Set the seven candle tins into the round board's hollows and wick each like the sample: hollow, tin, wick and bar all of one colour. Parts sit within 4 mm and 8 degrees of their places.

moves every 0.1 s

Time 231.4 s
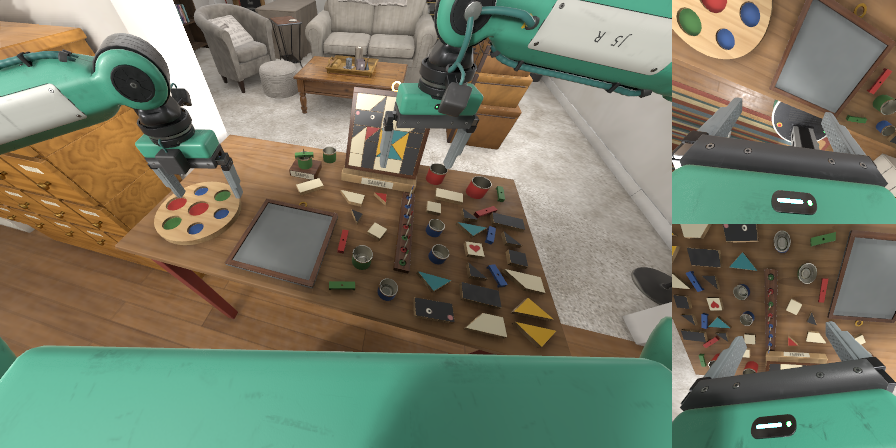C552 R537565337500600500400500503110e623523306 L435581334500600501600500498110e353539289

R501499499 L501499499500500500460
R502493499 L507499498500500500460
R504484500 L518499497500500500460
R514475502 L533500495500500500474
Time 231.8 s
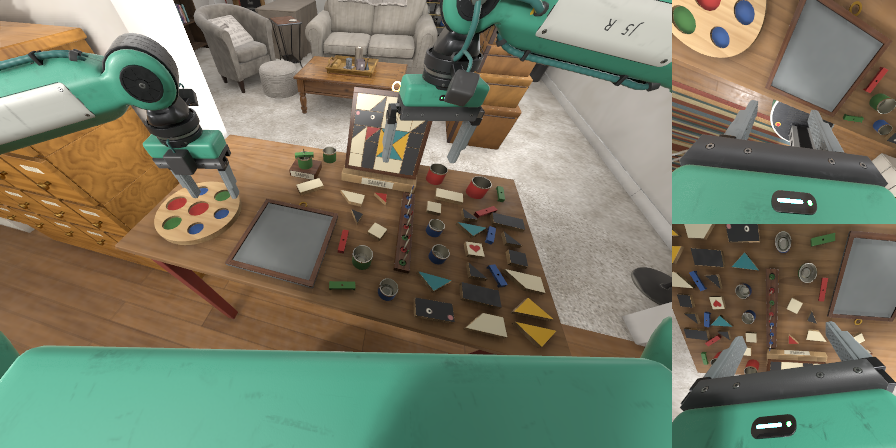C552 R539561337500600500400500503110e624522305 L440581333500600501600500498064e355539292

R527471505 L546500494
R540475507 L553501494e535488538
R547482509 L556502493
R549490510e524507478 L556504493
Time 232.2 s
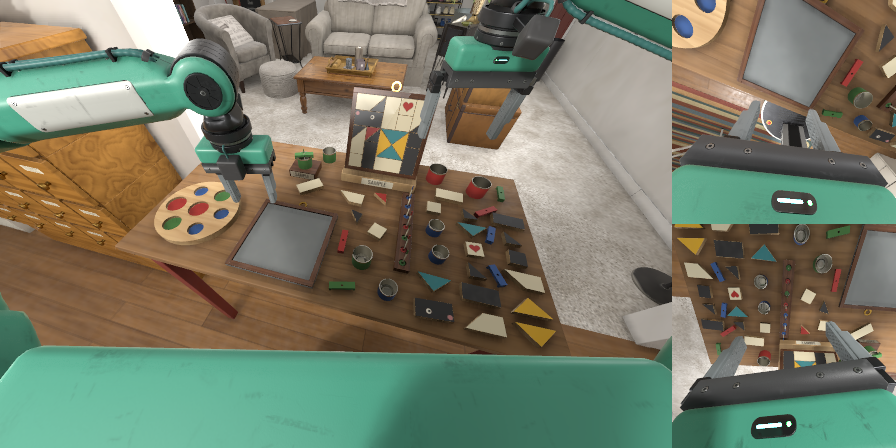C552 R555552341499600500400499503110e631522298 L461582331499600500600501498064e369534307

R548496510e523509478 L554506493
R540501508 L553509493
R528506505 L553511493
R514507502 L552513494
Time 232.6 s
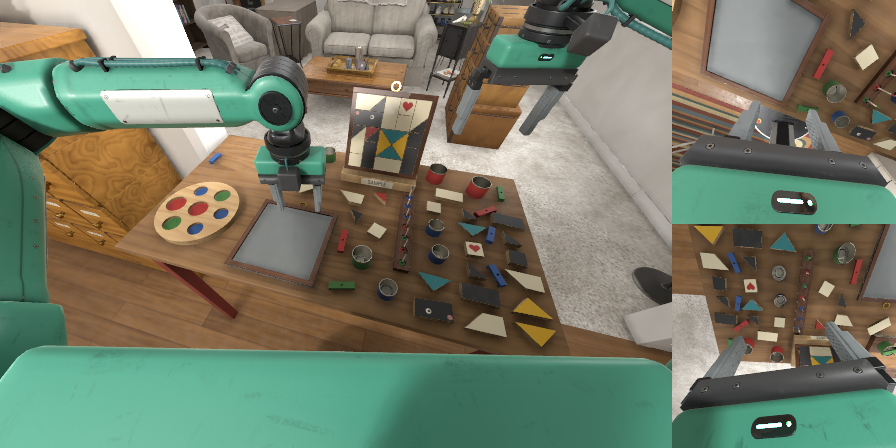C552 R570553344499600499400499503110e639526290 L484586328499600500600501498064e388532321

R505503500 L551516494e550500524
L548521493
L546525493
L542532494
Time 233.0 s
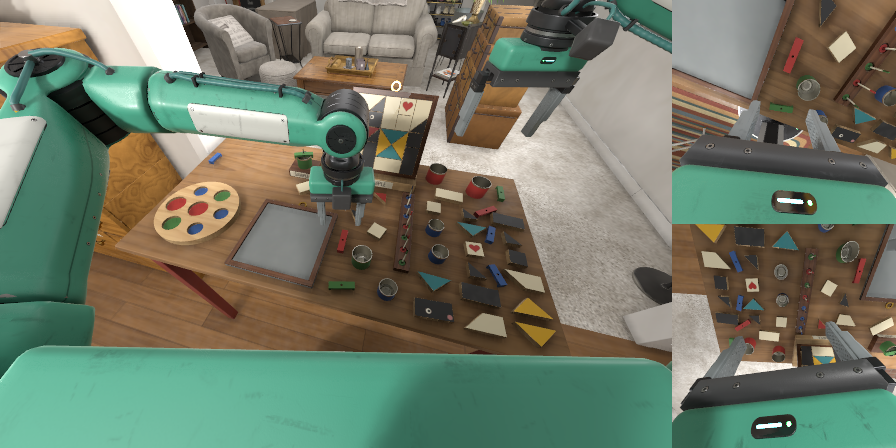C552 R571553344500600500400500503110e639527289 L504596326500600500600500498064e409534330

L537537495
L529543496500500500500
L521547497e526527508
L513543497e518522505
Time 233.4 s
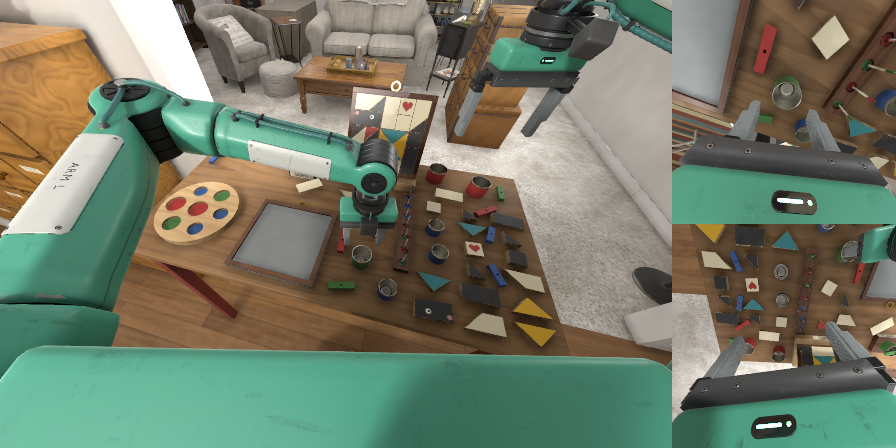C552 R571553344500600500400500503110e639527289 L516615324499600500600501498064e424543335

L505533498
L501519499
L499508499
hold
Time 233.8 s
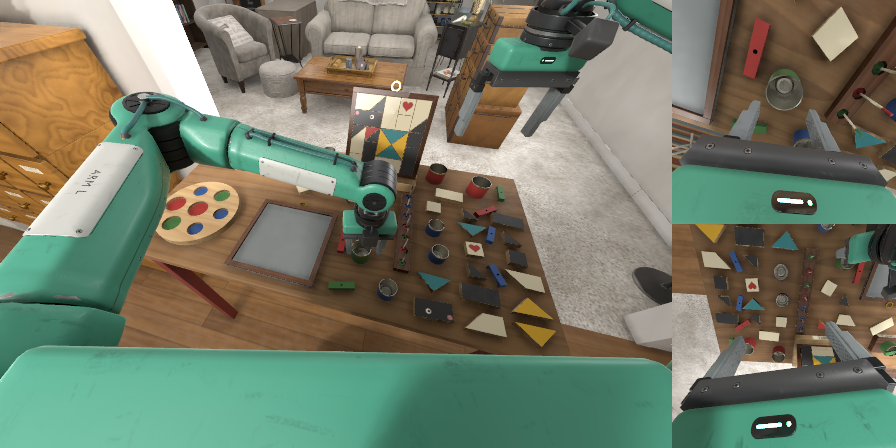C552 R570553344500600500400500503110e639527289 L517622324499600500600501498064e427548335

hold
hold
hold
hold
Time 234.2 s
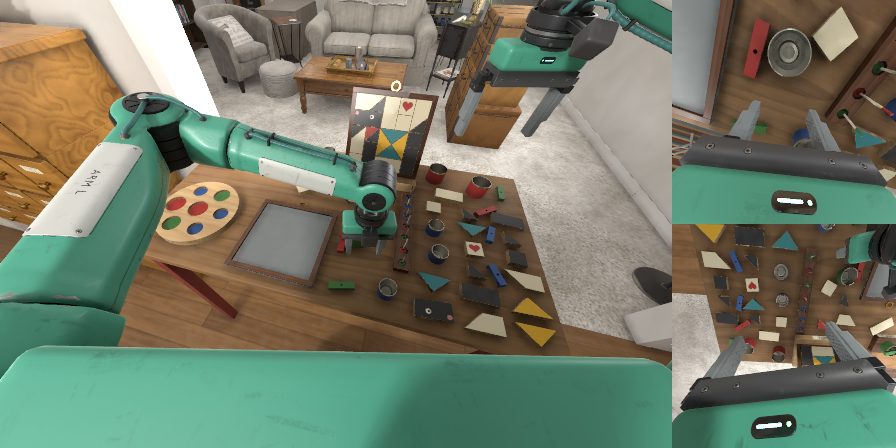C552 R571553344500600500400500503110e639527289 L517622324500600500600500498064e427548335

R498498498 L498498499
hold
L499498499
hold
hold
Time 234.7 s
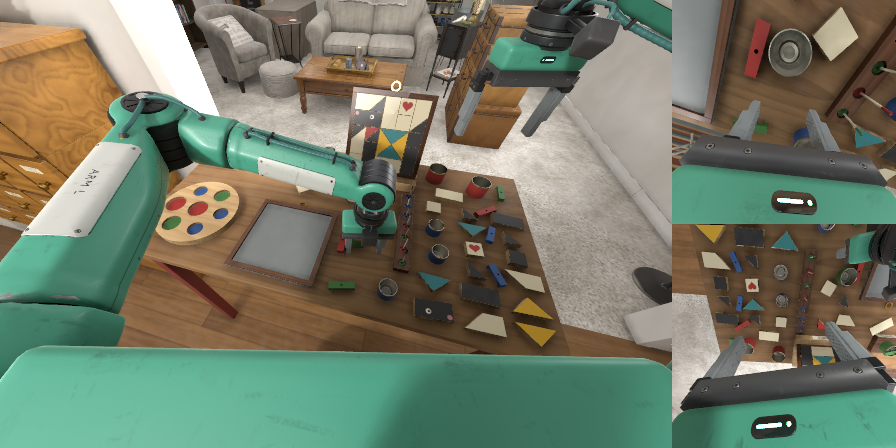C552 R570553344500600500400500503110e639527289 L517621324500600500600500498064e426548335

L499495507
L498492517
L497493530
R498499499 L497498537
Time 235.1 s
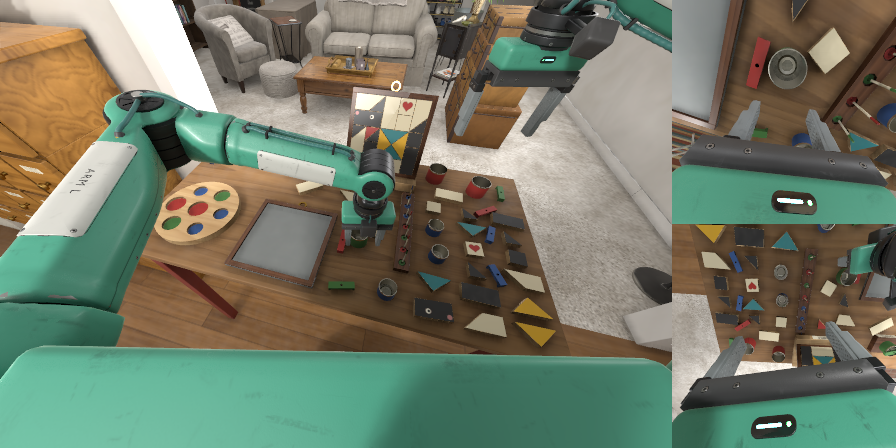C552 R570553344500600500400500503110e639527289 L517620329500600500600500497064e425548335

L498504532
L499507521
L499505509
L499501502
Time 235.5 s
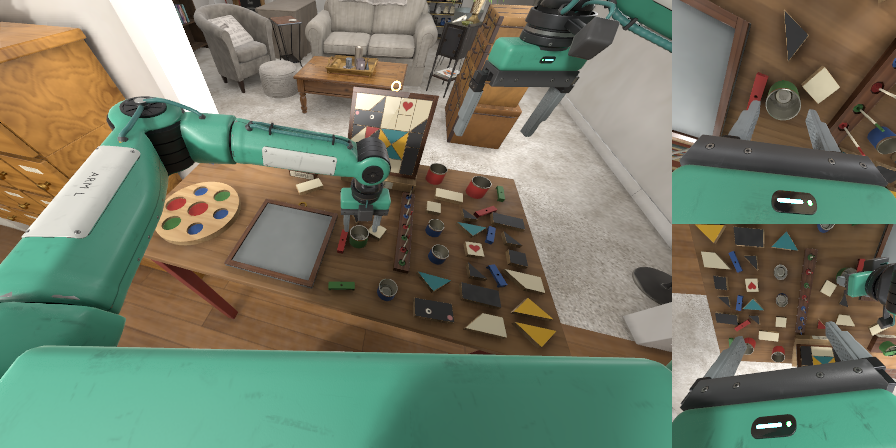C552 R570553344500600500400500503110e639527289 L516621341499600500600501498064e425550335

hold
hold
L498505499
L498511500500499499500e499504500
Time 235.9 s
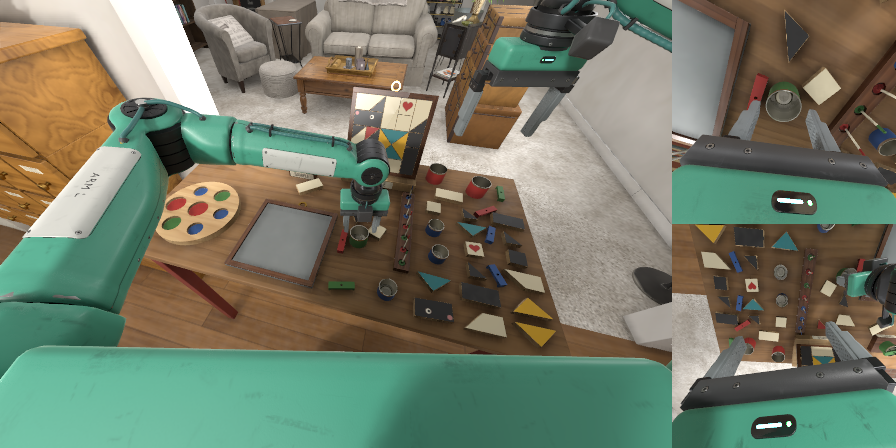C552 R570553344500600500400500503110e639527289 L516623341500600500600500498064e425550335

L498516499
L499516499
L499514499
L499511499
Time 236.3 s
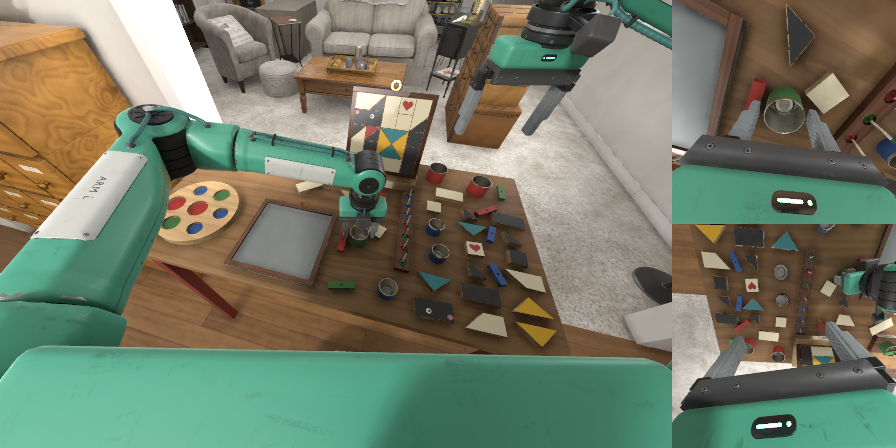C552 R570553344500600500400500503110e639527289 L516629341500600500600500498064e425553335

hold
hold
hold
L499499499501500500483
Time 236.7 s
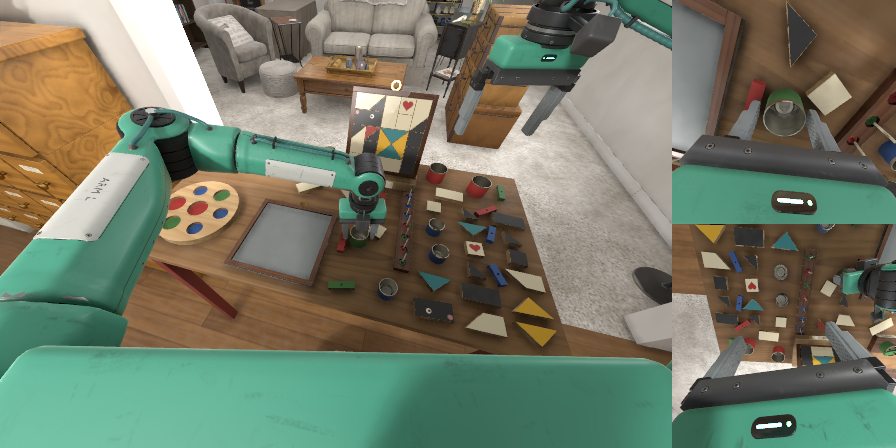C552 R570553344500600500400500503110e639527289 L516630341500600500600500498062e425554335

hold
L499499499500500500500
hold
L500493500
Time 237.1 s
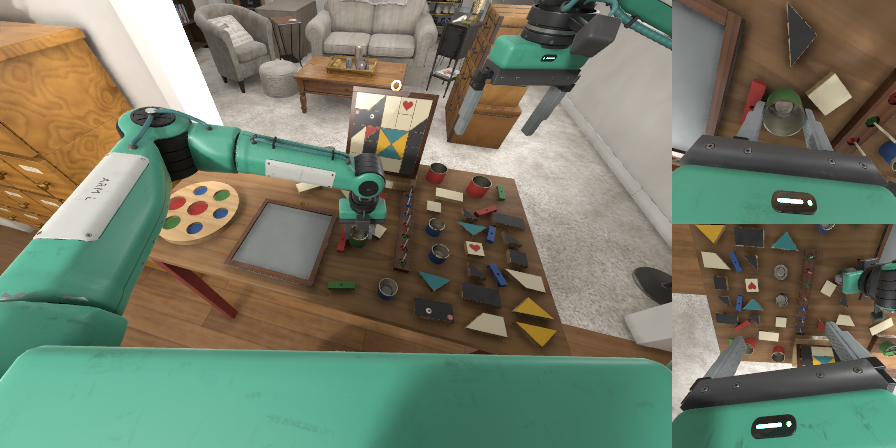C552 R570553344500600500400500503110e639527289 L516630341500600500600500498051e425554335

L499483500
L490476500
L474477501
L458481503e461488492
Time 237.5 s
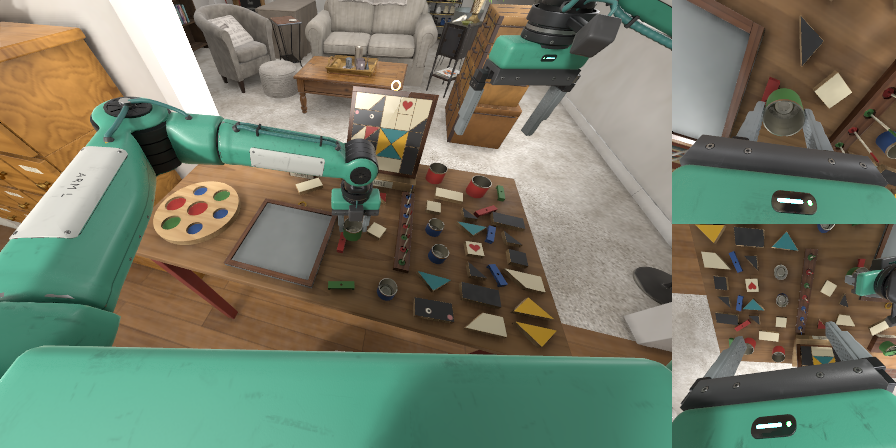C552 R570553344499600500400499503110e639527289 L509621342500600500600500498051e419550335

L449488504e452489488
L445493504
L445496504500501500500
L445497504
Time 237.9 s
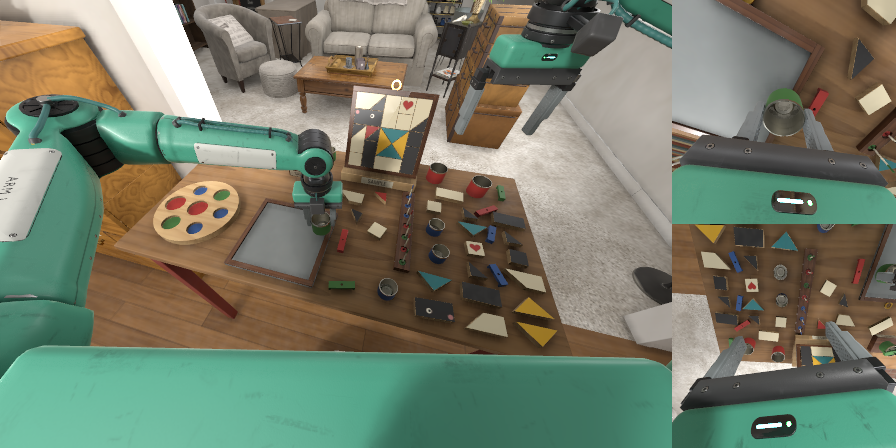C552 R570552344500600500400500503110e639526289 L490618344501600501600499498051e399546328

L445499503e453499477
L445499504500501501500e455497475
L445499504
L444499504
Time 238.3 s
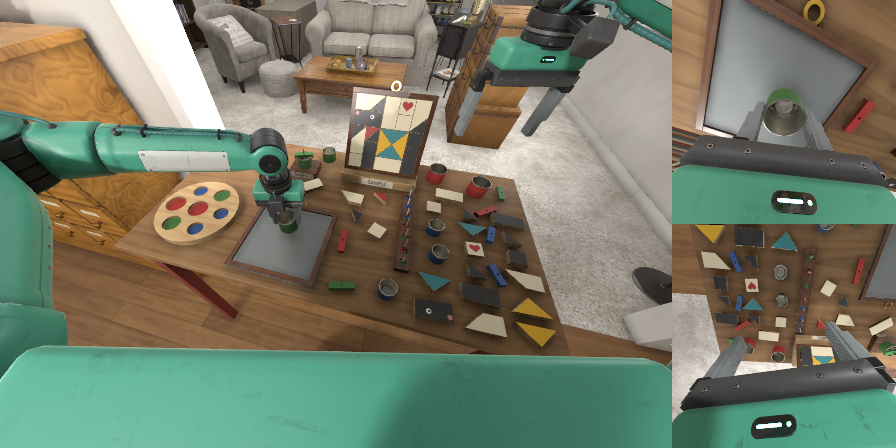C552 R570553344500600500400500503110e639527289 L464619347500600501600500497051e379547318

L445499504
L445499504e463501467
L446499504500501500500e467500467
L446499504e469502466
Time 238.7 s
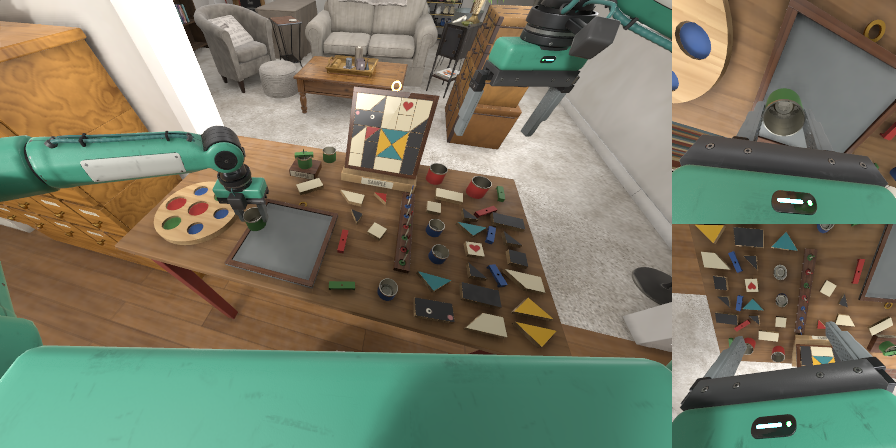C552 R570553344500600500400500503110e639527289 L441619349501600501600500496051e363547303

L445499504e472503466
L445499505e475503467
L446499505e479503469
L446500504500501501500e483503472
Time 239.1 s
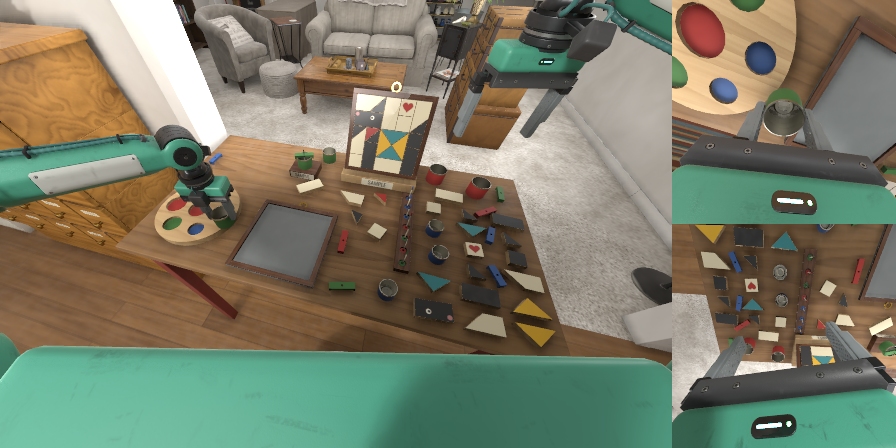C552 R570553344500600500400500503110e640527290 L418619351500600500600500495051e352549289

L445500504
L446498504
L446499504
L447499505
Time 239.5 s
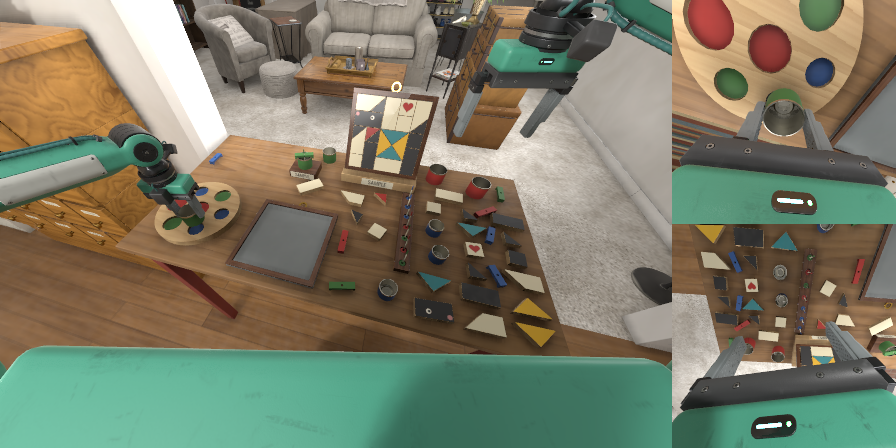C552 R570553344500600500400500503110e640527290 L395619353500600500600500495051e345551276

L447501505
L454503503
L465506502
L480505501500501500500
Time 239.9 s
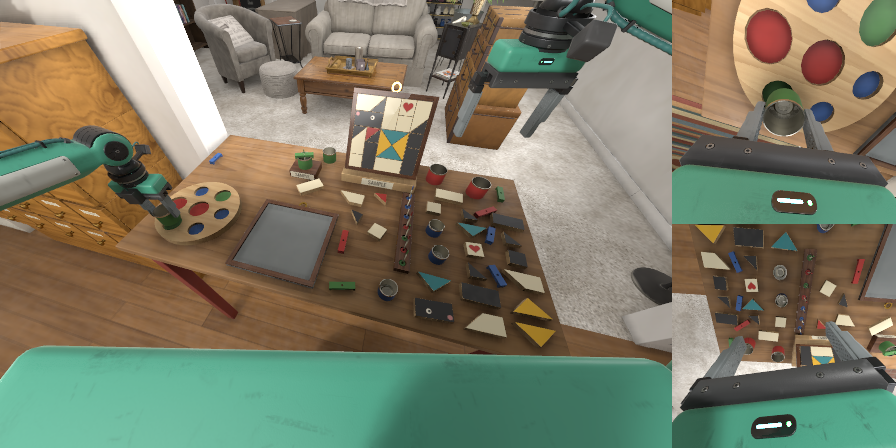C552 R570553344500600500400500503110e640527290 L377621355500600500600500495051e342553269

L492502500
hold
hold
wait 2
L502499499
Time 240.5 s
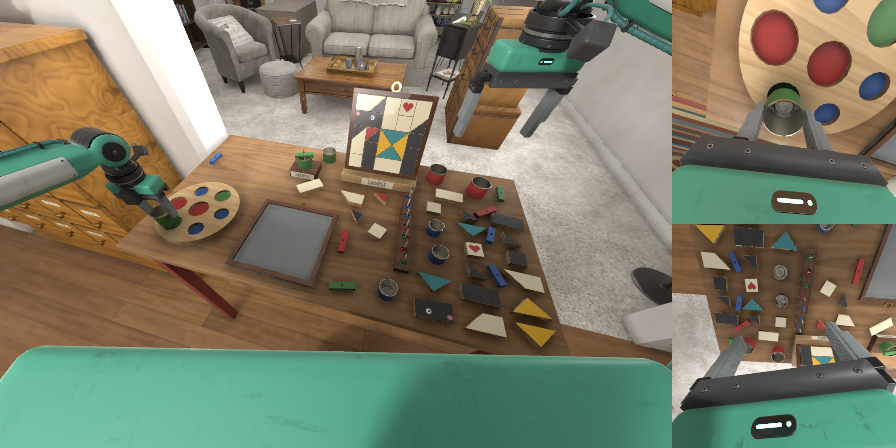C552 R570554344500600500400500503110e640527290 L376622355500600500600500494051e342553269

L503499499
hold
hold
hold
L499502500
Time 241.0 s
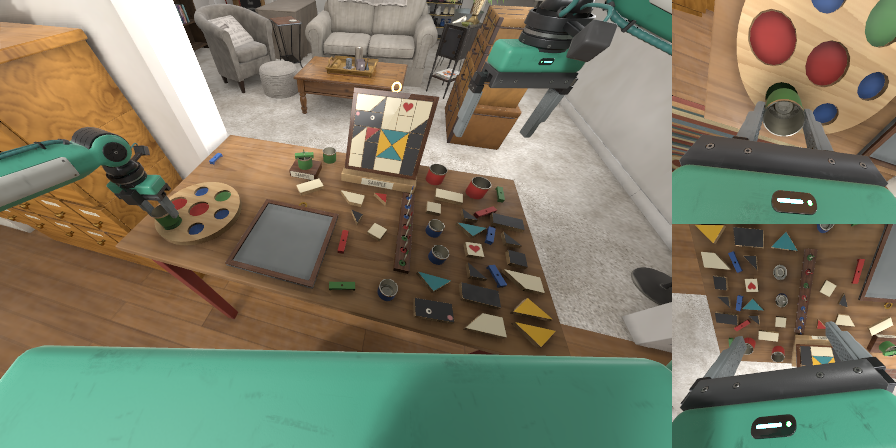C552 R570554344500600500400500503110e640527290 L377622355500600500600500494051e342553269

L497506502e502498504
L498508501
L499508500
L501509499501500501500
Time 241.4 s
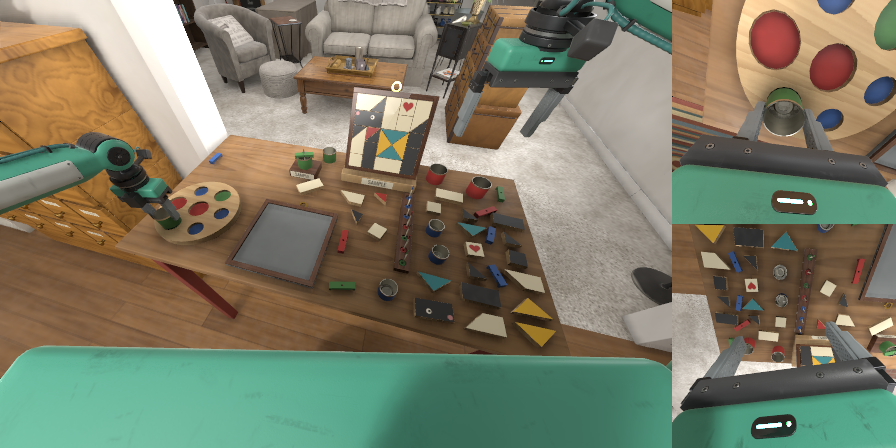C552 R570553344500600500400500503110e640527290 L376626356500600500600500494051e342553270

L501508499
L501504499
hold
L500501500
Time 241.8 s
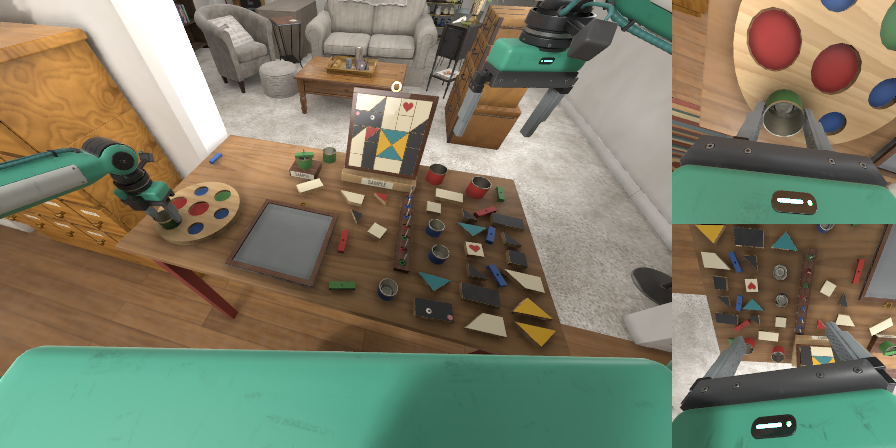C552 R570553344500600500400500503110e640527290 L376628356500600500600500494051e343554270

hold
L501499499500500500513
hold
hold
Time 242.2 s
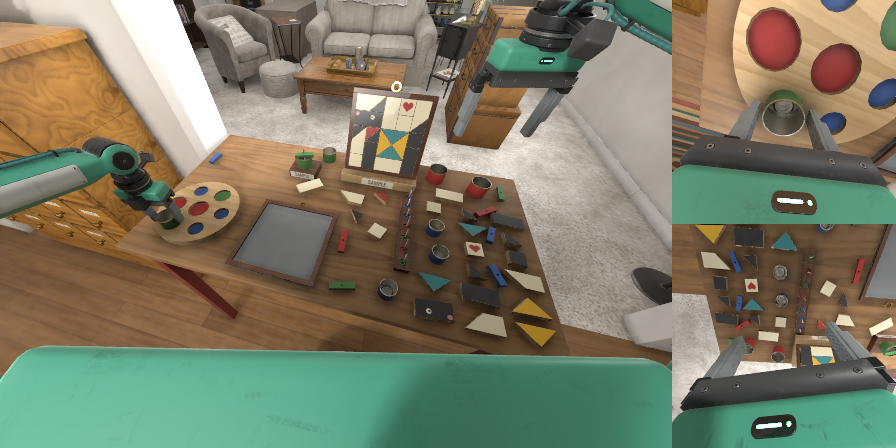C552 R570553344500600500400500503110e640527290 L376628356500600500600500494064e343554270

hold
L500498499
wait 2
L501498499
L501495499
L500486499
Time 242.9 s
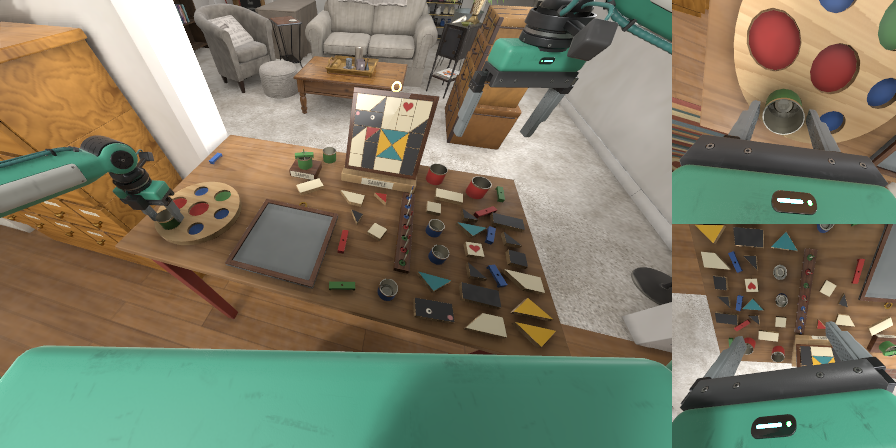C552 R570553344500600500400500503110e640527290 L376626356500600500600500494064e343553270

L503477499
L516477494
L530482489
L543489485500501500500e503494507
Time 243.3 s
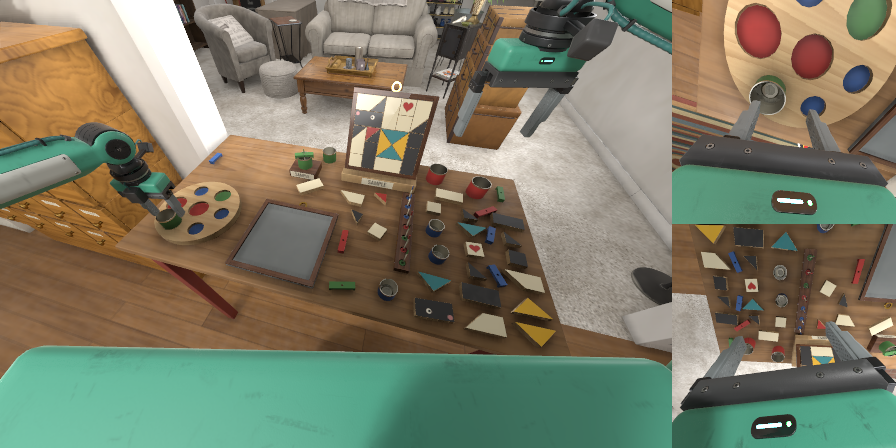C552 R570553344500600500400500503110e640527290 L384618353500600500600501494064e342552269

L550495483
L553498482500501500500
L554499481
L553499481500502499500
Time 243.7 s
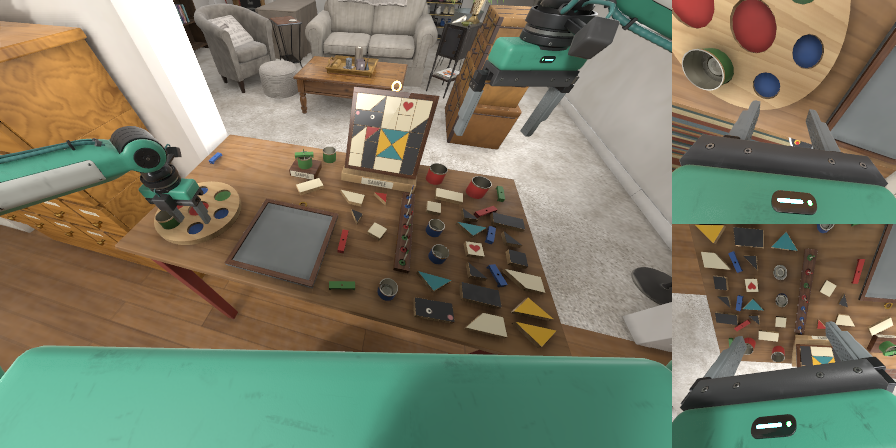C552 R570553344500600500400500503110e640527290 L406617346499600501600501493064e344550275

L553499481e512495525
L553499481500502500500
L553499481500502500500
L553500481
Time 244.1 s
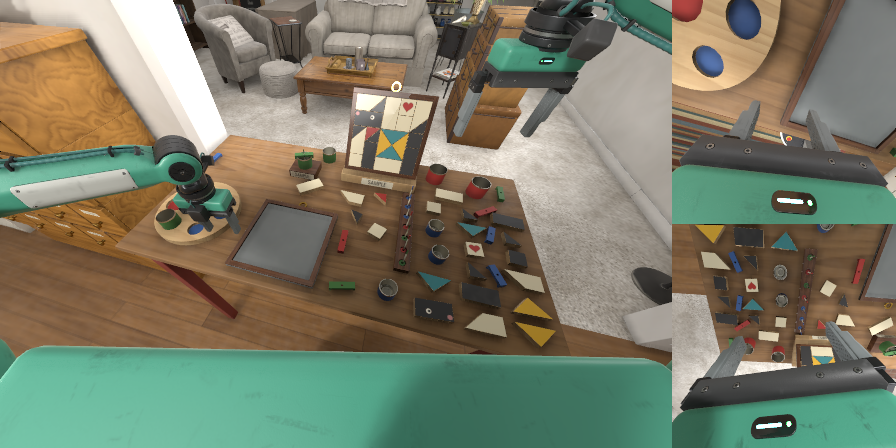C552 R570553344500600500400500503110e640527290 L428618338499600501599501490064e350549286

L553499481499501499500e525495537
L553498481499502499500
L553498481
L553499482500502500500
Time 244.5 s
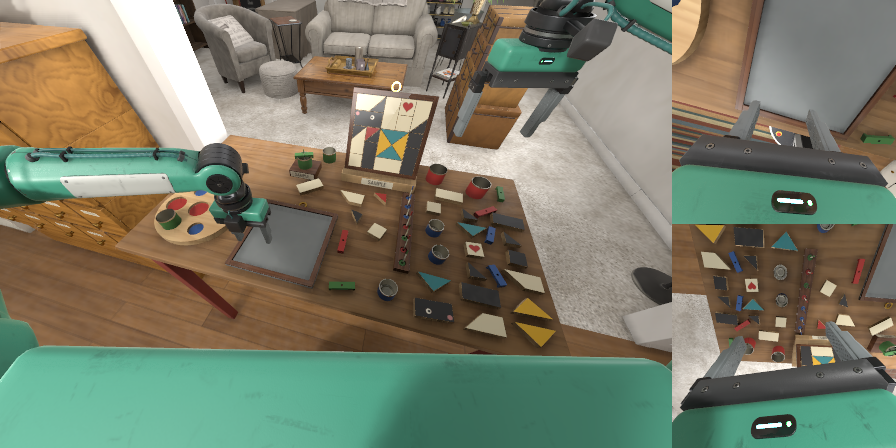C552 R570553344500600500400500503110e640527290 L448618331500600500599500488064e361547301

L552500482e540497540
L552500482500502500500e541496538
L552499481e545498536
L552499481500502499500e550500534
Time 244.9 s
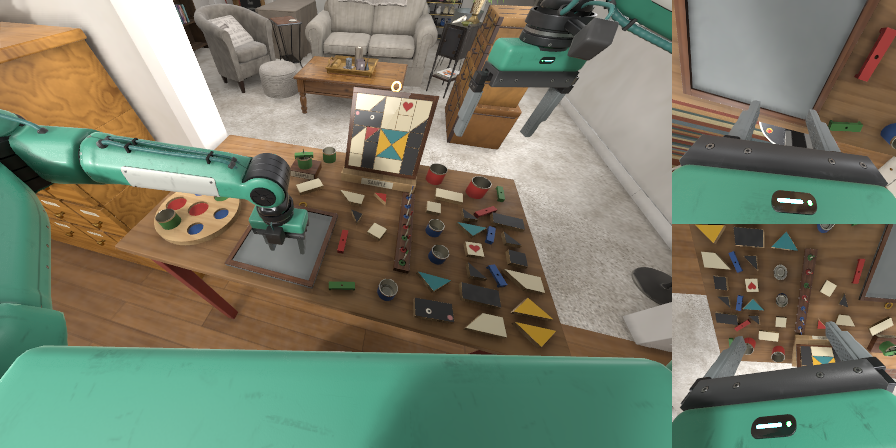C552 R570553344500600500400500503110e639527290 L473618322499600500599501485064e379546318

L552499482e551499531
L552499482500501499500
L552500481500502500500
L552500481
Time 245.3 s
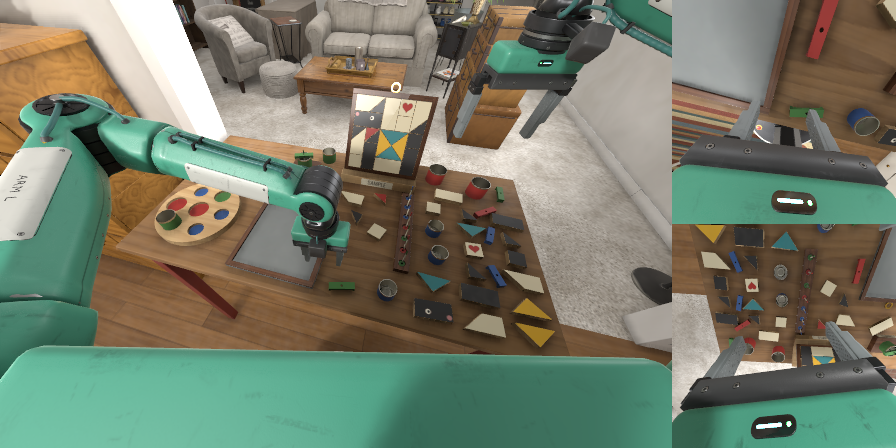C552 R570554344500600500400500503110e639527289 L495618315499600500599501483064e402547330

L552500481
L552501482500501499500e559502512
L552502482500502499500
L550504482
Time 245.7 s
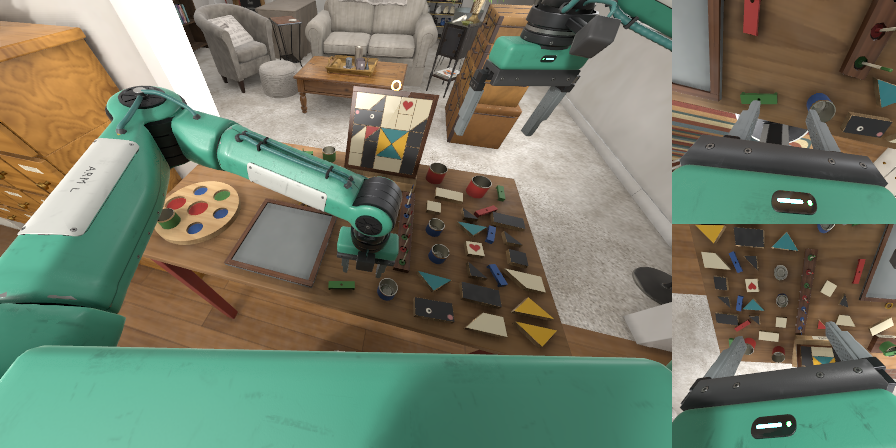C552 R570553344500600500400500503110e639527289 L517618307499600500598501481064e427546335

L547507483
L536511487
L522513492
L509509496
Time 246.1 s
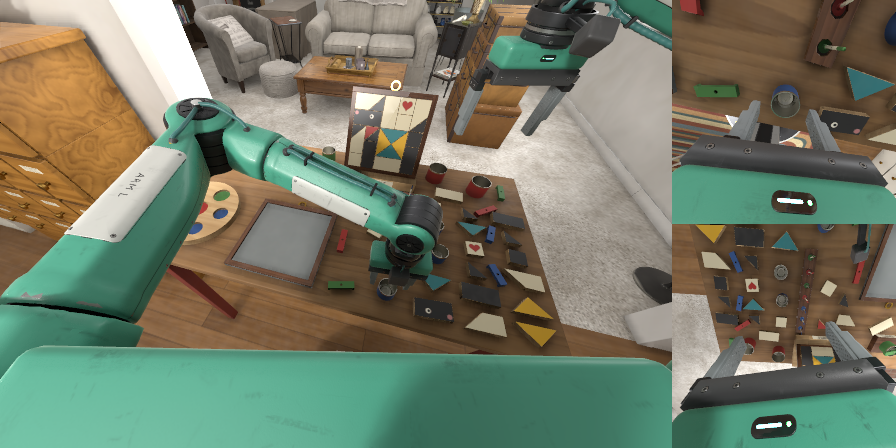C552 R570553344500600500400500503110e639527290 L531623303499600500598501481064e445551336

hold
hold
hold
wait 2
L498499499
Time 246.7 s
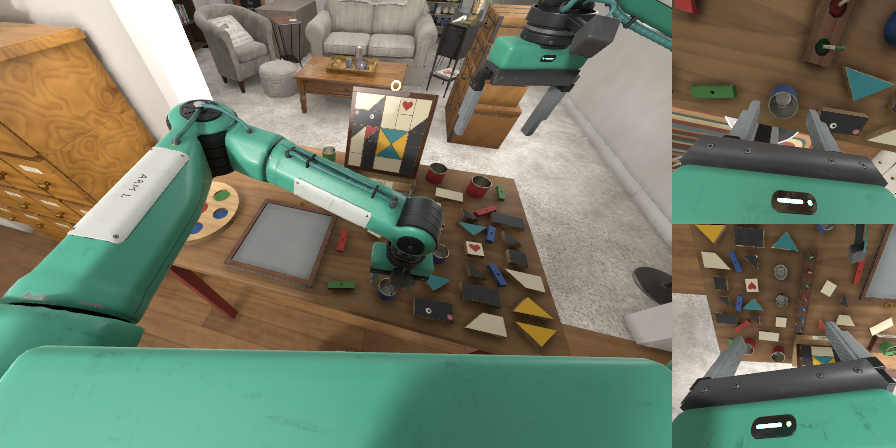C552 R570553344500600500400500503110e639527290 L531623303500600500598500481064e445551336

hold
L498499499
hold
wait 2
L499505500501501500492
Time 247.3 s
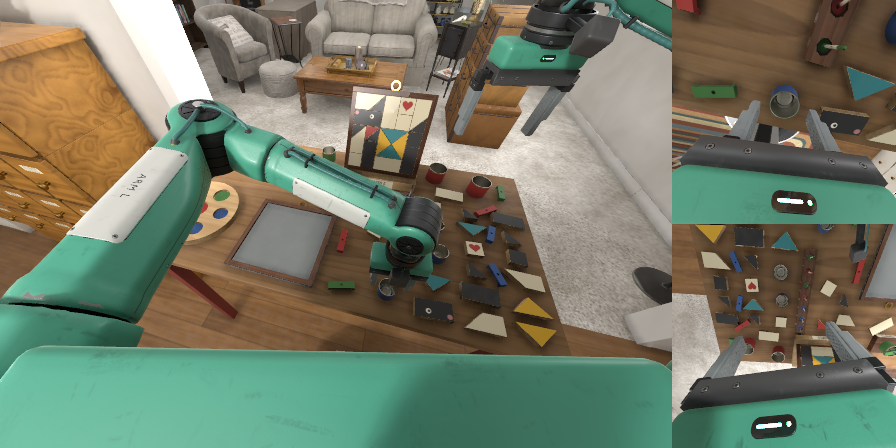C552 R570553344500600500400500503110e639527290 L531623302500600500598500481064e445551336

L500510500
L500513500
L499513500
L499512499
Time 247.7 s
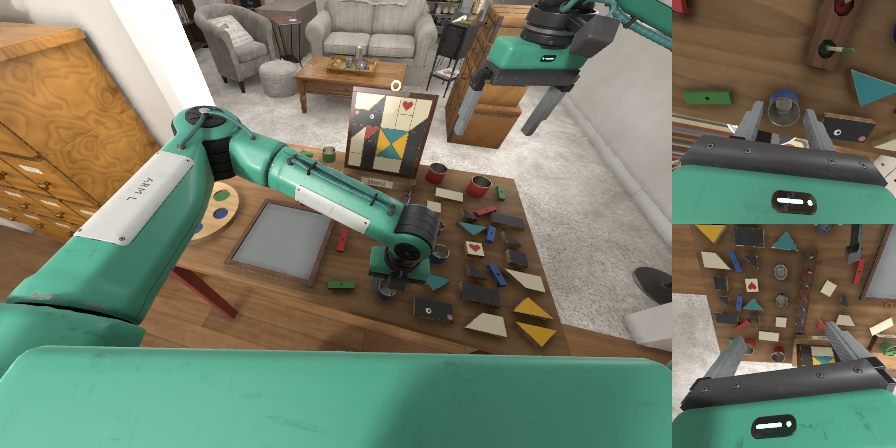C552 R570553344500600500400500503110e639527290 L531628303500600501598500480056e446554336

L499509498
L499505499
hold
hold
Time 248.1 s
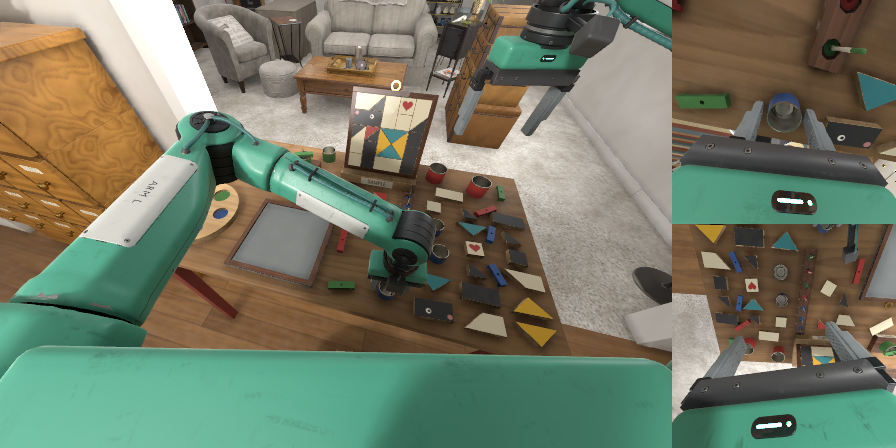C552 R570553344500600500400500503110e639527290 L531631303500600501598500480056e446556336

hold
L499499499500500500483
hold
hold
hold
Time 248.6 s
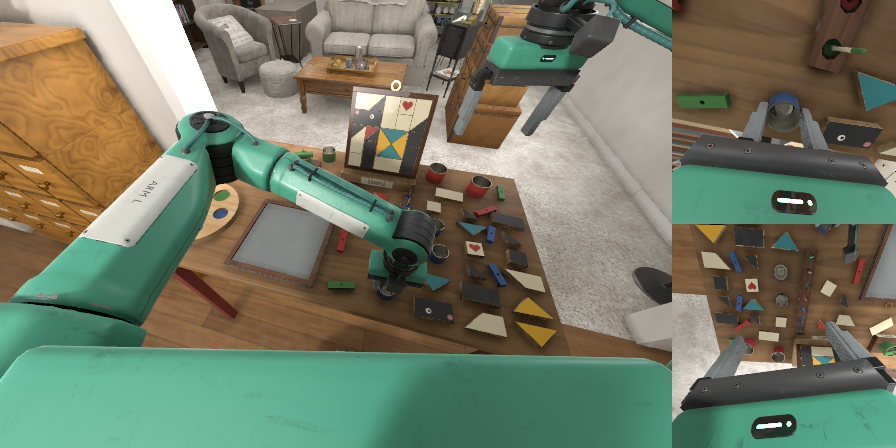C552 R570553344500600500400500503110e639527290 L531631303500600501598500480043e446556336

L499493499
L499482499e498489500
L491476504e488482501
L475476513
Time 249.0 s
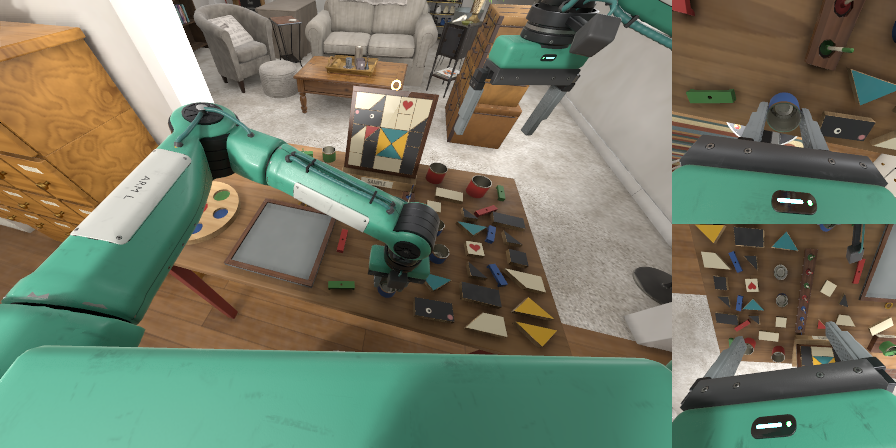C552 R570553344500600500400500503110e639526290 L530626303500600501598500480043e444551336

L461482522
L453489526
L451493528
L451496528
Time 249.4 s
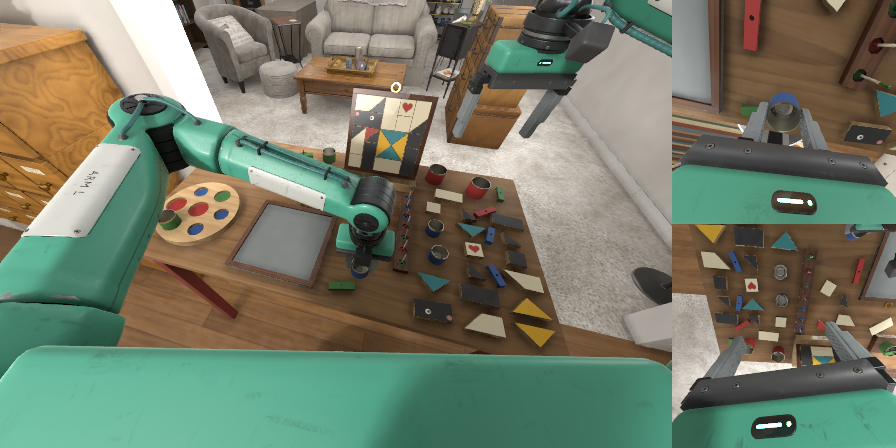C552 R570554344500600500400500503110e639527289 L512621314500600501598500480043e423549335

L451498527500501500500
L450499528e446496484
Re499501501 L450499528
L451499528
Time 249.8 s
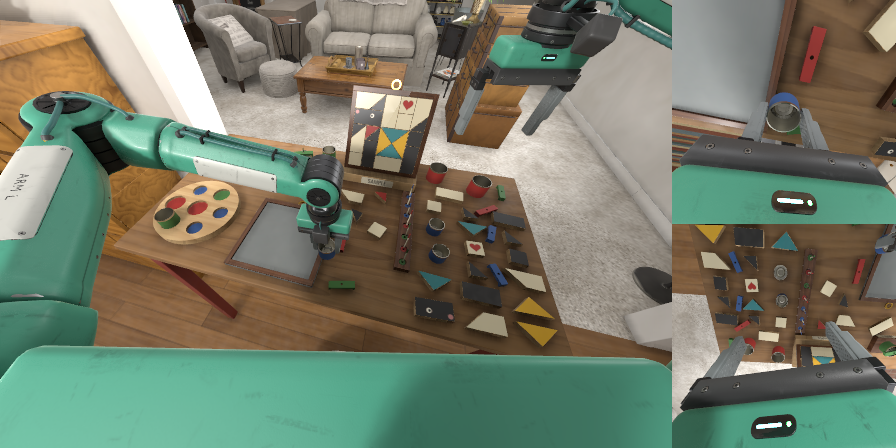C552 R570552344500600500400500503110e639526289 L494619325501600501598500479043e400546329

L451498528
L450501528
L450499529500501500500
L451499528
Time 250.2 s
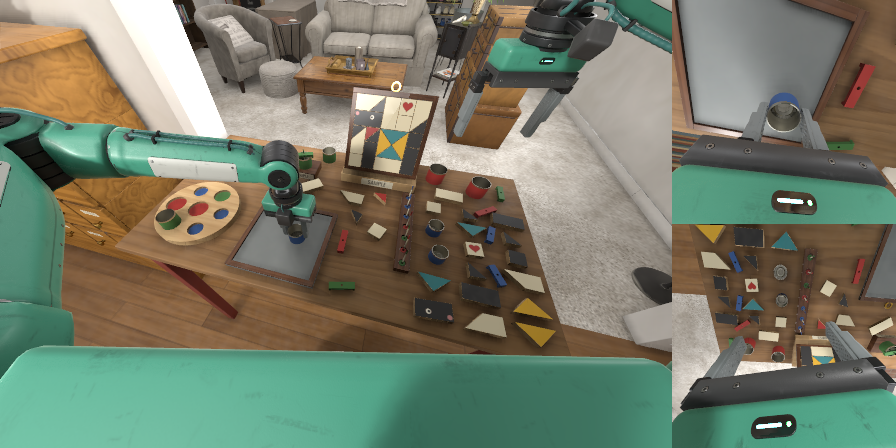C552 R570553344500600500400500503110e639527289 L471620339501600500598500479043e381547319

L451499528
L451499527
L452499527e478500480
L451499528e479499480
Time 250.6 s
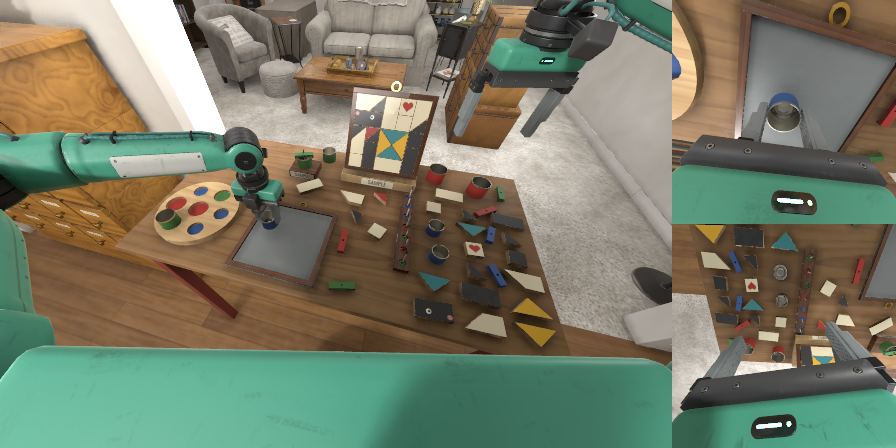C552 R570553344500600500400500503110e640527289 L451620351500600500598499478043e368548309

L451499529e482501482
L451499529e486501485
L451500528501501501500
L451499528
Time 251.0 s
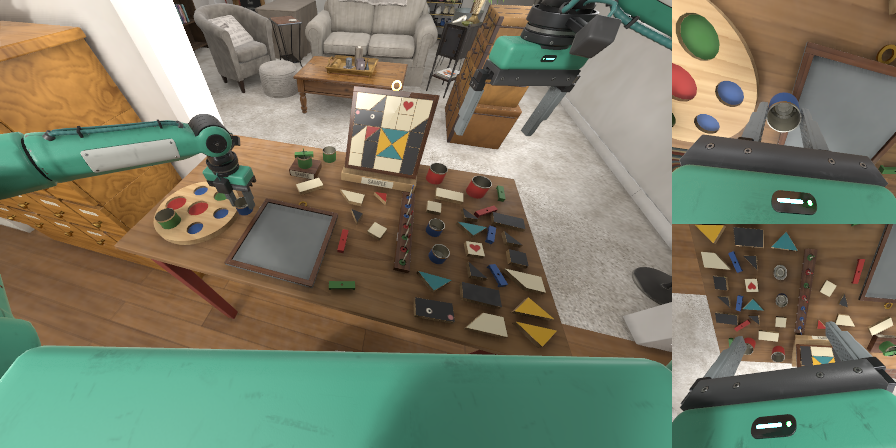C552 R570553344500600500400500503110e639526289 L430619363500600500597500478043e361548301

L452499528
L452499528500500500500
L451499528e498502498
L451499528
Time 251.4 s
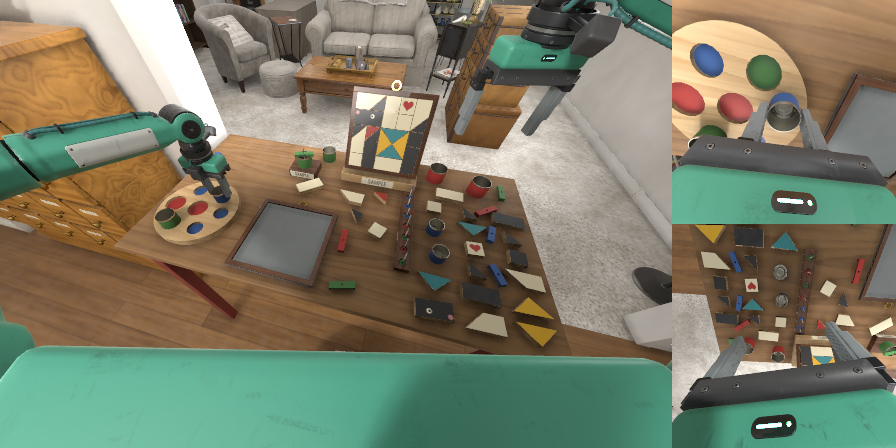C552 R570553344500600500400500503110e640526289 L412619374500600500597499477043e358550298

L452499528
L452501527e505501506
L458503524501501501500
L470505518
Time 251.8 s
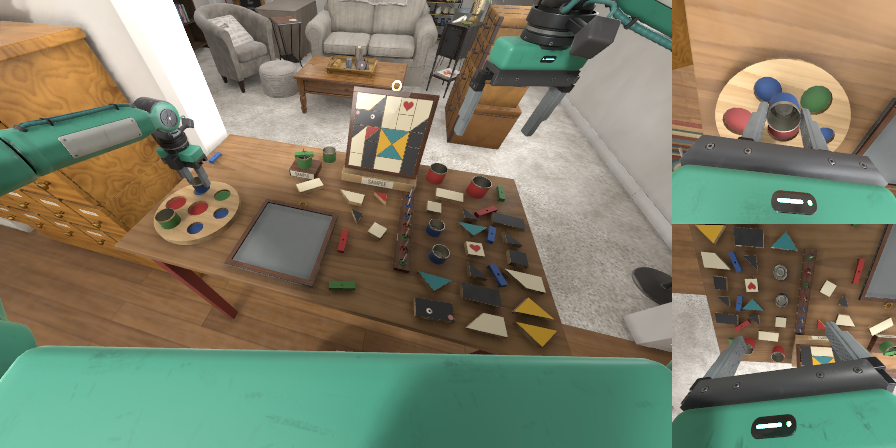C552 R570553344500600500400500503110e640527289 L392620386501600500597499477043e359550299

L482505510
L493502504
hold
hold
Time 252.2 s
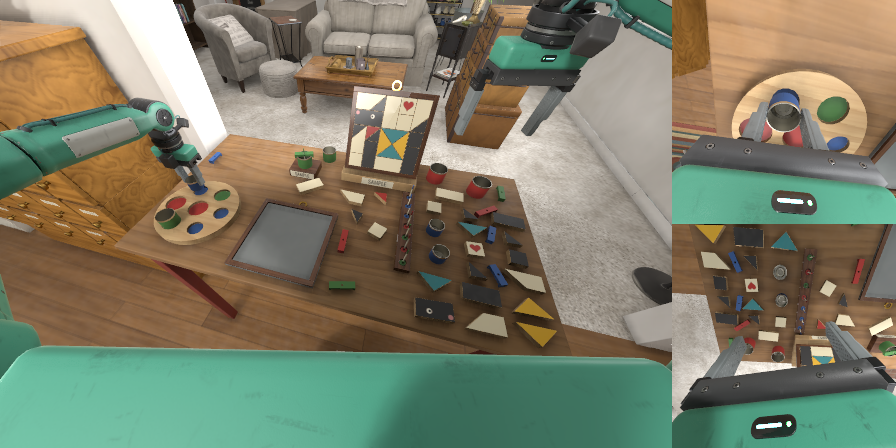C552 R570553344500600500400500503110e640526289 L385622390500600500597500476043e360551300

hold
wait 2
L502498499
hold
hold
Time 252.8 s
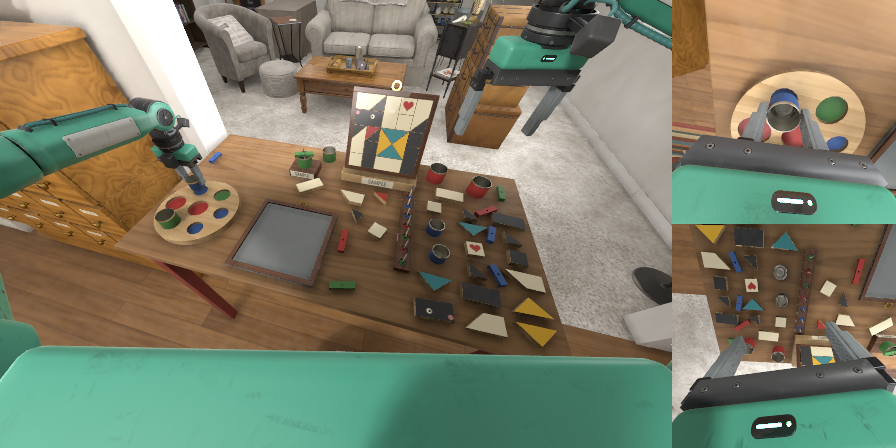C552 R570553344500600500400500503110e640526289 L386622390500600500597500476043e360551301

L501499499
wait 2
L500503499
L500507498
L501509498
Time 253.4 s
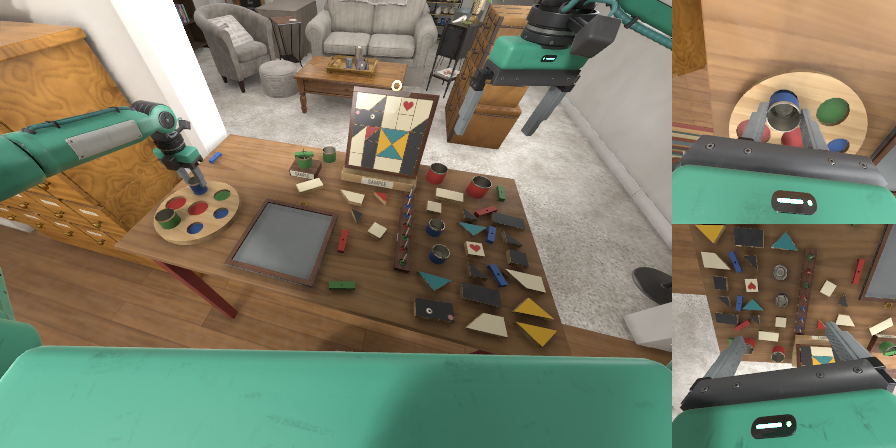C552 R570553344500600500400500503110e640526289 L386624390500600500597500476043e360552301

L501509499
L501508499
L500507499
L500505499
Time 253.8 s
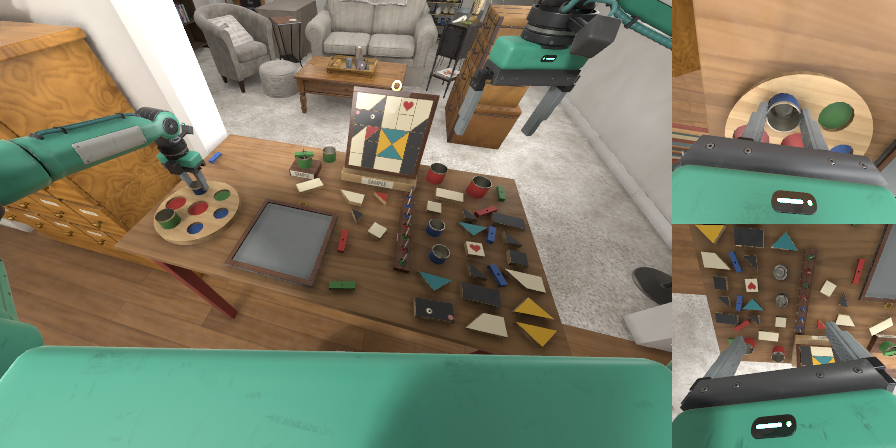C552 R570553344500600500400500503110e640526289 L386628390500600500597500476043e361554301

hold
hold
L500499499500500500513
hold
hold
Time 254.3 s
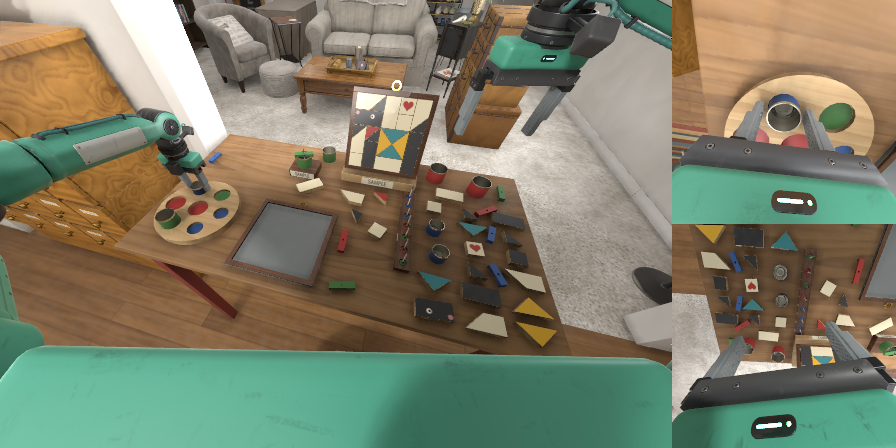C552 R570553344500600500400500503110e640526289 L386628390500600500597500476054e361554301

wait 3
L500498499
L500497499
L501495499
L501487499
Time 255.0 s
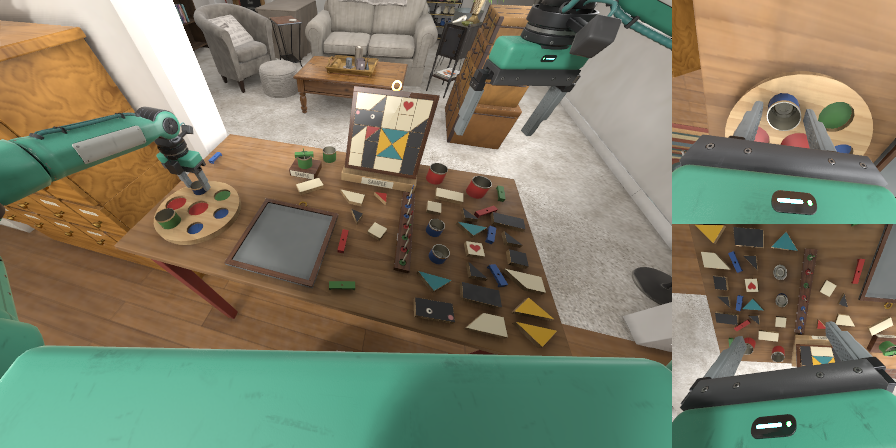C552 R570553344500600500400500503110e640526289 L386627390500600500597500476056e361554301

L500478499
L500465497e499486498
L500456494e497483495
L498451489e494481490
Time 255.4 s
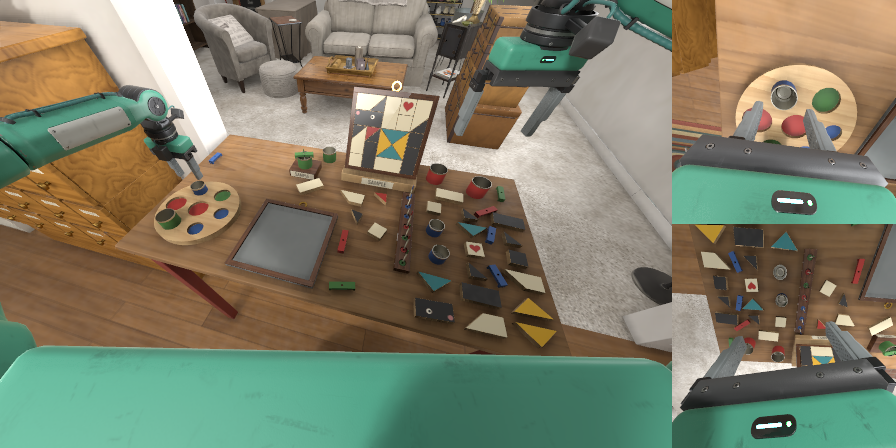C552 R570553344500600500400500503110e640527289 L385612388500600500597500476056e359549299

L495453483
L493458475
L492464467
L490472460
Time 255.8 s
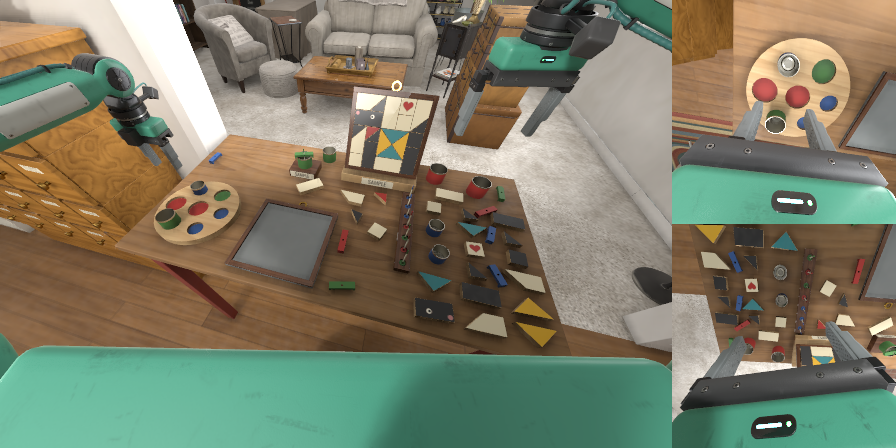C552 R570553344500600500400500503110e640527289 L382595377500600501597500476056e353543290

L489480455
L488488453
L488494455e483503463
L491502466
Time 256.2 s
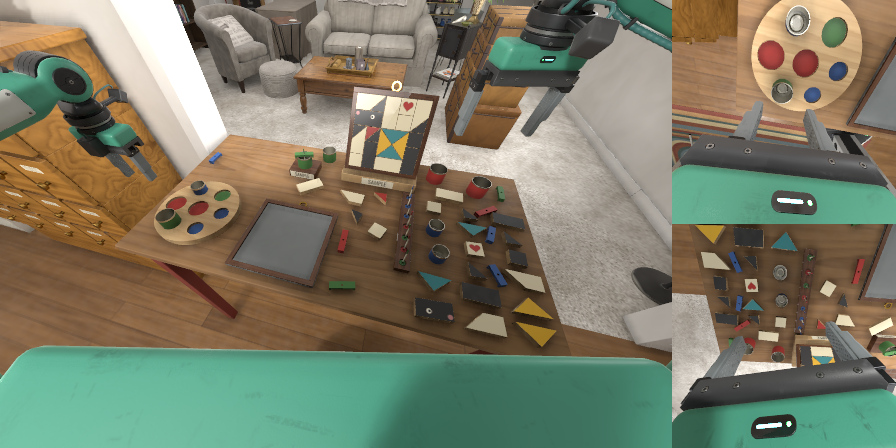C552 R570553344500600500400500503110e640527290 L377591361499600501597501477056e344545273

L495507478
L499507489
hold
L501499499
hold
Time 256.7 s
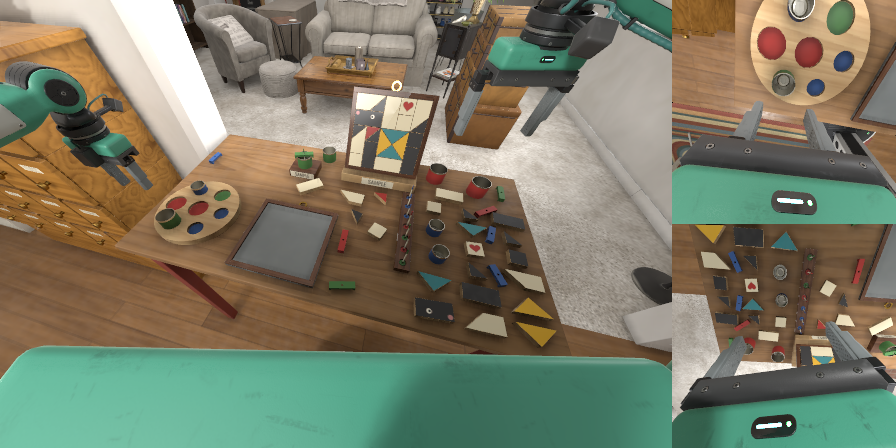C552 R570553344500600500400500503110e640527290 L376593355500600500597500477056e342546268

B500501501
B503506504
B507517512
B512530521
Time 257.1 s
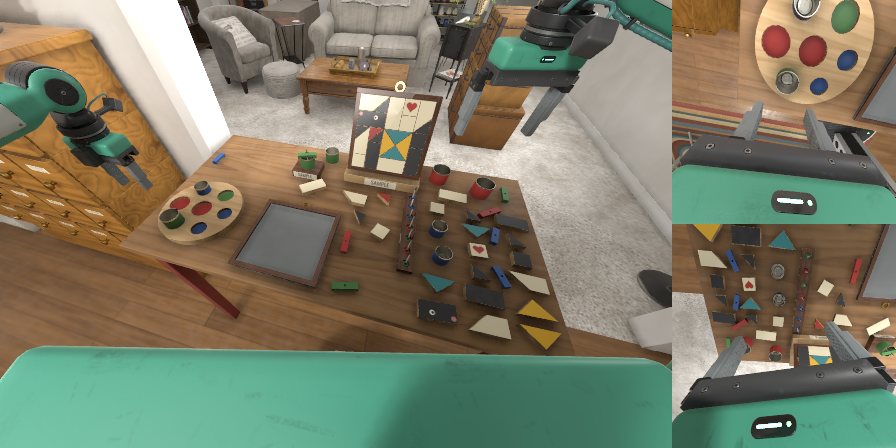C552 R570553344499600500400499503110e638527290 L376592356499600500597501476056e341546269

R495499501500500499500 B516542529
B519551535
B521557539
B522560541
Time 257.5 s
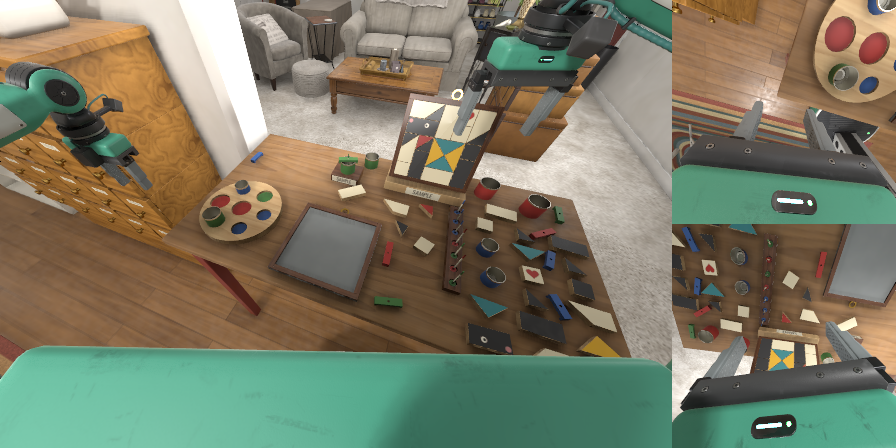C552 R570553344500600500400500503110e639526290 L376594355500600500597500477056e342546268

B522561542
B521558540
B519552537
B516544532
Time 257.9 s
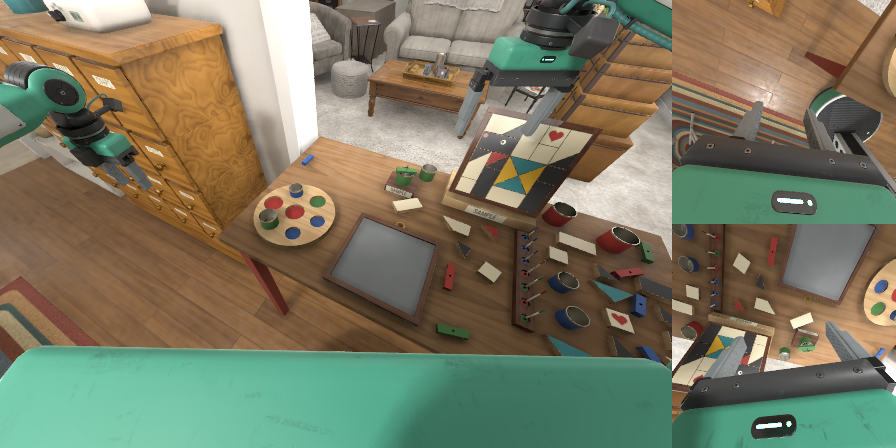C552 R571553344500600500400500503110e640526289 L376594355500600500597500477056e343546268

L503497498500500500500 B512534524
B509522516
hold
hold
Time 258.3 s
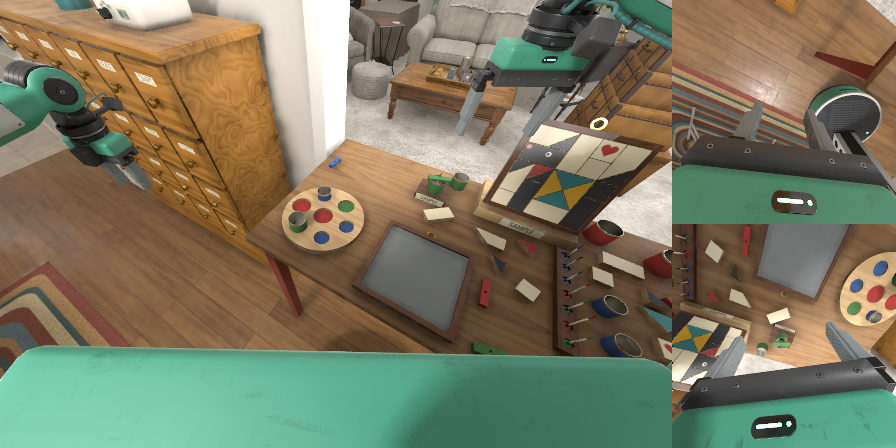C552 R571553344501600500400501503110e642527289 L377594355500600500597500477056e344546268

L503498499
hold
hold
hold
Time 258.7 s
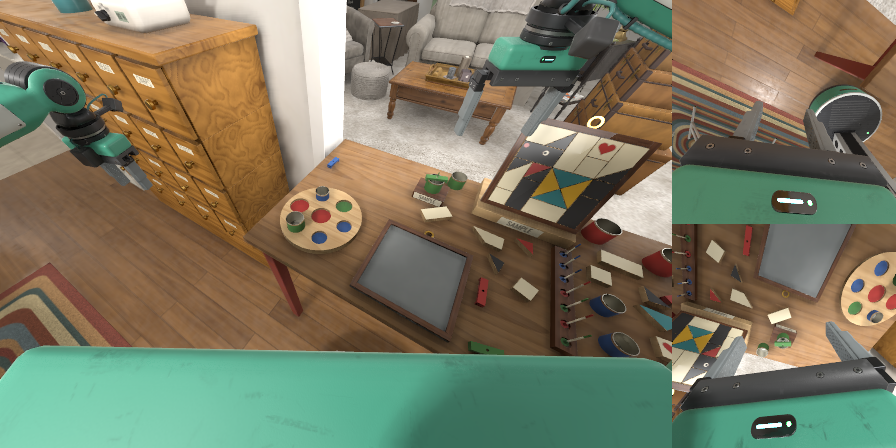C552 R570553344500600500400500503110e639527290 L376593355500600500597500477056e342546268

hold
hold
R510493496500500500462e503494493
R520487493500501500500e508491484
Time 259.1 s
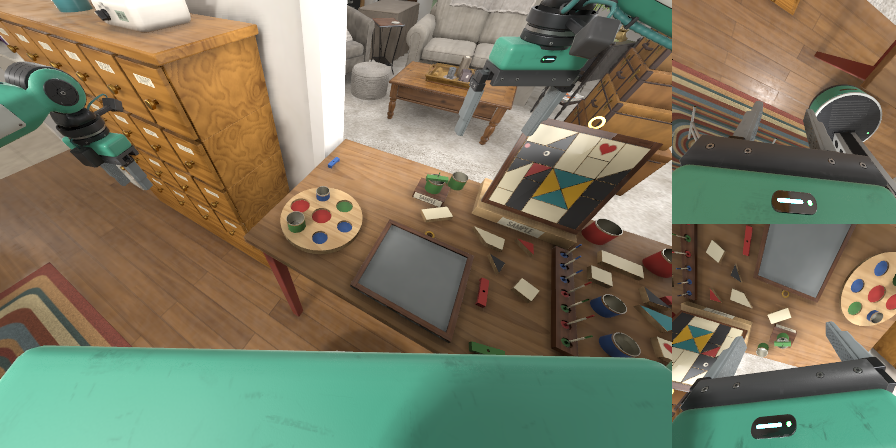C552 R571552343500600500400500503105e640526288 L376594355500600500597500477056e342546268

R536489489499506500500e516499475
R548496486498511500500e521509470
R550500486497515500500e520512471
R546501488497518501500
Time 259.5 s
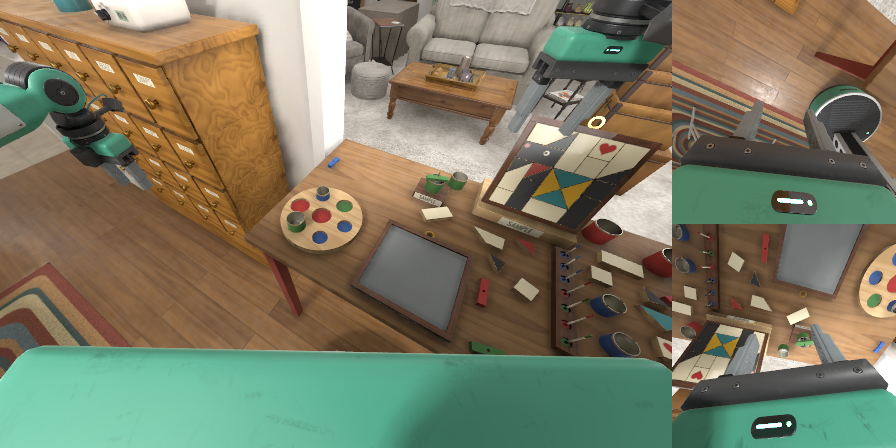C552 R589550339499600497401500517072e648527277 L376593355500600500597500477056e342546268

R541501490497519501500
R541501491496520501500
R540502493496520501500
R540503494496519501500e509506480
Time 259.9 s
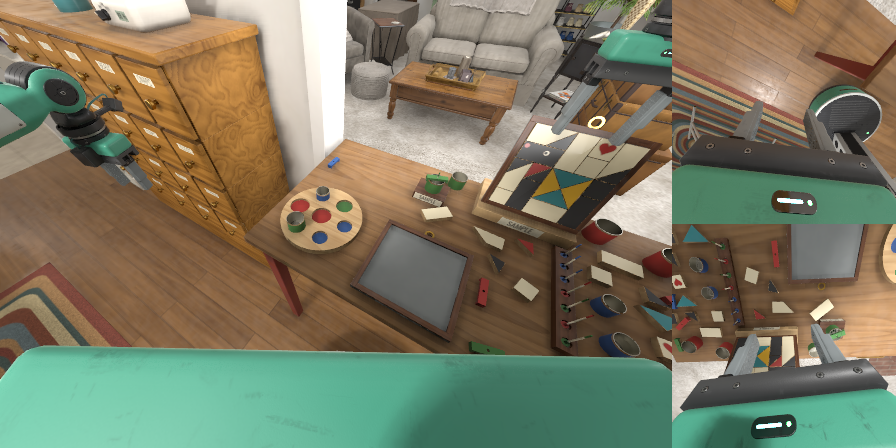C552 R606551335496600493410499544072e653533268 L376593355500600500597500477056e342546268

R540504495497519501500e507501480
R540503495497519501500e506500481
R540504495497519502500e506502481
R540505496498519502500e505502483
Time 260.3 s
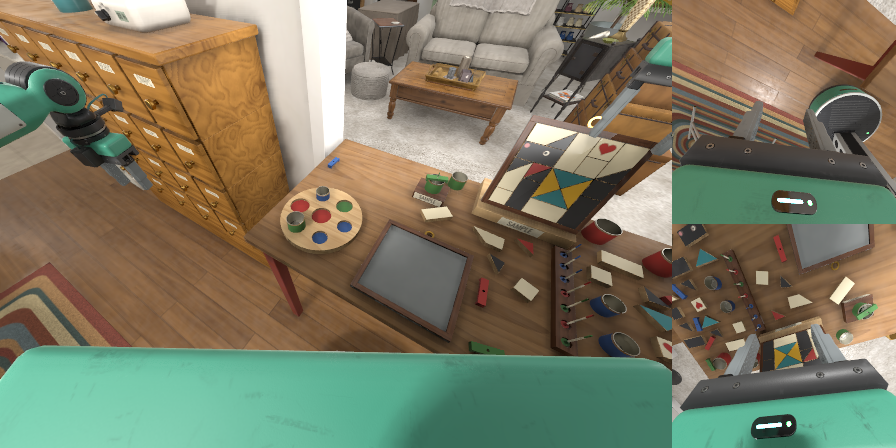C552 R623553333490599489426500567072e656534259 L376593355500600500597500477056e342546268

R539506496498519502500e504503486
R539506495498519502500e504505487
R539507495498520502500e504507488
R538508495498520503500e504509488
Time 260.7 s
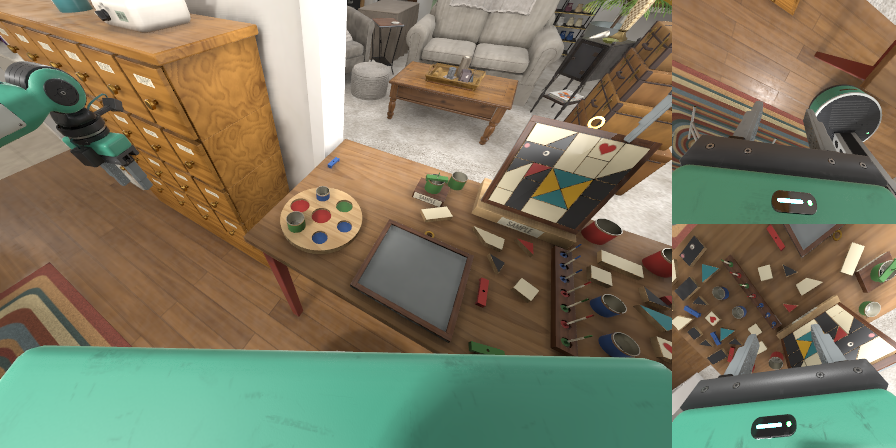C552 R639556332484598490448500585072e658536252 L376593356500600500597500477056e342546268

R538510494499519503500e504511489
R538511494499519503500e503509490
R537512493499519503500
R536512494499519503500
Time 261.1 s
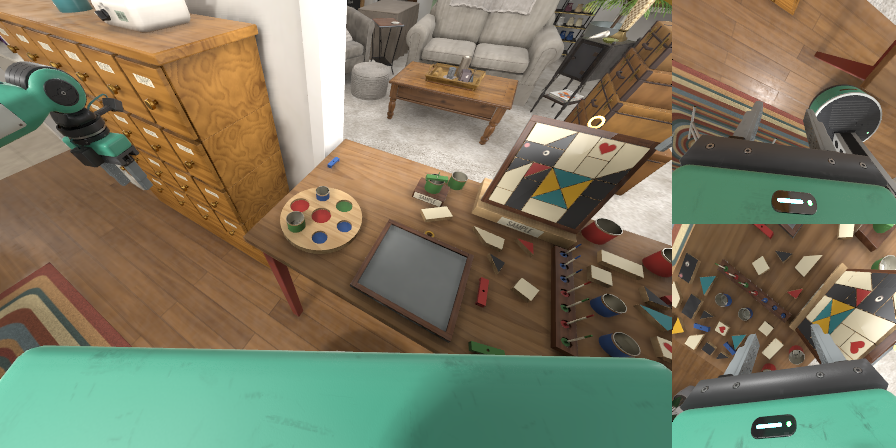C552 R655561330476597494474500596072e660541247 L376593355500600500597500477056e342546268

R536514494500519503500
R535516495500519503500
R534518497500519503500
R534520499500520503500
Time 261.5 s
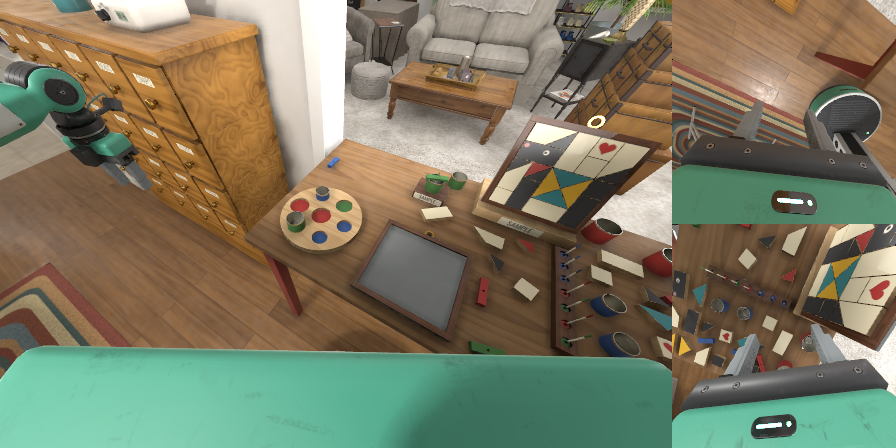C552 R668567328470595499498500600072e660545244 L376593356500600500597500477056e342546268

R533522501501519503500
R531523504501519503500
R527525510501519503500
R523528515501519503500
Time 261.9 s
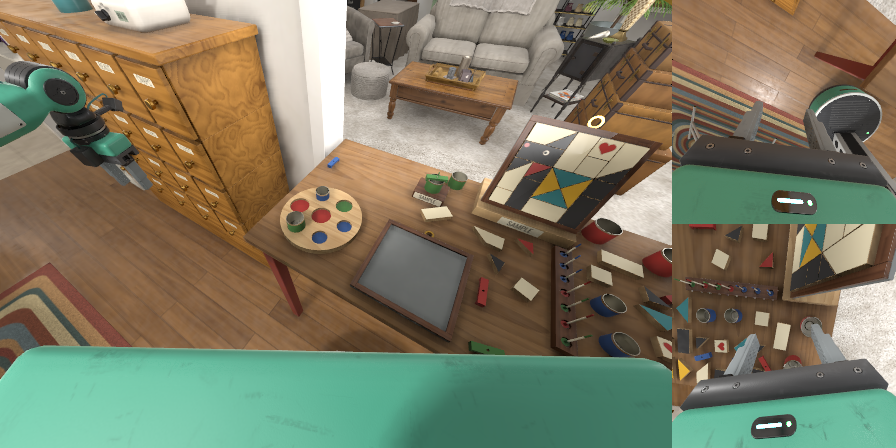C552 R683578330466594510529500596072e661547244 L376593356500600500597500477056e342546269

R518531518502519503500
R514534520502519502500
R510541521502517502500
R507548521502514502500
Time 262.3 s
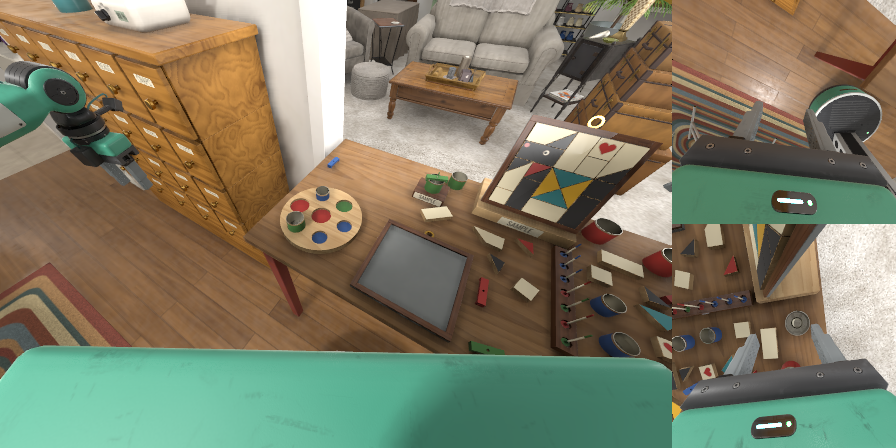C552 R690593339466592521554501584072e660548248 L376593356500600500597500477056e342546268

R504553517502508501500
R501553512501503500500
R499544506
R499531502
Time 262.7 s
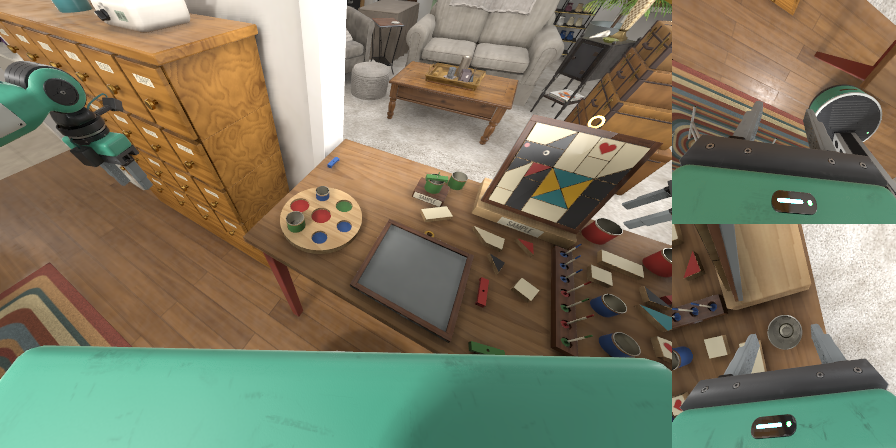C552 R691614344467591524560501580072e659551254 L376593355500600500597500477056e342546268

R499516500
hold
hold
hold
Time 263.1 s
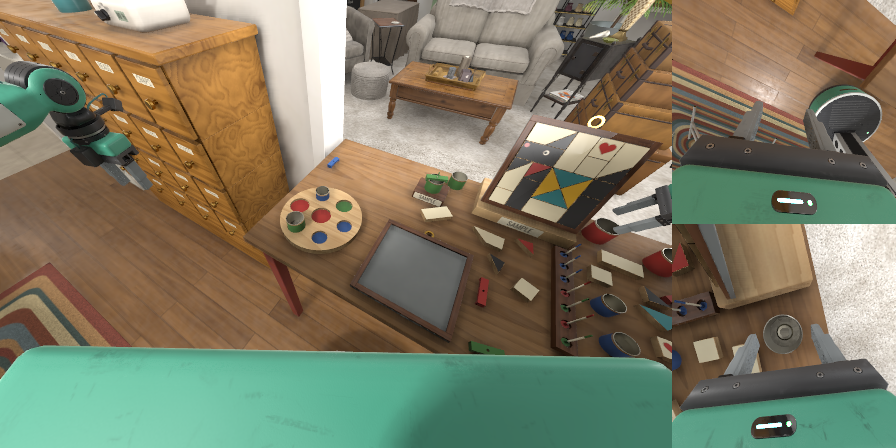C552 R692619345468591524560500580072e659551255 L376593355500600500597500477056e342546268

hold
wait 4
R497503499
R495509499
R496516498
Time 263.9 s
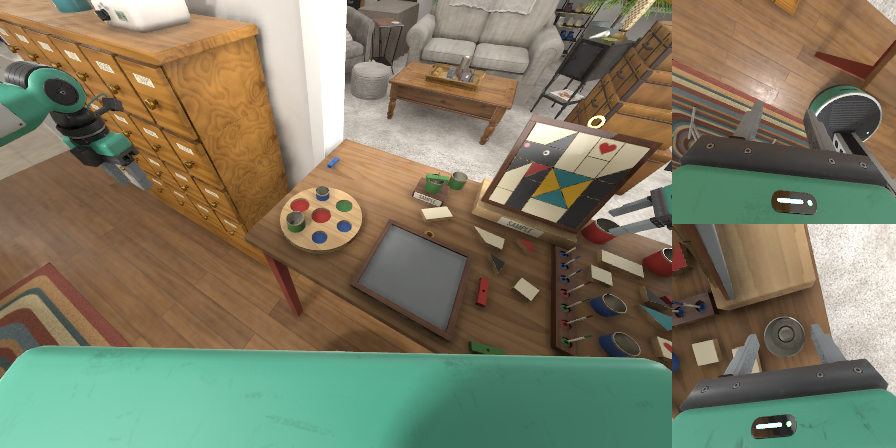C552 R690621345467591524560500580072e659552255 L376593356500600500597500477056e342546268

R499519498
R500516499
R499511500
R499505499
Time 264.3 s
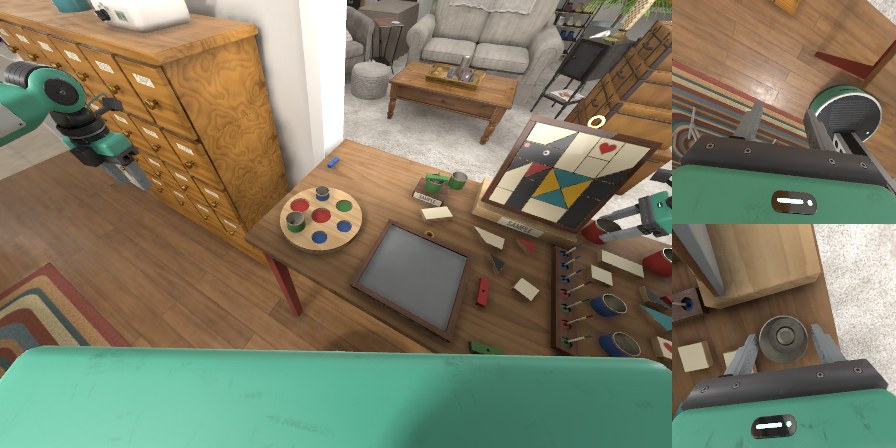C552 R690628345468591524560500580072e659553256 L376593355500600500597500477056e342546268

hold
hold
hold
R499498499500500500483
hold
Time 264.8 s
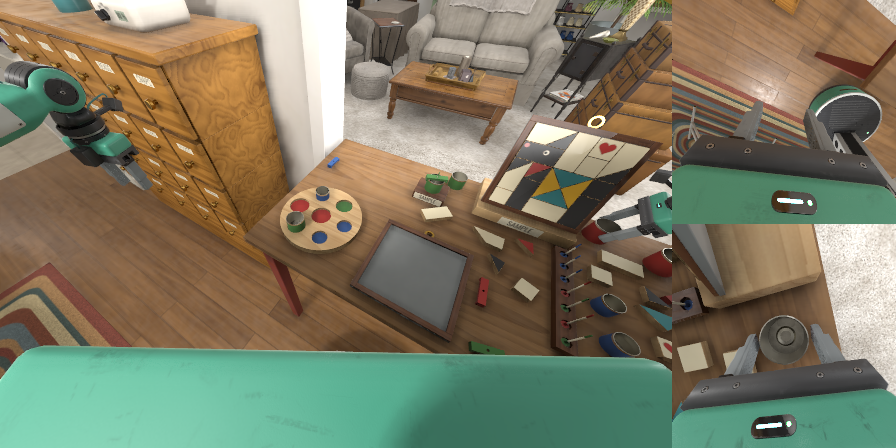C552 R690628345468591524560500580061e659554256 L376593355500600500597500477056e342546268

hold
R500499499
R500493499
R500481499
R498468493
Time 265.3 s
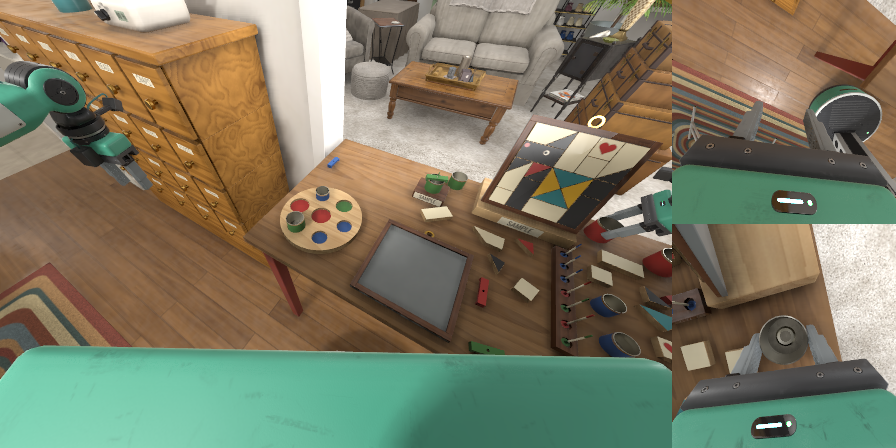C552 R690626344468591524560500580059e659553255 L376593355500600500597500477056e342546268

R496460482
R491459470
R483466460
R473475459
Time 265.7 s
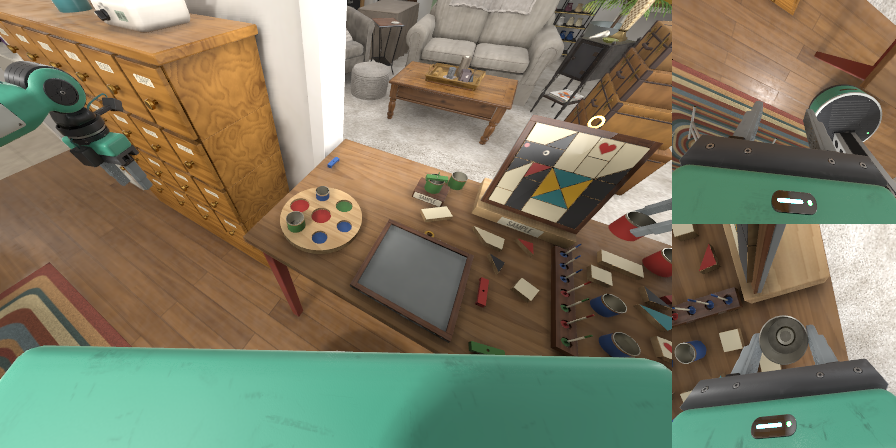C552 R687610334468591524560500580059e661555238 L376593355500600500597500477056e342546268

R463481463
R454485471e496521460
R448489479500499501500e495519468
R444491487e496513478
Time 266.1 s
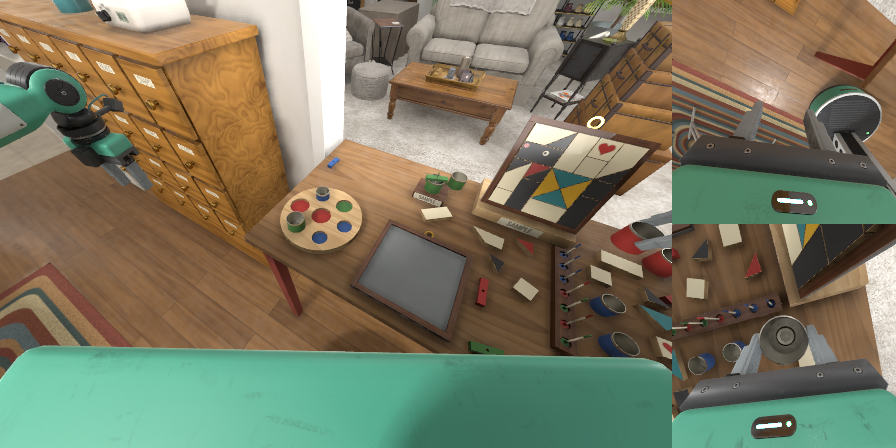C552 R669604322468591525560499580059e660564220 L376594356500600500597500477056e342546269

R443493493500499501500e497508486
R442494498
R442495501500499501500
R442497504
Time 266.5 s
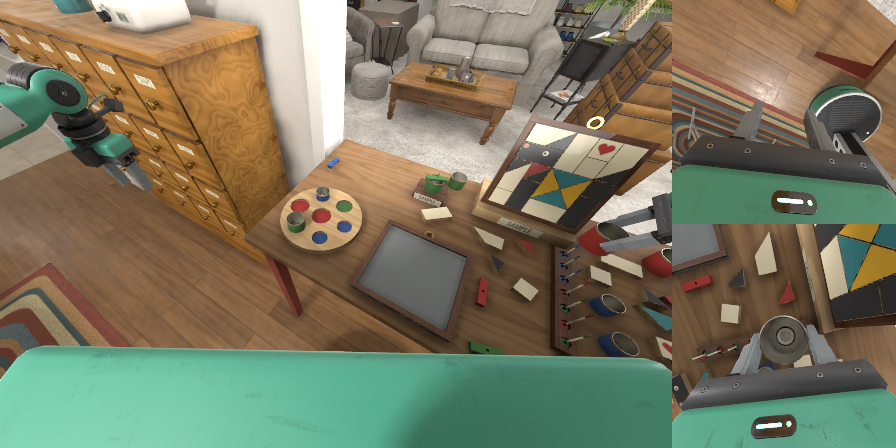C552 R646602320468591524559499581059e659566216 L376594356500600500597500477056e342546269

R442498506500499501500e502496512
R442498508500498501500
R443498509
R443500510
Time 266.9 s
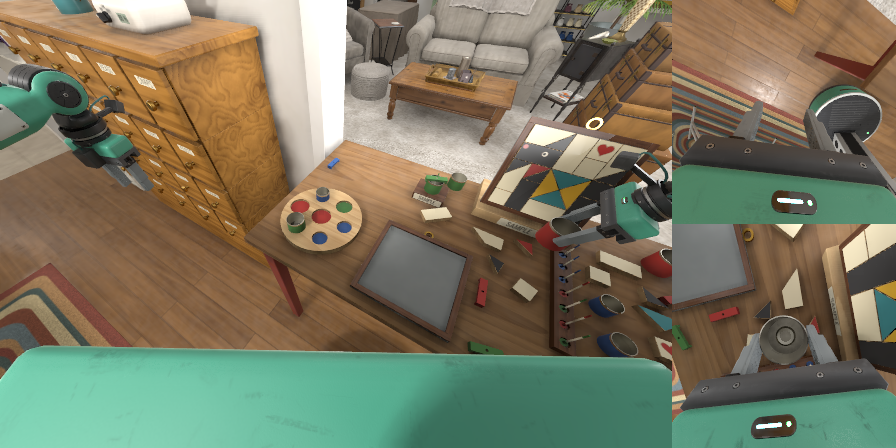C552 R622602324467591524558500581059e660563222 L376594356500600500597500477056e342546269

R444499511
R443499512500499501500
R444499512
R444500513
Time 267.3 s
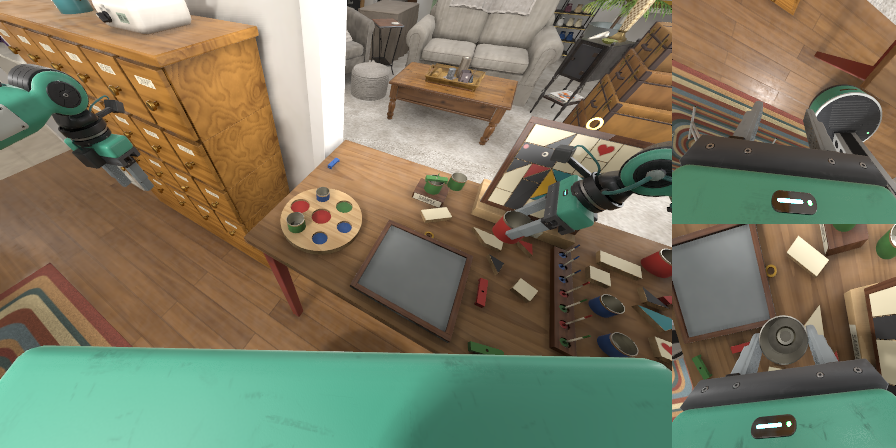C552 R599601329467591523557500582059e662555236 L376594356500600500597500477056e342546269

R445499513501499501500
R445499514
R445499514500499501500e488476554
R446499514
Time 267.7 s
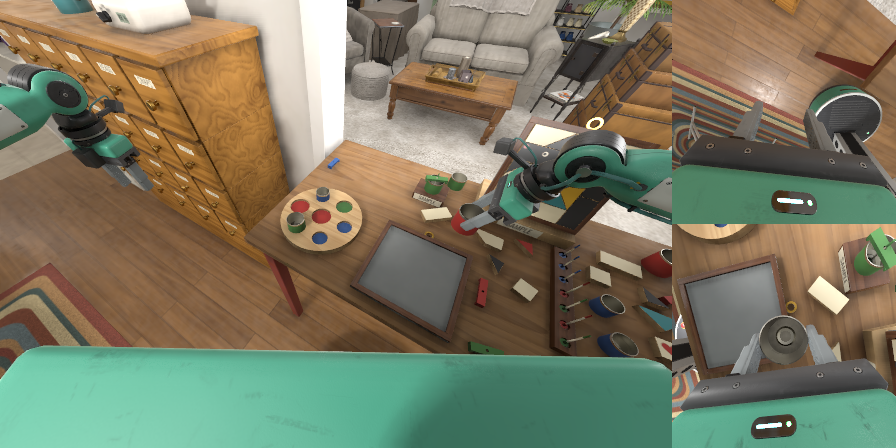C552 R578601335466591523557500582059e659546257 L376594356500600500597500477056e342547268

R446499514500499500500
R446500514
R446499515e470480556
R446500514501499501500e466481553
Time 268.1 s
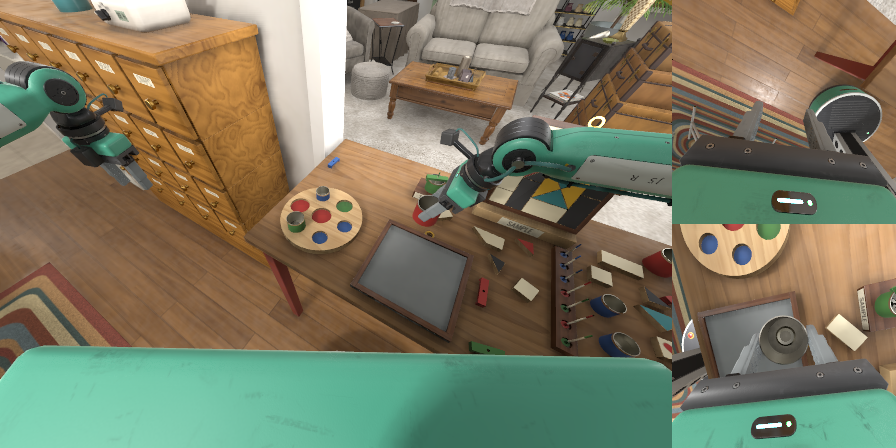C552 R553601342466592522556500583059e648537281 L376593355500600500597500477056e342546268

R446500514e462484551
R446501515e459488549
R447501515e455491547
R447502515500499500500e454493544
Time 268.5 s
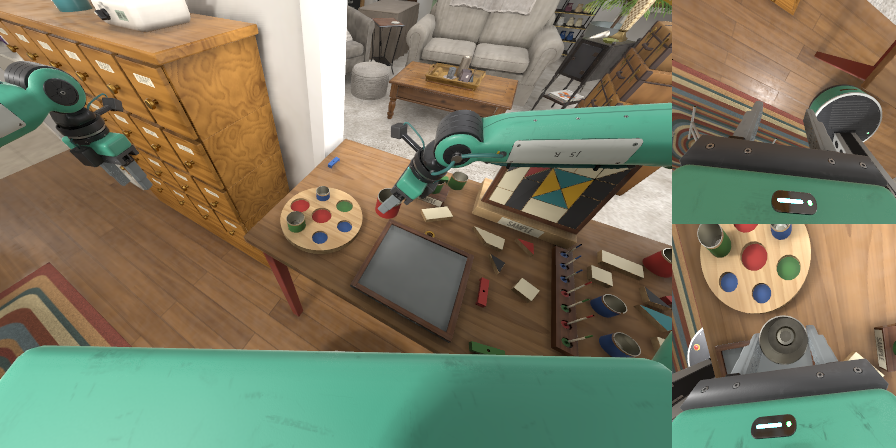C552 R530601349466591523555500583059e631530301 L376593355500600500597500477056e342546268

R447503515e453496540
R447505515e451499537
R447506515e450501533
R448508515e450504530
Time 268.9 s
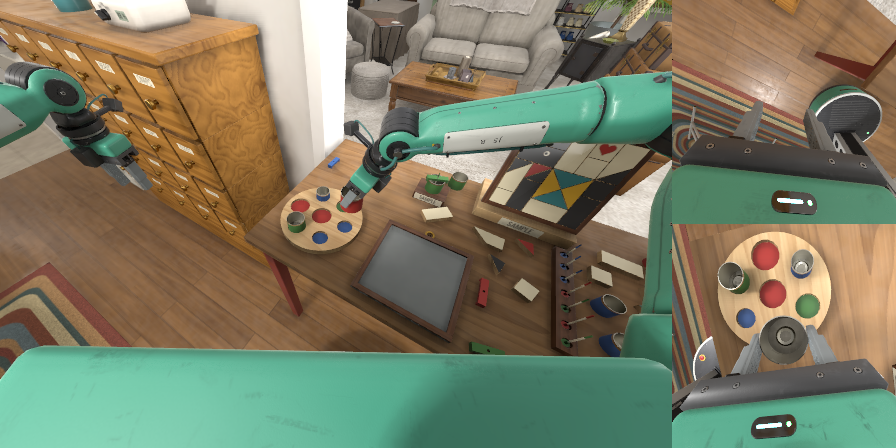C552 R510603355466592522555500584059e611529317 L376594355500600500597500477056e342546268

R450512515e450509527
R459515512e458511521
R473518508e471512514 L501499499
R488514504
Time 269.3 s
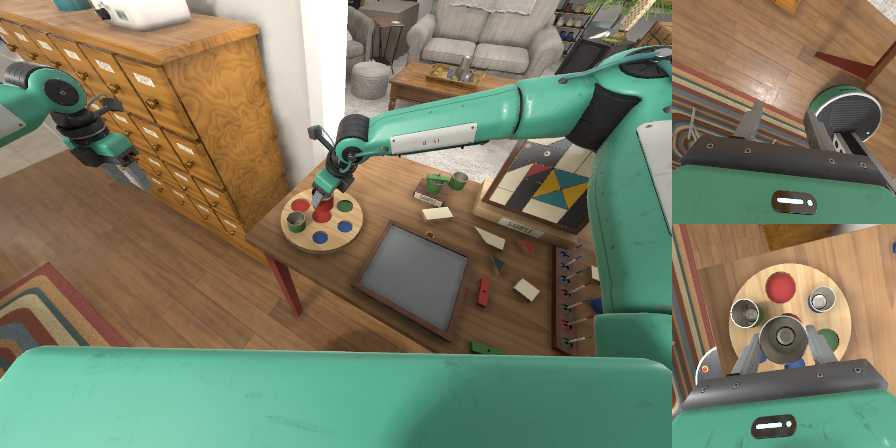C552 R490610362466592522555500584059e594533326 L376594355500600500597500477056e343546268

R497507501
R501501499500500501500
hold
hold
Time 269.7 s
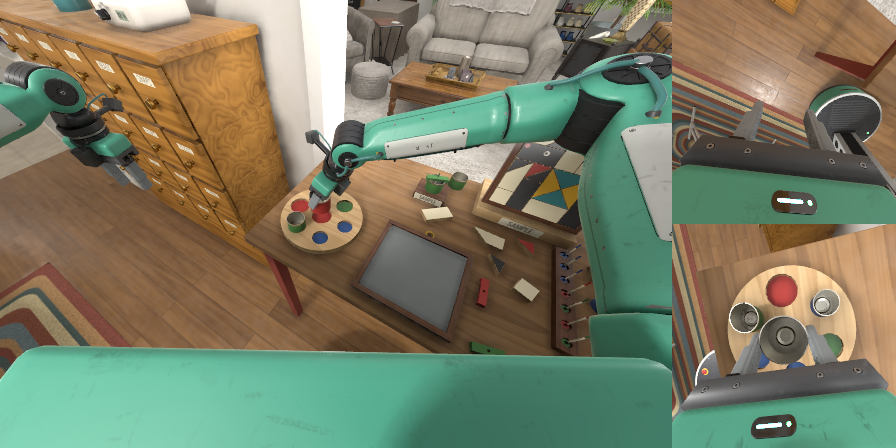C552 R489612362466591522555500584059e593534326 L376593355500600500597500476056e343546268

hold
hold
R503499499
hold
hold
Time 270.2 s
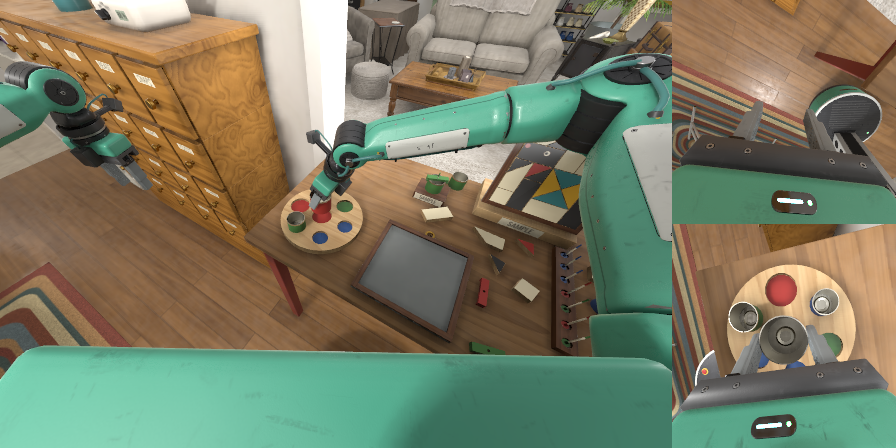C552 R489612362466591522555500584059e593534326 L376594355500600500597500477056e343546268

hold
R500503501
R500508503
R500513502
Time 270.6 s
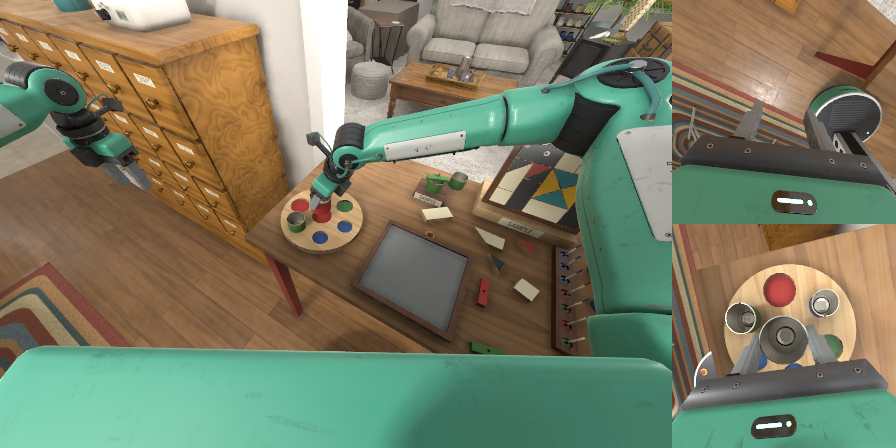C552 R489615363466591522555500584059e593535327 L376594355500600500597500477056e343546268

R501517500
R501518499
R501518499
R501516499
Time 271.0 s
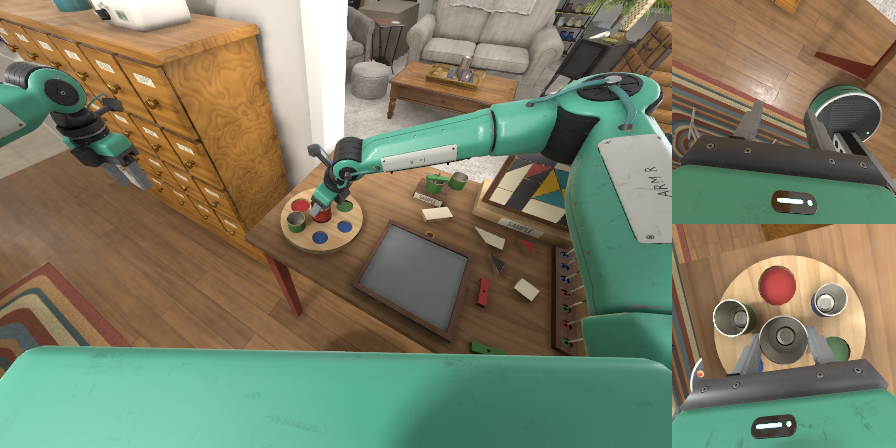C552 R489623363466591522555500584059e592540328 L376594355500600500597500477056e343546268

R501512499
R501506499
hold
hold
R501499498500500500513
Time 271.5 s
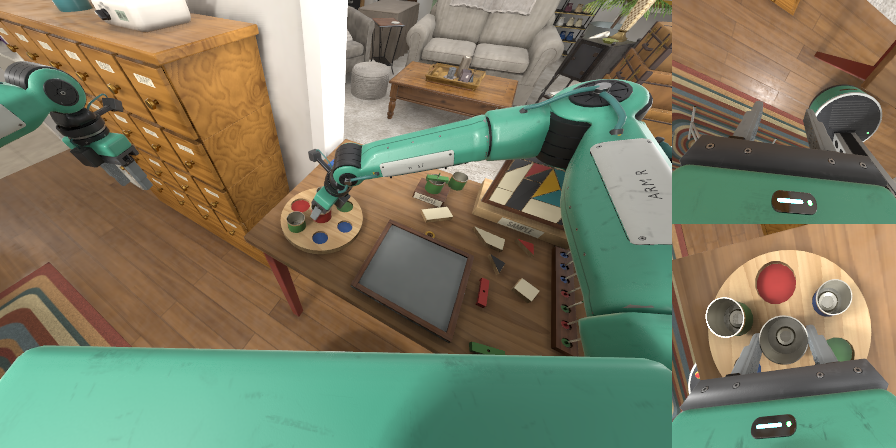C552 R489625363466591522555500584059e591542328 L376594355500600500597500477056e343546268

hold
hold
hold
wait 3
R501497499
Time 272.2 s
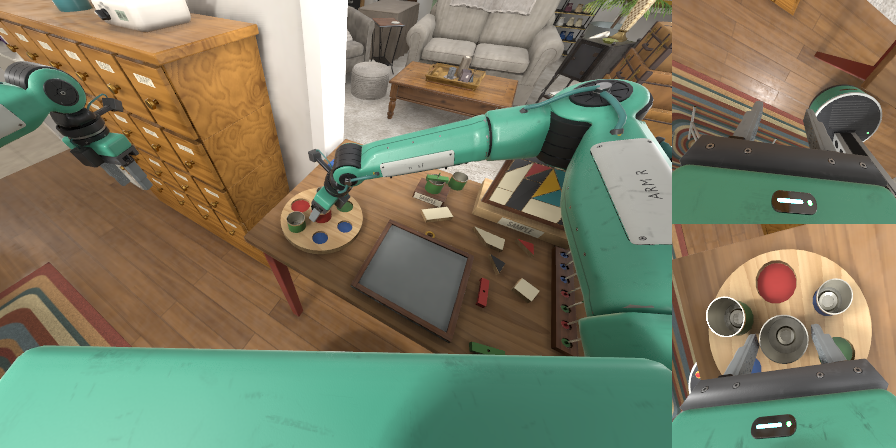C552 R489625363466591522555500584072e591542328 L376594355500600500597500477056e343546268

R501495499e498495500
R501485499
R503476499
R516472499
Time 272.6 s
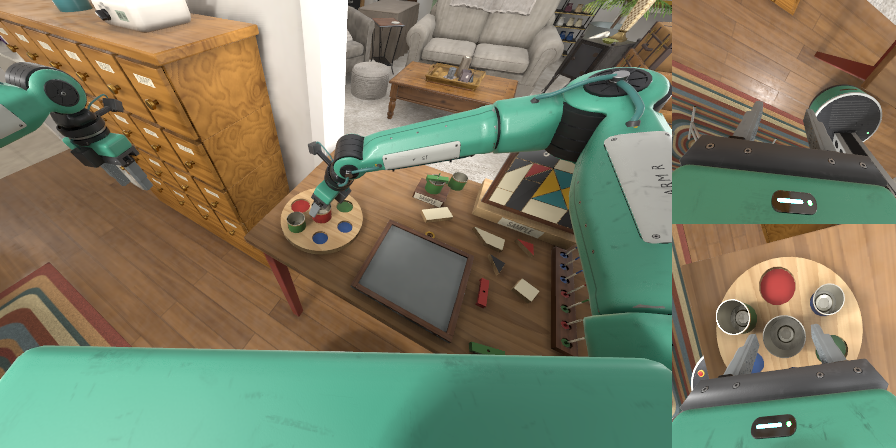C552 R490618363466591522555500584072e592538327 L376594355500600500597500477056e343546268

R532476497
R547484495500500499500
R555491494499500498500e544495478
R558496493498501498500e545497475
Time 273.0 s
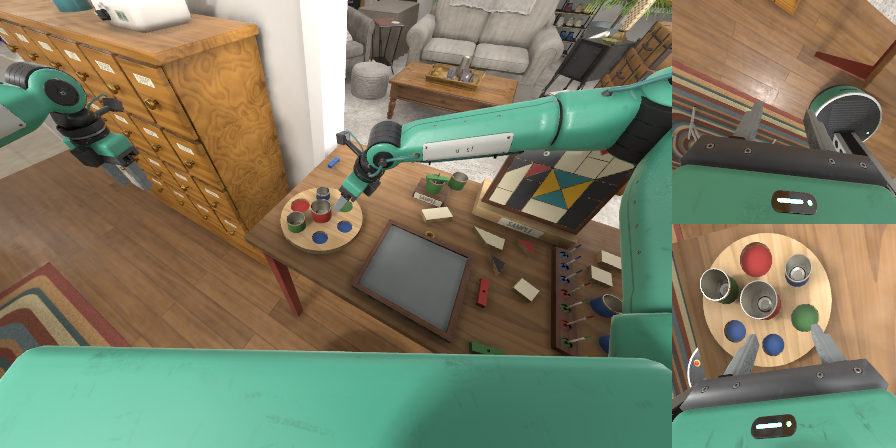C552 R509612361467592522555500584072e608534320 L376593355500600500597500477056e342546268

R558499492498501497500e544499473
R559500491498500497500e542501471
R559500490498500497500
R558499489498501497500
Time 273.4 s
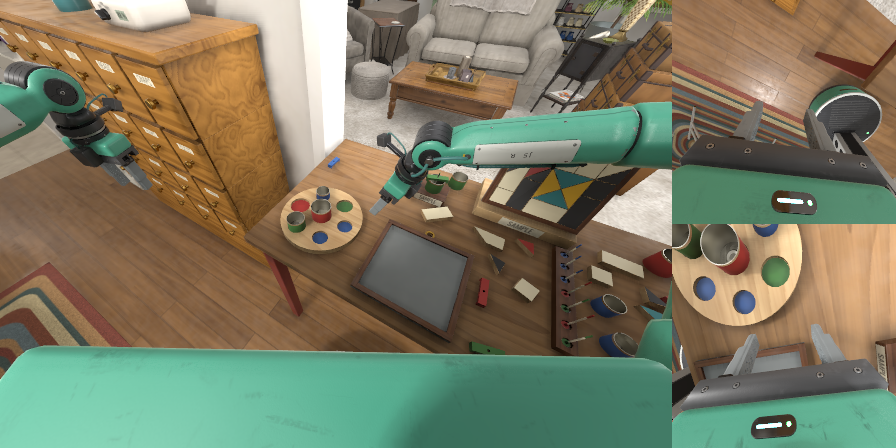C552 R531612358470593520555500583072e626534307 L376593355500600500597500477056e342546268

R558499487498501496500
R558500486498501496500e535505463
R558500485498500496500e531504462
R557500484498500497500e530505459
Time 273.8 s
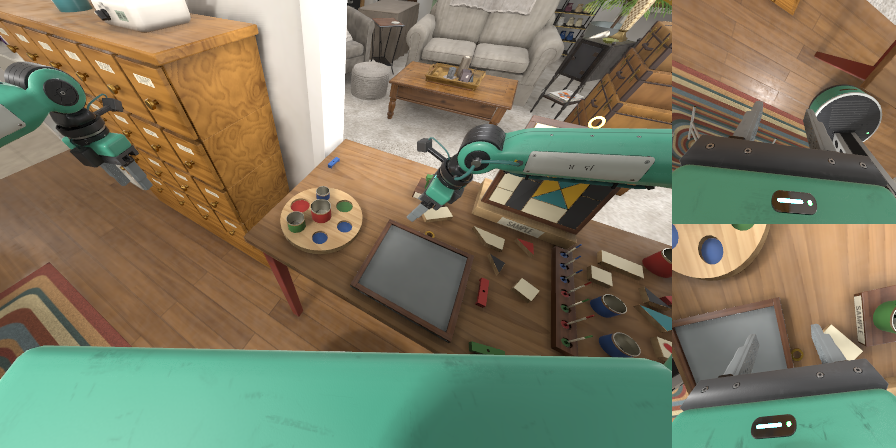C552 R558612351475595517556500583072e642536291 L376593355500600500597500477056e342546268

R557500482498501497500
R557499482498501497500
R557500481498501496500
R557500480498501496500
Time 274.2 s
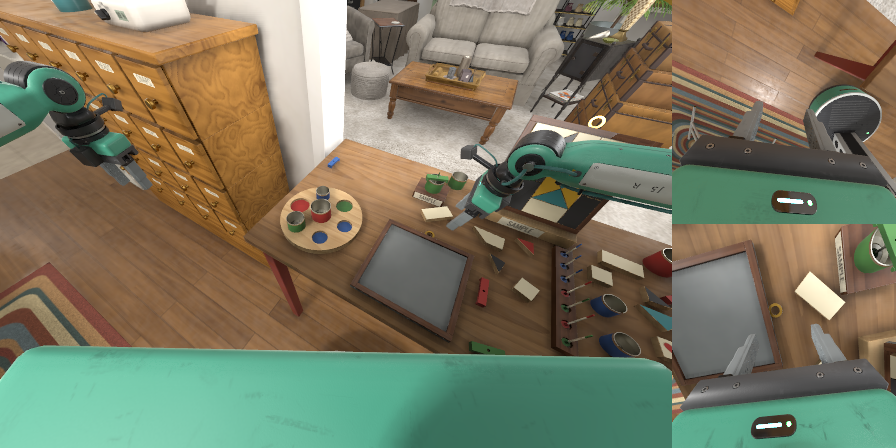C552 R581613343479597515557500582072e653541271 L376593355500600500597500477056e342546268

R556500480497501496500e516512458
R556499481497500497500e514513457
R556499481498500497500e511515458
R556500480498501496500
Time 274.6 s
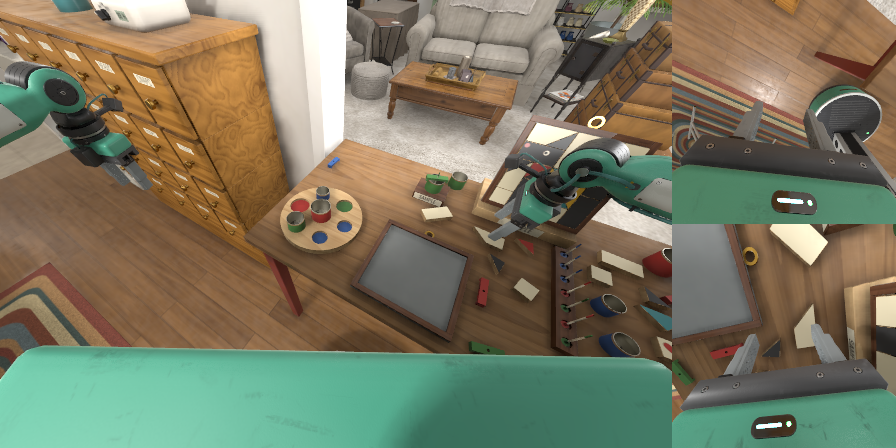C552 R605613335483598511557500582072e660548252 L376593356500600500597500477056e342546268

R557499481498501496500
R557499482498501496500
R557499482498501496500
R557499483498501496500
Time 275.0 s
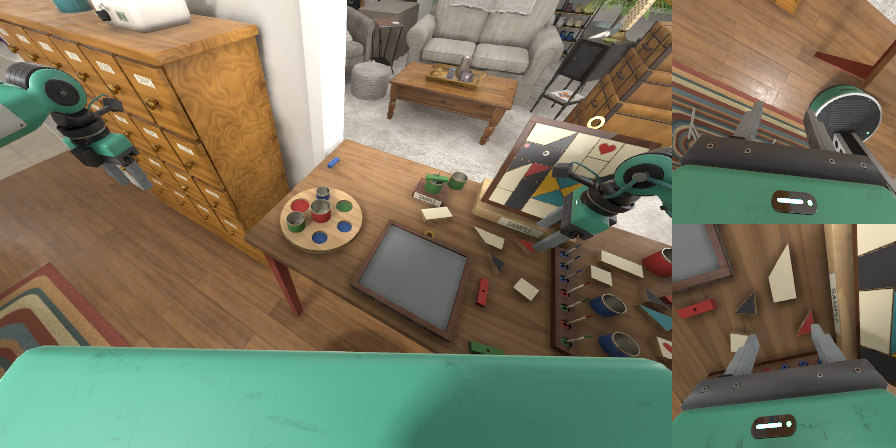C552 R628613327488599509558500581072e662556235 L376593356500600500597500477056e342546268

R557500484497500496500
R557499486497500496500
R557499487498501497500e498510486
R558499487498501497500
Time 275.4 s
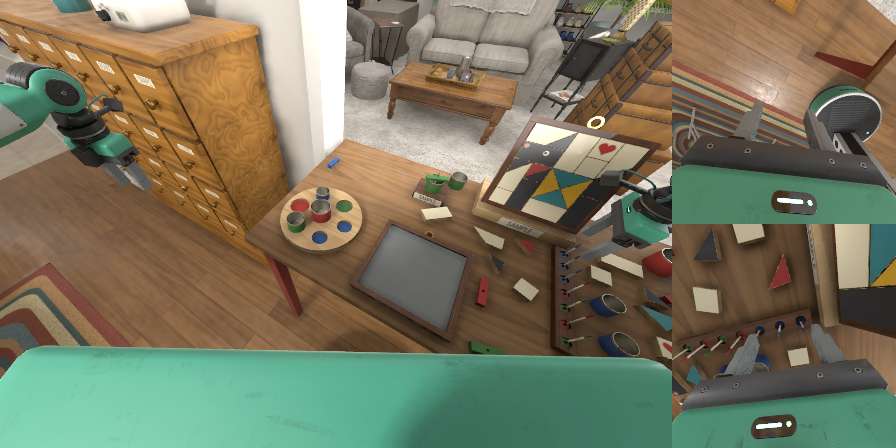C552 R652613321491599506559501581072e661561226 L376593356500600500597500477056e342546269

R558499489498501496500
R558499491498501496500
R557499492498501496500
R559499494498500496500
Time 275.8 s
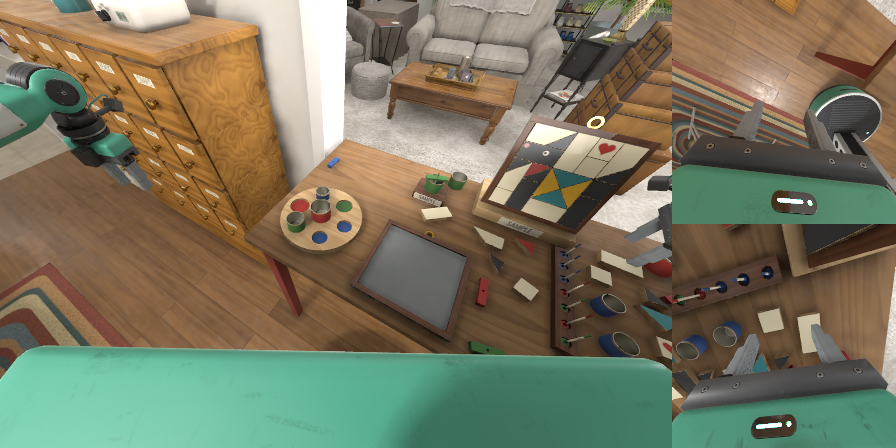C552 R677613317496600502560500580072e661561225 L376593356500600500597500477056e342546269

R559499496498500496500
R558499499
R558501501499501498500
R557504504499500498500
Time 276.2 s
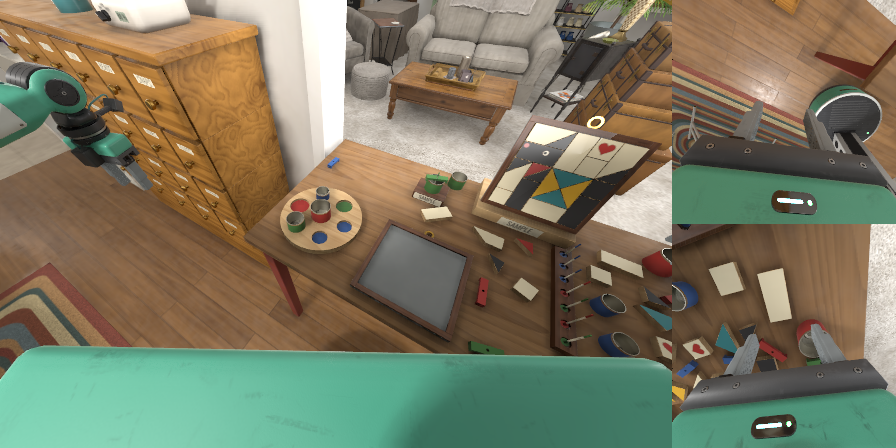C552 R701614316498600500560501580072e661558231 L376593356500600500597500477056e342546269

R553508506
R539512506
R524514504
R511510502
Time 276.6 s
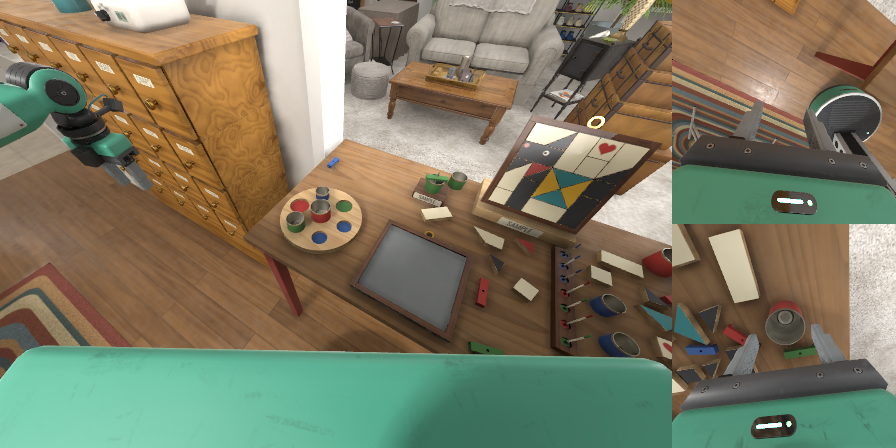C552 R716620318499600500560501580072e661554243 L376593356500600500597500477056e342546268

R503503501
hold
hold
hold
hold
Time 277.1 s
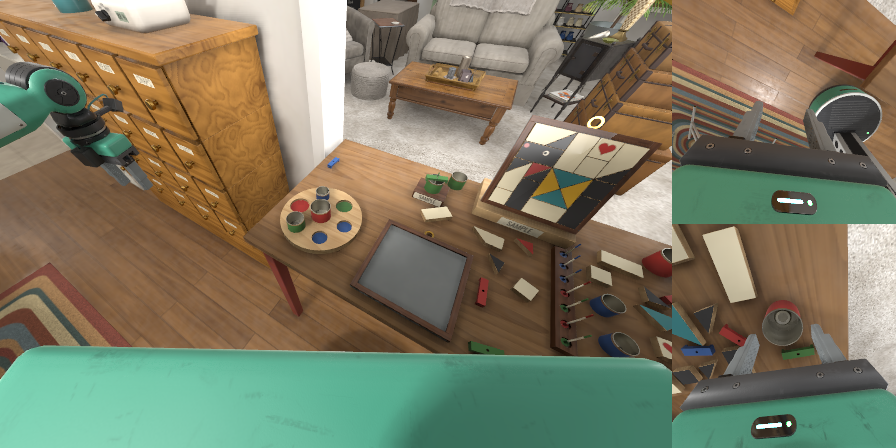C552 R716620318500600500560500580072e661554245 L376593356500600500597500477056e342546268

R498499500
R497499500
hold
hold
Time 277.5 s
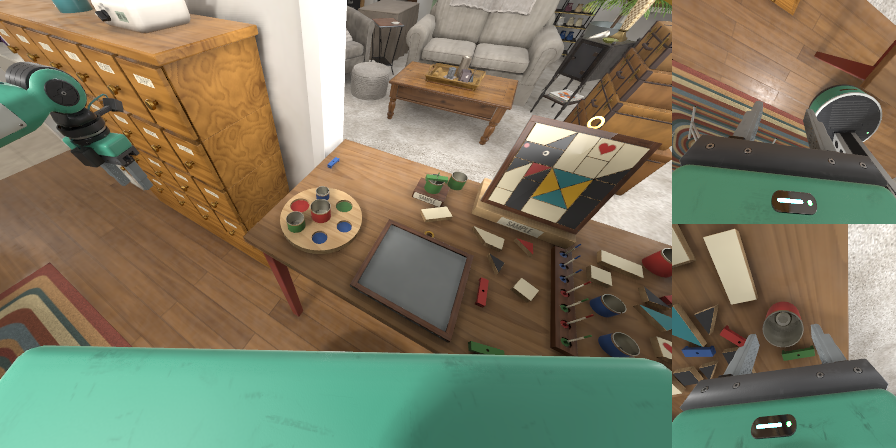C552 R716620319500600500560500580072e661554244 L376593356500600500597500477056e342546268

R499504499
R498511498
R498515498
R499516499
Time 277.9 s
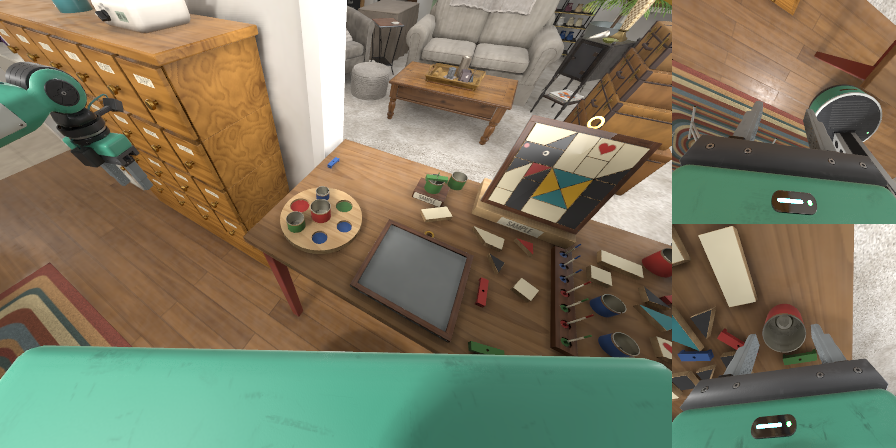C552 R715624318500600500560500580072e661554245 L376593356500600500597500477056e342546268

R500513499
R499510499
hold
hold
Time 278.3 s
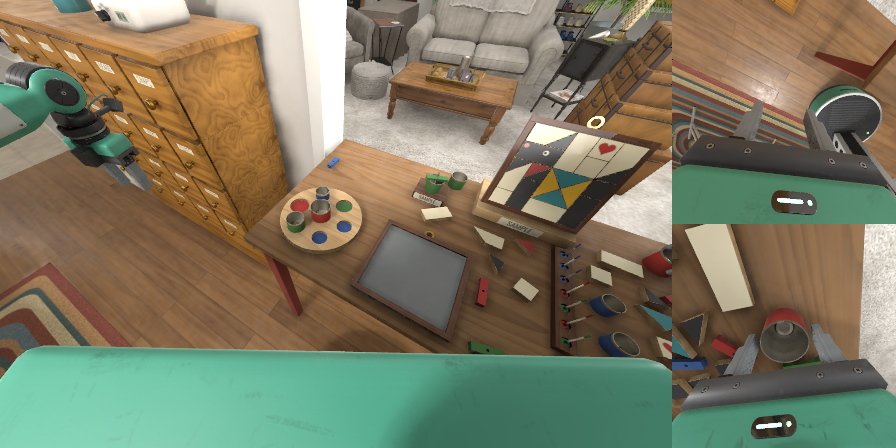C552 R715629318500600500560500580072e661555245 L376593356500600500597500477056e342546268

hold
R500499499
R500499499500501500482
hold
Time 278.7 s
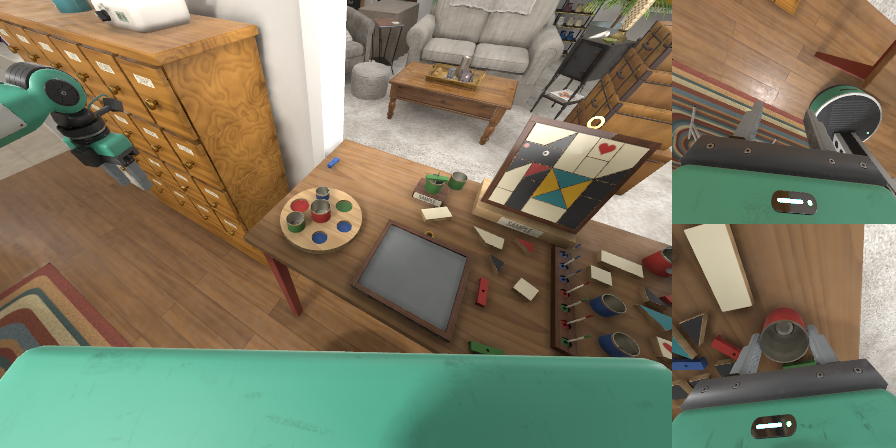C552 R715629318500600500561500580058e661555246 L376593356500600500597500477056e342546268

hold
hold
R499497500
R499486500
R497474499
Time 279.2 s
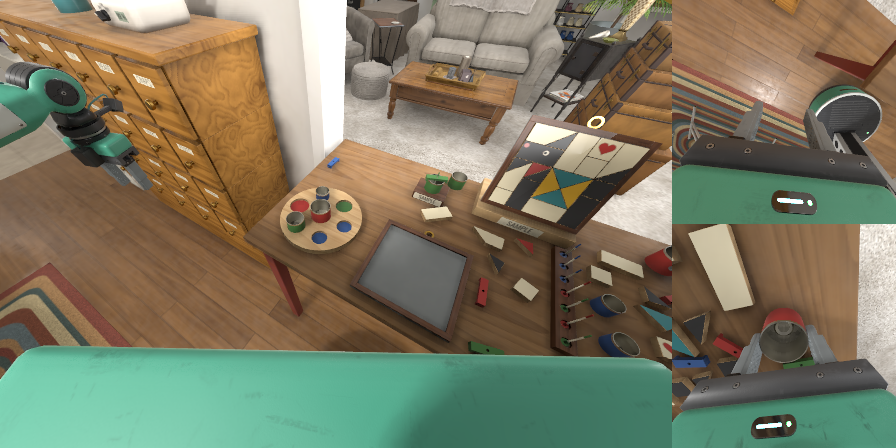C552 R715626318500600500561500580058e661555245 L376593356500600500597500477056e342546268

R485465497
R471463496
R458468495
R449476495500500500500
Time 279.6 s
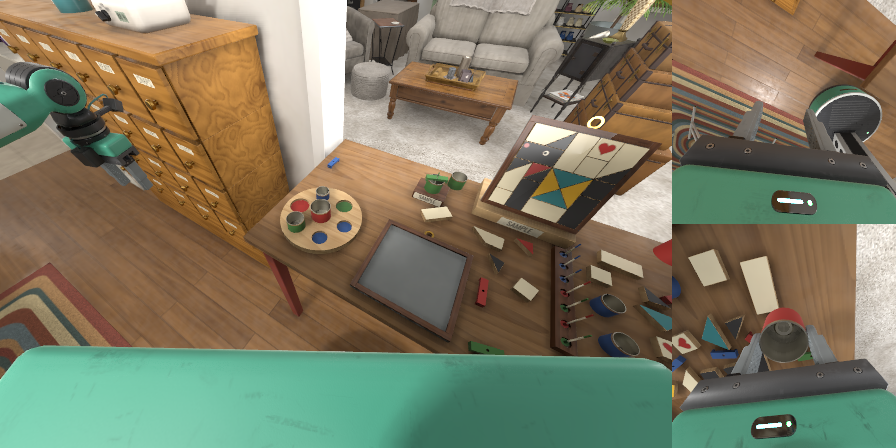C552 R705614317500600500560500580058e661556235 L376593356500600500597500477056e342546269

R444484496e499510476
R442488497e499511482 Le500502502
R442491498e499508487
R441492499e499505492
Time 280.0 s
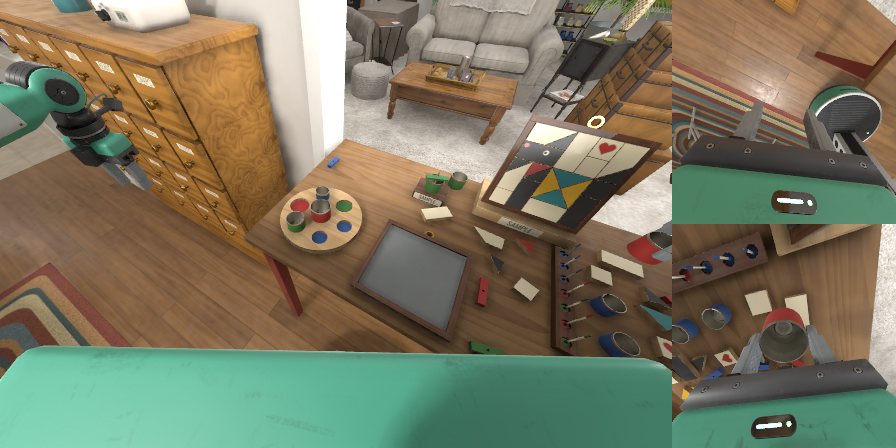C552 R679608317501600500560499580058e661560226 L376593356500600500597500477056e342547269

R441495500
R440496502500501501500
R441497504
R441498505
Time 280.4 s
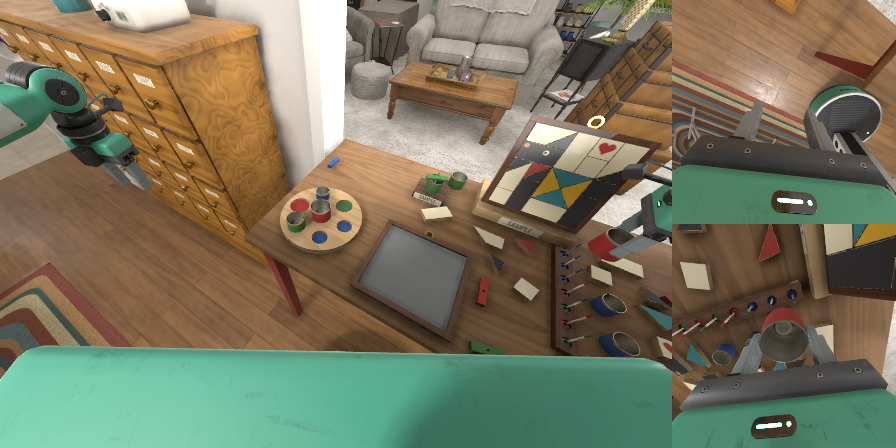C552 R655606318501600500561499579058e661560226 L376593356500600500597500477056e342546269

R442499507
R441499508
R441499509
R443500510
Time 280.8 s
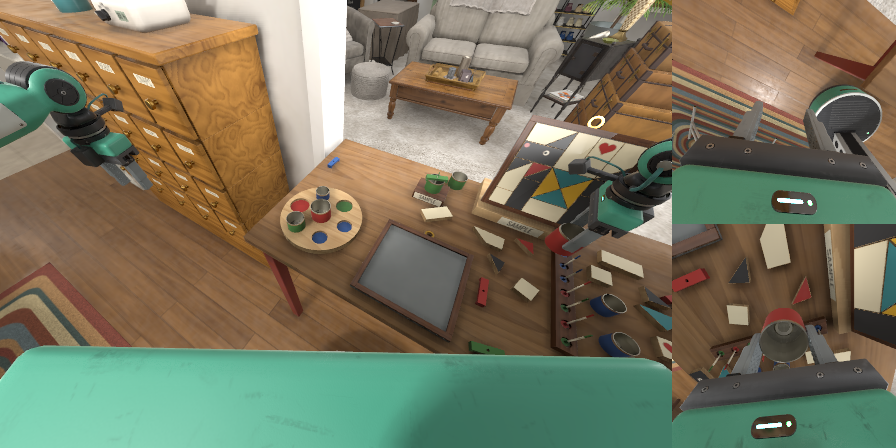C552 R631606322501600500561499579058e662556234 L376593356500600500597500477056e342546269

R443500512
R443500514e495480541
R444500514e493478545
R445498515e491478546
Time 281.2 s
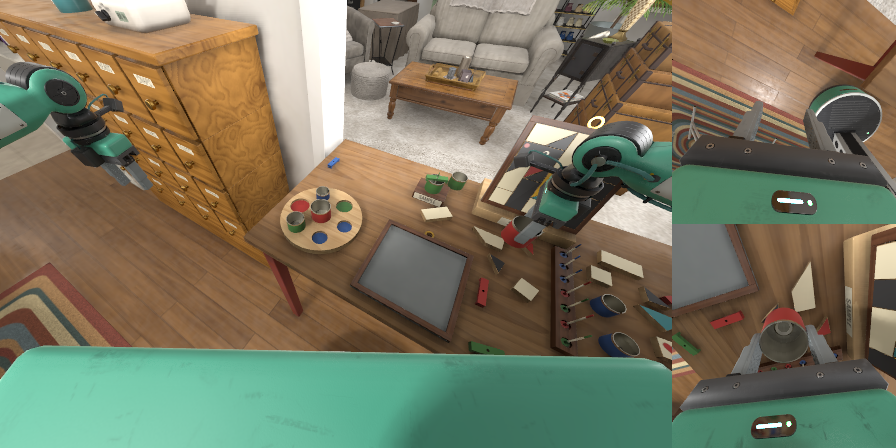C552 R610606328501600500561500579058e660549250 L376593356500600500597500477056e342547268

R445499515500501501500e487480549
R445499516e482479552
R445500517
R445499518
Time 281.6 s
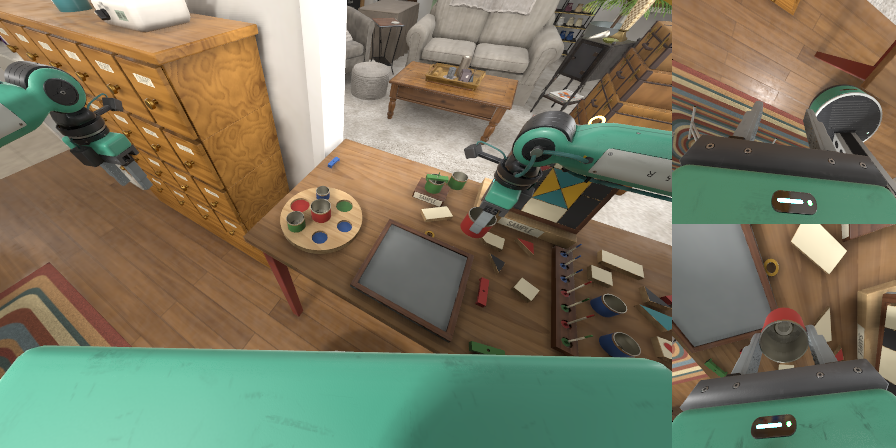C552 R587606335501600500562500578058e653540272 L376593356500600500597500477056e342546268

R445499518
R446499518e468487550
R446500518e465487548
R446499518501500501500e461490546
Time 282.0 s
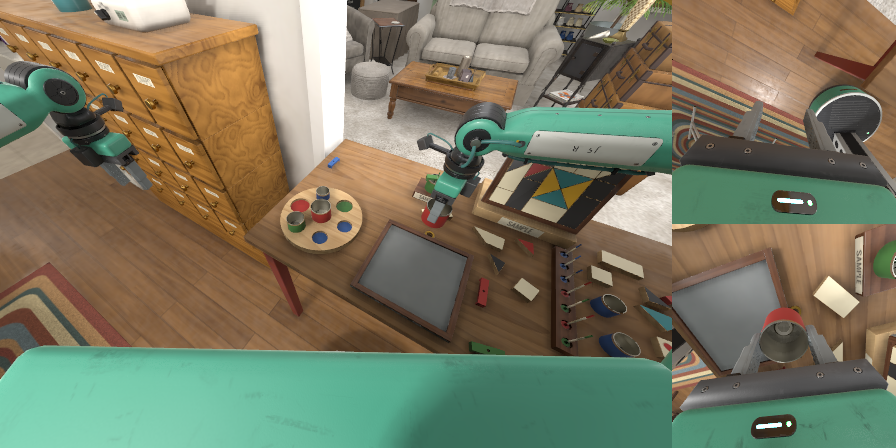C552 R561606344501600500562500578058e640535293 L376593355500600500597500477056e342547268

R446499519e460493543
R447500518e456494541
R446499518
R446499518
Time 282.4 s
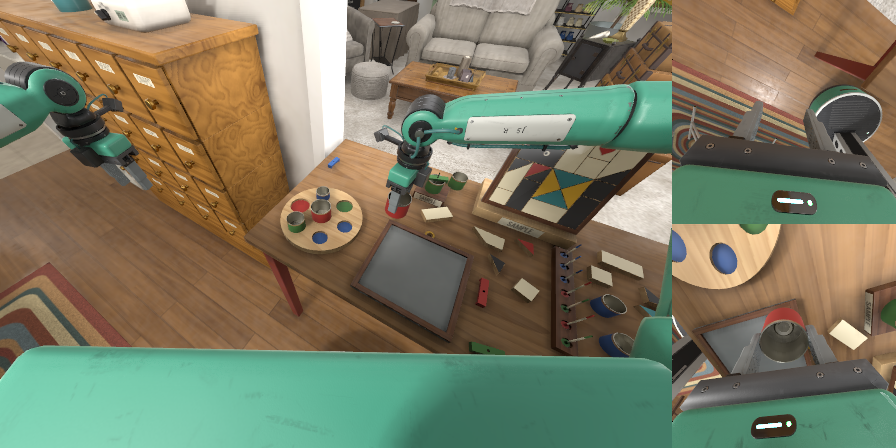C552 R538606352501600500562500578058e622532310 L376594355500600500597500477056e342547268

R446499518500501501500
R447499518
R447500517e448501526
R446499517
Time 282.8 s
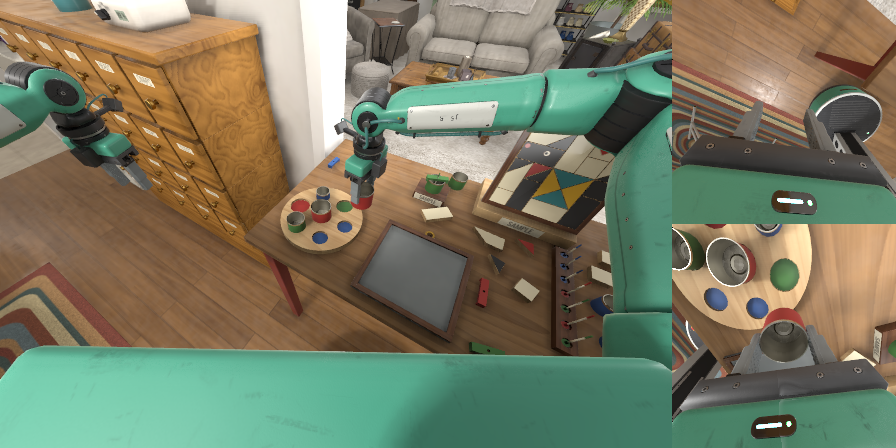C552 R516606360500600499563500578058e601532323 L376594355500600500597500477056e342547268

R446499516
R446499516
R447500516
R447500515
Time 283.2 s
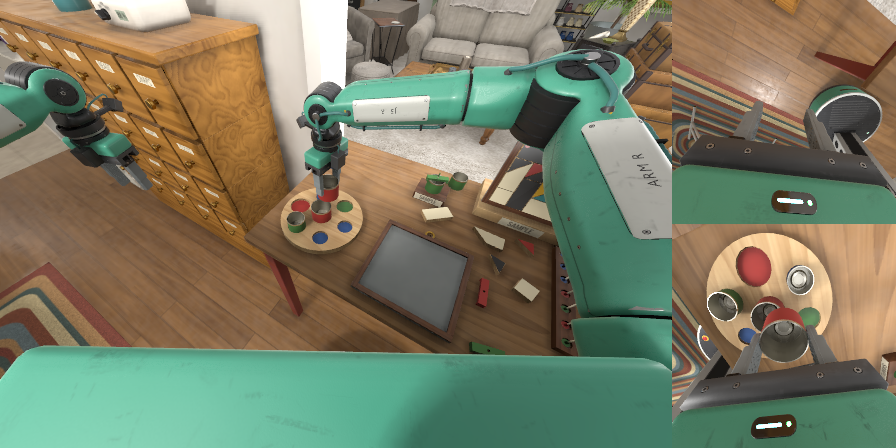C552 R492606368500600499563500578058e579534330 L376594355500600500597500477056e343546268

R447502514
R450505513
R462510510
R477513506
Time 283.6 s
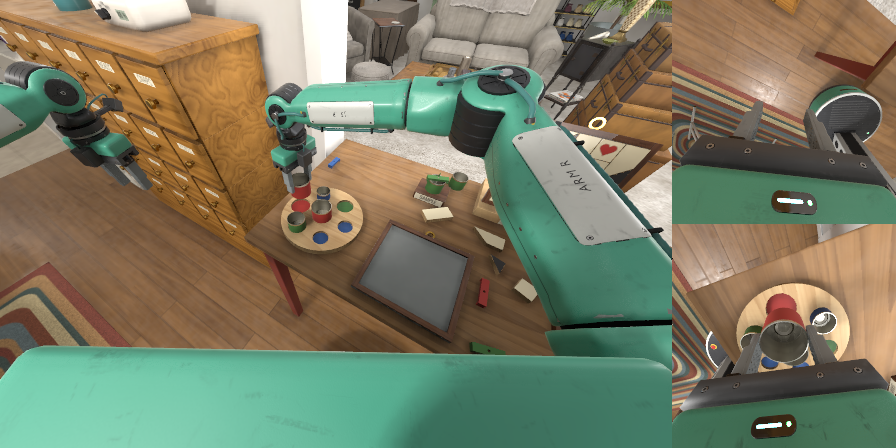C552 R474609373500600499563500578058e557539332 L376594355500600500597500477056e343546268

R491509503
R498503500
hold
hold
hold
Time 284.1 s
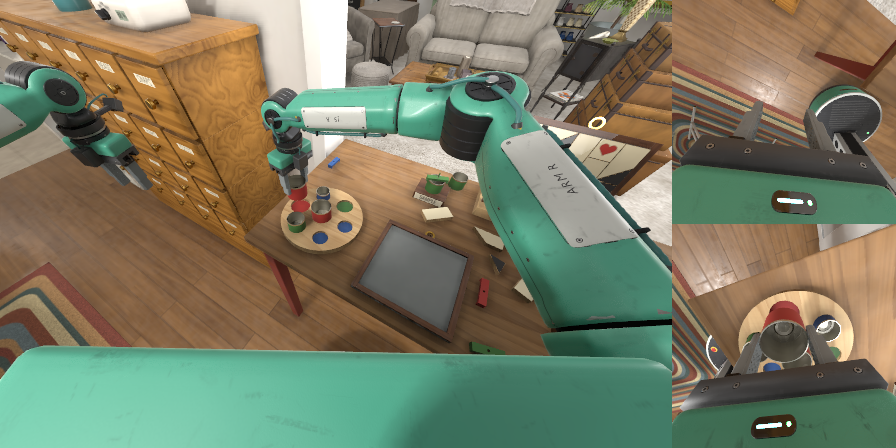C552 R472611373500600500563500578058e554541332 L376594355500600500597500477056e343546268

hold
R503498499
R504498498
hold
hold
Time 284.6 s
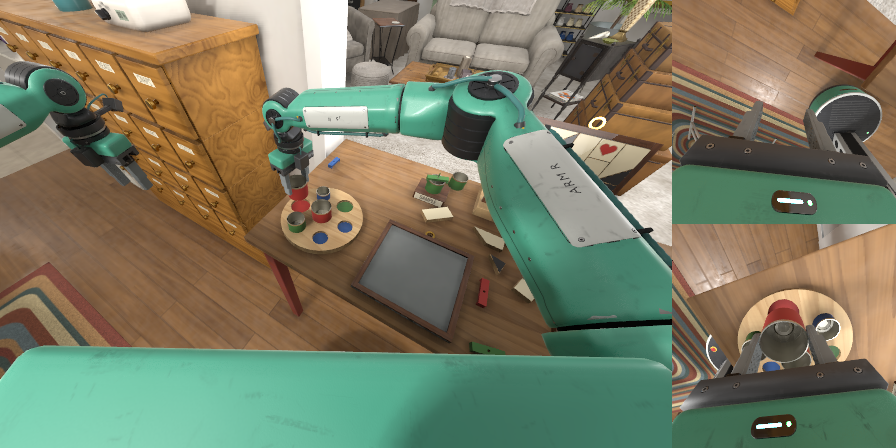C552 R473611373500600500563500578058e555541332 L376594355500600500597500477056e343546268

hold
R501504498
R501509498
R501515498
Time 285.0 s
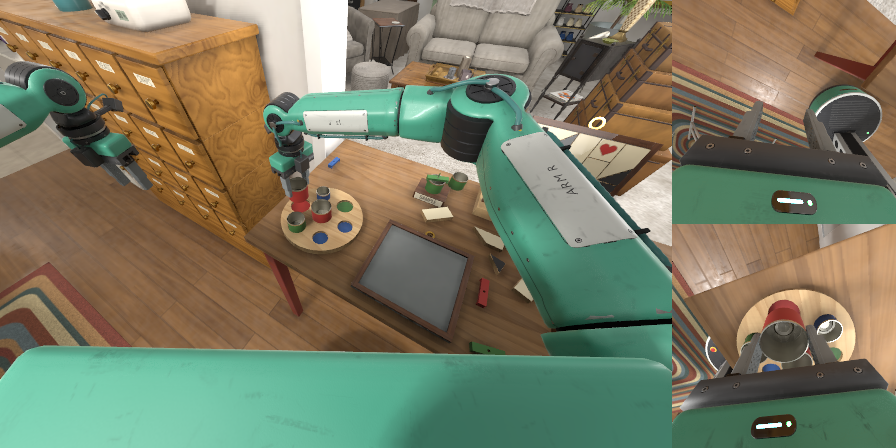C552 R473614373500600500563500578058e555542332 L376594355500600500597500477056e343546268

R501519499
R501522499
R501522499e494512501
R501517499e495507500
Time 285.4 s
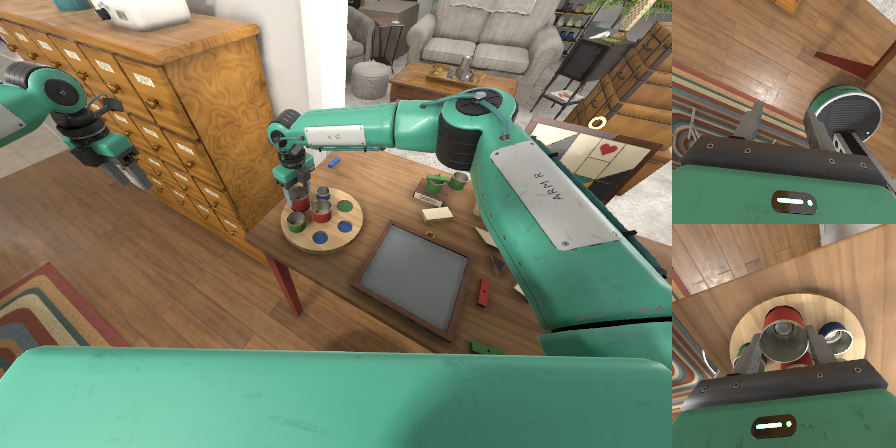C552 R473623373500600500563500578058e554546333 L376594355500600500597500477056e343546268

R501512498e496506500
R500505498e497506500
hold
R501499499
hold
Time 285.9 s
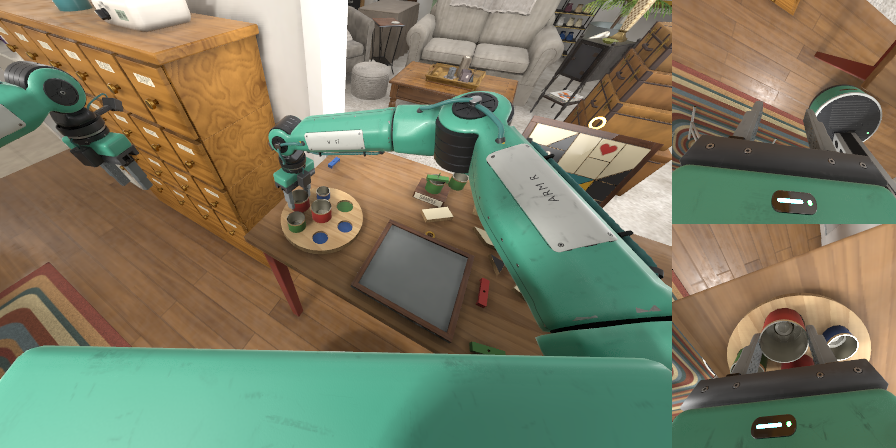C552 R473625373500600500563500578058e553548333 L376593355500600500597500477056e343546268

R501499499500500500513
hold
hold
R501499499
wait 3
R501497499
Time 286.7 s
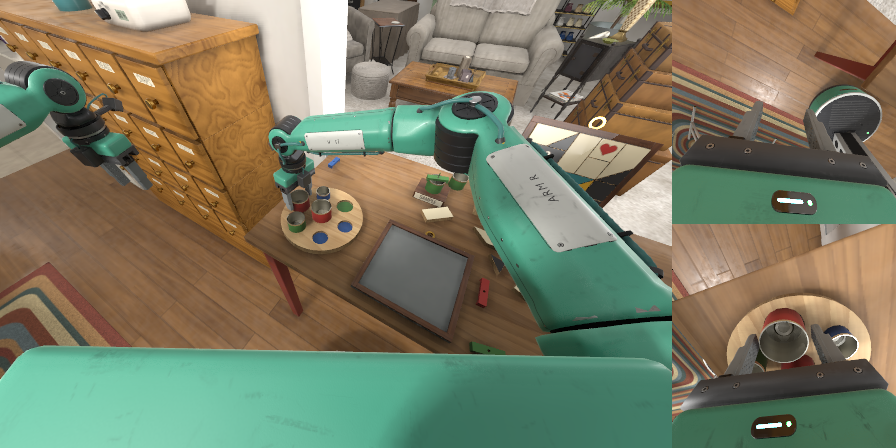C552 R473625373500600500563500578071e553548333 L376594355500600500597500477056e343546268

R501494499
R501485499
R503474500
R513463502
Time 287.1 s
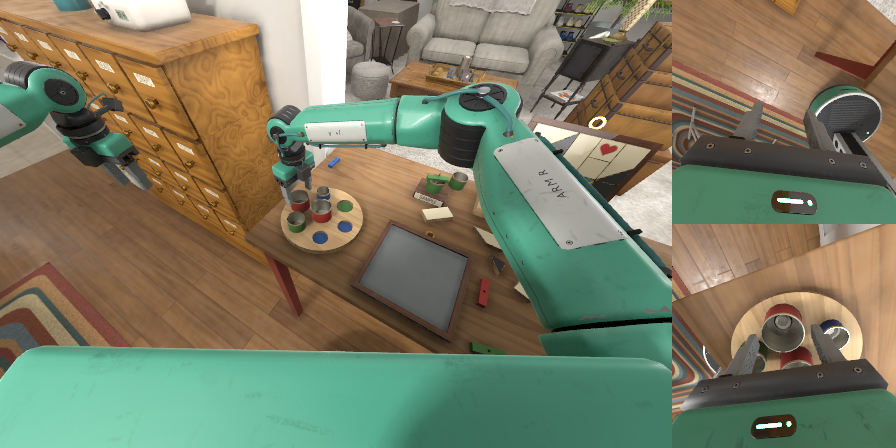C552 R473620373500600500563500578071e554545332 L376594355500600500597500477056e343546268

R526459504500498499500
R541464507499496498500
R549474509498494498500
R555482511498493498500
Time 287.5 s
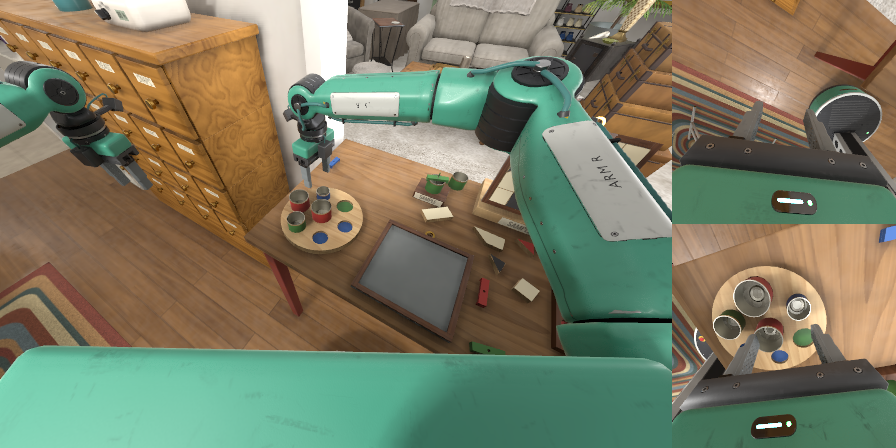C552 R488605376502600499559500581071e567536332 L376593355500600500597500477056e343546268

R557487511498493498500
R558490511499493498500
R557493511499493497500
R557495510499493497500e532497492
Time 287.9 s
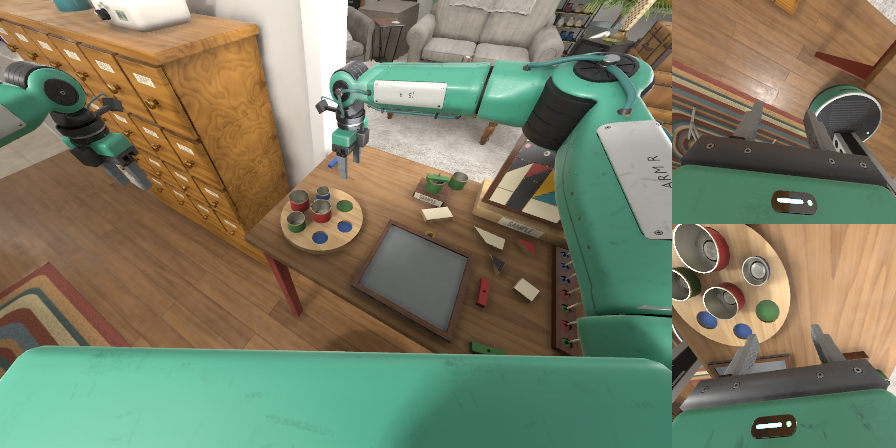C552 R511601381505600497550500587071e584535329 L376593355500600500597500477056e343546268

R558496511498493497500e531498491
R558497511499493497500e530500491
R558499511499493497500e529501490
R558500511499493497500
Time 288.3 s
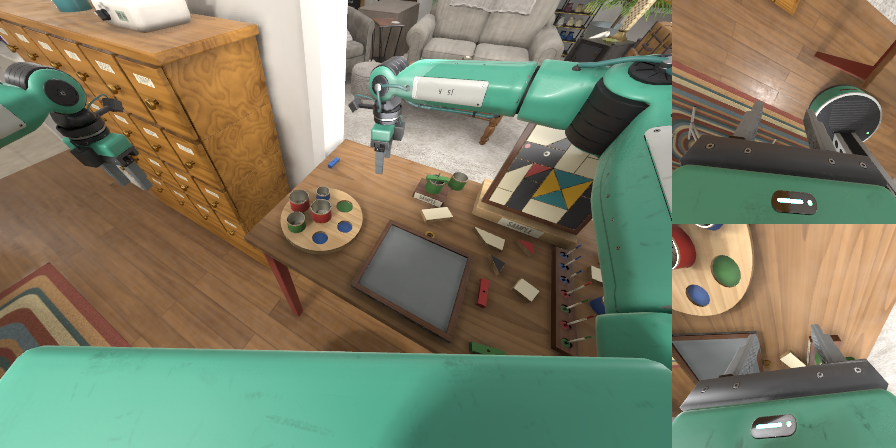C552 R538601386510599496539500592071e598534324 L376594355500600500597500477056e342547268

R559500512499493498500
R558500511499493498500
R559502511499493497500
R557503511499493497500
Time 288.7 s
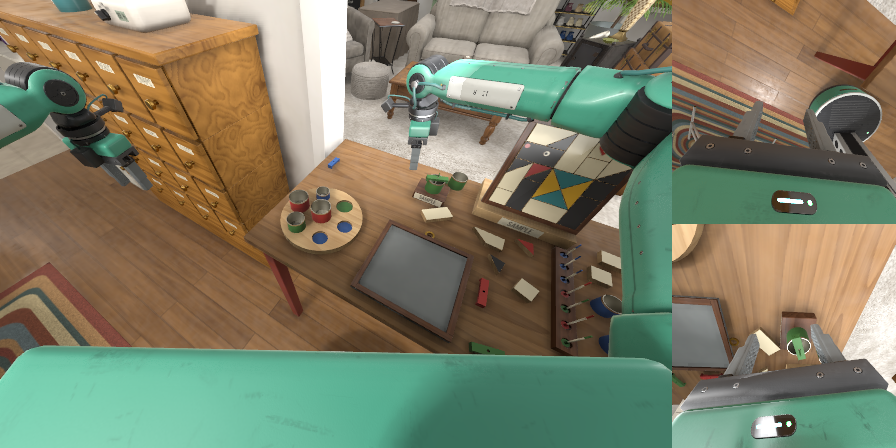C552 R562601391513599495529500596071e609536320 L376594355500600500597500477056e342547268

R557505511500493497500
R557506511500493497500e515504492
R557509511500493497500
R556512511500493497500
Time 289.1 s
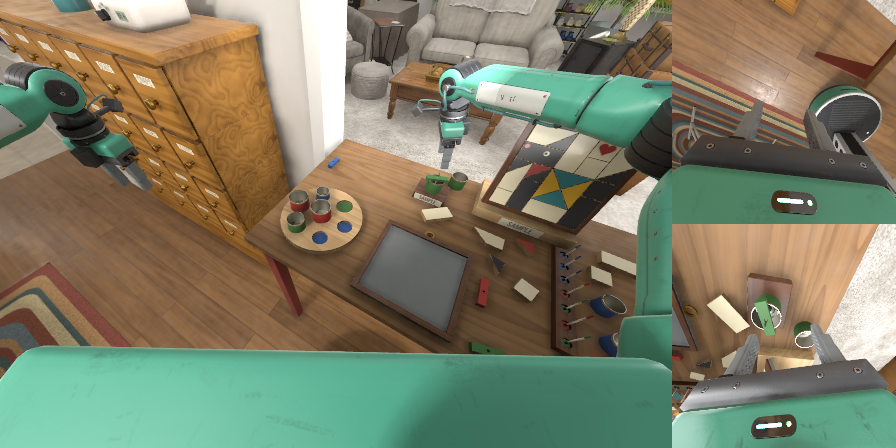C552 R586605396518598497519500598071e617538315 L376594355500600500597500477056e342547268

R555517510500493497500
R551523510500494498500
R543529508500496499500
R529531505
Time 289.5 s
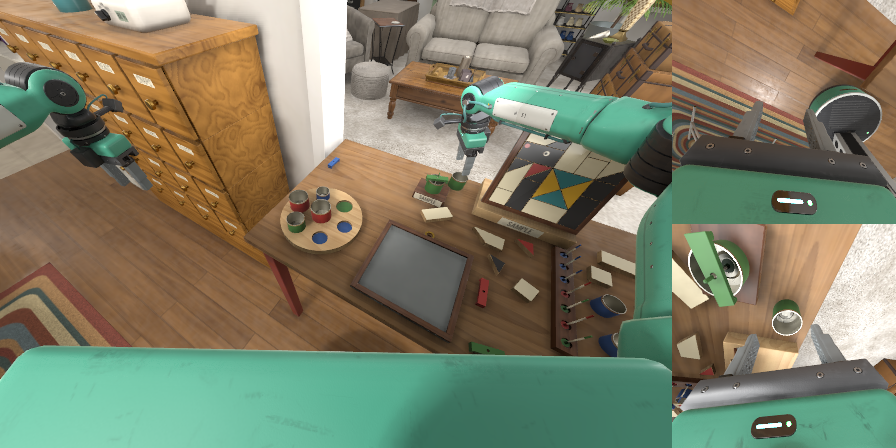C552 R604614399520598497512500599071e621544313 L376594355500600500597500477056e342547268

R515526502
R505515500
hold
hold
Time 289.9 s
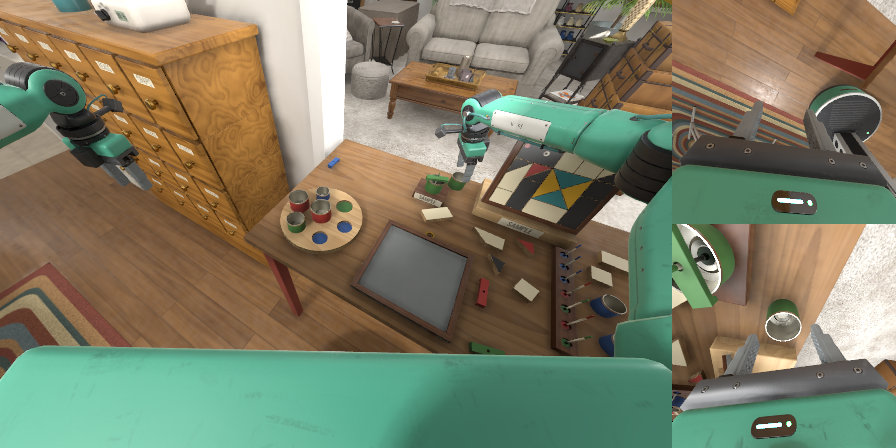C552 R608621400520598497512500599071e621548314 L376594355500600500597500477056e342547268

hold
hold
hold
R499499499
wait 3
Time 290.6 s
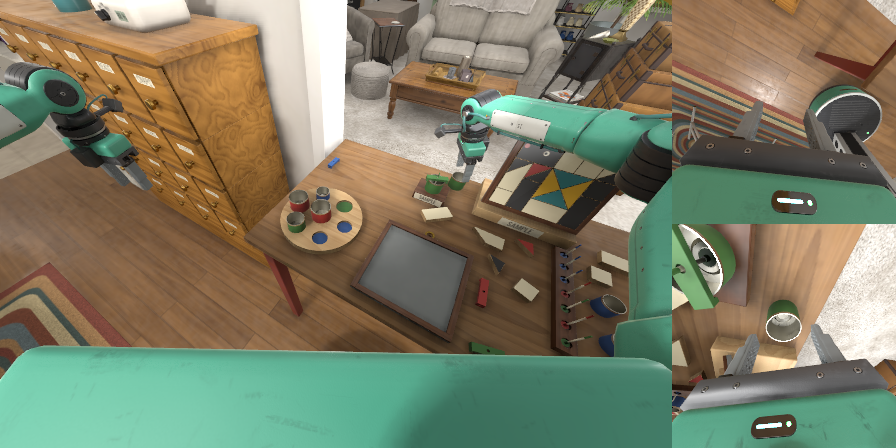C552 R608621400520598498512500599071e621548314 L376594355500600500597500477056e342547268

R501505499500500499492
R502511499
R502515499
R501516499
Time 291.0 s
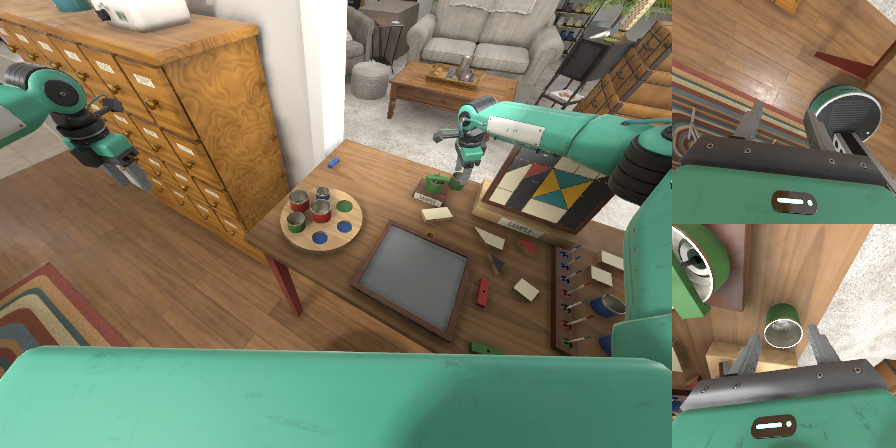C552 R608626400521598497512500599063e620550314 L376594355500600500597500477056e342547268

R500514499
R500510499
hold
R501501498
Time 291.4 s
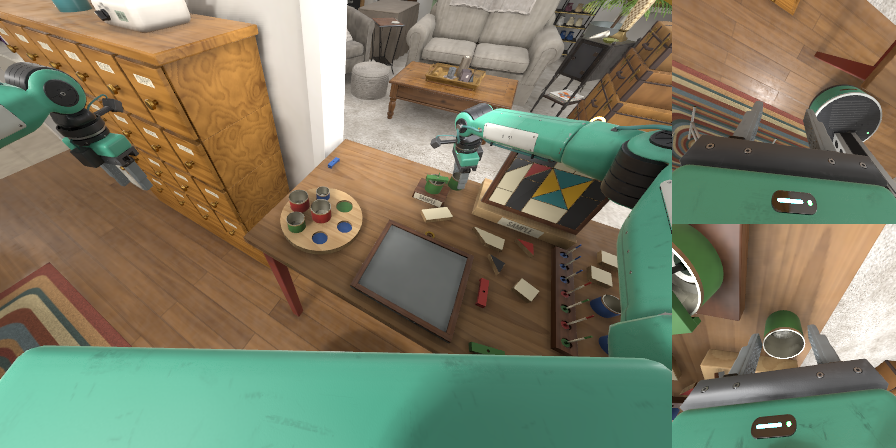C552 R608630400521598497512500599063e620552315 L376594355500600500597500477056e342547268

hold
hold
R500499499500499500483
hold
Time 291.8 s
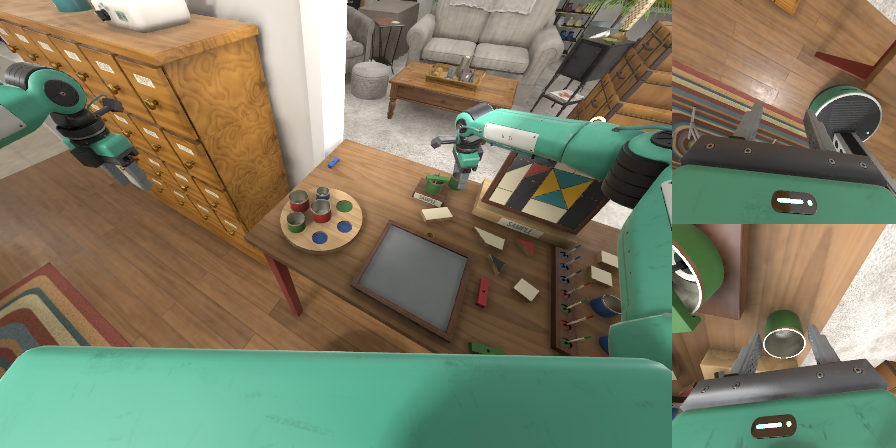C552 R608630400521598498511500599053e620552315 L376594355500600500597500477056e342547268

R500499499500500500500
hold
R501497499
R501487499
R500473499e499487500
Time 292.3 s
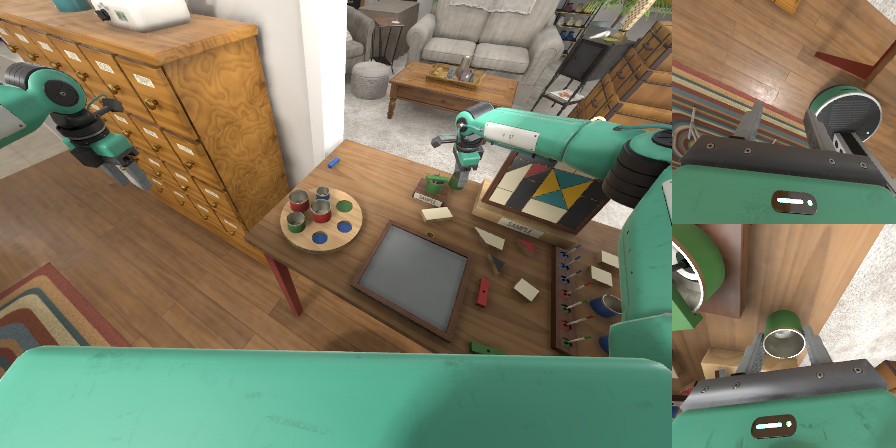C552 R608628400521598497512500599051e620551314 L376594355500600500597500477056e342547268

R495458498e498478500
R489448496
R478447493
R468454490500501500500
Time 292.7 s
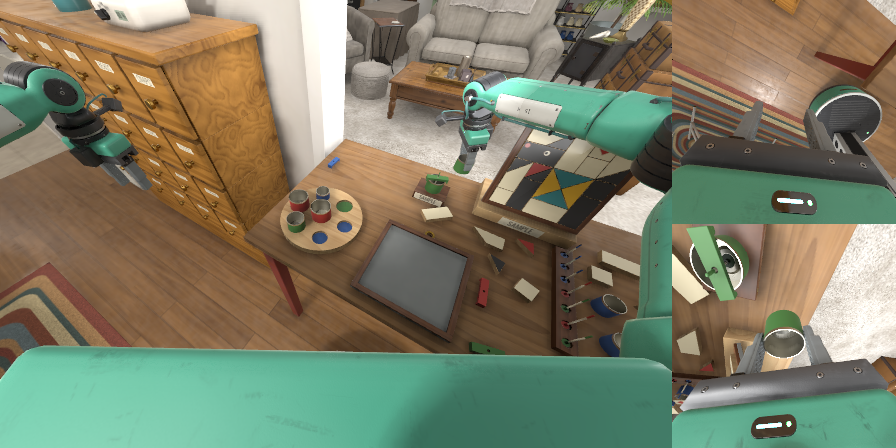C552 R603609399521598498512500599051e621540313 L376593355500600500597500477056e342547268

R458463487
R452472485
R448481484
R445488483500501501500
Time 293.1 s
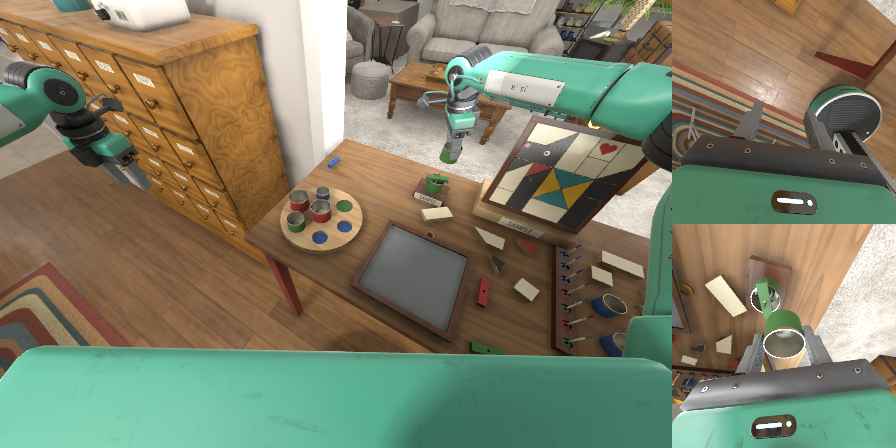C552 R584596393521598498513500599051e617534314 L376593355500600500597500477056e342547268

R445493483e479492512
R445497483e476493513
R445499483499501500500e474495513
R444499482
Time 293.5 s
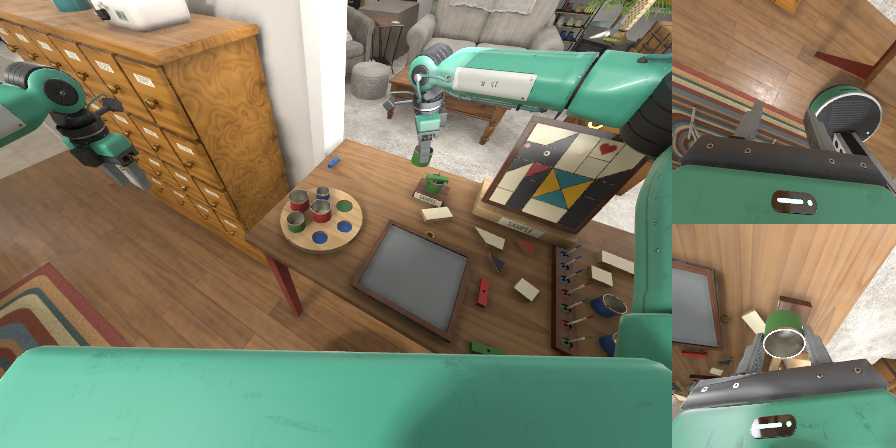C552 R563595388521598498513500599051e608530318 L376594355500600500597500477056e342547268

R444499482500501501500
R444500482
R445500483
R445501483
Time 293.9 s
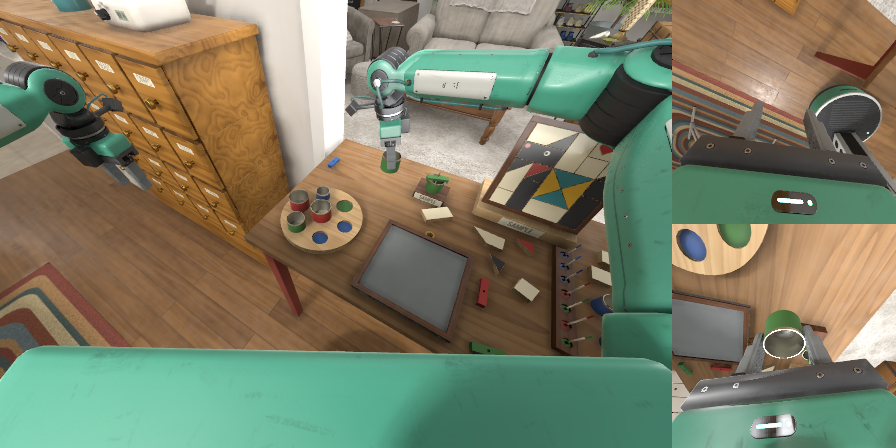C552 R536595380521598497515500599051e596529324 L376593355500600500597500477056e342547268

R445505483500501501500e461501513
R447512483
R454524485
R463533488
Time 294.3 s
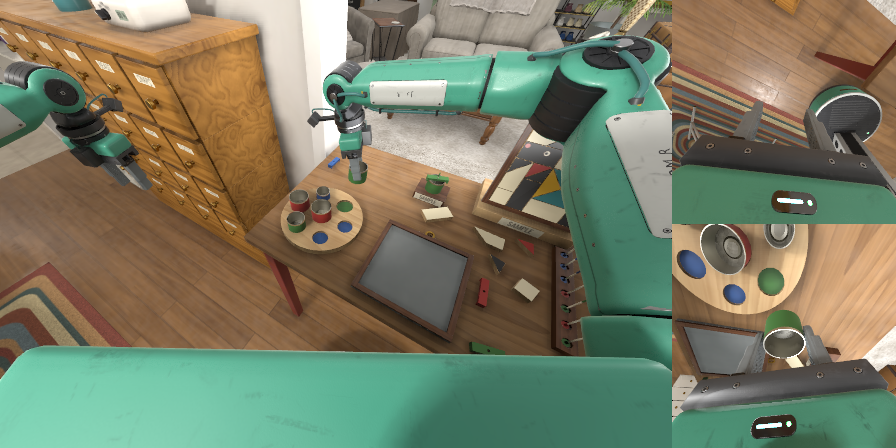C552 R514601374521598497516500599051e581531329 L376594355500600500597500477056e343547268

R478534493
R491528496
R499516498
R501505498
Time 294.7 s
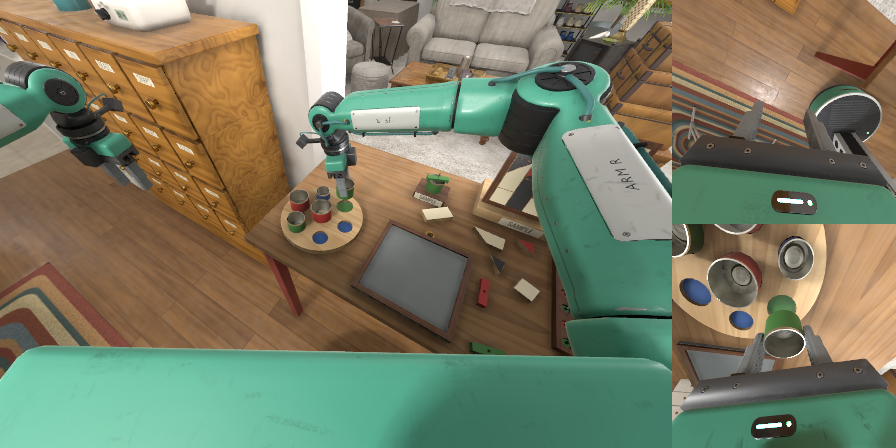C552 R508612372520598497516500599051e576538331 L376594355500600500597500477056e343546268

hold
hold
hold
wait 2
R502499499
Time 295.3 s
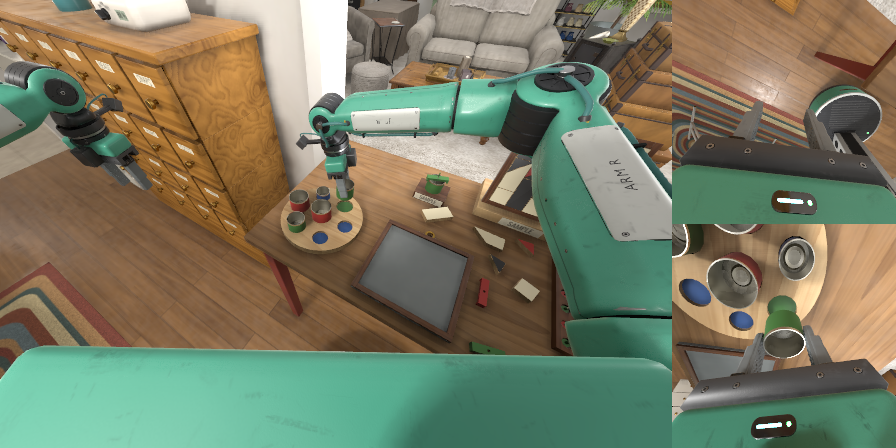C552 R508613372520598497516500599051e576538331 L376594355500600500597500477056e343546268

hold
hold
hold
R501503499
R502508498500500499500
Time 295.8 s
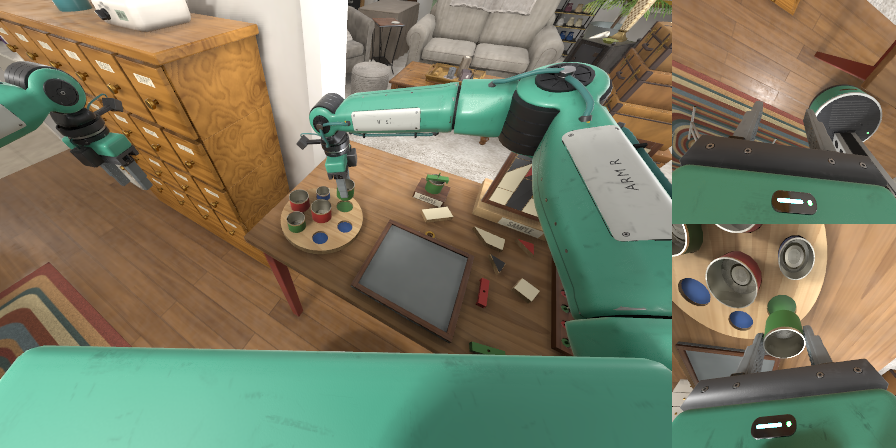C552 R508613372520598497516500599051e576538331 L376594355500600500597500477056e343546268

R502515498
R501519498
R500521499
R500521499
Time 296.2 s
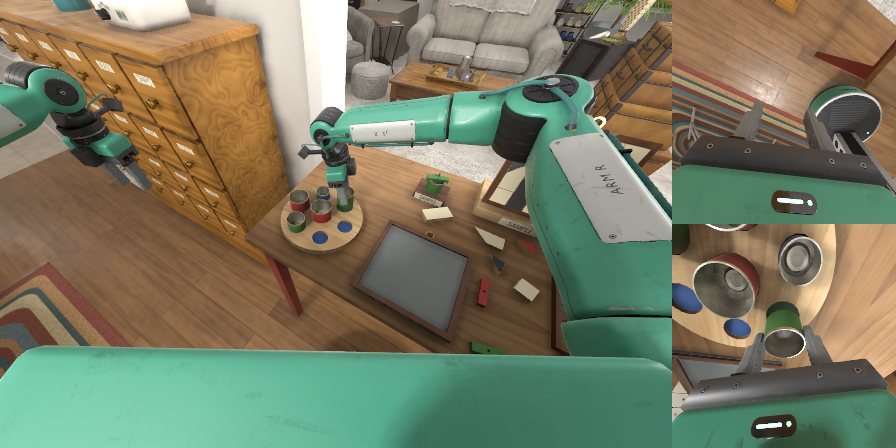C552 R508621372521598496516500599051e575542332 L376594355500600500597500477056e343546268

R501517499
R501513498
R501506498
hold
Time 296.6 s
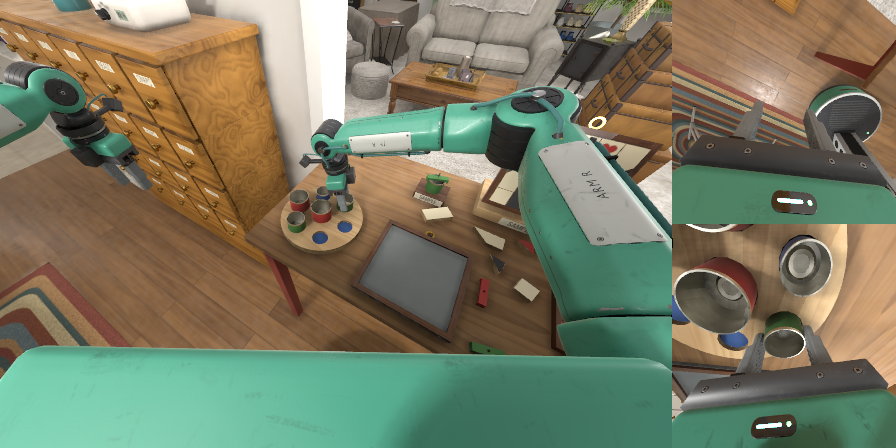C552 R508627372521598497516500599051e575546332 L376594355500600500597500477056e343546268

hold
R501499499500500500512
hold
hold
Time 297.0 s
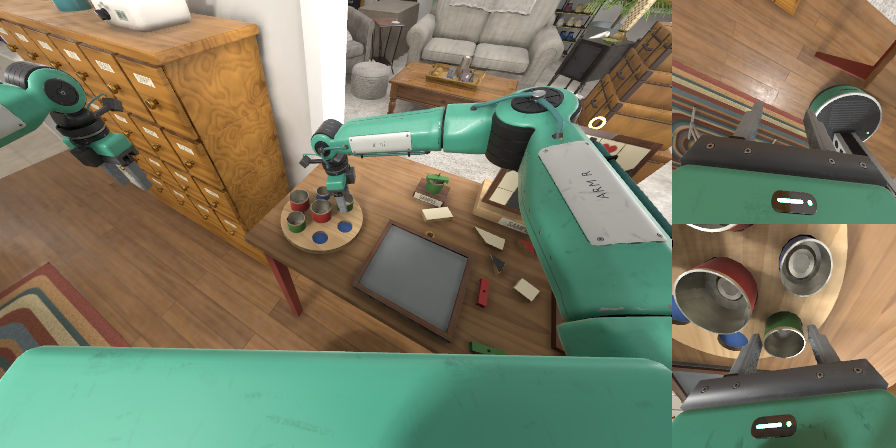C552 R508627372522598497516500599063e575546332 L376594355500600500597500477056e343546268

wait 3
R500498499
R500497500
R501490500
R501479499
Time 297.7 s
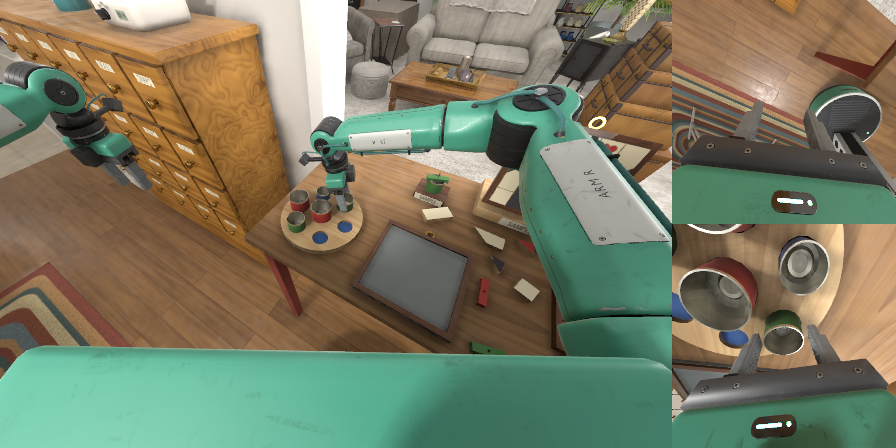C552 R508624372522598497516500599063e575545332 L376594355500600500597500477056e343546268

R509471495e510482496
R521468488500501501500e523478493
R535472482500502501500
R545479477500502501500
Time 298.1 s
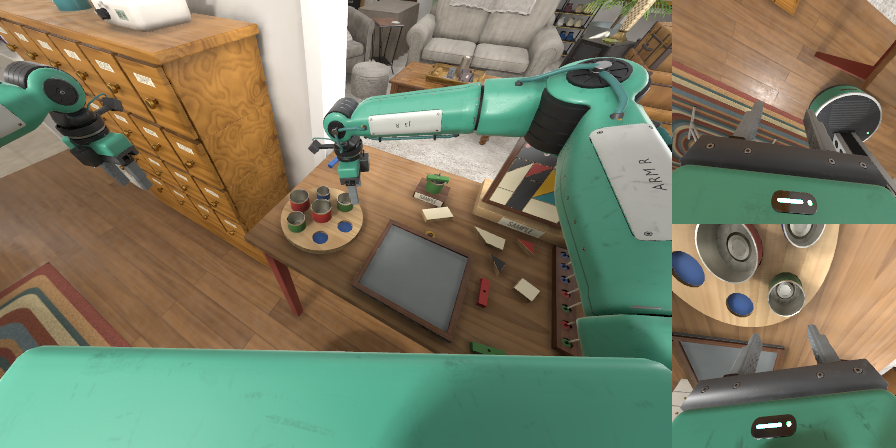C552 R518612367520598497517500599063e585536329 L376593355500600500597500477056e343546268

R551487474500503502500
R552491472500503502500
R553493472500504502500
R552495472500504502500e552496471
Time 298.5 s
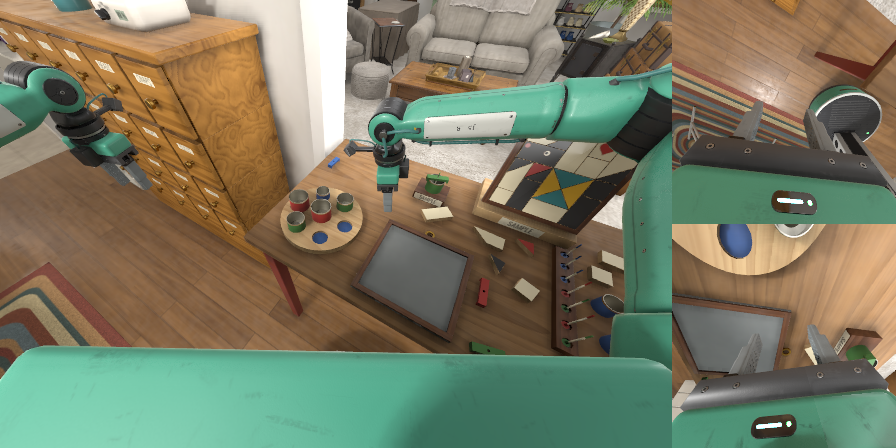C552 R539609355517598497522500598063e608533320 L376593355500600500597500477056e342546268

R553497472500504502500e552498467
R552498472500503502500e550501464
R553498472500503502500e549505460
R552499473500504502500e545507458
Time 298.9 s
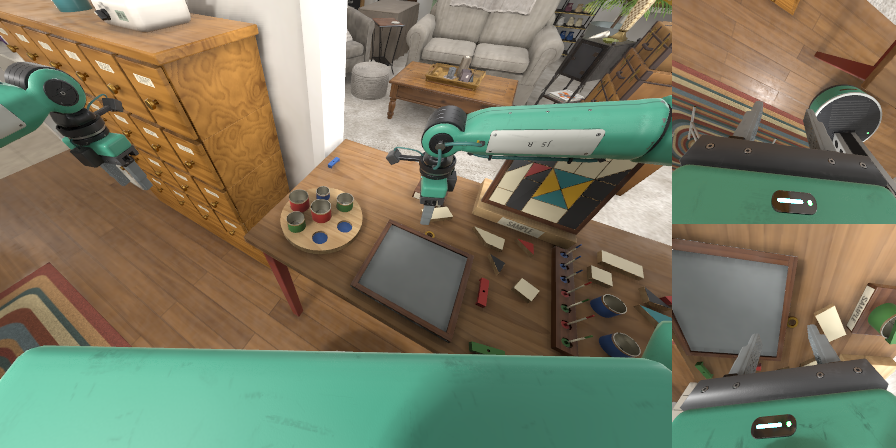C552 R561608344513599497526500596063e629533304 L376594355500600500597500477056e342547268

R552500473500504502500e545509453
R552499473501503502500e542511449
R552499472501503502500e538514446
R552499472500504502500e535517443
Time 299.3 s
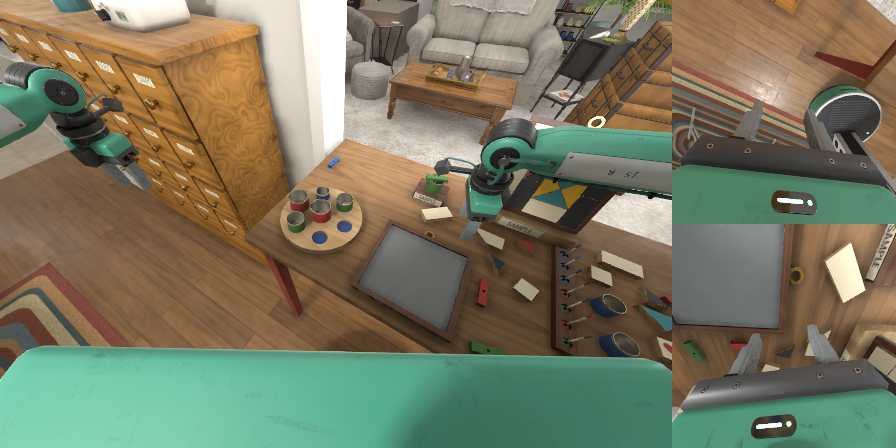C552 R582608332510600497531500595063e648538282 L376593355500600500597500477056e342547268

R552500473500504502500e530518441
R552500473500504502500
R551499473501503501500
R552499473501503501500
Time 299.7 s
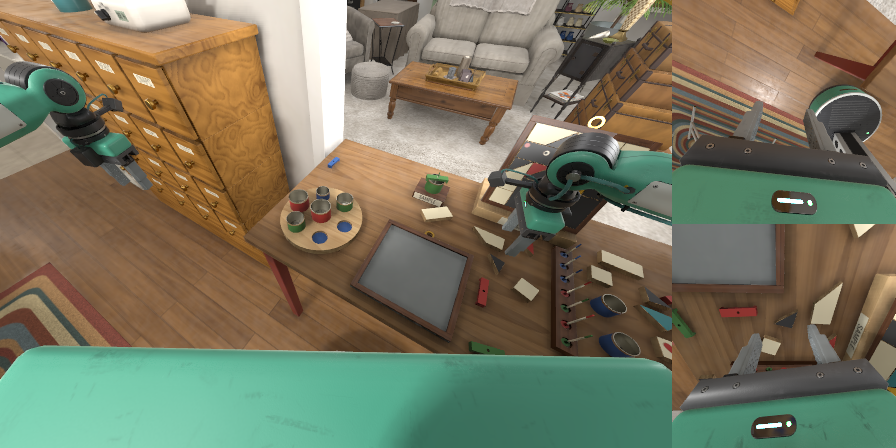C552 R603609321506600498536500593063e659547255 L376593356500600500597500477056e342547268

R552499473501503501500
R551499473500504502500
R552499473500504502500
R552500473501504501500
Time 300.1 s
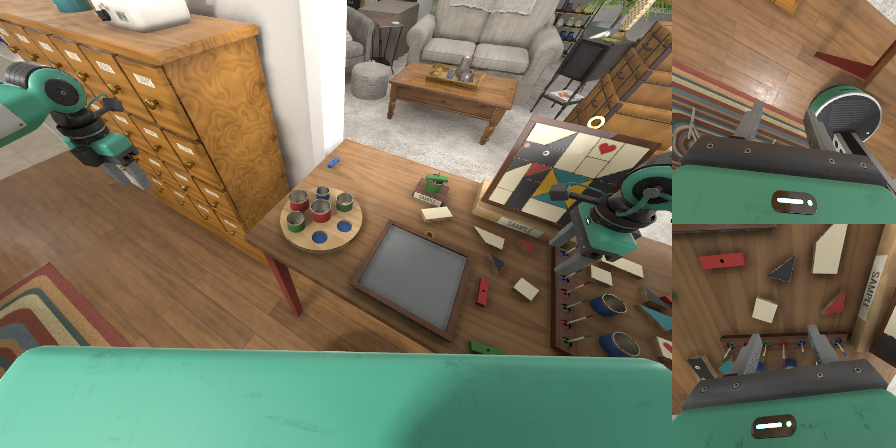C552 R625609310502600499541500591063e661559229 L376593356500600500597500477056e342547269

R551500473501503501500e493527452
R551499472501503501500
R551499473501503501500
R551501473500502501500e490515468
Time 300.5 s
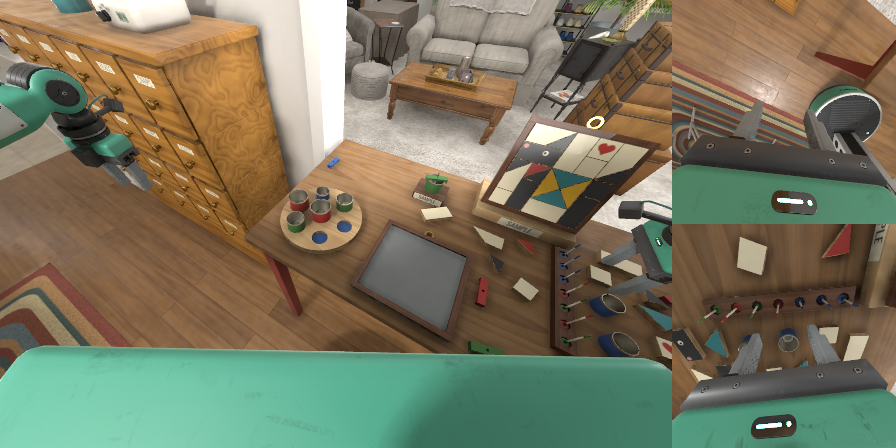C552 R646609298500600500545500590063e657569209 L376594356500600500597500477056e342547269

R545503477500501500500e491513476
R533506482e493509484
R520505490
R508503496
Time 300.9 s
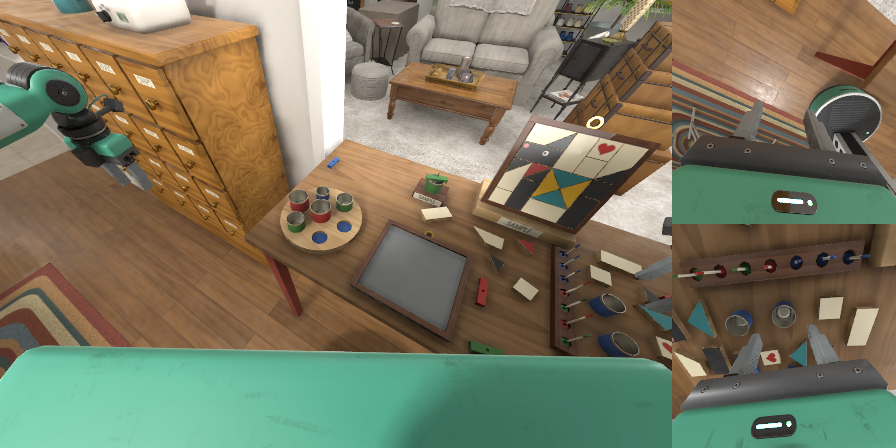C552 R659612292500600500545500589063e654573201 L376594356500600500597500477056e342547269

hold
R499499499
hold
R500499499
hold
R499500500
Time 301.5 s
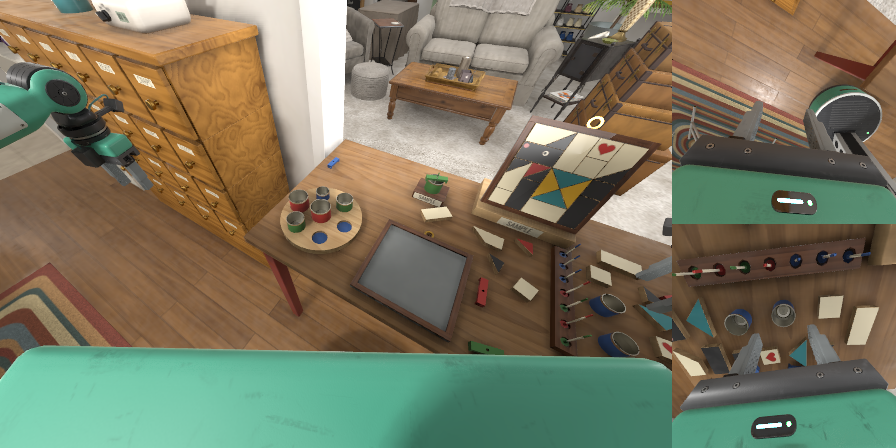C552 R659612292500600500545500589063e654573201 L376594356500600500597500477056e342547269

hold
hold
hold
R499504499500500500493
R498511499
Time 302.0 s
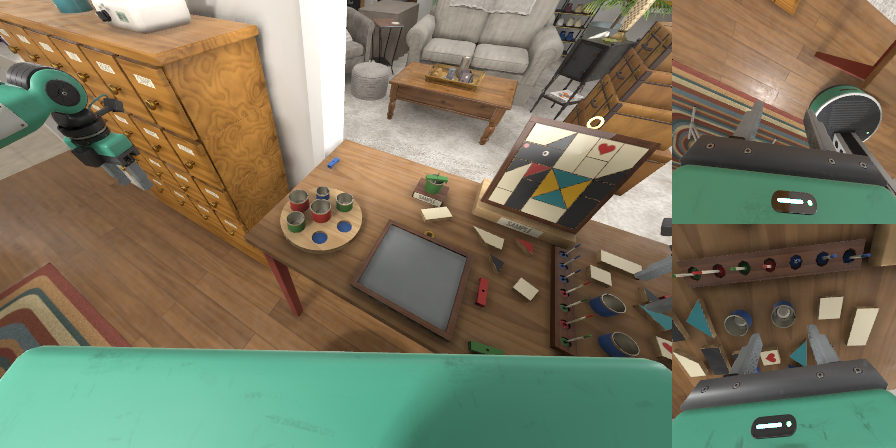C552 R658613292500600500545500589062e654573201 L376594356500600500597500477056e342547269

R499518499
R500522499e499502498
R500523499e499503499
R499523499e499503499
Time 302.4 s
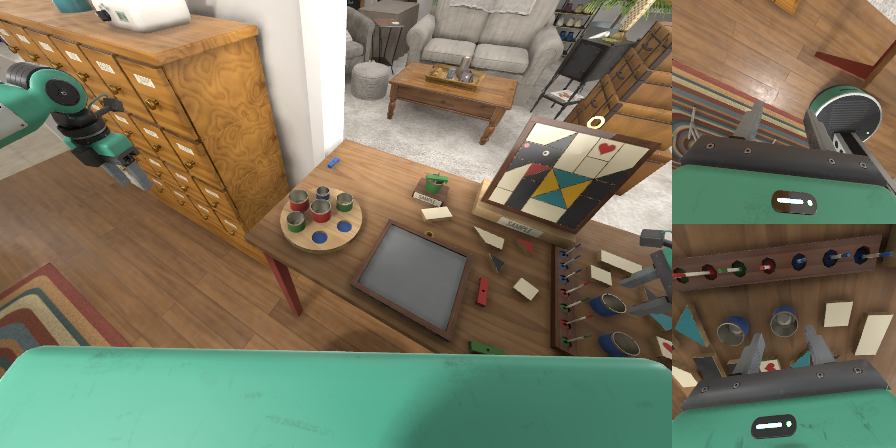C552 R658621292500600500545500589056e654574200 L376593356500600500597500477056e342547269

R500523499
R500523499
R500517499
R499511499
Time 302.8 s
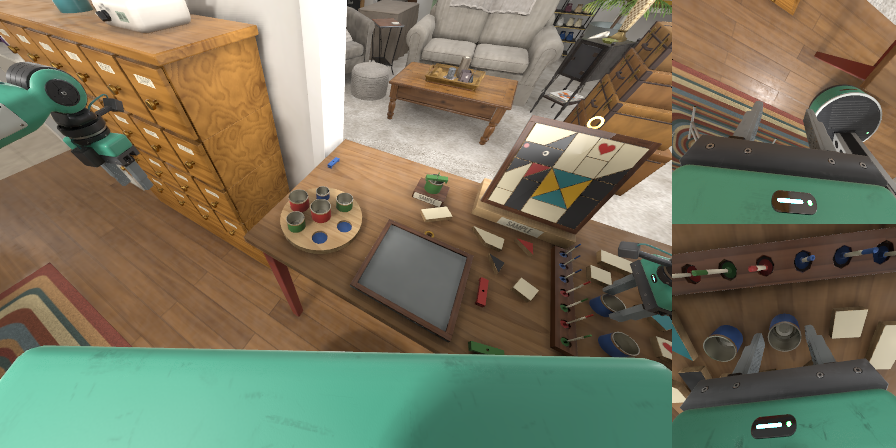C552 R658631292500600500545500589056e654573200 L376593356500600500597500477056e342547269

R500505499
hold
hold
hold
R499499499500500500482
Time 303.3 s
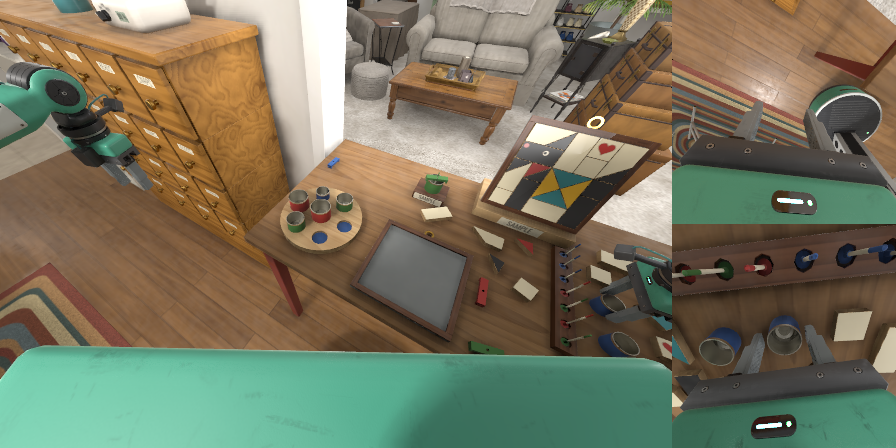C552 R658632292500600500545500589056e654573200 L376593356500600500597500477056e342547269

hold
hold
hold
R500492499
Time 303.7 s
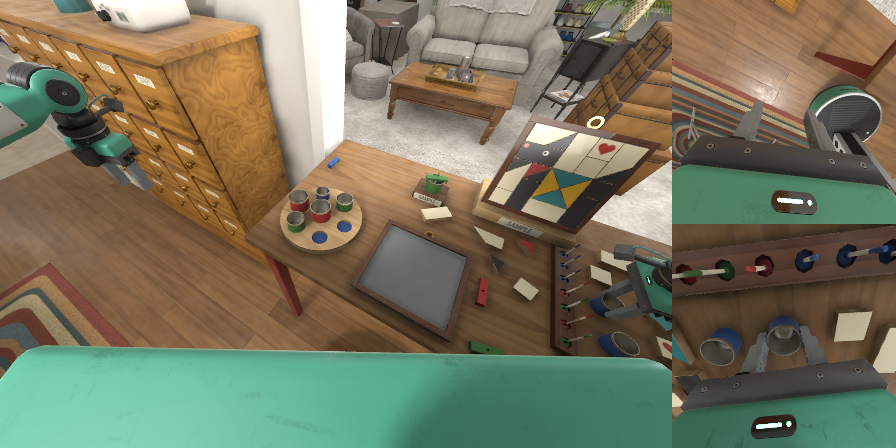C552 R658632292500600500545500589043e654573200 L376593356500600500597500477056e342547269

R500481500e500502501
R497466501e501501503
R493453502e502501505
R484448504500501500500e505495511
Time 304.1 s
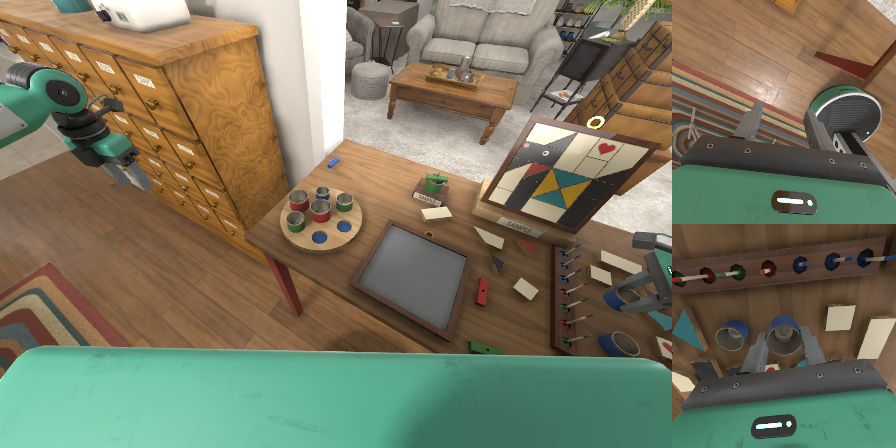C552 R657622292500600500545500589043e654574200 L376593356500600500597500477056e342546269

R473450507e508485515
R462459510
R454468512
R449477514
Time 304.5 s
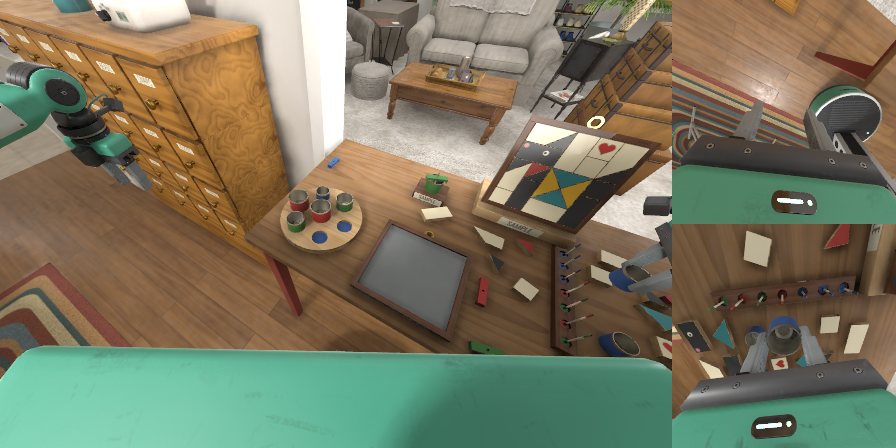C552 R643602297501600500546500589043e657568208 L376593356500600500597500477056e342547269

R446484515
R445491515
R443495515500501501500
R443498515
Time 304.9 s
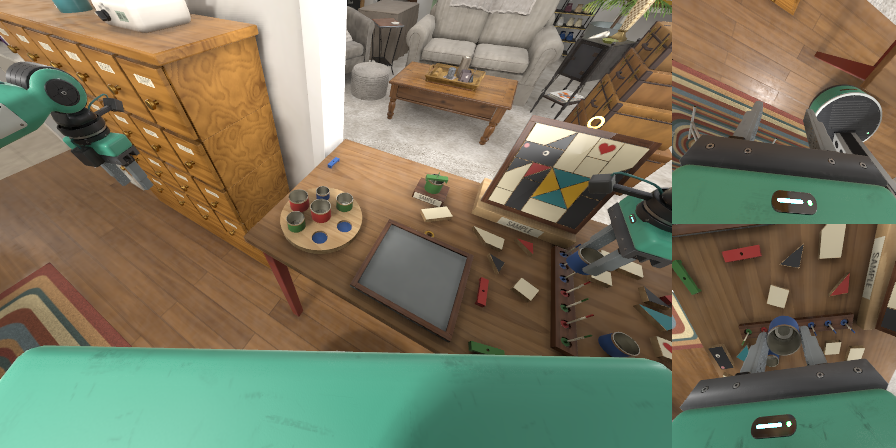C552 R620597304501600500546500589043e661560223 L376593356500600500597500477056e342547269

R444499515
R444500515
R444500515e495475557
R443499516e491472561
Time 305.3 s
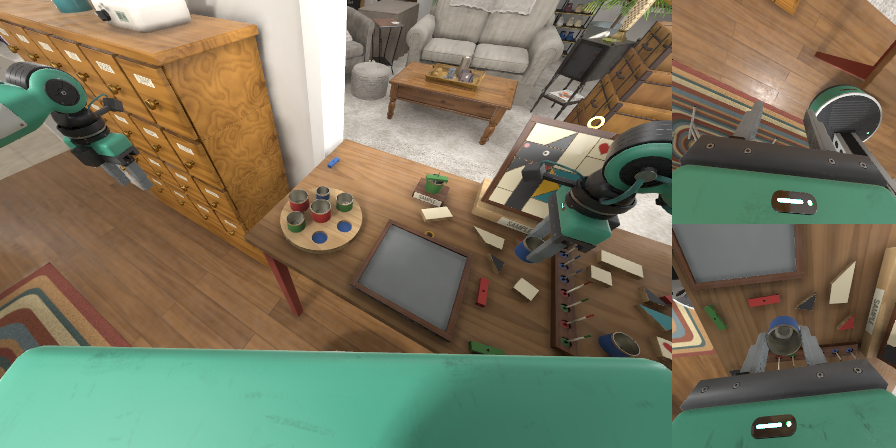C552 R599597309501600499547500588043e661551245 L376593356500600500597500477056e342546269

R443498516e486472563
R444499515e480474563
R444500515501501502500e475477561
R444500516e468480562
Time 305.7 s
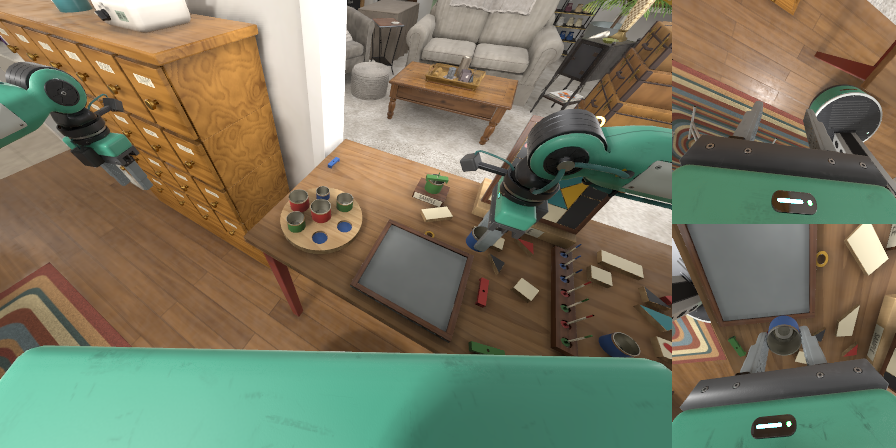C552 R573596317501600500547500588043e653539271 L376593356500600500597500477056e342547268

R444499516e464480560
R444499516500500501500
R444499515
R444499515
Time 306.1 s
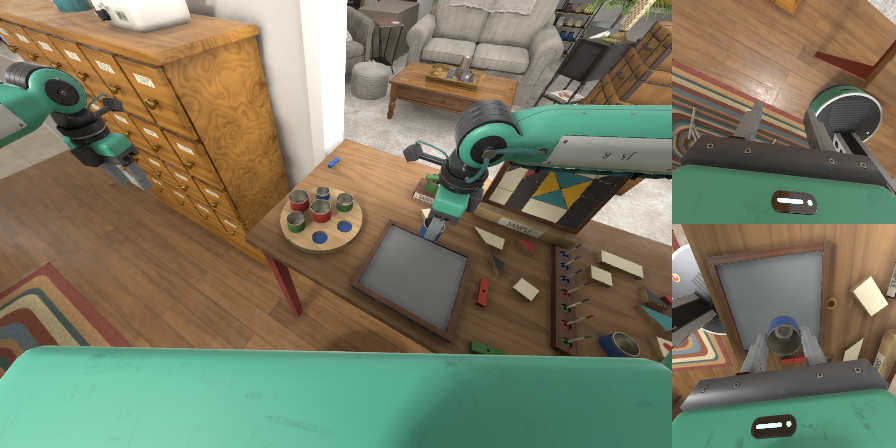C552 R552596323500600499548500588043e637532296 L376594355500600500597500477056e342547268

R445499516e451489545
R444500516e449488541
R445499515
R445499515500501501500
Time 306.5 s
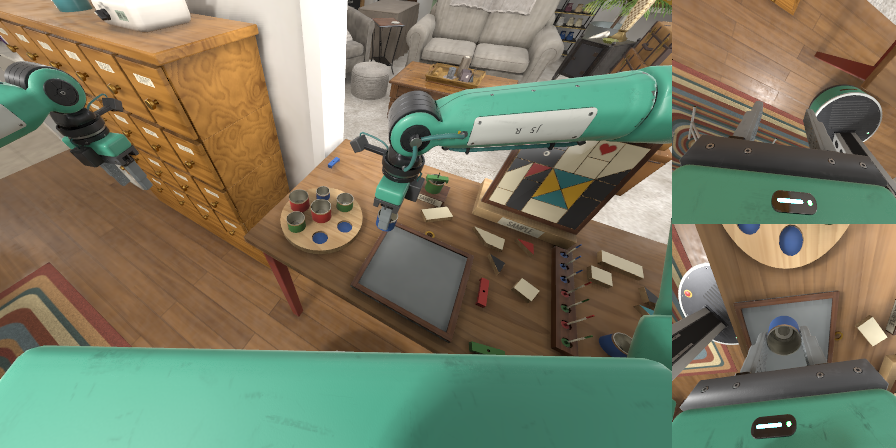C552 R526596331500600500548500588043e615528314 L376594355500600500597500477056e343547268

R446500516
R445502516
R446508515
R451517514e449509519
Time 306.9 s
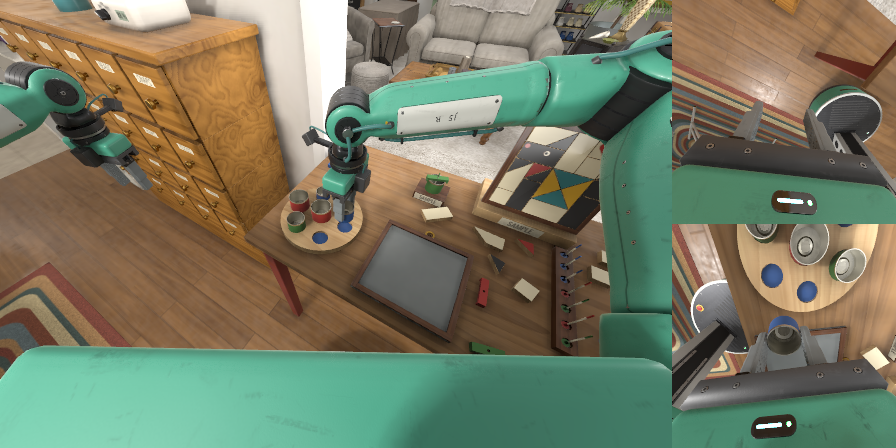C552 R503598338500600499548501587043e593529325 L376594355500600500597500477056e343546268

R459529512
R472534508
R486532504
R496523502
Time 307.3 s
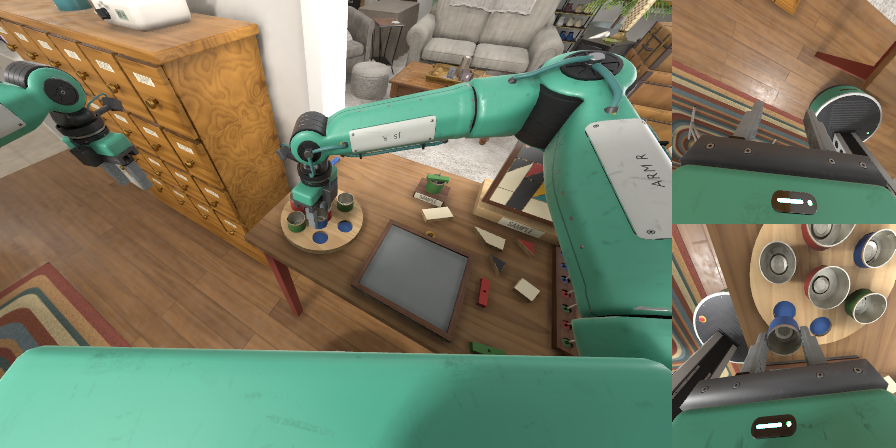C552 R489610341500600499548501588043e579535330 L376593355500600500597500477056e343546268

hold
R501501499
hold
hold
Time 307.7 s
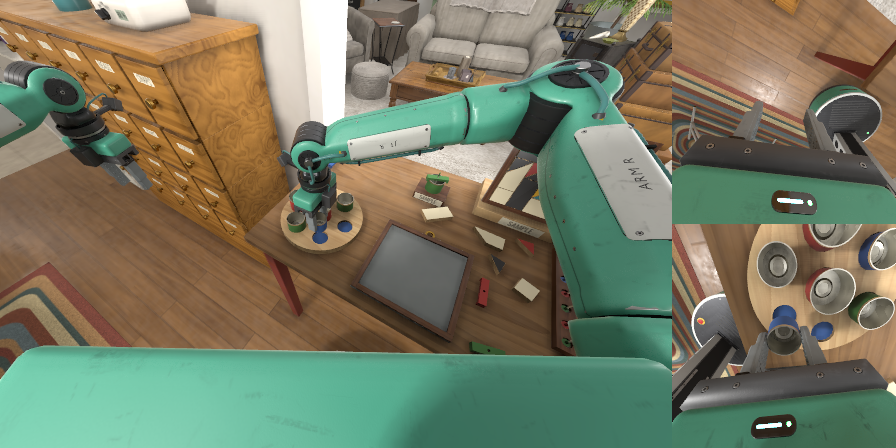C552 R489613342500600500548500587043e578537331 L376593355500600500597500477056e343546268

hold
hold
R502499499
hold
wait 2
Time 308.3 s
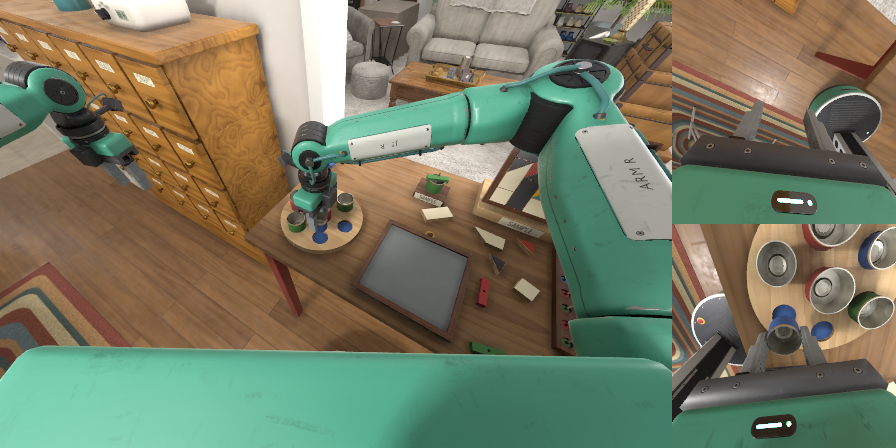C552 R489613342500600500548500588043e579537330 L376593355500600500597500477056e343546268

R501504499
R500509499500500499500
R500515499
R501520499
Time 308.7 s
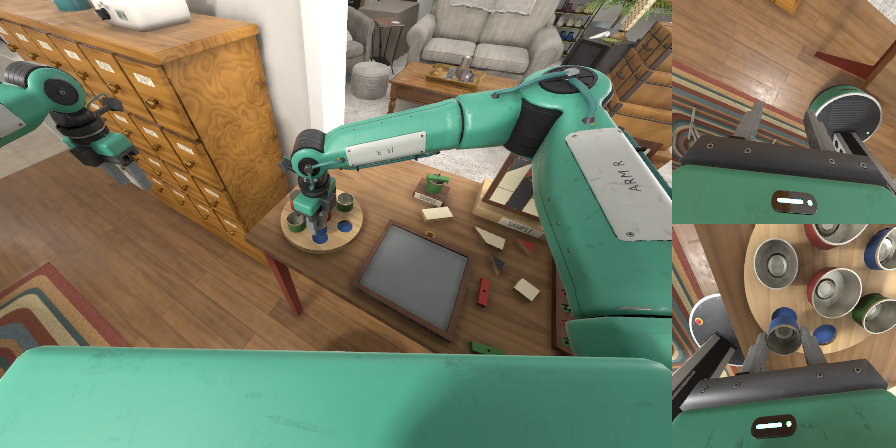C552 R489617342501600499548500587043e578539331 L376593355500600500597500477056e343546268

R501523499
R501522499
R501518499
R501512499
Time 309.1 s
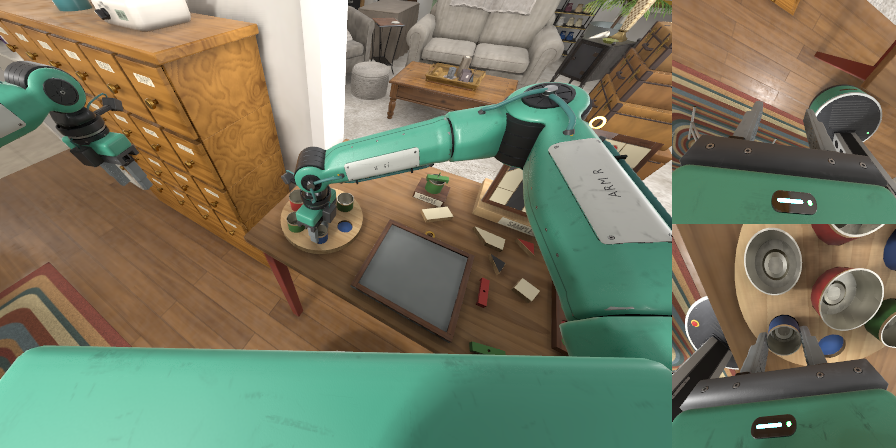C552 R489627342501600499548500588043e577544332 L376593355500600500597500477056e343546268

R501506499
hold
hold
R501499499500500500513
hold
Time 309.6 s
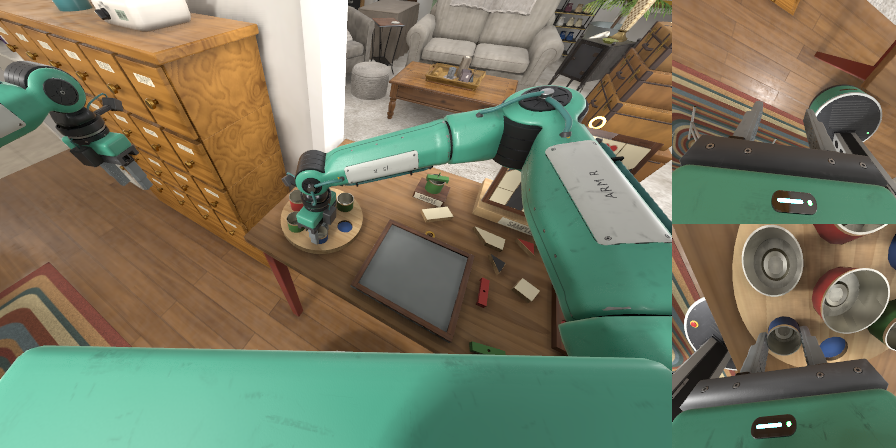C552 R489628342501600500548500588043e576545332 L376593355500600500597500477056e343546268

hold
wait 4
R500498499
R500495499
R501484499
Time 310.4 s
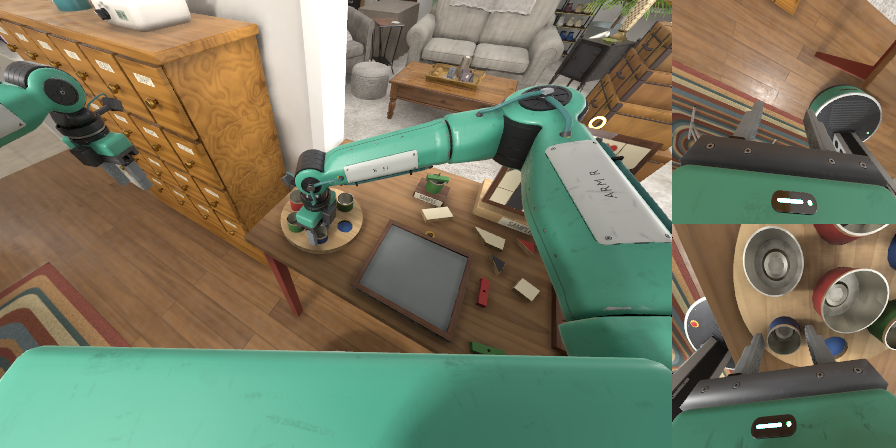C552 R489627342501600499548500588056e576545332 L376593355500600500597500477056e343546268

R504474498e506483497
R515466492
R528465484
R540470478
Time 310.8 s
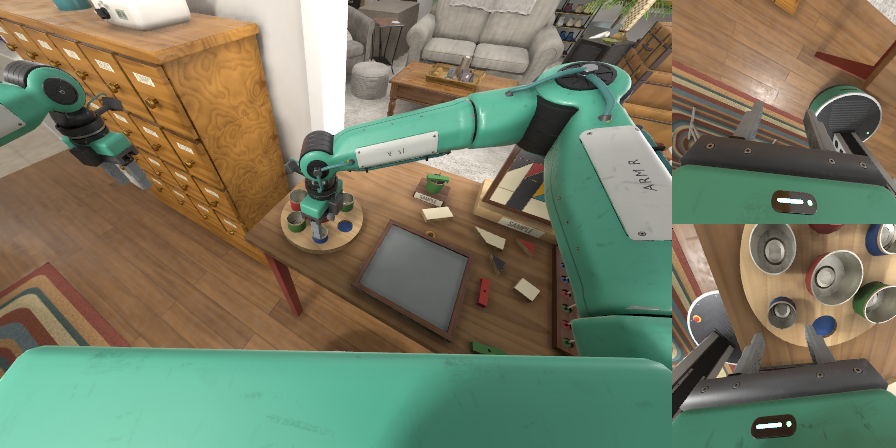C552 R495615339501600500548500588056e584536329 L376593355500600500597500477056e343546268

R547478475
R551484475500500500500
R553488476
R554491477e552494473
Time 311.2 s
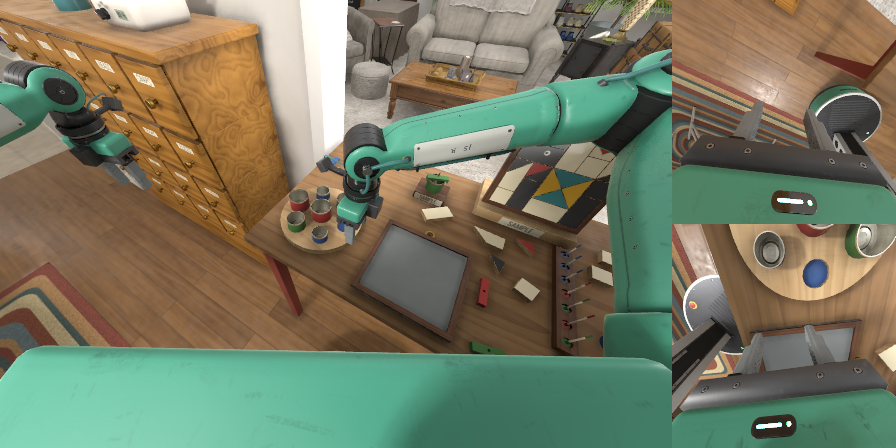C552 R515607329500600500548500588056e604532321 L376593355500600500597500477056e343546268

R556493479e552496469
R557495480500499500500e553501464
R557496482e554505459
R557497483e551508455
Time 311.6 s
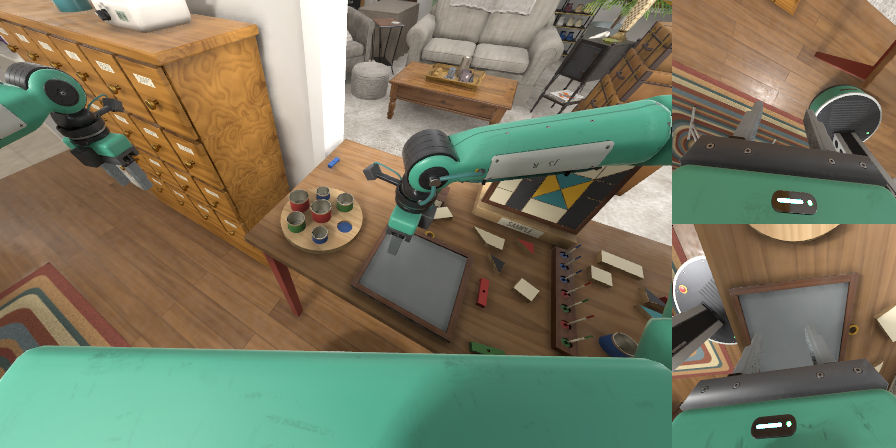C552 R538605321500600501548500588056e627532306 L376594355500600500597500477056e342547268

R557497485e550510450
R557498486e546513446
R559499487e544516440
R558499488500499499500
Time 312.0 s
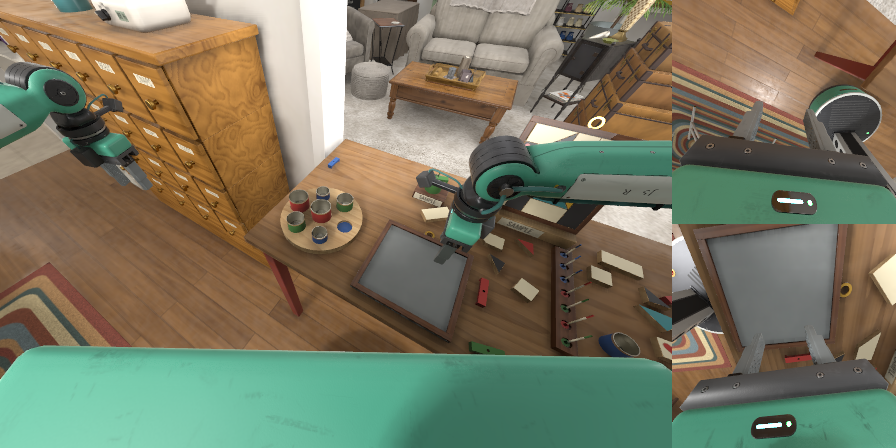C552 R561605315499600500548500588056e647537282 L376594355500600500597500477056e342547268

R558500488
R558500487
R558500486
R557500485
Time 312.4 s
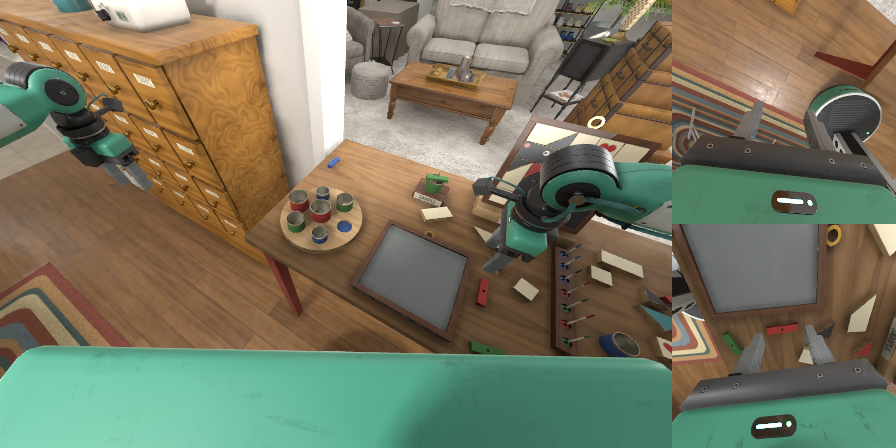C552 R585605309499600500547500588056e659548254 L376593356500600500597500477056e342547268

R557501484
R557502482500499499500
R556503480
R554504476e493530441
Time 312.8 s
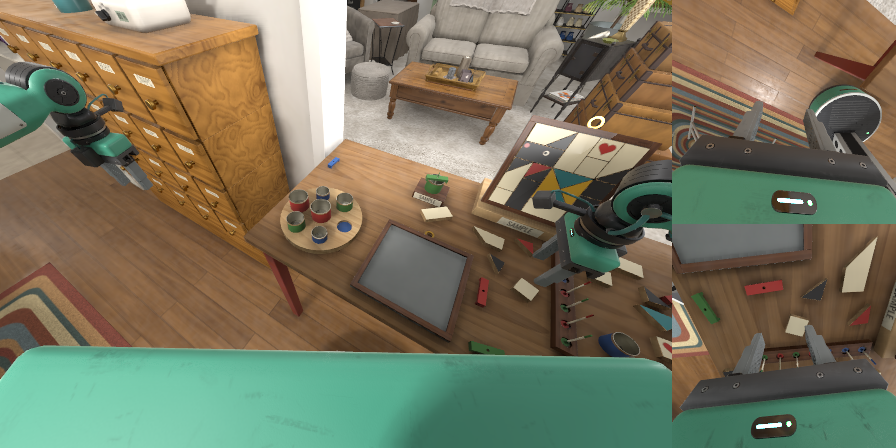C552 R608606301499600500546500589056e661559226 L376593356500600500597500477056e342547269

R552505474
R551507471
R550509468
R546511465e481508449
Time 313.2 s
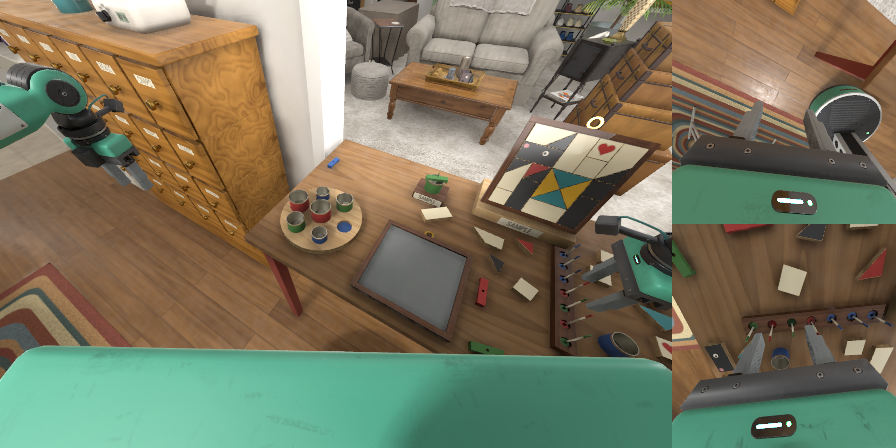C552 R629610289499600500546500589056e655571202 L376594356500600500597500477056e342547269

R544514464e479505452
R540519464e478505458
R535525466e478506464
R523528475499499499500e484505475
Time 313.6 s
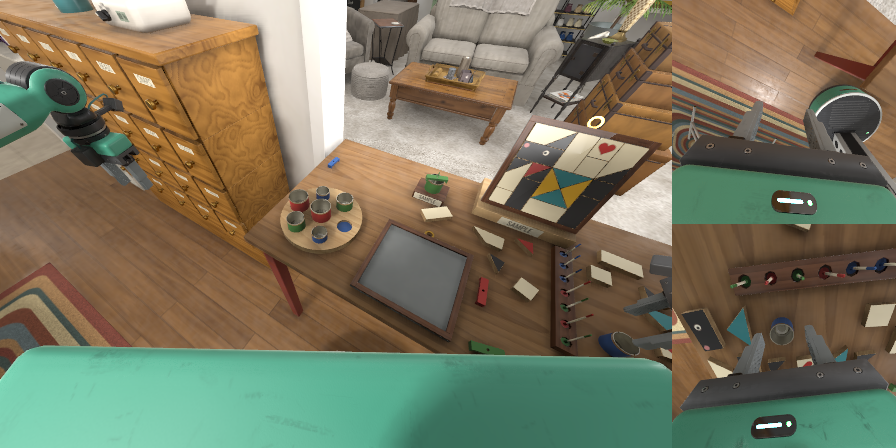C552 R646618275499600500546500589056e646573183 L376593356500600500597500477056e342546269

R512524486e491504487
R504514495
R501505498
hold
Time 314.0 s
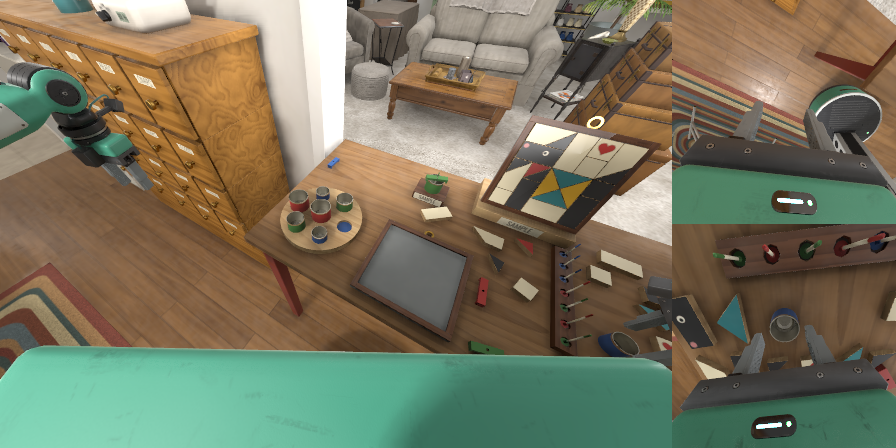C552 R649625271500600500545500589056e643574179 L376594356500600500597500477056e342547269

hold
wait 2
R499499500
hold
hold
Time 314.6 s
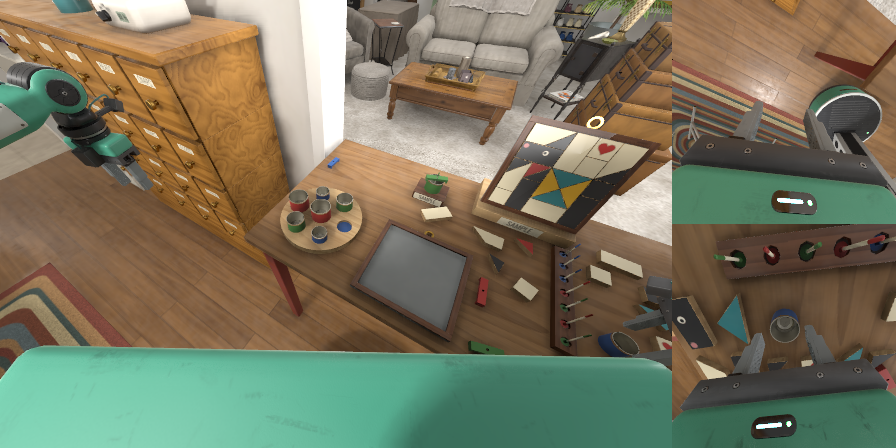C552 R648625271500600500545500589056e643574179 L376594356500600500597500477056e342547269

hold
R500505500501501500500
R500510500
R501513500
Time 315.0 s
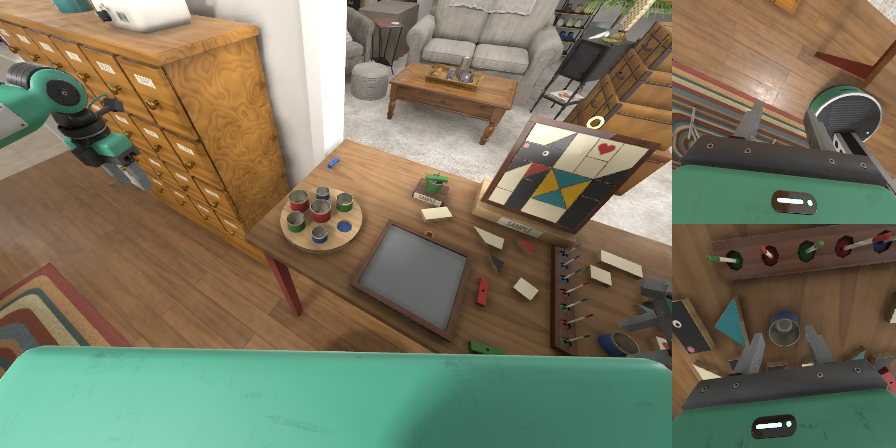C552 R649627272500600500546500589056e643574179 L376594356500600500597500477056e342547269

R501513500
R500511499
R499509499e499504499
hold
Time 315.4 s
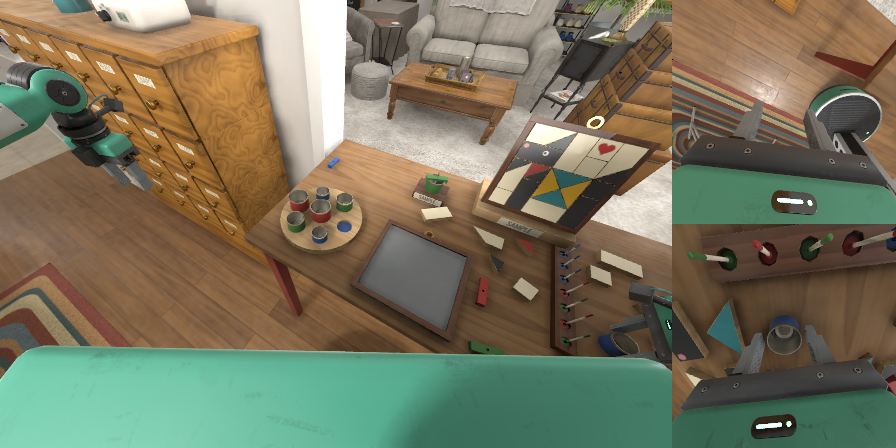C552 R648632272500600500546500589056e643574179 L376594356500600500597500477056e342547269

hold
hold
R500500499
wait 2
R500499499500500500483
hold
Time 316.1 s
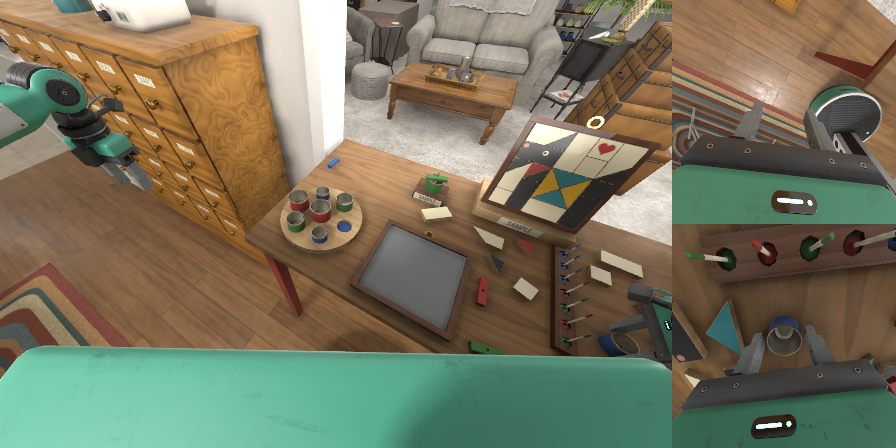C552 R649632272500600500546500589046e643575179 L376593356500600500597500477056e342547269

hold
hold
R500493500
R500482500
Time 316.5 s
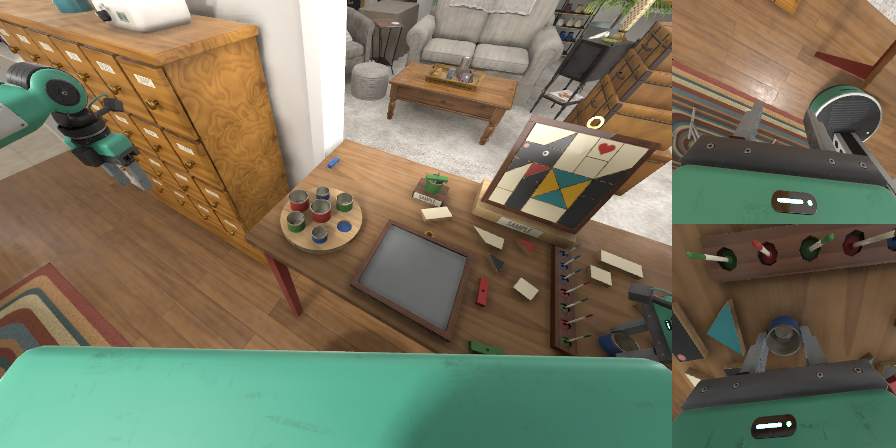C552 R648631272500600500546500589043e643574179 L376593356500600500597500477056e342547269

R497469503e503499503
R492458508e508497512
R485455517e516487521
R477461526e522480531
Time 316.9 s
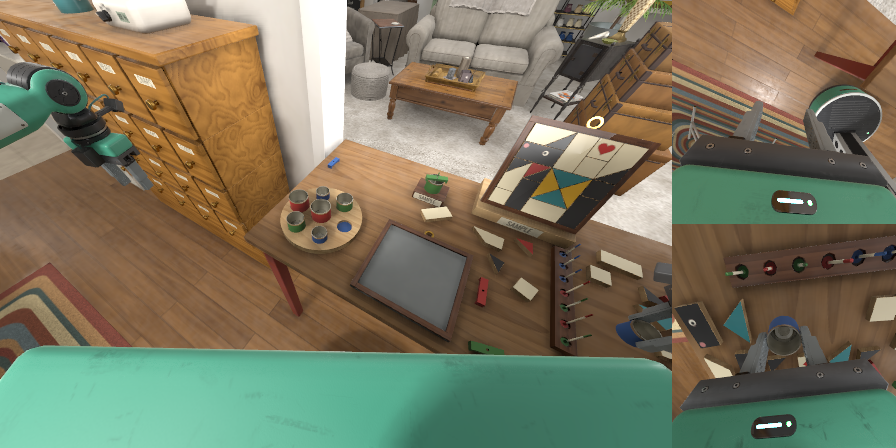C552 R645616276500600501546499589043e646572184 L376593356500600500597500477056e342547269

R470469532e524481540
R466476535e523486548
R462482536
R460486536501501501500
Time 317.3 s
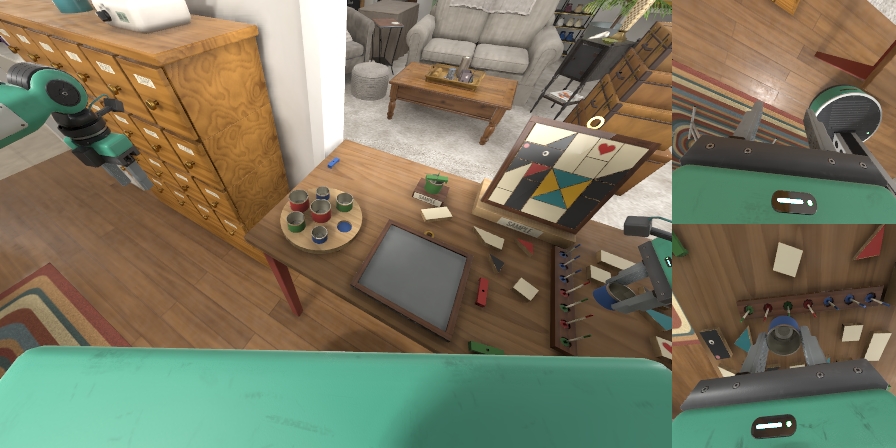C552 R632605290501600500546500589043e656565202 L376594356500600500597500477056e342547269

R458489534
R456491532
R454494531
R453496529
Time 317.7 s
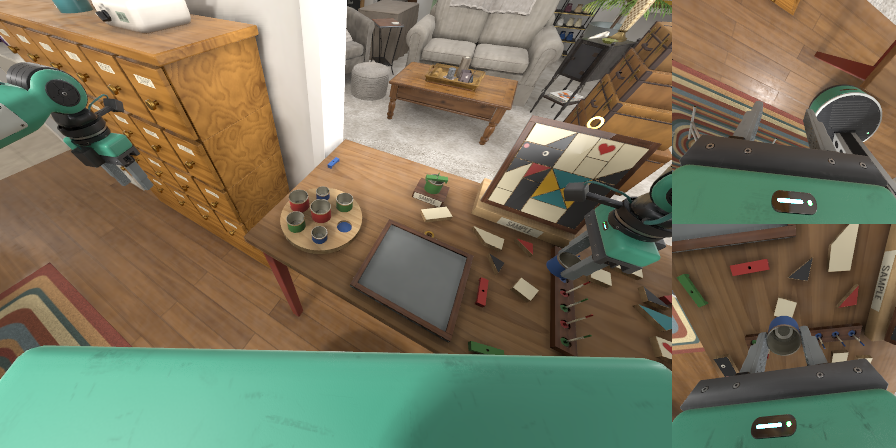C552 R614601305500600500547500588043e661558226 L376594356500600500597500477056e342547269

R452497526
R451497524500501501500
R450498522
R449499521e487481561
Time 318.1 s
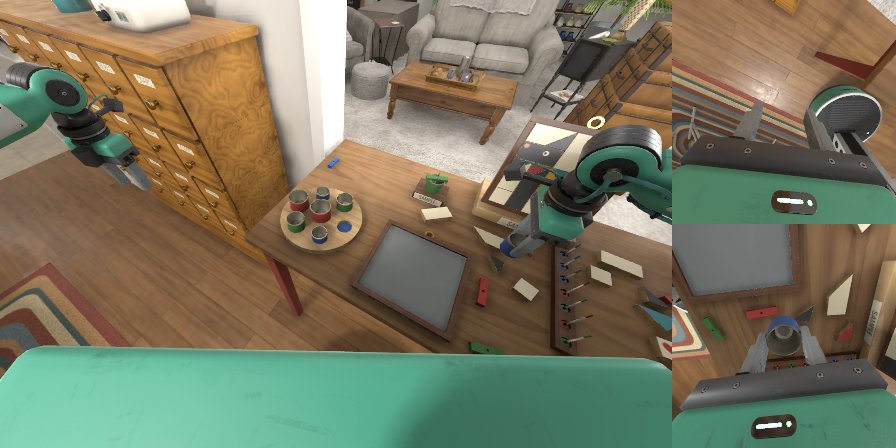C552 R596600314500600500547500588043e660551252 L376594356500600500597500477056e342547269

R448500519e483482561
R448499517e478484560
R448500516e475488558
R448501516e470488557
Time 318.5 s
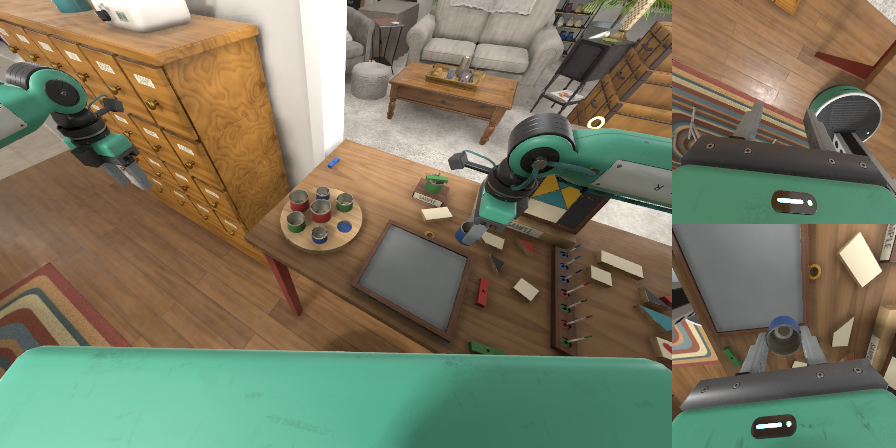C552 R571600323501600500547500588043e651544277 L376594356500600500597500477056e342547268

R447501516e466489555
R447501514500501501500e462491552
R447502515e460494549
R448502516e459496545
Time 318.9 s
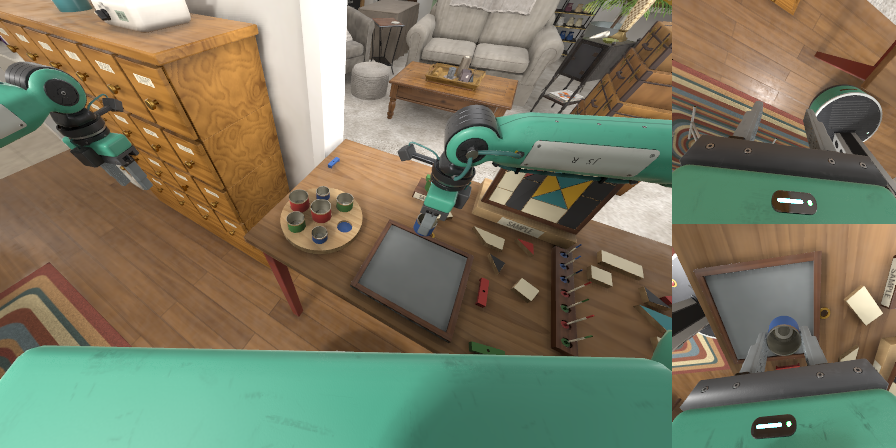C552 R552601330500600500548500588043e636540299 L376594355500600500597500477056e342546268

R449504517e456498542
R450505518e454499538
R450506519
R451507521
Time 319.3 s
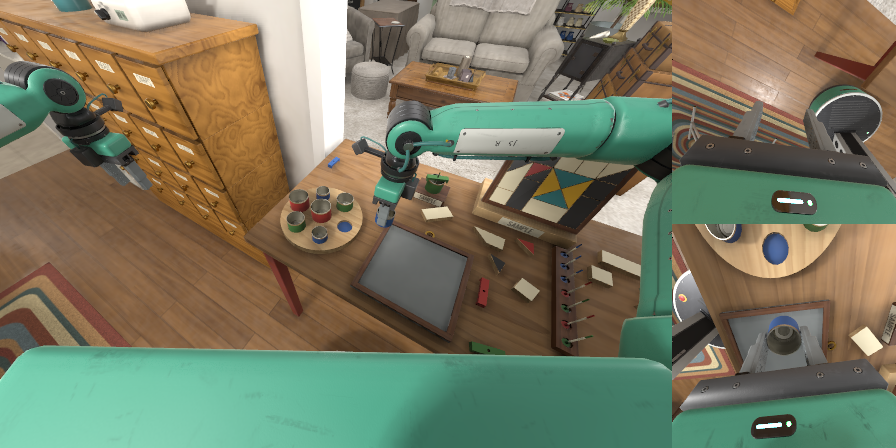C552 R530603338500600499548500588043e616539316 L376593355500600500597500477056e342547268

R454510524
R457514527
R466517523
R480519516
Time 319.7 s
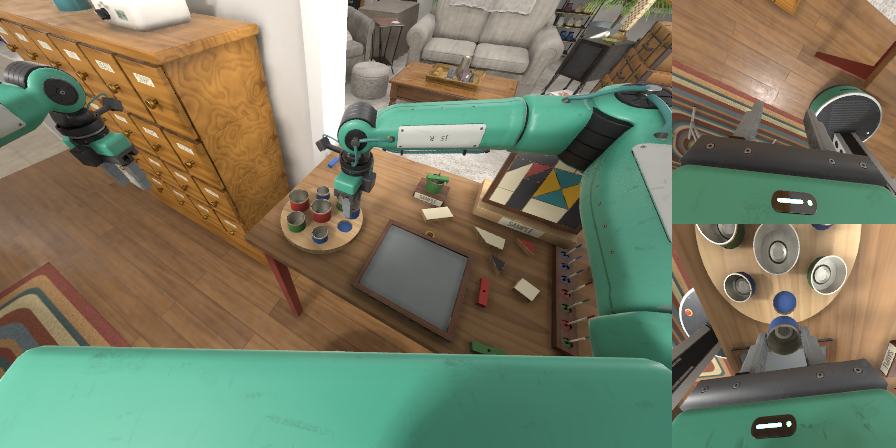C552 R509609349500600499548500587043e598543326 L376593355500600500597500477056e343546268

R492515508
R499507502
R501501500
hold
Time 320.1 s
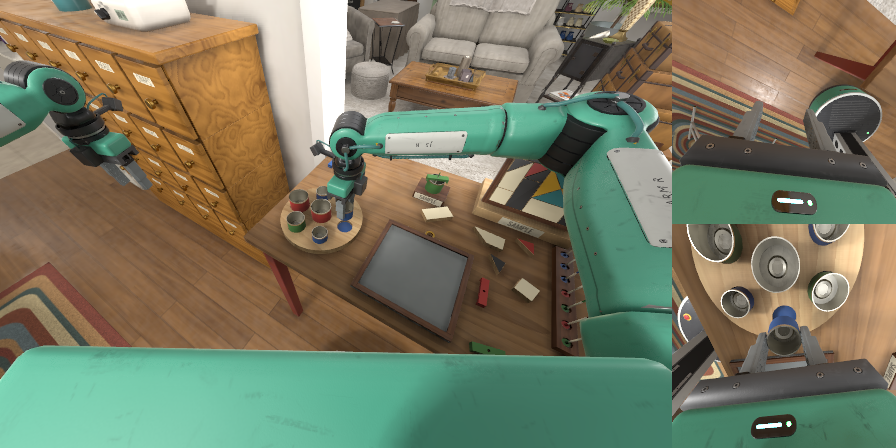C552 R507613352500600500548500588043e595545327 L376593355500600500597500476056e343546268

hold
hold
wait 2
R502499499
hold
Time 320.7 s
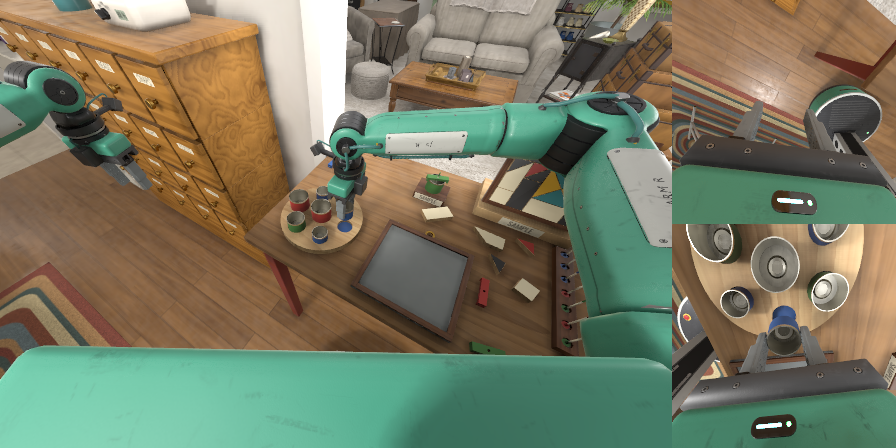C552 R507613352500600500548500587043e596545327 L376593355500600500597500477056e343546268

hold
hold
R500503498
R500508498
R501515498e496507502
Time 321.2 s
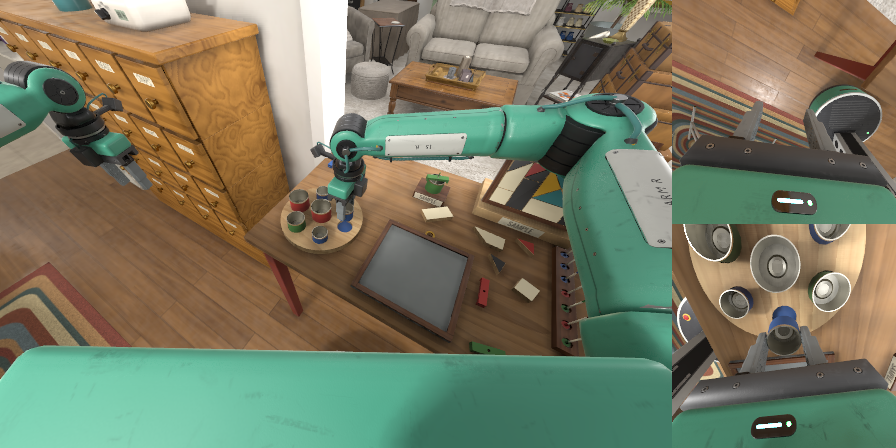C552 R507615352500600500548500588043e595546327 L376593355500600500597500477056e343546268

R501520499e496508502
R501523499
R501523499
R501518499
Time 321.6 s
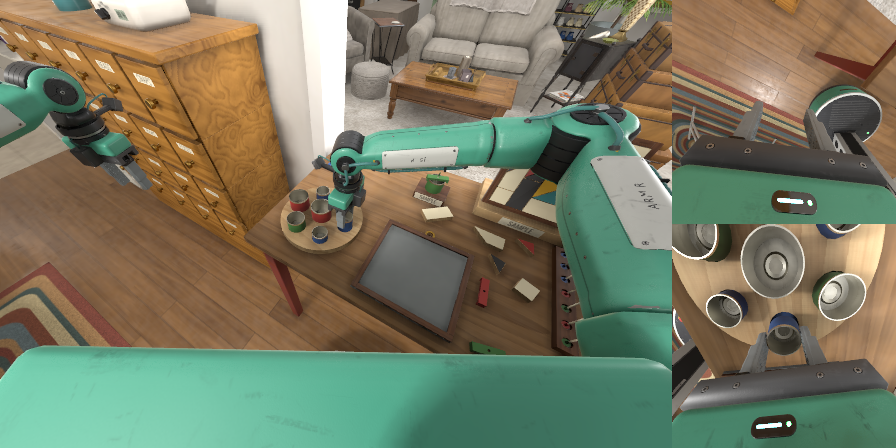C552 R507624351500600500548500587043e595550328 L376593355500600500597500477056e343546268

R501513499
R501506499
hold
hold
hold
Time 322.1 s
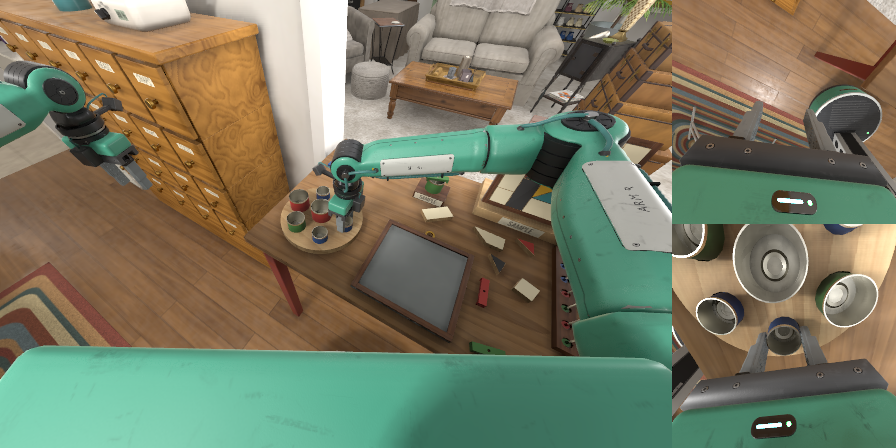C552 R507628352500600500548500587043e594552328 L376593355500600500597500477056e343546268

hold
R501499499500500500513
hold
hold
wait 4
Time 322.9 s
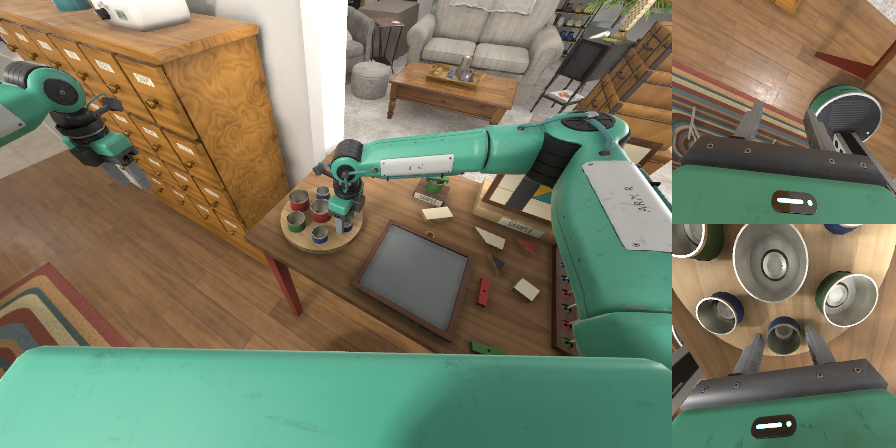C552 R507628351500600500548500587056e594552328 L376593355500600500597500477056e343546268

R501497499
R501490499
R501480499
R509472497500501500500
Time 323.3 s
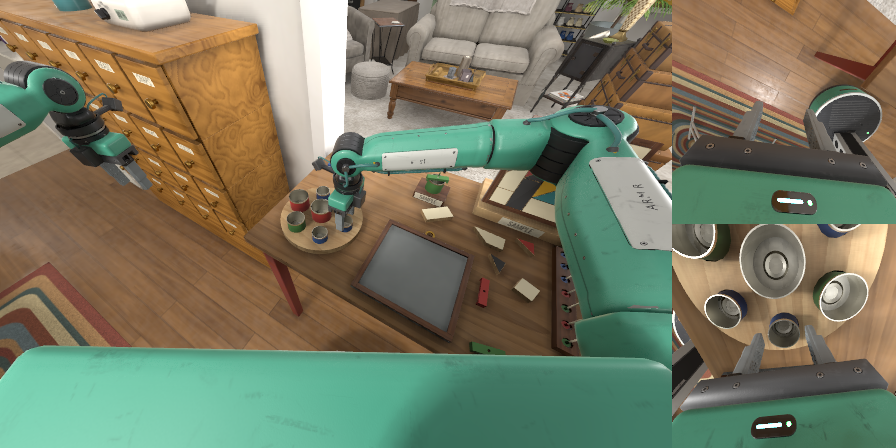C552 R508622351500600500548500587056e595550328 L376593355500600500597500477056e343546268

R524469493500502500500
R539472488500503500500
R549479485500504500500
R553486483500505500500e548492473
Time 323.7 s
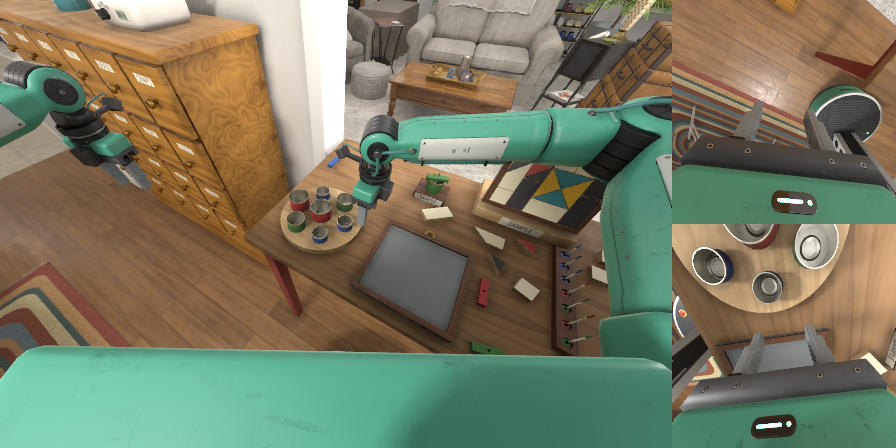C552 R524612346500600500553500585056e609544321 L376593355500600500597500477056e343546268

R554490483500506500500e546493470
R554492483499507500500
R554494482499507499500
R555496483500506499500
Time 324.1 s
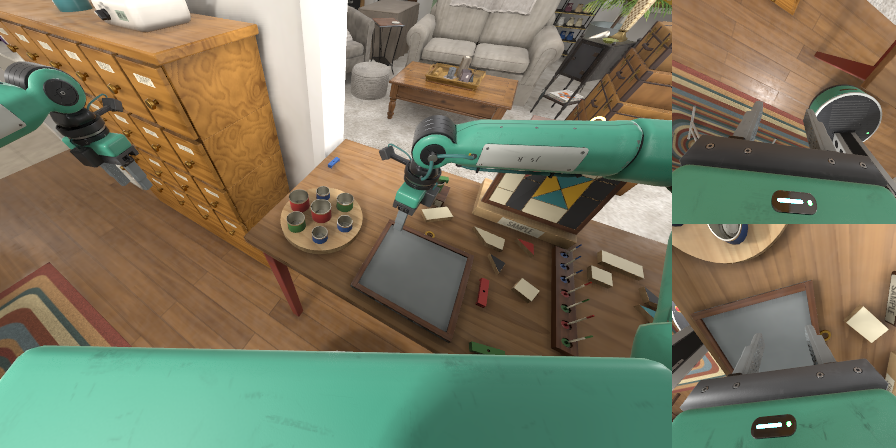C552 R546610339500600500561500579056e629543307 L376594355500600500597500477056e342547268

R555497483500506500500
R555497483500506500500e539502453
R555498483500506500500
R555499482500506499500
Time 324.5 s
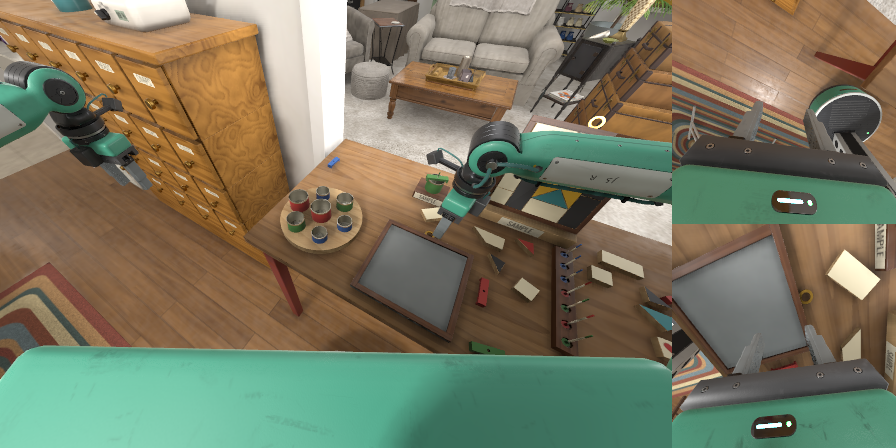C552 R569609332499600500567500574056e646544287 L376593355500600500597500477056e342546268

R555499482499506499500
R555499483499506499500
R555500483500506500500
R555500483500507500500
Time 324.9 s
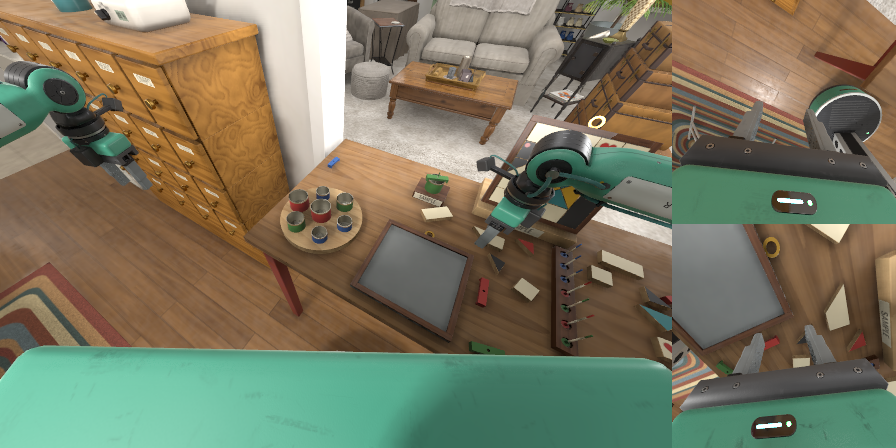C552 R589609326500600500573500569056e657549263 L376593355500600500597500477056e342546268

R554500483500507499500
R554500483500506499500
R554499483500506499500
R555499483500506500500
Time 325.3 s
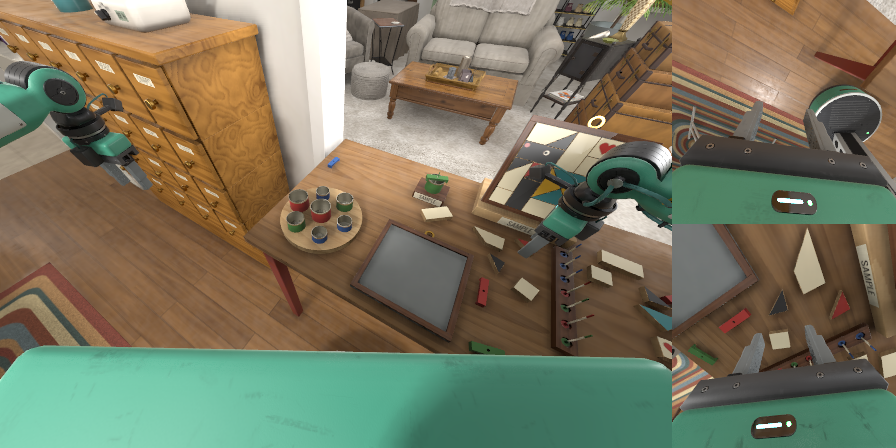C552 R615609318500600500580500560056e661554240 L376593356500600500597500477056e342546268

R555500483500506500500
R554501483500505499500
R554501483500504499500e497510466 Le500500502
R546503485e497510473
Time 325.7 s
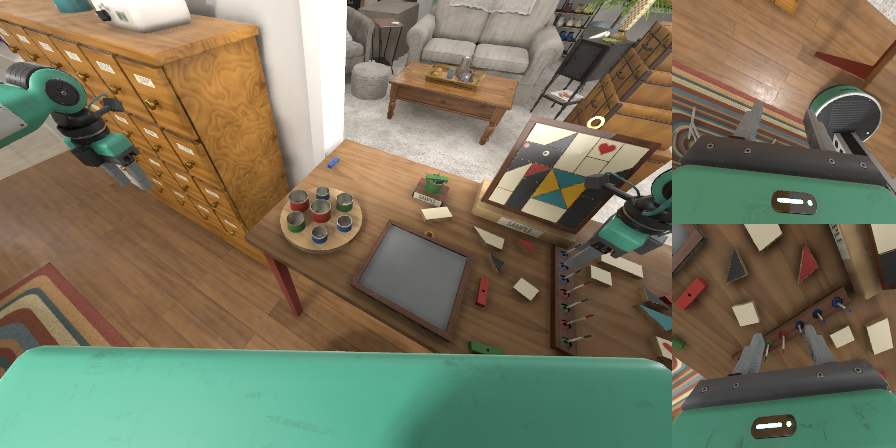C552 R637610311499600500583501555056e661559223 L376594356500600500597500477056e342547269

R534506489
R520506493
R508502497500501499500
hold
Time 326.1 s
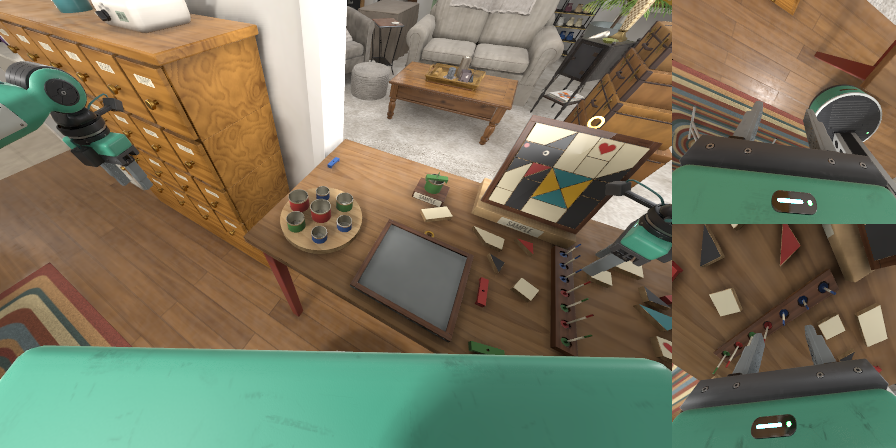C552 R644612308500600500584500554056e660560217 L376593356500600500597500477056e342547269

hold
hold
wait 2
R498500500
hold
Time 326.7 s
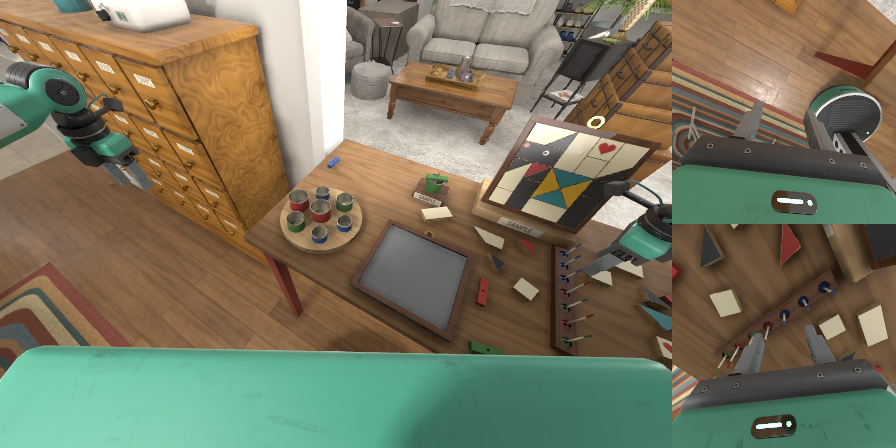C552 R644612309500600500584500554056e660560217 L376593356500600500597500477056e342547269

hold
hold
R500499499500500500469
hold
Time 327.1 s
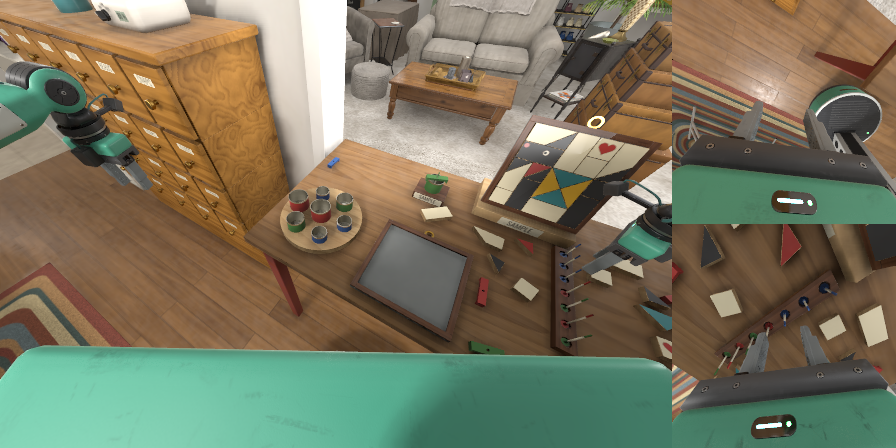C552 R644612309500600500584500554034e660560218 L376593356500600500597500477056e342547269

hold
R500499499
R500502499
R501508499500499500500
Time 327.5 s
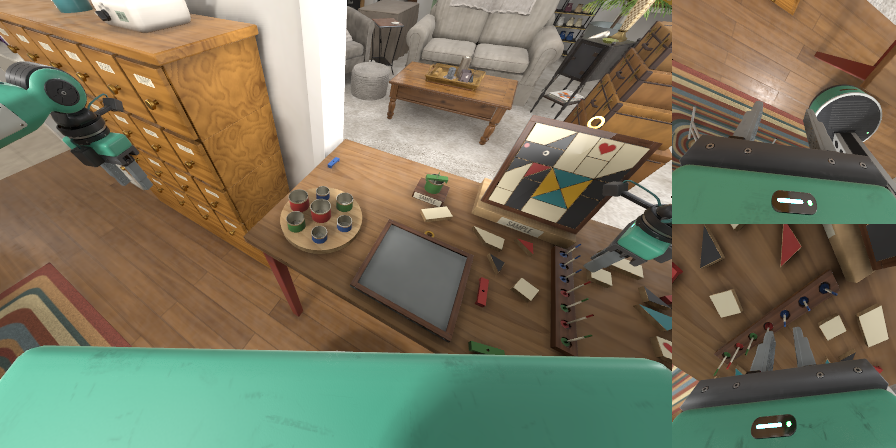C552 R644612309500600500584500554025e660560218 L376593356500600500597500477056e342547269

R501515499
R500522500
R500522500
R500516499
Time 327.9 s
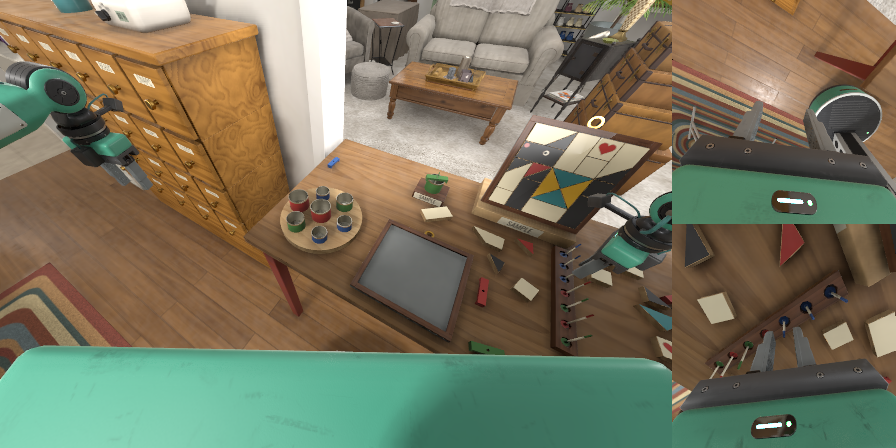C552 R644621309500600500584500555025e660559218 L376593356500600500597500477056e342547269

R500508499
hold
hold
hold
R499499499500500500475
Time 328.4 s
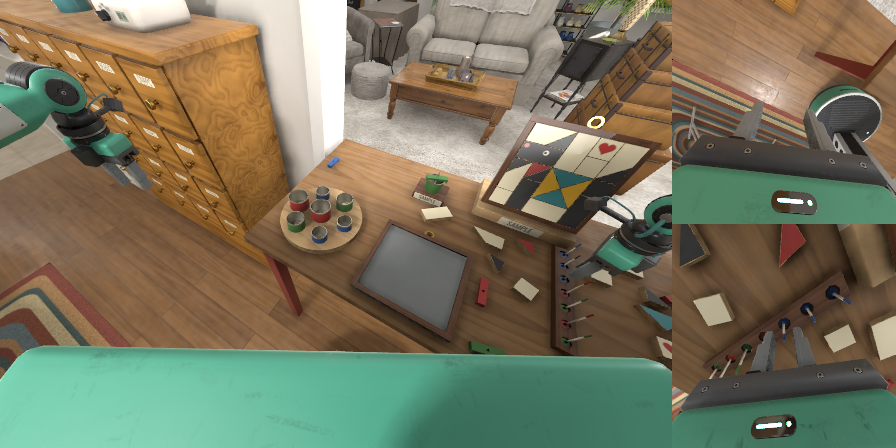C552 R644623309500600500584500555025e660559218 L376593356500600500597500477056e342547269

hold
hold
hold
R499493500
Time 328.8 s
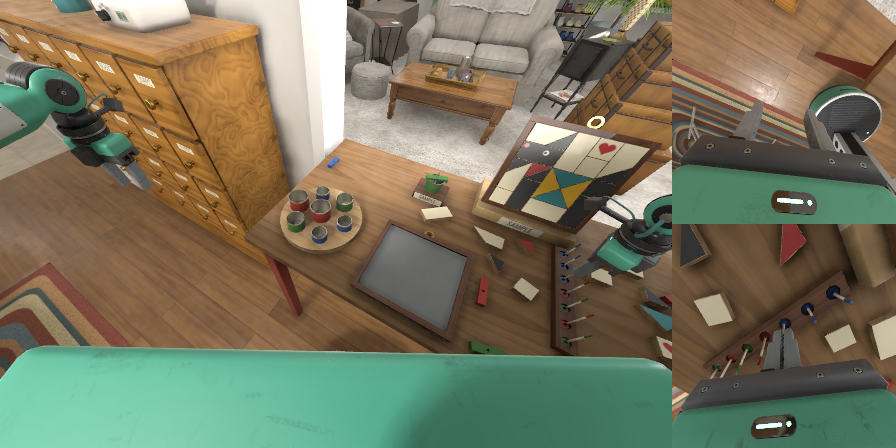C552 R644623309500600500584500555002e660559218 L376593356500600500597500477056e342547269

R498482500
R489473505
R473471512
R459475518
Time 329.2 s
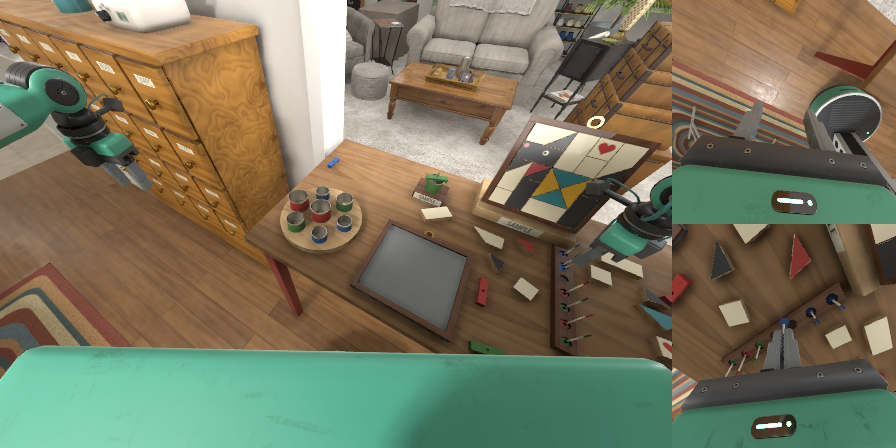C552 R637612313500600500584500555002e661558222 L376593356500600500597500477056e342547269

R453482521
R450487522500501501500
R449490523
R449493523e496487550
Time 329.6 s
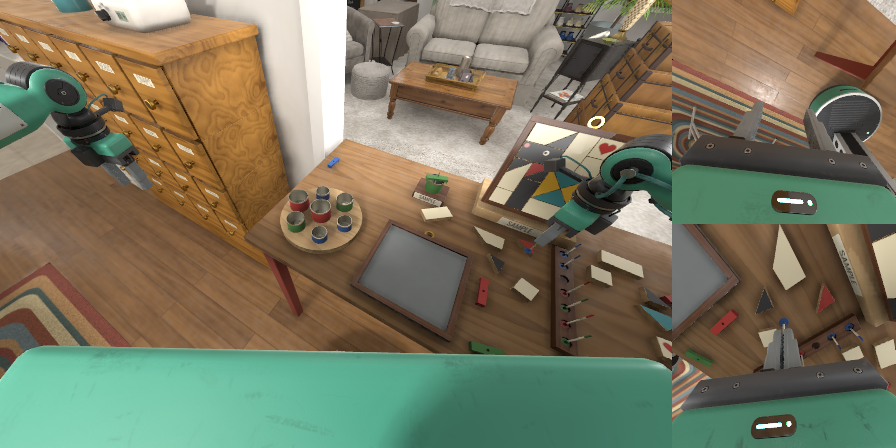C552 R616607322500600499584500554002e661555239 L376593356500600500597500477056e342547269

R448495523e493485552
R448496523e490483553
R449496523501501500500
R449496523
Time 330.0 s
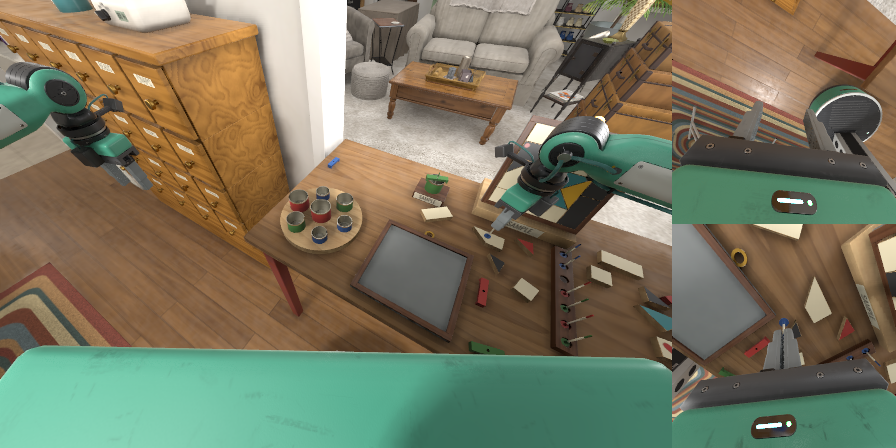C552 R594606333501600500584500554002e658548262 L376594356500600500597500477056e342547268

R448498523
R449499523
R448499523
R448499523e469491550
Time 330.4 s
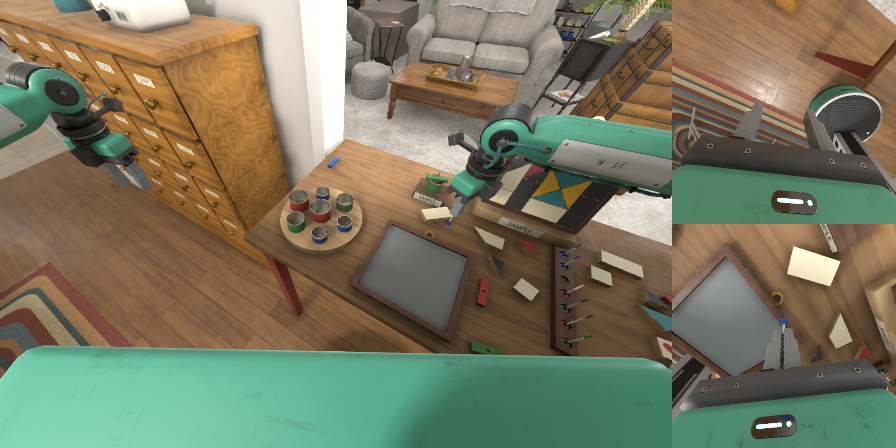C552 R572605343501600500585500553002e647544284 L376594355500600500597500477056e342547268

R449499523500501501500e466490547
R449499523e463492545
R449499523e460496543
R449499523e458496540
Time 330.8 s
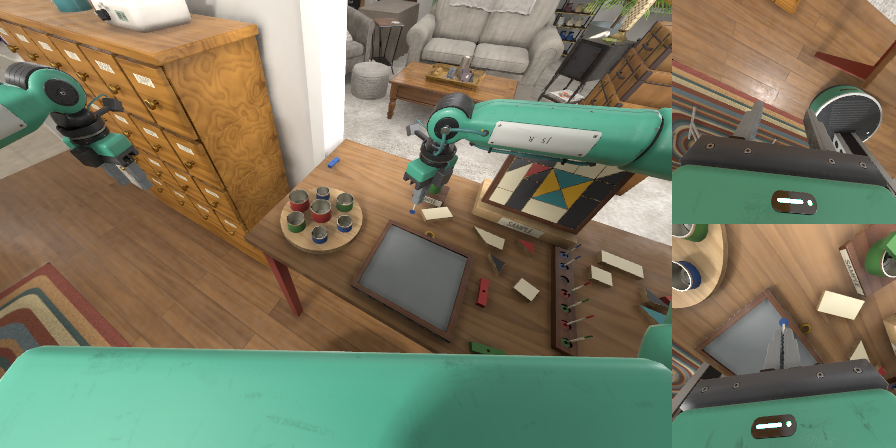C552 R551605353500600499585500553002e632541304 L376594355500600500597500477056e342547268

R449499523
R449499523501501500500
R449499523
R450499523
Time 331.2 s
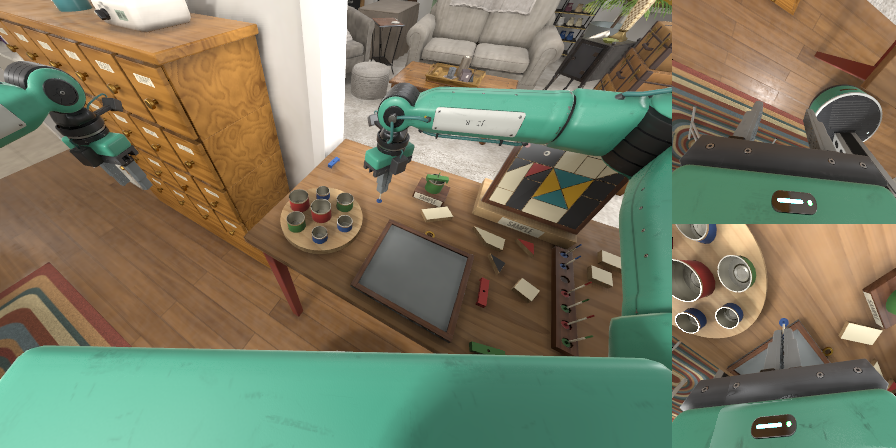C552 R529605364501600500586500552002e612540319 L376593355500600500597500477056e342547268

R450499523
R450499523
R450499523
R450500523501501501500
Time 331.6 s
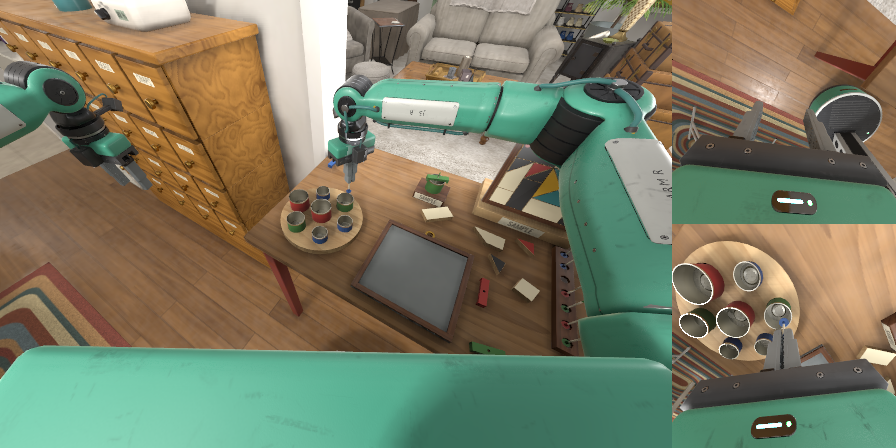C552 R508605374501600500586500552002e591541328 L376593355500600500597500477056e343547268

R450501523
R457503520
R469505514
R483505508
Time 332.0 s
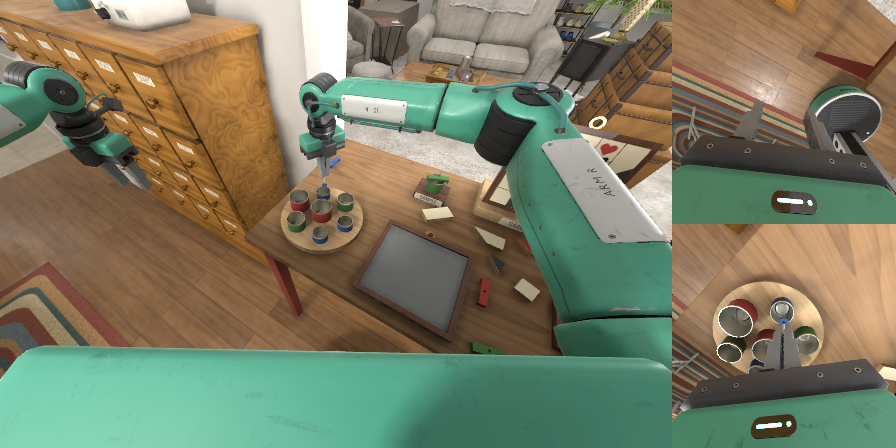C552 R492606381500600500586500551002e571544332 L376594355500600500597500477056e343547268

R494502503
hold
hold
hold
hold
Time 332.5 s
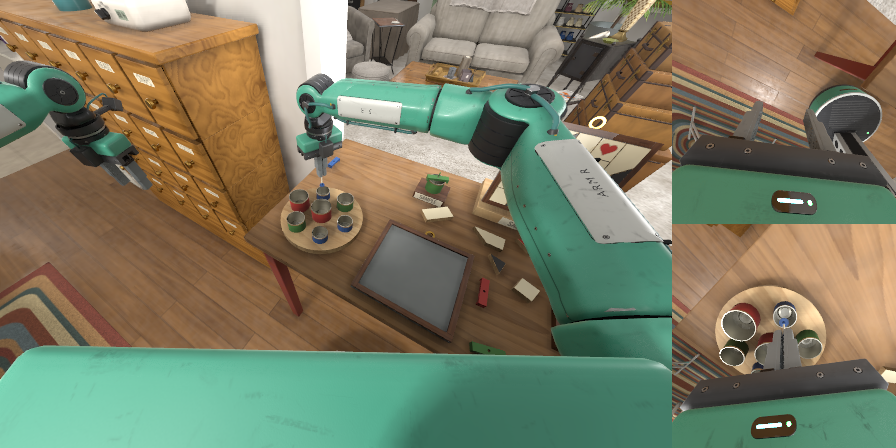C552 R490607382500600500586500551002e569545333 L376593355500600500597500477056e343547268

hold
R503499499
hold
hold
hold
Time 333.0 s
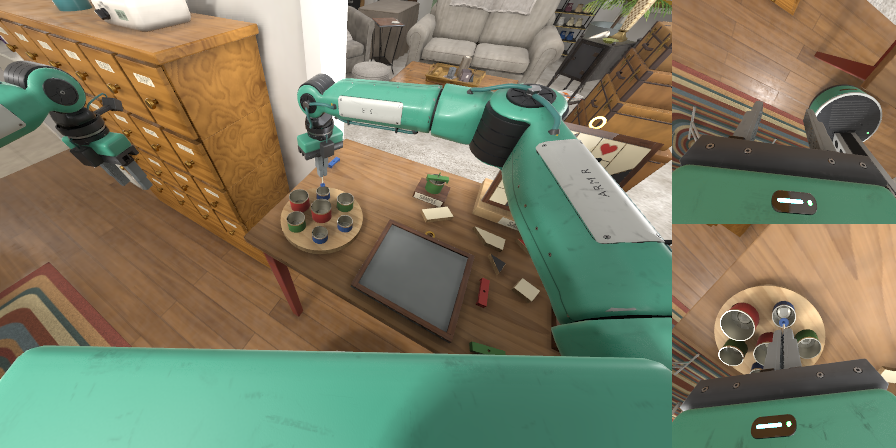C552 R491607382500600500586500551002e569545333 L376593355500600500597500477056e343547268

R501503499
R501508499e495501501
R501515499e496506501
R501519499
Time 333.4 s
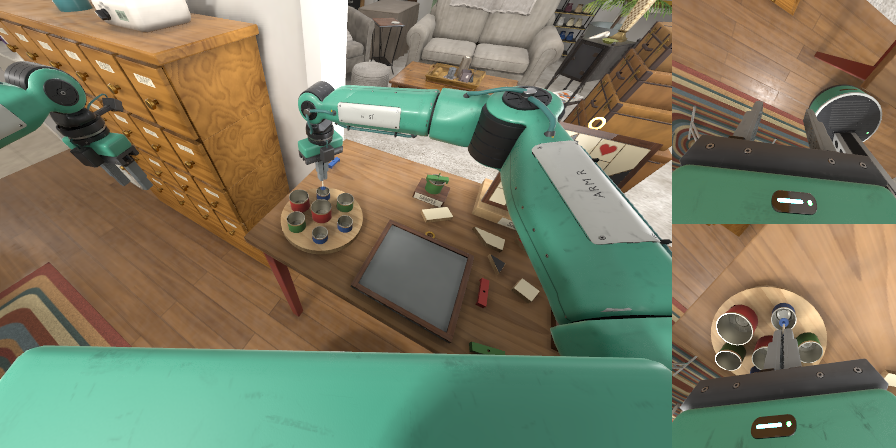C552 R491612382500600500586500551002e569546333 L376594355500600500597500477056e343547268

R501523498
R501522498
R500516499
R501510499
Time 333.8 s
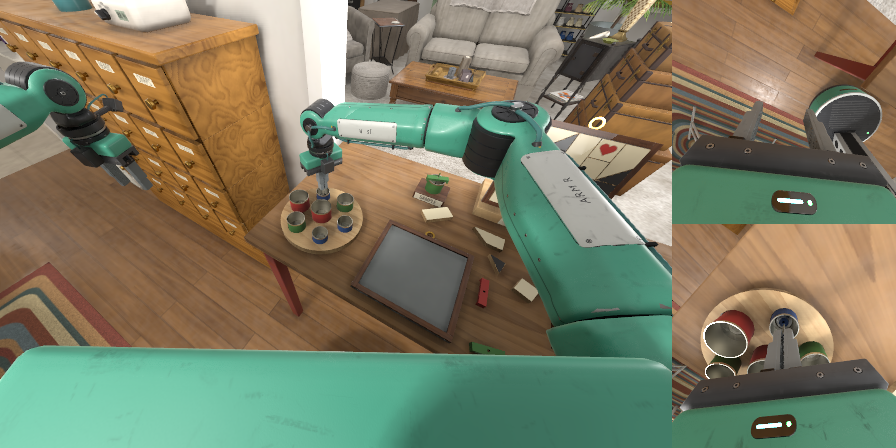C552 R491620382500600500586500551002e569551333 L376594355500600500597500477056e343547268

R501504499
hold
hold
R501499499500500500523
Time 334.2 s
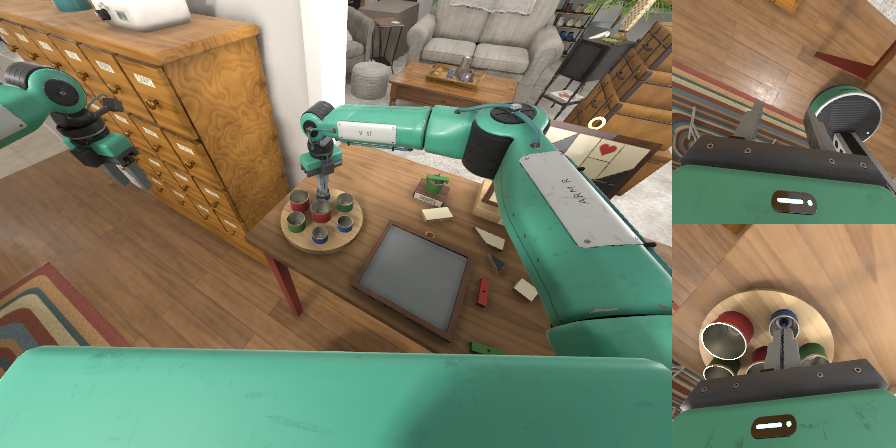C552 R491621382500600501586500551003e569551333 L376594355500600500597500477056e343547268

hold
hold
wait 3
R501498499
R501497499
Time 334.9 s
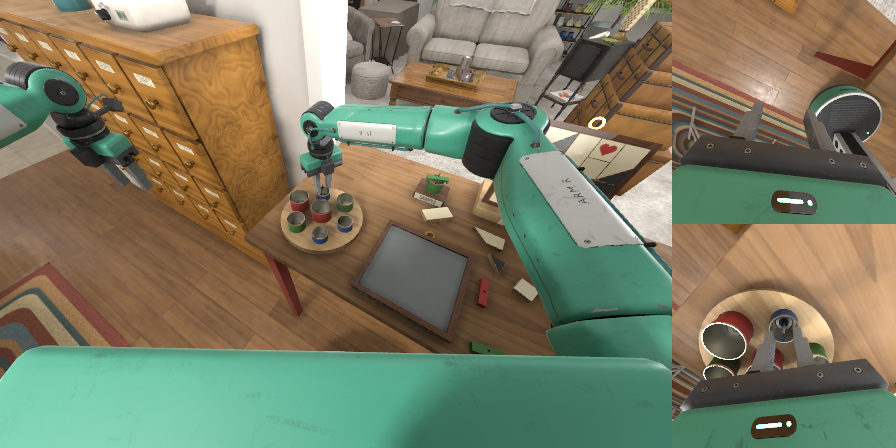C552 R491621382500600500586500551025e569551333 L376594355500600500597500477056e343547268

R501490499
R502480499
R511475495
R528477488
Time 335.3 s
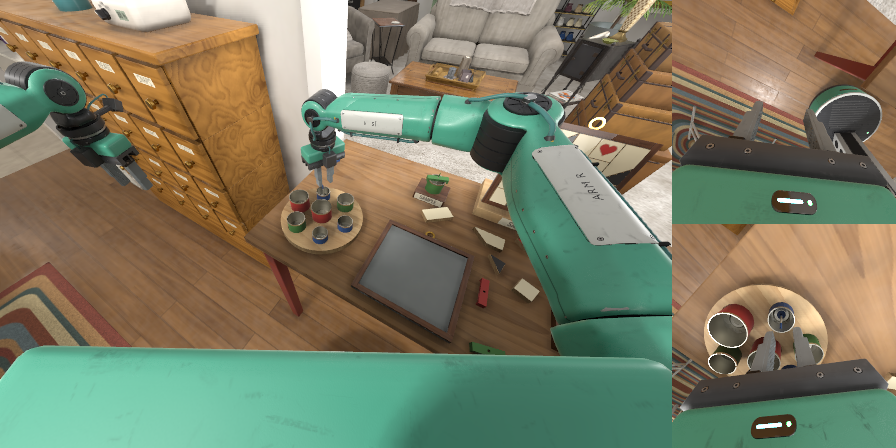C552 R492615381500600501586500551025e571548333 L376594355500600500597500477056e343547268

R543481483
R552487480
R554493478500499500500
R554496477
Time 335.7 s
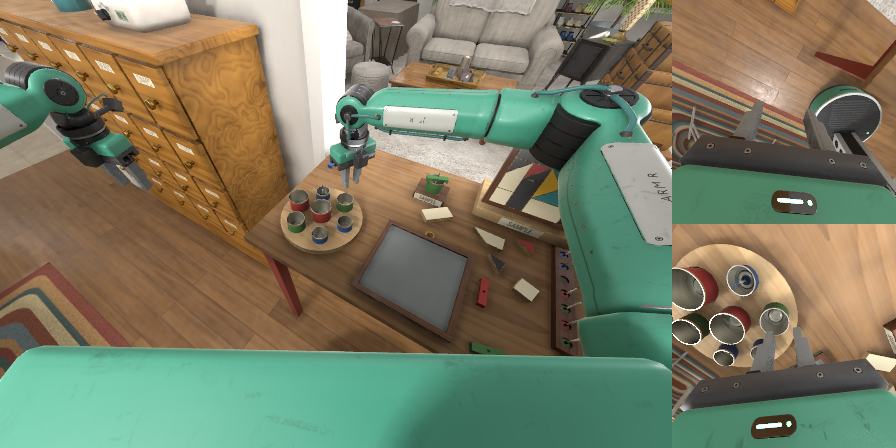C552 R514609373500600501586499552025e592543328 L376594355500600500597500477056e342547268

R554497477
R555498478e549497477
R555499478e546498475
R555500478499499500500e547500471
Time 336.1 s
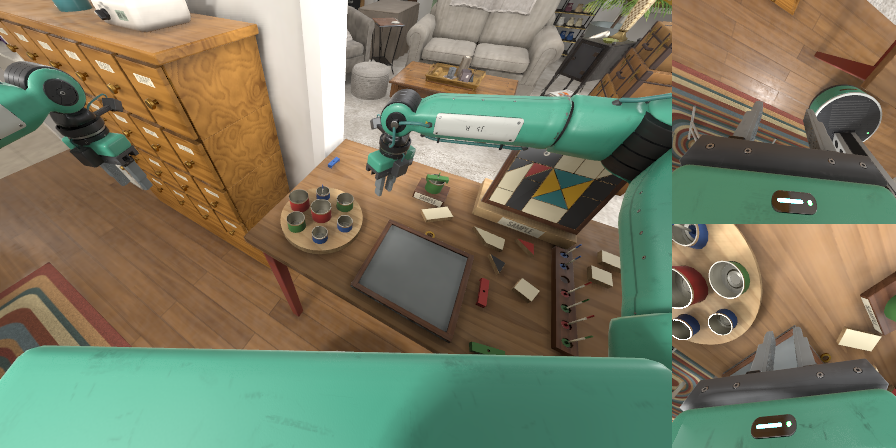C552 R537608363500600501586500552025e613542318 L376594355500600500597500477056e342547268

R555500478e543502470
R554500478e542502467
R554499478
R554500478
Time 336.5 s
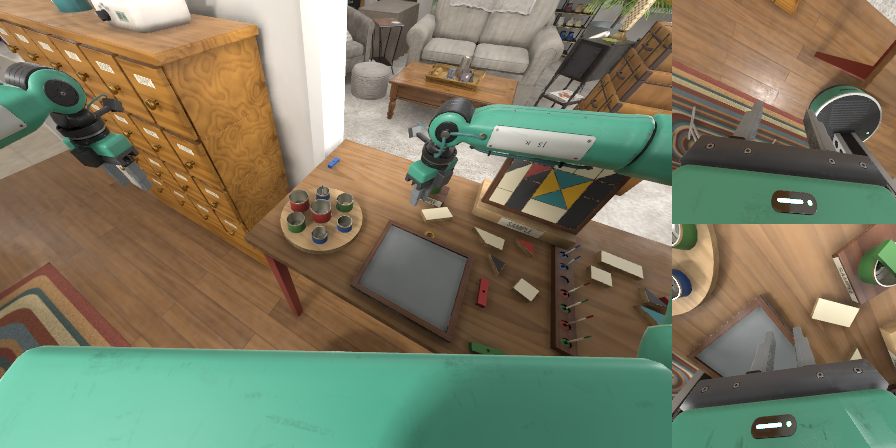C552 R559609355499600501585500553025e632543303 L376594355500600500597500477056e342547268

R555500478
R555500478
R554499478500499499500
R554499478e527506455
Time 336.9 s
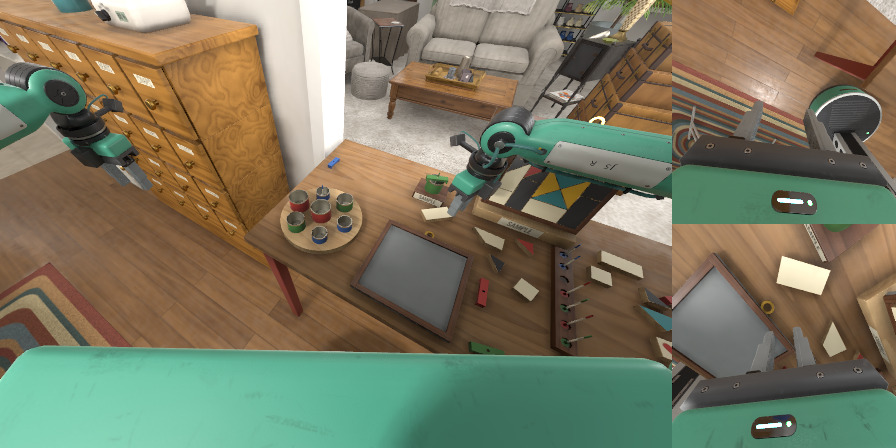C552 R579609347500600501585500553025e647546284 L376594355500600500597500477056e342547268

R554499478e524504453
R554500478 Le501498502
R554500478
R554499478
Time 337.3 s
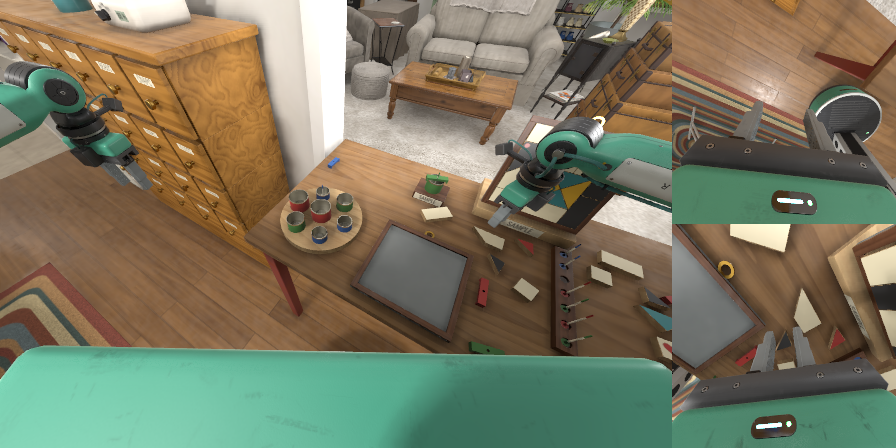C552 R601609337500600501585500553025e657548263 L376593356500600500597500477056e342546268

R553500478499499500500
R553499478
R553499479
R554500478500500499500
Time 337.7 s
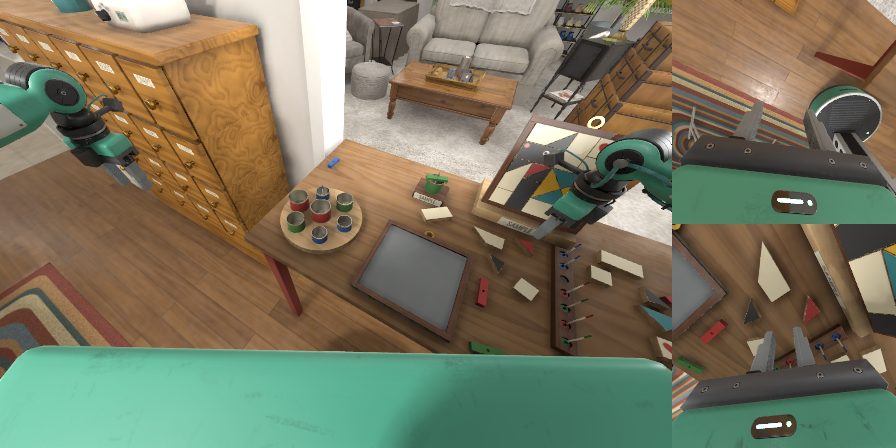C552 R626609327499600500584501554025e661553244 L376593356500600500597500477056e342546268

R554500478
R553501479
R546503481
R534506486
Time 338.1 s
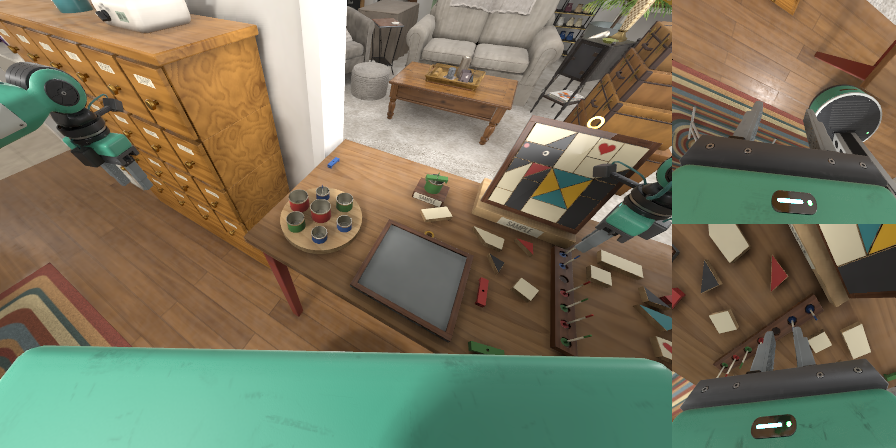C552 R646610319499600500584501554025e661557229 L376593356500600500597500477056e342546269

R520506491
R509503496
hold
hold
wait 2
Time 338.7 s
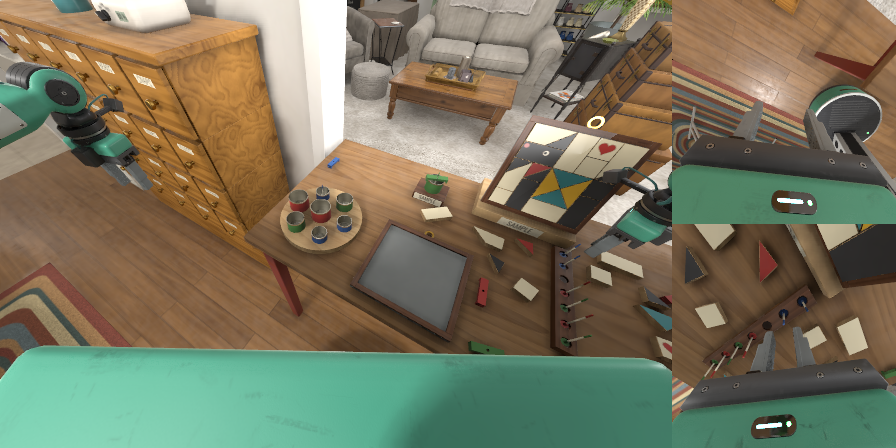C552 R650612318500600500584500554025e661557226 L376593356500600500597500477056e342546269

hold
R498499500
hold
hold
hold
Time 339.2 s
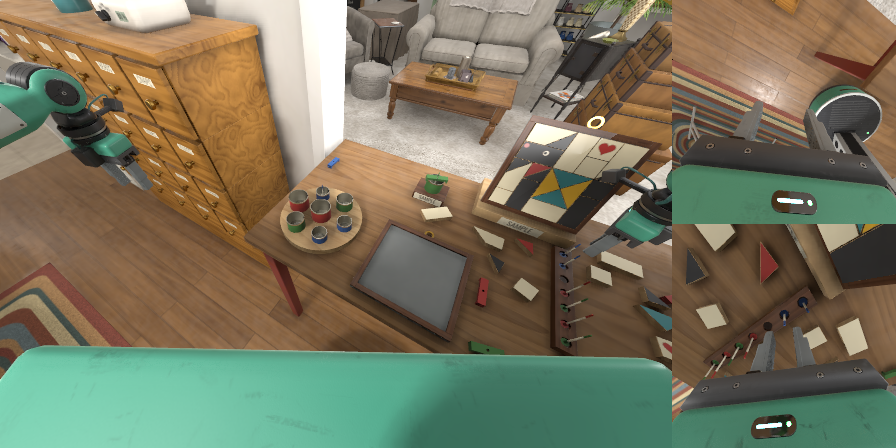C552 R650612318500600500584500554025e661557226 L376593356500600500597500477056e342546269

R500505500
R500512500500499500500
R500520500
R499524499
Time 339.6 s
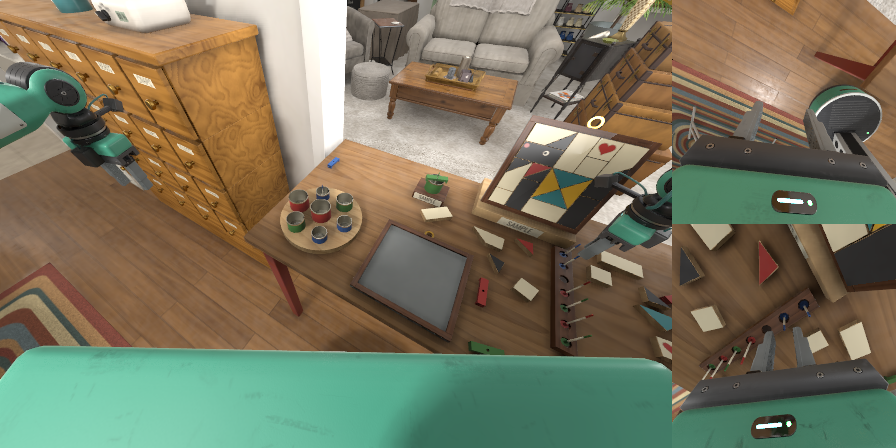C552 R650617318500600500584500555025e661557226 L376593356500600500597500477056e342546269

R499520499
R500513499
R500505499
R500501499
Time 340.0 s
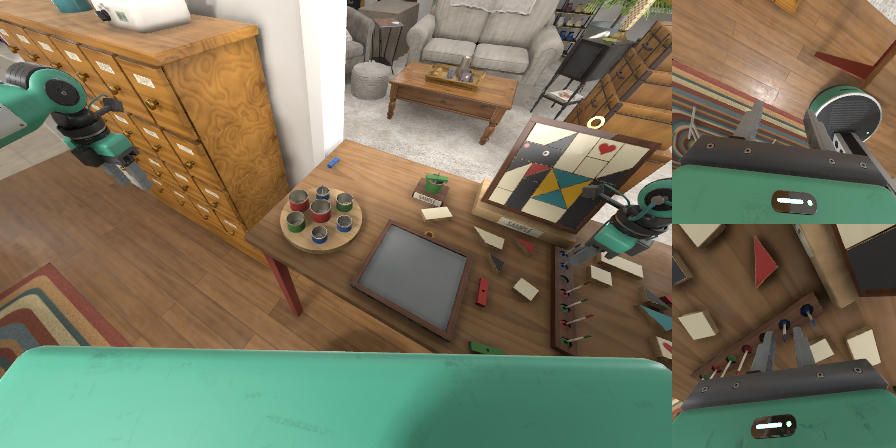C552 R649623318500600500584500555025e661557227 L376593356500600500597500477056e342546269

hold
hold
R500499499500500500475
hold
hold
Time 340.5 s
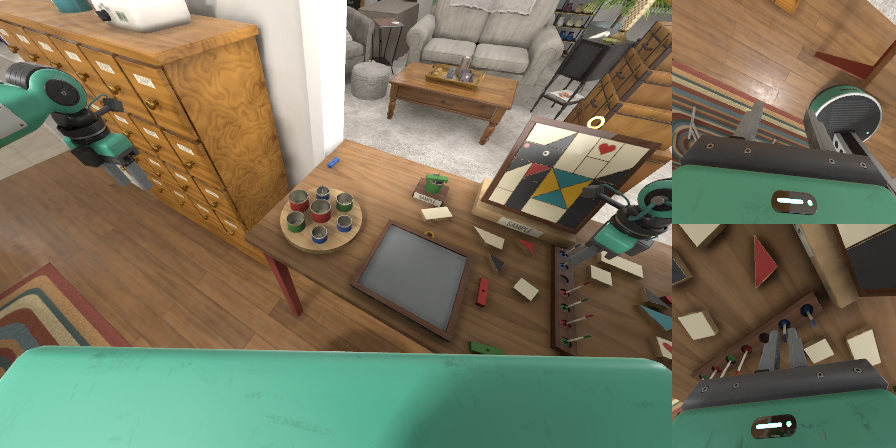C552 R650623318500600500584500555003e661557227 L376593356500600500597500477056e342546269

hold
R499493499
R497481500e499502501
R487473501e499502504
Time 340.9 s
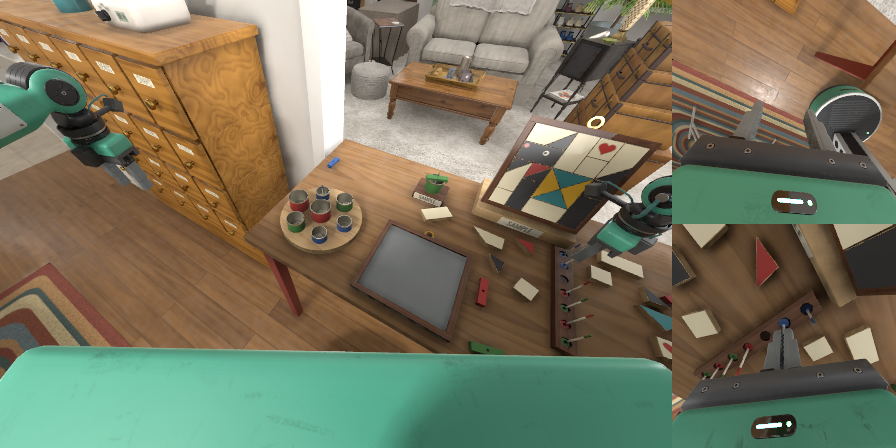C552 R649621318500600500584500555002e661557227 L376593356500600500597500477056e342546269

R469470504e501499511
R454474506
R446481507
R444487507500501500500
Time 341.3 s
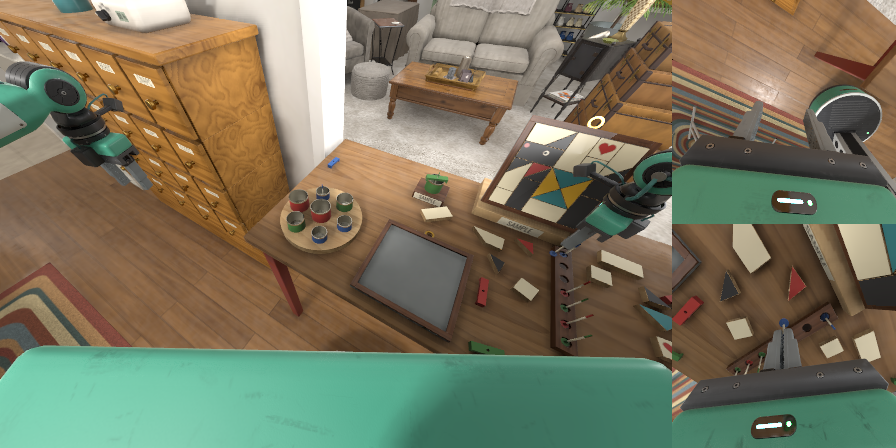C552 R632609321500600500584500555002e662556233 L376593356500600500597500477056e342546269

R444491506
R443493506
R442495507e495488541
R442495507500501501500e492485545
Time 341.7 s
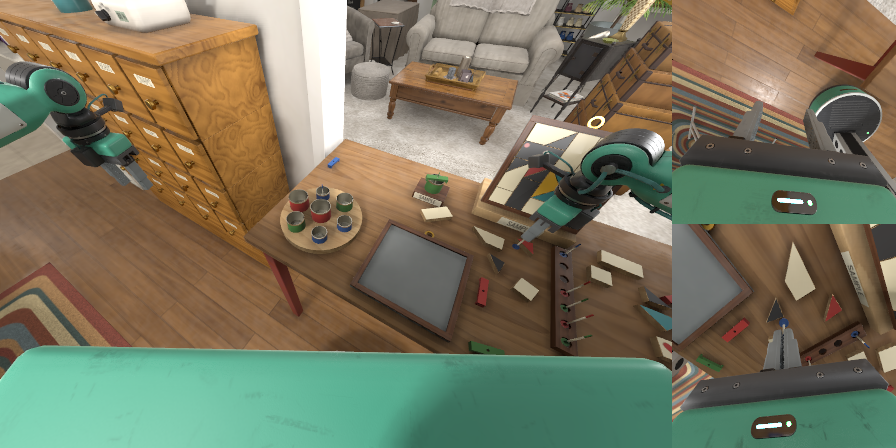C552 R612607324501600500584499554002e661552248 L376593356500600500597500477056e342546269

R442496507e489485548
R443497507e486488550
R442498507e482488553
R442499507e479488553
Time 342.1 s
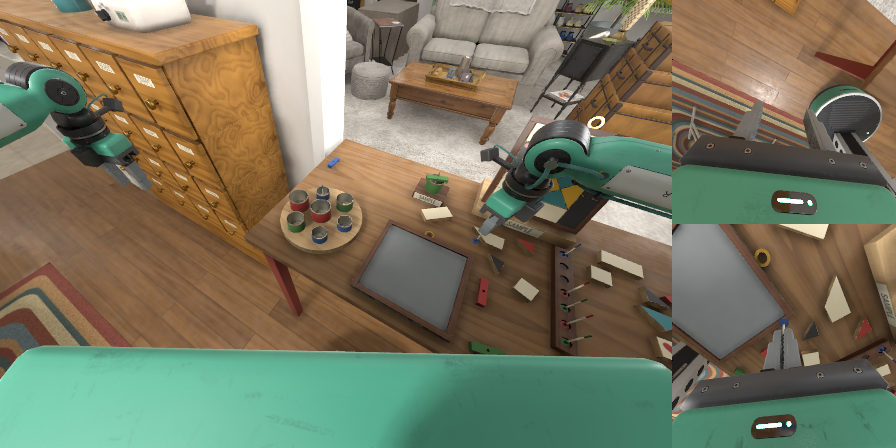C552 R584606328501600500585500553002e655547269 L376594356500600500597500477056e342546268

R442499507e474488554
R443499507501501501500e468488553
R443499507
R443499507
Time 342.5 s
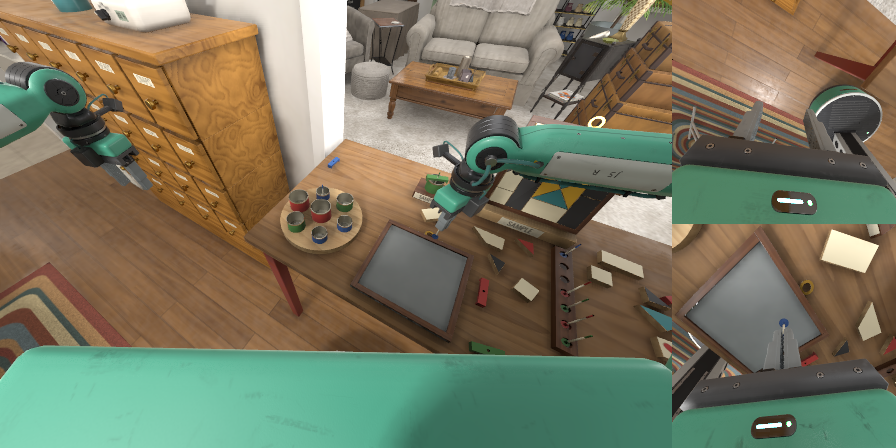C552 R560605331501600500585499553002e643541291 L376593355500600500597500477056e342546268

R443499507
R443499507e455492545
R443499506500501501500e453492541
R443499507
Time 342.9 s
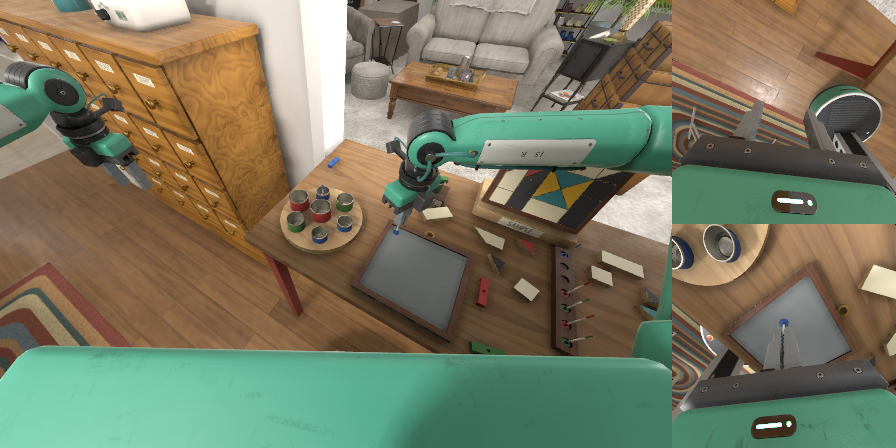C552 R536605335500600500585499552002e624538310 L376593355500600500597500477056e342546268

R443499507
R443499507
R444499507
R444499507e445498523
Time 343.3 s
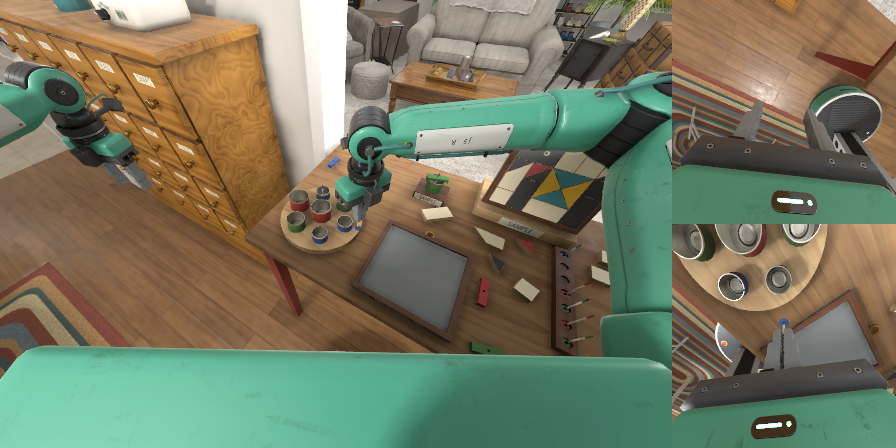C552 R511605338500600500586500552002e602538324 L376593355500600500597500477056e343546268

R445500507
R452502506
R464506504
R479506502
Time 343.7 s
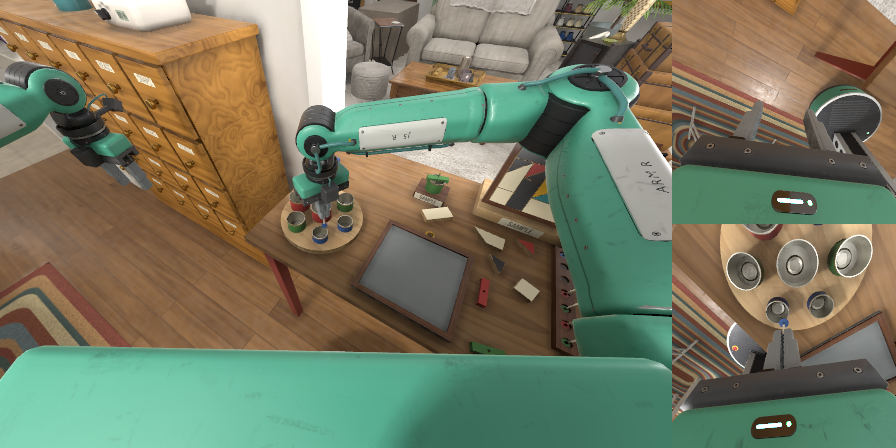C552 R491606341501600500586499552002e582538330 L376594355500600500597500477056e343546268

R493503500
R500500499500501500500
R502499499500501500500
hold
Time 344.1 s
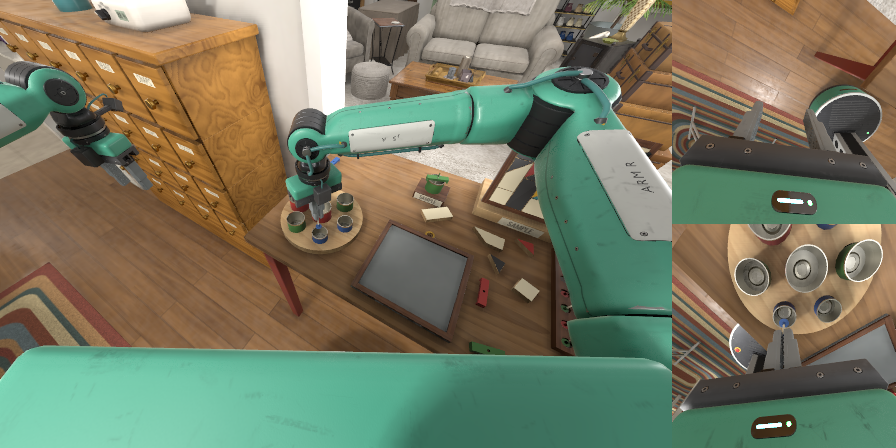C552 R489607342500600500586500551002e580539331 L376593355500600500597500476056e343546268

R501501500
R501505499
R501512499
R501519499
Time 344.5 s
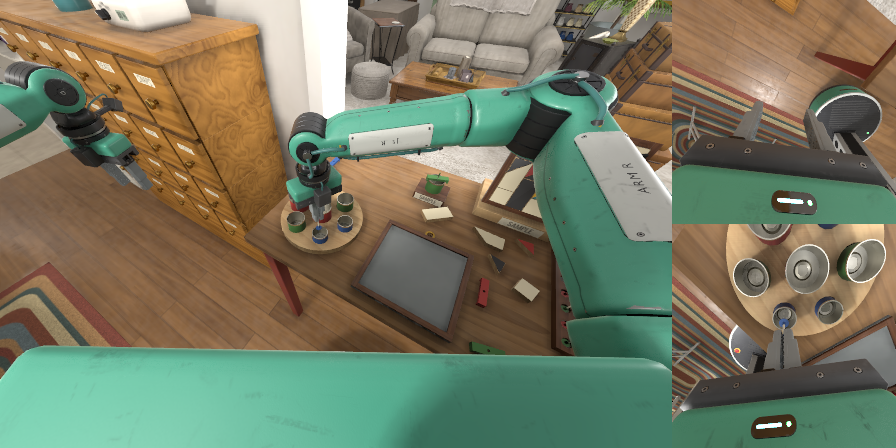C552 R489610342500600500586499551002e580540331 L376594355500600500597500477056e343546268

R501522499
R500523499
R501520498
R501513499
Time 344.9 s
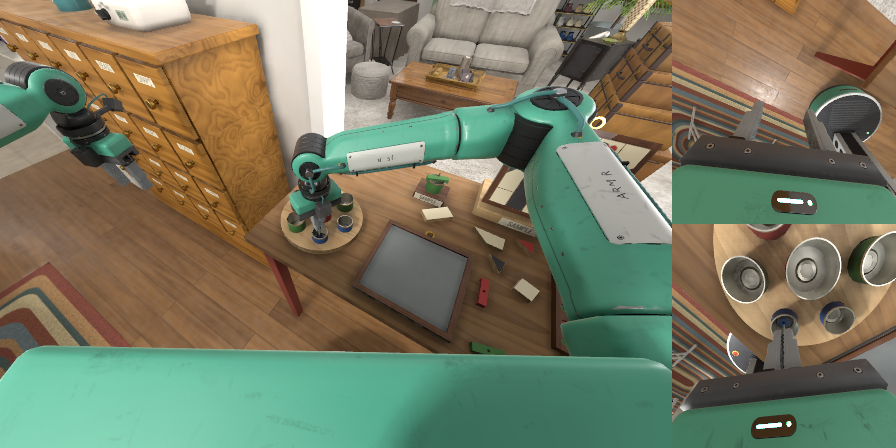C552 R489620342501600500586499551002e579546332 L376594355500600500597500477056e343546268

R501506499
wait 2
R501500499
hold
R501500499
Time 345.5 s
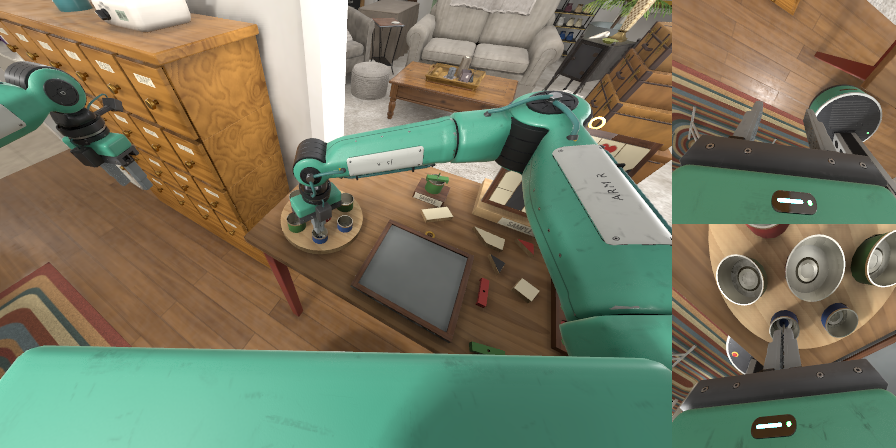C552 R489621342500600500586499551002e579547332 L376594355500600500597500477056e343546268

R502500498
hold
hold
hold
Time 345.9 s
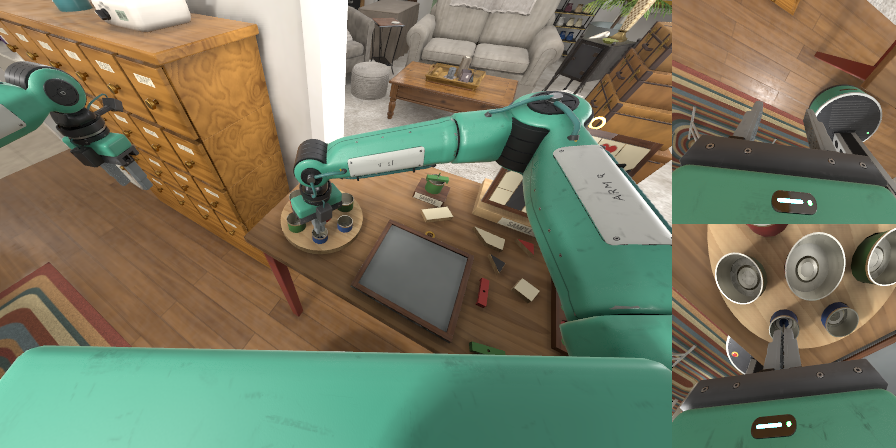C552 R489622341500600500586500551002e579547332 L376594355500600500597500477056e343546268

R501500500500500500523
hold
R501499499
hold
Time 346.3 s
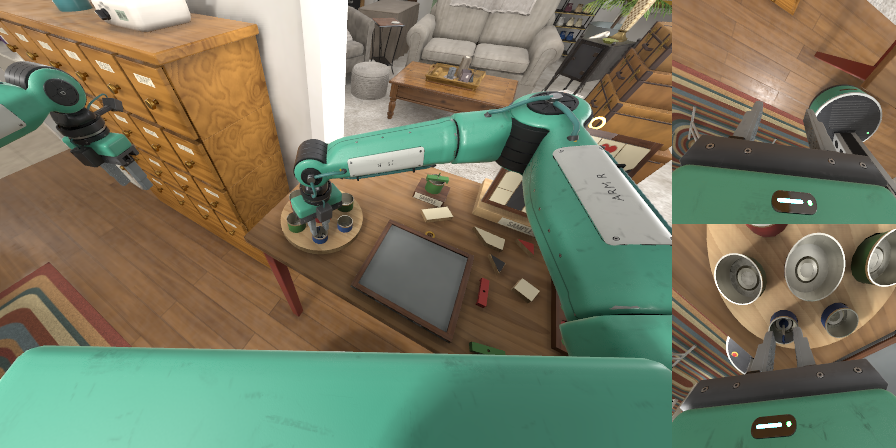C552 R489622342500600500586500551025e579547332 L376594355500600500597500477056e343546268

hold
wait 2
R501497499
R501491499
R501480499
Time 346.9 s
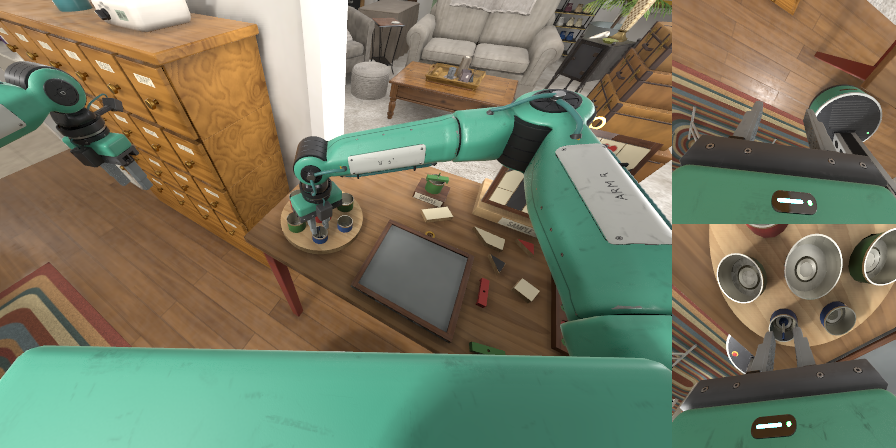C552 R490619341500600500586499551025e579546332 L376594355500600500597500477056e343546268

R511475498
R529477497
R545483496e542488488
R553489495e549491484
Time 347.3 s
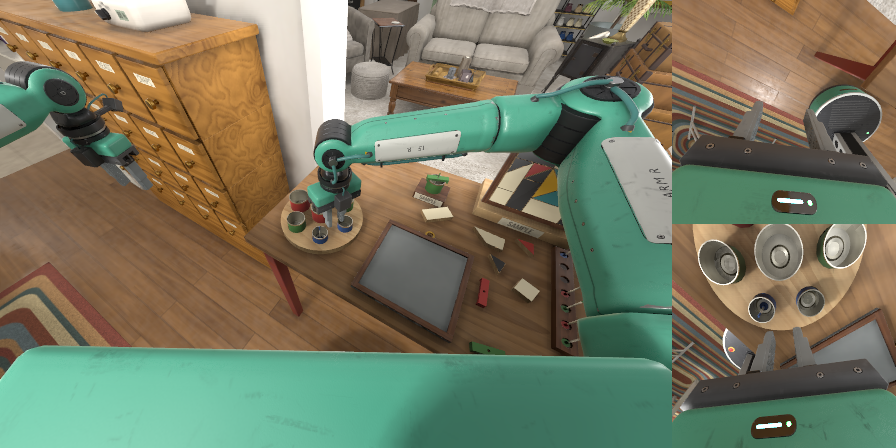C552 R502611340500600501586500551025e590541328 L376594355500600500597500477056e343546268

R556493494500499500500e552495480
R557497494
R556498495
R557499495
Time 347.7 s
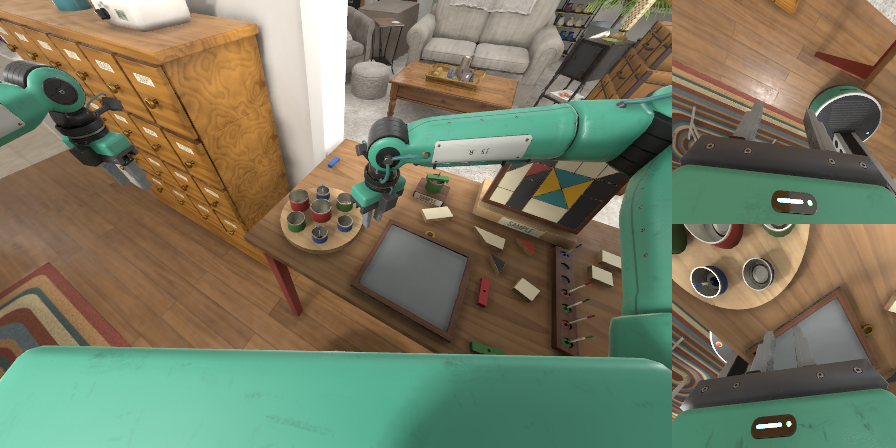C552 R526609338500600501586500552025e612539319 L376593355500600500597500477056e343546268

R557500494
R557500494e545502465
R557500494500499499500e544502462
R557499495e541505460
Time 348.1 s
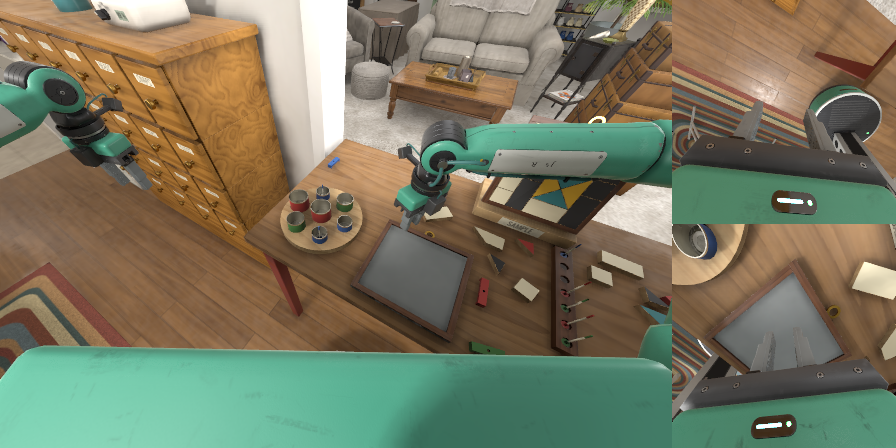C552 R549610336500600501585500552025e632541304 L376594355500600500597500477056e342547268

R557499495e539506457
R557500494e534507456
R557500494e532508454
R557499495500499500500e528510454
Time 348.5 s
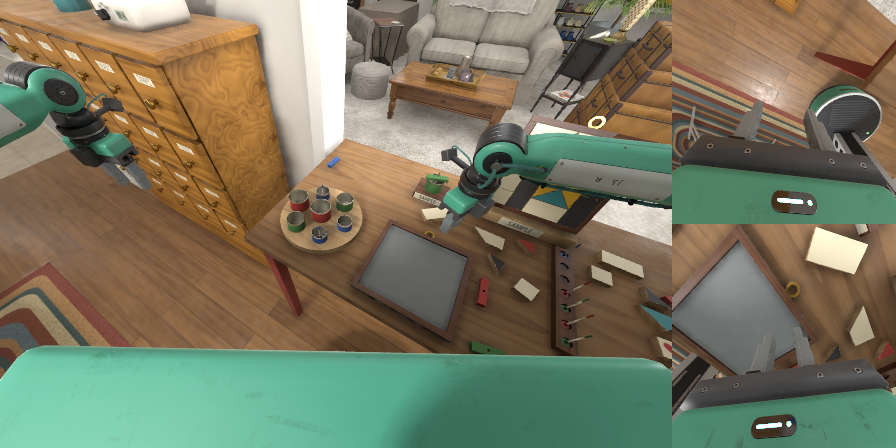C552 R573610334500600500585500553025e647544284 L376593355500600500597500477056e342547268

R556499495e524507454
R556500495
R556499495
R556499495
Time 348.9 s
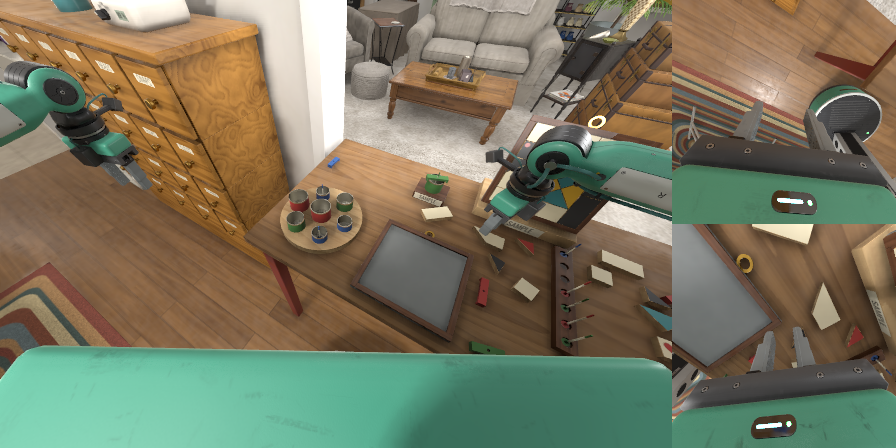C552 R594610332499600500585500553025e657548264 L376593355500600500597500477056e342546268

R556500494
R556500494500499499500
R557500495
R557499495
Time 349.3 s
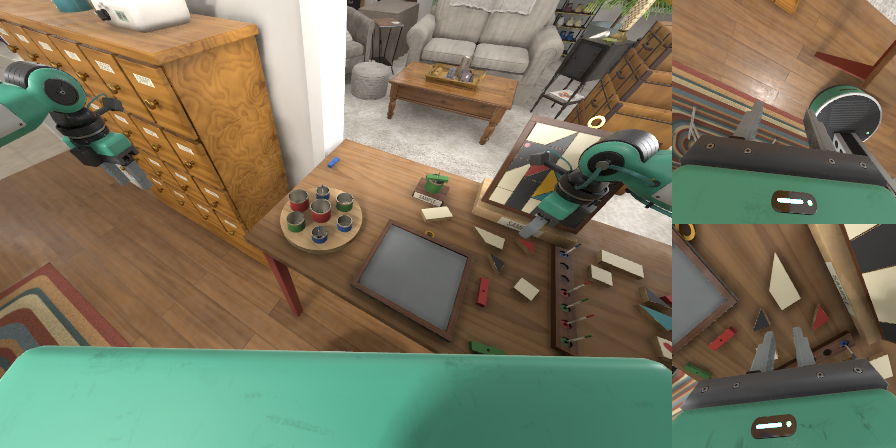C552 R620610330499600500584500554025e661552248 L376593356500600500597500477056e342546268

R556500495
R556501494
R555503495
R555505495
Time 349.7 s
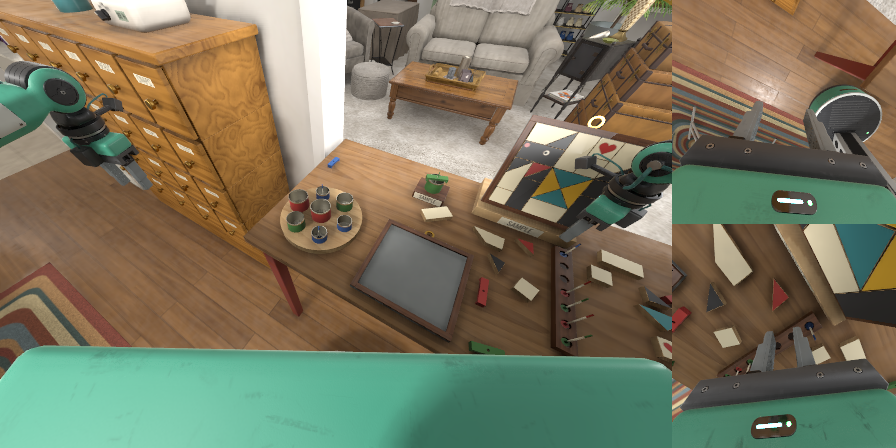C552 R644611327499600500584500554025e662555237 L376593356500600500597500477056e342546269

R546509495499499499500
R533512496
R518510498
R507505499
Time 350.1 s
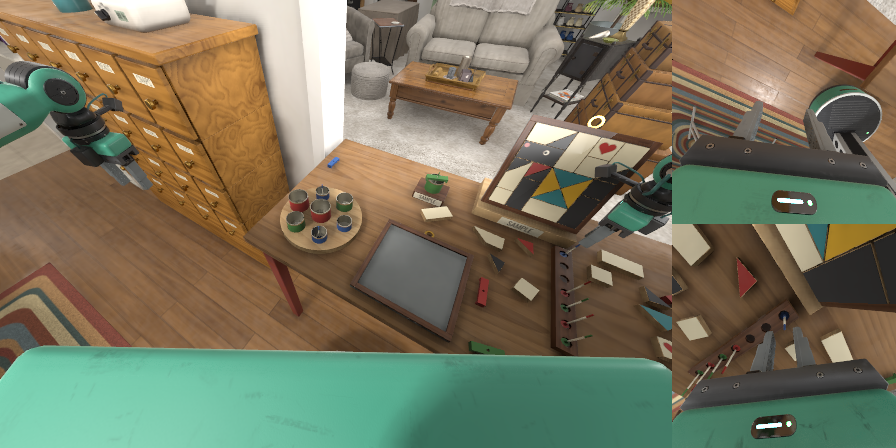C552 R656616326500600499584501555025e662556234 L376593356500600500597500477056e342546269

hold
R499499499
hold
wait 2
R498498500
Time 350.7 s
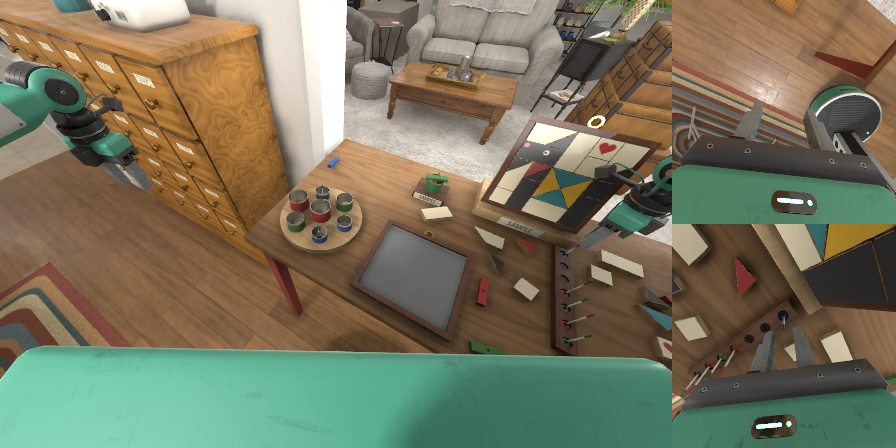C552 R656616326500600500584500555025e662556234 L376593356500600500597500477056e342546269

hold
hold
hold
R500504499501501500500
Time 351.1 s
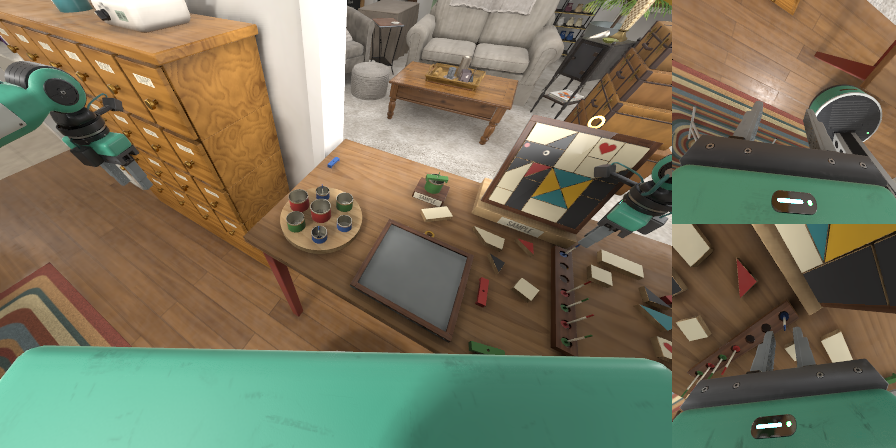C552 R655616326500600500584500555025e662556234 L376593356500600500597500477056e342546269

R500509500
R500512500
R500512499
R500511499
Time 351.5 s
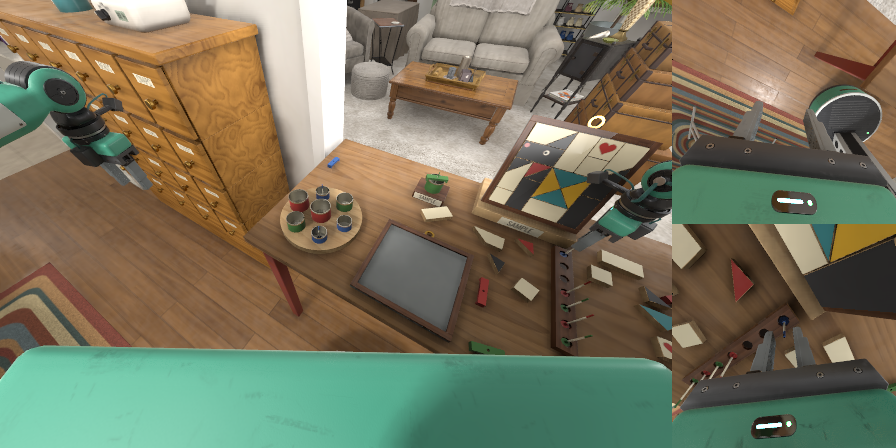C552 R656621326500600500584500554025e662556234 L376593356500600500597500477056e342546268

R500508499
R500504499
hold
hold
hold
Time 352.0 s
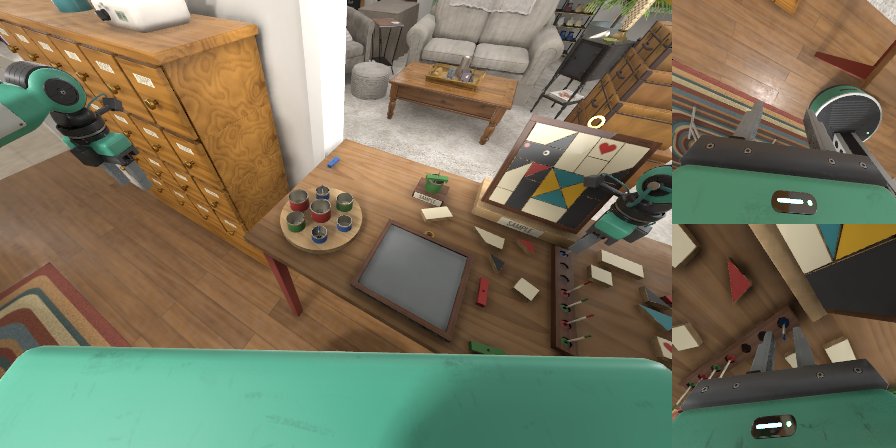C552 R656623326500600500584500554025e662556234 L376593356500600500597500477056e342546269

R499499500500500500475
hold
hold
hold
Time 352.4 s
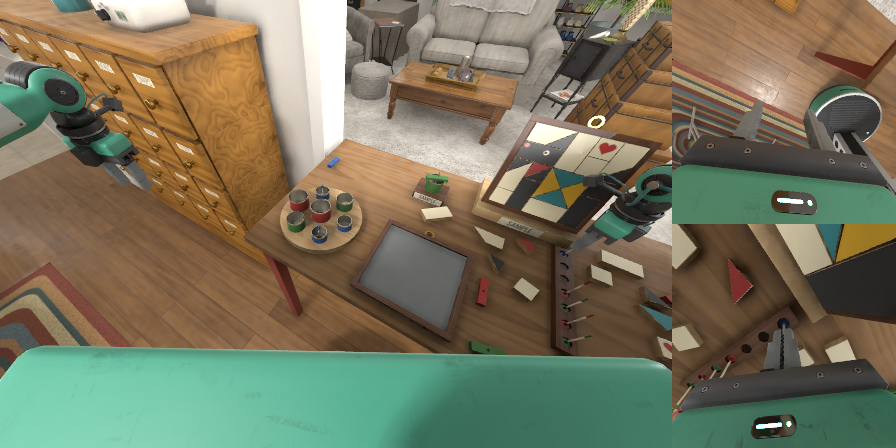C552 R656623327500600500584500554002e662556235 L376593356500600500597500477056e342546269

R499492499
R498481499
R487473501
R469471504
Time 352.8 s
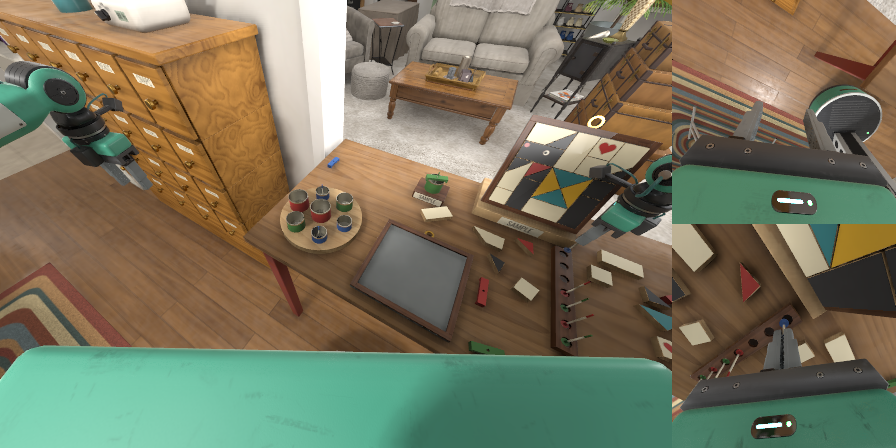C552 R652615327500600500584500554002e661556234 L376593356500600500597500477056e342546269

R454474507
R447481508
R443487508500500501500e498491526 Le502500501
R442491508e497489529
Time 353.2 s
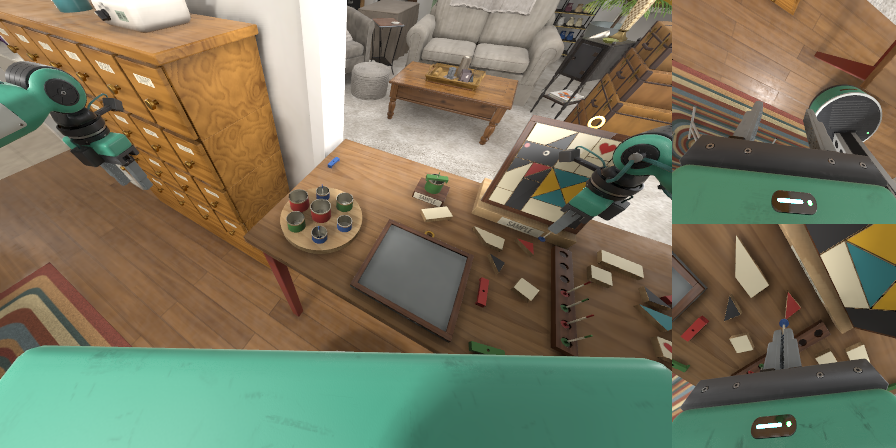C552 R630608331500600500584500554002e661554242 L376593356500600500597500477056e342547269

R442492508e495488533
R442495507500501500500
R442496508
R443497508
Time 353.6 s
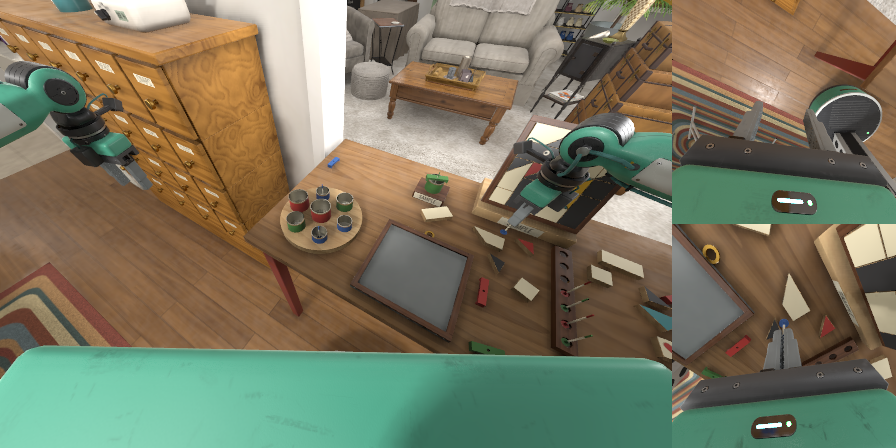C552 R605606335501600500585499553002e659549257 L376593356500600500597500477056e342547268

R443497508
R442498508500500501500e482488547
R442499508500501501500e479485547
R443499508
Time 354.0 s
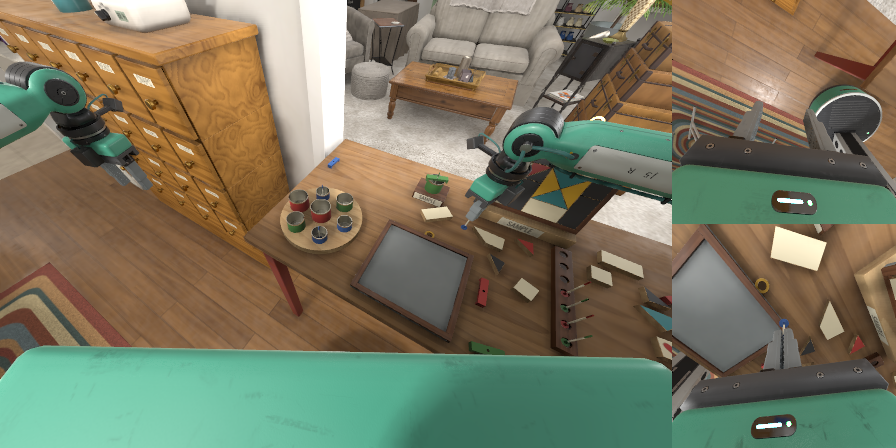C552 R581605339501600500585500552002e652544276 L376593355500600500597500477056e342546268

R443498508
R443499508
R443499508
R443500508e462493545
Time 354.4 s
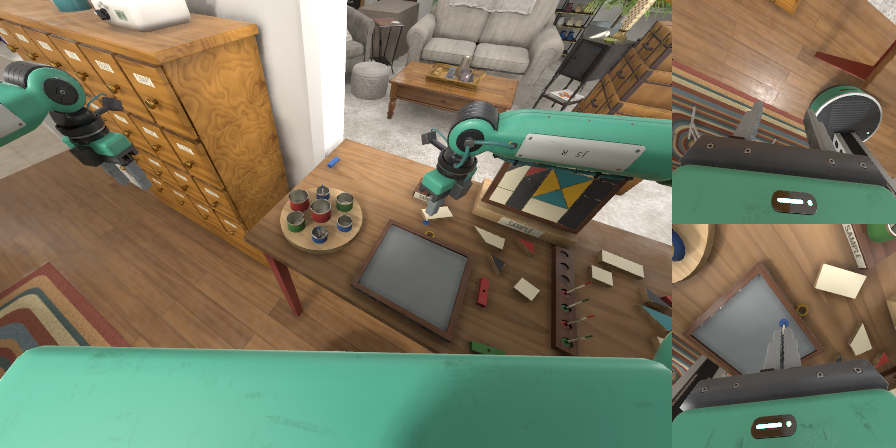C552 R557605343501600500585499552002e639541296 L376593355500600500597500477056e342547268

R443499509e460492542
R444499508501501501500e456492539
R443499508
R443499508
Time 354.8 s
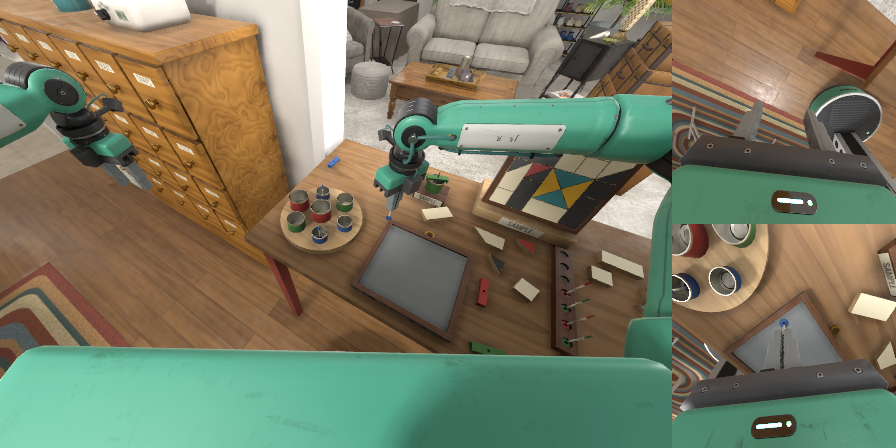C552 R533605347500600501586499552002e621537312 L376593355500600500597500477056e342547268

R443500508
R444501508
R451502507
R464505504500501500500
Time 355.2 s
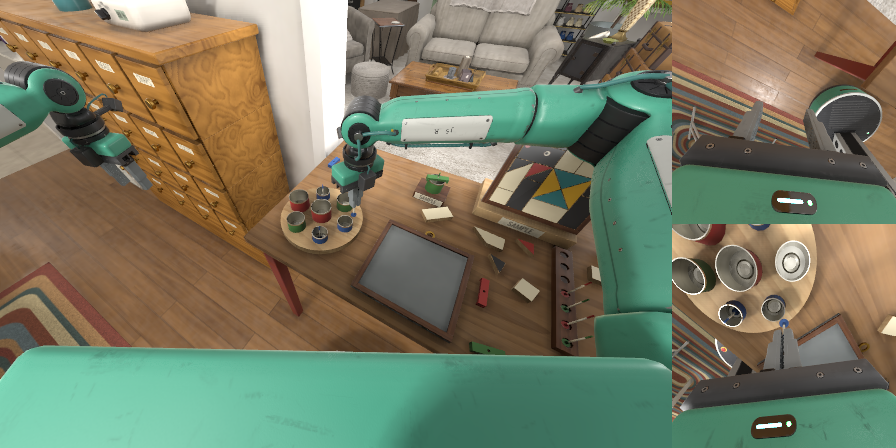C552 R513606350501600500586499552002e600538324 L376594355500600500597500477056e343547268

R480506502
R492503501500500501500
hold
R502499499
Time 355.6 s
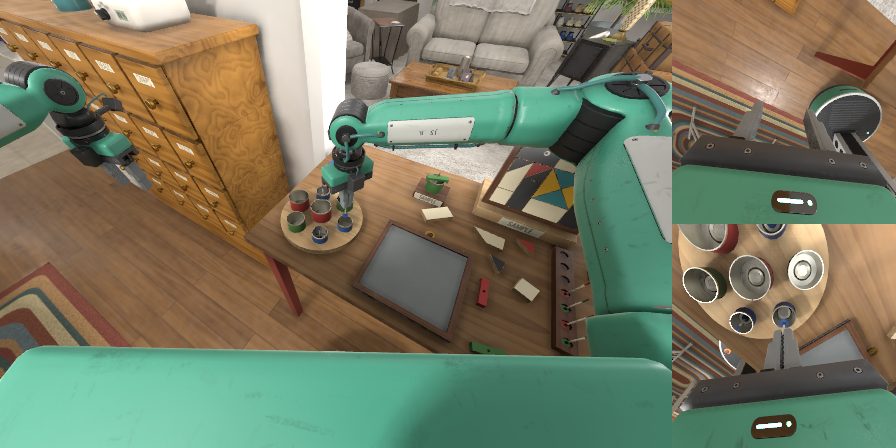C552 R507607351500600500586500551002e595539326 L376593355500600500597500477056e343547268

hold
hold
hold
R502499499
R503499499
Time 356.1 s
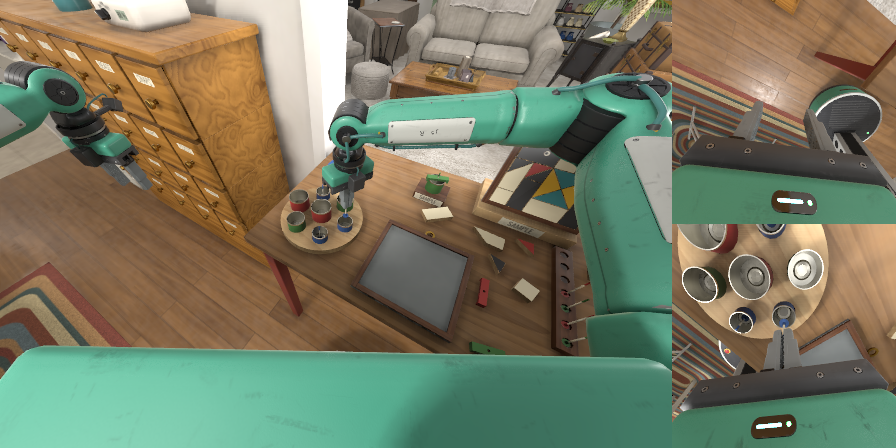C552 R507608351500600500586500551002e595539326 L376593355500600500597500477056e343547268

hold
hold
hold
R499503498
R499508498
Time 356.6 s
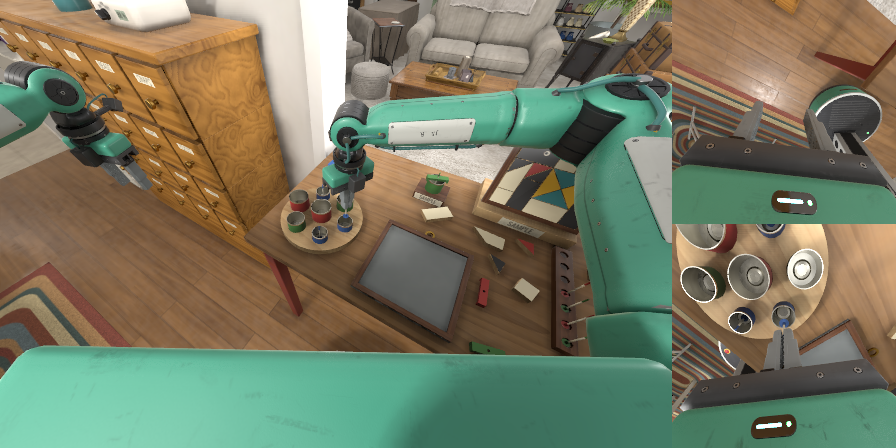C552 R507609351500600500586500551002e596540326 L376593355500600500597500477056e343547268

R499515499e497505502
R500520499
R501523499
R501523499
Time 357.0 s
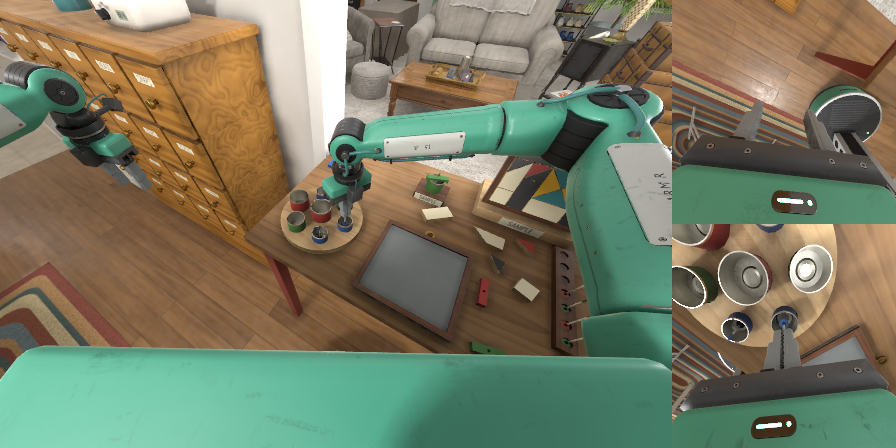C552 R507616351500600500586500551002e595543327 L376593355500600500597500477056e343547268

R501517499
R501510499
R501503499
hold
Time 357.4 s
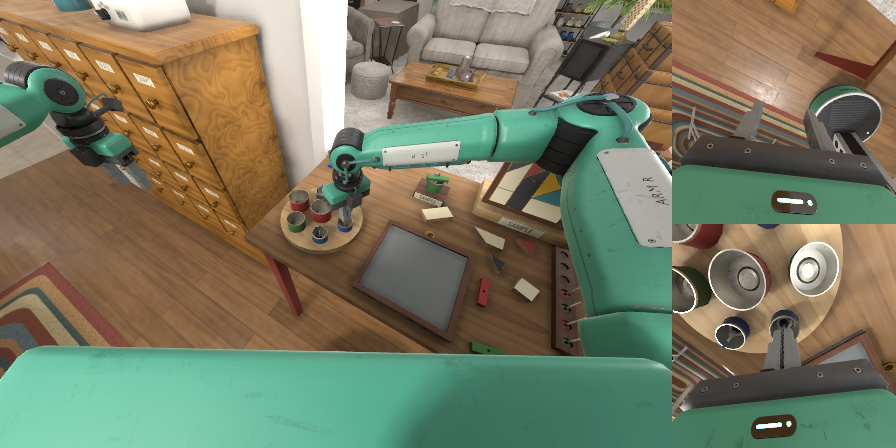C552 R507621351500600500586500551002e594546328 L376593355500600500597500477056e343547268

hold
R501500499500500500523
hold
hold
hold
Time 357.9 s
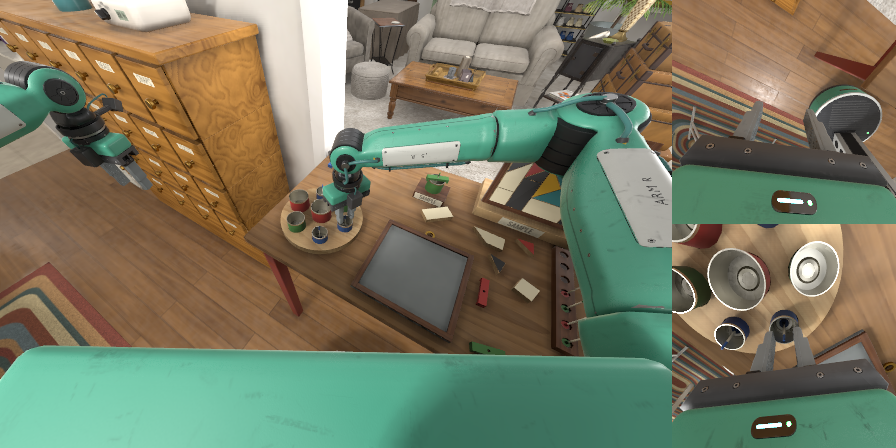C552 R507621351500600500586500551025e594546328 L376593355500600500597500477056e343547268

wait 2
R501498499
R501497499
R501491499
R501481499
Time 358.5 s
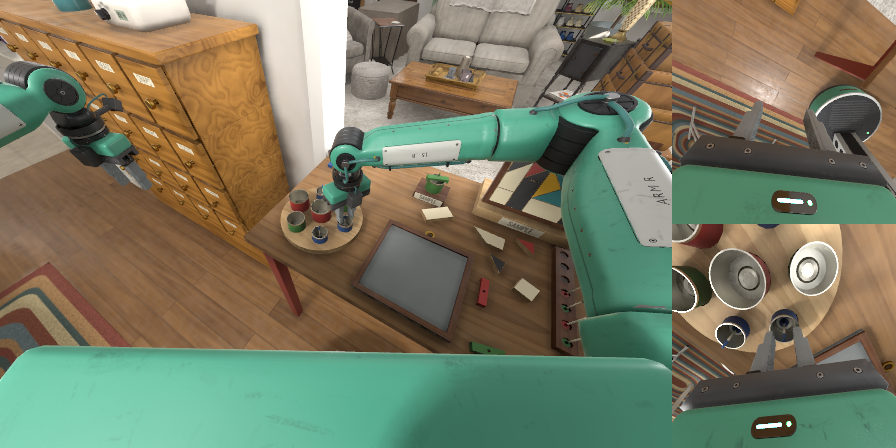C552 R507620351500600500586500551025e594545328 L376593355500600500597500477056e343547268

R509473496
R524471490501499500500
R538476485501496500500
R547483481501491501500
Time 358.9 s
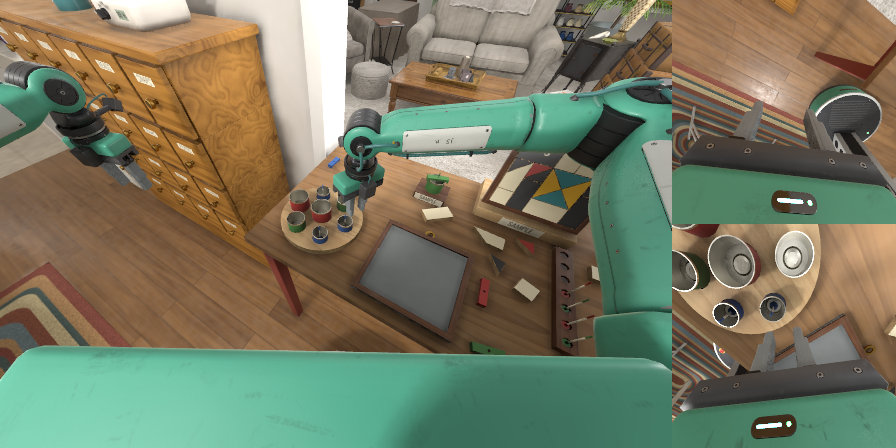C552 R516609348500600501585499553025e604539323 L376594355500600500597500477056e343547268

R551490479501488502500e551496471
R552495478502486502500
R551497477502485502500
R551499476502485501500
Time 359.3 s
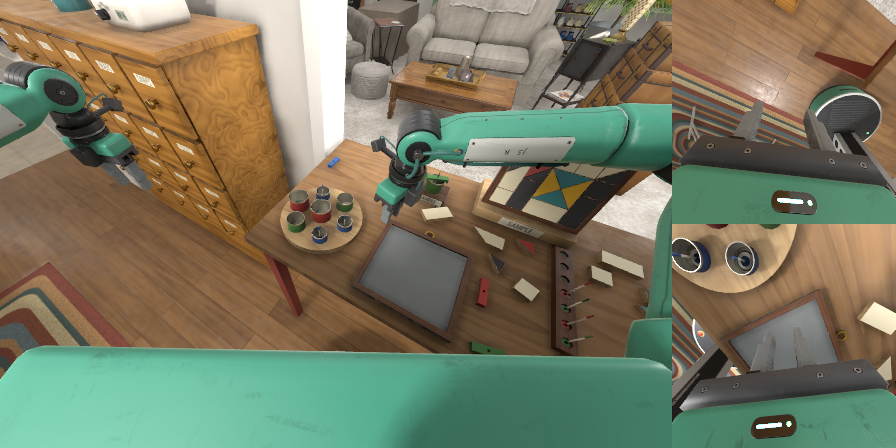C552 R536607339497600504573500569025e626539309 L376593355500600500597500477056e342547268

R551499475502485501500
R550499474501485502500
R550500474501485502500e543509445
R550500473501485502500e540510440
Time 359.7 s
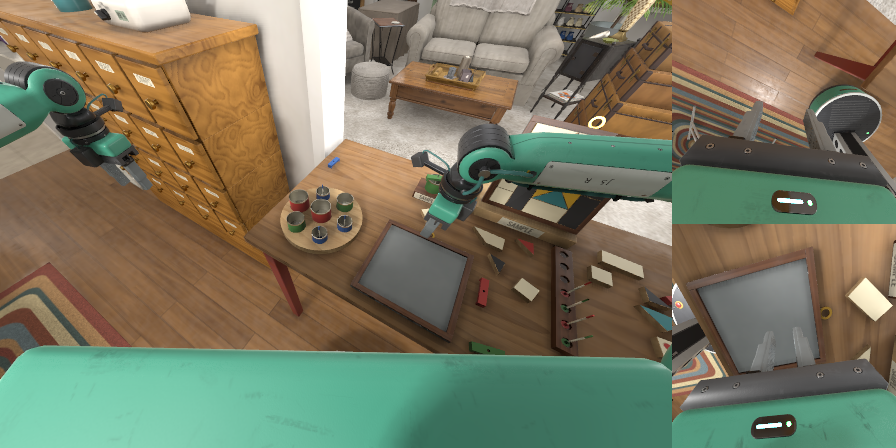C552 R557607328493600505556500583025e645543287 L376593355500600500597500477056e342547268

R548499471501485502500e536512436
R547499470501485502500e530514433
R547500469501484502500e525516430 Le501499502
R546500468501485502500
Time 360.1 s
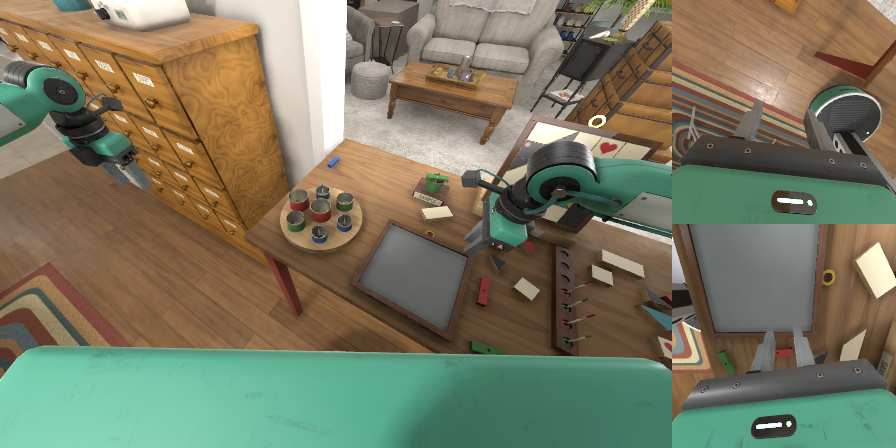C552 R577606316488599505536500593025e659549258 L376593355500600500597500477056e342546268

R545499467500485502500
R544500465500485502500
R543500464500485502500
R543500463500485502500
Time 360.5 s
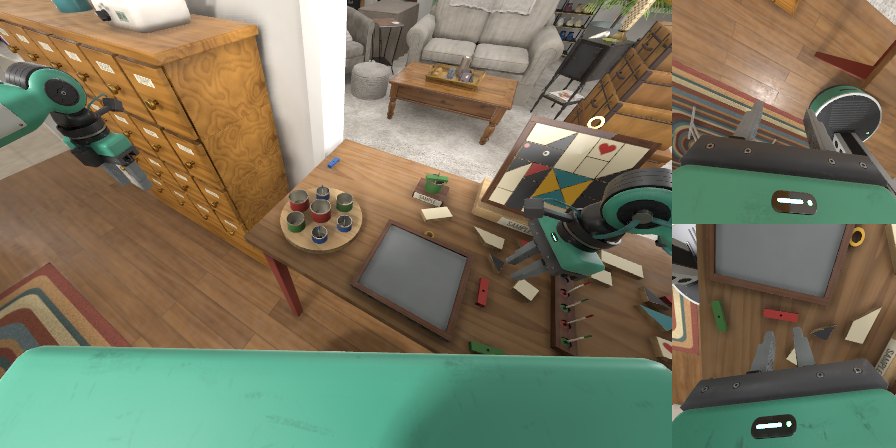C552 R595607301483598503515500599025e661558227 L376593356500600500597500477056e342546269

R541499462500485502500e489519435
R540500460499487502500e485520437
R540501459499490502500e480519441
R538503460e477514444
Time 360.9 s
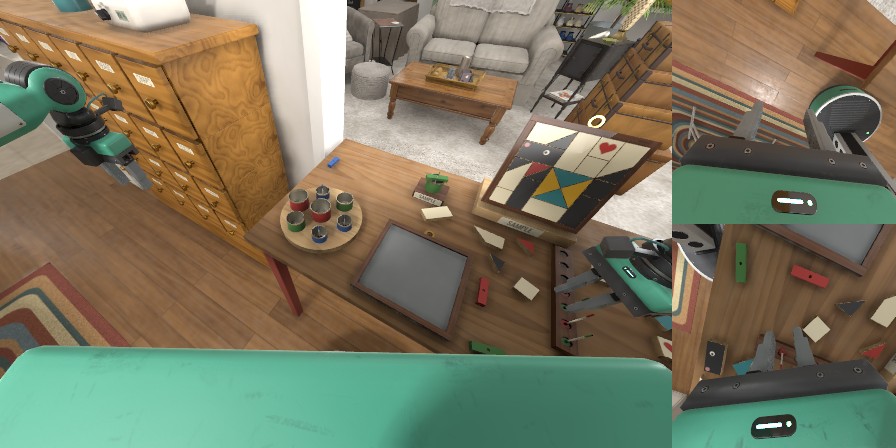C552 R612607285479598499497500600025e655565199 L376593356500600500597500477056e342546269

R532506465500498500500e477511453
R523509474e482508468
R513509485
R506505493499500499500
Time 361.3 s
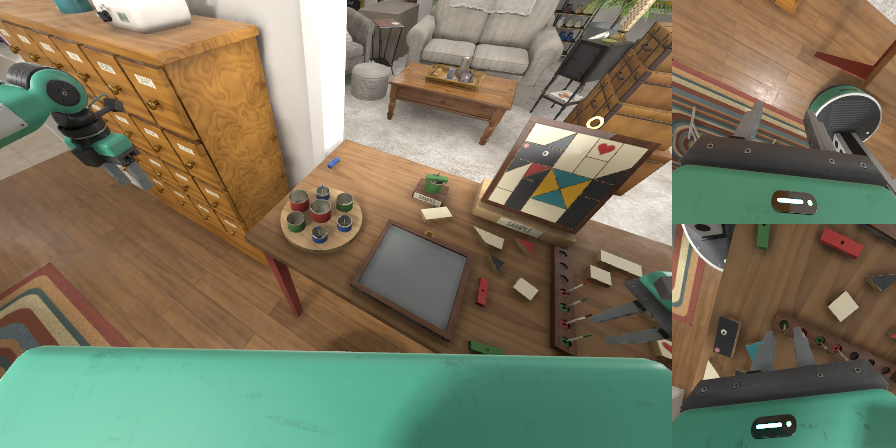C552 R622611274478598499495499600025e647570184 L376594356500600500597500477056e342546269

hold
hold
hold
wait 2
R499500500
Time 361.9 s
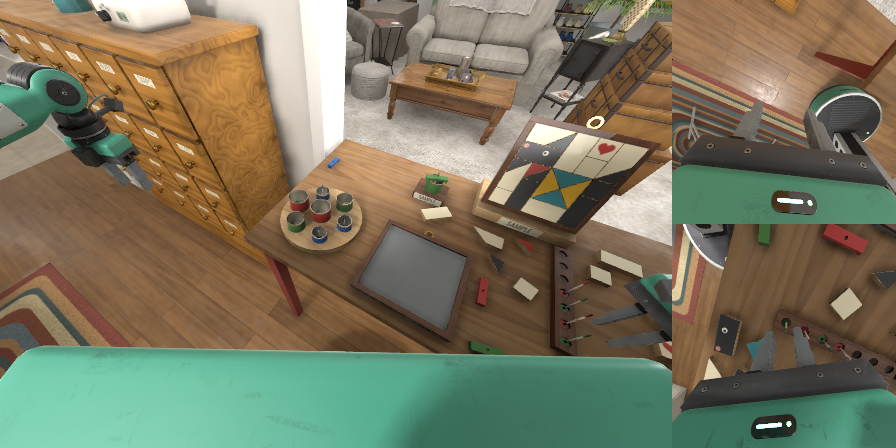C552 R622611273479598499495500600025e647569183 L376594356500600500597500477056e342546269

hold
hold
hold
R501505499
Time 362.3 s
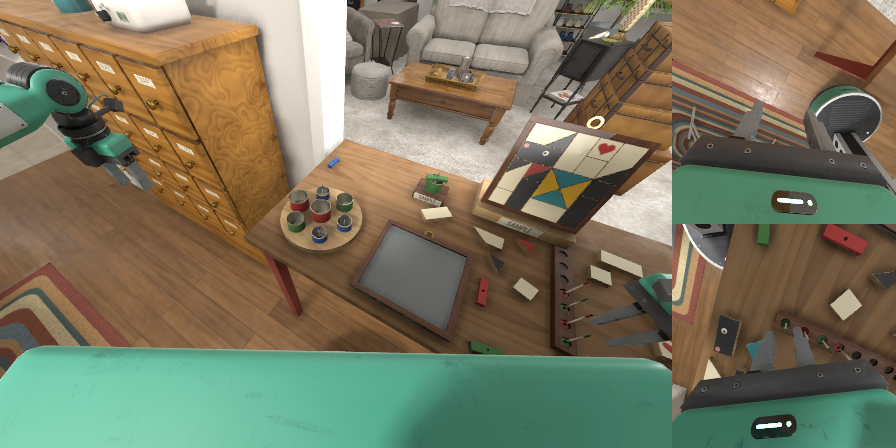C552 R622611274479598499495500600025e647569183 L376594356500600500597500477056e342546269

R501511500501500500500
R500517499
R500519499e499501499
R500516499e500501500
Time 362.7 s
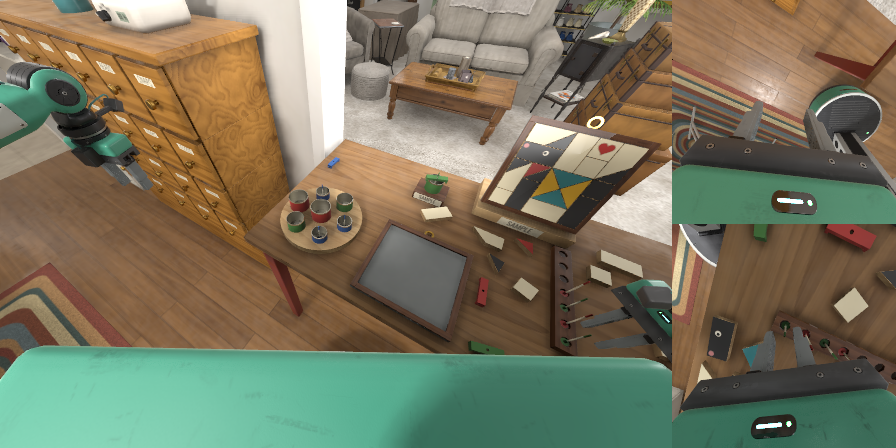C552 R622618274479598499495500600025e646569182 L376593356500600500597500477056e342546269

R500510500e500502501
R500505499
hold
hold
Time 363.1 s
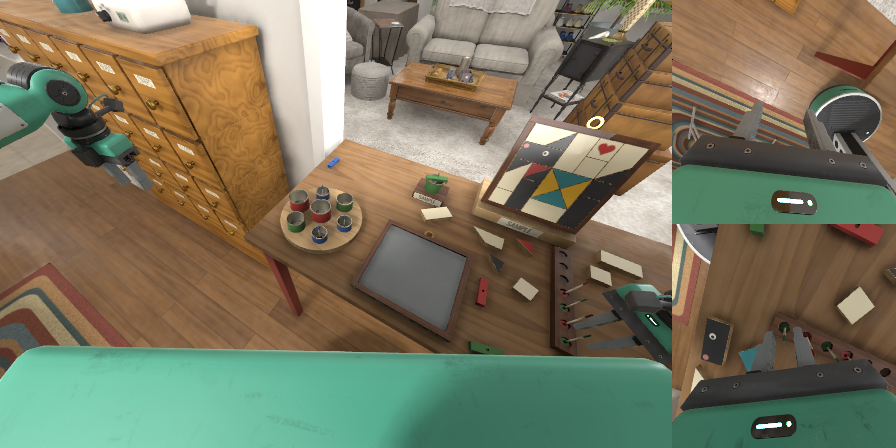C552 R622621274479598499495500600025e646570182 L376594356500600500597500477056e342546269

hold
R500499499500499500475
hold
R500499499500500500500
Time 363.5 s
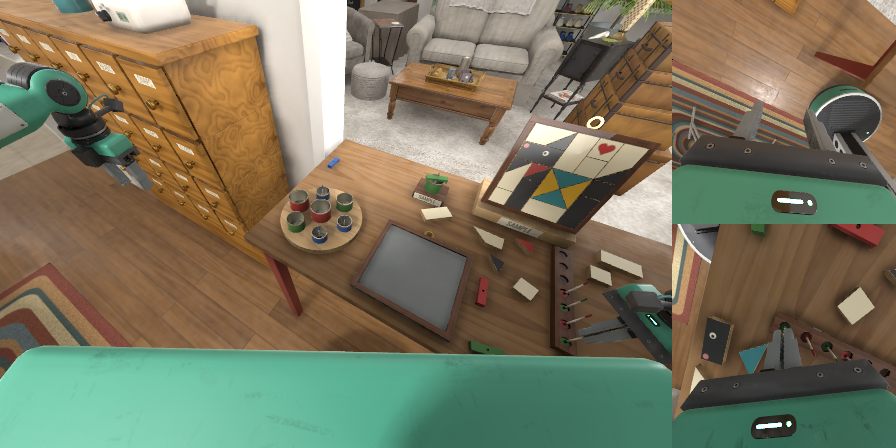C552 R622621274479598499494500600002e646570182 L376594356500600500597500477056e342546269

hold
R499493500
R498482502
R491475511
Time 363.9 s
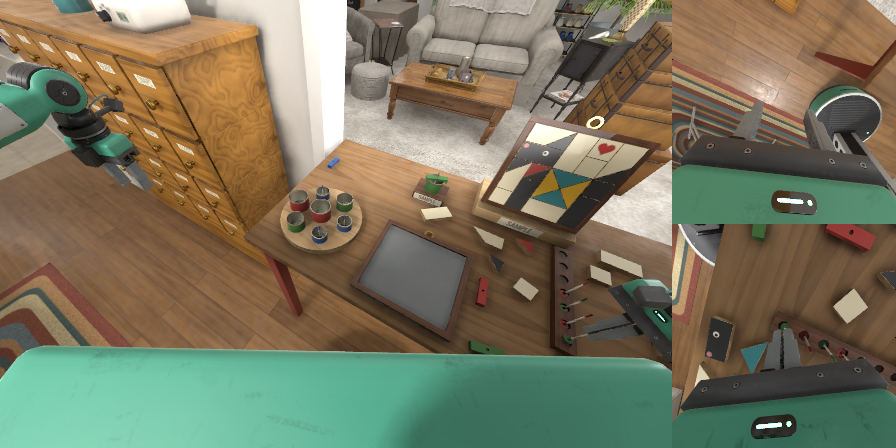C552 R622616275479598499495500600002e647569183 L376594356500600500597500477056e342546269

R479474525e520496538
R469477536
R464482540
R461488540
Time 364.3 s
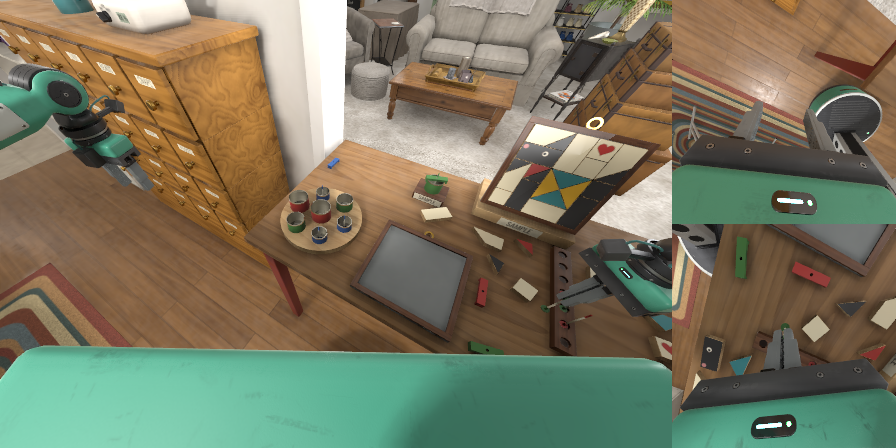C552 R609608290480598499494500600002e656565203 L376594356500600500597500477056e342546269

R458490539501501501500
R456492537
R455493535
R454494534
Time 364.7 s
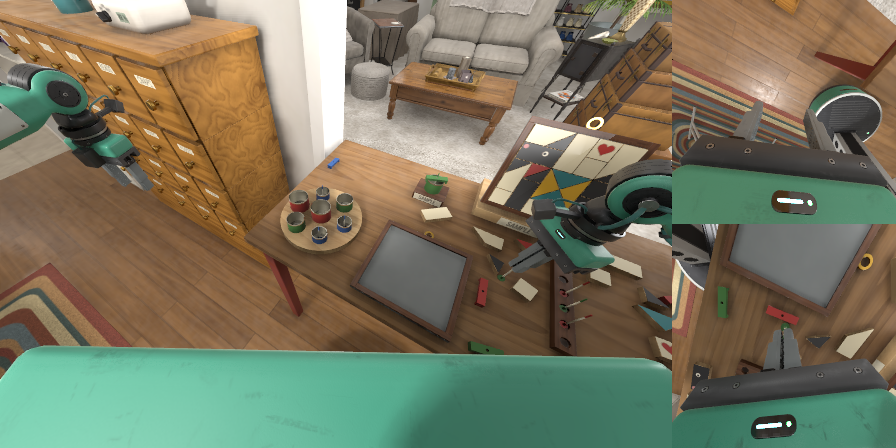C552 R591605305480598499495500600002e662556232 L376594356500600500597500477056e342546269

R452495533
R450495530
R449496528500501501500e483479569
R449497526e477480567
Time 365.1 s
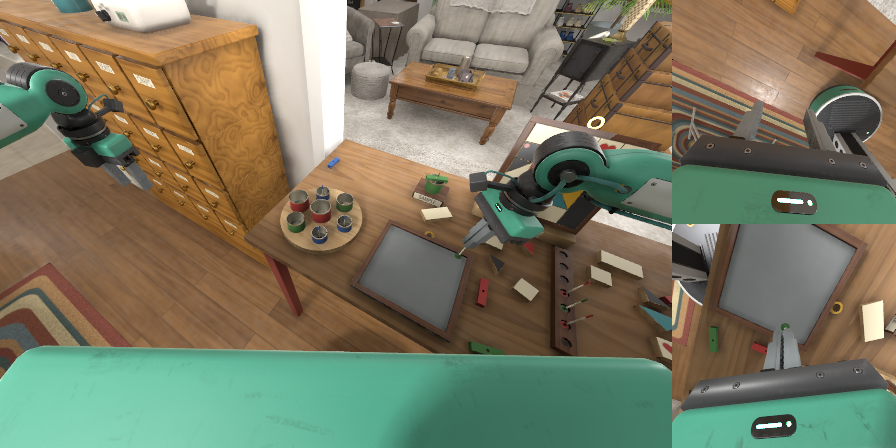C552 R572603317479598499496501600002e657548262 L376594356500600500597500477056e342546268

R448496525e472483565
R447497523e468486562
R447498522501501500500e464487559
R447498521e461489555
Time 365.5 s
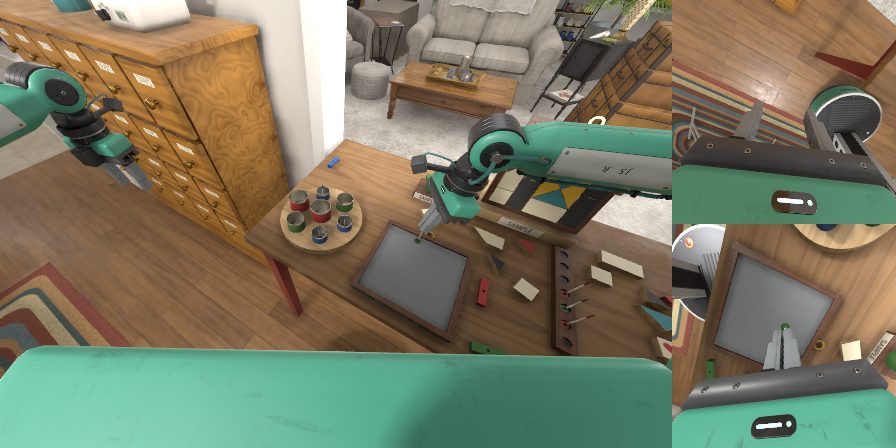C552 R548602329480598499497500600002e645541288 L376593355500600500597500477056e342546268

R446498521e459491551
R446498520e456492547
R446498519e454493543
R446498518501501501500e453494538
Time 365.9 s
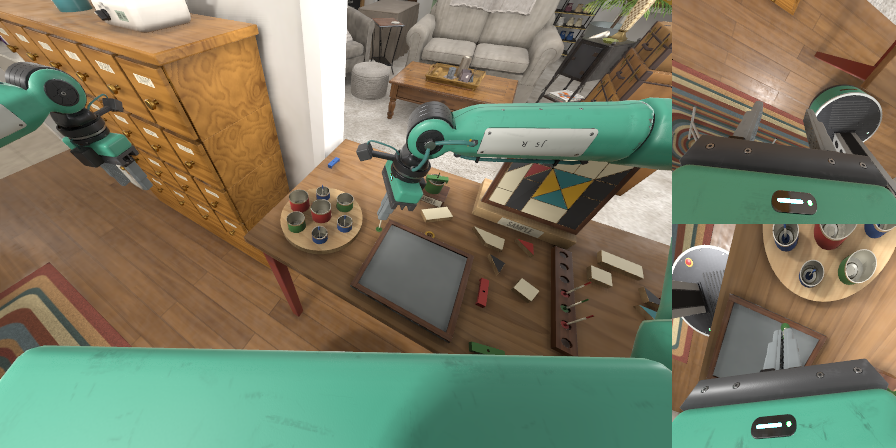C552 R525601337480598499497500600002e626537308 L376594355500600500597500477056e342546268

R446499518
R446499517
R446499517
R446499516500501501500
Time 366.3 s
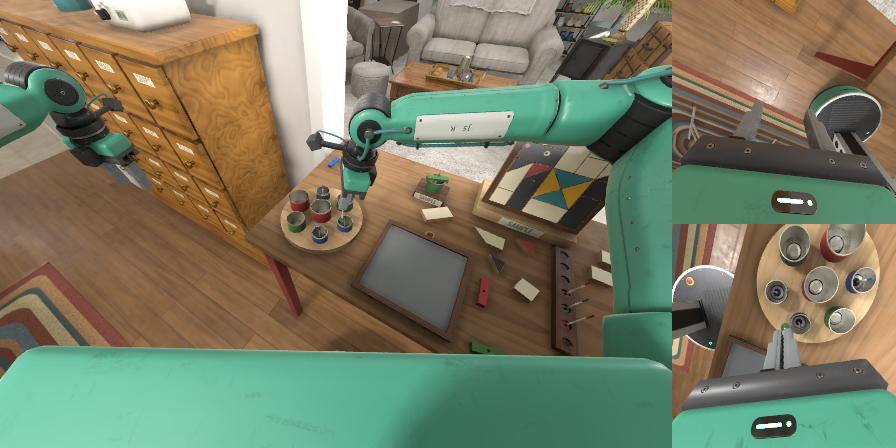C552 R501601345480598500498500600002e604536322 L376593355500600500597500477056e343546268

R446499515e446500521
R446501514e444501518
R446503513e443504515
R453507510
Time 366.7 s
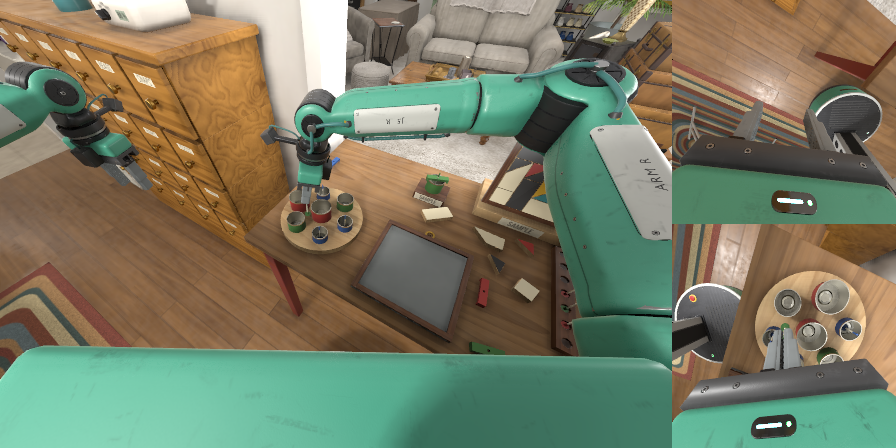C552 R481602350480598499499501600002e582536330 L376594355500600500597500477056e343546268

R466510506
R482509503
hold
R501500500
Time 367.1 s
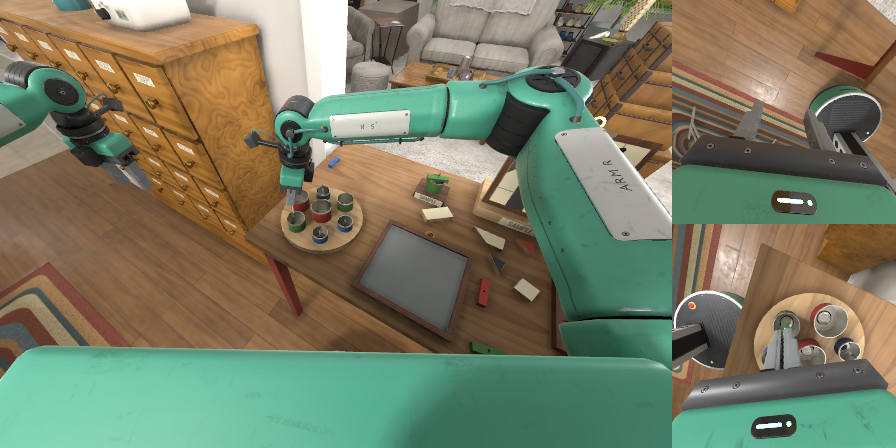C552 R471605352479598500499500600002e572539332 L376593355500600500597500477056e343546268

hold
hold
hold
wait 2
R502498499
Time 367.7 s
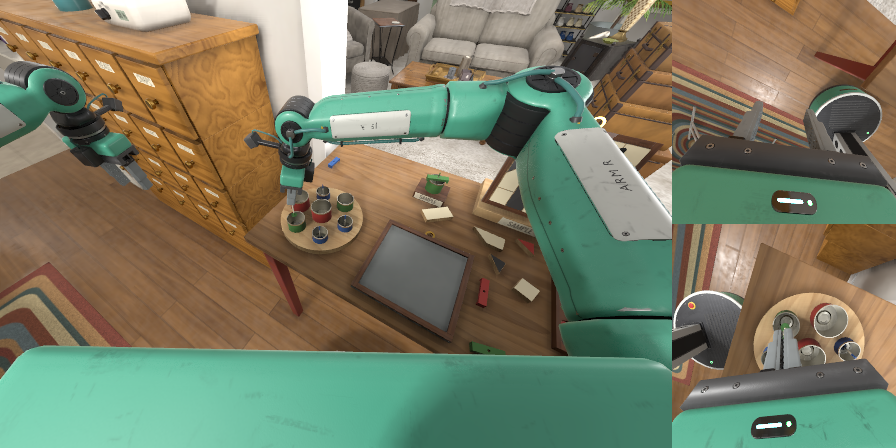C552 R471605353479598500499500600002e572539332 L376593355500600500597500477056e343546268

hold
hold
hold
R501504499
R502509500
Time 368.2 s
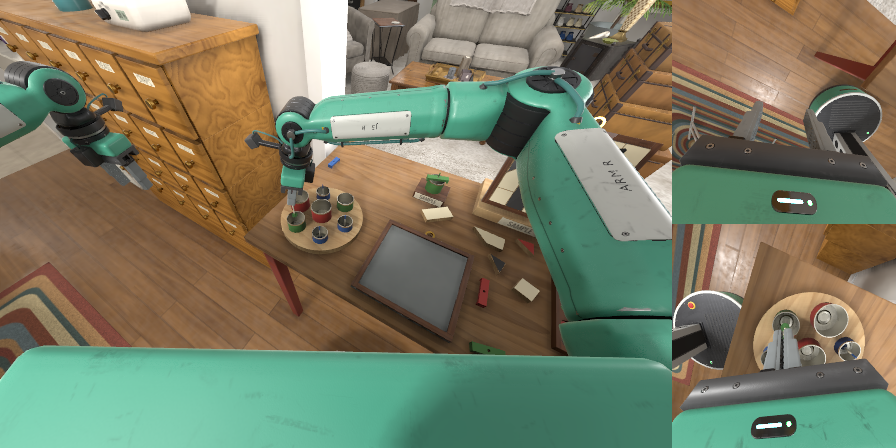C552 R471606353479598500499500600002e572539332 L376593355500600500597500477056e343546268

R502516500
R501520499
R500523498
R501522499
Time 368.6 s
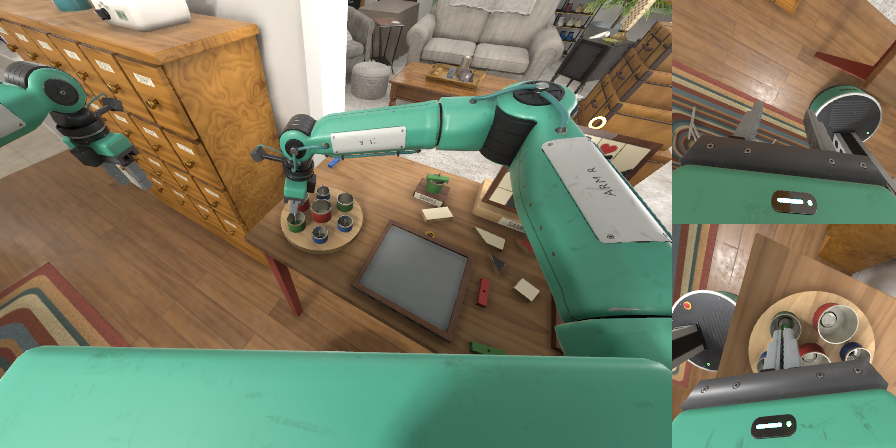C552 R472615353480598500499500600002e572544332 L376593355500600500597500477056e343546268

R501517499
R501510499
hold
hold
R501501499
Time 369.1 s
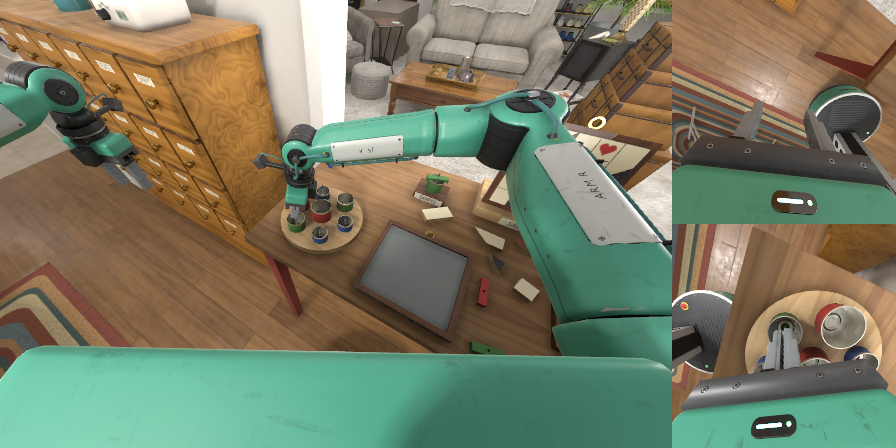C552 R472619353479598500499500600002e571546333 L376593355500600500597500477056e343546268

hold
R501499499
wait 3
R501499499500500500523
R501500499
hold
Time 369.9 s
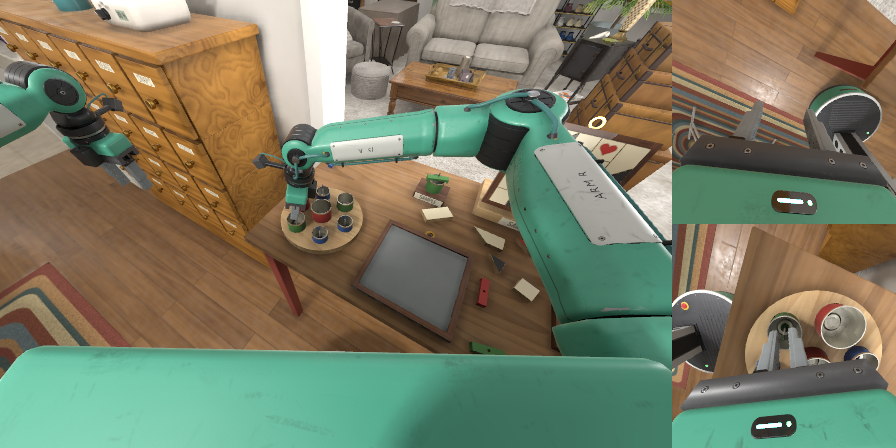C552 R472619353479598500499500600013e571546333 L376593355500600500597500477056e343546268

R501500499
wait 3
R500498499
R500496499
R501487499
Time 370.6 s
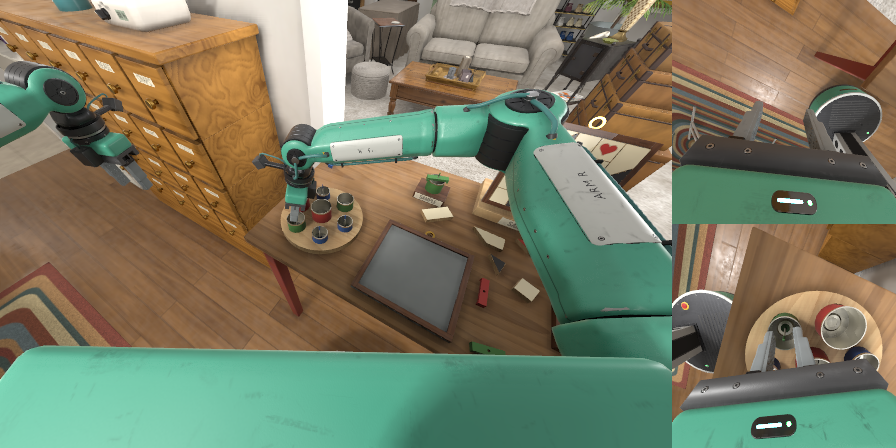C552 R471619353479598500499500600025e571546333 L376593355500600500597500477056e343546268

R503478498
R516476493
R532480487
R547486483500500499500
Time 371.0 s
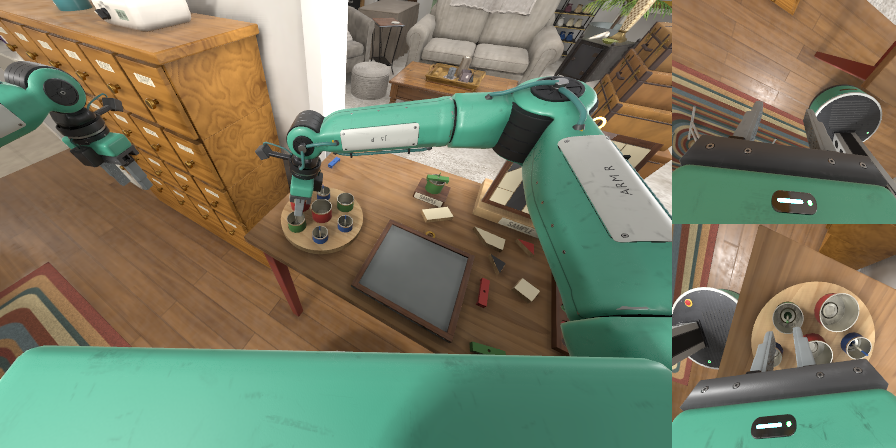C552 R476611351479598500499500600025e579542331 L376594355500600500597500477056e343546268

R553492481500499498500
R555496479500499498500e548492485
R555499479500500498500
R556499479500500497500
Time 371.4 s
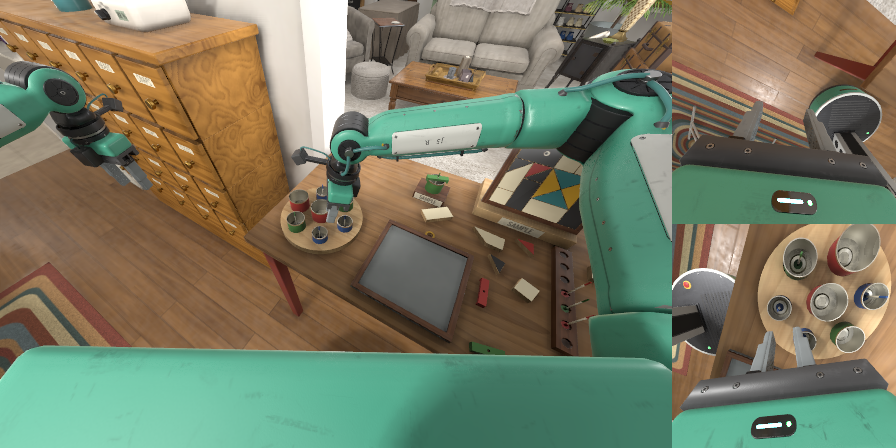C552 R497608343481598500498499600025e599538325 L376593355500600500597500477056e343546268

R556500478499499497500
R556500479499499497500
R556500479500500497500e547498470
R556500479500500497500e545498467
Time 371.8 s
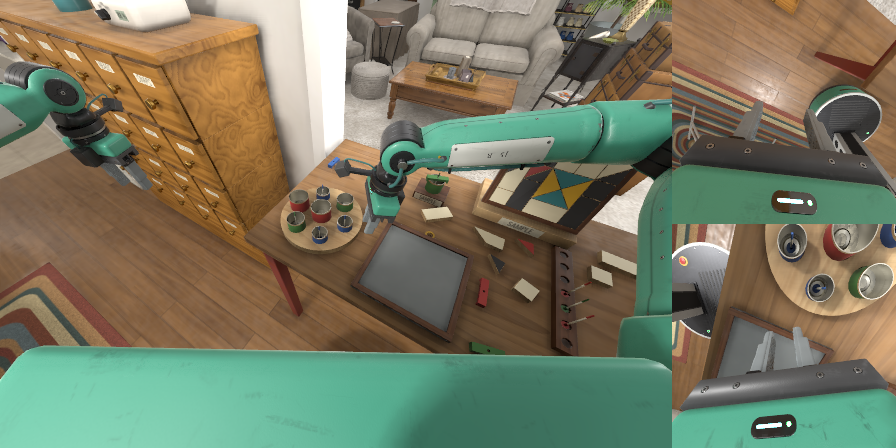C552 R520609334485599500498500600025e619537313 L376594355500600500597500477056e343546268

R555499479500499497500e544502464
R555500479500499497500e544504460
R556500479e543504454
R556500479500500497500
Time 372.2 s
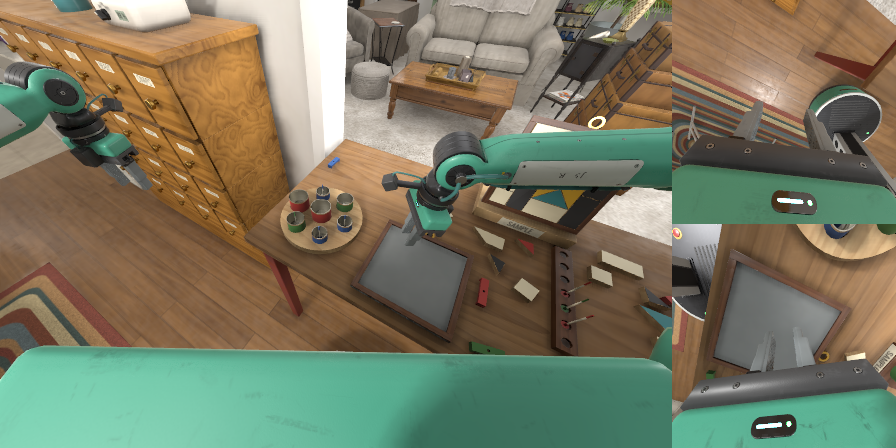C552 R545609325488599500497499600025e638538296 L376594355500600500597500477056e342546268

R556499479500500497500
R556500479499499497500
R556500479499499497500
R556500479500500497500
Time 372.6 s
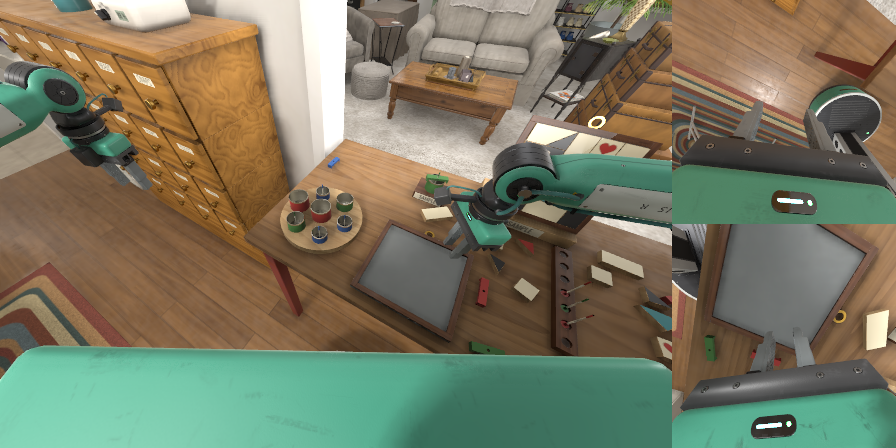C552 R568609316492600500496500600025e654544272 L376593355500600500597500477056e342546268

R555499480500500497500
R555499480500500497500
R555500479500500497500
R556500479500499496500
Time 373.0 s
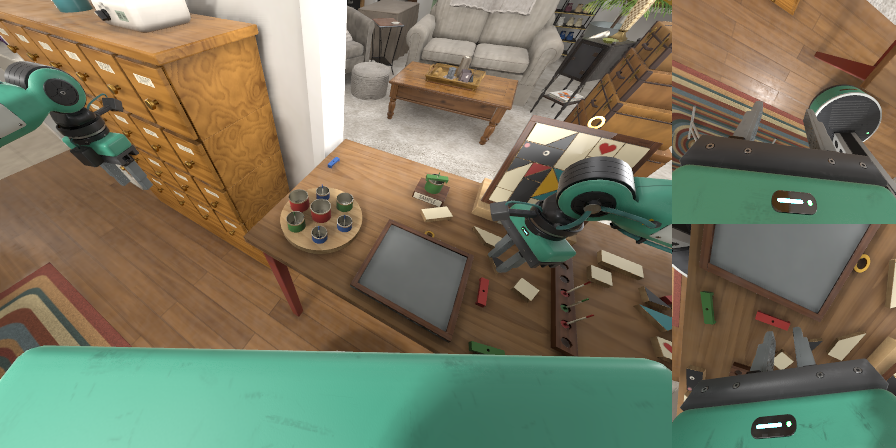C552 R591609307495600500496500600025e661553244 L376593356500600500597500477056e342546268

R556500479
R556499480500500497500e496523443
R556499480500500497500
R555500480500500497500
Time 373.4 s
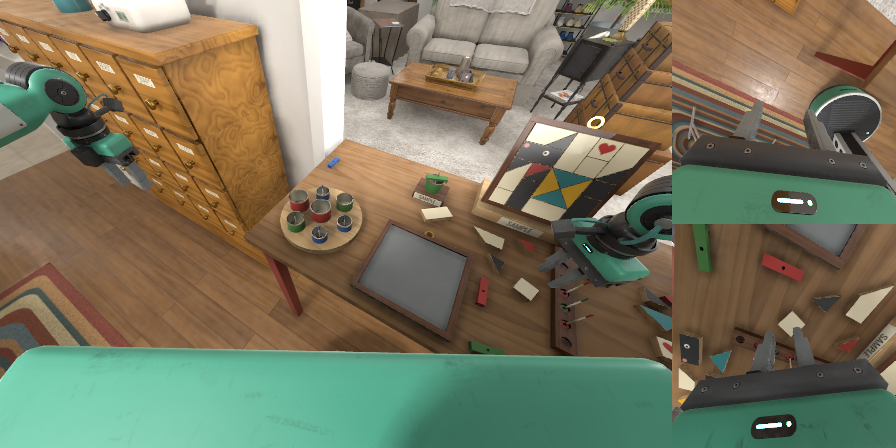C552 R613609299498600500495499600025e660563218 L376593356500600500597500477056e342546269

R554502480
R545504484e490513467
R532506488e492510480
R517505494
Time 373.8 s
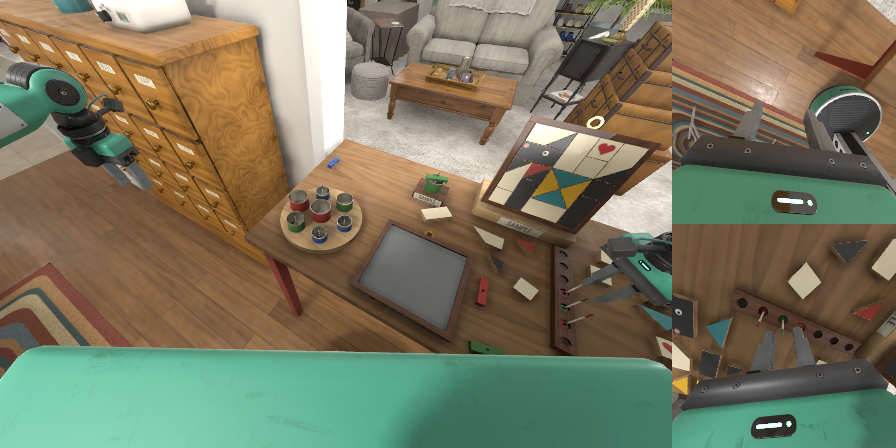C552 R632611292499600500495500600025e656569203 L376594356500600500597500477056e342546269

R507502497500500499500
hold
hold
hold
hold
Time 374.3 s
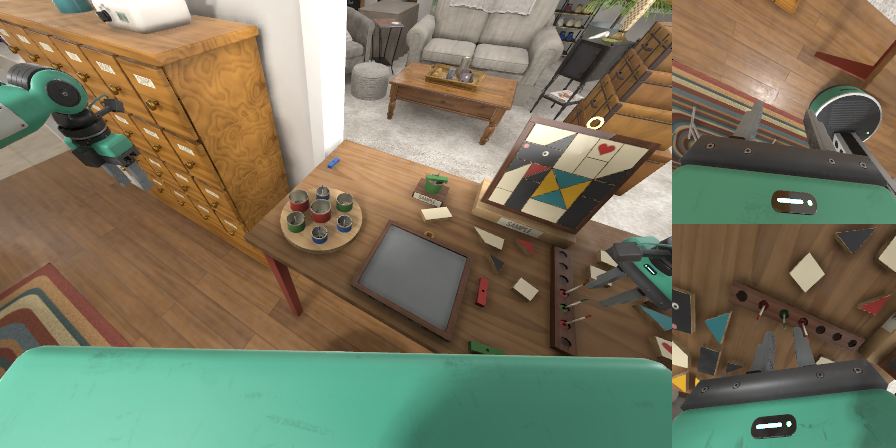C552 R633612291500600500495500600025e655569202 L376594356500600500597500477056e342546269

R500505500
R500512500
R500517500
R500518499
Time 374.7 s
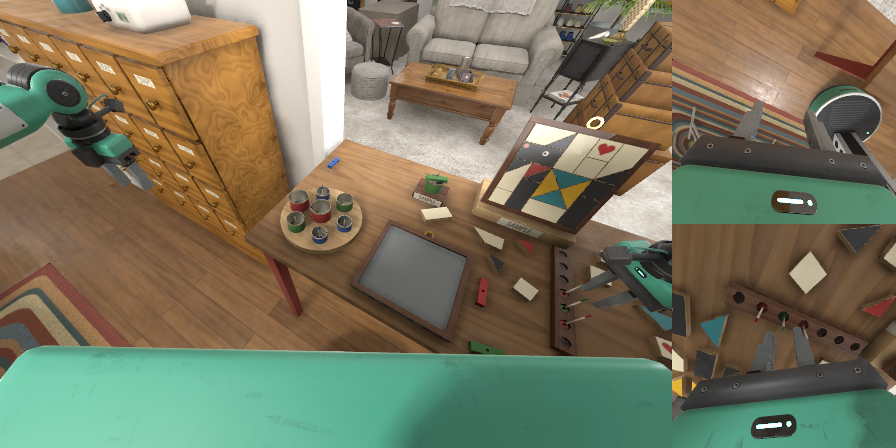C552 R633616291500600500495500600025e655568202 L376594356500600500597500477056e342546269

R500515499
R500511499
hold
R500501499
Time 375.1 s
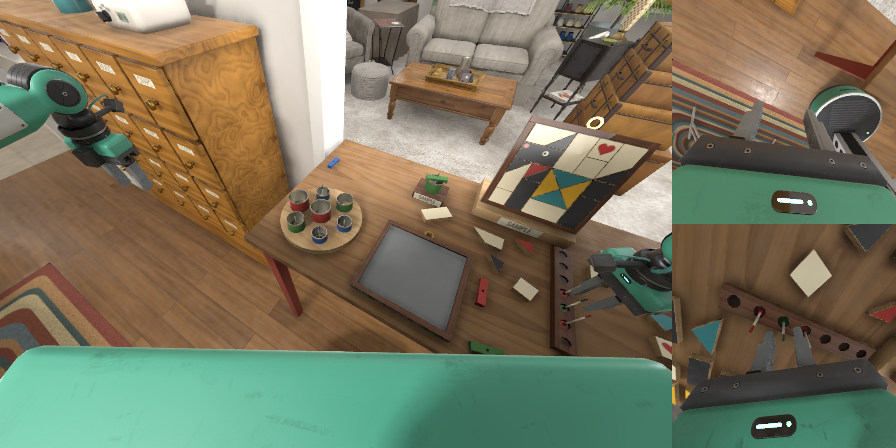C552 R633621291500600500495500600025e655568201 L376594356500600500597500477056e342546269

hold
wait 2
R500499499500500500475
hold
hold
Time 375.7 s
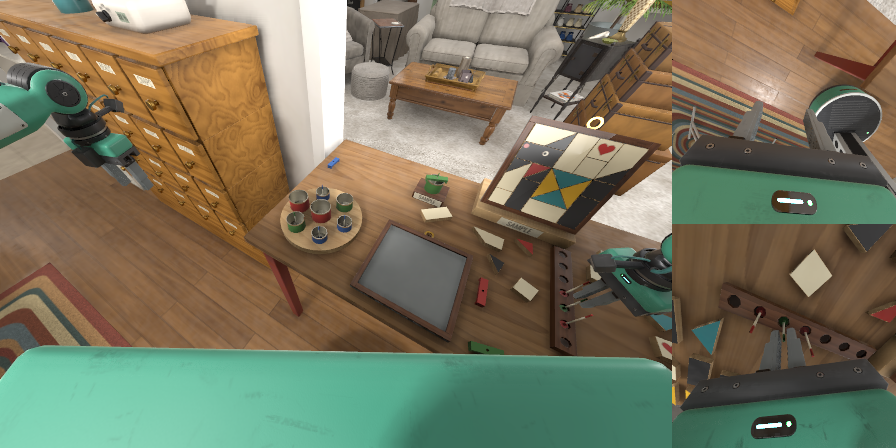C552 R633621291500600500495500600002e655568201 L376594356500600500597500477056e342546269

hold
R500497500
R499487500e501502503
R495477502e502502508
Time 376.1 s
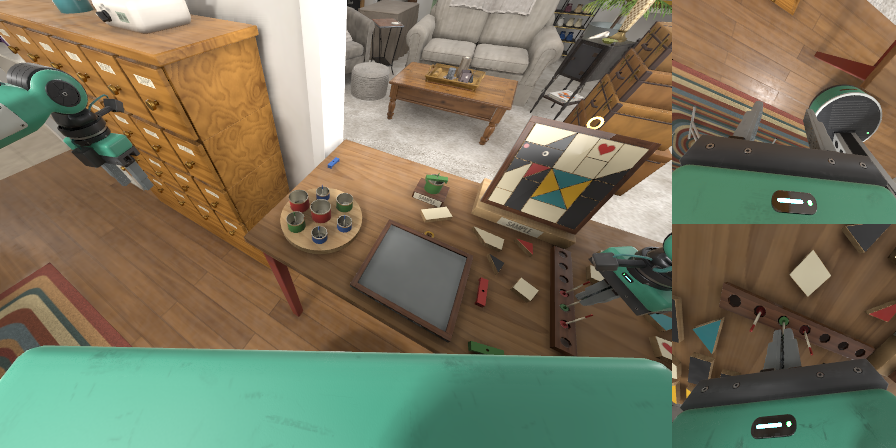C552 R633619292500600500495500600002e655568202 L376594356500600500597500477056e342546269

R481471511e507497524
R466472520e512488540
R457479526e514480550
R453485529e512478556
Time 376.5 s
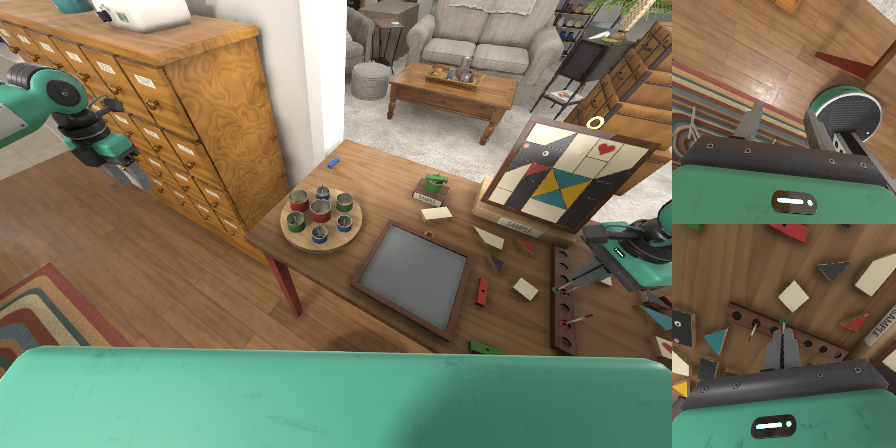C552 R621608299501600500495500600002e660563216 L376594356500600500597500477056e342546269

R451489529
R451491530
R451494530500501501500
R450495530
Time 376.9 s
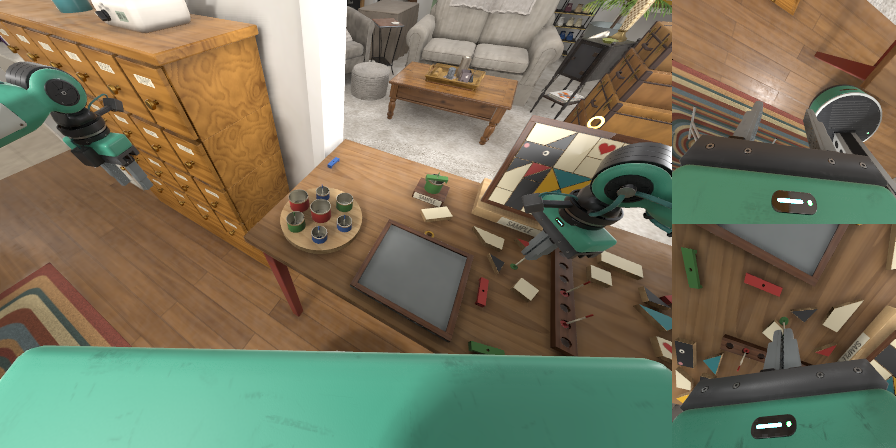C552 R601604312501600499495501600002e661552243 L376593356500600500597500477056e342546269

R451497530
R451498530e482476565
R451498530e477476563
R451497529501501501500
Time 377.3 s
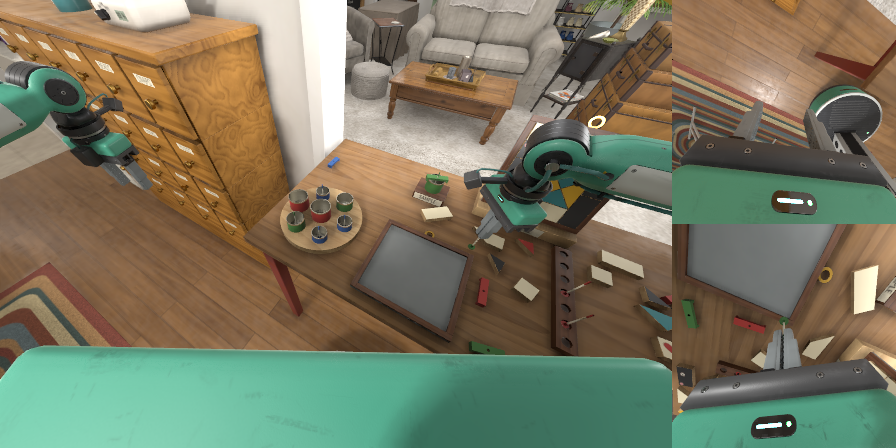C552 R581603325500600499496501600002e654542270 L376593356500600500597500477056e342546268

R451498530
R451499530
R451500530e461488553
R451499531
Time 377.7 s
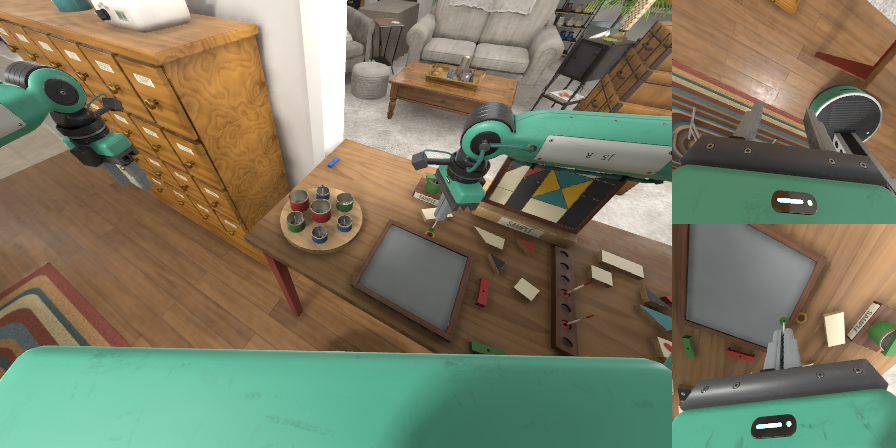C552 R560603338500600500497501600002e640536293 L376593355500600500597500477056e342546268

R452499530501501500500
R452500530
R452500530
R452499530e454497534
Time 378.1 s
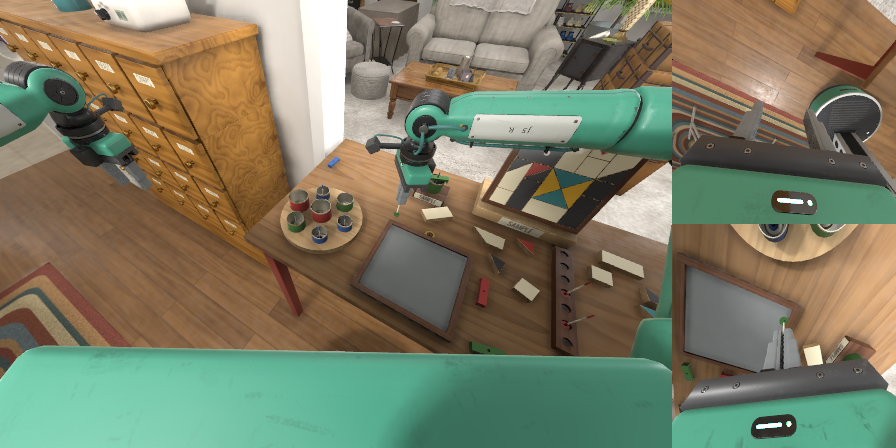C552 R539603352501600500498500600002e621535311 L376593355500600500597500477056e342546268

R453499530e452498531
R453499530e451501528
R452501530501501501500e448504526
R455502528
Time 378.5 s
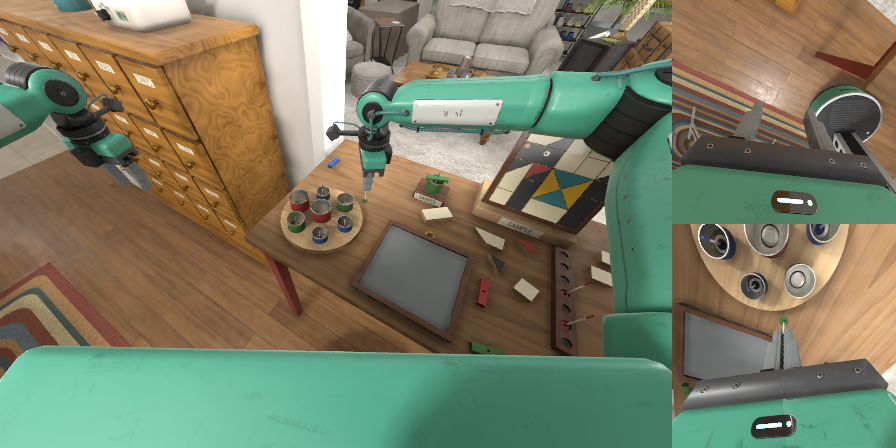C552 R519603365500600500498500600002e600535324 L376594355500600500597500477056e343546268

R465504522
R477506515
R490504508
hold
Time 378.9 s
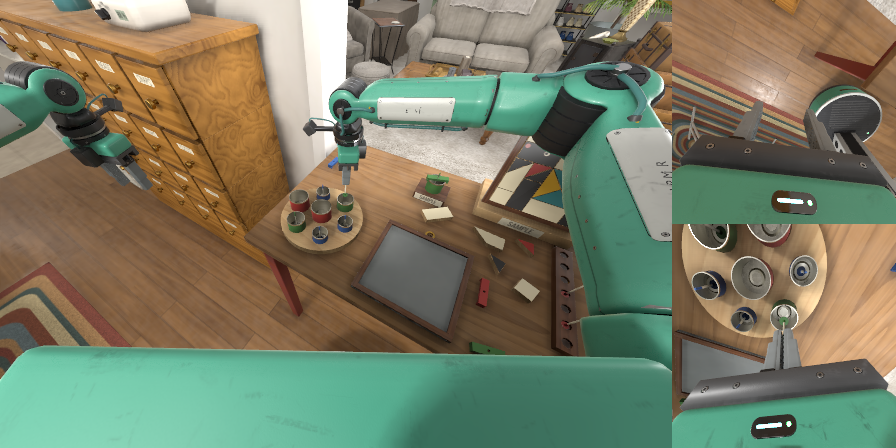C552 R508606372500600500499500600002e588537328 L376594355500600500597500477056e343546268

R501499500500500500500
R501499499
hold
R502500499
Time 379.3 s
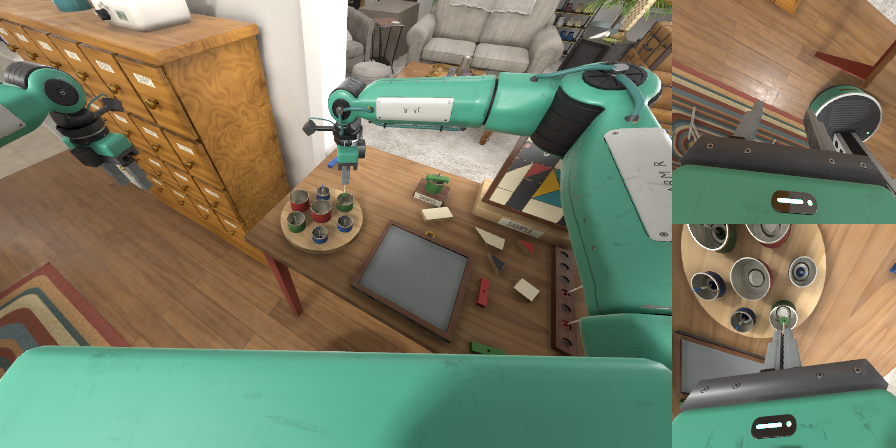C552 R507606372500600500499500600002e588537328 L376594355500600500597500477056e343546268

R503503498
R503508497
R502515498
R501520499
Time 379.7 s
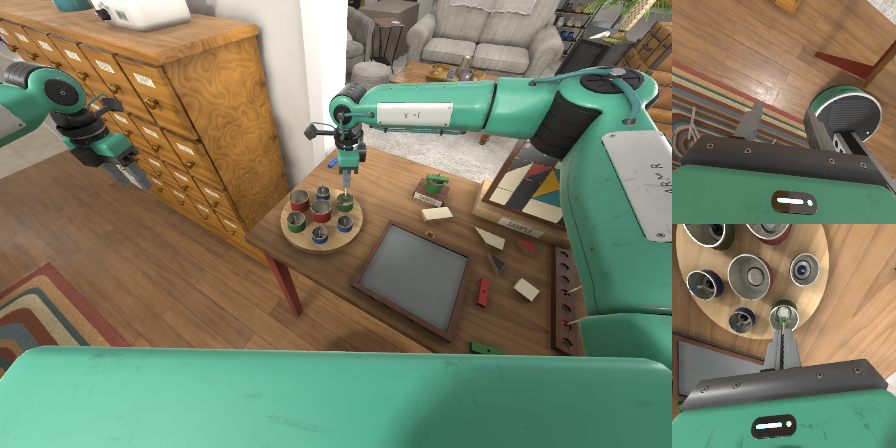C552 R508609372500600500499500600002e589539329 L376594355500600500597500477056e343546268

R501522499
R501521499
R501516498
R501509499
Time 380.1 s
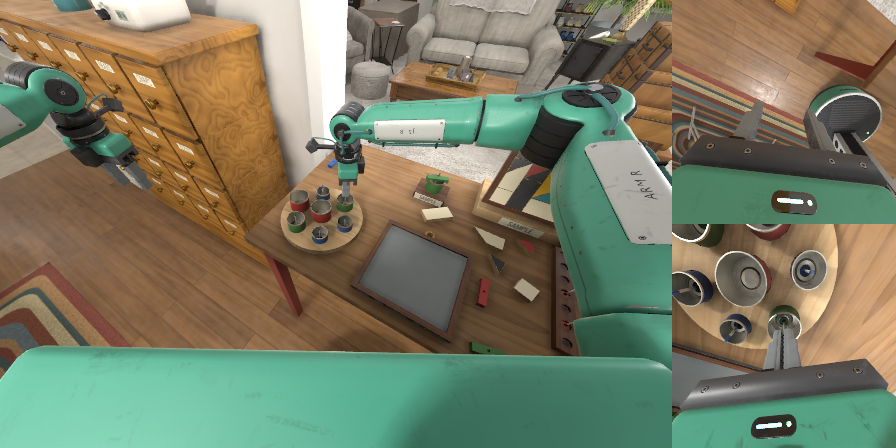C552 R508617372500600500499500600002e588543329 L376594355500600500597500477056e343546268

R501504499
hold
hold
R501500499500500500523
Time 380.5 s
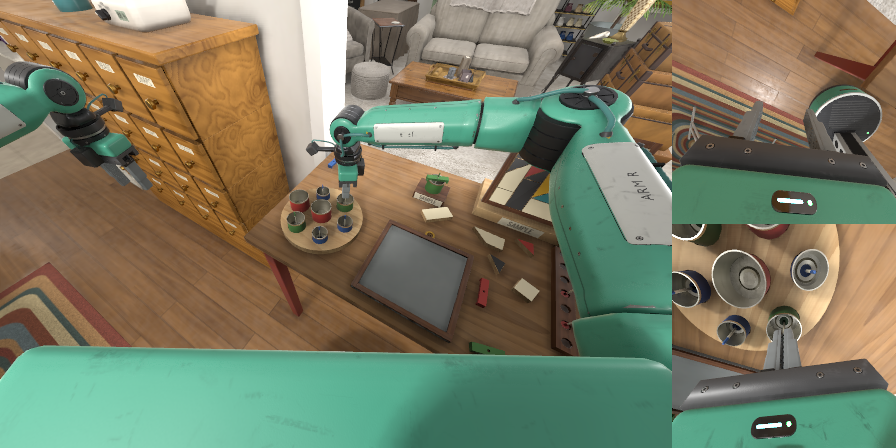C552 R508619372500600500499500600002e588544329 L376594355500600500597500477056e343546268

hold
hold
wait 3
R501498499
R501497499
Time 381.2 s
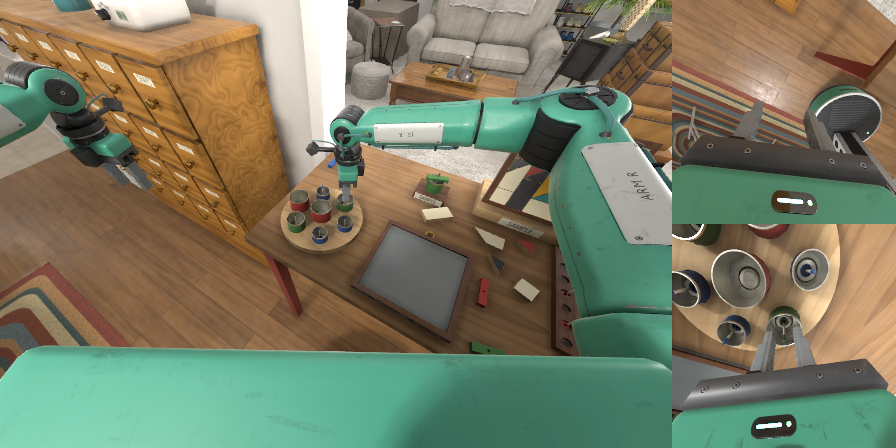C552 R508619372500600500499500600025e588544329 L376594355500600500597500477056e343546268

R501491499
R501481499
R508473494
R521471485
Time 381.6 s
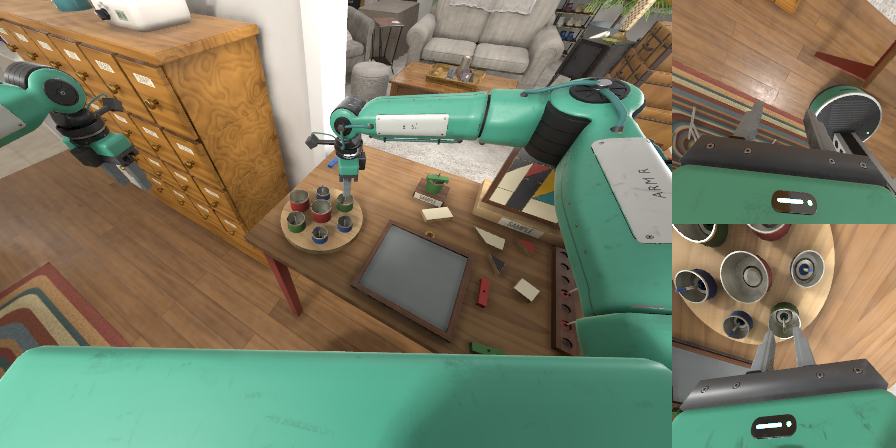C552 R508614372500600500499500600025e590541328 L376594355500600500597500477056e343546268

R533475476e535483485
R541482470e542487481
R544488467500499500500e544491478
R545492467e545495475
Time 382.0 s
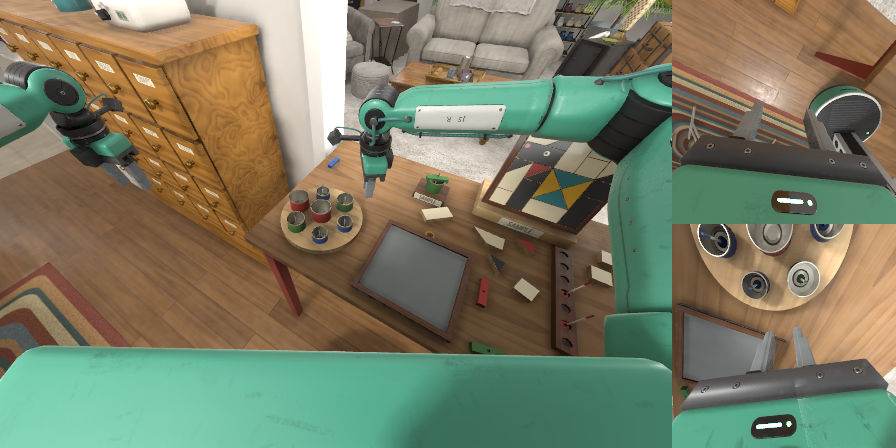C552 R524605360500600501498499600025e607535320 L376593355500600500597500477056e342546268

R545494467e544497473
R546496466e544500470
R546496466e543501467
R546497466499499500500e542503464
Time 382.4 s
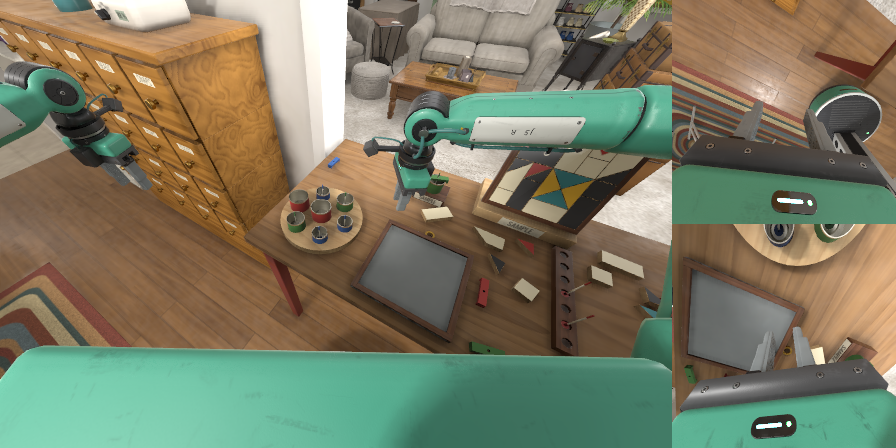C552 R540603348500600501498499600025e626534307 L376593355500600500597500477056e342546268

R546498466e541505461
R546499466e539507458
R545500467e536508456
R545500467
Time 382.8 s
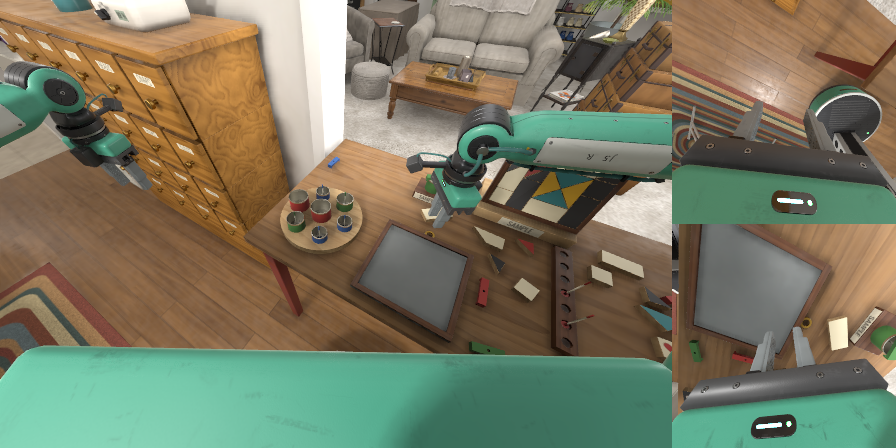C552 R561602332500600501497499600025e643536289 L376593355500600500597500477056e342546268

R545499467
R546500466500499499500
R546499467
R546499466
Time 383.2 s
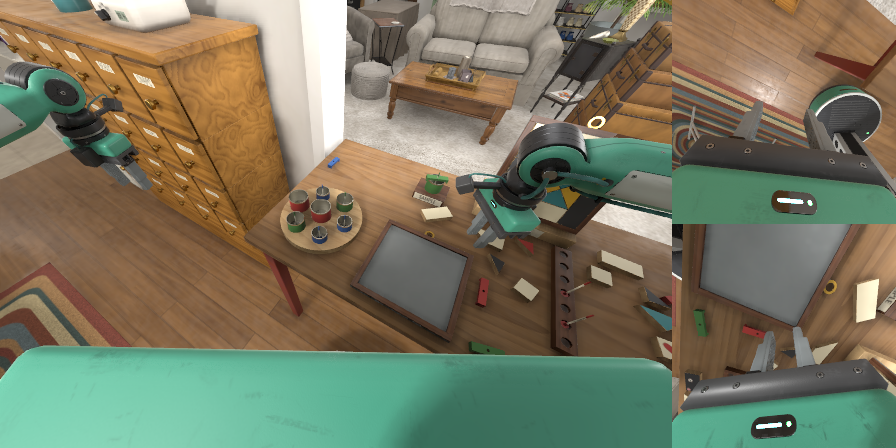C552 R577603320500600501496499600025e656544265 L376593355500600500597500477056e342546268

R545500466
R545500466
R545500468
R545501468499499499500
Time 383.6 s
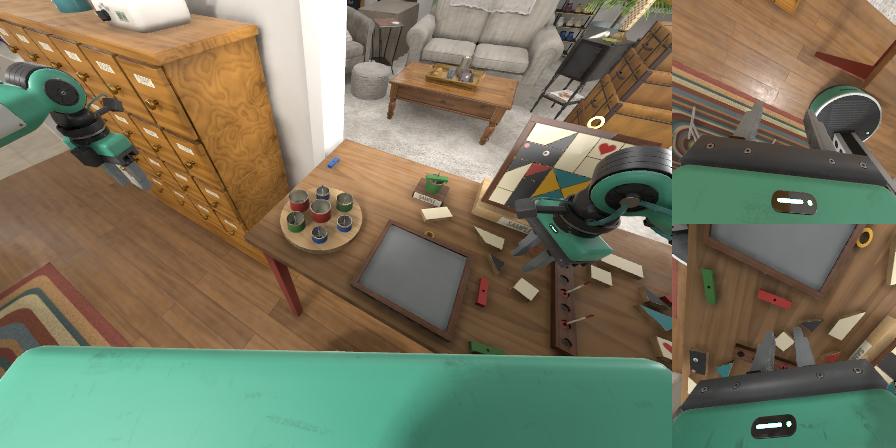C552 R598603304499600501496499600025e662555236 L376593356500600500597500477056e342546268

R545503467e496530436
R545504467e491531436
R544506468e486530441
R543510468e483518443
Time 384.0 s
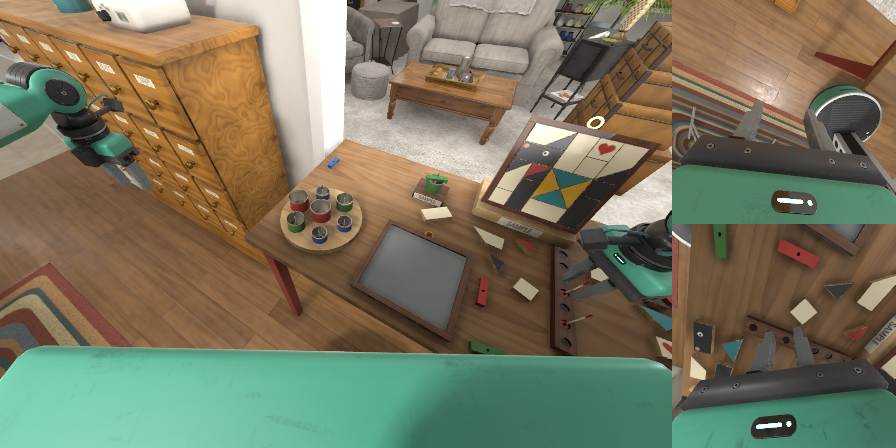C552 R616605291499600500495499600025e658568209 L376593356500600500597500477056e342546269

R537514473e484506453
R525516482
R513513491
R505506496
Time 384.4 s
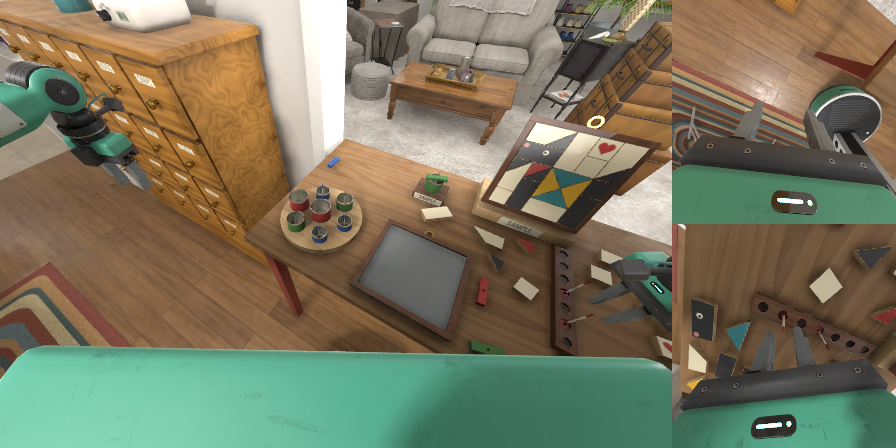C552 R628611283500600500495500600025e652569195 L376593356500600500597500477056e342546269

R502501498
hold
hold
R500504500
R500509500
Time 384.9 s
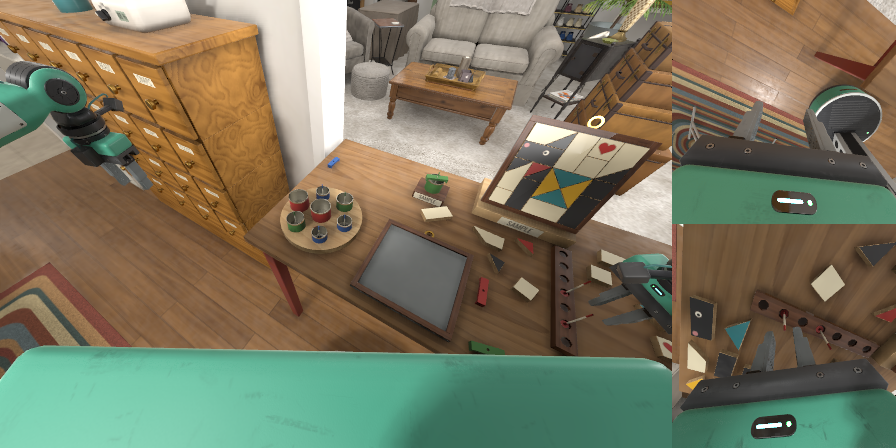C552 R628612282500600500495500600025e652569194 L376593356500600500597500477056e342546269

R500513500
R500513500
R500511499
R500509499e499503501
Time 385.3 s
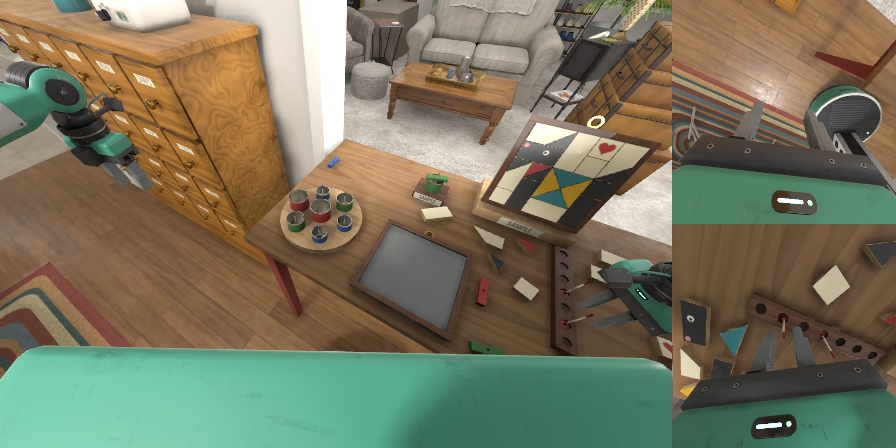C552 R628617283500600500495500600025e652568193 L376593356500600500597500477056e342546269

Re500502499
R500501500
R500500499
hold
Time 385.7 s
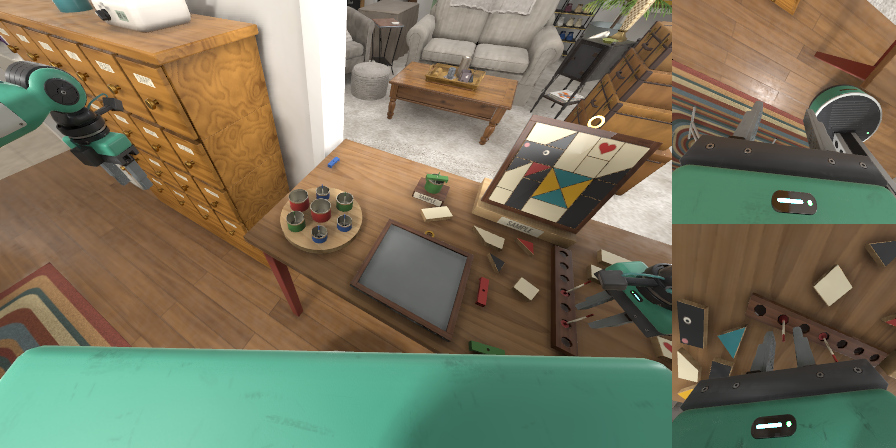C552 R628619283500600500495500600025e652569193 L376593356500600500597500477056e342546269

hold
hold
R500499499500499500475
hold
hold
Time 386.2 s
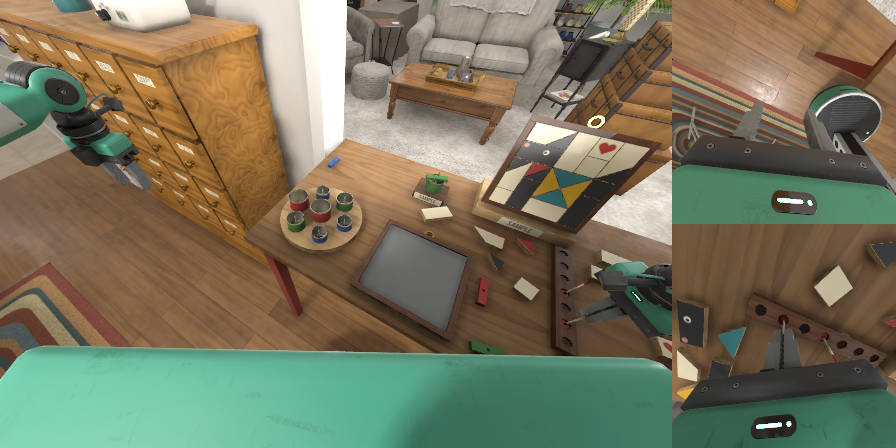C552 R628619283500600500494500600002e652569193 L376593356500600500597500477056e342546269

hold
R500493499
R500482499
R497468502e504502508
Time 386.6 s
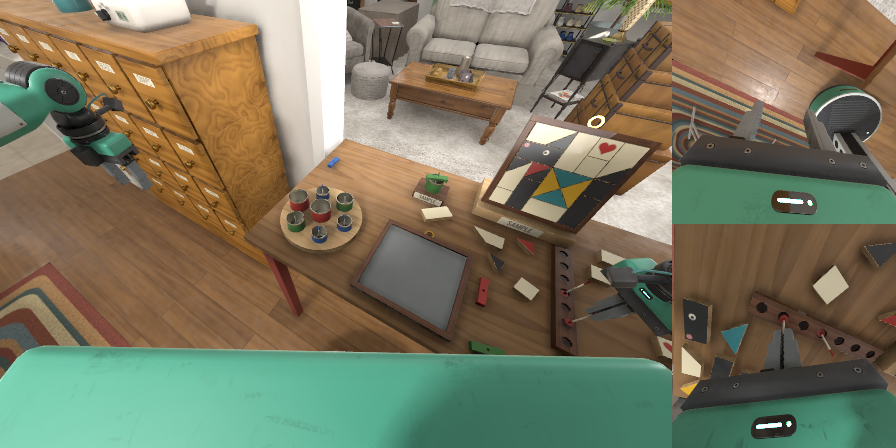C552 R628614283500600500494500600002e652569193 L376593356500600500597500477056e342546269

R492456504500501500500e507496518
R484451509e512486528
R474455514
R465463518
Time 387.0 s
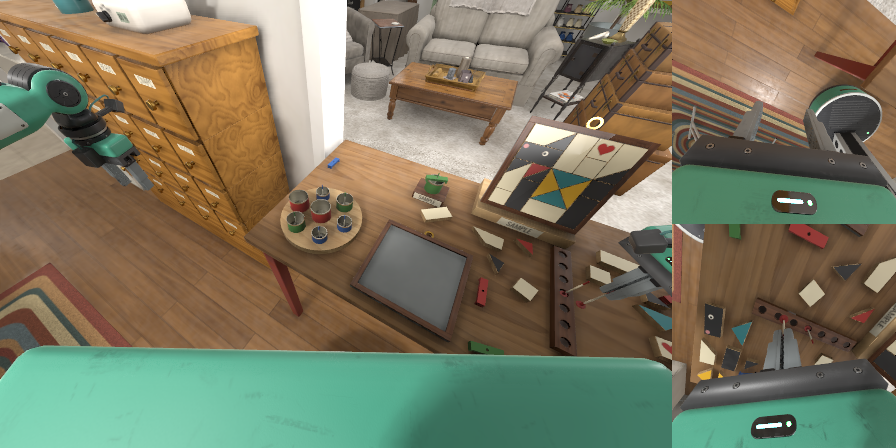C552 R620595288500600500495500600002e656565204 L376594356500600500597500477056e342546269

R459470522
R455479525
R452486526
R451492526500501501500
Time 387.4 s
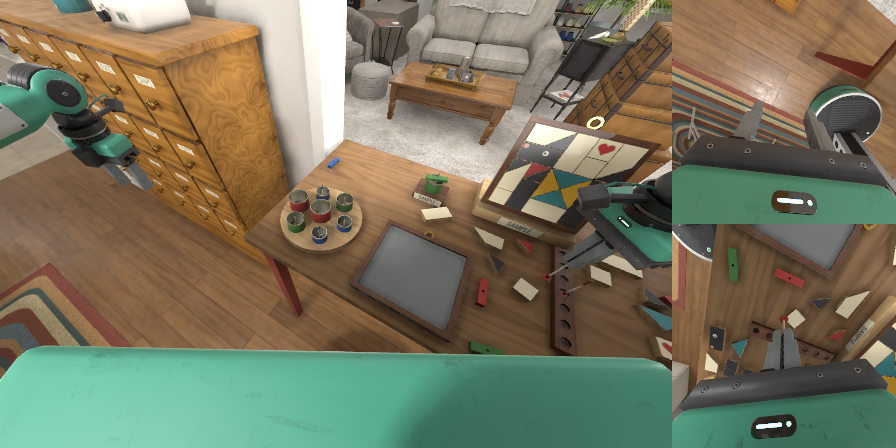C552 R601587298501600500495500600002e662556229 L376594356500600500597500477056e342546269

R451496526
R451498527
R451499527e486479568
R451500527e481478565
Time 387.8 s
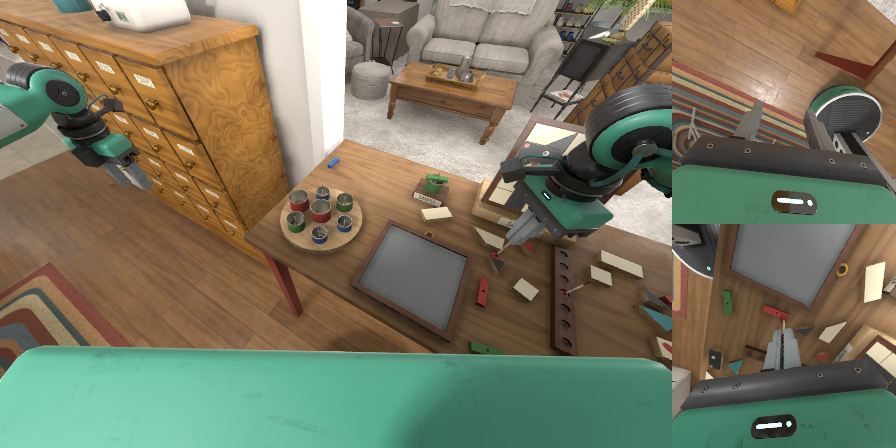C552 R583586308501600499496501600002e658547258 L376594356500600500597500477056e342546268

R451500527
R451499527501501501500
R451500527
R451500527
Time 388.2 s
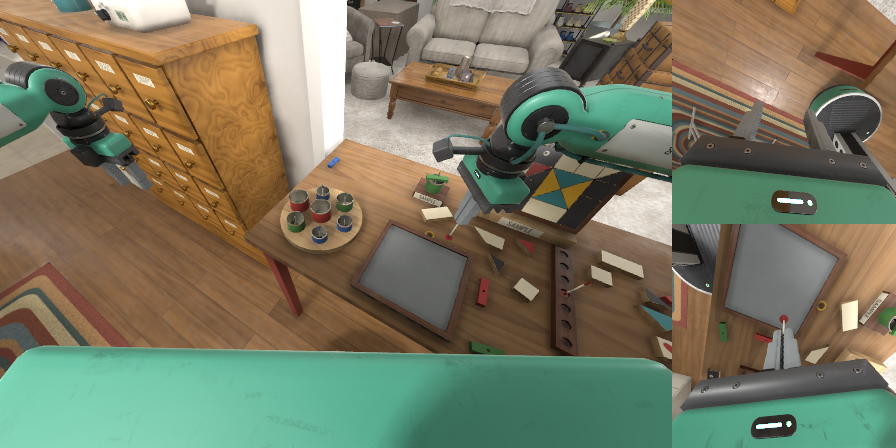C552 R560586322501600500497500600002e647539284 L376593356500600500597500477056e342546268

R452499527e460487551
R451499526e459489547
R451499526e458491543
R452500527e457494539
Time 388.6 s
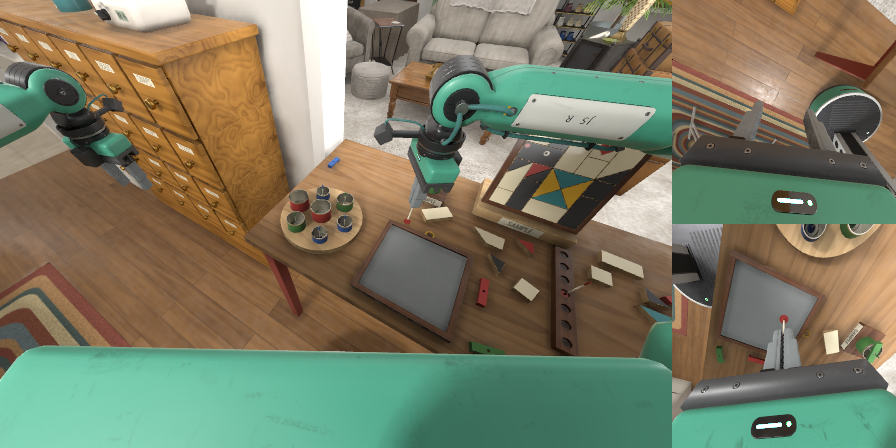C552 R542586332500600500497500600002e630535304 L376594355500600500597500477056e342546268

R452500528501501500500e455494536
R452500527
R452499527
R452499527
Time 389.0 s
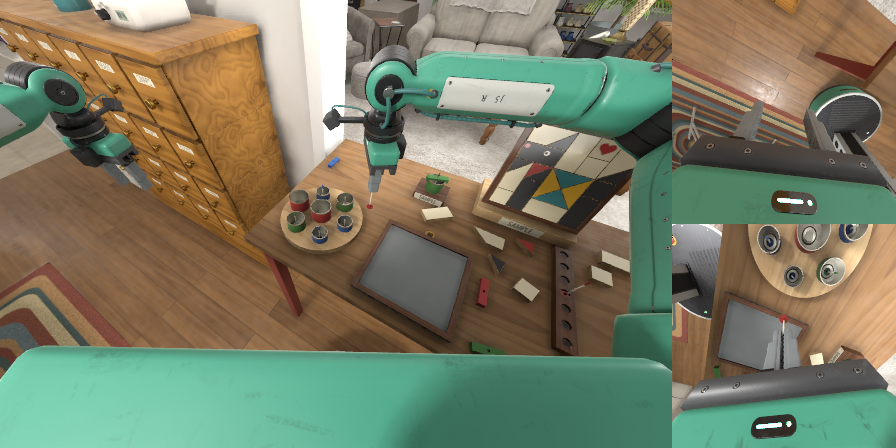C552 R519586345501600500498500600002e610533319 L376594355500600500597500477056e343546268

R453500527
R453503527
R454508527501501501500
R458518524e454510515
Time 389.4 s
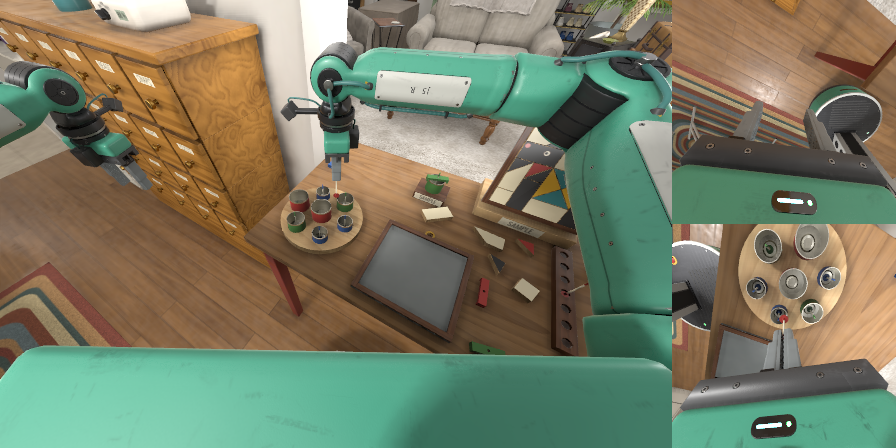C552 R498589357501600500499500600002e589534328 L376594355500600500597500477056e343546268

R466530520e461515512
R478534515
R490531508
R498521503
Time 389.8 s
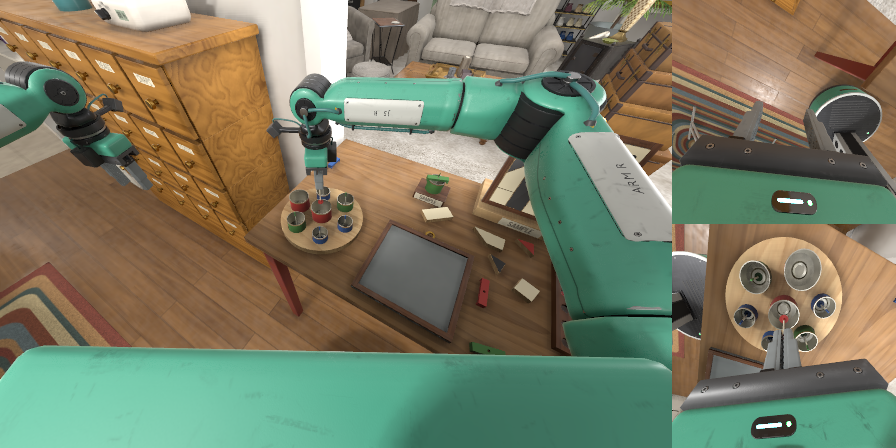C552 R490601362501600500499500600002e577540331 L376594355500600500597500477056e343546268

R501510499
hold
hold
hold
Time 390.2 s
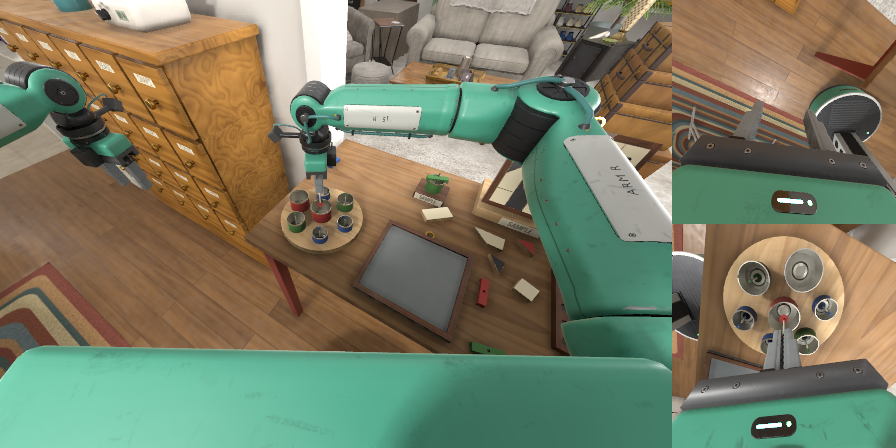C552 R490604362500600501499499600002e577542332 L376594355500600500597500477056e343546268

R502499500
hold
R502499500
R502499500
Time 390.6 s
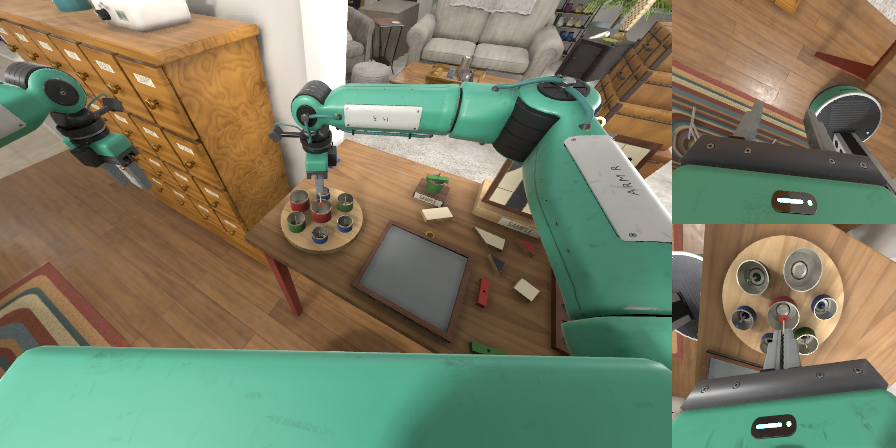C552 R490604363500600501499499600002e577542331 L376594355500600500597500477056e343546268

hold
hold
hold
R501503498
R501508497
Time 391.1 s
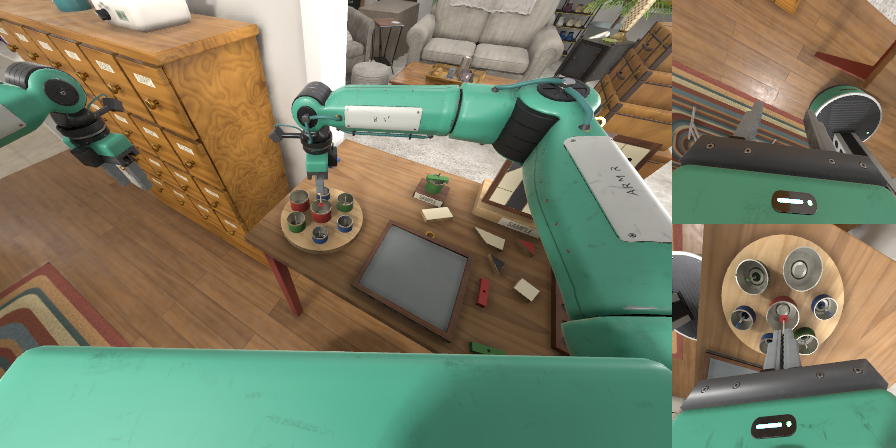C552 R490604363500600501499499600002e577542332 L376594355500600500597500477056e343546268

R501515497
R501520498
R501522499
R501520499
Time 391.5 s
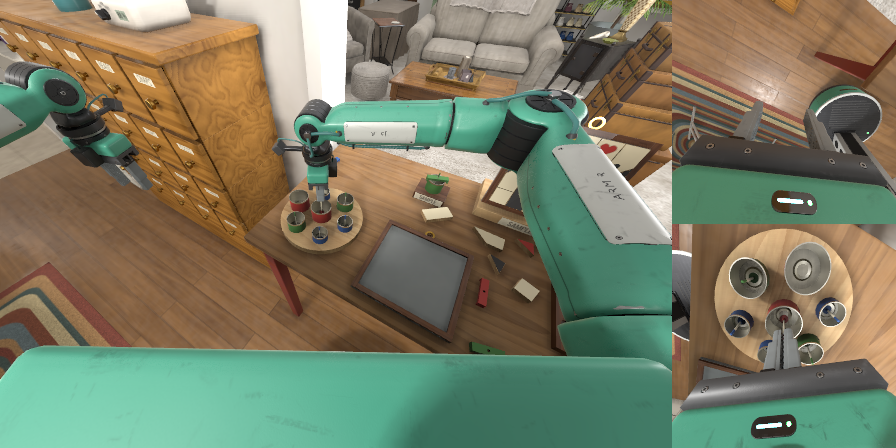C552 R490613362501600501499499600002e577546332 L376594355500600500597500477056e343546268

R501515499
R501510499
R501504499
hold
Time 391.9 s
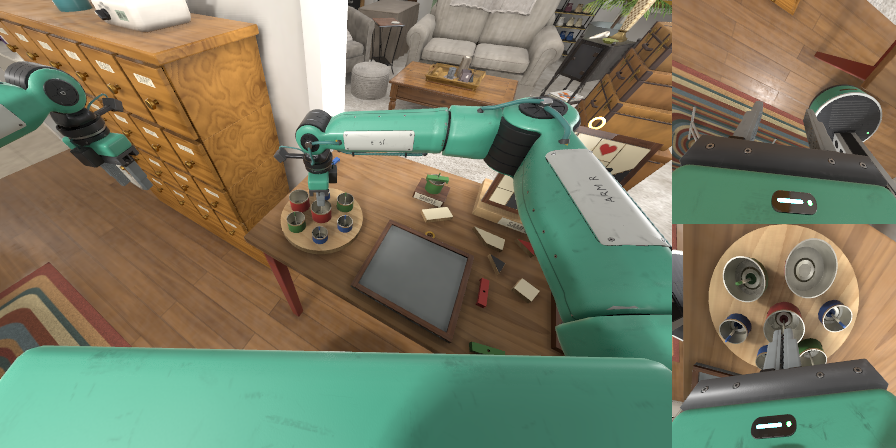C552 R490617362501600501499499600002e577549332 L376594355500600500597500477056e343546268

hold
R501500499499500500523
hold
hold
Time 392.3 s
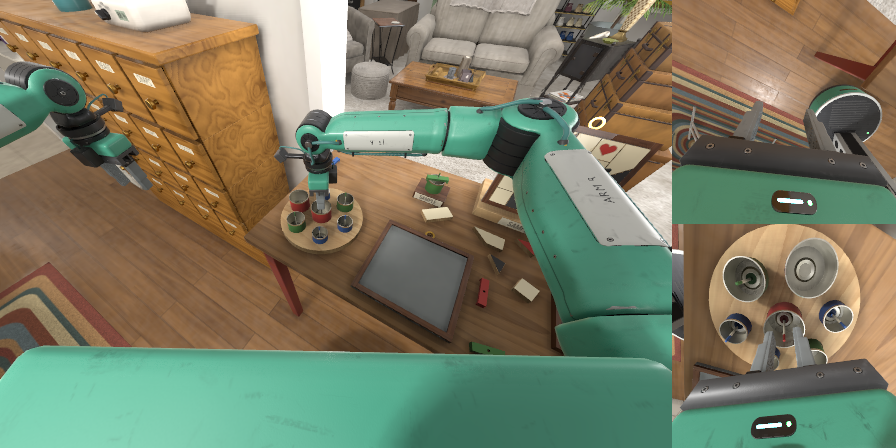C552 R490617362501600500499500600025e577549332 L376594355500600500597500477056e343546268

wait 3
R501498499
R501497499
R501495499
R503486499
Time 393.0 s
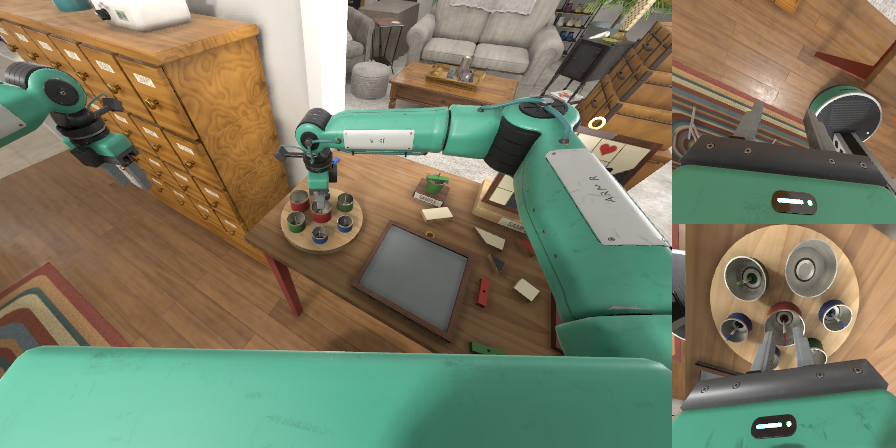C552 R490616362501600500499500600025e577549332 L376594355500600500597500477056e343546268

R507478497
R523480491
R539486483
R550493479
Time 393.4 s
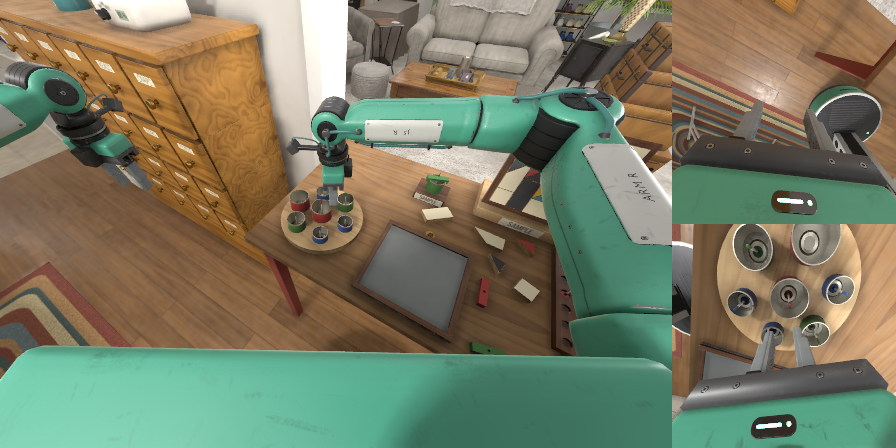C552 R501609357500600500499500600025e586545330 L376594355500600500597500477056e343546268

R554496478e551495483
R554499477500499500500e550496480
R554499477e552498476
R554499477e551500473
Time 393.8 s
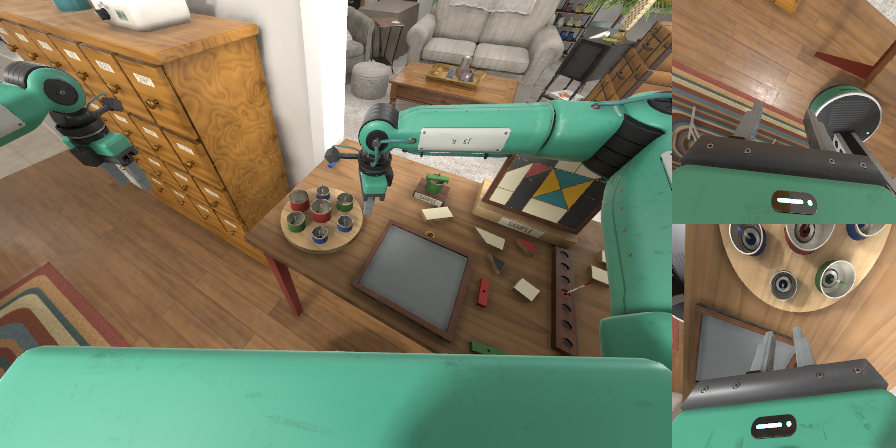C552 R520608349500600501498499600025e608543321 L376593355500600500597500477056e343546268

R555500477e549501470
R555500478
R555500478
R554499477500499500500
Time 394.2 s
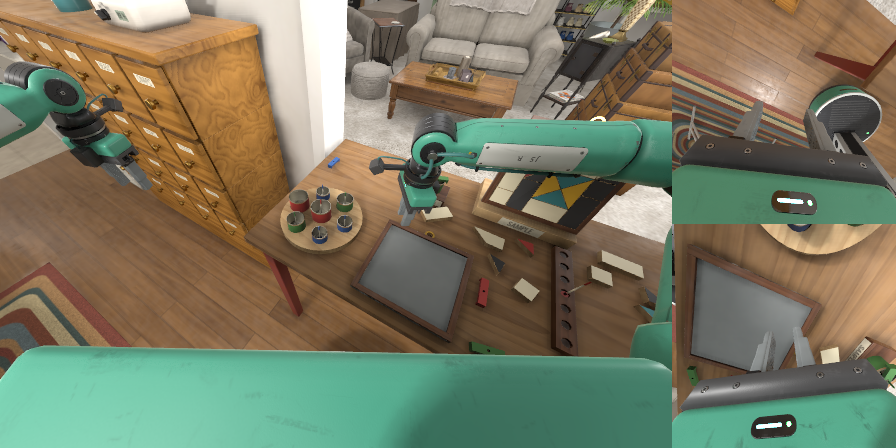C552 R543609340500600501498499600025e629544307 L376594355500600500597500477056e342546268

R554499477
R554499478e538503453
R554500478
R554499477
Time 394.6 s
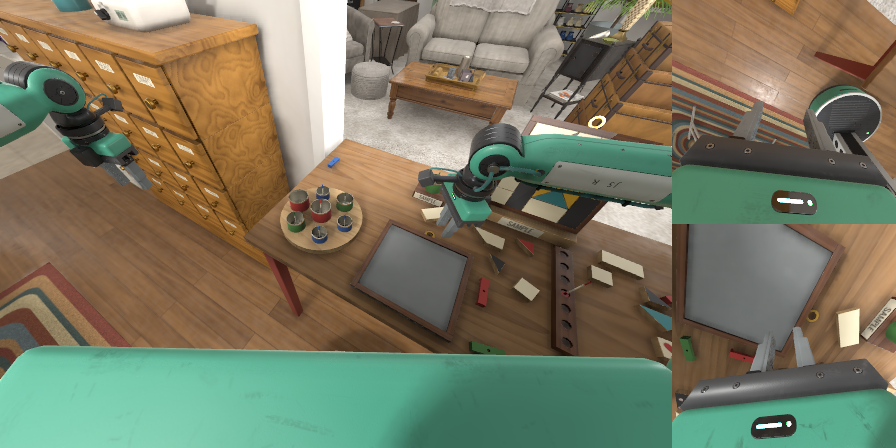C552 R568608330499600501497499600025e647546286 L376593355500600500597500477056e342546268

R554500477499499499500
R554500478
R553500478
R554499477
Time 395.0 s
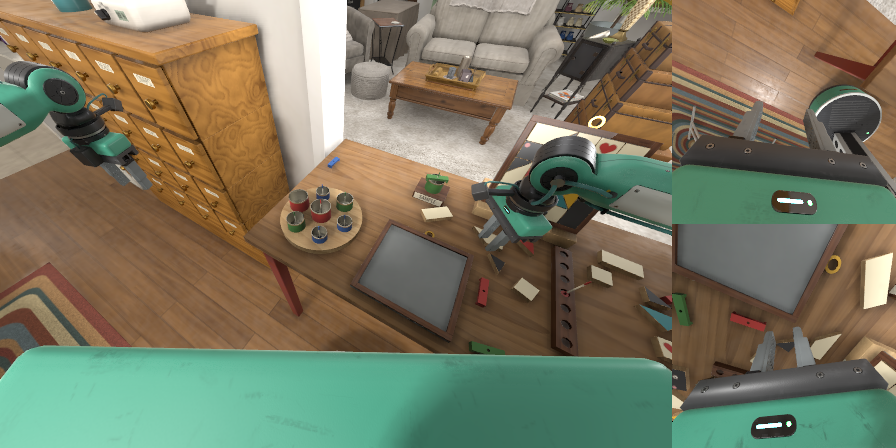C552 R590609320500600500496500600025e658550261 L376593356500600500597500477056e342546268

R553499478
R554499478500499499500
R554499478
R553499478
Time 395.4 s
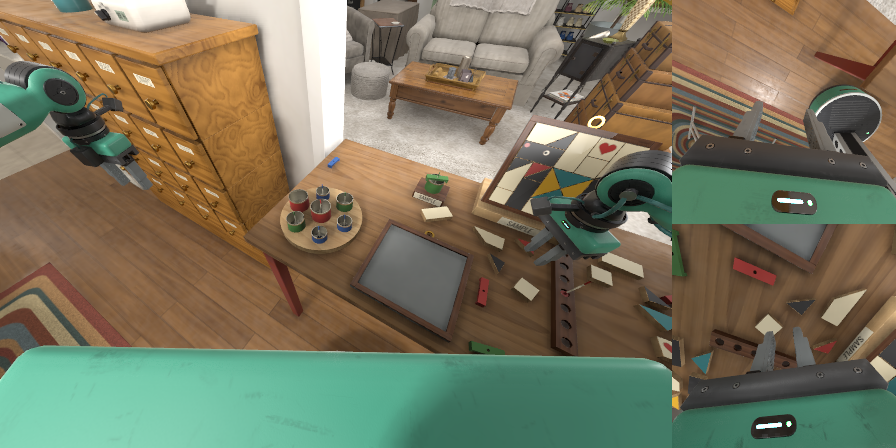C552 R613609311500600500495500600025e662555235 L376593356500600500597500477056e342546269

R553500478
R554501478e494513454
R551502478
R540504483
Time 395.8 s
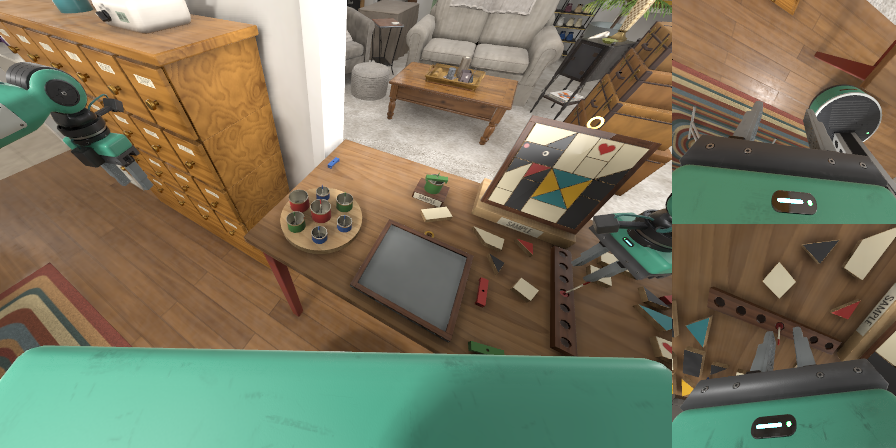C552 R634610302499600500495500600025e660561215 L376594356500600500597500477056e342546269

R528507488
R514505494
hold
hold
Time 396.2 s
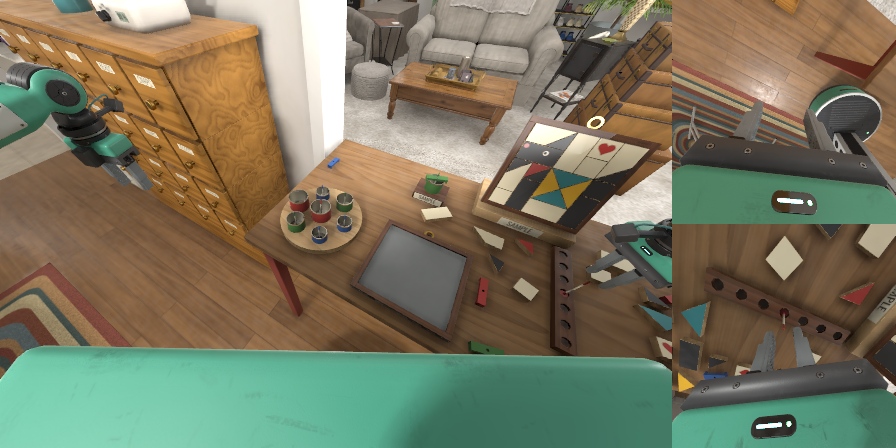C552 R640612300500600500495500600025e658561209 L376594356500600500597500477056e342546269

hold
hold
hold
R498499499
R497499499
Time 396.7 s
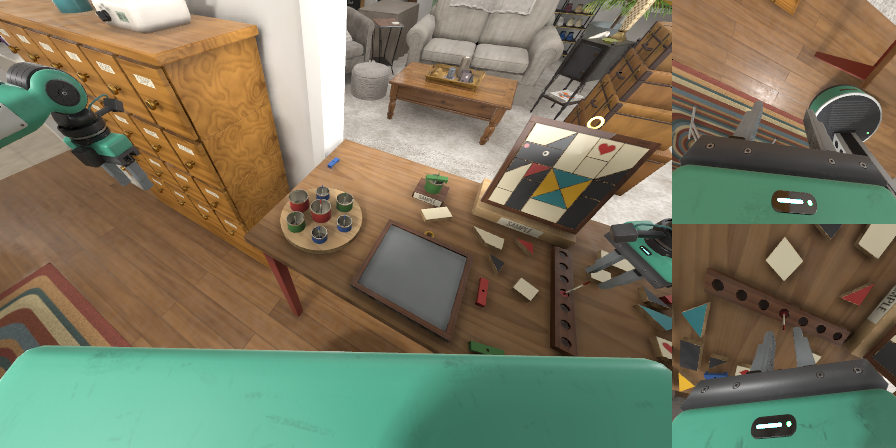C552 R639612300500600500495500600025e658561209 L376594356500600500597500477056e342546269

hold
hold
R500500499
R501504499500499500500
R501509499
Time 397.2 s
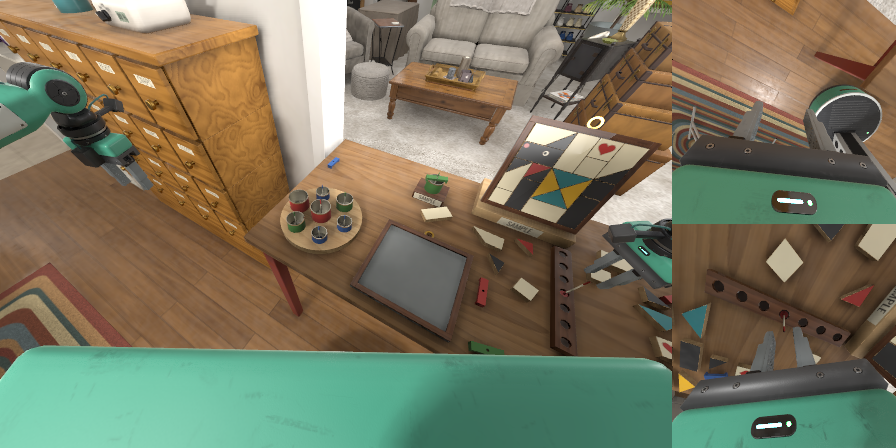C552 R639612300500600500494500600025e658561209 L376594356500600500597500477056e342546269

R501512499
R500512499
R500511499
R500509499
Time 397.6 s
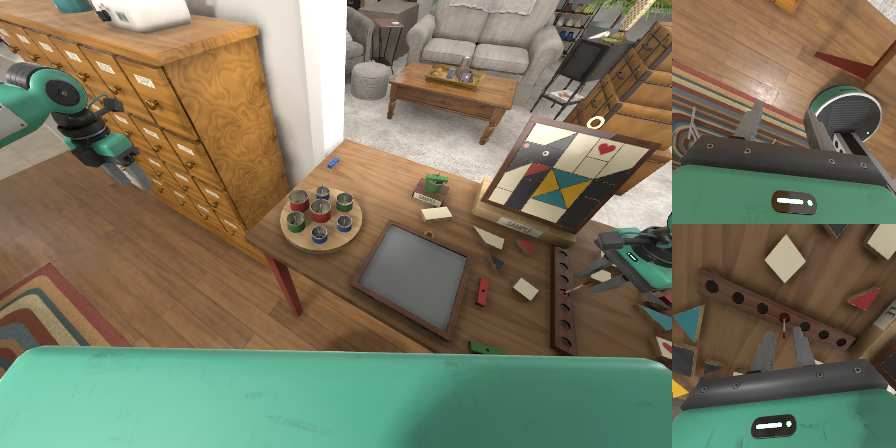C552 R639617300500600500494500600025e658561209 L376594356500600500597500477056e342546269

R500505499
hold
hold
hold
R500499499500500500475
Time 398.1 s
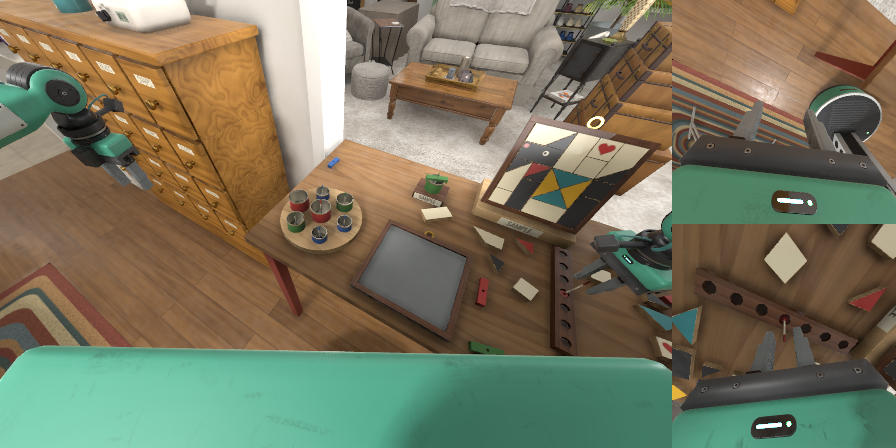C552 R639619300500600500494500600025e658560209 L376594356500600500597500477056e342546269

hold
hold
hold
R499493500
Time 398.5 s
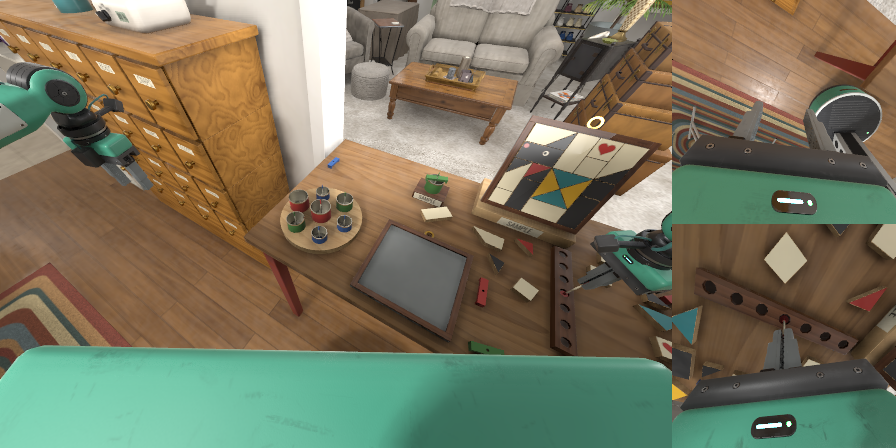C552 R639619300500600500494500600002e658560209 L376594356500600500597500477056e342546269

R499482500e500505503
R492471503
R479465508
R466465513
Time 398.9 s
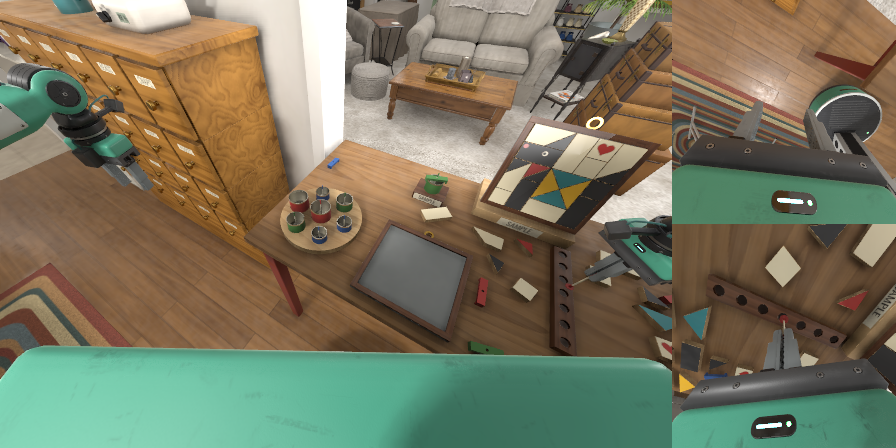C552 R635609302500600500494500600002e659561213 L376594356500600500597500477056e342546269

R458471517
R453478519
R451484520
R450487520500501501500
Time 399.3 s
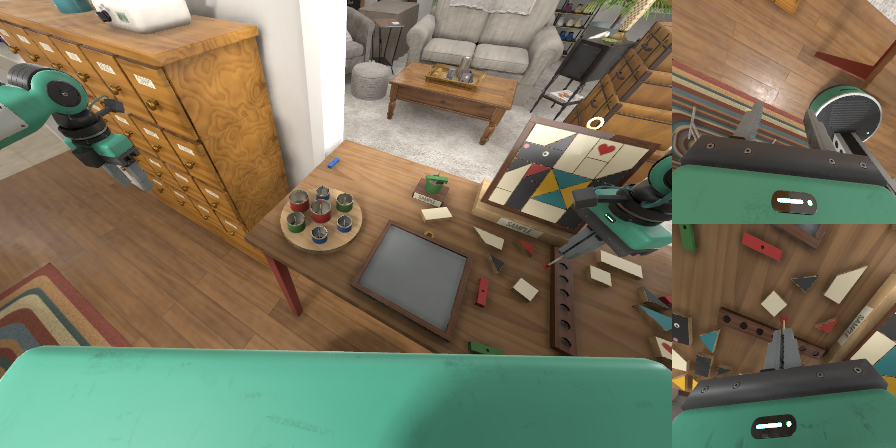C552 R617599310501600500494500600002e662556230 L376594356500600500597500477056e342546269

R449489520
R450491520
R450492521
R450493521e487483557
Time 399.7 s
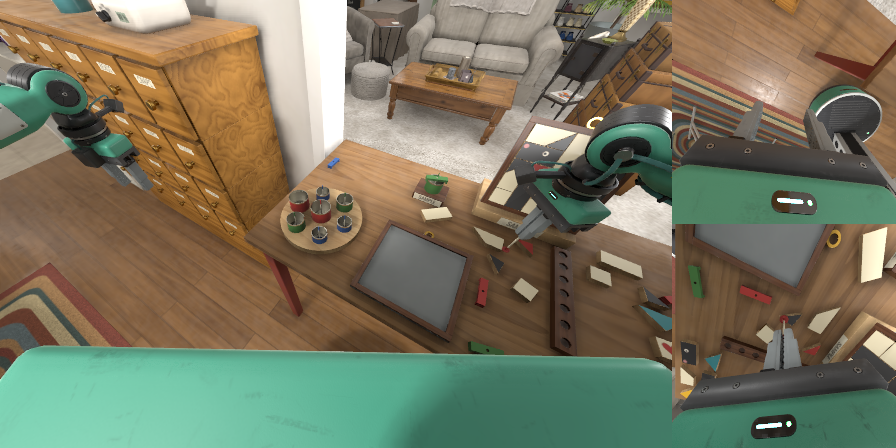C552 R595595319500600499495501600002e660550253 L376594356500600500597500477056e342546268

R449494521501501501500e482481557
R449494521
R449495520
R450497520
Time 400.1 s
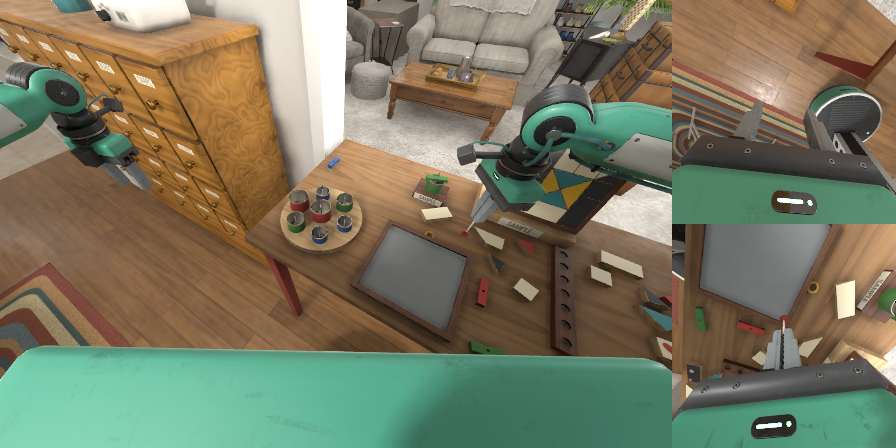C552 R574593328500600500496500600002e651543277 L376594356500600500597500477056e342546268

R450497521e468487551
R449497521e463487550
R449497520500501500500e461489547
R449498520e459492544
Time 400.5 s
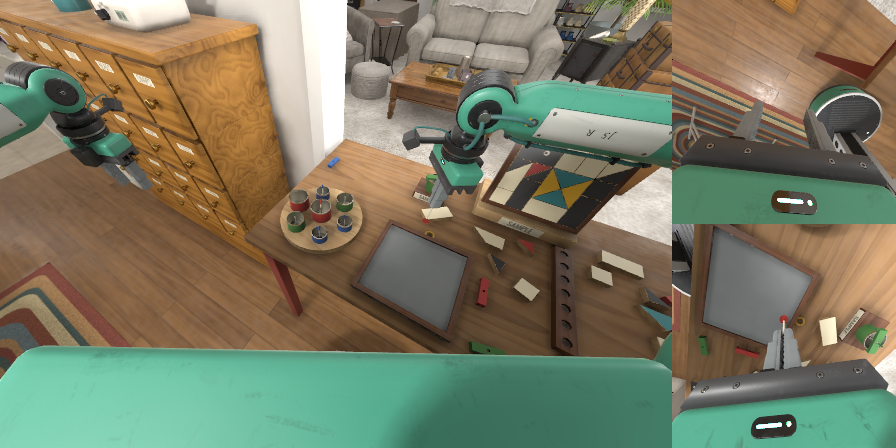C552 R553591337500600500497500600002e636537298 L376593355500600500597500477056e342546268

R450499521e457494541
R450499521e456494537
R450499521
R450499521
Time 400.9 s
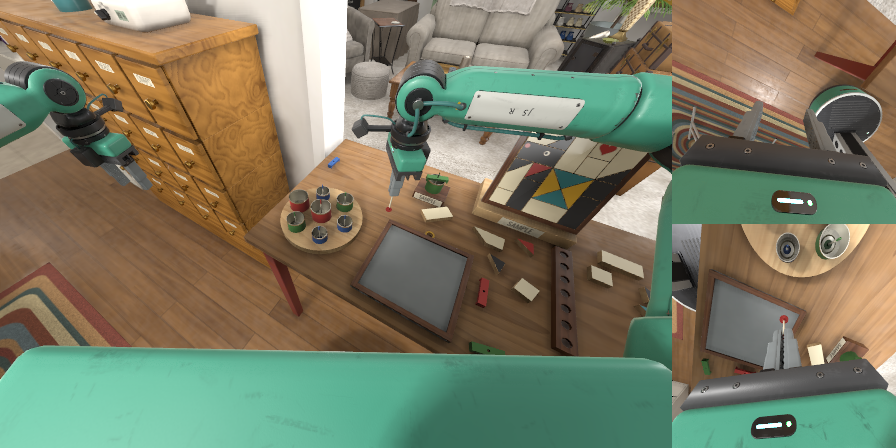C552 R534591346501600499497501600002e617535314 L376593355500600500597500477056e342546268

R450500521501501501500
R450501521
R450501521
R450502521
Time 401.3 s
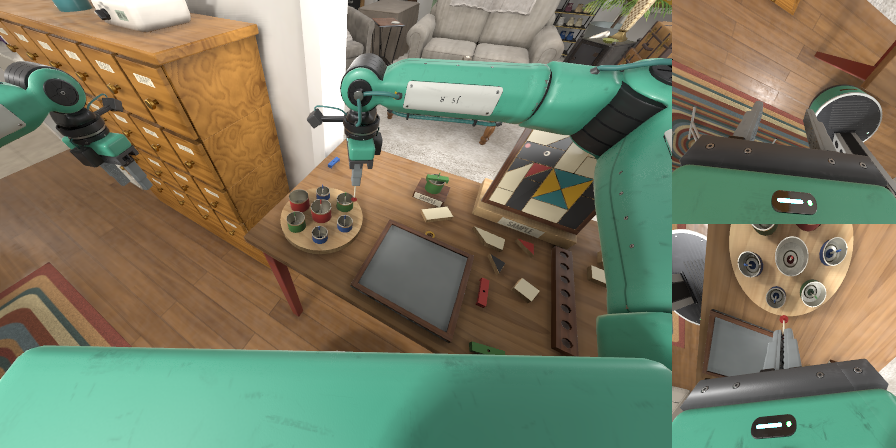C552 R510592356500600500498500600002e597535325 L376593355500600500597500477056e343546268

R451503520
R451505521e447503513
R451506521
R452510521501501500500
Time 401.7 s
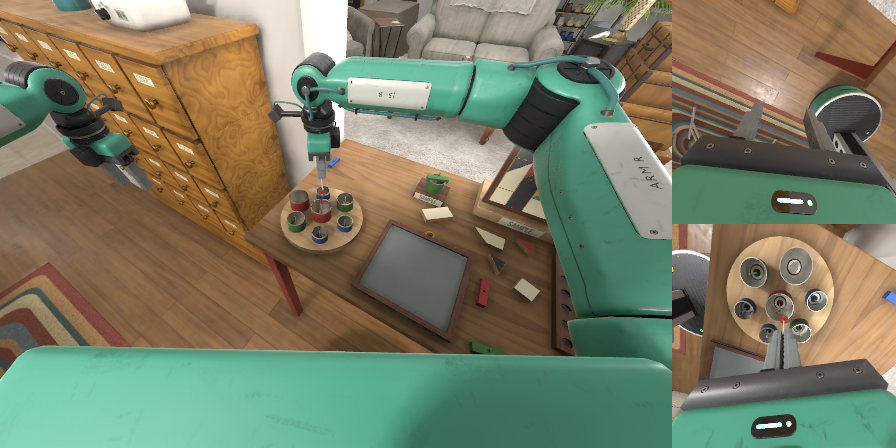C552 R489594365500600500498500600002e575536331 L376593355500600500597500477056e343546268

R454515520
R463519516
R477520510
R490516505
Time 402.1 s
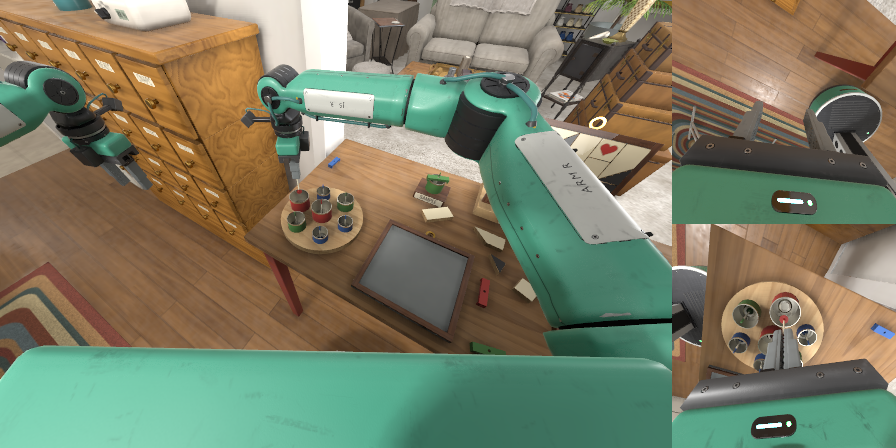C552 R473601372501600500499500600002e557542332 L376594355500600500597500477056e343546268

hold
R501501499
hold
hold
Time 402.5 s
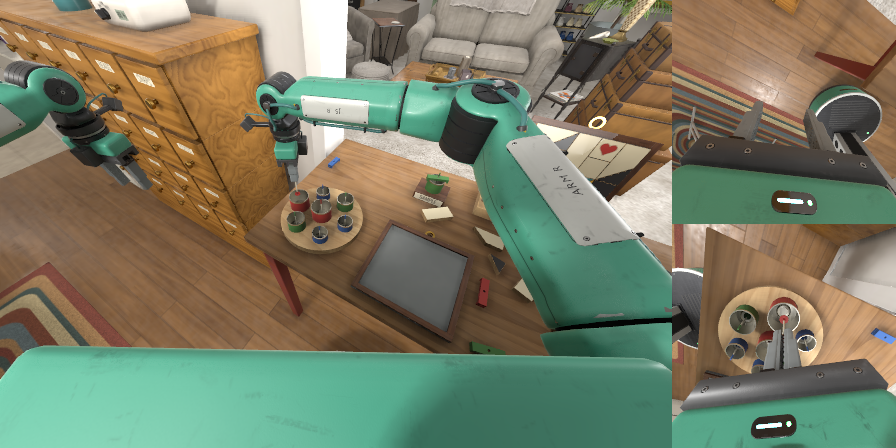C552 R472603373500600500499500600002e555543332 L376593355500600500597500477056e343546268

hold
R502499499
R503499499
hold
hold
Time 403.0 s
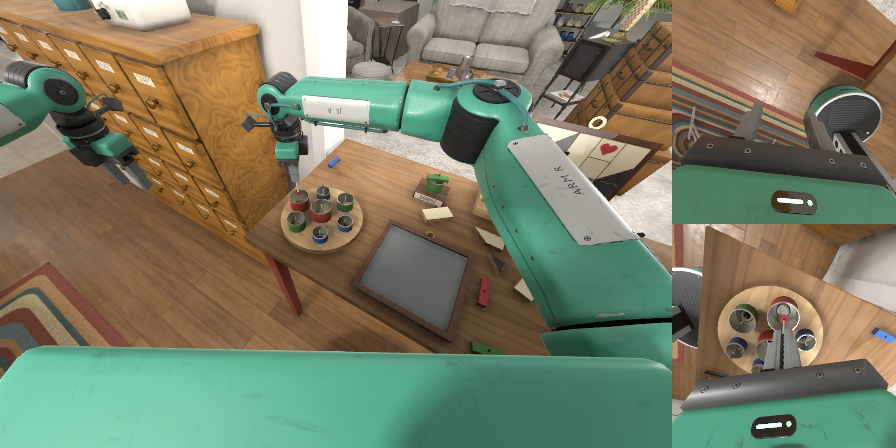C552 R472603373500600500499500600002e556543332 L376593355500600500597500477056e343546268

hold
R501503498
R502508497
R502515497
R501519499
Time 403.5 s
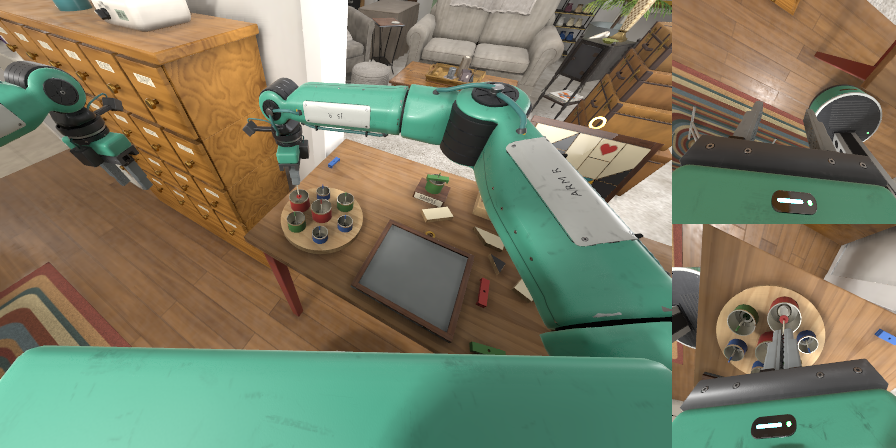C552 R473607373500600500499500600002e556545333 L376593355500600500597500477056e343546268

R501522499
R501521499
R501516499
R501509499
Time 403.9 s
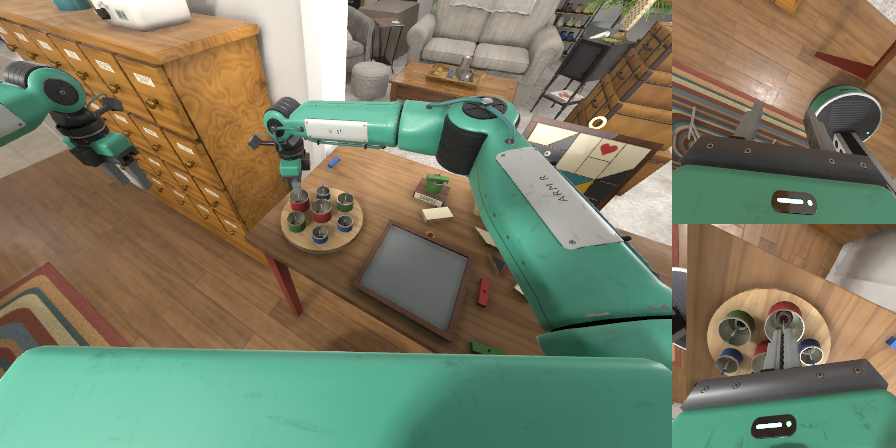C552 R473616373500600500499500600002e556549333 L376593355500600500597500477056e343546268

R501504499
hold
hold
R501499499500500501523
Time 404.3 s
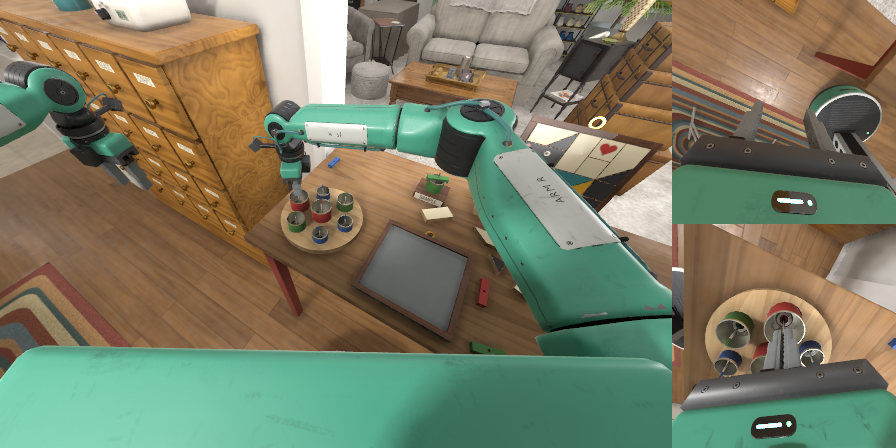C552 R473617373501600500499500600002e556550333 L376593355500600500597500477056e343546268

hold
hold
hold
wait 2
R501498499
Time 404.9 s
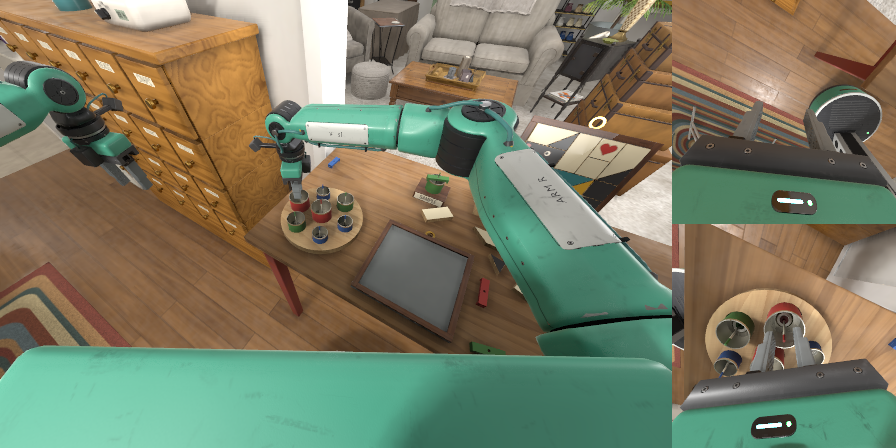C552 R473617373500600500499500600025e556550333 L376593355500600500597500477056e343546268

R501497499
R501491499
R502480498
R511474493
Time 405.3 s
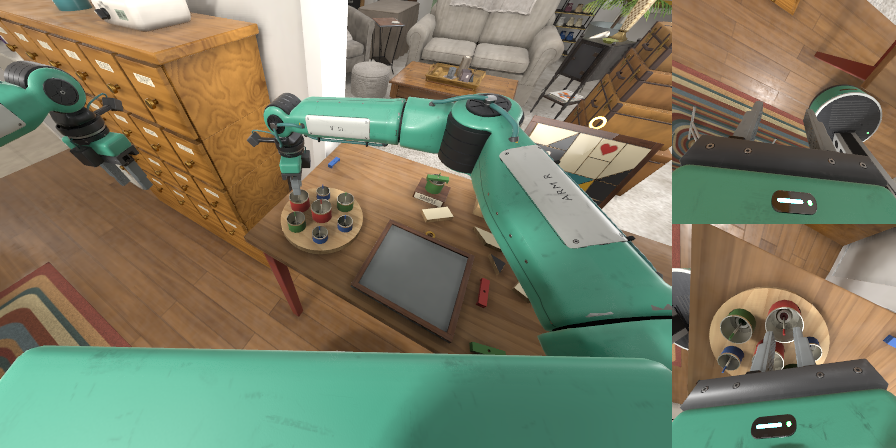C552 R473612372500600500499500600025e557548333 L376593355500600500597500477056e343546268

R527476485500501500500
R542482479500504500500
R550489476500507500500
R552493474500509500500
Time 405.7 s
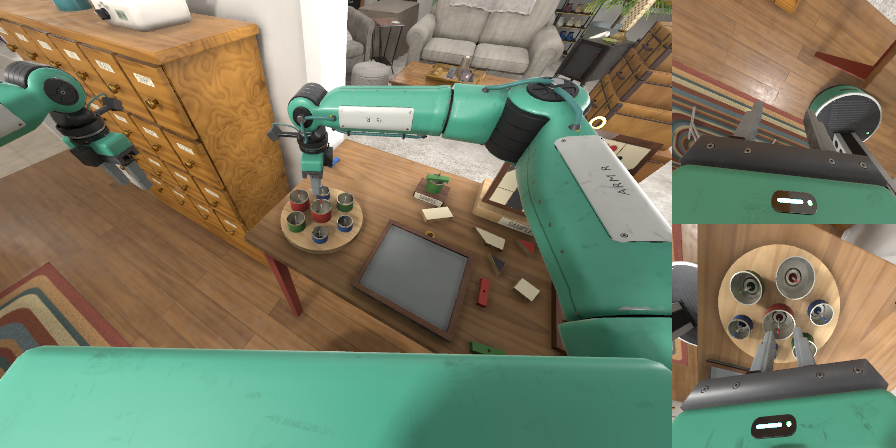C552 R487606365500600501504499600025e574542332 L376593355500600500597500477056e343546268

R552496473499511500500e552491489
R553498473499513500500
R553499473499514499500
R554500473499514499500
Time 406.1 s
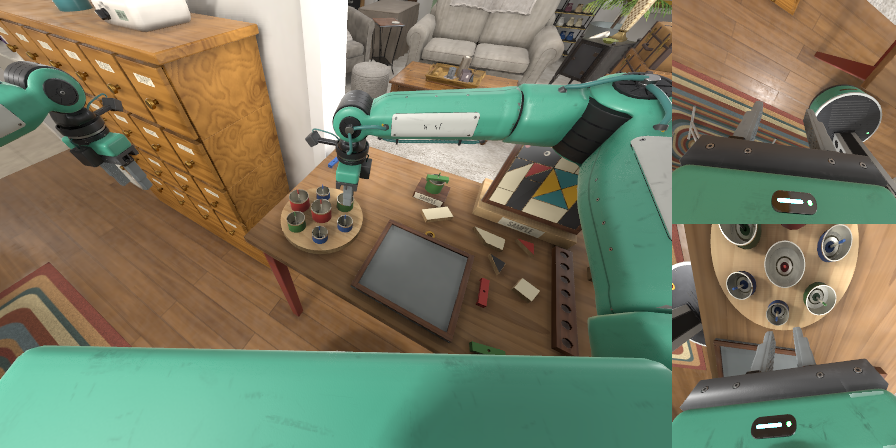C552 R511605353500600501524499597025e597539326 L376593355500600500597500477056e343546268

R554499474499513500500
R554500474500514500500
R553500473500514499500
R553500473499514499500e548499467
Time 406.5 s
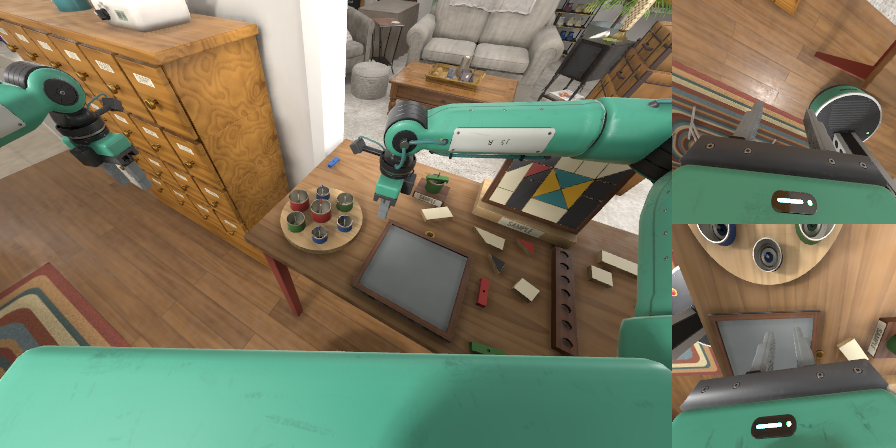C552 R533605342500600501542499591025e618539315 L376593355500600500597500477056e342546268

R553500474499513500500e546500463
R554500473499514500500e545503459
R553501472500514500500e542506456
R552500472500514499500
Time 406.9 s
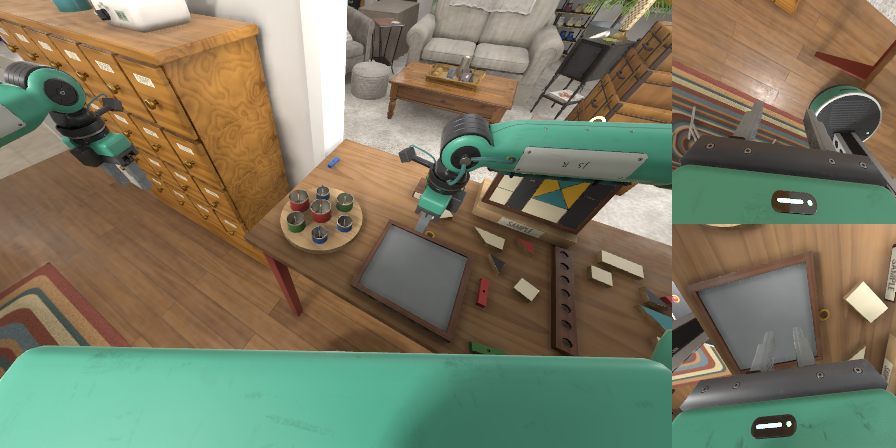C552 R552605332500600501558500582025e638540297 L376593355500600500597500477056e342546268

R552501472500513499500
R551501472499513500500
R551501472499514500500
R551501471500514500500
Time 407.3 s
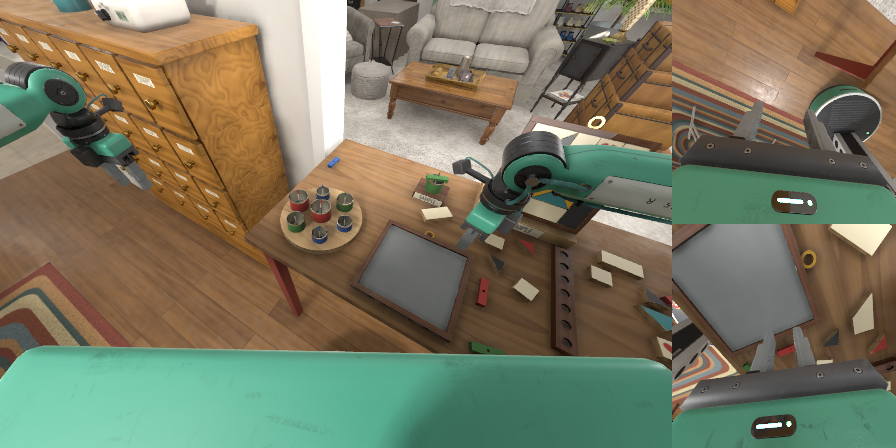C552 R576606319499600500575500567025e653545273 L376593355500600500597500477056e342546268

R550501470500513499500
R549501469500513499500
R549501469500514499500
R550502469500514500500
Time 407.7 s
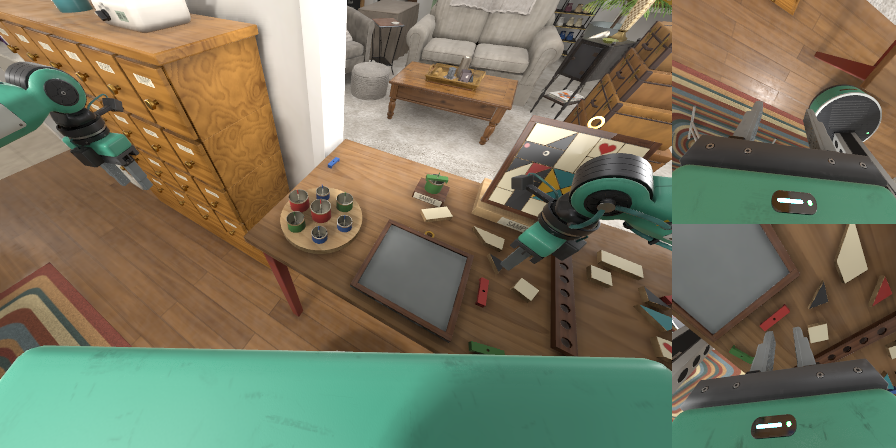C552 R596607306500600501586500551025e661553244 L376593356500600500597500477056e342546268

R549502468499513500500
R549502467499513499500e495523432
R548502467500514499500
R548503467500514499500
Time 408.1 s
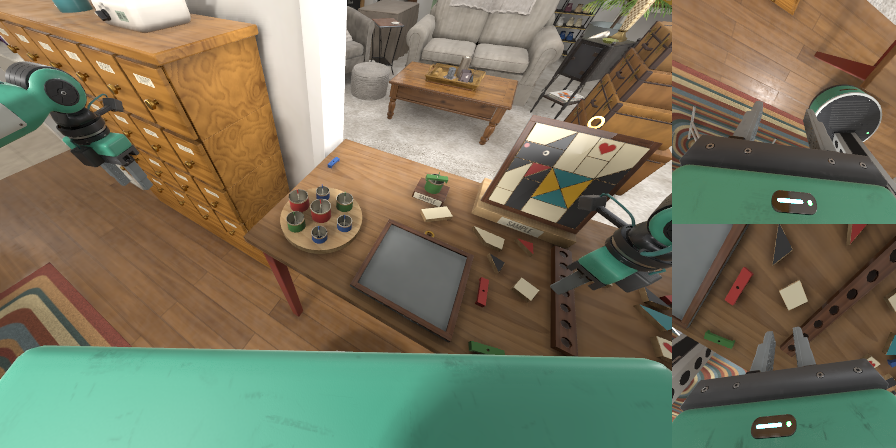C552 R614608294499600501594500535025e659563214 L376593356500600500597500477056e342546269

R548504466499514499500e482518442
R548504466500514499500e478517448
R547504466500513500500
R546505466500513500500e478497456
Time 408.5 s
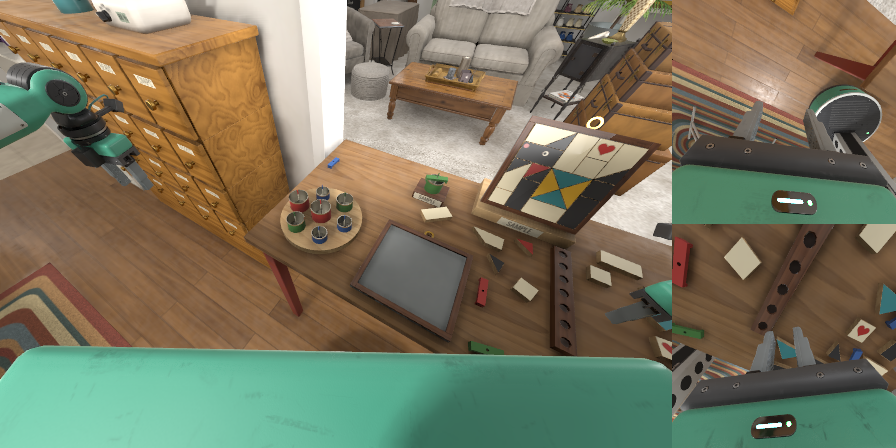C552 R634610280499600500599501516025e650570190 L376594356500600500597500477056e342546269

R546506466500513499500
R546506466500513499500
R546508467500513499500e480504473
R547510466499513499500e482504477
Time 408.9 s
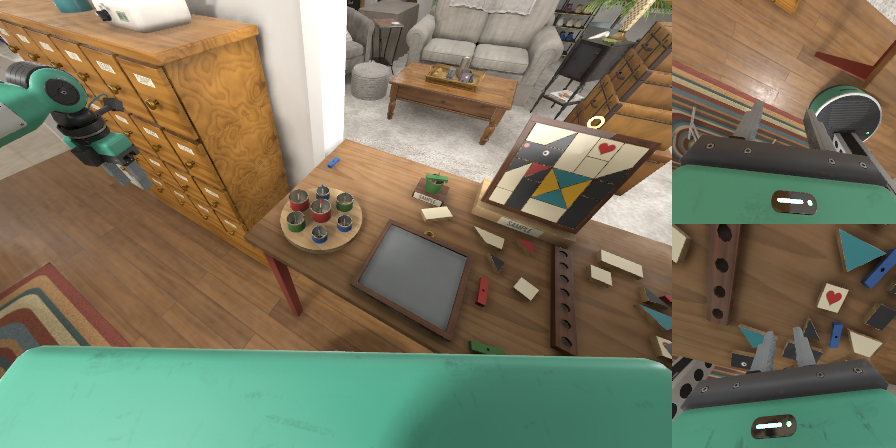C552 R655614264500600500600500494025e641569175 L376593356500600500597500477056e342546269

R547511467500511500500e484502480
R545515467500508500500e487501485
R544519469500505499500e489505488
R536522474500503499500e492505492
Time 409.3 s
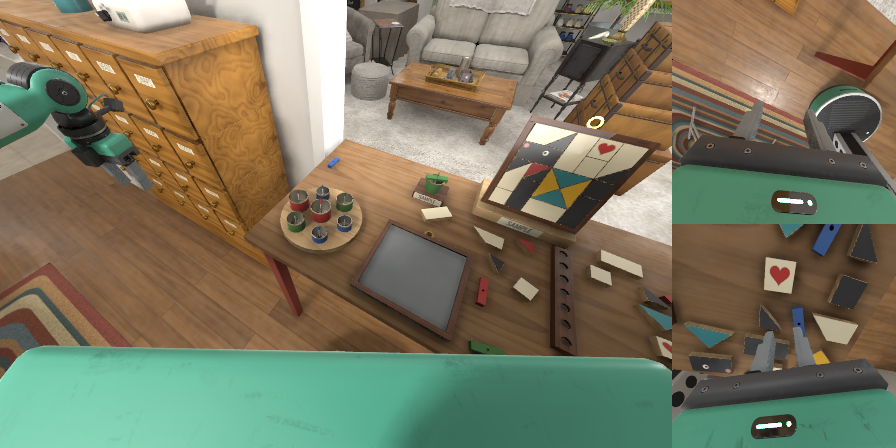C552 R674621251499600500599501484025e635570168 L376593356500600500597500477056e342546269

R523522483e496504497
R511517492e499503500
R504508497
hold
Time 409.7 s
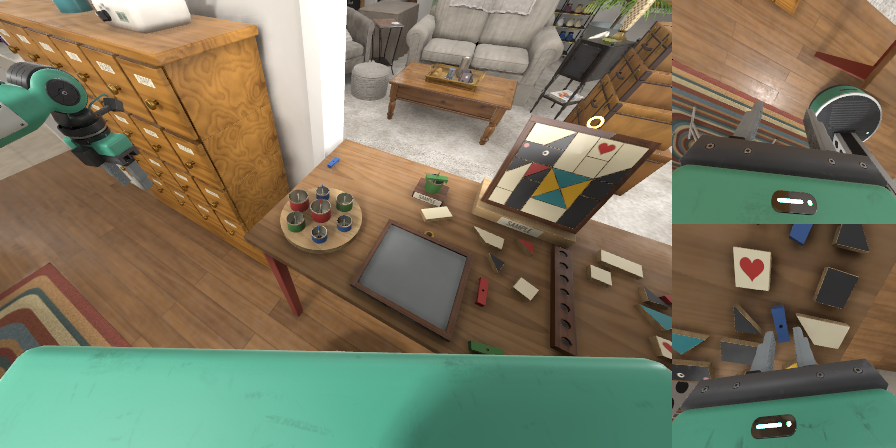C552 R678627248500600500599500483025e634571167 L376593356500600500597500477056e342546269

hold
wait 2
R499499500
R498499500
hold
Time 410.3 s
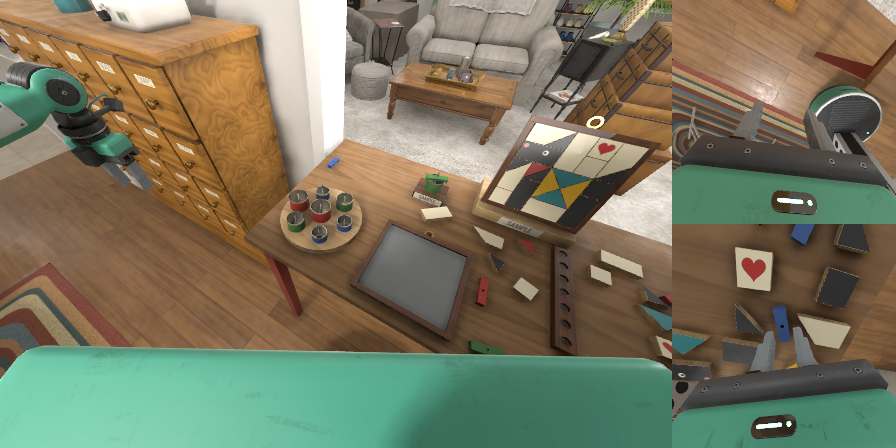C552 R678627248500600500599500483025e634571167 L376593356500600500597500477056e342546269

hold
R500500499
hold
R499502500
R498507500499500500500
R498511500
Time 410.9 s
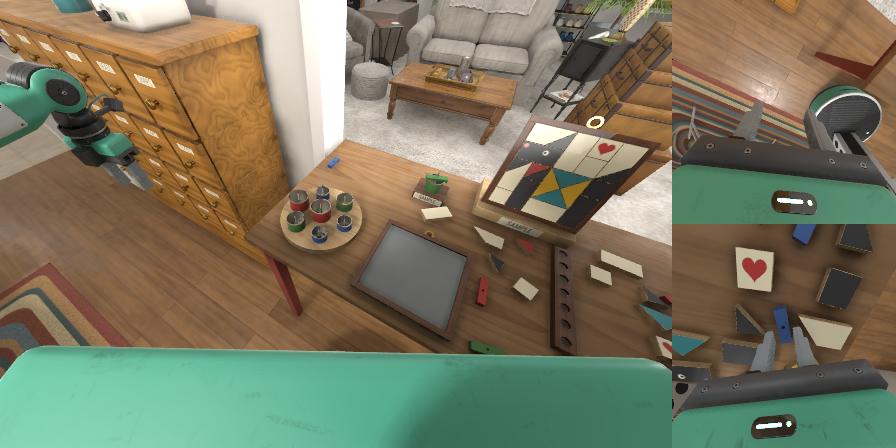C552 R678628248500600500599500483025e634571167 L376593356500600500597500477056e342546269

R499514500
R500513500e500505501
R500511499
R500507499
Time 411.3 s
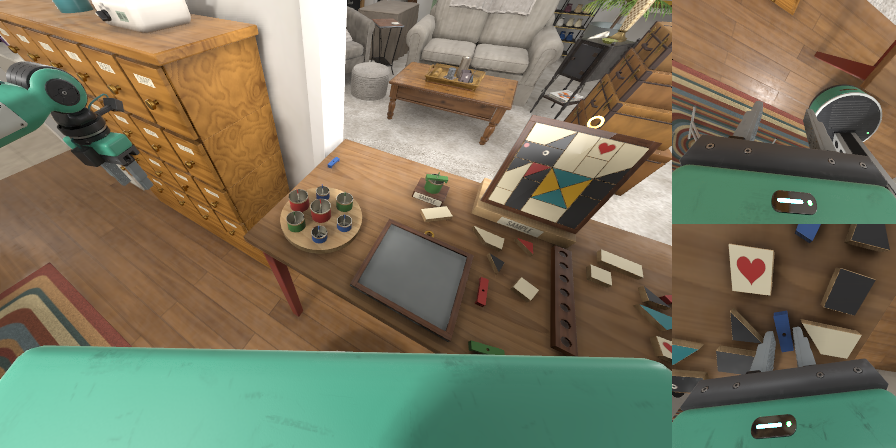C552 R677633248500600499599500483025e634572167 L376593356500600500597500477056e342546269

R500503499
hold
hold
R500499500500500500488
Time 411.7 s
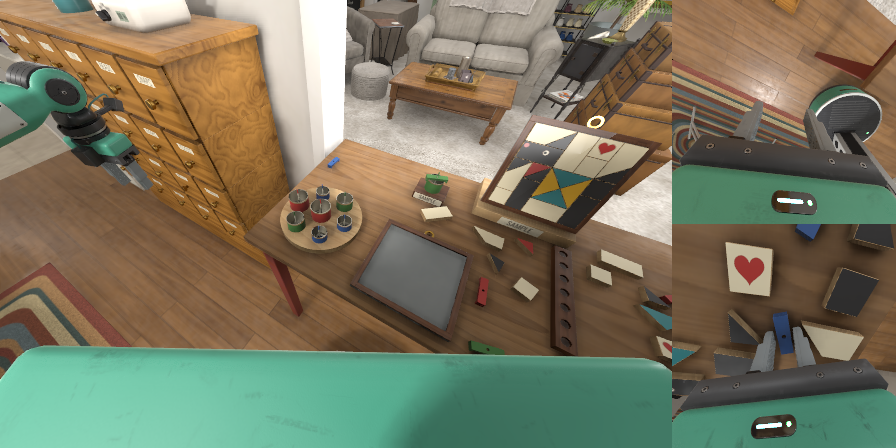C552 R677634248500600499599500483025e634572167 L376593356500600500597500477056e342546269

hold
hold
R500500499
R500493499
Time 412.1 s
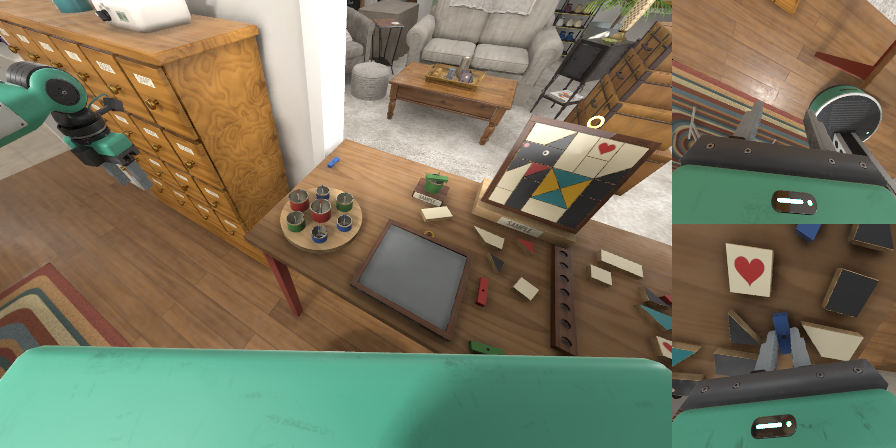C552 R677634248500600499599500483017e634572167 L376593356500600500597500477056e342546269

R499481499
R493470504e500497499
R481463512500501500500e503495502
R470464520e506496505
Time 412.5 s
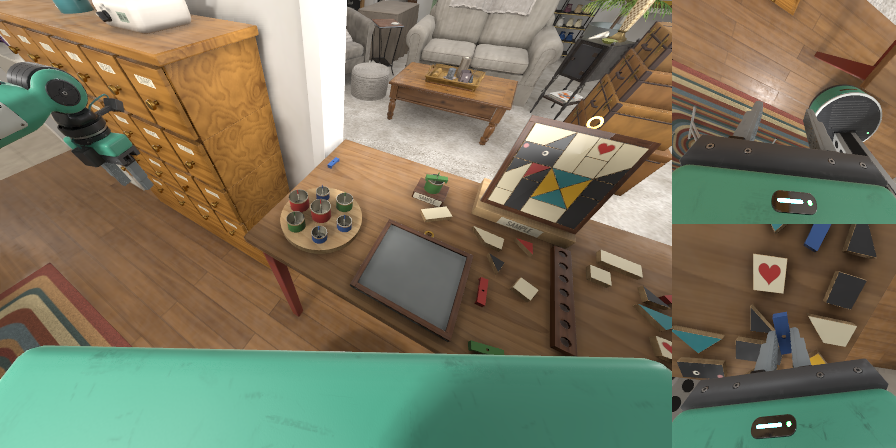C552 R672622252500600499598500482017e634571167 L376593356500600500597500477056e342546269

R461471526500502500500e510497511
R456479530e513498515
R454484531500503501500e516497519
R453487532500503501500e519497524
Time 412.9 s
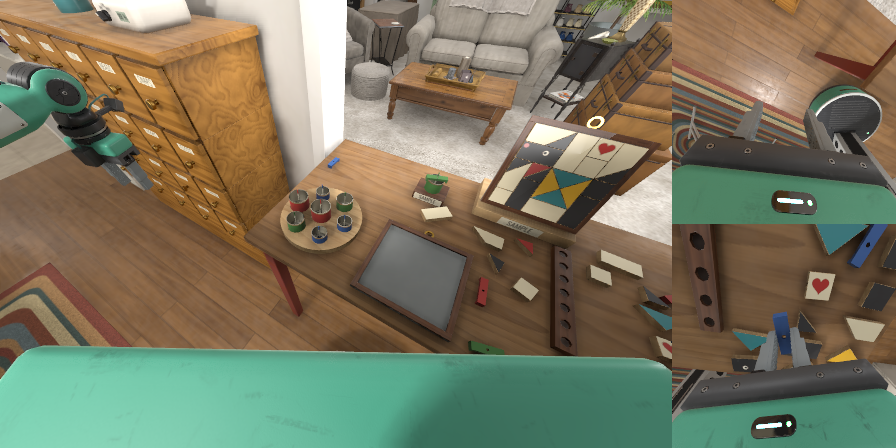C552 R657614263500600499598499480017e640569173 L376593356500600500597500477056e342546269

R454490532501503501500e520496528
R453492532501503501500e521497531
R452493532501503501500e523494538
R453494532500503500500e525492543
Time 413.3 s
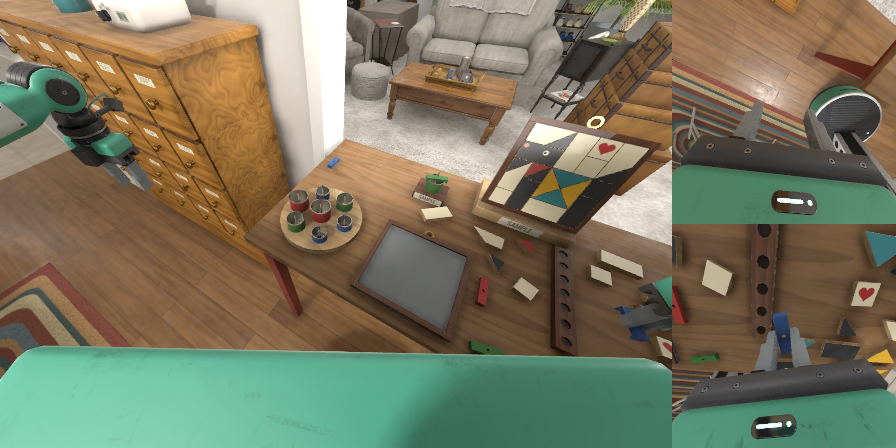C552 R637610277500600500597500475017e649567186 L376593356500600500597500477056e342546269

R453495533500503500500e525491549
R453495533501503501500e522487554
R452496532501503501500e520484558
R453497531500503501500e516485565
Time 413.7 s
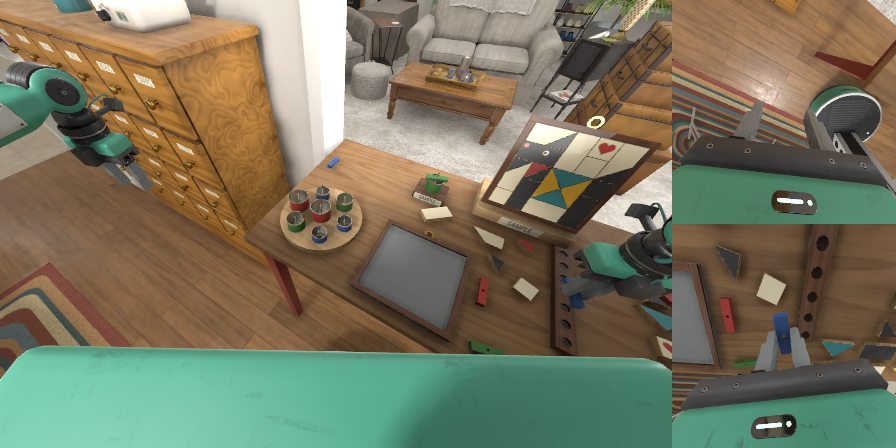C552 R615608293500600500596499471017e658562208 L376593356500600500597500477056e342546269

R452497533500503501500
R453498533500503501500
R453499532501503501500
R452499532501503501500
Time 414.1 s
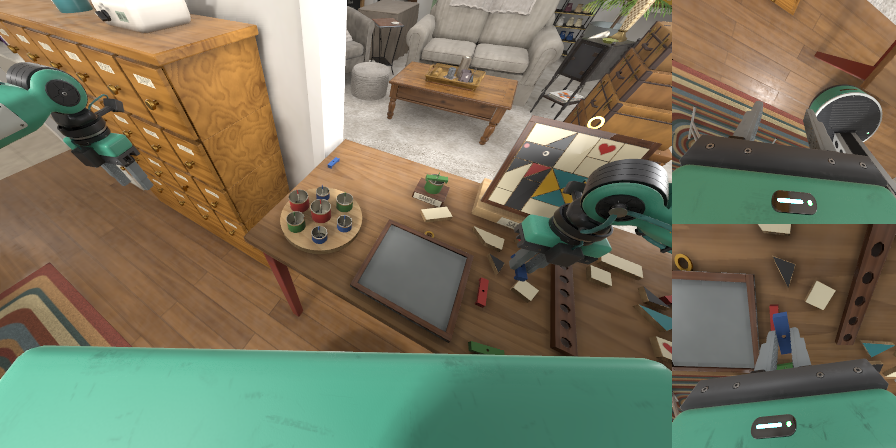C552 R598608305500600499594500467017e662555238 L376594356500600500597500477056e342546269

R452499532501503500500
R453499532500503500500
R453499533500503501500e477484570
R452499533501503501500
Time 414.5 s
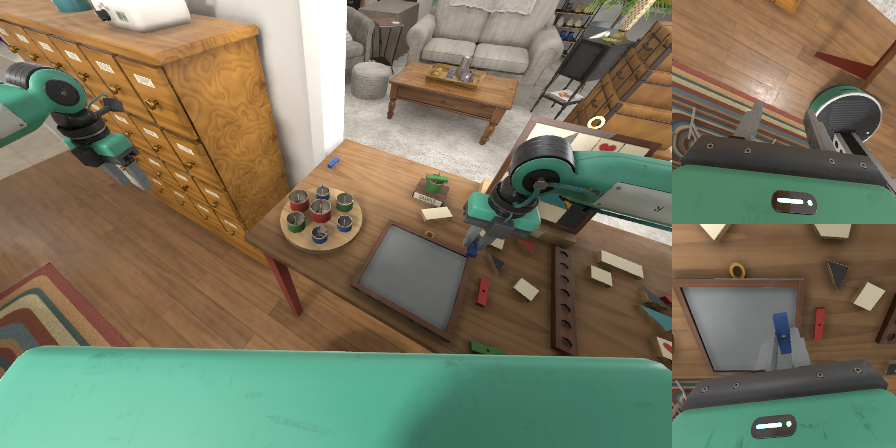C552 R578607319500600499593499463017e655548269 L376594356500600500597500477056e342546268

R453498532501503501500
R453499531500503501500
R454499532500503500500
R454499532501503500500e460492550
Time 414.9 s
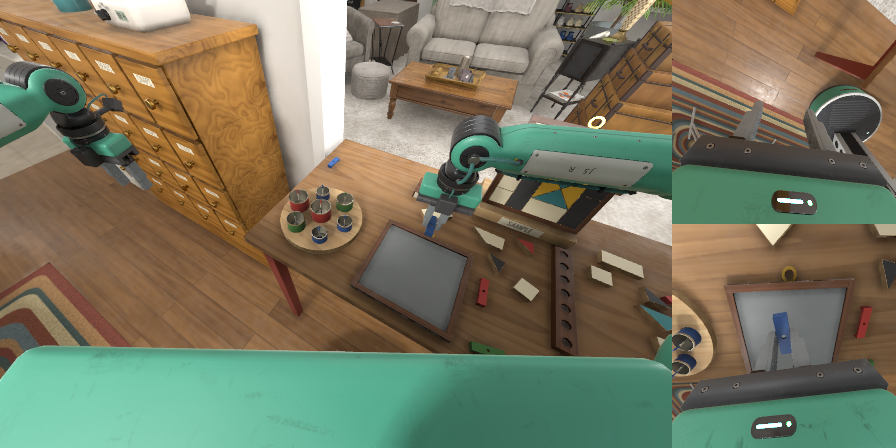C552 R556607335500600499591499458017e641544294 L376593355500600500597500477056e342546268

R454499532501503501500e458493545
R453499532501503501500
R453500532501503500500
R454500532501503500500
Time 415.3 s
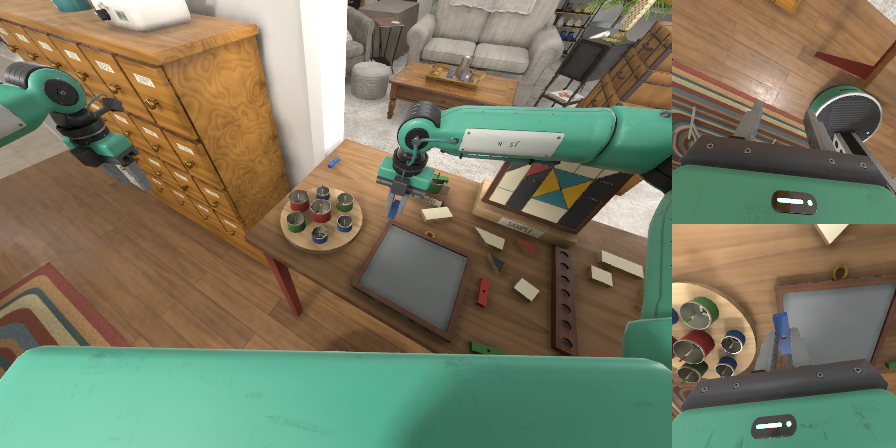C552 R536607349501600499589499454017e623542312 L376594355500600500597500477056e342546268

R454499533501503501500
R454498532501503501500
R454499532501503500500e448499526
R454499533501503500500
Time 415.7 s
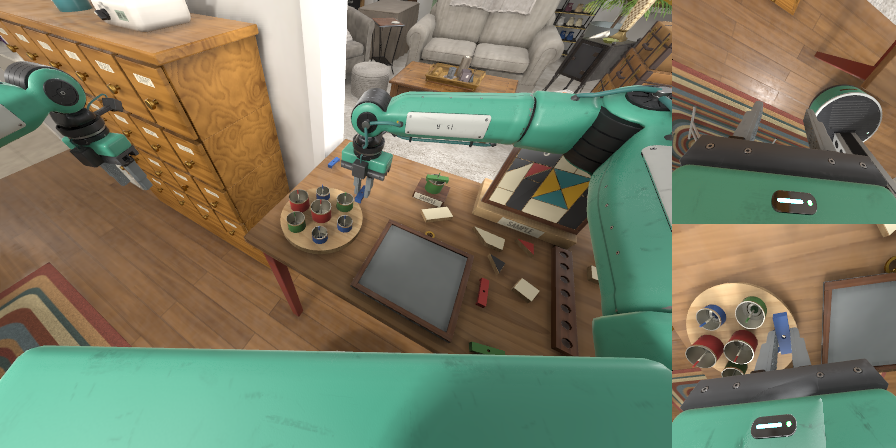C552 R516607363500600500587499450017e602542324 L376594355500600500597500477056e342546268

R454498533
R455499532500502501500
R456500532
R462503529501501500500
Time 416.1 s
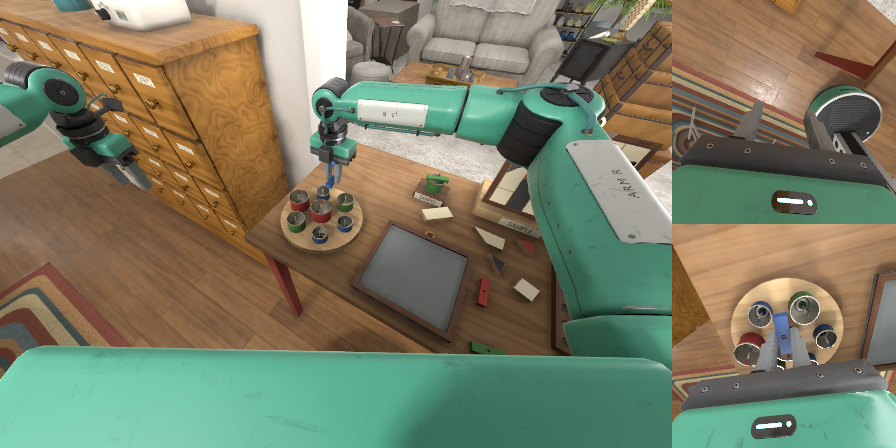C552 R497607377500600499585499448017e580544331 L376594355500600500597500477056e343546268

R472506521
R484505512
R495502505
hold
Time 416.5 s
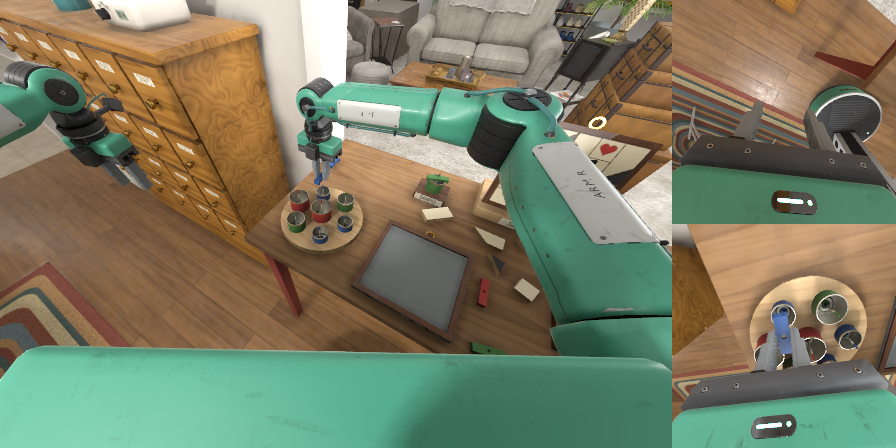C552 R490609382500600500585500448017e569546333 L376594355500600500597500477056e343546268

hold
hold
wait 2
R502499499
hold
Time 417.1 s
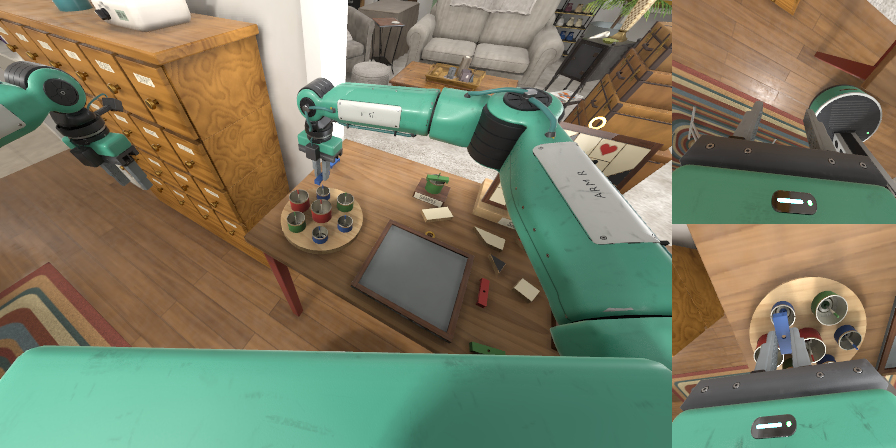C552 R491609382500600500585500448017e569546333 L376594355500600500597500477056e343546268

R502499499
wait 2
R501503500
R501508501
R500512501
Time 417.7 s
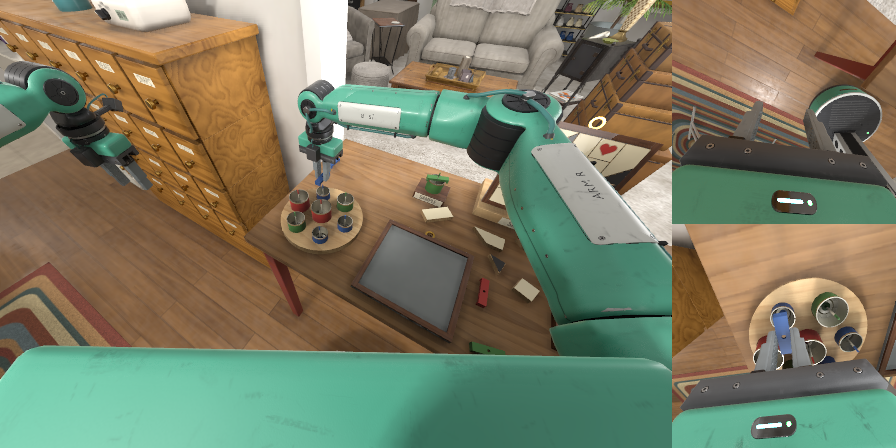C552 R491611382500600500585500448017e569547333 L376594355500600500597500477056e343546268

R500514500
R501515499
R501515498
R501515499
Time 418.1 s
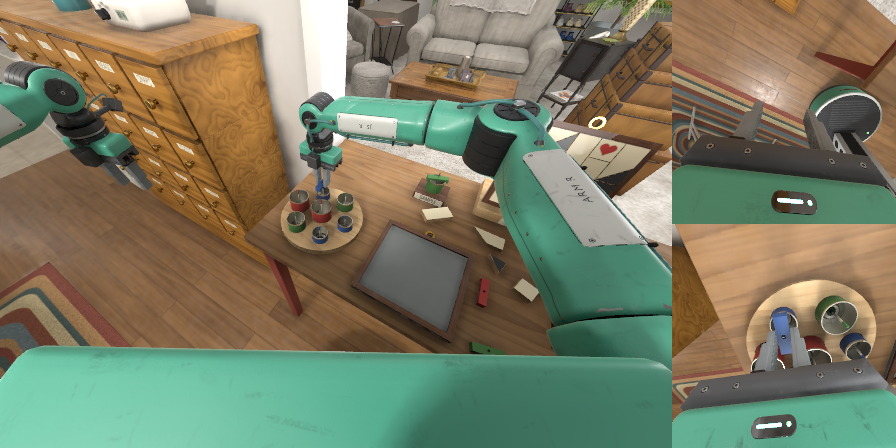C552 R491617382500600500585500448017e569551333 L376594355500600500597500477056e343546268

R501514499
R501511499
R501508498
R501504499
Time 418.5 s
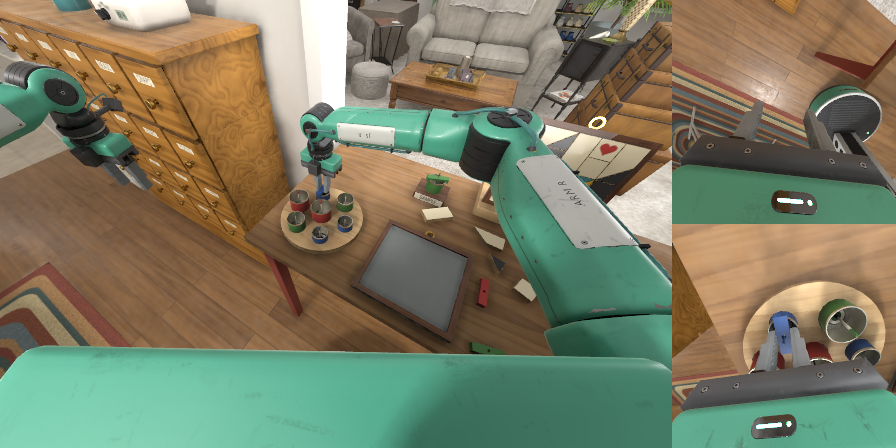C552 R491623382500600500585500448017e568553333 L376594355500600500597500477056e343546268

hold
hold
hold
R501499499500500500510
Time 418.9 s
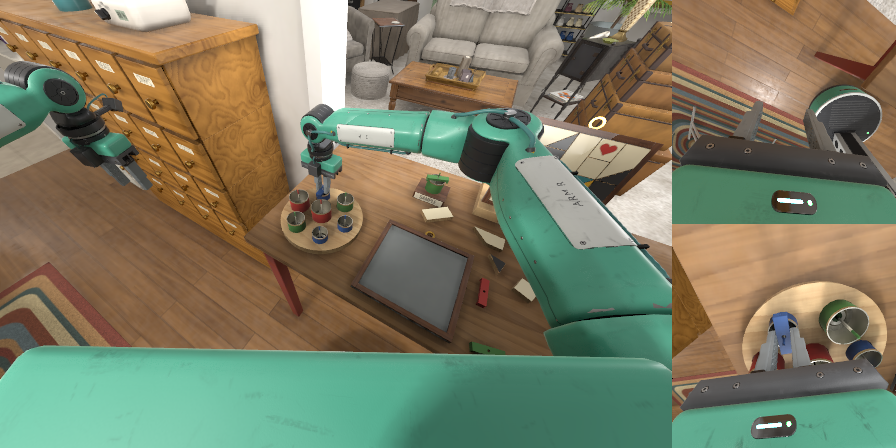C552 R491623382500600500585500448019e568554333 L376594355500600500597500477056e343546268

R501499499500500500507
hold
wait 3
R501498499
R501496499
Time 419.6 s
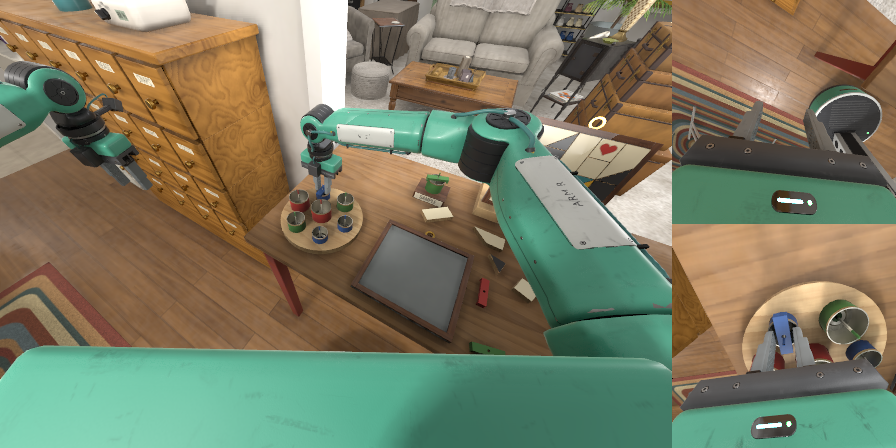C552 R491623382500600500585500448024e568554333 L376594355500600500597500477056e343546268

R501490499
R501480499
R506472496
R516469491
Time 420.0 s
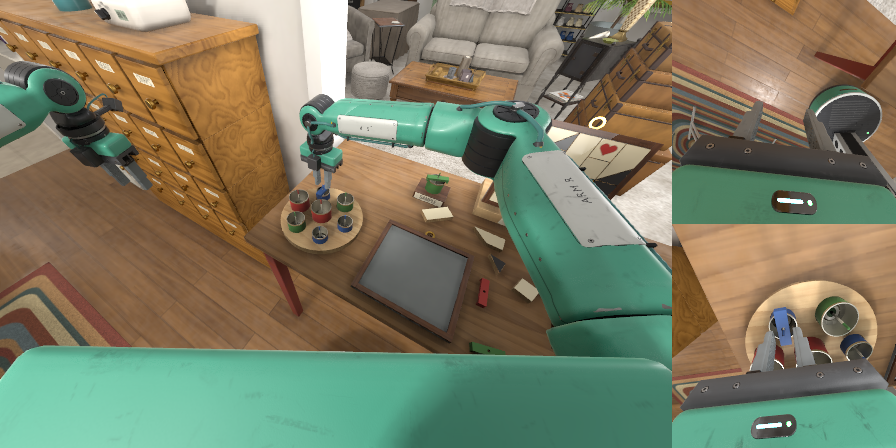C552 R491616382500600500585500448024e570550333 L376594355500600500597500477056e343546268

R530475484
R542486477500501500500
R549495473
R552499473500501501500
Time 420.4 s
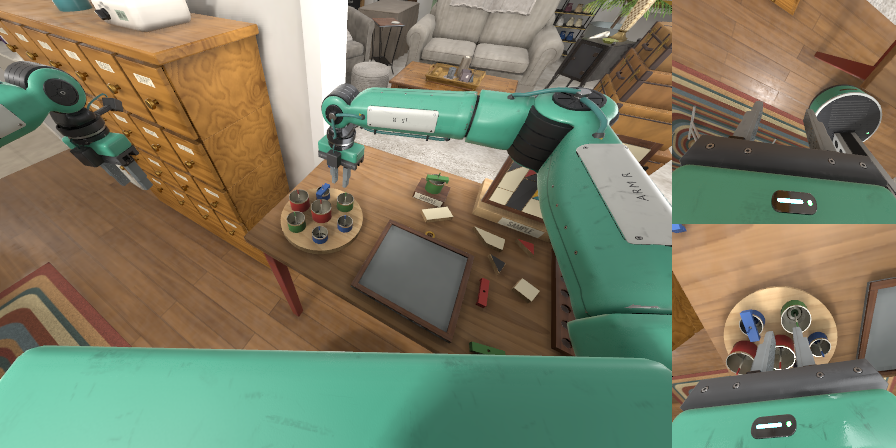C552 R507609374500600500585500447024e588545330 L376593355500600500597500477056e343546268

R552500473500502500500e552497482
R552500472499502500500e550496479
R552500471499502500500e549497476
R552500472499502500500
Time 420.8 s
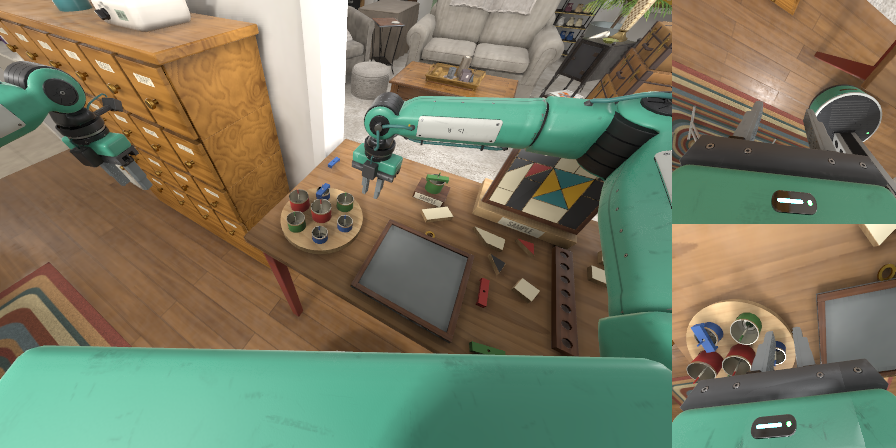C552 R525609364500600500584501445024e610543320 L376593355500600500597500477056e343546268

R551500473500502500500
R552500472500502499500
R552500472499502499500
R551500472499502500500
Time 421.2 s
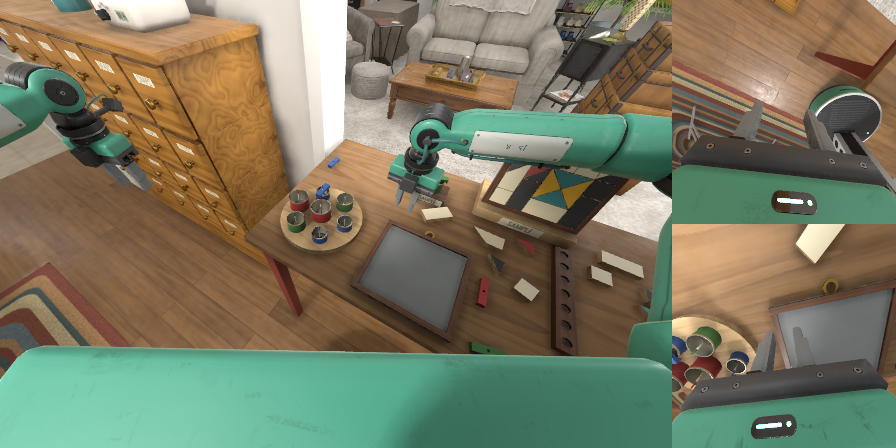C552 R549610351500600501582500442024e629544306 L376594355500600500597500477056e342546268

R551500472500502500500e541502457
R552499472500502500500e538502454
R551499472e535504452
R551500472499502499500
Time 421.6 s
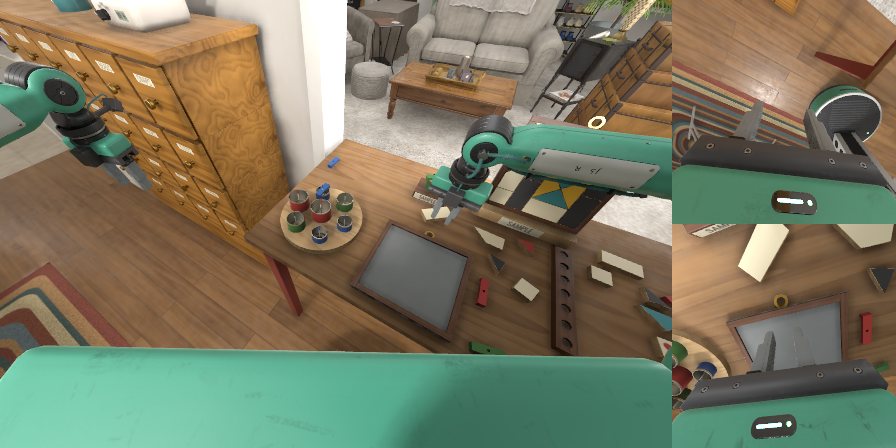C552 R570610339499600501580501440024e646545287 L376593355500600500597500477056e342546268

R551500473500502499500
R551499473500502500500
R552499473500502500500
R551499473500502499500
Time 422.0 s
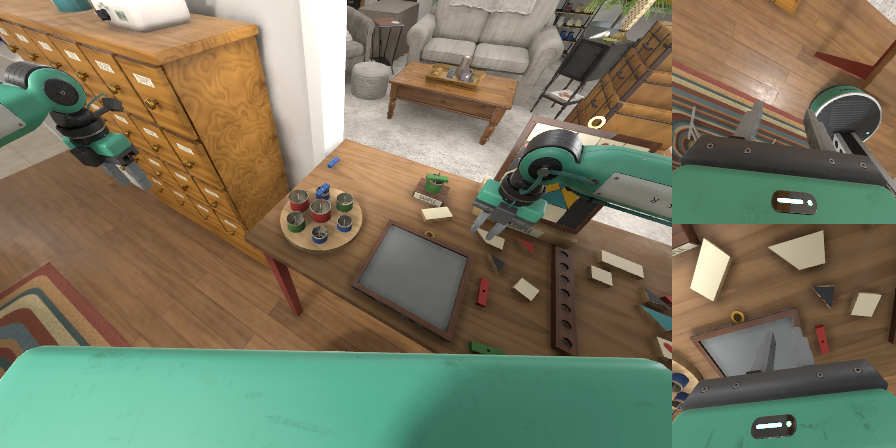C552 R591610328499600501578501438024e657550263 L376593355500600500597500477056e342546268

R550500473499502499500
R551500472499502499500
R551500472500502500500
R550499473500502500500
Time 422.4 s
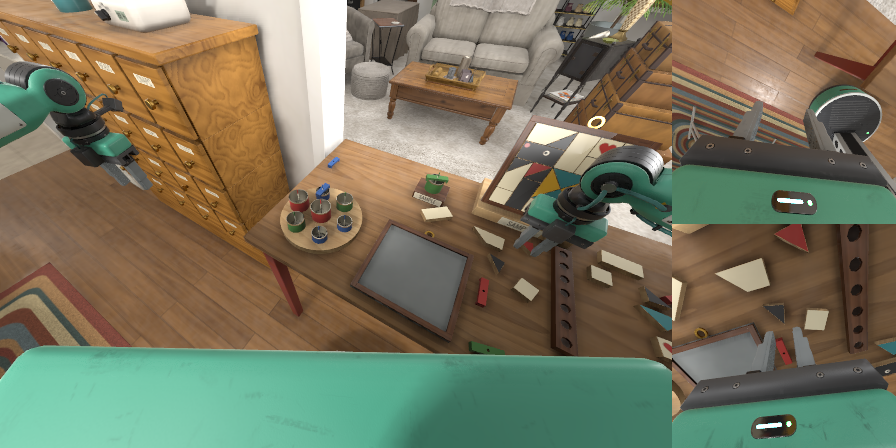C552 R612610316499600500577501436024e662555238 L376593356500600500597500477056e342546268

R551499473500502499500
R551500472500502499500e495514451
R551500472500502499500e493515456
R550499473500502500500
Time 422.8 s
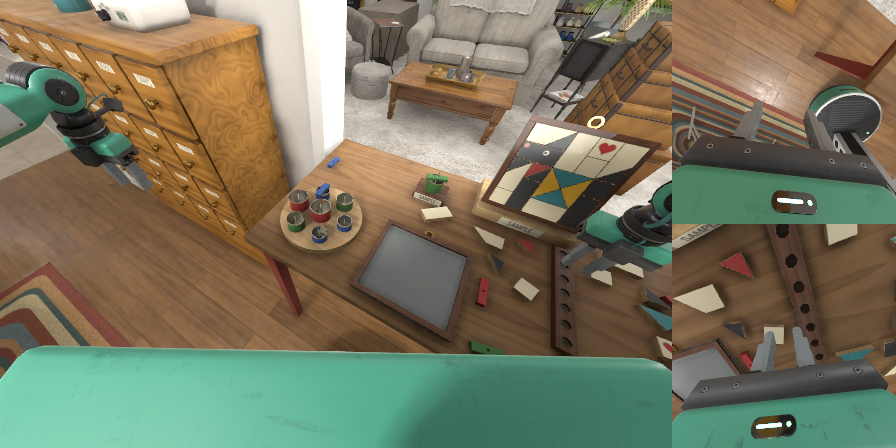C552 R633610305500600501575501434024e660561216 L376593356500600500597500477056e342546269

R551499473499502500500
R550500473499502499500
R550499473500502499500e490509470
R550499472500502499500e490510473
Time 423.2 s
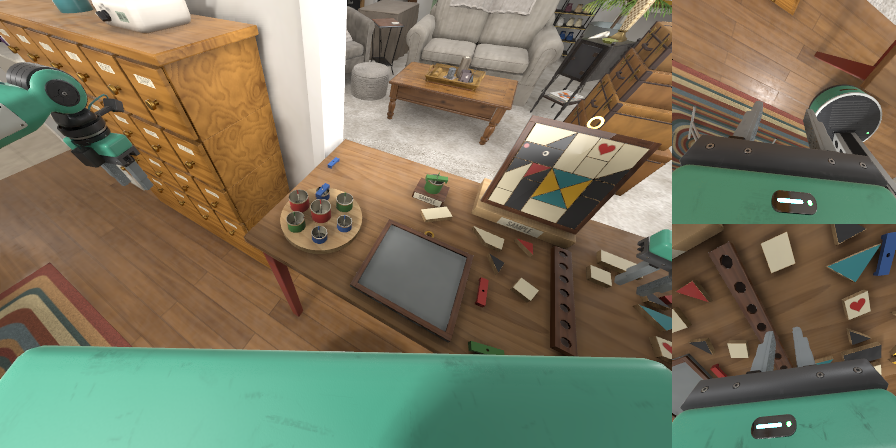C552 R652611295499600500573500432024e656564202 L376594356500600500597500477056e342546269

R550500472500502499500e491507477
R550500473500502499500e493502483
R551502473500502500500e494501486
R549506473500502500500e495503490
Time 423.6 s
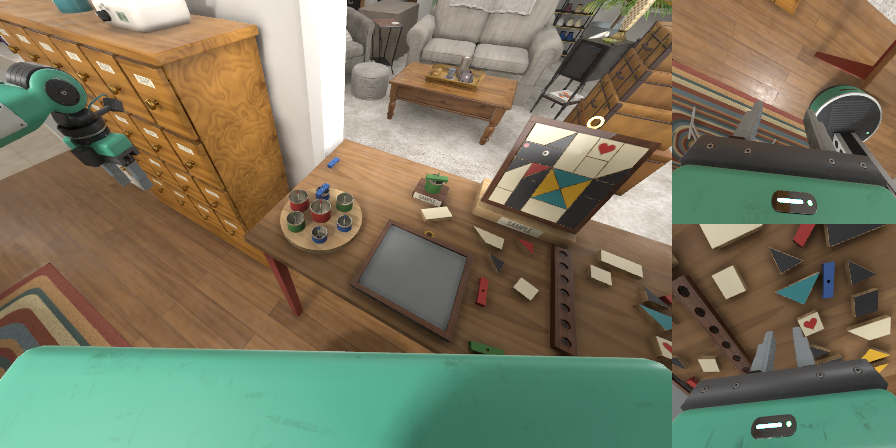C552 R675611282499600500571501430024e652566193 L376593356500600500597500477056e342546269

R546516474e496502492
R539528479500501499500e497501494
R528534485e499501498
R515531492e500503501
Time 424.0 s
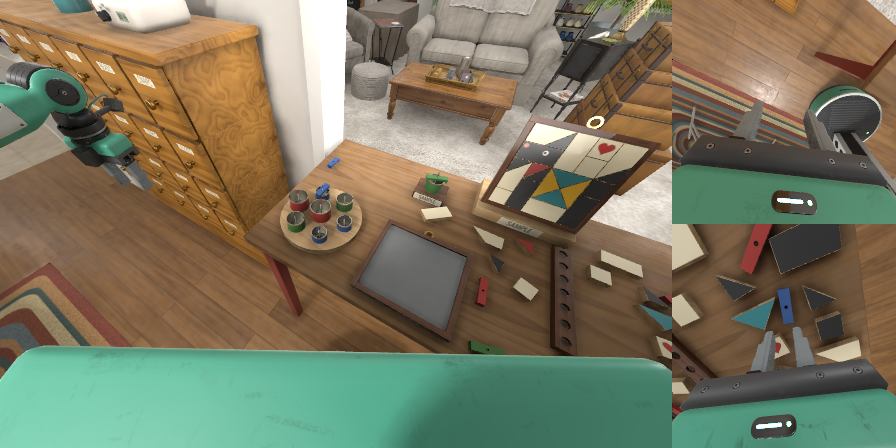C552 R692622273499600500570501428024e651567191 L376593356500600500597500477056e342546269

R505521497
R500509499
hold
hold
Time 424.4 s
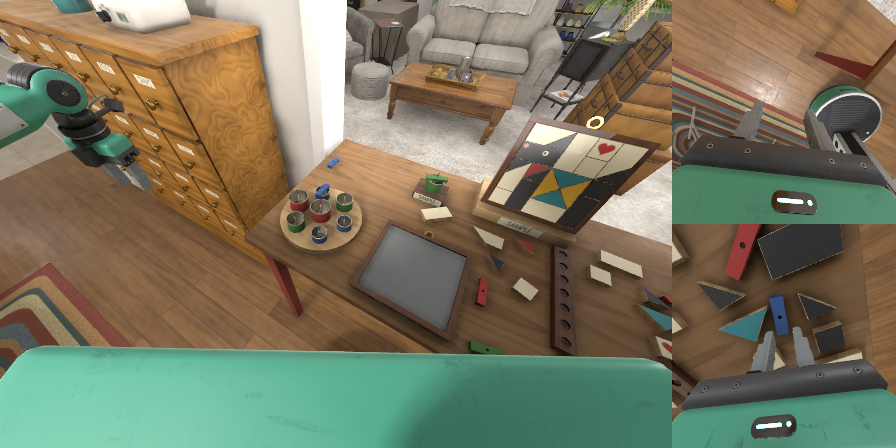C552 R693628273500600500570500428024e651568191 L376594356500600500597500477056e342546269

hold
hold
hold
R498499499
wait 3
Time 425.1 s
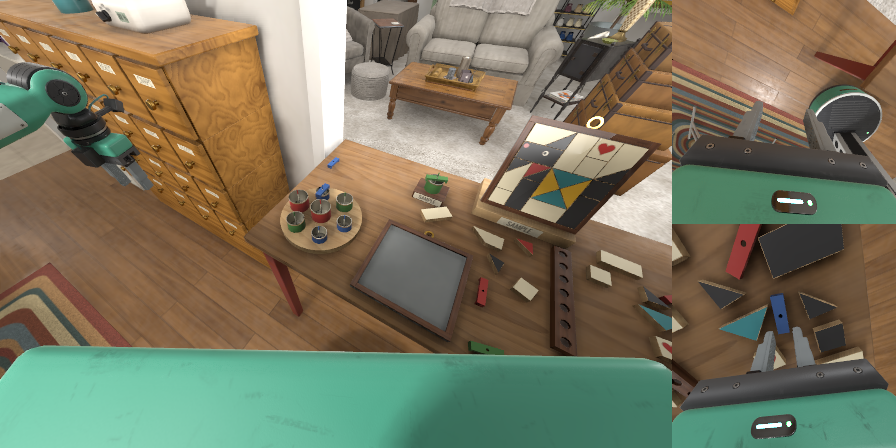C552 R693628273500600500570500428024e651568190 L376594356500600500597500477056e342546269

R499504501
R499508502
R500510501
R500511499
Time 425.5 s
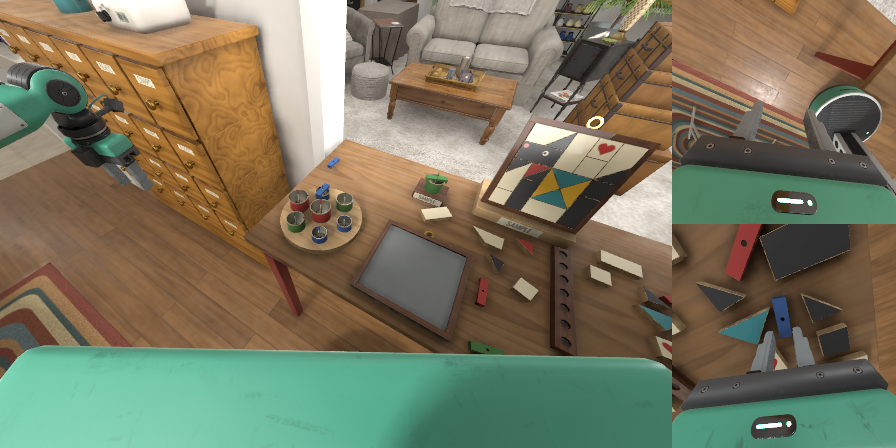C552 R692630273500600500570500428024e651568191 L376594356500600500597500477056e342546269

R500511499
R499509499
hold
hold
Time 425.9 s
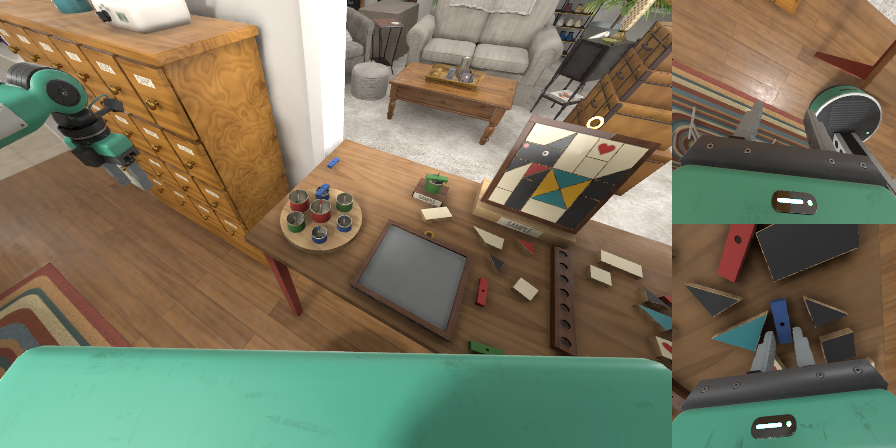C552 R692634273500600500570500428024e651567191 L376594356500600500597500477056e342546269

R500499499
hold
R500500499500500500488
hold
hold
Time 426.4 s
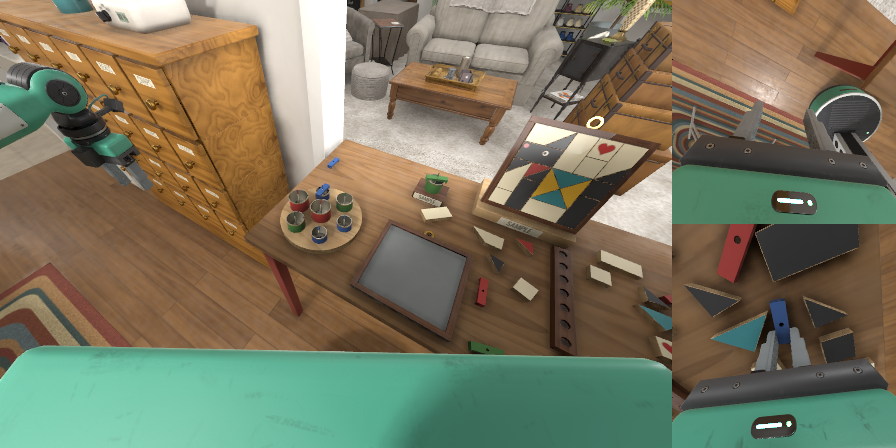C552 R692635273500600500570500428017e651567191 L376594356500600500597500477056e342546269

hold
R499497499
R499487499e500501500
R498476500e499501498
R490463503e499500498
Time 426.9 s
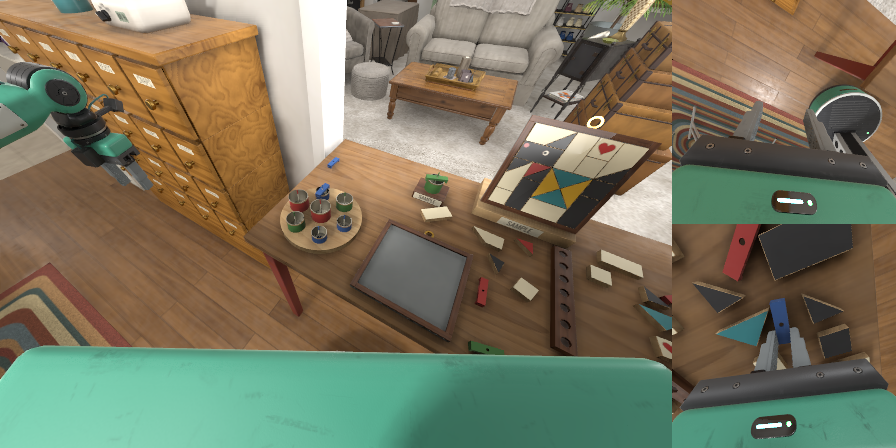C552 R692630273500600500570500428017e651567191 L376593356500600500597500477056e342546269

R479456506e499497497
R467460509e500498499
R458467512500499500500e501499502
R452474514500498500500e502500505
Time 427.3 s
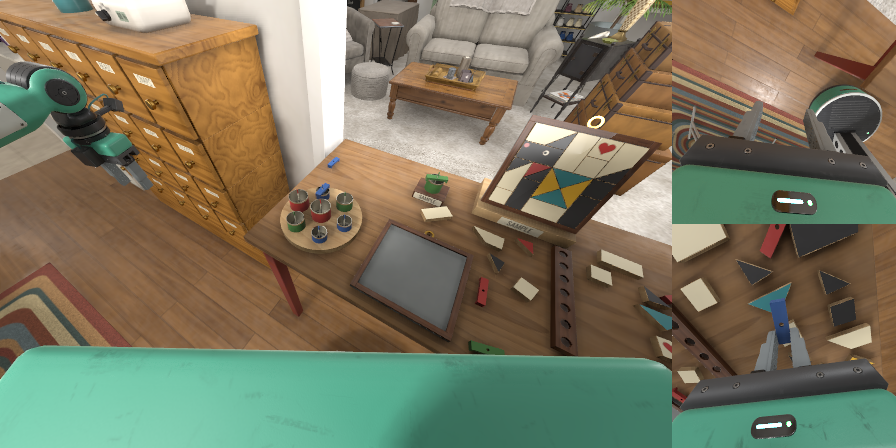C552 R680613277500600500570500429017e651567190 L376593356500600500597500477056e342546269

R449479515e503499506
R448483515500498501500e505497510
R448485515500498501500e506498512
R447488515500498501500e507499516
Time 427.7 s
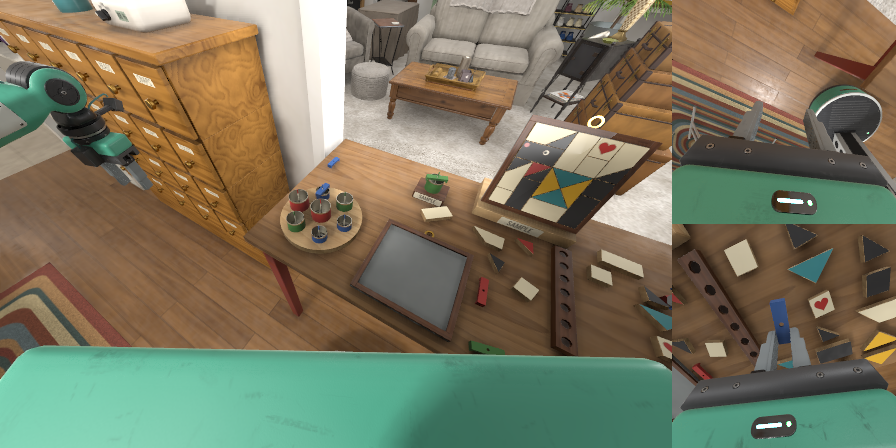C552 R659606284501600500572499431017e652566193 L376593356500600500597500477056e342546269

R446489516500498501500e509496520
R446491515500497501500e510494523
R446492515e511493527
R447493515500498501500e511492532
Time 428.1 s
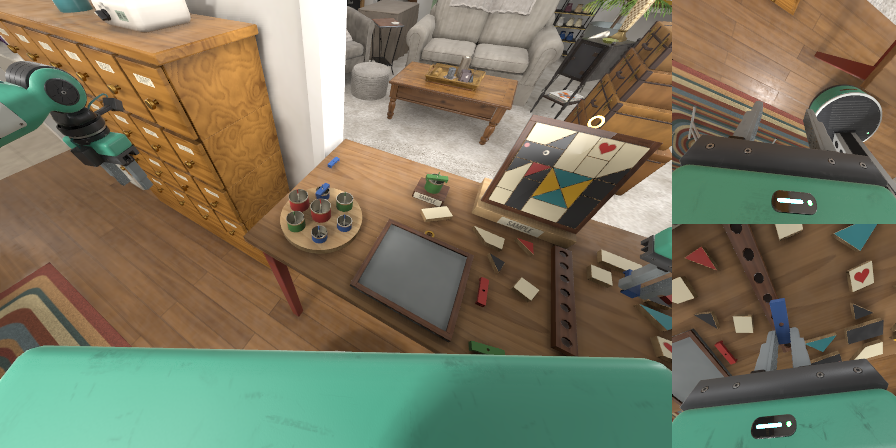C552 R637601291501600500574500433017e656564202 L376593356500600500597500477056e342546269

R446493516500498501500e512490537
R446494516500498501500e511487543
R446496515500498501500
R446495516501498501500
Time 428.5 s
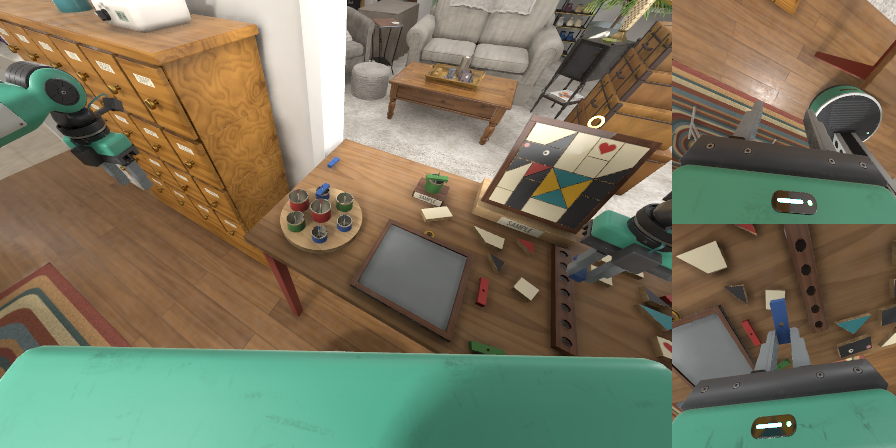C552 R614599298500600500576499435017e661559220 L376593356500600500597500477056e342546269

R447496515501498501500
R447496515500497501500
R446497515
R446497515500498501500e490481568
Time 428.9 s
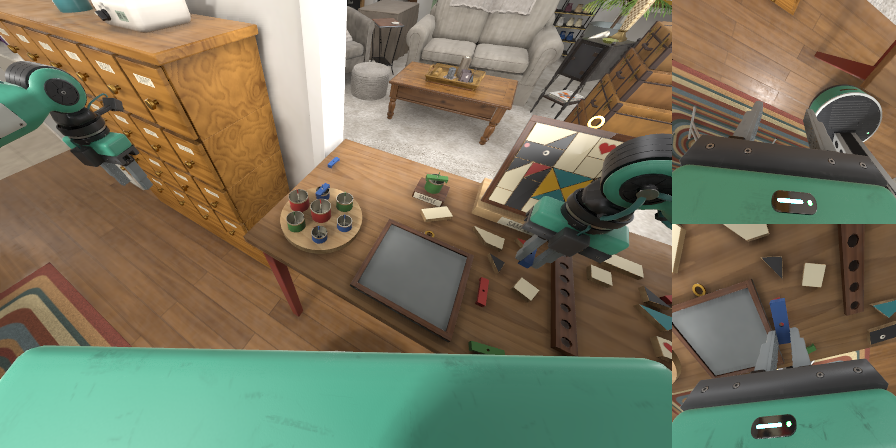C552 R595598304500600500578500438017e661552245 L376593356500600500597500477056e342546269

R446497515500498501500e485478568
R447497515500498500500
R447498515500498500500
R447499515501498501500
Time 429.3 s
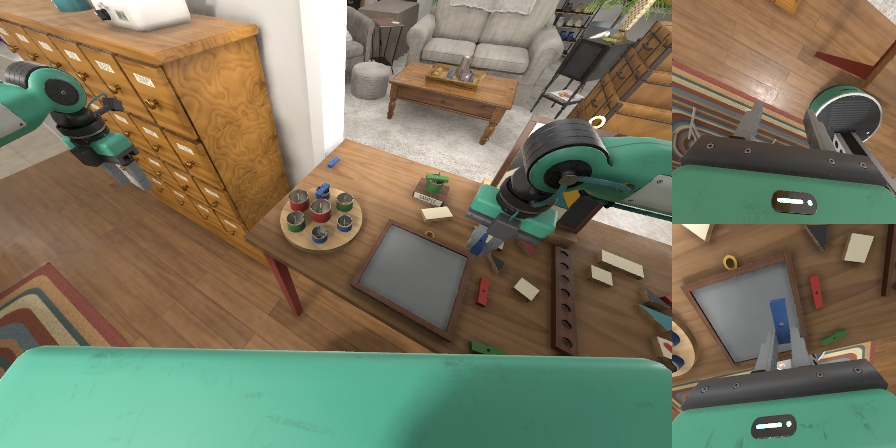C552 R569597311501600499580499440017e653544273 L376593356500600500597500477056e342546268

R446499516501498501500
R446499516500497501500e461485558
R447499515
R448499515501498501500
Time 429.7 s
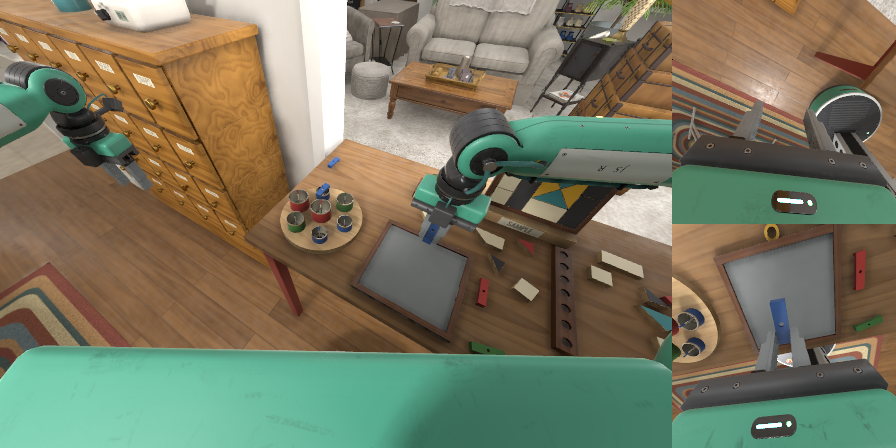C552 R547597319501600499582499443017e636538298 L376594355500600500597500477056e342546268

R447500515501498501500
R447501515500498501500
R448501515500498501500
R448502515501498501500e449495531
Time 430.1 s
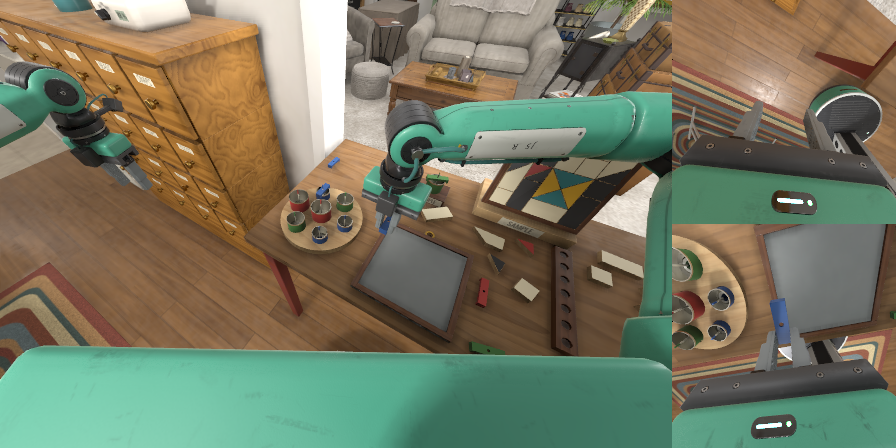C552 R524597325500600499583499445017e616537316 L376594355500600500597500477056e343546268

R447504515501498501500
R448505515501498500500
R449508515500498500500
R451513515
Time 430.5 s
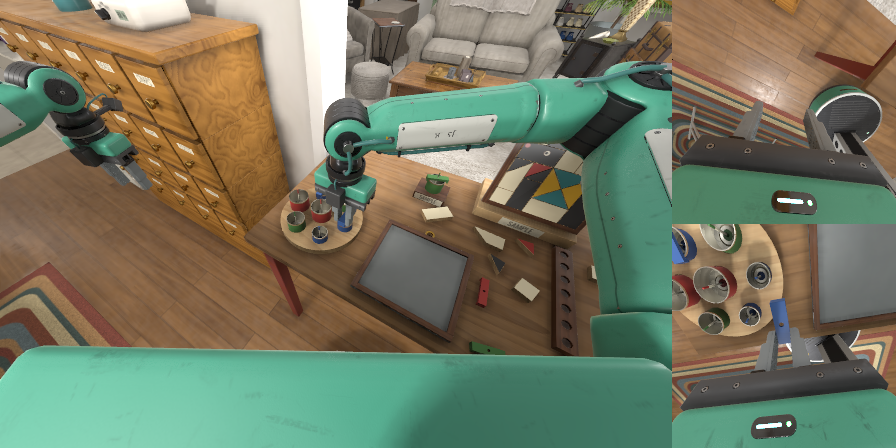C552 R505599331501600500585499447017e593536327 L376593355500600500597500477056e343546268

R455517514
R468520509
R482519505501500501500
R494512502
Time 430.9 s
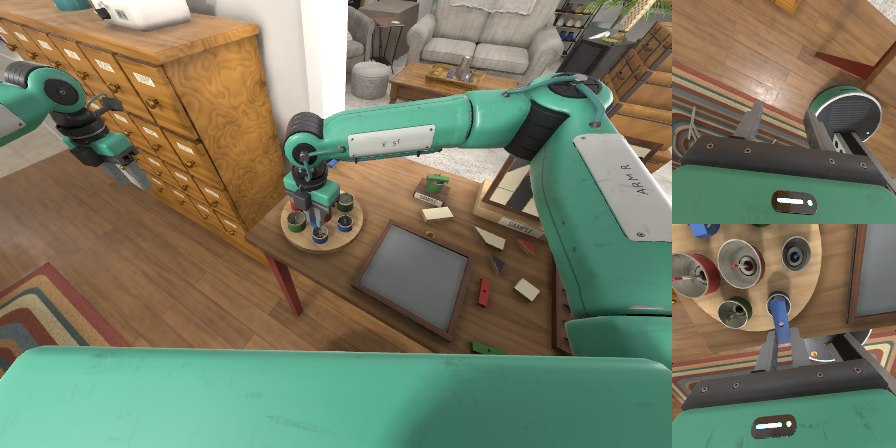C552 R487608337500600500585499448017e579541331 L376593355500600500597500477056e343546268

hold
hold
hold
hold
hold
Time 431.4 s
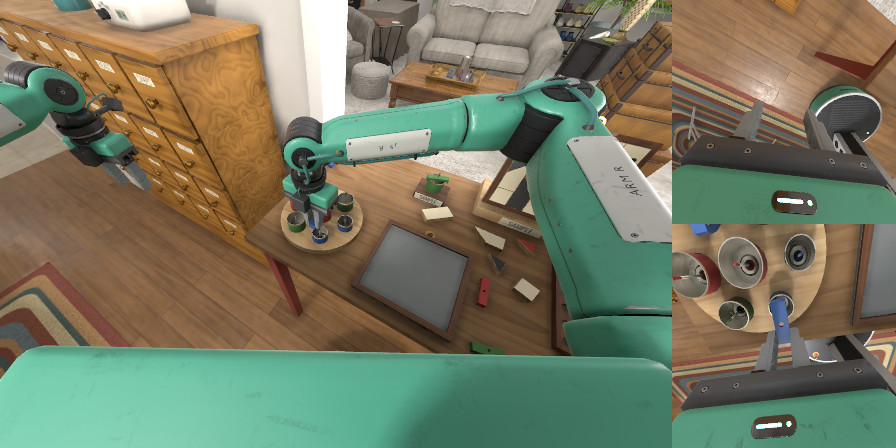C552 R487609337500600500585500448017e579542331 L376593355500600500597500477056e343546268

R502499499
R503499499
hold
hold
hold
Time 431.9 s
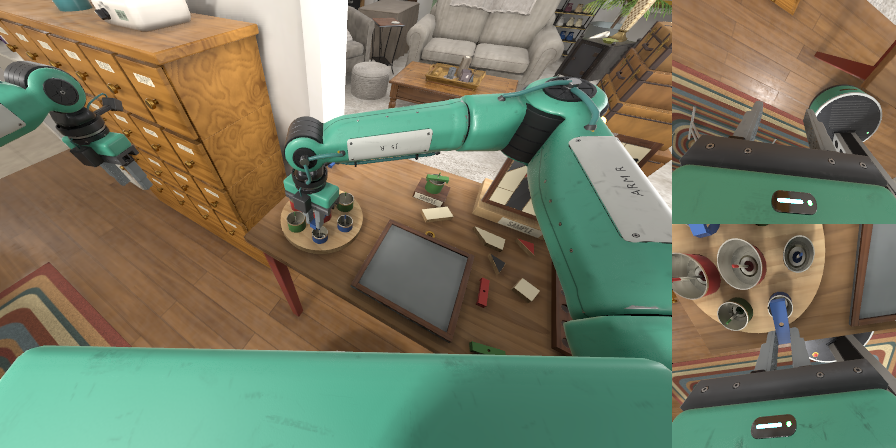C552 R487609337500600500585500448017e579542331 L376593355500600500597500477056e343546268

R500503500
R499508501
R499513501
R500515500
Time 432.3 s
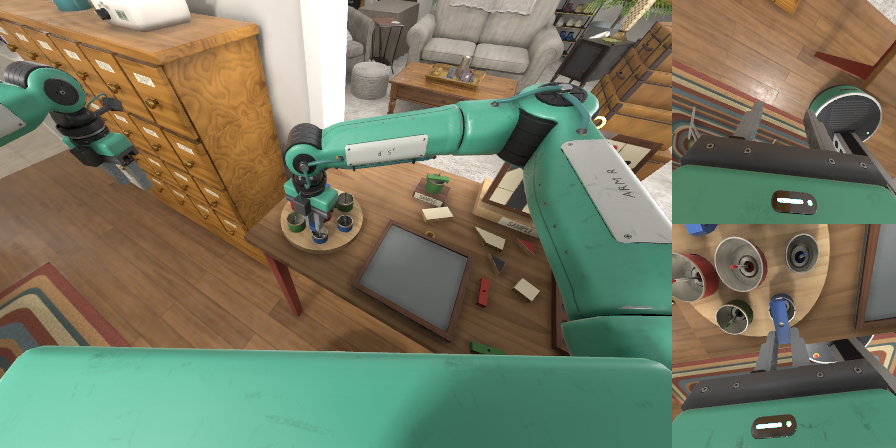C552 R487613338500600500585500448017e578544332 L376593355500600500597500477056e343546268

R501516499
R501516499
R501516498
R500515498
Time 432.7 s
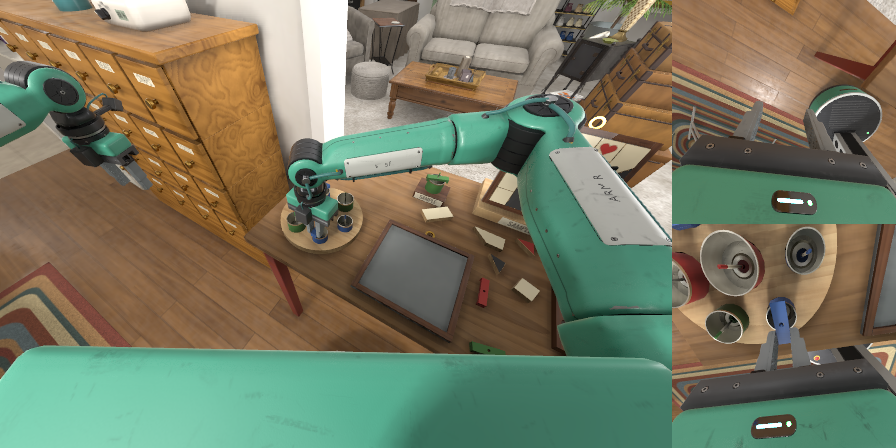C552 R487620338500600500585500448017e578548332 L376593355500600500597500477056e343546268

R500512499
R501509499
hold
R501501499
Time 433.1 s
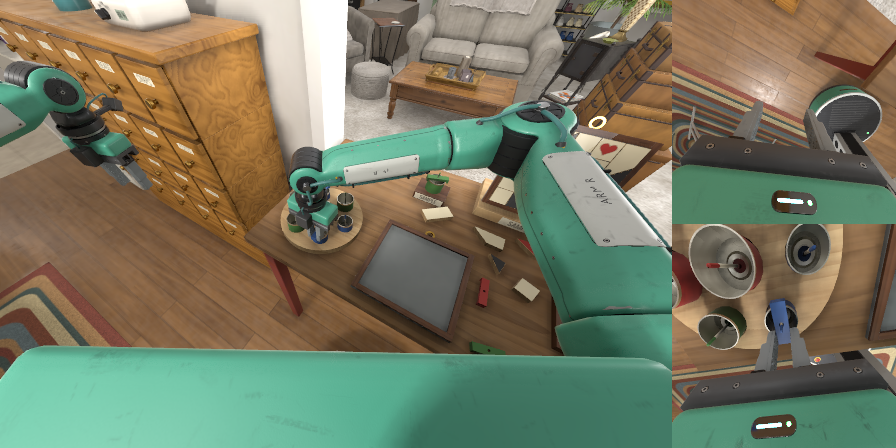C552 R487623338500600500585500448017e577550332 L376593355500600500597500477056e343546268

hold
hold
R501499499500500500510
R501499499500500500507
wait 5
R501498499
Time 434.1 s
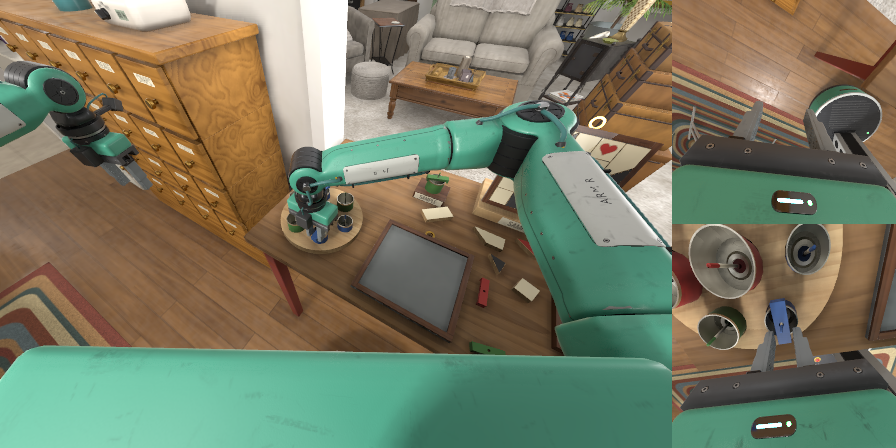C552 R487623338500600500585500448024e577550332 L376593355500600500597500477056e343546268

R501495499
R501485499
R503475499
R515471498
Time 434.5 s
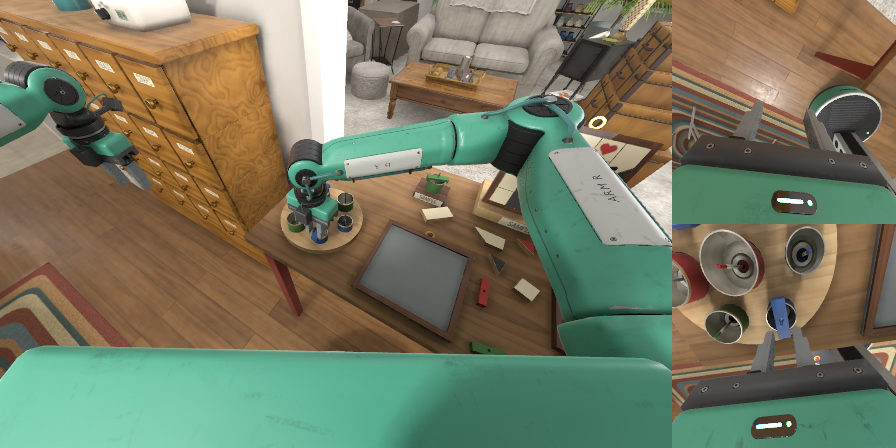C552 R487618338500600500585500448024e578547332 L376593355500600500597500477056e343546268

R529472496
R544481495e540488489
R553490494e548492485
R557497493501500500500e552497481
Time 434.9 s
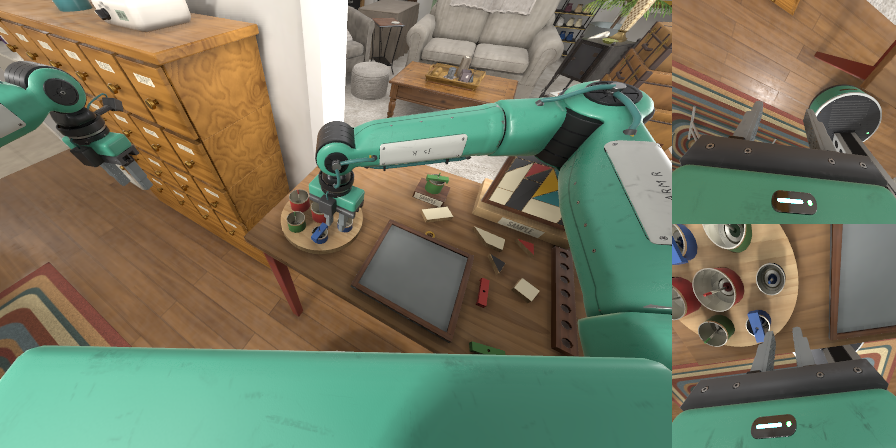C552 R503610336500600500585500448024e595542327 L376594355500600500597500477056e343546268

R558499493e552498477
R558500492501500499500
R558499492
R558499493501501498500
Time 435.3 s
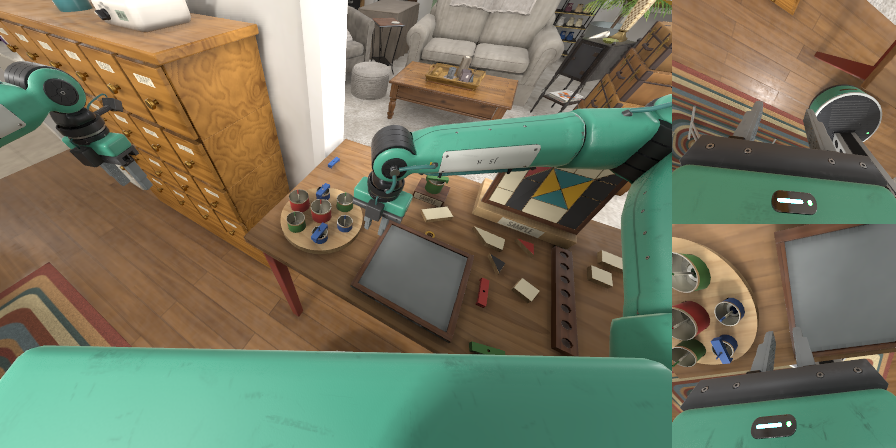C552 R527610333500600502585501448024e617542316 L376593355500600500597500477056e343546268

R559500493
R558500493501500499500
R558500493501500499500e545503455
R558499493e540503453
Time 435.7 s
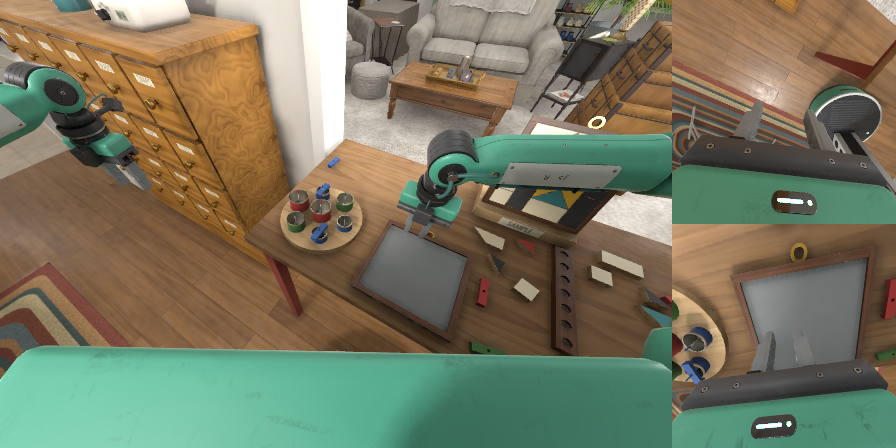C552 R548610330501600503585501447024e637544298 L376593355500600500597500477056e342546268

R558499493501501499500e537505450
R558500493501501499500e535508447
R558500493502501499500e530510446
R558499493e526511445
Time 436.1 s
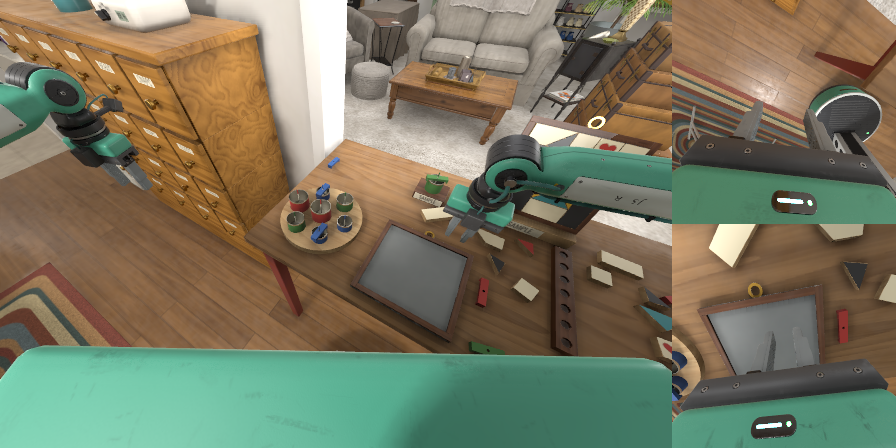C552 R575611327502600505584501446024e652547275 L376594355500600500597500477056e342546268

R557499493501500498500e520510449
R558500494501500498500
R557499494501501498500
R557500493501501499500
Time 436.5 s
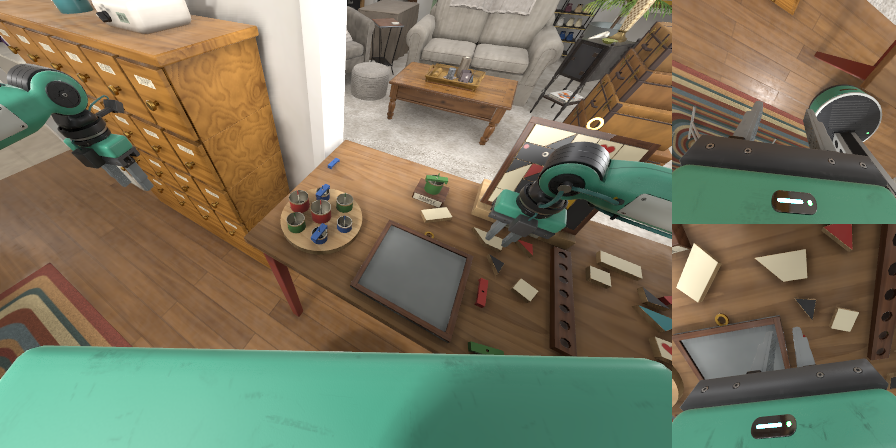C552 R596611325504600506584500446024e660552253 L376594356500600500597500477056e342546268

R558499493501501499500
R558499493
R557499493502500498500
R557500493e499510466
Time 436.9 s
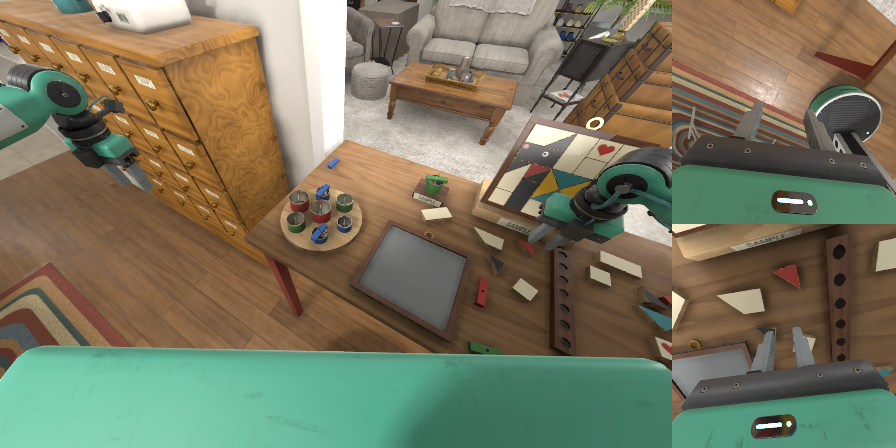C552 R624611322505600508584500445024e662556234 L376594356500600500597500477056e342546268

R557500493501501499500e498510471
R557499494501501499500e498509475
R556499493e498506480
R557499493501501498500e498506483
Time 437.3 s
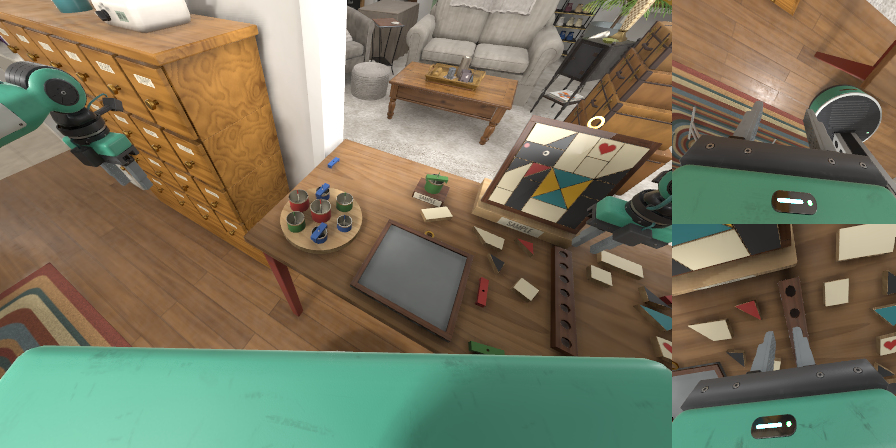C552 R644610319505599509583501445024e661559223 L376593356500600500597500477056e342546269

R557499493
R557499493501500498500
R557499493502500499500
R557499493502501499500
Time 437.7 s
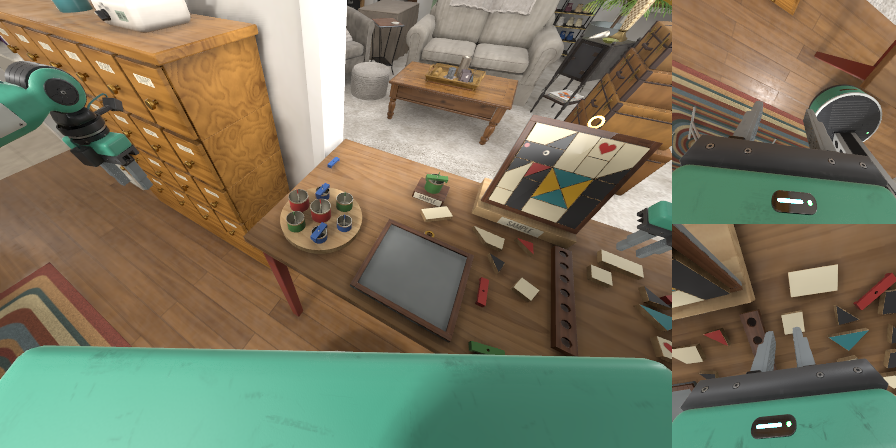C552 R672610316507599511583501444024e660560218 L376593356500600500597500477056e342546269

R557499493e500501502
R557500493501501498500e501501506
R557501494e501499508
R557502494501500498500e502497513
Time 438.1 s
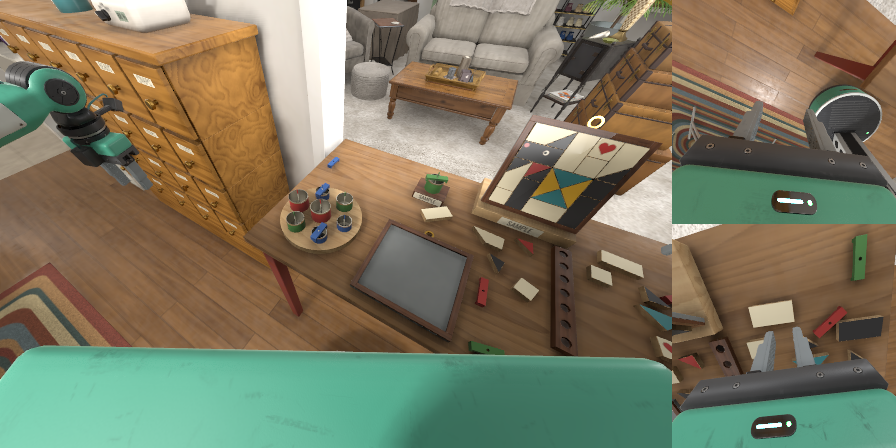C552 R696611313508599512582501443024e660560219 L376593356500600500597500477056e342546269

R556504494e502496516
R555507494501501499500
R555512494501501499500
R551519495
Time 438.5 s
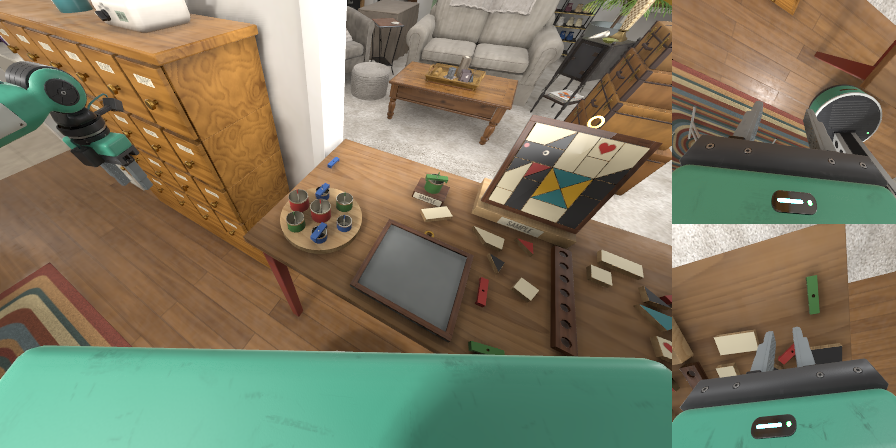C552 R719615310508599514582501443024e661558227 L376593356500600500597500477056e342546269

R544526495
R529528496
R514524498
R505514499
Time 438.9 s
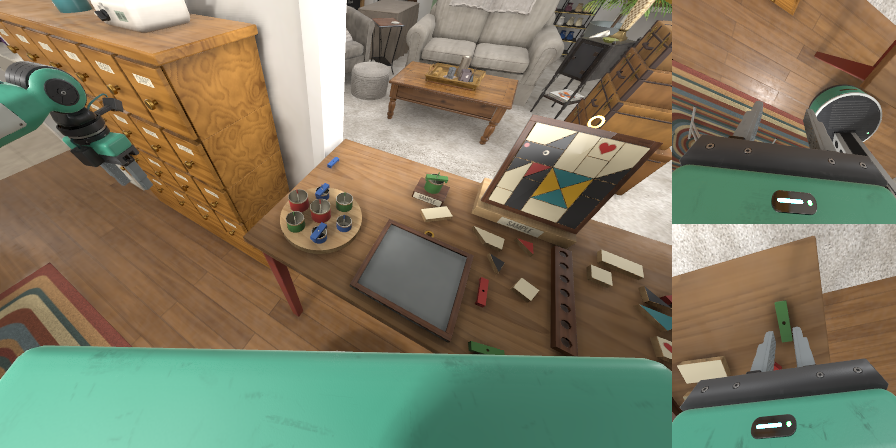C552 R733626308509599514582501443024e661556237 L376593356500600500597500477056e342546268

hold
R499499500
hold
hold
hold
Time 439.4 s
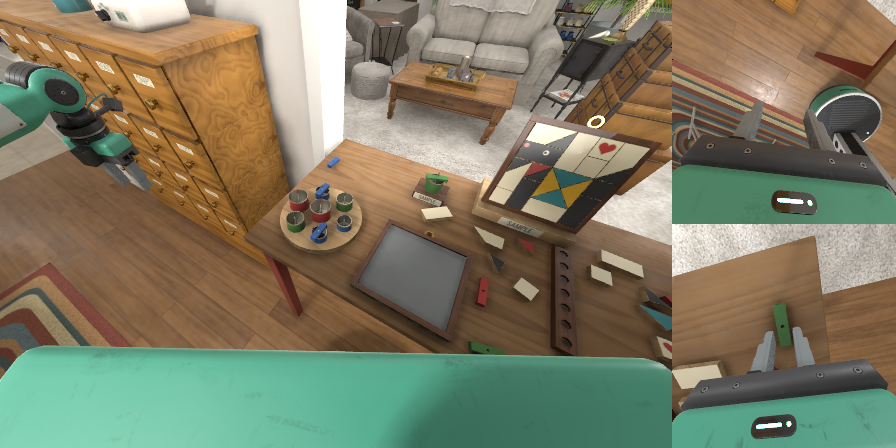C552 R733627308509599514582500443024e661556238 L376593356500600500597500477056e342546269

R498499500
R496499500
hold
hold
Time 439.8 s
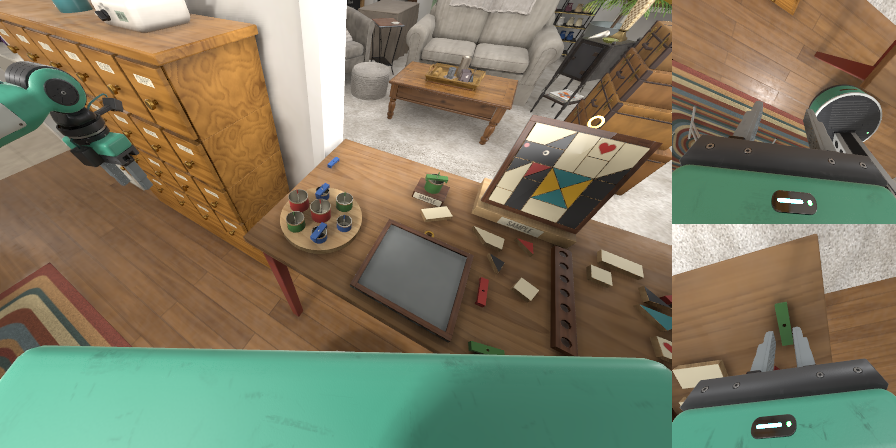C552 R732627309509599514582500443024e661556238 L376593356500600500597500477056e342546269

hold
R499503499
R500507499501500499500
R500509499
R500509498
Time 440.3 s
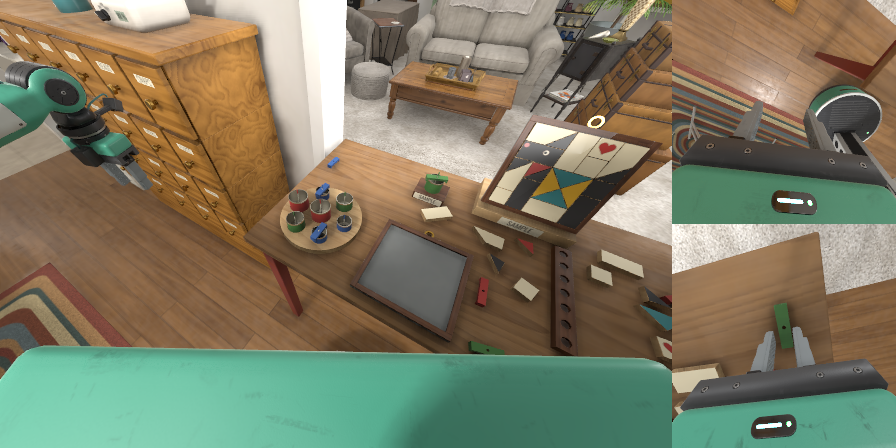C552 R733630308510598515582500443024e661556238 L376593356500600500597500477056e342546269

R499509499
R499508499
R499505499
hold
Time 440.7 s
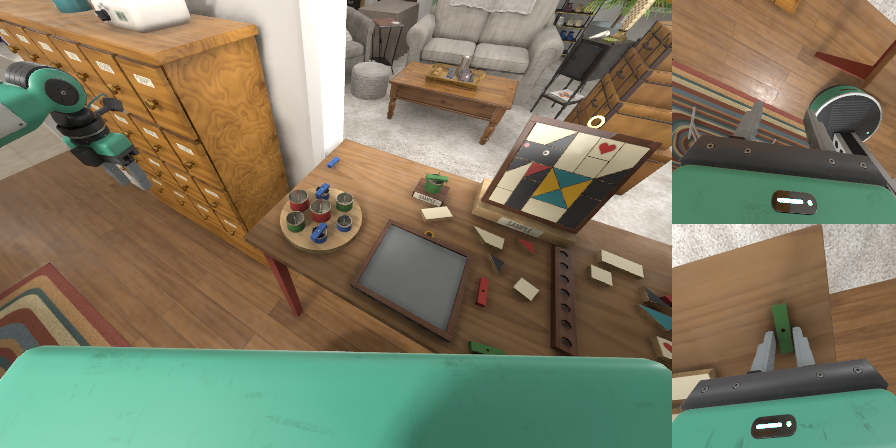C552 R733634308510598515582500443024e661557239 L376593356500600500597500477056e342546269

hold
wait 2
R499498499500500500488
hold
hold
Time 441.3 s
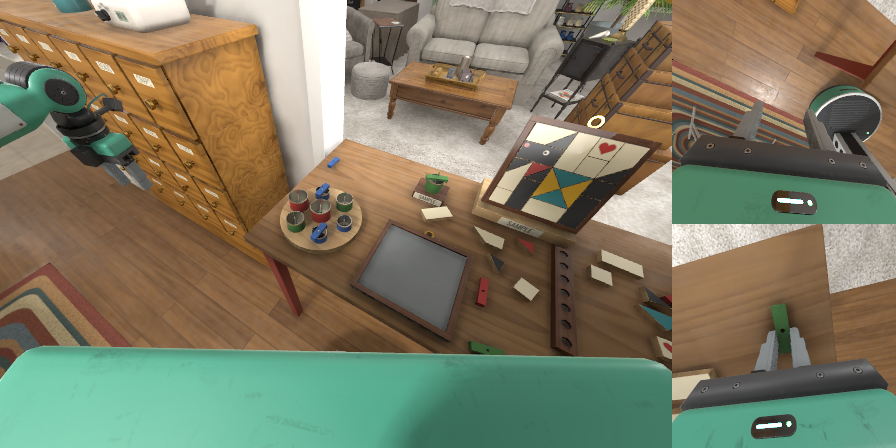C552 R733634308510598515582500443017e661557239 L376593356500600500597500477056e342546269

hold
R500497499
R500486500
R497474500
R485465501
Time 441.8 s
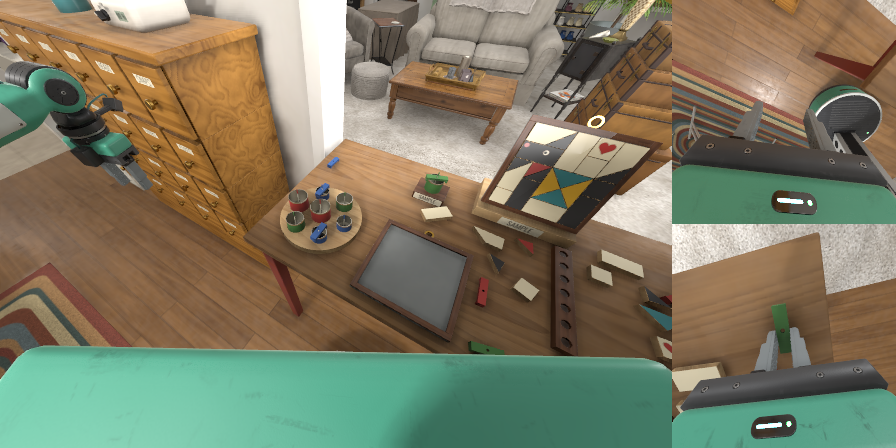C552 R732627308510598515582500443017e661556237 L376593356500600500597500477056e342546268

R472461503
R458466505
R450474507e498508474 Le500500501
R445481508
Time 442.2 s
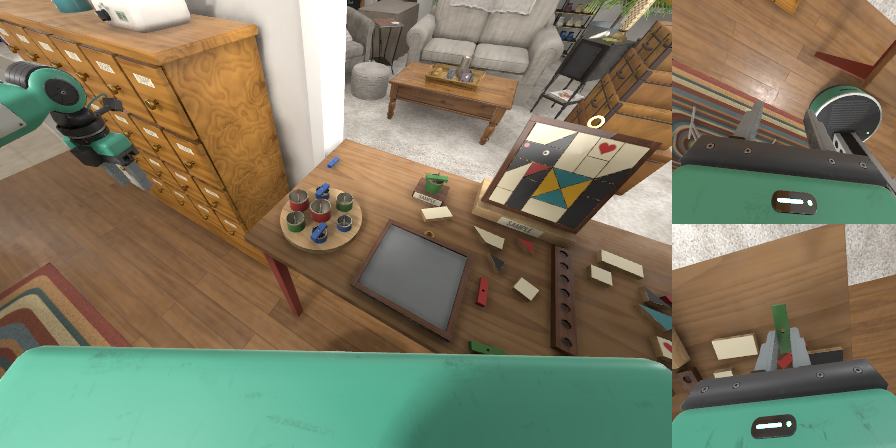C552 R714614312511598515582499443017e661558225 L376593356500600500597500477056e342546269

R444486508
R443490507
R441491508500499501500
R442492508e498504493
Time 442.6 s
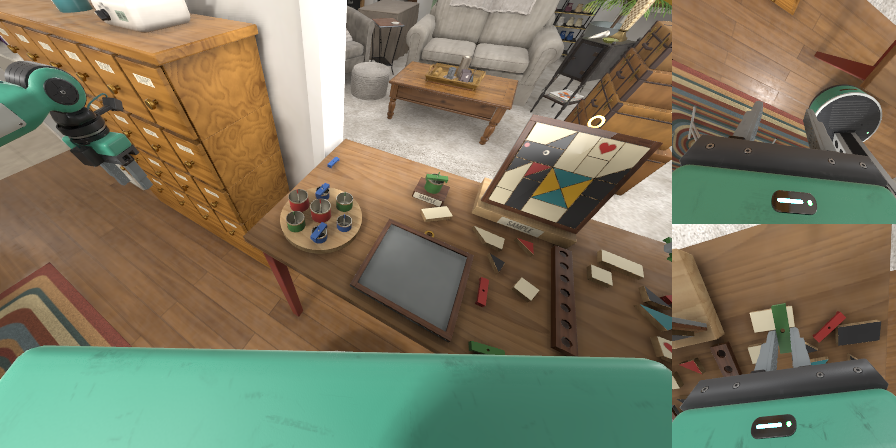C552 R691610315511598515582499443017e660559218 L376593356500600500597500477056e342546269

R441494508e500503499
R441495508e500501502
R441498507500499501500
R441496509
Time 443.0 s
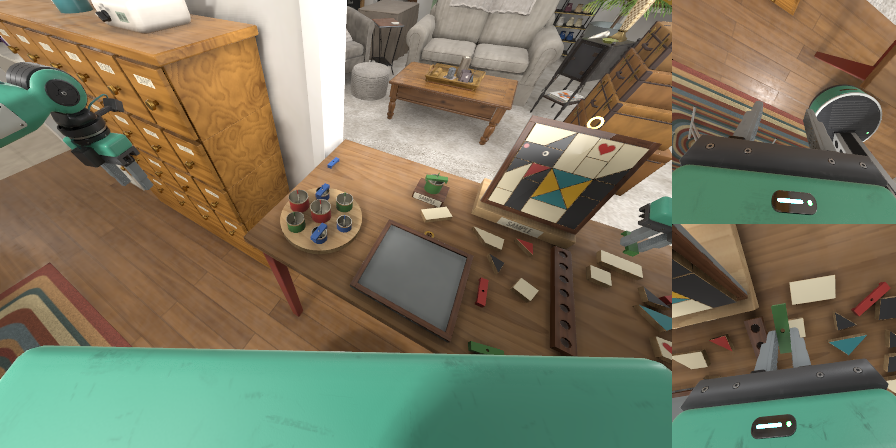C552 R670608319511598515582499443017e660561218 L376593356500600500597500477056e342546269

R442498508
R442498508
R442498507499499501500
R442499507
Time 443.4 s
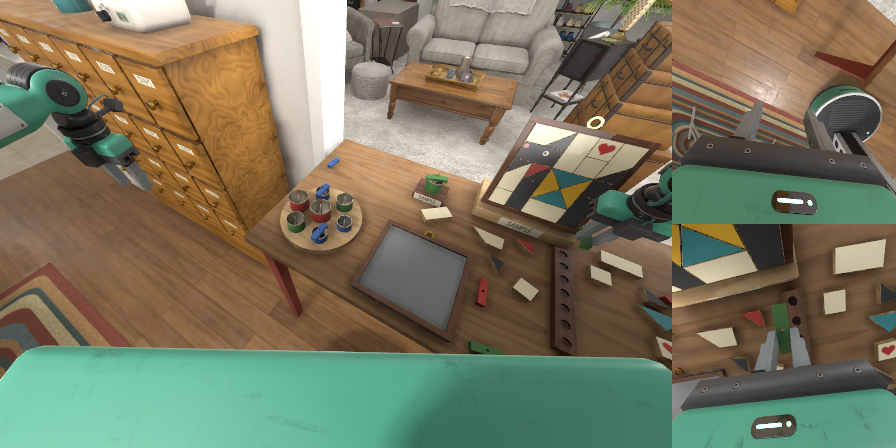C552 R646607322511598515583499444017e661558224 L376594356500600500597500477056e342546269

R442499508500499501500
R443499508
R443499507
R442499507
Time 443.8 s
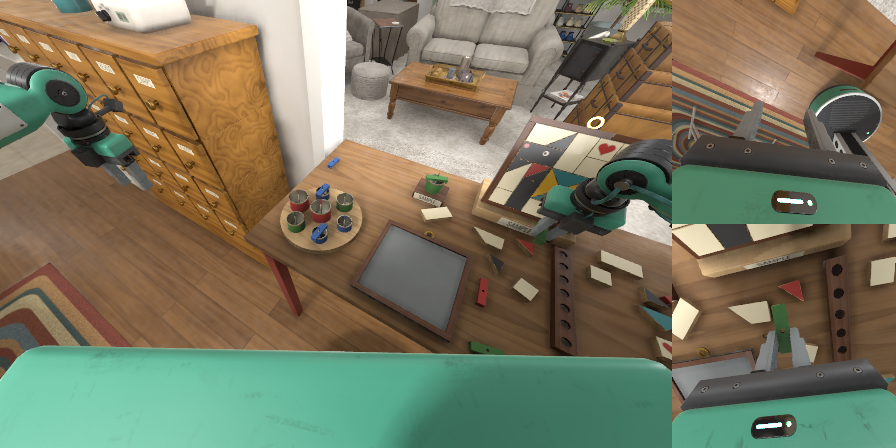C552 R618607327510598515583499445017e662555238 L376594356500600500597500477056e342546269

R443499508500499501500e495489545
R443500508e492486549
R443499508
R443499507
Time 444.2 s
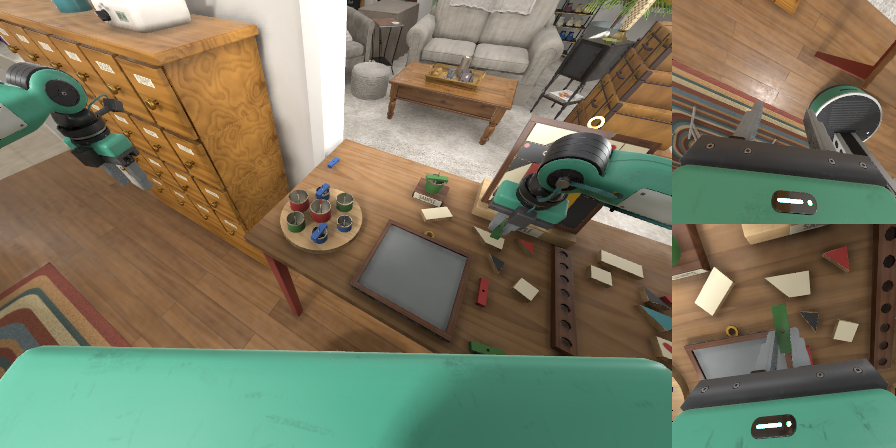C552 R594607330510598515584500445017e659550258 L376594356500600500597500477056e342546268

R443499507
R443500507500499501500e477487556
R443499507e472487556
R443499508e467488556
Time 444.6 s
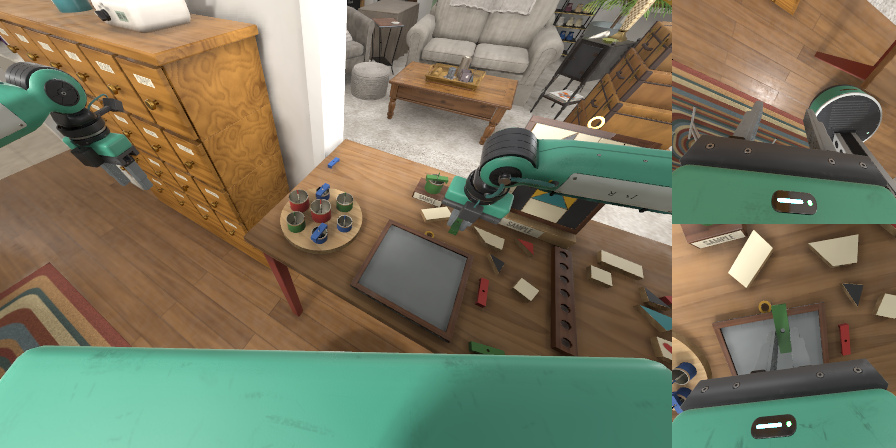C552 R571607334510598515584500446017e649544281 L376593355500600500597500477056e342546268

R443499508
R443499508500499501500
R443499507
R444499507e452493545
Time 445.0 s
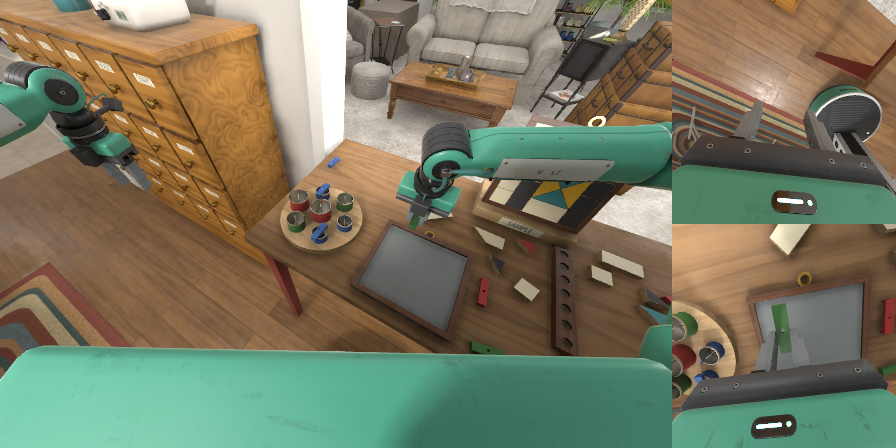C552 R546607338509599514585500447017e632542303 L376593355500600500597500477056e342546268

R444499507
R444499507
R443500507500499501500
R445499508
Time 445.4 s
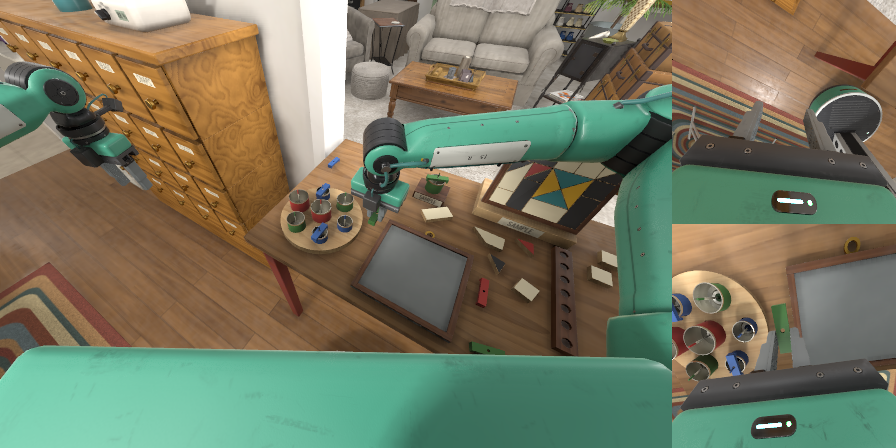C552 R525607341509599514585500447017e611540320 L376594355500600500597500477056e343546268

R445499508e445498525
R444499507501499500500
R444499507
R444499507
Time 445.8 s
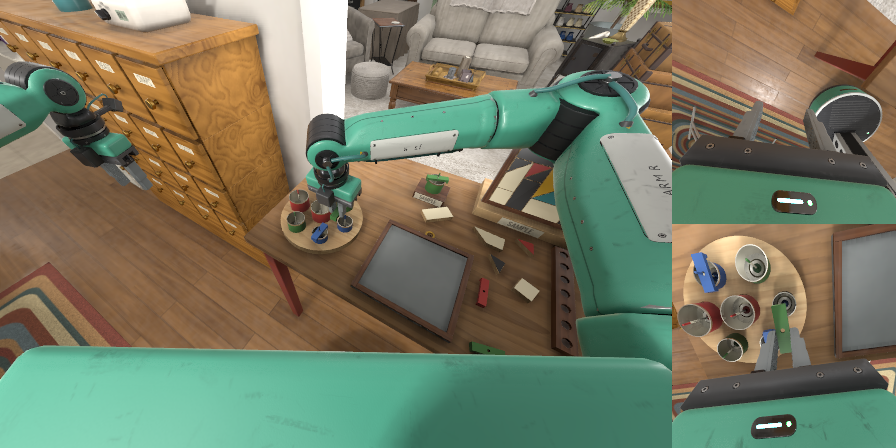C552 R499607345510598515585499448017e588539329 L376594355500600500597500477056e343546268

R444499508
R444500508
R447501507
R458504505
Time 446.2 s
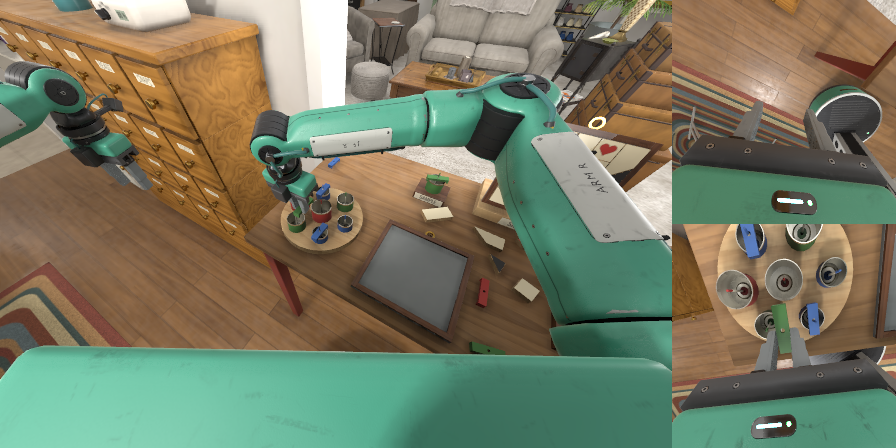C552 R478607348510598514585499448017e564541332 L376594355500600500597500477056e343546268

R472506504
R487505502
hold
hold
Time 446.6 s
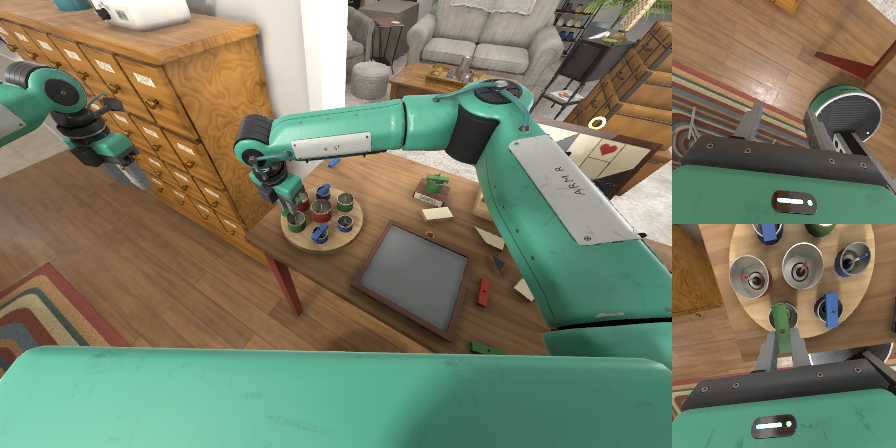C552 R470609350509598515585500448017e557543333 L376594355500600500597500477056e343546268

hold
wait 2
R502499499
R503499499
R503498499
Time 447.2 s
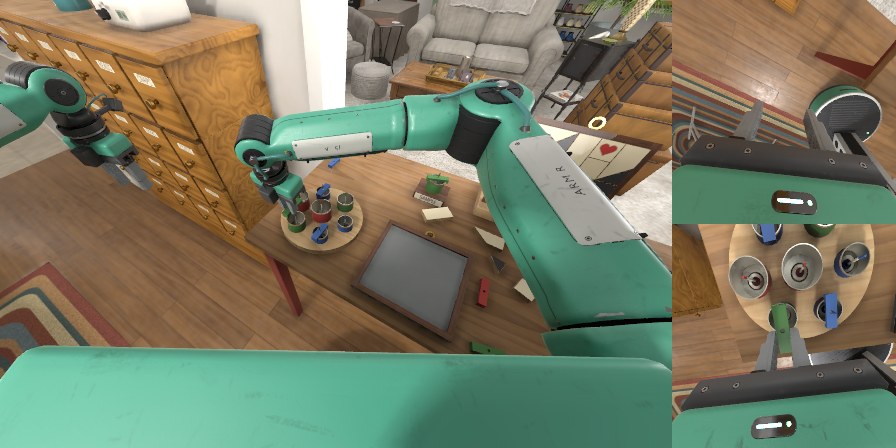C552 R471609350509598515585500448017e557543333 L376594355500600500597500477056e343546268

hold
hold
hold
R501503501
R500508502
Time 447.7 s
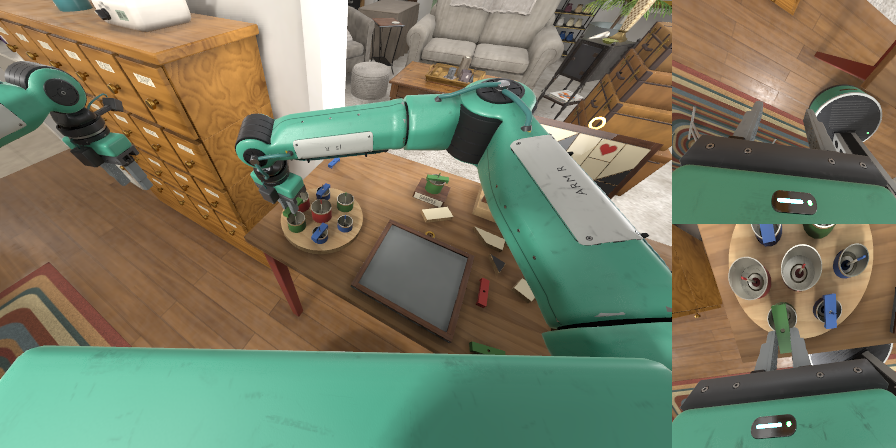C552 R471609350509598515585500448017e557543333 L376594355500600500597500477056e343546268

R500511502
R500512500
R501513499
R501513499
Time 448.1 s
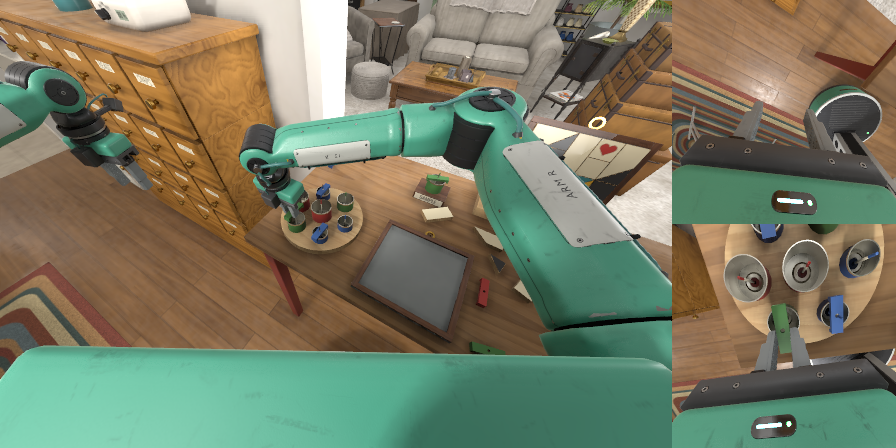C552 R471615351509598515585500448017e557546333 L376594355500600500597500477056e343546268

R501513499
R501513499
R501511499
R501508499
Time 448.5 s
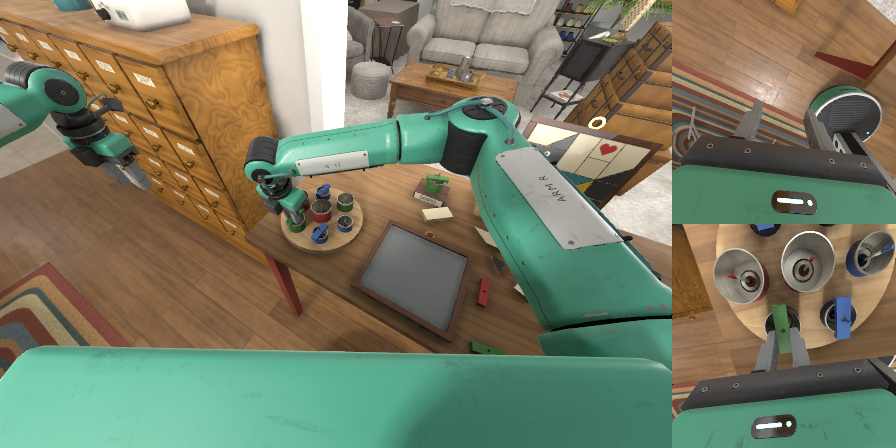C552 R471620351509598515585500448017e556549333 L376594355500600500597500477056e343546268

hold
hold
hold
R501500499500500501510
R501500499500500501507
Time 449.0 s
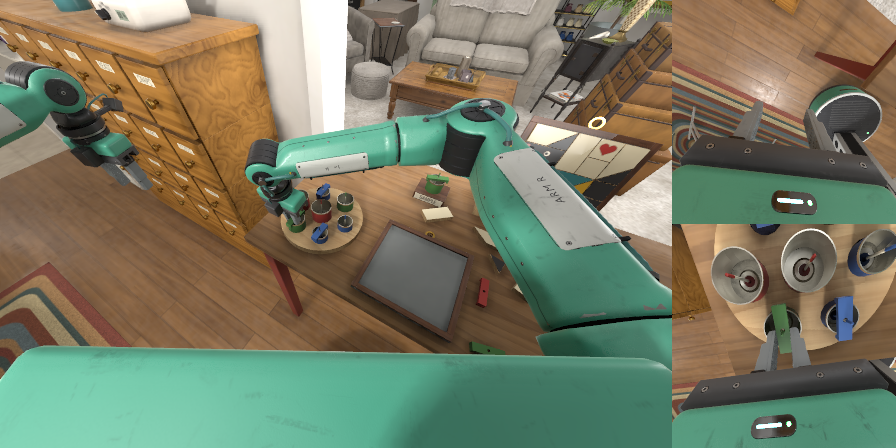C552 R471622351509598515585500448024e556550333 L376594355500600500597500477056e343546268

hold
hold
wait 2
R500498499
R500497499
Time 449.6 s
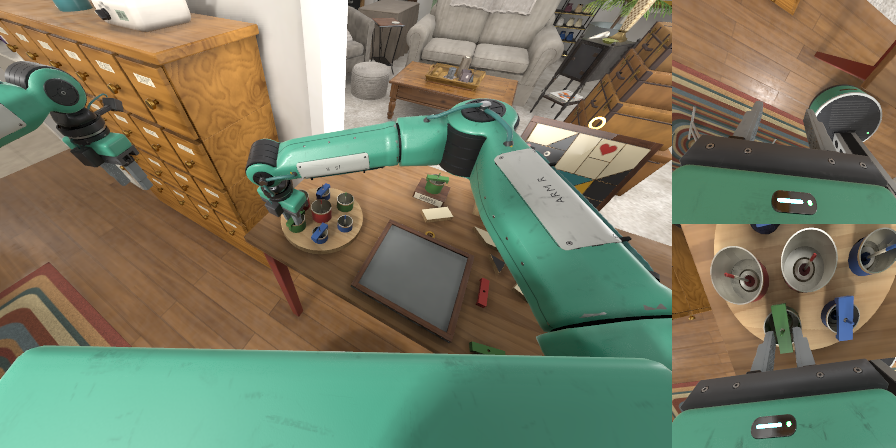C552 R471622351509598515585500448024e557550333 L376594355500600500597500477056e343546268

R501491499
R501480499
R507474498
R518474495
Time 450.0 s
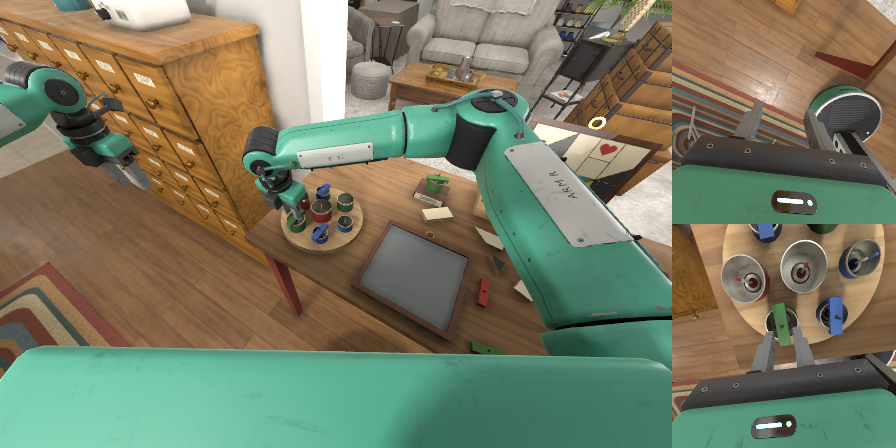C552 R473614350509598515585501448024e558546333 L376594355500600500597500477056e343546268

R533482492500501500500
R546491489499502500500e541491498
R554497488499504500500e550492495
R556499487499505500500
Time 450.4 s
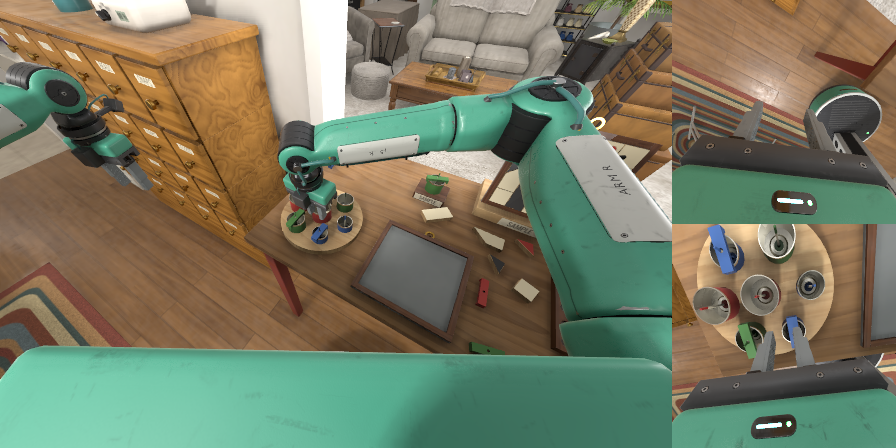C552 R491610346509599514583501445024e575542332 L376594355500600500597500477056e343546268

R556500486499506500500
R556499486499507500500
R556500487498508501500
R556500487498507501500
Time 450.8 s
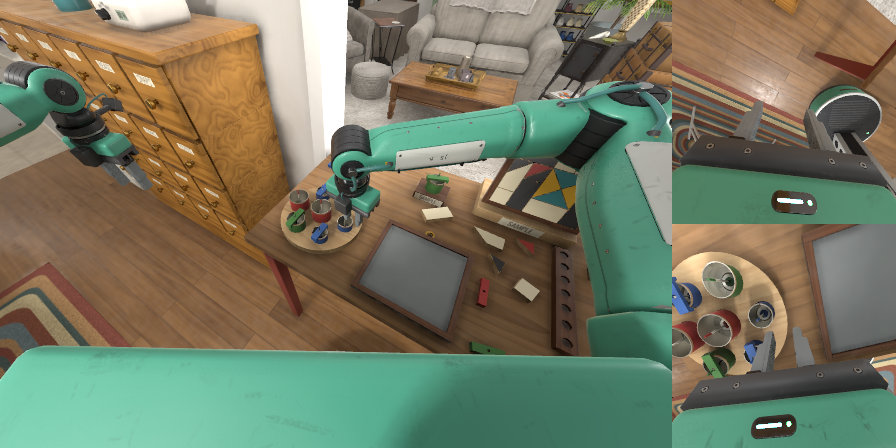C552 R515610340509599512577501436024e598541326 L376593355500600500597500477056e343546268

R556500487499507500500
R555499486499507500500e550500473
R555499486499508501500e550500468
R556500487499507501500e549502464
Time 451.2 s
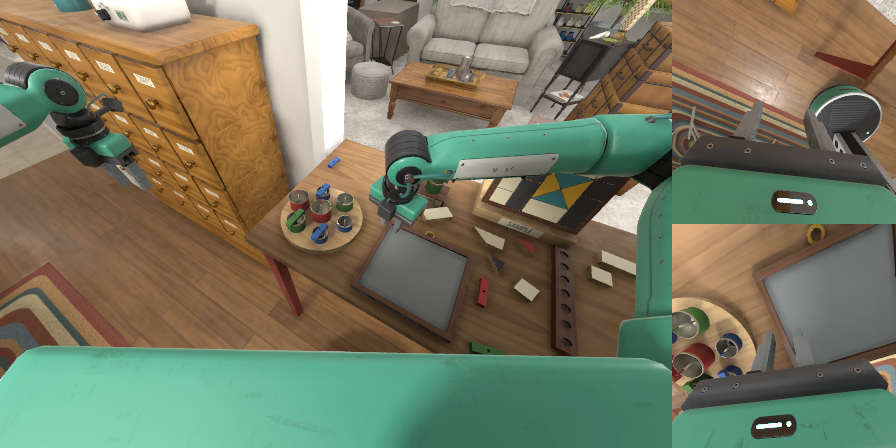C552 R537611335508599510570501429024e620542314 L376593355500600500597500477056e343546268

R557500487499507500500e549504460
R556499487499507500500e546505457
R555500486499507501500e543506453
R555500486499507501500
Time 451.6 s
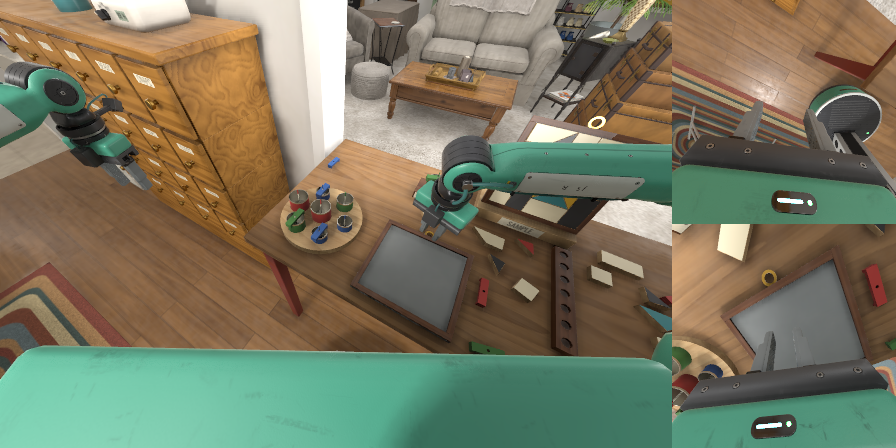C552 R560611329508599508563501422024e640544295 L376594355500600500597500477056e342546268

R556500486499508500500
R556500487499508500500
R556499487499507501500
R556499487499507501500
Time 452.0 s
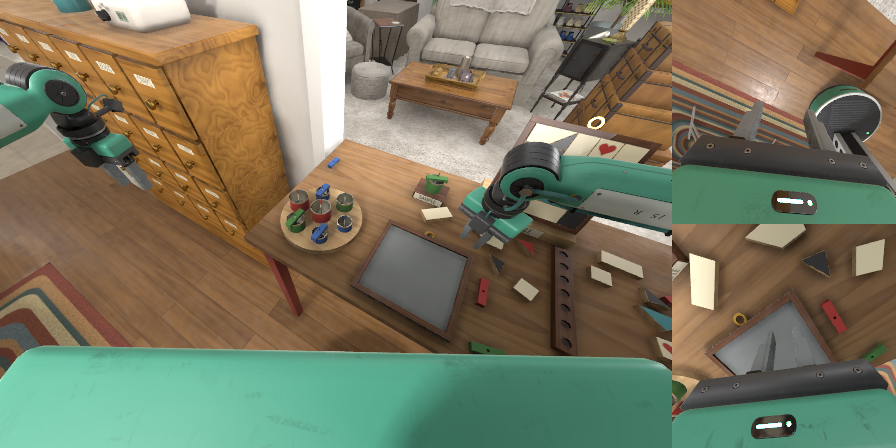C552 R584611324507600505554501416024e654549271 L376594355500600500597500477056e342546268

R555499487499507500500
R555500487499507500500
R555500487499507500500
R555500487499507501500
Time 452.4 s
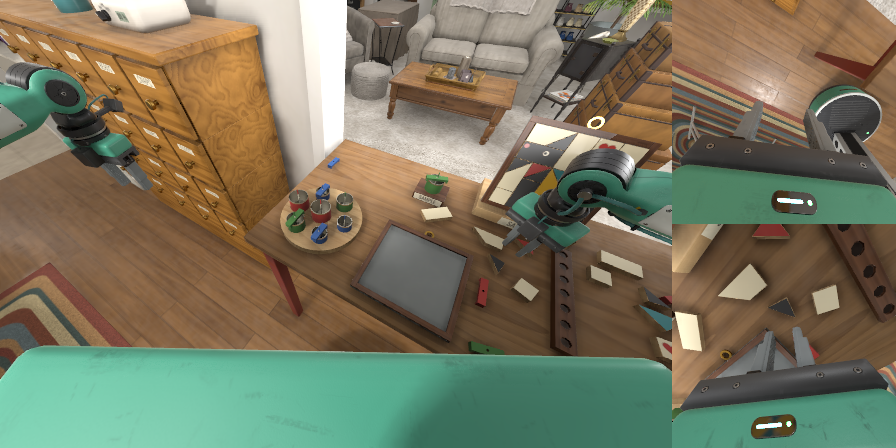C552 R607611318506600503545500411024e661553247 L376594356500600500597500477056e342546268

R555499487500507501500
R555499487500508500500
R556499487499508500500e498510461
R555499487499507501500e497511467
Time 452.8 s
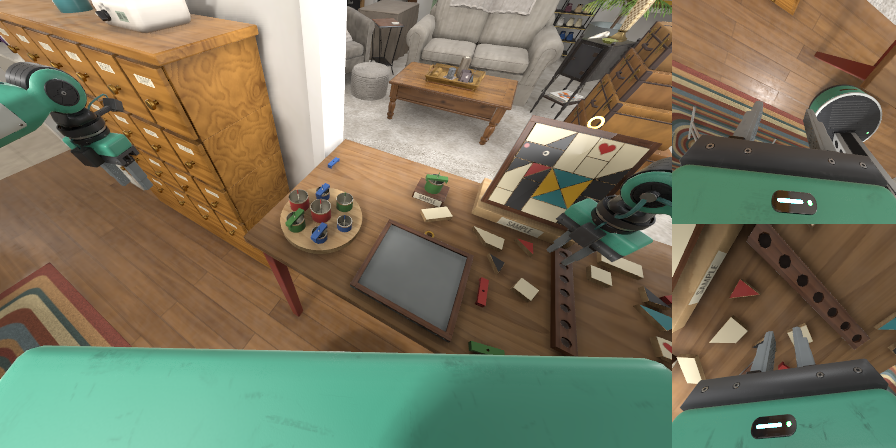C552 R627611314505600502536500407024e661557228 L376593356500600500597500477056e342546269

R555499487500507501500e497509469
R555499487500507500500e496508475
R555500486499507500500
R554499488500507501500
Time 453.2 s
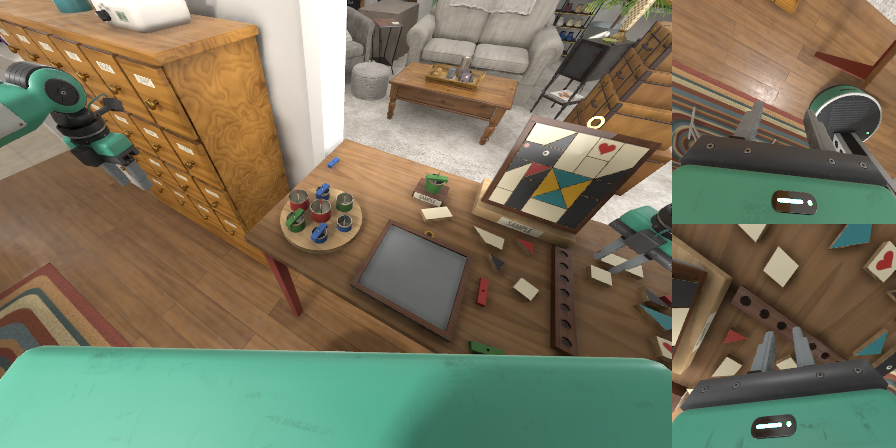C552 R653611308503600501525500403024e660561216 L376593356500600500597500477056e342546269

R555500487500508501500
R555499487500507500500
R555499487500507500500e499502496
R554499487500507501500e500502500
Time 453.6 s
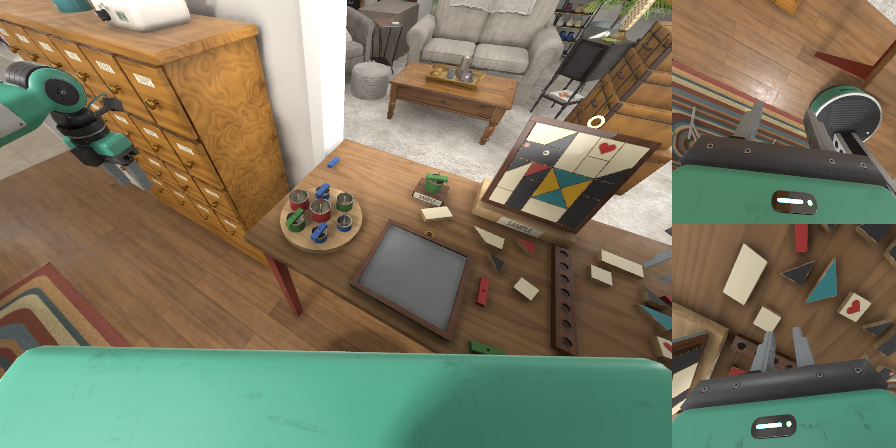C552 R676611302501600500515500401024e659561211 L376593356500600500597500477056e342546269

R554502487500507501500e500501501
R553506488500506500500e501499505
R549515489500504499500e502498508
R543527490500502499500e502499509
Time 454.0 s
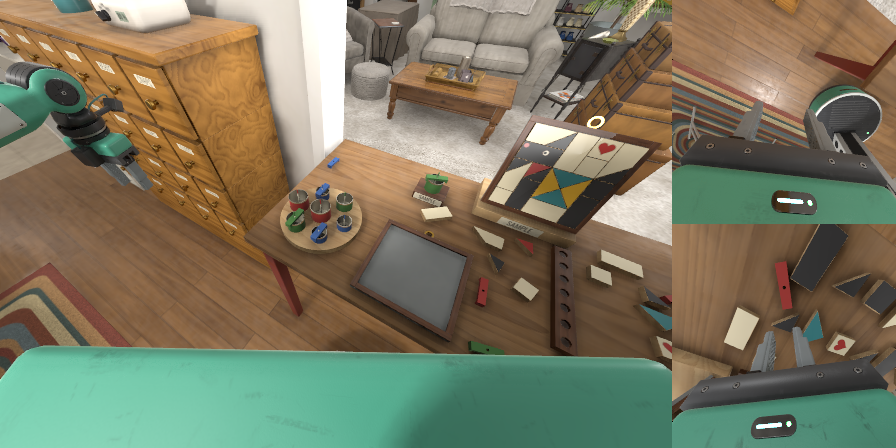C552 R697616297500600500507500400024e659561212 L376593356500600500597500477056e342546269

R530532493500501500500
R516530496
R505521498500500499500
hold
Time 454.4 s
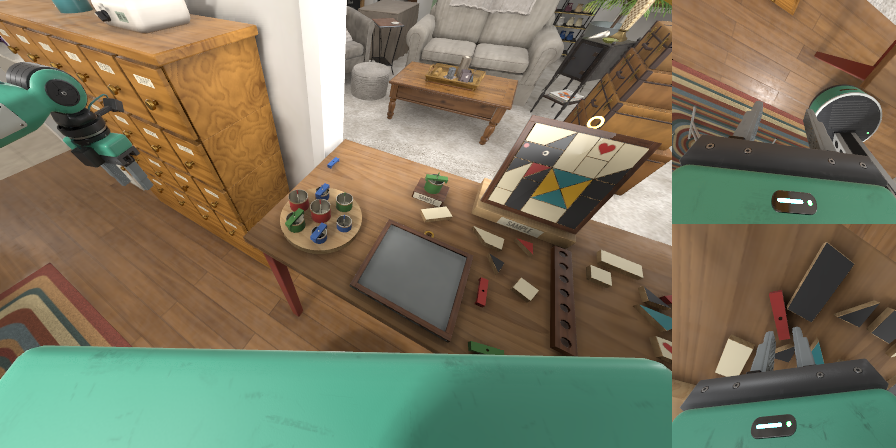C552 R704628295499600500507500400024e659561215 L376593356500600500597500477056e342546269

R499501500
hold
hold
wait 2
R498498500
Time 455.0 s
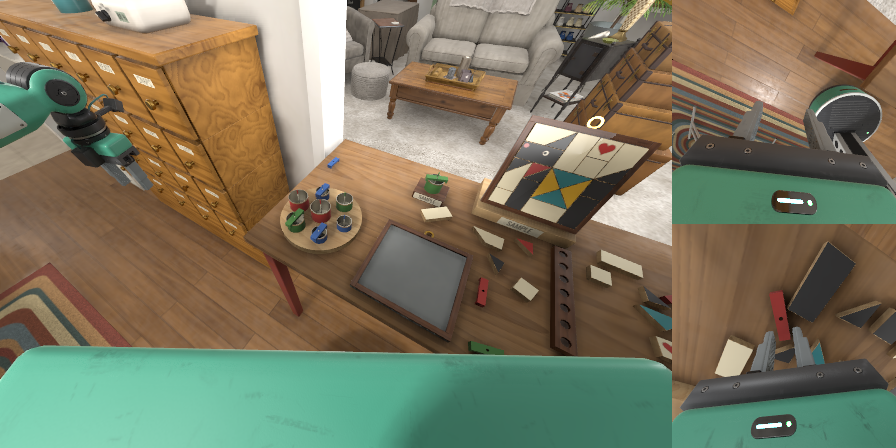C552 R704628296500600500507500400024e660561215 L376593356500600500597500477056e342546269

hold
R498499500
hold
hold
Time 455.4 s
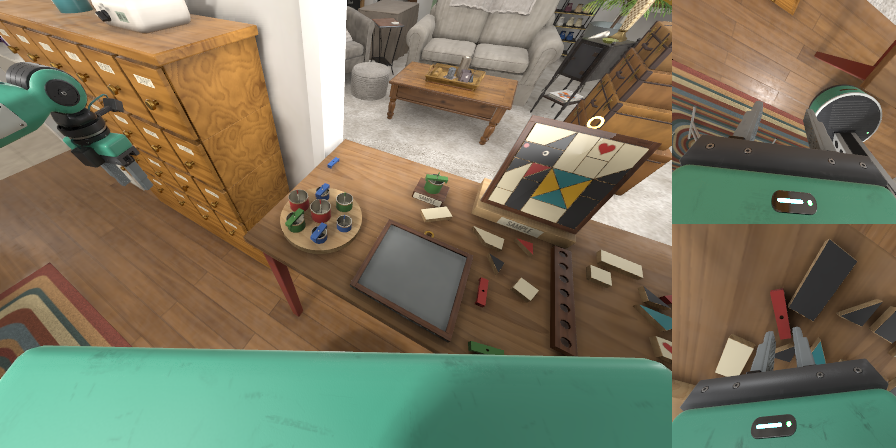C552 R703628296500600500507500400024e660561215 L376593356500600500597500477056e342546269

R500503499500501500500
R501507500
R501510500
R500510499
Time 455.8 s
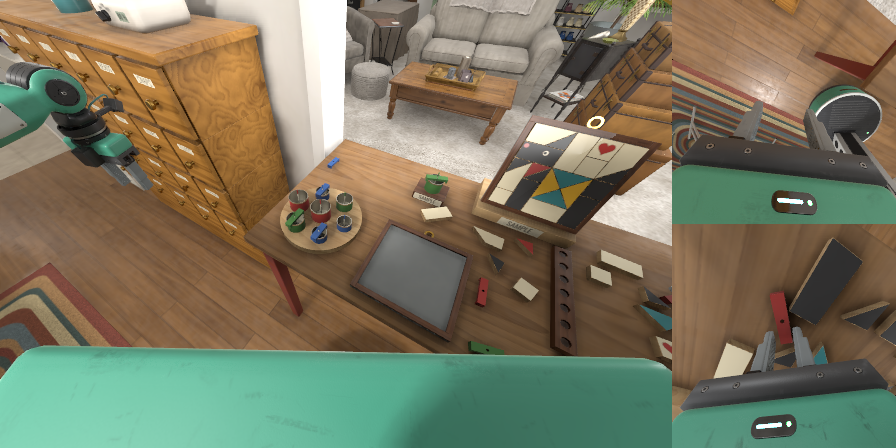C552 R704631296500600500506500400024e660560216 L376593356500600500597500477056e342546269

R499509499
R499507499
R500504499
R500501499
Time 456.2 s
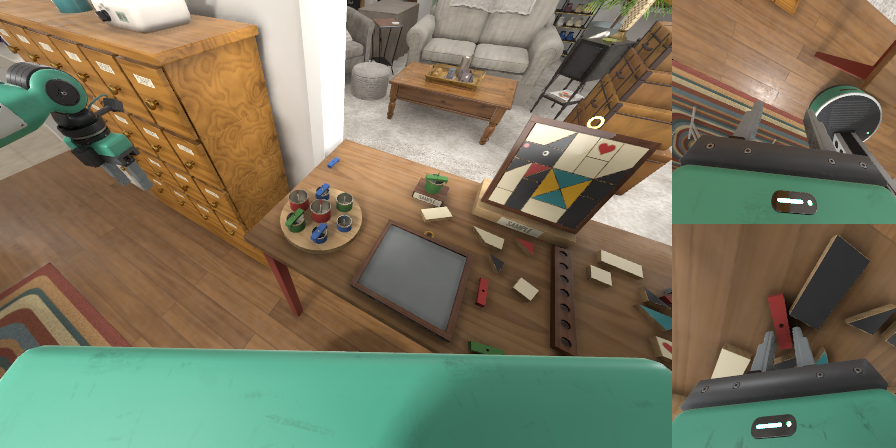C552 R704634296500600500506500400024e660560216 L376593356500600500597500477056e342546269

hold
R499499499
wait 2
R500499499500500500488
hold
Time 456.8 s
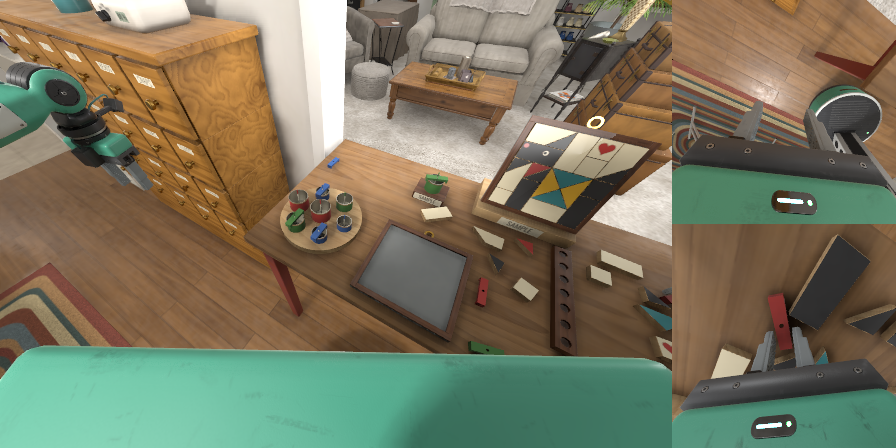C552 R704634296500600500506500400017e660560217 L376593356500600500597500477056e342546269

hold
hold
R499492499
R499481500
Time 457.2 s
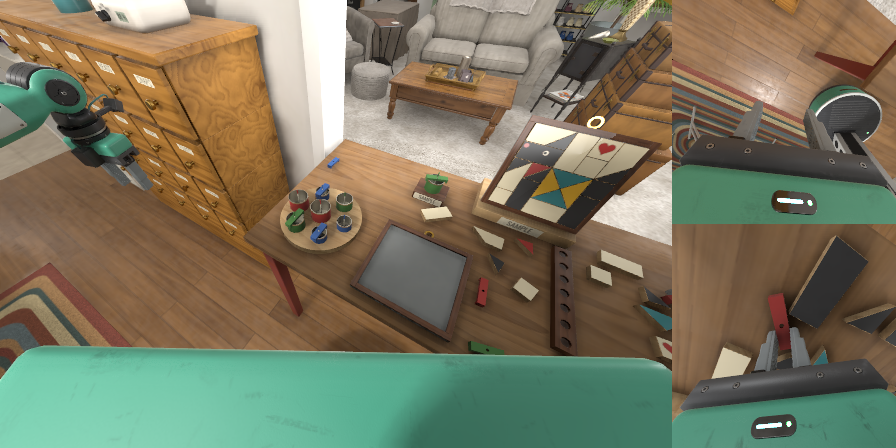C552 R704632296500600500506500400017e660560216 L376593356500600500597500477056e342546269

R492470501e499504495
R480463505500499500500e498504492
R466463509500498500500e499503495
R456470512500496500500e499501496
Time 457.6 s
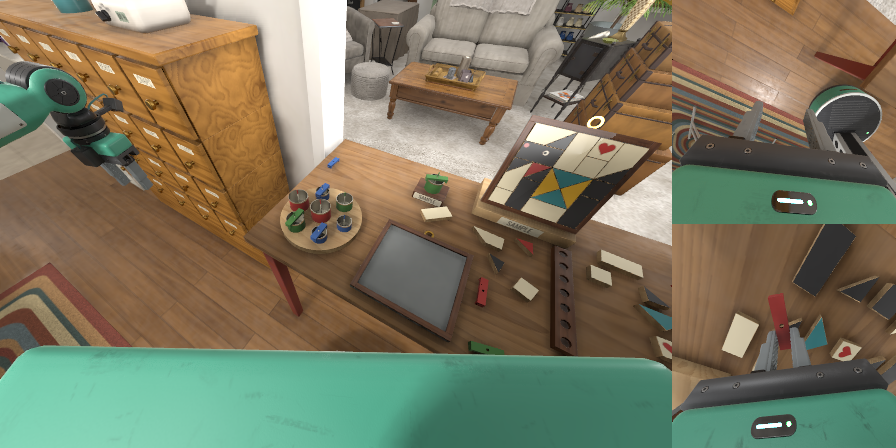C552 R694618299500600500508500400017e659561213 L376593356500600500597500477056e342546269

R450478513500494500500e500501500
R447484514500493500500e500501501
R445487514500493501500
R445490514500492501500
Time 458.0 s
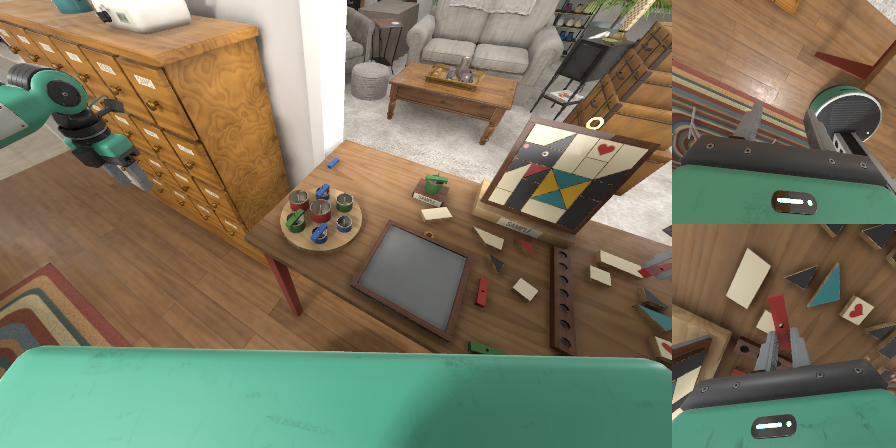C552 R672612305500600500518500402017e659562213 L376594356500600500597500477056e342546269

R445492515500492501500
R445493515500492501500
R445494514500492501500e503498520
R445495514500492501500
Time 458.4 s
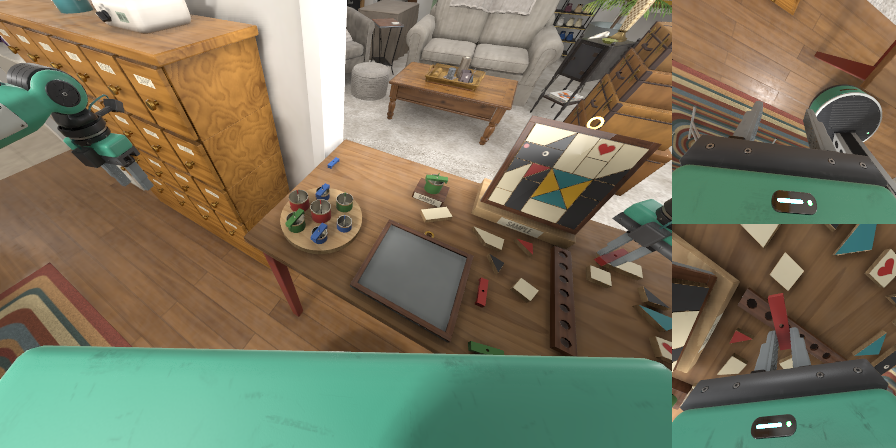C552 R652610311500600500528500404017e660560219 L376594356500600500597500477056e342546269

R445495515500492501500
R444496515500492501500
R445497514500492500500
R446497514500492500500
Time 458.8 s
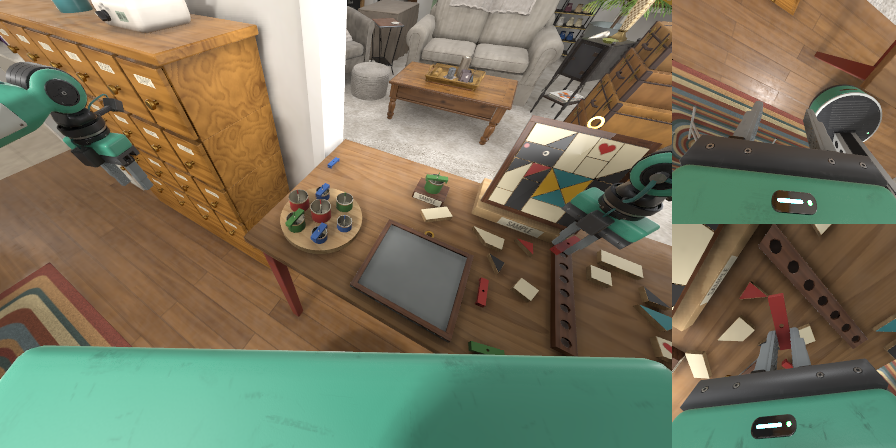C552 R626608318501600500540499408017e662556231 L376593356500600500597500477056e342546269

R445498514500493501500
R445498514501493501500
R445499514501492501500
R445499514500492501500e490486551
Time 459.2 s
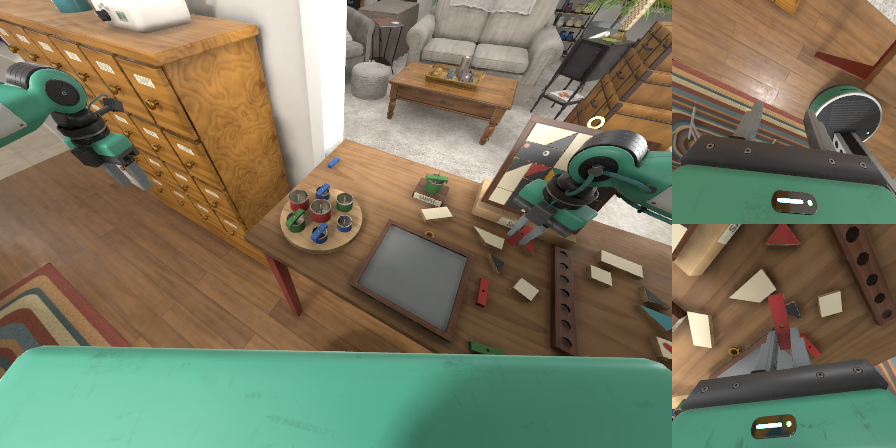C552 R606607324500600500549500413017e660553249 L376594356500600500597500477056e342546269

R445499515500492501500
R445498515500492500500
R445499514500492500500
R445499514500492501500
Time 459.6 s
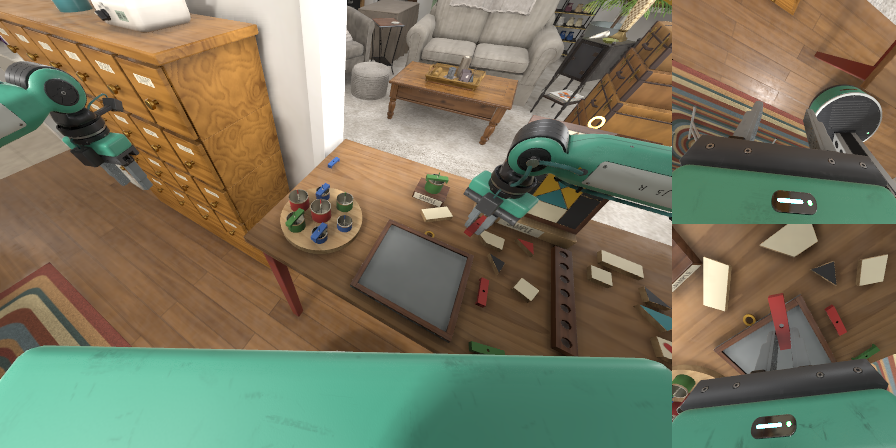C552 R580607332501600500560499420017e654547272 L376593356500600500597500477056e342546268

R446499514500492501500e473489552
R446499514501492501500e467489552
R446498514501492500500e465491550
R446499514500492500500e462493548
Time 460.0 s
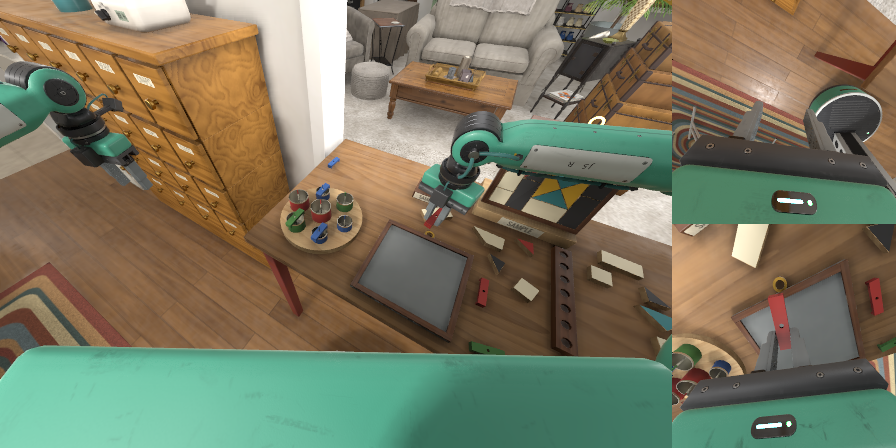C552 R557607338501600500569499427017e641543294 L376593355500600500597500477056e342546268

R446499514500493501500
R445499514500493501500
R446499514501492501500
R447500514501492501500
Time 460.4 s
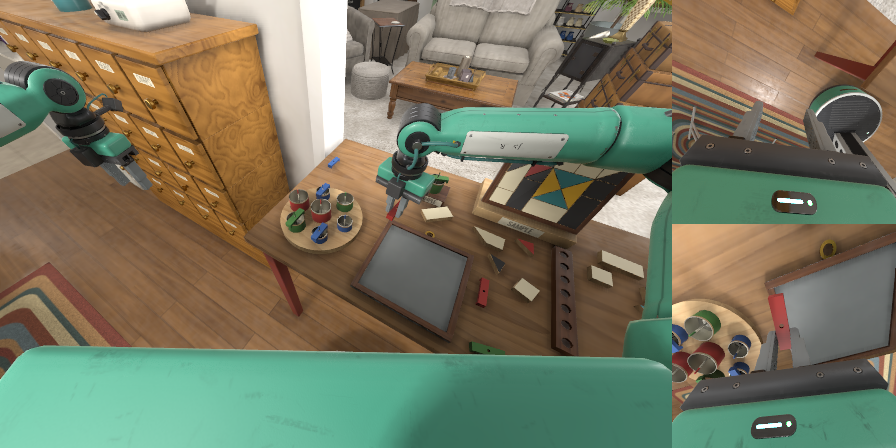C552 R534607345500600500576500435017e623541311 L376593355500600500597500477056e342546268

R447499514501492501500e451498532
R446499514500492500500e450496529
R447499514500493500500
R446499514501494501500
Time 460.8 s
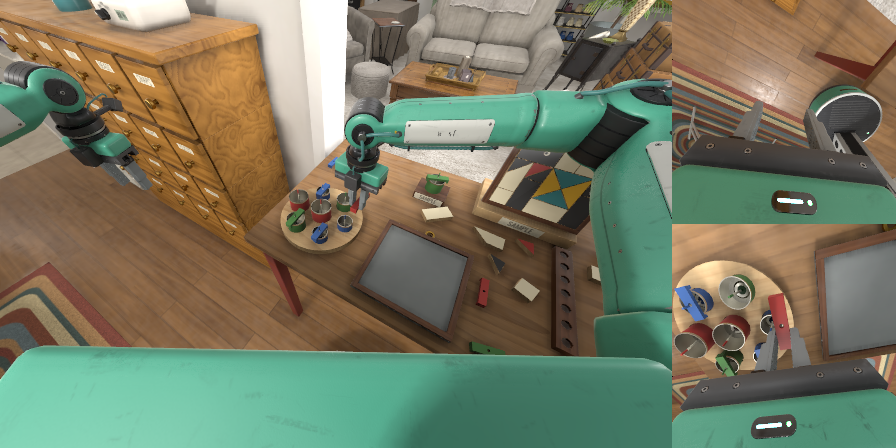C552 R514607350501600499582499443017e602540324 L376593355500600500597500477056e343546268

R447499514501495501500
R448501514500496500500
R454503512
R466506509
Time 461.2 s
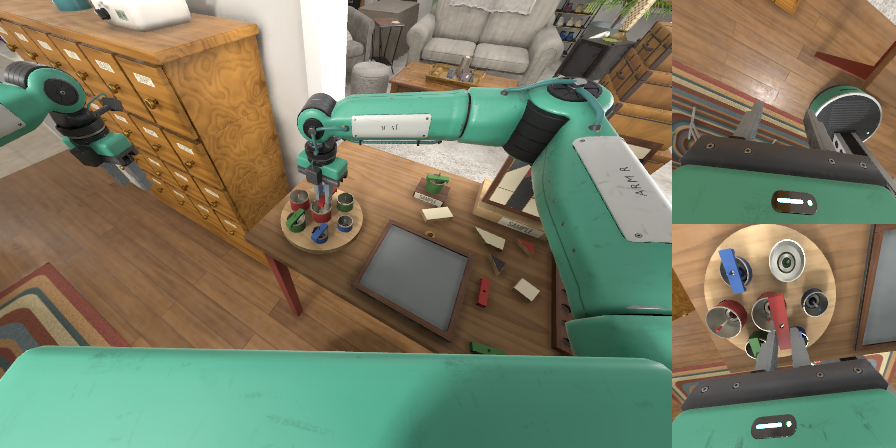C552 R491608357501600499585499448017e581542331 L376594355500600500597500477056e343546268

R481505505501500501500
R493502501
hold
hold
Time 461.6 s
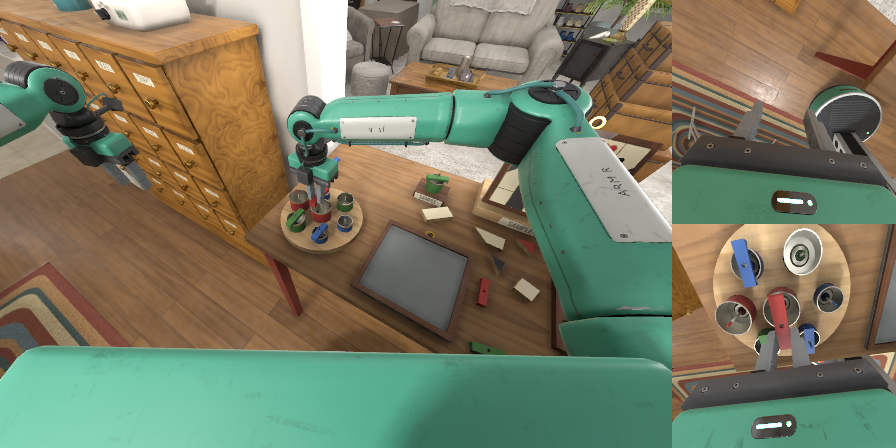C552 R487609358500600500585500448017e575543332 L376593355500600500597500477056e343546268

hold
hold
hold
R503500499
hold
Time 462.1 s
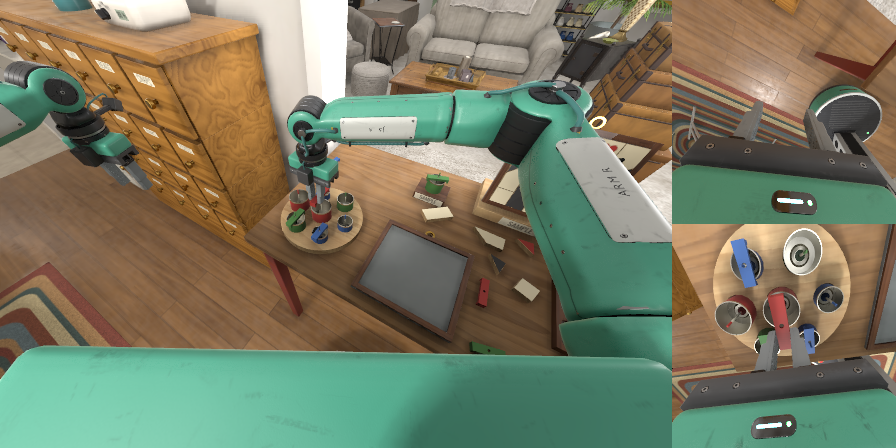C552 R488609358500600500585500448017e576543332 L376593355500600500597500477056e343546268

hold
hold
R501503500
R501508500
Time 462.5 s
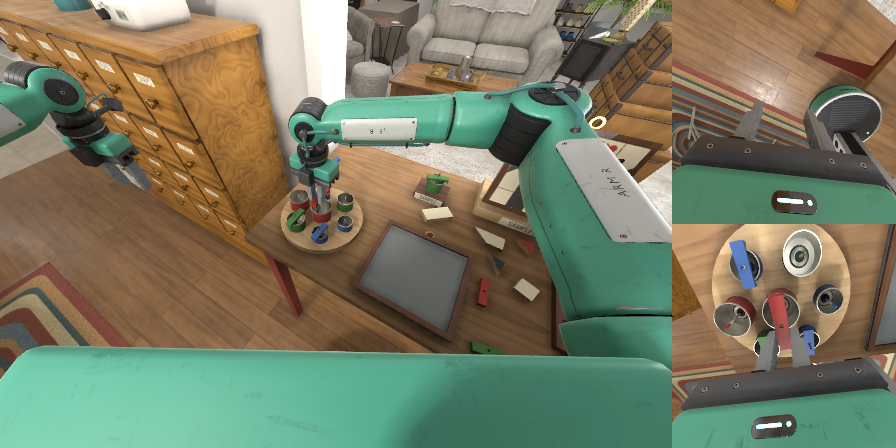C552 R488610358500600500585500448017e576544332 L376593355500600500597500477056e343546268

R501511500
R501512500
R500513499
R500514499
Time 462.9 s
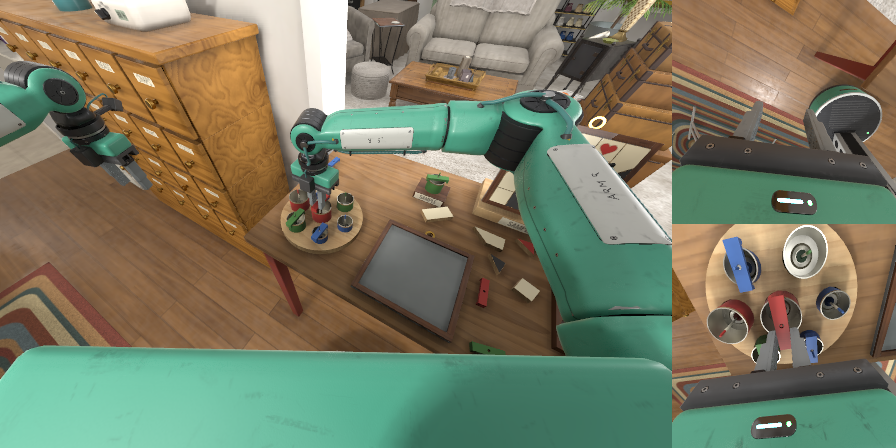C552 R488616358500600500585500448017e576547332 L376593355500600500597500477056e343546268

R501512499
R501508499
hold
hold
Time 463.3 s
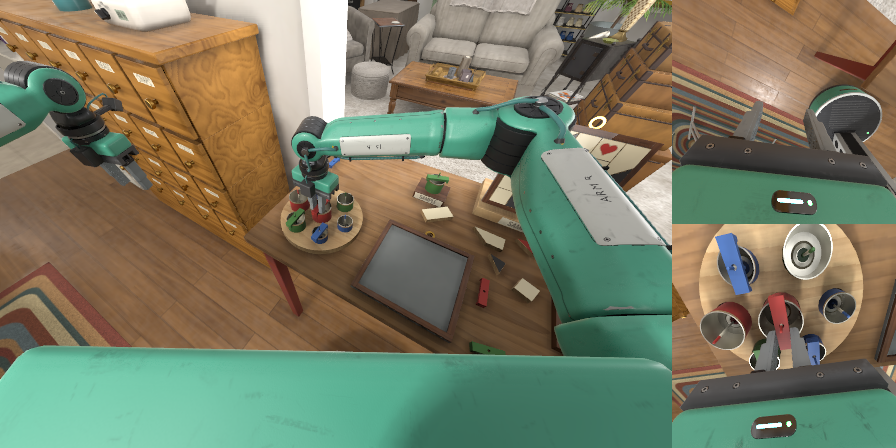C552 R488619358500600500585500448017e575549332 L376593355500600500597500477056e343546268

R501499499
hold
R501499499500500500510
R501499499500500500507
hold
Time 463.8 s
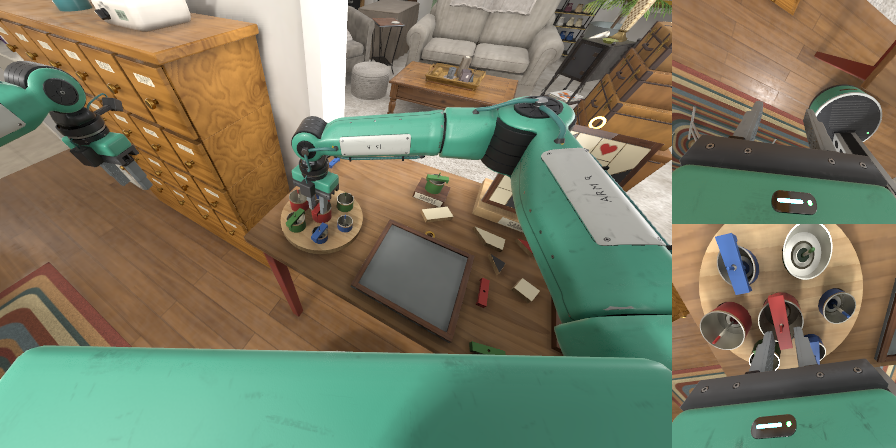C552 R488619358500600500585500448024e575549332 L376593355500600500597500477056e343546268

hold
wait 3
R501497499
R501495499
R501489499
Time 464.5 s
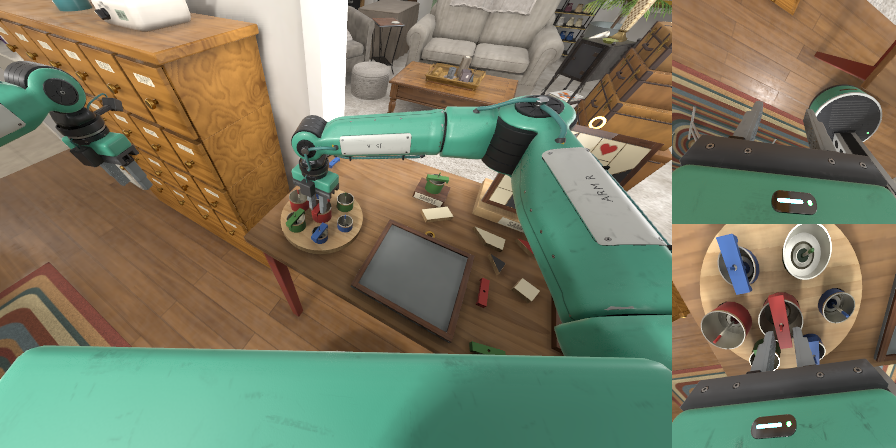C552 R488618358500600500585500448024e575548332 L376593355500600500597500477056e343546268

R501482499
R501471499
R501463499
R501459499
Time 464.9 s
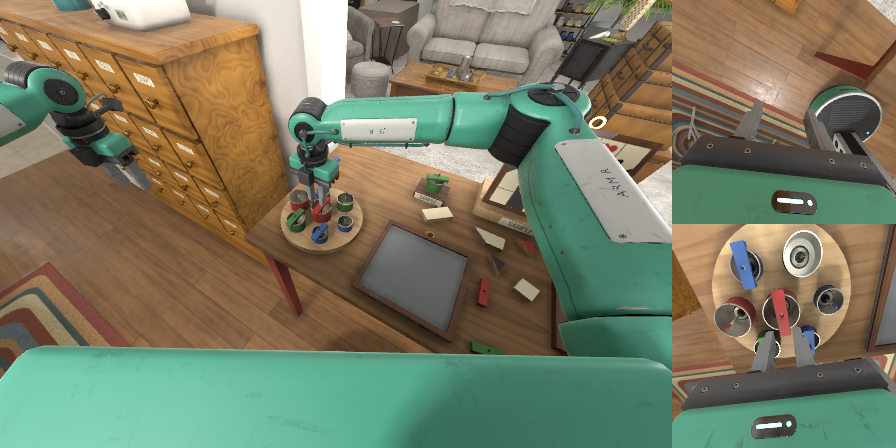C552 R488608358500600500585500448024e576543332 L376593355500600500597500477056e343546268

R501460499
R501468500
R501478500
R501489499
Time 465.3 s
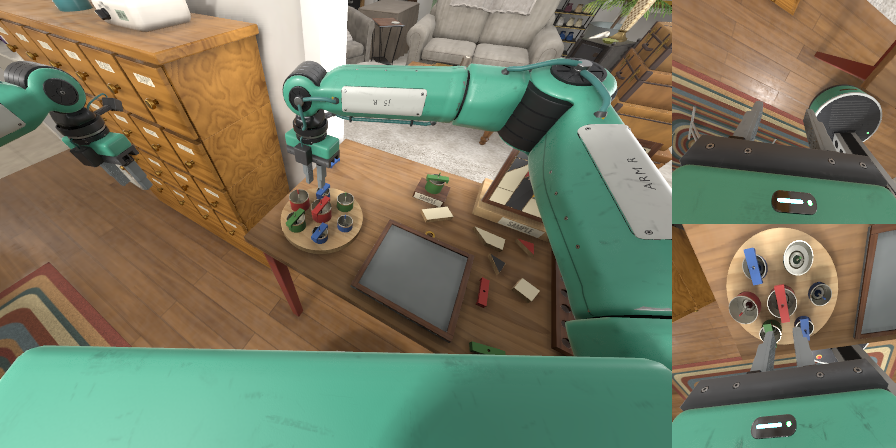C552 R488594359500600500585500448024e576536331 L376593355500600500597500477056e343546268

hold
hold
hold
B500499497
B499497487
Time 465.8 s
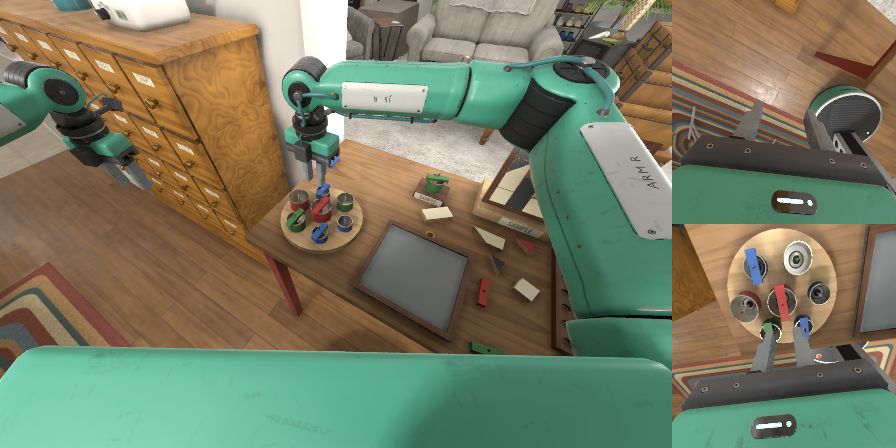C552 R488593358500600500585500448024e576536331 L376593355500600500597500477056e343546268

B499493472
B498489457
B498486446
B497484436
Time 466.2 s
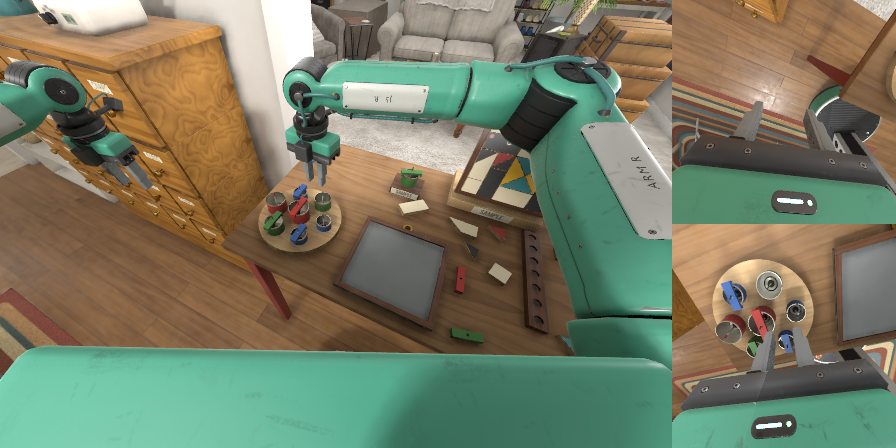C552 R488593358500600500585500448024e580536329 L377593355500600500597500476056e345546271

B496482428
B495481425
B496481425
B496482428
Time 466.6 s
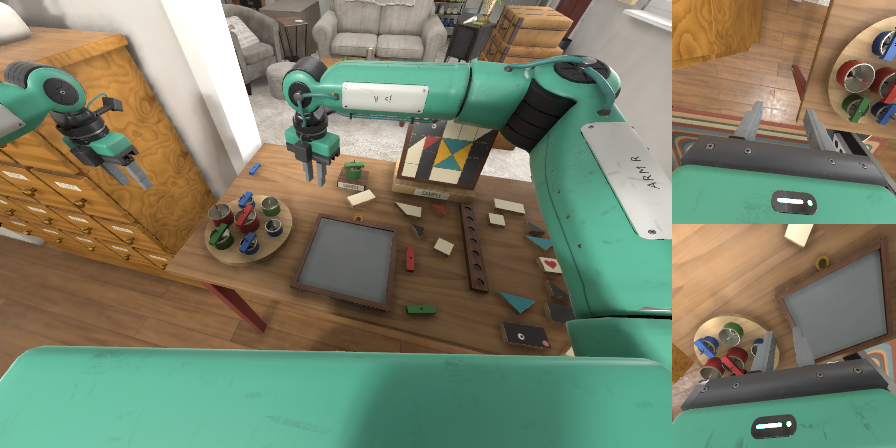C552 R488593358500600500585500448024e580536328 L376593355500600500597500477056e345546272

B497483434
B497486443
B498489455
B499492469
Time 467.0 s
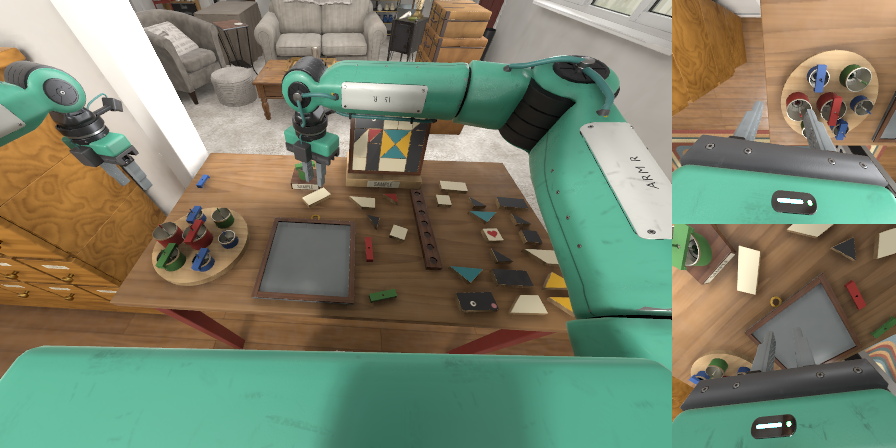C552 R487593358500600500585500448024e575536330 L376593355500600500597500476056e342546268

B500496484
hold
R500499499
hold
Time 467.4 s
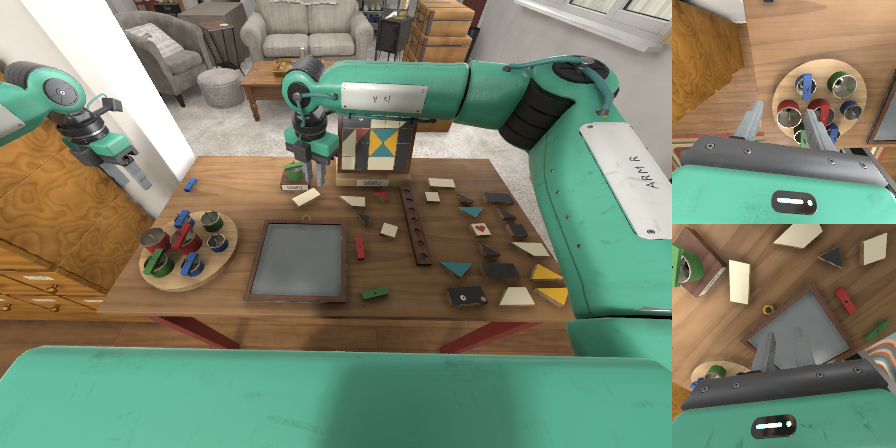C552 R487593358500600500585500448024e576536331 L376593355500600500597500477056e342546268

hold
hold
hold
hold
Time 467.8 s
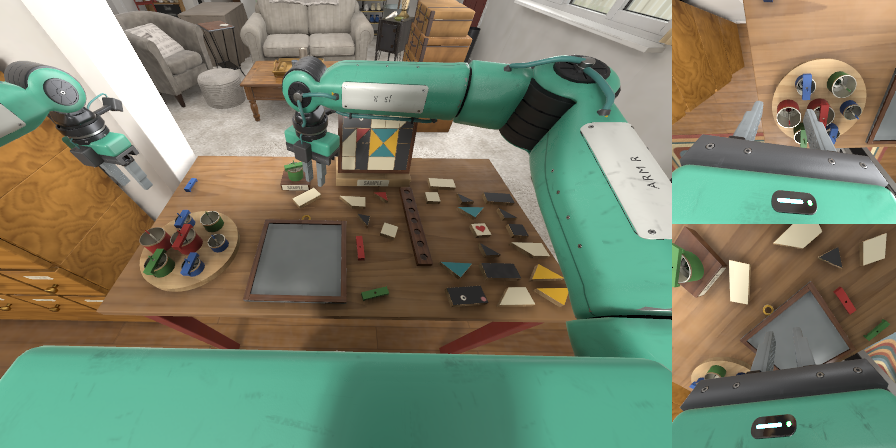C552 R488593358500600500585500448024e576536331 L376593355500600500597500477056e343546268

R509495503 L500499509501500500469
R519492508 L499499520501499500500
R532492516 L498501534502498500500
R541495521 L497503544504496499500
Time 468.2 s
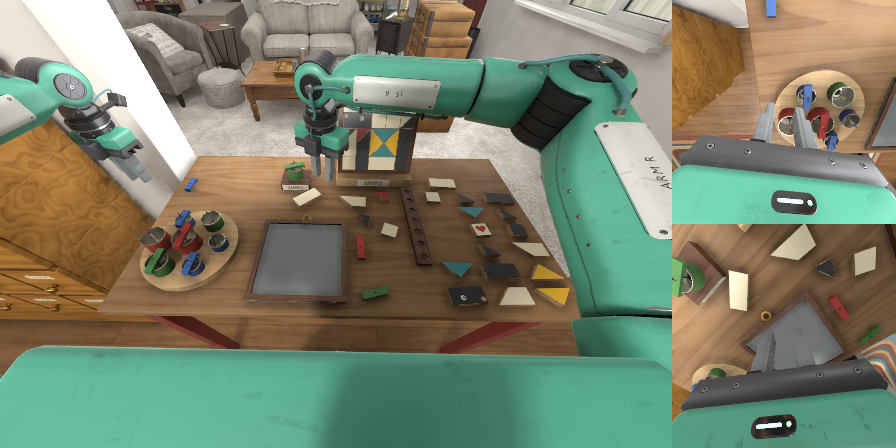C552 R495591362500600500585500448024e582535330 L376594363500600501598500478025e345545274

R546497524 L495507549505495499500
R547498524 L495511549506495500500e518496534
R546499524 L495516546506495500500
R547499524 L495521544506495500500
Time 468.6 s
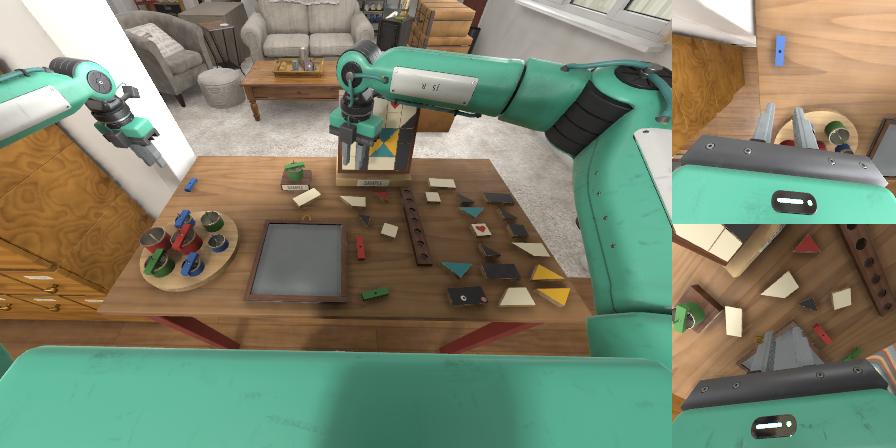C552 R514591372500600500585500448024e594537326 L373599384501600508599500485025e352544287

R547500523 L496531538506496500500
R546500523 L497537532506496500500
R546500523 L498542523505496500500
R543502522 L499542515504496500500
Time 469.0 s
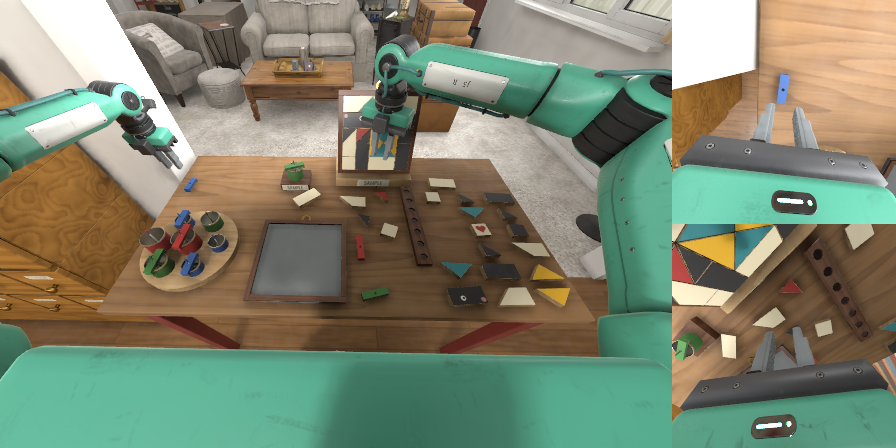C552 R533591382500600499586500448024e604538322 L372614398502599515600500491025e358550297

R534505517 L499535507e507513508
R523506511 L500524502502499500500
R512503505 L500511500
hold
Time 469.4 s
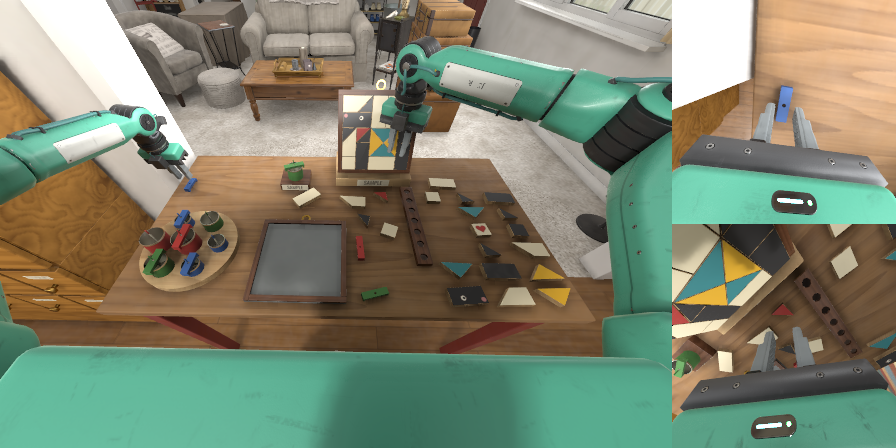C552 R543593388500600499586500448024e608540321 L371625400501599517600500493025e359554298

hold
L501499498
hold
L501503499
L502508499500501501500
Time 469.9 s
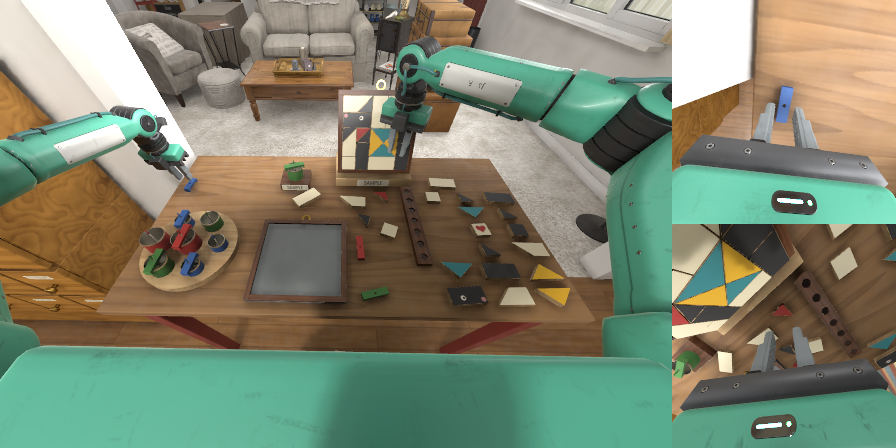C552 R543593388500600500585500448024e608540321 L371626400501598517600500493025e359555298

L502512499
L501512499
L501510499
L501508499
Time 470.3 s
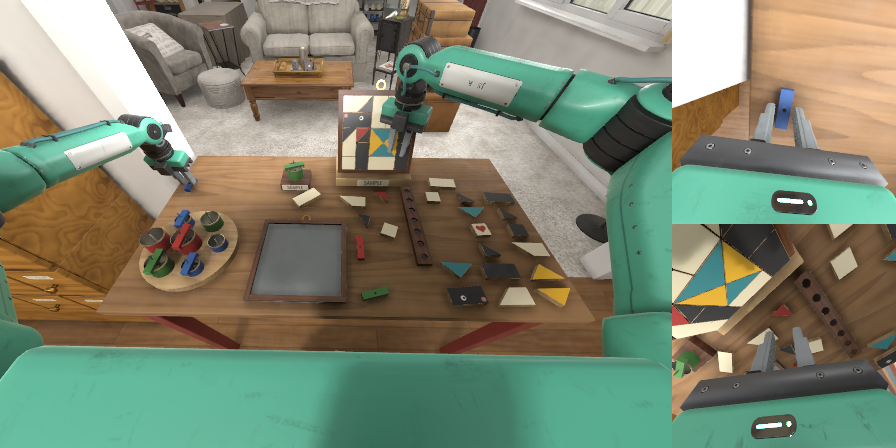C552 R543593388500600500585500448024e608540321 L372632400501599517600501492025e359557299

hold
L501500499
hold
hold
L500499499500500500488
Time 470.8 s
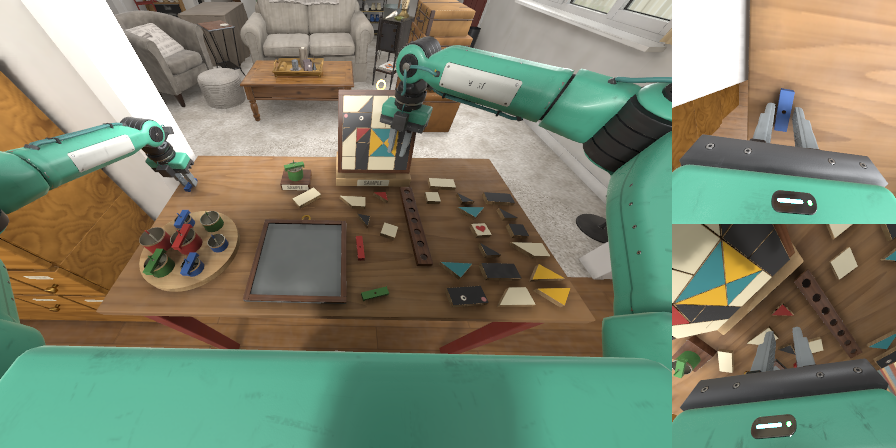C552 R543593388500600500585500448024e608540321 L372633400501599517600501492025e360557299

hold
hold
hold
L501497499
L501486499
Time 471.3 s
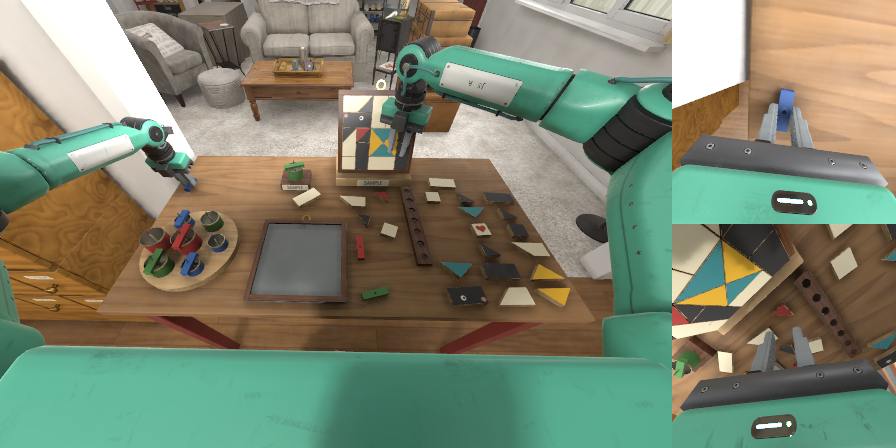C552 R543593388500600500585500448024e608540321 L372632400501599517600501492017e360557299

L502474498
L508462490e495484493
L515457480500499500500e490480487
L522461470
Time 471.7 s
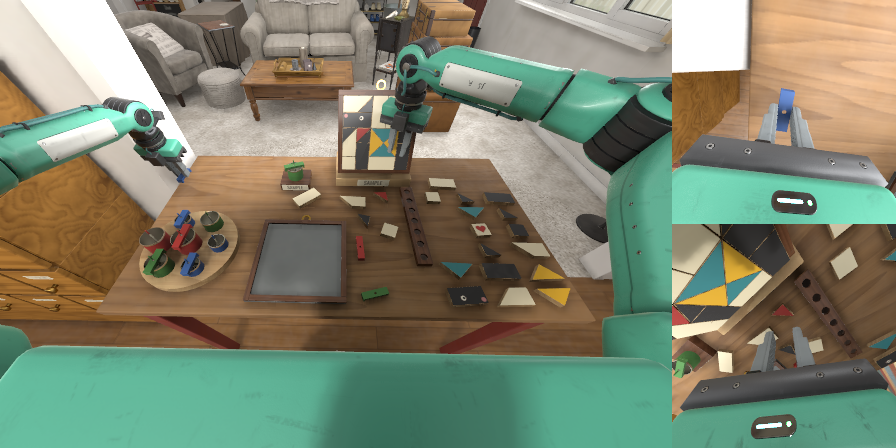C552 R543593388500600500585500448024e608540321 L375617395500598518600501493018e356551295

L528470461500499499500
R501500499 L532479456
L534484454499499499500
L534488454499499500500
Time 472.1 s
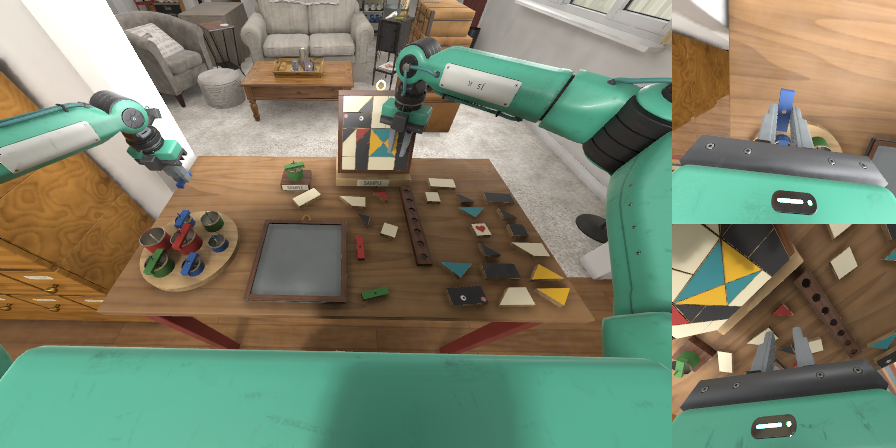C552 R544593388500600500585500448024e608540321 L388609377501598518600500494018e349549283

L535491453499499500500e491495481
L535493452499499500500
L536494452499499499500
L536496452499499499500
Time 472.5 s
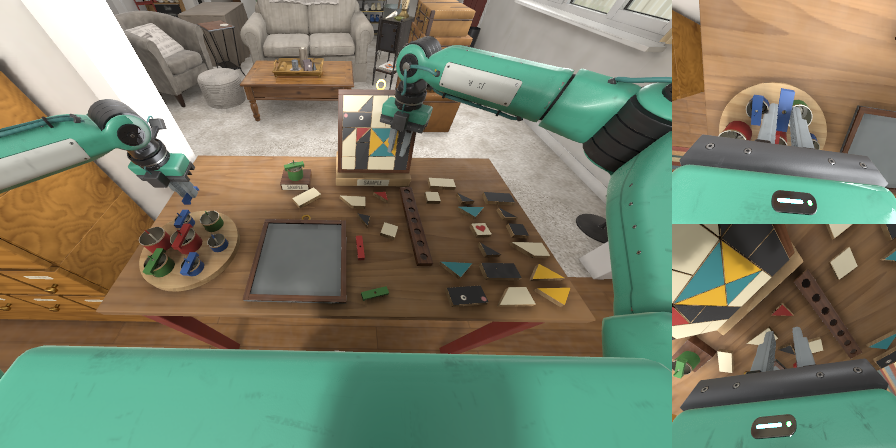C552 R544593388500600500585500448024e608540321 L402606358500598518600500496018e345547275

L535497452
L535499452499499500500
L534501454
L527504463
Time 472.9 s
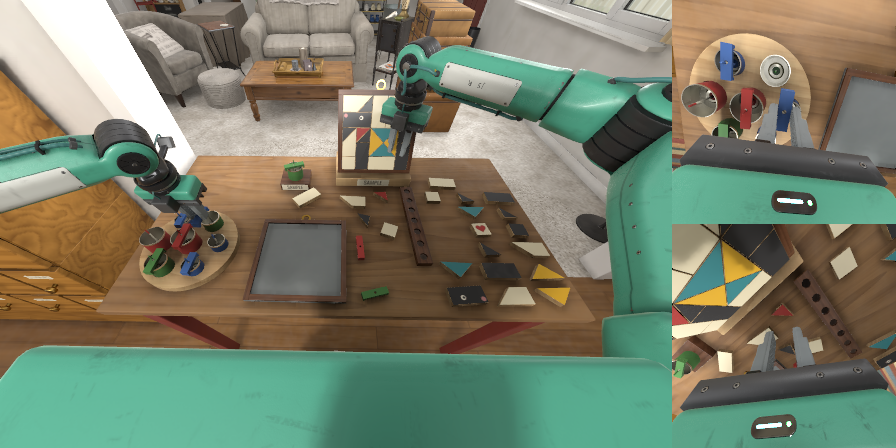C552 R543593388500600500585500448024e608540321 L414606341500598518600501497018e343548271

L518507475500499499500e501499501
L509506487
hold
hold
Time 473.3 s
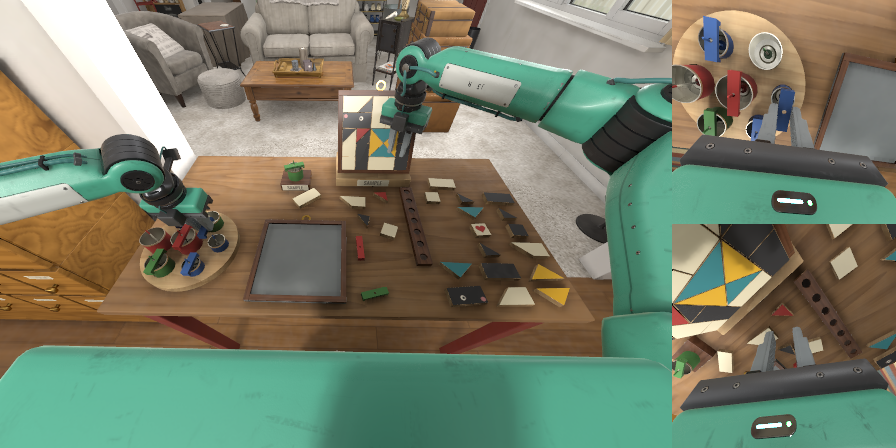C552 R543593388500600500585500448024e608540321 L419609334501598518600500498018e343549270

hold
L501503500
L501508500
L501512499
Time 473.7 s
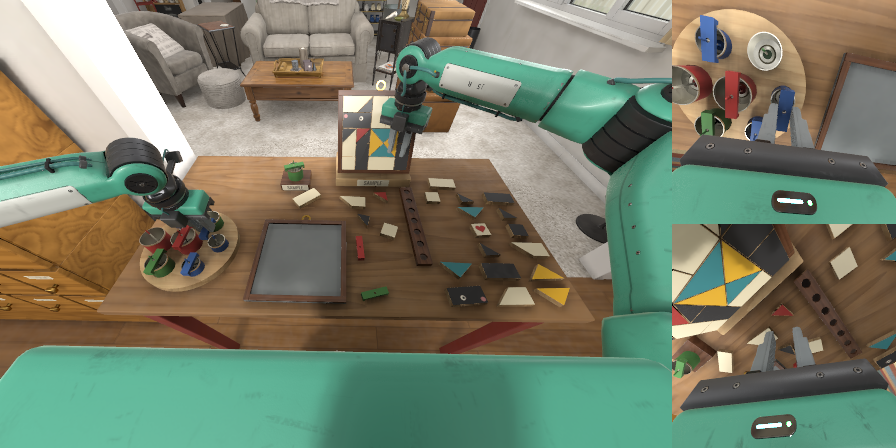C552 R543593388500600500585500448024e608540321 L419611335501598518600500498018e343549270

L501514499
L501515499
L501516499
L501515499
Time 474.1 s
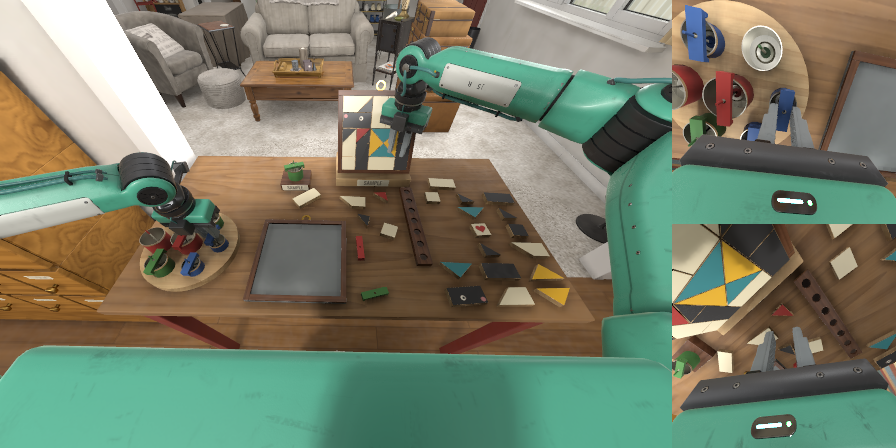C552 R543593388500600500585500448024e608540321 L419618335501598518600500498018e343551271

L501515499
L500512499
L500508499
L500504498
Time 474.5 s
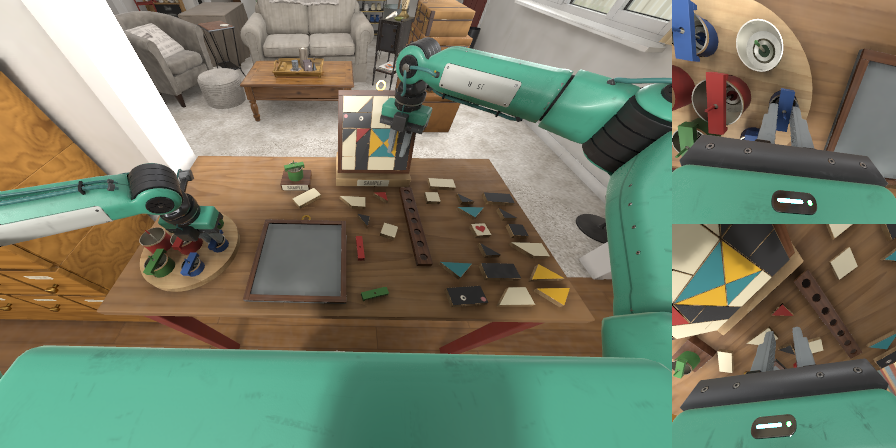C552 R543593388500600500585500448024e608540321 L419623335501598518600500498018e343553272

hold
L501499499
hold
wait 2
L501499499500500500510
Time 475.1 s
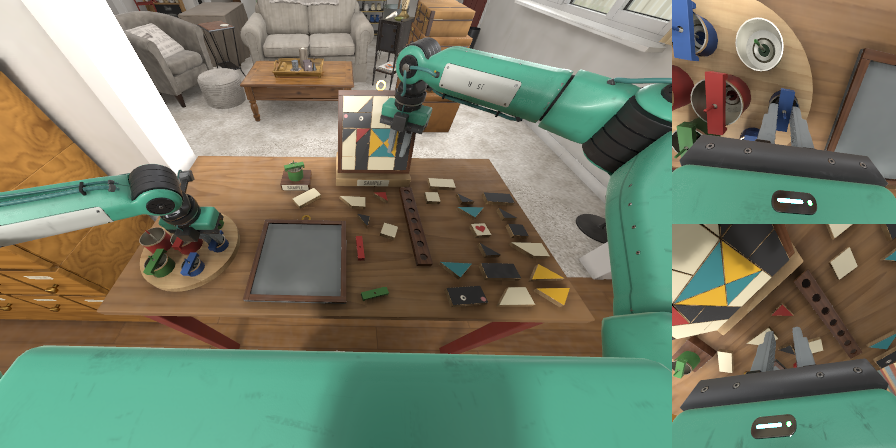C552 R544593388500600500585500448024e608540321 L419623335501598518600500498018e343553272

L501499499500500500507
hold
hold
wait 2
L501498499
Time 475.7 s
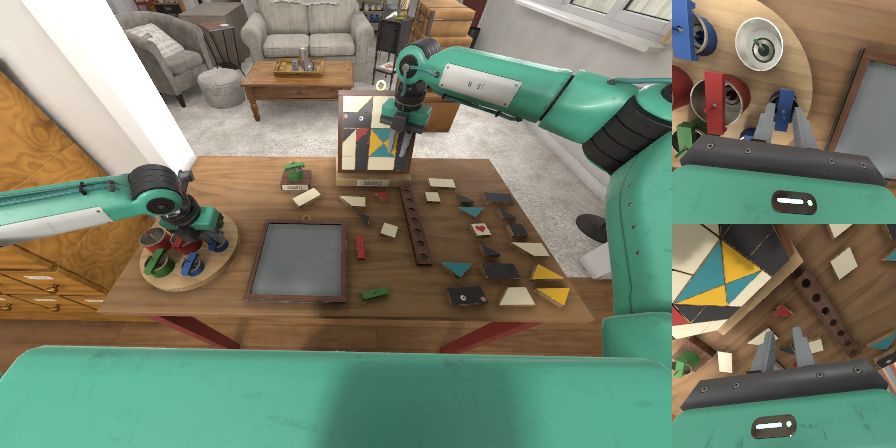C552 R543593388500600500585500448024e608540321 L419623335501598517600500498025e343553272

L501497499
L500490499
L500480499
L507475498500501500500
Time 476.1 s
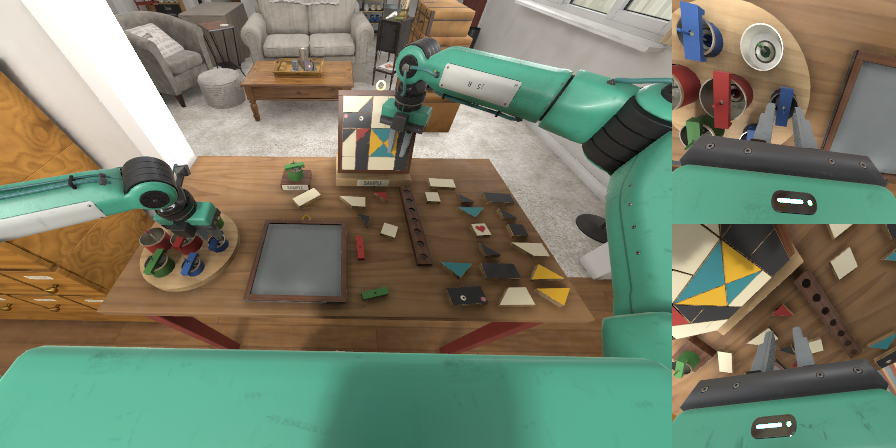C552 R543593388500600500585500448024e608540321 L419618334501598518600500498025e343552271

L518476494499503500500e507489514
L530482491499507501500
L542490487499512501500
L548497484498516500500
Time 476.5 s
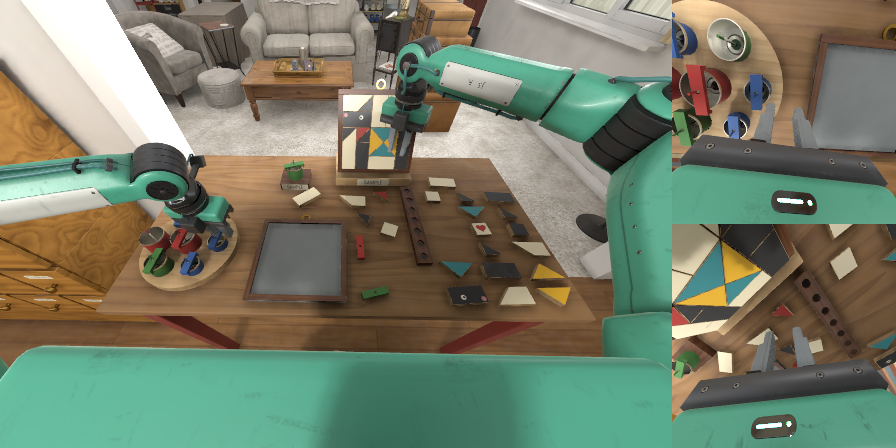C552 R543592388500600500585500448024e608540321 L430611331502599516599500488025e347547279

L549500483497518500500
L548499484497518500500e528492543
L549499483498518501500e532491545
L548499483498518501500e536493544
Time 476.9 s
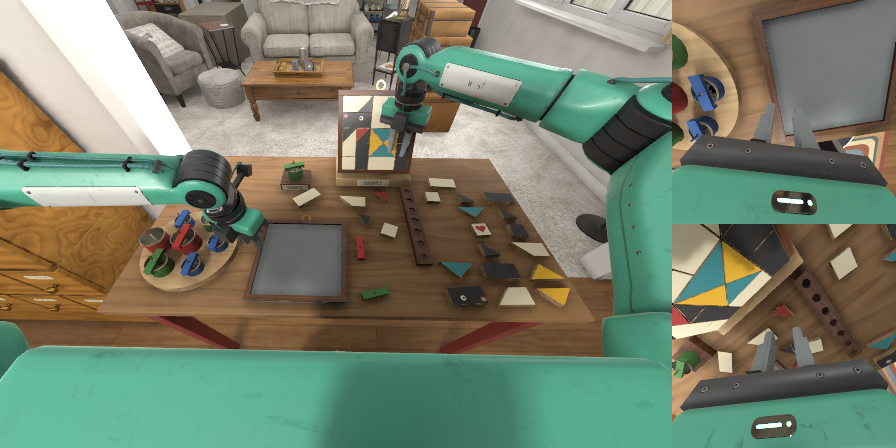C552 R543593388500600500585500448024e608540321 L453612323504599511591501460025e358544297

L547500484498519501500e538496542
L547500484498519500500e540496539
L547499484498519501500
L547498484498518501500
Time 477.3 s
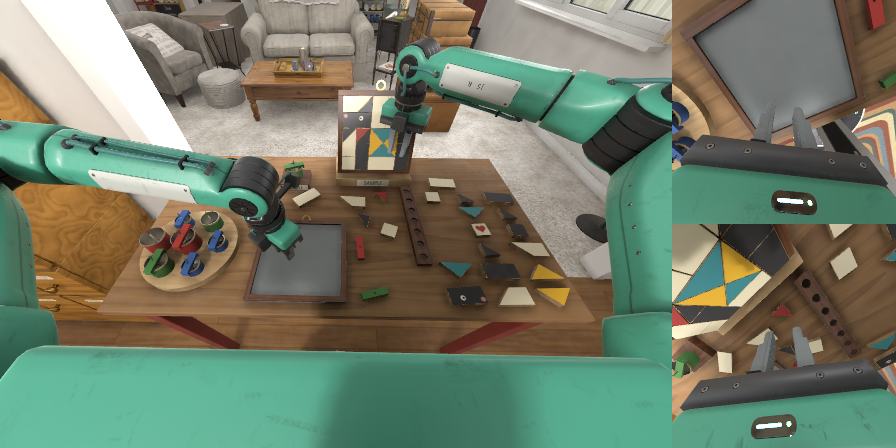C552 R543593388500600500585500448024e608540321 L473612317505600507577501436025e376542314

L548499484498518501500
L547500484498519501500
L547500484498519502500e554497527
L546499485499518502500e554497523
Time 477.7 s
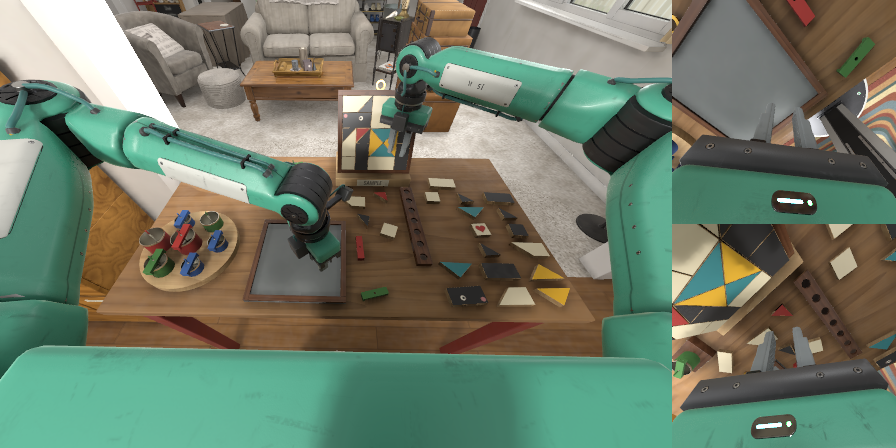C552 R543593388500600500585500448024e608540321 L493612310503600503557500418025e398541327

L547499485499518501500e554500519
L546501484499519501500e554502515
L545503485499519502500
L544511485499517502500
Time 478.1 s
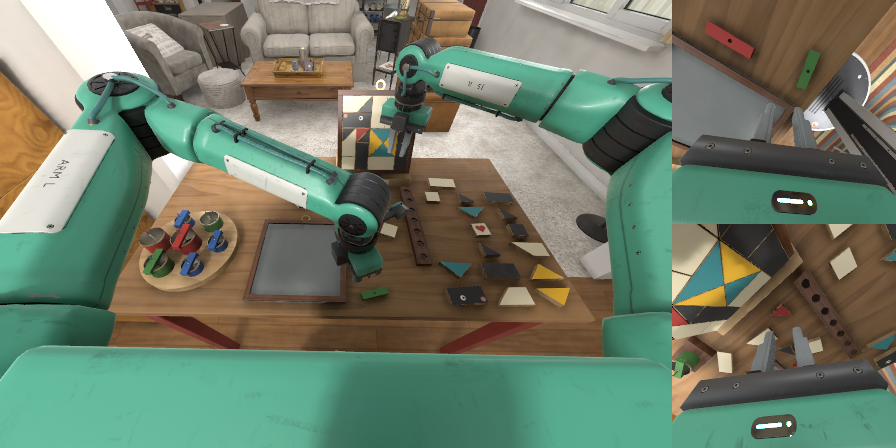C552 R543593388500600500585500448024e607540321 L512613304501600500533500406025e422541334

L540522486499513501500
L530529489500509500500
L516528494
L505520497
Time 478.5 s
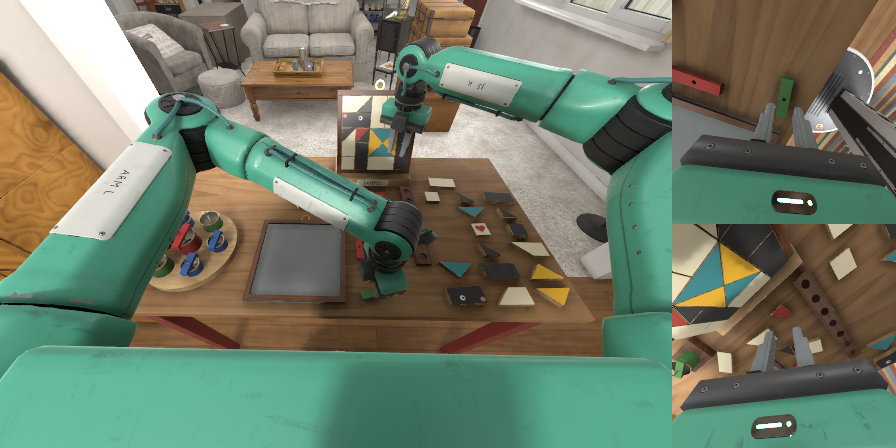C552 R543593388500600500585500448024e607540321 L522624301500600500523500403025e439549336

hold
L499501499
hold
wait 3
L498500499
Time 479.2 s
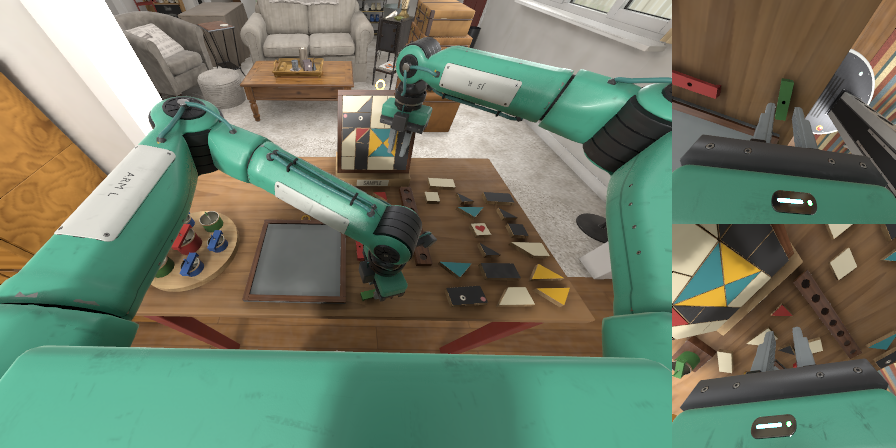C552 R543593388500600500585500448024e607540321 L523626301500600500523500403025e439550336

hold
hold
L499499500
hold
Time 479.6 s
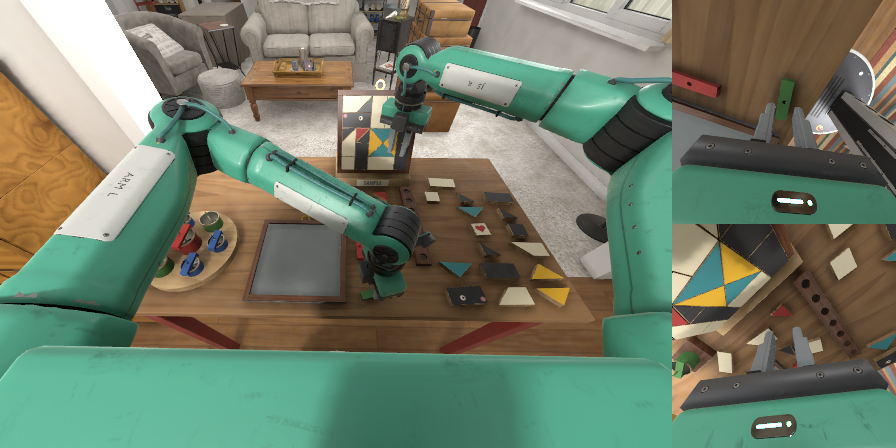C552 R543593388500600500585500448024e607540321 L523626301500600500523500403025e439550336

hold
L501504500
L502509500
L501512500
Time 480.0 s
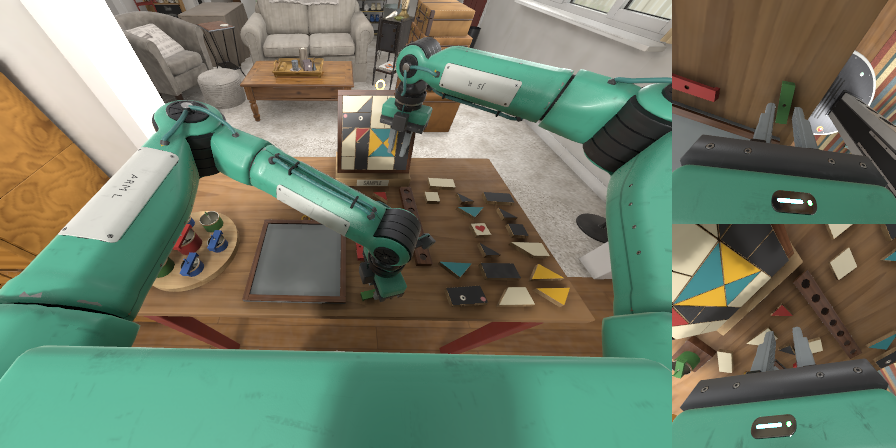C552 R543593388500600500585500448024e607540321 L523629301500600500523500403025e440552336

L500512499500501500500e502506500
L499511499e501505500
Re498499501 L499509499e501504499
hold
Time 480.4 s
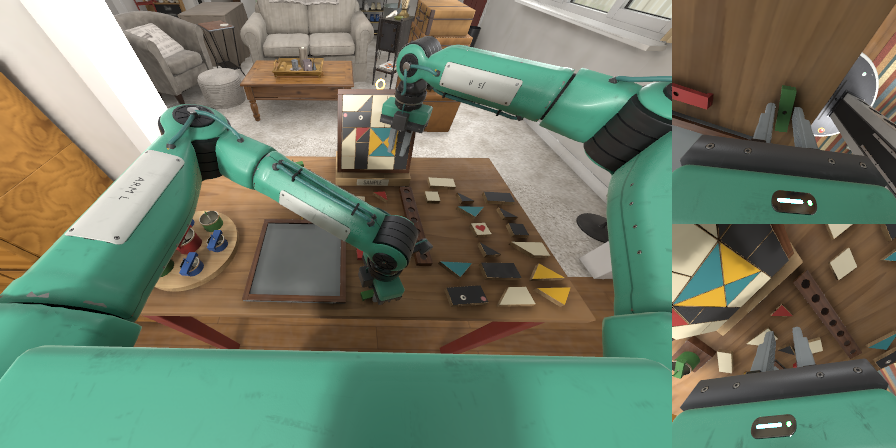C552 R543593388500600500585500448024e607540321 L523633301500600500522500402025e440553336

hold
L499500499
hold
L499499499500500500488
hold
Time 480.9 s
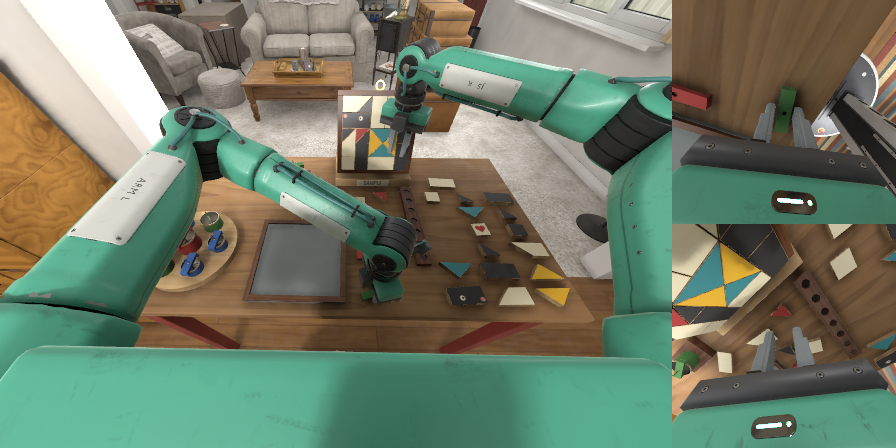C552 R543593388500600500585500448024e607540321 L523634301500600500522500402025e441554336

hold
hold
L500498500
L500488500
L497477500500499500500
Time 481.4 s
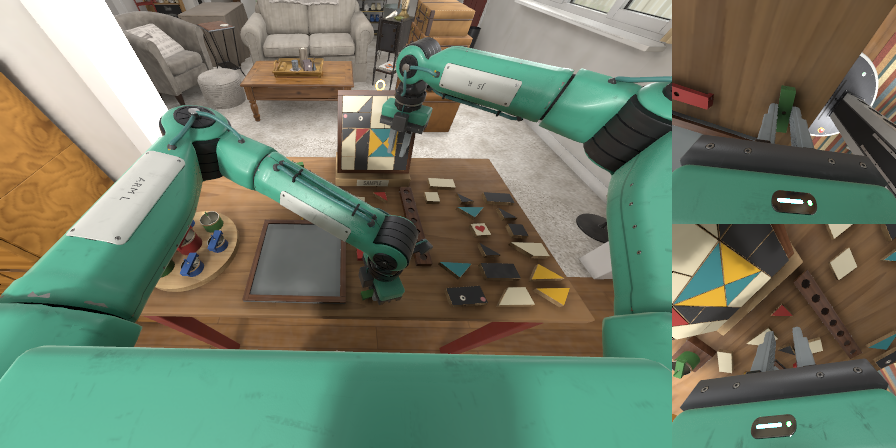C552 R543593388500600500585500448024e607540321 L523632301500600500522500402017e440553336

L488466504500497500500
L476462509500493500500
L464466515500488500500
L456474518500484500500
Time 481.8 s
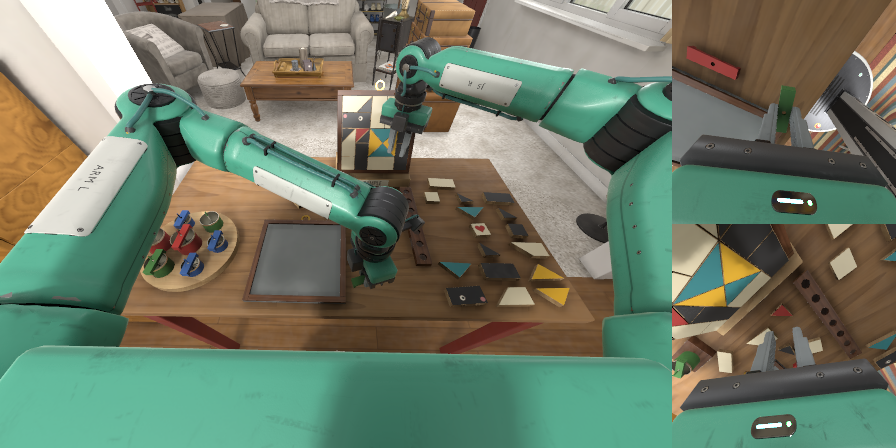C552 R543593388500600500585500448024e607540321 L515618305500600500532500405017e428545335

L452481520500482501500
L451485520500482501500e442490486
L450489521500482500500e442490481
L450491521500482500500e443494478
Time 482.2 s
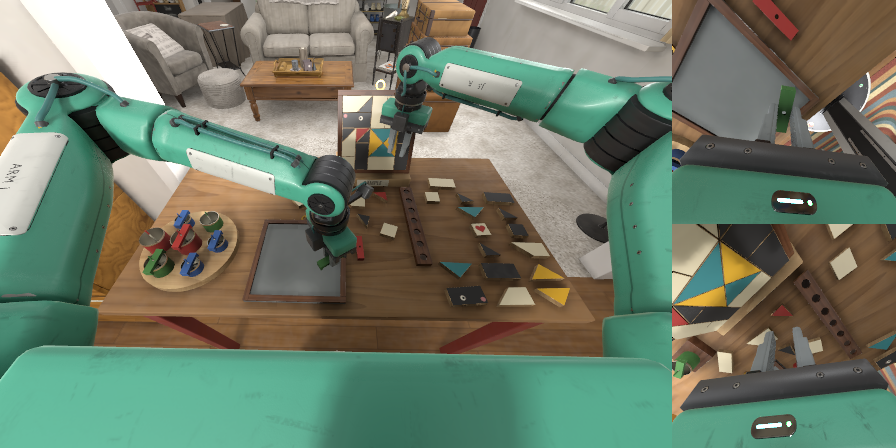C552 R543593388500600500585500448024e607540321 L494611314500600500555500417017e404540329

L450492521500482501500
L449493521500482501500
L450494521500482500500
L450495521500481500500
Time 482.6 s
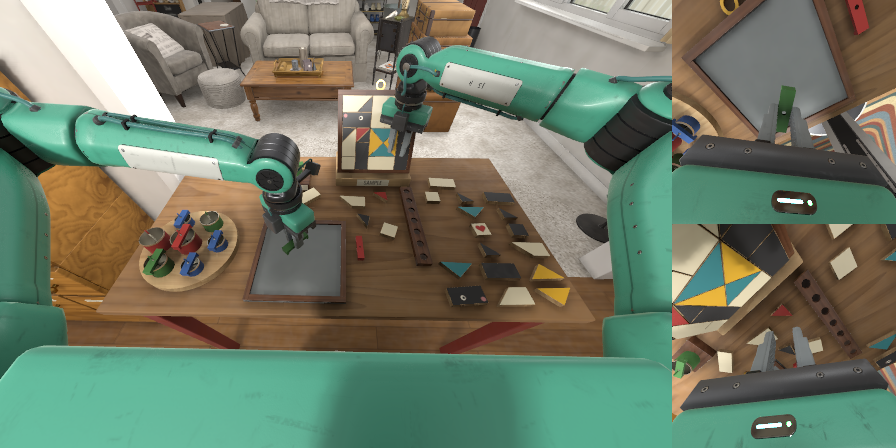C552 R543593388500600500585500448024e608540321 L473608324500600500575499434017e381540318

L450496521500481501500e458501468
L450496522500481501500e461501467
L450496522501482501500e465503467
L449498521501482501500e470505468
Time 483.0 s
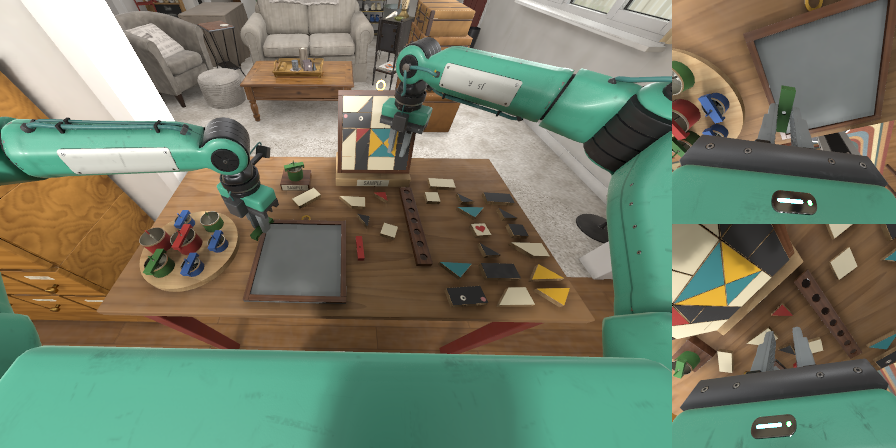C552 R543593388500600500585500448024e608540321 L452607333500600500590500457017e364541303

L451498521500482501500e473506470
L451498522500482500500e478506472
L451499522500482500500e481505474
L450499522501482501500
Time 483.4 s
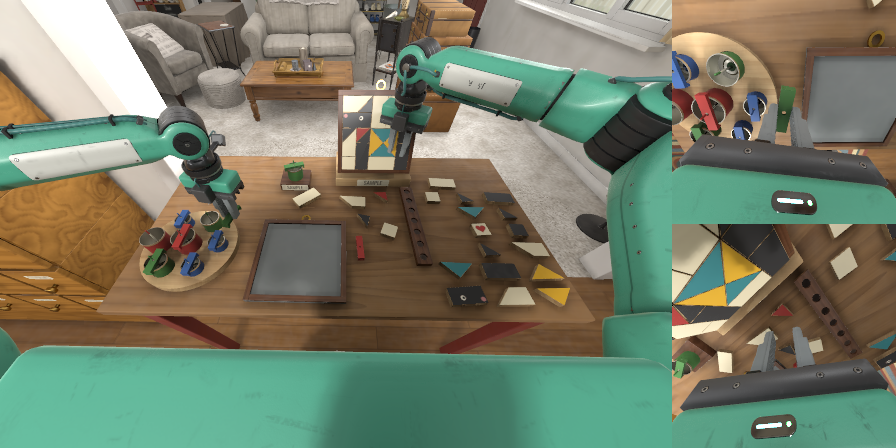C552 R543593388500600500585500448024e608540321 L431607343501600499598499482017e354543290

L450500521501486501500
L454502520500491501500
L463504516500495500500
L476506510
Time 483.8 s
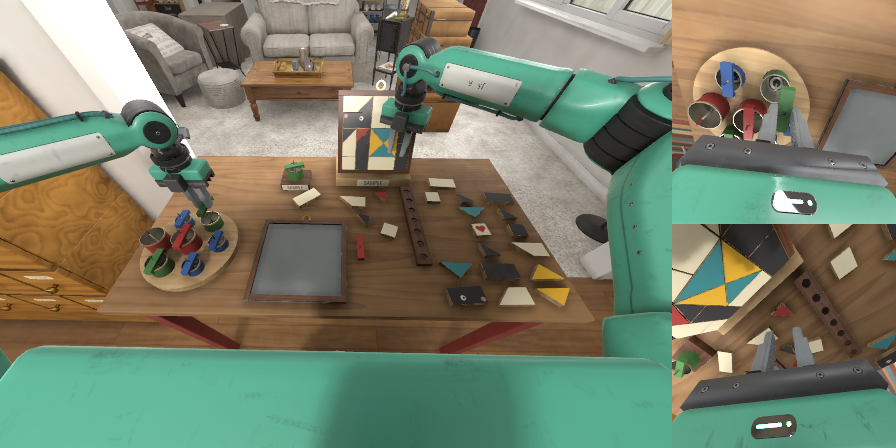C552 R544593388500600500585500448024e608540321 L412608351501600499600499497017e349546282

L488504504
hold
hold
hold
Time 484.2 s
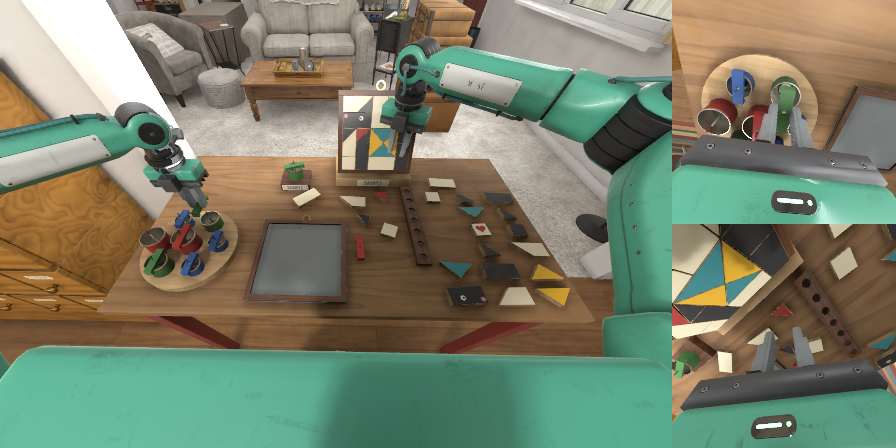C552 R543593388500600500585500448024e608540321 L409609353500600500600500498017e348547281

hold
hold
L503499499
L504498499
hold
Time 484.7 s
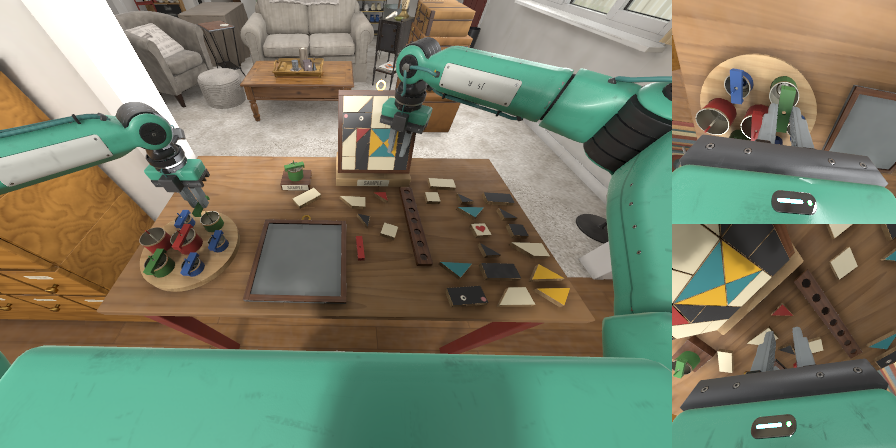C552 R543593388500600500585500448024e608540321 L409609353500600500600500498017e348547282

hold
hold
L500504499
L501508499
L501511499e503500505
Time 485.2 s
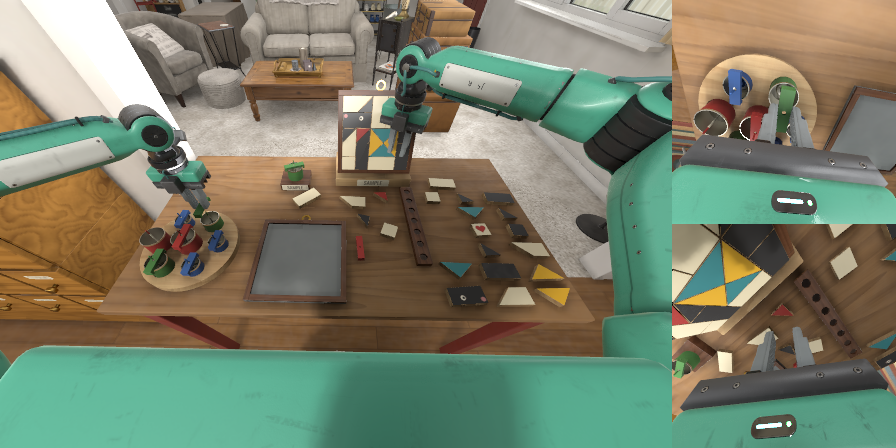C552 R543593388500600500585500448024e608540321 L409610353500600500600500498017e348547282

L501512499
L500512499
L500512499
L500512499
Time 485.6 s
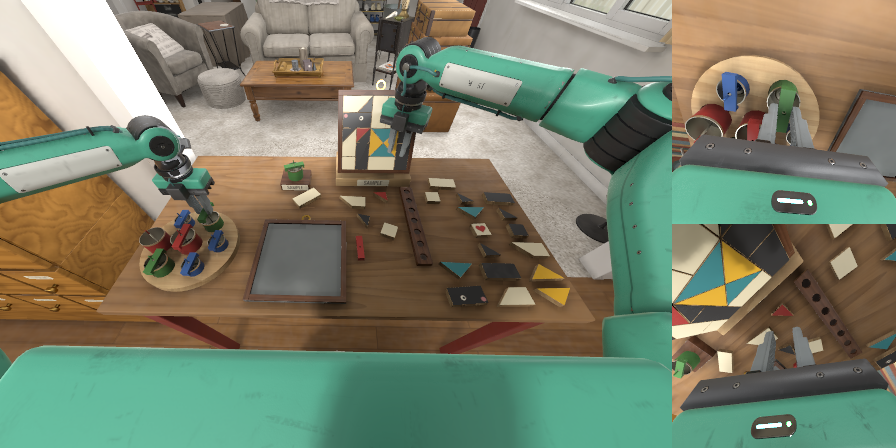C552 R543593388500600500585500448024e608540321 L409616353500600500600500498017e348548282

L501511499
L501509499
L501508499
hold
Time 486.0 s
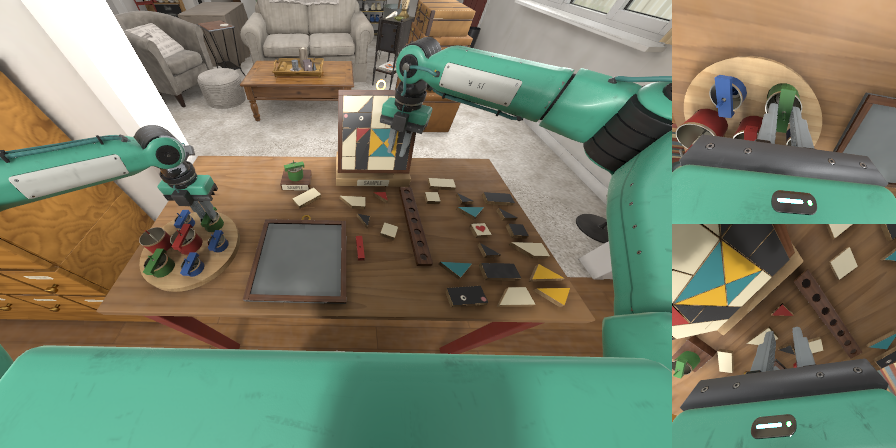C552 R543593388500600500585500448024e608540321 L409621353500600500600500498017e349550283

hold
hold
L501499499500500501510
L501499499500500501507
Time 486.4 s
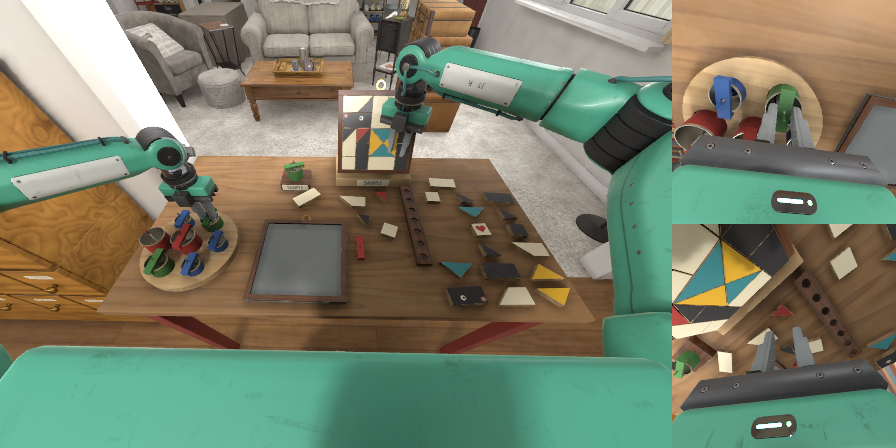C552 R543593388500600500585500448024e608540321 L409621353500600500600500498019e349550283

L501499499500500500500
hold
hold
hold
L500498499
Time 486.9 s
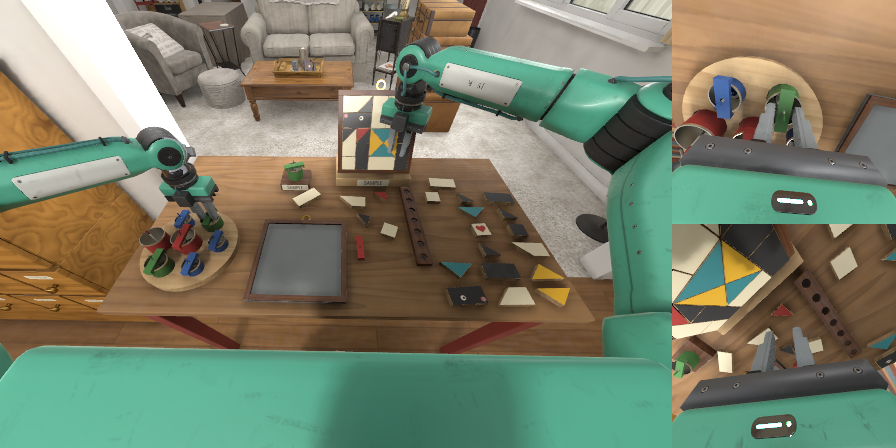C552 R543593388500600500585500448024e608540321 L410621353500600500600500498024e349550283

L500496499
L501490499
L501480499
L507472498
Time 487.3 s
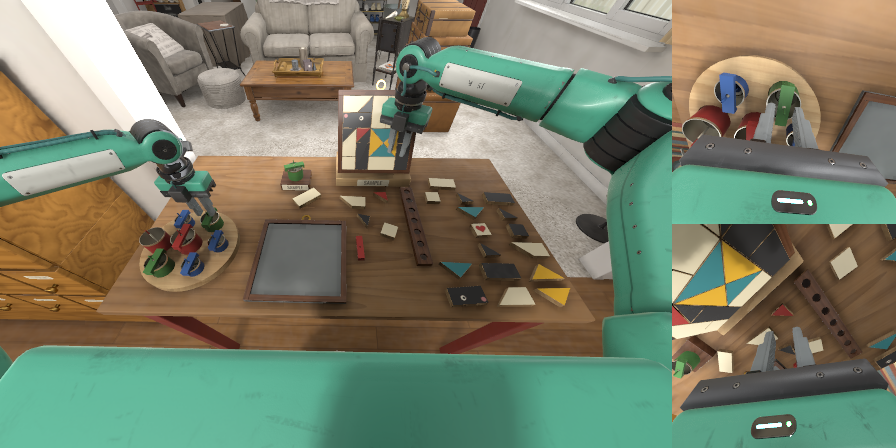C552 R543593388500600500585500448024e608540321 L409617353500600500600500498024e349549283

L518469497e506488509
L533474494e511486517
L546486492
L554496490500499500500
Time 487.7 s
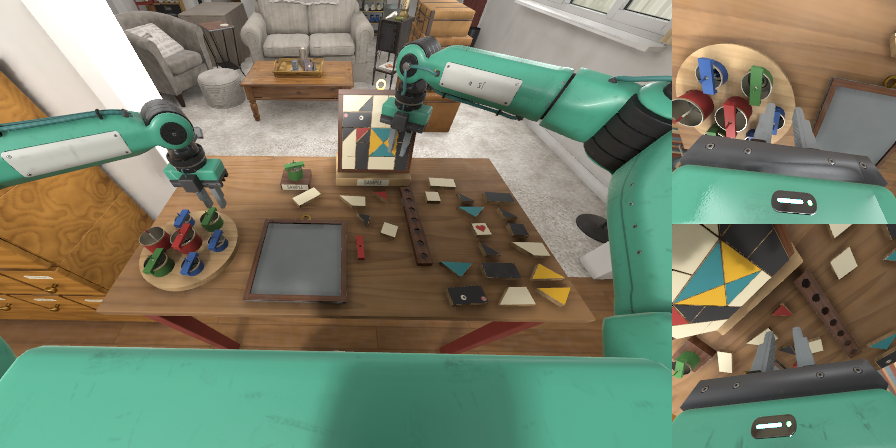C552 R543593388500600500585500448024e608540321 L424607350500600500600500498024e352544288

L557499490
L557499490500499500500e529493537
L557499490e532492537
L557499489e536494537
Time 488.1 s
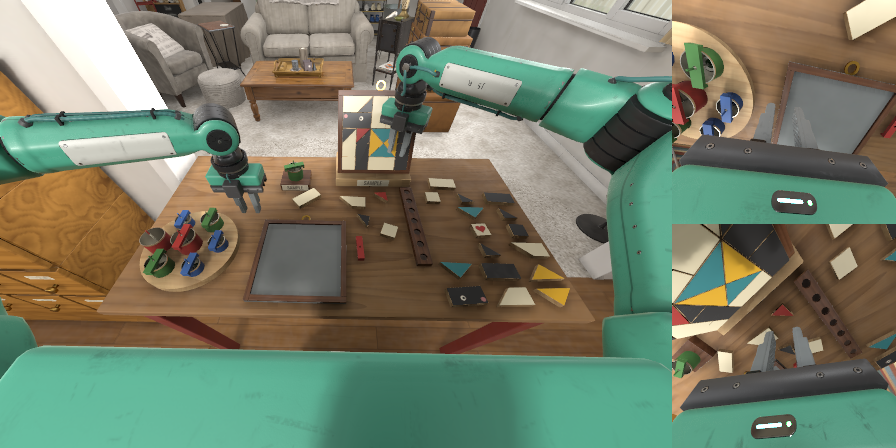C552 R543593388500600500585500448024e608540321 L448608346500600500600500499024e364541303

L557499489500499500500e538497536
L557499490e541497535
L557499490e544496533
L556499490500499499500e546496530
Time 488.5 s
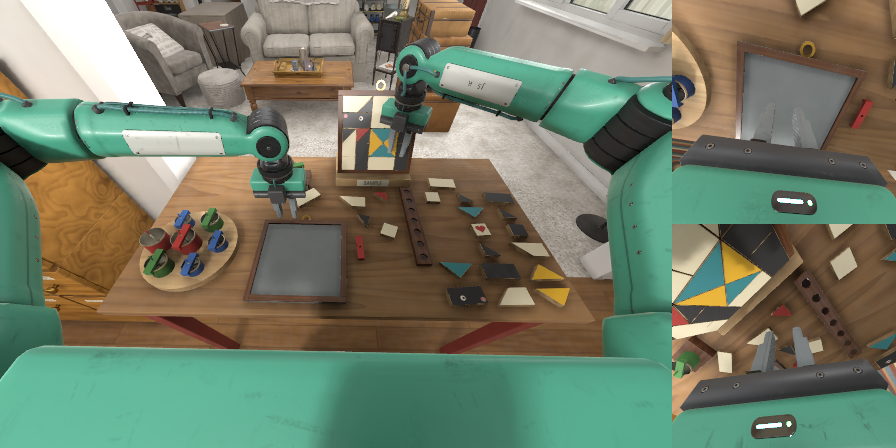C552 R543593388500600500585500448024e608540321 L472608342499600500600501500024e381539317

L556499490e549498528
L556500490e549498525
L556501490
L555504490500499500500
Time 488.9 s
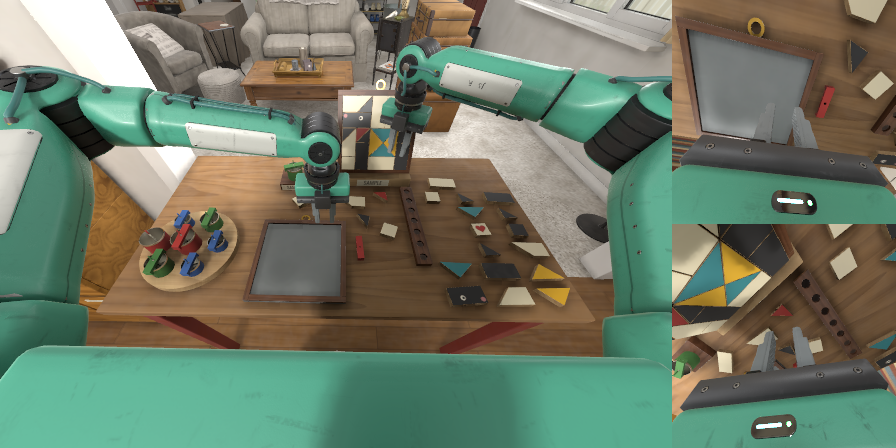C552 R543593388500600500585500448024e607540321 L496608338500600500600500501024e401538328

L554510490
L549520491
L540532493e544519511
L528537495501499499500e531519507
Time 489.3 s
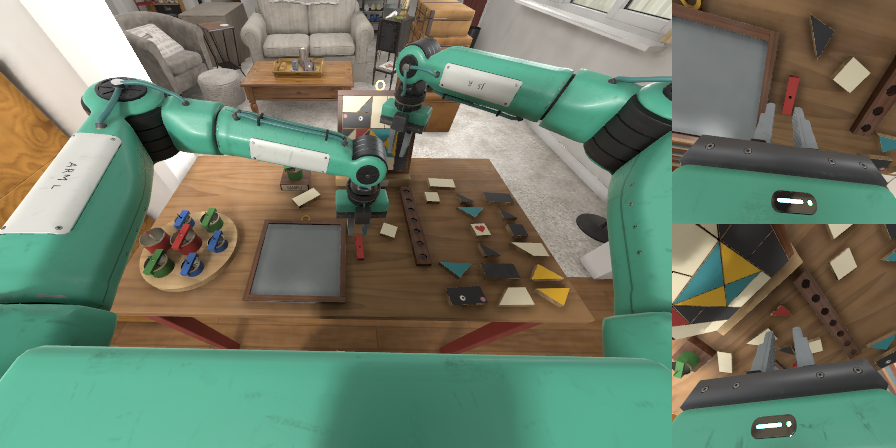C552 R543593388500600500585500448024e607540321 L515619335499600499600501502024e422543334

L514532497
L504521498
L499509499
hold
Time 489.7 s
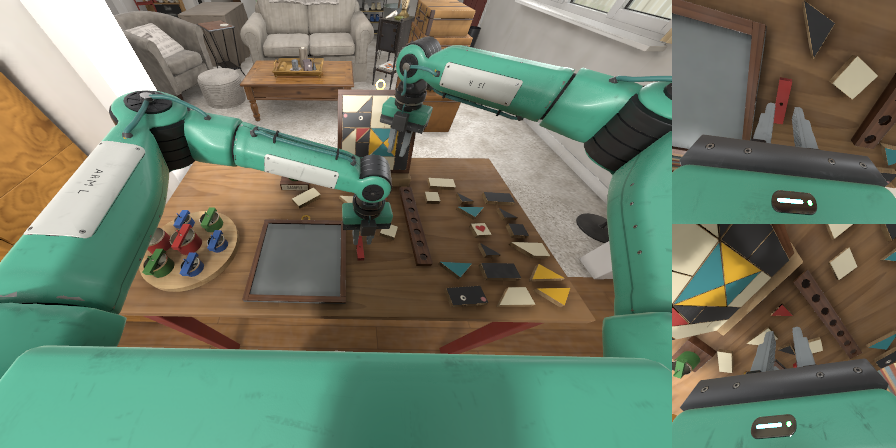C552 R543593388500600500585500448024e607540321 L517626334500600500600500503024e427548335

hold
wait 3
L498499499
L497499499
hold
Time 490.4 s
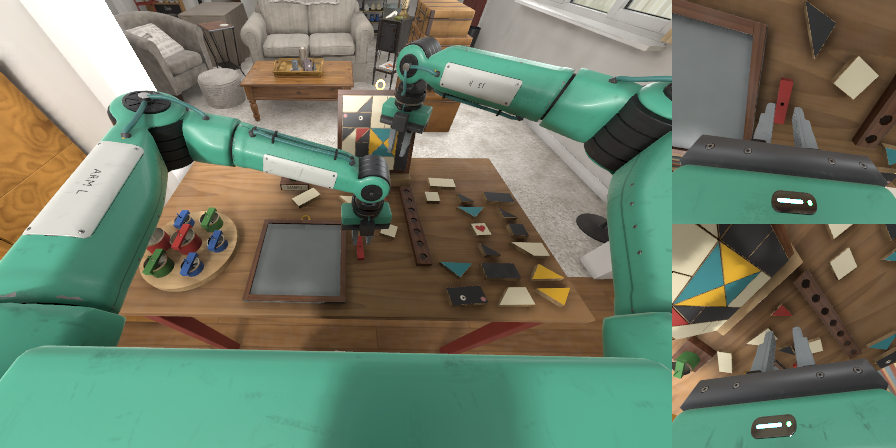C552 R543593388500600500585500448024e607540321 L517626334500600500600500503024e426548335

L499499500
hold
hold
L499503499500501500500
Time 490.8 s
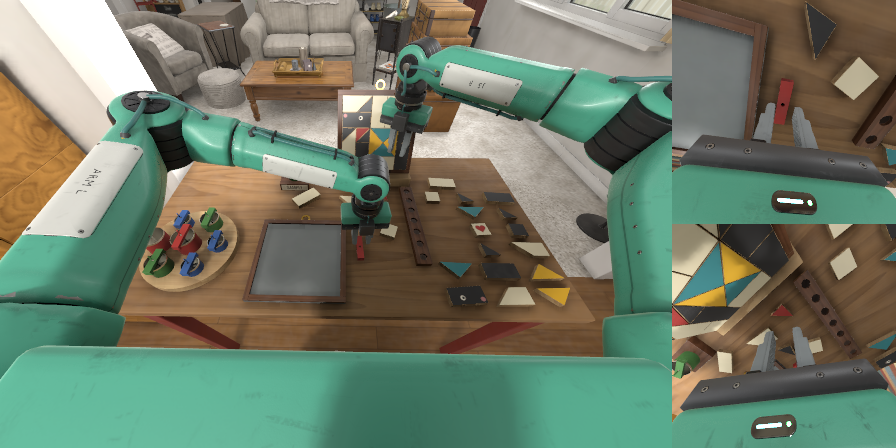C552 R543593388500600500585500448024e607540321 L517626334500600500600500503024e426548335

L498507499
L498511499
L499511499
L499511498
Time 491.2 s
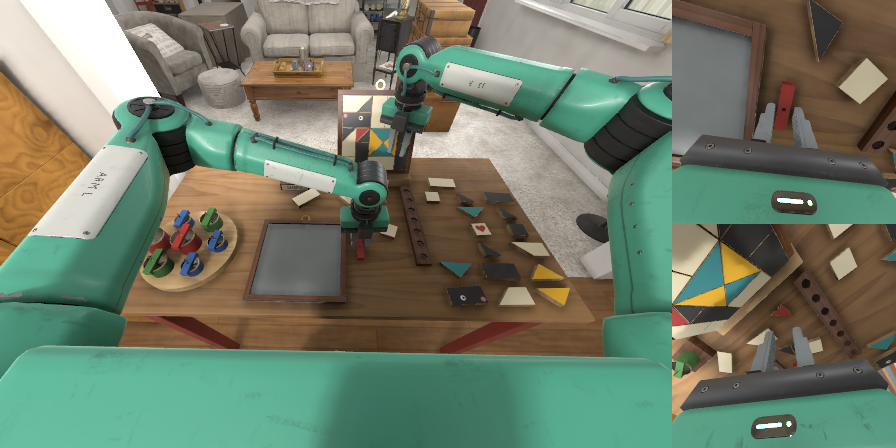C552 R543593388500600500585500448024e607540321 L516630334500600500600500502024e426550335

L499509498
L499505499
L500502499
L500500499
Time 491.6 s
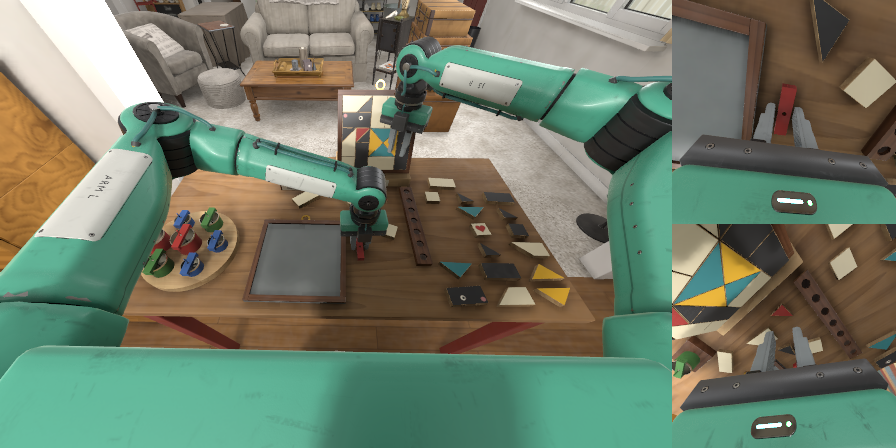C552 R543593388500600500585500448024e607540321 L516633334500600500600500502024e427552335

hold
L499499499500500500488
hold
hold
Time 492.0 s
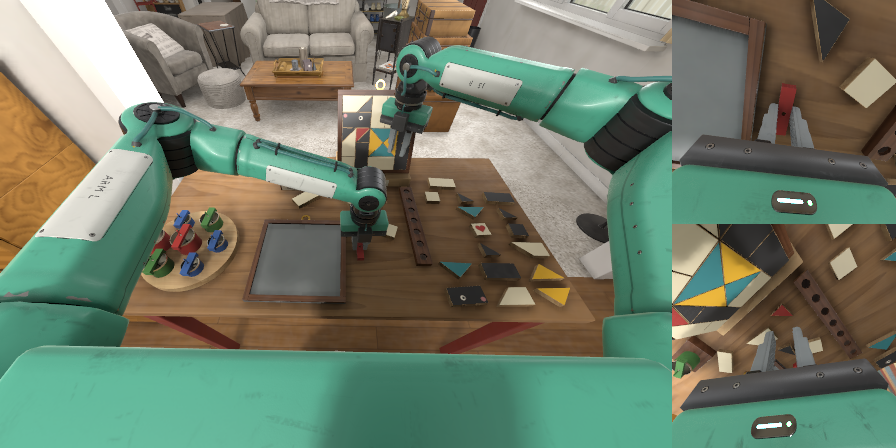C552 R543593388500600500585500448024e607540321 L516633334500600500600500502017e427552335

hold
L500498499
L500490499
L499478500
L489466500e488479497
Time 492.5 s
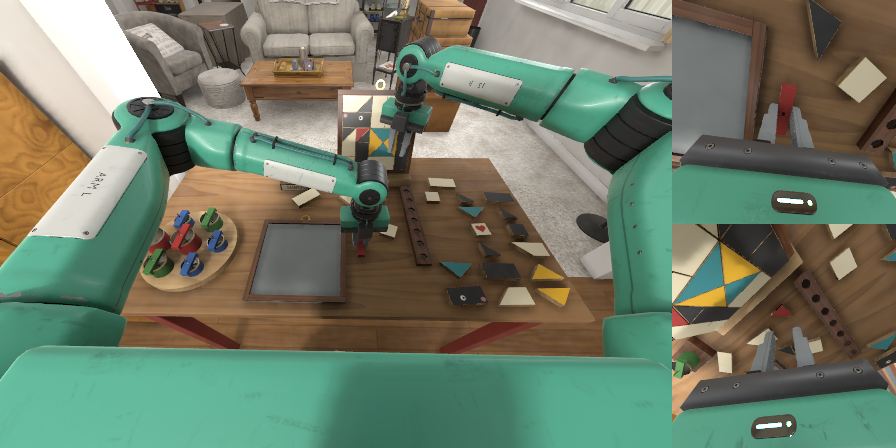C552 R543593388500600500585500448024e607540321 L516627334500600500600500502017e426550335

L477459499
L464461499
L454468500
L448477500499501501500
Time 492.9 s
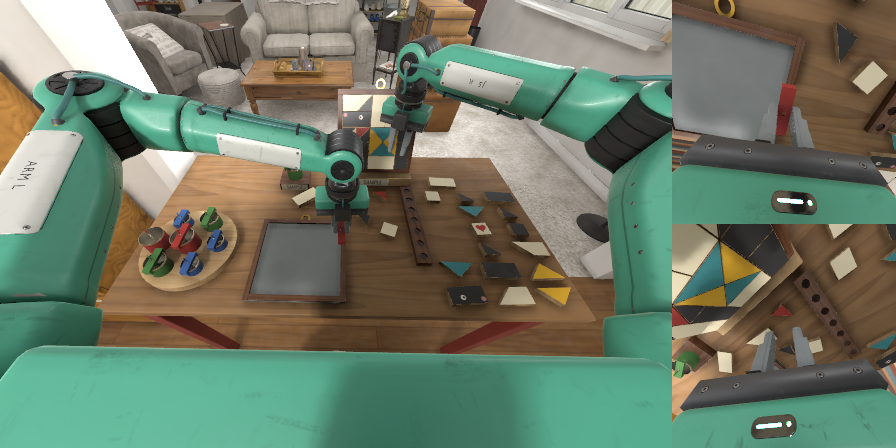C552 R543592388500600500585500448024e607539321 L500612335500600500600500502017e411540332

L446483499e449491482
L445486499500501500500e446492477
L445488499e448496474
L444491499e450501471
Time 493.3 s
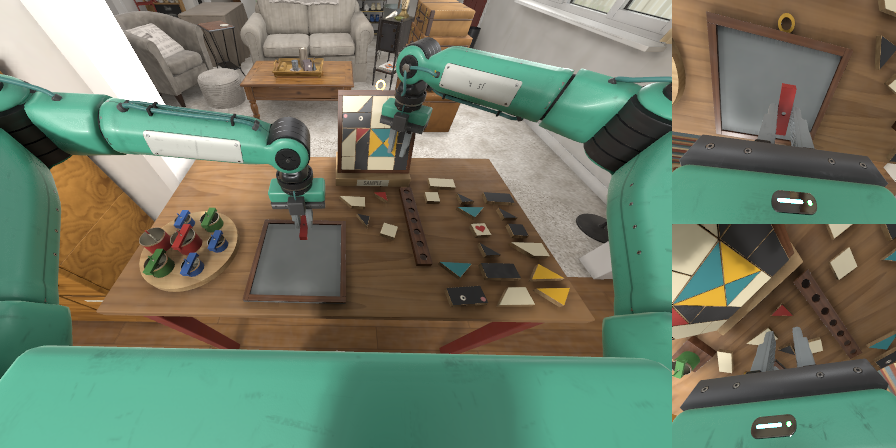C552 R543593388500600500585500448024e608540321 L477608335500600500600500500017e389538322

L444492500e451501468
L444494500e453502465
L444494499500501501500
L444495499
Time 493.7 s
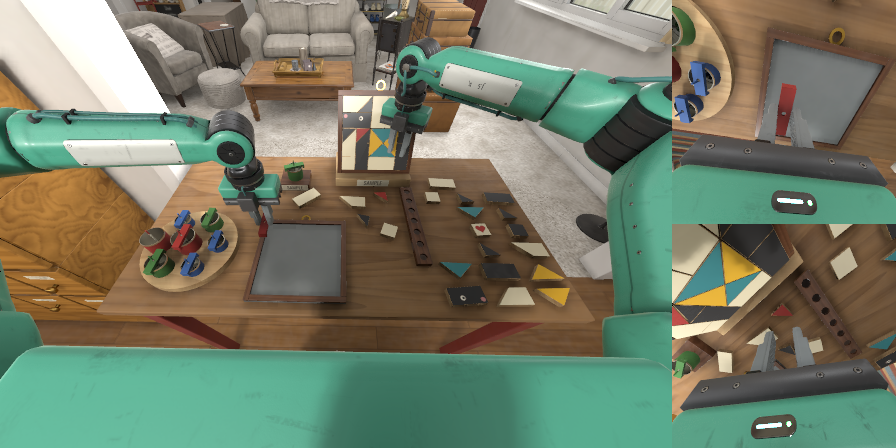C552 R543593388500600500585500448024e608540321 L454605335500600500600500499017e368539307

L444495500
L445496500500500500500
L444497499e469507456
L444498499500501500500
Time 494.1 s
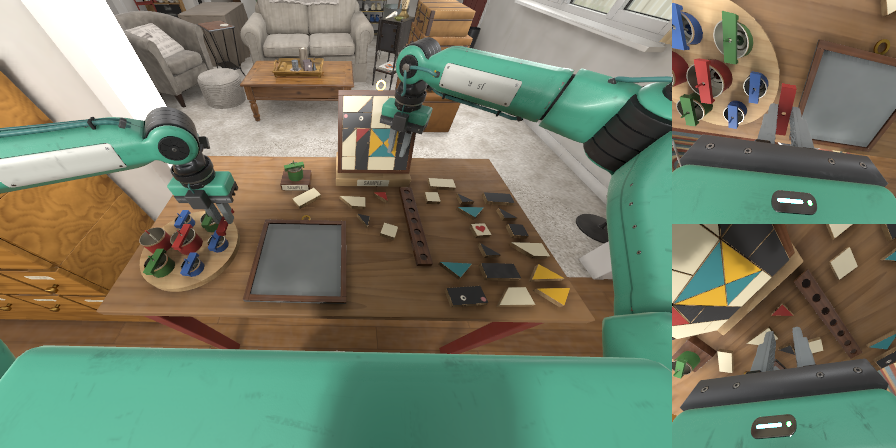C552 R543593388500600500585500448024e608540321 L433604335500600500600500499017e352542288

L445498500
L445498500
L444499500
L444499499500501501500
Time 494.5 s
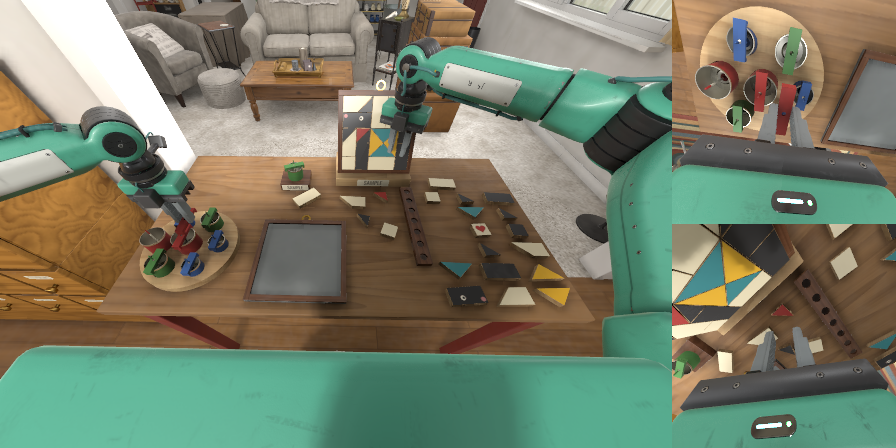C552 R544593388500600500585500448024e608540321 L406604336501600500600499498017e343547269

L444500499
L445503500
L448506500
L459509499
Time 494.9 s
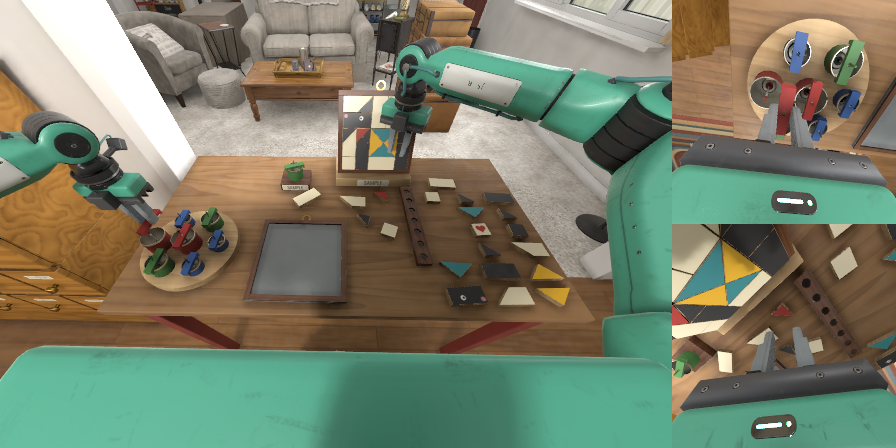C552 R544593388500600500585500448024e608540321 L383606336500600500600500498017e339552255

L472512499
L487509499
hold
hold
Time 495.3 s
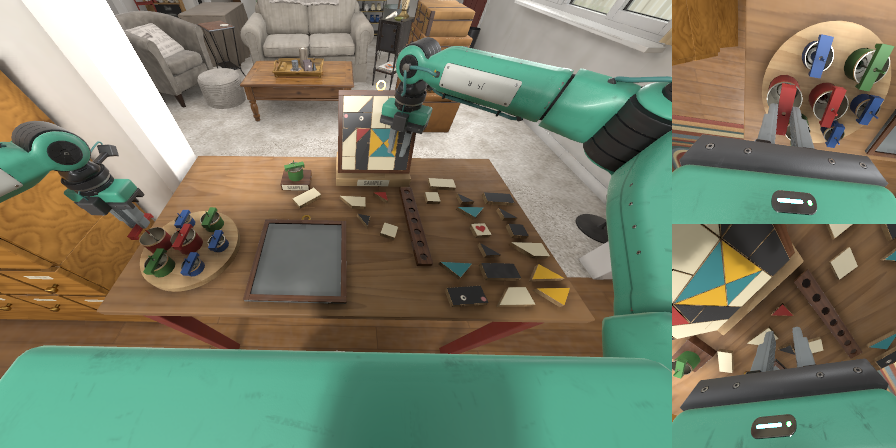C552 R544593388500600500585500448024e608540321 L378609336500600500600500498017e338553251

hold
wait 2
L502499500
L503498500
hold
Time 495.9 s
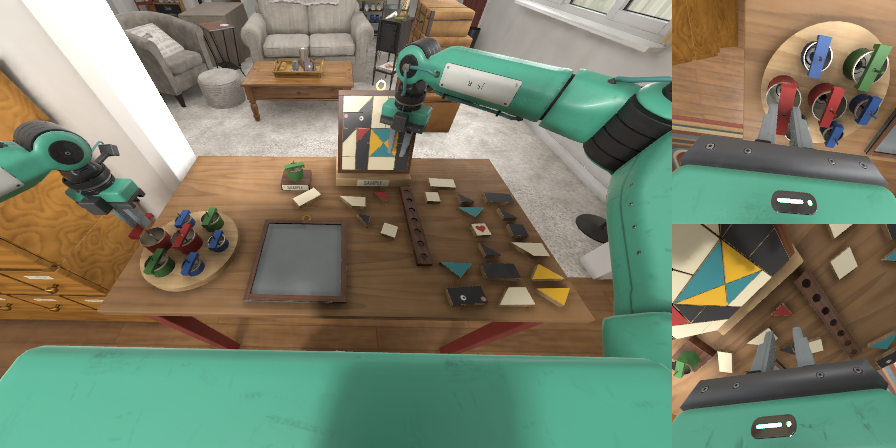C552 R544593388500600500585500448024e608540321 L378609336500600500600500498017e338553252

hold
hold
L500503498
L500508497
L500512497
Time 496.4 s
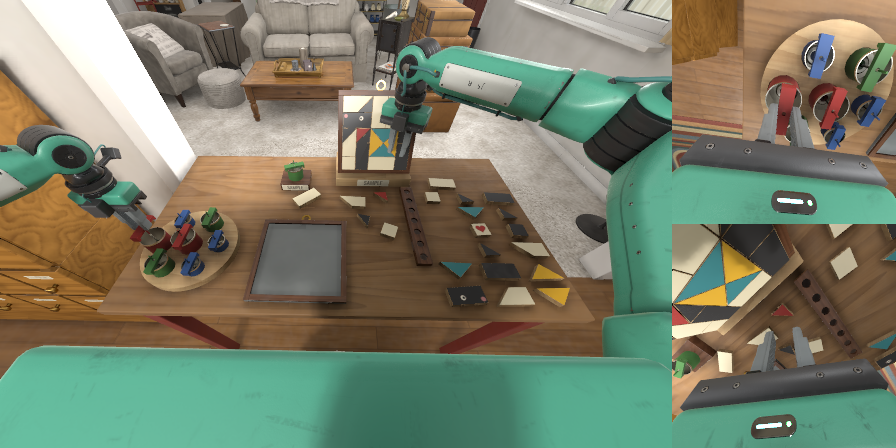C552 R544593388500600500585500448024e608540321 L378611336500600500600500498017e338554251

L500513498
L501514499
L501513499
L501511499
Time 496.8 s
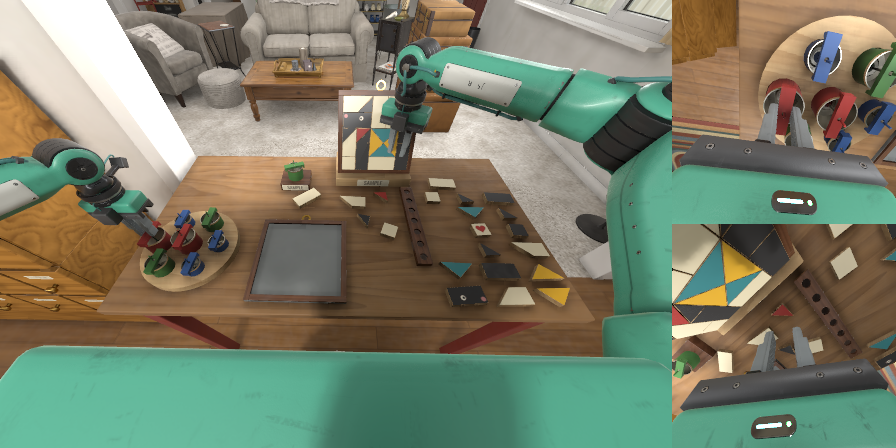C552 R544593388500600500585500448024e608540321 L378618336500600500600500498017e338554251

L501508499
L501503499
L501500499
hold
hold
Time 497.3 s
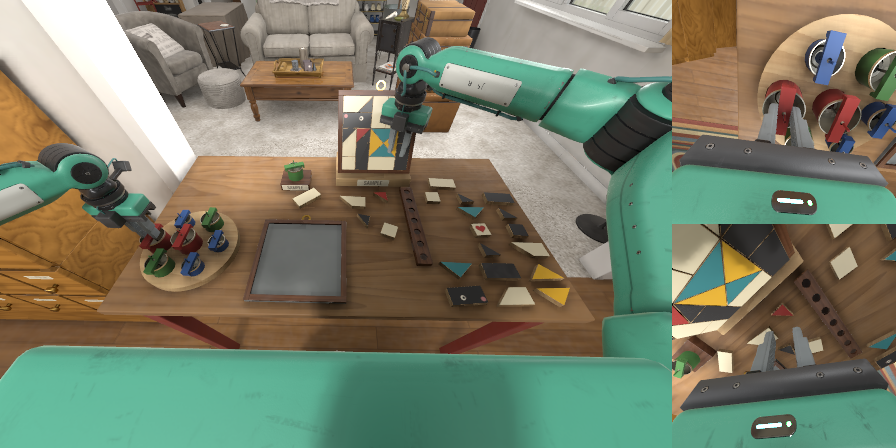C552 R544593388500600500585500448024e608540321 L378619336500600500600500498017e338554251

L501499499500500500510
L501499499500500500507
hold
hold
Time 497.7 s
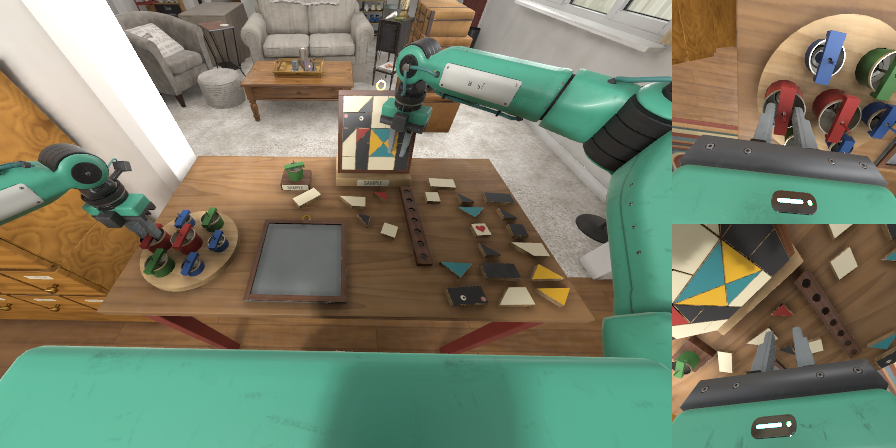C552 R544593388500600500585500448024e608540321 L378619336500600500600500498024e338554252

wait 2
L500498499
L500497499
L501490499
L501480499
L502467500
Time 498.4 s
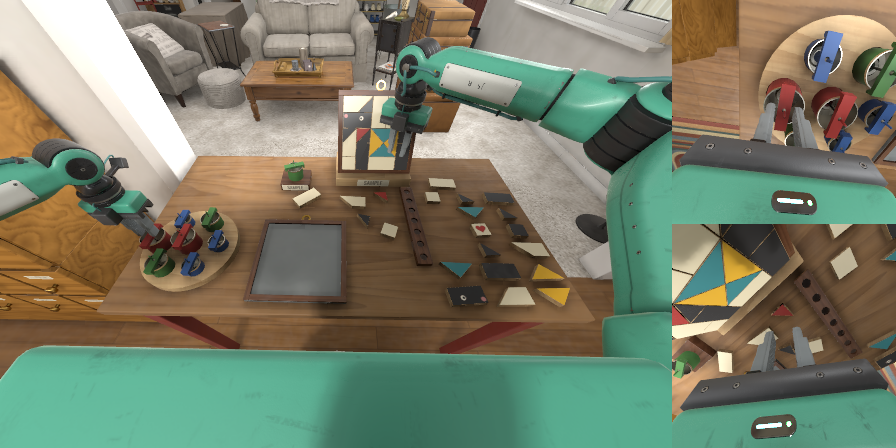C552 R544593388500600500585500448024e608540321 L378616336500600500600500498024e338554251

L502454499e501492502
L505446498e502491504
L509444497e502490507
L516447495e502490511
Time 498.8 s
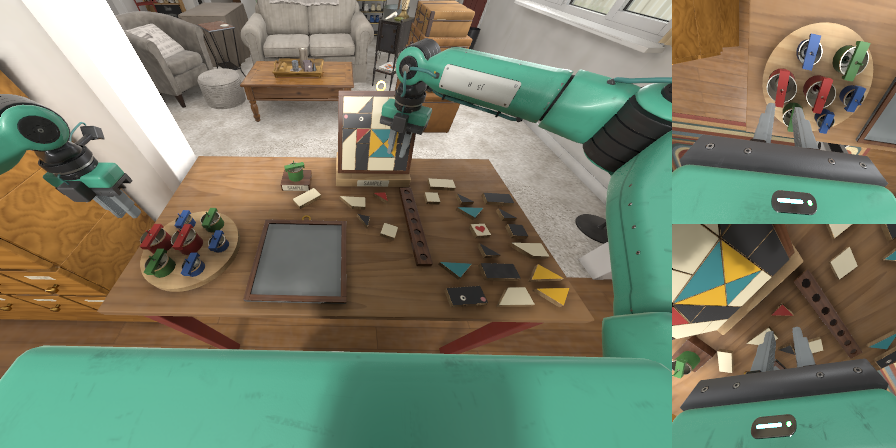C552 R544593388500600500585500448024e608540321 L380595335500600500600500498024e338551252

L523449493
L532458489
L540470486
L539484486
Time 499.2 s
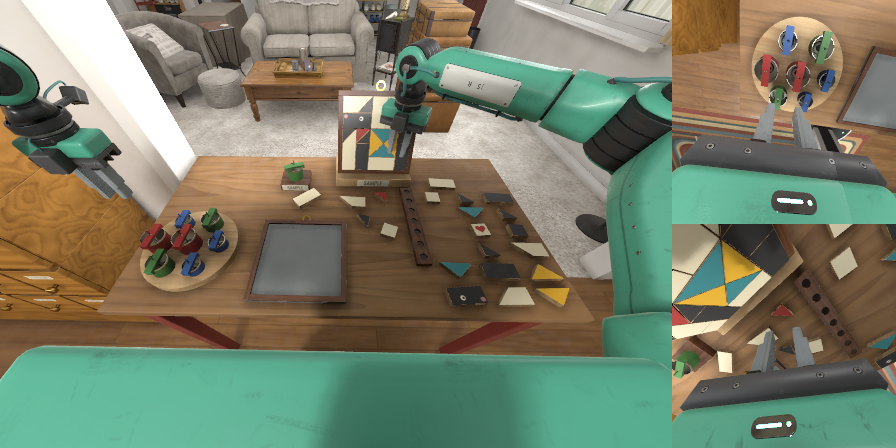C552 R544593388500600500585500448024e608540321 L392578331500600500600500498024e339547257

L530498489
L518506493
hold
hold
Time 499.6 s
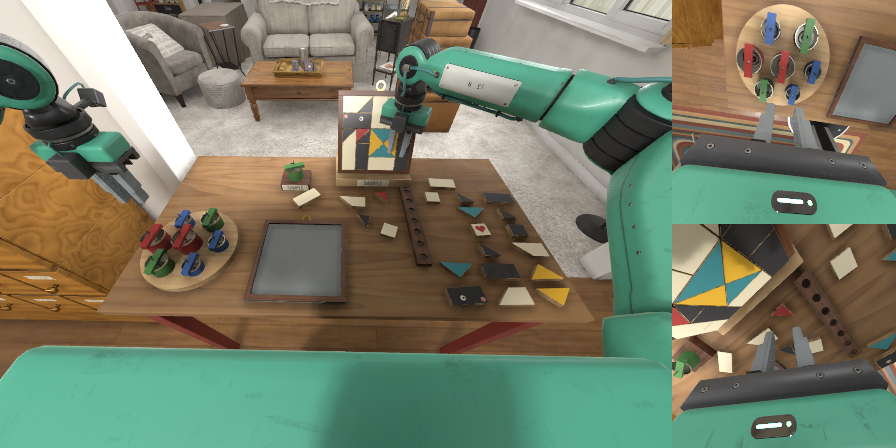C552 R544593388500600500585500448024e608540321 L400579328500600500600500498024e340546260

hold
L501499499
hold
hold
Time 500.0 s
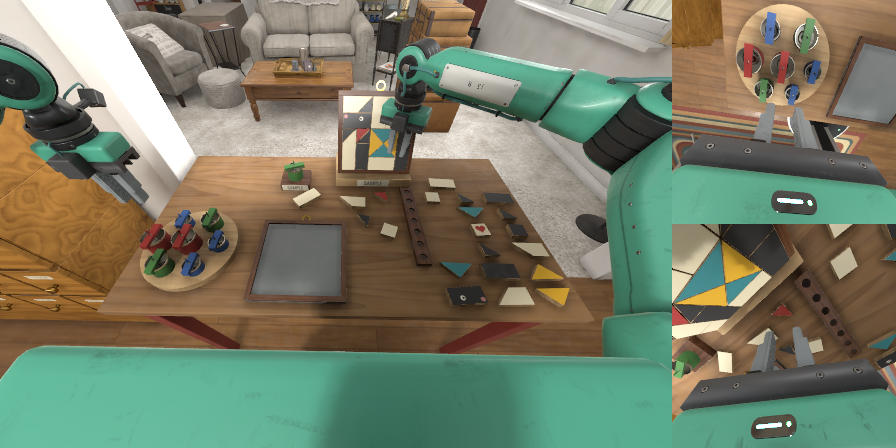C552 R543593388500600500585500448024e608540321 L400579328500600500600500498024e340546260

hold
hold
hold
hold
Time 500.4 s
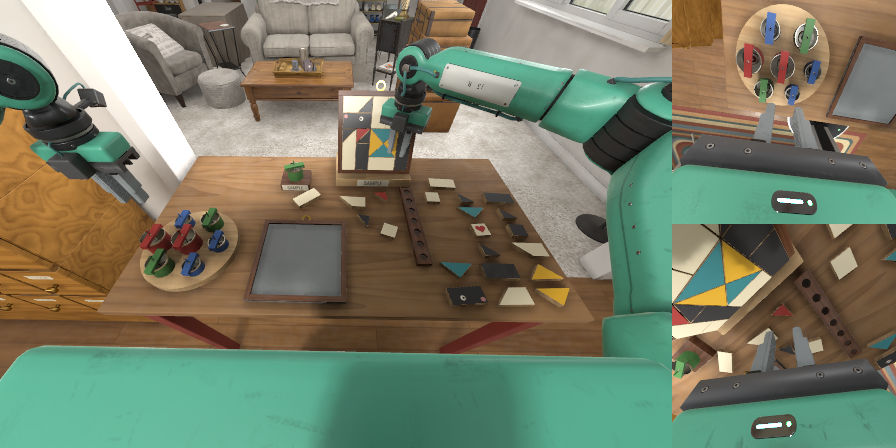C552 R543593388500600500585500448024e608540321 L400579328500600500600500498024e340546260

done
